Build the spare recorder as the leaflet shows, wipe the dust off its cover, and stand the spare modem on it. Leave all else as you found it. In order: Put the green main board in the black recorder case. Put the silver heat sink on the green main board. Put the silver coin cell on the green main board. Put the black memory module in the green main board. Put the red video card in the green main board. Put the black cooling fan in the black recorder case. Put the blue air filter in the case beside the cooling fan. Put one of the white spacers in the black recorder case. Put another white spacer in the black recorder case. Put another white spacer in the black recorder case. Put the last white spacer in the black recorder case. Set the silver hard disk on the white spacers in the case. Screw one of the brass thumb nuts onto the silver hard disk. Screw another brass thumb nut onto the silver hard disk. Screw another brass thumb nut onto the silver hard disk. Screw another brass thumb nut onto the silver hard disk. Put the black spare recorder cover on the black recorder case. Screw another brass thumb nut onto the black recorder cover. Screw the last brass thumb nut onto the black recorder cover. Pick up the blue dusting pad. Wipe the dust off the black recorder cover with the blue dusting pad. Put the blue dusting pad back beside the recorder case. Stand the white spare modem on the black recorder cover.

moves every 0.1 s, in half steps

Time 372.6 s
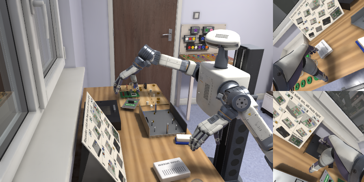C523 R489615522500600500402500482096t515488623i521606624m504606625r487607622l472604602e525589606 L573639442500600500598500519096t515512623i521394624m504394625r487393622l472396602e649652431

hold
R500496500 L500496500
R500486500e500486500 L500486500e500486500
R500472500e500472500 L500472500e500472500
R500458500e500460500 L500458500e500458500
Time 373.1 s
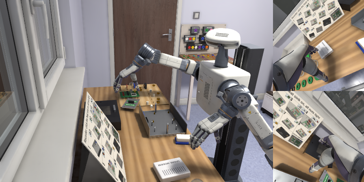C523 R489612522500600500402500482096t515488623i521606624m504606625r487607622l472604602e525586606 L573636442500600500598500519096t515512623i521394624m504394625r487393622l472396602e649649431

R500448500e501452498 L500448500e497450497
R500444500e503448499 L500444500e497446495
R500452500e502452501 L500452500e499452497
R500456500e500456500 L500456500e500456500
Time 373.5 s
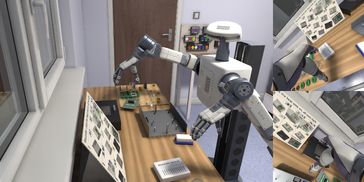C523 R489601522500600500402500482096t515488623i521606624m504606625r487607622l472604602e525576606 L573625442500600500598500518096t515512623i521394624m504394625r487393622l472396602e648639430

R500458500e500456500 L500458500e501458503
R500454500e500454500 L500454500e500456500
R500456500e500456500 L500456500e500456500
R500456500e500458500 L500458500e500458500
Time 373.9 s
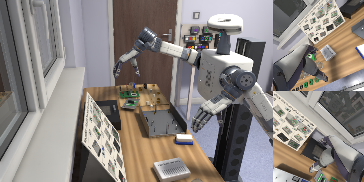C523 R489592522500600500402500482096t515488623i521606624m504606625r487607622l472604602e525567606 L573616442500600500598500518096t515512623i521394624m504394625r487393622l472396602e648630430

R500458500e500458500 L500460500e500458500
R500460500e500460500 L500460500e500460500
R500462500e500460500 L500460500e502460501
R500464500e499462502 L500462500e501462503
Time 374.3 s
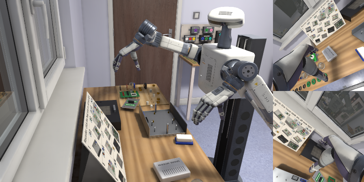C523 R489585522500600500402500482096t515488623i521606624m504606625r487607622l472604602e525559606 L573609442500600500598500518096t515512623i521394624m504394625r487393622l472396602e648621430

R500470500e497464503 L500470500e504468508
R500482500 L500484500e504482508
hold
hold
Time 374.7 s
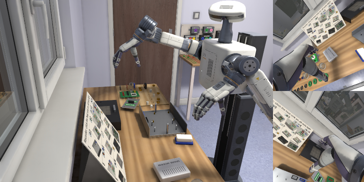C523 R489580522500600500402500482096t515488623i521606624m504606625r487607622l472604602e525554606 L573604442500600500598500518096t515512623i521394624m504394625r487393622l472396602e649617431

hold
hold
hold
L500498500 B500500498
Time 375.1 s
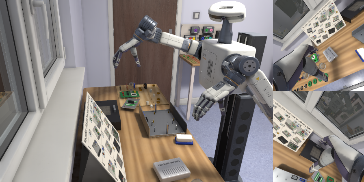C523 R489580522500600500402500482096t515488623i521606624m504606625r487607622l472604602e525554606 L573604442500600500598500518096t515512623i521394624m504394625r487393622l472396602e649617431

B500497489
B500492474
B500487457
B500483443
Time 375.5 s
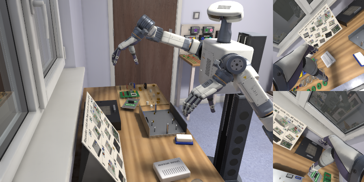C523 R486580538500600500400500491096t515488623i521606624m504606625r487607622l472604602e528554616 L562604451500600500600500510096t515512623i521394624m504394625r487393622l472396602e639617433

B501480434
B503480431
B503481434
B503484443
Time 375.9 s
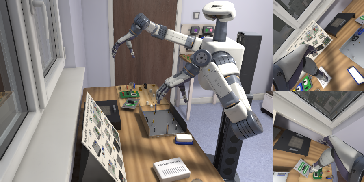C523 R481580577500600500401500510096t515488623i521606624m504606625r487607622l472604602e538554644 L539604476500600500599500490096t515512623i521394624m504394625r487393622l472396602e612617442

B504487454
B503492470
hold
hold
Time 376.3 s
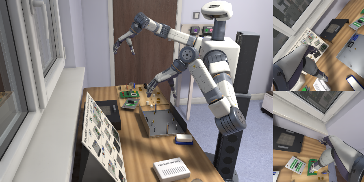C523 R481580591500600499402500518096t515488623i521606624m504606625r487607622l472604602e545554657 L531604487500600500598500483096t515512623i521394624m504394625r487393622l472396602e599617449

hold
R501500498
hold
hold
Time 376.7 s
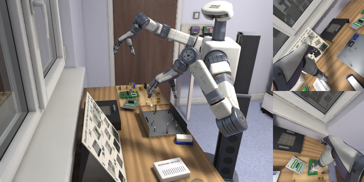C523 R481580590500600500402500517096t515488623i521606624m504606625r487607622l472604602e545554656 L532604486500600500599500483096t515512623i521394624m504394625r487393622l472396602e599617449

hold
hold
hold
Rr500498500
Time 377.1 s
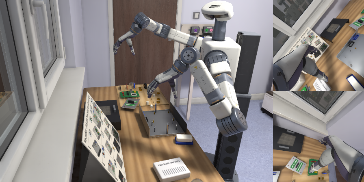C523 R481580590500600500402500517096t515488623i521606624m504606625r487607622l472604602e545554656 L532604486500600500599500483096t515512623i521394624m504394625r487393622l472396602e599617449

Ri501500500m501500500r500475500l501490505
Ri502500500m502500500r501445484l504460505
Ri502500500r502442458l507438483
Rr502464448l506450456
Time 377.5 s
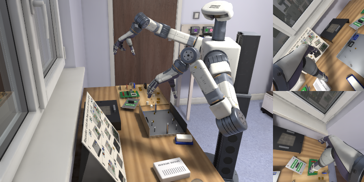C523 R481580590500600500402500517096t515488623i523605624m506606625r488551603l476561606e545554656 L532604486500600500599500483096t515512623i521394624m504394625r487393622l472396602e599617449

Rr501489463l503478457
Rr501499485l500499475
Rr501500496l500500494
R502502501t500506501i500491501m500493500r500500499l500500496
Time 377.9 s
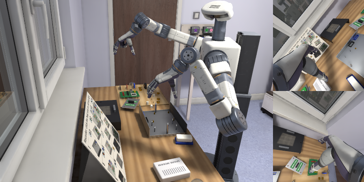C523 R481580590500600500402500517096t515488623i523605624m506606625r490540567l479539562e545554656 L532604486500600500599500483096t515512623i521394624m504394625r487393622l472396602e599617449

R513506506502498501500t500512501i500485501m500488500
R528512511506498500500t500514501i501487500m500488500
R552520521511496499500t500513500i501489500m500488500
R571526527513494498500t500506500i500495500m500489500
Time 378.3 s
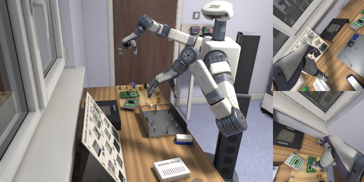C523 R489583593500600505401499515069t515505624i524587625m506590625r490540566l478539559e546554660 L532604486500600500599500483096t515512623i521394624m504394625r487393622l472396602e599617449

R585532536516492497500t500506500i500495500m500495500
R589536537518490497500t500502500i500499500m501500500
R593538536520490498500t500511500i500495500m500497500r500500499e527480546
R594538534520490498500t500501500i500499500m500499500r500500499e535456541
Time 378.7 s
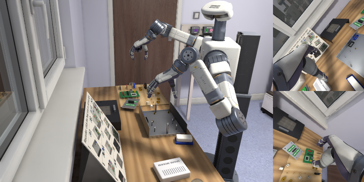C523 R507590601500598517400499508058t515512624i524583625m506585625r490540566l478539559e550554670 L532604486500600500599500483096t515512623i521394624m504394625r487393622l472396602e599617449

R593536536518492497500t500509500i499495500m500494500r500500499l501501499e537454535
R591536536518492497500t500497500i500502500m500499500r500500501l501500500e535456528
R586534534516492497500i500502500r500500501e531462521
R574530530516492497500l500500501e522474516
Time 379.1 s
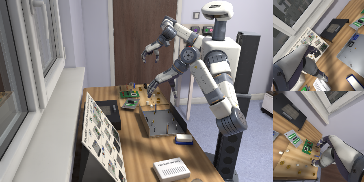C523 R525597608500596529400499502058t515511625i524584625m506584625r490540566l479539559e557545676 L532604486500600500599500483096t515512623i521394624m504394625r487393622l472396602e599617449

R560524523511494497500m500501500e515486511
R543516516509496499500e513480504
R524510510e513476498
R511504504503500499500e509478497
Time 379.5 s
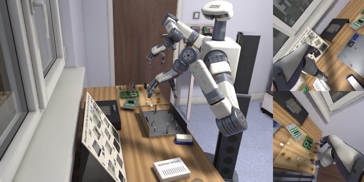C523 R533600612499594534400499500060t515510624i524584625m506584625r490540566l479539560e560541678 L532604486500600500599500483096t515512623i521394624m504394625r487393622l472396602e599617449

Re505488497
hold
hold
hold
hold
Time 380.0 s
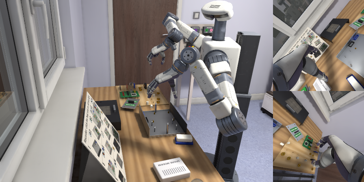C523 R533600612500594534400500500060t515510624i524584625m506584625r490540566l479539560e561539677 L532604486500600500599500483096t515512623i521394624m504394625r487393622l472396602e599617449

R492510504498498499500t500507500i500493500m500493500
R480522510496498499500t500512500i500488500m500488500
R462540519494496500500t500512500i500488500m500488500
R447554527490494499500t500511500i500488500m500488500
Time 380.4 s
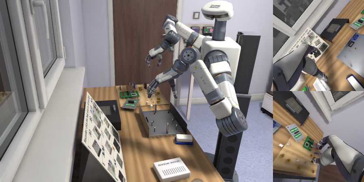C523 R528606614499595531400500498036t515521625i524572625m506572625r490540566l479539560e561543681 L532604486500600500599500483096t515512623i521394624m504394625r487393622l472396602e599617449

R438568535488494498500t500510500i500490500m500490500
R436572536485494500500t500508500i500495500m500495500
R434574536485494500500t500504500i500496500m500496500
R432572535485494500500t500503499i500497499m500497499r500500499
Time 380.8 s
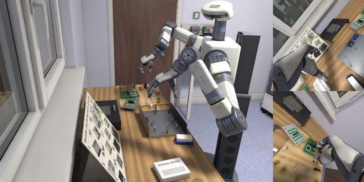C523 R515621621500598522400502493020t515529625i524564626m506564626r490540566l479539560e562556690 L532604486500600500599500483096t515512623i521394624m504394625r487393622l472396602e599617449

R432574535485492500500t501510497i499493498m500493498r500500497l500500498
R432574535485492500500t500501500i500500501m501500500r500500499l501500500
R432574535487494502500i500502501m500502501r500500501
R430574534487494502500l500500501
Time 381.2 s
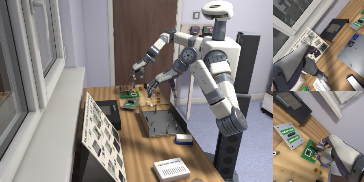C523 R501636628500599513401501488016t515532624i523562626m506563625r490540566l479539560e564568696 L532604486500600500599500483096t515512623i521394624m504394625r487393622l472396602e599617449

R432574535485494500500
R432572535485494500500e501538504
R440564531487494500500
R447556527489494501500
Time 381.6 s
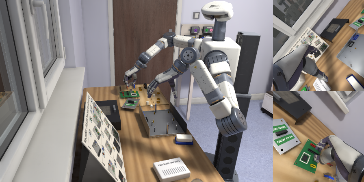C523 R488650634500600504401501484017t515531624i523563626m506563626r490540566l478539560e564576697 L532604486500600500599500483096t515512623i521394624m504394625r487393622l472396602e599617449

R463544518491496501500
R478538510494498500500
R491524503
R496510501
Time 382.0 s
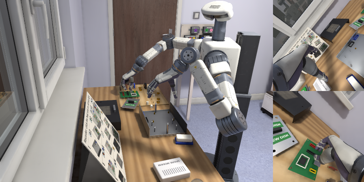C523 R484656636500600500402500482017t515531624i523563626m506563626r490540566l478539560e563581696 L532604486500600500599500483096t515512623i521394624m504394625r487393622l472396602e599617449

hold
R500500500
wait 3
R500512500
R500524500
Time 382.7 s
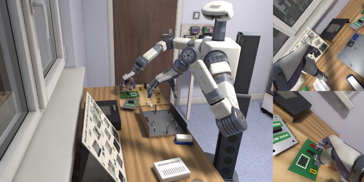C523 R484658636500600500402500482017t515531624i523563626m506563626r490540566l478539560e563581696 L532604486500600500599500483096t515512623i521394624m504394625r487393622l472396602e599617449

R500534500
R499534502
R501526503
R500512500
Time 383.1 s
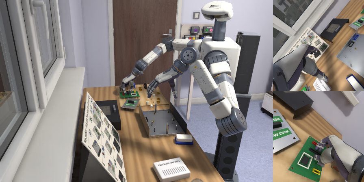C523 R484664636500600500402500483017t515531624i523563626m506563625r490540566l478539560e563585695 L532604486500600500599500483096t515512623i521394624m504394625r487393622l472396602e599617449

hold
R501502498
hold
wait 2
Rt500503500i500497500m500498500
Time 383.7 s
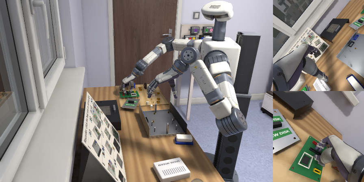C523 R484664636500600500402500483017t515531624i523563626m506563625r490540566l478539560e563585695 L532604486500600500599500483096t515512623i521394624m504394625r487393622l472396602e599617449

Rt500506500i500495500m500495500
Ri500494500m500495500
Rt500505500i500494500m500494500
Rt500502500i500497500m500499500
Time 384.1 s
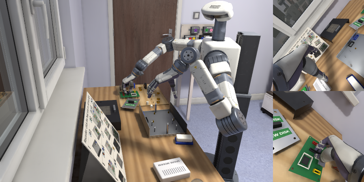C523 R484664636500600500402500483008t515535625i524557626m506558626r490540566l478539560e563585695 L532604486500600500599500483096t515512623i521394624m504394625r487393622l472396602e599617449

Rt500507497i500497498m500498498r500500499l501500499
Rt501512495i499496497m500496497r500500497l501500497
Rt501515494i499494497m500493496
Rr500500497l501500497
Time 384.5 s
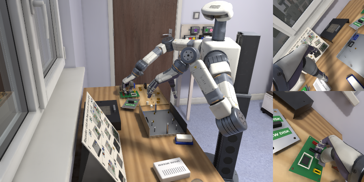C523 R484664636500600500402500483006t515537624i524558625m507558625r490540563l479539557e563585695 L532604486500600500599500483096t515512623i521394624m504394625r487393622l472396602e599617449

Rt501513496m499494497r500500497l501500497
Ri498493498r500500497
Rr500500497l500500498
hold
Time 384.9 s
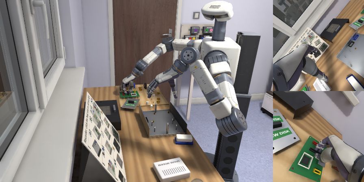C523 R484664636500600500402500483006t515537624i523557625m506558625r490540560l479539554e563585695 L532604486500600500599500483096t515512623i521394624m504394625r487393622l472396602e599617449

Rr500501497l500501498
R500496500
R500482500
R500462500r500501499l500501499
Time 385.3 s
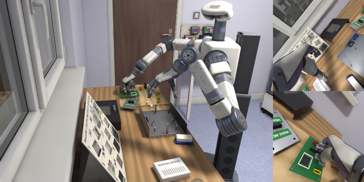C523 R484662636500600500402500483006t515537624i523557625m506558625r490541558l479540552e563584695 L532604486500600500599500483096t515512623i521394624m504394625r487393622l472396602e599617449

R500434500
R503414499
R508416488m500494498r499501499l500501499
R520434471
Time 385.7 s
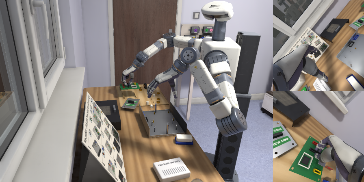C523 R485647635500600500402500483006t515537624i523557625m506558625r490542557l478542551e565577697 L532604486500600500599500483096t515512623i521394624m504394625r487393622l472396602e599617449

R535462444
R547482425e483484482
R553494412
R557498409
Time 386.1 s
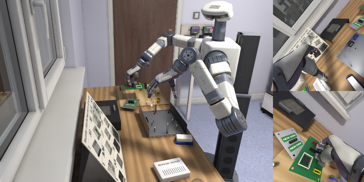C523 R494643619500600500402500483006t515537624i523557625m506558625r490542556l478542551e562574694 L532604486500600500599500483096t515512623i521394624m504394625r487393622l472396602e599617448

R560502404
R560500406
R560500406500498500500
R560500406
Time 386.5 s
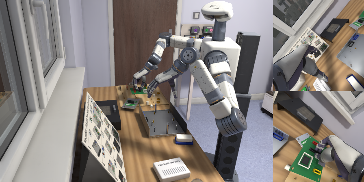C523 R507643600500600500402500482006t515537624i523557625m506558625r490542556l478542551e554575685 L532604486500600500599500483096t515512623i521394624m504394625r487393622l472396602e599617448

R560500404
R560500406
R560500404
R560500406
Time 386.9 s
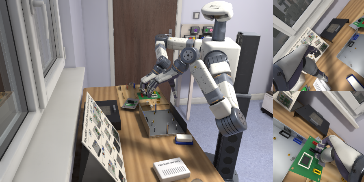C523 R519643580500600500402500482006t515537624i523557625m506558625r490542556l478542551e545576669 L532604486500600500599500483096t515512623i521394624m504394625r487393622l472396602e599617448

R560500406
R559500408
R558502410
R552508418
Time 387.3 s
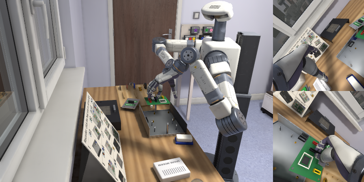C523 R531643562500600500402500482006t515537624i523557625m506558625r490542556l478542551e539578649 L532604486500600500599500483096t515512623i521394624m504394625r487393622l472396602e599617448

R540524435e494554435
R527542456e503588459
R515560480498498499500e513606487
R504568493e518602502
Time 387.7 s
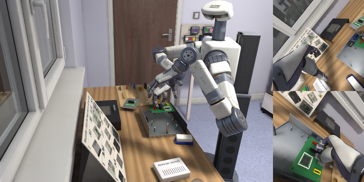C523 R536653554500600500402500481006t515537624i523557625m506558625r490542556l478542551e539593639 L532604486500600500599500483096t515512623i521394624m504394625r487393622l472396602e599617449

R500562500e521586507
R500550500500500500500e520568504
R502528501e516548503
R500512500e511530504
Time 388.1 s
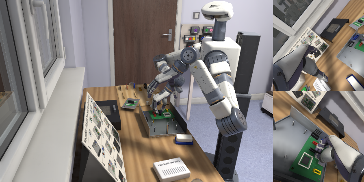C523 R536661554500600500402500481006t515537624i523557625m506558625r490542556l478542551e543608640 L532604486500600500599500483096t515512623i521394624m504394625r487393622l472396602e599617449

hold
hold
R500500500
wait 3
R503502503500502500500e504512501
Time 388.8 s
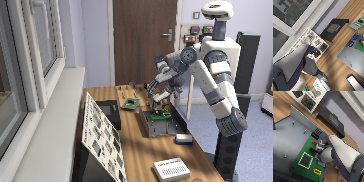C523 R536662554500600500402500481006t515537624i523557625m506558625r490542556l478542551e544609640 L532604486500600500599500483096t515512623i521394624m504394625r487393622l472396602e599617449

R503504505e510522503
R503508503e511528504
R500508500e510522501
R500510500e506514500
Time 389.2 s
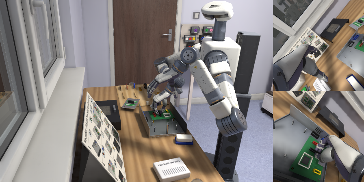C523 R536663554500600500402500482006t515537624i523557625m506558625r490542556l478542551e546614641 L532604486500600500599500483096t515512623i521394624m504394625r487393622l472396602e599617449

R500510500e504508499
R500510500
R500510500
R500510500
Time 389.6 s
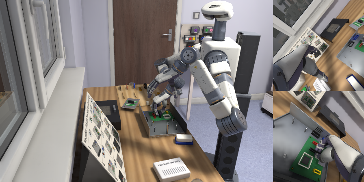C523 R536665554500600500402500482006t515537624i523557625m506558625r490542556l478542551e546615641 L532604486500600500599500483096t515512623i521394624m504394625r487393622l472396602e599617449

R502508501
R500500500
hold
R500500500
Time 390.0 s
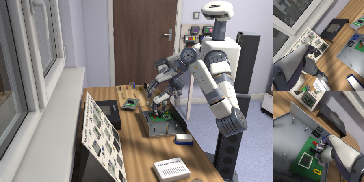C523 R536665554500600500402500482006t515537624i523557625m506558625r490542556l478542551e546615641 L532604486500600500599500483096t515512623i521394624m504394625r487393622l472396602e599617449

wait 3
Rt502512496i499494498m500495498r500501499
Rt501505498i500497499m500498499r500501500
Rt500499500i500501500m500501500r500499500
Rt500498500i500503500m500503500r500499500
Rt500497500i500504500m500504500
hold
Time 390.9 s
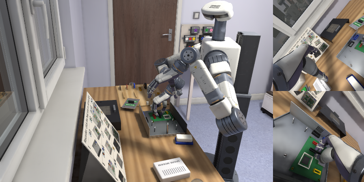C523 R536665554500600500402500482011t515535624i523560625m506560625r490542556l478542551e546615641 L532604486500600500599500483096t515512623i521394624m504394625r487393622l472396602e599617449

Ri500501500
hold
hold
R500486500t500491500i500508500m500509500r500499502l500499502
R499468502500502500500t500485500i500514500m500517500r500499506l500499503
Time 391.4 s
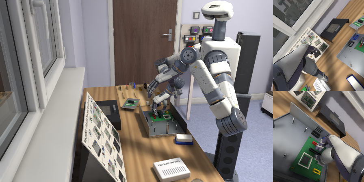C523 R536664554500600500402500482023t515529624i523566625m506567625r490541557l478541552e546615641 L532604486500600500599500483096t515512623i521394624m504394625r487393622l472396602e599617449

R497450510500506500500m500513500r500499505l501498506
R493444523500512500500m500505500l500499504e479446508
R486456544501524498500r500500502l500500503e475428519
R479476560502532501500r500500502l500500502e479426527
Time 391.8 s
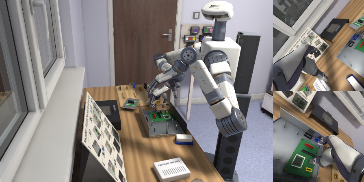C523 R534654560500600500400500494042t515518624i524575625m506576625r490540562l478540557e543605643 L532604486500600500599500483096t515512623i521394624m504394625r487393622l472396602e599617449

R475492572502538501500r500500502e490446532
R475498572500538500500r500500502e498470539
R475500572501540498500r500500502l501500501e500472540
R475500572501540498500r500500502e500470538
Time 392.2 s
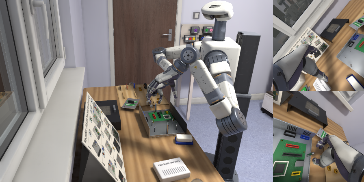C523 R529654575500600500402500521042t515518624i524575625m506576625r490540565l479540559e541597651 L532604486500600500599500483096t515512623i521394624m504394625r487393622l472396602e599617449

R476500570500538500500e500462532
R477500572500538500500l500499501e504468535
R475498572500538500500e509486538
R475500572503538499500e511496539
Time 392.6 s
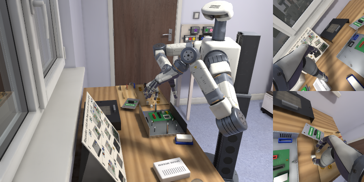C523 R524653590500600499412500547042t515518624i524575625m506576625r490540566l479539560e542591659 L532604486500600500599500483096t515512623i521394624m504394625r487393622l472396602e599617449

R475502572503538499500e509484532
R475500572500540500500e506458533
R477500570500540500500e504444527
R476500570500538500500e505444523
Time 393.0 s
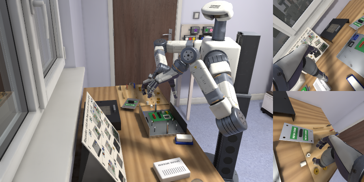C523 R519654604500600500428500569042t515518624i524575625m506576625r490540566l478539560e544584666 L532604486500600500599500483096t515512623i521394624m504394625r487393622l472396602e599617449

R475500572502538501500e510468528
R475500572500538500500e514486534
R477500572500538500500e512480529 Le500502500
R476500570500538500500e512476523
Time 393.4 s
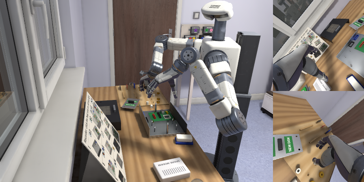C523 R514654619500600499449500586042t515518624i524575625m506576625r490540566l478539560e546579672 L532604486500600500599500483096t515512623i521394624m504394625r487393622l472396602e599617449

R476500570502540501500e512486523
R476500570501540498500
R475498572500538500500
R476500574500538500500
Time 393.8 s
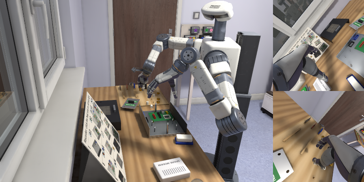C523 R509654634500600500475500597042t515518624i524575625m506576625r490540566l478539560e549577678 L532604486500600500599500483096t515512623i521394624m504394625r487393622l472396602e599617449

R477500572500538500500
R476500570500538500500
R476500570500538500500
R475502572502540501500
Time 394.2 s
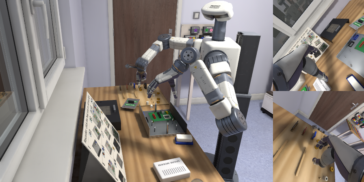C523 R504654648500600499502501600042t515518624i524575625m506576625r490540566l478539560e552578683 L532604486500600500599500483096t515512623i521394624m504394625r487393622l472396602e599617449

R477502572502540501500e504488506
R477500572500538500500e501482503
R475498572500538500500
R475500572500538500500
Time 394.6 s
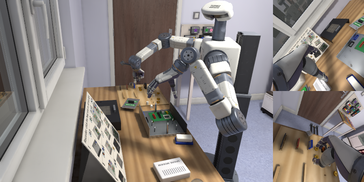C523 R499654663500600500529500596042t515518624i524575625m506576625r490540566l478539560e553576684 L532604486500600500599500483096t515512623i521394624m504394625r487393622l472396602e599617449

R475502572500538500500
R475500572500538500500
R476500570500538500500
R477500570502538501500
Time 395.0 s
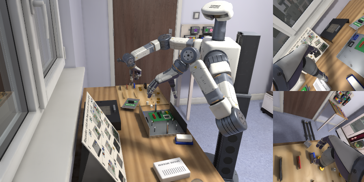C523 R494654678500600499554501584042t515518624i524575625m506576625r490540566l478539560e553579684 L532604486500600500599500483096t515512623i521394624m504394625r487393622l472396602e599617449

R478502569502538501500
R479506560502534501500
R485518541500524500500
R490526524500512500500
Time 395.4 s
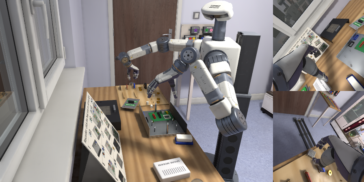C523 R491656689500600499571500571042t515518624i524575625m506576625r490540566l478539560e551583680 L532604486500600500599500483096t515512623i521394624m504394625r487393622l472396602e599617449

R497524510
R499512502
R500506500
R500502500
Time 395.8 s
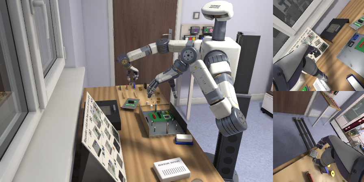C523 R490659689500600500571500570042t515518624i524575625m506576625r490540566l478539560e550586678 L532604486500600500599500483096t515512623i521394624m504394625r487393622l472396602e599617449

hold
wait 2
R500512500500502500500
R501524498
R501532498
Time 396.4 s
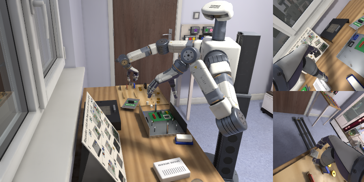C523 R490660689500600500572500570042t515518624i524575625m506576625r490540566l478539560e550587678 L532604486500600500599500483096t515512623i521394624m504394625r487393622l472396602e599617449

R498532499
R500524500
R500514500
hold
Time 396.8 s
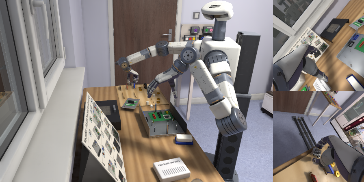C523 R490666689500600500572500570042t515518624i524575625m506576625r490540566l478539560e549590676 L532604486500600500599500483096t515512623i521394624m504394625r487393622l472396602e599617449

hold
hold
Rt500504500i500495500m500495500
hold
Rt500504500i500495500m500495500
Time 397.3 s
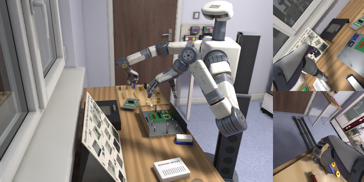C523 R490666689500600500572500570038t515520624i524573625m506573625r490540566l478539560e549590676 L532604486500600500599500483096t515512623i521394624m504394625r487393622l472396602e599617449

Rt500503500i500495500m500495500
Rt500503500i500495500m500495500
Rt500503500i500495500m500495500
Rt500501500i500499500m500499500
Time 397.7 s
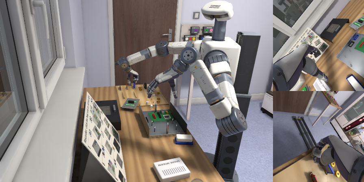C523 R490666689500600500572500570030t515522624i524567626m506567626r490540566l478539560e549590676 L532604486500600500599500483096t515512623i521394624m504394625r487393622l472396602e599617449

Rt500507499i500498499m500498499r500500499l500500499
Rt501513497i499495498m500496498r500500497l501500497
Rt501515496i499494498m500494497
Ri499492499m500493498r500500497l501501497
Rt501513497i499492498r500500497l501501497
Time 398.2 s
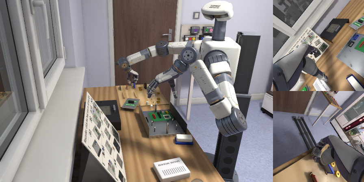C523 R490666689500600500572500570028t515524624i524567626m507567625r490540562l479540556e549590676 L532604486500600500599500483096t515512623i521394624m504394625r487393622l472396602e599617449

hold
Rr500500497l500500498
hold
R500498500t501514497r500501497l500500498
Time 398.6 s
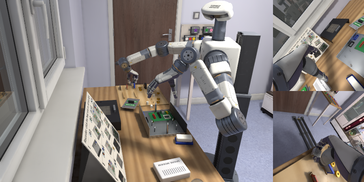C523 R490666689500600500572500570027t515524624i523566625m507567625r490540559l479540554e549590676 L532604486500600500599500483096t515512623i521394624m504394625r487393622l472396602e599617449

R500484500
R500466500
R501436496502498501500r500501499l500501499
R506416489500494500500
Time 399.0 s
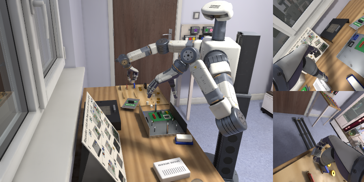C523 R490657689500600500571500570028t515524624i523566625m507567625r490541557l479541552e550586678 L532604486500600500599500483096t515512623i521394624m504394625r487393622l472396602e599617449

R514414471500484500500
R520428452500476500500m499493497r499501499l500501499e520440529
R525456435500468500500e517444520
R530476428500464500500e509456511
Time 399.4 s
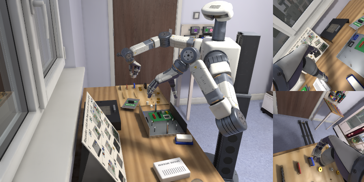C523 R495645678499600500557500582027t515524624i523566625m506566625r490542556l478542551e554574684 L532604486500600500599500483096t515512623i521394624m504394625r487393622l472396602e599617449

R531492428501462498500e506472506
R530498428499460497500
R530500426498460499500
R530500426498462499500
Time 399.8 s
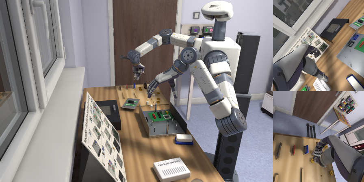C523 R501644663499600500532500595027t515524624i523566625m506566625r490542556l478542551e555569685 L532604486500600500599500483096t515512623i521394624m504394625r487393622l472396602e599617449

R530500426500462500500
R530500426500460500500
R528500425500460500500
R530500426499460497500
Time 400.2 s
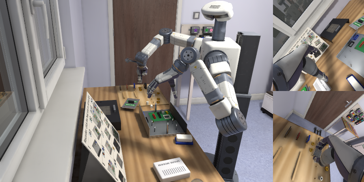C523 R507644648500600501504500600027t515524624i523566625m506566625r490542556l478542551e554567683 L532604486500600500599500483096t515512623i521394624m504394625r487393622l472396602e599617449

R530500426499462497500
R530498426500462500500
R530500426500462500500
R530500426498462499500
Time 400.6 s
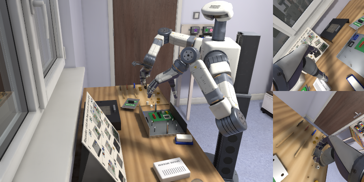C523 R513644633500600500477500597027t515524624i523566625m506566625r490542556l478542551e551566678 L532604486500600500599500483096t515512623i521394624m504394625r487393622l472396602e599617449

R530500426498462499500
R530500426500460500500
R530500426500460500500
R530500426500460500500
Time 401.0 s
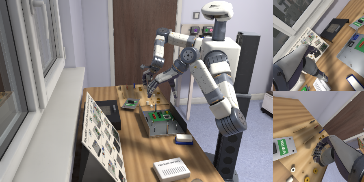C523 R520644618500600500451500587027t515524624i523566625m506566625r490542556l478542551e547565671 L532604486500600500599500483096t515512623i521394624m504394625r487393622l472396602e599617449

R530500426498462499500
R530500426498462499500
R530500426500462500500e484488453
R530500428500460500500
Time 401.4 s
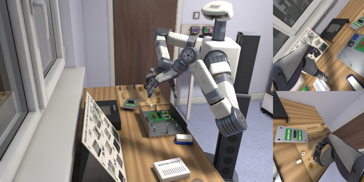C523 R526644602500600500429500571027t515524624i523566625m506566625r490542556l478542551e544564661 L532604486500600500599500483096t515512623i521394624m504394625r487393622l472396602e599617449

R530500426500460500500
R530500426500462500500
R530500426500462500500e487512456
R530500426500460500500e489516456
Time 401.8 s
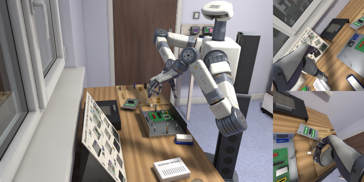C523 R532644587500600501413500549027t515524624i523566625m506566625r490542556l478542551e541564651 L532604486500600500599500483096t515512623i521394624m504394625r487393622l472396602e599617449

R530500428498460499500
R530500428498462499500e493518458
R530500426500462500500e490542465
R530500426500462500500e491562470
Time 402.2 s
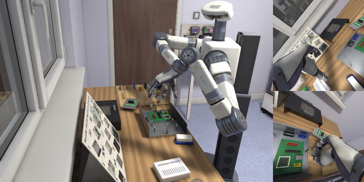C523 R538644572500600500403500523027t515524624i523566625m506566625r490542556l478542551e539569642 L532604486500600500599500483096t515512623i521394624m504394625r487393622l472396602e599617449

R530500426500460500500e493568470
R530502428498460499500e496566467 Le504500501
R532510426498462499500e501570465
R529522429498464499500e505576466
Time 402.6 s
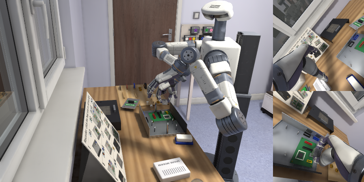C523 R544645557501600500400501496027t515524624i523566625m506566625r490542556l478542551e538583635 L532604486500600500599500483096t515512623i521394624m504394625r487393622l472396602e599617449

R523540442500470500500e510588474
R516558457499476502500e516594484
R509562478e518586495
R504552493498496499500e518568504
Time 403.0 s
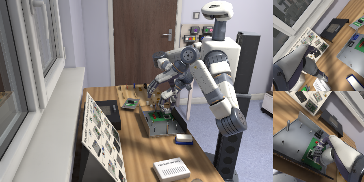C523 R547656549500600500402500482027t515524624i523566625m506566625r490542556l478542551e541600631 L532604486500600500599500483096t515512623i521394624m504394625r487393622l472396602e599617449

R502532501e514548509
R500516500e511532506
R500506500e508520502
R500502500499500502500
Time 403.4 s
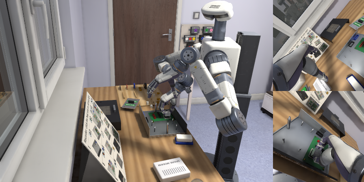C523 R547660549500600500402500482027t515524624i523566625m506566625r490542556l478542551e543608632 L532604486500600500599500483096t515512623i521394624m504394625r487393622l472396602e599617449

hold
hold
hold
R500500500501498498500
R500502500499498496500e504512508
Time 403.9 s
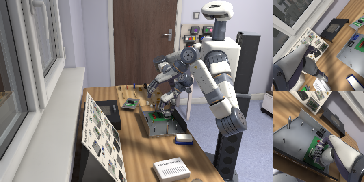C523 R547660549501600500402501481027t515524624i523566625m506566625r490542556l478542551e543608633 L532604486500600500599500483096t515512623i521394624m504394625r487393622l472396602e599617449

R500506500499498496500e507520511
R500508500e510528507
R500508500e511526506
R500510500e511528504
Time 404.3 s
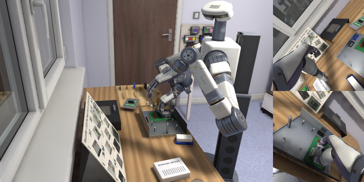C523 R547661549502600500402502480027t515524624i523566625m506566625r490542556l478542551e545613634 L532604486500600500599500483096t515512623i521394624m504394625r487393622l472396602e599617449

R500510500e511524504
R500512500e511524504
R500508500e510518503
hold
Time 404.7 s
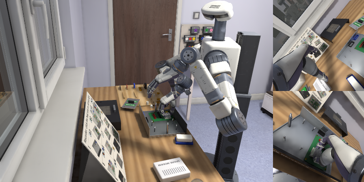C523 R547663549502600500402502480027t515524624i523566625m506566625r490542556l478542551e547618635 L532604486500600500599500483096t515512623i521394624m504394625r487393622l472396602e599617449

R500502500t500515497i500494499m500495499r500501500
hold
hold
Rt501519495i499491498m500491497
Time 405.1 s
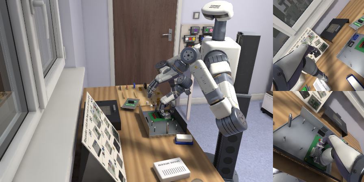C523 R547663549502600500402502480027t515524624i524566625m506566625r490543556l478542551e548618635 L532604486500600500599500483096t515512623i521394624m504394625r487393622l472396602e599617449

Rt503533488i498484495m499484494r500500501l501500501
R500508500t506545478i497477491m499478489e506512502
R500514500t506546477e511522504
R502518501t506547477i496476491m498477489r500500499e515528505
R502524501l500500499e515528505
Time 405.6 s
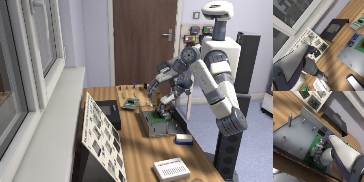C523 R548663549502600499402501480025t515525624i525565625m506566625r490543557l479542552e549621635 L532604486500600500599500483096t515512623i521394624m504394625r487393622l472396602e599617449

R502528501501500498500e517528505
R501532504e519530506
R503536505e519532506
R503540505e520532504
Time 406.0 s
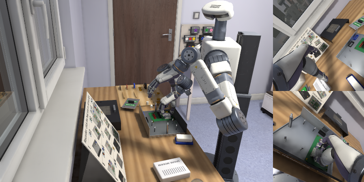C523 R548664549501600498402501480025t512525624i524564625m500565624r490543556l478542551e552625635 L533604486500600500599500483096t515512623i521394624m504394625r487393622l472396602e599617449

R503542505e517526505
R503544505
hold
hold
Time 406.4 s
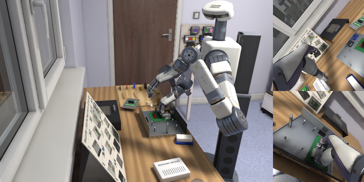C523 R548664549501600497402500480025t512524624i524564625m500565624r490543556l478542551e553626636 L533604486500600500599500483096t515512623i521394624m504394625r487393622l472396602e599617449

R503532505
R500520506
R500508506
R498498506
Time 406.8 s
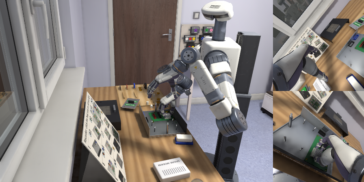C523 R548664549502600499402502480025t513524624i524564625m500565624r490543556l478542551e552626636 L532604486500600500599500483096t515512623i521394624m504394625r487393622l472396602e599617449

R499498504
hold
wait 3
Rt503526492i498488496m504488495
Rt500501500i500499500m500499500
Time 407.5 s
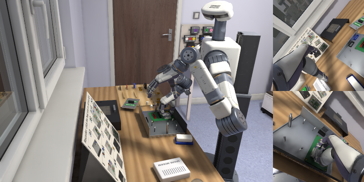C523 R547663549503600499402502480026t513524624i524564625m501565625r490543556l478542551e552626636 L532604486500600500599500483096t515512623i521394624m504394625r487393622l472396602e599617449

Rt500498500i500502500m499502500
Rt500496500i500504500m498504500
Rt500495499i500508500m500508500r500499502l500499501
Rt501497500m503508501r500499504l501497503
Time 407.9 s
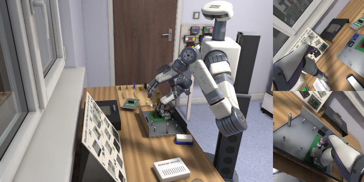C523 R547663549503600499402502480035t513519624i524569625m500570625r490542557l478541551e552626636 L532604486500600500599500483096t515512623i521394624m504394625r487393622l472396602e599617449

Rt501500500m503503500l501498505
Rt501502500i499501500m504500500r500499506l500499503
Rt501503500m504499500l500500502
Rr500499505l500500502
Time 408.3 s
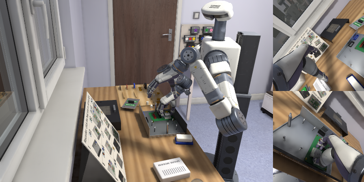C523 R547663549503600499402502480039t514519624i524573626m504573625r490541563l478539555e552626635 L532604486500600500599500483096t515512623i521394624m504394625r487393622l472396602e599617449

Rr500500502
Rr500500502l500500502
hold
Rl501500502
R500490500
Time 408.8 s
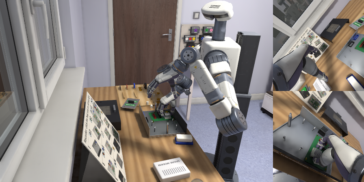C523 R547663549503600499402502480038t515520624i523573626m506573625r490540566l479539559e552626635 L532604486500600500599500483096t515512623i521394624m504394625r487393622l472396602e599617449

R500474500
R500452500
R500438500e472452489
R501440498e466438489
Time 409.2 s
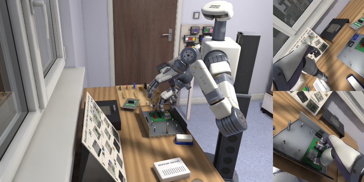C523 R547653549502600499402502480038t515521624i523573626m506573625r490540566l479539559e549621634 L532604486500600500599500483096t515512623i521394624m504394625r487393622l472396602e599617449

R500452500e471442491
R500474500e485464495
R500488500
hold
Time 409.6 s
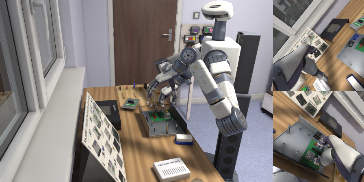C523 R547648549502600499402502480038t515521624i523573626m506573625r490540566l479539559e545612633 L532604486500600500599500483096t515512623i521394624m504394625r487393622l472396602e599617449

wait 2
Rt500499500i500501500m500499500
Rt500492502i499510502m500490495
Rt500481501i496521501m499478479
Rt500473499i495527498m500473459
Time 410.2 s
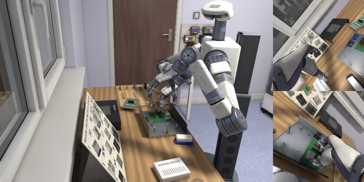C523 R547648549503600499402502480050t514507626i521589627m505554610r490540566l479539559e545612633 L532604486500600500599500483096t515512623i521394624m504394625r487393622l472396602e599617449

Rt501476497i494521496m501482461
Ri495512497
Rm500500489
Rm500500495
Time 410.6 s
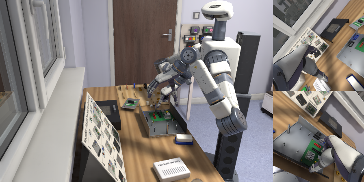C523 R547648549503600499402502480072t515488623i515606623m506543576r490540566l479539559e545612633 L532604486500600500599500483096t515512623i521394624m504394625r487393622l472396602e599617449

Rm500501497
R499494502t500517502i500488502
R500486506e492482504
R495482523t500514501i500487501e484464522
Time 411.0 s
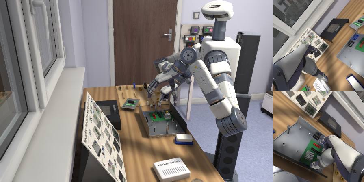C523 R547646550503600499402502480051t515503625i515594626m506544575r490540566l479539559e544611633 L532604486500600500599500483096t515512623i521394624m504394625r487393622l472396602e599617449

R488488551t500509500i500489500e485458552
R481496578500502500500t500510500i500489500e486444582
R479500598499504502500t500512500i500489500e490424602
R476500608i500489500
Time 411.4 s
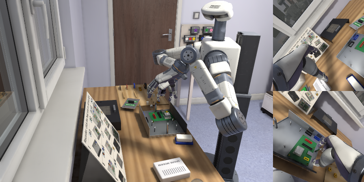C523 R543646567501600499402501482032t515515625i515580626m506544575r490540566l479539559e542599648 L532604486500600500599500483096t515512623i521394624m504394625r487393622l472396602e599617449

R475498610502502501500t500508500i500489500
R475500612502502501500t500508500i500487500
R475500610500504500500t499510500i500487500
R475502610500504500500t500510499i500493499
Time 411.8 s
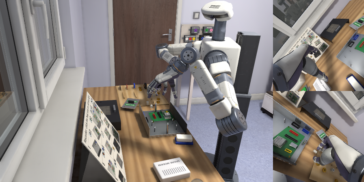C523 R538645589501600499401501484014t515526625i515565626m506544575r490540566l479539559e548593673 L532604486500600500599500483096t515512623i521394624m504394625r487393622l472396602e599617449

R475500610t500506499i500496499
R475500610501502503500i500496499
R475500610501504503500t501510497i502487497m500500498r500500498l500500499
R475500610t500504499i500496499m500500499r500500499l500500501e600492595
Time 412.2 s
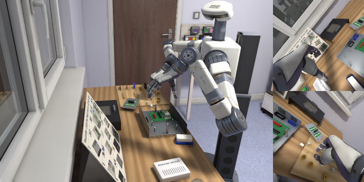C523 R534646609500600499401500486004t516532624i516558624m506544574r490540566l479539559e564589696 L532604486500600500599500483096t515512623i521394624m504394625r487393622l472396602e599617449

R473500611499504502500t501515496i502488496m500500497r500500498l500500498
R475500612t499496502i499508502m500500501r500500501l500500501
R475500612
R476500608502502501500
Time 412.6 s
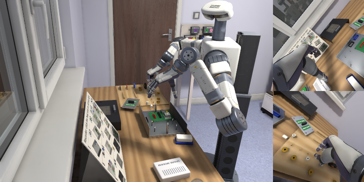C523 R528645634499600499401499487004t515533624i516561625m506544574r490540566l479539560e586587712 L532604486500600500599500483096t515512623i521394624m504394625r487393622l472396602e599617449

R473500609501504503500
R475500610
R475500610499504502500
R475500610
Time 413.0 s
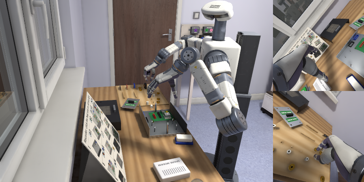C523 R523645657498600499401498490007t515532625i516562625m506544574r490540566l479539560e604584718 L532604486500600500599500483096t515512623i521394624m504394625r487393622l472396602e599617449

R474500607501504503500
R474500607
R476502608
R480510596500502500500
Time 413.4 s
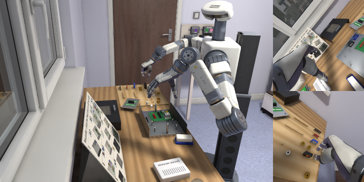C523 R518646679497600500400497491007t515532625i516562625m506544574r490540566l479539560e614582720 L532604486500600500599500483096t515512623i521394624m504394625r487393622l472396602e599617449

R484524577500504500500
R489538549
R494548525
R498540508
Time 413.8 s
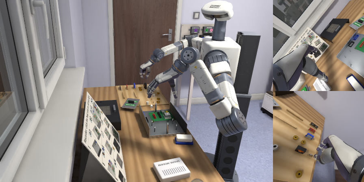C523 R516654688497600499400497493007t515532625i516562625m506544574r490540566l479539560e616583720 L532604486500600500599500483096t515512623i521394624m504394625r487393622l472396602e599617449

R499524502
R500508500
hold
hold
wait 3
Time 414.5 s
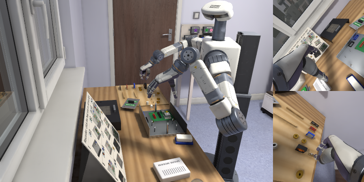C523 R516655688497600500400497493007t515532625i516562625m506544574r490540566l479539560e615584720 L532604486500600500599500483096t515512623i521394624m504394625r487393622l472396602e599617449

R500510500499500502500
R498522499
R497534501e490504499
R497536501e488504498
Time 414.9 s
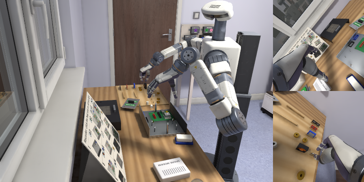C523 R515660688496600499400496493007t515532625i516562625m506544574r490540566l479539560e614585720 L532604486500600500599500483096t515512623i521394624m504394625r487393622l472396602e599617449

R499536502e488506498
R500532500e490506499
R500520500
R500508500
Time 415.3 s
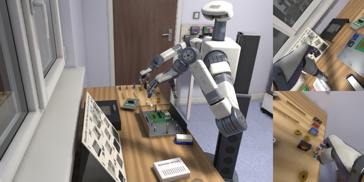C523 R515665688496600499400496493007t515532625i516562625m506544574r490540566l479539560e612586720 L532604486500600500599500483096t515512623i521394624m504394625r487393622l472396602e599617449

R500502500
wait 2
Rt500506500i500496500
hold
Rt500506500i500496500
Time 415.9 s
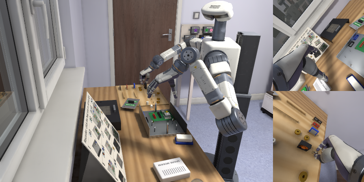C523 R515666688496600499400496493001t515536625i516559625m506544574r490540566l479539560e612586720 L532604486500600500599500483096t515512623i521394624m504394625r487393622l472396602e599617449

Rt500506499i500496500
Rt500505500i500496500
Rt500505500i501495500
Rt500501500i500498500
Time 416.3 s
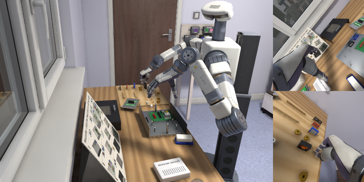C523 R515666688496600499400496493000t515540625i516556626m506544574r490540566l479539560e612586720 L532604486500600500599500483096t515512623i521394624m504394625r487393622l472396602e599617449

Rt501506497i501493497m500500499r500500499l500500499
Rt501511495i502488495m500500497r500500497l501500497
Rt502514494i503487494
Ri502488495m500500497r500500497l501500497
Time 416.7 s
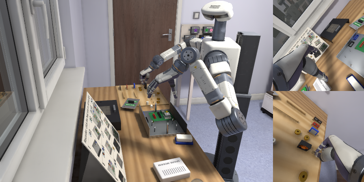C523 R515666688496600499400496493000t515541624i517554625m506544572r490540564l479539557e612586720 L532604486500600500599500483096t515512623i521394624m504394625r487393622l472396602e599617449

Rm500500497r500500497l501500497
Rm500500497r500500497
Rm500500497r500500497l500500498
hold
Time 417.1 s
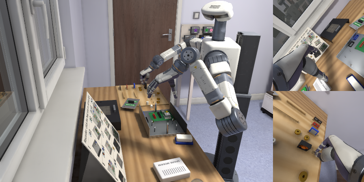C523 R515666688496600500400496493000t515541624i516554625m506544568r490540560l479539554e612586720 L532604486500600500599500483096t515512623i521394624m504394625r487393622l472396602e599617449

R500498500m500500497r500501497l500501498
R500486500
R501470498m500500497l500501498
R503448490m500500497r499501498l500501499
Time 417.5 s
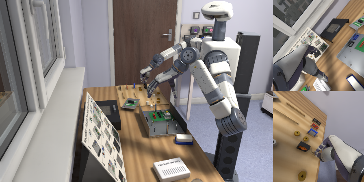C523 R515662688496600499400496493000t515541624i516554625m506544565r491541557l479540552e613585720 L532604486500600500599500483096t515512623i521394624m504394625r487393622l472396602e599617449

R507434479
R512440456
R518458432m500501499r500502499l500501499
R522480411
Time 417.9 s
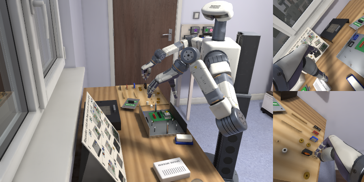C523 R518651678496600500400496493000t515541624i516554625m507545563r490543556l478542551e615583720 L532604486500600500599500483096t515512623i521394624m504394625r487393622l472396602e599617449

R526494399
R528500393
R530502394
R530500394500498500500e440514485
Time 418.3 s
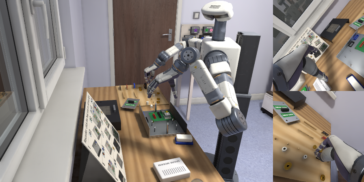C523 R524651656496600500400496493000t515541624i516554625m507545563r490543556l478542551e607586719 L532604486500600500599500483096t515512623i521394624m504394625r487393622l472396602e599617449

R530502394e430512482
R528500393
R528500393
R528500392
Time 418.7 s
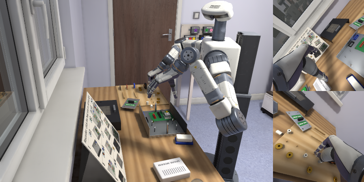C523 R529651637496600500400496492000t515541624i516554625m507545563r490543556l478542551e592589714 L532604486500600500599500483096t515512623i521394624m504394625r487393622l472396602e599617449

R528500393
R530500394
R529500396
R530502394
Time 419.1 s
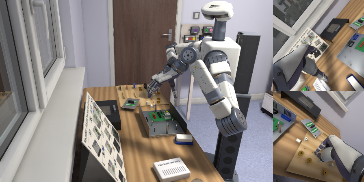C523 R536651613496600500400496492000t515541624i516554625m507545563r490543556l478542551e571597701 L532604486500600500599500483096t515512623i521394624m504394625r487393622l472396602e599617449

R528500393
R528500393
R528500393e417510379
R530500394498498499500e421478374
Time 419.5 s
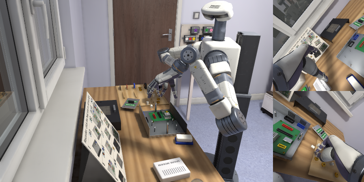C523 R542651591496600500400496492000t515541624i516554625m507545563r490543556l478542551e554603678 L532604486500600500599500483096t515512623i521394624m504394625r487393622l472396602e599617449

R530500394e431470369
R529500396e445474369
R528502400e461484372
R522510417e482510398
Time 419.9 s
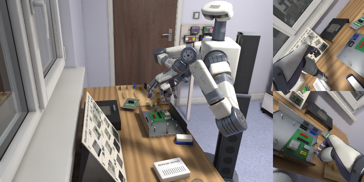C523 R547651573496600499400496491000t515541624i516554625m507545563r490543556l478542551e542598652 L532604486500600500599500483096t515512623i521394624m504394625r487393622l472396602e599617449

R516522436e498532428
R510532463500500500500e508546463
R505538485e511540485
R501530496
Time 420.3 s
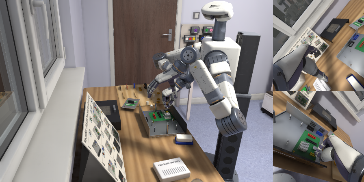C523 R549658563496600500400496492000t515541624i516554625m507545563r490543556l478542551e542605642 L532604486500600500599500483096t515512623i521394624m504394625r487393622l472396602e599617449

R501516498
hold
hold
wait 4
R501502503
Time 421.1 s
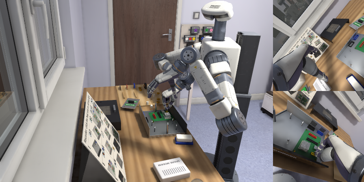C523 R549659563496600499400496491000t515541624i516554625m507545563r490543556l478542551e543606642 L532604486500600500599500483096t515512623i521394624m504394625r487393622l472396602e599617449

R501506503
R502510501
R500510500
R500510500
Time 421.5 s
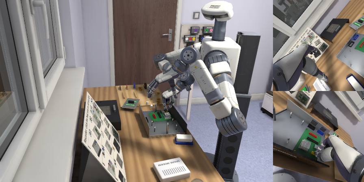C523 R550660563496600499400496491000t515541624i516554625m507545563r490543556l478542551e543607642 L532604486500600500599500483096t515512623i521394624m504394625r487393622l472396602e599617449

R500512500
R500512500
R500508500
hold
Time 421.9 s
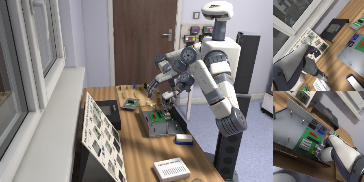C523 R550662563496600499400496491000t515542624i516554625m507545563r490543556l478542551e543607642 L532604486500600500599500483096t515512623i521394624m504394625r487393622l472396602e599617449

hold
Rt503523490i504478490m500499501r500500501l500500501
R500506500t506534481i507467481
R500510500t507537478i508465478
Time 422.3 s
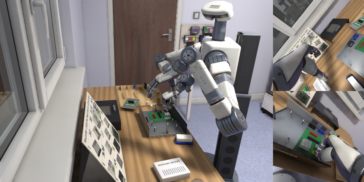C523 R550662563496600499400496491000t515543623i517554625m507544563r490543557l478542551e543607642 L532604486500600500599500483096t515512623i521394624m504394625r487393622l472396602e599617449

R500512500i508464477
R502516501m500501499r500500499
R502518501
R500518500
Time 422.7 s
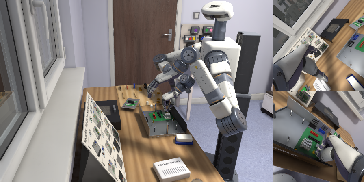C523 R550664563496600499400496491000t515543623i516554625m507545563r490543556l478542551e544608642 L532604486500600500599500483096t515512623i521394624m504394625r487393622l472396602e599617449

R500516500
R502520501
R502522501
R499524502
R499526502
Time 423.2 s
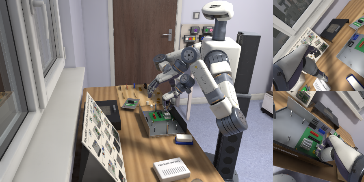C523 R550664563495600499400495492000t514544623i516554625m507545563r490543556l478542551e544608642 L532604486500600500599500483096t515512623i521394624m504394625r487393622l472396602e599617449

Rt506535479l500500499
hold
hold
R499518502
R499512502
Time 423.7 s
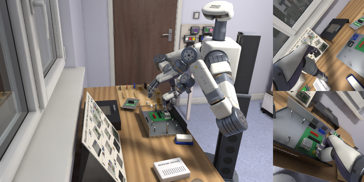C523 R550664563495600499400495492000t514544623i516554625m507545563r490543556l478542551e544608642 L532604486500600500599500483096t515512623i521394624m504394625r487393622l472396602e599617449

R497506501
R497500501
R497498501
hold
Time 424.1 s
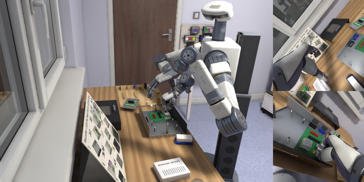C523 R550664563496600499400496491000t514543623i516554625m507545563r490543556l478542551e543608642 L532604486500600500599500483096t515512623i521394624m504394625r487393622l472396602e599617449

hold
Rt503520491i504480491
R500502500t499500500i500499500
Rt500498500i500502500
hold
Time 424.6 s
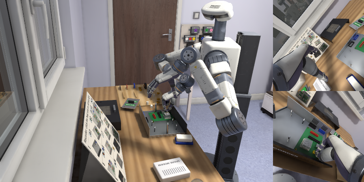C523 R550664563496600499400496491000t514541624i516556625m507545563r490543556l478542551e543608642 L532604486500600500599500483096t515512623i521394624m504394625r487393622l472396602e599617449

hold
hold
hold
R500492500
R499480502t500501500
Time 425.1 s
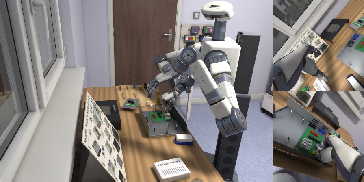C523 R550663563496600499400496491000t514540623i516557625m507545563r490543556l478542551e543607642 L532604486500600500599500483096t515512623i521394624m504394625r487393622l472396602e599617449

R500464500t500502499e497490501
R500456500t500500499i500499500m500500501
R500458500t501497500m500501504r500499502l500499501
R500466500t500496501i499501500m500499506r500498506l501498505
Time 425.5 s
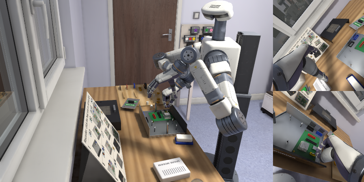C523 R550655564496600499400496491000t515540623i516556625m507546564r490543556l478542551e542604642 L532604486500600500599500483096t515512623i521394624m504394625r487393622l472396602e599617449

R500480500t500496501m500498508r500498505l501497505
R500492500t500498501i500501500r500497504l501499505
R500498500m500500502r500498503l501500504
Rt500499501m499500502r500499503l501500504
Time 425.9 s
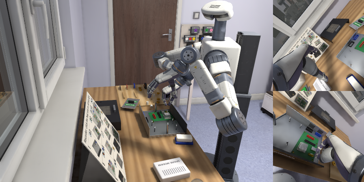C523 R550653564496600499400496491000t515537624i516557625m507544571r490540562l478539556e542603642 L532604486500600500599500483096t515512623i521394624m504394625r487393622l472396602e599617449

Rl500500502
Rm500500502r500501501l500500501
Rm500500502r500501501
Rm500500501r500501501
Rr500501501
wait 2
R500492500e502508501
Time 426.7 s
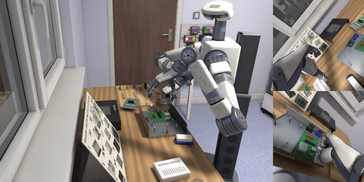C523 R550653564496600499400496491000t514536625i516557625m506544574r490540566l479539559e542603642 L532604486500600500599500483096t515512623i521394624m504394625r487393622l472396602e599617449

R500484500e504514501
R500478500e506518502
R500478500e504512499
R500484500
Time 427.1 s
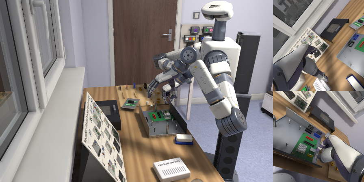C523 R550649564496600499400496491000t514536625i516557625m506544574r490541566l479539559e543606642 L532604486500600500599500483096t515512623i521394624m504394625r487393622l472396602e599617449

R500492500
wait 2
Ri500501501
Rt500495501i499508502m500500504
Rt500481502i500522503m499502520
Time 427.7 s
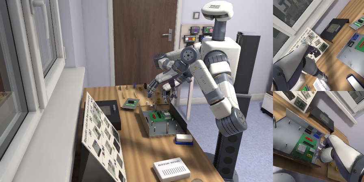C523 R550648564496600499400496491002t514535625i516560626m506543575r490541566l479539559e543606642 L532604486500600500599500483096t515512623i521394624m504394625r487393622l472396602e599617449

Rt500464501i503535501m498523542
Rt501460498i507537498m498556544
Rt501470496i506526496m500553527
Ri505513497m502538507
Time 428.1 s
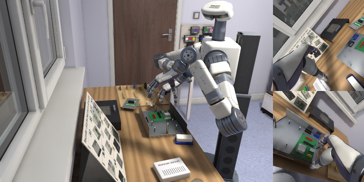C523 R550648564496600499400496491088t515493625i521601626m504591626r490541566l479539559e543606642 L532604486500600500599500483096t515512623i521394624m504394625r487393622l472396602e599617449

Rm502516500
hold
R499500502t500505501i500495501m501494500
R492500512t500512501i500486501m500489499e495480515
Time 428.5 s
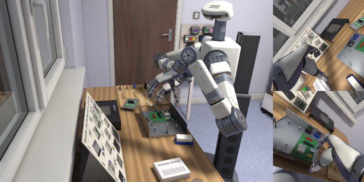C523 R549648564496600499400496491096t515489623i524604625m506604626r490541566l479539559e543606642 L532604486500600500599500483096t515512623i521394624m504394625r487393622l472396602e599617449

R479502527t500515501i500486501m500489500e491456535
R458504554t500513500i500489500m500488500e491428567
R441504573500498500500t500512500i500489500m500488500e504438598
R431504589t499513500i500490500m500488500e521454618
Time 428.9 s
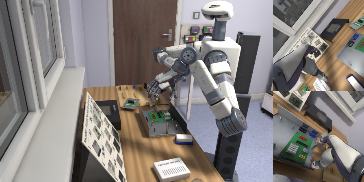C523 R542648573496600500401496491066t515507624i524587626m506588625r490541566l479539559e542594654 L532604486500600500599500483096t515512623i521394624m504394625r487393622l472396602e599617449

R428506593500498500500t500513500i500489500m500488500
R428506593499498502500t500511500i500489500m500488500
R426506592t500509500i500488500m500488500
R426506592499498502500t500509500i500487500m500488500
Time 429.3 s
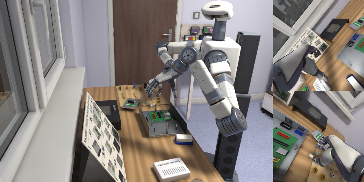C523 R527650592496600499401495490036t515521624i524572626m506572625r490541566l479539559e550589677 L532604486500600500599500483096t515512623i521394624m504394625r487393622l472396602e599617449

R426506592500496500500t500510500i500493500m500495500
R428506593t500503500i500494500m500494500
R428506593499498502500t500504500
R429504591t500503499i500496499m500497499
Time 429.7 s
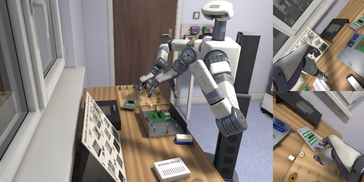C523 R514651608496600499401496488021t515528625i524563626m506565626r490541566l479539559e561585693 L532604486500600500599500483096t515512623i521394624m504394625r487393622l472396602e599617449

R428506593501498503500t501513496i499493497m500494497r500500498l500500498
R428506593t500502500i500501500m500499500r500500501l500500501
R426506592500498500500m500501501r500500501l500500501
R426504592499498502500
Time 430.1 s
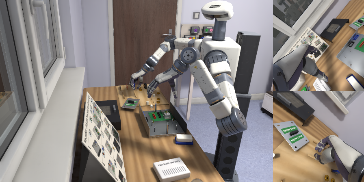C523 R498652629495600499401495486013t515533624i523561625m506561625r490540566l479539560e569583701 L532604486500600500599500483096t515512623i521394624m504394625r487393622l472396602e599617449

R429506591499496502500i500501500
R428508593t500499500
R429506591499498502500
R426506592
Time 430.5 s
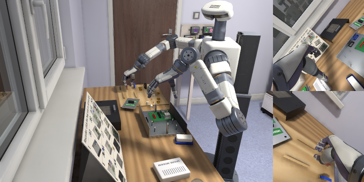C523 R483653648494600498401494484016t515532624i524562625m506562625r490541566l478539560e571581703 L532604486500600500599500483096t515512623i521394624m504394625r487393622l472396602e599617449

R430506589501498503500
R437504579
R450504564
R464510545500498500500
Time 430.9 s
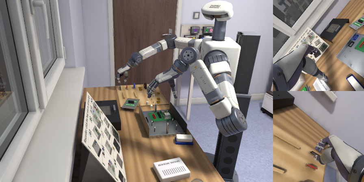C523 R470654664493600499402493483016t515531624i524562625m506562625r490541566l478539560e569582701 L532604486500600500599500483096t515512623i521394624m504394625r487393622l472396602e599617449

R479516527
R491516510
R497508503
R500502500
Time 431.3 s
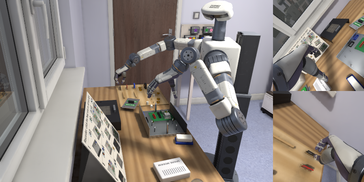C523 R467657668494600498402493482016t515531624i524562625m506562625r490541566l478539560e567584699 L532604486500600500599500483096t515512623i521394624m504394625r487393622l472396602e599617449

hold
hold
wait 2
R501512498
R501524498e494502494
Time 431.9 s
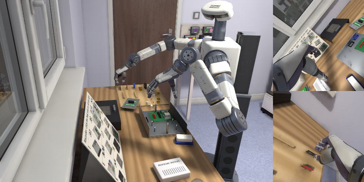C523 R467658668493600499402493482016t515531624i524562625m506562625r490541566l478539560e567584699 L532604486500600500599500483096t515512623i521394624m504394625r487393622l472396602e599617449

R501534498500502500500e496510494
R501532498e494512494
R501526498
R498510499
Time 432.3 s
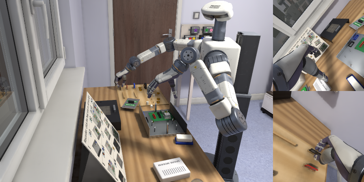C523 R467664667493600499402493483016t515531624i524562625m506562625r490541566l478539560e566586698 L532604486500600500599500483096t515512623i521394624m504394625r487393622l472396602e599617449

hold
hold
Rt500505500i500495500m500495500
hold
Ri500495500m500495500
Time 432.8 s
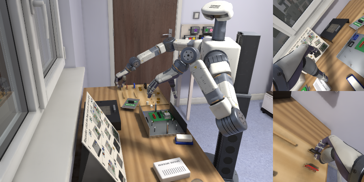C523 R467664667493600499402493483009t515535624i524559625m506559625r490541566l478539560e566586698 L532604486500600500599500483096t515512623i521394624m504394625r487393622l472396602e599617449

Rt500504500i500495500m500495500
Rt500504500i500495500m500495500
Rt500504500i500495500m500495500
Rt500501500i500498500m500499500
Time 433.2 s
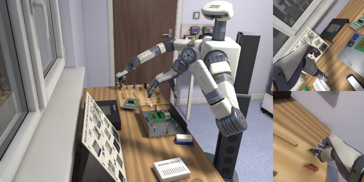C523 R467664667493600499402493483001t515538625i524554626m506554626r490541566l478539560e566586698 L532604486500600500599500483096t515512623i521394624m504394625r487393622l472396602e599617449

Rt501506498i499497499m500498499r500500499l500500499
Rt501512496i499496498m500496497r500500497l501500497
Rt501514494i498494497m499494496
Rt501513495r500500497l501501497
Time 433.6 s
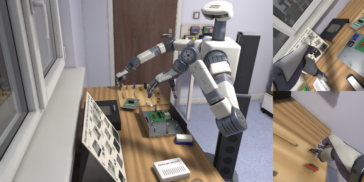C523 R467664668493600499402493483000t515540624i524553625m506553625r490540564l479539557e566586698 L532604486500600500599500483096t515512623i521394624m504394625r487393622l472396602e599617449

Rt501513495i498492497m499492497r500500497
R500494500l500500498
R500480500r500500497l500500498
R503454499
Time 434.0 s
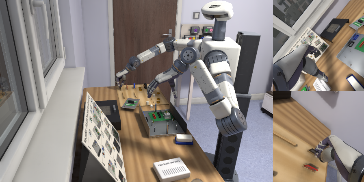C523 R467663668493600499402493483000t515540624i523553625m506553625r491540560l479540555e566586698 L532604486500600500599500483096t515512623i521394624m504394625r487393622l472396602e599617449

R504426495r499500497l500501498
R509412484
R519418466t502514495r500501498l500501498
R534438446
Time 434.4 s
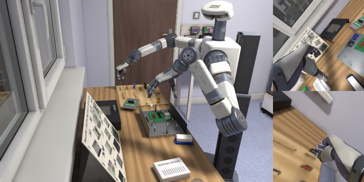C523 R469647664493600499402493483000t515539624i523553625m506553625r490541558l478541553e569578701 L532604486500600500599500483096t515512623i521394624m504394625r487393622l472396602e599617449

R547462425
R553482412r499501499l500501499
R555496406500498500500
R556500404e488492490
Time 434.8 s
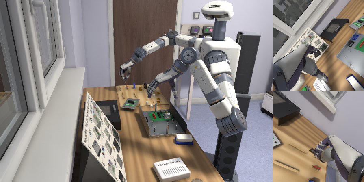C523 R479642647493600499402493483000t515539624i523553625m506552625r490542556l478542551e570575702 L532604486500600500599500483096t515512623i521394624m504394625r487393622l472396602e599617449

R557502407i499493497r500501499
R558500405
R558500405
R558500405
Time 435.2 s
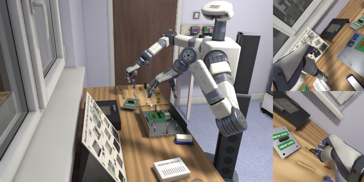C523 R491642628493600499402492482000t515539624i524552625m506553625r490543556l478542551e566575699 L532604486500600500599500483096t515512623i521394624m504394625r487393622l472396602e599617449

R557500407
R558500405
R557500407
R558500405
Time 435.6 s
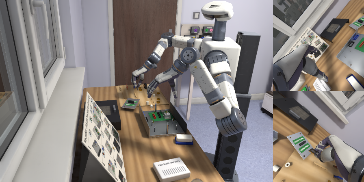C523 R503642609493600499402493483000t515539624i524552625m506553625r490543556l478542551e559576691 L532604486500600500599500483096t515512623i521394624m504394625r487393622l472396602e599617449

R558500405
R558500405
R558500405
R558500405e453506416
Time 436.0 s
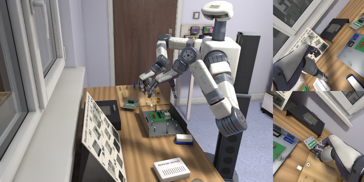C523 R515642590493600499402493482000t515539624i524552625m506553625r490543556l478542551e549578677 L532604486500600500599500483096t515512623i521394624m504394625r487393622l472396602e599617449

R558500405e456506408
R557500407e462506404
R558500405
R554506410500498500500
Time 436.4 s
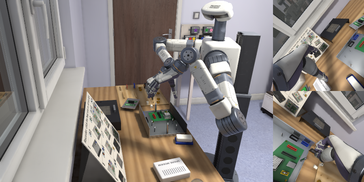C523 R525642573493600499402493482000t515539624i524552625m506553625r490543556l478542551e541580657 L532604486500600500599500483096t515512623i521394624m504394625r487393622l472396602e599617449

R552518416
R543536430e493562424
R531552449e505600451
R517560472e514602477
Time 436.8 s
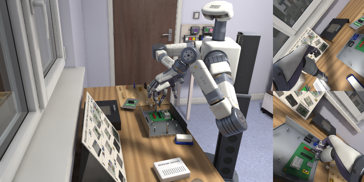C523 R536648556493600499402493482000t515539624i524552625m506553625r490543556l478542551e539591641 L532604486500600500599500483096t515512623i521394624m504394625r487393622l472396602e599617449

R506556489498500499500e518584497
R501542498e517564505
R502524501e513542506
R500508500e508522502
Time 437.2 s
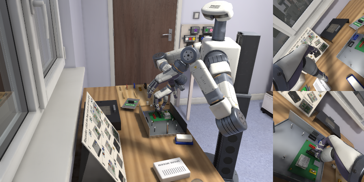C523 R537657554493600498402493482000t515539624i524552625m506553625r490543556l478542551e542605640 L532604486500600500599500483096t515512623i521394624m504394625r487393622l472396602e599617449

Re504510501
hold
hold
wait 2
R500500500504500501500
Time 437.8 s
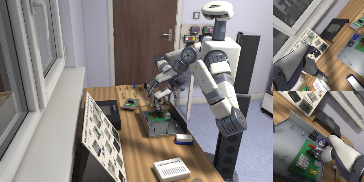C523 R536657554493600498402493482000t515539624i524552625m506553625r490543556l478542551e543606641 L532604486500600500599500483096t515512623i521394624m504394625r487393622l472396602e599617449

R500502500510502503500e503510484
R499506497510502503500e506520481
R501508498506502502500e509526490
R500510500e509524499
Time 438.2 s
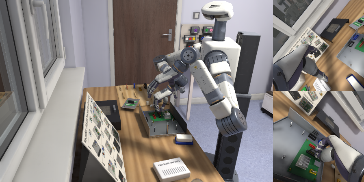C523 R536658554492600503402492482000t515539624i524552625m506553625r490543556l478542551e544609638 L532604486500600500599500483096t515512623i521394624m504394625r487393622l472396602e599617449

R500512500e510524503
Re508520502
R500504500
Ri498494498m500492496
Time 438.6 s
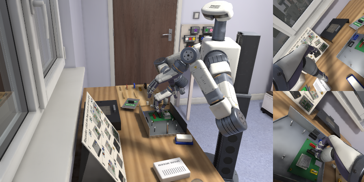C523 R536660554492600504402492483000t515539624i524552625m506553625r490543556l478542551e545613638 L532604486500600500599500483096t515512623i521394624m504394625r487393622l472396602e599617449

hold
hold
Rt502524489i497488494m498487492r500500501l501499501
R500502500t505538478i495481490m497481487
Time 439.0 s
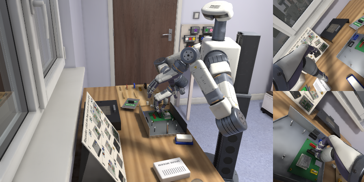C523 R536660554491600504402492482000t515540624i523552625m507552625r490542556l478542551e545613638 L532604486500600500599500483096t515512623i521394624m504394625r487393622l472396602e599617449

R500508500t506543473i495478488m497478485e506512502
R500516500e511524504
R502522501i494479489r500501499l500500499e513530504
R502530501t507542473e515530505
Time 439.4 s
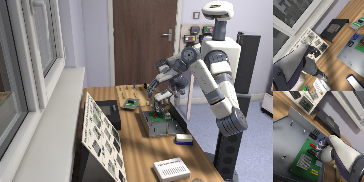C523 R536661554491600503402491482000t514541623i523552625m506552624r490543556l478541551e547616639 L533604486500600500599500483096t515512623i521394624m504394625r487393622l472396602e599617449

R501536503i495478488m498479487e518532504
R503540505e519534506
R503540505e519536506
R503546505e519536506
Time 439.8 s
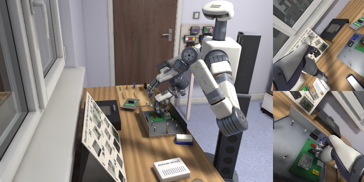C523 R537662554489599502402490482000t514542623i523552625m506552624r490543556l478541551e549620639 L533604486499600500599500483096t515512623i521394624m504394625r487393622l472396602e599617449

R501548504e517528507
R500550506
R500550506
hold
hold
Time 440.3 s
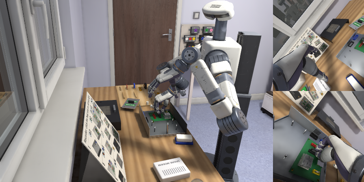C523 R537662554489599502402489482000t514542623i523552625m506552624r490543556l478541551e550622639 L533604486499600500599501483096t515512623i521394624m504394625r487393622l472396602e599617449

R500538506
R498526506
R498514506
R497502503
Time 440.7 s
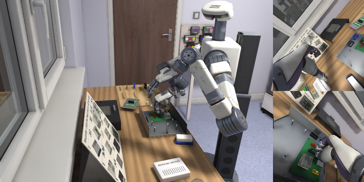C523 R537662554491600503402491482000t514541623i523552625m506553625r490543556l478541551e550622639 L532604486500600500599500483096t515512623i521394624m504394625r487393622l472396602e599617449

R497502503
R499502504
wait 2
Rt505533482i496483492m498483490
Rt501512496i499494498m499494497
R499502502t500499500i499501500m500501500
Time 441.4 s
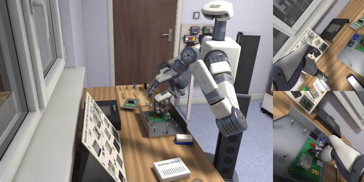C523 R536662554491600503402492482000t515541623i525553625m507553625r490543556l478541551e550621639 L532604486500600500599500483096t515512623i521394624m504394625r487393622l472396602e599617449

Rt499497500i498503500m500503500
Rt500497500i500503500m500503500
Ri500502500
hold
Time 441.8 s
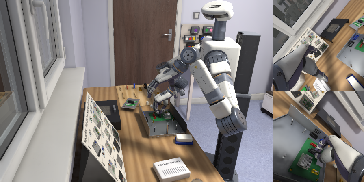C523 R536662554492600504402492482004t515537624i524556625m506556626r490543556l478541551e550621639 L532604486500600500599500483096t515512623i521394624m504394625r487393622l472396602e599617449

Rt500499500i500502500m500502500r500498503l500500503
Rl500499503
Rr500498507l501498506
Rt500499501r500500504l500499503
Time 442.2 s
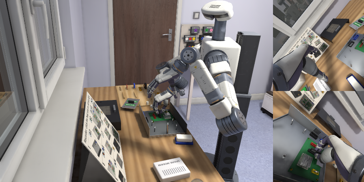C523 R536662554492600504402492482007t515536624i524558625m506558625r490541561l478540556e550621639 L532604486500600500599500483096t515512623i521394624m504394625r487393622l472396602e599617449

Rr500500503l500500503
R499496502496500499500t500495501i500504500m500504500r500500502l500500502
R499488502492498498500t500496500e495492515
R499488502492498498500r500500502e491484516
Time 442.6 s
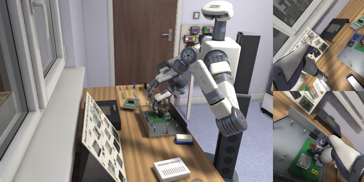C523 R536661554492600500402493482015t515532625i524561625m506562625r490541564l478540558e549621641 L532604486500600500599500483096t515512623i521394624m504394625r487393622l472396602e599617449

R497494501494498498500r500500502l501500501e491480510
R500502500e494486506
Rr500499501
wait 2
Rt500505500i500495500m500495500
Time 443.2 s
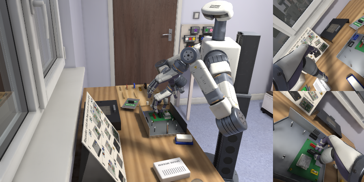C523 R536660555493600498402493482016t515532624i524562625m506562626r490540566l479540559e548618642 L532604486500600500599500483096t515512623i521394624m504394625r487393622l472396602e599617449

hold
Rt500505500i500494500m500494500
Rt500505500i500494500m500494500
Rt500505500i500494500m500494500
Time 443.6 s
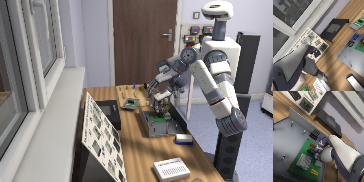C523 R536660554493600498402493482003t515538625i524555626m506555626r490540566l479540559e548618642 L532604486500600500599500483096t515512623i521394624m504394625r487393622l472396602e599617449

Rt500505500i500495500m500495500
Rt501509497i499495498m499495497
Rt503527487i496487493m498488492r500500498l500500498
Rt506541474i494479488m498480486r500500497
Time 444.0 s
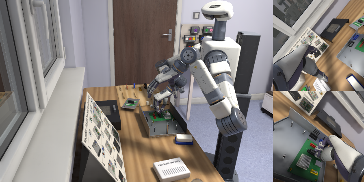C523 R536661554493600498402493482000t515540624i524553626m505553625r490540566l479540559e548618642 L532604486500600500599500483096t515512623i521394624m504394625r487393622l472396602e599617449

Rt507543471i494477487m499479485r500500497l500500497
Rm500478485r500500497
Rt507542473m499478486r500500497l501501498
Rr500500497l501501498
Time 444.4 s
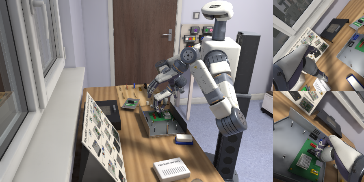C523 R536661554493600498402493482000t515541624i523552625m506552625r490540561l479540555e548618642 L532604486500600500599500483096t515512623i521394624m504394625r487393622l472396602e599617449

R500502500r500500497l500501498
R500504500e494490500
R501506498r500501497l500500498e492486498
R501506496
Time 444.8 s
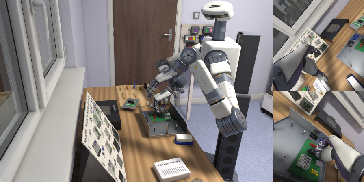C523 R536661554493600498402493482000t515541624i523552625m506552625r490540558l479541553e547616642 L532604486500600500599500483096t515512623i521394624m504394625r487393622l472396602e599617449

R501506492l500501498
R501506490r499501499e505514491
R503506490e509518492
R504504489e507514492
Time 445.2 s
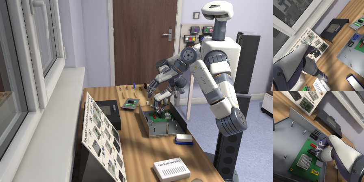C523 R536661554493600499402493482000t514541624i523552625m506552625r490541556l478542551e548618641 L532604486500600500599500483096t515512623i521394624m504394625r487393622l472396602e599617449

R502504486r500502499
R503506484
R505504485
hold
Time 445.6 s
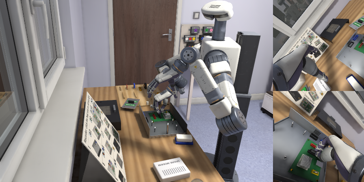C523 R536661553493600499402493482000t514541623i523552625m506553625r490543556l478542551e548618639 L532604486500600500599500483096t515512623i521394624m504394625r487393622l472396602e599617449

hold
R503506499
R501506504
R499506508
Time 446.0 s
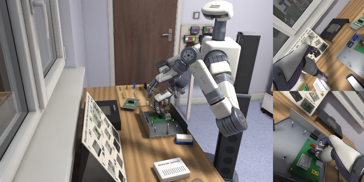C523 R537661552493600498402493482000t515541624i523552625m506553625r490543556l478542551e548618640 L532604486500600500599500483096t515512623i521394624m504394625r487393622l472396602e599617449

R499506510
hold
hold
hold
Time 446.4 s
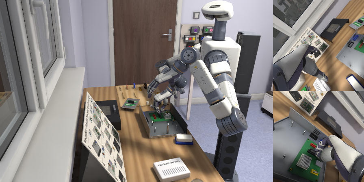C523 R536661553493600498402493481000t515541624i523552625m506552625r490543556l478542551e548618641 L532604486500600500599500483096t515512623i521394624m504394625r487393622l472396602e599617449

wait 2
R499504502t504529485i496484492m499485491
R499502502t501507498i499496499m500496499
Rt500499500i499502500m500501500
Rt499497500i499503500m499503500
Ri500503499m499503499
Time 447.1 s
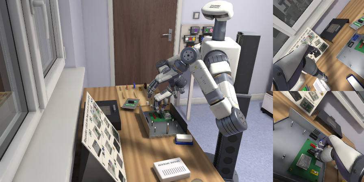C523 R536661553493600499402493482001t515538624i524555625m506555625r490543556l478542551e548618641 L532604486500600500599500483096t515512623i521394624m504394625r487393622l472396602e599617449

Rt500498500i500502500
R500500500
R499496504t500495500i500506500m500506500r500499504l501498502
R498494514m501506500l501498503e494486513
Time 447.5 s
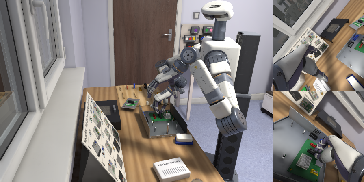C523 R536661554493600499402493482007t515536624i524558625m505558625r490543557l478541552e548618641 L532604486500600500599500483096t515512623i521394624m504394625r487393622l472396602e599617449

R497492522t500496500r500498507l500498506e489476520
R496492524e488472524
R496494518r500501503e492480518
R497498510r500500502l501500502
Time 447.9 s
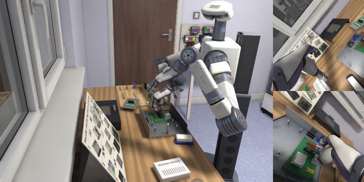C523 R536659558493600498402493482015t515532624i524562625m506562625r490541563l478539557e546613645 L532604486500600500599500483096t515512623i521394624m504394625r487393622l472396602e599617449

R499502504r500500502
Rl501500502
Rr500499501l500500501
Rr500499501
hold
Rt500504500i500496500m500496500
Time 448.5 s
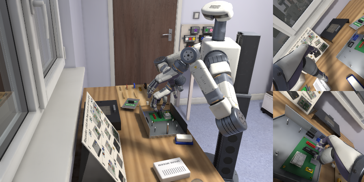C523 R535660559493600499402493482015t515532624i524562625m506562625r490540566l479539559e546613646 L532604486500600500599500483096t515512623i521394624m504394625r487393622l472396602e599617449

hold
Rt500504500i500496500m500496500
Rt500503500i500496500m500496500
Rt500503500i500496500m500496500
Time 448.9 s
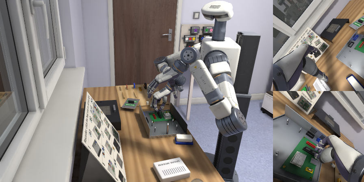C523 R535660558493600499402493482006t515536624i524557625m506557625r490540566l479539559e546613646 L532604486500600500599500483096t515512623i521394624m504394625r487393622l472396602e599617449

Rt500503500i500496500m500496500
Rt500504500i500495500m500496500
Rt500504500i500497500m500495500
Rt502515494i498493497m499493496r500500499l500500499
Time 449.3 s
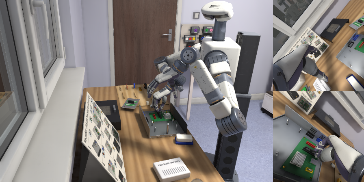C523 R535659558493600498402493482000t515538625i525554626m506554626r490540566l479539559e546613646 L532604486500600500599500483096t515512623i521394624m504394625r487393622l472396602e599617449

Rt504532483i495485492m499486491r500500497l501500497
Rt507543472i494479488m498480486
Rt507540473i495478487r500500497l501501497
Rt506537476i495472485m501492496r500500497
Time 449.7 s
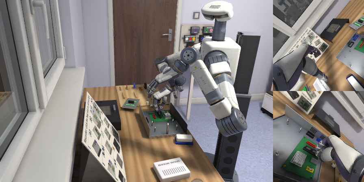C523 R536660558493600498402493482000t517546622i524557626m505539616r490540563l479539556e546613646 L532604486500600500599500483096t515512623i521394624m504394625r487393622l472396602e599617449

Rt504534478m499495498r500500497l500500498
Rr500500497l500500498
Rt504535478i492470485r500500497l500500498
hold
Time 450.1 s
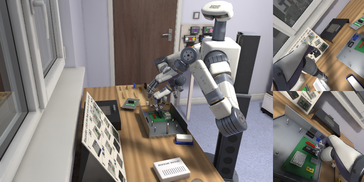C523 R536660558493600498402493482000t517546622i525556626m505536616r490540559l479540554e546613646 L532604486500600500599500483096t515512623i521394624m504394625r487393622l472396602e599617449

Rm500497498r500501498l500501498
R500504500
R500514500
R502520501t504536477i492470484m500497498r499501499l500501499
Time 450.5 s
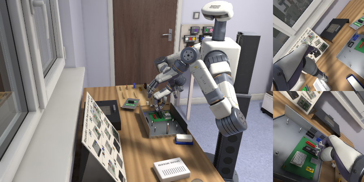C523 R536660558493600498402492482000t516546622i524556626m505536616r491541557l479541552e546613646 L532604486500600500599500483096t515512623i521394624m504394625r487393622l472396602e599617449

R502526501
R500534500
R500538500t506538474i493472486r500502499
R500542500
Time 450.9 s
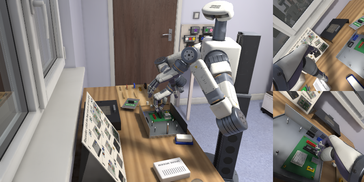C523 R536662559492600497402491482000t516547622i524557627m505536616r490542556l478542551e546614646 L533603486500600500599500483096t515512623i521394624m504394625r487393622l472396602e599617449

R501542498
R499546497
R496548499
R496550499t506535476i493470485
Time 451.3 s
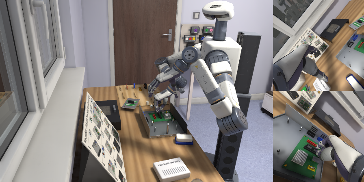C523 R537662559490599497402490482000t515549620i524559627m505534614r490543556l478542551e547615646 L533603486499600500599501483096t515512623i521394624m504394625r487393622l472396602e599617449

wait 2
R492542498
hold
R492540498
R490530497
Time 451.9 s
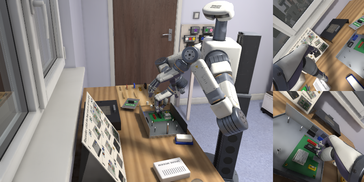C523 R537663559490599497402490483000t516551620i525559627m505533614r490543556l478542551e547615646 L533603486499600500599501483096t515512623i521394624m504394625r487393622l472396602e599617449

R490518497
R489508496
R489498496
R490498497
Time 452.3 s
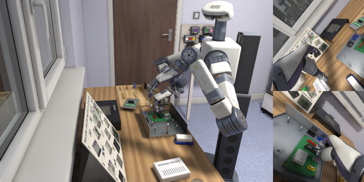C523 R536662559492600498402492482000t516550620i525559627m505534615r490543556l478542551e546614646 L533604486500600500599500483096t515512623i521394624m504394625r487393622l472396602e599617449

hold
hold
hold
Rt505532478
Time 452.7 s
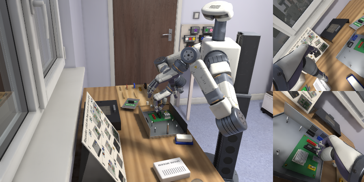C523 R536662558493600499402492482000t516551620i525560628m505535615r490543556l478542551e546613645 L532604486500600500599500483096t515512623i521394624m504394625r487393622l472396602e599617448

Rt505530480i493471487
Rt502516492i496484495m500499499
Rt500499500i499500500m500501500
Rt500497500i500502500m500502500
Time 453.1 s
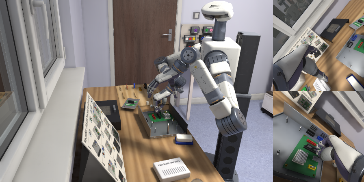C523 R536662558493600498402493482000t516550621i525561628m505536615r490543556l478542551e546613645 L532604486500600500599500483096t515512623i521394624m504394625r487393622l472396602e599617449

Rt500496500i500503499m500504501
Rt499498500i500503499m500505501
R498500499
Rm500505502
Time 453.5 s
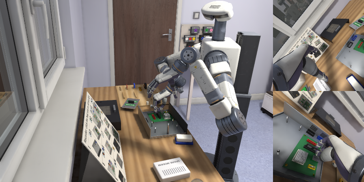C523 R536662558493600498402493482000t517548620i525565627m505538614r490543556l478542551e546613646 L532604486500600500599500483096t515512623i521394624m504394625r487393622l472396602e599617449

Rt498495502i499499500m500509505r500498502l500499502
Rt498491503i499496499m500513507r500499504l500499503
Rt498490503i499495499m500514508r500499503
Rm501514508
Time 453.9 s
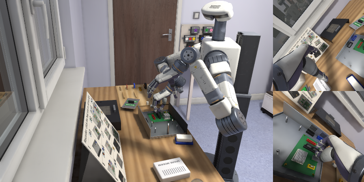C523 R535662559493600499402493482000t517543622i524564627m505547619r490542559l478541554e546613646 L532604486500600500599500483096t515512623i521394624m504394625r487393622l472396602e599617449

Rm501512506r500500502l500500502
Ri500496499m502507503r500499503
Rm501506502r500499503
Rr500499504l501500501
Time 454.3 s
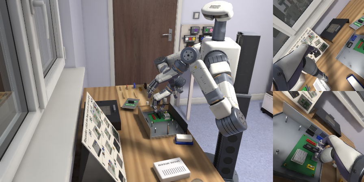C523 R535662558493600499402493482005t516539623i525562627m506556624r490541562l478541555e546613646 L532604486500600500599500483096t515512623i521394624m504394625r487393622l472396602e599617449

Rt499498501i499495498r500500504
Rm500503501
Ri498495498l500499501
Rm500501501
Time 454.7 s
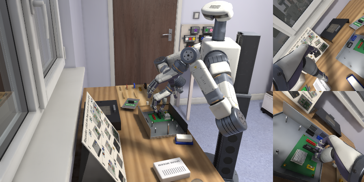C523 R535662558493600499402493482005t515539623i524559625m506559625r490540565l479540556e546613645 L532604486500600500599500483096t515512623i521394624m504394625r487393622l472396602e599617449

Rm500498500
Ri500499500m500496499r500500499
Rm500496498r500500498
Rt500497501i500501501m500499499
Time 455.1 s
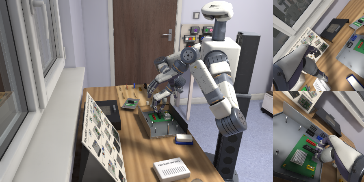C523 R535662558493600499402493482004t515538624i523558625m506556624r490541564l478540557e546613646 L532604486500600500599500483096t515512623i521394624m504394625r487393622l472396602e599617449

R502500494t500492501i500504500m500505500r500500499l501500501
R502496482i500504500m500507500r500500501
R501494471t500491501m500505501r500500502l500500502
R500494466t500492501e506516468
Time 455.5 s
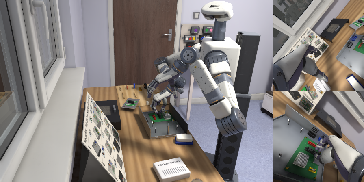C523 R535661554493600499402493482016t515531624i523562625m506562625r490540565l479540559e545613642 L532604486500600500599500483096t515512623i521394624m504394625r487393622l472396602e599617449

R500498475t500494501e512528476
R500502487t501500500e514530490
Rt500503500e509520499
hold
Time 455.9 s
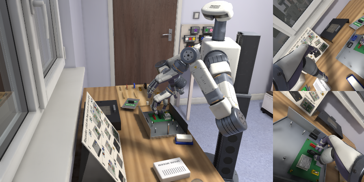C523 R535661552493600499402493482018t515529625i523562625m506562625r490540566l478540559e548618639 L532604486500600500599500483096t515512623i521394624m504394625r487393622l472396602e599617449

R500502500
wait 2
Rt500506500i500495500m500495500
hold
Rt500506500i500495500m500495500
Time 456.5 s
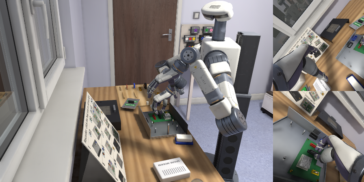C523 R535662552493600499402493482009t515535625i523559625m506558625r490540566l478540559e548618639 L532604486500600500599500483096t515512623i521394624m504394625r487393622l472396602e599617449

Rt500502500i500495500m500495500
Rt500500499i500495500m500495500
R500500500i500494500m500495500
Rt501509498i500497499m500498499
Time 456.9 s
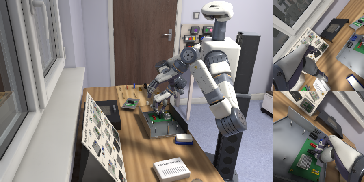C523 R535662552493600499402493482003t515536625i524554626m506554626r490540566l478540559e548618639 L532604486500600500599500483096t515512623i521394624m504394625r487393622l472396602e599617449

Rt503527490i498490495m499490494r500500498l501500498
Rt506541478i496483490m498483488r500500497
Rt507543472i494479487m498479485r500500497l501500497
Rt507543473i495478488m498478486r500500497
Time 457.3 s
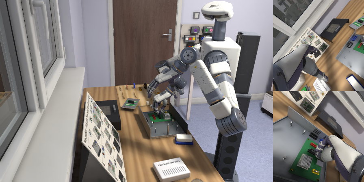C523 R536662552493600499402493482000t514541624i522552625m506553625r490540563l479540557e548618639 L532604486500600500599500483096t515512623i521394624m504394625r487393622l472396602e599617449

Rr500500497l500500498
Rt507542473m498478486r500500497l500500498
Rr500500497l500501498
R500504500
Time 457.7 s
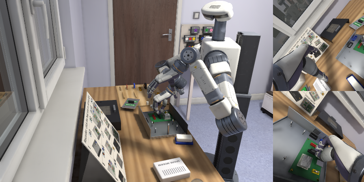C523 R536662552493600499402493482000t515541624i523552625m506553625r490540560l479540554e548618639 L532604486500600500599500483096t515512623i521394624m504394625r487393622l472396602e599617449

R500510500m498478485r500501497l500501498
R502516501
R502522501e512522502
R502528501r499501499l500501499e518532504
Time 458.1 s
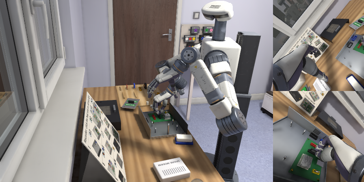C523 R536662552492600498402492482000t514542623i523552625m506553625r490541557l478541552e548619640 L532604486500600500599500483096t515512623i521394624m504394625r487393622l472396602e599617449

R502534501t508542472i495479488m498479486l500501499e520534504
R502538501e518528504
R504542501m498479487r500501499
R502546501
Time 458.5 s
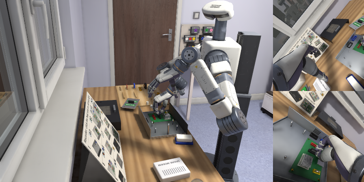C523 R536662552491600497402491482000t514543623i523553625m506554624r490542556l478542551e551623640 L533603486499600500599501483096t515512623i521394624m504394625r487393622l472396602e599617449

R502548501
hold
hold
R499536502
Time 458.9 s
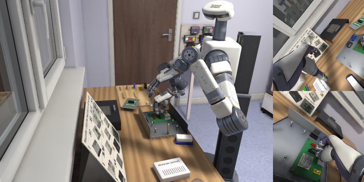C523 R536663552491600497402490482000t514543623i523554625m506554624r490543556l478542551e551623640 L533603486499600500599501483096t515512623i521394624m504394625r487393622l472396602e599617449

R499524502
R497512501
R498504499
R498502499
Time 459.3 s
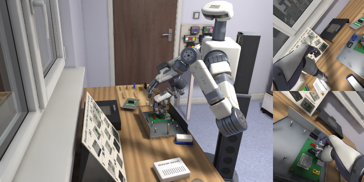C523 R536662552493600498402493481000t515543623i523554625m506554625r490543556l478542551e550622640 L532604486500600500599500483096t515512623i521394624m504394625r487393622l472396602e599617449

hold
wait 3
Rt503523489i498488495m499488494
R500502500t500501500i500499500m500499500
Rt500498500i500502500m500502500
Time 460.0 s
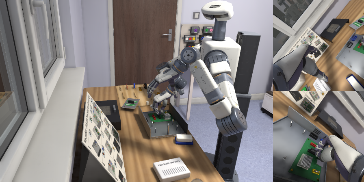C523 R536662552493600498402493482000t515542623i524554625m507555625r490543556l478542551e550622640 L532604486500600500599500483096t515512623i521394624m504394625r487393622l472396602e599617449

Rt500498500i500503500m500503500
Ri499502499
Rm500501500
hold
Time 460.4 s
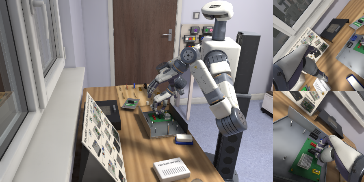C523 R536662552493600499402493482003t515540623i523557625m507558625r490543556l478542551e550622640 L532604486500600500599500483096t515512623i521394624m504394625r487393622l472396602e599617449

R498492499t500493500i500504501m500504500r500500503l501498502
R498478499t500491501i501505501r500499504l500499503
R498458506t500493501r500497504l500498505
R495438515m499502500r500499505l500499504e478458510
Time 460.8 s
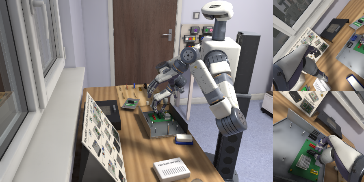C523 R535659552493600498402493482013t515533624i523561625m507561625r490542559l478541554e549620640 L532604486500600500599500483096t515512623i521394624m504394625r487393622l472396602e599617449

R485434533i500501500r500499505e467430529
R474448555r500500504l501500502e470416555
R464470574e480414582
R458488592r500500502l500500502e499434601
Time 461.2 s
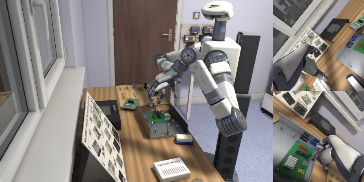C523 R532648560493600498402493482016t515531624i524562625m506562625r490540565l478539558e543605650 L532604486500600500599500483096t515512623i521394624m504394625r487393622l472396602e599617449

R456498599r500500501l500500502e518462609
R454500603e532480609
R453500600
R453500600
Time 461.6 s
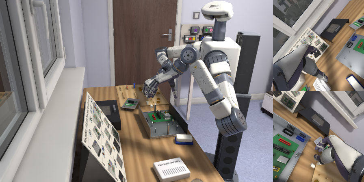C523 R521647582493600498402493482017t515531624i524562625m506562625r490540566l478539560e549598672 L532604486500600500599500483096t515512623i521394624m504394625r487393622l472396602e599617449

R453502600
R453500600
R452500602
R453500600
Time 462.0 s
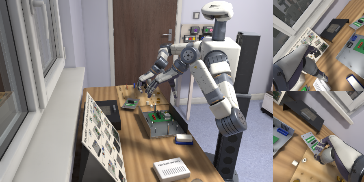C523 R512647603493600498402493482017t515531624i524562625m506562625r490540566l478539560e559594690 L532604486500600500599500483096t515512623i521394624m504394625r487393622l472396602e599617449

R453502600
R453502600
R455500601
R453500600
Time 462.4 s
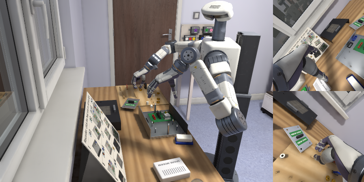C523 R503647621493600498402493482017t515531624i524562625m506562625r490540566l478539560e571591701 L532604486500600500599500483096t515512623i521394624m504394625r487393622l472396602e599617449

R452500602
R453500600
R453500600
R453500600
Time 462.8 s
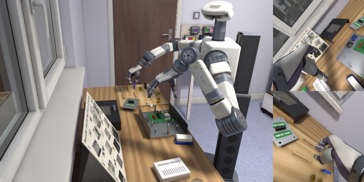C523 R494647642493600498402493482017t515531624i524562625m506562625r490540566l478539560e579588708 L532604486500600500599500483096t515512623i521394624m504394625r487393622l472396602e599617449

R456502599
R456502597
R459512588
R468526567
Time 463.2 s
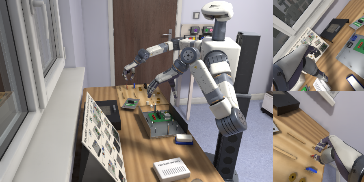C523 R484648664493600498402493482017t515531624i524562625m506562625r490540566l478539560e582587709 L532604486500600500599500483096t515512623i521394624m504394625r487393622l472396602e599617449

R480540544
R491546522
R498540508
R500522500
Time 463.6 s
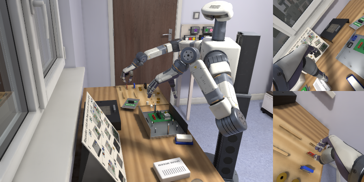C523 R481656670493600498402493482017t515531624i524562625m506562625r490540566l478539560e581590709 L532604486500600500599500483096t515512623i521394624m504394625r487393622l472396602e599617449

R500508500
hold
hold
hold
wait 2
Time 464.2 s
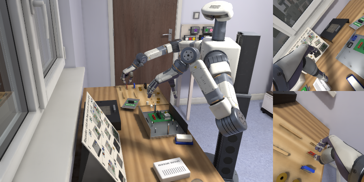C523 R481657670493600498402493482017t515531624i524562625m506562625r490540566l478539560e581591709 L532604486500600500599500483096t515512623i521394624m504394625r487393622l472396602e599617449

R498512499502502501500
R498522499502504501500e493502496
R499532497
R498530499
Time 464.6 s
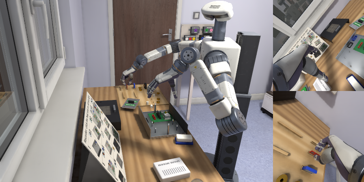C523 R481661670493600499402493483017t515531624i524562625m506562625r490540566l478539560e580591708 L532604486500600500599500483096t515512623i521394624m504394625r487393622l472396602e599617449

R501526498
R500514500
hold
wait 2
Rt500505500i500495500m500496500
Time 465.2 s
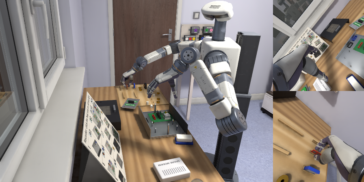C523 R481664670493600499402493483017t515531624i524562625m506562625r490540566l478539560e579593707 L532604486500600500599500483096t515512623i521394624m504394625r487393622l472396602e599617449

hold
Rt500505500i500495500m500495500
Rt500505500i500495500m500495500
Rt500505500i500495500m500495500
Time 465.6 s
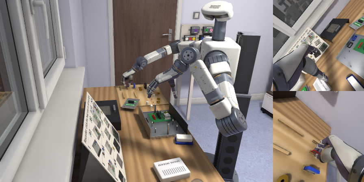C523 R481664670493600499402493483005t515537625i524556626m506557625r490540566l478539560e579593707 L532604486500600500599500483096t515512623i521394624m504394625r487393622l472396602e599617449

Rt500505500i500495500m500495500
Rt500501500m500495500
Rt501506498i499497499m500498499l501500499
Rt501512495i498496497m500497497r500500497l501500498
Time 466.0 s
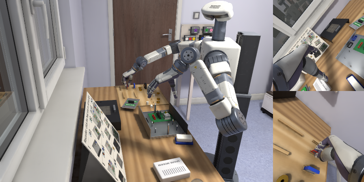C523 R480664670493600499402493483000t515538625i524553626m506553626r490540566l478539560e580593707 L532604486500600500599500483096t515512623i521394624m504394625r487393622l472396602e599617449

Rt502517493i498494497m500496496l501500497
Rt502515494r500500497
Ri499492497m499493497r500500497l500500498
Rt501512496r500500497l500500498
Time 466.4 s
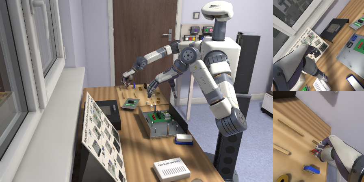C523 R481664670493600499402493483000t515541624i524554625m506554625r490540562l479540556e580593707 L532604486500600500599500483096t515512623i521394624m504394625r487393622l472396602e599617449

Ri498492497r500500497l500500498
Rt501513495r500500497l501501498
R500498500
R500484500t502514495m500494497r500501498l500501498
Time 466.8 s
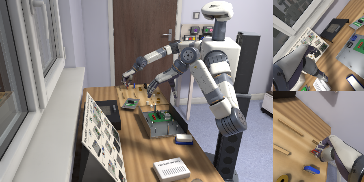C523 R481664670493600499402493483000t515540624i524553625m506554625r490540559l479540554e580593707 L532604486500600500599500483096t515512623i521394624m504394625r487393622l472396602e599617449

R501468498
R504456487
R512454470r500501499l500501498
R523468442
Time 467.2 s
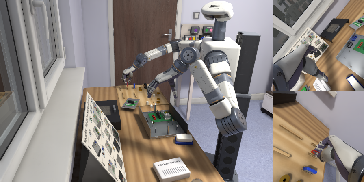C523 R481656667493600499402493483000t515540624i524553625m506554625r490541557l478541552e580590708 L532604486500600500599500483096t515512623i521394624m504394625r487393622l472396602e599617449

R533486418
R539498399501498498500r499501499
R541500391
R542500389500498500500
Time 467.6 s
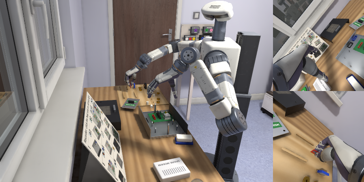C523 R489655648493600500402493483000t515540624i524553625m506554625r490542556l478542551e578591706 L532604486500600500599500483096t515512623i521394624m504394625r487393622l472396602e599617449

R542500389
R541500391498498499500
R544500390
R541500391500498500500
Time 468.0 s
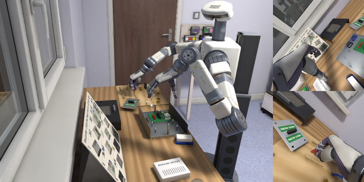C523 R497654626493600499402493482000t515540624i524553625m506554625r490542556l478542551e571595700 L532604486500600500599500483096t515512623i521394624m504394625r487393622l472396602e599617449

R542500389500498500500e448516447
R541500391
R543500392500498500500
R543502392
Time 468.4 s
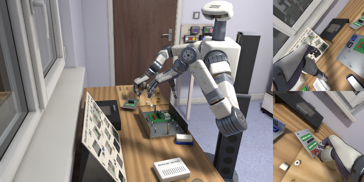C523 R506655604493600499402493481000t515540624i524553625m506554625r490542556l478542551e560599688 L532604486500600500599500483096t515512623i521394624m504394625r487393622l472396602e599617449

R541500391500498500500
R542500389
R542500389500498500500
R543500392
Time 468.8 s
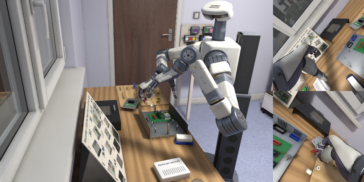C523 R515655582493600499402493480000t515540624i524553625m506554625r490542556l478542551e550604671 L532604486500600500599500483096t515512623i521394624m504394625r487393622l472396602e599617449

R544500390500498500500
R541498391500498500500
R541500393
R536500409500498500500
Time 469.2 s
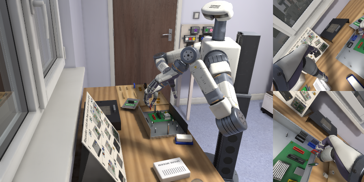C523 R523654559493600499403493479000t515540624i524553625m506554625r490542556l478542551e544607649 L532604486500600500599500483096t515512623i521394624m504394625r487393622l472396602e599617449

R530502426e497516423
R520508452
R511516472
R504514489
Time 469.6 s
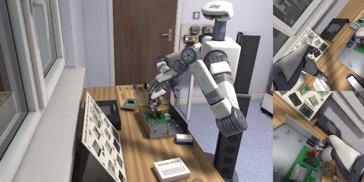C523 R528656548493600499403493478000t515540624i524553625m506554625r490542556l478542551e544609637 L532604486500600500599500483096t515512623i521394624m504394625r487393622l472396602e599617449

R501510496
hold
hold
hold
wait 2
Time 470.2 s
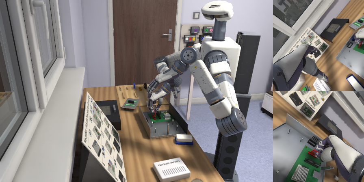C523 R528657547493600499403493478000t515540624i524553625m506554625r490542556l478542551e544610637 L532604486500600500599500483096t515512623i521394624m504394625r487393622l472396602e599617449

R500502500499502502500
R502502501499508504500
R502506501500508506500
R501508498e508520494
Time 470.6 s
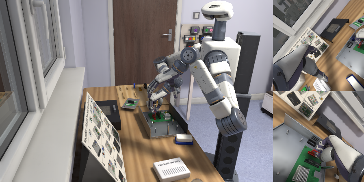C523 R528658548490600499402490481000t515540624i524553625m506554625r490542556l478542551e544611636 L532604486500600500599500483096t515512623i521394624m504394625r487393622l472396602e599617449

R500510500e511526499
R500510500e512526502
R499510502e508518502
hold
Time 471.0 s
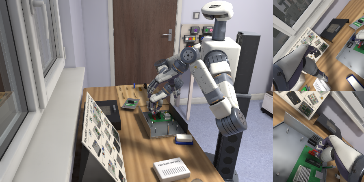C523 R528660548490599499402490482000t515540624i524553625m506554625r490542556l478542551e546615636 L532604486500600500599500483096t515512623i521394624m504394625r487393622l472396602e599617449

hold
hold
Rt502518493i498491497m500492496r500501500l500500501
R500502500t504531484i496484493m499485491r500500501
R500508500t507542473i494478488m498479486
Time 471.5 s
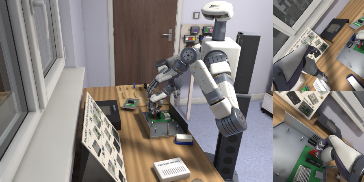C523 R528660548489599499402489482000t514541624i521553625m506553625r490542557l478542551e546616636 L532604486500600500599500483096t515512623i521394624m504394625r487393622l472396602e599617449

R502516501t507542473i496477488r500501500
R502524501i496477487r500501499
R503530499501500498500i495478488
R502536501t507542473m498480488l500500499e512524502
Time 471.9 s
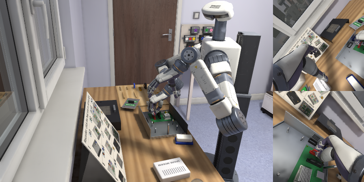C523 R528662547489599499402489482000t515542623i523553625m506553624r490543556l478542551e547616636 L532604486500600500599500483096t515512623i521394624m504394625r487393622l472396602e599617449

R502538501e518532504
R504538501e518534502
R504538501e518532502
R504542501
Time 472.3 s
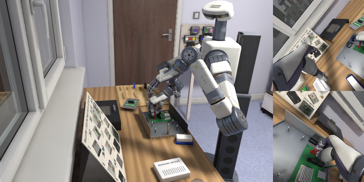C523 R528663547488599498402488482000t514543623i523553625m506554624r490543556l478542551e549620636 L533603486499600500599500483096t515512623i521394624m504394625r487393622l472396602e599617449

R502544501
hold
hold
R502532501
R499520502
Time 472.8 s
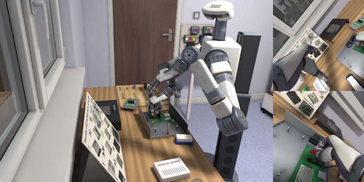C523 R528663547488599498402488482000t514543623i523553625m506554624r490543556l478542551e549621636 L533604486500600500599500483096t515512623i521394624m504394625r487393622l472396602e599617449

R500508500
R498500499
R500498500
hold
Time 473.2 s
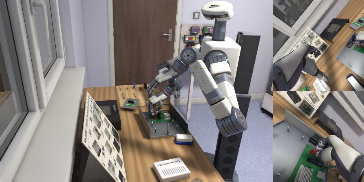C523 R528662547490599499402490482000t515542623i523553625m507554625r490543556l478542551e549620636 L532604486500600500599500483096t515512623i521394624m504394625r487393622l472396602e599617449

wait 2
Rt503523489i497488495m499489494
R498502499t500501500i500499500m500499500
Rt500498500i500502500m500502500
Rt500497500i500503500m500503500
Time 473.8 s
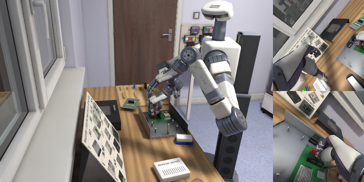C523 R528662547490599499402490482000t515540624i523555626m507555625r490543556l478542551e549620636 L532604486500600500599500483096t515512623i521394624m504394625r487393622l472396602e599617449

hold
hold
hold
R500484500
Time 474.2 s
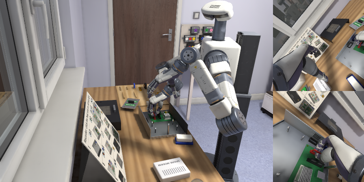C523 R528662548490599499402490482004t515538624i523557626m507557625r490543556l478542551e549620636 L532604486500600500599500483096t515512623i521394624m504394625r487393622l472396602e599617449

R500464500t500499500i501501500r500499502l500499501
R500438500t500498500m499501500r500500504l501497503
R500420500t500498501r500499504l501499504e472442495
R500422500i500501500l501499503e468426494
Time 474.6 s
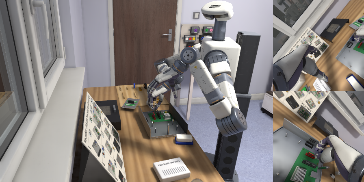C523 R528649548490599499402490482007t514536624i524558626m506558625r490542560l478540554e546614635 L532604486500600500599500483096t515512623i521394624m504394625r487393622l472396602e599617449

R500438500r500497504l501499505e472428495
R500464500t501499500r500498504e484454497
R500484500l500500504
R500496500r500500502
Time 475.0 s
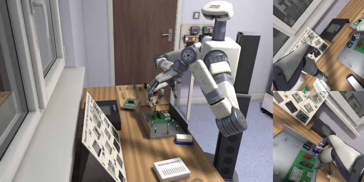C523 R528643548490599499402490482008t515535624i523558626m506558625r490540564l478539559e542603635 L532604486500600500599500483096t515512623i521394624m504394625r487393622l472396602e599617449

Rr500500502
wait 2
B499502501
B496510503
B492521507
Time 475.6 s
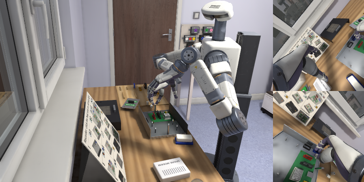C523 R528642546490599499402490481008t515535624i523558626m506558625r490540566l478539560e542603633 L533604485500600500599500483096t515512623i521394624m504394625r487393622l472396602e600617447

B488533511
B485543515
B482551518
B481557520
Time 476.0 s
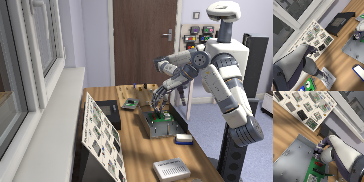C523 R532642528490599498403490478008t515535624i523558626m506558625r490540566l478539560e543603612 L538604466500600500599500487096t515512623i521394624m504394625r487393622l472396602e608617428

B481561521
B481564521
B482564521
B483562521
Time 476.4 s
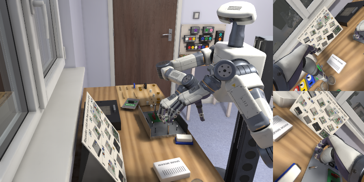C523 R540643490490599498405490471008t515535624i523558626m506558625r490540566l478539560e545603578 L551604429500600500600500494096t515512623i521394624m504394625r487393622l472396602e621617399

B485557519
B488551517
B491542514
B494531511
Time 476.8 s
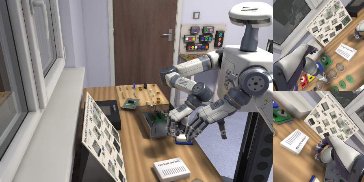C523 R547643462490599498406490467008t515535624i523558626m506558625r490540566l478539560e546603551 L560604402500600500600500499096t515512623i521394624m504394625r487393622l472396602e632617376

B496520507
B498509503
hold
hold
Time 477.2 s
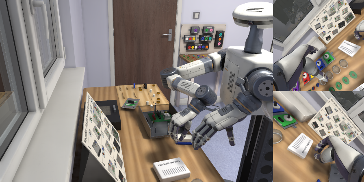C523 R548642456490599498407490465008t515535624i523558626m506558625r490540566l478539560e547603544 L563604396500600500600500500096t515512623i521394624m504394625r487393622l472396602e635617371

hold
hold
hold
Rt500499500i500502500
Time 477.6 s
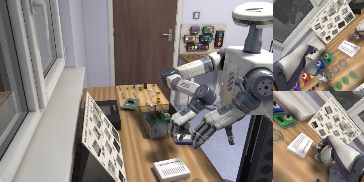C523 R548642456490599497407490465008t515535624i523558626m506558625r490540566l478539560e547603545 L563604396500600500600500500096t515512623i521394624m504394625r487393622l472396602e635617371

Rt499490502i500512502m499494494
Rt499474503i498529503m499484478
Rt500461500i496538500m500484461
Rt501464496i493533495m501493463
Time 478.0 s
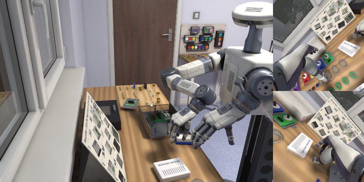C523 R548642456490599497407490465040t514510627i522587629m505542600r490540566l478539560e547603544 L563604396500600500600500500096t515512623i521394624m504394625r487393622l472396602e635617371

Ri494518495m501501474
hold
Ri498505498
hold
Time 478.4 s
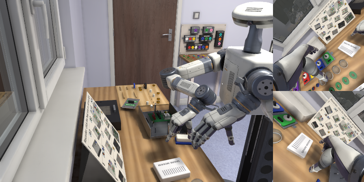C523 R548643456490599497407490465069t515488623i516602625m506543575r490540566l478539560e547603544 L563604396500600500600500500096t515512623i521394624m504394625r487393622l472396602e635617371

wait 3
R498500514500504500500t500506502i500497501
R495502534498508499500t500518502i500488501
R490504564497514501500e490490551
R488504589496518501500i500491499e484462570
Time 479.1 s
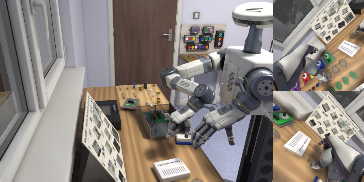C523 R547643463490599497405489470049t515503625i515591626m506543575r490540566l478539560e546603550 L563604396500600500600500500096t515512623i521394624m504394625r487393622l472396602e635617371

R485504605496522501500t500509499i500492499e480432582
R485504611496524501500t500504500i500490500e487436586
R485506613496526499500t500504500i500495500
R485506613496526499500t500504500i500496500e508478593
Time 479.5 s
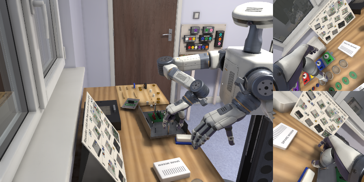C523 R544644485488599495402488487038t515510625i515582626m506543575r490540566l478539560e543592568 L563604396500600500600500500096t515512623i521394624m504394625r487393622l472396602e635617371

R485506611498526499500t500503500e507450588
R485504613497526501500t500503500e514442588
R485504611496526501500t500506499i500492499m500500499r500500499l501500499e524464594
R485504611496526501500t500501500i500499500r500501500l501500500
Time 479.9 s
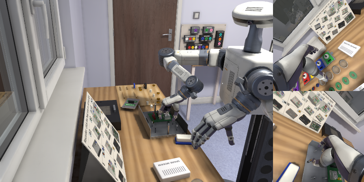C523 R541645508487599494401487506031t515515624i515578625m506543574r490540566l479539559e547584587 L563604396500600500600500500096t515512623i521394624m504394625r487393622l472396602e635617371

R485506611496524501500
R483504612496524501500r500500501
R485506613497526501500m500500501
R485504613498526499500
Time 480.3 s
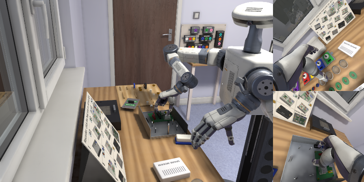C523 R538646530485599493404487523032t515514625i515579625m506543574r490540566l479539560e558583608 L563604396500600500600500500096t515512623i521394624m504394625r487393622l472396602e635617371

R485504613496526501500
R485506613496524501500
R485506613496524501500
R485504611496526501500
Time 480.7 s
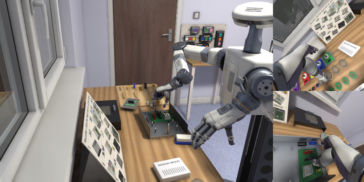C523 R535647553484598492409488540032t515514625i515579625m506543575r490540566l479539560e576582627 L563604396500600500600500500096t515512623i521394624m504394625r487393622l472396602e635617371

R485504611496526501500
R485506611496526501500
R485506613496526501500
R485504613496524501500
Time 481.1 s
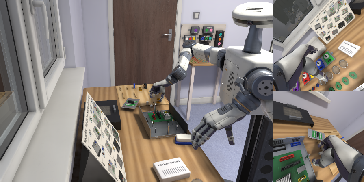C523 R532648573482598492417490555032t515514625i515579625m506543575r490540566l479539560e596582638 L563604396500600500600500500096t515512623i521394624m504394625r487393622l472396602e635617371

R485504611497524501500
R485504611497526501500
R484506610496526501500
R483506612496526501500
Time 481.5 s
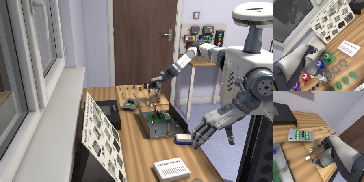C523 R528649599480598492429491570032t515514625i515579625m506543575r490540566l479539560e612581643 L563604396500600500600500500096t515512623i521394624m504394625r487393622l472396602e635617371

R485504613496524501500
R485504611496526501500
R485504611496526501500
R485504611496526501500
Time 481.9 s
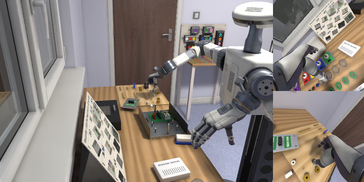C523 R525650622479597492443494582032t515514625i515579625m506543575r490540566l479539560e620581644 L563604396500600500600500500096t515512623i521394624m504394625r487393622l472396602e635617371

R485504611497524501500
R485506611497524503500
R485506611495526503500
R485504611496526501500
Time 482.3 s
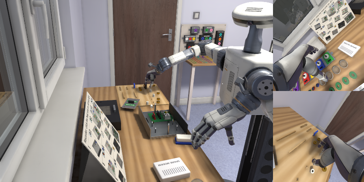C523 R522651645476597493458497591032t515514625i515579625m506543575r490540566l479539560e622581644 L563604396500600500600500500096t515512623i521394624m504394625r487393622l472396602e635617371

R484504610496526501500
R485504606497524501500
R487504592497522501500
R489504574498518499500
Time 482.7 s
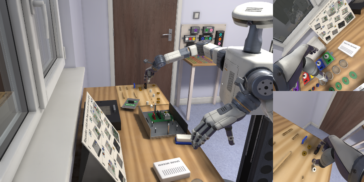C523 R519652666475597494474499597032t515514625i515579625m506543575r490540566l479539560e618581644 L563604396500600500600500500096t515512623i521394624m504394625r487393622l472396602e635617371

R492508552498512499500
R495514530500506500500e484496499
R500514513
R499508504
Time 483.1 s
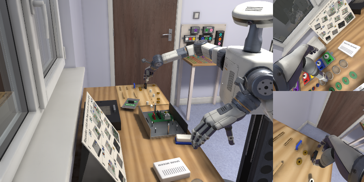C523 R518654674475597495480500598032t515514625i515579625m506543575r490540566l479539560e614581643 L563604396500600500600500500096t515512623i521394624m504394625r487393622l472396602e635617371

R500504500
hold
hold
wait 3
R501512498500502500500
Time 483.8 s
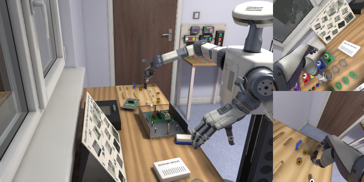C523 R518654674475597495480500598032t515514625i515579625m506543575r490540566l479539560e614581643 L563604396500600500600500500096t515512623i521394624m504394625r487393622l472396602e635617371

R503526499500506500500
R503536499
R502534501
R500524500
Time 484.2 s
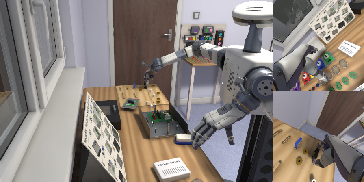C523 R519660674475597496483500598032t515514625i515579625m506543575r490540566l479539560e612582643 L563604396500600500600500500096t515512623i521394624m504394625r487393622l472396602e635617371

R501512498
R500504500
hold
R500500500
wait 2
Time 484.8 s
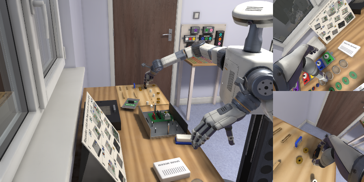C523 R519662674475597496483500598032t515514625i515579625m506543575r490540566l479539560e611582643 L563604396500600500600500500096t515512623i521394624m504394625r487393622l472396602e635617371

Rt500505500i500495500
hold
Rt500505500i500495500
Rt500505500i500495500
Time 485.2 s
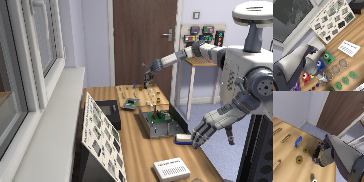C523 R519662674475597496483500598024t515519625i515574625m506543575r490540566l479539560e611582643 L563604396500600500600500500096t515512623i521394624m504394625r487393622l472396602e635617371

Rt500504500i500495500
Rt499500500i500499500
Rt500504499i500496499m500500499r500500499
Rt501509498i501491498m500500497r500500497l500500498
Rt501512498i501489498l500500497
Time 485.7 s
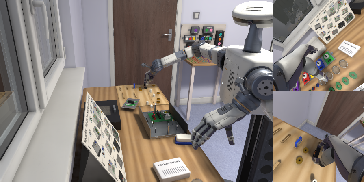C523 R519662674475597496483500598022t515521624i515572625m506543573r490540565l479539559e611582643 L563604396500600500600500500096t515512623i521394624m504394625r487393622l472396602e635617371

Rm500500497r500500497
Rt501512498i501488498m500500497r500500497l501500497
Rm500500497r500500497
Rm500500497r500500497l501501498
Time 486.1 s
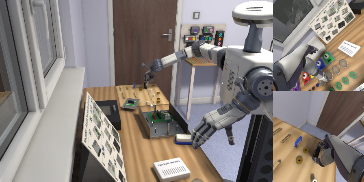C523 R519662674475597496483500598021t515521624i515571625m506543569r490540561l479539555e611582643 L563604396500600500600500500096t515512623i521394624m504394625r487393622l472396602e635617371

Rm500500497r500500497l500500498
hold
R500498500m500500497r500501498l500500498
R500486500
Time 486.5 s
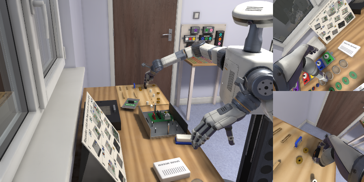C523 R519662674475597496483500598021t515521624i515571625m506543566r490540558l479540553e611582643 L563604396500600500600500500096t515512623i521394624m504394625r487393622l472396602e635617371

R501470498
R499460489m500501498r499501499l500501499
R500458473
R499470445
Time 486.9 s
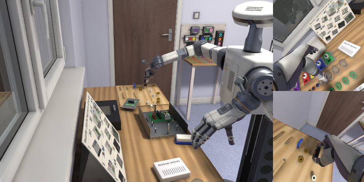C523 R519655671475597496483500598022t515521624i515571625m506544563r490541557l479541552e614581643 L563604396500600500600500500096t515512623i521394624m504394625r487393622l472396602e635617371

R498486420m500501499r500501499l500501499
R496498400
R497500392
R496502387500498500500
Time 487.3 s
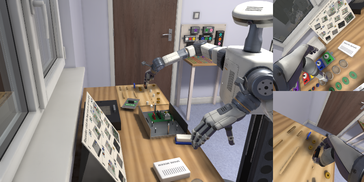C523 R518653649475597496483500598022t515521624i515571625m506545562r490542556l478542551e613581643 L563604396500600500600500500096t515512623i521394624m504394625r487393622l472396602e635617371

R496500387
R496500389498498499500
R496500389e455504490
R496502387498498499500e446504485
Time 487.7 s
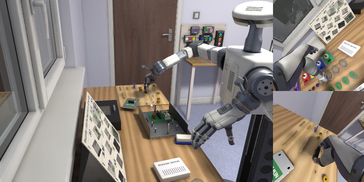C523 R517653627474597495482500598022t515521624i515571625m506545562r490542556l478542551e606582641 L563604396500600500600500500096t515512623i521394624m504394625r487393622l472396602e635617371

R496500387500498500500e439504480
R498500388e436506477
R497500390500498500500
R497500390
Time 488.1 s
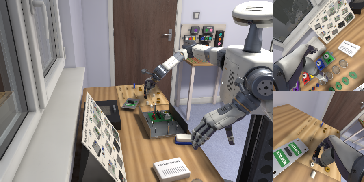C523 R517653604474596495480499598022t515521624i515571625m506545562r490542556l478542551e593584637 L563604396500600500600500500096t515512623i521394624m504394625r487393622l472396602e635617371

R496502387
R496502387498498499500
R496500387
R498500388e419508438
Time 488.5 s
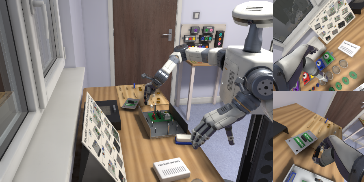C523 R516653581474596494480500598022t515521624i515571625m506545562r490542556l478542551e578587628 L563604396500600500600500500096t515512623i521394624m504394625r487393622l472396602e635617371

R498500388501498498500e421512433
R495500391e425514426
R496502387e423494419
R498500388498498499500e422466408
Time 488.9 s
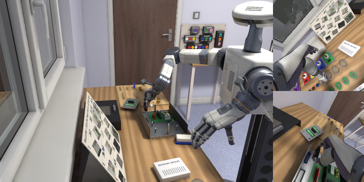C523 R516653558475597495479500598022t515521624i515571625m506545562r490542556l478542551e562588613 L563604396500600500600500500096t515512623i521394624m504394625r487393622l472396602e635617371

R499498392e429452402
R498498409e443454408
R497502430e461470426
R498510453500498500500e477492453
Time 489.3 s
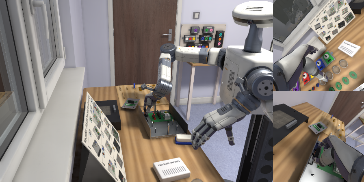C523 R515654541475597494478500598022t515521624i515571625m506545562r490542556l478542551e550580594 L563604396500600500600500500096t515512623i521394624m504394625r487393622l472396602e635617371

R500516475
R501516490
R499510497
hold
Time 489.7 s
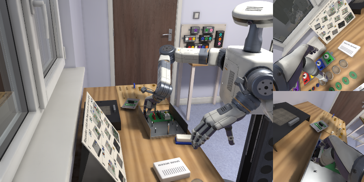C523 R515656539475597494477500597022t515521624i515571625m506545562r490542556l478542551e548581591 L563604396500600500600500500096t515512623i521394624m504394625r487393622l472396602e635617371

hold
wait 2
Rt500511498r500501499
hold
hold
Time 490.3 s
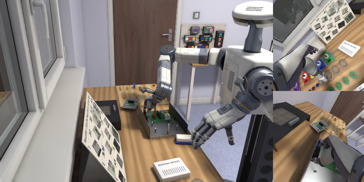C523 R515656539475597494477500597022t515521624i515571625m506545562r490543556l478542551e548581591 L563604396500600500600500500096t515512623i521394624m504394625r487393622l472396602e635617371

hold
hold
R499500502
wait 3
R500500500500502500500
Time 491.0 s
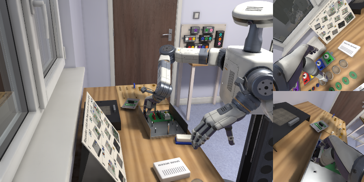C523 R515656539475597494477500597022t515521624i515571625m506545562r490543556l478542551e548581591 L563604396500600500600500500096t515512623i521394624m504394625r487393622l472396602e635617371

R502502501500504500500
R503506499500504500500
R503510499
R500512500
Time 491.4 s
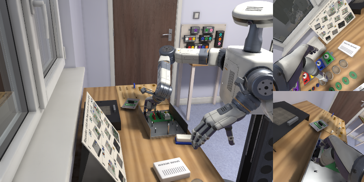C523 R515658539475597495479500598022t515521624i515571625m506545562r490543556l478542551e548582590 L563604396500600500600500500096t515512623i521394624m504394625r487393622l472396602e635617371

R499512502
R500510500
R500510500
R500512500
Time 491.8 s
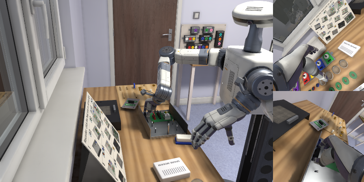C523 R515660539475597495479500598022t515521624i515571625m506545562r490543556l478542551e548584590 L563604396500600500600500500096t515512623i521394624m504394625r487393622l472396602e635617371

R500512500
R500512500
R500510500
R500508500
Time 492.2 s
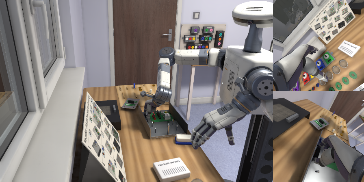C523 R515662539475597495479500598022t515521624i515571625m506545562r490543556l478542551e548585590 L563604396500600500600500500096t515512623i521394624m504394625r487393622l472396602e635617371

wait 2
Rt500506499i500494499
R500500500t499500500i500499500
Rt500498500i500502500
Rt500496500i500504500
R500500500t500493500i500508500m500499503r500499502l500499501
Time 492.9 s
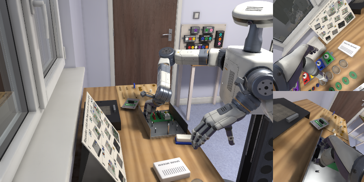C523 R515662539475597495479500598027t515518624i515575626m506545562r490543556l478542551e548585589 L563604396500600500600500500096t515512623i521394624m504394625r487393622l472396602e635617371

Rt500495500m500499506r500498506l501497503
Ri500503500r500498506l501498505
Rm500500506r500498504
R500492500m500500506r500500504l500500502
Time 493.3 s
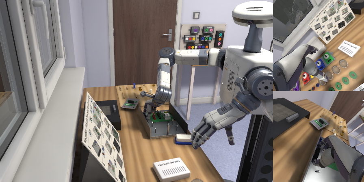C523 R515662539475597495479500598033t515514624i515579626m506544570r490540562l479539556e548585589 L563604396500600500600500500096t515512623i521394624m504394625r487393622l472396602e635617371

R500478500l500500502
R500462506t500501500m500500503r500500502
R496452518r500500502l500500502
R494456540e513446531 Le500498500
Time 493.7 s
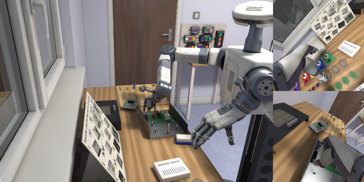C523 R515655540475597495479500598033t515514624i515579626m506544574r490540565l478539557e549581592 L563604396500600500600500500096t515512623i521394624m504394625r487393622l472396602e635617371

R491474567l500500502e523448547
R486488590e536466566
R485498605e546484578
R484500610e553490582
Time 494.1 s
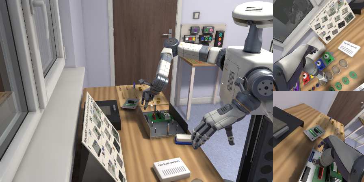C523 R512652559475597495479500598032t515514624i515579626m506544574r490540566l478539559e555573604 L563604396500600500600500500096t515512623i521394624m504394625r487393622l472396602e635617371

R485500611e562504583
R484500610e562504575
R483500612e563500566
R482498610
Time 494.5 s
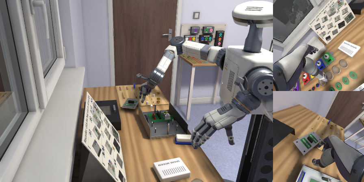C523 R509652582475597494479500598032t515514624i515579626m506544574r490540566l478539559e568573620 L563604396500600500600500500096t515512623i521394624m504394625r487393622l472396602e635617371

R485502611
R485500611500502500500
R483498612
R484500610
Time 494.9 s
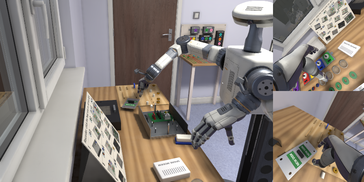C523 R505652605475597494480501598032t515514624i515579626m506544574r490540566l478539559e580573630 L563604396500600500600500500096t515512623i521394624m504394625r487393622l472396602e635617371

R484500610
R485500611e545500525
R484500610e536496518
R484500608
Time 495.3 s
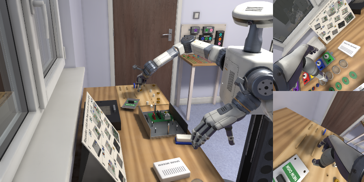C523 R502652627475597494480501598032t515514624i515579626m506544574r490540566l478539559e589574635 L563604396500600500600500500096t515512623i521394624m504394625r487393622l472396602e635617371

R484498608
R485498611
R485500611
R484500610
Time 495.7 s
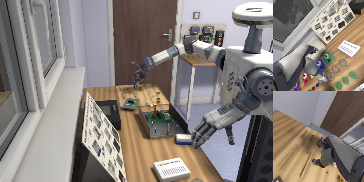C523 R499652650475597494480501598032t515514624i515579626m506544574r490540566l478539559e593575637 L563604396500600500600500500096t515512623i521394624m504394625r487393622l472396602e635617371

R484500608
R485500598e487504496
R488500584e482500492
R491504562
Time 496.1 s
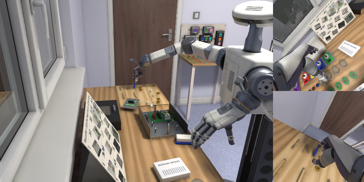C523 R496652669475597494480501598032t515514624i515579626m506544574r490540566l478539559e591576636 L563604396500600500600500500096t515512623i521394624m504394625r487393622l472396602e635617371

R494512538
R496514518
R498510508
R499506502
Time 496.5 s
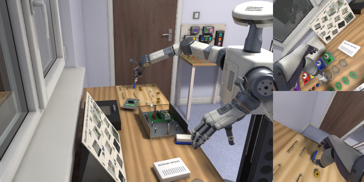C523 R496654673475597494480501598032t515514624i515579626m506544574r490540566l478539559e589577635 L563604396500600500600500500096t515512623i521394624m504394625r487393622l472396602e635617371

hold
hold
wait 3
R501512498500504500500
R501524498502506501500
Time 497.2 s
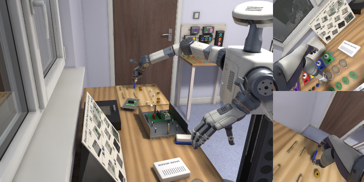C523 R496655673475597495481500598032t515514624i515579626m506544574r490540566l478539559e589578635 L563604396500600500600500500096t515512623i521394624m504394625r487393622l472396602e635617371

R501534498
R501534498500504500500
R501524498
R498512499
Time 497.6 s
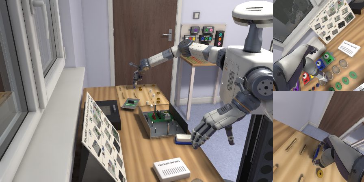C523 R496661672475597496484500599032t515514624i515579626m506544574r490540566l478539559e586580634 L563604396500600500600500500096t515512623i521394624m504394625r487393622l472396602e635617371

R499504502
hold
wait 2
Rt500505500i500495500
hold
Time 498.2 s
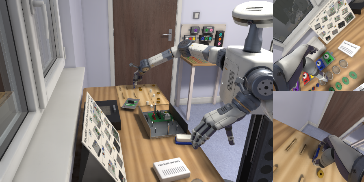C523 R496662672475597496484500599031t515515625i515578626m506544574r490540566l478539559e586580634 L563604396500600500600500500096t515512623i521394624m504394625r487393622l472396602e635617371

Rt500505500i500494500
Rt500504500i500494500
Rt500504500i500494500
Rt501500500i500498500
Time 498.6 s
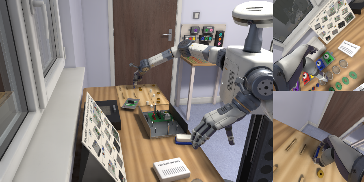C523 R496662672475597496484500599023t515520625i515572626m506544574r490540566l478539559e586580634 L563604396500600500600500500096t515512623i521394624m504394625r487393622l472396602e635617371

Rt501505499i501494499m500500499r500500499
Rt501509498i501490498m500500497r500500497l501500498
Rt500512498i501488497
Rm500500497r500500497l501501497
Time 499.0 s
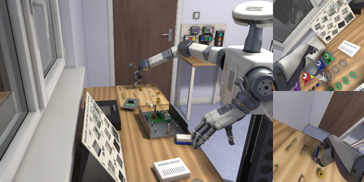C523 R496662672475597496484500599022t515521624i515571625m506544571r490540563l479539557e586580634 L563604396500600500600500500096t515512623i521394624m504394625r487393622l472396602e635617371

Rt501512498i502487497m500500497r500500497
Rt501513498m500500497r500500497l501500498
Rm500500497r500500497l500500498
hold
Rt501512498m500500497r500501497l500500498
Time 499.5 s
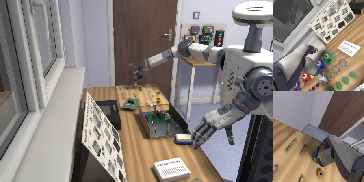C523 R496662672475597496484500599022t515521625i515571625m506544567r490540559l479540554e586580634 L563604396500600500600500500096t515512623i521394624m504394625r487393622l472396602e635617371

R501498498
R501486498m500500497l500501498
R501470498r499501498
R501444492
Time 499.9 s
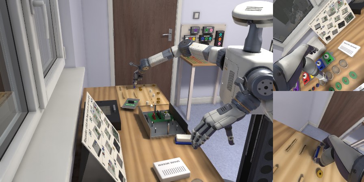C523 R496659672475597496484500599022t515521625i516571625m506544564r490541557l479541552e587579634 L563604396500600500600500500096t515512623i521394624m504394625r487393622l472396602e635617371

R503428478m500501499r499501499l500501499
R506432456
R507452431500498500500
R510476409
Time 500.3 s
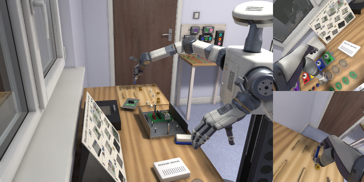C523 R497647664474597496483500599022t515521625i516571625m506545563r490542556l478542551e593575637 L563604396500600500600500500096t515512623i521394624m504394625r487393622l472396602e635617371

R512492397500498500500e510488503
R514500391e498492499
R514500391e491490495
R515502389498498499500
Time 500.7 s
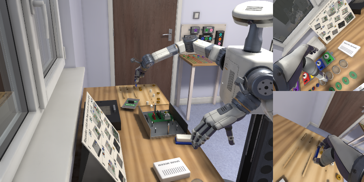C523 R500645642474597496483499598022t515521625i516571625m506545563r490542556l478542551e593573637 L563604396500600500600500500096t515512623i521394624m504394625r487393622l472396602e635617371

R513502393
R513500389
R514500391
R514502391501498498500
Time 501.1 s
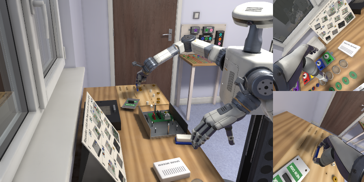C523 R502645620474596496482500598022t515521625i516571625m506545563r490542556l478542551e588572635 L563604396500600500600500500096t515512623i521394624m504394625r487393622l472396602e635617371

R514502391
R512500390e449488469
R512500390498498499500e443488461
R513500393
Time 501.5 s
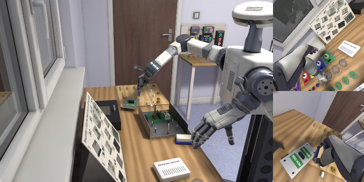C523 R505645600474597496481499598022t515521625i516571625m506545563r490542556l478542551e578570628 L563604396500600500600500500096t515512623i521394624m504394625r487393622l472396602e635617371

R515502389
R514500391
R512500390500498500500
R513502393
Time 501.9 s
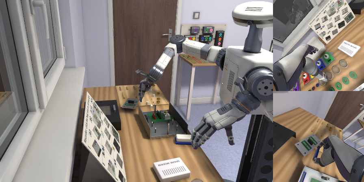C523 R508646575474597495480499598022t515521625i516571625m506545563r490542556l478542551e566570618 L563604396500600500600500500096t515512623i521394624m504394625r487393622l472396602e635617371

R512506397
R510522417498498499500e452510439
R506536441t502513498i501488498r500501500
R506546468
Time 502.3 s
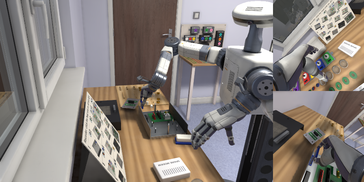C523 R510649558474597495479500598022t515521625i515571625m506545563r490542556l478542551e556573605 L563604396500600500600500500096t515512623i521394624m504394625r487393622l472396602e635617371

R502544486
R501532498
R500514500
R500504500
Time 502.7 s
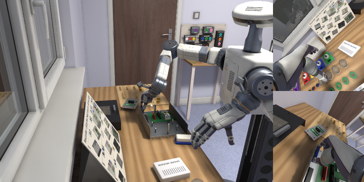C523 R510656556475597495479500598022t516521625i515571626m506545563r490543556l478542551e554576603 L563604396500600500600500500096t515512623i521394624m504394625r487393622l472396602e635617371

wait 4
R500500500
R501502498501498498500
R501506496
R501510498
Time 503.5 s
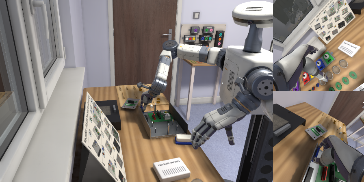C523 R511657556475597495478500598022t516521625i515571626m506545563r490543556l478542551e554577603 L563604396500600500600500500096t515512623i521394624m504394625r487393622l472396602e635617371

R500512500
R500512500
R500512500t500512497i501487497
R500512500
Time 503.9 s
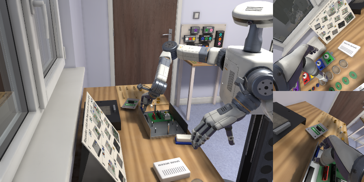C523 R510659556475597495478500598022t516521625i515571626m506545563r490543556l478542551e554578602 L563604396500600500600500500096t515512623i521394624m504394625r487393622l472396602e635617371

R500512500
R500512500
R500510500
R500510500
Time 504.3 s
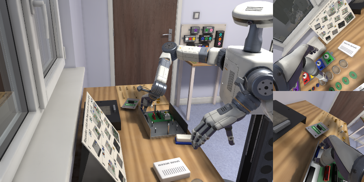C523 R510661556475597495478500598022t515521624i514571626m506545563r490543556l478542551e553579602 L563604396500600500600500500096t515512623i521394624m504394625r487393622l472396602e635617371

R500508500
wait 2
Rt500506499i501494499
R500500500t499500500i500499500
Rt500498500i500502500
Rt500496500i500504500
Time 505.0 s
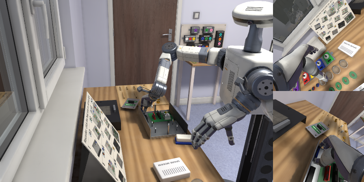C523 R511662556475597495478500598025t515519624i514572626m506545563r490543556l478542551e553580602 L563604396500600500600500500096t515512623i521394624m504394625r487393622l472396602e635617371

Rt500493500i500509500m500499503r500499502l500499501
Rm500499507r500498504l500498504
Rt500498500i501504500m500498507r500499503l500499503
Ri501500500m500500506r500499506l501499506
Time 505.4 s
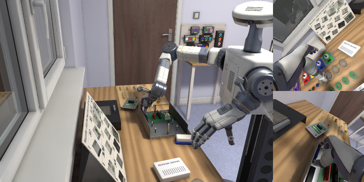C523 R511662556475597495478500598034t515513624i515580626m506543569r490541559l478540554e553580602 L563604396500600500600500500096t515512623i521394624m504394625r487393622l472396602e635617371

R500490500m500500504
R500476500m500500503r500499505l501499504
R501468509m500500502r500500502
R502470520501498498500r500500502
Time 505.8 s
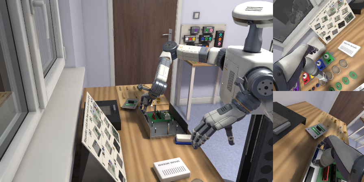C523 R511658556475597495478500598033t515514624i515580626m506543574r490540565l479539559e554578603 L563604396500600500600500500096t515512623i521394624m504394625r487393622l472396602e635617371

R507480544501496496500
R511492571502496494500
R516500593502494494500
R519500605502494492500
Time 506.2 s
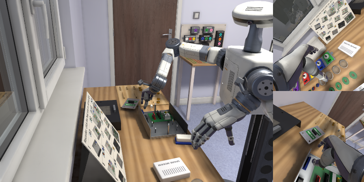C523 R513656569479598495475500597033t515514624i515580626m506543574r490540566l479539560e562575614 L563604396500600500600500500096t515512623i521394624m504394625r487393622l472396602e635617371

R520500607502492492500
R520500609502492492500e575488566
R517500610504494493500
R518500609504494493500e585510561
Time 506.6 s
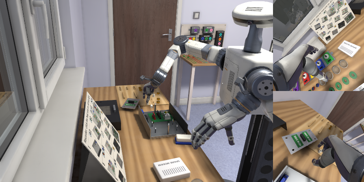C523 R517656591484599496470499595033t515514624i515580626m506543574r490540566l479539560e577573628 L563604396500600500600500500096t515512623i521394624m504394625r487393622l472396602e635617371

R520500607502494492500
R520500609502494492500
R518498609504492493500
R518500609504492493500
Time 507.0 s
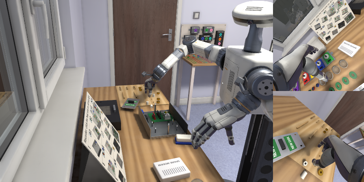C523 R521656614490599497465499594033t515514624i515580626m506543574r490540566l479539560e595575638 L563604396500600500600500500096t515512623i521394624m504394625r487393622l472396602e635617371

R518500607502494492500
R518500609502494492500
R518500609502494492500
R518500607504494493500
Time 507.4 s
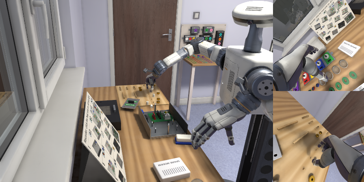C523 R525656636496600498461500592033t515514624i515580626m506543574r490540566l479539560e609577642 L563604396500600500600500500096t515512623i521394624m504394625r487393622l472396602e635617371

R516498593504494495500
R515500578504494495500
R510506554
R504514533501498498500
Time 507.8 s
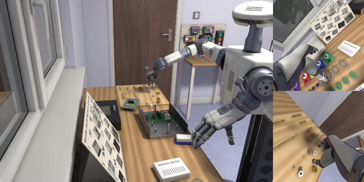C523 R528656652500600500457500590033t515514624i515580626m506543574r490540566l479539560e616579644 L563604396500600500600500500096t515512623i521394624m504394625r487393622l472396602e635617371

R501516515
R501512504
hold
R500502500
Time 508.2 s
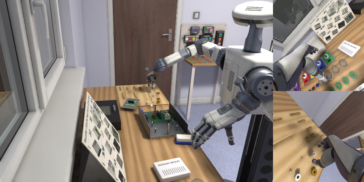C523 R528659654500600500457500590033t515514624i515580626m506543574r490540566l479539560e616579644 L563604396500600500600500500096t515512623i521394624m504394625r487393622l472396602e635617371

hold
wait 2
Rt500508500i500491500
Rt500503500i500497500
Rt500501500i500498500
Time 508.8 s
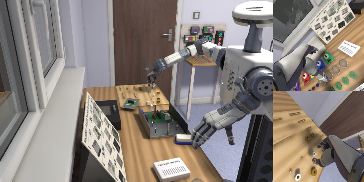C523 R528659654500600500457500590026t515518624i515574626m506543574r490540566l479539560e616579643 L563604396500600500600500500096t515512623i521394624m504394625r487393622l472396602e635617371

Rt500504500i500494500
Rt500504500i500494500
Rt500504500i500494500
Rt500504500
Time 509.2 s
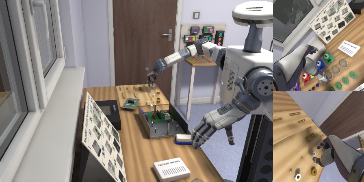C523 R528659654500600500457500590020t515521624i515570626m506543574r490540566l479539560e616579643 L563604396500600500600500500096t515512623i521394624m504394625r487393622l472396602e635617371

Rt500504500
Rt500502500i500496499
Rt500502500i500499500
R500504500
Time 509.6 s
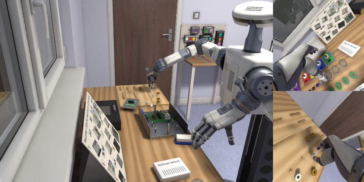C523 R528659654500600500457500590016t515525624i515567626m506543574r490540566l479539560e616579643 L563604396500600500600500500096t515512623i521394624m504394625r487393622l472396602e635617371

R503514499
R503526499
R501532498501500498500
R498532499
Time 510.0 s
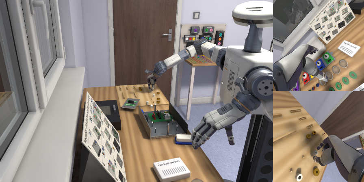C523 R528664654501600500457500590015t515525624i515568626m506543574r490540566l479539560e614579643 L563604396500600500600500500096t515512623i521394624m504394625r487393622l472396602e635617371

R500522500
hold
R500502500
hold
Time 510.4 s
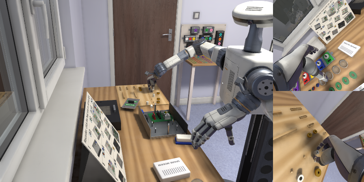C523 R528666654500600500457500590015t515525624i515568626m506543574r490540566l479539560e612579643 L563604396500600500600500500096t515512623i521394624m504394625r487393622l472396602e635617371

hold
Rt500502500i500496500
Rt500505500i500493500
Ri500493500
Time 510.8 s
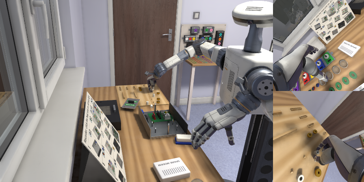C523 R528666654501600500457500590010t516528625i515563626m506543574r490540566l479539560e612579643 L563604396500600500600500500096t515512623i521394624m504394625r487393622l472396602e635617371

Rt499505500i500493500
Rt500504500i501493500
Rt500505500i501493500
Rt500503499i501494498
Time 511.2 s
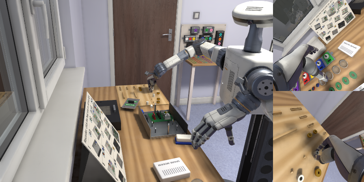C523 R528666654501600500457500590005t515531625i516558627m506543574r490540566l479539560e612579643 L563604396500600500600500500096t515512623i521394624m504394625r487393622l472396602e635617371

Rt501509497i502490496m500500498r500500498l500501498
Rt501515495i502486494m500500497r500500497l501500497
Rt501516495i502486494m500500497r500500497l501500497
Rt502516495i503485494m500500497r500500497l501501497
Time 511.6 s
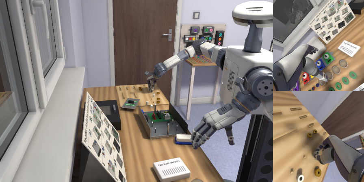C523 R528666654501600500457500590003t515532624i516556626m506544571r490540563l479539557e612579643 L563604396500600500600500500096t515512623i521394624m504394625r487393622l472396602e635617371

Rm500500497r500500497l501500498
Rm500500497r500500497l500500498
Rm500500497r500500497l500500498
R500496500
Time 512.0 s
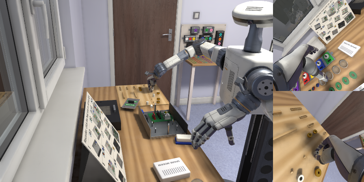C523 R528666654501600500457500590003t515532624i518556626m507544567r490540559l479540554e612579643 L563604396500600500600500500096t515512623i521394624m504394625r487393622l472396602e635617371

R500482500m500500497r500501497l500501498
R501462498
R501432492
R500416479500498500500m500501498r500501499l500501499
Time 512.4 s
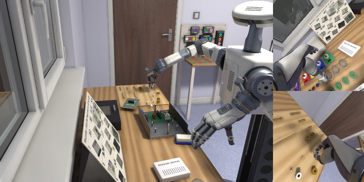C523 R528659653501600500457500590003t515532624i518556626m507544565r490541557l478541552e616579643 L563604396500600500600500500096t515512623i521394624m504394625r487393622l472396602e635617371

R499420456500496500500
R499442432500494500500
R498466409500490500500t503515495r499501499
R498486394500488500500
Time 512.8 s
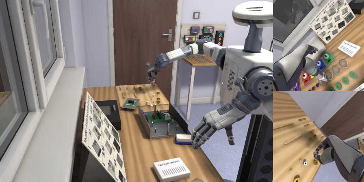C523 R528646638500600500452500588004t516532624i518557626m507545563r490542556l478541551e618578644 L563604396500600500600500500096t515512623i521394624m504394625r487393622l472396602e635617371

R499496386500488500500
R499500386498488499500
R498502388498488499500e443484488 Le500502500
R499502386499488497500
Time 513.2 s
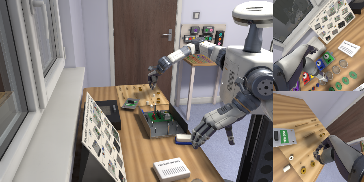C523 R528646614500600500445500583004t516532624i518557626m507545563r489542556l478541551e608577642 L563604396500600500600500500096t515512623i521394624m504394625r487393622l472396602e635617371

R498500388500488500500
R501502387500488500500
R501500387500488500500
R499500386498488499500
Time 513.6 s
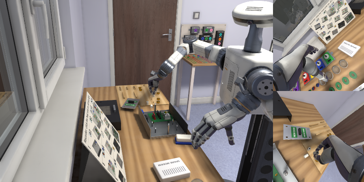C523 R528646591500600501438499579004t516532624i518557626m507545563r489542556l478541551e593574637 L563604396500600500600500500096t515512623i521394624m504394625r487393622l472396602e635617371

R498500388498488499500e412486453
R499500386498488499500
R499500386501488498500t503515496r500501500
R499500384501486498500
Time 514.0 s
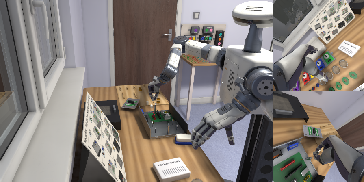C523 R528646568500600501432500573004t516532624i518556626m507545563r490543556l478541551e574572626 L563604396500600500600500500096t515512623i521394624m504394625r487393622l472396602e635617371

R499500386500486500500
R498500388498488499500
R499500386498488499500e427498407
R499500386500488500500e433498407
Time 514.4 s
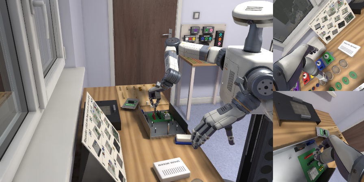C523 R527646545500600500425500567004t517532625i518556626m507545563r490543556l478541551e558573609 L563604396500600500600500500096t515512623i521394624m504394625r487393622l472396602e635617371

R498500388500488500500
R499502386498488499500
R499502391500488500500
R499506397499490502500
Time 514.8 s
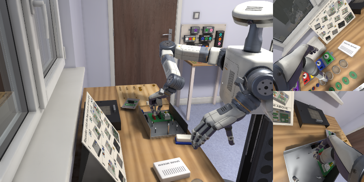C523 R527646522500600501420500560004t517532625i518556626m507545563r490543556l478541551e547574588 L563604396500600500600500500096t515512623i521394624m504394625r487393622l472396602e635617371

R500522416499492502500
R501538439498494499500
R499546470498496499500
R499544489
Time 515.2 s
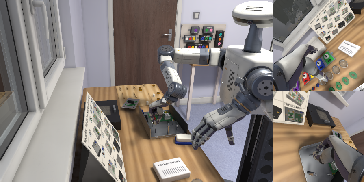C523 R527653511500600500418500557004t517532625i518556626m507545563r490543556l478541551e544579575 L563604396500600500600500500096t515512623i521394624m504394625r487393622l472396602e635617371

R501530498
R500512500
R500502500
hold
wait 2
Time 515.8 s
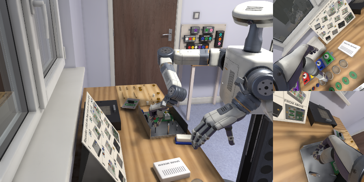C523 R527656511500600500418500557004t517532625i518556626m507545563r490543556l478541551e543581575 L563604396500600500600500500096t515512623i521394624m504394625r487393622l472396602e635617371

hold
R499500502
R501502504502498501500
R503504505
R503506503
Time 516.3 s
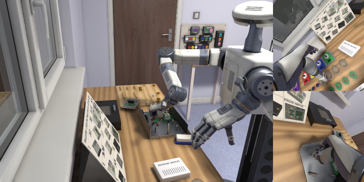C523 R527657512500600501417499556004t517532625i518556626m507545563r490543556l478541551e543581575 L563604396500600500600500500096t515512623i521394624m504394625r487393622l472396602e635617371

R502506501
R500508500
R500508500
R500508500
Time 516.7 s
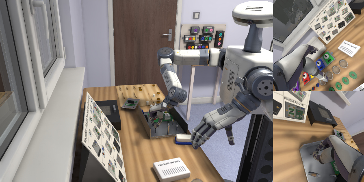C523 R528658512500600501417499556004t517532625i518556626m507545563r490543556l478541551e544582575 L563604396500600500600500500096t515512623i521394624m504394625r487393622l472396602e635617371

R500508500
R500508500
R500508500
R500510500
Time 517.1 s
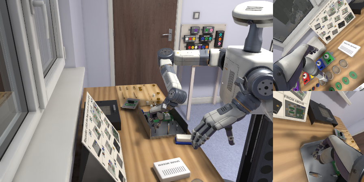C523 R528660512500600501417500556004t517532625i518556626m507545563r490543556l478541551e544583575 L563604396500600500600500500096t515512623i521394624m504394625r487393622l472396602e635617371

R500512500
R500512500
R500512500
R500512500
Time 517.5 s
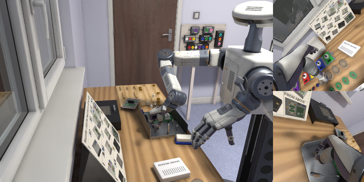C523 R528662512500600501417499556004t517532625i518556626m507545563r490543556l478541551e544585574 L563604396500600500600500500096t515512623i521394624m504394625r487393622l472396602e635617371

R500512500
R500510500
R500510500
R500512500
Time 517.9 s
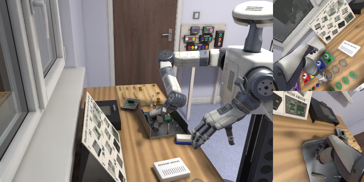C523 R528664512500600501417499556004t517532625i518556626m507545563r490543556l478541551e544586574 L563604396500600500600500500096t515512623i521394624m504394625r487393622l472396602e635617371

R500512500
R500512500
R500510500t502516495i501486495
R500506500
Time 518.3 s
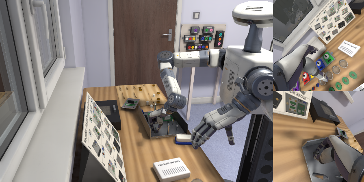C523 R528666512500600501417499556004t517532625i517556626m507545563r490543556l478541551e544587573 L563604396500600500600500500096t515512623i521394624m504394625r487393622l472396602e635617371

hold
hold
Rt501510497i501490497
R500502500t500502499i500498499
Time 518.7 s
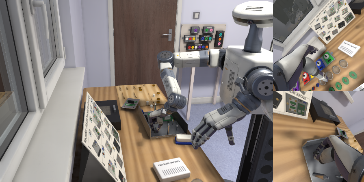C523 R527666512500600501417499556005t518532624i516558626m507545563r490543556l478541551e544587573 L563604396500600500600500500096t515512623i521394624m504394625r487393622l472396602e635617371

Rt500498500i500501500
Rt500496500i500503500
Rt500494500i500509500m500500501r500500501l500500501
Rt499494500i499509499m500500502r500498503
Rt498499500i499505499m500499507r500499503l501498505
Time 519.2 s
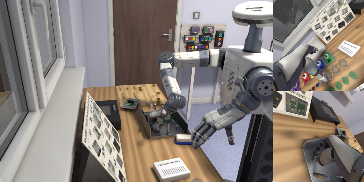C523 R528667512500600501417499556015t517525624i516566625m507545565r490542558l478541552e544587573 L563604396500600500600500500096t515512623i521394624m504394625r487393622l472396602e635617371

Rm500500506r500498506l501499503
R500490500t498500500i499501500l501498504
R500476500m500501503r500500503l501498503
R501452504r500500502
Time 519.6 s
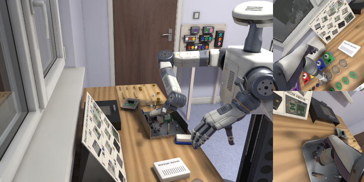C523 R528664512500600501417499556015t515526624i515568625m507545571r490541564l479538557e544586574 L563604396500600500600500500096t515512623i521394624m504394625r487393622l472396602e635617371

R500426513500502500500r500500502l500500502
R501418530500504500500m500500502r500500502
R501428555500506500500
R503452581501510498500r500500501l500501501
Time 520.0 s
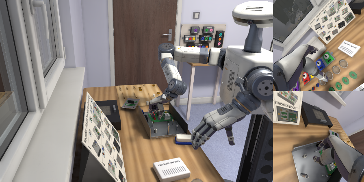C523 R528648520499600500419499559016t515526624i515568625m507544573r490541566l478539559e545577581 L563604396500600500600500500096t515512623i521394624m504394625r487393622l472396602e635617371

R504474600501514498500m499499501
R504490611500514500500
R506498613500514500500m500499501
R506500613500514500500
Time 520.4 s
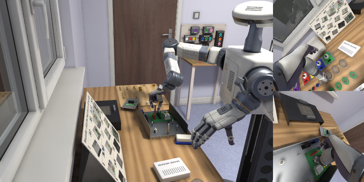C523 R529646542500600500426500567015t515526624i515568625m506543574r490541566l478539560e553573601 L563604396500600500600500500096t515512623i521394624m504394625r487393622l472396602e635617371

R503500614500514500500
R505500617500516500500
R506500613500514500500
R506500613502514501500
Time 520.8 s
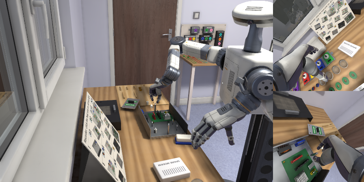C523 R530646565500600500433500574015t515526624i515568625m507543574r490541566l478539560e568573620 L563604396500600500600500500096t515512623i521394624m504394625r487393622l472396602e635617371

R504500613502514501500
R505500615500516500500
R505500615500516500500
R505500615500514500500
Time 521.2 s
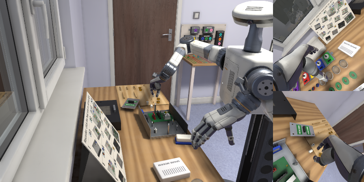C523 R531646589500600500441500581015t515526624i515568625m507543574r490541566l478539560e587574634 L563604396500600500600500500096t515512623i521394624m504394625r487393622l472396602e635617371

R503500614502514501500
R504500613502514501500
R504500613502514501500
R504502613500514500500
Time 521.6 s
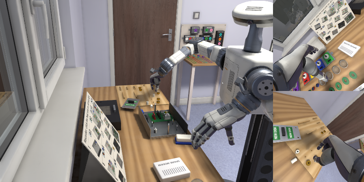C523 R532646612500600500449500586015t515526624i515568625m507543574r490541566l478539560e605576641 L563604396500600500600500500096t515512623i521394624m504394625r487393622l472396602e635617371

R504504613500514500500
R505516596500514500500
R503538575502510501500
R502552547502506501500
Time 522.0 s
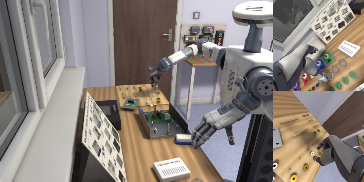C523 R532651630500600500456500590015t515526624i515568625m507543574r490541566l478539560e615578643 L563604396500600500600500500096t515512623i521394624m504394625r487393622l472396602e635617371

R501554523
R500542506
R500524500
hold
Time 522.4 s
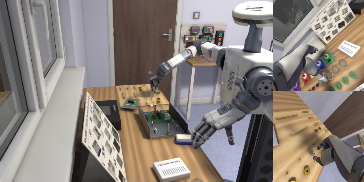C523 R533659632500600500457500590015t515526624i515568625m507543574r490541566l478539560e613579643 L563604396500600500600500500096t515512623i521394624m504394625r487393622l472396602e635617371

R500502500
hold
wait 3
R502512501
R503524499498502499500
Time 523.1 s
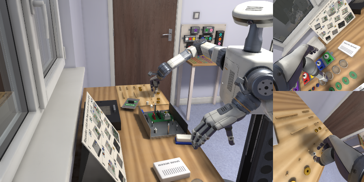C523 R533660632500600500457500590015t515526624i515568625m507543574r490541566l478539560e613579643 L563604396500600500600500500096t515512623i521394624m504394625r487393622l472396602e635617371

R503532499e484498499
R501532498e482498498
R500524500e486498498
R500514500
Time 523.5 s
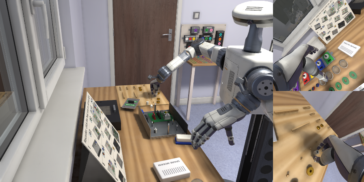C523 R533666632500600500458500591015t515526624i515568625m507543574r490541566l478539560e610579643 L563604396500600500600500500096t515512623i521394624m504394625r487393622l472396602e635617371

hold
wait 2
Rt500505500i500495500
hold
Rt500505500i500495500
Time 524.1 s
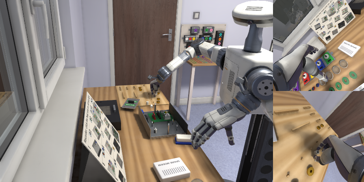C523 R533666632500600500458500591010t515529624i515564625m507543574r490541566l478539560e610579642 L563604396500600500600500500096t515512623i521394624m504394625r487393622l472396602e635617371

Rt500505500i501495500
Rt500504500i501495500
Rt500505500i501495500
Rt500503499i500497499
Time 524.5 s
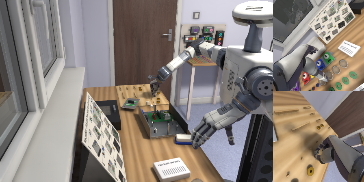C523 R533666632500600500458500591004t515533625i516560626m507543574r490541566l478539560e610579642 L563604396500600500600500500096t515512623i521394624m504394625r487393622l472396602e635617371

Rt501508497i501492497m500500498r500500498l501500498
Rt502513495i502487495m500500497r500500497
Rt502514495i502487495m500500497r500500497l501500497
Rm500500497r500500497
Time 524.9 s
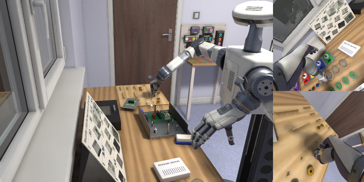C523 R533666632500600500458500591002t515534624i516559625m507543571r490540563l479539557e610579642 L563604396500600500600500500096t515512623i521394624m504394625r487393622l472396602e635617371

Ri502487495m500500497r500500497l501500498
Rm500500497r500500497l500500498
Rm500500497r500500497l500500498
hold
Rm500500497r500501497l500501498
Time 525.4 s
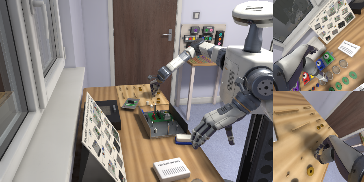C523 R533666632500600500458500591002t515534624i516559625m507544567r490540559l479540554e610579642 L563604396500600500600500500096t515512623i521394624m504394625r487393622l472396602e635617371

R500492500
R500478500m500500497r500501498l500501498
R501454498
R501428492
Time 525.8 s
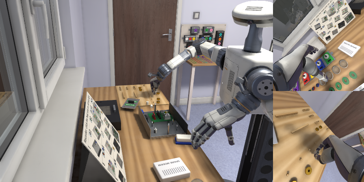C523 R533660631500600500458500591002t515534624i516559625m507544564r490541557l478541552e612579643 L563604396500600500600500500096t515512623i521394624m504394625r487393622l472396602e635617371

R498416474500498500500m500501499r500501499l500501499
R495426450500496500500
R493448424501494498500
R491472405501492498500
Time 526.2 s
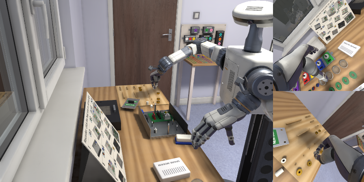C523 R532646620500600500455500589003t515534624i516559625m507545563r490542556l478542551e612577643 L563604396500600500600500500096t515512623i521394624m504394625r487393622l472396602e635617371

R491490392500492500500e428480481
R491498390500492500500
R491500390500492500500
R490500388500492500500
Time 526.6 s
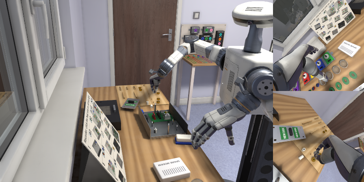C523 R530646597500600500450500586003t515534624i516559625m507545563r490542556l478542551e596574638 L563604396500600500600500500096t515512623i521394624m504394625r487393622l472396602e635617371

R490502388500492500500
R490500388498492499500
R492502388498492499500
R492500388500492500500e407494428
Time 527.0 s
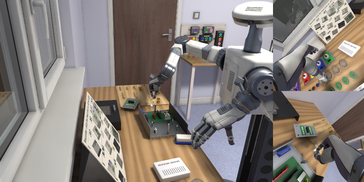C523 R528646575500600500445500584003t515534624i516559625m507545563r490542556l478542551e577573627 L563604396500600500600500500096t515512623i521394624m504394625r487393622l472396602e635617371

R492500388501492498500e411492423
R489498389500492500500e418496415
R490500388498492499500
R491502390498492499500
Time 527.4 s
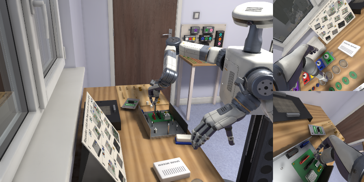C523 R526646552500600500441500580003t515534624i516559625m507545563r490542556l478542551e559572610 L563604396500600500600500500096t515512623i521394624m504394625r487393622l472396602e635617371

R491500390500492500500
R492502393500492500500e445482396
R493512403500492500500e455484404
R494528427500494500500e469504425
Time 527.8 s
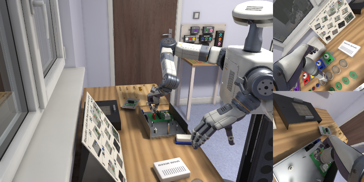C523 R525647531500600501436499577003t515534624i516559625m507545563r490542556l478542551e548571590 L563604396500600500600500500096t515512623i521394624m504394625r487393622l472396602e635617371

R496542453498496499500
R497548478
R498538493
R501524498
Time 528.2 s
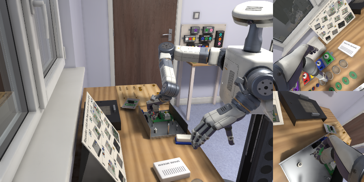C523 R524656526500600500435500576003t515534624i516559625m507545563r490542556l478542551e545576583 L563604396500600500600500500096t515512623i521394624m504394625r487393622l472396602e635617371

R500508500
hold
hold
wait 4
R500502500
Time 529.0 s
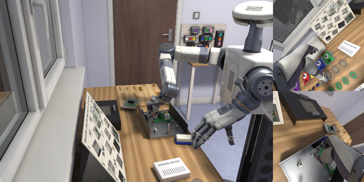C523 R524656526500600500435500576003t515534624i516558625m507545563r490542556l478542551e545577583 L563604396500600500600500500096t515512623i521394624m504394625r487393622l472396602e635617371

R500504500
R500506500502500501500
R500506500
R500508500
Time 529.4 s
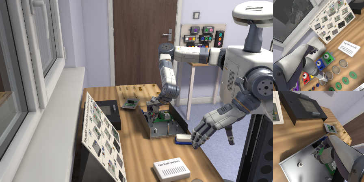C523 R524657527500600501435499576003t515534624i516558625m507545563r490542556l478542551e545577582 L563604396500600500600500500096t515512623i521394624m504394625r487393622l472396602e635617371

R500508500
R500508500
R500506500
R500508500
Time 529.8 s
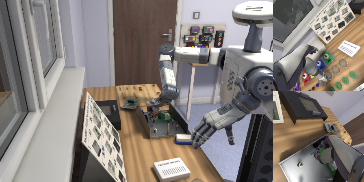C523 R524659527500600501435499576003t515534624i516558625m507545563r490542556l478542551e545578582 L563604396500600500600500500096t515512623i521394624m504394625r487393622l472396602e635617371

R500510500
R500512500
R500510500
R500510500
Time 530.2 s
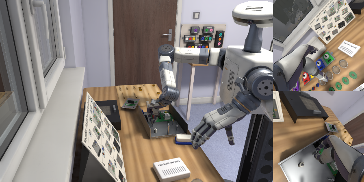C523 R524661527500600501435499576003t515534624i516558625m507545563r490542556l478542551e545579582 L563604396500600500600500500096t515512623i521394624m504394625r487393622l472396602e635617371

R500512500
R502512501
R502512501
R500512500
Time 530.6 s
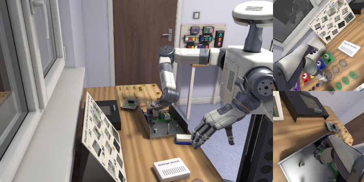C523 R524663527500600501435499576003t515534624i516558625m507545563r490542556l478542551e545581581 L563604396500600500600500500096t515512623i521394624m504394625r487393622l472396602e635617371

R498512499
R498512499
R500512500
R500512500
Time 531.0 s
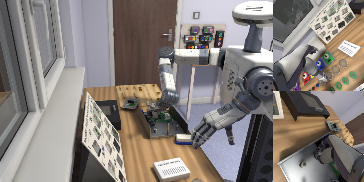C523 R524666527500600501435499576003t515534624i516558625m507545563r490542556l478542551e545582581 L563604396500600500600500500096t515512623i521394624m504394625r487393622l472396602e635617371

R500508500
hold
R502504501
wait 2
R500500500
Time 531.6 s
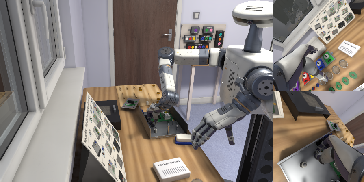C523 R524667527500600501435499576003t515534624i516558625m507545563r490542556l478542551e545583581 L563604396500600500600500500096t515512623i521394624m504394625r487393622l472396602e635617371

hold
hold
hold
Rt501512497i502489497r499501500
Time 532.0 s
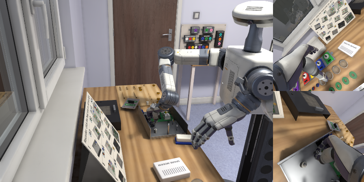C523 R524666527500600501435499576003t515534624i516558625m507545563r490542556l478542551e545583581 L563604396500600500600500500096t515512623i521394624m504394625r487393622l472396602e635617371

Rt501505499i501496499r500501500
R499502502t500499500i500501500r500499500
Rt500497500i499503500r500499500
Rt500496500i499504500
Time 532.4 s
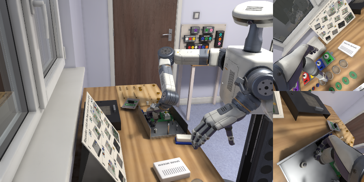C523 R524667527500600501435499576007t515531624i516561625m507545563r490542556l478542551e545583581 L563604396500600500600500500096t515512623i521394624m504394625r487393622l472396602e635617371

R502502501
Ri500502500m500500502r500500502l500499502
Rt500499500i500502500m500497504r500499504l500499503
Rt500499500i500502500m500499507l501498506
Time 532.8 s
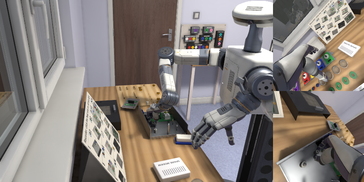C523 R524667527500600501435499576010t515529624i515564625m507543566r490541559l478541553e545583581 L563604396500600500600500500096t515512623i521394624m504394625r487393622l472396602e635617371

Rm500500504r500499506
Rt500499500m499500503l500500503
Rm499500502r500500504l500500502
Rr500500502l500500502
Rm500500502r500500502
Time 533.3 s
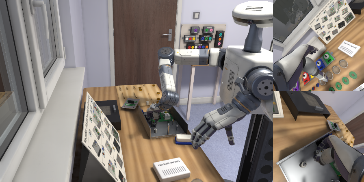C523 R524667527500600501435499576011t515528624i515566625m506543571r490540565l478540559e545583581 L563604396500600500600500500096t515512623i521394624m504394625r487393622l472396602e635617371

Rm500500502
Rm500500502
R499500497m500500502
Rm500501502
hold
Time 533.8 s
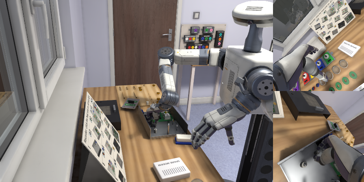C523 R524667527500600501435499576011t515528624i515566625m506543574r490540566l478540559e545583581 L563604396500600500600500500096t515512623i521394624m504394625r487393622l472396602e635617371

hold
R500486500
R500468500
R500438500
R500414500
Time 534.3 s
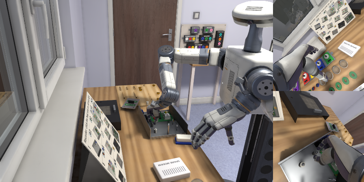C523 R524660526500600500435500576012t515528624i515566625m506543574r490540566l478540559e545579582 L563604396500600500600500500096t515512623i521394624m504394625r487393622l472396602e635617371

R500398500
R500394500e509424511
R500396500e513410506
R500406500e516408501
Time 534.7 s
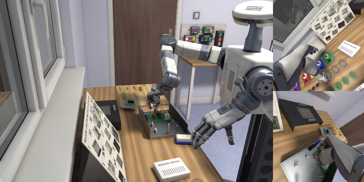C523 R524639527500600500435500576012t515528624i515566625m506544574r490540566l478540559e547564584 L563604396500600500600500500096t515512623i521394624m504394625r487393622l472396602e635617372

R500426500e518422497
R500446500e515444499
R500470500
R500484500
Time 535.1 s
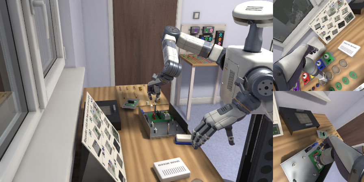C523 R524627526500600500435499576012t515528624i515566625m506544574r490540566l478540559e550552584 L563604396500600500600500500096t515512623i521394624m504394625r487393622l472396602e635617371

hold
hold
hold
R498506499 L500504500
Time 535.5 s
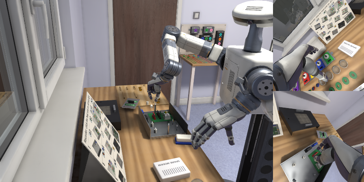C523 R524627526500600501435500576012t515528624i515566625m506544574r490540566l478540559e550552584 L563604396500600500600500500096t515512623i521394624m504394625r487393622l472396602e635617371

R498518499e499518502 L500516500e500516500
R500534500e499534502 L500534500e500534500
R500548500e499546502 L500550500e501548503
R500552500e500548500 L500554500e503552503
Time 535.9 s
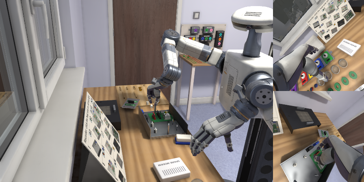C523 R524634526500600500435500576012t515528624i515566625m506544574r490540566l478540559e550558584 L563612396500600500600500500096t515512623i521394624m504394625r487393622l472396602e636623372

R500552500e500548500 L500552500e501550503
R500548500e500546500 L500546500e500548500
R500542500e501544503 L500542500e498544499
R500532500e503538503 L500532500e496534494
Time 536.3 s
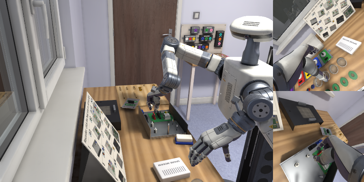C523 R524644526500600500435500576012t515528624i515566625m506544574r490540566l478540559e550568584 L563621396500600500600500500096t515512623i521394624m504394625r487393622l472396602e636633372

R500516500e503522503 L500518500e496518494
L500504500
hold
hold
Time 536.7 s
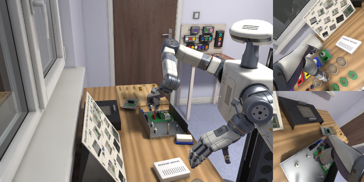C523 R524645527500600501435499576012t515528624i515566625m506544574r490540566l478540559e550570584 L563622396500600500600500500096t515512623i521394624m504394625r487393622l472396602e635635371

hold
R500502500
R500502506503496499500t500498500i500502500
R502502520507490498500
R500502538512482495500t500498500
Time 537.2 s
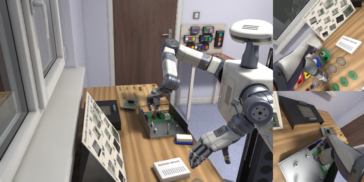C523 R524645528501600503433498574014t515527624i515567625m506544574r490540566l478540559e550570585 L563622396500600500600500500096t515512623i521394624m504394625r487393622l472396602e635635371

R501502555518476491500
R502502566522472490500
R501502568524470491500
R503502568524468491500
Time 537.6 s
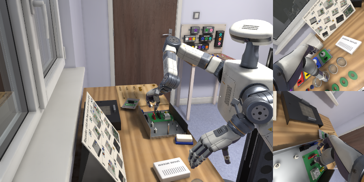C523 R525646541505598517420494560015t515526624i515567625m506544574r490540566l478540559e554568593 L563622396500600500600500500096t515512623i521394624m504394625r487393622l472396602e635635371

R501502568525468489500
R503504568525470489500
R503504568524470491500
R503504568522470490500
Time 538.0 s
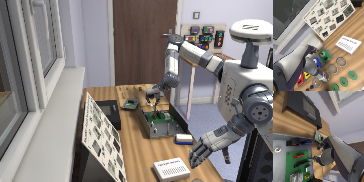C523 R526646556506594535409491540015t515526624i515567625m506544574r490540566l478540559e560567603 L563622396500600500600500500096t515512623i521394624m504394625r487393622l472396602e635635371

R503504568522470490500
R503504568524470491500
R504506566524468491500e539516555
R503510568524468491500e543532562
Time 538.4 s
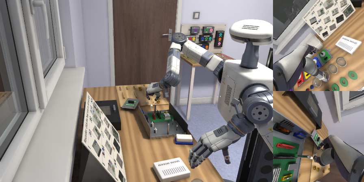C523 R526647570503586550402493517015t515526624i515567625m506544574r490540566l478540559e568567613 L563622396500600500600500500096t515512623i521394624m504394625r487393622l472396602e635635371

R505522569524470491500e544550565
R503540562522472490500e539562561
R503562549517478493500e527574546
R502572534512484495500e514568530
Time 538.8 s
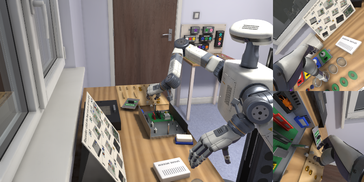C523 R527654583497578563400499497015t515526624i515567625m506544574r490540566l478540559e576579625 L563622396500600500600500500096t515512623i521394624m504394625r487393622l472396602e635635372

R501566517e499550510
R500548506
R500526500
R501510498500500500500
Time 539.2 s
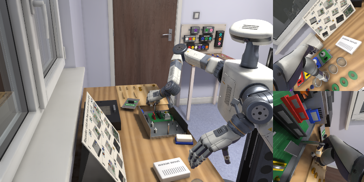C523 R527664585496576565400500494015t515526624i515567625m506544574r490540566l478540559e575586626 L563622396500600500600500500096t515512623i521394624m504394625r487393622l472396602e636635372

hold
hold
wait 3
R499508508
R501518517e515520513
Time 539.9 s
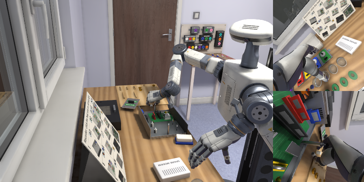C523 R527665586496576565400500494015t515526624i515567625m506544574r490540566l478540559e575587626 L563622396500600500600500500096t515512623i521394624m504394625r487393622l472396602e636635372

R501526523e521530519
R500526525e520524517
R499516516e513516511
R499510508e505504504
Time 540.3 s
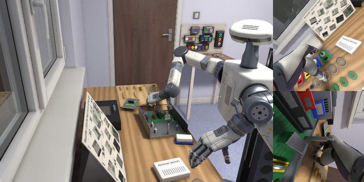C523 R527670590496576565400500494015t515526624i515567625m506544574r490540566l478540559e578591629 L563622396500600500600500500096t515512623i521394624m504394625r487393622l472396602e635635371

Re500500500
hold
hold
hold
Rt500505500i500496500
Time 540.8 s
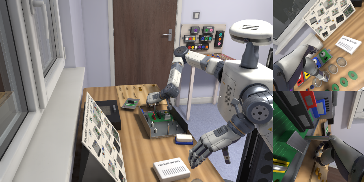C523 R527670590496576565400500494015t515526624i515567625m506544574r490540566l478540559e578591629 L563622396500600500600500500096t515512623i521394624m504394625r487393622l472396602e635635371

hold
Ri500496500
Rt500504500i500495500
Ri500495500
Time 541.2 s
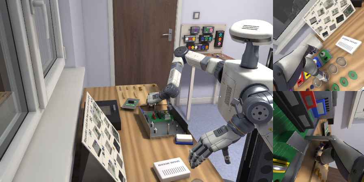C523 R527670590496576565400500494007t515531624i515563626m506544574r490540566l478540559e578591629 L563622396500600500600500500096t515512623i521394624m504394625r487393622l472396602e635635371

Rt500503500i500495500
Rt500504500i501494500
Rt500502499i500496499
Rt501507498i502492497m500500498r500500498l501500499
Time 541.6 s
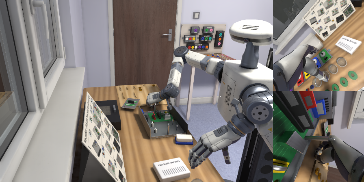C523 R527670590496576565400500494004t515533625i515560626m506544574r490540566l478540559e578591629 L563622396500600500600500500096t515512623i521394624m504394625r487393622l472396602e635635371

Rt501512496i502488495m500500497r500500497l501500497
Rt501508498i501494498m500500497r500500497
Rt501506498i501496498m500500497r500500497l500500498
Rm500500497r500500497l500500498
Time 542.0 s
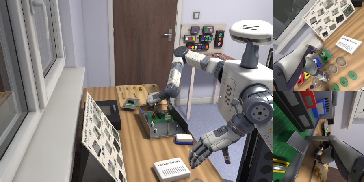C523 R527670590496576565400500494003t515533624i516559625m506544571r490540563l479540556e578591629 L563622396500600500600500500096t515512623i521394624m504394625r487393622l472396602e635635371

Rm500500497r500500497l500500498
Rm500500497l500501498
R500498500
R500486500t501505499m500500497r500501498l500501498
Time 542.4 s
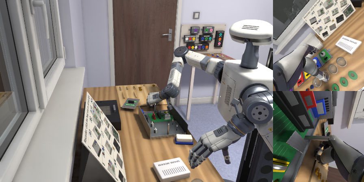C523 R527670590496576565400500494003t515534624i516559625m506544567r490540560l478541554e579591629 L563622396500600500600500500096t515512623i521394624m504394625r487393622l472396602e635635371

R500466500
R501436498498500499500
R504412493497498497500
R511410478487494494500
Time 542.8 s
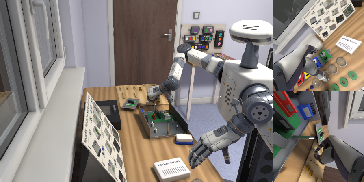C523 R527656589496577563400501493004t515533624i516559625m506544565r490541558l478541552e583587631 L563622396500600500600500500096t515512623i521394624m504394625r487393622l472396602e635635371

R516422463478492491500
R522448452470490488500
R523468449467488485500t501506499i500494499r499501500
R523484447465488485500t501505499i500495499
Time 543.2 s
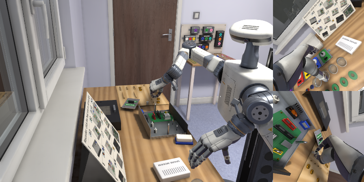C523 R532646579499589545401507484003t516533624i516559625m506544565r490541558l478541552e590583635 L563622396500600500600500500096t515512623i521394624m504394625r487393622l472396602e635636371

R523492447464488486500t501507498i501493498r500501499
R524498445464488486500t501505498i501494498m500501499r500501499
R524500445465488485500t501506498
R524500445465488485500t500505499
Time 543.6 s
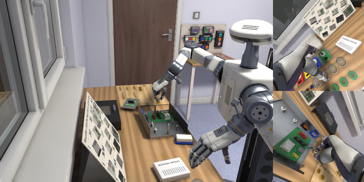C523 R537646567506597523404512474004t516533624i516559625m506545564r490542557l478541552e594584636 L563622396500600500600500500096t515512623i521394624m504394625r487393622l472396602e635635371

R523500447464488486500t500506498
R523500447464488486500t501508498i501493498e515502507
R522500446464488486500t501509497i501491497m500500499r500501499l500501499
R522500446465488485500t501510497i501490497
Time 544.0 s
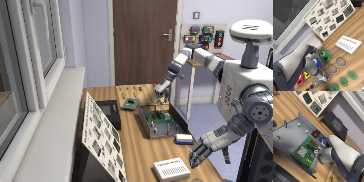C523 R542646554514599499408513463003t516534624i516559625m507545564r490543557l478542552e596585638 L563622396500600500600500500096t515512623i521394624m504394625r487393622l472396602e635635371

R522500444465488485500t501512496i501488496
R522502446464488486500t501507498i501493498m500500499r500500499
R523502447464488486500t501505499i501494499
R523502447464488486500t501507498i501493498
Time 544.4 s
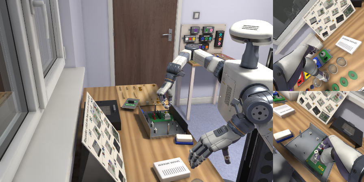C523 R547646542525594477413512452004t516533624i516559626m507545563r490543556l478542551e596588638 L563622396500600500600500500096t515512623i521394624m504394625r487393622l472396602e635635371

R522502444464488486500t500506499i501494498
R522502444465488485500t500507498i501492497m500500501
R522504444465488485500t501509497i502491497
R522504444464488486500t501511497i501490497
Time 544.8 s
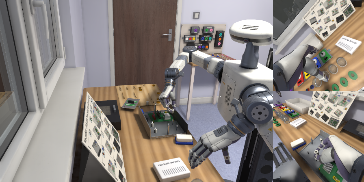C523 R552646530538582458419507442003t515534624i516559625m507545563r490543556l478542551e593591637 L563622396500600500600500500096t515512623i521394624m504394625r487393622l472396602e635635371

R522508446464490486500t501509497i501492497m500500499
R520522450468490488500t501510497i501490497e471532486
R518538456472490489500t501511497i502488496e469538484
R514548471482494492500t501510497i502490497
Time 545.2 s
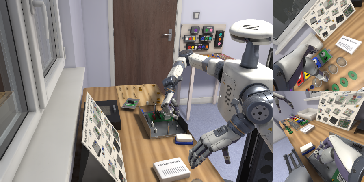C523 R556651520547569445424501435003t515534624i516559625m507545562r490543556l478542551e587597634 L563622396500600500600500500096t515512623i521394624m504394625r487393622l472396602e635635371

R507548485491498495500t501505498i501494498
R501532496496500499500t501505499i501495499m500500501e499530497
R500516500m500500502r500500501l501499501e506524502
Re506514502
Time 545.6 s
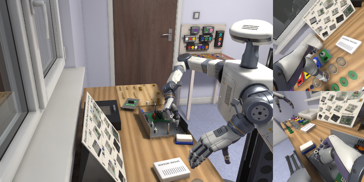C523 R557657519548567443424500435004t516533624i516559626m507545564r490543557l478541552e586604633 L563622396500600500600500500096t515512623i521394624m504394625r487393622l472396602e635636371

Ri500494498
R500500500
hold
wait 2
R500502500
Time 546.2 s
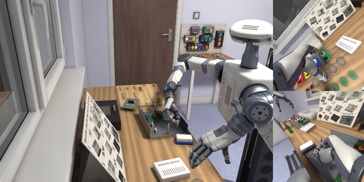C523 R557657519548567443424500435004t516533624i516559626m507545564r490543557l479541552e586604633 L563622396500600500600500500096t515512623i521394624m504394625r487393622l472396602e635635371

R500504500502500501500
R500506500
R500506500
R500506500
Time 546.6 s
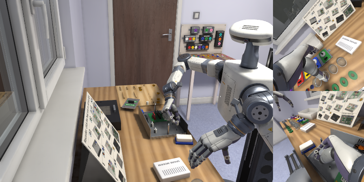C523 R557658519548567444424500435004t516533624i516559626m507545564r490543557l479541552e586604633 L563622396500600500600500500096t515512623i521394624m504394625r487393622l472396602e635635371

R500508500
R500508500
R499508502
R499508502
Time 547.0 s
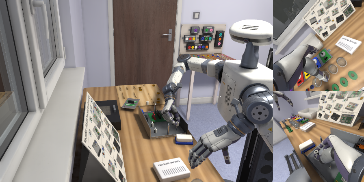C523 R557659519548567444424500435004t516533624i516559626m507545564r490543557l479541552e586605633 L563622396500600500600500500096t515512623i521394624m504394625r487393622l472396602e635636371

R500510500
R500512500e503516499
R500512500
R500512500t499506498i501494498m500499501r500499501
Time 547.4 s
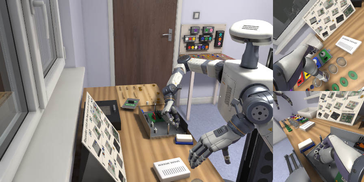C523 R557662519548567444424500435004t516533624i516559625m507545564r490543557l479541552e586607633 L563622396500600500600500500096t515512623i521394624m504394625r487393622l472396602e635636371

R500510500i501495498
R500512500
R500512500
R500512500t501505499
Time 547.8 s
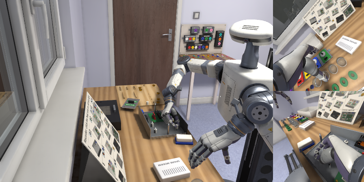C523 R557664519548567444424500435003t515534624i516559625m507544565r490542558l479541552e586609633 L563622396500600500600500500096t515512623i521394624m504394625r487393622l472396602e635636371

R500510500
R498510499
R498512499e506516502
R500512500
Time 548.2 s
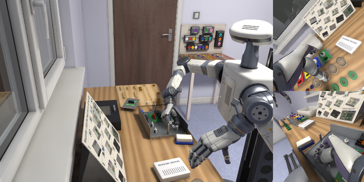C523 R557666519548567444424500435004t515533624i516559625m507544565r490542558l479541552e586610632 L563622396500600500600500500096t515512623i521394624m504394625r487393622l472396602e635635371

R502510501
hold
Rt500506498i501494499
R500502500t500508497i501493498m500501499r500501499
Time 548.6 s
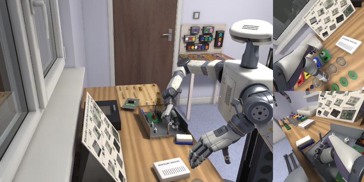C523 R557667519548567444424500435003t516533624i516559625m507544565r490542558l479541552e586612632 L563622396500600500600500500096t515512623i521394624m504394625r487393622l472396602e635635371

Rt500509497i501491497l500501499
Rt500507498i501493498
Rt500502500i500498500m500499500l500499500
Rt500499500i500502500m500499501r500499501l500499501
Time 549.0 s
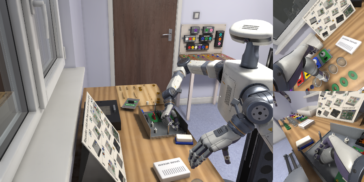C523 R557667519548567444424500435004t516534624i516559625m507545564r490543557l478542552e586612632 L563622396500600500600500500096t515512623i521394624m504394625r487393622l472396602e635635371

Rt500497500i500503500
Rt500496500i500505500
Rt500496500
Rt500498500m500500502r500500502l500500502
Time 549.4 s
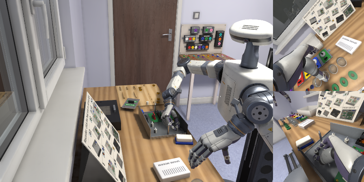C523 R557668519548567444424500435010t516529624i516564626m507544565r490542558l478541553e586612632 L563622396500600500600500500096t515512623i521394624m504394625r487393622l472396602e635635371

Ri499502500r500499504l500500503
Rt499499500m500498504r500500504l500500503
Rm500498504r499500503l500500503
Rm500498504r500500502
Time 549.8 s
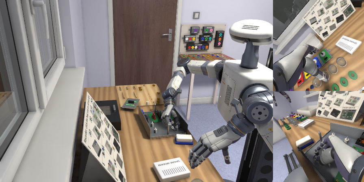C523 R557667519548567444424500435011t515528624i515566626m507542569r490541562l478541556e586612632 L563622396500600500600500500096t515512623i521394624m504394625r487393622l472396602e635635371

Rm500500502r500500502l500500502
Rm499500502r500500502
Rm499501502
R497496503r500499501l501499501
R494490506r500499501
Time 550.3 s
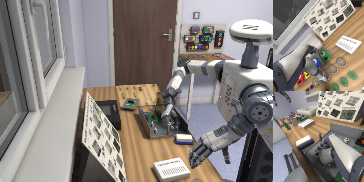C523 R557667519548567444424500435012t515528624i515566626m506542572r490541565l478540558e587612632 L563622396500600500600500500096t515512623i521394624m504394625r487393622l472396602e635635371

R493482508m500501501
R496474507m500501501l500499501
R499470502m500501501
R504474493m500501501
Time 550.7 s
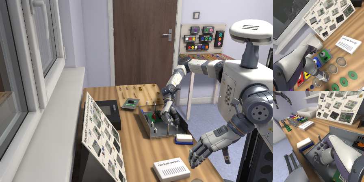C523 R556662520548567444424500435012t515528624i515566626m506543574r490540566l478539560e588610633 L563622396500600500600500500096t515512623i521394624m504394625r487393622l472396602e635635371

R507482490
R506490494
R503496499
hold
hold
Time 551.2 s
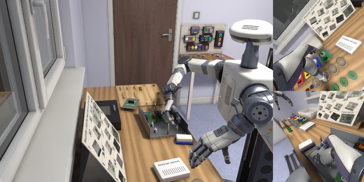C523 R557660519548567444424500435012t515528624i515566626m506543574r490540566l478539560e587609633 L563622396500600500600500500096t515512623i521394624m504394625r487393622l472396602e635635371

R500498500 L500496500
R500488500e502490501 L500488500e500488500
R500472500e500476500 L500474500e500474500
R500460500e500462500 L500460500e500460500
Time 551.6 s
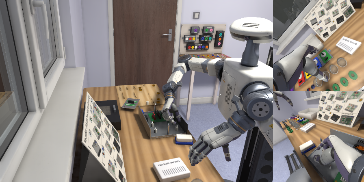C523 R557656519548567444424500435012t515528624i515566626m506543574r490540566l478539560e588606634 L563619396500600500600500500096t515512623i521394624m504394625r487393622l472396602e635633371

R500450500e500454500 L500450500e497450497
R500446500e502452501 L500446500e495448496
R500450500e500454500 L500450500e496452499
R500456500e500456500 L500456500e500456500
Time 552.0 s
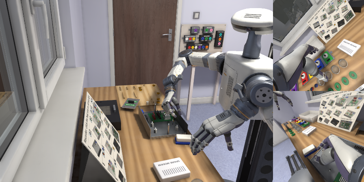C523 R557646519548567444424500435012t515528624i515566626m506543574r490540566l478539560e588597634 L563608396500600500600500500096t515512623i521394624m504394625r487393622l472396602e634623371

R501458498e500456500 L500458500e502456501
R501458498e500458500 L500458500e502458501
R500454500e500456500 L500454500e500456500
R500456500e500454500 L500456500e500456500
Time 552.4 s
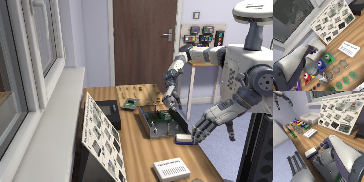C523 R557636519548567444424500435012t515528624i515566626m506543574r490540566l478539560e588588634 L563599396500600500600500500096t515512623i521394624m504394625r487393622l472396602e635614371

R500458500e500456500 L500456500e500456500
R500458500e500456500 L500458500e500458500
R500456500e500458500 L500458500e500458500
R500460500e500460500 L500462500e501460503
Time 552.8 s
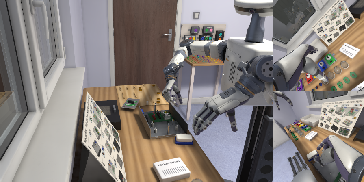C523 R557628519548567444424500435012t515528624i515566626m506543574r490540566l478539560e588579634 L563590396500600500600500500096t515512623i521394624m504394625r487393622l472396602e635605371

R500472500e499462497 L500470500e506468506
R500486500 L500484500
R500496500
hold
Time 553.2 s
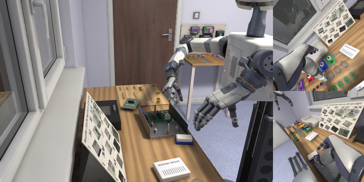C523 R557625519548567444424500435012t515528624i515566626m506543574r490540566l478539560e587574633 L563588396500600500600500500096t515512623i521394624m504394625r487393622l472396602e635601372

hold
hold
R494504513503502503500t500498501i500501500
R486510529507506504500
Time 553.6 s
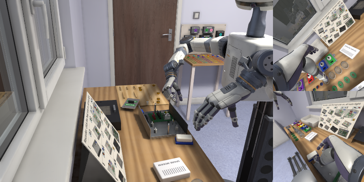C523 R556626520547569444423500436014t515527625i515567626m506543574r490540566l478539560e588574634 L563587396500600500600500500096t515512623i521394624m504394625r487393622l472396602e635601371

R477518553515510507500t500499500i500501500
R468526574520512509500
R461532588524516512500
R457534593525516512500
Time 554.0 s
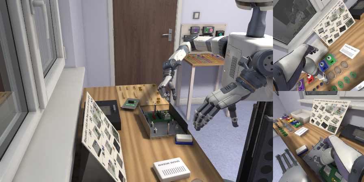C523 R549632536537579450417503444014t515526624i515567626m506544574r490540566l478539560e596571638 L563587396500600500600500500096t515512623i521394624m504394625r487393622l472396602e635601371

R457534593527516513500
R457534593527516513500e534484513
R457536593527518513500e530482512
R457536593527518513500
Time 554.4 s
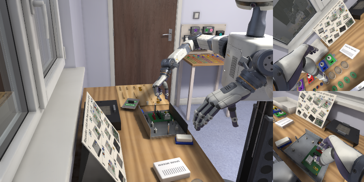C523 R540639555524590463411505455014t515526624i515567626m506544574r490540566l478539560e603568640 L563587396500600500600500500096t515512623i521394624m504394625r487393622l472396602e635601371

R457536593527518513500
R458534592525516512500
R456536591525516512500
R456536593527518513500
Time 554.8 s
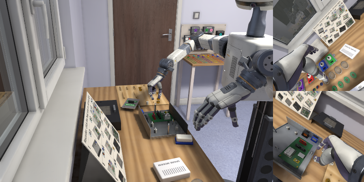C523 R530647575512597478406504467014t515526624i515567626m506544574r490540566l478539560e607567642 L563587396500600500600500500096t515512623i521394624m504394625r487393622l472396602e635601371

R458536592527518513500
R459534588527516513500
R462532580524514512500
R468528567520512511500
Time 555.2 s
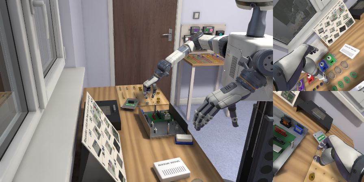C523 R522654593502600494402501478015t515526624i515567626m506544574r490540566l478539560e607569642 L563587396500600500600500500096t515512623i521394624m504394625r487393622l472396602e635601371

R478528548515510507500
R487524527509506505500
R494518511
R497510503
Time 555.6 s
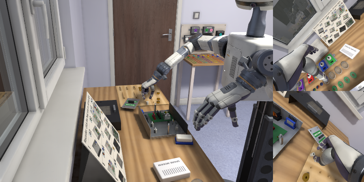C523 R519658599499600499402499482015t515526624i515567626m506544574r490540566l478539560e606570641 L563587396500600500600500500096t515512623i521394624m504394625r487393622l472396602e635601371

hold
hold
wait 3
R502512501501500498500
R504524501503502499500
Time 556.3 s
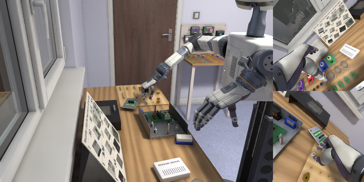C523 R519659599500600500402500482015t515526624i515567626m506544574r490540566l478539560e605571641 L563587396500600500600500500096t515512623i521394624m504394625r487393622l472396602e635601371

R504534501
R502534501
R502524501
R500512500
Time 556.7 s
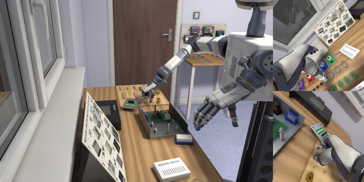C523 R520666599500600500402500482015t515526624i515567626m506544574r490540566l478539560e603573640 L563587396500600500600500500096t515512623i521394624m504394625r487393622l472396602e635601371

hold
R500502500
hold
R500500500
hold
Rt500505500i500494500
hold
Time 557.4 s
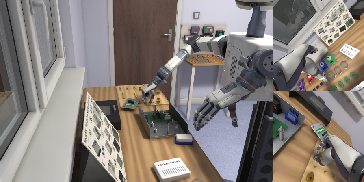C523 R520666599500600500402500482013t515527624i515566626m506544574r490540566l478539560e603573640 L563587396500600500600500500096t515512623i521394624m504394625r487393622l472396602e635601371

Rt500505500i500494500
Rt500504500i500494500
Rt500504500i501494500
Rt500504500
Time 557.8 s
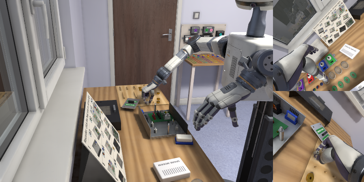C523 R520666599500600500402500482005t515532625i516559626m506544574r490540566l478539560e603573640 L563587396500600500600500500096t515512623i521394624m504394625r487393622l472396602e635601371

Rt500504499i501494498
Rt501510497i502489496m500500497r500500497l501501498
Rt501514495i502485494
Rt502515495m500500497r500500497l501501497
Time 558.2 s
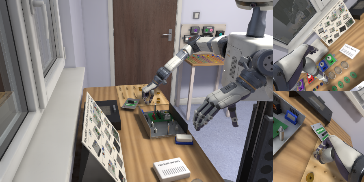C523 R520666599500600501402500482003t515533624i516557626m506544572r490540564l479540558e603573640 L563587396500600500600500500096t515512623i521394624m504394625r487393622l472396602e635601371

Rt502516495i502485495m500500497r500500497
Rm500500497l500500498
Rm500500497r500500497l500500498
hold
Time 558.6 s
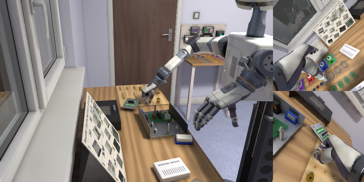C523 R520666599500600501402500482003t515533624i516557626m506544568r490540560l479540555e603573640 L563587396500600500600500500096t515512623i521394624m504394625r487393622l472396602e635601371

Rt502515495m500500497r500501497l500501498
R500498500
R500486500m500500497r500501498l500501498
R501466498
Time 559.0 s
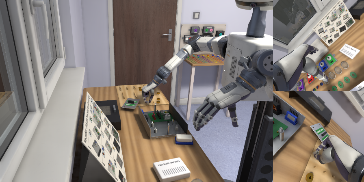C523 R520665599500600501402500482003t515533624i516558626m506544566r490541558l478541553e603573640 L563587396500600500600500500096t515512623i521394624m504394625r487393622l472396602e635601371

R502438494500498500500m500501497r500501498l500501498
R509418486500492500500
R519420466500484500500
R528436446498476499500r499501499
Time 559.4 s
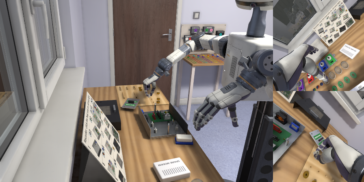C523 R523649594500600501403500475003t515533624i516558626m506545563r490542556l478542551e609568642 L563587396500600500600500500096t515512623i521394624m504394625r487393622l472396602e635601371

R536460427498468499500
R540482420500462500500e496492501
R545496413501460498500
R542498415500460500500
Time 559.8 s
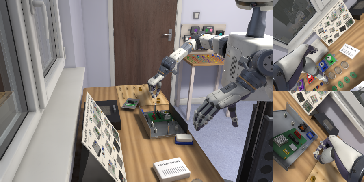C523 R531645578500600501413500451003t515533624i516558626m506545563r490543555l478542551e609567642 L563587396500600500600500500096t515512623i521394624m504394625r487393622l472396602e635601371

R544500415498462499500
R544500415498460499500
R544500415500460500500
R544502415500462500500
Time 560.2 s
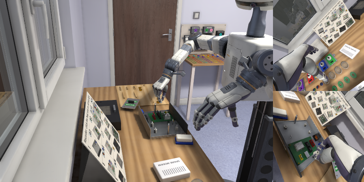C523 R540645560499600500430500429003t515533624i516558626m506545563r490543555l478542551e603568641 L563587396500600500600500500096t515512623i521394624m504394625r487393622l472396602e635601371

R545502413498462499500
R545500413498460499500e446508478
R544500415500460500500e441508475
R541502417500462500500e438510472
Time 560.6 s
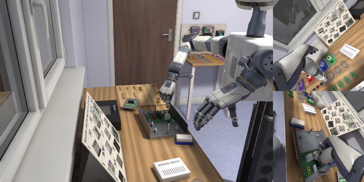C523 R548645545499600500449500414003t515533624i516558626m506545563r490543555l478542551e593570637 L563587396500600500600500500096t515512623i521394624m504394625r487393622l472396602e635600371

R535518429500468500500e441520467 L500500500
R528536446500476500500e451524470
R517546468498484499500
R507546485
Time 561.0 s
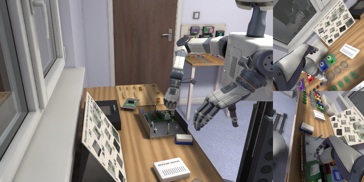C523 R554653533500600500466500406003t515533624i516558626m506545563r490543555l478542551e583575630 L563587396500600500600500500096t515512623i521394624m504394625r487393622l472396602e635600371

R501532496
R501516498500500500500e493502496
R500504500e494494498
hold
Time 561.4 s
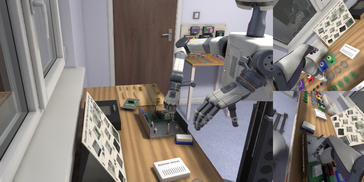C523 R554656533500600500467500406003t515533624i516558626m506545563r490543555l478542551e581576629 L563587396500600500600500500096t515512623i521394624m504394625r487393622l472396602e635601371

hold
hold
hold
R500502500
R502504501
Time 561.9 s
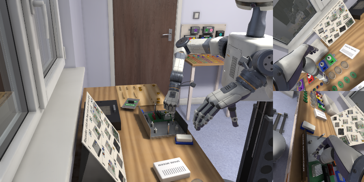C523 R554656533500600500467500406003t515533624i516558626m506545563r490543555l478542551e581576629 L563587396500600500600500500096t515512623i521394624m504394625r487393622l472396602e635601371

R504506501
R504506501
R502508501
R500508500e495498496
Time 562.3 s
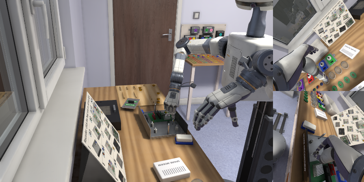C523 R554658533500600500467500406003t515533624i516558626m506545563r490543555l478542551e581577629 L563587396500600500600500500096t515512623i521394624m504394625r487393622l472396602e635601371

R498508499e491494495
R498508499e489492494
R500508500e493496496
R500508500
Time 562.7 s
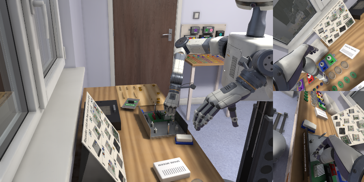C523 R554659533500600500467500406003t515533624i516558626m506545563r490543555l478542551e580576628 L563587396500600500600500500096t515512623i521394624m504394625r487393622l472396602e635601371

R500508500
R500510500
R500512500
R500512500
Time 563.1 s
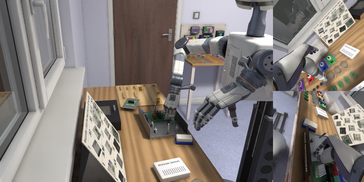C523 R554661533500600500467500406003t515533624i516558626m506545563r490543555l478542551e579577628 L563587396500600500600500500096t515512623i521394624m504394625r487393622l472396602e635600372

R500512500
R500512500
R500512500
R500510500
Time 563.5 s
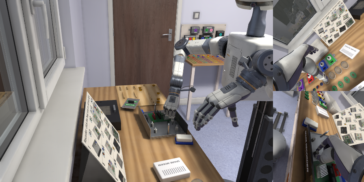C523 R554664533500600500467500406003t515533624i516558626m506545563r490543555l478542551e579578627 L563587396500600500600500500096t515512623i521394624m504394625r487393622l472396602e635600372

R500512500
R500512500
R500512500
R500510500
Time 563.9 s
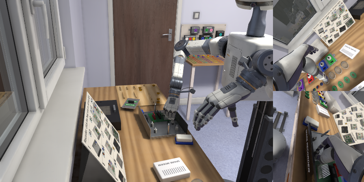C523 R554666533500600500467500406003t515533624i516558626m506545563r490543555l478542551e579580627 L563587396500600500600500500096t515512623i521394624m504394625r487393622l472396602e635600372

R500508500
hold
hold
R500502500t501508498i501492497
R500498500t500501500i500500501
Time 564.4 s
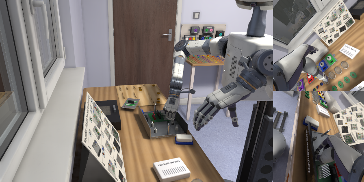C523 R554666533499600500467499406004t515532624i516558626m506545563r490543555l478542551e579580627 L563587396500600500600500500096t515512623i521394624m504394625r487393622l472396602e635600372

Rt500498500i500502500
Rt500496500i500504500
Rt500493500i499509499m500500502r500499502l500499501
Ri499508499m500497504r500498506l501498505
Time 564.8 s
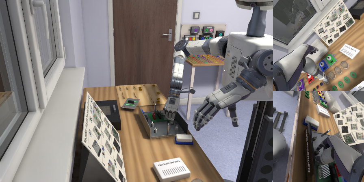C523 R554666533500600500467500406013t515527625i515564626m506545564r490542557l478541552e579580627 L563587396500600500600500500096t515512623i521394624m504394625r487393622l472396602e635600372

Rt500499500i499504499m500500505r500499505l500499503
Rm500498505l501499505
R500490500t500502500i500499500m500500507r500500502l501499504
R500474500
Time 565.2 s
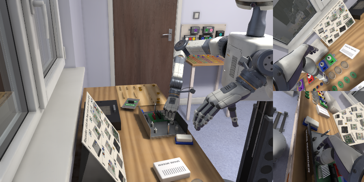C523 R554665533500600500467500406013t515527625i515567625m507543571r490541562l479540558e579580627 L563587396500600500600500500096t515512623i521394624m504394625r487393622l472396602e635600372

R500450500m500501504r500500502l500499502
R499430502r500500502
R499426502r500500502
R502438501r500500502
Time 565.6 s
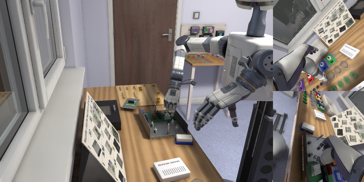C523 R554652533499600500467499406013t515527625i515566625m507543574r490541564l478539559e581573630 L563587396500600500600500500096t515512623i521394624m504394625r487393622l472396602e635600372

R502462501r500500502
R500482500
R498494499
hold
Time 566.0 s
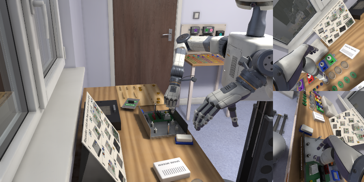C523 R554648533500600500467500406013t515527625i515566625m507543574r490541566l478539559e582570631 L563587396500600500600500500096t515512623i521394624m504394625r487393622l472396602e635600372

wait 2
Rt500498500i500503501m500500502
Rt500488502i500514502m499502516
Rt500474501i502525501m498514536
Rt500467499i505529499m498547546
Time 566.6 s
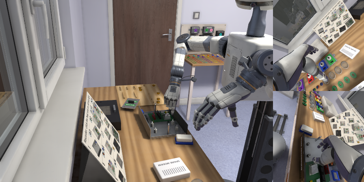C523 R554648533500600500467500406033t515515626i515581627m505545593r490541566l478539559e581570630 L563587396500600500600500500096t515512623i521394624m504394625r487393622l472396602e635600372

Rt500473497i508525497m499554534
Rm502545512
Rt500494498m502523500
hold
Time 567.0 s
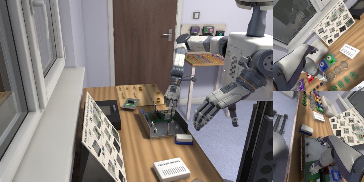C523 R554648533500600500467500406096t515489623i523605624m506603626r490541566l478539559e581570630 L563587396500600500600500500096t515512623i521394624m504394625r487393622l472396602e635600372

hold
hold
hold
R499500502500502500500t500502501i500499501m500498501
R494500506500510500500t500517501i500488501m500487500
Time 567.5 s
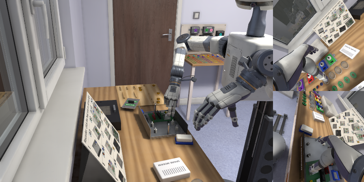C523 R554648533500600500466500406096t515488623i523605625m506606625r490541566l478539559e582570631 L563587396500600500600500500096t515512623i521394624m504394625r487393622l472396602e635600372

R487500513500518500500t500517501i500486501
R481502519500528500500i500488500m500489500
R476502524500534500500t500511500i500489500m500488500
R472502527500538500500t500515500i500489500m500488500
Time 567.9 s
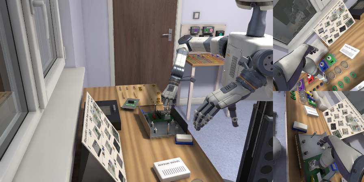C523 R550648537500600500447500415063t515509624i523586626m506587625r490541566l478539559e585572632 L563587396500600500600500500096t515512623i521394624m504394625r487393622l472396602e635600372

R470502528500540500500t500516500i500489500m500488500
R471502526500540500500t500511500i500489500m500488500
R472502527500538500500t500509500i500488500m500488500e510506503
R472502527500538500500t500503500i500489500m500489500
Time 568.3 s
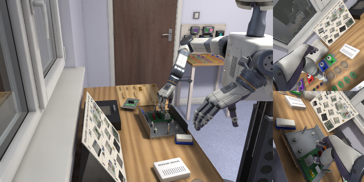C523 R544649543500600500426500433032t515524624i523571626m506572625r490541566l478539559e589574634 L563587396500600500600500500096t515512623i521394624m504394625r487393622l472396602e635601372

R471502526500540500500t501503499i500498499m500498499
R471502526500540500500t500502500i500497500m500496500
R472502529500538500500t500502500i500497500m500498500
R472502529502538501500t500507499i500494499m500495499r500500498l501501498
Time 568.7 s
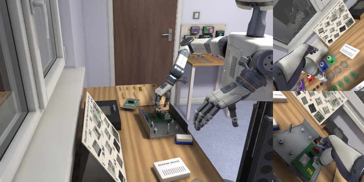C523 R539649548500600499412500453026t515526624i523567626m506568625r490541566l478539559e590576634 L563587396500600500600500500096t515512623i521394624m504394625r487393622l472396602e635601371

R472502527502538501500t500502500i500499500m500499500r500499500l501500500
R471502524500540500500t500506498i500498499m500497499r500500499l501500499
R472504527500540500500t500497501i500502501m500501501r500500501l500500501
R472502527500538500500t500497501l500500501
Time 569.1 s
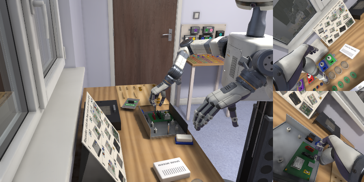C523 R532649554500600499402500482021t515530624i523565625m506566625r490540565l479539559e589578633 L563587396500600500600500500096t515512623i521394624m504394625r487393622l472396602e635601371

R472502527500538500500
R472502527500538500500
R472502527500538500500
R471502526502538501500e479504487
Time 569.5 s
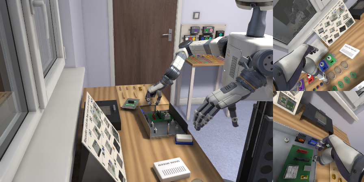C523 R527650560500600499400500509024t515528624i523566626m506566625r490540566l479539559e587580632 L563587396500600500600500500096t515512623i521394624m504394625r487393622l472396602e635601371

R471502526502538501500
R471502526500540500500
R472504527500540500500
R472504527500538500500
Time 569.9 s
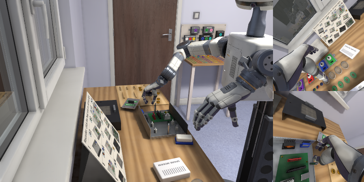C523 R521651565500600499407500536024t515528624i523566626m506566625r490540566l479539559e583582629 L563587396500600500600500500096t515512623i521394624m504394625r487393622l472396602e635600371

R472502527500538500500
R472502527500538500500
R472502527501538498500
R472502527501538498500
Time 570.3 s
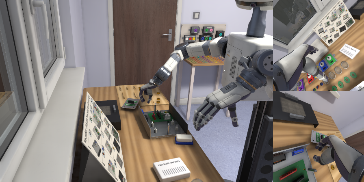C523 R515651571500600499420501560024t515528624i523566626m506566625r490540566l479539559e579583626 L563587396500600500600500500096t515512623i521394624m504394625r487393622l472396602e635600371

R471502526500540500500
R472502527502540501500
R472502529502540501500
R472502527500538500500
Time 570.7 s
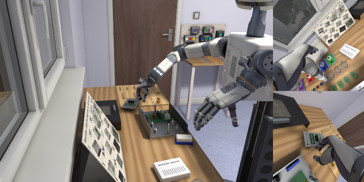C523 R509651576500600500440500580024t515528624i523566626m506566625r490540566l479539559e575585622 L563587396500600500600500500096t515512623i521394624m504394625r487393622l472396602e635600371

R472502527500538500500
R472502527500538500500
R471504526500540500500
R471502526500538500500
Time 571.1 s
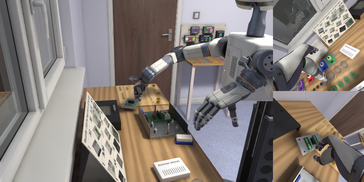C523 R504652582500600499464501593024t515528624i523566626m506566625r490540566l479539559e571587617 L563587396500600500600500500096t515512623i521394624m504394625r487393622l472396602e635600371

R472502527500538500500
R472502529502538501500
R472502527500538500500
R471502526500538500500
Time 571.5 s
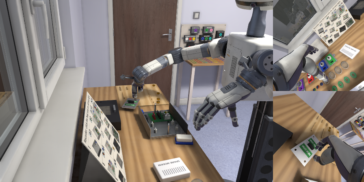C523 R498652588500600499491501600024t515528624i523566626m506566625r490540566l479539559e566588612 L563587396500600500600500500096t515512623i521394624m504394625r487393622l472396602e635600371

R471502526500540500500
R472502527502538501500
R473502525500536500500
R481508519500528500500
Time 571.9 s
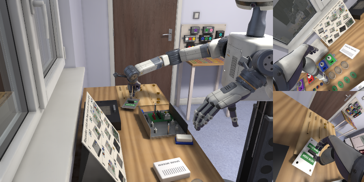C523 R492653593500600499517501599024t515528624i523566626m506566625r490540566l479539559e561589605 L563587396500600500600500500096t515512623i521394624m504394625r487393622l472396602e635600371

R488514511500518500500
R494516504
R497510503
hold
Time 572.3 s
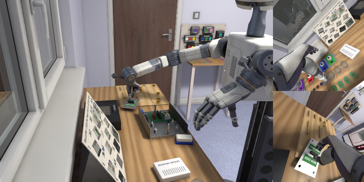C523 R491655594499600499522501597024t515528624i523566626m506566625r490540566l479539559e560590602 L563587396500600500600500500096t515512623i521394624m504394625r487393622l472396602e635600371

hold
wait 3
R503512499501500498500
R504524499
R504534499
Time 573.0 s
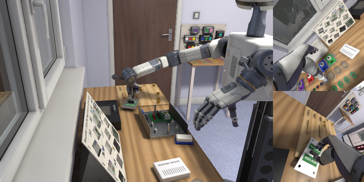C523 R492658594500600500522500598024t515528624i523566626m506566625r490540566l479539559e560591602 L563587396500600500600500500096t515512623i521394624m504394625r487393622l472396602e635601371

R502534501502500501500
R502526501
R500514500
hold
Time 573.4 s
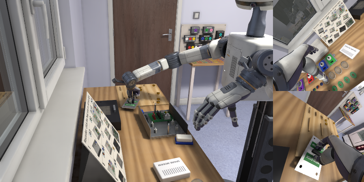C523 R492663594500600500522500597024t515528624i523566626m506566625r490540566l479539559e560593600 L563587396500600500600500500096t515512623i521394624m504394625r487393622l472396602e635600371

hold
hold
Rt500506500i500494500m500495500
R500500500
Ri500493500m500494500
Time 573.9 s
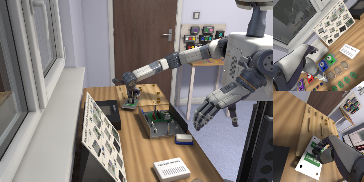C523 R492663594500600500522500598014t515532625i523561626m506562626r490540566l479539559e560593600 L563587396500600500600500500096t515512623i521394624m504394625r487393622l472396602e635600371

Rt500505500i500493500m500494500
Rt500504500i500493500m500495500
Rt500501500i500498499m500494500
Rt500505498i499496498m500498498
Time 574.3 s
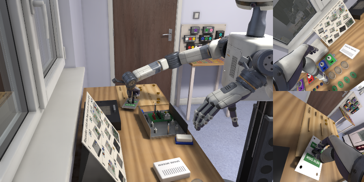C523 R492663594500600500522500597009t515533625i524557626m506557626r490540566l479539559e560593600 L563587396500600500600500500096t515512623i521394624m504394625r487393622l472396602e635600371

Rt501513496i499493497m500496497r500500498l500501498
Rt502519493i498491497m500494496r500500497l501500497
Ri498490497m500493497r500500497l501500497
Rt502518494m499492497r500500497l501501498
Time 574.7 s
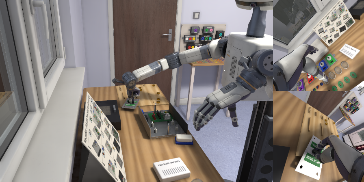C523 R492663594500600500522500598007t515535624i524557626m507557625r490540563l479539556e560593600 L563587396500600500600500500096t515512623i521394624m504394625r487393622l472396602e635601371

Rr500500497l501500498
Rl500500498
Rr500500497l500500498
hold
R500498500r500501497l500501498
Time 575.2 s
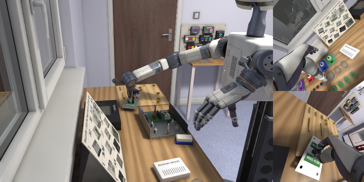C523 R492663594500600500522499598007t515535624i523556626m506557625r490540559l479540553e560593600 L563587396500600500600500500096t515512623i521394624m504394625r487393622l472396602e635600371

R500484500
R500466500
R501434496500502500500r500501499l500501499
R507412490500506500500e496448524
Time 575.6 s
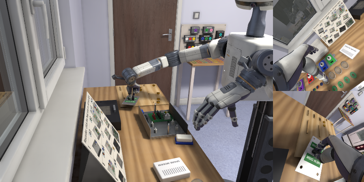C523 R492657594500600500523499597007t515535624i524557626m506557626r490541557l478541552e560590602 L563587396500600500600500500096t515512623i521394624m504394625r487393622l472396602e635601371

R519410473500512500500e489434520
R534426454500520500500r500501499e483436507
R547452433499530497500e483446495
R555474421499536497500e477460480
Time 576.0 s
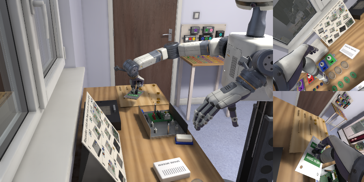C523 R499641583500600500538500592007t515535624i524557626m506557626r490542556l478542551e557578604 L563587396500600500600500500096t515512623i521394624m504394625r487393622l472396602e635600371

R560492412499540497500e479470474
R560498410500540500500e476468469
R562500411501540498500e477466467
R562498411499540497500e479464468
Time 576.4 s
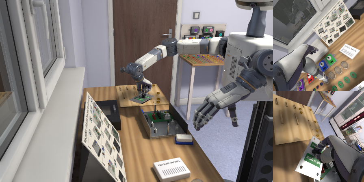C523 R512640566500600501562500578007t515535624i524557626m506557626r490542556l478542551e552571599 L563587396500600500600500500096t515512623i521394624m504394625r487393622l472396602e635601371

R560498410498540499500e478464464
R561500408498540499500e477462459
R562500411499542497500e481460460
R562500413499542497500e486478466
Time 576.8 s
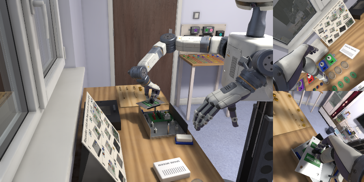C523 R524640548500600500581500558007t515535624i524557626m506557626r490542556l478542551e548564591 L563587396500600500600500500096t515512623i521394624m504394625r487393622l472396602e635601371

R560498410498542499500e487498469
R562504411498540499500e491514476
R560508412498538499500e491518474
R553518418500536500500
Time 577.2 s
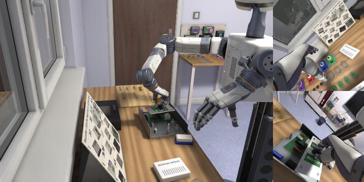C523 R534641532500600500593500537007t515535624i524557626m506557626r490542556l478542551e546565586 L563587396500600500600500500096t515512623i521394624m504394625r487393622l472396602e635601371

R544540434498530499500
R530560457498520499500
R516562478498510499500
R505552491
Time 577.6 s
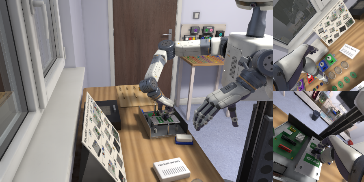C523 R541653522500600500598500522007t515535624i524557626m506557626r490542556l478542551e545572581 L563587396500600500600500500096t515512623i521394624m504394625r487393622l472396602e635601371

R501534498
R500516500
R500504500
R500500500
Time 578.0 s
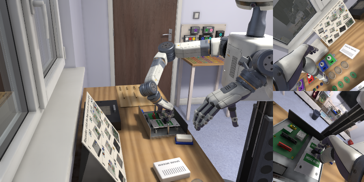C523 R541656522500600500598500522007t515535624i524557626m506557626r490542556l478542551e546575580 L563587396500600500600500500096t515512623i521394624m504394625r487393622l472396602e635601371

hold
hold
hold
R501492498503502499500
R499486497503502497500
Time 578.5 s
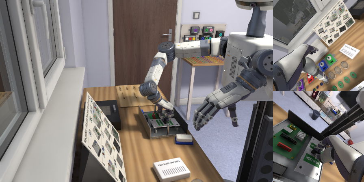C523 R541655522501600501598499521007t515535624i524557626m506557626r490542556l478542551e546575580 L563587396500600500600500500096t515512623i521394624m504394625r487393622l472396602e635601371

R499488497503502497500
R500492500503500497500
hold
R500498500
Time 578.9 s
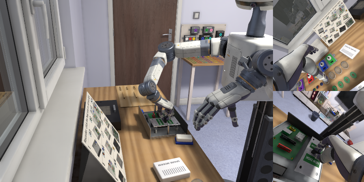C523 R541654522503600502598497521007t515535624i524557626m506557626r490542556l478542551e545574579 L563587396500600500600500500096t515512623i521394624m504394625r487393622l472396602e635601371

hold
hold
hold
R501500498
R501502498499502497500
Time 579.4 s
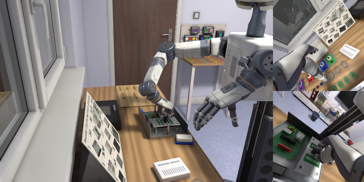C523 R541654522503600502598497521007t515535624i524557626m506557626r490542556l478542551e545574579 L563587396500600500600500500096t515512623i521394624m504394625r487393622l472396602e635601371

R501504498499502496500
R500506500
R500508500
R500510500
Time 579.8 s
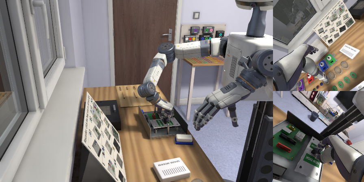C523 R541656522505600502598495520007t515535624i524557626m506557626r490542556l478542551e545576578 L563587396500600500600500500096t515512623i521394624m504394625r487393622l472396602e635601371

R500510500
R500510500
R500508500
R500508500
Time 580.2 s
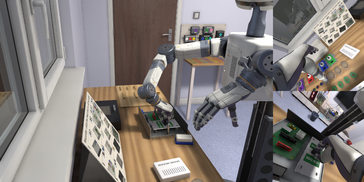C523 R541658522505600502598495520007t515535624i524557626m506557626r490542556l478542551e545577577 L563587396500600500600500500096t515512623i521394624m504394625r487393622l472396602e635601371

R500508500
R500510500
R500508500
hold
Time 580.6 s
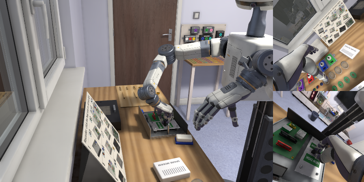C523 R541660522505600502598495520007t515535624i524557626m506557626r490542556l478542551e546578577 L563587396500600500600500500096t515512623i521394624m504394625r487393622l472396602e635601371

R500498500
hold
hold
hold
hold
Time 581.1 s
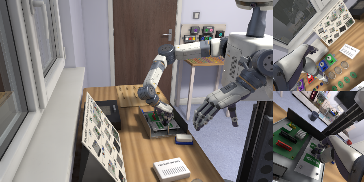C523 R541659522505600502598495520007t515535624i524557626m506557626r490542556l478542551e546578577 L563587396500600500600500500096t515512623i521394624m504394625r487393622l472396602e635601371

hold
R500500500t501512496i499492497m500495497
Rt500504499i500498499m500498499
Rt500499500i500501500m500501500
Rt500497500i499504500m500503500
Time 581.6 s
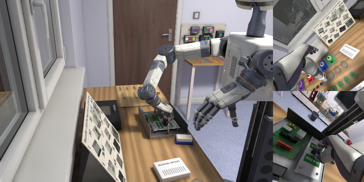C523 R541659522505600502598495520009t515534625i524558626m506558626r490542556l478542551e546578577 L563587396500600500600500500096t515512623i521394624m504394625r487393622l472396602e635601371

Rt500495500i500506500m500505500r500500501
Ri500506500r500498503l500499504
Rt500499500i500503500r500498506l500499503
Rr500499504l501498505
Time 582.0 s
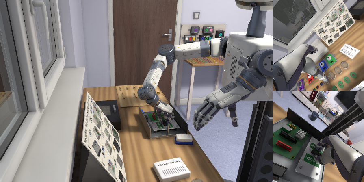C523 R541659522505600502598495520019t515530625i524564626m506563626r490541560l478541554e546578577 L563587396500600500600500500096t515512623i521394624m504394625r487393622l472396602e635601371

Rl501499504
Rr500500502l501499504
Ri500499500l500500502
Ri500499500r500500502l500500502
Ri500499500r500500502
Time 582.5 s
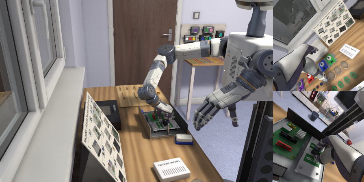C523 R541659522505600502598495520018t515530625i524563626m506563626r490541564l479539559e546578577 L563587396500600500600500500096t515512623i521394624m504394625r487393622l472396602e635601371

Rr500500502
R500494500r500500502
R500486500
R500472500
R500456500
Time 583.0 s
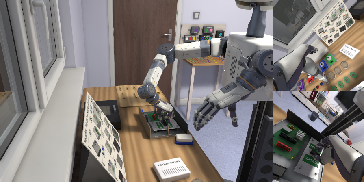C523 R541657522505600502598495520018t515530625i523563626m506563626r490541566l479539560e545576578 L563587396500600500600500500096t515512623i521394624m504394625r487393622l472396602e635601371

R500454500
R500460500
R500474500
R500486500
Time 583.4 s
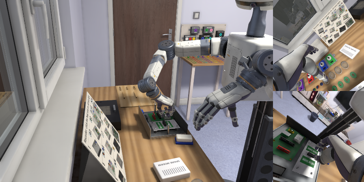C523 R541649522504600502598495520018t515530625i523563626m506563626r490541566l479539560e545572580 L563587396500600500600500500096t515512623i521394624m504394625r487393622l472396602e635601371

hold
hold
R500500500i500500499
Rt500499500i500503500m500499499
Rt499489502i499515502m499490491
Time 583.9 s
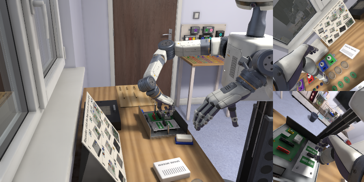C523 R541648522505600502598495520019t515530625i523565626m506562625r490541566l479539560e545572580 L563587396500600500600500500096t515512623i521394624m504394625r487393622l472396602e635601371

Rt500474502i498529502m499481474
Rt500464499i494535498m500484462
Rt501469497i495527496m501493462
Ri494514496m501499477
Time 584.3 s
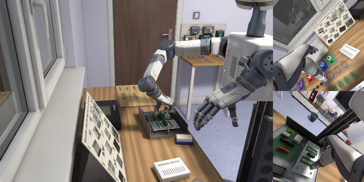C523 R541648522505600502598495520066t515492624i518603625m506544580r490541566l479539560e545572580 L563587396500600500600500500096t515512623i521394624m504394625r487393622l472396602e635601371

hold
Rm500500497
hold
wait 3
R497500516500494500500t500504501i500496501
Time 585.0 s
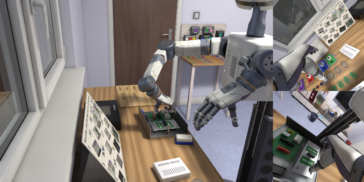C523 R541648522505600502598495520072t515488623i515605624m506544575r490541566l479539560e545572580 L563587396500600500600500500096t515512623i521394624m504394625r487393622l472396602e635601371

R492502533500486500500t500518502i500482502
R485504558500474500500
R482506576500466500500t499513500i500487500
R480506588500460500500t500510500i500489500
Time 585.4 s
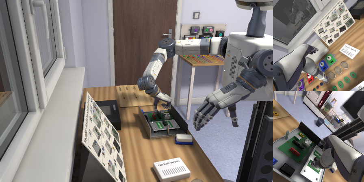C523 R538649535504600502592495539044t515507624i515586625m506544575r490541566l479539560e546570585 L563587396500600500600500500096t515512623i521394624m504394625r487393622l472396602e635601371

R481506586500460500500t500513500i500488500
R480506588499460502500t500513500i500488500
R480506588500460500500t500510500i500495500
R480506588500460500500t500502500i500495500
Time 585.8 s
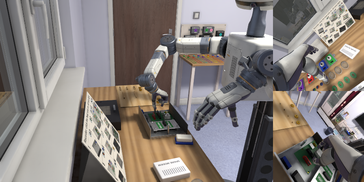C523 R534650553503600503577496564024t515520625i515574626m506544575r490541566l479539560e549568593 L563587396500600500600500500096t515512623i521394624m504394625r487393622l472396602e635601371

R480506588500460500500t500502500e518476542
R480504588500462500500
R480504588500460500500t501508498i501491498m500500498r500500498l500500498
R481506586500460500500t500503499i500496499m500500499r499500500l500500499
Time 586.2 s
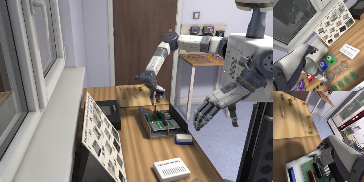C523 R530651571503600503556496583016t516525624i516567625m506544573r490541565l479539559e554563603 L563587396500600500600500500096t515512623i521394624m504394625r487393622l472396602e635601371

R481506586499460502500t499500500i500501500m500500501r500500501l500500501
R480506588500462500500i499504501m500500501r500500501l500500501
R480506588500460500500
R478506589500460500500
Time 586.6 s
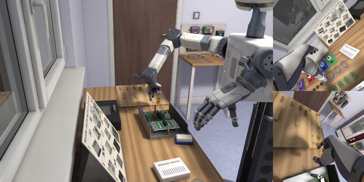C523 R526652587502600503534497594019t515523624i515571625m506543574r490540566l478539560e561561613 L563587396500600500600500500096t515512623i521394624m504394625r487393622l472396602e635601371

R480506588499460502500e549500556
R480506588499460502500e555510558
R480506588499460502500e559514557
R480506590500460500500e561510551 Le498502499
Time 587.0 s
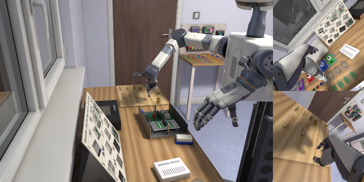C523 R522654607501600502503498600019t515523624i515571625m506543574r490540566l478539560e572562624 L563587396500600500600500500096t515512623i521394624m504394625r487393622l472396602e635601371

R479506586500462500500e563510545
R479506586499462502500e566510544
R482506589499460502500
R481506591499460502500
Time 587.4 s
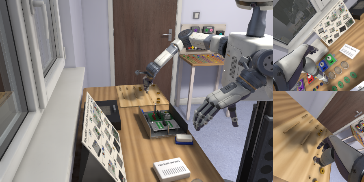C523 R517655625500600502475498597019t515523624i515571625m506543574r490540566l478539560e584563633 L563587396500600500600500500096t515512623i521394624m504394625r487393622l472396602e635601372

R480506588498460499500
R478506588498460499500
R478506588499460502500
R480506588499462502500
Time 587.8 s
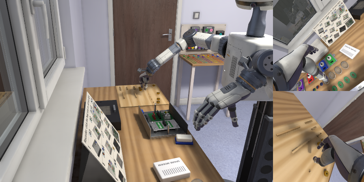C523 R513656643500600501449499586019t515523624i515571625m506543574r490540566l478539560e594564637 L563587396500600500600500500096t515512623i521394624m504394625r487393622l472396602e635601372

R480506588497462501500
R480506588497460501500
R480508588499460502500
R482508582499462502500
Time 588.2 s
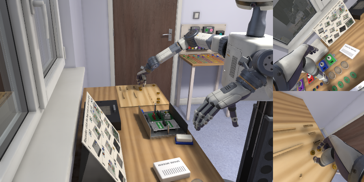C523 R509658661500600500427500569019t515523624i515571625m506543574r490540566l478539560e597564639 L563587396500600500600500500096t515512623i521394624m504394625r487393622l472396602e635601372

R481506572499468502500e491516495
R485508554500476500500e492522493
R492514533500486500500
R498514514
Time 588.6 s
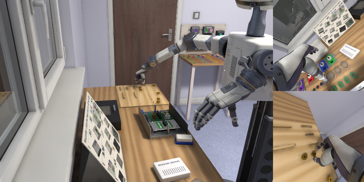C523 R507660671500600499418501557019t515523624i515571625m506543574r490540566l478539560e595568638 L563587396500600500600500500096t515512623i521394624m504394625r487393622l472396602e635601372

R499510504502498501500
hold
hold
hold
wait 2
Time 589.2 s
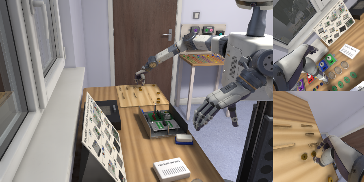C523 R507661671500600500418500557019t515523624i515571625m506543574r490540566l478539560e594569637 L563587396500600500600500500096t515512623i521394624m504394625r487393622l472396602e635601372

R502512501
R502522501
R502532501
R501532503
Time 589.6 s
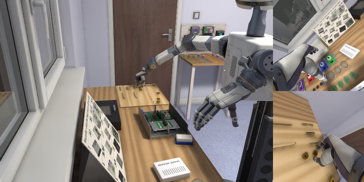C523 R507664671500600500418500557019t515523624i515571625m506543574r490540566l478539560e593571637 L563587396500600500600500500096t515512623i521394624m504394625r487393622l472396602e635601372

R500524500
R500512500
hold
hold
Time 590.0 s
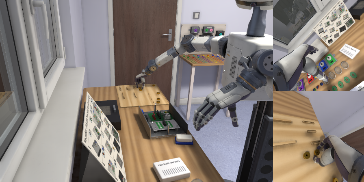C523 R507668671500600500418500557019t515523624i515571625m506543574r490540566l478539560e592572636 L563587396500600500600500500096t515512623i521394624m504394625r487393622l472396602e635601372

hold
Rt501505500i500495500
hold
Rt500505500i500495500
Rt500504500i500494500
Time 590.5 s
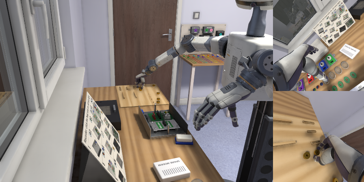C523 R507667671500600500418500557012t515528624i515566626m506543574r490540566l478539560e591572636 L563587396500600500600500500096t515512623i521394624m504394625r487393622l472396602e635601372

Rt500504500i500494500
Rt500501500i500496500
Rt500504499i501494498
Rt501510497i502489496m500500497r500500497l501500497
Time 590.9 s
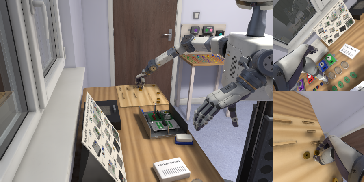C523 R507667671500600500418500557010t515529624i515563626m506543574r490540566l478539560e592572636 L563587396500600500600500500096t515512623i521394624m504394625r487393622l472396602e635601372

Rt501515495i502486495
Rm500500497r500500497
Rm500500497r500500497l501500498
Ri502487496m500500497r500500497l501500498
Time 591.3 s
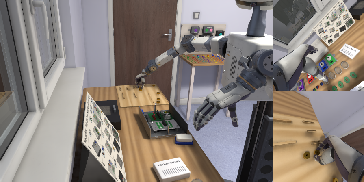C523 R507668671500600500418500557008t516530624i515563625m506544570r490540562l479539556e592572636 L563587396500600500600500500096t515512623i521394624m504394625r487393622l472396602e635601372

Rm500500497r500500497l500500498
Rm500500497r500500497l500500498
hold
R500498500m500500497r500501497l500501498
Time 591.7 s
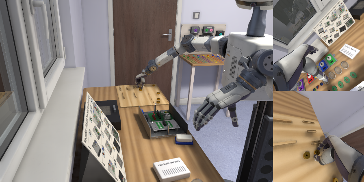C523 R507668671500600500418500557008t516530624i515563625m506544567r490540559l479539554e592572636 L563587396500600500600500500096t515512623i521394624m504394625r487393622l472396602e635601372

R500484500
R501466498500498500500m500500497l500501498
R501442490500496500500
R504430476500494500500m500501498r499501499l500501499
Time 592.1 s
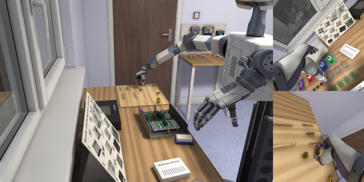C523 R507660670500600500417500556008t516530624i515563625m506544563r490541557l479541551e595569638 L563587396500600500600500500096t515512623i521394624m504394625r487393622l472396602e635601372

R506438447500488500500
R510460421500482500500
R513480401500478500500
R513492393498474499500
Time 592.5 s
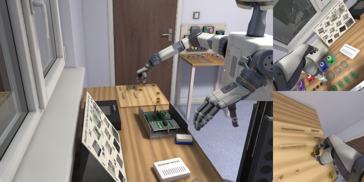C523 R509652653500600500410500544009t516530624i515563625m506545562r490542556l478541551e604565641 L563587396500600500600500500096t515512623i521394624m504394625r487393622l472396602e635601372

R513498387498472499500
R513502387498474499500
R516502385500474500500
R516500385500472500500e497496501
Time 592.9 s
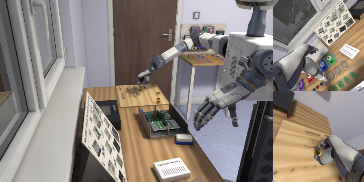C523 R512652630500600500404500527009t516530624i515563625m506545562r490542556l478541551e607565642 L563587396500600500600500500096t515512623i521394624m504394625r487393622l472396602e635601372

R516500385500472500500e490492499
R513498387498474499500e485498495
R514500385498474499500e479506493
R513500387498474499500e475502494
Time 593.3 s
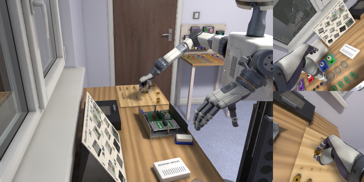C523 R515652607500600500400500508009t516530624i515563625m506545562r490542556l478541551e604564641 L563587396500600500600500500096t515512623i521394624m504394625r487393622l472396602e635601372

R515500387500472500500
R513498387500472500500
R514500385498472499500
R515500387498474499500
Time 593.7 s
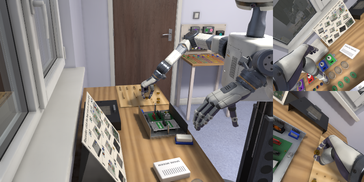C523 R518652584500600500401500489009t516530624i515563625m506545562r490542556l478541551e597565639 L563587396500600500600500500096t515512623i521394624m504394625r487393622l472396602e635601371

R515500387500474500500
R515500387500474500500
R513500387498474499500e436508465
R513500387498474499500e433508460
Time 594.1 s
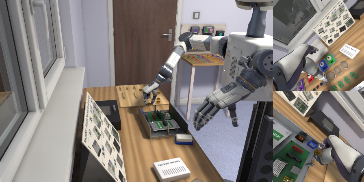C523 R521652563500600500404500473009t516530624i515563625m506545562r490542556l478541551e586567633 L563587396500600500600500500096t515512623i521394624m504394625r487393622l472396602e635601371

R515500387500472500500e432510455
R515500387500474500500e430510448
R514498385499474502500e430508444
R513498387499474502500
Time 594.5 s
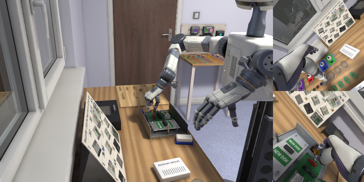C523 R524652537499600500412499453009t516530624i515563625m506545562r490542556l478541551e571569623 L563587396500600500600500500096t515512623i521394624m504394625r487393622l472396602e635601371

R515500389500472500500
R513500393498474499500
R512500403498478499500
R510500421500482500500
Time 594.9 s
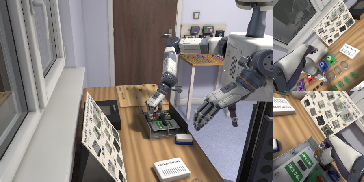C523 R527652516500600499421499439009t516530624i515563625m506545562r490542556l478541551e559572609 L563587396500600500600500500096t515512623i521394624m504394625r487393622l472396602e635601371

R508508450500488500500t499513497i502486496r500501500
R504516474500494500500
R501516490
R501510498
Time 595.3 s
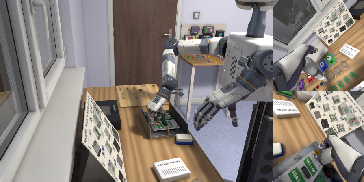C523 R527654511500600500424500435009t514530624i515563625m506545562r490543556l478541551e555574603 L563587396500600500600500500096t515512623i521394624m504394625r487393622l472396602e635601371

R500504500
hold
hold
Rt501514496
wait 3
R500502500500498500500
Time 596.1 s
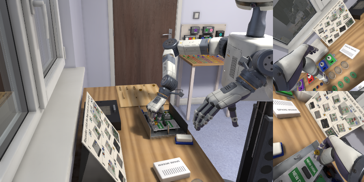C523 R527655511500600500424500435009t514530624i515563625m506545562r490543556l478541551e555574603 L563587396500600500600500500096t515512623i521394624m504394625r487393622l472396602e635601371

R500506500
R498510499
R501512498
R501512498
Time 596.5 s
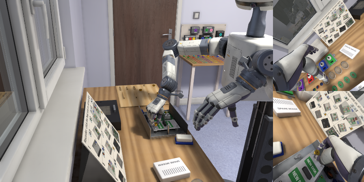C523 R527656511500600500424500435009t514530624i515563625m506545562r490543556l478541551e555575603 L563587396500600500600500500096t515512623i521394624m504394625r487393622l472396602e635601371

R500512500t502514496
R500510500
R500510500
R500512500
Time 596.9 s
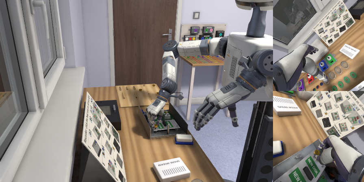C523 R527659510500600500424500435009t515530624i515563625m506545562r490543556l478541551e555577603 L563587396500600500600500500096t515512623i521394624m504394625r487393622l472396602e635601371

R500512500
R500512500
R500510500
hold
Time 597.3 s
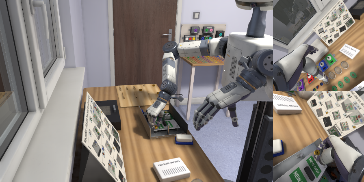C523 R528661511500600500424500435009t515530624i515562625m506545562r490543556l478541551e556578602 L563587396500600500600500500096t515512623i521394624m504394625r487393622l472396602e635601371

hold
R499500502500512500500
R499500502500530500500
R499500502500562500500e498538479
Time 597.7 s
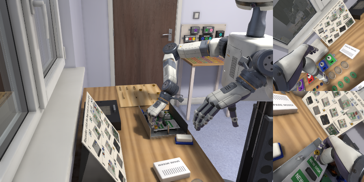C523 R528661511500600499416500446009t515530624i515562625m506545562r490543556l478541551e556581602 L563587396500600500600500500096t515512623i521394624m504394625r487393622l472396602e635601371

R499500502500592500500
R500500500500610500500
R500500500500614500500
R502502501501614498500e476536404
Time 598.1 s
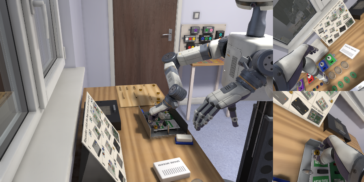C523 R528661511500600499402500519009t515530624i515562625m506545562r490543556l478541551e554593590 L563587396500600500600500500096t515512623i521394624m504394625r487393622l472396602e635601372

R502502501501614498500e462494395
R502502501503614499500e458466394
R500500500503614499500e469468402
R500500500503614499500e477468413
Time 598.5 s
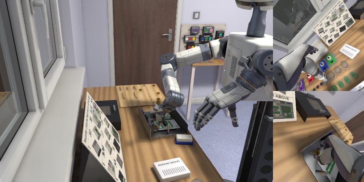C523 R528661511500600499445501584009t515530624i515563625m506545562r490543556l478541551e548590570 L563587396500600500600500500096t515512623i521394624m504394625r487393622l472396602e635601371

R502500501501614498500e481462422
R500500500501614498500e483454434
R500500500501614498500e493474456
R500500500501614498500e498490472
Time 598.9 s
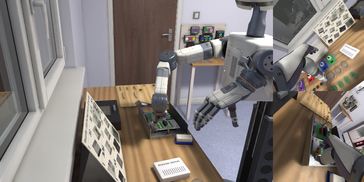C523 R528661511500600500522500597009t515530624i515562625m506545562r490543556l478541551e545583557 L563587396500600500600500500096t515512623i521394624m504394625r487393622l472396602e635601371

R500500500498614499500
R501500498498614499500
R500500500498614499500
R500500500498612499500e506520542
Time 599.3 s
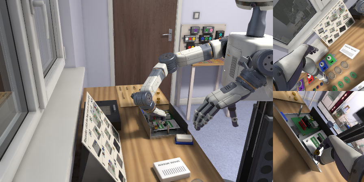C523 R528661511500600500586500552009t515530624i515563625m506545562r490543556l478541551e546586559 L563587396500600500600500500096t515512623i521394624m504394625r487393622l472396602e635601372

R500500500500614500500
R498500499500614500500t502513496i502488496
R498500499498614499500
R498500499498614499500e530528598
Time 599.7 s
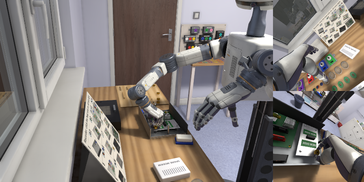C523 R528661511500600500596500474008t516531624i515563625m506545562r490543556l478541551e548590572 L563587396500600500600500500096t515512623i521394624m504394625r487393622l472396602e635601372

R500500500500614500500t501514496i503484495
R499500502500612500500t501515495
R499500502500612500500i502483494
R499500502498610499500t501516495
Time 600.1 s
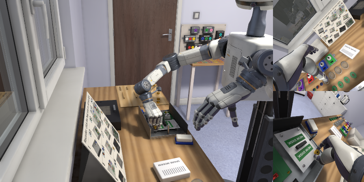C523 R528661511500600500549500413008t516531624i515563625m506545562r490543556l478541551e556594592 L563587396500600500600500500096t515512623i521394624m504394625r487393622l472396602e635601372

R499500502497606501500
R500500500497588501500
R500498500500564500500
R498498499500538500500
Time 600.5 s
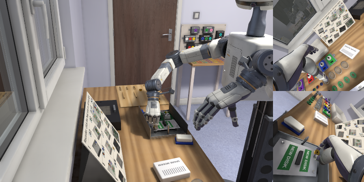C523 R528661511500600500495500400008t516531624i515563625m506545562r490543556l478541551e562592605 L563587396500600500600500500096t515512623i521394624m504394625r487393622l472396602e635601372

hold
hold
hold
R502500501500494500500t500510497i501490497
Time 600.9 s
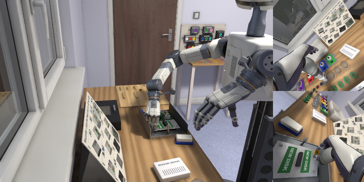C523 R528661511500600499492499400008t516531624i515563625m506545562r490543556l478541551e563592606 L563587396500600500600500500096t515512623i521394624m504394625r487393622l472396602e635601372

R502500501500484500500t500502500i500498500
R502500501502454501500t500498500i500502500
R502500501502426501500t500496500i500503500
R500500500500404500500i500503500
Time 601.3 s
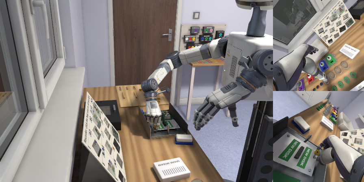C523 R528661511500600500529500404013t516528624i515566626m506545562r490543556l478541551e560593601 L563587396500600500600500500096t515512623i521394624m504394625r487393622l472396602e635601372

R500502500500394500500
R501500498500390500500
R501500498502388501500t500499500m500499505r500499504l501498502
R500500500502386501500m500498507l500498505
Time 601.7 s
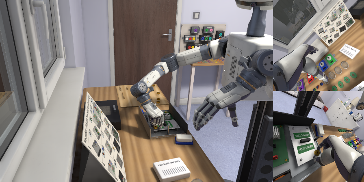C523 R528661511500600499588500452015t516526624i515568626m506544565r490542558l479540552e552592584 L563587396500600500600500500096t515512623i521394624m504394625r487393622l472396602e635601372

R500500500502388501500m500499508r500497504l500498505
R500500500502388501500t499499500r500499505l500500502
R500502500501386503500m500501504r500499505l501500502
R499502502501386503500m500500502r500501503l501499502
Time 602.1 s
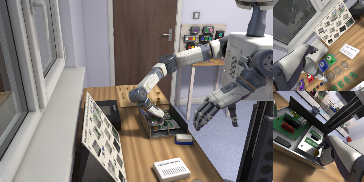C523 R528661511500600498596500529015t515526624i515568626m506543572r490540564l479539557e547589566 L563587396500600500600500500096t515512623i521394624m504394625r487393622l472396602e635601372

R499502502503388503500m500500502r500500502l501499502
R499500502503388503500m500500502l500500502
R500500500502388501500r500500501
R500500500502390501500
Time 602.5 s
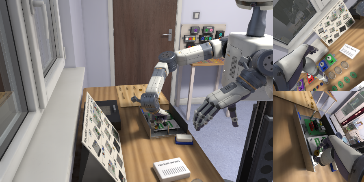C523 R528661511500600499547501588015t515525624i515568626m507543574r490540566l478539559e545584557 L563587396500600500600500500096t515512623i521394624m504394625r487393622l472396602e635601372

R498500499502388501500
R500500500500388500500
R500500500500390500500
R500500500500388500500
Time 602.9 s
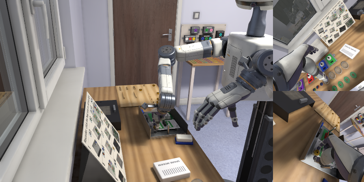C523 R528661511500600499470501595015t515525624i515568626m507543574r490540566l478539559e543576558 L563587396500600500600500500096t515512623i521394624m504394625r487393622l472396602e635601372

R500500500500388500500e495462536
R502500501500390500500e502494566
R502500501500390500500e510516587
R500500500499390502500
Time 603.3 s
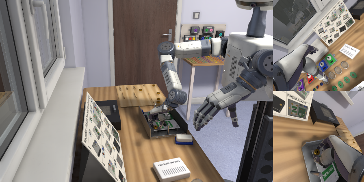C523 R528661511501600500411501546015t515525624i515568626m507543574r490540566l478539559e543573569 L563587396500600500600500500096t515512623i521394624m504394625r487393622l472396602e635601372

R498498499499390502500
R500500500499388502500
R500500500500390500500e523474587
R499500502500390500500e536506604
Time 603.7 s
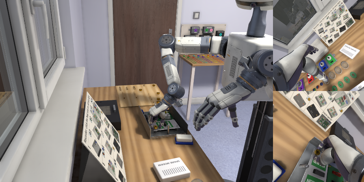C523 R528661510500600501405500469015t515525624i515568626m507543574r490540566l478539559e546565584 L563587396500600500600500500096t515512623i521394624m504394625r487393622l472396602e635601372

R499500504498388499500e543520602
R497500503497404501500e532510569
R496500501497428501500e516494535
R494498498498456499500i500500499e505492510
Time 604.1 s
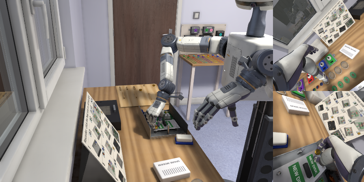C523 R528661511499600500440500420016t515525624i515568626m507543574r490540566l478539559e552567598 L563587396500600500600500500096t515512623i521394624m504394625r487393622l472396602e635601372

R496498499498482499500
hold
hold
hold
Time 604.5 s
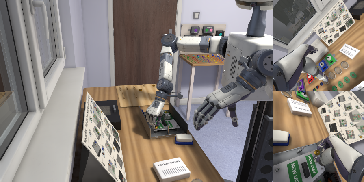C523 R528661511500600499443499418016t515525624i515568625m507543574r490540566l478539559e552567599 L563587396500600500600500500096t515512623i521394624m504394625r487393622l472396602e635601372

R496500499500504500500t500504500i500497500
R496500499500508500500
R496500501500514500500t500504500i500497500e509528511
R497500501500520500500t500504500i500497500
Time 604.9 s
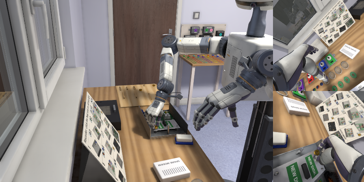C523 R527661511500600499438499422011t515529624i515565625m507543574r490540566l478539559e553569600 L563587396500600500600500500096t515512623i521394624m504394625r487393622l472396602e635601372

R499500502500528500500t500499500i500497500
R500500500500540500500t500501500i500499500
R501500498500568500500t501507498i501494498m500500499r500500499
R500500500500596500500t501514496i502488496m500500497r500500497l501501498e498568466
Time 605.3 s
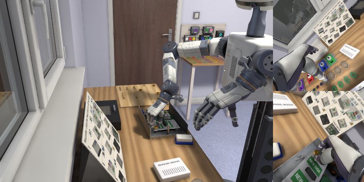C523 R527661511500600500413500450009t514530624i516564625m507543574r490540565l478539559e555578601 L563587396500600500600500500096t515512623i521394624m504394625r487393622l472396602e635601371

R500500500500614500500t502516495i502485495
R501500498500618500500m500500497r500500497l501501497
R501500498500618500500t503516496m500500497r500500497e483558408
R501500498500618500500m500500497r500500497l500500498e470518396
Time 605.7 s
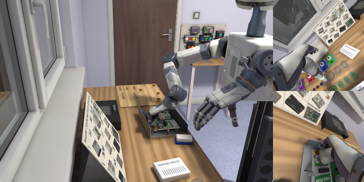C523 R528661511500600499402500519008t514530624i515563624m507544570r490540562l479540556e553592588 L563587396500600500600500500096t515512623i521394624m504394625r487393622l472396602e635601371

R501500498503618499500t503516495m500500497r500500497l500500498e462484389
R501500498503616499500e467472395
R501500498503616499500m500500497r500501497l500501498e474466405
R498500499501616498500e478458417
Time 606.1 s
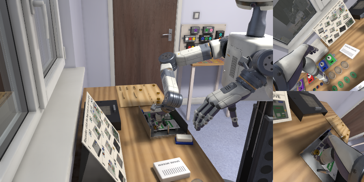C523 R528661511499600499456501590008t515531624i515563625m507544566r490541558l479541553e547588568 L563587396500600500600500500096t515512623i521394624m504394625r487393622l472396602e635601372

R498500499501616498500m500500497r500501498l500501498e483458427
R498498499501618498500e492472447
R498498499501618498500m500501498r499501499l500501498e498494466
R498500499500618500500
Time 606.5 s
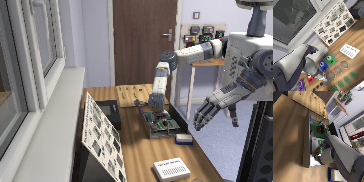C523 R528661511500600500535500594008t514531624i515563624m507544563r490542557l478542551e545583557 L563587396500600500600500500096t515512623i521394624m504394625r487393622l472396602e635601372

R498500499498618499500
R497500501498618499500r500501499
R497500501498618499500
R497498501498618499500
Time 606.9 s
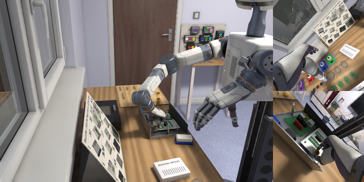C523 R528661510499600500592501538008t514531624i515563624m507545563r490543556l478542550e546589561 L563587396500600500600500500096t515512623i521394624m504394625r487393622l472396602e635601372

R497500501498618499500
R497500501498618499500
R497498501498618499500
R497498501498618499500
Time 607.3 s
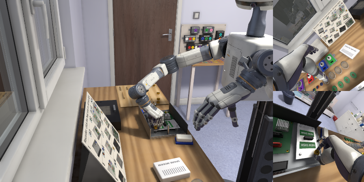C523 R528661510500600501591501458008t514531624i515563625m507545563r490543556l478542550e550593577 L563587396500600500600500500096t515512623i521394624m504394625r487393622l472396602e635601372

R497498501498618499500e546522607
R499498502497618501500
R499498502497614501500
R499498502497610501500
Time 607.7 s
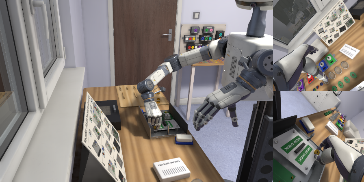C523 R527661511500600501533501406008t514531624i515563625m507545563r490543556l478542550e559597596 L563587396500600500600500500096t515512623i521394624m504394625r487393622l472396602e635601372

R500498500497590501500
R500498500496566501500
R500498500497540501500
hold
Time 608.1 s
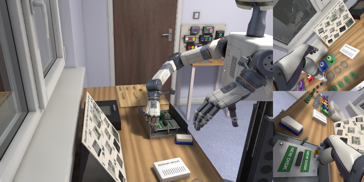C523 R527661511500600500492500400008t515532624i515564625m507545563r490543556l478542550e564596605 L563587396500600500600500500096t515512623i521394624m504394625r487393622l472396602e635601372

hold
hold
R503498499500494500500t502509498i501491498
R504498499500482500500t500502500i500498500
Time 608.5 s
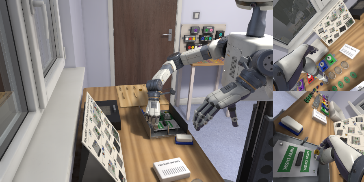C523 R528661511500600500495500400008t514531624i515564625m507545563r490543556l478542550e564596605 L563587396500600500600500500096t515512623i521394624m504394625r487393622l472396602e635601372

R502498501500454500500t500498500i500502500
R502500501500422500500t500497500i500502500
R500500500500402500500
R501500498500392500500t500499500
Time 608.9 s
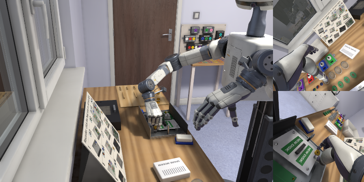C523 R528661511500600500547500412013t514528624i515566625m507545563r490543556l478542550e560596598 L563587396500600500600500500096t515512623i521394624m504394625r487393622l472396602e635601372

R498498499500388500500
R500500500502386501500i500499500
R498500499501388503500
R500502500502388501500t500498500i500501500m500499503r500499502l500499501
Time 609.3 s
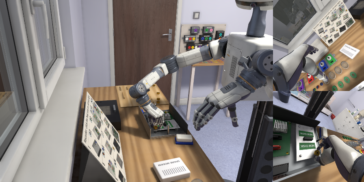C523 R528661511499600499596500472013t515528624i515566625m507545563r490543556l478542550e551594579 L563587396500600500600500500096t515512623i521394624m504394625r487393622l472396602e635601372

R500500500502386501500i500501500
R500500500502388501500m500500502l500499501
R498500499501388503500m500500502r500500502l501499502
R498500499501386503500m500500502r500499504l501498502
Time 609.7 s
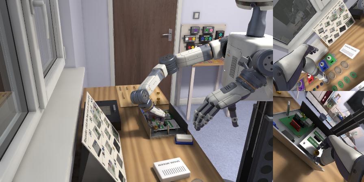C523 R528661511500600499588501548014t515526624i515567625m507544566r490542559l478540553e547589562 L563587396500600500600500500096t515512623i521394624m504394625r487393622l472396602e635601372

R498502499501388503500r500499503l501499502e487458456
R500500500501386503500i500501500m499500505r500498503l501499502
R499500502501386503500t500499500r500500504l500501504
R500500500502388501500m500500505r500500504l500500504
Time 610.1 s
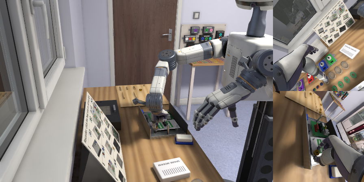C523 R528661511499600499527501596015t515526624i515568625m506543571r490540564l479540556e544581556 L563587396500600500600500500096t515512623i521394624m504394625r487393622l472396602e635601372

R500500500502390501500m500500502r500500502l500500503
R500500500500388500500m500500502r500500502l500500502
R500500500500388500500r500500501
R500500500500390500500e497474543
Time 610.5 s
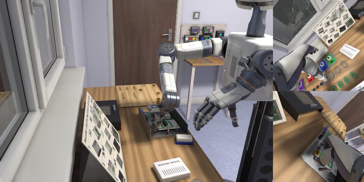C523 R528661511500600499450500587015t514525624i515568625m506543573r490540566l478540559e543573559 L563587396500600500600500500096t515512623i521394624m504394625r487393622l472396602e635601372

R502500501500390500500e503500568
R502500501499390502500e509508585
R500500500499390502500l501499501
R498500499499390502500
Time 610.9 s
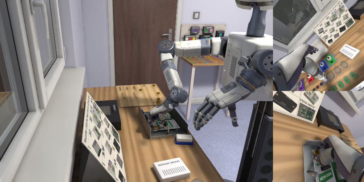C523 R528661511500600500407500536015t514525624i515568625m506543574r490540566l478539559e544571573 L563587396500600500600500500096t515512623i521394624m504394625r487393622l472396602e635601372

R498498499499388502500
R500500500500388500500e523474591
R501500503500388500500e536506604
R499500504500390500500e541518601
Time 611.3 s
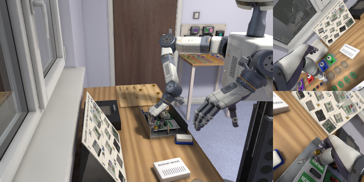C523 R529661511500600501414500449016t514525624i515568625m506543574r490540566l479539560e548566590 L563587396500600500600500500096t515512623i521394624m504394625r487393622l472396602e635601372

R495498503497406501500e531510567
R496500501497430501500e515492532
R496500499498460499500e504492508
R496500499498484499500
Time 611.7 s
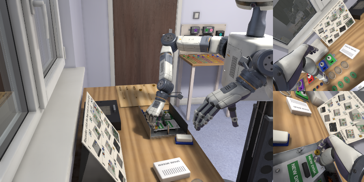C523 R528661511500600500443500418016t514525624i515568625m506543574r490540566l479539560e552565598 L563587396500600500600500500096t515512623i521394624m504394625r487393622l472396602e635601372

hold
hold
hold
R498502499500504500500t501504500i500495500
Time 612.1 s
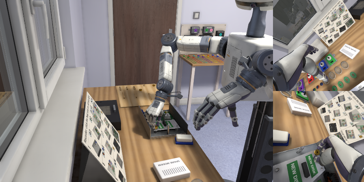C523 R528661511500600499443499418015t514526624i515568625m506543574r490540566l479539560e552565599 L563587396500600500600500500096t515512623i521394624m504394625r487393622l472396602e635601371

R496502499500510500500e504518506
R496502499500514500500i500495500e509530511
R500500500500518500500t500500501i500497500
R499500502500526500500t500504499i500496499l500500499
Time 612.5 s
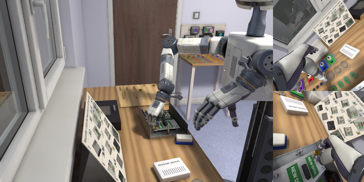C523 R527661511499600499435499424011t515528625i515564626m506543574r490540566l479539560e553570600 L563587396500600500600500500096t515512623i521394624m504394625r487393622l472396602e635601372

R499500502500540500500t501510497i502490496m500500498r500500497l500500498
R500502500501570498500t502516495i503484494m500500497l501500497
R500500500501598498500m500500497r500500497e498568468
R500500500500612500500m500500497r500500497l501501497
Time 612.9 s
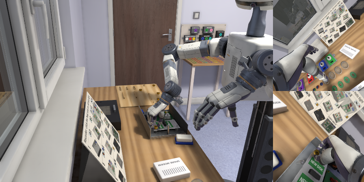C523 R527661511501600499405500468008t515530624i516562625m506543571r490540563l479539557e554581599 L563587396500600500600500500096t515512623i521394624m504394625r487393622l472396602e635601372

R501500498499616502500m500500497r500500497e483562423
R501500498500618500500m500500497r500500497l500500498
R501500498501616498500t503515495m500500497r500500497l500500498e472520397
R501500498503616499500e463482387
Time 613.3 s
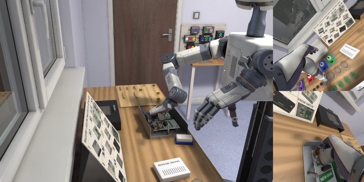C523 R528661511500600498412501547008t514530624i516561625m506543567r490540559l479539554e551592583 L563587396500600500600500500096t515512623i521394624m504394625r487393622l472396602e635601371

R501500498503618499500m500500497r500501498l500501498e469478393
R501500498503618499500e479482407
R499500497501616498500e482470419
R499500497501616498500t504515496m500501498r499501498l500501499e482454425
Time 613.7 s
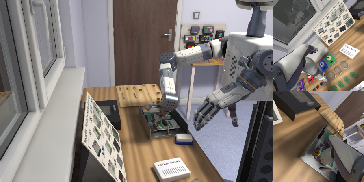C523 R528661511500600499475501597008t514530623i516562625m506543564r490541558l479540552e546587564 L563587396500600500600500500096t515512623i521394624m504394625r487393622l472396602e635601372

R499498497501618498500e490466446
R497498497500618500500e498486468
R497498497498618499500t504515496m500501500r500502499l500501499
R496498499498618499500
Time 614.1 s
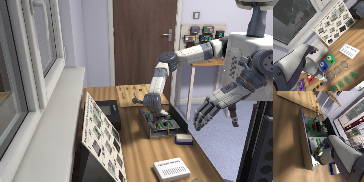C523 R528661511499600500554501584008t515530624i516562625m506545563r490542556l478542551e545584556 L563587396500600500600500500096t515512623i521394624m504394625r487393622l472396602e635601372

R496500499498618499500
R496500499498618499500
R496500501498618499500
R496500501498618499500
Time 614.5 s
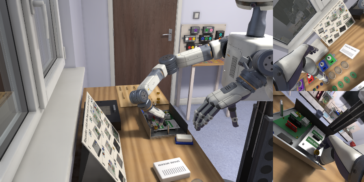C523 R528661510500600500598500518009t515530624i516562625m506545563r490543556l478542551e547590563 L563587396500600500600500500096t515512623i521394624m504394625r487393622l472396602e635601372

R496498501498620499500
R496498501498618499500
R496500501497618501500
R497498503497620501500
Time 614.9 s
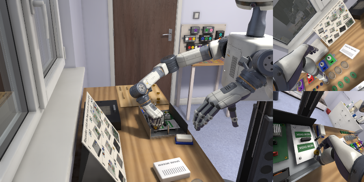C523 R528661510500600501586500449008t515530624i516562625m506545563r490543556l478542551e552594581 L563587396500600500600500500096t515512623i521394624m504394625r487393622l472396602e635601372

R497498503497618501500
R497498503497616501500t505515495i501485495
R497498501497610501500
R497498501497592501500
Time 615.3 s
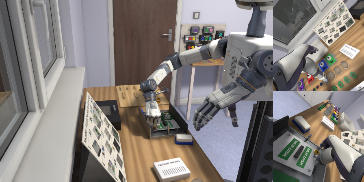C523 R527661511500600501515501401008t517531624i515563625m507545563r490543556l478542551e560595600 L563587396500600500600500500096t515512623i521394624m504394625r487393622l472396602e635601372

R500498500496566501500t503513496
R500498500497538501500
hold
hold
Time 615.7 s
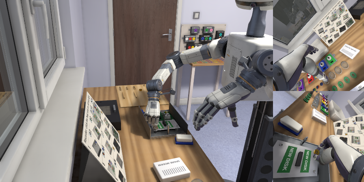C523 R527661511500600500492500400008t517531624i515563625m507545563r490543556l478542551e563594605 L563587396500600500600500500096t515512623i521394624m504394625r487393622l472396602e635601372

hold
R502498501498494499500t501508498i502490497
R504498501500484500500t500501500i500498500
R504498501502456501500t500498500i500502500
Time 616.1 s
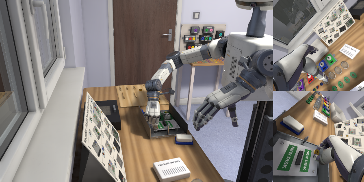C523 R528661511500600500500500400010t517530624i515564625m507545563r490543556l478542551e563594605 L563587396500600500600500500096t515512623i521394624m504394625r487393622l472396602e635601372

R503500499502426501500t500497500i500503500
R500500500500406500500
R498500499500394500500
R498498499500388500500t500499500m500499502r500499501l500499501
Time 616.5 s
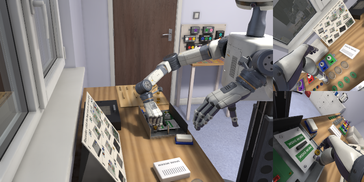C523 R528661511499600500562500422013t517528624i515567625m507545563r490543556l478542551e557594594 L563587396500600500600500500096t515512623i521394624m504394625r487393622l472396602e635601372

R499498497500386500500t499498500m500499505r500499502
R501500498500388500500i500501500m500500506r500498506l501498505
R501500498502388501500m500500504r500499504l501499503
R498500499501386503500t499499501i500501500m500501504r500497504l501499506
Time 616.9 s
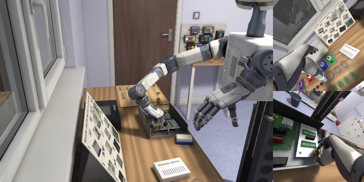C523 R528661511500600499599500489015t516526624i515568625m507544569r490541561l478540555e549592574 L563587396500600500600500500096t515512623i521394624m504394625r487393622l472396602e635601372

R498500499501386503500m500500502r500499505
R497500501502386501500m500500502l500499504
R497500501503388503500m500500502r500501503
R498500499501386503500
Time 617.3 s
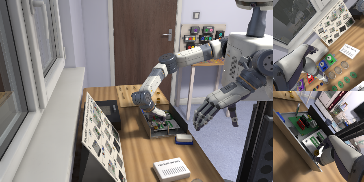C523 R528661511500600499578501563016t516525625i515568625m507544572r490540566l478539559e546587560 L563587396500600500600500500096t515512623i521394624m504394625r487393622l472396602e635601372

R500502500501386503500m500500502
R500500500502388501500
R500500500502388501500
R500500500502390501500m500499501
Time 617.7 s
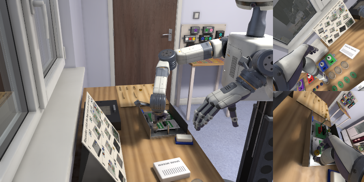C523 R528661511500600499519501598016t515525625i515568625m507544573r490540566l478539559e544581556 L563587396500600500600500500096t515512623i521394624m504394625r487393622l472396602e635601372

R500500500499390502500
R500500500500390500500
R500500500500388500500e495464536
R500500500500388500500e501488561
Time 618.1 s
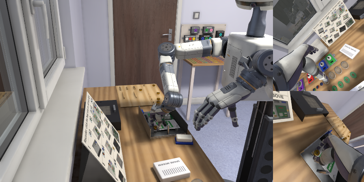C523 R528661511500600500436500577016t515525625i515568625m507543574r490540566l478539559e543573561 L563587396500600500600500500096t515512623i521394624m504394625r487393622l472396602e635601372

R502500501500388500500e506496580
R502500501499390502500e511498590
R500500500499390502500
R498498499499388502500
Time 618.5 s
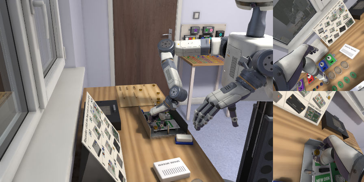C523 R528661511500600500400500508016t515525625i515568625m507543574r490540566l478539559e544571577 L563587396500600500600500500096t515512623i521394624m504394625r487393622l472396602e635601371

R498498499500388500500e519460578
R500500500500388500500e532492596
R499502502500390500500e538510596
R496500505497404501500e533508574
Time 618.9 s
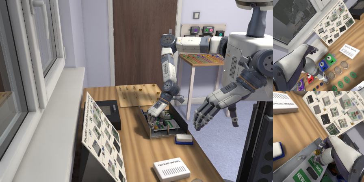C523 R528661511500600501418501443016t515525625i515568625m507543574r490540566l478539559e550567594 L563587396500600500600500500096t515512623i521394624m504394625r487393622l472396602e635601372

R495498503497428501500e518494537
R496500499498458499500
R497500497498482499500
hold
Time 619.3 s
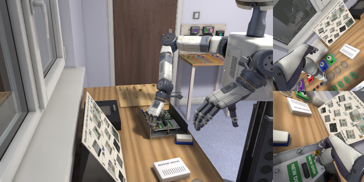C523 R528661510499600499443499418016t515525625i515568625m507543574r490540566l478539559e551565598 L563587396500600500600500500096t515512623i521394624m504394625r487393622l472396602e635601372

hold
hold
hold
Rt500502500i500499500e501504503
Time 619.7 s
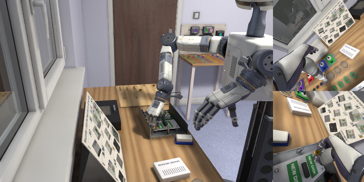C523 R528661511500600499443499418016t515525625i515568625m507543574r490540566l478539559e551565598 L563587396500600500600500500096t515512623i521394624m504394625r487393622l472396602e635601372

R497500501500504500500t500506500i500495500e505510510
R497500503500508500500e510522516
R497500501500514500500i500495500e510530514
R499502502500518500500t499504498i500497499
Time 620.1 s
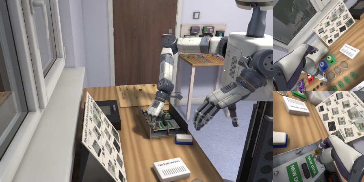C523 R527661511500600499438499422010t516529625i515565626m507543574r490540566l478539559e553569600 L563587396500600500600500500096t515512623i521394624m504394625r487393622l472396602e635601371

R500502500500528500500t500511497i501491497m500500498r500500498l501501498
R500500500500540500500t501517495i502485495m500500497r500500497
R500500500500564500500t501516495m500500497r500500497l501500497
R499500502500588500500t503517495i503485495m500500497r500500497l500500498e500560475
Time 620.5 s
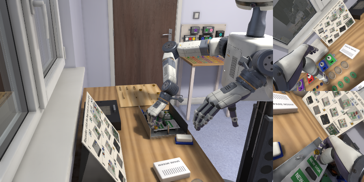C523 R528661511500600499414500448007t514531624i515563625m507543571r490540563l479539557e555578601 L563587396500600500600500500096t515512623i521394624m504394625r487393622l472396602e635601371

R500500500500600500500m500500497r500500497l500500498
R498500499500604500500m500500497r500500497l500500498
R498500499500604500500m500500497r500500497l501501498
R500500500501604498500e479536414
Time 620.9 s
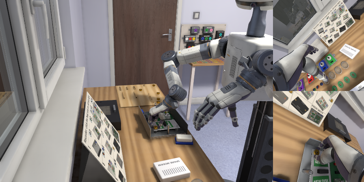C523 R528661511500600499400500509007t514531624i517562625m507544568r490540560l479540554e553590590 L563587396500600500600500500096t515512623i521394624m504394625r487393622l472396602e635601372

R500500500503604499500t504518494m500500497r500501497l500501498e467498401
R498500499503604499500e463474398
R498500499503606499500m500500497l500500498e476484410
R497500501501606498500e481482421
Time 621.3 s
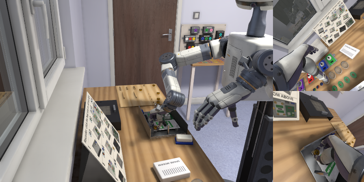C523 R528661511500600499439501579007t514531624i517563625m507544564r490541557l479541552e548589572 L563587396500600500600500500096t515512623i521394624m504394625r487393622l472396602e635601372

R497500501501606498500t506518494m500501498r499501499l500501499e481466427
R497500501503604499500e483458434
R497498501503606499500e490470446
R497500501501604498500r500502499e495482463
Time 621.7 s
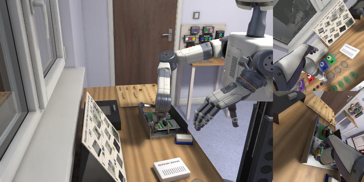C523 R528661511499600500508500600008t514531624i517563625m507545563r490542556l478542551e545584558 L563587396500600500600500500096t515512623i521394624m504394625r487393622l472396602e635601371

R497500503498604499500
R495498503498602499500
R497500503499584497500
R497500503501566498500t507518495i501486496
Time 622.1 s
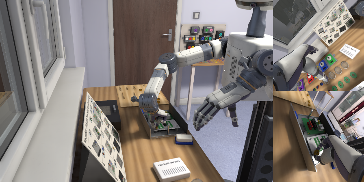C523 R528661511500600500565500576008t513531624i517562625m507545563r490543556l478542551e546586557 L563587396500600500600500500096t515512623i521394624m504394625r487393622l472396602e635601372

R497500501500554500500
R497500503498550499500
R497500503498550499500t509518494
R497500503498552499500t509516495i501488496
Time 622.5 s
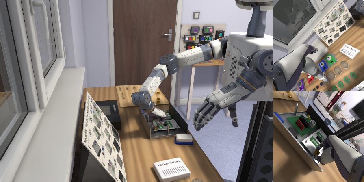C523 R528661511500600500587500549008t513531624i516562625m507544562r490543556l478542551e546588560 L563587396500600500600500500096t515512623i521394624m504394625r487393622l472396602e635601372

R497500501499550502500t510514496i501490497
R499500502499548502500t509513496i500491497
R499500502500532500500
R497500501498514499500t508512496i500492497
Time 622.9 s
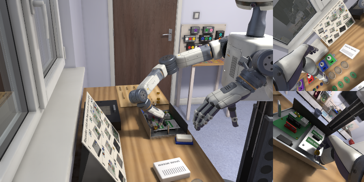C523 R528661511500600500597500524009t513530624i515563625m507544562r490543556l478542551e547590564 L563587396500600500600500500096t515512623i521394624m504394625r487393622l472396602e635601372

Rt509515496i501490497
Rt510517495i502487496
Rt510518495i502486496
R500500500500506500500t510518494
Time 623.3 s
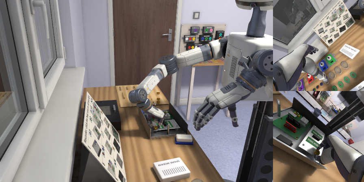C523 R527661511500600500597500523008t514531624i516563625m507544562r490543556l478542551e547590564 L563587396500600500600500500096t515512623i521394624m504394625r487393622l472396602e635601372

R500500500500518500500i502485495
R500500500500534500500
R500500500500548500500
R500500500500558500500e507506542
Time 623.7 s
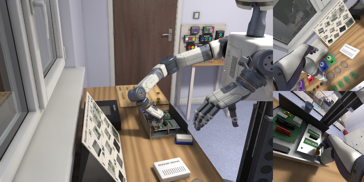C523 R528661511500600500600500498008t513531624i516563625m507544562r490543556l478542551e548591568 L563587396500600500600500500096t515512623i521394624m504394625r487393622l472396602e635601372

R500500500498560499500
R499500502498548499500
R500500500498526499500
hold
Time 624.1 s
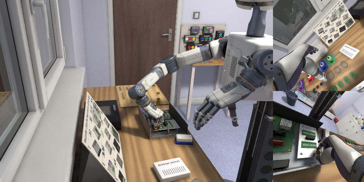C523 R528662512500600500596500472006t519533624i516563625m507544562r490543556l478542551e550593576 L563587397500600500600500500096t515512623i521394624m504394625r487393622l472396602e635601372

Rt504515495
R497498495
R500500500500500500500
hold
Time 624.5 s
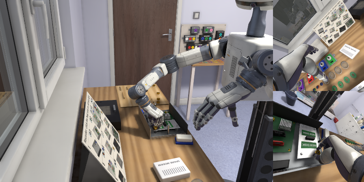C523 R528662512500600500596500471006t519533624i516563625m507544562r490543556l478542551e550593576 L563587396500600500600500500096t515512623i521394624m504394625r487393622l472396602e635601372

Rt502515495
R499500497
R500500500
hold
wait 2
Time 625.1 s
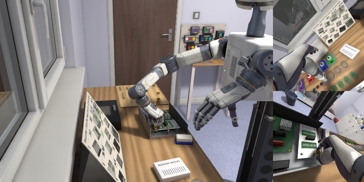C523 R528662512500600500596500472006t519533624i516562625m507544562r490543556l478542551e550593576 L563587396500600500600500500096t515512623i521394624m504394625r487393622l472396602e635601372

R500500500
hold
Rt502514495
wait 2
R499500496500494500500t501508498i501492498
R499498491499490502500t500501500i500499500
R497498491499492502500t500498500i500502500
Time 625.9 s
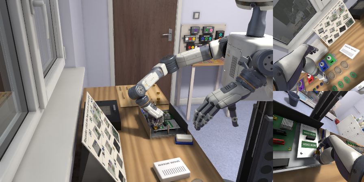C523 R528661511500600500597500476008t519532624i516564625m507544562r490543556l478542551e549592575 L563587396500600500600500500096t515512623i521394624m504394625r487393622l472396602e635601372

R498500493t500497500i500503500
hold
hold
hold
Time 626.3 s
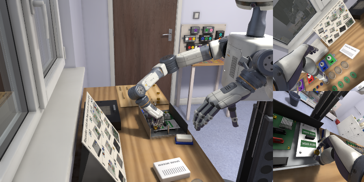C523 R528661511500600499597500476012t519529624i516566625m507544562r490543556l478542551e549592574 L563587396500600500600500500096t515512623i521394624m504394625r487393622l472396602e635601372

R499500497t496504500i500497500m499499512r500497511l501497509
R497498495
Rt497500500i500501500
R499498496t500513496i502487496m500501501r500500501l500501500
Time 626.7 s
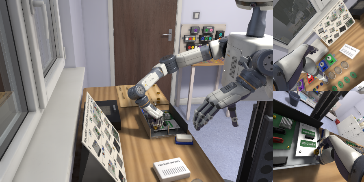C523 R527661510500600499597500476010t516530624i516566625m506543574r490540566l479539560e549592574 L563587396500600500600500500096t515512623i521394624m504394625r487393622l472396602e635601372

Rt502526490i504474490m500500497r500500497l500500497
Rt501523491i503478492l501500497
Rt501517494i502485495m500500497r500500497l501501497
Rt502516495m500500497r500500497l501501497
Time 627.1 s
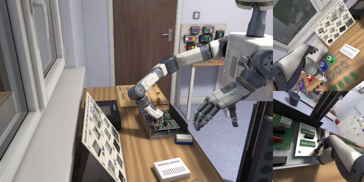C523 R527661510500600499597500476006t515532624i516563625m506544570r490540562l479540556e549592574 L563587396500600500600500500096t515512623i521394624m504394625r487393622l472396602e635601372

Rm500500497
Rm500500497r500500497l500500498
hold
Rm500500497r500501497l500500498
R501498503
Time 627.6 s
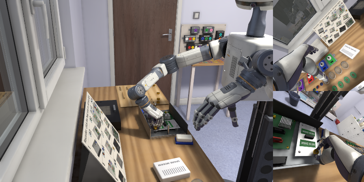C523 R527661510500600499597500476007t515532624i516563625m506544567r490540559l479540553e549592574 L563587396500600500600500500096t515512623i521394624m504394625r487393622l472396602e635601372

Rt503516495m500500497l500501498
Rt504518494i502484495m500501498r500501499
Rt504522492i503480493
Rt504526490i503477491m500501499r499501499l500501499
Rt505531486i504471487r499501499
Rt506534484i506469485
Rt507535482i507467483r500501499
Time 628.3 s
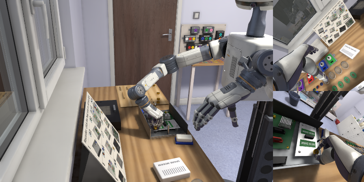C523 R527661510500600499597500476005t515533623i515563625m506545563r490543556l478542551e549592574 L563587396500600500600500500096t515512623i521394624m504394625r487393622l472396602e635601372

Rt507535483
hold
hold
hold
R500500500
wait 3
R500500500
hold
hold
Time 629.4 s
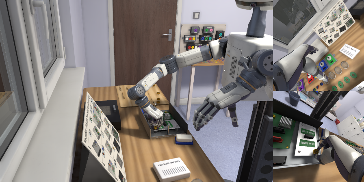C523 R527661509500600499597500476005t515534623i515562624m506545563r490543556l478542550e549592573 L563587396500600500600500500096t515512623i521394624m504394625r487393622l472396602e635601372

hold
Rt505525489i504477490
Rt501507498i501493498
Rt500499500i500501500
Rt500497500i500503500
Rt500497500
hold
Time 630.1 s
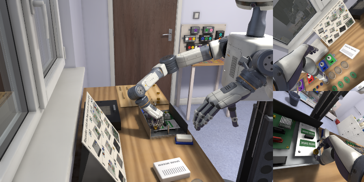C523 R527661510500600499597500476010t514530624i515566625m506545563r490543556l478542550e549592573 L563587396500600500600500500096t515512623i521394624m504394625r487393622l472396602e635601372

Ri500501500
R501500504
R502498507t501497500i500500501m500499503r500498502l500499502
Rm500499506r500499504l500499503
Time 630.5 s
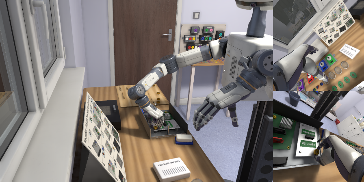C523 R527661510500600499597500476013t515528624i515567625m506544564r490542557l478541552e549592574 L563587396500600500600500500096t515512623i521394624m504394625r487393622l472396602e635601372

Rm500500506r500499504
R500500500m500500502l501498503
Rm500500502r500500502l501498503
Rt500499501i500498500m500500505r500499505l501499504
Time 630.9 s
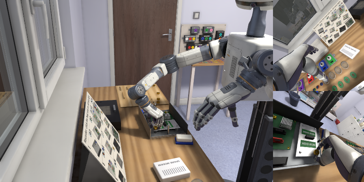C523 R527661510500600499597500476014t515527624i515567626m506544569r490541561l479539556e549592574 L563587396500600500600500500096t515512623i521394624m504394625r487393622l472396602e635601372

Rt500503501i500495500m500500506r500499506l500500505
Ri500494500
Rt500505500i500499500
Rt500503500i500500499
Rt501515495i503482494m500500499r500500498l501500499
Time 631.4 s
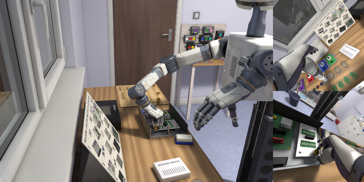C523 R527661510500600499597500476010t515530625i515565626m506544574r490540566l478539560e549592574 L563587396500600500600500500096t515512623i521394624m504394625r487393622l472396602e635601372

Rt503528489i506468487m500500497r500500497l501500497
Rt505537482i508460479r500500497
Ri508462480m500500497r500500497l501500497
Rm500500497r500500497
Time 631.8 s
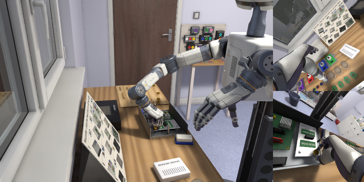C523 R528661510500600499597500476006t513532624i515562625m507544571r490540562l479539556e549592574 L563587396500600500600500500096t515512623i521394624m504394625r487393622l472396602e635601372

Rm500500497r500500497l501500498
Rm500500497r500500497l500500498
hold
Rt508535483m500500497r500501497l500500498
hold
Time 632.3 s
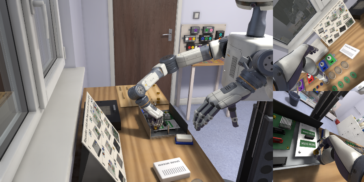C523 R527661510500600499597500476005t513533624i515562625m507544567r490540559l479539554e549592574 L563587396500600500600500500096t515512623i521394624m504394625r487393622l472396602e635601372

Rm500500497l500501498
R500500500
Rt509535483m500501498r499501499l500501499
hold
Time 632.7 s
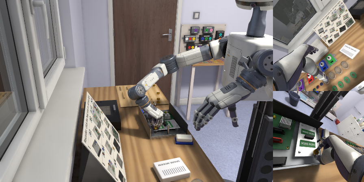C523 R527661510500600499597500476006t513533624i515561625m507545563r490541557l478540552e549592574 L563587396500600500600500500096t515512623i521394624m504394625r487393622l472396602e635601372

hold
Rt507529487i506470486r500501499l500501499
Rt502512496i502488496l500501500
Rt500499500i500501500r500499500l500499500
Rt500497500i500503500r500499501l500499501
Rt500496500i500504500
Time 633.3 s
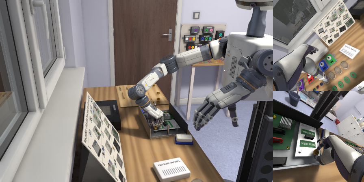C523 R527661510500600499597500476011t513529624i515565625m507545563r490541557l478540552e549592574 L563587396500600500600500500096t515512623i521394624m504394625r487393622l472396602e635601372

Rt501495500i500504500m500500503r500500503l501499502
Rm500499507r500499503l501499505
Rt501499500i500501500m500498508r500499507
Rm500498505
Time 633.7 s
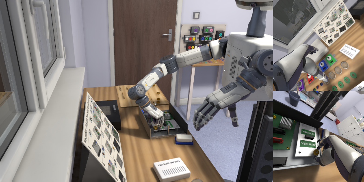C523 R527661510500600499597500476015t514526624i515568625m507544569r490540561l478539556e549592574 L563587396500600500600500500096t515512623i521394624m504394625r487393622l472396602e635601372

R501500504m499499503r500500504l500500502
R501500509m499500502r500500502
Rl500500502
Rm500501502r500500501
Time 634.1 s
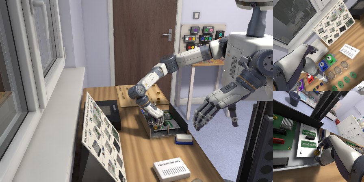C523 R528661511499600499597500476014t514526624i515568625m506543573r490540565l478539559e549592575 L563587396500600500600500500096t515512623i521394624m504394625r487393622l472396602e635601372

Rl501500501
Rl501500501
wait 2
Rt501503501i500495500
hold
Rt500504500i500495500
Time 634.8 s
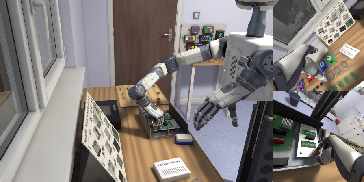C523 R528661511500600499597500476012t515528625i515566626m506543574r490540566l479539560e549592575 L563587396500600500600500500096t515512623i521394624m504394625r487393622l472396602e635601372

Rt500505500i500499500
Rt500505498i500494498
Rt502520494i503479493m500500498r500501498l500500498
Rt503532486i506467485m500500497r500500497
Rt505537482i508462480m500500497r500500497l501500497
Rt504537482m500500497r500500497
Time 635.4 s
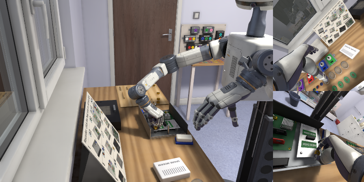C523 R528661511500600499597500476006t515532624i516562625m506544571r490540563l479539557e549592575 L563587396500600500600500500096t515512623i521394624m504394625r487393622l472396602e635601372

Rm500500497r500500497l501501498
Rm500500497r500500497l500500498
Rm500500497r500500497l500500498
hold
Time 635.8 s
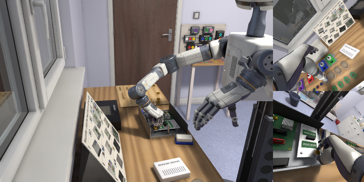C523 R528661512500600500597500476006t515532624i516562625m506544567r490540559l479540554e549592575 L563587396500600500600500500096t515512623i521394624m504394625r487393622l472396602e635601372

Rm500500497r500501497l500501498
hold
Rm500500497l500501498
hold
Rm500501498r499501499l500501499
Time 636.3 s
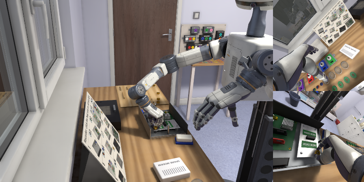C523 R528661512500600500597500476006t515532624i516562625m506544564r490541557l478541552e549592575 L563587396500600500600500500096t515512623i521394624m504394625r487393622l472396602e635601372

R499500497500506500500
R499506497500518500500
R499508497500530500500r500502499
R499506497500538500500
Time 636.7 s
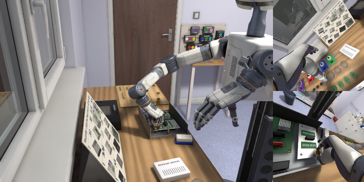C523 R528661512500600500595500469006t514533624i516562625m506545563r490542556l478542551e550593578 L563587396500600500600500500096t515512623i521394624m504394625r487393622l472396602e635601372

R497506497500542500500
R497506495498544499500t509535483i507464481
R497506495497538501500
hold
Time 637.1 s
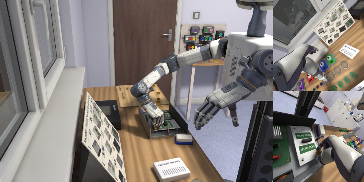C523 R528662512500600500581500442005t509533623i517561625m506545563r490543556l478542551e553594585 L563587396500600500600500500096t515512623i521394624m504394625r487393622l472396602e635601372

Rt514536483
R494506494500504500500
Rt516536482i506466482
hold
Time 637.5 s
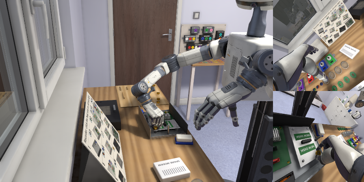C523 R528662512500600500580500440005t509533623i517561625m506545562r490543556l478542551e553594586 L563587396500600500600500500096t515512623i521394624m504394625r487393622l472396602e635601372

Rt514530487i504472487
R493502489t505512497i501489496
R492496487t499499500i500501500
R494496487t498498500i500502500
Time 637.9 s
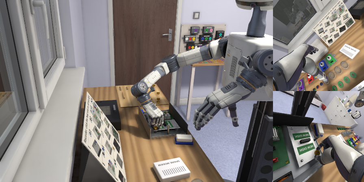C523 R528661511500600500579500439009t511530624i517564625m506545562r490543556l478542551e553594585 L563587396500600500600500500096t515512623i521394624m504394625r487393622l472396602e635601372

R496498492t497496499i500503500
Rt501493500i499506500m500499505r500499502l500500502
R500498500t504494500i498506500m500498507r500498506l501498505
R502494501t505497501i499502500m500498507r500499504l500499503
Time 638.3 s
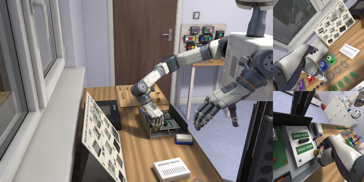C523 R527661510500600499579500439017t511524624i516569625m506543567r490542558l478541553e553594585 L563587396500600500600500500096t515512623i521394624m504394625r487393622l472396602e635601371

R502490501500498500500t503500500i499500500m500500506r500497504l501498505
R502484501500494500500t502501500m500501505r500498504
R500478500500486500500m500500502
R500484500500454500500m500501502r500500502l500500502
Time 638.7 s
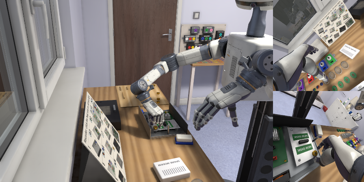C523 R528657510500600499584500445017t514524624i515569625m507543573r490539564l479539558e552592585 L563587396500600500600500500096t515512623i521394624m504394625r487393622l472396602e635601372

R500494500502420501500r500500502
R501500498502400501500r500501502
R501500498502394501500
R500500500502394501500
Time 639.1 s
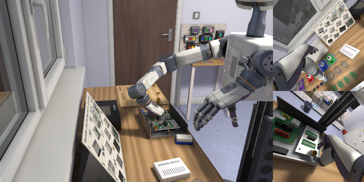C523 R528657510499600499599501511018t514524624i515569625m507544574r490540566l478539560e547589570 L563587396500600500600500500096t515512623i521394624m504394625r487393622l472396602e635601372

R500500500502394501500
R500500500502394501500e487466443
R500500500502394501500e487454456
R500500500502396501500
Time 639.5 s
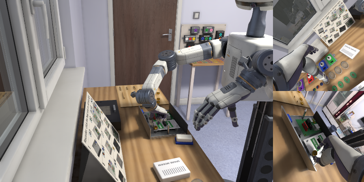C523 R528657510499600500565501576018t514524624i515569625m507544574r490540566l478539560e545582558 L563587396500600500600500500096t515512623i521394624m504394625r487393622l472396602e635601371

R500500500500396500500
R502500501500396500500
R500500500500396500500
R500500500502394501500
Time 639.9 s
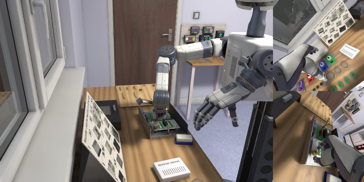C523 R528657510500600499497501600018t514524624i515569625m507544574r490540566l478539560e543575556 L563587396500600500600500500096t515512623i521394624m504394625r487393622l472396602e635601371

R500500500502396501500e495466522
R500500500500398500500
R500500500500398500500e498470539
R502500501500416500500e502494547
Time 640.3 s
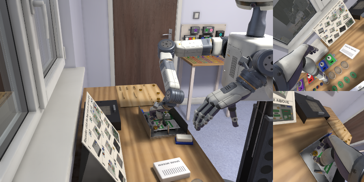C523 R528657510500600500431500573018t514524624i515569625m507544574r490540566l478539560e542568562 L563587396500600500600500500096t515512623i521394624m504394625r487393622l472396602e635601372

R502500501500438500500e504506547
R500500500500466500500
hold
hold
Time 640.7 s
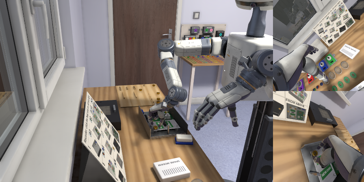C523 R528657510500600500417500556018t514524624i515569625m507544574r490540566l478539560e543569568 L563587396500600500600500500096t515512623i521394624m504394625r487393622l472396602e635601372

hold
hold
hold
hold
R500502500
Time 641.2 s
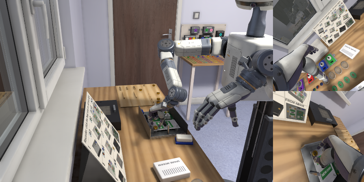C523 R528657510500600500418500557018t514524624i515569625m507544574r490540566l478539560e543569568 L563587396500600500600500500096t515512623i521394624m504394625r487393622l472396602e635601372

hold
hold
R498500499
hold
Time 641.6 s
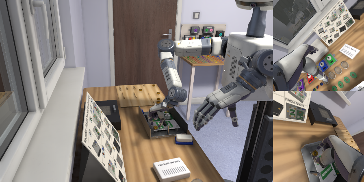C523 R528657510500600500418500557018t514524624i515569625m507544574r490540566l478539560e543569568 L563587396500600500600500500096t515512623i521394624m504394625r487393622l472396602e635601372

hold
R500486500t501498500i500501500
R501472503
R500466515i500501500
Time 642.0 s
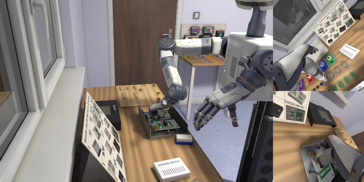C523 R528655510500600500418500557019t515523624i515570625m507544574r490540566l478539560e543567568 L563587396500600500600500500096t515512623i521394624m504394625r487393622l472396602e635601372

R497472530499498502500
R491486560
R487496586500496500500
R487500607501494498500
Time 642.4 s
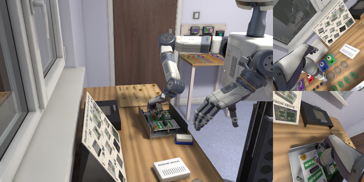C523 R526651521499600499417500556020t515522624i515570625m507544574r490540566l478539560e544563579 L563587396500600500600500500096t515512623i521394624m504394625r487393622l472396602e635601372

R487500613500494500500
R486500615500494500500
R484500615500494500500
R485500613500494500500e564492609
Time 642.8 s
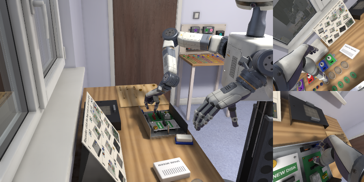C523 R523651545500600499414500552020t515522624i515570625m507544574r490540566l478539560e553558601 L563587396500600500600500500096t515512623i521394624m504394625r487393622l472396602e635601372

R484500615500494500500e577510609
R486502615500494500500e589522608
R486502615e593518597
R486500615502496501500e595516585
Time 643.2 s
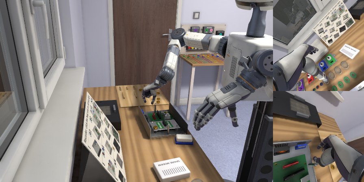C523 R520651568500600499413501548020t515522624i515570625m507544574r490540566l478539560e570561622 L563587396500600500600500500096t515512623i521394624m504394625r487393622l472396602e635601372

R485498613502494501500e591510571
R484500615500494500500e596514560
R484502615499494502500
R486502617499494502500
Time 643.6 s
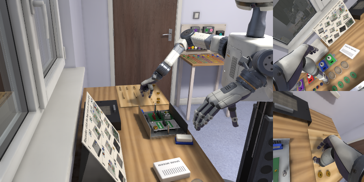C523 R517652594500600499410500544020t515522624i515570625m507544574r490540566l478539560e589563635 L563587396500600500600500500096t515512623i521394624m504394625r487393622l472396602e635601371

R485500613500494500500
R485500613500494500500
R484500615
R486500615502496501500
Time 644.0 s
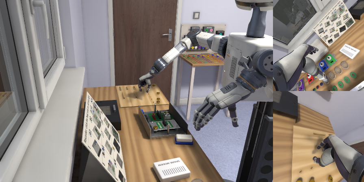C523 R514652618500600499409500541020t515522624i515570625m507544574r490540566l478539560e601563640 L563587396500600500600500500096t515512623i521394624m504394625r487393622l472396602e635601371

R486500615502494501500
R485500613500494500500
R485500613500494500500
R485500613500494500500
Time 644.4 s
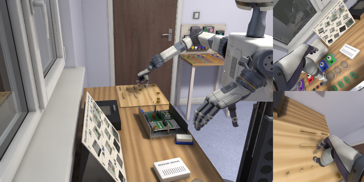C523 R511652641500600499407501537020t515522624i515570625m507544574r490540566l478539560e605563641 L563587396500600500600500500096t515512623i521394624m504394625r487393622l472396602e635601371

R488502610502494501500
R489512593
R489526572502496501500
R493540542
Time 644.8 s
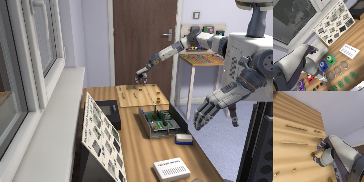C523 R508655659500600500406500534020t515522624i515571625m507544574r490540566l478539560e602564640 L563587396500600500600500500096t515512623i521394624m504394625r487393622l472396602e635601371

R498544520
R500532506
R499516502
hold
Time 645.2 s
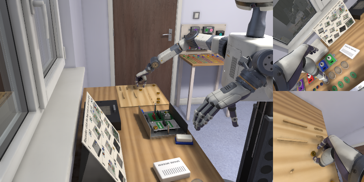C523 R508661660500600500406500534020t515522624i515571625m507544574r490540566l478539560e598566639 L563587396500600500600500500096t515512623i521394624m504394625r487393622l472396602e635601371

R500502500
hold
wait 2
R501510498
R501522498
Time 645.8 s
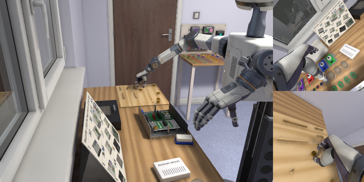C523 R508662660500600500406500534020t515522624i515571625m507544574r490540566l478539560e598567639 L563587396500600500600500500096t515512623i521394624m504394625r487393622l472396602e635601371

R501532498
R500532500
R500522500
R500510500
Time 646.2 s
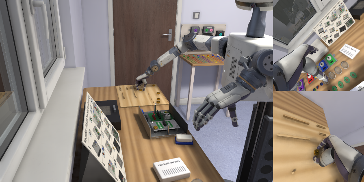C523 R508667660500600500406500534020t515522624i515571625m507544574r490540566l478539560e595569638 L563587396500600500600500500096t515512623i521394624m504394625r487393622l472396602e635601371

hold
hold
hold
Rt500504500i500495500
hold
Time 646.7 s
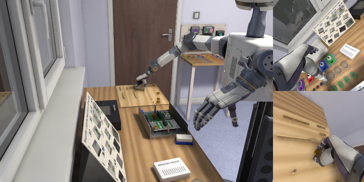C523 R508667660500600500406500534017t515524624i515568625m507544574r490540566l478539560e595569638 L563587396500600500600500500096t515512623i521394624m504394625r487393622l472396602e635601371

Rt500504500i500495500
R500500500t500503500i500495500
Rt500503500i500495500
Rt499503500i500494500
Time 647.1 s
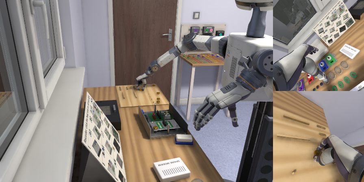C523 R508667660500600500406500534012t515527624i515563626m507544574r490540566l478539560e595569638 L563587396500600500600500500096t515512623i521394624m504394625r487393622l472396602e635601371

Rt500502500i500496499
Rt501508498i501492497m500500498r500500498l501500498
Rt502514496i502488495m500500497r500500497
Rt502514496i502488496m500500497r500500497l501500497
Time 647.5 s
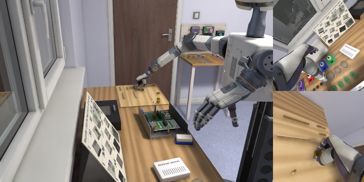C523 R508668660500600500406500534010t515528624i515561625m507544572r490540564l479539558e595569638 L563587396500600500600500500096t515512623i521394624m504394625r487393622l472396602e635601371

Rt502515496i502487496m500500497r500500497
R500500500m500500497r500500497l501500497
Rm500500497r500500497
Rm500500497r500500497l500500498
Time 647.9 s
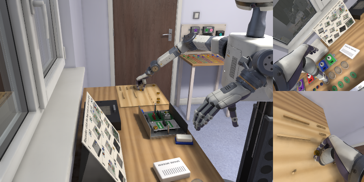C523 R508668660500600500406500534009t515529624i515561625m507544569r490540560l479539555e595569638 L563587396500600500600500500096t515512623i521394624m504394625r487393622l472396602e635601371

Rm500500497r500500497l500500498
R500498500
R500486500m500500497r500501498l500501498
R501468498498498499500
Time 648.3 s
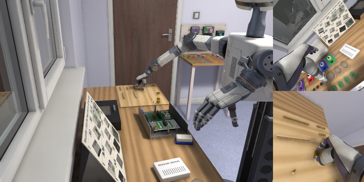C523 R508666660500600500406500534009t515529624i515561625m507545565r491540558l479540552e595569638 L563587396500600500600500500096t515512623i521394624m504394625r487393622l472396602e635601371

R501444490m500500497
R505430478500494500500m500501498r499501499l500501499
R506436449500488500500
R509458425500484500500
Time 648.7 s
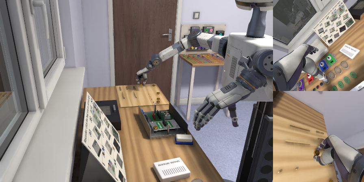C523 R509654653500600499404500528010t515529624i515561625m507545563r490541557l478541551e603565641 L563587396500600500600500500096t515512623i521394624m504394625r487393622l472396602e635601371

R510480404500480500500r500502499l500501500
R511494394500476500500
R513498389500474500500
R513500387498474499500
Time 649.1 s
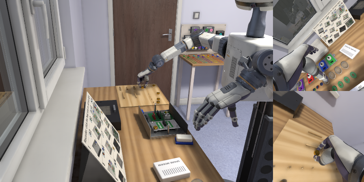C523 R512652631500600500401500512010t515529624i515561625m507545563r490543556l478542551e607564642 L563587396500600500600500500096t515512623i521394624m504394625r487393622l472396602e635601371

R515500389498476499500
R513500387498474499500
R513500387500474500500
R513500389500474500500e473496493
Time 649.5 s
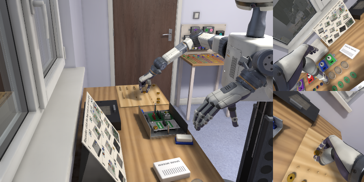C523 R514652609500600500400500494010t515529624i515561625m507545563r490543556l478542551e606565641 L563587396500600500600500500096t515512623i521394624m504394625r487393622l472396602e635601371

R511500388500476500500
R511500386500474500500
R513502389498474499500
R513498389498474499500
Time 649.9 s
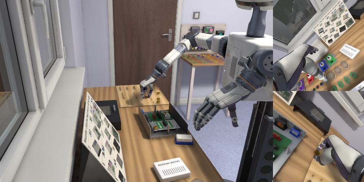C523 R517652586500600500403500476010t515529624i515561625m507545563r490543556l478542551e598565639 L563587396500600500600500500096t515512623i521394624m504394625r487393622l472396602e635601371

R513500387498476499500
R513498387500476500500
R513500389500476500500e440506470
R513498389499474502500e438506465
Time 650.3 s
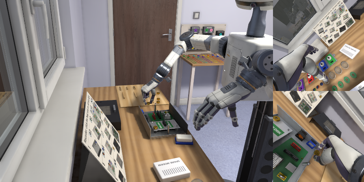C523 R519652563500600500408500460010t515529624i515561625m507545563r490543556l478542551e587567634 L563587396500600500600500500096t515512623i521394624m504394625r487393622l472396602e635601372

R512500390500474500500e435508460
R513500389498474499500e434508456
R512498390498476499500
R513500395500478500500
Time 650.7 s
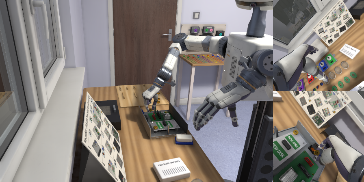C523 R522651540500600499417500444010t515529624i515561625m507545563r490543556l478542551e574568625 L563587396500600500600500500096t515512623i521394624m504394625r487393622l472396602e635601372

R511500407500480500500
R507500425499484502500
R505508453499488502500
R504516474
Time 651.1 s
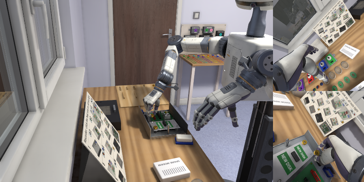C523 R523653527499600500423499436010t515529624i515561625m507545563r490543556l478542551e565571616 L563587396500600500600500500096t515512623i521394624m504394625r487393622l472396602e635601372

R501516490
R501510496
hold
hold
R499500502
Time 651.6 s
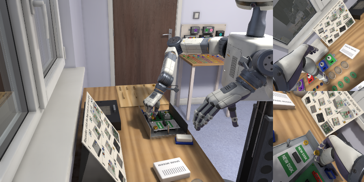C523 R524654526499600499423499436010t515529624i515561625m507545563r490543556l478542551e564573615 L563587396500600500600500500096t515512623i521394624m504394625r487393622l472396602e635601372

Rt503514496i502487496
hold
hold
R500500500501498498500
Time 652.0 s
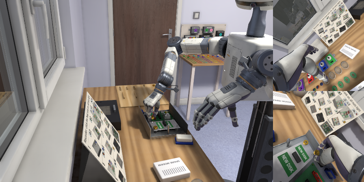C523 R524655526499600499424499436010t516529624i515562625m507545563r490543556l478542551e564573615 L563587396500600500600500500096t515512623i521394624m504394625r487393622l472396602e635601372

R502502501
R502506501
R501510503
R499510502
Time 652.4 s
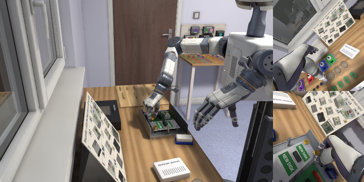C523 R524656526500600500424500435010t516529624i515562625m507545563r490543556l478542551e564573615 L563587396500600500600500500096t515512623i521394624m504394625r487393622l472396602e635601372

R500512500
R501512498
R501512498
R500510500
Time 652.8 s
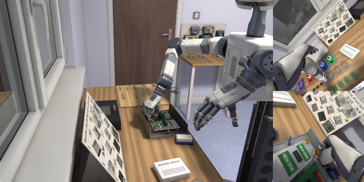C523 R524658526500600500424500435010t516529624i515562625m507545563r490543556l478542551e564575614 L563587396500600500600500500096t515512623i521394624m504394625r487393622l472396602e635601372

R500510500
R500512500
R500512500
R500510500
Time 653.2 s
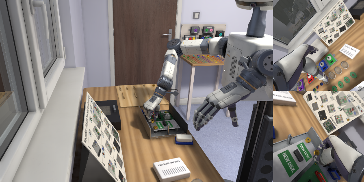C523 R524661526500600500424500435010t516529624i515562625m507545563r490543556l478542551e564576614 L563587396500600500600500500096t515512623i521394624m504394625r487393622l472396602e635601372

hold
hold
hold
R500498500500512500500t501515495i502486495
R501496503500530500500t501516495i502485495
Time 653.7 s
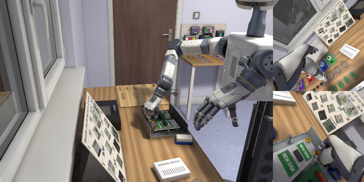C523 R524661526500600500422500437010t516529624i515562625m507545563r490543556l478542551e564577614 L563587396500600500600500500096t515512623i521394624m504394625r487393622l472396602e635601372

R501498503500564500500i503484495e502542488
R501498503500596500500
R502498501500614500500
R500498500500618500500
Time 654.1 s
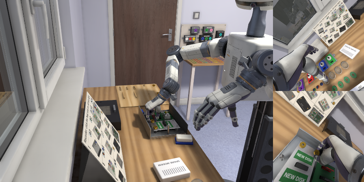C523 R524661527500600499400500491009t515530624i516562626m507545563r490543556l478542551e563588608 L563587396500600500600500500096t515512623i521394624m504394625r487393622l472396602e635601372

R500498500500618500500e465554411
R503498499501618498500e452520401
R503498499503618499500t504515496e443486396
R503498499503620499500i501485495e443464398
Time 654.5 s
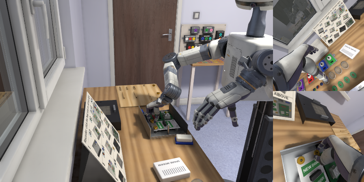C523 R524661527500600498419501559009t514530624i516562626m507545563r490543556l478542551e555593590 L563587396500600500600500500096t515512623i521394624m504394625r487393622l472396602e635601372

R501498498501620498500e452456407
R501498498501618496500t504513496i501486495e462452421
R501498498501618496500i502487496e469450431
R501498498499620497500t503512497i502488496e479462449
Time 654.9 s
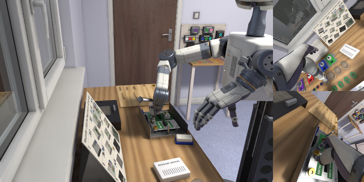C523 R524661527499600500499500600010t516529624i515562626m507545563r490543556l478542551e547584574 L563587396500600500600500500096t515512623i521394624m504394625r487393622l472396602e635601372

R499498497499620497500t503513497e489478469
R498498499499618497500i502486495e497496489
R498498499498618499500t502514496
R498498499498620499500
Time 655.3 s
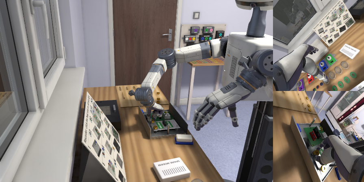C523 R524661526500600500566500575009t516529624i515562625m507545563r490543556l478542551e546583571 L563587396500600500600500500096t515512623i521394624m504394625r487393622l472396602e635601372

R498498499498618499500
R496498499498618499500
R497498501498616499500
R497498501498618499500
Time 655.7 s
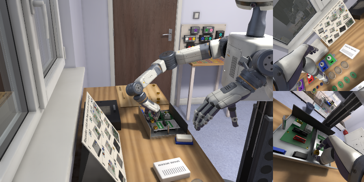C523 R524661526500600500600500502009t515530624i515562625m507545563r490543556l478542551e549588582 L563587396500600500600500500096t515512623i521394624m504394625r487393622l472396602e635601372

R497498501500618500500t503514496i502485495
R497498501500620500500
R497498501499618502500
R499498502497616501500i503484495
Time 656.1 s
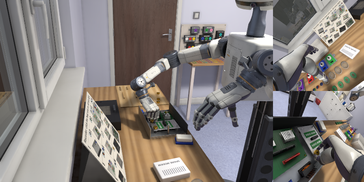C523 R524661526500600501561500421009t516530624i515562625m507545563r490543556l478542551e558591600 L563587396500600500600500500096t515512623i521394624m504394625r487393622l472396602e635601372

R499498504497610501500
R499498504499604502500
R499498502499588502500
R500496500497568503500t502512496i501485495
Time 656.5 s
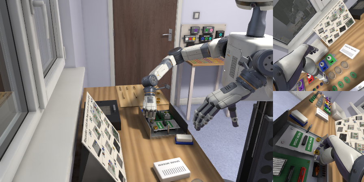C523 R524661526501600500493500400009t516531624i516563626m507545563r490543556l478542551e568588614 L563587396500600500600500500096t515512623i521394624m504394625r487393622l472396602e635601372

R500496500497542503500
R500496500499518502500
Rt502511497
hold
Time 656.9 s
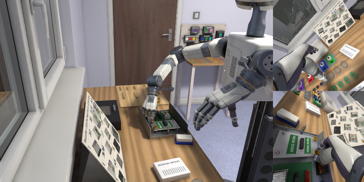C523 R524661526500600499474499403009t516530624i515562626m507545563r490543556l478542551e569587616 L563587396500600500600500500096t515512623i521394624m504394625r487393622l472396602e635601372

Rt502513496
R502498501500498500500t501509498i501490497
R502498501500494500500t500503499i500497499
R504498501500482500500t500499500i500501500
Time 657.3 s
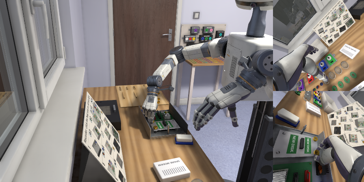C523 R524661526500600499476499403010t516529624i515563626m507545563r490543556l478542551e569587616 L563587396500600500600500500096t515512623i521394624m504394625r487393622l472396602e635601372

R503498503502456501500t500497500i500503500
R502500501502430501500t500496500i500503500
R500500500500412500500t500497500
R501500498500398500500t500499500
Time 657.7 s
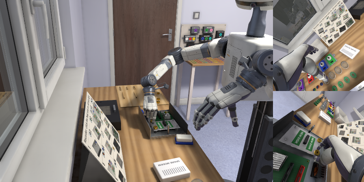C523 R524660527499600500510500401015t516526624i515567626m507545563r490543556l478542551e565589611 L563587396500600500600500500096t515512623i521394624m504394625r487393622l472396602e635601372

R500500500500386500500i500502499m500499504r500499504l501498502
R501500498500384500500m500498507l500499502
R500500500502384501500i500501500m499498507r500498507l501498505
R500500500502384501500t499500500m499500506l500500504
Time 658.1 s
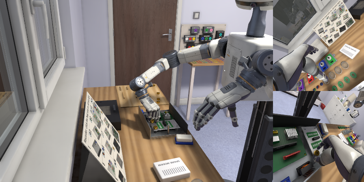C523 R524660526499600499583500445016t516526624i515569625m507543569r490541561l478540554e555590594 L563587396500600500600500500096t515512623i521394624m504394625r487393622l472396602e635601372

R500502500502384501500m500500502r500501503l500499502
R500502500502382501500m500500502r500500502l500500502
R499502502503382503500m500500502r500500502
R497500501503382503500r500499502
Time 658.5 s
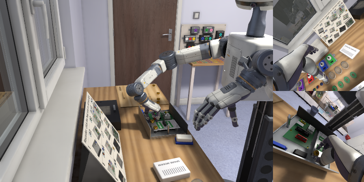C523 R525660526500600498597500523016t515526624i515569626m506543572r490541565l478540557e548587577 L563587396500600500600500500096t515512623i521394624m504394625r487393622l472396602e635601372

R497500501503384503500m500500502l500500502
R500500500501384503500
R500502500502382501500
R500500500502384501500l501499501
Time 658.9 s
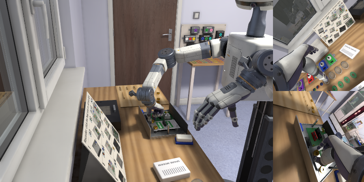C523 R524660526499600499559501581015t515526624i515569626m506543574r490540566l478540559e545582570 L563587396500600500600500500096t515512623i521394624m504394625r487393622l472396602e635601372

R500500500502384501500
R500500500502386501500
R500500500500384500500
R500500500500386500500
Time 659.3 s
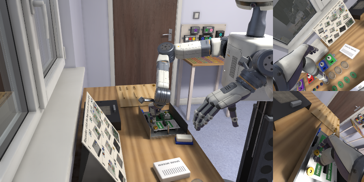C523 R524660526500600500470500595015t515526624i515569626m506543574r490540566l479539560e544573573 L563587396500600500600500500096t515512623i521394624m504394625r487393622l472396602e635601372

R502500501499386502500
R502500501499384502500
R500498500500386500500
R500500500500386500500e525474579 Le500500500
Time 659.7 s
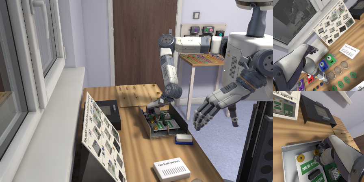C523 R524660526500600499410500544015t515526624i515569626m506543574r490540566l479539560e545563582 L563587396500600500600500500096t515512623i521394624m504394625r487393622l472396602e635601372

R501500498500386500500e543508615
R502500501499386502500e561534631
R499500504499386502500e567536618
R497500503499388502500e556516587
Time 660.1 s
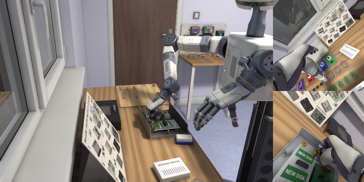C523 R525661526500600501406501465015t515526624i515569626m506543574r490540566l479539560e555567604 L563587396500600500600500500096t515512623i521394624m504394625r487393622l472396602e635601372

R496500501497398501500e526476542
R496498499497422501500e502458507
R494498500498448499500e494466494
R496498501498474499500
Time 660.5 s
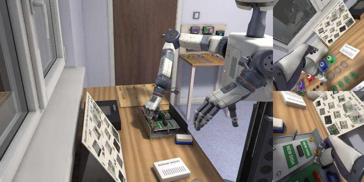C523 R525660526500600500440500420016t515526624i515569626m506543574r490540566l479539560e558561609 L563587396500600500600500500096t515512623i521394624m504394625r487393622l472396602e635601371

hold
hold
hold
hold
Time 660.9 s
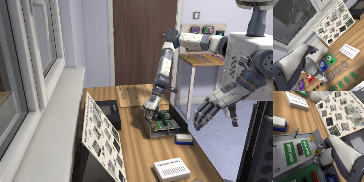C523 R525660527500600499443499418016t515526624i515569626m506543574r490540566l479539560e558561609 L563587396500600500600500500096t515512623i521394624m504394625r487393622l472396602e635601372

hold
R496500499500504500500t500504501i500494500
R496500501500510500500
R496500501500514500500t500504500i500494500e512530514
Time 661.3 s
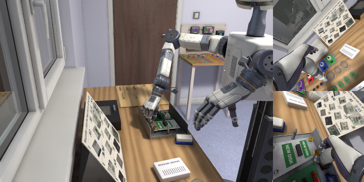C523 R524660526500600499441499419011t515528625i515565626m506543574r490540566l479539560e558562609 L563587396500600500600500500096t515512623i521394624m504394625r487393622l472396602e635601372

R500500500500518500500t500504499i500496499l500500499
R500500500500526500500t501510497i501490497m500501498r500500498l500501498
R500502500500540500500t502515495i503485495m500500497r500500497l501500497
R500500500500568500500t502516495i502484495m500500497r500500497l501500497
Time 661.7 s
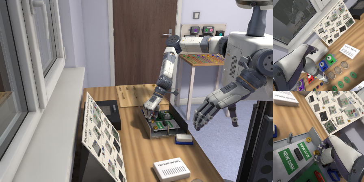C523 R524660526500600499423500436008t515530624i516563625m506543572r490540564l479539557e561570612 L563587396500600500600500500096t515512623i521394624m504394625r487393622l472396602e635601372

R500500500500594500500t502516495i502484494m500500497r500500497l501500497
R500500500500610500500t502516495m500500497r500500497e483562461
R500500500500612500500m500500497r500500497l500500498
R500498500500612500500m500500497r500500497l500500498
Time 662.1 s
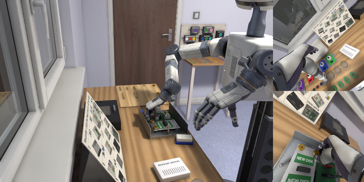C523 R524660527500600499400500506008t515530624i515562625m507544568r490540560l479539554e560584606 L563587396500600500600500500096t515512623i521394624m504394625r487393622l472396602e635601372

R500498500500612500500
R501500498501612498500t502517495m500500497r500501498l500501498e460526407
R501500498501612498500e449488397
R501500498503610499500m500500497r499501498e448460401
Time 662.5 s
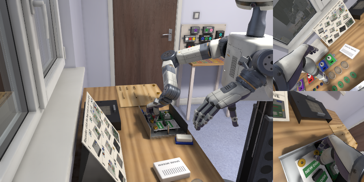C523 R524661527500600498427501568008t515530624i515562625m507544565r490541558l479540552e553590589 L563587396500600500600500500096t515512623i521394624m504394625r487393622l472396602e635601372

R501498498503612497500e455452406
R501498498501612496500m500501498r500501499l500501499e464450417
R499498497501614498500e478470436
R498498499501612498500e489484456
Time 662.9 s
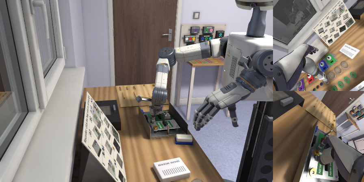C523 R524660527499600499496501600009t514530624i515562625m507545563r490542557l478541551e546582573 L563587396500600500600500500096t515512623i521394624m504394625r487393622l472396602e635601372

R498498499499614497500t503517495r499501499l500501499
R496498499498612499500
R498500499498612499500
R498500499500612500500
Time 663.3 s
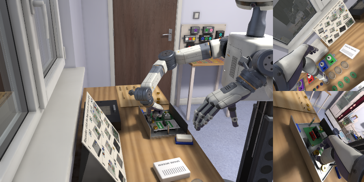C523 R524660526499600500575501566009t514530624i515563625m507545563r490542556l478542551e546585571 L563587396500600500600500500096t515512623i521394624m504394625r487393622l472396602e635601372

R496498499498614499500
R496498499498614499500
R497500501498614499500
R497498501498612499500
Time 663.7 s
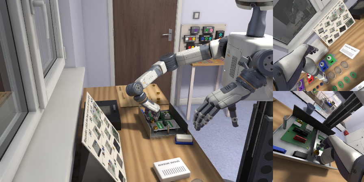C523 R524661526500600500600500503008t515531624i515563625m507545563r489542556l478542551e550590579 L563587396500600500600500500096t515512623i521394624m504394625r487393622l472396602e635601372

R497498501498612499500
R497498501497612501500
R497498501497614501500
R497498501497612501500
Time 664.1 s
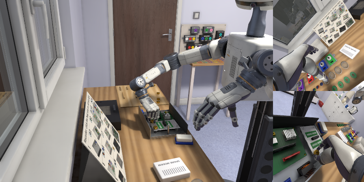C523 R524661526500600500566500425008t515531624i515563625m507545563r489542556l478542551e558594596 L563587396500600500600500500096t515512623i521394624m504394625r487393622l472396602e635601372

R497498501497614501500
R497498501497610501500
R497498501497606501500
R499498502497586501500
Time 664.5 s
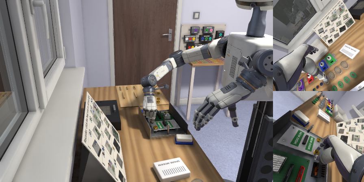C523 R524661526500600500506500400008t515531624i515563625m507545563r489542556l478542551e568593612 L563587396500600500600500500096t515512623i521394624m504394625r487393622l472396602e635601372

R500496500497566501500
R498496499497538501500
hold
hold
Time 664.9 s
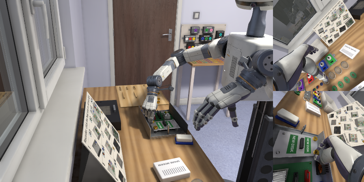C523 R524661526500600499475499403008t516531624i515563625m507545563r489542556l478542551e572592616 L563587396500600500600500500096t515512623i521394624m504394625r487393622l472396602e635601372

hold
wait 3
R498494499
hold
hold
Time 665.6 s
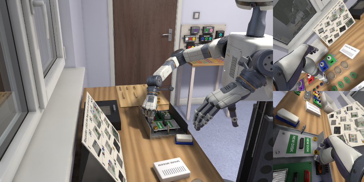C523 R524660526500600499475499403008t516531624i515563625m507545563r489542556l478542551e572592616 L563587396500600500600500500096t515512623i521394624m504394625r487393622l472396602e635601372

R503496499500494500500t500513496i502486496
R504496499502484501500t500506499i501494499
R502496501502458501500t500499500i500501500
R502496501500430500500t500497500i500503500
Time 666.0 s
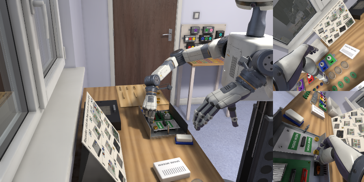C523 R524660527499600500495500400010t516530624i515565626m507545563r489542556l478542551e570592615 L563587396500600500600500500096t515512623i521394624m504394625r487393622l472396602e635601372

R502498501500408500500t500496500i500503500
R503502499500396500500
R501502498500386500500t500498500m500500501
R498502499502384501500m500499503r500499502l500499502
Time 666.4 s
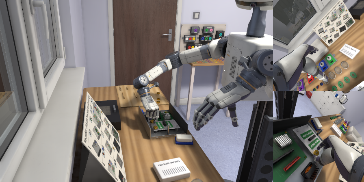C523 R524660526500600499563499423015t516527624i515567626m507545563r489542556l478542551e561593603 L563587396500600500600500500096t515512623i521394624m504394625r487393622l472396602e635601372

R500502500502384501500t499499500m500499507r500499504l500499503
R500500500502384501500t499499500i500501500m500499507r501497505l501498506
R500500500502382501500r500499506l501499503
R499502502504384501500
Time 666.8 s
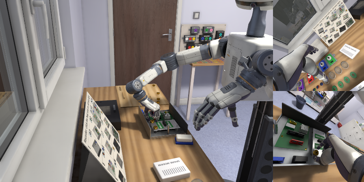C523 R524660526500600498600500493015t515526624i515568626m507543570r490540562l478540556e551591584 L563587396500600500600500500096t515512623i521394624m504394625r487393622l472396602e635601372

R499502502503384503500m499500502r500501503l500500502
R499502502503384503500r500500502e475460441
R499502502502384501500m500500502r500500502
R499502502502384501500m500500502l500500502
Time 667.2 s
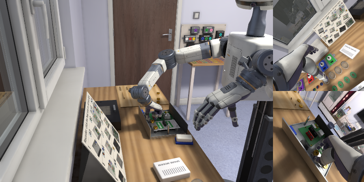C523 R524660526500600499574501568015t515526624i515569626m506543572r490540565l478540558e546584572 L563587396500600500600500500096t515512623i521394624m504394625r487393622l472396602e635601372

R502502501502384501500r500500501
R500500500501384503500m500501502l501500501
R500500500501384503500l501499501
R500500500502384501500
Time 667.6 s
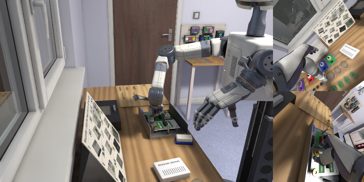C523 R524660526499600499501501600016t515526624i515569626m506544574r490540566l479539559e544578571 L563587396500600500600500500096t515512623i521394624m504394625r487393622l472396602e635601372

R500500500502384501500
R500500500500386500500e500458538
R502500501500386500500
R502500501500386500500
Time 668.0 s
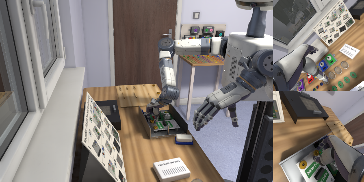C523 R524660526500600500427500569016t515526624i515569626m506544574r490540566l479539560e544569577 L563587396500600500600500500096t515512623i521394624m504394625r487393622l472396602e635601372

R500498500499386502500
R500500500500386500500e524468577 Le500498500
R500500500500386500500e542504606
R500500500500386500500e558528626
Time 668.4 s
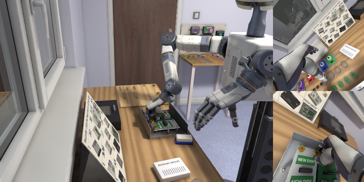C523 R524660526501600500400501505016t515526624i515569626m506544574r490540566l479539560e549563593 L563587396500600500600500500096t515512623i521394624m504394625r487393622l472396602e635601372

R499500502497386501500e566534616
R497500503497388501500e556516587
R495500503499398502500e528478545
R496498501497422501500e501460504
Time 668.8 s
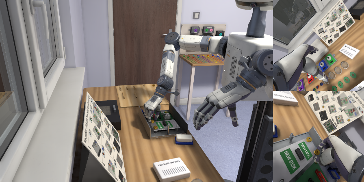C523 R525660527500600501430500428016t515526624i515569626m506544574r490540566l479539560e558565609 L563587396500600500600500500096t515512623i521394624m504394625r487393622l472396602e635601372

R494498498497448501500e493464489
R496498499498474499500
hold
R499500502500500500500
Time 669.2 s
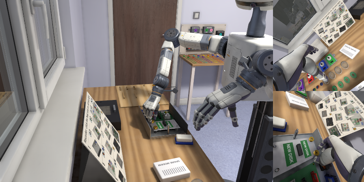C523 R524660526500600500444500417016t515526624i515569626m506544574r490540566l479539560e557559607 L563587396500600500600500500096t515512623i521394624m504394625r487393622l472396602e635601371

hold
hold
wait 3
R500502500
hold
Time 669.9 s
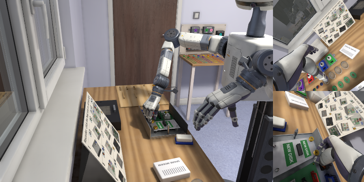C523 R524660526500600500443499418016t515526624i515569626m506544574r490540566l479539560e557560608 L563587396500600500600500500096t515512623i521394624m504394625r487393622l472396602e635601371

hold
hold
R500502500500504500500t500505500i500494500e504514508
R498502499500508500500e512526516
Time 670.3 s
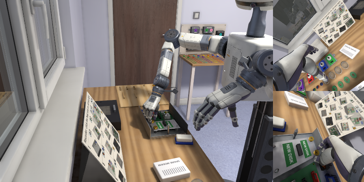C523 R524660526500600500442500419012t515528624i515566626m506544574r490540566l479539560e557561608 L563587396500600500600500500096t515512623i521394624m504394625r487393622l472396602e635601371

R498502499500514500500i500494500e515534519
R500500500500518500500t500502499i501496498
R500500500500528500500t500509497i501490496m500500497r500500498l500500498
R500502500500540500500t501516495i502485494r500500497l501500497
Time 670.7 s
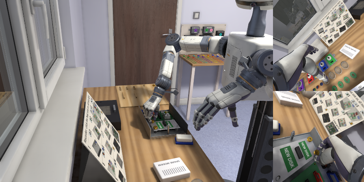C523 R524661526500600500430500429009t515530624i515563625m506544573r490540565l479539559e560568611 L563587396500600500600500500096t515512623i521394624m504394625r487393622l472396602e635601372

R500500500500568500500t502516495i503484495m500500497r500500497
R499498502500594500500m500500497r500500497l501501497
R499498502500608500500m500500497r500500497e487564462
R500498500499610502500i501485495m500500497r500500497l500500498
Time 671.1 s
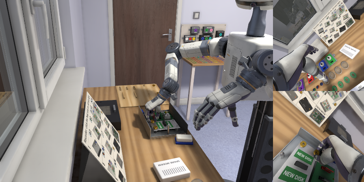C523 R524661527501600499403500476008t514531624i517563625m506544570r490540562l479540555e562582610 L563587396500600500600500500096t515512623i521394624m504394625r487393622l472396602e635601372

R500498500500612500500m500500497r500500497l500500498
R500500500500612500500e466548416
R502500501501612498500t503515495m500500497r500501497l500501498e453514403
R503500499503614499500e446480399
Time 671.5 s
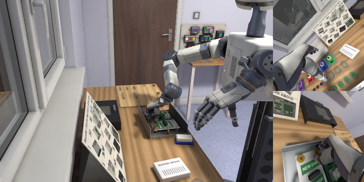C523 R524661526500600498420501560008t515531624i515562625m507544566r490540558l479540553e555590594 L563587396500600500600500500096t515512623i521394624m504394625r487393622l472396602e635601371

R501500498503612499500m500500497l500501498e450458402
R500498500503612499500e458452409
R502498501501612498500t503515496m500501498r500501499l500501499e468454423
R500498500501612498500e483482442
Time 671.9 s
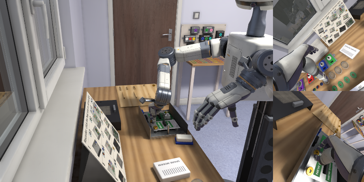C523 R524661526499600499487500599008t515530624i515562625m507545563r490541557l478541551e546582575 L563587396500600500600500500096t515512623i521394624m504394625r487393622l472396602e635601372

R500498500499612497500e491496462
R500500500499612497500r499502499
R500498500498612499500
R501498498500610500500
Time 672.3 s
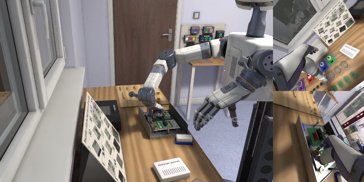C523 R524661526499600499561501579009t515530624i515562625m507545563r490543556l478542551e546584571 L563587396500600500600500500096t515512623i521394624m504394625r487393622l472396602e635601371

R501500498500610500500
R498500499498612499500
R498498499498612499500
R500498500498610499500
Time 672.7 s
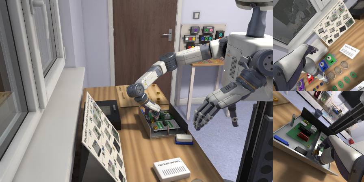C523 R524661526500600500599501513008t516531624i515563625m507545563r490543556l478542551e548589576 L563587396500600500600500500096t515512623i521394624m504394625r487393622l472396602e635601372

R500498500500612500500
R500498500500612500500
R500500500498612499500
R499498502498612499500
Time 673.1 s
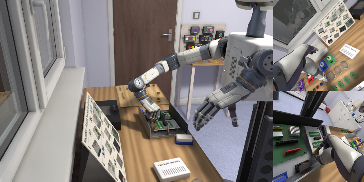C523 R524661526499600500579500439008t516531624i515563625m507545563r490543556l478542551e555593592 L563587396500600500600500500096t515512623i521394624m504394625r487393622l472396602e635601372

R499498502498610499500
R499500502500612500500
R499498502500608500500
R499498502498604499500
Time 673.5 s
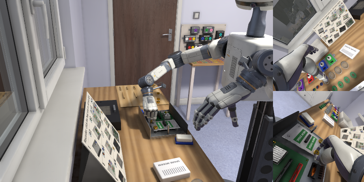C523 R524661526500600500514500401008t516531624i515563625m507545563r490543556l478542551e566594609 L563587396500600500600500500096t515512623i521394624m504394625r487393622l472396602e635601372

R500498500497586501500
R500498500497564501500
R500498500500536500500
R500498500500514500500
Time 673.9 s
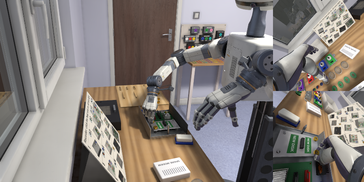C523 R524661526500600499475499403008t515531624i515563625m507545563r490543556l478542551e572593616 L563587396500600500600500500096t515512623i521394624m504394625r487393622l472396602e635601371

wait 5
R500496500
hold
hold
R502496501500496500500t502513496i502488496
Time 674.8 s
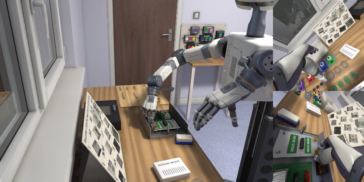C523 R524661526500600499475499403008t515531624i515563625m507545563r490543556l478542551e572592616 L563587396500600500600500500096t515512623i521394624m504394625r487393622l472396602e635601371

R502496501500484500500t501505499i501495499
R502498501502456501500t500499500i500501500
R502498501502430501500t500497500i500502500
R502498501500410500500t500496500i500502500
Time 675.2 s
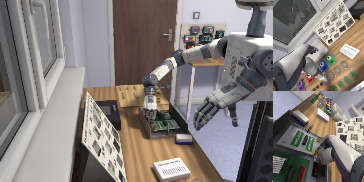C523 R524660527499600500510500400012t516529624i515566625m507545563r490543556l478542551e569593613 L563587396500600500600500500096t515512623i521394624m504394625r487393622l472396602e635601371

R502500501500396500500
R500502500500386500500
R499500497500384500500t500499500m500499504r500498504l500499503
R501502498502384501500t499499500i500501500m500498507
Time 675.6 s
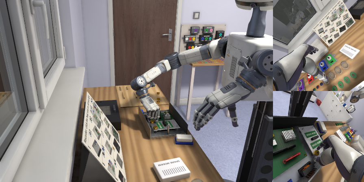C523 R524660526500600498577499437014t516526624i515567625m507544565r490542558l478541553e559593598 L563587396500600500600500500096t515512623i521394624m504394625r487393622l472396602e635601371

R500500500502382501500m500497505r500498507l501498506
R499502502502384501500i500501500m500500506l500499503
R499502502504384501500r500500504l500500503
R500502500503384503500m499501504r500500502l500500502
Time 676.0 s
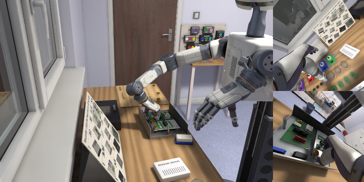C523 R525660526500600499599500513015t515526624i515568626m507543572r490541564l478540557e550590580 L563587396500600500600500500096t515512623i521394624m504394625r487393622l472396602e635601371

R500500500503384503500r500500502e473460439
R499500502502384501500m500500502l501500501
R499500502502382501500r500500501l501500501
R502502501502384501500
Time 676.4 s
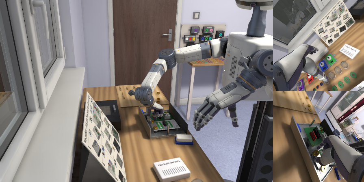C523 R525660526500600499558501582015t515526624i515568626m506543574r490541566l479540559e546583571 L563587396500600500600500500096t515512623i521394624m504394625r487393622l472396602e635601372

R500500500501386503500
R500500500501386503500l500499501
R500500500502384501500
R500500500500384500500
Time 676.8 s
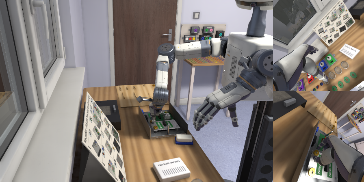C523 R524660526499600500480500598015t515526624i515568626m507543574r490541566l478539560e544576572 L563587396500600500600500500096t515512623i521394624m504394625r487393622l472396602e635601372

R500500500500384500500
R500500500500386500500
R500500500500386500500
R500500500499386502500
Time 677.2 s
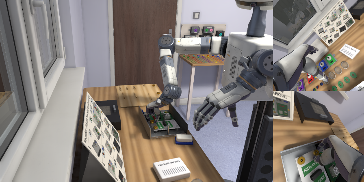C523 R524660526500600499415500553015t515526624i515568626m507543574r490541566l478539560e545566580 L563587396500600500600500500096t515512623i521394624m504394625r487393622l472396602e635601372

R502500501499386502500e525474579
R502500501500384500500e543508608
R500498500500386500500e560532626
R497498501499388502500e565530618
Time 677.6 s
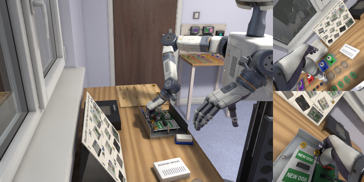C523 R525660526501600500403501474015t515526624i515569626m507543574r490541566l478539560e552565599 L563587396500600500600500500096t515512623i521394624m504394625r487393622l472396602e635601372

R497500503499390502500e555516585
R497500501497398501500
R496500501497420501500e502458507
R496498501498448499500e494468494
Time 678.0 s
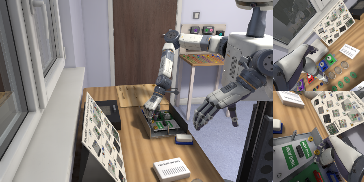C523 R525661527499600500438500422015t515526624i515569626m507543574r490541566l478539560e558562609 L563587396500600500600500500096t515512623i521394624m504394625r487393622l472396602e635601372

R496498499498476499500
hold
R499502502500500500500
hold
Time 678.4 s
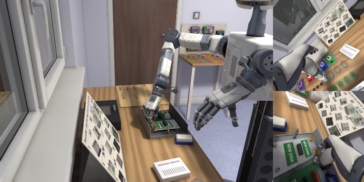C523 R525660527500600500443499418015t515526624i515569626m507543574r490541566l478539560e558561608 L563587396500600500600500500096t515512623i521394624m504394625r487393622l472396602e635601372

Rt500503500i500496500
R496500499500504500500t500504500i500494500
R496502499500508500500i500494500
R497502501500512500500t500503500i500499499
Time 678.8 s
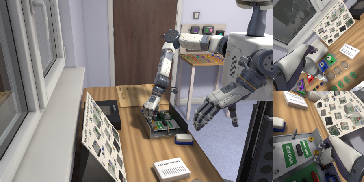C523 R524660526500600500440500420011t515528624i515564626m507543574r490541566l478539560e558562609 L563587396500600500600500500096t515512623i521394624m504394625r487393622l472396602e635601372

R497502501500516500500t500504499i500494498l501500499e517538520
R497502501500526500500t501510497i502488496m500500497r500500498l501501498
R500502500500536500500t502516495i503482495r500500497l501500497
R500500500500562500500t502517495m500500497r500500497l501500497
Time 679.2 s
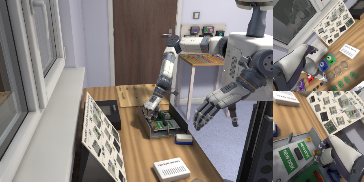C523 R524661526500600500425500434009t514529624i516562625m507544572r490540563l479539557e561570612 L563587396500600500600500500096t515512623i521394624m504394625r487393622l472396602e635601372

R500500500500590500500t502514496i502486496m500500497r500500497l501500497e507574490
R501500503500610500500t503516496i502485495m500500497r500500497e487564462
R500500500500614500500t504516495m500500497r500500497l500500498
R500500500500614500500m500500497r500501497l500500498
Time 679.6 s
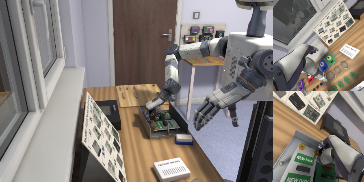C523 R524660526500600499400500503008t514530624i516562625m507544568r490540560l479539554e560584607 L563587396500600500600500500096t515512623i521394624m504394625r487393622l472396602e635601372

R500502500500614500500m500500497l500500498e468552416
R502502501501614498500m500500497r500501497l500501498e457522404
R501502498503614499500e448486399
R501502498503612499500m500501498r500501498l500501499e448462399
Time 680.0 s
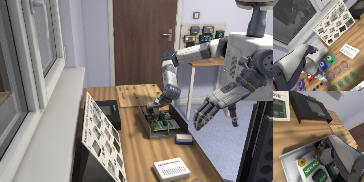C523 R524661526499600499432501574008t514530624i516562625m507544565r490541557l478540552e552589589 L563587396500600500600500500096t515512623i521394624m504394625r487393622l472396602e635601372

R500500500503612499500e457454411
R500500500501614498500e466452418
R500500500501614498500t505515496m500501499r499501499l500501499e480478437
R498500499501594498500
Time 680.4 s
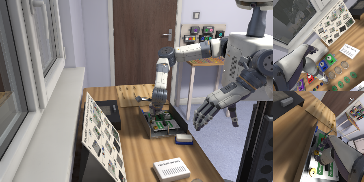C523 R524660526499600500505500600009t513530624i516562625m507545563r490542556l478541551e545581573 L563587396500600500600500500096t515512623i521394624m504394625r487393622l472396602e635601372

R500500500499570497500e496498480
R500500500498554499500
R498500499500550500500t507515495
R501502498500548500500
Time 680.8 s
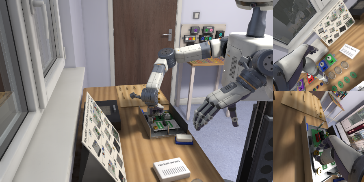C523 R524660526500600500543501590008t513531623i517562625m507546563r489543556l478541551e545582570 L563587396500600500600500500096t515512623i521394624m504394625r487393622l472396602e635601372

R501500498500548500500
R500500500500548500500
R498502499498548499500
R498502499498534499500t508515496
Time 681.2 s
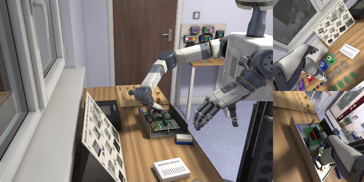C523 R524660526499600499570501571008t512531623i517562625m507546563r489543556l478541551e546585571 L563587396500600500600500500096t515512623i521394624m504394625r487393622l472396602e635601372

hold
R501500498500504500500
Rt510514496i501485495
hold
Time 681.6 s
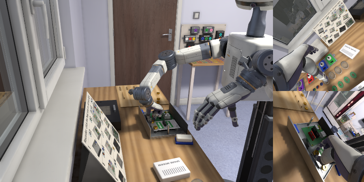C523 R524660526499600499572501569008t513531623i516562625m507546563r489543556l478541551e546585571 L563587396500600500600500500096t515512623i521394624m504394625r487393622l472396602e635601372

R498502499500498500500t506509498i500491497
R498502499500492500500t500502500i500498500
R498502499500490500500t499498500i500501500
Rt500496500i501503500
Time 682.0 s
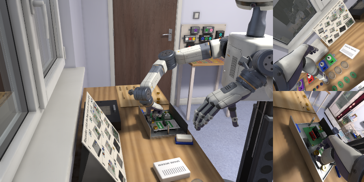C523 R524660526499600499569501572011t512530624i516564626m507546563r489543556l478541551e546585571 L563587396500600500600500500096t515512623i521394624m504394625r487393622l472396602e635601372

hold
Ri500502500
Ri500501500
R500500500500498500500t502502501i498497500m499498511r501498509l501498508
Rt503503501i499495500r501497510l501498509
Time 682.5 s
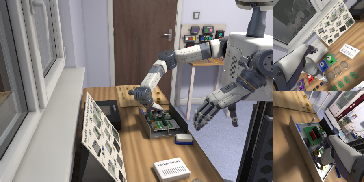C523 R524661526499600499569501573013t513527624i516566626m507544566r490542558l478541553e546585571 L563587396500600500600500500096t515512623i521394624m504394625r487393622l472396602e635601372

R501498498t502504501i499495500
Rt501505500i500499499r500500503
Rt501504499i501493498
Rt502518494i503478493m500500498r500501498l500500498
Rt503531487i506466485m500500497r500500497
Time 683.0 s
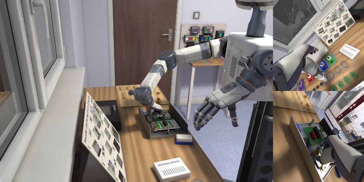C523 R524660526499600499568501573008t515531624i515564626m506544573r490540565l479539559e546585571 L563587396500600500600500500096t515512623i521394624m504394625r487393622l472396602e635601372

Rt505536482i508461479m500500497l501500497
Rm500500497r500500497
Rt505536482i508461479m500500497r500500497l501501498
R501502498500506500500t505535483m500500497l500500498
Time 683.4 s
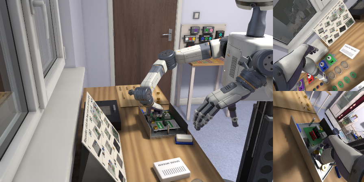C523 R524660526499600499568501573005t514533624i515563626m506544569r491540561l479540556e546585571 L563587396500600500600500500096t515512623i521394624m504394625r487393622l472396602e635601372

R500508500501518498500m500500497r500500497l500500498
R499514497501530498500
R497518497500538500500i507467482m500500497r500501497l500501498
R497518497500542500500
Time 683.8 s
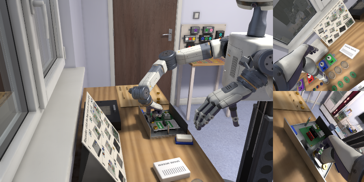C523 R524659526500600500580500560000t513538622i516558625m506544566r491540559l479540554e547586571 L563587396500600500600500500096t515512623i521394624m504394625r487393622l472396602e635601372

R496518499498544499500
R496518499498538499500i507467481m500501498r499501499l500501498
R497518497497524501500
hold
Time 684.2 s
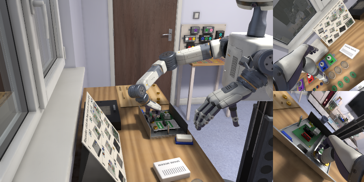C523 R524659527500600500592500540000t511537622i517557625m506545563r490542557l478542551e547587574 L563587396500600500600500500096t515512623i521394624m504394625r487393622l472396602e635601372

Rr500501499
hold
Rt508530485
R497514497t507524489i505474486m500500501r500500501l500500501
R497508497t505506498i501492496m500500502r500500504l500499503
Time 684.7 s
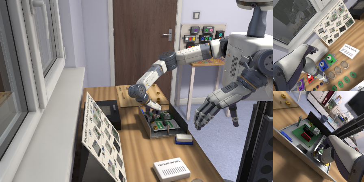C523 R524659527500600500592500539000t511537622i517557625m506545564r490542557l478542552e547587574 L563587396500600500600500500096t515512623i521394624m504394625r487393622l472396602e635601372

Rt504491501i499508500m500499506r500498508l500499505
Rt504487502i498512501m500499510r500499505l501498507
Rt504485503i498513502m500499508
Rt503484503i498512502m500500505r500500502
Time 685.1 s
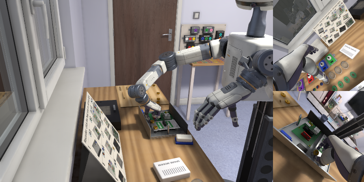C523 R524660526500600499592501539016t515525624i515570626m506543573r490541563l479539559e547588574 L563587396500600500600500500096t515512623i521394624m504394625r487393622l472396602e635601371

R499500502t501495501i499504500r500499503
R501492503500500500500t500498500i500499499r500500502
R499482502500496500500i500497500r500500501e495482503
R500478500500488500500r500500501e490472497
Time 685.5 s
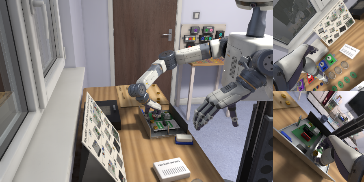C523 R524658526499600499591501541019t515523624i515570626m506544574r490540565l479539559e547586575 L563587396500600500600500500096t515512623i521394624m504394625r487393622l472396602e635601372

R500482500500456500500t500501500e485460482
R500492500500420500500
R500498500502398501500
R501500498502392501500
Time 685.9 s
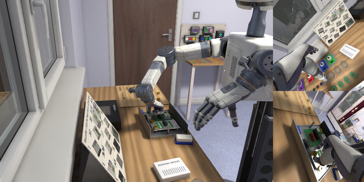C523 R524656526500600499556501583018t515524624i515570626m506544574r490540566l479539559e545579571 L563587396500600500600500500096t515512623i521394624m504394625r487393622l472396602e635601372

R500500500502392501500
R500500500500392500500
R500500500500392500500
R500500500500392500500
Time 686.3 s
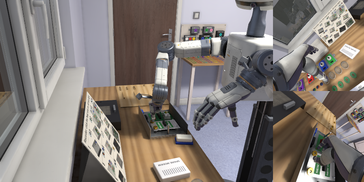C523 R524656526500600499482501598018t515524624i515570626m506544574r490540566l479539559e544572572 L563587396500600500600500500096t515512623i521394624m504394625r487393622l472396602e635601372

R502500501502394501500
R500500500501394503500e506466542
R500500500499410502500
R502500501500436500500
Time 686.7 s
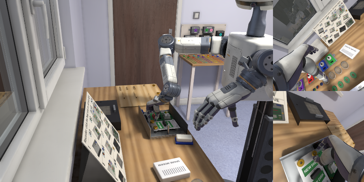C523 R524656526500600499424500565018t515524624i515570626m506544574r490540566l479539559e544565579 L563587396500600500600500500096t515512623i521394624m504394625r487393622l472396602e635601372

R500500500500464500500
hold
hold
R500500500
hold
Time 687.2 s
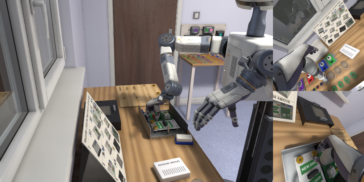C523 R524656526500600499418500557018t515524624i515570626m506544574r490540566l479539559e545563581 L563587396500600500600500500096t515512623i521394624m504394625r487393622l472396602e635601372

hold
hold
hold
R500502500
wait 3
R500488500
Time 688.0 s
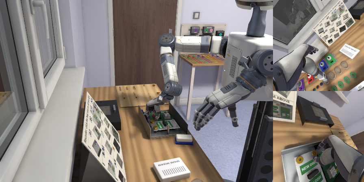C523 R524657526500600499418500557018t515524624i515570626m506544574r490540566l479539559e545563581 L563587396500600500600500500096t515512623i521394624m504394625r487393622l472396602e635601372

R500474500
R498452499
R500440500
R500442500
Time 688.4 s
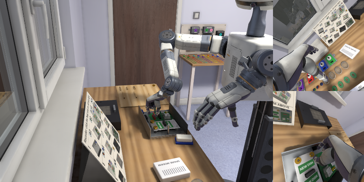C523 R524648526499600499418500557018t515524624i515570626m506544574r490540566l479539559e545558583 L563587396500600500600500500096t515512623i521394624m504394625r487393622l472396602e635601372

R502454501
R500474500
R500488500
hold
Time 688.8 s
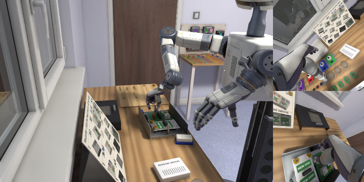C523 R524642526500600499418500557018t515524624i515570626m506544574r490540566l479539559e546554585 L563587396500600500600500500096t515512623i521394624m504394625r487393622l472396602e635601372

hold
R500500500
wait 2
B499504498
B497514493
B495528485
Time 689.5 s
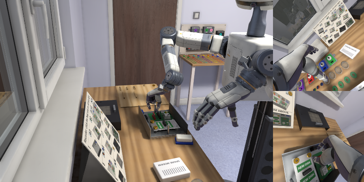C523 R525642526500600499418500558018t515524624i515570626m506544574r490540566l479539559e547554583 L562587395500600500600500499096t515512623i521394624m504394625r487393622l472396602e635601370

B492543477
B489553471
B487559468
B486557469
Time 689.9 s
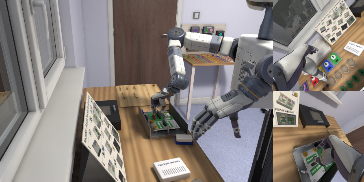C523 R531641513500600499423500564018t515524624i515570626m506544574r490540566l479539559e558554570 L558587380500600500600500491096t515512623i521394624m504394625r487393622l472396602e628601350

B485553471
B487544475
B490532482
B494517490
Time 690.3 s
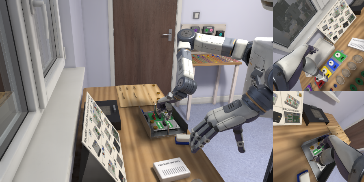C523 R538641502499600500428500569018t515524624i515570626m506544574r490540566l479539559e568554557 L555588367500600500599500484096t515512623i521394624m504394625r487393622l472396602e622601332

hold
hold
hold
hold
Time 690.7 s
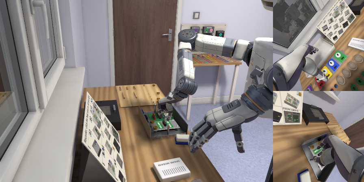C523 R538642503500600499428500570018t515524624i515570626m506544574r490540566l479539559e569554556 L554587368500600500599500483096t515512623i521394624m504394625r487393622l472396602e622601331

hold
hold
hold
hold
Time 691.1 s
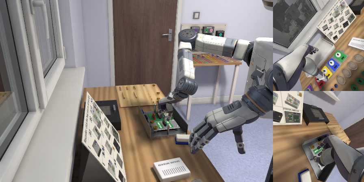C523 R538642502500600500428500570018t515524624i515570626m506544574r490540566l479539559e569554556 L554587367500600500599500483096t515512623i521394624m504394625r487393622l472396602e622601331

hold
hold
R501502515t499498500i500501500
R501504536
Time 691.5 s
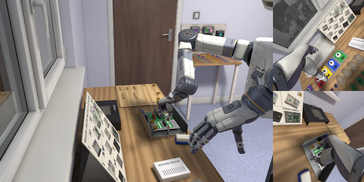C523 R538642503500600500428500570018t515524624i515570626m506544574r490540566l479539559e569554557 L554587367500600500599500483096t515512623i521394624m504394625r487393622l472396602e622601331

R501508568500498500500t500499500
R502510591500496500500i500500499
R503512608500496500500
R504512611500496500500e572504588
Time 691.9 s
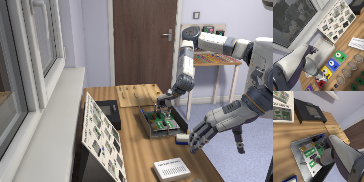C523 R538644520500600499427500568019t515523624i515570625m506544574r490540566l479539559e578552570 L554587367500600500599500483096t515512623i521394624m504394625r487393622l472396602e622601331

R505512615500496500500e588518593
R505512615500496500500e599534591
R503514616500496500500e599526578
R503512614e597520565
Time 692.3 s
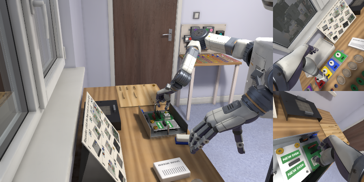C523 R539646543500600499425501566019t515523624i515570625m506544574r490540566l479539559e597557588 L554587367500600500599500483096t515512623i521394624m504394625r487393622l472396602e622601331

R504512613502496501500e594522553
R503512614502496501500
R503512614500496500500e587520536
R503512616499496502500
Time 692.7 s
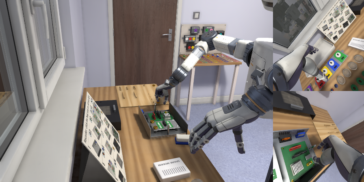C523 R540649567500600500423500564019t515523624i515570625m506544574r490540566l479539559e616561597 L554587367500600500599500483096t515512623i521394624m504394625r487393622l472396602e621601331

R505514615
R503512614502496501500
R504512613
R503512614500496500500
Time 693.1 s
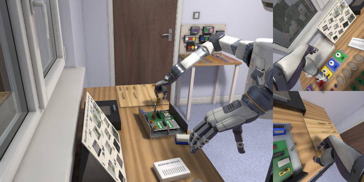C523 R541651590500600500421500562019t515523624i515570625m506544574r490540566l479539559e628563601 L554587367500600500599500483096t515512623i521394624m504394625r487393622l472396602e621601331

R503514614
R503514614500496500500
R503512614
R503512614502496501500
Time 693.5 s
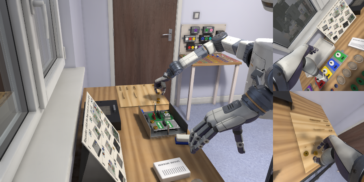C523 R541654614500600499420501560019t515523624i515570625m506544574r490540566l479539559e632563602 L554587367500600500599500483096t515512623i521394624m504394625r487393622l472396602e621601331

R504512613502496501500
R504512611500496500500e485512495
R504512600500496500500
R502512585
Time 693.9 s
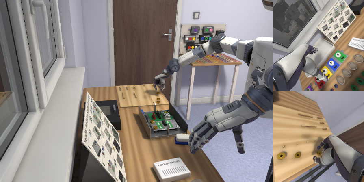C523 R542657636500600499418501558019t515523624i515570625m506544574r490540566l479539559e629565601 L554587367500600500599500483096t515512623i521394624m504394625r487393622l472396602e622601331

R501512557502498501500
R500514532
R500514515
R499510504
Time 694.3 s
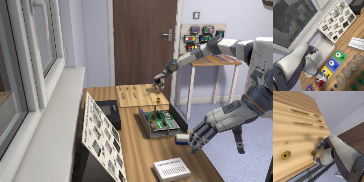C523 R542659644500600500418500557019t515523624i515570625m506544574r490540566l479539559e626568600 L554587367500600500599500483096t515512623i521394624m504394625r487393622l472396602e622601331

R500506500
hold
hold
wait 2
R500512500
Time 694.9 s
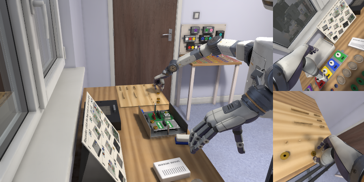C523 R542660644500600500418500557019t515523624i515570625m506544574r490540566l479539559e625569600 L554587367500600500599500483096t515512623i521394624m504394625r487393622l472396602e622601331

R499524502
R499534502
R499534502
R500524500
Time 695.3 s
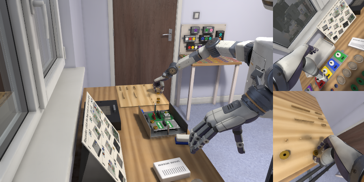C523 R542665645500600500418500557019t515523624i515570625m506544574r490540566l479539559e623572599 L554587367500600500599500483096t515512623i521394624m504394625r487393622l472396602e622601331

R500512500
R502504501
hold
R500500500
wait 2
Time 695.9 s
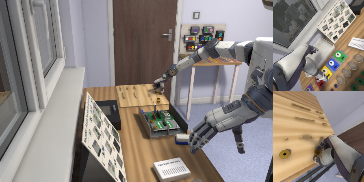C523 R542667645500600500418500557019t515523624i515570625m506544574r490540566l479539559e622573599 L554587367500600500599500483096t515512623i521394624m504394625r487393622l472396602e622601331

Rt500505500i500496500
hold
Rt500505500i500496500
Rt500505500i500496500
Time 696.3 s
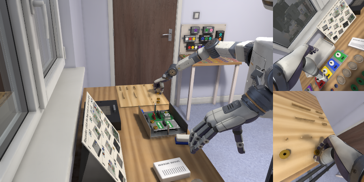C523 R542667645500600500418500557012t515528624i515566625m506544574r490540566l479539559e622573599 L554587367500600500599500483096t515512623i521394624m504394625r487393622l472396602e622601331

Rt500504500i500496500
Rt500504500i500496500
Rt500503499i500497499
Rt501508498i501492498m500500498r500500498l500500499
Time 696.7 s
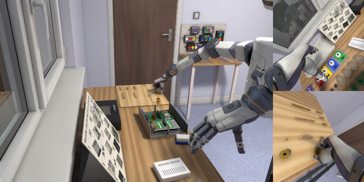C523 R542667645500600500418500557009t515530625i515565625m506544574r490540566l479539559e622573599 L554587367500600500599500483096t515512623i521394624m504394625r487393622l472396602e622601331

Rt501513496i502488496m500500497r500500497l500500497
Rt501514496i502487496m500500497r500500497l501500497
Rt501515496i502487496m500500497r500500497
Ri502487496m500500497r500500497l501501498
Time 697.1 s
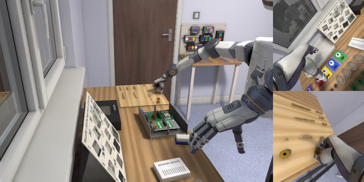C523 R542667645500600500418500557008t515531624i515564625m506544570r490540562l479539556e622573599 L554587367500600500599500483096t515512623i521394624m504394625r487393622l472396602e622601331

Rm500500497r500500497l500500498
Rm500500497r500500497l500500498
Rm500500497r500500497l500500498
R500498500
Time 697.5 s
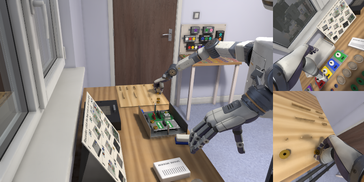C523 R542667645500600500418500557008t515531624i516564625m507544567r491540559l479540553e622573598 L554587367500600500599500483096t515512623i521394624m504394625r487393622l472396602e622601331

R500484500m500500497r500501498l500501498
R501466498
R501438490
R504422474500498500500t503514495m500501498r499501499l500501499
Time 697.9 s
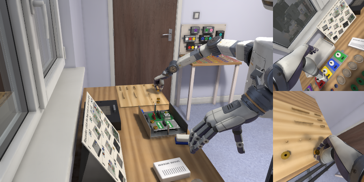C523 R542659643500600500418500557008t515531624i516564625m507544564r491541557l479541552e625569600 L554587367500600500599500483096t515512623i521394624m504394625r487393622l472396602e622601331

R506426447
R510446421500498500500
R513472401r500502499
R514490391500498500500
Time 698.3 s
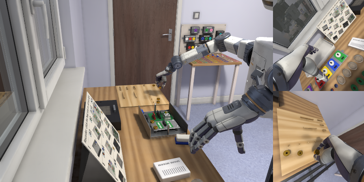C523 R545649627500600500417500556008t516532624i515564625m507545563r490543556l478542551e637563602 L554587367500600500599500483096t515512623i521394624m504394625r487393622l472396602e622601331

R513500387
R513502382498496499500
R514500383
R514500385
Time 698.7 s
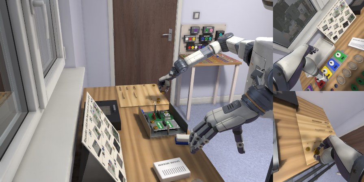C523 R548649603500600500416500555008t516532624i515564625m507545563r490543556l478542551e642564602 L554587367500600500599500483096t515512623i521394624m504394625r487393622l472396602e622601331

R514500385500498500500e491498501
R514502385e479498500
R514502383498496499500e469500498
R514502385t501514496
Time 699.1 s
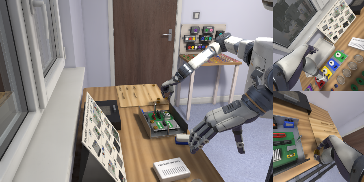C523 R550650582500600500415500553008t516532624i515564625m507545563r490543556l478542551e638564602 L554587367500600500599500483096t515512623i521394624m504394625r487393622l472396602e622601331

R513500387
R516500385500498500500
R514500385
R514500385500496500500
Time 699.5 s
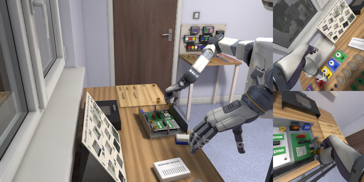C523 R553649559499600500415499552008t515531624i516564625m507545563r490543556l478542551e627566600 L554587367500600500599500483096t515512623i521394624m504394625r487393622l472396602e622601331

R514502385e410514473
R514500385e402518464
R514500385499498497500e397520454
R515502389
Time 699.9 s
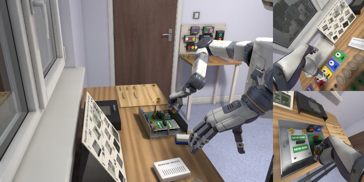C523 R556650535500600500414500551008t515531624i516564625m507545563r490543556l478542551e608570594 L554587367500600500599500483096t515512623i521394624m504394625r487393622l472396602e622601331

R513502401500498500500
R510508421500498500500
R506520449
R504532474
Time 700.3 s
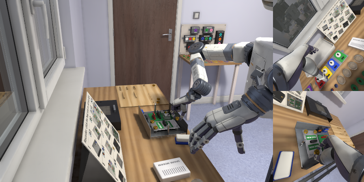C523 R558652518500600500413500550008t515531624i516564625m507545563r490543556l478542551e593576583 L554587367500600500599500483096t515512623i521394624m504394625r487393622l472396602e622601331

R502526492
R501514498
hold
hold
hold
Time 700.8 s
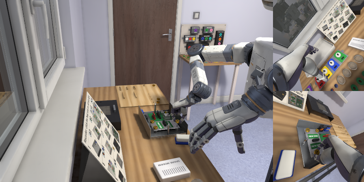C523 R558655517500600500413500550008t515531624i516564625m507545563r490543556l478542551e592578582 L554587367500600500599500483096t515512623i521394624m504394625r487393622l472396602e622601331

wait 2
R499502502
hold
R499506504500498500500
R499508502
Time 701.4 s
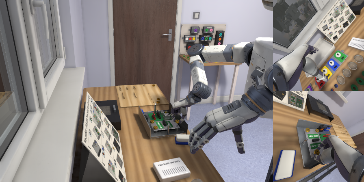C523 R558656518500600500413500549008t515531624i516564625m507545563r490543556l478542551e592578582 L554587367500600500599500483096t515512623i521394624m504394625r487393622l472396602e622601331

R499510502
R500510500
R500510500
R501512498
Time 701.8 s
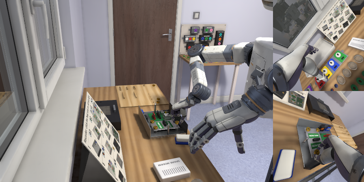C523 R558658518500600500413500549008t515531624i516564625m507545563r490543556l478542551e592579582 L554587367500600500599500483096t515512623i521394624m504394625r487393622l472396602e622601331

R500512500
R500510500
R500510500
R500510500
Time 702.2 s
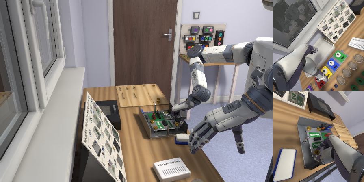C523 R558660518500600500413500549008t515531624i516564625m507545563r490543556l478542551e592581582 L554587367500600500599500483096t515512623i521394624m504394625r487393622l472396602e622601331

R500508500
hold
hold
R500500500500512500500t502515495i502485495
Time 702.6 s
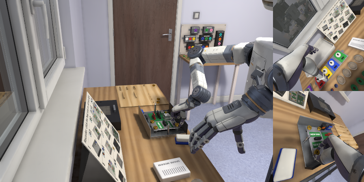C523 R558661518500600500413500549008t515531624i515563625m507545563r490543556l478542551e592581581 L554587367500600500599500483096t515512623i521394624m504394625r487393622l472396602e622601331

R500500500500528500500t502516495i502484495
R499502497500560500500t502517495e468528462
R501502498500588500500e442512439
R501502498501604498500e426486428
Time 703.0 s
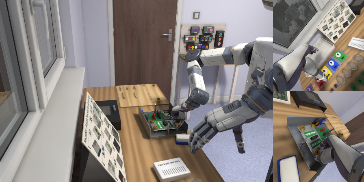C523 R558661518500600500438500578008t514532624i515563625m507545563r490543556l478542551e586585574 L554587367500600500599500483096t515512623i521394624m504394625r487393622l472396602e622601331

R500502500501608498500e428464429
R500500500501610498500e440458437
R500500500501608498500e457464451
R500502500501608498500e478484472
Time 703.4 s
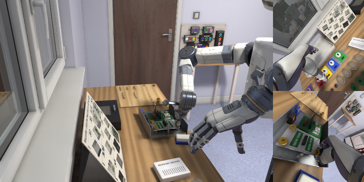C523 R558661517500600500508500600008t514532624i515563625m507545563r490543556l478542551e574577562 L554587367500600500599500483096t515512623i521394624m504394625r487393622l472396602e622601331

R500500500500608500500e490492486
R500500500500608500500
R500500500498606499500
R502502501498608499500e522520528
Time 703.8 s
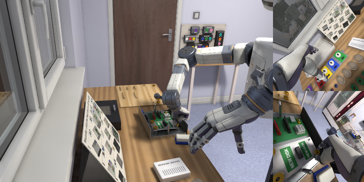C523 R558661517500600500575500566008t515532624i515563625m507545562r490543556l478542551e574578562 L554587367500600500599500483096t515512623i521394624m504394625r487393622l472396602e622601331

R502502501498606499500
R500500500500608500500
R500500500500606500500
R500500500500606500500
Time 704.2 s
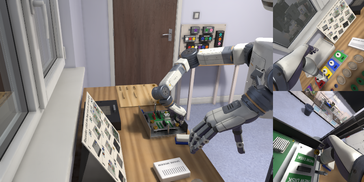C523 R558661517500600501600500496008t515531624i515563625m507545562r490543556l478542551e581582570 L554587367500600500599500483096t515512623i521394624m504394625r487393622l472396602e622601331

R500500500498606499500
R502500501498606499500
R502500501500608500500
R500500500500608500500
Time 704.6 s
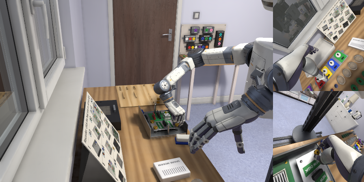C523 R558661517500600500570500429008t514531624i515563625m507545562r490543556l478542551e593583582 L554587367500600500599500483096t515512623i521394624m504394625r487393622l472396602e622601331

R500500500499608502500
R502500501499606502500t504517494
R500500500499604502500
R501500498498584499500
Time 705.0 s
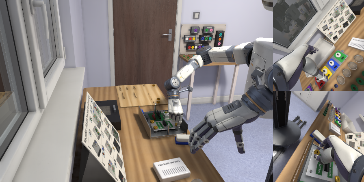C523 R558661518500600501503501400008t515531624i515563625m507545562r490543556l478542551e609581592 L554587367500600500599500483096t515512623i521394624m504394625r487393622l472396602e622601331

R501500498497562501500
R501500498500532500500
R501500498500512500500
hold
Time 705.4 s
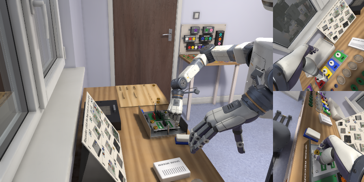C523 R558661518500600500474500403008t515531624i515563625m507545562r490543556l478542551e614580594 L554587367500600500599500483096t515512623i521394624m504394625r487393622l472396602e622601331

hold
R501500498500494500500t502509498i501493498
R501500498502482501500t500501500i500500501
R498500499502448501500t500498500i500502500
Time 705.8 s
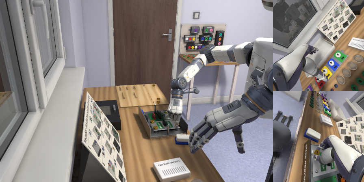C523 R558661518500600500479500402010t515530624i515563625m507545562r490543556l478542551e613580594 L554587367500600500599500483096t515512623i521394624m504394625r487393622l472396602e622601331

R498502499500416500500t500496500i500504500
R498502499500394500500
R501500498500384500500
R498498499500384500500m500499504r500498503l500499503
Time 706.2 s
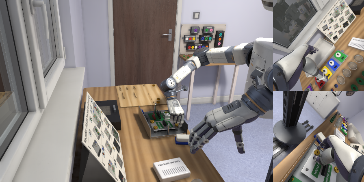C523 R558661517499600500536500407015t515526624i515567625m507545562r490543556l478542551e601584587 L554587367500600500599500483096t515512623i521394624m504394625r487393622l472396602e622601331

R500498500501382498500m500499506r500497504
R500500500503382499500t500499500m500500506r500498507l500498506
R498500499502382501500i500501500m500498505e425488432
R499502502502382501500m500498504r500500504l500500503
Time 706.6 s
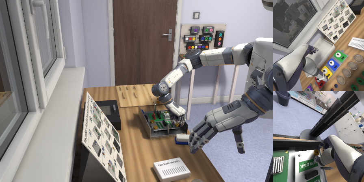C523 R558661517500600499596500472015t515525624i515568625m507543569r490540563l478539557e585584574 L554587367500600500599500483096t515512623i521394624m504394625r487393622l472396602e622601331

R499500502502382501500m500499503r500500502l501500502
R499500502502382501500r500500502
R501500503502380501500m500501502
R499500502502380501500l500500501
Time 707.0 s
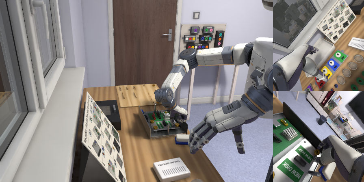C523 R558661517500600499590500543015t515525624i515568625m507542572r490540565l479539559e576581564 L554587367500600500599500483096t515512623i521394624m504394625r487393622l472396602e622601331

R500500500502382501500
R500500500502384501500m499501501e481466481
R501500498500384500500
R500500500500384500500
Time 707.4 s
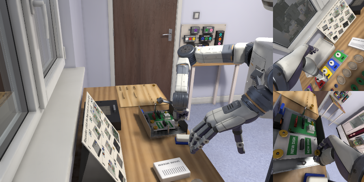C523 R558661517500600500519500598016t515525624i515569625m506543574r490540566l478539559e572574560 L554587367500600500599500483096t515512623i521394624m504394625r487393622l472396602e622601331

R500500500500384500500
R500500500500384500500
R500500500500384500500e520462536
R501500498500404500500e530480550
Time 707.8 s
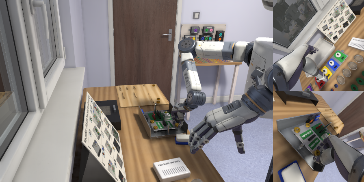C523 R558661517500600500441500580016t515525624i515569625m506543574r490540566l478539559e574566564 L554587367500600500599500483096t515512623i521394624m504394625r487393622l472396602e622601331

R503500499499432502500e535500549
R500500500499462502500e528506538
hold
hold
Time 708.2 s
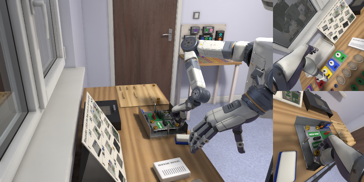C523 R558661517500600500418500557016t515525624i515569625m506543574r490540566l478539559e579566571 L554587367500600500599500483096t515512623i521394624m504394625r487393622l472396602e622601331

hold
hold
R501500503500504500500t500505500i500495500
R501500503500508500500
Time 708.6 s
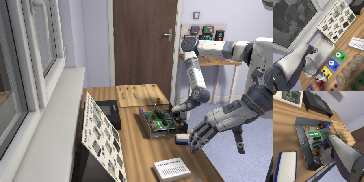C523 R558661517500600500418500557016t515525624i515569625m506543574r490540566l478539559e579566571 L554587367500600500599500483096t515512623i521394624m504394625r487393622l472396602e622601331

R502500501500514500500t500505500i500495500
R500500500500520500500t500503499i500497499
R500500500500528500500t501509497i501491497m500500498r500500498l501500498
R500500500500540500500t502515495i502485495m500500497r500500497
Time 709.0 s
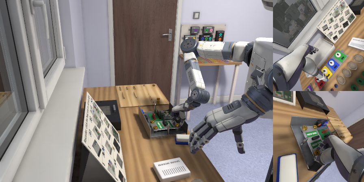C523 R558661518500600500427500568010t514529624i516564625m506544573r490540565l479539559e578569570 L554587367500600500599500483096t515512623i521394624m504394625r487393622l472396602e622601331

R500500500500566500500t502516495i502484495m500500497l501500497
R500500500500594500500m500500497r500500497
R501500498500608500500t503516495m500500497r500500497l500500498
R501500498501610498500m500500497r500500497l500500498e484524470
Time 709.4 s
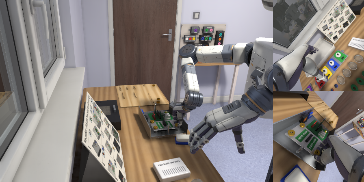C523 R558661518499600500477500597008t513531624i516563625m506544569r490540561l479539556e576577565 L554587367500600500599500483096t515512623i521394624m504394625r487393622l472396602e622601331

R503500499501612498500m500500497r500500497l500501498e478492470
R501498498500612500500e487490483
R501500498500612500500m500500497r500501497l500501498e496496494
R501500498498612499500e506502508
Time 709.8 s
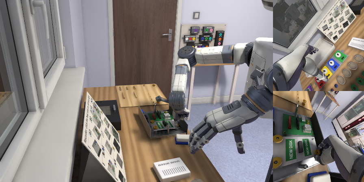C523 R558661517500600500553500585008t514531624i516563625m506544566r490541558l479541553e573577560 L554587367500600500599500483096t515512623i521394624m504394625r487393622l472396602e622601331

R501498498498612499500t504515496m500500497l500501498
R501500498498610499500m500501498r499501499
R500500500500612500500
R500500500500612500500
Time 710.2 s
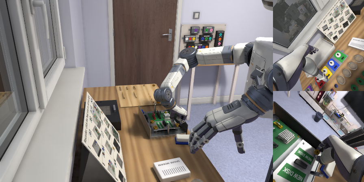C523 R558661517500600500595500532008t516531624i515563625m506544563r490542557l478541551e578580566 L554587367500600500599500483096t515512623i521394624m504394625r487393622l472396602e622601331

R500498500500610500500t502515495r500502499
R500498500498610499500
R500500500500612500500
R500500500499612502500
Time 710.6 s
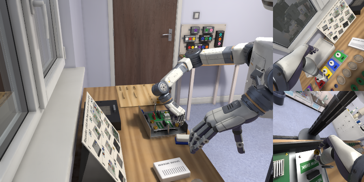C523 R558661517500600500585500447009t515531624i515563625m506545563r490543556l478542551e589583578 L554587367500600500599500483096t515512623i521394624m504394625r487393622l472396602e622601331

R500498500499612502500
R500498500499612502500
R500500500500612500500
R500498500498608499500
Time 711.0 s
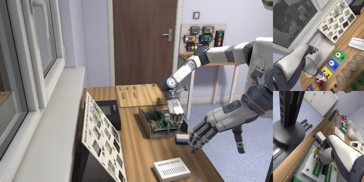C523 R558661518500600501521501402009t515531624i515563625m506545563r490543556l478542551e605582590 L554587367500600500599500483096t515512623i521394624m504394625r487393622l472396602e622601331

R500498500497586501500
R501498498497562501500
R501498498499532502500
R501498498500512500500
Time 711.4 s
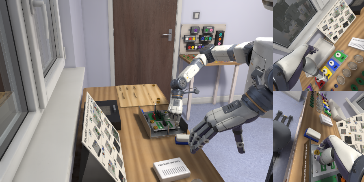C523 R558661518500600500475500403009t514530624i515563625m506545563r490543556l478542551e614580594 L554587367500600500599500483096t515512623i521394624m504394625r487393622l472396602e622601331

hold
hold
R499498497500494500500t503512497i502489497
R498498499500482500500t501504499i501496499
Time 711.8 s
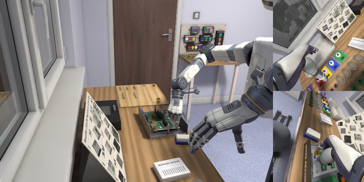C523 R558661517500600500476500403009t514530624i516563625m506545563r490543556l478542551e613580594 L554587367500600500599500483096t515512623i521394624m504394625r487393622l472396602e622601331

R498500499500450500500t500499500i500501500
R498500499500416500500t499497500i499503500
R498500499500394500500i500502500
R500500500500386500500e414510447
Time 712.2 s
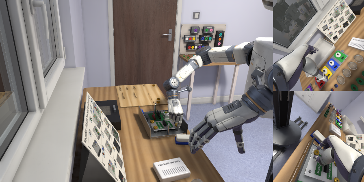C523 R558661517500600500526500403013t514527624i515566625m506545563r490543556l478542551e604583589 L554587367500600500599500483096t515512623i521394624m504394625r487393622l472396602e622601331

R500500500500382500500t500499500i500501500m500499503r500498502l500499502
R500500500503380499500i500502500m500499507r500499504l501497503
R500500500503382499500t501499500m500498505r500498507l501498505
R500500500502382501500m500500506l500499503
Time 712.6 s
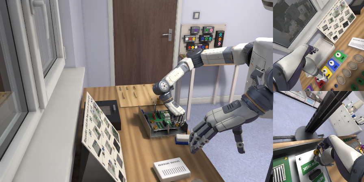C523 R558661517500600499588500453014t514526624i516568625m506543569r490541560l479539555e588583577 L554587367500600500599500483096t515512623i521394624m504394625r487393622l472396602e622601331

R501500503502382501500m500500505r500500504l500500502
R499500502502382501500m500501504r500500502l500500502e446484441
R499502502502384501500r500500502
R502502501502382501500i499501500l501500502
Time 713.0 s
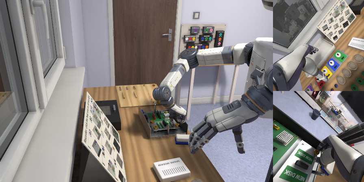C523 R557661517500600499594501534015t515526624i516568625m506543573r490541564l478539558e577581565 L554587367500600500599500483096t515512623i521394624m504394625r487393622l472396602e622601331

R502500501502384501500m500500501r500499501l501500502
R500498500502384501500r500499501
R500500500502384501500l500500501e481466481
R500500500502382501500
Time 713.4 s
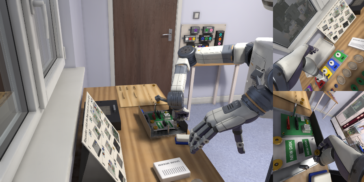C523 R558661517500600500548500588015t515526624i515569625m506543574r490540566l479539559e572576560 L554587367500600500599500483096t515512623i521394624m504394625r487393622l472396602e622601331

R500500500500384500500
R500500500500384500500
R500500500500384500500
R500500500500386500500e521466538
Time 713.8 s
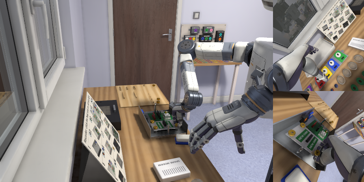C523 R558661517500600500467500594015t515526624i515569625m506543574r490540566l479539560e572567562 L554587367500600500599500483096t515512623i521394624m504394625r487393622l472396602e622601331

R500500500500406500500e535490553
R500500500499430502500e539506550
R500500500499462502500
hold
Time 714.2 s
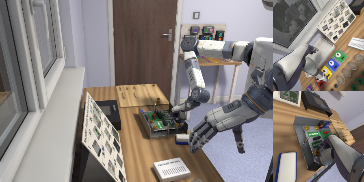C523 R558661517500600500418500558015t515526624i515569625m506543574r490540566l479539560e578566570 L554587367500600500599500483096t515512623i521394624m504394625r487393622l472396602e622601331

hold
hold
hold
R501500503500504500500t500504500i500496500
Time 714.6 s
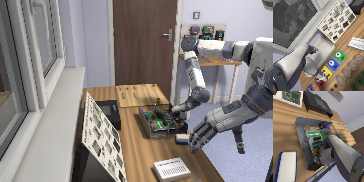C523 R558661517500600500418500557015t515526624i515569625m506543574r490540566l479539560e578566570 L554587367500600500599500483096t515512623i521394624m504394625r487393622l472396602e622601331

R504500501500508500500
R502502501500514500500t500504500i500495500
R500500500500520500500t500499500i500499500
R500500500500528500500t500505498i501494498m500500499r500500499l500500499
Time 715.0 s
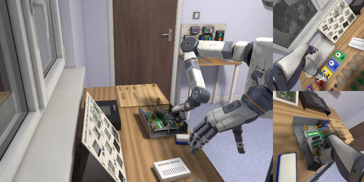C523 R558661517500600500423500564011t515529624i515566626m506543574r490540566l479539560e578567570 L554587367500600500599500483096t515512623i521394624m504394625r487393622l472396602e622601331

R500500500500538500500t501512496i502488496m500500497r500500497l501500497
R501502498500566500500t502517495i502484495
R501500498500594500500m500500497r500500497l501501497
R501500498501608498500i502486496m500500497r500500497l501501497
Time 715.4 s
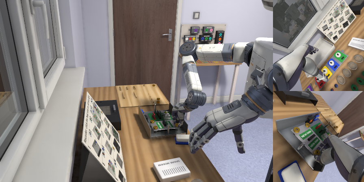C523 R558661517499600500450500587008t514531623i515564625m506543571r490540563l479539557e576574566 L554587367500600500599500483096t515512623i521394624m504394625r487393622l472396602e622601331

R500500500501610498500t504514496m500500497e486528470
R500500500500612500500m500500497r500500497l500500498e482502471
R501500498500612500500m500500497l500500498e487494481
R501500498500612500500m500500497r500501497l500500498
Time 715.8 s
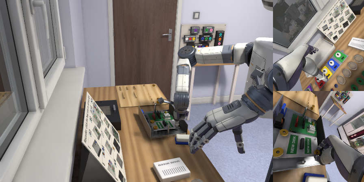C523 R558661517500600500535500594008t514531623i515564625m507544567r490540559l479540553e573577560 L554587367500600500599500483096t515512623i521394624m504394625r487393622l472396602e622601331

R501500498498612499500
R500500500498610499500i502485495m500500497l500501499
R500500500498610499500
R500500500500612500500m500501498r499501499l500501499e531514539
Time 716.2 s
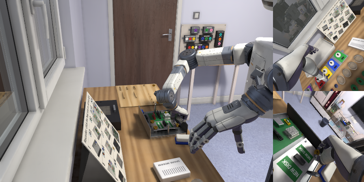C523 R558661517500600500591500541008t515531624i515564625m507544564r490541557l479541552e577582565 L554587367500600500599500483096t515512623i521394624m504394625r487393622l472396602e622601331

R501500498500610500500
R501500498500610500500
R500500500498612499500m500501500r500502499l500501499e565520561
R500500500500612500500
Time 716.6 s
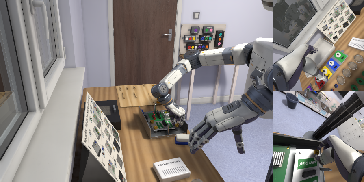C523 R558661517500600501597500474008t516531624i515563625m507545563r490542557l478541551e586585575 L554587367500600500599500483096t515512623i521394624m504394625r487393622l472396602e622601331

R500500500500612500500
R500500500499610502500
R500500500499610502500
R500500500499610502500
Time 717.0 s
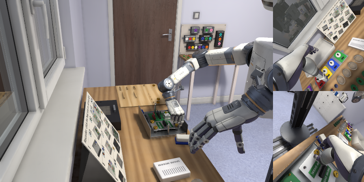C523 R558661517500600501549500413009t516530624i515563625m507545563r490543556l478542550e602586587 L554587367500600500599500483096t515512623i521394624m504394625r487393622l472396602e622601331

R500498500500608500500
R501498498498588499500
R501498498497562501500
R501498498497534501500
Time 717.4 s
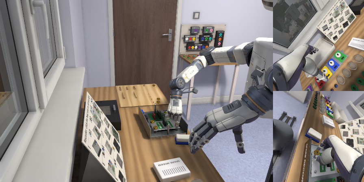C523 R558661518500600500480500402009t515530624i515563625m507545563r490543556l478542550e614583594 L554587367500600500599500483096t515512623i521394624m504394625r487393622l472396602e622601331

Re503490503
hold
hold
hold
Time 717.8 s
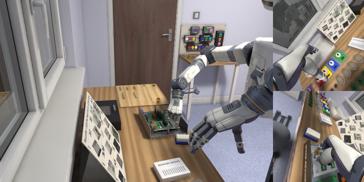C523 R558661517500600499474500403009t514530624i515562625m507545563r490543556l478542550e615582594 L554587367500600500599500483096t515512623i521394624m504394625r487393622l472396602e622601331

R499498497500494500500t502508498i501494498
R499500497502482501500t500501500i500500501
R498500499502448501500t500498500i500502500
R498500499502416501500t500498500i500502500
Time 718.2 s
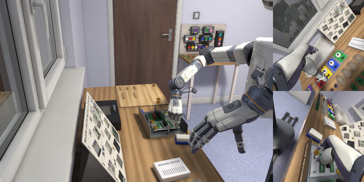C523 R558661517500600500497500400013t515528624i515565625m507545563r490543556l478542550e612583593 L554587367500600500599500483096t515512623i521394624m504394625r487393622l472396602e622601331

R498500499500394500500
R499500497501384498500
R500500500501380498500t500499500i500501500m500499503r500499502l500499501
R500500500501380498500i500502500m500499506r500497504l501498505
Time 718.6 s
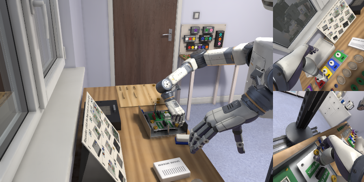C523 R558661517499600500570500428014t515527624i515566625m507545564r490542557l478541551e597586583 L554587367500600500599500483096t515512623i521394624m504394625r487393622l472396602e622601331

R500500500501382498500t500499500r500499505l500499504
R500500500503382499500i500501500m500500504r500499503l500499502
R499500502502382501500i500501500m500501503r500500502l501498503
R499500502502380501500m500500502r500500502l501498503e443482442
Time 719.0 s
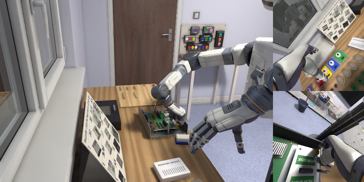C523 R558661517500600499600500503015t515526624i515567625m507545570r490541561l479539556e583586571 L554587367500600500599500483096t515512623i521394624m504394625r487393622l472396602e622601331

R499500502502382501500m500500502r500500502
R500500500502382501500m499500502r500500502l500500502e458468455
R500500500502384501500i500501501r500500502e460454460
R500500500502384501500m500500502r500500502
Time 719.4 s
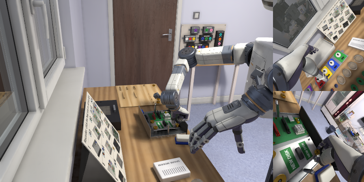C523 R557661517499600500565500576016t514526624i515569626m506544572r490541564l478538558e574579562 L554587367500600500599500483096t515512623i521394624m504394625r487393622l472396602e622601331

R500500500500384500500r500500502l500501501
R500500500501382498500
R502500501500384500500m500499501r500499501
R502500501500384500500t501499500
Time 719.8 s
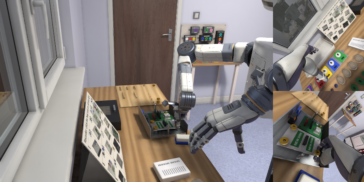C523 R558661517500600500487500599015t515526624i515569626m506544574r490540566l478539559e571572560 L554587367500600500599500483096t515512623i521394624m504394625r487393622l472396602e622601331

R500498500500384500500
R500498500502386501500e519466533
R501500498499404502500e533488548
R501500498499432502500e534498551
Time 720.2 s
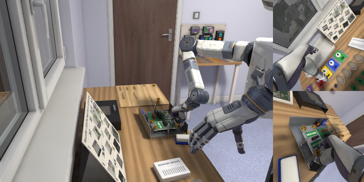C523 R558661517500600500425500566016t515525624i515569626m506543574r490540566l478539559e575565566 L554587367500600500599500483096t515512623i521394624m504394625r487393622l472396602e622601331

R500500500500462500500
hold
hold
hold
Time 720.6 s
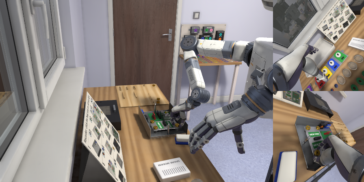C523 R558661517500600500418500557016t515525624i515569626m506543574r490540566l478539559e578565570 L554587367500600500599500483096t515512623i521394624m504394625r487393622l472396602e622601331

hold
R501500503499504502500t500504500i500493499
R501502503500508500500
R502502501500514500500
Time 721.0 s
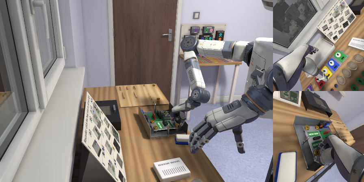C523 R558661517500600500420500560011t515528624i515564625m506543574r490540566l478539559e578565570 L554587367500600500599500483096t515512623i521394624m504394625r487393622l472396602e622601331

R502500501500520500500t500503500i499500500
R502500501500528500500i500496499
R502500501500540500500t501508498i502490497m500500498r500501498l501500498
R500502500500566500500t502514496i503483495m500500497r500500497
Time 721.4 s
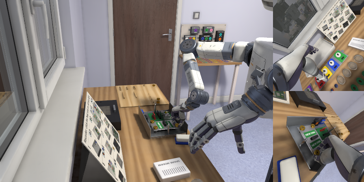C523 R558661518500600500436500577009t515530624i516564625m506543573r490540565l479539558e576569568 L554587367500600500599500483096t515512623i521394624m504394625r487393622l472396602e622601331

R500502500500594500500t501514495i502483494m500500497r500500497l501501497
R501500498500610500500t501515495i502483494m500500497r500500497
R501500498500610500500i502484495m500500497r500500497l500500498e490534474
R501500498498612499500m500500497r500500497l500500498e487512475
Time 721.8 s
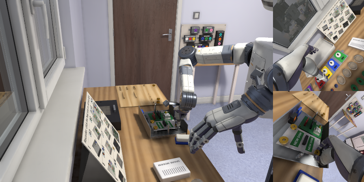C523 R558661518500600500506500600008t515530623i515563625m507543569r490540561l479540555e574578563 L554587367500600500599500483096t515512623i521394624m504394625r487393622l472396602e622601331

R501500498498612499500m500500497r500500497l500500498e487494481
R501500498501610498500
R501500498501612498500i503483494m500500497r500501497l500501498
R501500498498612499500e520522523
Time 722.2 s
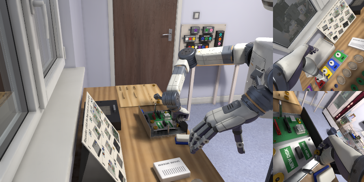C523 R558661517500600501575499566008t516531623i515563625m507543565r490541558l478541553e574579561 L554587367500600500599500483096t515512623i521394624m504394625r487393622l472396602e622601331

R501500498497612501500
R501500498500612500500t500509498i501488497m500501498r499501499l500501498
R499500497500612500500t501511497i502487496
R499500497500610500500t500506499i501492498r500501499
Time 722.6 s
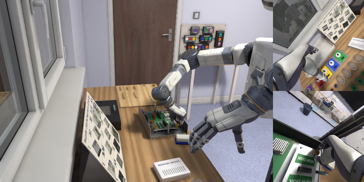C523 R558661517500600501600500503009t516530624i515563625m507544563r490542557l478542551e580583569 L554587367500600500599500483096t515512623i521394624m504394625r487393622l472396602e622601331

R498500499499610502500t499508498i501490497m500501499r500502499
R498500499499612502500t499506499i501492498
R500500500499612502500
R498500499498612499500t498506499
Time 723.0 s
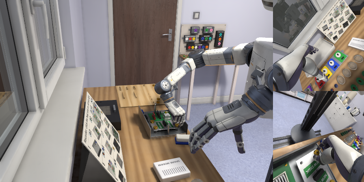C523 R558661517500600501573501431010t516529624i516563625m507545562r490543556l478542550e593585581 L554587367500600500599500483096t515512623i521394624m504394625r487393622l472396602e622601331

R497500501498612499500i501493498m500500501l500500501
R499500502499612502500t499507498r500500501
R500500500499606502500
R498500499497586501500i501492498
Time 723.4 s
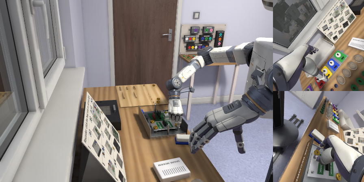C523 R558661517500600500495500400010t515529624i516563625m507545563r490543557l478542551e609583592 L554587367500600500599500483096t515512623i521394624m504394625r487393622l472396602e622601331

R498500499498562499500t501507498
R498500499500534500500i500493498
hold
hold
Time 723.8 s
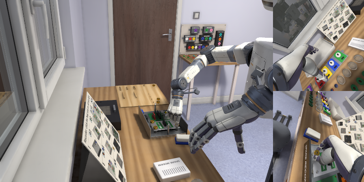C523 R558661517500600500475500403010t515529624i515563625m507545563r490543557l478542551e614582594 L554587367500600500599500483096t515512623i521394624m504394625r487393622l472396602e622601331

hold
R498500499500494500500t500504499i500497499
R498500499500482500500t499500500i500499500
R498500499500450500500t500498500i500502500
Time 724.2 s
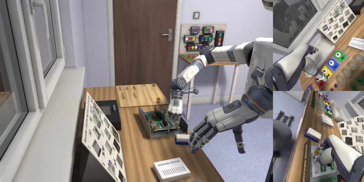C523 R558661517500600500480500402011t515528624i515563625m507545563r490543557l478542551e614582594 L554587367500600500599500483096t515512623i521394624m504394625r487393622l472396602e622601331

R498500499500416500500t500497500i500503500
R498500499500394500500t500497500i500503500
R500500500500386500500t500499500i500503500m500500501r500500501l500500501
R500500500500384500500m500499505r500498504l501498503
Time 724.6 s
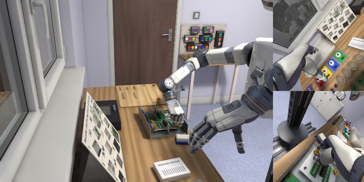C523 R557661517499600500554500416016t515525624i515567625m507545564r490543557l478542552e601585587 L554587367500600500599500483096t515512623i521394624m504394625r487393622l472396602e622601331

R503500499501380498500m500500506r500499504l501497505
R500500500503382499500i500501500m499500506r500498505l500499504e417494431
R500500500502382501500m499501503r500499505l500500503
R500500500502380501500m500500502r500498503
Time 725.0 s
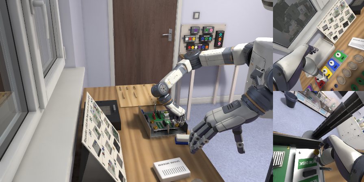C523 R558661517500600499598500483016t515526624i515569625m506545570r490541564l478540557e585585574 L554587367500600500599500483096t515512623i521394624m504394625r487393622l472396602e622601331

R502500501502382501500m500500502r500500502l501500502
R499500502502382501500r500500502
R501502503502382501500m500500502
R500502500502384501500l500499501e462460461
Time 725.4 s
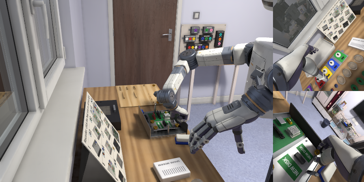C523 R558661517500600499579500561016t515526624i515568625m506545573r490540566l479540559e576582564 L554587367500600500599500483096t515512623i521394624m504394625r487393622l472396602e622601331

R500500500502384501500m500499501e464446463
R498498499502382501500m500499501
R501500498500384500500
R503500499500384500500m500500501
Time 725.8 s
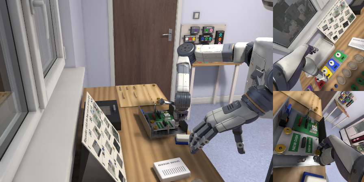C523 R557661517500600500508500600016t515526624i515568625m506544574r490540566l478539559e571573559 L554587367500600500599500483096t515512623i521394624m504394625r487393622l472396602e622601331

R502500501500384500500
R500500500500384500500e510464522
R500500500500384500500e527476546
R500498500500404500500e537494554
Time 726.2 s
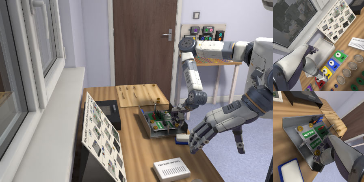C523 R558661517501600500440501580016t515526624i515569625m506544574r490540566l478539559e573566564 L554587367500600500599500483096t515512623i521394624m504394625r487393622l472396602e622601331

R500498500499432502500e536498551
R500500500499464502500
R500500500499486502500e512504514
hold
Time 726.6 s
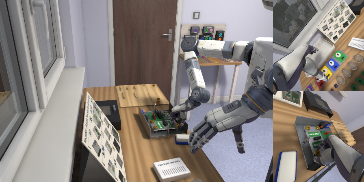C523 R558661517500600500418500557016t515526624i515569625m506544574r490540566l478539559e578566570 L554587367500600500599500483096t515512623i521394624m504394625r487393622l472396602e622601331

R498500499500500500500
hold
hold
R502502501500504500500t500504500i500495500
R503502503500510500500
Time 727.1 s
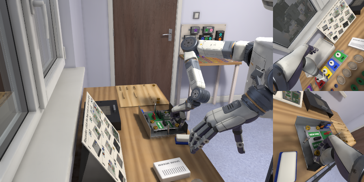C523 R558661517500600500418500557014t515526624i515568625m506544574r490540566l478539559e578566571 L554587367500600500599500483096t515512623i521394624m504394625r487393622l472396602e622601331

R503502503500514500500t500504500i500495500
R502500501500520500500t500501500i500499500
R501500498500528500500t500505499i501494498m500500499r500500499
R500500500500540500500t501511497i502487496m500500497r500500497l501500498
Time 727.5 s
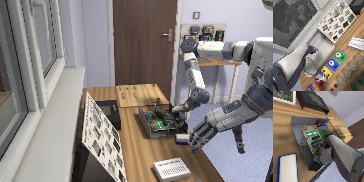C523 R558661517500600500427500568010t515530624i516565625m506544574r490540566l478539559e578569569 L554587367500600500599500483096t515512623i521394624m504394625r487393622l472396602e622601331

R500500500500564500500t501515495i502483494
R500500500500590500500m500500497r500500497l501501497
R501500498501604498500t502515495i502484495m500500497r500500497
R501500498501606498500m500500497r500500497l501500498e483524467
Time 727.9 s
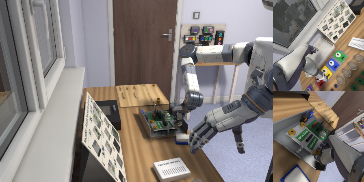C523 R558662517500600500475500597008t515531623i515563625m507544570r490540562l479540556e576577565 L554587367500600500599500483096t515512623i521394624m504394625r487393622l472396602e622601331

R503500499500606500500m500500497r500500497l500500498e479498468
R503500499500606500500m500500497r500500497l500500498e485492481
R501500498500606500500
R501500498498606499500m500500497r500501497l500501498
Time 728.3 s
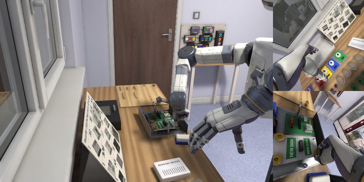C523 R558661517499600501548500588007t515531623i515563625m507544566r490540559l479540554e573578560 L554587367500600500599500483096t515512623i521394624m504394625r487393622l472396602e622601331

R501500498498608499500
R501500498498608499500
R501500498498608499500m500501498r499501499l500501499
R501500498500606500500
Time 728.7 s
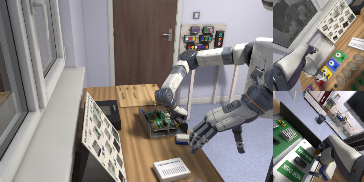C523 R558662517500600500595500531008t516531623i515563625m507544564r490541557l478541552e578583566 L554587367500600500599500483096t515512623i521394624m504394625r487393622l472396602e622601331

R501500498500608500500
R501498498500604500500r500502499
R499498497499584502500
R499498497499562502500
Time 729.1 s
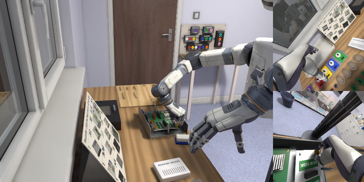C523 R558661517500600501593500462008t515531624i515562625m507545563r490543556l478542551e587586575 L554587367500600500599500483096t515512623i521394624m504394625r487393622l472396602e622601331

R499498497499552502500
R499498497498550499500
R498500499498548499500
R499500497499548502500
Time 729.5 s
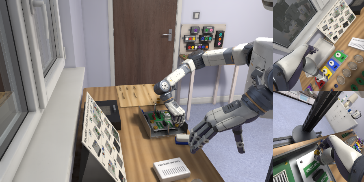C523 R558662517501600500573499432008t513530623i516562625m507545563r490543556l478542551e594587581 L554587367500600500599500483096t515512623i521394624m504394625r487393622l472396602e622601331

R499498497501548503500
R498498499499546502500t505516496i502485495
R496500499499530502500
hold
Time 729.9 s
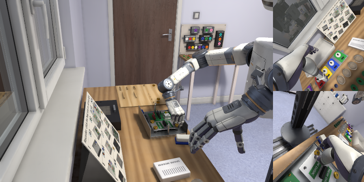C523 R558661517501600500551499414009t512530624i516562625m507545563r490543556l478542551e600586586 L554587367500600500599500483096t515512623i521394624m504394625r487393622l472396602e622601331

Rt507517495i502486495
hold
hold
R500500500500500500500
hold
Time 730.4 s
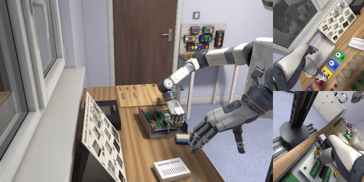C523 R558661517500600500549499413009t513530624i516562625m507545563r490543556l478542551e601586586 L554587367500600500599500483096t515512623i521394624m504394625r487393622l472396602e622601331

hold
Rt508517495
R500500500500500500500
hold
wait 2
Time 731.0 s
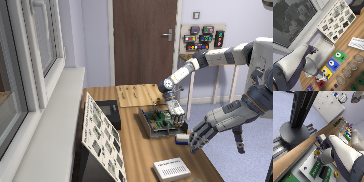C523 R558661517501600500549499413009t513530624i516562625m507545563r490543556l478542551e601586586 L554587367500600500599500483096t515512623i521394624m504394625r487393622l472396602e622601331

R498500499500494500500t507512497i501491497
R496500499502482501500t502503499i500497499
R496500499501450503500t500499500i500501500
R498500499499422502500t499496500i500503500
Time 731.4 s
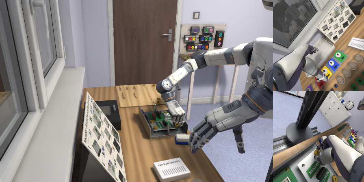C523 R558661517499600500568500426011t514529624i516564625m507545563r490543556l478542551e597587583 L554587367500600500599500483096t515512623i521394624m504394625r487393622l472396602e622601331

R498500499500422500500t499496500i500503500
R498500499501440498500
R499500502501468498500
Rt501500500i500501500m500499503r500499502l500499502
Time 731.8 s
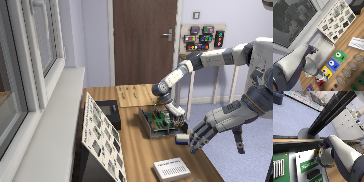C523 R557661517500600500589500455016t513525624i516567625m507545563r490543556l478542551e589587576 L554587367500600500599500483096t515512623i521394624m504394625r487393622l472396602e622601331

R501500503502498501500
hold
R501500498500500500500
hold
Rt501504500i499496500m499499509r500498508l501498506
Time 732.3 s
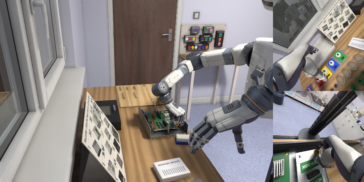C523 R558661517500600500589500455015t514526624i516567625m507544566r490542558l478541553e589587576 L554587367500600500599500483096t515512623i521394624m504394625r487393622l472396602e622601331

hold
R502498501t501504500i499496500l501499505
Rt501503501i499500500m500501502
Rt501505499i501494498m500501500
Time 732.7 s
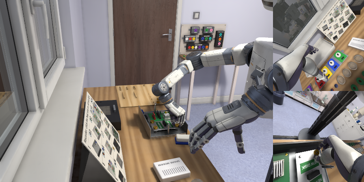C523 R558661517500600500589500455011t514528624i515565626m506543574r490540566l479539559e589587577 L554587367500600500599500483096t515512623i521394624m504394625r487393622l472396602e622601331

Rt502515496i503484495m500500497r500500497l500501498
Rt502517494i503482494l501500497
Rt502518494i503481494m500500497r500500497l501500497
R501500503t503522492i503478492m500500497r500500497l501501497
Rt504525491i504475490m500500497r500500497l501500497
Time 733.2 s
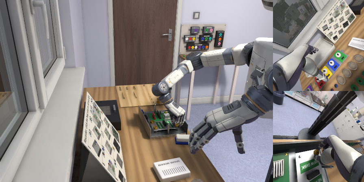C523 R558661517500600500589500455008t514531624i515562625m506543570r490540562l479539556e589587576 L554587367500600500599500483096t515512623i521394624m504394625r487393622l472396602e622601331

Rt505529488i506472487m500500497r500500497l500500498
Rt506532486i506469485m500500497r500501497l500500498
Rt507536483i507465482m500500497l500501498
Rm500500497r500501498l500501498
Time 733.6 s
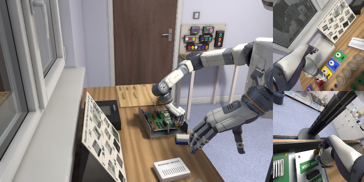C523 R558661517500600500589500455006t513532624i515562625m506544566r490541558l479540553e589587576 L554587367500600500599500483096t515512623i521394624m504394625r487393622l472396602e622601331

Rm500500497r500501498
Rm500501498l500501499
hold
Rm500501499r499501499l500501499
hold
R500500500
hold
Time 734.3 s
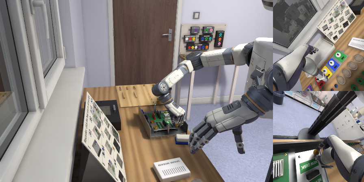C523 R558661517500600500589500455006t512532623i516561625m506545563r490542556l478542551e589587576 L554587367500600500599500483096t515512623i521394624m504394625r487393622l472396602e622601331

R501500503
hold
R500500500t509534483r500501500
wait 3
Rt508532485i506468483
Rt504517495i503483494
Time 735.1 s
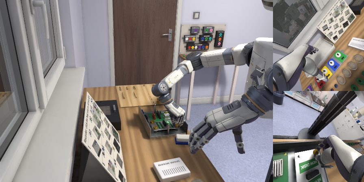C523 R558661516500600500589500455006t513532623i516561625m506545563r490543556l478542551e589587576 L554587367500600500599500483096t515512623i521394624m504394625r487393622l472396602e622601331

Rt499500500i500501500
Rt500498500i500502500
Rt500497500i499504500
hold
Rt501498500i500502500
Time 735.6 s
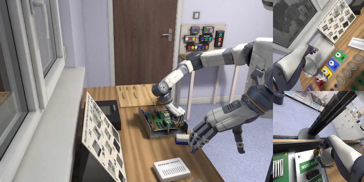C523 R558661517500600500589500455012t513528624i515566625m506545563r490543556l478542551e589587576 L554587367500600500599500483096t515512623i521394624m504394625r487393622l472396602e622601331

Ri500499500
Rt501498500i500499500m500499503r500499502l500499501
R501500503i500501500m500500506r500500504l501497503
R503500509m500497505r500499504l501498505
R503500509t501500500m500500506r500499503
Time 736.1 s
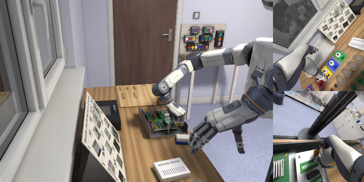C523 R558661517500600500589500455014t514527624i516567625m506543568r490542560l479539554e589587577 L554587367500600500599500483096t515512623i521394624m504394625r487393622l472396602e622601331

Ri499500500m500500505r500497504l500500502
Rr500498504l500500502
Rm500500502
Rt500500501m500500502r500500502l500500502
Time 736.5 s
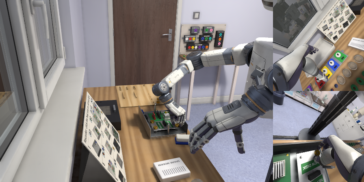C523 R558661518500600500589500455014t515527624i515567625m506543573r490540564l478539557e589587577 L554587367500600500599500483096t515512623i521394624m504394625r487393622l472396602e622601331

Rt500503501i500495500r500500502l501500503
Rt500504500
Rt500506500i500495500
Rt500501500i500499500
Rt502515495i503484495m500500499r500501498l500500499
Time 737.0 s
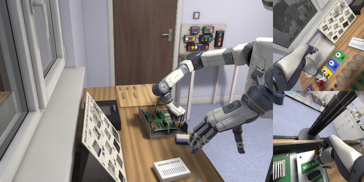C523 R558661518500600500589500455010t515529625i515565626m506543574r490540566l479539560e589587577 L554587367500600500599500483096t515512623i521394624m504394625r487393622l472396602e622601331

Rt503529488i505471487m500500497r500500497l500500497
Rt504537482i507463480r500500497
Rt504532486i505468484m500500497r500500497l501500497
Rt503527489i502474488m500500497r500500497
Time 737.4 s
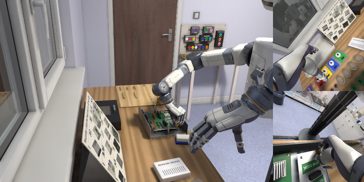C523 R558662518500600500589500455005t515532624i517561625m506543571r490540563l479539557e590587577 L554587367500600500599500483096t515512623i521394624m504394625r487393622l472396602e622601331

Rt504530487i504470486m500500497r500500497l501501498
Rt505534484i506468484m500500497r500500497l500501498
Rt506536482i506466482m500500497l500500498
Rm500500497r500501497l500500498
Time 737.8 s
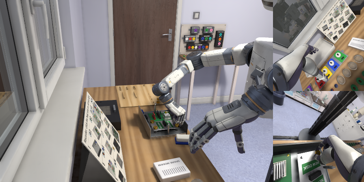C523 R558662519500600500589500455005t515532624i516561625m507543567r490540559l479540554e590587577 L554587367500600500599500483096t515512623i521394624m504394625r487393622l472396602e622601331

Rm500500497l500501498
hold
R500500500500500500500t506535483m500501498r500501499l500501499
hold
R499500497
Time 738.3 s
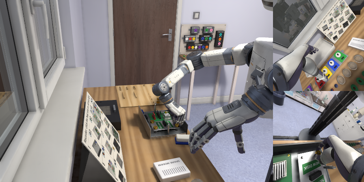C523 R559662519500600500589500455005t515533624i516561625m507544563r490541557l478541552e590587577 L554587367500600500599500483096t515512623i521394624m504394625r487393622l472396602e622601331

Rm500501499r499501499l500501499
hold
Rt502520492i503480492r500501500
Rt500502500i500498500m500499501r501499501l500499501
Rt500498500i500502500
Rt500497500i500503500
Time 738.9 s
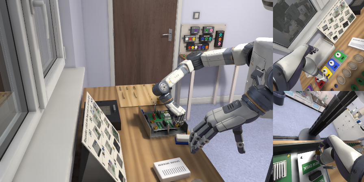C523 R558661519500600500589500455009t515530624i516563625m507544563r491541557l478541552e590587577 L554587367500600500599500483096t515512623i521394624m504394625r487393622l472396602e622601331

Rt500497499i500503499
Ri500502500
hold
hold
R501500498
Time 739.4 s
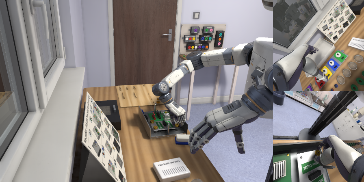C523 R558662518500600500589500455012t515528623i516566625m507544563r491541557l478541552e590587577 L554587367500600500599500483096t515512623i521394624m504394625r487393622l472396602e622601331

R497498495t500498501m500500502r500500502l501500501
R496498492m500499506
Ri500501500m500499507r499500504l501497503
Rm500500502r499500504l501497503
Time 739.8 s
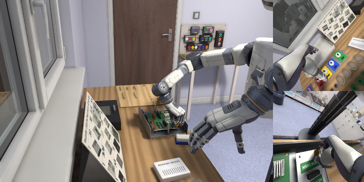C523 R558661517500600500589500455014t515526624i516566625m507543569r491541560l479540553e589587576 L554587367500600500599500483096t515512623i521394624m504394625r487393622l472396602e622601331

Rm500500502
Rm500500502r500500502l500500502
Rt500504500i500497500m499500505r500499504l500501504
hold
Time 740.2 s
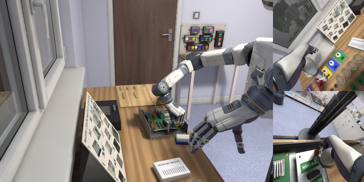C523 R558661517500600500589500455012t515528624i516566625m506543573r490540565l479539558e589587576 L554587367500600500599500483096t515512623i521394624m504394625r487393622l472396602e622601331

Rt500504500i500497500
Rt500499500i499500500
Rt501512497i501488497m500500499r500500499l500500499
Rt502526490i504474490m500500497r500500497l500500497
Rt504537483i507465482l501500497
Rt504535483m500500497r500500497
Rt503535483i507465482m500500497r500500497l501501498
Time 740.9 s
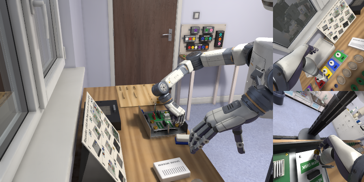C523 R558661517500600500589500455007t517532624i515563625m506543571r490540563l479539556e589587576 L554587367500600500599500483096t515512623i521394624m504394625r487393622l472396602e622601331

Rm500500497l501501498
Rm500500497r500500497l500500498
Rm500500497l500500498
Rm500500497r500501497l500500498
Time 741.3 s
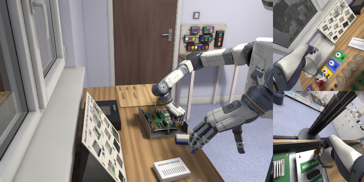C523 R558661517500600500589500455007t517532624i515563625m506543567r490540560l479540554e589587576 L554587367500600500599500483096t515512623i521394624m504394625r487393622l472396602e622601331

hold
Rm500501498r500501498l500501498
hold
R502502501500506500500
R502506501500518500500t502535483m500501499r499501499l500501499
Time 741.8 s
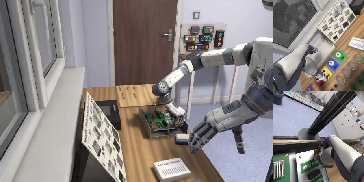C523 R558661517500600500588500452007t516532624i515563625m506544564r490541557l478541551e589587577 L554587367500600500599500483096t515512623i521394624m504394625r487393622l472396602e622601331

R502508501500530500500
R502508501499538502500
R502508501499542502500r500502499
R500506500500542500500
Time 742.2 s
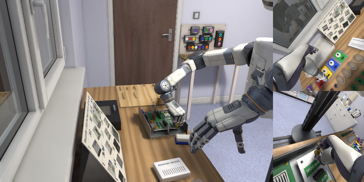C523 R558662518500600500572500431007t511532623i516562625m506545563r490543556l478542551e594587581 L554587367500600500599500483096t515512623i521394624m504394625r487393622l472396602e622601331

R500506500500534500500
R498506499500520500500t510535484
hold
hold
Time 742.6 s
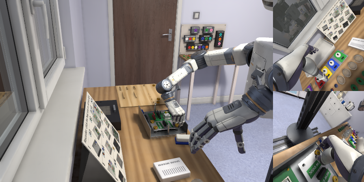C523 R558662518500600500563500423006t509532623i517562624m506545563r490543556l478542551e597587583 L554587367500600500599500483096t515512623i521394624m504394625r487393622l472396602e622601331

R498506499500524500500t512535483
R498506499500542500500
R497506501499536502500
Rt515535483i505468483
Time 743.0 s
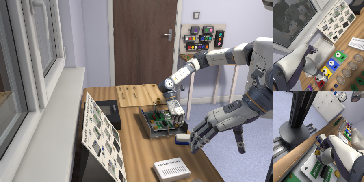C523 R558662518500600500547500412005t507533623i517561624m506545563r490543556l478542551e602587586 L555587367500600500599500483096t515512623i521394624m504394625r487393622l472396602e622601331

R496506499
Rt518535483
hold
R496506501500510500500
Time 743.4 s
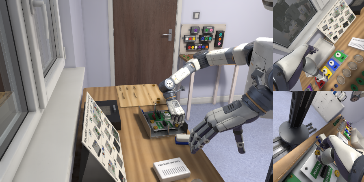C523 R558662518500600500546500411006t507532623i517561624m506545563r490543556l478542551e602587586 L554587367500600500599500483096t515512623i521394624m504394625r487393622l472396602e622601331

R496506501500528500500t519536482i505469484
R497506501500532500500
hold
Rt520536482
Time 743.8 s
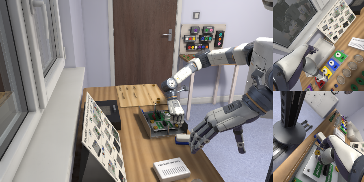C523 R558662518500600500532500405006t508532623i517561624m506545563r490543556l478542551e605587588 L554587367500600500599500483096t515512623i521394624m504394625r487393622l472396602e622601331

hold
hold
R497506501500518500500t520537481i505469485
R497506501500530500500
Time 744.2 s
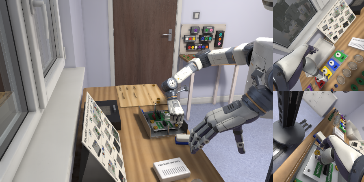C523 R558662518500600500526500403006t510532623i517561624m506545563r490543556l478542551e606587589 L554587367500600500599500483096t515512623i521394624m504394625r487393622l472396602e622601331

R499506502500526500500
R499506502
hold
hold
R499500502t511520493i502483494
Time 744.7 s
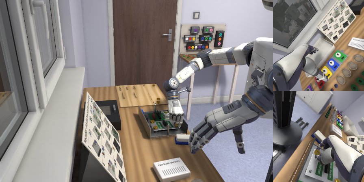C523 R558662518500600500519500402006t511532623i517562625m506545563r490543556l478542551e608586590 L554587367500600500599500483096t515512623i521394624m504394625r487393622l472396602e622601331

R500498500t499500500i500499500
R498498499t500498500i500502500
R498498499t500496500i499504500
Rt502493500i499506500m500499503r500499502l500499501
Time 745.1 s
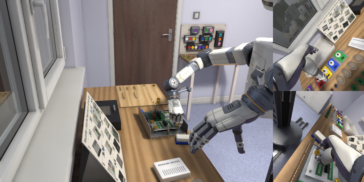C523 R558661518501600500518500402011t510529623i517565625m506545563r490543556l478542551e608586590 L554587367500600500599500483096t515512623i521394624m504394625r487393622l472396602e622601331

Rt504494500i499506500m500499507r500496503l501498505
R498494499t504497501i499502500m500498507r500499505l500499504
R498490499m500500506r500499504l501498504
R498482499500494500500m500500504r500501505l501499504
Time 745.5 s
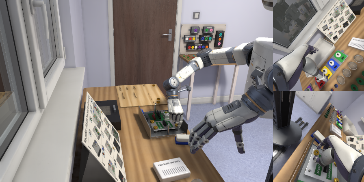C523 R558660518500600500518500402018t514524624i516569625m506543571r490541560l478540555e608586590 L554587367500600500599500483096t515512623i521394624m504394625r487393622l472396602e622601331

R500478500500482500500t501501500l501499504
R500484500502446501500m500500502r500500503
R500494500502410501500r500500502
R498500499500388500500e415502443
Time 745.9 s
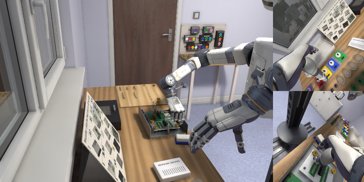C523 R558657518499600500551501414017t515525624i516569625m506543574r490541565l479539559e601586586 L554587367500600500599500483096t515512623i521394624m504394625r487393622l472396602e622601331

R498500499500384500500r500499501
R498500499501382498500
R501500498501382498500
R500500500503382499500
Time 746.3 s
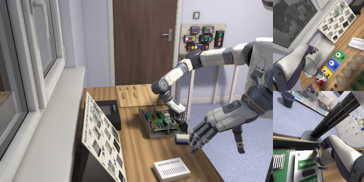C523 R558657518500600499598500478017t515525624i516569625m506543574r490540566l479539559e586585574 L554587367500600500599500483096t515512623i521394624m504394625r487393622l472396602e622601331

R500502500502382501500
R498500499502384501500e449464450
R501500498502384501500e448440452
R500500500502382501500e457434459
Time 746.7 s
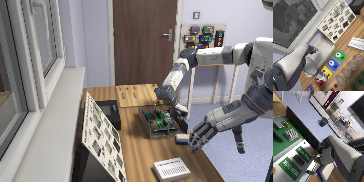C523 R558657517499600500582501557017t515525624i516569625m506543574r490540566l479539559e575578564 L554587367500600500599500483096t515512623i521394624m504394625r487393622l472396602e622601331

R502500501501384498500
R500500500501384498500
R500500500500384500500e490460493
R500500500500384500500e499468504
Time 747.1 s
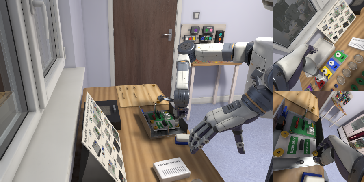C523 R558657518500600500524500597017t515525624i516569625m506543574r490540566l479539559e571569560 L554587367500600500599500483096t515512623i521394624m504394625r487393622l472396602e622601331

R500498500500384500500
R500500500500386500500
R500500500500388500500e528472543
R503500499500412500500e536492551
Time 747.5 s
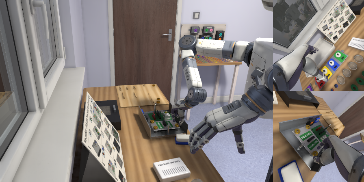C523 R558657517501600500438501578017t515525624i516569625m506543574r490540566l479539559e574563565 L554587367500600500599500483096t515512623i521394624m504394625r487393622l472396602e621601331

R502498501499438502500e541508555
R500500500499468502500
R500502500499488502500
hold
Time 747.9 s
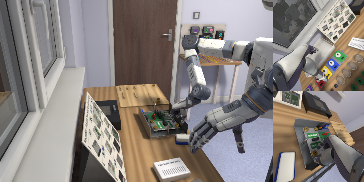C523 R558657518500600500418500557017t515525624i516569625m506543574r490540566l479539559e579564572 L554587367500600500599500483096t515512623i521394624m504394625r487393622l472396602e622601331

hold
hold
R499486502t500498500i499502500
R499472504
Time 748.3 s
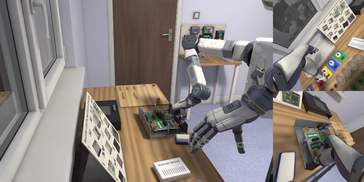C523 R558657518500600500418500557017t515524624i515569625m506543574r490540566l479539559e580563572 L554587367500600500599500483096t515512623i521394624m504394625r487393622l472396602e622601331

R496466511
R494474525500498500500e535492536
R487484553500494500500e568510568
R482496582500492500500e598518586 Le497500501
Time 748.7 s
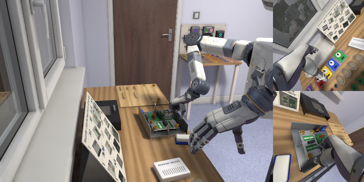C523 R556651523500600500417500555020t515523624i515571625m506543574r490540566l479539559e587561580 L554587367500600500599500483096t515512623i521394624m504394625r487393622l472396602e621601331

R478500602500492500500e619516588
R478500608500492500500e627520576
R477500610500490500500e620512559
R477500612500490500500e608506543
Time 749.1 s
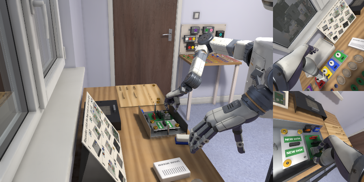C523 R552651544501600500413501550020t515523624i515571625m506543574r490540566l479539559e611564596 L554587367500600500599500483096t515512623i521394624m504394625r487393622l472396602e621601331

R475500610499490502500e597500533
R477500610499490502500
R475498610502490501500
R475500610502492501500
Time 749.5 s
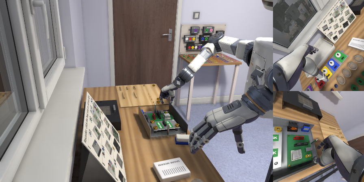C523 R547651567500600500410500544020t515523624i515571625m506543574r490540566l479539559e628563601 L554587367500600500599500483096t515512623i521394624m504394625r487393622l472396602e621601331

R475500610500492500500
R477500610500490500500
R477500610500490500500
R479502605500490500500
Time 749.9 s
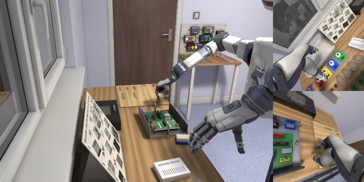C523 R543651587501600500408501539020t515523624i515571625m506543574r490540566l479539559e634563602 L554587367500600500599500483096t515512623i521394624m504394625r487393622l472396602e621601331

R480512588501492503500
R485526567
R492540539500498500500
R496542518500498500500
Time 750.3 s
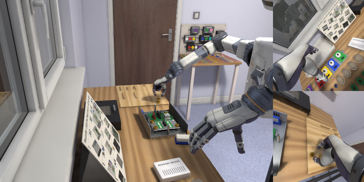C523 R539655603500600500406500534020t515523624i515571625m506543574r490540566l479539559e632563602 L554587367500600500599500483096t515512623i521394624m504394625r487393622l472396602e621601331

R499532504
R500516500
hold
hold
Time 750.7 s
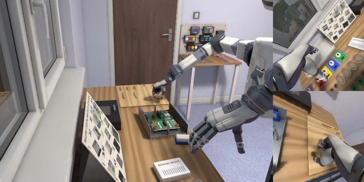C523 R539660604500600500406500534020t515523624i515571625m506543574r490540566l479539559e630565601 L554587367500600500599500483096t515512623i521394624m504394625r487393622l472396602e621601331

hold
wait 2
R502514501
R502526501501500498500
R500534500
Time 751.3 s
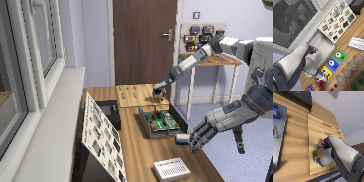C523 R539663605500600500406500534020t515523624i515571625m506543574r490540566l479539559e629566601 L554587367500600500599500483096t515512623i521394624m504394625r487393622l472396602e621601331

R497532501
R500524500
R500514500
R500504500
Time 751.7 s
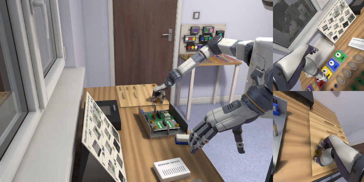C523 R539668605500600500406500534020t515523624i515571625m506543574r490540566l479539559e626568600 L554587367500600500599500483096t515512623i521394624m504394625r487393622l472396602e621601331

hold
hold
Rt500505500i500496500
hold
Rt500505500i500496500
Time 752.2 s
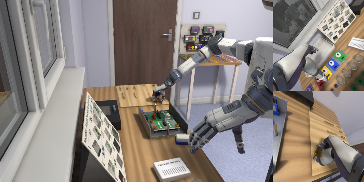C523 R539668605500600500406500534015t515526624i515568625m506543574r490540566l479539559e626568600 L554587367500600500599500483096t515512623i521394624m504394625r487393622l472396602e621601331

Rt500504500i500496500
Rt500504500i500496500
Rt500504500i500495500
Rt500502499i500497499
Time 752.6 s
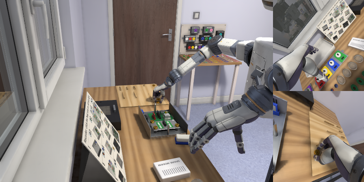C523 R539668605500600500406500534010t515529625i515566626m506543574r490540566l479539559e626568600 L554587367500600500599500483096t515512623i521394624m504394625r487393622l472396602e621601331

Rt501507498i502492498m500500498r500501498l500501499
Rt501513496i502487496m500500497r500500497l501500497
Rt501514496m500500497r500500497l501500497
Rt501514496i501487496m500500497r500500497l501500497
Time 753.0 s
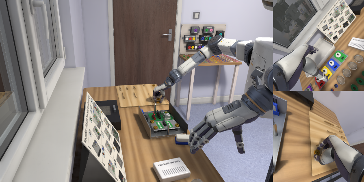C523 R539668605500600500406500534008t515531624i515564625m506544571r490540563l479539556e626568600 L554587367500600500599500483096t515512623i521394624m504394625r487393622l472396602e621601331

Ri502487496m500500497r500500497
Rm500500497r500500497l500500498
Rm500500497r500500497l500500498
hold
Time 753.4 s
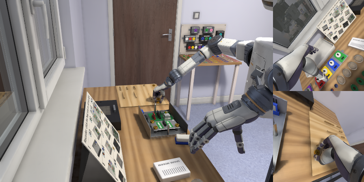C523 R539668605501600500406500534008t515531624i515564625m507544567r491540559l479539553e626568600 L554587367500600500599500483096t515512623i521394624m504394625r487393622l472396602e621601331

R500498500m500500497r500501498l500501498
R500486500
R501470498
R502446492m500501498r499501499l500501499
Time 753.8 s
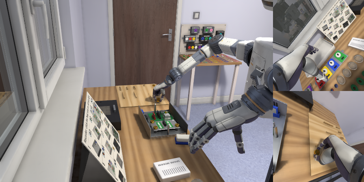C523 R539665604500600500406500534008t515531624i515564625m507544565r491541558l479540552e628567601 L554587367500600500599500483096t515512623i521394624m504394625r487393622l472396602e621601331

R504432480500502500500
R508436456500504500500
R513456433500504500500r500501499l500501499
R518478411500506500500
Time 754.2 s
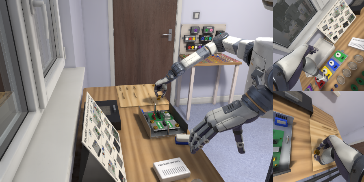C523 R541652594500600500407500536009t515531624i515564625m507545563r490542556l478541551e634564602 L554587367500600500599500483096t515512623i521394624m504394625r487393622l472396602e621601331

R522492400500508500500
R522500393500508500500
R522502393500506500500e472502497
R522500393498506499500
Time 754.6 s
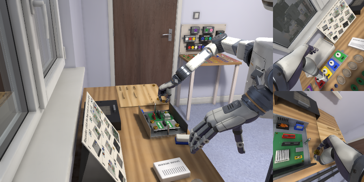C523 R546652573500600501409500541009t515531624i515564625m507545563r490542556l478542551e632565601 L554587367500600500599500483096t515512623i521394624m504394625r487393622l472396602e621601331

R522500393498506499500
R522500392498508499500
R522502393500508500500
R523502396500508500500
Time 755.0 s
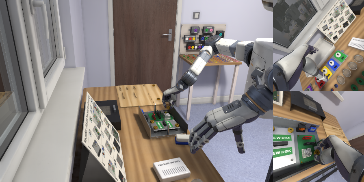C523 R550652553500600500411500545009t515531624i515564625m507545563r490542556l478542551e621567599 L554587367500600500599500483096t515512623i521394624m504394625r487393622l472396602e621601331

R521500402500506500500
R517500413500506500500
R514502429e438514472
R510510457
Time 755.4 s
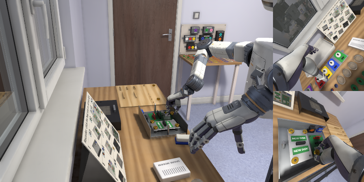C523 R554652534499600500413499549009t515531624i515564625m507545563r490542556l478542551e608572593 L554587367500600500599500483096t515512623i521394624m504394625r487393622l472396602e621601331

R505516477499502497500
R502516492
R499510497
hold
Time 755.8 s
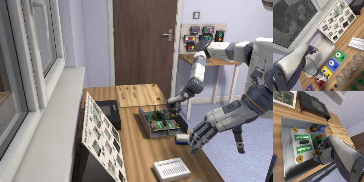C523 R554655533500600500413501550009t515531624i515564625m507545563r490542556l478542551e604573591 L554587367500600500599500483096t515512623i521394624m504394625r487393622l472396602e621601331

R500502500
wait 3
R502500501
R503502503501498503500
R505506504
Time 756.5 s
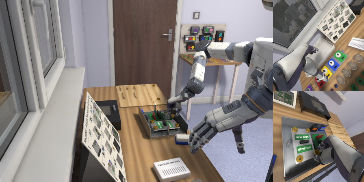C523 R554655533500600500413500549009t515531624i515564625m507545563r490542556l478542551e605574591 L554587367500600500599500483096t515512623i521394624m504394625r487393622l472396602e621601331

R503508503
R501510503
R499510502
R500510500
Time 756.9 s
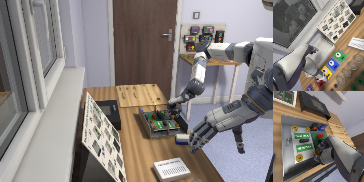C523 R555657533499600500413499549009t515531624i515564625m507545563r490542556l478542551e605575592 L554587367500600500599500483096t515512623i521394624m504394625r487393622l472396602e621601331

R501510498
R501510498
R500510500
R500510500
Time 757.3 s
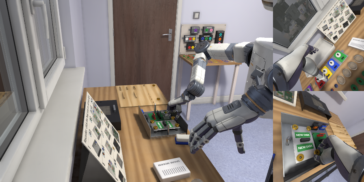C523 R555659533499600500413499549009t515531624i515564625m507545563r490542556l478542551e605576591 L554587367500600500599500483096t515512623i521394624m504394625r487393622l472396602e621601331

R500510500
R498508499
hold
R500502500
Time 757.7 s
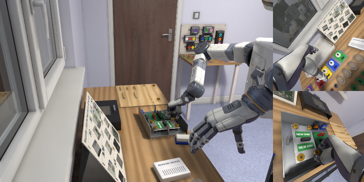C523 R555661533499600500413499549008t515531624i515564625m507545563r490542556l478542551e604577591 L554587367500600500599500483096t515512623i521394624m504394625r487393622l472396602e621601331

hold
hold
R500500500500512500500t500515496i502484495r500501500
R500500500499528497500i503484495
R498502499499560497500t501515495
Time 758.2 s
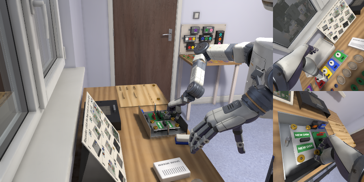C523 R555661533500600500417500556008t514531624i515564625m507545563r490543556l478542551e603578590 L554587367500600500599500483096t515512623i521394624m504394625r487393622l472396602e621601331

R500502500500590500500
R501502498500604500500e440540445
R501502498501608498500e430510442
R501502498501608498500e426478443
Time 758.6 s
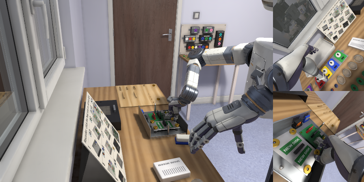C523 R555661533500600499470501595008t514531624i516564625m507545563r490543556l478542551e592584580 L554587367500600500599500483096t515512623i521394624m504394625r487393622l472396602e621601331

R501500498501608498500e429456446
R500500500501608498500e448462458
R500500500501608498500e469482471
R500500500500610500500e488500486
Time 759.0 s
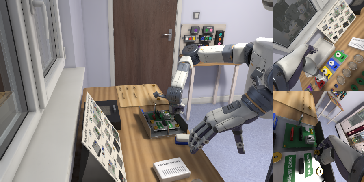C523 R555661533500600500535500594008t514531624i516563625m507545563r490543556l478542551e581577571 L554587367500600500599500483096t515512623i521394624m504394625r487393622l472396602e621601331

R500500500500610500500t503516496
R500500500498608499500
R500502500498606499500
R500502500500606500500
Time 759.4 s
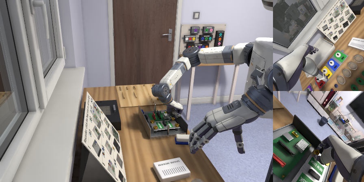C523 R555661533500600500594500534008t515531624i516563625m507545563r490543556l478542551e583581573 L554587367500600500599500483096t515512623i521394624m504394625r487393622l472396602e621601331

R499502502500606500500
R499502502500606500500
R501500503498608499500
R502500501498608499500
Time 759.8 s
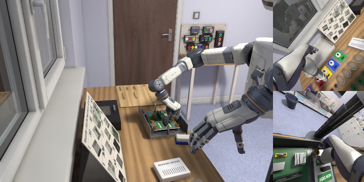C523 R554661533500600500592500460008t515531624i516563625m507545563r490543556l478542551e592583580 L554587367500600500599500483096t515512623i521394624m504394625r487393622l472396602e621601331

R502502501500608500500
R502502501500606500500
R502500501499606502500
R502500501499606502500t503517494
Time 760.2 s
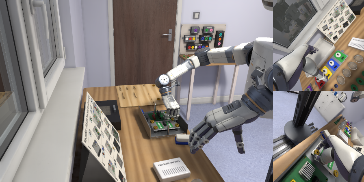C523 R554661533501600500539500408008t515531624i516563625m507545563r490543556l478542551e606583590 L554587367500600500599500483096t515512623i521394624m504394625r487393622l472396602e621601331

R502500501499604502500
R502500501499584502500
R503500499499560502500
R503500499499532502500t503516495
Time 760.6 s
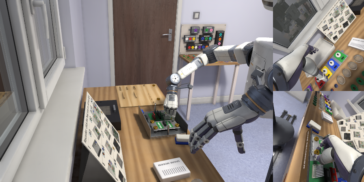C523 R554661533500600500480500402008t515531624i516564625m507545563r490543556l478542551e619581596 L554587367500600500599500483096t515512623i521394624m504394625r487393622l472396602e621601331

hold
hold
hold
R501500498500494500500t502508498i501492498
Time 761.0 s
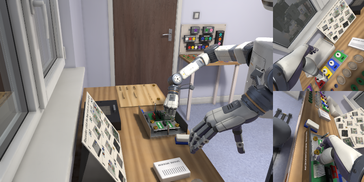C523 R554661533500600500474500403008t515531624i516563625m507545563r490543556l478542551e621580597 L554587367500600500599500483096t515512623i521394624m504394625r487393622l472396602e621601331

R501500498500482500500t500501500i501500500
R501502498502444501500t500498500i500502500
R501502498502408501500t500497500i500504500
R496500499500388500500
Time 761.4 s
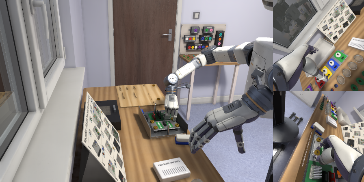C523 R555661533500600500500500400011t515529624i516565625m507545563r490543556l478542551e614583594 L554587367500600500599500483096t515512623i521394624m504394625r487393622l472396602e621601331

R496500499501382498500i500501500
R498498499501380498500e406504445
R500498500500380500500t500499500m500499504r500499502l500499501
R499498502500380500500t500498500i499501500m500500506r500500504l501498505
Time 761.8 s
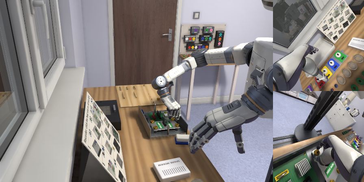C523 R554661533500600499579500439014t515527624i516567625m507544564r490543557l478542551e597584584 L554587367500600500599500483096t515512623i521394624m504394625r487393622l472396602e621601331

R500500500502382501500m500500506r500499504l500499504
R497500501502380501500m500500506r500497504l500500504
R498500499502380501500m500499504r500498504l500499504
R499500502502384501500m500499503r500499504e460480466
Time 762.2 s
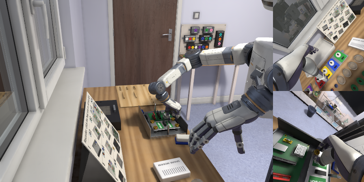C523 R554661533500600499598500518015t515526624i515567625m507544572r490540562l478540556e585583574 L554587367500600500599500483096t515512623i521394624m504394625r487393622l472396602e621601331

R502500501502384501500i500502500r500500502l501499503e464464474
R500500500502384501500r500500502l501500501e469454479
R500500500502384501500
R500500500500382500500m500501501l500500501
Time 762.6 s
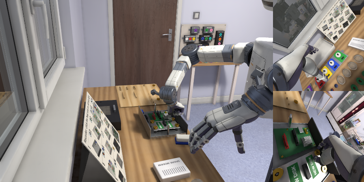C523 R554661533500600500562500579016t515526624i515569625m507543573r490540565l479539559e580576570 L554587367500600500599500483096t515512623i521394624m504394625r487393622l472396602e621601331

R500500500500384500500i500499500
R500500500500384500500
R500498500500384500500
R500498500500382500500
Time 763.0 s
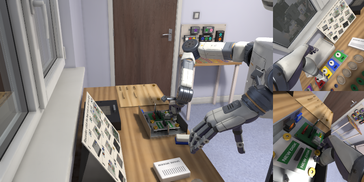C523 R554661533500600500474500597016t515525624i515568625m507544574r490540566l479539560e582569574 L554587367500600500599500483096t515512623i521394624m504394625r487393622l472396602e621601331

R501500498500388500500e552480554
R501500498499410502500e566504561
R500500500499438502500e565520552
R499500502499466502500
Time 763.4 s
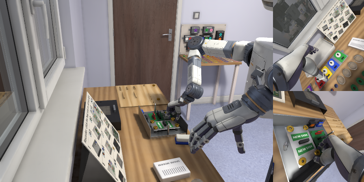C523 R555661533500600500421500561016t515525624i515568625m507544574r490540566l479539560e593568584 L554587367500600500599500483096t515512623i521394624m504394625r487393622l472396602e621601331

hold
R498500499
hold
hold
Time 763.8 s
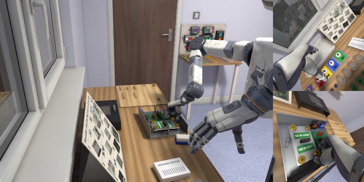C523 R554661533500600500418500557016t515525624i515568625m507544574r490540566l479539560e595568586 L554587367500600500599500483096t515512623i521394624m504394625r487393622l472396602e621601331

R501500503500504500500t500505500i500496500
R504500501500510500500
R502500501500514500500i500496500
R501500498500518500500t500501500i500499500
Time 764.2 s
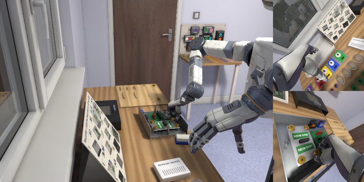C523 R555661533500600500421500561010t515530624i515565625m507544574r490540566l479539560e594569585 L554587367500600500599500483096t515512623i521394624m504394625r487393622l472396602e621601331

R500500500500528500500t501506498i501493498m500500499r500500499l500500499
R500500500500540500500t501513496i502487496m500500497r500500497l501500497
R500500500500568500500t501515495i502484495
R500500500501594498500m500500497r500500497l501501497
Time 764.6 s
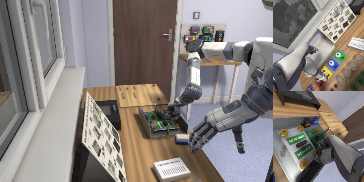C523 R555661533499600499442500582008t515531624i516563625m507544572r490540563l479539557e590573582 L554587367500600500599500483096t515512623i521394624m504394625r487393622l472396602e621601331

R500500500501608498500t502515495m500500497r500500497l501500497
R501500498501610498500m500500497l500500498e467530460
R503500499500612500500m500500497r500500497l500500498e462502461
R503500499500612500500e468488469
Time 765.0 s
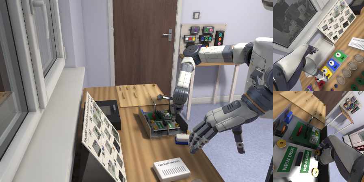C523 R555661533500600500516500599007t515532623i516563625m507544568r490540560l479539554e583578573 L554587367500600500599500483096t515512623i521394624m504394625r487393622l472396602e621601331

R502500501501612498500i502485495m500500497r500501497l500501498e478486478
R500500500501610498500
R501500498500612500500m500500497l500501498
R503500499498612499500r499501499
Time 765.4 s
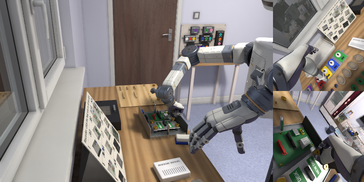C523 R554661533500600501581500558007t515531623i515563625m507544565r491541557l479541552e581579571 L554587367500600500599500483096t515512623i521394624m504394625r487393622l472396602e621601331

R503500499498612499500
R501500498500610500500m500501499r499501499l500501499e534510532
R501500498500610500500
R501498498499610502500
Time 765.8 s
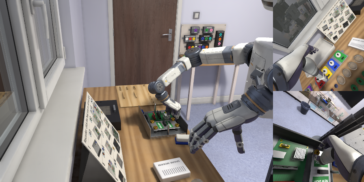C523 R554661533500600501599500483008t516531624i515563625m507545563r490542556l478542551e587582577 L554587367500600500599500483096t515512623i521394624m504394625r487393622l472396602e621601331

R500498500499612502500r500502499
R500500500497612501500
R500500500498612499500
R500498500500610500500
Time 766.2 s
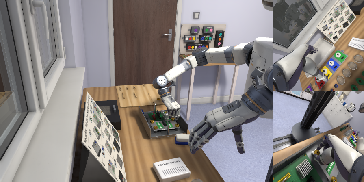C523 R554661533500600500558500418008t516531624i515563625m507545563r490543555l478542551e601583588 L554587367500600500599500483096t515512623i521394624m504394625r487393622l472396602e621601331

R500498500500612500500
R500498500499606502500
R501498498499588502500
R499498497499562502500
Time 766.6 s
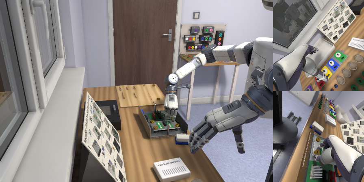C523 R555661533500600500489500401008t515531624i515563625m507545563r490543555l478542551e617580596 L554587367500600500599500483096t515512623i521394624m504394625r487393622l472396602e621601331

R498498499497532501500
R498498499498512499500
R498498499500502500500
hold
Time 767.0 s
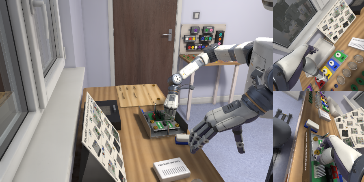C523 R554661533500600499474500403008t515531624i515562625m507545563r490543555l478542551e620579597 L554587367500600500599500483096t515512623i521394624m504394625r487393622l472396602e621601331

hold
R499498497500494500500t501508498i501493498
R499498497500482500500t500499500i500499500
R498500499502444501500t500498500i500502500
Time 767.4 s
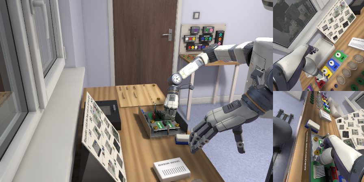C523 R554661533500600500479500402010t515529624i515563625m507545563r490543555l478542551e619580596 L554587367500600500599500483096t515512623i521394624m504394625r487393622l472396602e621601331

R498500499502408501500t500498500i500503500
R498500499500388500500
R500500500501380498500
R502500501501382498500t499499500m500500501r500499501l500500501
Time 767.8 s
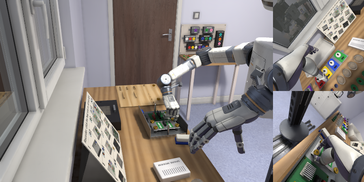C523 R554661533499600500539500408013t515527624i515566625m507545563r490543555l478542551e605583589 L554587367500600500599500483096t515512623i521394624m504394625r487393622l472396602e621601331

R502500501501382498500t500499500i500501500m500499505r500498504l500498504
R500500500501382498500t500498500i500502500m499500506l500499503e422494443
R500502500503380499500m499500506r500498506l501498505
R499500502502382501500m500500502l501500503
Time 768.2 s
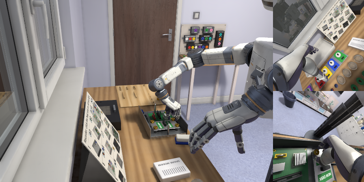C523 R554661533500600499597500476016t515526624i515568625m506545569r490541560l478540555e589583578 L554587367500600500599500483096t515512623i521394624m504394625r487393622l472396602e621601331

R502500501502380501500m500500502r500500504l500500503
R502500501503380499500m500500502r500500502l500500502
R501502503503382499500i500501501r500500502
R499500502502382501500m500500502r500500502l501500501
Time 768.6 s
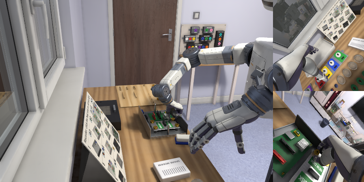C523 R554661533500600500583500556016t515525624i515568625m506544571r490540564l478540558e582581572 L554587367500600500599500483096t515512623i521394624m504394625r487393622l472396602e621601331

R500500500502382501500m500500502l501500501e485468493
R501500498500382500500r500500501
R500500500500382500500m500500502
R500500500500384500500l500499501
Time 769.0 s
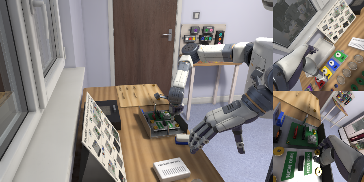C523 R554661533500600500514500599016t515525624i515569626m506544573r490540566l479540559e581574572 L554587367500600500599500483096t515512623i521394624m504394625r487393622l472396602e621601331

R502500501500386500500m500499501
R500500500500384500500
R500498500500386500500e552472554
R501498498499410502500e562496556
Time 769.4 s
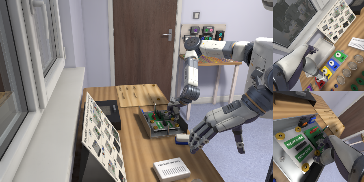C523 R554661533501600500438501578016t515525624i515568626m506543574r490540566l478539560e587567580 L554587367500600500599500483096t515512623i521394624m504394625r487393622l472396602e621601331

R502500501499436502500e558506548
R499500502499468502500
hold
hold
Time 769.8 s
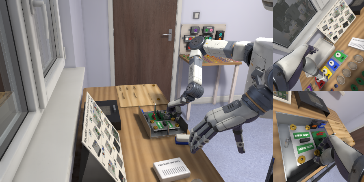C523 R554661533500600500418500557016t515525624i515568626m506543574r490540566l478539560e594568586 L554587367500600500599500483096t515512623i521394624m504394625r487393622l472396602e621601331

hold
hold
R502502501500504500500t500504501i500494500
R502502501500508500500
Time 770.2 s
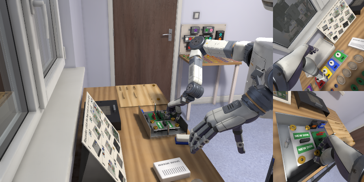C523 R554661533500600500418500558014t515526624i515567626m506543574r490540566l478539560e594568586 L554587367500600500599500483096t515512623i521394624m504394625r487393622l472396602e621601331

R500500500500514500500t500504500i500495499
R500500500500520500500i500496499
R502500501500528500500t501507498i501491498m500500499r500500499l501501499
R502500501500540500500t501512497i502485496m500500497r500500497l501500497
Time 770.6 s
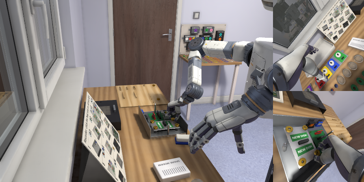C523 R554661533500600500427500568010t515529624i515564626m507543574r490540566l479539560e592570584 L554587367500600500599500483096t515512623i521394624m504394625r487393622l472396602e621601331

R500500500500566500500t502514496i503483495l501500497
R500500500501594498500t501509498i501489497m500500497r500500497l501500497
R501500498501608498500t502507498i501493498m500500497r500500497l501500497
R501500498501612498500t502505498i500494498m500500497e469534461
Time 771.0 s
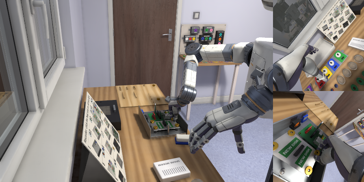C523 R554661533500600500477500597009t514530624i515563626m507543570r490540562l479539556e586577577 L554587367500600500599500483096t515512623i521394624m504394625r487393622l472396602e621601331

R503502499500612500500t502506498i501493498m500500497r500500497l500500498e466508462
R501500498500612500500t502508498i501491497m500500497l500501498e469494467
R501500498500610500500m500500497r500501497e478488478
R501500498501612498500t502506499i501492498m500500497l500501499e490494491
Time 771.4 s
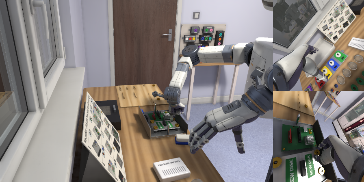C523 R555661533499600500553500585008t515530624i515563625m507543566r490540559l479540553e580577571 L554587367500600500599500483096t515512623i521394624m504394625r487393622l472396602e621601331

R501498498498612499500t502507498i501490497m500501498l500501499
R499500497498612499500t502510498i501489497m500501498r499501499l500501499
R500500500498610499500t502511497i502487496l500501499
R498500499500610500500t501513496i502485495m500501499r500501499l500501499
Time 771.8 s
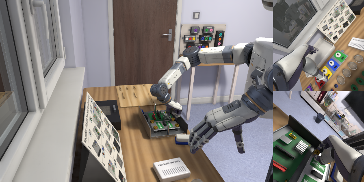C523 R554661533500600500598500522009t516530624i515563625m507544563r490541557l478541552e583580573 L554587367500600500599500483096t515512623i521394624m504394625r487393622l472396602e621601331

R500500500500610500500t501507498i502490497r500501499e542508539
R498498499500612500500t501505499i501492498
R498498499499612502500
R500500500499612502500r500501500
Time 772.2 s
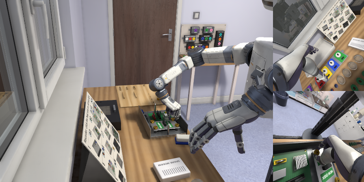C523 R554661533500600500585500447010t516530624i515563625m507545563r490542556l478542551e593582582 L554587367500600500599500483096t515512623i521394624m504394625r487393622l472396602e621601331

R500500500500612500500t500507498
R499500502498612499500t501506498
R499500502499610502500t501508498i501491498
R500498500499608502500t501507498i501492498
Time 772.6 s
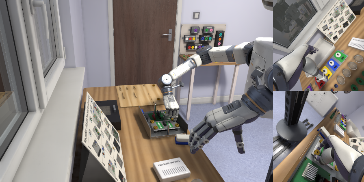C523 R554661533500600501522500402009t515530624i515563625m507545563r490543556l478542551e610581592 L554587367500600500599500483096t515512623i521394624m504394625r487393622l472396602e621601331

R500498500499586502500t501509498i501490497
R500500500497562501500t502511497i502488496
R500498500498532499500t502513497i502487496r500500499
R500498500500512500500t502508498i501493498
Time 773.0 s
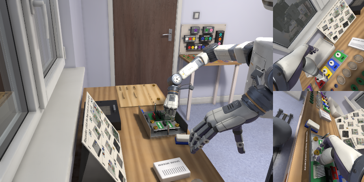C523 R554661533500600500475500403009t515530624i515562625m507545563r490543556l478542551e619579597 L554587367500600500599500483096t515512623i521394624m504394625r487393622l472396602e621601331

Rt502507498
hold
Ri501493498
R500500500500496500500t501503499i501497499
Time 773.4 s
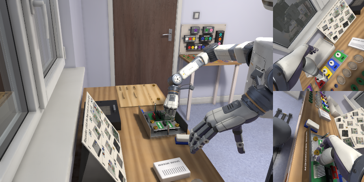C523 R554661533500600500475500403010t515529624i515562625m507545563r490543556l478542551e619579597 L554587367500600500599500483096t515512623i521394624m504394625r487393622l472396602e621601331

R498500499500492500500t500500501i500499500
R498500499500466500500t500498500i500502500
R500500500500426500500t500496500i500504500
R500500500500394500500i500503500
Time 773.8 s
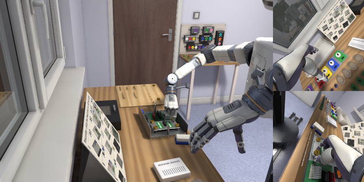C523 R554661533500600500510500400015t515526624i516566625m507545563r490543556l478542551e615580595 L554587367500600500599500483096t515512623i521394624m504394625r487393622l472396602e621601331

R498500499500384500500t500499500
R499500497501382498500i500502500m500499504r500500503l500499503
R501500498503380499500m500499506r500499504
R500500500502380501500m500500506r500498507l501498506e416498442
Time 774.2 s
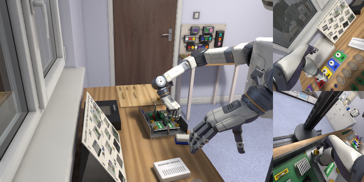C523 R554661533500600499573500432016t515526624i516568626m507544567r490542558l478541553e598584585 L554587367500600500599500483096t515512623i521394624m504394625r487393622l472396602e621601331

R500500500502382501500m499500506l500499503
R499500502503382499500m499500502r500501503l500500503
R502500501503382499500m500500502r500500502l500500502
R502500501502382501500i499500500m500500502r500500502
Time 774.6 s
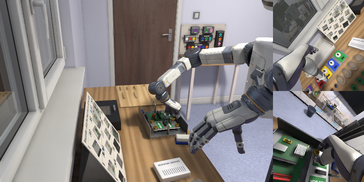C523 R554661533500600499598500518016t515526624i516568625m506544571r490541564l478540558e585582575 L554587367500600500599500483096t515512623i521394624m504394625r487393622l472396602e621601331

R502500501502382501500e465478470
R500502500502384501500m500500502r500499501l501500501
R500500500502382501500r500499501
R500500500500384500500l500499501
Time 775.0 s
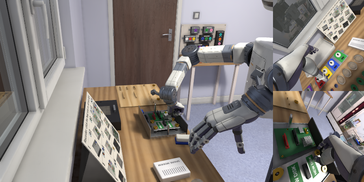C523 R554661533500600500553500585016t515526624i515569626m506544574r490540566l479540559e580577571 L554587367500600500599500483096t515512623i521394624m504394625r487393622l472396602e621601331

R500500500500384500500m500500501
R500500500500382500500
R500500500500384500500e510456520
R500500500500384500500
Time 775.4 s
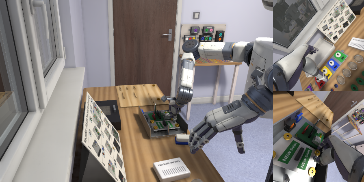C523 R554661533500600500473501596016t515526624i515569626m506544574r490540566l478539560e581570573 L554587367500600500599500483096t515512623i521394624m504394625r487393622l472396602e621601331

R500500500500384500500e542468547
R501500498500398500500e559490559
R500498500499424502500e565510554
R500500500499454502500e550516539
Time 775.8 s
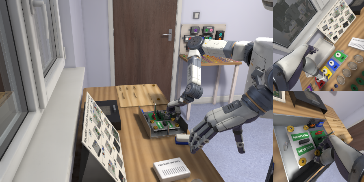C523 R554661533501600500421501561016t515526624i515569626m506544574r490540566l478539560e591567583 L554587367500600500599500483096t515512623i521394624m504394625r487393622l472396602e621601331

R499500502499480502500
hold
hold
R500500500
Rt500504500i500494500
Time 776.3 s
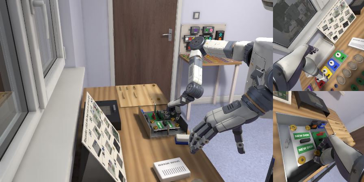C523 R554661533500600500418500557016t515526624i515569626m506544574r490540566l478539560e595568586 L554587367500600500599500483096t515512623i521394624m504394625r487393622l472396602e621601331

R502502501500504500500
R502502501500508500500t500504500i501494500
R502502501500514500500i501496499
R502500501500518500500t500508498i501490497m500500498r500500498l501501498
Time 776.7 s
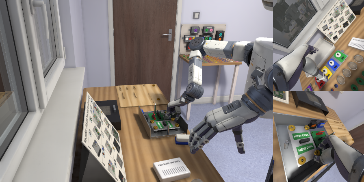C523 R554661533500600500421500561011t515529624i515564626m506544574r490540566l478539560e594569585 L554587367500600500599500483096t515512623i521394624m504394625r487393622l472396602e621601331

R502500501500528500500t501514496i502484495m500500497r500500497
R502500501500540500500t502516495i503483494m500500497l501501497
R502502501501568498500t502517495i503482494m500500497r500500497
R500500500501592498500m500500497r500500497l500500498
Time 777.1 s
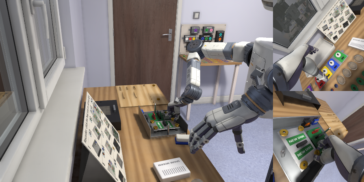C523 R554661533500600499443500582009t516530624i516563625m506544571r490540563l479540556e590573582 L554587367500600500599500483096t515512623i521394624m504394625r487393622l472396602e621601331

R500500500501608498500m500500497r500500497l500500498
R503500499500612500500m500500497r500500497l500500498e470536461
R503502499500610500500e464504461
R503500499501612498500m500500497r500501497l500501498e465486466
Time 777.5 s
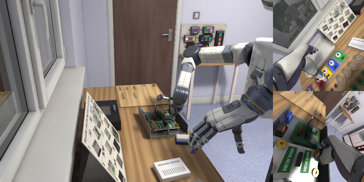C523 R554661533500600500516500599009t516530624i516563625m507544567r491540559l479540554e583579574 L554587367500600500599500483096t515512623i521394624m504394625r487393622l472396602e621601331

R501500498501612498500e473480474
R501500498500612500500m500500497l500501498
R501500498500612500500r499501499l500501498
R501500498498612499500
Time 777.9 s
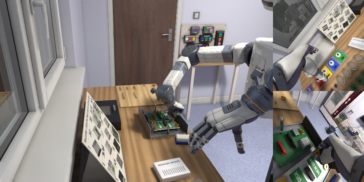C523 R554661533500600501581500558008t516530624i516563626m507544564r490541557l478541552e581578571 L554587367500600500599500483096t515512623i521394624m504394625r487393622l472396602e621601331

R501500498498612499500m500501499r499501499
R501500498498610499500
R501500498500612500500t500513496i502485495r500502499
R498500499500610500500t499508498i501490497m500500499
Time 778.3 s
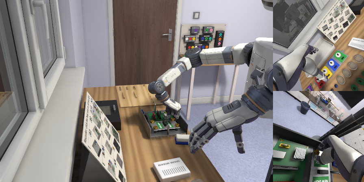C523 R554661533500600500599500483009t517530624i516563625m507545563r490542556l478542551e588582577 L554587367500600500599500483096t515512623i521394624m504394625r487393622l472396602e621601331

R498500499499612502500t499506498i501492498r500501500
R500500500499610502500m500500501
R500500500500612500500m500500501l500500501
R498500499500612500500
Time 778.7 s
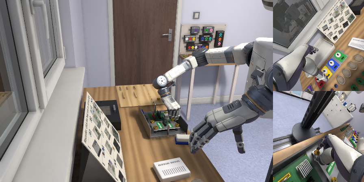C523 R554661533500600501558500419010t516529624i516563626m507545563r490543556l478542551e602583587 L554587367500600500599500483096t515512623i521394624m504394625r487393622l472396602e621601331

R498500499499612502500
R497500501499608502500
R499500502497588501500
R498500499497562501500
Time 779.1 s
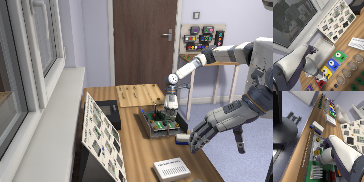C523 R554661533500600500489500401010t516529624i516563626m507545563r490543556l478542551e617581596 L554587367500600500599500483096t515512623i521394624m504394625r487393622l472396602e621601331

R498500499499532502500t500509498i501491497
R498500499500512500500l501500500
Rt500508498i501493498
Rt500509498i501492498
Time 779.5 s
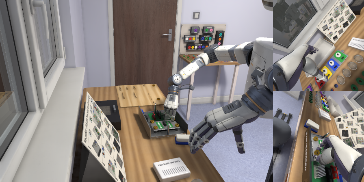C523 R554661533500600500474500403010t516529624i516563625m507545563r490543556l478542551e620580597 L554587367500600500599500483096t515512623i521394624m504394625r487393622l472396602e621601331

Ri501493498
R498498499500496500500t500504499i500496499
R498500499500492500500t500499500i500499500
R498500499500466500500t500498500i500502500
R498500499502426501500t500497500i500503500e448508479
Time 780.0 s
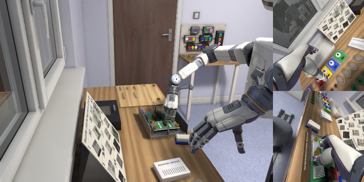C523 R554661533500600500484500401012t516527624i516564626m507545563r490543556l478542551e618581596 L554587367500600500599500483096t515512623i521394624m504394625r487393622l472396602e621601331

R498500499500394500500
R498500499500384500500t500499500i500503500m500499502r500499502l500499501
R500500500501380498500m500499505r500498503l500498503
R502500501501382498500t499500500m500498507r500497504l500499502
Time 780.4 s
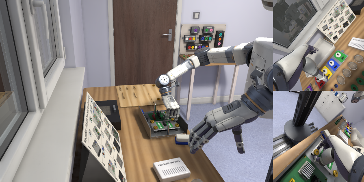C523 R554661533499600500558500418015t516525624i516567625m507544566r490542558l478541553e602584588 L554587367500600500599500483096t515512623i521394624m504394625r487393622l472396602e621601331

R502500501501382498500i499501500m500499507r500499506l501499505
R500502500502382501500m499500505l501499504e429492446
R500502500502382501500r500500504l500500503
R500500500503382499500m500501502l500500502
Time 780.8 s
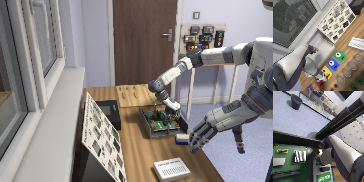C523 R554661533499600499597501476016t515525624i515568626m506543572r490541564l479539557e588583577 L554587367500600500599500483096t515512623i521394624m504394625r487393622l472396602e621601331

R503500499503382499500r500500502
R502500501502382501500
R502500501502382501500r500500501l501500501
R500500500502384501500
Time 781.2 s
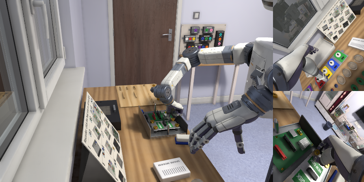C523 R554661533500600500576500565016t515525624i515568625m507544574r490540566l479540559e581580571 L554587367500600500599500483096t515512623i521394624m504394625r487393622l472396602e621601331

R500500500500384500500e489468496
R500500500500382500500
R500500500500384500500
R500500500500384500500
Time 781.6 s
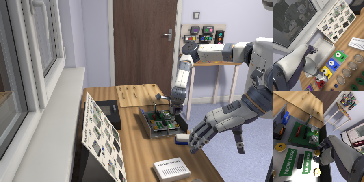C523 R554661533500600500504500600016t515525624i515568625m507544574r490540566l479540559e581573572 L554587367500600500599500483096t515512623i521394624m504394625r487393622l472396602e621601331

R500500500500384500500
R501500498500384500500e543468549
R501500498500396500500e556486554
R500500500499422502500e563508552
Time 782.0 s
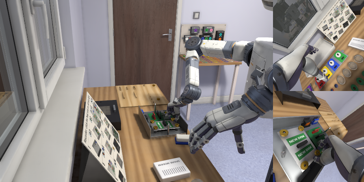C523 R554661533501600500431501573016t515525624i515568625m507544574r490540566l479540559e588567581 L554587367500600500599500483096t515512623i521394624m504394625r487393622l472396602e621601331

R499500502499454502500e550512539
R499498502499480502500
hold
hold
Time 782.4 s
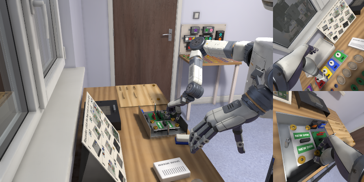C523 R554661533500600500417500556016t515525624i515568625m507544574r490540566l479540559e595569586 L554587367500600500599500483096t515512623i521394624m504394625r487393622l472396602e621601331

hold
R502502501500506500500t500505500i500494500
R502502501500510500500
R502502501500514500500
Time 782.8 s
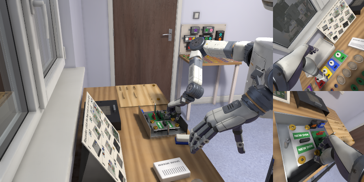C523 R554661533500600500419500558012t515528624i515566626m507544574r490540566l479540559e594569586 L554587367500600500599500483096t515512623i521394624m504394625r487393622l472396602e621601331

R500500500500518500500t500501500
R500500500500526500500t501507498i502491497m500500499r500500498l500500499
R502502501500540500500t501513496i502485495m500500497r500500497l500500497
R500500500500566500500t502516495i503483494r500500497
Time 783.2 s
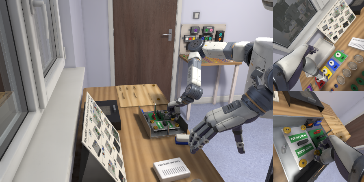C523 R554661533500600500432500573008t515530624i516563625m507544573r490540564l479540558e592572583 L554587367500600500599500483096t515512623i521394624m504394625r487393622l472396602e621601331

R500500500501590498500t502516495m500500497r500500497l501500498
R501500498501604498500m500500497r500500497l501501498
R501500498500608500500m500500497r500500497l501500498e469534461
R501500498500606500500m500500497r500500497l500500498e462502461
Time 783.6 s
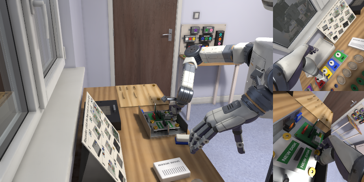C523 R554662533500600500493500600008t514531624i516562625m507544569r490540561l479540555e585580576 L554587367500600500599500483096t515512623i521394624m504394625r487393622l472396602e621601331

R501500498500606500500e463484465
R501500498501608498500m500500497r500501497l500500498e473482474
R501500498499608497500
R501500498498608499500t503515496m500500497l500501498
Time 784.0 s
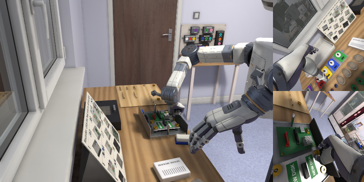C523 R554662533500600500564500577007t515531624i516563625m507544565r490541558l479540553e580578571 L554587367500600500599500483096t515512623i521394624m504394625r487393622l472396602e621601331

R501500498500608500500
R501500498500606500500m500501498r500501499e523514520
R500500500500606500500
R500500500500606500500
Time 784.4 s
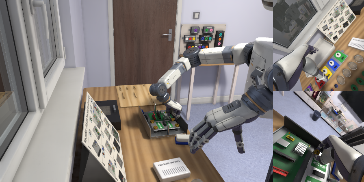C523 R554662533500600501599500513008t516531624i516563625m507545563r490542557l478541552e584581574 L554587367500600500599500483096t515512623i521394624m504394625r487393622l472396602e621601331

R498500499498604499500t502515495r499501499l500501499
R498500499497584501500
R500500500499564502500
R499500497500552500500
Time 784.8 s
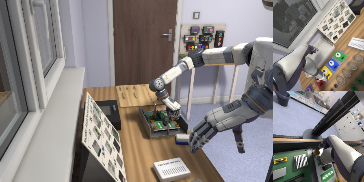C523 R554662533500600500588500453008t514531624i516563625m507545563r490542556l478542551e593583581 L554587367500600500599500483096t515512623i521394624m504394625r487393622l472396602e621601331

R499500497500548500500
R498500499500548500500
R498500499499550502500t506516495r500501500
R498500499499550502500
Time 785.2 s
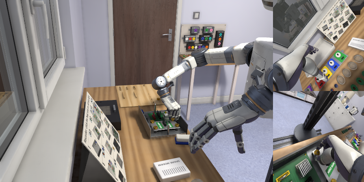C523 R555662533501600500567500426008t512531624i517562625m507545563r490543556l478542551e599584586 L554587367500600500599500483096t515512623i521394624m504394625r487393622l472396602e621601331

R498500499499546502500
R498500499500530500500
Rt510516495i501485495
hold
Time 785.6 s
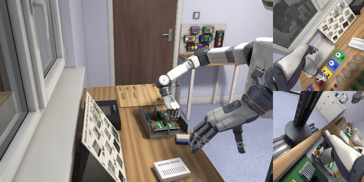C523 R555662533501600500549500413008t511531624i517562625m507545563r490543556l478542551e604583589 L554587367500600500599500483096t515512623i521394624m504394625r487393622l472396602e621601331

hold
R496500499499494502500t505508498i500492498
R496500499499482502500t499500500i500499500
R498500499500450500500t499498500i500502500
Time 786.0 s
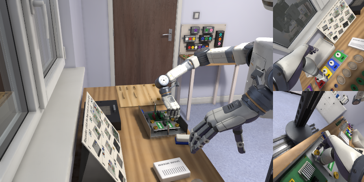C523 R554661533500600499553499415010t512530624i517563625m507545563r490543556l478542551e603584588 L554587367500600500599500483096t515512623i521394624m504394625r487393622l472396602e621601331

R498500499502422501500t499497500i500504500
R496500499502420501500
R499500502500438500500t500498500
R501500503500466500500t502499500m500499503r500498502l500499502
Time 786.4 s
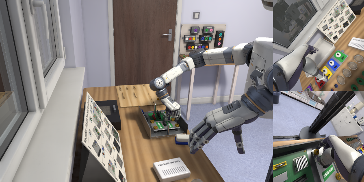C523 R554661533500600500586500450014t511527624i517567625m507545563r490543556l478542551e594584582 L554587367500600500599500483096t515512623i521394624m504394625r487393622l472396602e621601331

Rt502499500i499501500m500499506r500498503l500498504
Rt503499500r500497504l501497504
Rm499500506r500499506l501499504
Ri499501500m499500505l501500503
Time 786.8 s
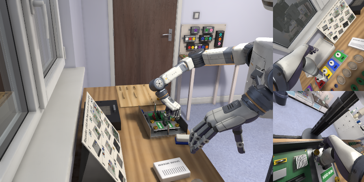C523 R554661533500600500589500455015t514526624i516568625m507544569r490540561l478539555e593584581 L554587367500600500599500483096t515512623i521394624m504394625r487393622l472396602e621601331

Rt501504501i499496500m500500505r500500505l501500504
R502500501
Rt501504500i500495500l500500502
R501500503t501505500i500499500l500500501
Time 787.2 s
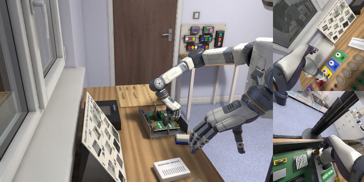C523 R554661533500600500589500455010t515529625i515565626m507544574r490540566l479539559e593584581 L554587367500600500599500483096t515512623i521394624m504394625r487393622l472396602e621601331

Rt501508498i501492498
Rt502522493i503478492m500500497r500501498l500500498
Rt504534485i506466484r500500497l501500497
Rt505537482i508463481m500500497r500500497
Rt505537482m500500497r500500497l501501497
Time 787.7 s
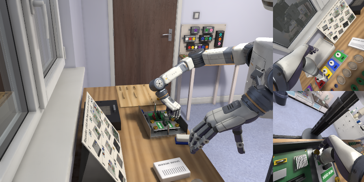C523 R554661533500600500589500455006t515532624i515563625m507544571r490540563l479539557e593584581 L554587367500600500599500483096t515512623i521394624m504394625r487393622l472396602e621601331

Rt504537482m500500497r500500497
Rm500500497r500500497l500500498
Rm500500497r500500497l500500498
R502504501500512500500
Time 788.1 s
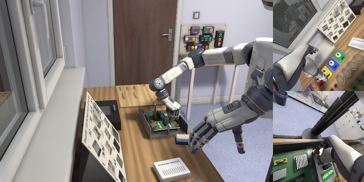C523 R554661533500600500589500454006t515532624i515563625m507544567r490540559l479540554e593584581 L554587367500600500599500483096t515512623i521394624m504394625r487393622l472396602e621601331

R502508501500526500500m500500497r500501497l500501498
R502508501500536500500
R500508500500540500500m500500497l500501498
R500508500500542500500
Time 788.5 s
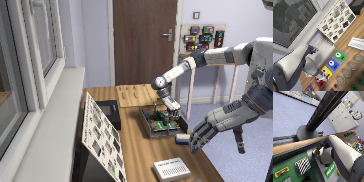C523 R555662533500600500577500436006t511532624i515562625m507544564r490541557l478541552e597584584 L554587367500600500599500483096t515512623i521394624m504394625r487393622l472396602e621601331

R500508500500540500500t509537481m500501498r500501499l500501499
R498508499500526500500
hold
R496508499499504502500t514537482r499502499
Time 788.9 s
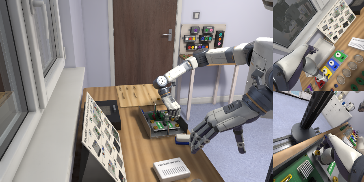C523 R555662533501600500564499423006t508532623i516561625m507545562r490542556l478542551e600584586 L555587367500600500599500483096t515512623i521394624m504394625r487393622l472396602e621601331

hold
hold
R496506501502524501500t515538481
R497506501502544501500
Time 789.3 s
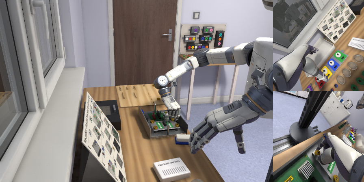C523 R555662533501600500556500417006t508532623i516561625m507545562r490543556l478542551e602584587 L554587367500600500599500483096t515512623i521394624m504394625r487393622l472396602e621601331

R497506501499536502500
R496506501499516502500t518538481
Rt520538481i506467483
hold
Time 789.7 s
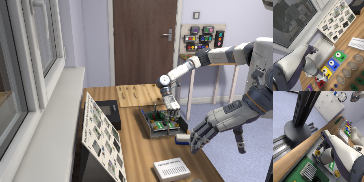C523 R555662533501600500547500412006t506532623i517560625m507545562r490543556l478542551e605584589 L554587367500600500599500483096t515512623i521394624m504394625r487393622l472396602e621601331

hold
R496506501499520502500t521538480
R496506501499534502500
R495506503499530502500t522539480
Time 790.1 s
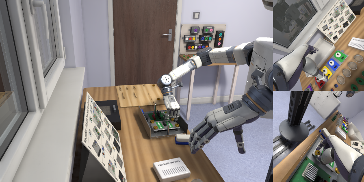C523 R555662533500600499535499406005t506533623i517560625m507545562r490543556l478542551e608584591 L554587367500600500599500483096t515512623i521394624m504394625r487393622l472396602e621601331

hold
Rt523539480
hold
hold
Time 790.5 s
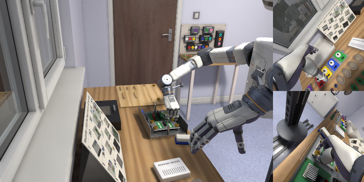C523 R555662533500600499532499405006t507532623i517560625m507545562r490543556l478542551e609584591 L554587367500600500599500483096t515512623i521394624m504394625r487393622l472396602e621601331

R497502501502502501500t513521493i502482493
R497498501t499500500i500499500
Rt499498500i500502500
R497498501t500496500i499504500
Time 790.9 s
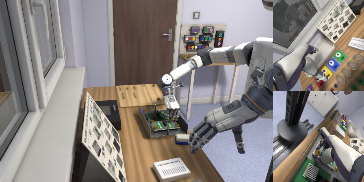C523 R555662533500600500532500405009t505530623i518563625m507545562r490543556l478542551e609584591 L554587367500600500599500483096t515512623i521394624m504394625r487393622l472396602e621601331

Rt503491500i499507500m500499503r500499502l500499501
Rt506493501i498508500m500499506r501496504l501497503
R498496499t507497501i498506500r500499505l500499504
R498490499i498500500m499500506r500499503l501499503
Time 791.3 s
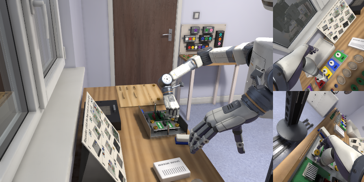C523 R554661533500600500532500405019t512524624i516571625m507544568r490541560l478540554e609583591 L554587367500600500599500483096t515512623i521394624m504394625r487393622l472396602e621601331

R498480499500494500500t503501500m499500506r500501505l500501504
R498478499500482500500t502501500l501499504
R498484499500448500500l501499504
R500494500500414500500m500500502r500500502
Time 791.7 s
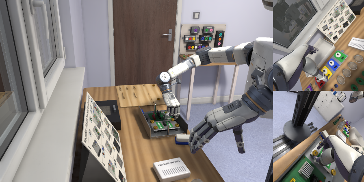C523 R554657533500600500553500415017t515525624i515570625m506544573r490541564l479539559e606583590 L554587367500600500599500483096t515512623i521394624m504394625r487393622l472396602e621601331

R500500500500392500500l500500501e421500452
R498500499500386500500m500500501r500499501
R498500499503386499500r500499501
R500500500503388499500
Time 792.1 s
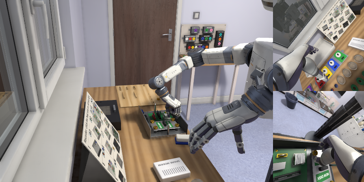C523 R554657533500600500595500469017t515525624i515569625m506544574r490541566l479539559e591582580 L554587367500600500599500483096t515512623i521394624m504394625r487393622l472396602e621601331

R500500500500388500500
R501500498500386500500e455476463
R501500498502386501500e458460468
R500500500502388501500
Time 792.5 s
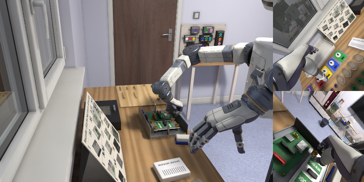C523 R554657533499600500584501554017t515525624i515569625m506544574r490540566l479539559e582578573 L554587367500600500599500483096t515512623i521394624m504394625r487393622l472396602e621601331

R500500500502388501500
R500500500501388498500e489470494
R500500500501388498500
R500500500500388500500
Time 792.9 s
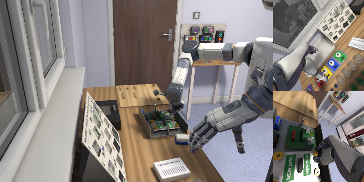C523 R554657533500600500520500598017t515525624i515569625m506544574r490540566l479539559e580572572 L554587367500600500599500483096t515512623i521394624m504394625r487393622l472396602e621601331

R502500501500388500500
R502500501500390500500
R500500500499390502500
R501500498499392502500e559488557
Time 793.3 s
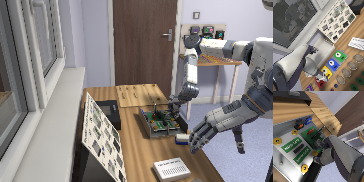C523 R554657533500600500444500583017t515525624i515569625m506544574r490540566l479539559e585565578 L554587367500600500599500483096t515512623i521394624m504394625r487393622l472396602e621601331

R501500498500412500500e566506557
R502500501500440500500e559512546
R497498501499468502500
hold
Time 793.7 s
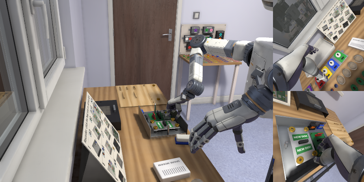C523 R554657533500600500418500557017t515525624i515569625m506544574r490540566l479539559e595566587 L554587367500600500599500483096t515512623i521394624m504394625r487393622l472396602e621601331

hold
hold
hold
R501488503
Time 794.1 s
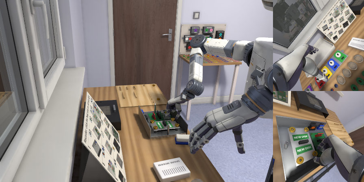C523 R554657533500600500418500557017t515525624i515569625m506544574r490540566l479539559e596565587 L554587367500600500599500483096t515512623i521394624m504394625r487393622l472396602e621601331

R500470500
R500440500
R500418500
R500400500
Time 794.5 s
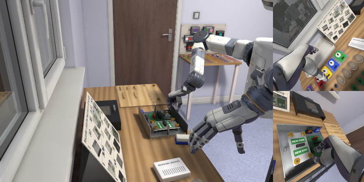C523 R554644533500600500418500557017t515525624i515569625m506544574r490540566l479539559e599560589 L554587367500600500599500483096t515512623i521394624m504394625r487393622l472396602e621601331

R500396500
R500392500
R500394500
R500400500
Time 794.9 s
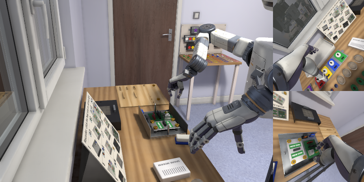C523 R554622533500600500418500557017t515525624i515569625m506544574r490540566l479539559e606549592 L554587367500600500599500483096t515512623i521394624m504394625r487393622l472396602e621601331

R500408500e525452502
R500426500
R498446499
R498470499
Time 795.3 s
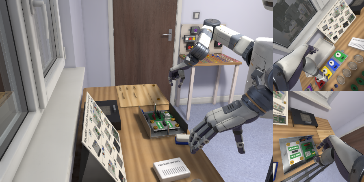C523 R554608533500600500418500557017t515525624i515569625m506544574r490540566l479539559e610542593 L554587367500600500599500483096t515512623i521394624m504394625r487393622l472396602e621601331

R497488501
R499498502
hold
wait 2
B501497499
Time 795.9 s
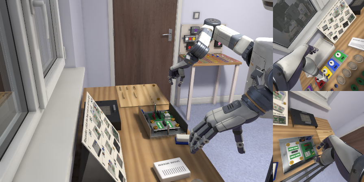C523 R554607533500600500418500557017t515525624i515569625m506544574r490540566l479539559e611541593 L554587367500600500599500483096t515512623i521394624m504394625r487393622l472396602e621601331

R500500500 B504488495
B509476489
R500502506500500500500 B514463483
B517453479
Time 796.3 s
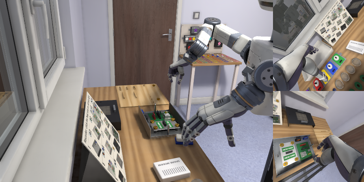C523 R555607544500600500419500559017t515525624i515569625m506544574r490540566l479539559e612541603 L550588378500600501598500481096t515512623i521394624m504394625r487393622l472396602e616601342

B521446476
B525442474
B526441473
B525443474
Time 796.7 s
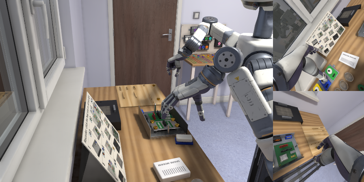C523 R556607578500600500424500565017t515525624i515569625m506544574r490540566l479539559e618541631 L539587413500600500596500473096t515512623i521394624m504394625r487393622l472396602e602601370

R500500500 B525448476
B523456479
B519465483
B513477489
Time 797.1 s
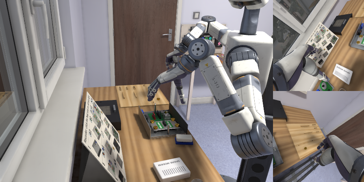C523 R558608606500600500428500570017t515525624i515569625m506544574r490540566l479539559e623541654 L530587442500600500594500467096t515512623i521394624m504394625r487393622l472396602e590601394

B506489495
hold
hold
hold
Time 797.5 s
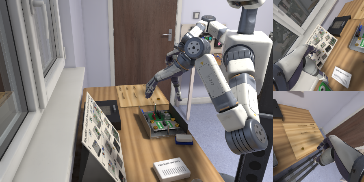C523 R558607608500600500429500570017t515525624i515569625m506544574r490540566l479539559e624541657 L529587445500600500594500466096t515512623i521394624m504394625r487393622l472396602e589601398

hold
hold
hold
hold
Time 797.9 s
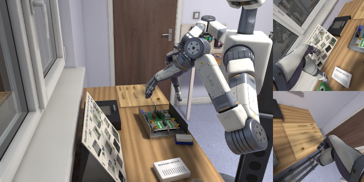C523 R558607609500600500429500570017t515525624i515569625m506544574r490540566l479539559e623541657 L529587445500600500594500466096t515512623i521394624m504394625r487393622l472396602e589601398

hold
hold
hold
R500502500
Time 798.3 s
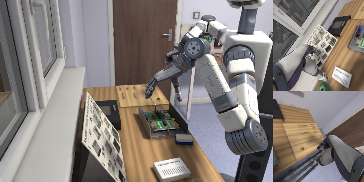C523 R558607609500600500429500570017t515525624i515569625m506544574r490540566l479539559e623541657 L529587445500600500594500466096t515512623i521394624m504394625r487393622l472396602e589601398

R500508500e500510500 L500508500e500510500
R500522500e500522500 L500522500e500522500
R500536500e500536500 L500538500e502538501
R500548500e498544499 L500548500e504546501
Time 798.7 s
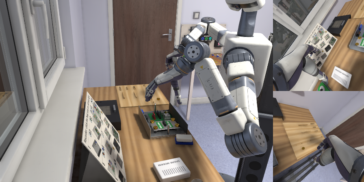C523 R558612609500600500429500570017t515525624i515569625m506544574r490540566l479539559e623545657 L529591445500600500594500466096t515512623i521394624m504394625r487393622l472396602e589605398

R500556500e497550501 L500556500e505554504
R500552500e500548500 L500550500e504550501
R500546500e500546500 L500546500e502546501
R500540500e500542500 L500540500e498540499
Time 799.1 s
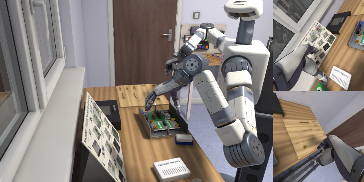C523 R558622609500600500429500570017t515525624i515569625m506544574r490540566l479539559e623555657 L529602445500600500594500466096t515512623i521394624m504394625r487393622l472396602e590615399

R500540500e500542500 L500542500e500542500
R500542500e500542500 L500542500e500542500
R500542500e500542500 L500542500e500542500
R500544500e500542500 L500542500e500542500
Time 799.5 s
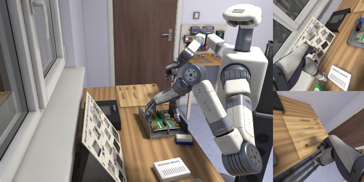C523 R558631609500600500429500570017t515525624i515569625m506544574r490540566l479539559e623564657 L529611445500600500594500466096t515512623i521394624m504394625r487393622l472396602e590624399

R500540500e500540500 L500540500e498540499
R500540500e500540500 L500540500e498540499
R500540500e500542500 L500542500e498542499
R500538500e502542501 L500538500e497538497
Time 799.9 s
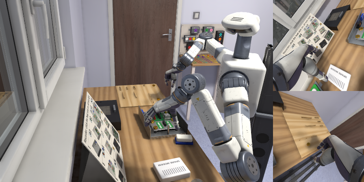C523 R558638609500600500429500570017t515525624i515569625m506544574r490540566l479539559e623572657 L529618445500600500594500466096t515512623i521394624m504394625r487393622l472396602e590633399

R500526500e504534499 L500526500e493528496
hold
hold
hold
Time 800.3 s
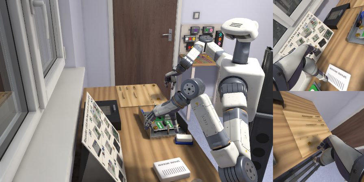C523 R558642609500600500429500570017t515525624i515569625m506544574r490540566l479539559e624576657 L529622445500600500594500466096t515512623i521394624m504394625r487393622l472396602e588636398

hold
hold
hold
Rt500499501i500501501m500500501
Rt500491502i501510502m500501512
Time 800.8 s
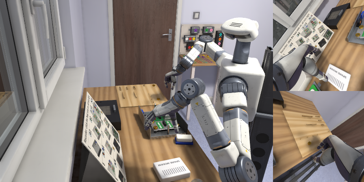C523 R558643609500600500429500570019t515524625i515571626m506543575r490540566l479539559e623576657 L529622445500600500594500466096t515512623i521394624m504394625r487393622l472396602e589636398

Rt500479502i501522502m499511532
Rt500470499i504529499m498539546
Rt501473497i508524497m499557536
Rm501544517
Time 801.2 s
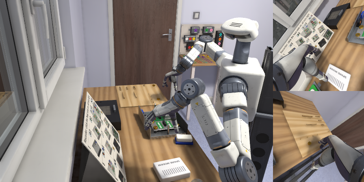C523 R558643609500600500429500570089t515492624i521602625m504589626r490540566l479539559e623576657 L529622445500600500594500466096t515512623i521394624m504394625r487393622l472396602e589636398

Ri504506498m502527502
Rt500497499i501503499
hold
hold
hold
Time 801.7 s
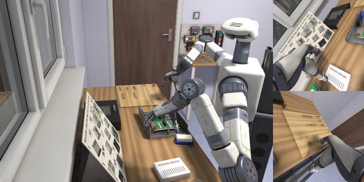C523 R558643609500600500429500570096t515488623i523605624m506606625r490540566l479539559e623576657 L529622445500600500594500466096t515512623i521394624m504394625r487393622l472396602e589636398

Li501500500r500511501l500502501
Li502500500m501500500r500542494l502524507
Li502500500m502500500r502563467l506554496
Lm502500500r503549448l507560468
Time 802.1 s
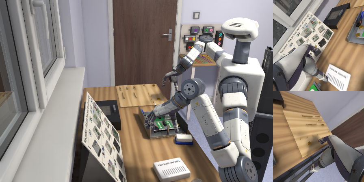C523 R558643609500600500429500570096t515488623i523605624m506606625r490540566l479539559e623576657 L529622445500600500594500466096t515512623i523395624m505394625r489451601l476439605e589636398

Lr502522458l505537455
Ll501510466
Ll500500486
Lr500500498l500498495
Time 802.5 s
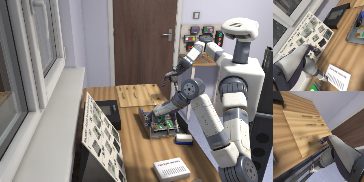C523 R558643609500600500429500570096t515488623i523605624m506606625r490540566l479539559e623576657 L529622445500600500594500466096t515512623i523394624m506394625r490461570l478462563e589636398

Lr500499496l500499497e494506504
Lr500499496l501500498e486514510
Le480520517
R498500499t500506502i500496501m500497500 Lt500497501i500504501m500504500e477520518
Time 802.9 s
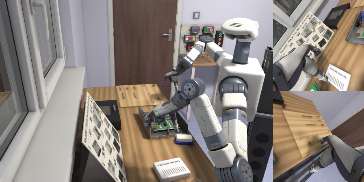C523 R558643609500600500429500570096t515488623i523605624m506606625r490540566l479539559e623576657 L529622445500600500594500467096t515512623i523395624m506394625r490460567l479461560e586639400

R489500494498496499500t500517502i500488501m500488500 L491500510500498500500t500488501i500515501m500512500e474514517
R477500486497492501500i500488500 L479502520502496501500m500512500e474500509
R452500472495484503500m500489500 L459500543506494502500t500488500i501511500m500512500
R427502458491478503500t500507499i500491499m500488500 L439502565508492502500t500489500i501511500m500512500
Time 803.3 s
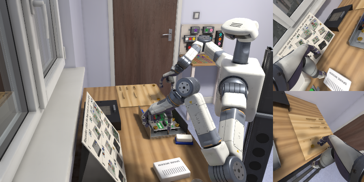C523 R551643605499600497424501565072t515505625i523591625m506592626r490540566l479539559e620576656 L523622451499600502595502469073t515498624i524411626m506409625r490460566l479461560e581638401

R411502449489472503500t500510499i500488500m500488500 L424500579509490505500t500487500i500512500m500512500
R408502445489470503500t500511500i500487501m500488500 L421500582509488505500t500487500i500511500m500512500
R421500452491474503500t500511500i500488500m500488500 L434500569507490504500t500489500i500512500m500512500
R442498465492480504500t500510500i500488500m500488500 L452500552508492502500t500490500i500511500m500512500
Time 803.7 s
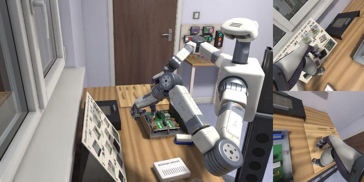C523 R534643594499600490413504549043t515518625i523575626m506576626r490540566l479539559e608576652 L509623466497600506597504476042t515483624i524427626m506425625r490460566l479461560e573620397

R456498473494484504500t500509500i500494500m500493500e475498488 L464500541508494502500t500491500i500506500m500505500e480428491
R459500476494486504500t500504500i500495500m500494500 L468500536505494504500t500496500i500504500m500505500e477450501
R455500475493486502500t500503500i500497500 L463500536505494504500t500497500m500504500e457498522
R441502467493482502500t500503499i500497499m500497499 L451500549508492502500t500500499m500501500e425554556
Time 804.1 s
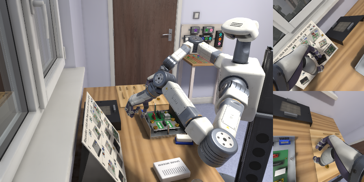C523 R527643590499599487409504541030t515524625i523569626m506568626r490540566l479539559e603576649 L503623473495599509598507480030t515477624i524432626m506431625r490460566l479461560e567611397

R427500458491476503500t500501500i500499500m500499500 L437500566510492503500t501491498i499505498m500504498r500500498l500499499
R415502452491472503500t500506499i500497499m500497499 L429500576509490505500t500499500i500501500m500501500r500500499
R410502448488472505500t501513497i500493499m500493498r500500497l500500498 L426500581507488504500t500493499i500503499m500504499r500500499l500500499
R404500444488470505500t499500500i500501500m500501500r499500500l501500500 L423500584509488505500t501488497i499506499m500507498r500500497l500500497
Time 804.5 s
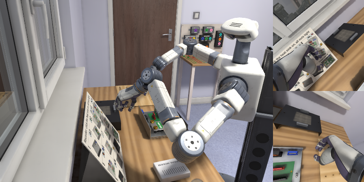C523 R508643578500598479402504521015t516533623i523563624m506563624r490540565l478539558e592579642 L487623490492598515599510489020t515470623i524436625m506435624r490460565l479461559e549623415

R403500444488468505500t499496501m500503501r500500501l500500501 L420500586509488505500t500501501i500498501m500499501r500500501l500500501
R403502444488468505500 L421502584509488505500t499506502i500495501
R403502444488470505500t500497501 L421502584509488505500r500500502l500500502
R406500447488470505500 L421502584511488506500m500498500
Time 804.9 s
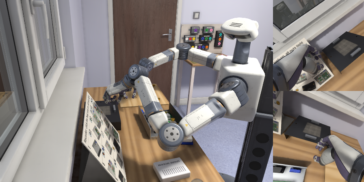C523 R488643567504596472400503498026t515527624i523568625m506567625r490540566l478539560e579585631 L470623507488597520599513497025t515473624i523433625m506433626r490460566l478461560e536627435

R411500449488472505500 L419502583511488506500
R429502458490478505500 L419502581511486506500
R449504469492484504500 L421500582509486505500
R469504484497490503500 L421500582509488505500
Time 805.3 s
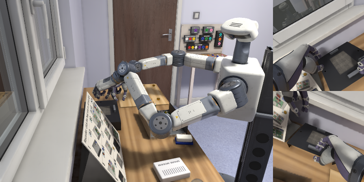C523 R475643559506594466401500483027t515526625i523568625m506567625r490540566l478539560e570594619 L454623525484595525599515507026t515473625i523432625m506432625r490460566l478461560e528626454

R485504493 L421504584511488506500
L426518575511488506500
L432534567509488505500
L449560549508492502500
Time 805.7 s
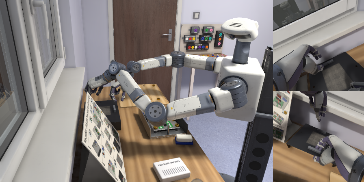C523 R474644558506594467402500482027t515526625i523568625m506567625r490540566l478539560e569595616 L440626540479593529597517515026t515473625i523432625m506432625r490460566l478461560e525622472

R501500498 L467582531506494502500
L481588513
L491572501
L499546497
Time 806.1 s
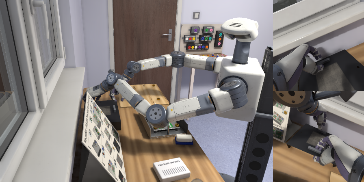C523 R474644558506594467402500482027t515526625i523568625m506567625r490540566l478539560e569595616 L436642544478593531597517517026t515473625i523432625m506432625r490460566l478461560e527627477

L501524498
hold
hold
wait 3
R492506499 L492506498
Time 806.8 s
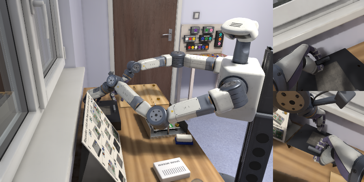C523 R474644558506594467402500482027t515526625i523568625m506567625r490540566l478539560e569595616 L436644543478593531597517517026t515473625i523432625m506432625r490460566l478461560e528629477

R484512499 L484514497
R474522496498500499500 L474522496
R470528495 L470526497
R474532496 L474530496
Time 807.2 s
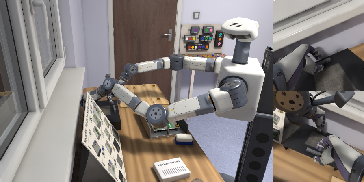C523 R469648557506594466402500482027t515526625i523568625m506567625r490540566l478539560e566599611 L431648543478593531597517517026t515473625i523432625m506432625r490460566l478461560e528628479

R482530496 L482532496
R492530499 L492532498
R496526499500500500500 L496528499
R498520499 L500518500
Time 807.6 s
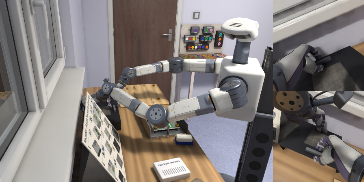C523 R467654557506594466402500482027t515526625i523568625m506567625r490540566l478539560e565603607 L429654542478593531597517517026t515473625i523432625m506432625r490460566l478461560e528629480

R500510500 L500508500
L500506500
Lt500501500
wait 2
Rt500507500i500496500m500495500 Lt500496500i500505500m500505500
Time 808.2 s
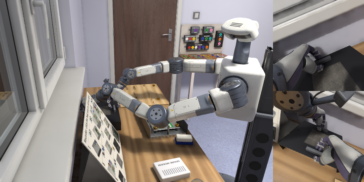C523 R467655557506594466402500482027t515526625i523568625m506567625r490540566l478539560e565603607 L429654542478592531597517517026t515473624i523432625m506432625r490460566l478461560e528629480

hold
Rt500506500i500496500m500495500 Lt500496500i500505500m500505500
Rt500506500i500496500m500495500 Lt500496500i500505500m500505500
Rt500505500i500496500m500495500 Li500505500m500505500
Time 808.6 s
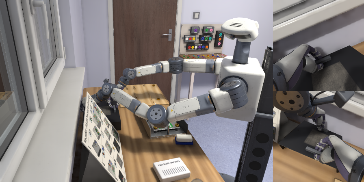C523 R467655557506594466402500482013t515534625i523563625m506561625r490540566l478539560e565603607 L429654542478592531597517517015t516468624i523439626m506439625r490460566l478461560e528629480

Rt500505500i500496500m500495500 Lt499496500i500505500m500505500
Rt500501499i500496500m500500499 Lt499496500i500501500m500505500
Ri500495500 Lt499500500i500502499m500501499
Rt501507498i500499499m500496498r500500499l501500499 Lt500495498i499505498m500503498r500499499l501500499
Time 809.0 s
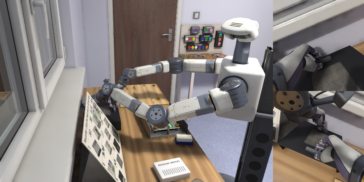C523 R467655557506594466402500482010t515535625i524559626m506560625r490540566l478539560e565603607 L429654542478592531597517517010t516466625i524441626m506442626r490460566l478461560e528629480

Rt501514496i499496498m500492498r500500497l501500498 Lt500488496i499508498m500506497r500500497l501500497
Rt502520493i499494497m499491497l501500497 Lt501483494i498509497m500508496
Rt502520493i499492497m499491496r500500497 Lr500500497l501500497
Rr500500497l501500497 Li498510496m499508496r500500497
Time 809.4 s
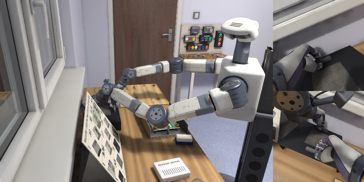C523 R467655557506594466402500482007t515537624i524559625m506559625r490540563l479539557e565603607 L429655542478593531597517517007t516465624i523442626m507443625r490460563l479461556e528629480

Rr500500497 Lr500500497l500500498
Rr500500497l500500498 Li499509497r500500497l500500498
Rr500500497l500500498
Lr500499497l500499498
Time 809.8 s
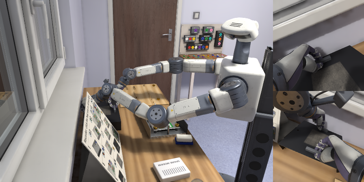C523 R467655557506594466402500482007t515537625i524559625m506559625r491540559l479539554e565603607 L429655542478593531597517517007t516465624i524442626m506443625r490460559l479460554e528629480

Rr500501497l500501498 L502500501
R506492502 L508494502
R516482503 L518482504i498510497r500499499l500499498
R534464507i498493498r499501499l500501499 L536464507t501487496i499509497m500507497
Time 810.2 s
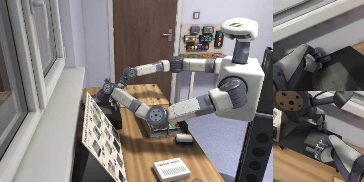C523 R469653558506594466402500482007t515537625i524558625m506558625r491541557l479540552e566602610 L431653542478593531597517517007t516464624i524442626m506443625r490459557l478459552e529630479

R552448508 L551448510t501490497i499507498m500506498r499499499e500506473
R564438510e535446568 L565440513r499499499e500504473
R570436512m500491496r500502499l500501499 L571436514t501487496i498508497r500499499
R572436512 L572440512t501486495i498509496m499508496r500498499
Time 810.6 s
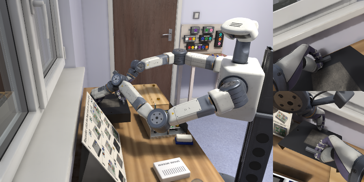C523 R482641560506594466402500483007t515536625i523558625m507558625r490543556l478542551e572593623 L444641545477592531597518518007t516465624i524442626m507442626r490458556l478459551e529631474

R570442512 L572446512t501484494i498510496
R564456510 L563456512
R556468509 L556470509
R544482508 L544484508t501485495
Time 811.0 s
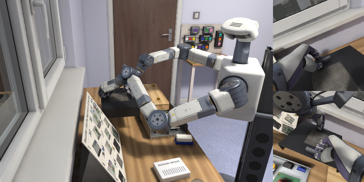C523 R494633562506594466402500483007t515536625i523558625m507558625r490543556l478542551e581586633 L457633547478592531597518518007t516464624i524442626m506443625r490457556l478459551e529633473

R534492505 L534494505t501490497i499508498m500506498
R542498499500498500500 L542498499
R556498495 L559500494500498500500m500506497e506514481
R576496486500498500500 L576498485
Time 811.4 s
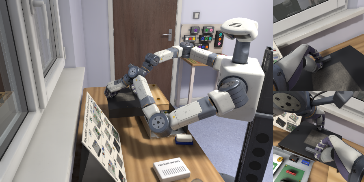C523 R504633562506594466402500482007t515536625i523558625m507558625r490543556l478542551e586584638 L466633547477592531597518519008t516465624i524442626m506443626r490457556l478459551e531635471

R587496477e537480529 L587496477t501488496
R591496472500498500500e534478524 L591500470t501486496i498509497m499507497
R590498468 L593500467499498497500t501485494i498509496
R590500468501496498500 L593500467t501484494i498510496m499508496
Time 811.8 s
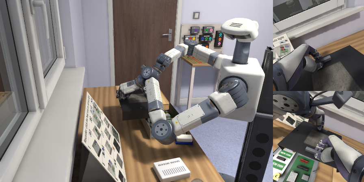C523 R522633556506594466402500481007t515536625i523558625m507558625r490543556l478542551e593581643 L485633540477592530596517520007t516464624i524442626m506443625r490457556l478459551e534640464

R592498469 L592498469
R591498470 L592500469500498500500
R589498470500498500500t502519494m499490496 L590498468e511510478
R588498469 L589498472e484460451
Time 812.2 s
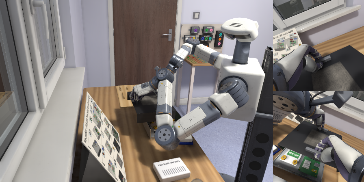C523 R541633550507594467402500479007t515536625i523558625m507558625r490543556l478542551e598579646 L504633534476592531596518521007t516464624i524442626m506443625r490457556l478459551e537645460

R583498470500498500500 L584498472e459398426
R571500475 L572502473e457382430
R557502480 L559506475499498497500e471402453
R538512487498498499500 L538514485e484436470
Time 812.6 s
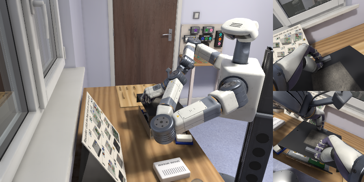C523 R554633546507594467402500479007t515536625i523558625m507558626r490543556l478542551e599578647 L518633529476592530596518522007t516464624i524442626m506443625r490457556l478459551e530625447

R521520494 L519518493e493462481
R508518496 L507518498e497478489
R503510499 Le498484493
L500502500
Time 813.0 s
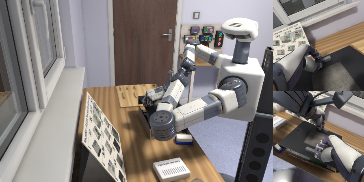C523 R556636545508594466402500478007t515536625i523558625m507558626r490543556l478542551e598580647 L519636528476593530596518521007t516464624i524442626m506443625r490457556l478459551e529619444

Rt503519493i499494498m498489495
hold
hold
hold
R500498500
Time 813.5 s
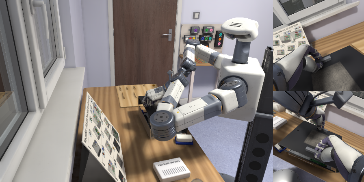C523 R556636545508594466403500478007t515537625i523559625m506558626r490543556l478542551e598581647 L519637528477593530596517521007t516465624i524442626m506443625r490457556l478459551e529619444

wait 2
R500500500 L500500500
R499504502500502500500 L501502503500502500500
R501508503 L501506504
R501510503 L499510504
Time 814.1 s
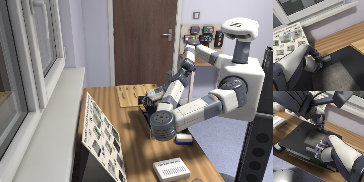C523 R556637545508594466402500478007t515537625i523559625m505558626r490543556l478542551e598581647 L519637529477593530596517521007t516465624i524442626m506443625r490457556l478459551e529619444

R500510500500502500500 L499510502
R500510500 L500510500
R500510500 L501510498
R500510500 L501512498
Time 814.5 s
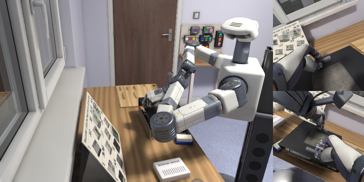C523 R556639545507594466402500479007t515537625i523559625m505558626r490543556l478542551e598583647 L519640529477593530596517521007t516465624i524442626m506443625r490457556l478459551e530621443

R500510500 L501510498
R500512500t502518494m500489494 L502510501
R500512500 L502510501
R500510500 L502510501
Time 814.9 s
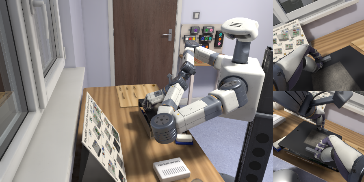C523 R556642545507594466402500479007t515536625i523558625m506558625r490543556l478542551e597585647 L519642529477593530596517521007t516464624i524442626m506443625r490457556l478459551e530622443

R500510500 L500510500
R500510500 L500510500
R500510500e498500499 L501512498
R501510498 L503512499
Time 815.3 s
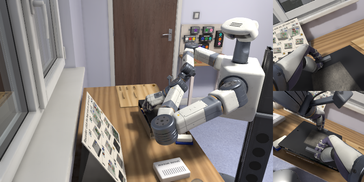C523 R556644545507594466402500479007t515536625i523559625m506558625r490543556l478542551e597586647 L519644529477593530596517521007t516465624i524442626m506443625r490457556l478459551e531623442

R501510498 L503510499
R500512500 L500510500
R499510502 L500510500
R500510500 L500510500
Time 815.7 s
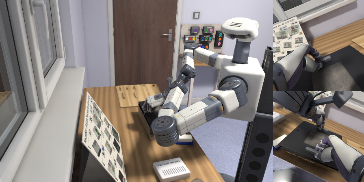C523 R556647545507594466402500479007t515536625i523558625m506558625r490543556l478542551e596587647 L519647529477593530596517521007t516465624i524442626m506443625r490457556l478459551e532624442

R500510500 L500510500
R500512500 L502512501
R500510500 L502512501e500500500
R500510500 L500510500
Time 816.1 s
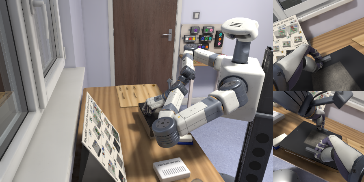C523 R556649545507594466402500479007t515536625i523558625m506558625r490543556l478542551e596589647 L519649529477593530596517521007t516464624i524442626m506443625r490457556l478459551e532625441

R500510500 L500510500
R500512500 L501510498
R500512500 L503512499
R500510500 L500510500
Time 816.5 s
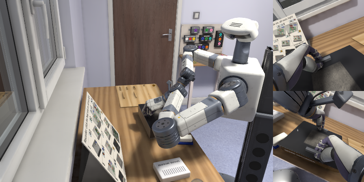C523 R556651545507594466402500479007t515536625i523558625m506558625r490543556l478542551e596591647 L519651529477593530596517521007t516464624i524442626m506443625r490457556l478459551e532626441

R500508500 L500508500
hold
R500500500 L500500500500500500500
hold
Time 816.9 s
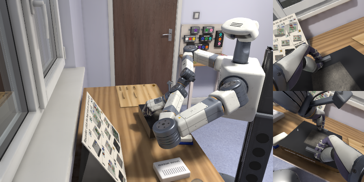C523 R556652545507594466402500479007t515536625i523558625m506558625r490543556l478542551e596592647 L519652529477592530596518521007t516464624i524442626m506443625r490457556l478459551e533626440

hold
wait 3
R499498502t502516494i500495498 L500500500t501486495m500506497
Rt501507498i500498499m500495498 L500498500t500494498i499504499m500503499
Rt500499500i500501500m500501500 Lt500501500i500499500m500499500
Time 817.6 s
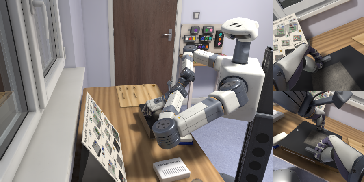C523 R556652545507594466402500479008t515536625i524559625m506558625r490543556l478542551e596592647 L519652529477592530596518521008t516465624i524442626m506443625r490457556l478459551e533626441

Rt500498500i499503500m500503500 Lt500502500i500497500m500497500
Rt500496500i499504500m500504500 Lt500504500i500495500m500495500
Rt500491499i500508500m500508500r500499502l500499501 Lt500506500i500493500m500493500r500501502l500501502
Rt500493499i501504500m500504500r500498506l501498505 Lt499504500i500495500m500495500r500502506l500502505
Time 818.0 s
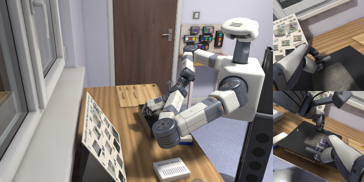C523 R556651545507594466402500479015t515532625i523562625m506562625r490543556l478542551e596592647 L519651529477592530596518521015t516468624i524438626m506439625r490457556l478459551e533626441

Rt500497499r500499504l500499504 Li500498500r500501504l500501504
Rr500497504l501498504 L500498500r500503504l501502503
R501488498r500498504l501498503 L500488500t499501501r500502504l501501504
R500474500l501499503 L500472500l501500504
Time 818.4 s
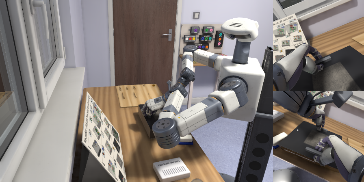C523 R556651545507594466402500479023t515528624i524566625m506565625r490540562l479539556e596591647 L519651529477592530596518521022t515472624i524434626m506435625r490460562l479461556e532626441

R500450500504500501500 L500446500
R499430504506500500500r500500502l500500501 L500420500r500500502e480460517
R498428508514498502500l500500501 L500402500l500500501e472424516
R496442513522500505500r500501501 L500396500r500499501e471394512
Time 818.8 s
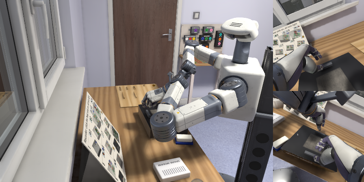C523 R556638546506595470402500479023t515528624i524565625m506565625r490539565l479538558e597581646 L519636529477592530596518521022t515472625i524435626m506435625r490460565l479461559e529617443

R497464516529500507500r500501501l500501501 L496394494496504499500e481378494
R496482518534500507500 L488400486495508496500e498376474
R496494518532500506500 L478416472489514494500e519390447
R496500513527500507500 L467438458485522493500e535426425
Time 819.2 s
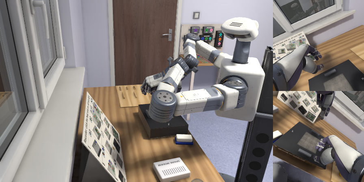C523 R555634551502600491402500479023t515528624i524565625m506565625r490540566l478539559e594570641 L517616526480594528597517515022t515472625i524435626m506435625r490460566l479461560e528593439

R497502510518500504500 L460464449482526492500e540468422
R498500506510500501500 L454480447480530491500e539492431
L454494447480530491500e537506438
L454496447480530491500e533508450
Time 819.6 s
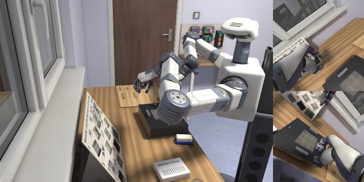C523 R555634552500600500402500479023t515528624i524565625m506565625r490540566l478539559e593567638 L509611515490598517599511493022t515472625i524435626m506435625r490460566l479461560e535589425

L454500445480530491500e528514459
L456500446480530491500
L461502452481526494500
L468502462485522495500
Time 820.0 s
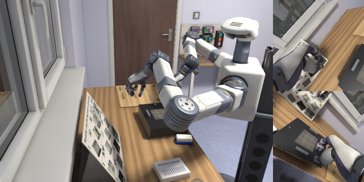C523 R555634552500600500402500479023t515528624i524565625m506565625r490540566l478539559e592567638 L500611504498600505596503473022t515472625i524435626m506435625r490460566l479461560e540591417

R500500500 L480500477490514497500
L489500488494506498500
hold
hold
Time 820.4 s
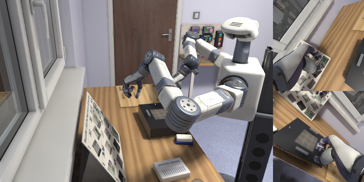C523 R555634552500600500402500479023t515528624i524565625m506565625r490540566l478539559e592567638 L497611501500600500594500466022t515472625i524435626m506435625r490460566l479461560e541591417

hold
R500498500 L500496500
R500488500e503486499 L500488500e503486499
R500474500e502472501 L500474500e503472499
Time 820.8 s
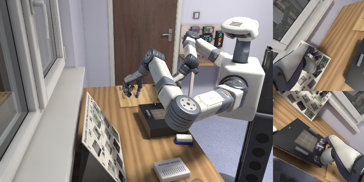C523 R555632552500600500402500479023t515528624i524565625m506565625r490540566l478539559e593566638 L497609501500600500594500466022t515472625i524435626m506435625r490460566l479461560e541590417

R500460500e502460501 L500460500e501460498
R500450500e504454501 L502450501e500456500
R500450500e504454501 L502450501e499456502
R500454500e502456501 L500454500e500460500
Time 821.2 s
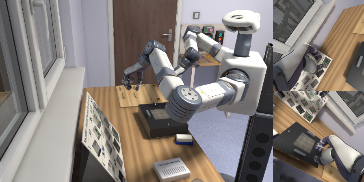C523 R555622552500600500402500479023t515528624i524565625m506565625r490540566l478539559e593557638 L498599501500600500594500466022t515472625i524435626m506435625r490460566l479461560e541582417

R500458500e500458500 L500458500e500460500
R500458500e500458500 L500458500e500458500
R500460500e500460500 L500460500e501460498
R500460500e500460500 L500462500e501462498
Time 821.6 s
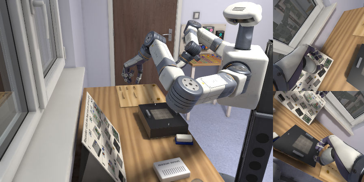C523 R555614552500600500402500479023t515528624i524565625m506565625r490540566l478539559e593549638 L498591501500600500594500466022t515472625i524435626m506435625r490460566l479461560e541573417

R500462500e500462500 L500464500e501462498
R500464500e500462500 L500464500e501462498
R500464500e500464500 L500464500e501462498
R500462500e500462500 L500462500e500464500
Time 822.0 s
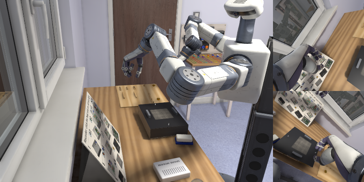C523 R555606552500600500402500479023t515528624i524565625m506565625r490540566l478539559e593541638 L498583501500600500594500466022t515472625i524435626m506435625r490460566l479461560e541565417

R500462500e500462500 L500462500e500464500
R500464500e497464501 L500464500e501464498
R500472500e494466500 L500472500e503462497
R500484500e496478501 L500484500e503476497
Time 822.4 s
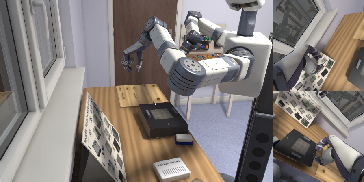C523 R555599552500600500402500479023t515528624i524565625m506565625r490540566l478539559e593533638 L498577501500600500594500466022t515472625i524435626m506435625r490460566l479461560e541558417

R500496500
hold
hold
hold
hold
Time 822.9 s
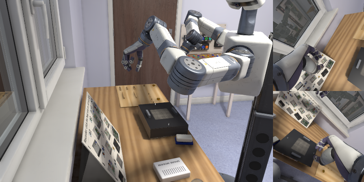C523 R555599552500600500402500479023t515528624i524565625m506565625r490540566l478539559e593532638 L497577501500600500594500466022t515472625i524435626m506435625r490460566l479461560e541557416

B499501501
B496508504
B490519508
B482530514
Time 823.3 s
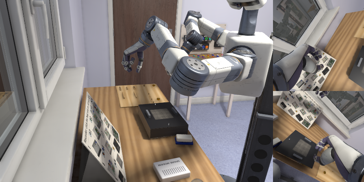C523 R555600547500600499403500478023t515528624i524565625m506565625r490540566l478539559e592532634 L498577494500600499595500468022t515472625i524435626m506435625r490460566l479461560e543557412

B476541519
B474549523
B471555525
B470558527
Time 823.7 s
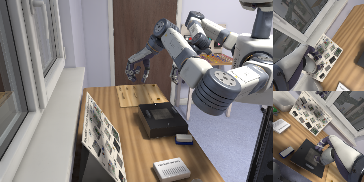C523 R557599516500600500404500471023t515528624i524565625m506565625r490540566l478539559e589532609 L505577460500600500597500475022t515472625i524435626m506435625r490460566l479461560e554557384

B473557526
B476554525
B479548522
B483540518
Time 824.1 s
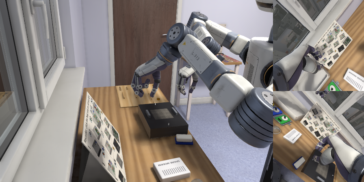C523 R560599484500600501407500464023t515528624i524565625m506565625r490540566l478539559e585532579 L512577425500600500598500481022t515472625i524435626m506435625r490460566l479461560e567557352

B488530513
B494517507
hold
hold
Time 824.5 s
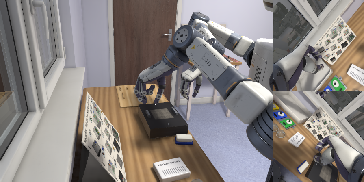C523 R561599476500600501407500462023t515528624i524565625m506565625r490540566l478539559e584532568 L514577415500600500599500483022t515472625i524435626m506435625r490460566l479461560e572557340

hold
hold
hold
hold
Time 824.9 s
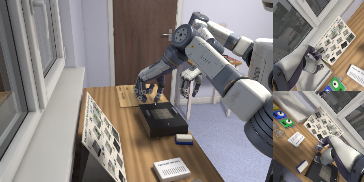C523 R561599477500600500407500463023t515528624i524565625m506565625r490540566l478539559e584532568 L514576416500600500599500483022t515472625i524435626m506435625r490460566l479461560e571557341

hold
hold
hold
hold
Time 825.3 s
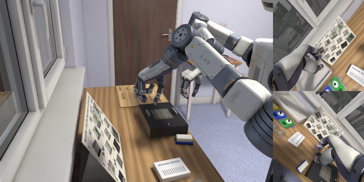C523 R561599477500600500407500462023t515528624i524565625m506565625r490540566l478539559e584532568 L514576417500600500599500483022t515472625i524435626m506435625r490460566l479461560e571557341

hold
Rt500498501i500504501m500498499
Rt500487502i498516503m499487489
Rt500473502i497530502m499481472
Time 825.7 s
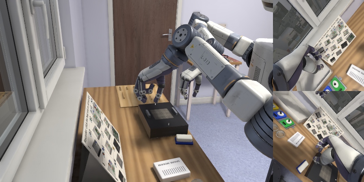C523 R561599477500600500407500462027t515524625i523572627m506560622r490540566l478539559e584532568 L514577416500600500599500483022t515472625i524435626m506435625r490460566l479461560e571557341

Rt500466499i494532498m500482460
Rt501473496i494522495m501492467
Ri495510497m501500481
Ri497505498m500500491
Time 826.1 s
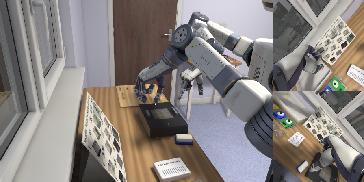C523 R561599477500600500407500462071t515489623i516604625m506544578r490540566l478539559e584532568 L514576416500600500599500483022t515472625i524435626m506435625r490460566l479461560e571557341

Rm500500495
hold
hold
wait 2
R498506514500502500500t499515502i500486502
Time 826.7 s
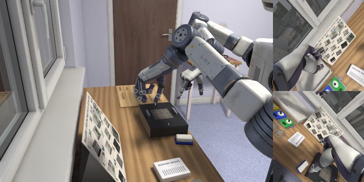C523 R561599477500600500407500463071t516488623i515605624m506544574r490540566l478539559e584532568 L514576416500600500599500483022t515472625i524435626m506435625r490460566l479461560e571557341

R496514532500504500500t499518502i500483502
R491524560500508500500t500515501i500486501
R488534582500512500500t500511500i500490500
R487540599500516500500t500512500i500490500
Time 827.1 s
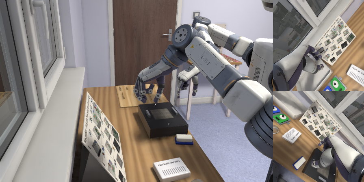C523 R559605490500600500405500469042t515508625i515585626m506544574r490540566l478539559e590538578 L514576416500600500599500483022t515472625i524435626m506435625r490460566l479461560e571557341

R485542605500516500500t500513500i500490500
R485542605500516500500t500511500i500490500e587542568
R485544605500516500500t500508500i500495500e592536561
R483544604502516501500t500502500i500494500
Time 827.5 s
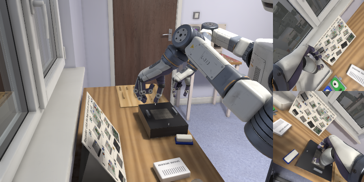C523 R556614512500600500402500480023t515521625i515575626m506544574r490540566l478539559e608547592 L514576416500600500599500483022t515472625i524435626m506435625r490460566l479461560e571557341

R483542604502516501500t500499500i500498500
R483542604500516500500t500504499i500492499r500500499
R485542605500516500500t500501500i500498500r499500500
R485544605502514501500t501506499i501493499m500500499r500500499l500500499
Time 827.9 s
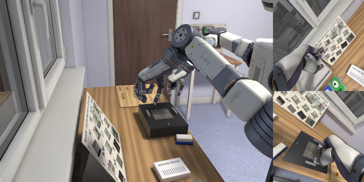C523 R553621530500600499401500489019t515523624i515569625m506544574r490540566l478539559e625555600 L514576416500600500599500483022t515472625i524435626m506435625r490460566l479461560e571557341

R485544605502516501500t500501500i500501500m500500501r500500501l501500500
R483542604500516500500t500499500m500500501
R484542602500516500500t500498500i499503500
R485542605500516500500
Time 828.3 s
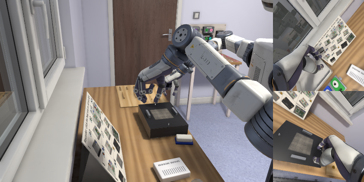C523 R550631554501600500400501502019t515523624i515570625m506544575r490540566l479539559e637560602 L514576416500600500599500483022t515472625i524435626m506435625r490460566l479461560e571557341

R485544605502516501500
R483542604502516501500
R483542604502516501500
R485542606499516502500
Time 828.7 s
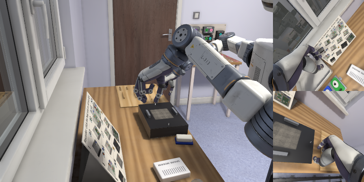C523 R546640576500600500401500513019t515523624i515570625m506544575r490540566l479539559e642562602 L514576416500600500599500483022t515472625i524435626m506435625r490460566l479461560e571557341

R485544606499516502500
R485544605500516500500
R483542604500514500500
R483542604502514501500
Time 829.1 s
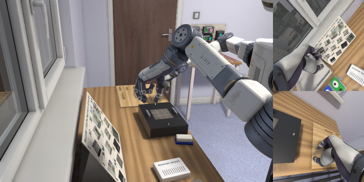C523 R543649597500600499403500523019t515523624i515570625m506544575r490540566l479539559e641564602 L514576416500600500599500483022t515472625i524435626m506435625r490460566l479461560e571557341

R485542600502516501500e466498500
R487538592502514501500e463500497
R488530578502512501500
R493530554500508500500
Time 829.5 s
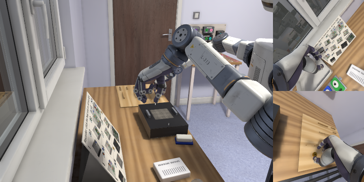C523 R541656614500600500405500531019t515523624i515570625m506544575r490540566l479539559e634564601 L514577416500600500599500483022t515472625i524435626m506435625r490460566l479461560e571557341

R496526532500506500500
R498518514
R499510504
hold
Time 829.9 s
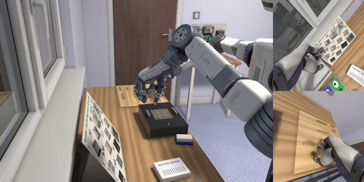C523 R540660618500600500406500534019t515523624i515570625m506544575r490540566l479539559e631565601 L514576416500600500599500483022t515472625i524435626m506435625r490460566l479461560e571557341

hold
hold
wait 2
R500512500
R500524500
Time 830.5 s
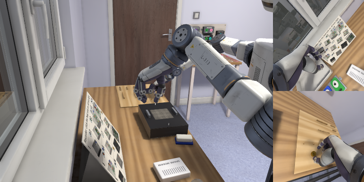C523 R540661618500600500406500534019t515523624i515570625m506544575r490540566l479539559e630566601 L514576416500600500599500483022t515472625i524435626m506435625r490460566l479461560e571557341

R500534500e489518496
R500534500e490522497
R502526501e492514498
R500512500
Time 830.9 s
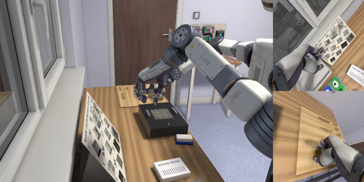C523 R540667618500600500406500534019t515523624i515570625m506544575r490540566l479539559e628569600 L514577416500600500599500483022t515472625i524435626m506435625r490460566l479461560e571557341

R499502502
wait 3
Rt500504500i500496500
hold
Rt500504500i500495500
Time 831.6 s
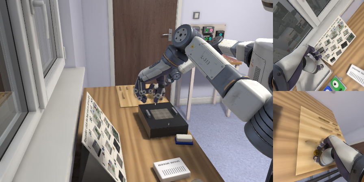C523 R540667618500600500406500534015t515526624i515568625m506544575r490540566l479539559e628569600 L514576416500600500599500483022t515472625i524435626m506435625r490460566l479461560e571557341

Rt500503500i500495500
Rt500503500i500495500
Rt499503500i500495500
Rt500499500i500499500
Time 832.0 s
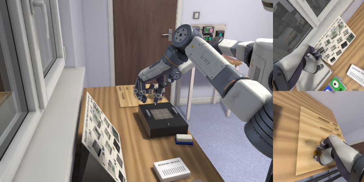C523 R540667618500600500406500534010t515528624i515563626m506544575r490540566l479539559e628569600 L514576416500600500599500483022t515472625i524435626m506435625r490460566l479461560e571557341

Rt501504499i501495498m500500499r500500499
Rt501510497i501490496m500500497r500500497l500500497
Rt501515496i502487496
Rm500500497r500500497
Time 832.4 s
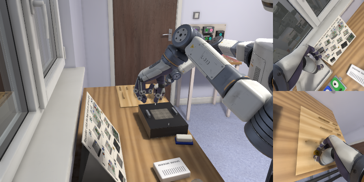C523 R540667618500600500406500534009t515529624i515561625m506544573r490540565l479539558e628569600 L514576416500600500599500483022t515472625i524435626m506435625r490460566l479461560e571557341

Rm500500497r500500497l501500498
Rm500500497r500500497l501501498
Rm500500497r500500497l501501498
Rm500500497r500500497l500500498
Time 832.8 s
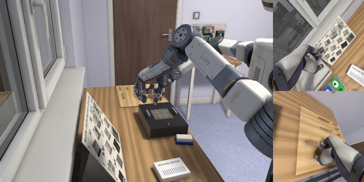C523 R540667618500600500406500534009t515529624i516562625m506544568r490540560l479540554e628569600 L514576416500600500599500483022t515472625i524435626m506435625r490460566l479461560e571557341

R500498500
R500484500t502513497m500500497r500501497l500500498
R501464498
R501434498m500500497l500501498
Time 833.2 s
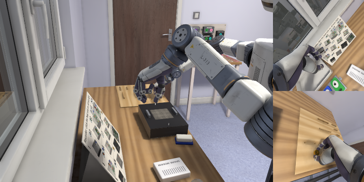C523 R540663618500600500406500534009t515530624i516562625m506544565r490541557l479540552e629568601 L514577416500600500599500483022t515472625i524435626m506435625r490460566l479461560e571557341

R501410492500496500500
R500406473500492500500m500501498r499501499l500501499
R502418448500486500500
R502448421500478500500
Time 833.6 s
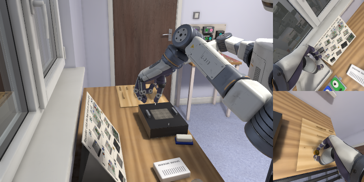C523 R541645611500600500404500527009t515530624i516562625m507545563r490542556l478541551e639564602 L514576416500600500599500483022t515472625i524435626m506435625r490460566l479461560e571557341

R503472400500472500500r500502499
R502490387500470500500
R502496381498468499500
R504500384498468499500e485496501
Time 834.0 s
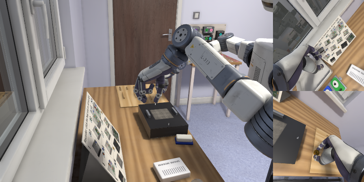C523 R541643588500600500400500506009t515530624i516562625m507545563r490543556l478541551e641563602 L514576416500600500599500483022t515472625i524435626m506435625r490460566l479461560e571557341

R504502382498468499500e477494501
R504500384500468500500
R504502382500468500500
R504500384498468499500
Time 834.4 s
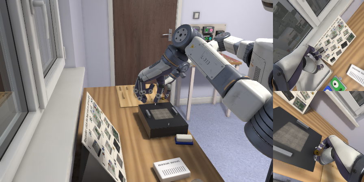C523 R542643564500600501401500483009t515530624i516562625m507545563r490543556l478541551e636563602 L514576416500600500599500483022t515472625i524435626m506435625r490460566l479461560e571557341

R504500384498470499500
R504500384498470499500
R504500384500468500500e437496488
R504500384500468500500e430494482
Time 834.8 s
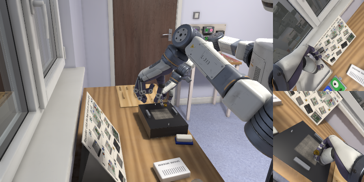C523 R543643540500600500408500462009t515530624i516562625m507545563r490543556l478541551e625563600 L514576416500600500599500483022t515472625i524435626m506435625r490460566l479461560e571557341

R503500385500468500500
R504500384498468499500
R502500387498470499500
R503500400500474500500
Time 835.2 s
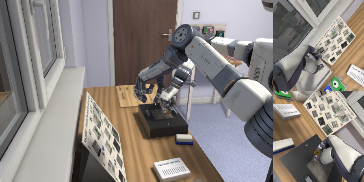C523 R544643517500600500418500443009t515530624i516562625m507545563r490543556l478541551e609563594 L514576416500600500599500483022t515472625i524435626m506435625r490460566l479461560e571557341

R502500421500478500500
R502508448500486500500
R501516471498492499500
R502516488
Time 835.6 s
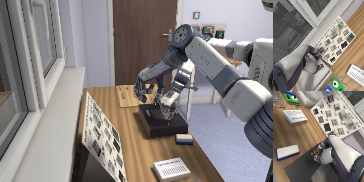C523 R544645507500600500424500435009t515530624i516562625m507545563r490543556l478541551e600565590 L514576416500600500599500483022t515472625i524435626m506435625r490460566l479461560e571557341

R501510498
hold
R500502500
hold
hold
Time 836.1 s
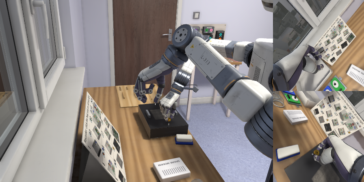C523 R544646507500600500424500435009t515530624i516562625m507545563r490543556l478541551e600566589 L514576416500600500599500483022t515472625i524435626m506435625r490460566l479461560e571557341

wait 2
R500502500
R500506500501500503500
R500508500
R500510500
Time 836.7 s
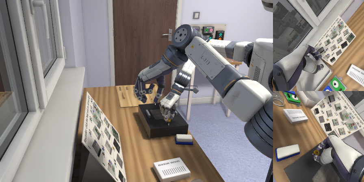C523 R544647507499600500424500435009t515530624i516562625m507545563r490543556l478541551e600567589 L514576416500600500599500483022t515472625i524435626m506435625r490460566l479461560e571557341

R500510500
R500510500
R500510500
R500510500
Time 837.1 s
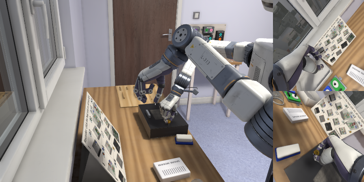C523 R544649507499600500424500435009t515530624i516562625m507545563r490543556l478541551e600568589 L514576416500600500599500483022t515472625i524435626m506435625r490460566l479461560e571557341

R500510500
R500510500e495500496
R500512500
R500510500
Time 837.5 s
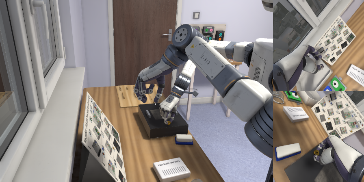C523 R544652507499600500424500435009t516529624i516561625m507545563r490543556l478541551e599569589 L514576416500600500599500483022t515472625i524435626m506435625r490460566l479461560e571557341

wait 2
Rt502510497i501492497
Rt500504499i500497499
Rt500499500i500501500
Rt500497500i500503500
Rt500496500i500504500
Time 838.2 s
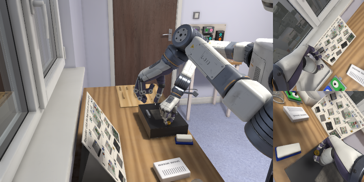C523 R544652507499600500424500435013t515527624i515564625m507545563r490543556l478541551e599569589 L514576416500600500599500483022t515472625i524435626m506435625r490460566l479461560e571557341

hold
Rt500499500i500503500m500499503r500498502l500499501
Rm500499506r500499504l500499503
Rm500500506r500498507l501497504
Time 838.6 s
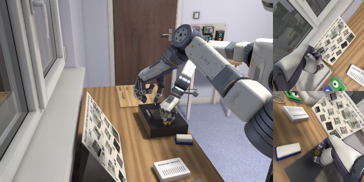C523 R544652507499600500424500435016t515525624i515567625m507544567r490542559l478540553e599569589 L514576416500600500599500483022t515472625i524435626m506435625r490460566l479461560e571557341

R503500499i500501500m500501505l501499505
Rm500501504r500500504
R502500501499500497500m500500502r500500502l500500502
R502500501m500500502r500500502l500500502
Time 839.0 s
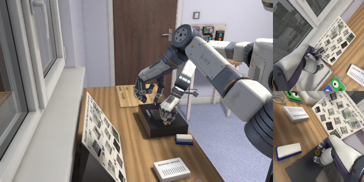C523 R544652507500600500424500435017t515525624i515568625m507545571r490541564l479539557e599569589 L514576416500600500599500483022t515472625i524435626m506435625r490460566l479461560e571557341

R502500501500500500500
Rm500500502l500500502
Rr500499501
Rm500499501
hold
R500500500500502500500t500505500i500496500m500499501
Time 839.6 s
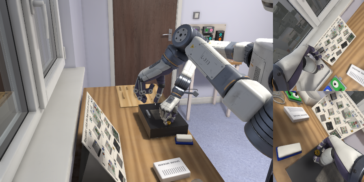C523 R545652507500600500424500435016t515525624i515568625m507544574r490540566l478539559e599569589 L514576416500600500599500483022t515472625i524435626m506435625r490460566l479461560e571557341

R500498500500506500500
R499498502500510500500
R499500502500516500500t500503500i500496500
R500500500500522500500t500505499i500495499m499500499
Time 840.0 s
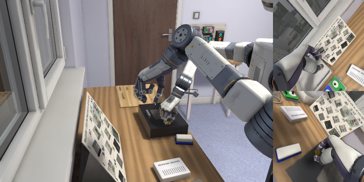C523 R545652507500600500419500441010t515530624i516565625m507543574r490540566l478539559e600571589 L514576416500600500599500483022t515472625i524435626m506435625r490460566l479461560e571557341

R500500500500532500500t500511497i501489497m500500497r500500497l501501498
R500500500500552500500t501516495i502485495
R500500500500582500500t502515495m500500497r500500497l501501497
R500500500500606500500t502516495i502484495m500500497r500500497e461560458
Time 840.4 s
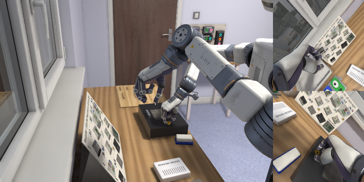C523 R545652507500600500404500474007t515532624i515564625m507543571r490540563l479540557e600579587 L514576416500600500599500483022t515472625i524435626m506435625r490460566l479461560e571557341

R500500500500614500500m500500497r500500497l500500498
R500500500500616500500i503484495m500500497r500500497l500500498
R500500500500616500500m500500497r500500497l500500498e428538418
R500500500503614499500e415498412
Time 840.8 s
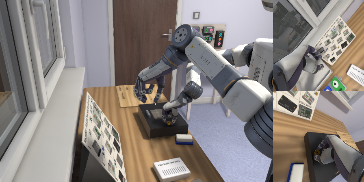C523 R545652507500600498414501551007t515531624i516563625m507544567r490540559l479540554e588590574 L514577416500600500599500483022t515472625i524435626m506435625r490460566l479461560e571557341

R500500500503614497500m500500497r500501498l500501498e413468411
R500500500503616497500e422456414
R500500500503616499500e438452425
R502500501501616498500t503516495m500501498r499501499l500501498e449446435
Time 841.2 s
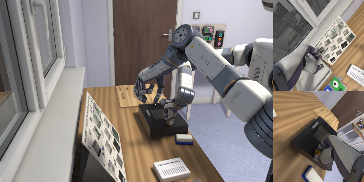C523 R545652507500600500477500597007t515531624i516563625m507544565r490541558l478541552e573583558 L514577416500600500599500483022t515472625i524435626m506435625r490460566l479461560e571557341

R502500501501616498500e460442447
R502500501501614498500e470442457
R500500500500614500500r500501499e479444468
R500500500500614500500e491466489
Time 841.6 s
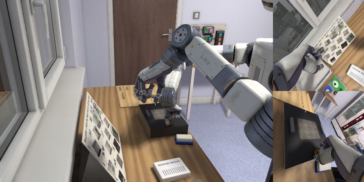C523 R545652507500600501555500584008t516531624i516563625m507545563r490542556l478542551e566571548 L514576416500600500599500483022t515472625i524435626m506435625r490460566l479461560e571556341

R500500500498616499500
R500500500498614499500
R500500500498616499500
R502500501500614500500
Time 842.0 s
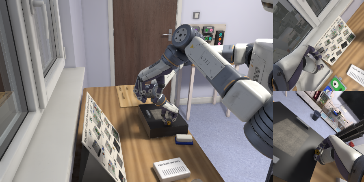C523 R544652507500600500596500528008t515531624i516563625m507545563r490542556l478542551e569573554 L513576416500600500599500483022t515472625i524435626m506435625r490460566l479461560e571557341

R502500501500616500500
R502500501499614502500
R502500501497614501500
R502500501497614501500
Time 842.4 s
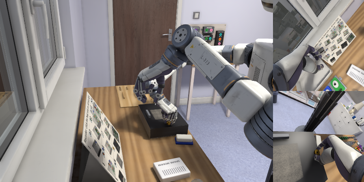C523 R544652507500600501581501441008t515531624i516563625m507545563r490542556l478542551e578575568 L514577416500600500599500483022t515472625i524435626m506435625r490460566l479461560e571557341

R502500501500616500500
R500498500500616500500
R500500500499614502500
R502498501499600502500
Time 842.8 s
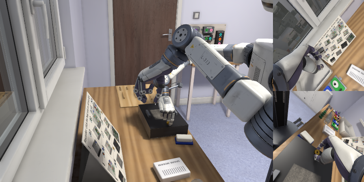C523 R544652507501600501513501401008t515531624i516563625m507545563r490542556l478542551e592574582 L514576416500600500599500483022t515472625i524435626m506435625r490460566l479461560e571557341

R502498501497576501500
R501498498497546501500
hold
R501498498500506500500
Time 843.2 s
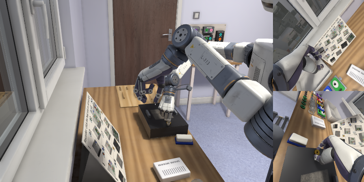C523 R544652507500600500475500403008t515531624i516563625m507545563r490542556l478542551e597570587 L514576416500600500599500483022t515472625i524435626m506435625r490460566l479461560e571557341

hold
Rt504516495r500501500
Rt503512496i501488496
R501498498500494500500t501504499i500496499r500500499
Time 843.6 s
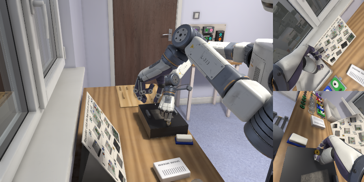C523 R544652507500600500474500403008t515531624i516563625m507545563r490543556l478542551e597570587 L514576416500600500599500483022t515472625i524435626m506435625r490460566l479461560e571557341

R503500499502482501500t499499500i500501500r500499500
R502500501502450501500t500497500i501503500e486532485
R500500500502416501500t500497500i501504500
R500500500500394500500
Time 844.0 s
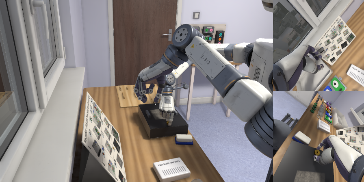C523 R545652507500600501507501400013t515528624i516566625m507545563r490542556l478542551e594575584 L514576416500600500599500483022t515472625i524435626m506435625r490460566l479461560e571557341

R498500499498388499500
R500500500501388498500t500499500i499500500m500499505r500499504l500498504
R500500500501388498500t500499500i499500500m500500506l500499503
R500500500502386501500t500499500m500500506r500499507l501498506
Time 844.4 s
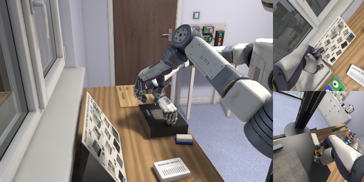C523 R545652507500600500568500427014t515527624i516567625m507544566r490541558l478541553e581578571 L514577416500600500599500483022t515472625i524435626m506435625r490460566l479461560e571557341

R499502502502386501500t500499500i499501500m500500506l501500503e438482419
R499502502502388501500m500499504r500500504l500500503
R497500501502388501500m499500503r500500502l500500502
R500500500502388501500r500500502
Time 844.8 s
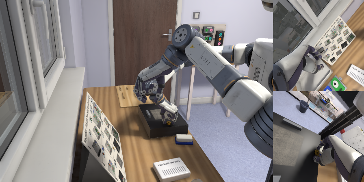C523 R545652507500600499600500507015t515526624i515569625m507543573r490541565l478540558e570575556 L514577416500600500599500483022t515472625i524435626m506435625r490460566l479461560e571557341

R500500500502386501500m500500502
R499500502502388501500m500500501l500500501
R499500502502386501500e484464472
R498500499502388501500
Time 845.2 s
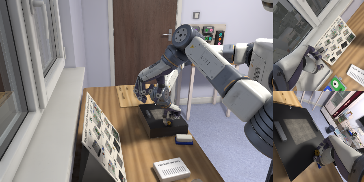C523 R545652507500600500565500576016t515526624i515569625m506543574r490541566l478540559e566570548 L514577416500600500599500483022t515472625i524435626m506435625r490460566l479461560e571557341

R500500500500390500500l501499501
R500500500500390500500
R502500501500390500500
R501500498500388500500e510468526
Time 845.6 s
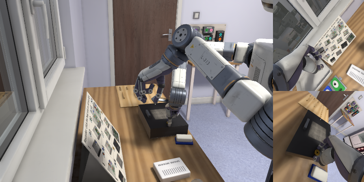C523 R545652507500600500492500600016t515526624i515569625m506543574r490540566l479539560e566563548 L514576416500600500599500483022t515472625i524435626m506435625r490460566l479461560e571557341

R500500500500388500500
R500500500500388500500
R500500500500390500500e532470558
R500498500500388500500e549492583
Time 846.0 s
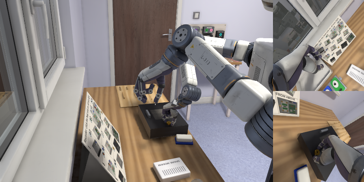C523 R545652507501600500423500564016t515526624i515569625m506543574r490540566l479539560e570556557 L514577416500600500599500483022t515472625i524435626m506435625r490460566l479461560e571557341

R500500500497390501500e573522612
R500500500497390501500
R499500502497390501500e603548613 Le497502501
R497496501499390502500e598544594
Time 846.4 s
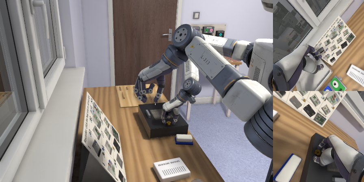C523 R545652506501600500400501491016t515526624i515569625m506543574r490540566l479539560e585559577 L514576417500600500599500483022t515472625i524435626m506435625r490460566l479461560e571557341

R498502508499394502500 Le503498497
R497500503497412501500e517456512
R493498502498434499500e501460498
R496498501498462499500
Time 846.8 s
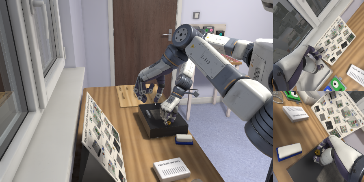C523 R545652507500600501425501434016t515526624i515569625m506543574r490540566l479539560e592556584 L514576416500600500599500483022t515472625i524435626m506435625r490460566l479461560e571556341

hold
hold
hold
R498500499
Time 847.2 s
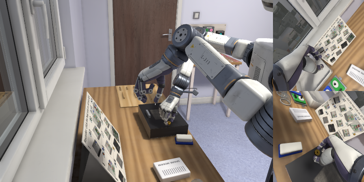C523 R545652507500600500430500429016t515526624i515569625m506543574r490540566l479539560e592555583 L514576417500600500599500483022t515472625i524435626m506435625r490460566l479461560e571556341

hold
Rt500503500i500497500
R499500502500502500500t500504500i500495500
R499502504500506500500t500504500e513520513
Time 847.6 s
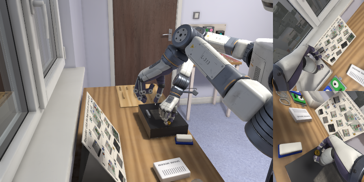C523 R545652507500600500429500429012t515528624i515566625m506543574r490540566l479539560e592555583 L514576416500600500599500483022t515472625i524435626m506435625r490460566l479461560e571556341

R499502502500512500500t500504500i500495500
R500502500500518500500t500505499i501495499l500500499
R500500500500526500500t501510497i502489496m500500497r500500497l500500498
R500502500500536500500t502516495i503484494l501500497
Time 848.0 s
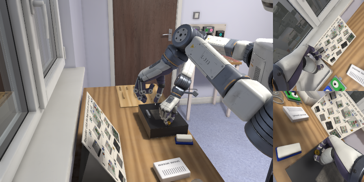C523 R544652507500600500423500436009t515530624i516564625m506543574r490540566l479539559e595561586 L514576416500600500599500483022t515472625i524435626m506435625r490460566l479461560e571556341

R500500500500562500500i502485495m500500497r500500497
R501500503502592501500t503516495i502485495m500500497r500500497l501501497
R500500500502612501500m500500497r500500497e463566465
R500500500499616502500m500500497r500500497l500500498e441550443
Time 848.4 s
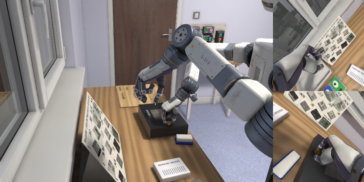C523 R545652507501600500400501491007t515531624i516563625m506544569r490540561l479540555e594574584 L514576416500600500599500483022t515472625i524435626m506435625r490460566l479461560e571556341

R500500500499618502500m500500497r500500497l500500498
R500500500502618501500
R500500500503620499500m500500497r500501497l500501498e426522409
R500500500501618498500e424482409
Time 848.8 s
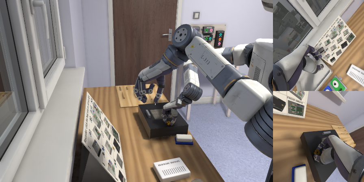C523 R545652507500600499420500560007t515531624i516563625m506544566r490540559l479540553e580583569 L514576416500600500599500483022t515472625i524435626m506435625r490460566l479461560e571556341

R500500500503616499500e429456412
R500500500503616497500t503515495m500501498r499501499l500501499e442450420
R500500500501616496500e452442428
R499500502501616498500e463438438
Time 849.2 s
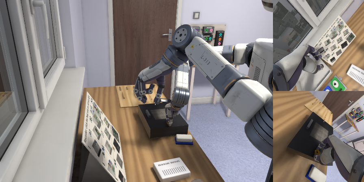C523 R545652507500600500498500600008t515531624i516563625m506545563r490542557l478541551e568574553 L514577416500600500599500483022t515472625i524435626m506435625r490460566l479461560e571556341

R499498502500618500500t503516495r500502499l500501499e479456462
R500498500500616500500
R499500502500618500500
R497500501498616499500
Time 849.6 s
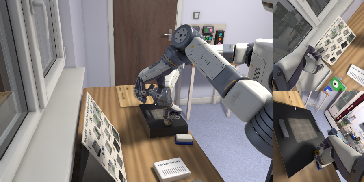C523 R545652507500600500573500569008t515531624i516562625m506545563r490543556l478542551e566571549 L514577416500600500599500483022t515472625i524435626m506435625r490460566l479461560e571557341

R499500502498616499500e519520538
R499500502500616500500
R499500502500616500500
R499500502500618500500t505516495
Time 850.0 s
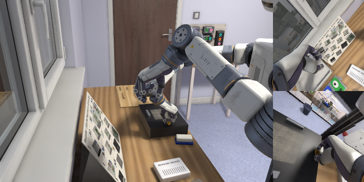C523 R545652507500600501600500494008t515531624i516562625m506545563r490543556l478542551e571575557 L514577416500600500599500483022t515472625i524435626m506435625r490460566l479461560e571556341

R499498502499616502500e558520582
R499498502499618502500
R499500502499616502500
R501500503499618502500
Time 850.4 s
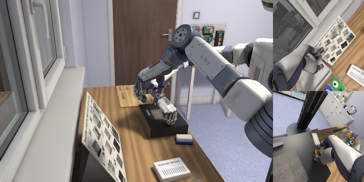C523 R544652507501600501564500423008t516531624i516563625m506545563r490543556l478542551e582578573 L514577416500600500599500483022t515472625i524435626m506435625r490460566l479461560e571556341

R501498504499618504500
R501498504499616504500e573474567
R501498503497594501500
R502498501497570501500
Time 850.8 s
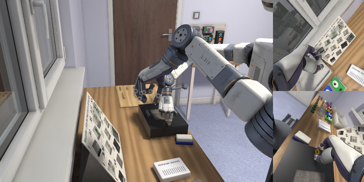C523 R544652507501600501491501400008t516532624i516563625m506545563r490543556l478542551e595574585 L514577416500600500599500483022t515472625i524435626m506435625r490460566l479461560e571556341

R503498499499538502500
hold
R503498499499502502500
hold
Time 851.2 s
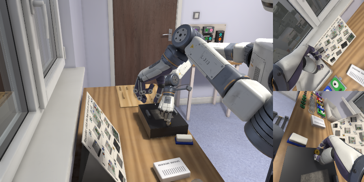C523 R544652507501600500474500403008t516531624i516563625m506545563r490543556l478542551e598572587 L513577416500600500599500483022t515472625i524435626m506435625r490460566l479461560e571556341

hold
R503498499500494500500t502509498i501491498
R502498501502482501500t500502500i500498500
R502500501502450501500t500498500i500502500e486528485
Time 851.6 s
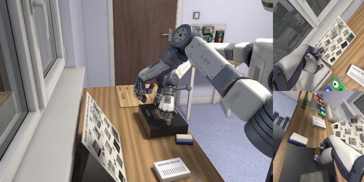C523 R544652507500600500479500402009t516531624i516564625m506545563r490543556l478542551e597573587 L514576416500600500599500483022t515472625i524435626m506435625r490460566l479461560e571556341

R502500501500416500500t500497500i500503500
R500500500500396500500
R498500499500388500500
R498500499500386500500t500498500m500499503r500498502l500499502
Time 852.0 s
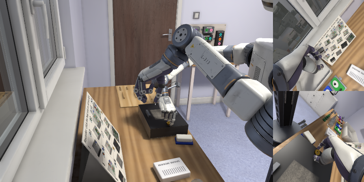C523 R545652507500600500544500410013t516528624i516567625m506545563r490543556l478542551e588579578 L514576417500600500599500483022t515472625i524435626m506435625r490460566l479461560e571556341

R498500499500388500500m500499507r500499504l500499503
R498498499502388501500t499498500m500498507r500498507l501498506
R500500500502388501500i499501500m500500506l501499503e437482421
R500500500502386501500m500500505r500500503l501498503
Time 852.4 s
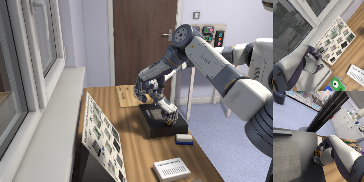C523 R545652507500600499595500468014t515526624i516568626m506543570r490541562l478540556e575578563 L514576416500600500599500483022t515472625i524435626m506435625r490460566l479461560e571556341

R497500501502388501500m500501503r500500502l501499503
R497500501502388501500m500500502r500500502
R499500502502388501500m500501501r500500502l500500502
R500500500502386501500r500500502e474460456
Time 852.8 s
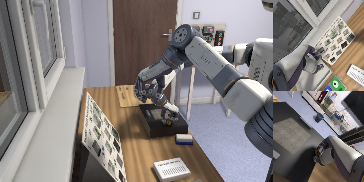C523 R545652507500600499589500545015t515526624i515568625m507543573r490541565l479539559e568575552 L514576416500600500599500483022t515472625i524435626m506435625r490460566l479461560e571556341

R498500499502388501500r500499501l500500501
R498500499502388501500r500499501
R500500500500388500500
R502500501500388500500
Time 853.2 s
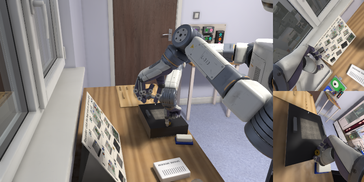C523 R544652507500600500540500592015t515526624i515568625m507544574r490540566l479539560e565567547 L514577416500600500599500483022t515472625i524435626m506435625r490460566l479461560e571557341

R500500500500390500500
R500500500500390500500e507454517
R500500500500388500500
R502500501500390500500e523462547
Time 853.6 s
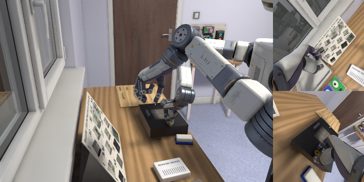C523 R544652507500600500454500589015t515526624i515568625m507544574r490540566l479539560e567558551 L514576416500600500599500483022t515472625i524435626m506435625r490460566l479461560e571556341

R500500500500388500500e535478568
R500500500500388500500e550498587
R500498500497388501500e575524614
R502500501497390501500e593542622
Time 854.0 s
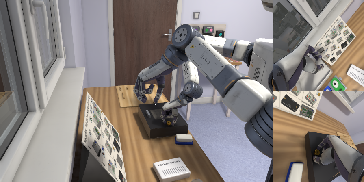C523 R545652507501600500404501530015t515526624i515568625m507544574r490540566l479539560e576557567 L514576416500600500599500483022t515472625i524435626m506435625r490460566l479461560e571556341

R499500502499388502500e599542610
R497500503499386502500e586518580
R495500503497390501500
R497498501497412501500e514448509
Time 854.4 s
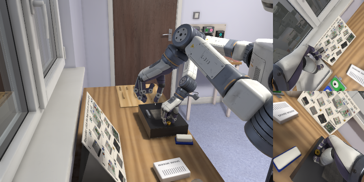C523 R545652507500600501412501453016t515526624i515568626m507544574r490540566l479539560e592559584 L514576417500600500599500483022t515472625i524435626m506435625r490460566l479461560e571556341

R496498501498436499500e497456495
R496498501498466499500
hold
R499500502500498500500
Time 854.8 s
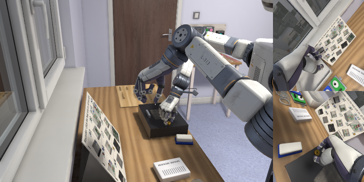C523 R545652507500600500429500429016t515526624i515568626m507544574r490540566l479539560e591553583 L514577416500600500599500483022t515472625i524435626m506435625r490460566l479461560e571556341

hold
hold
R498502499500504500500t500504500i501494500
R499502502500510500500
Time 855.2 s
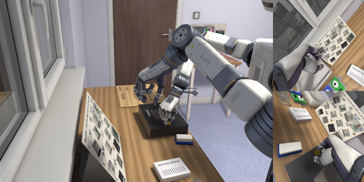C523 R544652507500600500429500429014t515527624i515567626m507544574r490540566l479539560e591553583 L514577416500600500599500483022t515472625i524435626m506435625r490460566l479461560e571556341

R499502502500514500500t500504500i500495500e516534516
R499500502500518500500t500501500i500497499
R499502502500528500500t500507498i501490497m500500499r500500498l500500499e523554520 Le500498500
R499502502500540500500t501514496i502485495m500500497r500500497l501500497e526564519
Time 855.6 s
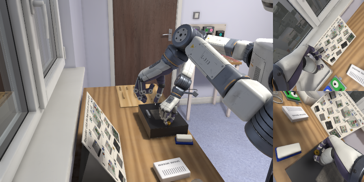C523 R544652507500600500420500440010t515529624i515563625m507544574r490540566l479539559e595561586 L514576416500600500599500483022t515472625i524435626m506435625r490460566l479461560e571556341

R501502503500568500500t501516495i502484494r500500497
R501500503500596500500t502516495i502483494m500500497r500500497l501501497
R500500500500614500500t502515496i503483495m500500497r500500497e457558459
R500500500502618501500m500500497r500500497l500500498
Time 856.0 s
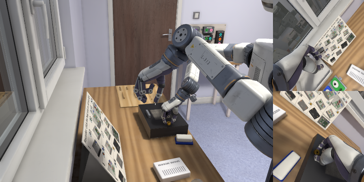C523 R544652507501600499400501496008t515531624i515562625m507544570r490540562l479540556e593575584 L514576416500600500599500483022t515472625i524435626m506435625r490460566l479461560e571556341

R500498500502618501500m500500497r500500497l500500498
R502500501502616501500e435548420
R502502501503618499500t503516495i501486495m500500497r500501497l500501498e428516412
R501500498503616499500t503514496i501487495m500500497l500501498e424480409
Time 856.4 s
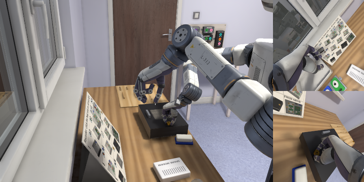C523 R545652507500600499429501571008t514530624i516561625m507544566r490540559l479540553e580583568 L514577416500600500599500483022t515472625i524435626m506435625r490460566l479461560e571556341

R500500500503616499500m500500497e431458413
R500500500501616498500i502488496m500501498r499501499l500501499e443450421
R500500500501618498500t503516495i502486495m500501498l500501499e454442433
R500500500500618500500e464436442
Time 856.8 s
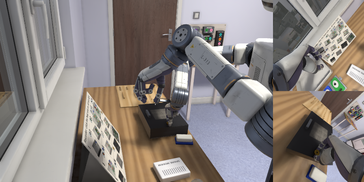C523 R545652507500600500502500600009t514530624i515561625m507545563r490541557l478541551e568574553 L514577416500600500599500483022t515472625i524435626m506435625r490460566l479461560e571556341

R498500499500618500500t504517495r500501499e480462464
R497500501500618500500
R497500501498620499500r500501499
R497500501498616499500t504516495i503485495
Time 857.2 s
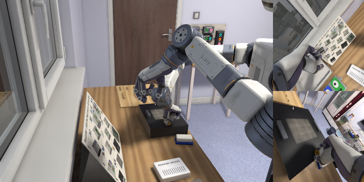C523 R545652507500600500576500565009t514530624i515562625m507545562r490542556l478542551e567572549 L514576416500600500599500483022t515472625i524435626m506435625r490460566l479461560e571556341

R497500501500616500500
R497500503500616500500
R497500503499616502500e538512565
R499500504499618502500
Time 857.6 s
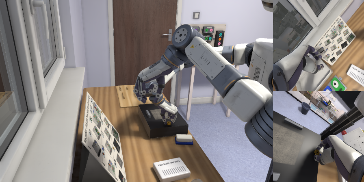C523 R545652506501600501600500490008t514530624i517562625m507545562r490543556l478542551e572577558 L514577416500600500599500483022t515472625i524435626m506435625r490460566l479461560e571556341

R499500504499618502500
R498500506499618502500
R498500506499618502500
R498500506499620504500
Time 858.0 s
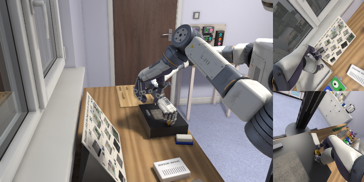C523 R544652507501600501560500420008t514531624i517562625m507545562r490543556l478542551e583578574 L514577416500600500599500483022t515472625i524435626m506435625r490460566l479461560e571556341

R498500506499618504500
R501498504499614504500t505515495r500501500
R501498504497592503500
R501498503497564503500
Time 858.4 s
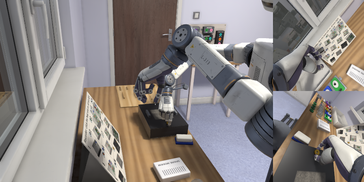C523 R544652507501600500489501401008t514531624i516563625m507545562r490543556l478542551e596575586 L514577416500600500599500483022t515472625i524435626m506435625r490460566l479461560e571556341

R501498503499534502500
hold
R501498503499502502500
hold
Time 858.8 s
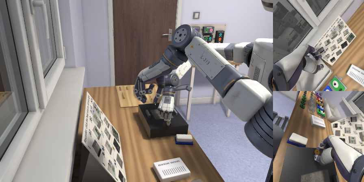C523 R544652507501600500474500403008t515531624i516563625m507545562r490543556l478542551e598573587 L513577416500600500599500483022t515472625i524435626m506435625r490460566l479461560e571556341

Rt505515495
R502498501501496503500t503507498i500491497
R502498501501490503500t500499500i500499500
R501500503501466503500t500498500i500502500e496518494
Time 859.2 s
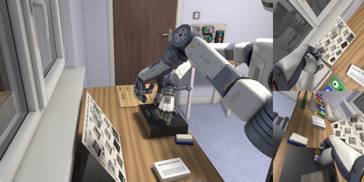C523 R544652507501600500477500403010t515530624i516563625m507545562r490543556l478542551e598573587 L513577416500600500599500483022t515472625i524435626m506435625r490460566l479461560e571556341

R501500503501432503500t500497500i501504500
R499500502500404500500
R498500499500392500500
R498500499500388500500
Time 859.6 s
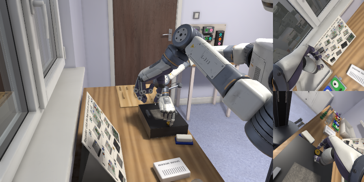C523 R544652507500600500535500406014t515527624i517567625m507545562r490543556l478542551e590579580 L514576417500600500599500483022t515472625i524435626m506435625r490460566l479461560e571556341

R500500500500388500500m500499503r500499502l500499501
R500500500502388501500t500499500i499501500m500499506r500500504l501497503
R500500500502386501500r500499504l500498505
R497500501502386501500t501498501m499500506l500499503
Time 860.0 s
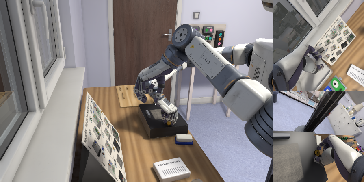C523 R545652507500600499591500459015t514527624i516568625m507544568r490543560l479539554e577579565 L514576416500600500599500483022t515472625i524435626m506435625r490460566l479461560e571556341

R497500501502388501500i499500500m499500506r500497504l500500502
R499500502502388501500m500500502r500498504l501500502
R499500502504388501500m500500502r500499505e468474448
R500502500502388501500m500500502r500500502l501500502e471462453
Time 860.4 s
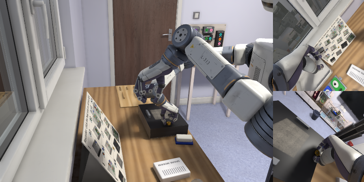C523 R545652507500600499593500536016t515525625i515569625m506544572r490540564l479539557e569576553 L514577416500600500599500483022t515472625i524435626m506435625r490460566l479461560e571556341

R498500499501386503500r500500502l500500502
R500500500502388501500
R500500500500390500500
R499500502500390500500l500500501
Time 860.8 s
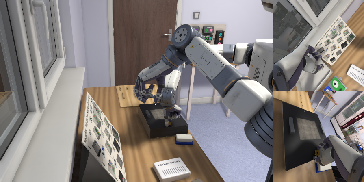C523 R544652507500600500548500587016t515525625i515569625m506544574r490540566l479539559e566569548 L514576416500600500599500483022t515472625i524435626m506435625r490460566l479461560e571557341

R500500500500388500500
R500500500500390500500e505454516
R500500500500388500500
R500500500500390500500
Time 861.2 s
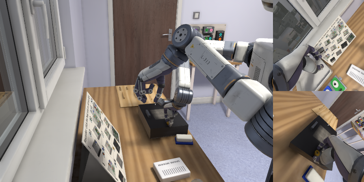C523 R544652507500600500462500593016t515525625i515569625m506544574r490540566l478539560e567560551 L514576416500600500599500483022t515472625i524435626m506435625r490460566l479461560e571556341

R502500501500390500500
R502500501500390500500e541484574
R501498498500390500500e564520607
R500500500497390501500e587546620
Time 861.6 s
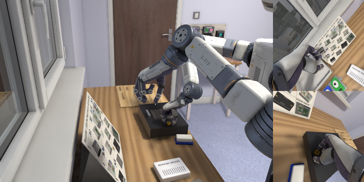C523 R545652507501600500408501539016t515525625i515569625m506544574r490540566l478539560e575557565 L514577416500600500599500483022t515472625i524435626m506435625r490460566l479461560e571556341

R499500502497388501500e599544618
R499500504499388502500e599536597
R497500501499388502500
R497500501497400501500e529456522
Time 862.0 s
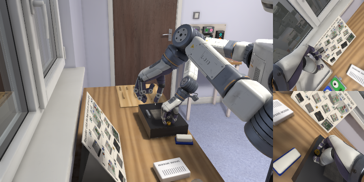C523 R545652507500600501407501462016t515525625i515568625m506544574r490540566l478539560e592562584 L514576417500600500599500483022t515472625i524435626m506435625r490460566l479461560e571557341

R496498501498422499500e504450501
R496498501498450499500
hold
hold
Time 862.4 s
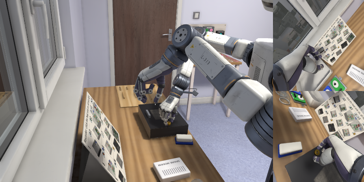C523 R545652507500600500429500429016t515525625i515569625m506544574r490540566l478539560e591554583 L514577416500600500599500483022t515472625i524435626m506435625r490460566l479461560e571556341

R499500502500500500500
hold
hold
R498502499500504500500t500506500i500495500e508516509
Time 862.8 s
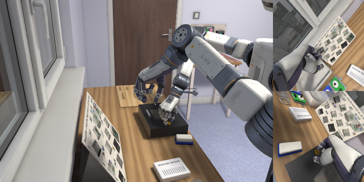C523 R544652507500600500430500429016t515525625i515569625m506544574r490540566l478539560e591553583 L514576416500600500599500483022t515472625i524435626m506435625r490460566l479461560e571556341

R498502499500508500500e513530513
R499502502500514500500t499506500i500494500e518538516
R500500500500520500500t500505499i501495499r500500499
R500500500500528500500t501511497i502490497m500500498r500500497l501500498e522550517 Le500498500
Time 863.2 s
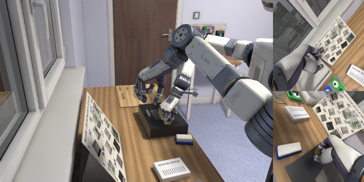C523 R544652507500600500423500436010t515529625i515564626m506544574r490540566l478539560e594560585 L514576416500600500599500483022t515472625i524435626m506435625r490460566l479461560e571556341

R500502500500538500500t502515495i502485495m500500497
R501500503500564500500t502514496i502488496m500500497r500500497l501501497
R499500502500590500500t503515495i502486495m500500497r500500497
R500500500499604502500i502485495m500500497r500500497l501500498e469564467
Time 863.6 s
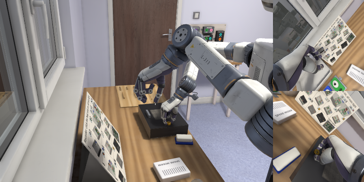C523 R545652507501600500404501473008t515531624i516563625m506544570r490540562l479540556e596573586 L514576416500600500599500483022t515472625i524435626m506435625r490460566l479461560e571556341

R500500500499606502500m500500497r500500497l500500498
R500500500502606501500t503516495m500500497r500500497l500500498e439546436
R500500500503608499500
R500500500503608499500m500500497r500501497l500501498e431524419
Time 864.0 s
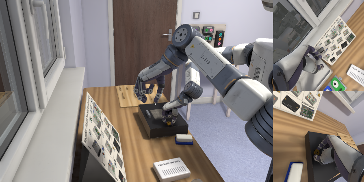C523 R545653507500600499411500546008t515530624i515562625m506544567r490540559l479540554e586583575 L514576416500600500599500483022t515472625i524435626m506435625r490460566l479461560e571556341

R500500500501606498500e426486415
R498500499503606499500m500500497l500501498e424454415
R498500499503608499500e434446418
R499500502503608499500m500501498r499501499l500501499e446440426
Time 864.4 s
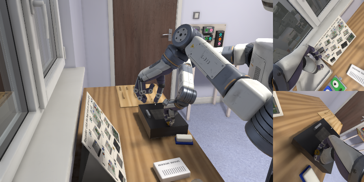C523 R545653507500600499457500590008t514531624i515562625m507544564r490541557l478541552e572578558 L514576416500600500599500483022t515472625i524435626m506435625r490460566l479461560e571556341

R499500502501608498500e456434433
R497500501501608498500e469448446
R497498501501608498500t505516495i502487495r500502499
R499500502499608497500e494492487
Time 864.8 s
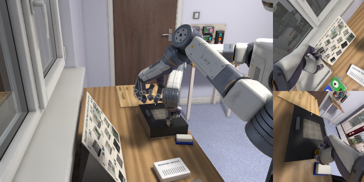C523 R545652507499600501540500592008t514531624i515563625m507545562r490542556l478542551e566570548 L514577416500600500599500483022t515472625i524435626m506435625r490460566l479461560e571556341

R499500504498604499500
R497498501500586500500
R497498501500564500500
R497498501498554499500t508517495
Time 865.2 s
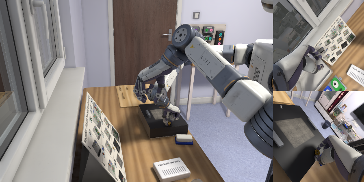C523 R545653507500600501584500554008t511531624i516562624m507545562r490543556l478542551e566571549 L513576416500600500599500483022t515472625i524435626m506435625r490460566l479461560e571557341

R499498502498552499500
R499498502500550500500t510516495i502487496
R499498502500550500500
R499498502500550500500
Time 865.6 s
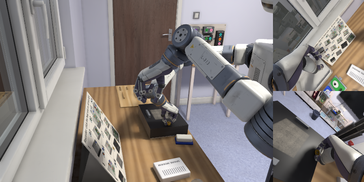C523 R545653507500600500598500521008t512531624i516563625m507545562r490543556l478542551e569573553 L514577416500600500599500483022t515472625i524435626m506435625r490460566l479461560e571557341

R499498502500548500500
R499500502500530500500
hold
Rt511516495
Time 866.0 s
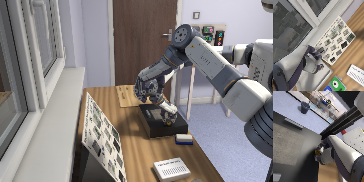C523 R544653507500600500600500499008t512531624i516563625m507545562r490543556l478542551e570574556 L514576416500600500599500483022t515472625i524435626m506435625r490460566l479461560e571557341

R500498500
hold
R499500502500508500500
R499500502500520500500e504494508
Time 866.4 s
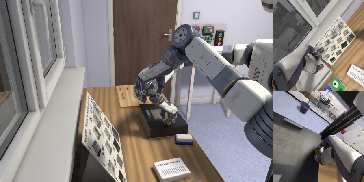C523 R544653507500600500600500496008t513531624i516563625m507545562r490543556l478542551e570574557 L514576416500600500599500483022t515472625i524435626m506435625r490460566l479461560e571557341

R500500500499534502500
R500500500499548502500
R499500502498556499500
R500500500498560499500
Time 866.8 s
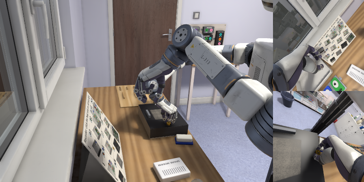C523 R545653508500600500593500464006t519533624i517563625m507545562r490543556l478542551e573574562 L514576417500600500599500483022t515472625i524435626m506435625r490460566l479461560e571556341

R497498497498548499500
R497498495499526502500t503513496
R494498492499508502500t498506498i501487495
Rt497506498i501486495
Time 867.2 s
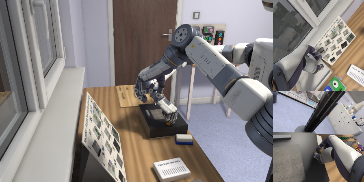C523 R545653508500600501586500449000t523538622i516560624m507545562r490543556l478542551e577575566 L514576417500600500599500483022t515472625i524435626m506435625r490460566l479461560e571556341

Rt496507498
Ri501488496
Rt497509497
hold
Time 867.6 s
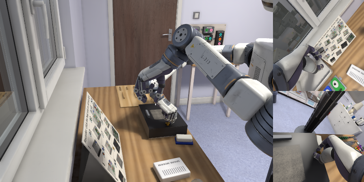C523 R545653507500600500586500449000t522537623i516558624m507545562r490543556l478542551e577575566 L514576417500600500599500483022t515472625i524435626m506435625r490460566l479461560e571556341

Rt497509497
Rt497508498i501491498
Rt499504499i501496499
R499500497t501500500i500501500
Rt501498500i500503500
R501500498t500496500i499504500
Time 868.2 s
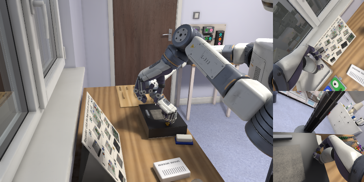C523 R544652507500600500586500449002t522536623i516560624m507545562r490543556l478542551e576575566 L514576416500600500599500483022t515472625i524435626m506435625r490460566l479461560e571556341

Rt500495500i500504500
hold
Rt499497500i500501500
Rt497496501i500503501m500499505r500499502l500500503
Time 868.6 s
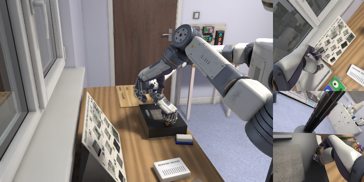C523 R544652507500600500586500449008t521531623i516563624m507545562r490543556l478542551e576575566 L514576416500600500599500483022t515472625i524435626m506435625r490460566l479461560e571556341

Rt495495501i499504501m500499506r500498506l501498505
Rt495495501i499504501m500500506r500499504l500499503
R500498500m500500503r500499506l501498504
R500492500i500501500m500500502r500499505
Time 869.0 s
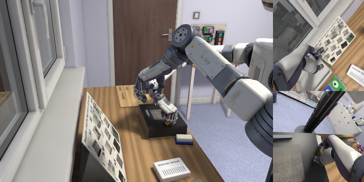C523 R544652507500600500586500449016t516526624i515568625m507544569r490541563l478540557e576575566 L514576416500600500599500483022t515472625i524435626m506435625r490460566l479461560e571556341

R500484500500496500500t499499500i500501500m500500502l501499503
R500478500500492500500m500500502r500500502l500500502
R500482500500490500500m500500502r500500501
R500490500500492500500m500500502
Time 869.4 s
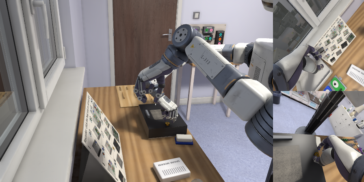C523 R544649507500600500588500453016t516525624i515569625m507544571r490540566l478539559e576573566 L514576416500600500599500483022t515472625i524435626m506435625r490460566l479461560e571556341

Rm500500502
R500500500500498500500m500500502
hold
Rm499500501
hold
Rm500500501
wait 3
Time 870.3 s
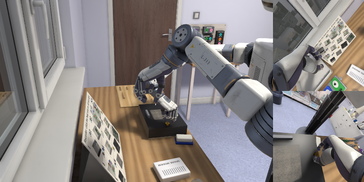C523 R544648507500600500589500455016t516525624i515569625m507544574r490540566l478539559e576573566 L514576416500600500599500483022t515472625i524435626m506435625r490460566l479461560e571556341

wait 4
R493502496
R488508490
R490516491
R495522496
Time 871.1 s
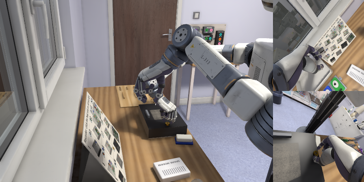C523 R543650506500600500589500455016t515525624i515569625m507544574r490540566l478539559e575574564 L514576416500600500599500483022t515472625i524435626m506435625r490460566l479461560e571556341

R498518499
hold
R500502500
hold
hold
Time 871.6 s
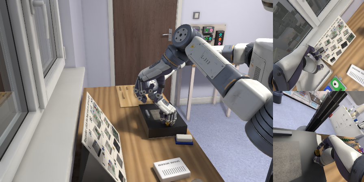C523 R543652506500600500589500455016t515525624i515569625m507544574r490540566l478539559e574575563 L514576416500600500599500483022t515472625i524435626m506435625r490460566l479461560e571556341

R499500497t500504500i500495500
hold
Rt500504500i500495500
Rt499504500i500494500
Ri500499500
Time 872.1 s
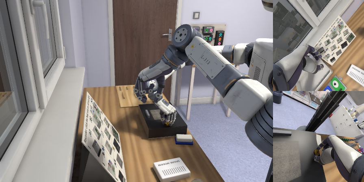C523 R543652505500600500589500455010t515529625i515564626m507544574r490540566l478539559e574575563 L514576416500600500599500483022t515472625i524435626m506435625r490460566l479461560e571556341

Rt500506499i501492498
Rt502520493i504478492m500500497r500500498l501500498
R500500500t504533485i507466483r500500497
Rt504536483i507463480m500500497r500500497l501500497
Rt504536483i508462480m500500497r500500497
Ri508463480m500500497r500500497l501500498
Rt504536482m500500497r500500497l500500498
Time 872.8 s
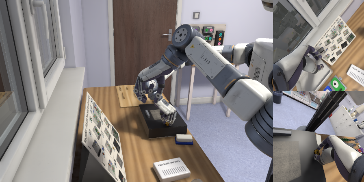C523 R543652505500600500589500455007t516532624i515562625m507544570r490540562l479539556e574575563 L514576416500600500599500483022t515472625i524435626m506435625r490460566l479461560e571556341

R500500500500502500500m500500497r500500497l500500498
R500504500500512500500
R499508502500526500500m500500497r500501497l500501498
R499508502500536500500
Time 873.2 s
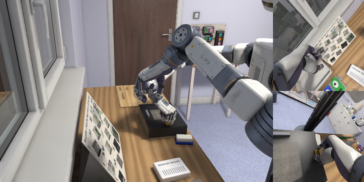C523 R543652505500600500585500447006t515532624i515562625m507544566r490540558l479540553e575575564 L514576416500600500599500483022t515472625i524435626m506435625r490460566l479461560e571556341

R499508502500540500500m500500497l500501498
R500508500500542500500
R498508499500540500500m500501498r499501499l500501499
R498508499499528502500
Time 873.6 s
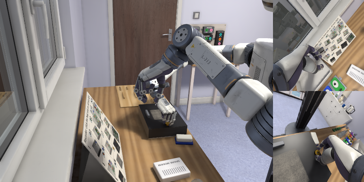C523 R543653506501600500567499426006t510532623i516561625m507544563r490541557l478541551e580576570 L514576416500600500599500483022t515472625i524435626m506435625r490460566l479461560e571556341

Rt512536482i507465481r500502499
hold
hold
R496506501502524501500t514537482i506466482
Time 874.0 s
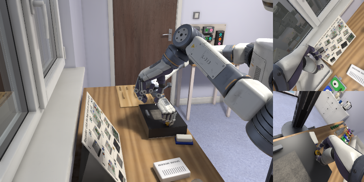C523 R543653506500600500563500423007t509532623i516561625m507545563r490543556l478541551e581576572 L514576416500600500599500483022t515472625i524435626m506435625r490460566l479461560e571556341

R496506501500544500500
R496506501500536500500t515537482i506466482r499500500
hold
Rt519537482
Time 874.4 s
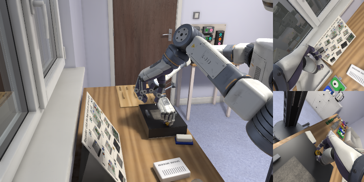C523 R543653506501600500547499412006t506532623i517560625m507545563r490543556l478541551e584576575 L514576417500600500599500483022t515472625i524435626m506435625r490460566l479461560e571556341

hold
Rt520537481
R496506501501512503500
R496506501501530503500t521538481
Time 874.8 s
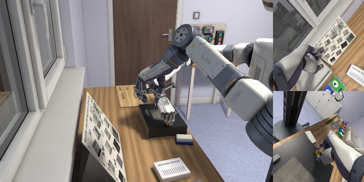C523 R543653506501600500545500411006t507532623i518560625m507545563r490543556l478541551e585575576 L514576416500600500599500483022t515472625i524435626m506435625r490460566l479461560e571556341

R495506503499532502500
R495506503500520500500t523538481
hold
hold
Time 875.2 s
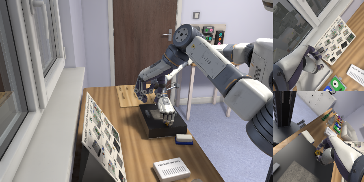C523 R543653505501600500533499405005t506532623i518560625m507545563r490543556l478541551e587575578 L514576416500600500599500483022t515472625i524435626m506435625r490460566l479461560e571556341

hold
R495502503t517530488i503473487
R494498500t507510498i500491497
Rt500499500i500501500
R494498500t501497500i500503500
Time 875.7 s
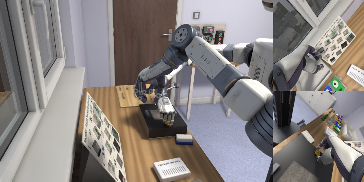C523 R543653506501600500532500405008t504531623i518562625m507545563r490543556l478541551e587575578 L514576416500600500599500483022t515472625i524435626m506435625r490460566l479461560e571556341

Rt501495500i500504500
R496498501t506492501i498507500m500499505r500498504l500500503
R497494501t507495501i498507500m500499506r500499504l500499503
R500490500t507498501i498505500m500500506r500498507l501498506
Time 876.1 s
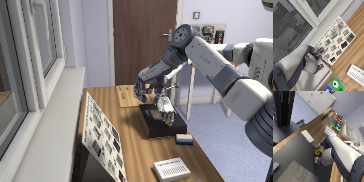C523 R542652506500600500531500405018t511524624i516570625m507544568r490541559l478541554e587574578 L514576416500600500599500483022t515472625i524435626m506435625r490460566l479461560e571556341

R500482500500494500500i499500500m499500506
R500478500500482500500t503501500i499498500m499500505r500500503l500500503
R500484500500448500500t502501500m500499504r500500502l500500502e466490468
R501494498500412500500m500500502r500500502
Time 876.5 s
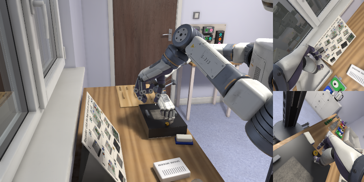C523 R543648506500600500553500415017t515525624i515569625m506543573r490541564l478539558e585573576 L514576417500600500599500483022t515472625i524435626m506435625r490460566l479461560e571556341

R499500497500392500500
R499502497500386500500r500500501l501500501
R500502500502386501500
R502500501502386501500
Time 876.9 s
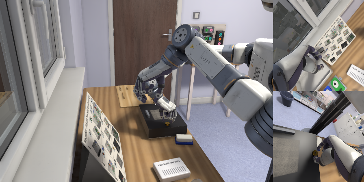C523 R543648506499600500597501478016t515525624i515569625m506544574r490540566l479539559e573573561 L514576416500600500599500483022t515472625i524435626m506435625r490460566l479461560e571556341

R500500500503388499500
R500500500503386499500
R498500499502386501500
R500500500500386500500e482470463
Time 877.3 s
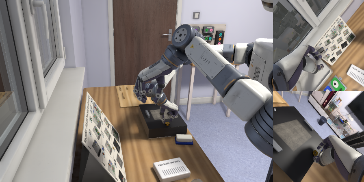C523 R542648506500600500584501554016t515525624i515569625m506544574r490540566l479539559e567570550 L513577416500600500599500483022t515472625i524435626m506435625r490460566l479461560e571556341

R500500500500388500500 Le501504498
R502500501502388501500
R502502501502390501500
R498498499500388500500e500456500
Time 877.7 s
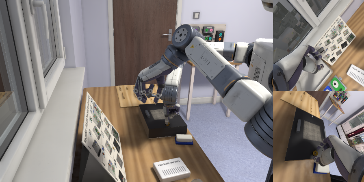C523 R543648506500600500520500598016t515525624i515569625m506544574r490540566l479539559e565564546 L514576416500600500599500483022t515472625i524435626m506435625r490460566l479461560e571557341

R500500500500390500500
R502498501500388500500
R502500501500388500500
R500500500502394501500
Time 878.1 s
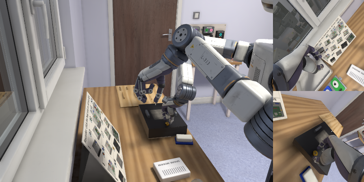C523 R543648506500600500444500583016t515525624i515569625m506544574r490540566l479539559e567555551 L514576416500600500599500483022t515472625i524435626m506435625r490460566l479461560e571557341

R500500500502414501500
R500498500500440500500e522496543
R500500500500468500500
hold
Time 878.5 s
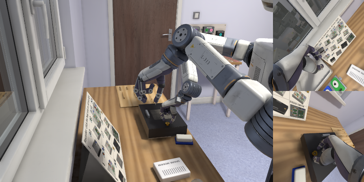C523 R543648506500600501418500557016t515525624i515569625m506544574r490540566l479539559e571552558 L514576417500600500599500483022t515472625i524435626m506435625r490460566l479461560e571556341

hold
hold
hold
R500492500
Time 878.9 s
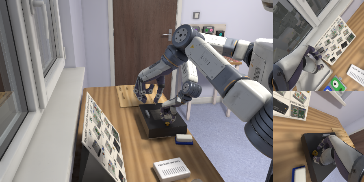C523 R543648506500600501418500557016t515525624i515569625m506544574r490540566l479539559e571552558 L514577416500600500599500483022t515472625i524435626m506435625r490460566l479461560e571557341

R500484500
R500476500
R500476500
R498482499
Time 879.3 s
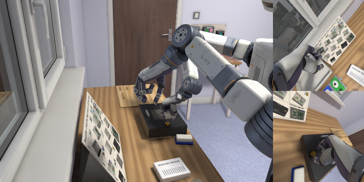C523 R543644506500600500418500557016t515525624i515569625m506544574r490540566l479539559e572550559 L514576416500600500599500483022t515472625i524435626m506435625r490460566l479461560e571557341

hold
hold
hold
B501496500
B505487500
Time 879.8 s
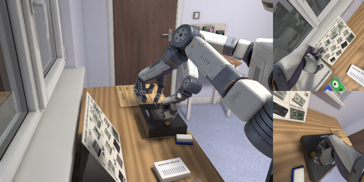C523 R543643506500600501418500557016t515525624i515569625m506544574r490540566l479539559e572549559 L514577417500600500599500483022t515472625i524435626m506435625r490460566l479461560e571557341

R501500503 B510473500
R498502508498500499500 B514460500
B518450501
B521445501
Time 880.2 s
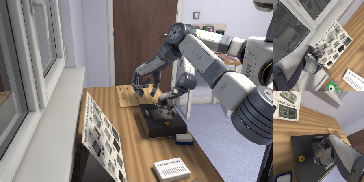C523 R540643522500600500418500557016t515525624i515569625m506544574r490540566l479539559e569549575 L511576432500600500599500483022t515472625i524435626m506435625r490460566l479461560e569557357

R500500500 B521443501
B519446500
B516455500
B512466500
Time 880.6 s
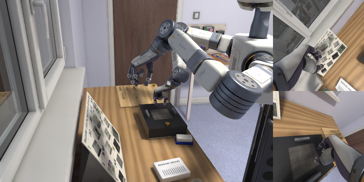C523 R535643546500600500418500557016t515525624i515569625m506544574r490540566l479539559e565549599 L506576457500600499599500483022t515472625i524435626m506435625r490460566l479461560e564557381

B507480500
hold
hold
hold
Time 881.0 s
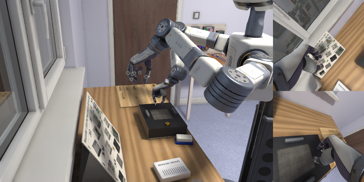C523 R534643551500600500418500557016t515525624i515569625m506544574r490540566l479539559e564549604 L505577461500600500599500483022t515472625i524435626m506435625r490460566l479461560e563557386

hold
hold
hold
hold
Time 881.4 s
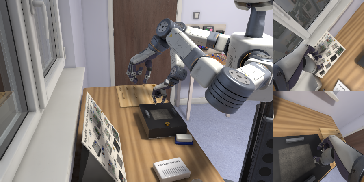C523 R534643551500600500418500557016t515525624i515569625m506544574r490540566l479539559e564549604 L506576461500600500599500483022t515472625i524435626m506435625r490460566l479461560e563557386

hold
hold
hold
R500502515t500498500i500502500
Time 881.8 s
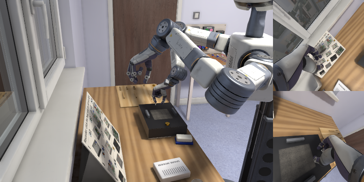C523 R534643550500600500418500557016t515525624i515569625m506544574r490540566l479539559e564549604 L506576461500600500599500483022t515472625i524435626m506435625r490460566l479461560e563557386

R500504534
R501506561e541518568
R502508587e560526587
R502512604e581536602
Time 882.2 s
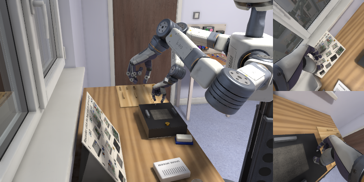C523 R534644561500600500418500557019t515523624i515571625m506544574r490540566l479539559e571552615 L506577461500600500599500483022t515472625i524435626m506435625r490460566l479461560e563557386

R503512610e597544603
R502512612e603538592
R501512614e603528577
R501512609e598524561
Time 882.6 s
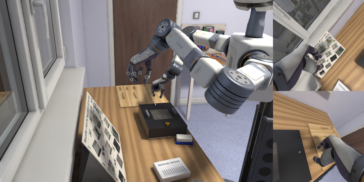C523 R535647584500600500418500557019t515523624i515571625m506544574r490540566l479539559e591559634 L506576461500600500599500483022t515472625i524435626m506435625r490460566l479461560e563557386

R501512609e599526553
R503512610
R500510611
R501510609e580512526 Le501500498
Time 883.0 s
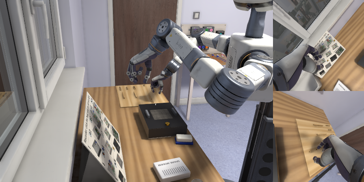C523 R535649607500600500418500557019t515523624i515571625m506544574r490540566l479539559e610562643 L506576461500600500599500483022t515472625i524435626m506435625r490460566l479461560e563557386

R501512609
R504512613
R501512609
R502512612
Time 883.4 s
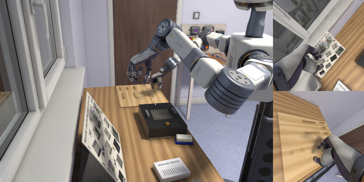C523 R535652629500600500418500557019t515523624i515571625m506544574r490540566l479539559e623564646 L506576461500600500599500483022t515472625i524435626m506435625r490460566l479461560e563557386

R500512611
R503512610
R501512609
R501512609
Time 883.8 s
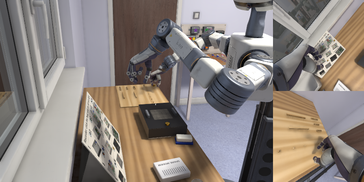C523 R536654652500600500418500557019t515523624i515571625m506544574r490540566l479539559e628564647 L506576461500600500599500483022t515472625i524435626m506435625r490460566l479461560e563557386

R500510611
R501510608
R502512604
R502510593
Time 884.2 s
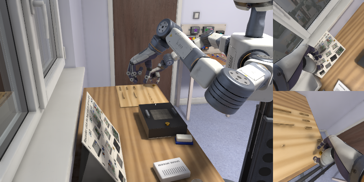C523 R536657674500600499418500557019t515523624i515571625m506544574r490540566l479539559e625565646 L506576461500600500599500483022t515472625i524435626m506435625r490460566l479461560e563557386

R500508578
R499512550
R501516530
R500514513
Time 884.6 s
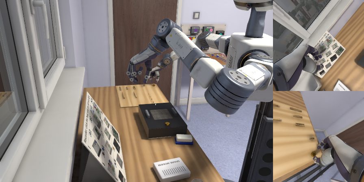C523 R536659685500600500418500557019t515523624i515571625m506544574r490540566l479539559e621567645 L506576461500600500599500483022t515472625i524435626m506435625r490460566l479461560e563557386

R501510504
hold
hold
hold
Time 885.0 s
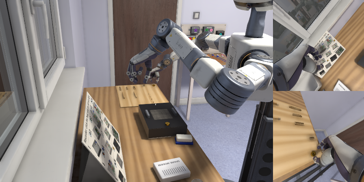C523 R536660686500600500418500557019t515523624i515571625m506544574r490540566l479539559e620568645 L506576461500600500599500483022t515472625i524435626m506435625r490460566l479461560e563557386

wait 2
R500512500
R500524500
R501534498
R500532500
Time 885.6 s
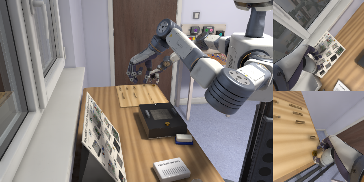C523 R536664686500600500418500557019t515523624i515571625m506544574r490540566l479539559e618569645 L506576461500600500599500483022t515472625i524435626m506435625r490460566l479461560e563557386

R500524500
R500512500
hold
hold
Rt500504500i499496500
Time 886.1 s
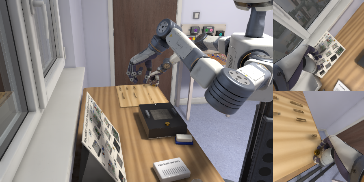C523 R536668686500600500418500557019t515523624i515571625m506544574r490540566l479539559e616571644 L506576461500600500599500483022t515472625i524435626m506435625r490460566l479461560e563557386

hold
Rt500504500i500495500
Rt500503500i500495500
Rt500503500i500495500
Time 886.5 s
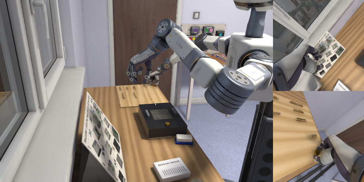C523 R536668686500600500418500557012t515528624i515566625m506544574r490540566l479539559e616571644 L506576461500600500599500483022t515472625i524435626m506435625r490460566l479461560e563557386

Rt500503500i500495500
Rt500499500i500498499
Rt501505499i501494498m500500499l500500499
Rt501511497i502489496m500500497r500500497l500500497
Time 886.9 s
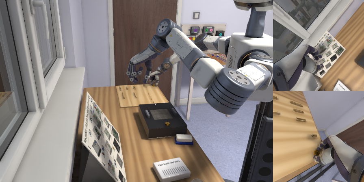C523 R536667686500600500418500557011t515528624i515563625m506544574r490540566l479539559e617571644 L506576461500600500599500483022t515472625i524435626m506435625r490460566l479461560e563557386

Rt502515496i502487496
Rm500500497r500500497l501501497
Rm500500497r500500497l501501498
Rm500500497l501501498
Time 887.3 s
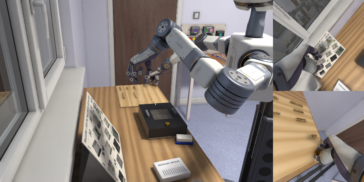C523 R536667686500600500418500557009t515529624i515562625m506544570r490540562l479540556e617571644 L506576461500600500599500483022t515472625i524435626m506435625r490460566l479461560e563557386

Rm500500497r500500497l500500498
Rm500500497l500500498
Rm500500497r500501497l500500498
R500492500
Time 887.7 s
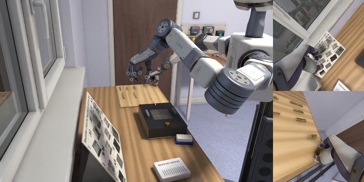C523 R536667686500600500418500557009t515529624i515562625m506544566r490541558l478540553e616571644 L506576461500600500599500483022t515472625i524435626m506435625r490460566l479461560e563557386

R500478500m500500497r500501498l500501498
R500452500
R501422496500498500500
R499406483500494500500m500501499r500501499
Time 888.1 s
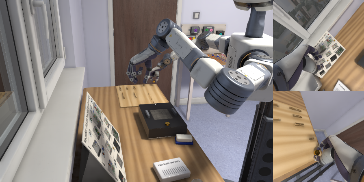C523 R536659686500600500418500557009t515529624i515562625m506544563r490541557l478541551e621567646 L505577461500600500599500483022t515472625i524435626m506435625r490460566l479461560e563557386

R499408464500488500500
R497432438500480500500
R496458413498472499500
R496482396498468499500
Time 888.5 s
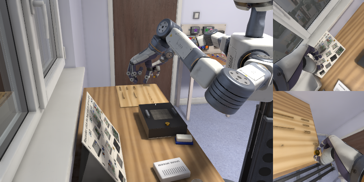C523 R536644672500600500410500543009t515529624i515562625m507545563r490542556l478541551e632564647 L506576461500600500599500483022t515472625i524435626m506435625r490460566l479461560e563557386

R494492387500464500500
R495500385500464500500
R497500386498464499500
R496500387498464499500
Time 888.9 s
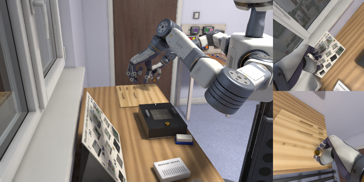C523 R535643648500600500402500519009t515529624i515562625m507545563r490542556l478541551e635564647 L506576461500600500599500483022t515472625i524435626m506435625r490460566l479461560e563557386

R494500387498464499500e489496503
R495500385500464500500e482492503
R495500385500464500500
R494502387498464499500
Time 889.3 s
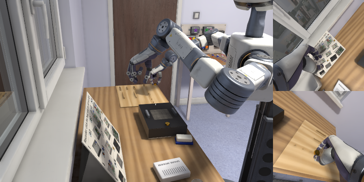C523 R534643625500600501400500493009t515529624i515562625m507545563r490542556l478541551e632563647 L506576461500600500599500483022t515472625i524435626m506435625r490460566l479461560e563557386

R495502385498464499500
R495500385498464499500
R494498387500464500500
R495500385500464500500e444496492
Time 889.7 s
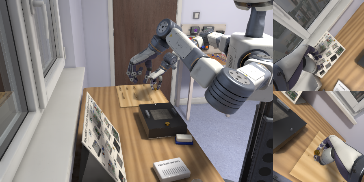C523 R533643605500600500404500471009t515529624i515562625m507545563r490542556l478541551e623563646 L506576461500600500599500483022t515472625i524435626m506435625r490460566l479461560e563557386

R494500387498464499500e437494488
R496500387497464501500e434496483
R496500387499466502500e431496480
R497500398500468500500
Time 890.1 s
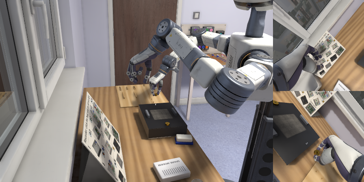C523 R532643579499600500416500446009t515529624i515562625m507545563r490542556l478541551e610562643 L506576461500600500599500483022t515472625i524435626m506435625r490460566l479461560e563557386

R496498415500472500500
R497504436498480499500
R498514460498488499500
R500516481
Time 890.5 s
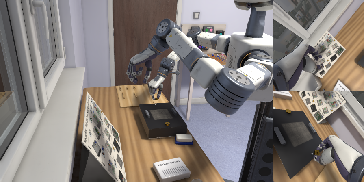C523 R531645567500600500424500435009t515529624i515562625m507545563r490542556l478541551e600562639 L506577461500600500599500483022t515472625i524435626m506435625r490460566l479461560e563557386

R499512496
R500506500
hold
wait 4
R500502500
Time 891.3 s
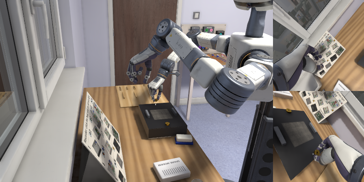C523 R531646567500600500424500435009t515529624i515562625m507545563r490542556l478541551e599563638 L506576461500600500599500483022t515472625i524435626m506435625r490460566l479461560e563557386

R498504499
R498506499
R498508499502498501500
R500510500
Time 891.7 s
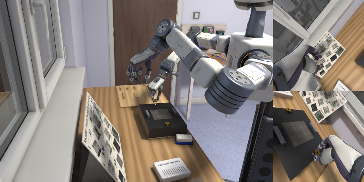C523 R531647566500600500424500435009t515529624i515562625m507545563r490542556l478541551e599564638 L506576461500600500599500483022t515472625i524435626m506435625r490460566l479461560e563557386

R502510501500500500500t503514496i502489497r499501500
R502510501
R500510500
R500510500
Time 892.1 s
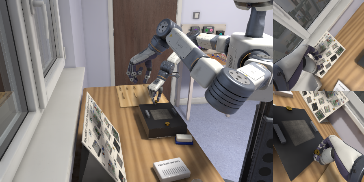C523 R531649567500600500424500435009t516530624i516563625m507545563r489543556l478541551e598565638 L506576461500600500599500483022t515472625i524435626m506435625r490460566l479461560e563557386

R500510500
R500510500
R500510500
R500508500
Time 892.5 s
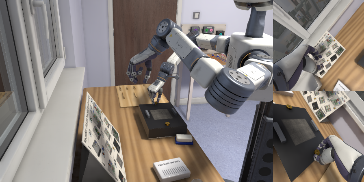C523 R531652567500600500424500435009t516530624i516563625m507545563r489543556l478541551e598566638 L506576461500600500599500483022t515472625i524435626m506435625r490460566l479461560e563557386

hold
hold
R502502501500512500500i502486496
R501502503500526500500t501515496i502485495
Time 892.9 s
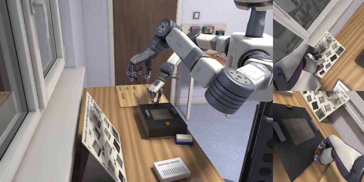C523 R531652567500600500422500437009t516530624i516563625m507545563r489543556l478541551e598567638 L506576461500600500599500483022t515472625i524435626m506435625r490460566l479461560e563557386

R503502503501552498500
R503502503501572498500
R501502503500590500500
R499502502499604502500
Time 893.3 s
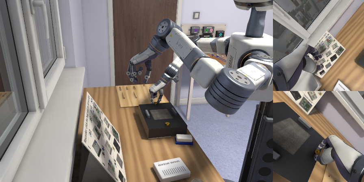C523 R531652567501600500403501477008t515532624i515564625m507545563r489543556l478541551e600576637 L506576461500600500599500483022t515472625i524435626m506435625r490460566l479461560e563557386

R499500502500616500500
R499500502500620500500
R499502502502620501500
R502502501503620499500e415526424
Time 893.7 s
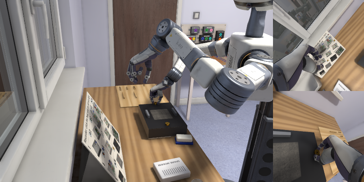C523 R531652567499600499417500556008t515530624i516562625m507545563r489543556l478541551e588587627 L506576461500600500599500483022t515472625i524435626m506435625r490460566l479461560e563557386

R502502501501618498500e407488422
R500502500501618498500e411462425
R499500502501618498500t503515495e422452429
R501500503501618498500e437452436
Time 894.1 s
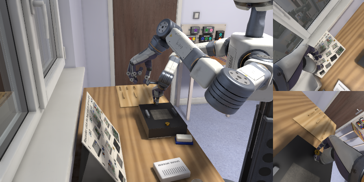C523 R531652567499600499485501599009t515530624i516562625m507545563r489543556l478541551e571582613 L506577461500600500599500483022t515472625i524435626m506435625r490460566l479461560e563557386

R501502503501618498500e449448444
R500502500501618498500e460446454
R499500502501620498500e470450463
R499500502498620499500e488478486
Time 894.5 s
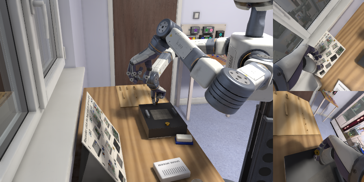C523 R531652567500600501562500578009t516530624i516562625m507545563r489543556l478541551e562572603 L506577461500600500599500483022t515472625i524435626m506435625r490460566l479461560e563557386

R499500502498620499500
R499502502497618501500
R499502504497618501500
R499502502497618501500
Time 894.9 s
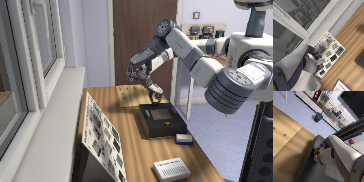C523 R531652566500600500600500507009t515530624i516562625m507545563r489543556l478541551e565575606 L506576461500600500599500483022t515472625i524435626m506435625r490460566l479461560e563557386

R499500504498620499500
R499500504500618500500
R499502504499620502500
R499500504499620502500
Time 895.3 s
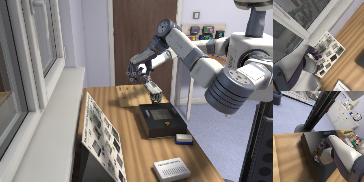C523 R531652566501600501572500431009t514530624i516562625m507545563r489543556l478541551e575577619 L505577461500600500599500483022t515472625i524435626m506435625r490460566l479461560e563557386

R501500504499620504500
R501500504499618504500
R501500504499610504500
R501500504497586501500
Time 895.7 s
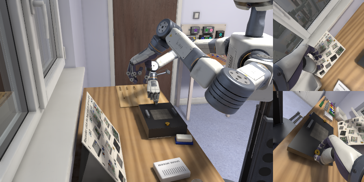C523 R531652567501600501500501400008t514531624i515563625m507545563r489543556l478541551e591576632 L506577461500600500599500483022t515472625i524435626m506435625r490460566l479461560e563557386

R501500504497556503500
R499500502499528504500
hold
hold
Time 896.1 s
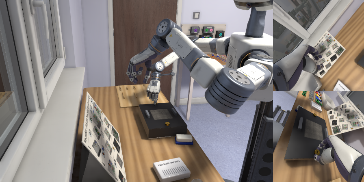C523 R531652567500600500474500403008t515531624i515563625m507545563r489543556l478541551e595575635 L506577461500600500599500483022t515472625i524435626m506435625r490460566l479461560e563557386

R501500503499494502500t504513496i502487496
R501500503500482500500t502505499i501494499
R501500503502444501500t500499500i500501500
R501500503502408501500t499497500i500502500
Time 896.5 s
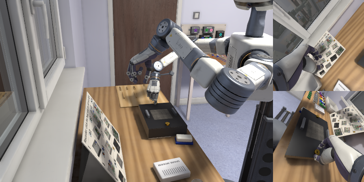C523 R531652567500600500491500400010t516531624i515565626m507545563r489543556l478541551e593576634 L506576461500600500599500483022t515472625i524435626m506435625r490460566l479461560e563557386

R502502501500386500500t499496500i500502499e423510444
R500502500500382500500
R498498499500382500500
R498498499502382501500i500501500m500499504r500498503l500500502
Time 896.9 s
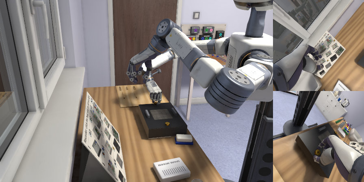C523 R531652567500600499565500424014t515527624i515567625m507545563r489543556l478541551e578578622 L506577461500600500599500483022t515472625i524435626m506435625r490460566l479461560e563557386

R500500500502382501500t500499500m500499506r501497504l500499503
R500500500502382501500t500499501m500500506r501497504l501497504
R500500500502382501500t500499501m500500504r500499505l501498505
R500500500502382501500m500501503r500500504l500500503
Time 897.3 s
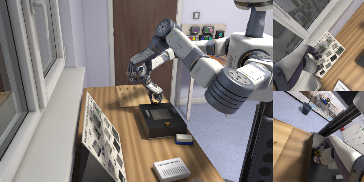C523 R531652567500600499600500497015t514526624i515568625m507544569r490540562l479539556e567576608 L506576461500600500599500483022t515472625i524435626m506435625r490460566l479461560e563557386

R500500500502382501500m500500502r500501503l500501503e469474459
R498500499502382501500m500500502r500500502l500500502e476456469
R498500499502382501500m500500502r500500502e482446477
R500500500502384501500
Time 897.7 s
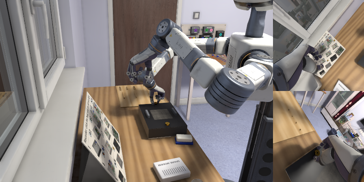C523 R531652567500600500570500572016t514526625i515568625m507544572r490540565l478539559e562569602 L506576461500600500599500483022t515472625i524435626m506435625r490460566l479461560e563557386

R500500500500384500500m500500502l501500501
R502500501500384500500
R499498502500382500500
R500500500500384500500
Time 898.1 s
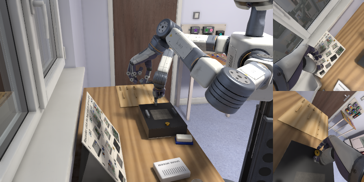C523 R531652567500600500494500600015t515526625i515568625m507544574r490540566l479539560e563561604 L506577461500600500599500483022t515472625i524435626m506435625r490460566l479461560e563556386

R500500500500386500500e531470548
R503500499499384502500e548488568
R500500500499382502500e565504584
R500500500499384502500e586522599
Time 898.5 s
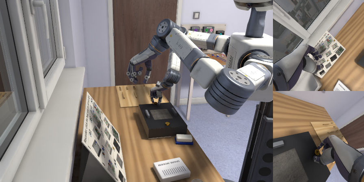C523 R531652567500600500423500564016t515526625i515568625m507544574r490540566l479539560e571558616 L506577461500600500599500483022t515472625i524435626m506435625r490460566l479461560e563557386

R500500500500384500500
R499500502499384502500e602524587
R497500501499382502500e593514570
R498500506497388501500
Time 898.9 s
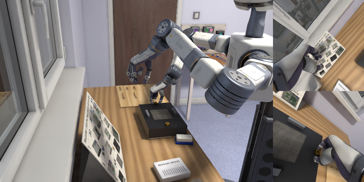C523 R532652567501600501401501487016t515526625i515568625m507544574r490540566l479539560e590562633 L506577461500600500599500483022t515472625i524435626m506435625r490460566l479461560e563557386

R497496503497410501500e517458507
R495498503497438501500e501464498
R496498501498468499500
hold
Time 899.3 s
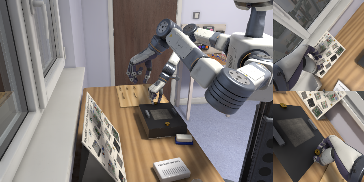C523 R531652567500600500418500442016t515526625i515568625m507544574r490540566l479539560e591554633 L506576461500600500599500483022t515472625i524435626m506435625r490460566l479461560e563557386

hold
hold
R497500501500504500500t500506500i500496500
R494500500500508500500e512524510
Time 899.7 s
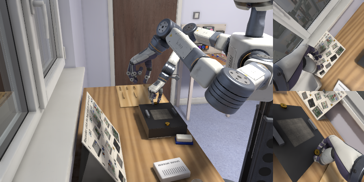C523 R531652567500600500418500443012t515529625i515566625m507544574r490540566l479539560e591554633 L506576461500600500599500483022t515472625i524435626m506435625r490460566l479461560e563557386

R496502499500514500500i500496500
R498502499500520500500t500502499i500501500
R500500500500528500500t501507498i501496499r500500499l500500499e519546514
R498500499500540500500t502513496i502490497m500499497r500500497l500500497
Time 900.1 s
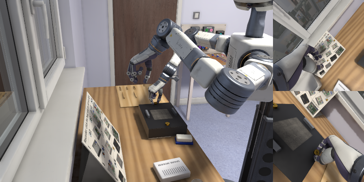C523 R531652567501600500410500457009t514530624i516564625m507544574r490540565l479539559e594561636 L506577461500600500599500483022t515472625i524435626m506435625r490460566l479461560e563557386

R500500500500566500500t502518494i502485495m500500497
R498498499502594501500m500500497r500500497l501500497
R498498499499610502500t503517495m500500497r500500497
R496498499499614502500m500500497r500500497l501501498e433542447
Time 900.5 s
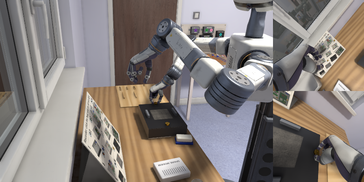C523 R531652567500600499402501521008t514531624i516563624m507544569r490540561l479539556e592573634 L506576461500600500599500483022t515472625i524435626m506435625r490460566l479461560e563557386

R496498499502614501500m500500497r500500497l500500498
R496498499502614501500i502487496m500500497r500500497l500500498
R496500499502614501500e431536427
R496500499501614498500m500500497r500501498l500501498e428504424
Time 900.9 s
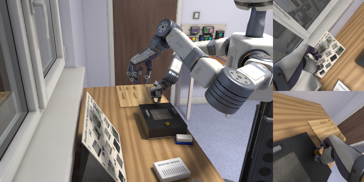C523 R531652567500600499446501584008t512530624i516562624m507544566r491540558l479540553e578580621 L506576461500600500599500483022t515472625i524435626m506435625r490460566l479461560e563557386

R496500499501614498500e426468424
R496498499503614499500t506518494m500501497e433448428
R496498499503614499500r499501499l500501499e442444431
R496498501501614498500e454446439
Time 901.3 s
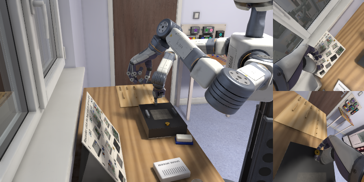C523 R531652567500600500522500598008t513531624i516563625m507545563r490541557l479541552e565573607 L506577461500600500599500483022t515472625i524435626m506435625r490460566l479461560e563557386

R496498501501616498500
R495498503500616500500t506517495r500502499e488494479
R495500503500614500500e496500492
R495498503500614500500
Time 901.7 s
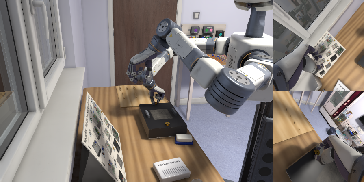C523 R531652566500600500585500553008t513532624i516564625m507545563r490543556l478541551e562570601 L506576461500600500599500483022t515472625i524435626m506435625r490460566l479461560e563557386

R495498503500614500500
R496498505498616499500
R496498505498614499500
R497498503499616502500
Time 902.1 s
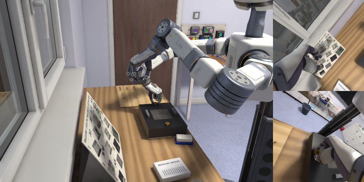C523 R531652566500600500597500476008t514532624i516564625m507545563r490543556l478541551e566574608 L505577461500600500599500483022t515472625i524435626m506435625r490460566l479461560e563557386

R497498503499614502500
R499498504499616502500
R499498504498616499500
R499498504498614499500
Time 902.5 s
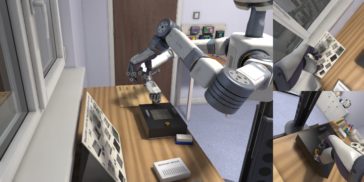C523 R530652566500600500551500414008t515532624i516564625m507545563r490543556l478541551e578576622 L505577461500600500599500483022t515472625i524435626m506435625r490460566l479461560e563557386

R499498504499614502500t503515495i502485495
R499498502499610502500
R499498502497590501500
R500498500497566501500
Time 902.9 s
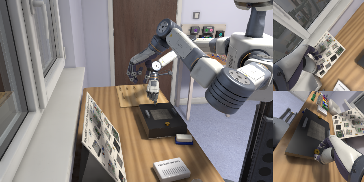C523 R530652567501600500485500401008t515532624i515564625m507545563r490543556l478541551e591574633 L506576461500600500599500483022t515472625i524435626m506435625r490460566l479461560e563557386

R500498500499536502500
hold
Rt502512496i502487496
Rt501507498i501492498
Rt501506499i501494499
hold
Rt501505499i501495499
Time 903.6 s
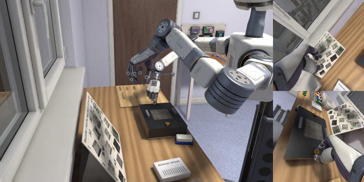C523 R530652567500600500475500403009t515531624i515564625m507545563r490543556l478541551e594572635 L506576461500600500599500483022t515472625i524435626m506435625r490460566l479461560e563557386

R500498500500494500500t500502499i500498499
R500498500500482500500t500499500i500501500
R500500500500446500500t500497500i500503500
R500500500500410500500t500497500
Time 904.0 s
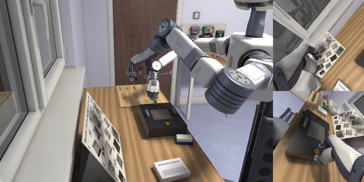C523 R530652567500600500491500400011t515530624i515567625m507545563r490543556l478541551e592574633 L506576461500600500599500483022t515472625i524435626m506435625r490460566l479461560e563557386

R501502498500388500500
R499500497500382500500
R500500500501382498500e419498426
R500498500503382499500t500498500i500499500m500499503r500499502l500499502
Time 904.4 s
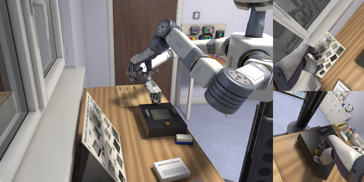C523 R531652567500600499573499431014t515527624i515568625m507545563r490543556l478541551e577576621 L506577461500600500599500483022t515472625i524435626m506435625r490460566l479461560e563557386

R500500500502382501500m500499507r500497503l500499504
R500500500502380501500i500499500m500499507r500498506l500499503
R499500502502382501500i500501500m500500502
R499500502502382501500i500501500m499500502r500500504l500500502
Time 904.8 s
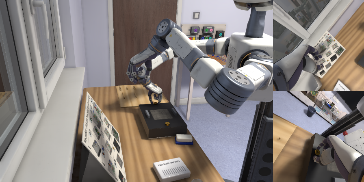C523 R531652567500600499600500507015t515526624i515568625m507544569r490540562l478540555e566575608 L506577461500600500599500483022t515472625i524435626m506435625r490460566l479461560e563557386

R500500500502384501500m499500502r500500503
R498500499504382501500e480470471
R498502499502384501500m500500502r500500502l500500502
R500500500502384501500m500500502r500500502
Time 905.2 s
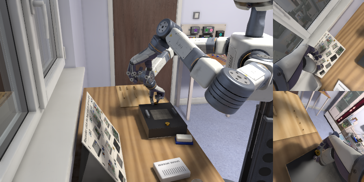C523 R530652567500600500562500578015t515526624i515569625m506543571r490540565l478540557e562570602 L506576461500600500599500483022t515472625i524435626m506435625r490460566l479461560e563557386

R500500500500382500500m500500502
R500500500500384500500m500500502l501499502
R500500500500384500500m500500502e512454523
R500500500499384502500
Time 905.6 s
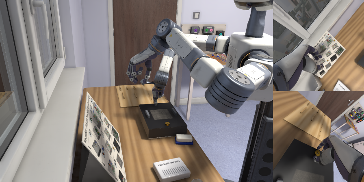C523 R530652567500600500485500599015t515526624i515569625m506543574r490540566l479539559e563562604 L506576461500600500599500483022t515472625i524435626m506435625r490460566l479461560e563557386

R500498500500384500500
R503500499500384500500e545486563
R500500500499384502500e565508584
R502502501499382502500e587526601
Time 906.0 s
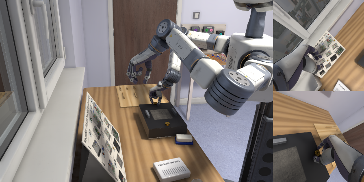C523 R531652567501600500423501564016t515526624i515569625m506543574r490540566l479539559e571558616 L506577461500600500599500483022t515472625i524435626m506435625r490460566l479461560e563557386

R500498500499384502500e602534602
R501500503499386502500e609542592 Le501502498
R499500504499384502500
R497498503499388502500
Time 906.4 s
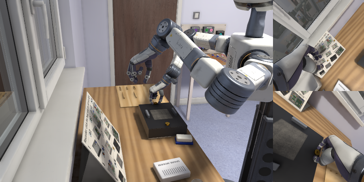C523 R531652567500600501403500476016t515526624i515569625m506543574r490540566l479539559e590563633 L506576461500600500599500483022t515472625i524435626m506435625r490460566l479461560e563557386

R496498501497410501500e516454509
R495498503498440499500e501470498
R495500503498468499500
hold
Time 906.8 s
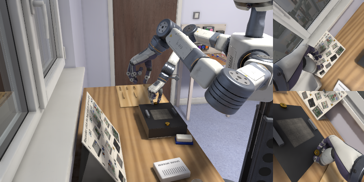C523 R531652567500600500418500442016t515526624i515569625m506543574r490540566l479539559e591556634 L506577461500600500599500483022t515472625i524435626m506435625r490460566l479461560e563557386

hold
hold
R499500502500504500500t500505500i500495500
R499502502500510500500e513522511
R502502501500514500500t500505500i500495500e520536515
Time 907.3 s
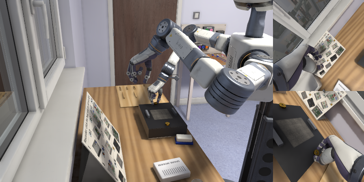C523 R530652567500600500417500444011t515528625i515565626m506543574r490540566l479539559e592557634 L506576461500600500599500483022t515472625i524435626m506435625r490460566l479461560e563557386

R502500501500518500500t500502499i500498499
R499500502500528500500t501507498i501493498m500500498r500500498l500500499
R500500500500540500500t502513496i502487496m500500497r500500497l501500497
R500500500500568500500t502515495i502485495m500500497r500500497
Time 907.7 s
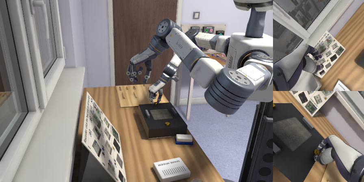C523 R531652567500600500408500461008t515530624i516563625m506543572r490540565l479539558e595564636 L506576461500600500599500483022t515472625i524435626m506435625r490460566l479461560e563557386

R500500500500594500500t502516495i502485495m500500497r500500497l501501497
R500500500500608500500m500500497r500500497e452544466
R498498499502614501500m500500497r500500497l500500498e429534448
R498498499502614501500m500500497r500500497l500500498
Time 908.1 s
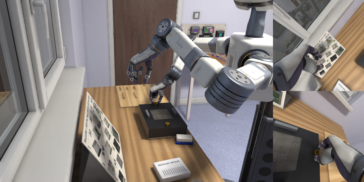C523 R531652567500600499405501531008t514530624i516562625m506543569r490540561l479540555e588574631 L506576461500600500599500483022t515472625i524435626m506435625r490460566l479461560e563557386

R498500499502612501500
R498500499500614500500t504517495m500500497r500501497l500501498e433542426
R498500499501612498500e433510428
R498500499501614498500m500500497l500501498e430478425
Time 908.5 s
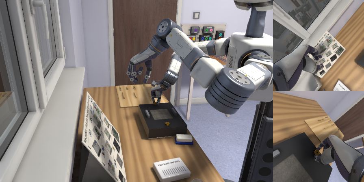C523 R531652567499600499455501589008t514530624i516562625m506544565r490541558l479541552e575581617 L506576461500600500599500483022t515472625i524435626m506435625r490460566l479461560e563557386

R496500499501614498500m500501498r499501499e433452428
R496500499501612498500e444446434
R496498501501614498500e452442439
R496498501501616498500m500501499r500501499e470464457
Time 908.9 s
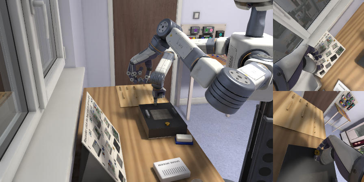C523 R531652567499600500522501598008t513530624i516562625m507544563r490542557l478541551e563571604 L506576461500600500599500483022t515472625i524435626m506435625r490460566l479461560e563556386

R496498501501616498500
R496498501498614499500
R495500503498612499500
R495500503498614499500
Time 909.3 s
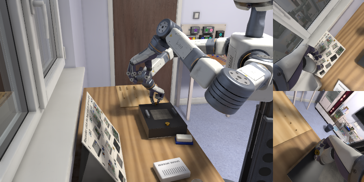C523 R531652566500600500590500544008t513531624i515562625m507545563r490542556l478541551e563574603 L506576461500600500599500483022t515472625i524435626m506435625r490460566l479461560e563557386

R495498503498614499500e523512535
R497498503499614502500
R497498503499616502500
R497500503497616501500t505516495r500501499l500501500e556518568
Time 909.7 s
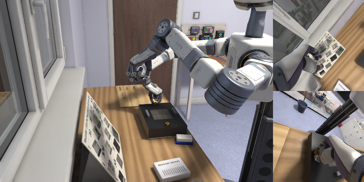C523 R531652566500600501594500467008t513531624i515563625m507545562r490542556l478541551e569577611 L505577461500600500599500483022t515472625i524435626m506435625r490460566l479461560e563557386

R496498505497616501500
R496498505499614502500
R497498503499614502500
R499498504497616501500
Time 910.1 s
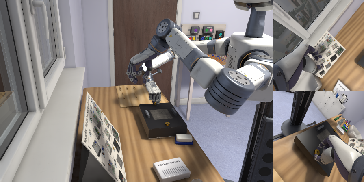C523 R531652566500600501543501410008t515532624i515563625m507545562r490543556l478542551e582578625 L505577461500600500599500483022t515472625i524435626m506435625r490460566l479461560e563557386

R499498504497612501500
R499498504497590501500
R499498502497564503500t504514496
R499498502499536502500
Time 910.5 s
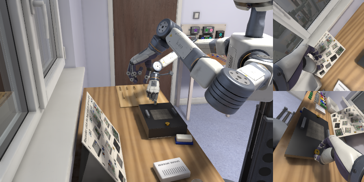C523 R531652567501600500481500402008t515532624i515564625m507545562r490543556l478542551e594576635 L506576461500600500599500483022t515472625i524435626m506435625r490460566l479461560e563557386

R500498500499514502500
hold
hold
hold
R500498500499494502500t502507498i501492498
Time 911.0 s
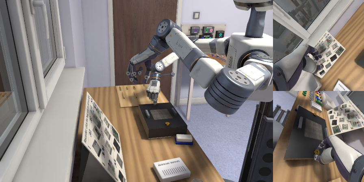C523 R531652567500600500475500403008t515531624i515563625m507545562r490543556l478542551e595575635 L505577461500600500599500483022t515472625i524435626m506435625r490460566l479461560e563557386

R500498500500482500500t501500500i500499500
R499498502500446500500t500498500i500502500
R499500502502408501500t500497500i500503500
R498500499499386502500
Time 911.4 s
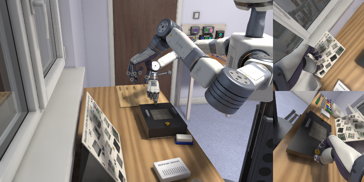C523 R531652567500600500510500400012t516529624i515567625m507545562r490543556l478542551e590578631 L506576461500600500599500483022t515472625i524435626m506435625r490460566l479461560e563557386

R499500497500384500500t500498500
R500500500500384500500
R500500500502384501500t500498500m500499502r500499502l500499501e425492426
R500500500502382501500m500498506r500498504l500498503
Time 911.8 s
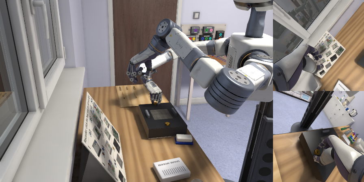C523 R531652567499600499580500439014t515527624i515568625m507545563r490543556l478542551e574579618 L506576461500600500599500483022t515472625i524435626m506435625r490460566l479461560e563557386

R499498502503382499500m500499507l500499502
R499500502503382499500
R497500501502382501500m500500504r500500502l501500502
R500500500501382503500t500499500i500501500m500499503l501498504e472468464
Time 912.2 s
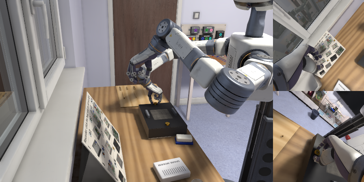C523 R531652567500600499598500518015t515526624i515568625m507544570r490541560l478541554e565576606 L505577461500600500599500483022t515472625i524435626m506435625r490460566l479461560e563557386

R500498500501384503500m500499503r500500502e476450471
R500498500502382501500m500500502r500500502l501499503
R500500500502382501500m500501502r500500502e488456486
R500502500502382501500r500500502l500500502
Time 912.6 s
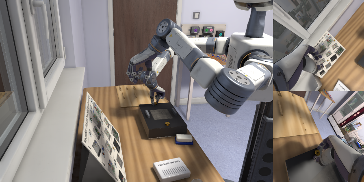C523 R531652567500600499554501584016t515526624i515569625m507543573r490541563l479539558e561567601 L506577461500600500599500483022t515472625i524435626m506435625r490460566l479461560e563557386

R499500502500382500500r500500502
R500498500500386500500r500500502e516474530
R500500500500384500500
R500500500500386500500r500499501
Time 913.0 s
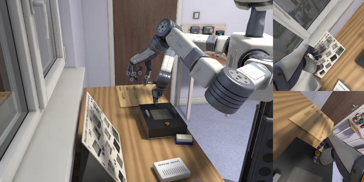C523 R530652567500600499474501597016t515526624i515569625m507544574r490541565l478539559e564561607 L506576461500600500599500483022t515472625i524435626m506435625r490460566l479461560e563556386

R502500501500384500500r500499501e541474555
R501500498499384502500e561494578
R502500501499384502500e585522596
R499498502499384502500e602536602
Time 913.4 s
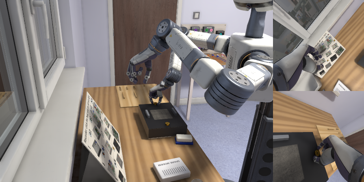C523 R531652566500600500417501556016t515525624i515569625m507544574r490540566l478539559e575559621 L506577461500600500599500483022t515472625i524435626m506435625r490460566l479461560e563557386

R499500504499382502500e605534590
R499500504499384502500e587508564
R497500501499388502500
R497498501497410501500e515456507
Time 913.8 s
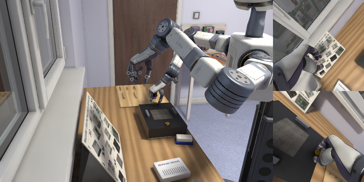C523 R531652567500600501405501467016t515525624i515569625m507544574r490540566l478539559e591560634 L506576461500600500599500483022t515472625i524435626m506435625r490460566l479461560e563556386

R495500503497438501500e496460494
R495498503498468499500e494478494
hold
hold
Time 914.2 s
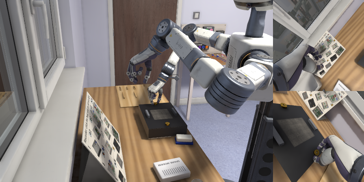C523 R531652567500600500419500442016t515525624i515569625m507544574r490540566l478539559e591554633 L506577461500600500599500483022t515472625i524435626m506435625r490460566l479461560e563557386

hold
hold
R500502500500504500500t500504500i500495500
R499502502500508500500
R500502500500514500500i500495500e515534511
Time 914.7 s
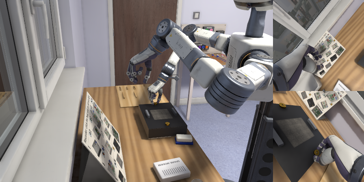C523 R531652567500600500417500444012t515528624i515565626m507544574r490540566l478539559e591556634 L506577461500600500599500483022t515472625i524435626m506435625r490460566l479461560e563557386

R500500500500518500500t500503501i500497500
R502500501500526500500t500501500i500497499e525550514 Le500500500
R499500502500540500500t501507498i502491497m500500498r500500498l501500499
R499502502500568500500t501514495i502485495m500500497r500500497l501500497
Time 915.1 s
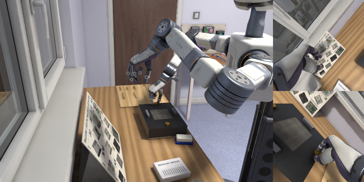C523 R531652567500600500410500456010t515529625i515564625m507544574r490540566l478539559e596565636 L506576461500600500599500483022t515472625i524435626m506435625r490460566l479461560e563557386

R499500502500592500500t502515495i503484494m500500497r500500497
R500500500500608500500t501516495i502484495m500500497r500500497l501500497e454548466
R500500500502612501500t502515496m500500497r500500497
R498498499502612501500m500500497r500500497l501501498
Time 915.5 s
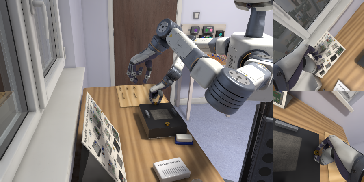C523 R531652567500600499404501529008t514530624i516561625m507544569r490540561l479539555e589575631 L506576461500600500599500483022t515472625i524435626m506435625r490460566l479461560e563557386

R498500499502610501500m500500497r500500497l500500498
R500500500500610500500t503517495i502486495m500500497l500500498e435540429
R501500498501610498500m500500497r500501497l500500498e433512428
R499500497501612498500e427476426
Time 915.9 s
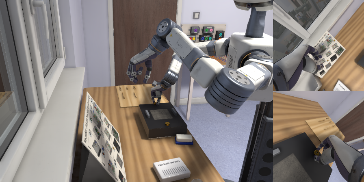C523 R531652567499600499452501588009t514529624i516561625m507544566r491540558l479539553e576582618 L506576461500600500599500483022t515472625i524435626m506435625r490460566l479461560e563557386

R499500497501610496500m500501497l500501499e429452427
R498500499501610496500e438440432
R498500499501610498500t504517495r499501499l500501499e452442440
R496500499500614500500e467458454
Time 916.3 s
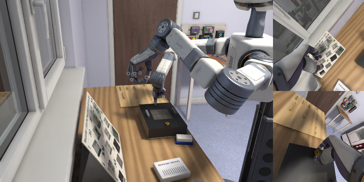C523 R531652567500600500526500596009t514530624i515561625m507545563r490541557l479540552e564572605 L506576461500600500599500483022t515472625i524435626m506435625r490460566l479461560e563557386

R496498501500612500500e479476468
R496498501498612499500t505516495r500502499l500501500
R496500501498608499500
R495500503498588499500
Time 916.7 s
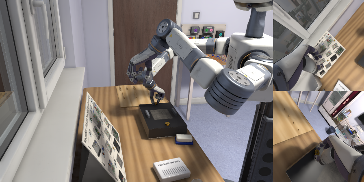C523 R531652566500600500586500551009t514530624i515562625m507545563r490543556l478541551e562572602 L506577461500600500599500483022t515472625i524435626m506435625r490460566l479461560e563557386

R495498503498566499500
R495498503498554499500
R495500503499552502500
R495500503499552502500
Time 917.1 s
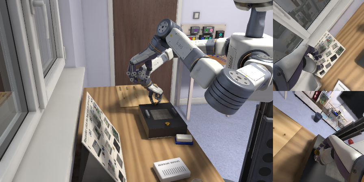C523 R531652566501600500599499512009t513530624i515562625m507545563r490543556l478542551e564575605 L506576461500600500599500483022t515472625i524435626m506435625r490460566l479461560e563557386

R495498503499552502500
R495498503497552501500
R495498503497548501500t508515495e515496524
R495498503499532502500
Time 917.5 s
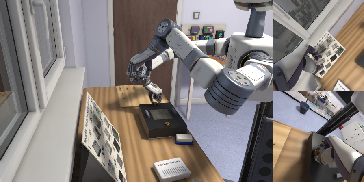C523 R531652566500600500598500478008t511531623i515563625m507545563r490543556l478542551e567576610 L506576461500600500599500483022t515472625i524435626m506435625r490460566l479461560e563557386

Rt510515496
hold
hold
R498500506499496502500t508511497i502488496
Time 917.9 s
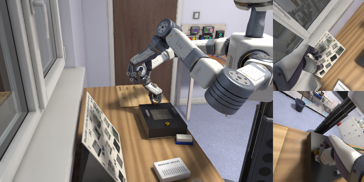C523 R531652566500600500596500473008t512531623i515562625m507545563r490543556l478542551e568575610 L506577461500600500599500483022t515472625i524435626m506435625r490460566l479461560e563557386

R499500504499492502500t503504499i501496499
R499498504500494500500t500499500i500501500
Rt500497500i500503500
Rt501497500i500504500
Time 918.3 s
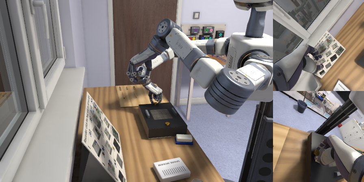C523 R531652566501600500597500477012t511528624i515565625m507545563r490543556l478542551e567575610 L506577461500600500599500483022t515472625i524435626m506435625r490460566l479461560e563557386

R499500504499500502500t501498500
hold
R498500499t502499500m500499505r500498504l500499501
Ri500501500m499499506r500499504l501498505
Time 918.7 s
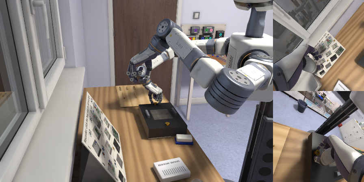C523 R531652567500600500597500477014t512527624i515567625m507545564r490542557l478541551e567575610 L506576461500600500599500483022t515472625i524435626m506435625r490460566l479461560e563557386

Rt503504501i500496500m499499510r500498510l501498508
Rt502504501
R498500499m500500505r500499505
Rt501500500i500499500
Rt502514496i502486496m500500499r500500499l500500499
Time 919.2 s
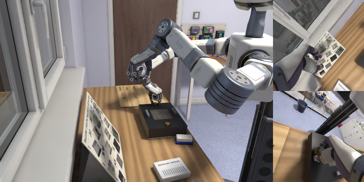C523 R531652567500600500597500477011t515529625i515566626m506543574r490540566l479539559e567575610 L506576461500600500599500483022t515472625i524435626m506435625r490460566l479461560e563557386

Rt503528489i504472489m500500497r500500497l500500497
R500500500t505537482i507463481
Rt504535483m500500497r500500497l501501497
Rt503535483i507463481m500500497r500500497
Rm500500497r500500497l501501498
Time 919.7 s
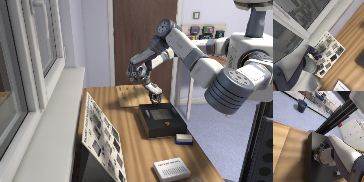C523 R531652566500600500597500476006t516533624i515564625m506543570r490540562l479540555e567575610 L506577461500600500599500483022t515472625i524435626m506435625r490460566l479461560e563557386

Rm500500497r500500497l500500498
R500500500500502500500
R500504500500512500500m500500497r500501497l500500498
R500508500500526500500
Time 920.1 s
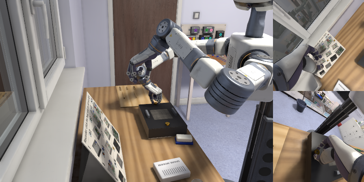C523 R531652566500600500596500473006t516533624i516564625m506544566r490540559l479540553e568575610 L506576461500600500599500483022t515472625i524435626m506435625r490460566l479461560e563557386

R499508502500536500500m500500497l500501498
R499508502498540499500i506464481m500501498r499501498
R500508500500540500500
R500508500500540500500
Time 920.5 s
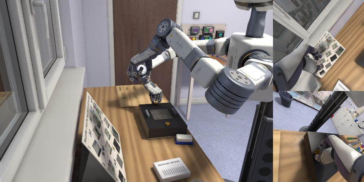C523 R531653567500600500586500449006t511533623i517563625m506544564r490542556l478541551e571576614 L506576461500600500599500483022t515472625i524435626m506435625r490460566l479461560e563557386

R498506499499526502500t509535483i506465482m500501499r500502499l500501500
hold
R497506497
Rt513535483
hold
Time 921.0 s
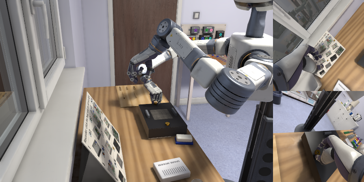C523 R531653567500600500580500439006t509533623i516563625m506545563r490543556l478542551e573576617 L506576461500600500599500483022t515472625i524435626m506435625r490460566l479461560e563557386

R497506497500514500500
R497506497500536500500
R496506499500540500500
R496506499499524502500t515535483i506466483
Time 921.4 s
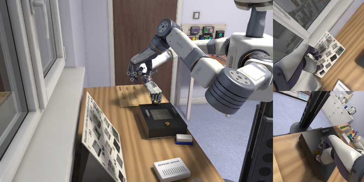C523 R531653567501600500568500427005t507534623i517562625m506545563r490543556l478542551e576576620 L506576461500600500599500483022t515472625i524435626m506435625r490460566l479461560e563557386

hold
Rt519535482
hold
R494506498500506500500
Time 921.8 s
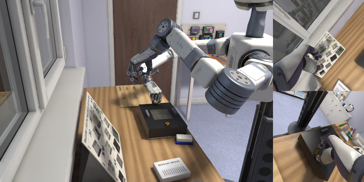C523 R531653567500600500566500425005t508533623i517562625m506545563r490543556l478542551e577576621 L506576461500600500599500483022t515472625i524435626m506435625r490460566l479461560e563557386

R494506498500520500500
R496506499499532502500t519536482
R496506499499526502500
R496506499499514502500t521536481
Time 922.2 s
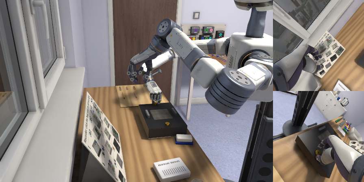C523 R531653567500600500554500416005t507533623i517561625m506545563r490543556l478542551e579576623 L506576461500600500599500483022t515472625i524435626m506435625r490460566l479461560e563557386

hold
hold
Rt522537481i505468484
R494504500t513520494i502483494
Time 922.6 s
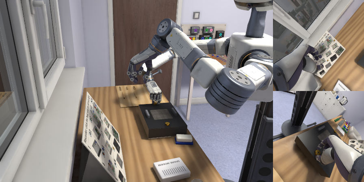C523 R531653567500600500553500415006t508533623i517561625m506545563r490543556l478542551e580576624 L506576461500600500599500483022t515472625i524435626m506435625r490460566l479461560e563557386

R494498498t499500500i500499500
R496498499t500498500i500502500
Rt500496500i499504500
R498498499t503492500i499505500m500499503r500499502l500499501
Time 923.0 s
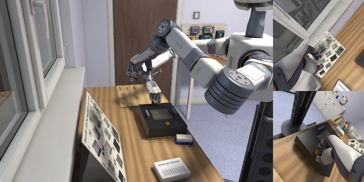C523 R531652567500600500553500415010t507531623i518565625m506545563r490543556l478542551e580576624 L506576461500600500599500483022t515472625i524435626m506435625r490460566l479461560e563557386

Rt505493501i498506500m500499506r500496504l501498505
R500496500t506496501i498505500r500499505l500499503
R500494500i498500500m500500506r500499503l501498505
R500486500500496500500m500500505r500501504l501499504
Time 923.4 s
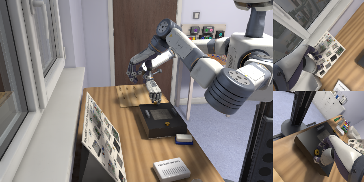C523 R531652567500600500552500415019t513524624i516571625m506544568r490541560l478541555e580576624 L506576461500600500599500483022t515472625i524435626m506435625r490460566l479461560e563557386

R500480500500492500500t502501500m500500502
R500480500500466500500m500500502r500500503l500500502
R500490500500424500500m500500502r500500502
R499498497500394500500l500500501e434492431
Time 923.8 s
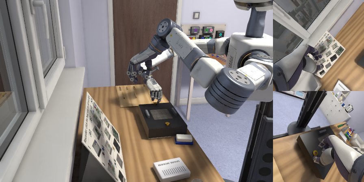C523 R531648567499600499572500431017t515525624i515569625m507544573r490541564l478539559e576575620 L506576461500600500599500483022t515472625i524435626m506435625r490460566l479461560e563557386

R499500497503384499500r500499501
R498500499502380501500m500500501r500499501
R500500500502380501500
R502500501502380501500
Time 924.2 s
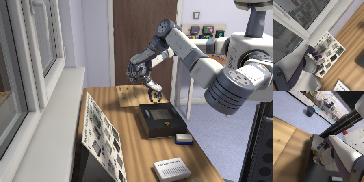C523 R531648567499600499600501506017t515525624i515569625m507544574r490540566l479539559e565572607 L506577461500600500599500483022t515472625i524435626m506435625r490460566l479461560e563557386

R500500500502382501500
R500500500501380498500
R501500498503382499500e490466486
R501500498502382501500
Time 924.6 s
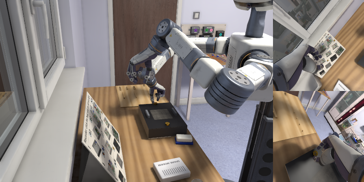C523 R531648567500600500562500579017t515525624i515569625m507544574r490540566l479539559e562567602 L506577461500600500599500483022t515472625i524435626m506435625r490460566l479461560e563557386

R500500500500384500500
R500500500500382500500
R500500500500382500500
R500500500500384500500e526458538
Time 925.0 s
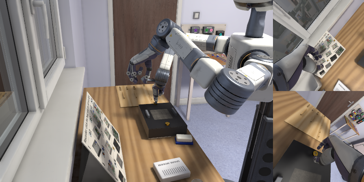C523 R531648567500600500483500599017t515525624i515569625m507544574r490540566l479539559e564559606 L506576461500600500599500483022t515472625i524435626m506435625r490460566l479461560e563557386

R500500500500384500500e538468552
R502500501500396500500e548488561
R502500501499424502500
R500500500499454502500
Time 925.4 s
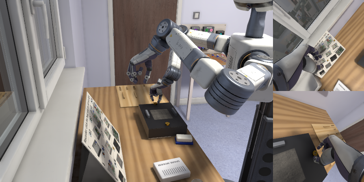C523 R531648567500600500423500564017t515525624i515569625m507544574r490540566l479539559e572555617 L506577461500600500599500483022t515472625i524435626m506435625r490460566l479461560e563557386

hold
hold
R500500500500500500500
R499500502
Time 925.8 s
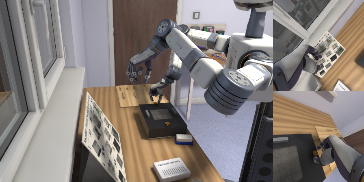C523 R531648566500600500418500557017t515525624i515569625m507544574r490540566l479539559e573555618 L506576461500600500599500483022t515472625i524435626m506435625r490460566l479461560e563557386

hold
hold
hold
R500486500 L510512503500506500500t500510500i500490500m500489500
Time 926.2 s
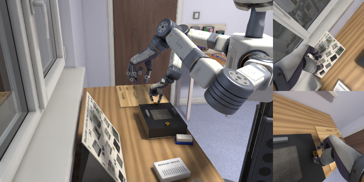C523 R531648567500600500417500556017t515525624i515569625m507544574r490540566l479539559e574555619 L506576461500600500599500483022t515472625i524435626m506435625r490460566l479461560e563557386

R500468500 L520524511500512500500t500514500i500486500m500485500
R500438500 L534544517500524500500
R500414500 L547560523500532500500t500506499
R500398500 L555570526500536500500e533518477
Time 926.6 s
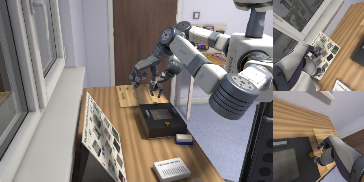C523 R531637567500600500417500556017t515525624i515569625m507544574r490540566l479539559e577548621 L512585464500600500595500469050t515485625i524421626m506420625r490460566l479461560e567560383

R500392500 L558574529500538500500
R500390500 L557574531501540498500
R500390500 L557574531501540498500
R500392500e536440505 L556572528502538501500
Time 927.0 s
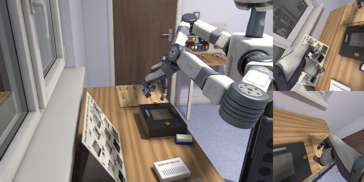C523 R531618567500600500417500556017t515525624i515569625m507544574r490540566l479539559e584536623 L522598470500600499585499447050t515486624i524421626m506420625r490460566l479461560e572564380

R500388500 L558574529502538501500
R500390500 L558574529500538500500
R501390503500498500500 L558574529501538498500
R506398514500492500500 L556574528501538498500
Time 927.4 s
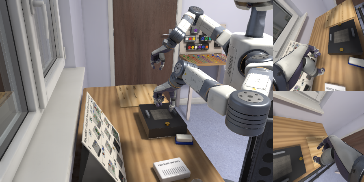C523 R531592567500600500417500556017t515525624i515569625m507544574r490540566l479539559e592526624 L535615476500600500565500424050t515486624i524421626m506420625r490460566l479461560e574569378

R512410527500484500500 L556574528500538500500
R522434543500476500500 L557572531502540501500
R529460553500468500500e585526555 L557572531502540501500
R535484562500464500500e592544559 L557574531500538500500
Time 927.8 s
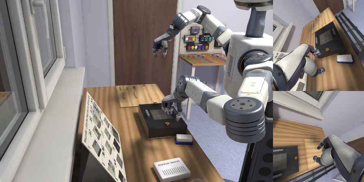C523 R535578574500600499409500542017t515525624i515569625m507544574r490540566l479539559e606526633 L547630482500600500542500409050t515486624i524421626m506420625r490460566l479461560e574575379

R533496561500462500500 L555574530500538500500
R529500553500466500500 L556572528501538498500
R523500545502472501500 L556574528501538498500e477536526
R514500528502482501500 L554570528500536500500e474534529
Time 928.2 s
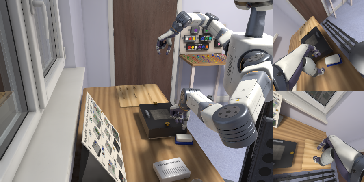C523 R541577586499600499402499520017t515525624i515569625m507544574r490540566l479539559e622538642 L558645489500600500516500401050t515486624i524421626m506420625r490460566l479461560e570582384

R506500513501492498500 L549566524500534500500
L536556518500526500500
L524544512500516500500
L511526506500508500500
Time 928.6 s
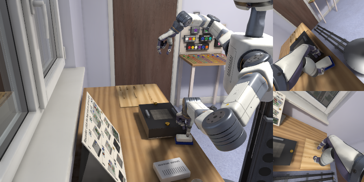C523 R542577587500600500401500516017t515525624i515569625m507544574r490540566l479539559e624539643 L566656492500600500498500400050t515486624i524421626m506421625r490460566l479461560e566588389

L509522499m501497501
R499502502 Lm502495502
Lm502494502
hold
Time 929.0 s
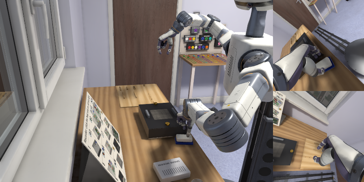C523 R542577587500600500401500516017t515525624i515569625m507544574r490540566l479539559e624539643 L566656493499600503496503400048t515486624i524421626m505424624r490460566l479461560e567588388

Lm503493503
L501518498m503492503
Lm503491503
L501518498
Lm502490502
Lm501490502
Lm500489502
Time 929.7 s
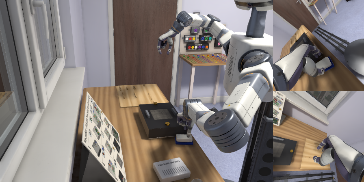C523 R542577587500600500401500516017t515525624i515569625m507544574r490540566l479539559e624539643 L567656493499600504496504400049t515486624i524421626m508423625r490460566l479461560e567588388

hold
R496502505 Lm499488502
hold
Lm499488502
Lm499487502
hold
Lm499486502
L495522503
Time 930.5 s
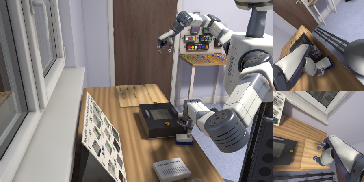C523 R542577587500600500401500516017t515525624i515569625m507544574r490540566l479539559e624540643 L567656493499600504495504400049t515486624i524421626m507422626r490460566l479461560e567588388

L495530503489498496500
L493542502487498496500m499485501
R494504504 L491556501482498496500
L490570499m498483502
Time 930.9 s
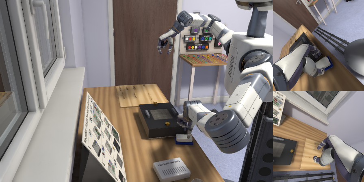C523 R543577587500600500401500516017t515525624i515569625m507544574r490540566l479539559e624540643 L567660492500600502496502400048t515486624i524421626m507424625r490460566l479461560e567590388

L491552510m498482502
L494530506
L498514506m498497499
L499506504m499499499
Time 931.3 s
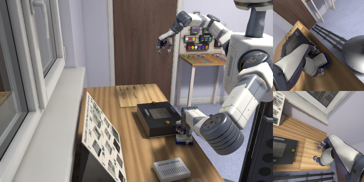C523 R542577587500600500401500516017t515525624i515569625m507544574r490540566l479539559e624540643 L566667492500600499496499400055t515486624i524421626m506410627r490460566l479461560e566593391

L497504503494498498500m499502498
Lm500503499
Lt501495500i500503500m501499499l500500499
Lt501492500i500504499m501500499r500500498l500500498
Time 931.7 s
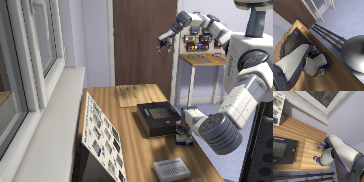C523 R542577587500600500401500516017t515525624i515569625m507544574r490540566l479539559e624539643 L566668493501600497496497400053t515486624i524421626m506414626r490460566l479461560e565594392

Li500505499m501501499r500500497l500500497
Lm500503499
Lt500493500i499506500r500500498
Lt500493499l501499499
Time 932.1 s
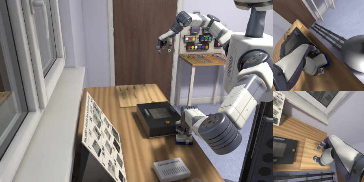C523 R542577587500600500401500516017t515525624i515569625m507544574r490540566l479539559e624539643 L566668493501600496496496400050t515483625i524421625m506416625r490460563l478461557e565594392

Lt500493499i499507499
hold
hold
Lt501493499m500502500r500499499
Lt500496500i500503500m500501500
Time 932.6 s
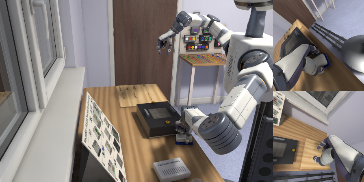C523 R542577587500600500401500516017t515525624i515569625m507544574r490540566l479539559e624539643 L566668493501600496496496400046t515481624i524422625m506417625r490459562l479460556e565594392

Lt500501500i500500501m500499500r500501500
Lt500503500i500498500m500497500r500501501
Lm500499500
Lm500501500
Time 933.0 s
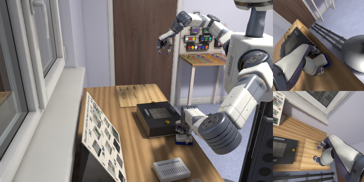C523 R542577587500600500401500516017t515525624i515569625m507544574r490540566l479539559e624539643 L566668493501600496496496400048t515482624i524421625m506416625r490460562l479460556e565594392

Li500499500
L500498500502500501500
L504490501508502502500t500503500m500502500
L506488500
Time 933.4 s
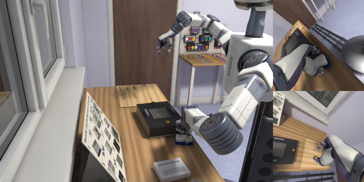C523 R542577588500600500401500516017t515525624i515569625m507544574r490540566l479539559e624540643 L566666493500600499496499400050t515484624i524420625m506418625r490460562l479460556e566594392

Lt500504500i500499500r500500501l500500501
L502496501502500501500r500500502l500500502
hold
L499500502r500500502
Ll500501501
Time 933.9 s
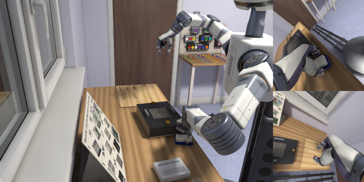C523 R542577587500600500401500516017t515525624i515569625m507544574r490540566l479539559e624539643 L567666493500600500496500400053t515487624i524419625m506419625r490460565l479460558e566593391

hold
Lt500495500i500505500m500504500r500500501l500501501
hold
Li500505500m500504500
Lt500496500i500505500m500504500
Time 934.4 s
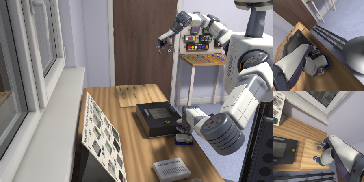C523 R542577587500600500401500516017t515525624i515569625m507544574r490540566l479539559e624539643 L567666493500600500496500400045t515483624i524424625m506423625r490460566l479461559e566593391

Li500505500m500504500
Lt500497500i500505500m500504500
Lt500497500i500505500m500504500
Lt500501501i499500500m500504501
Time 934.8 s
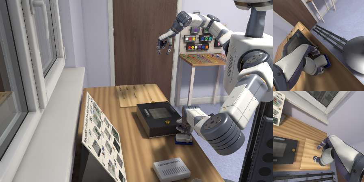C523 R542577587500600500401500516017t515525624i515569625m507544574r490540566l479539559e624539643 L567666493500600500496500400038t515481624i524429626m506428625r490460566l479461559e566593391

Lt500501500m500504500
Lt501492499i499505499m500501499r500500499
Lt502483497i499509498m500504498r500500497l500499498
Lt502478495i499511497m500507497l501500497
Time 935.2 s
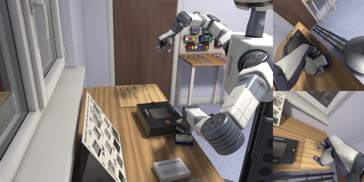C523 R542577587500600500401500516017t515525624i515569625m507544574r490540566l479539559e624539643 L567666493500600500496500400036t515480624i523430625m506429625r490460565l478461559e566593391

Lr500500497l501499497
Li499512497m500509497r500500497l501499498
Lr500500497l500500498
Lr500500497l500500498
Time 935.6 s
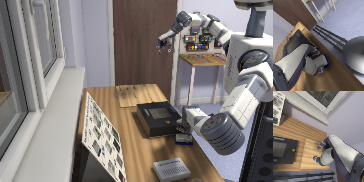C523 R542577587500600500401500516017t515525624i515569625m507544574r490540566l479539559e624539643 L567666493500600500496500400035t515479624i524430625m507429625r491460560l479460555e566593391

hold
Lr500499497l500499498
hold
hold
L500484500r499499499l500499498
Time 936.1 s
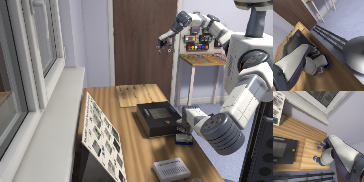C523 R542577587500600500401500516017t515525624i515569625m507544574r490540566l479539559e624539643 L567666493500600500496500400035t515479624i524430625m507429625r491459557l479459553e566593391

L500466500
L498436499500502500500
L497414503501504498500r500499499
L486410512500514500500
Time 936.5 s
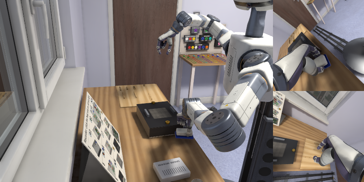C523 R542577587500600500401500516017t515525624i515569625m507544574r490540566l479539559e624539643 L566654493500600500494500400035t515479624i524430625m507429625r490458556l478458551e565588389

L476422522500524500500e457454522
L467444529500534500500
L462464534500538500500
L461482536501540498500
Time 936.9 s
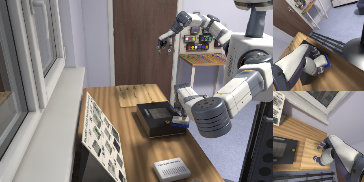C523 R542577588500600500401500516017t515525624i515569625m507544574r490540566l479539559e624540643 L560642498499600500473500404035t515479624i524430625m507429625r490458556l478458551e556581395

L461490536501540498500
L462496534500538500500
L462500534500538500500
L461500536500540500500
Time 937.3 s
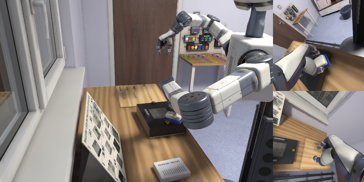C523 R542577587500600500401500516017t515525624i515569625m507544574r490540566l479539559e624540643 L554641505500600500451500413035t515479624i524430625m507429625r490458556l478458551e548581406

L459500535500540500500
L462500534499540502500
L462500534499540502500
L461500536500540500500
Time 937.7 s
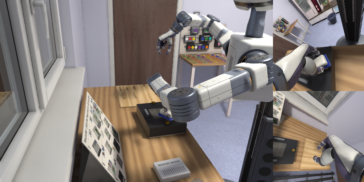C523 R542577587500600500401500516017t515525624i515569625m507544574r490540566l479539559e624540643 L545641513500600500426500433035t515479624i524430625m507429625r490458556l478458551e541583420

L460500533500538500500
L460500533500538500500e478496575
L459500535501540503500e481494578
L462502534499540502500e484494581
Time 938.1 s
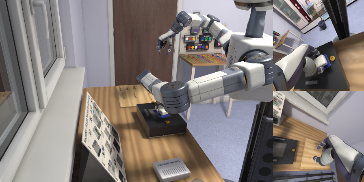C523 R542577587500600500401500516017t515525624i515569625m507544574r490540566l479539559e624539643 L536641520500600500410500456035t515479624i524430625m507429625r490458556l478458551e537583436

L464506533499536502500e490498577
L474518523500526500500e496504560
L485528514500516500500e500510540
L494524504
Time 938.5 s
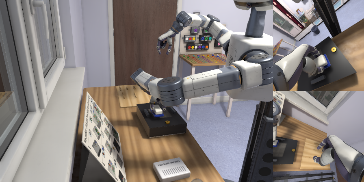C523 R542577588500600500401500516017t515525624i515569625m507544574r490540566l479539559e624539643 L531643525500600500404501473035t515479624i524430625m507429625r490458556l478458551e536584448

L497514501499502502500
hold
hold
hold
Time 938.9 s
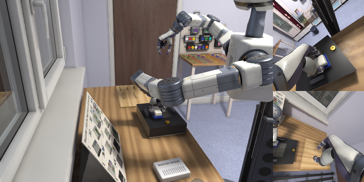C523 R542577588500600500401500516017t515525624i515569625m507544574r490540566l479539559e624540643 L531646525500600500403500475035t515479624i524430625m507429625r490458556l478458551e536584449

hold
hold
L500506500
L500512500
L500518500501500498500
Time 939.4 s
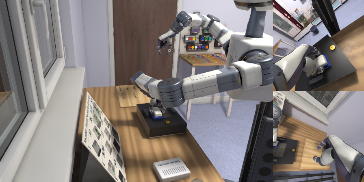C523 R542577587500600500401500516017t515525624i515569625m507544574r490540566l479539559e624540643 L531647525500600500403500475035t515479624i524430625m507429625r490458556l478458551e536585449

L500518500
L500514500
hold
hold
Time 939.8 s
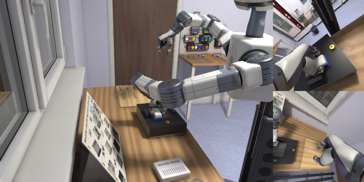C523 R542577587500600500401500516017t515525624i515569625m507544574r490540566l479539559e624540643 L531649525500600500403500475035t515479624i524430625m507429624r490458556l478458551e536586450

hold
L499506504
L495508522
L488506544
L483506566
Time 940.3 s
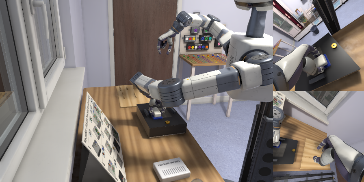C523 R542577587500600500401500516017t515525624i515569625m507544574r490540566l479539559e624540643 L530649529501600500403501475035t516479624i524430625m507429624r490458556l478458551e536587454

L480506575
L485508567
L490506543
L501506496
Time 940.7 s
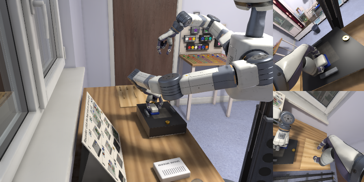C523 R542577588500600500401500516017t515525624i515569625m507544574r490540566l479539559e624540643 L527649541501600500403501475035t516479624i524430625m507429624r490458556l478458551e538587469

L512506456
L521506429
L523508428
L518508457
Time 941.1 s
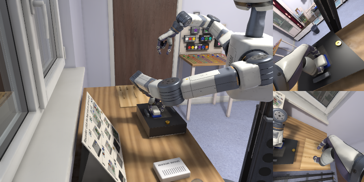C523 R542577588500600500401500516017t515525624i515569625m507544574r490540566l479539559e624540643 L529649532500600501403500475035t514479624i524430625m507429624r490458556l478458551e537588455

L509508497500500500500t504479495i499511498m499508498r500499500
L500508538
L498508566
L495508574
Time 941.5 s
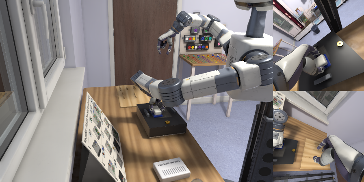C523 R542577587500600500401500516017t515525624i515569625m507544574r490540566l479539559e624540643 L531649535500600501403500475035t516479624i524430625m506430624r490457556l478458551e537589460

L499508563
L508508520
L521506475t500479495
L530506440
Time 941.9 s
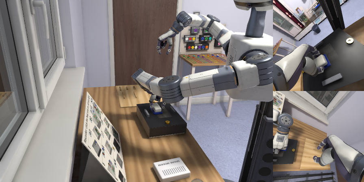C523 R542577588500600500401500516017t515525624i515569625m507544574r490540566l479539559e624540643 L532649541500600501403500475035t515479624i524430625m506430624r490457556l478458551e538589464

L533508431
L530508445
L524508470
L512508514
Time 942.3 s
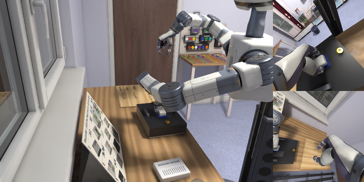C523 R542577587500600500401500516017t515525624i515569625m507544574r490540566l479539559e624540643 L538649531500600501403500475035t514479624i524430625m506430625r490457556l478458551e538591452

L502508551
L499508575
L498506573
L503506543
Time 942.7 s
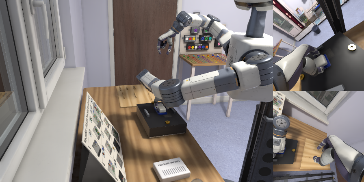C523 R542577587500600500401500516017t515525624i515569625m507544574r490540566l479539559e624540643 L538649542500600501403501475035t515480624i524430625m506430625r490457556l478458551e539591464

L511506504
L522508463
L530508438
L532506433
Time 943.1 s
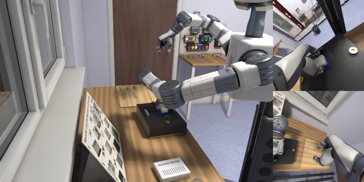C523 R542577588500600500401500516017t515525624i515569625m507544574r490540566l479539559e624540643 L542649538500600501403500475035t514479624i524430625m506429625r490457556l478458551e539592458

L526508445
L513508487
L498508531
L490508564
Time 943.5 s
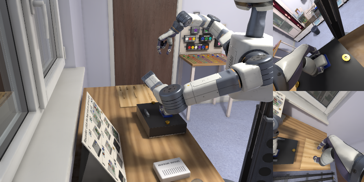C523 R542577587500600500401500516017t515525624i515569625m507544574r490540566l479539559e624540643 L545649534500600501403500475035t515479624i524430625m506430625r490457556l478458551e539593454

L484508575
L489506555
hold
L505506478
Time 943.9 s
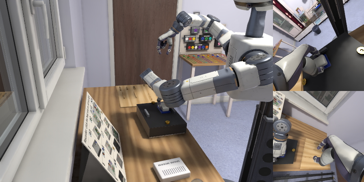C523 R542577588500600500401500516017t515525624i515569625m507544574r490540566l479539559e624540643 L543649545500600500403501475035t515480624i524430625m506430625r490457556l478458551e540593465

L515508442
L519508422
L518508424
L513508447
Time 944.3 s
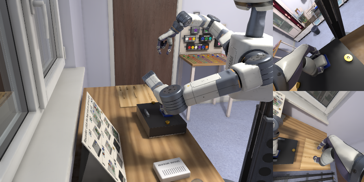C523 R542577588500600500401500516017t515525624i515569625m507544574r490540566l479539559e624540643 L546649535500600501403500475035t514479624i524430625m506429625r490457556l478458551e539595452

L507508473
L503508490
Lt504479495
hold
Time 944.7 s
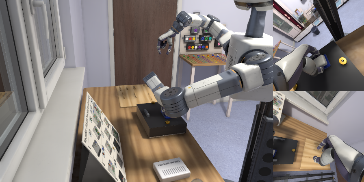C523 R542577588500600500401500516017t515525624i515569625m507544574r490540566l479539559e624540643 L547649530500600501403500475035t514479624i524430625m506429625r490457556l478458551e539595448

hold
L501490498
L502478494498498499500
L506462487500490500500
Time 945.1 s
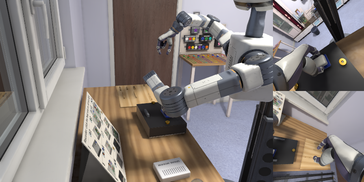C523 R542577588500600500401500516017t515525624i515569625m507544574r490540566l479539559e624540643 L547646529500600500404500474035t515479624i524430626m506429625r490457556l478458551e539594448

L511456478500480500500
L515464471500472500500
L517480466500466500500
L520492462500462500500
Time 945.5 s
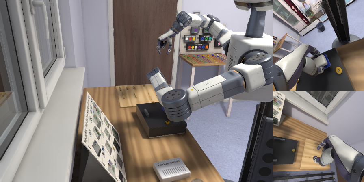C523 R542577587500600500401500516017t515525624i515569625m507544574r490540566l479539559e624540643 L550640523500600501411500454035t515479624i524430626m506429625r490457556l478458551e540593437

L520498462501462498500
L521502461500462500500e521500427
L521500461500462500500e523496430
L520500462500462500500e524494432
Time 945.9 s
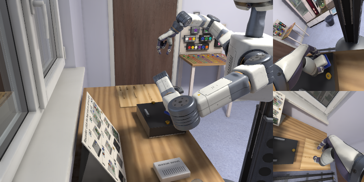C523 R542577587500600500401500516017t515525624i515569625m507544574r490540566l479539559e624540643 L555640515499600500427500432035t515479624i524430626m506429625r490457556l478458551e544593422

L520500462501462498500e527494435
L520500462501462498500
L520500462500464500500
L520500462500464500500
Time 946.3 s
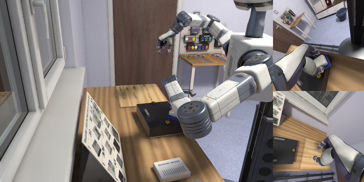C523 R542577587500600500401500516017t515525624i515569625m507544574r490540566l479539559e624540643 L559640508500600501447500415035t515479624i524430626m506429625r490457556l478458551e550592409

L520502462498462499500
L520504464498462499500
L520510462500462500500
L520516462500462500500
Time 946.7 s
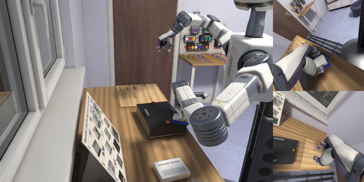C523 R542577588500600500401500516017t515525624i515569625m507544574r490540566l479539559e624540643 L563641500500600500472500404035t515479624i524430626m506429625r490457556l478458551e558591397

L520526462500464500500t501479495i498512497m500508498
L519542468500468500500
L515558473500472500500
L510566482500482500500
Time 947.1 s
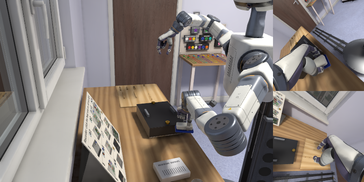C523 R542577587500600500401500516017t515525624i515569625m507544574r490540566l479539559e624540643 L566649494500600500492500400035t515479624i523430626m506429625r490457556l478458551e568592389

L505570491
L501562498499498502500
L500550500
L500530500
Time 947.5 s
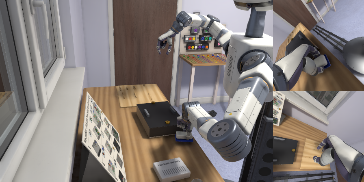C523 R542577587500600500401500516017t515525624i515569625m507544574r490540566l479539559e624540643 L567662493500600500495500400035t515479624i523430626m506429625r490457556l478458551e571597389

L500514500500500500500
hold
L500502500
hold
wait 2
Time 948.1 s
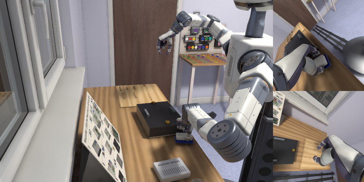C523 R542577587500600500401500516017t515525624i515569625m507544574r490540566l479539559e624540643 L567663493500600500495500400035t515479624i523430626m506429625r490457556l478458551e572598389

L500508500
L500518500
L500518500
L500510500
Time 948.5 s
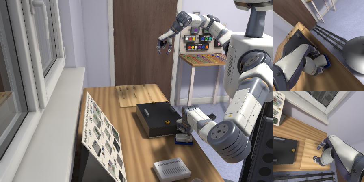C523 R542577587500600500401500516017t515525624i515569625m507544574r490540566l479539559e624540643 L567666493500600500495500400035t515479624i523430625m506429625r490457556l478458551e572599390

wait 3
Lt501490498i500506499m500504499
Lt500499500i500500501m500501500
Lt500502500i500498500m500498500
Lt500504500i500496500m500496500
Lt500507500i500491499m500491500r500501502l500501501
Lr500500504l501503503
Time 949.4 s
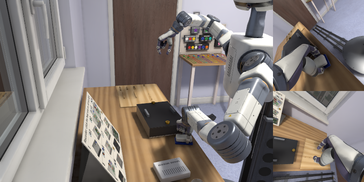C523 R542577587500600500401500516017t515525624i515569625m507544574r490540566l479539559e624540643 L567666493500600500495500400045t514484624i523425626m506424625r490457557l478459551e572599390

Lt501502500m500496500r500501503l500502505
Lr500502506
Lr500502505l500500502
Lr500501505l501500502
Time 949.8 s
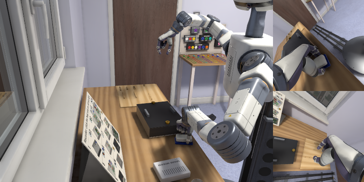C523 R542577587500600500401500516017t515525624i515569625m507544574r490540566l479539559e624540643 L567666493500600500495500400052t515487624i523420625m506420625r490460563l478461556e572599390

Lr500500502
Lr500500502l500500502
Ll500500502
L500498500
L500486500l500500501
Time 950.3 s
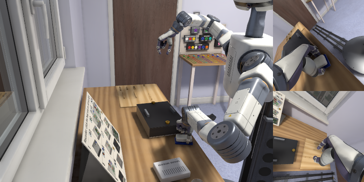C523 R542577587500600500401500516017t515525624i515569625m507544574r490540566l479539559e624540643 L567666493500600500495500400052t515487624i523420625m506420625r490460566l479461559e572599390

L500468500
L500444500
L500428500e488466492
L500432500
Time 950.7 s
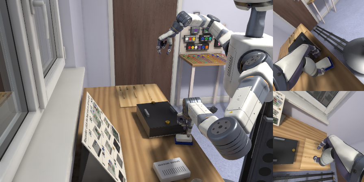C523 R542577587500600500401500516017t515525624i515569625m507544574r490540566l479539559e624540643 L567654493499600500495500400052t515487624i523420625m506420625r490460566l478461559e571595388

L500446500
L500468500
L498484499
L500496500
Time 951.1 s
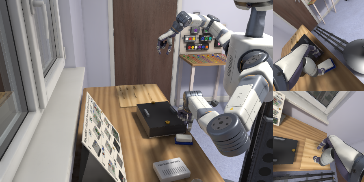C523 R542577587500600500401500516017t515525624i515569625m507544574r490540566l479539559e624539643 L567648493500600500496500400052t515487624i523420625m506420625r490460566l478461559e569592388

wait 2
Lt500501500i501497500m500499500
Lt500513501i500484498m500491500r499500504l501500502
Lt499530497i499467492m499477497r498491529l501500517
Lt499541488i498464488m498461489r496456547l497481540
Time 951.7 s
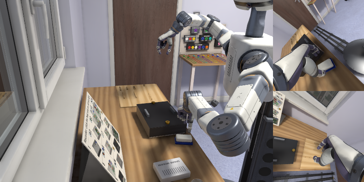C523 R542577587500600500401500516017t515525624i515569625m507544574r490540566l479539559e624539643 L567648493500600500495500400079t515501625i523402623m506410625r490460576l479462564e569592388

Lt499535483i498470486m498464486r496417533l492439538
Lt498520486i499481489r498428510l490420508
Lt500508492m499487492r502455490l493437483
Lt501503496r502483492l499474484
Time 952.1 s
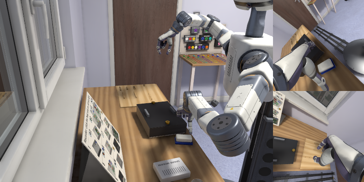C523 R542577587500600500401500516017t515525624i515569625m507544574r490540566l479539559e624539643 L567648493500600500495500400096t513535608i522371608m504373611r487378609l469384593e569592388

Lt502501498r501491495l501493493
L497500495500498500500t501493507i499514511m500512510r500510509l503508508
L493502483500496500500t500488510m500512510r500512510l502509509
L482508463500492500500i500515510m500513510r500513509l501509508
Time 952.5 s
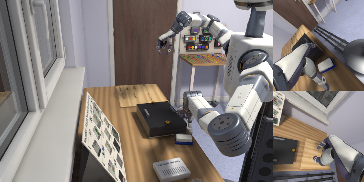C523 R542577588500600500401500516017t515525624i515569625m507544574r490540566l479539559e624539643 L566648492500600500497500400096t515530613i521380616m504379617r488379613l471384593e570591386

L471514438500490500500t500491505i500507504m500506504r500506504
L462516421500486500500m500505503r500504503l500502502
L457518411500484500500t500496502
L455518410500482500500t500501501i500502501
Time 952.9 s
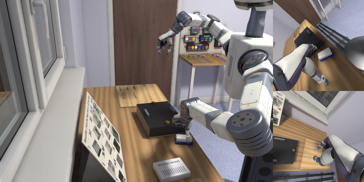C523 R542577587500600500401500516017t515525624i515569625m507544574r490540566l479539559e624540643 L559651477500600500506500400096t515521618i521387620m504386621r488386618l471388597e581582377

L454520408500482500500t500500499i500505502m500503501
L454520408500484500500t500502499i500499500m501500500
L457518406500484500500t500498500i500498499m500499499
L456518408500482500500m500499499
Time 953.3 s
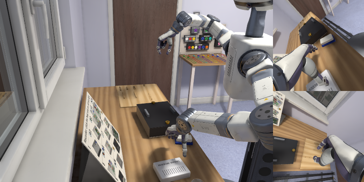C523 R542577587500600500401500516017t515525624i515569625m507544574r490540566l479539559e624540643 L550655458500600500518500402096t515521618i521388621m504387622r488386618l472389598e591573371

L457518411498484499500t500498501
L459518418498486499500
L464514430500488500500
L475514448500490500500
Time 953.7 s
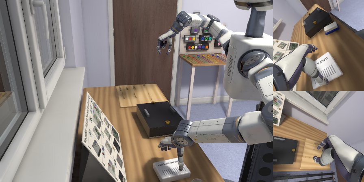C523 R542577587500600500401500516017t515525624i515569625m507544574r490540566l479539559e624539643 L542659441500600500528500404096t515519619i521387620m504387621r488386618l472389598e596569369

L485518468
L494518486500496500500
L499514497500498500500
hold
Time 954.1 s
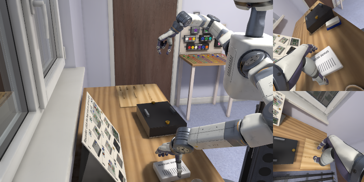C523 R542577587500600500401500516017t515525624i515569625m507544574r490540566l479539559e624539643 L540662437500600500531500405096t515519619i521387620m504387621r488386618l472389598e596569369

hold
L500500500
hold
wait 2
L501510503
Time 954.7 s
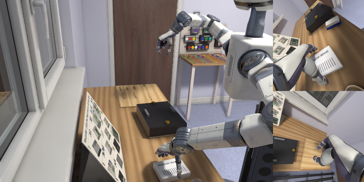C523 R542577587500600500401500516017t515525624i515569625m507544574r490540566l479539559e624539643 L540662437500600500531500405096t515519619i521387620m504387621r488386618l472389598e596569369

L501522503500502500500
L501532503
L500532500
L500524500
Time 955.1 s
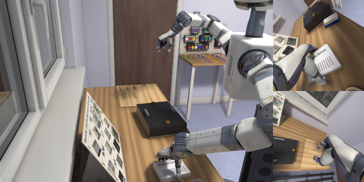C523 R542577587500600500401500516017t515525624i515569625m507544574r490540566l479539559e624539643 L540668438500600500530500405096t515519619i521387620m504387621r488386618l472389598e594572370

L500512500
L500504500
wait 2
Lt500495503i500505503m500504503r500506503l500509506
hold
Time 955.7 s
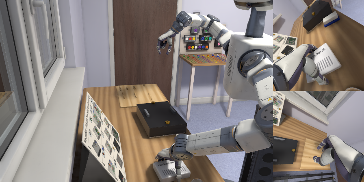C523 R542577587500600500401500516017t515525624i515569625m507544574r490540566l479539559e624539643 L540669437500600500530500405096t515519620i521388621m504388622r488388619l472391599e594573370

Lt500494503i500505503m500504503r500506503
Lt500494503i500506503m500505502r500505501
Lt500498500i500501500m500506501r500505500l501501501
Lm500505501r500505500l500499499
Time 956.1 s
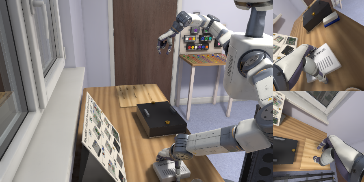C523 R542577587500600500401500516017t515525624i515569625m507544574r490540566l479539559e624539643 L540669437500600500530500405096t514518621i521390623m504394625r488396621l472398603e594573370

Lm500506500r500505500l500498499
Lt500493503m500501500r500501500l500499500
Lt500484506i500505502m500502500r500502501l500501501
Lt499484506r500503501l501500500
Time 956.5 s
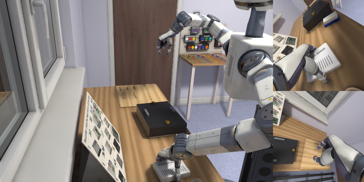C523 R542577588500600500401500516017t515525624i515569625m507544574r490540566l479539559e624539643 L540669437500600500530500405096t515516621i521390622m504396625r488396621l472397603e594573370

L500502500500500500500t499487505i500506502m500503501
Lm500504501r500503501l500501500
hold
Ll499498499
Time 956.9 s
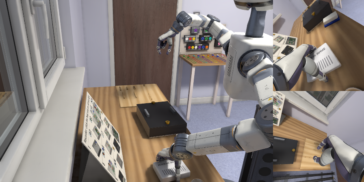C523 R542577587500600500401500516017t515525624i515569625m507544574r490540566l479539559e624539643 L540669438500600500530500405096t515513623i521392623m504396625r487396622l472397603e594573370

Lt498491502l499496498
L500500500
L500486500l501500500
L500466500
L497434501
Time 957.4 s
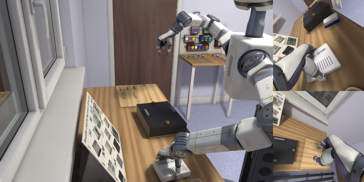C523 R542577587500600500401500516017t515525624i515569625m507544574r490540566l479539559e624540643 L540666437500600500530500405096t514511623i521393623m504397626r487397622l472395602e595571370

L499406508500496500500t500491503i500505502m500504501r500503501l500501501
L498400527500488500500
L499414548500480500500t500489503i500506502m500505500
L497444568500472500500
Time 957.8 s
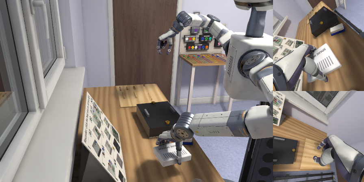C523 R542577587500600500401500516017t515525624i515569625m507544574r490540566l479539559e624539643 L540648442500600500537500407096t514513623i521393623m504397626r487397622l472396602e599565368

L495468580500466500500t499486503i500508502m500506500
L496488591501462498500t499485504r501503501
L495496595500460500500t499484504i500508503m501507501r501504501e435552527
L495498595500458500500
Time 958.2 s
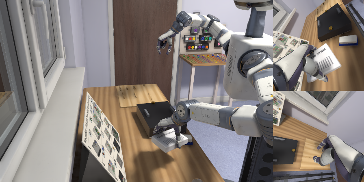C523 R542577587500600500401500516017t515525624i515569625m507544574r490540566l479539559e624539643 L539645460501600499559499419096t514513623i521394623m504397626r488397622l472396602e590572371

L494496597499458502500t499482504i499510503
L494498597502458501500t500480505i499512503
L493498594502458501500t500479505m500507500
L495498595500458500500t500478505i499511503m500508501e416588591
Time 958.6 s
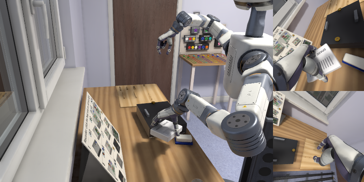C523 R542577587500600500401500516017t515525624i515569625m507544574r490540566l479539559e624539643 L538644479501600500580499440096t514513623i521394624m504397626r488397622l472396602e574588383

L497500596499460502500e418582606
L495500595499460502500e426576619
L497500596500460500500e436570629
L497498596500460500500e446562636
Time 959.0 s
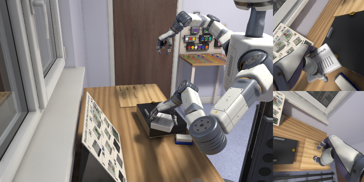C523 R542577587500600500401500516017t515525624i515569625m507544574r490540566l479539559e624539643 L537644499500600500594500465096t514513623i521394624m504397626r488397622l472396602e559604406

L497498594500460500500e457554640
L495498593498460499500e469544641
L497500596498460499500e480534643
L497498596499460502500e489524639
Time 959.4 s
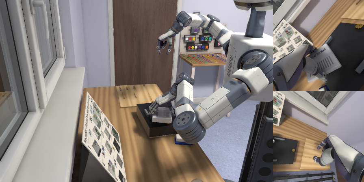C523 R542577587500600500401500516017t515525624i515569625m507544574r490540566l479539559e624539643 L536644518501600500600499494096t514513623i521394624m504397626r488397622l472396602e552614435

L497500594499462502500e500518632
L497500587500464500500e499502620
L496504577500468500500e485472600
L497516554500478500500t499479505i500512503m500509500r500504501e483470566
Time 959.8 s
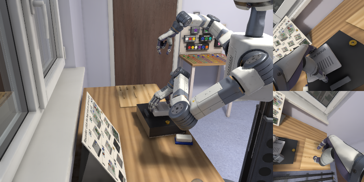C523 R542577588500600500401500516017t515525624i515569625m507544574r490540566l479539559e624539643 L535645534501600500599499517096t514513623i521394624m504397626r488397622l472396602e551614460

L497530528500488500500e496490532
L501528511e505504510
L499514502
L500502500
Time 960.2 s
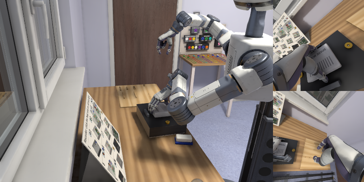C523 R542577587500600500401500516017t515525624i515569625m507544574r490540566l479539559e624539643 L535650540501600500597499525096t514513622i521395624m504397626r488397622l472396602e551613464

hold
hold
hold
hold
L503500499502500501500
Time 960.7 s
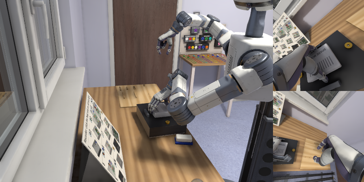C523 R542577587500600500401500516017t515525624i515569625m507544574r490540566l479539559e624540643 L535650540501600500597499525096t514513622i521395624m504397626r488397622l472396602e551613464

L505502497506500502500
L505504497506502502500
L503506497
L501510498
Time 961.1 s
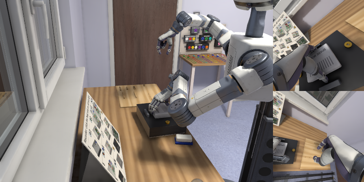C523 R542577587500600500401500516017t515525624i515569625m507544574r490540566l479539559e624540643 L536651539500600503597500524096t514513622i521395624m504397626r488397622l472396602e551614462

L500510500
L500498500
L500498500
hold
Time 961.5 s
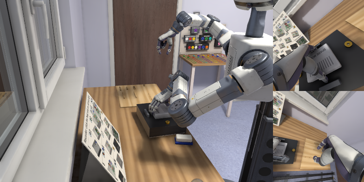C523 R542577587500600500401500516017t515525624i515569625m507544574r490540566l479539559e624540643 L536651539500600503597499524096t514513622i521395624m504398626r488397622l472396602e551614462

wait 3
Lt500481505i499509503m501508501
Lt500492502i500504501m500503500r500502500
Lt500501500i500501500m500499500r500499500
Lt500501500i500498499m500497500r500497500l500497498
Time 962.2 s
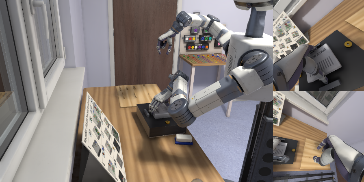C523 R542577587500600500401500516017t515525624i515569625m507544574r490540566l479539559e624540643 L535651539500600503597499524096t514516622i521394623m504396626r488397622l472396602e551614462

Lt500501500i500497499m500497500r500497499l500499499
Li500498499l500499499
hold
Lt501500500i500502501m500498499r500498499
Lt501499500i500501501m500497498r500497499l500499500
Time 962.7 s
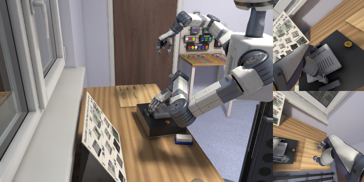C523 R542577587500600500401500516017t515525624i515569625m507544574r490540566l479539559e624540643 L535651539500600503597500524096t514516621i521392623m504393625r487393621l472394601e551614462

hold
hold
hold
L500488500
L500472500
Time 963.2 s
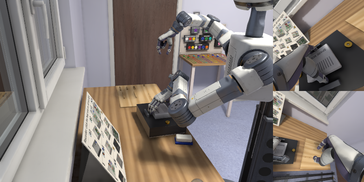C523 R542577587500600500401500516017t515525624i515569625m507544574r490540566l479539559e624540643 L535651539500600503597500524096t515516621i521392623m504391624r487391620l472393601e551614462

L500444500e475464507
L502422494t500499500i500499500e444412503
L507408479r500499500e425370491
L515410461e433362479
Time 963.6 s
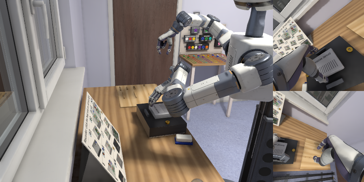C523 R542577588500600500401500516017t515525624i515569625m507544574r490540566l479539559e624539643 L536636538499600503597500524096t515515621i521391623m504391624r487391620l472393601e542599462

L520418450e451376470
L521430448e469398467
L516446457e480422471
L510462470e488446477
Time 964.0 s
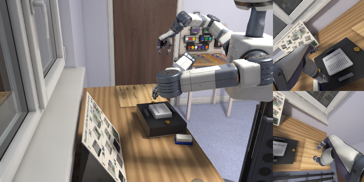C523 R542577587500600500401500516017t515525624i515569625m507544574r490540566l479539559e624539643 L540621528499600503597500524096t515514621i521391623m504391624r487390620l472393601e534577456

L505478483e494464487
L502490492e497472497
hold
hold
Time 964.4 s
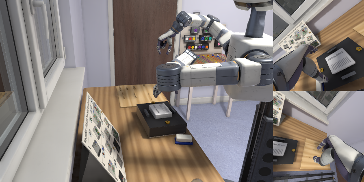C523 R542577587500600500401500516017t515525624i515569625m507544574r490540566l479539559e624540643 L541618526500600503597500524096t515514621i521391623m504391624r487390620l472393601e533571454

L500500500
hold
hold
hold
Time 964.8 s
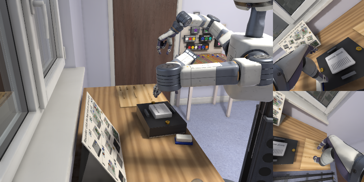C523 R542577587500600500401500516017t515525624i515569625m507544574r490540566l479539559e624540643 L541618526500600503597500524096t515514621i521391623m504391624r487390620l472393601e533571454

hold
hold
hold
hold
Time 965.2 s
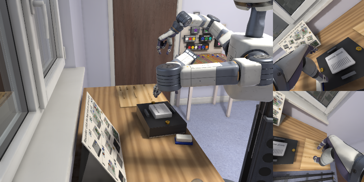C523 R542577587500600500401500516017t515525624i515569625m507544574r490540566l479539559e624540643 L541618526500600503597500524096t515514621i521391623m504391624r487390620l472393601e533571454

done
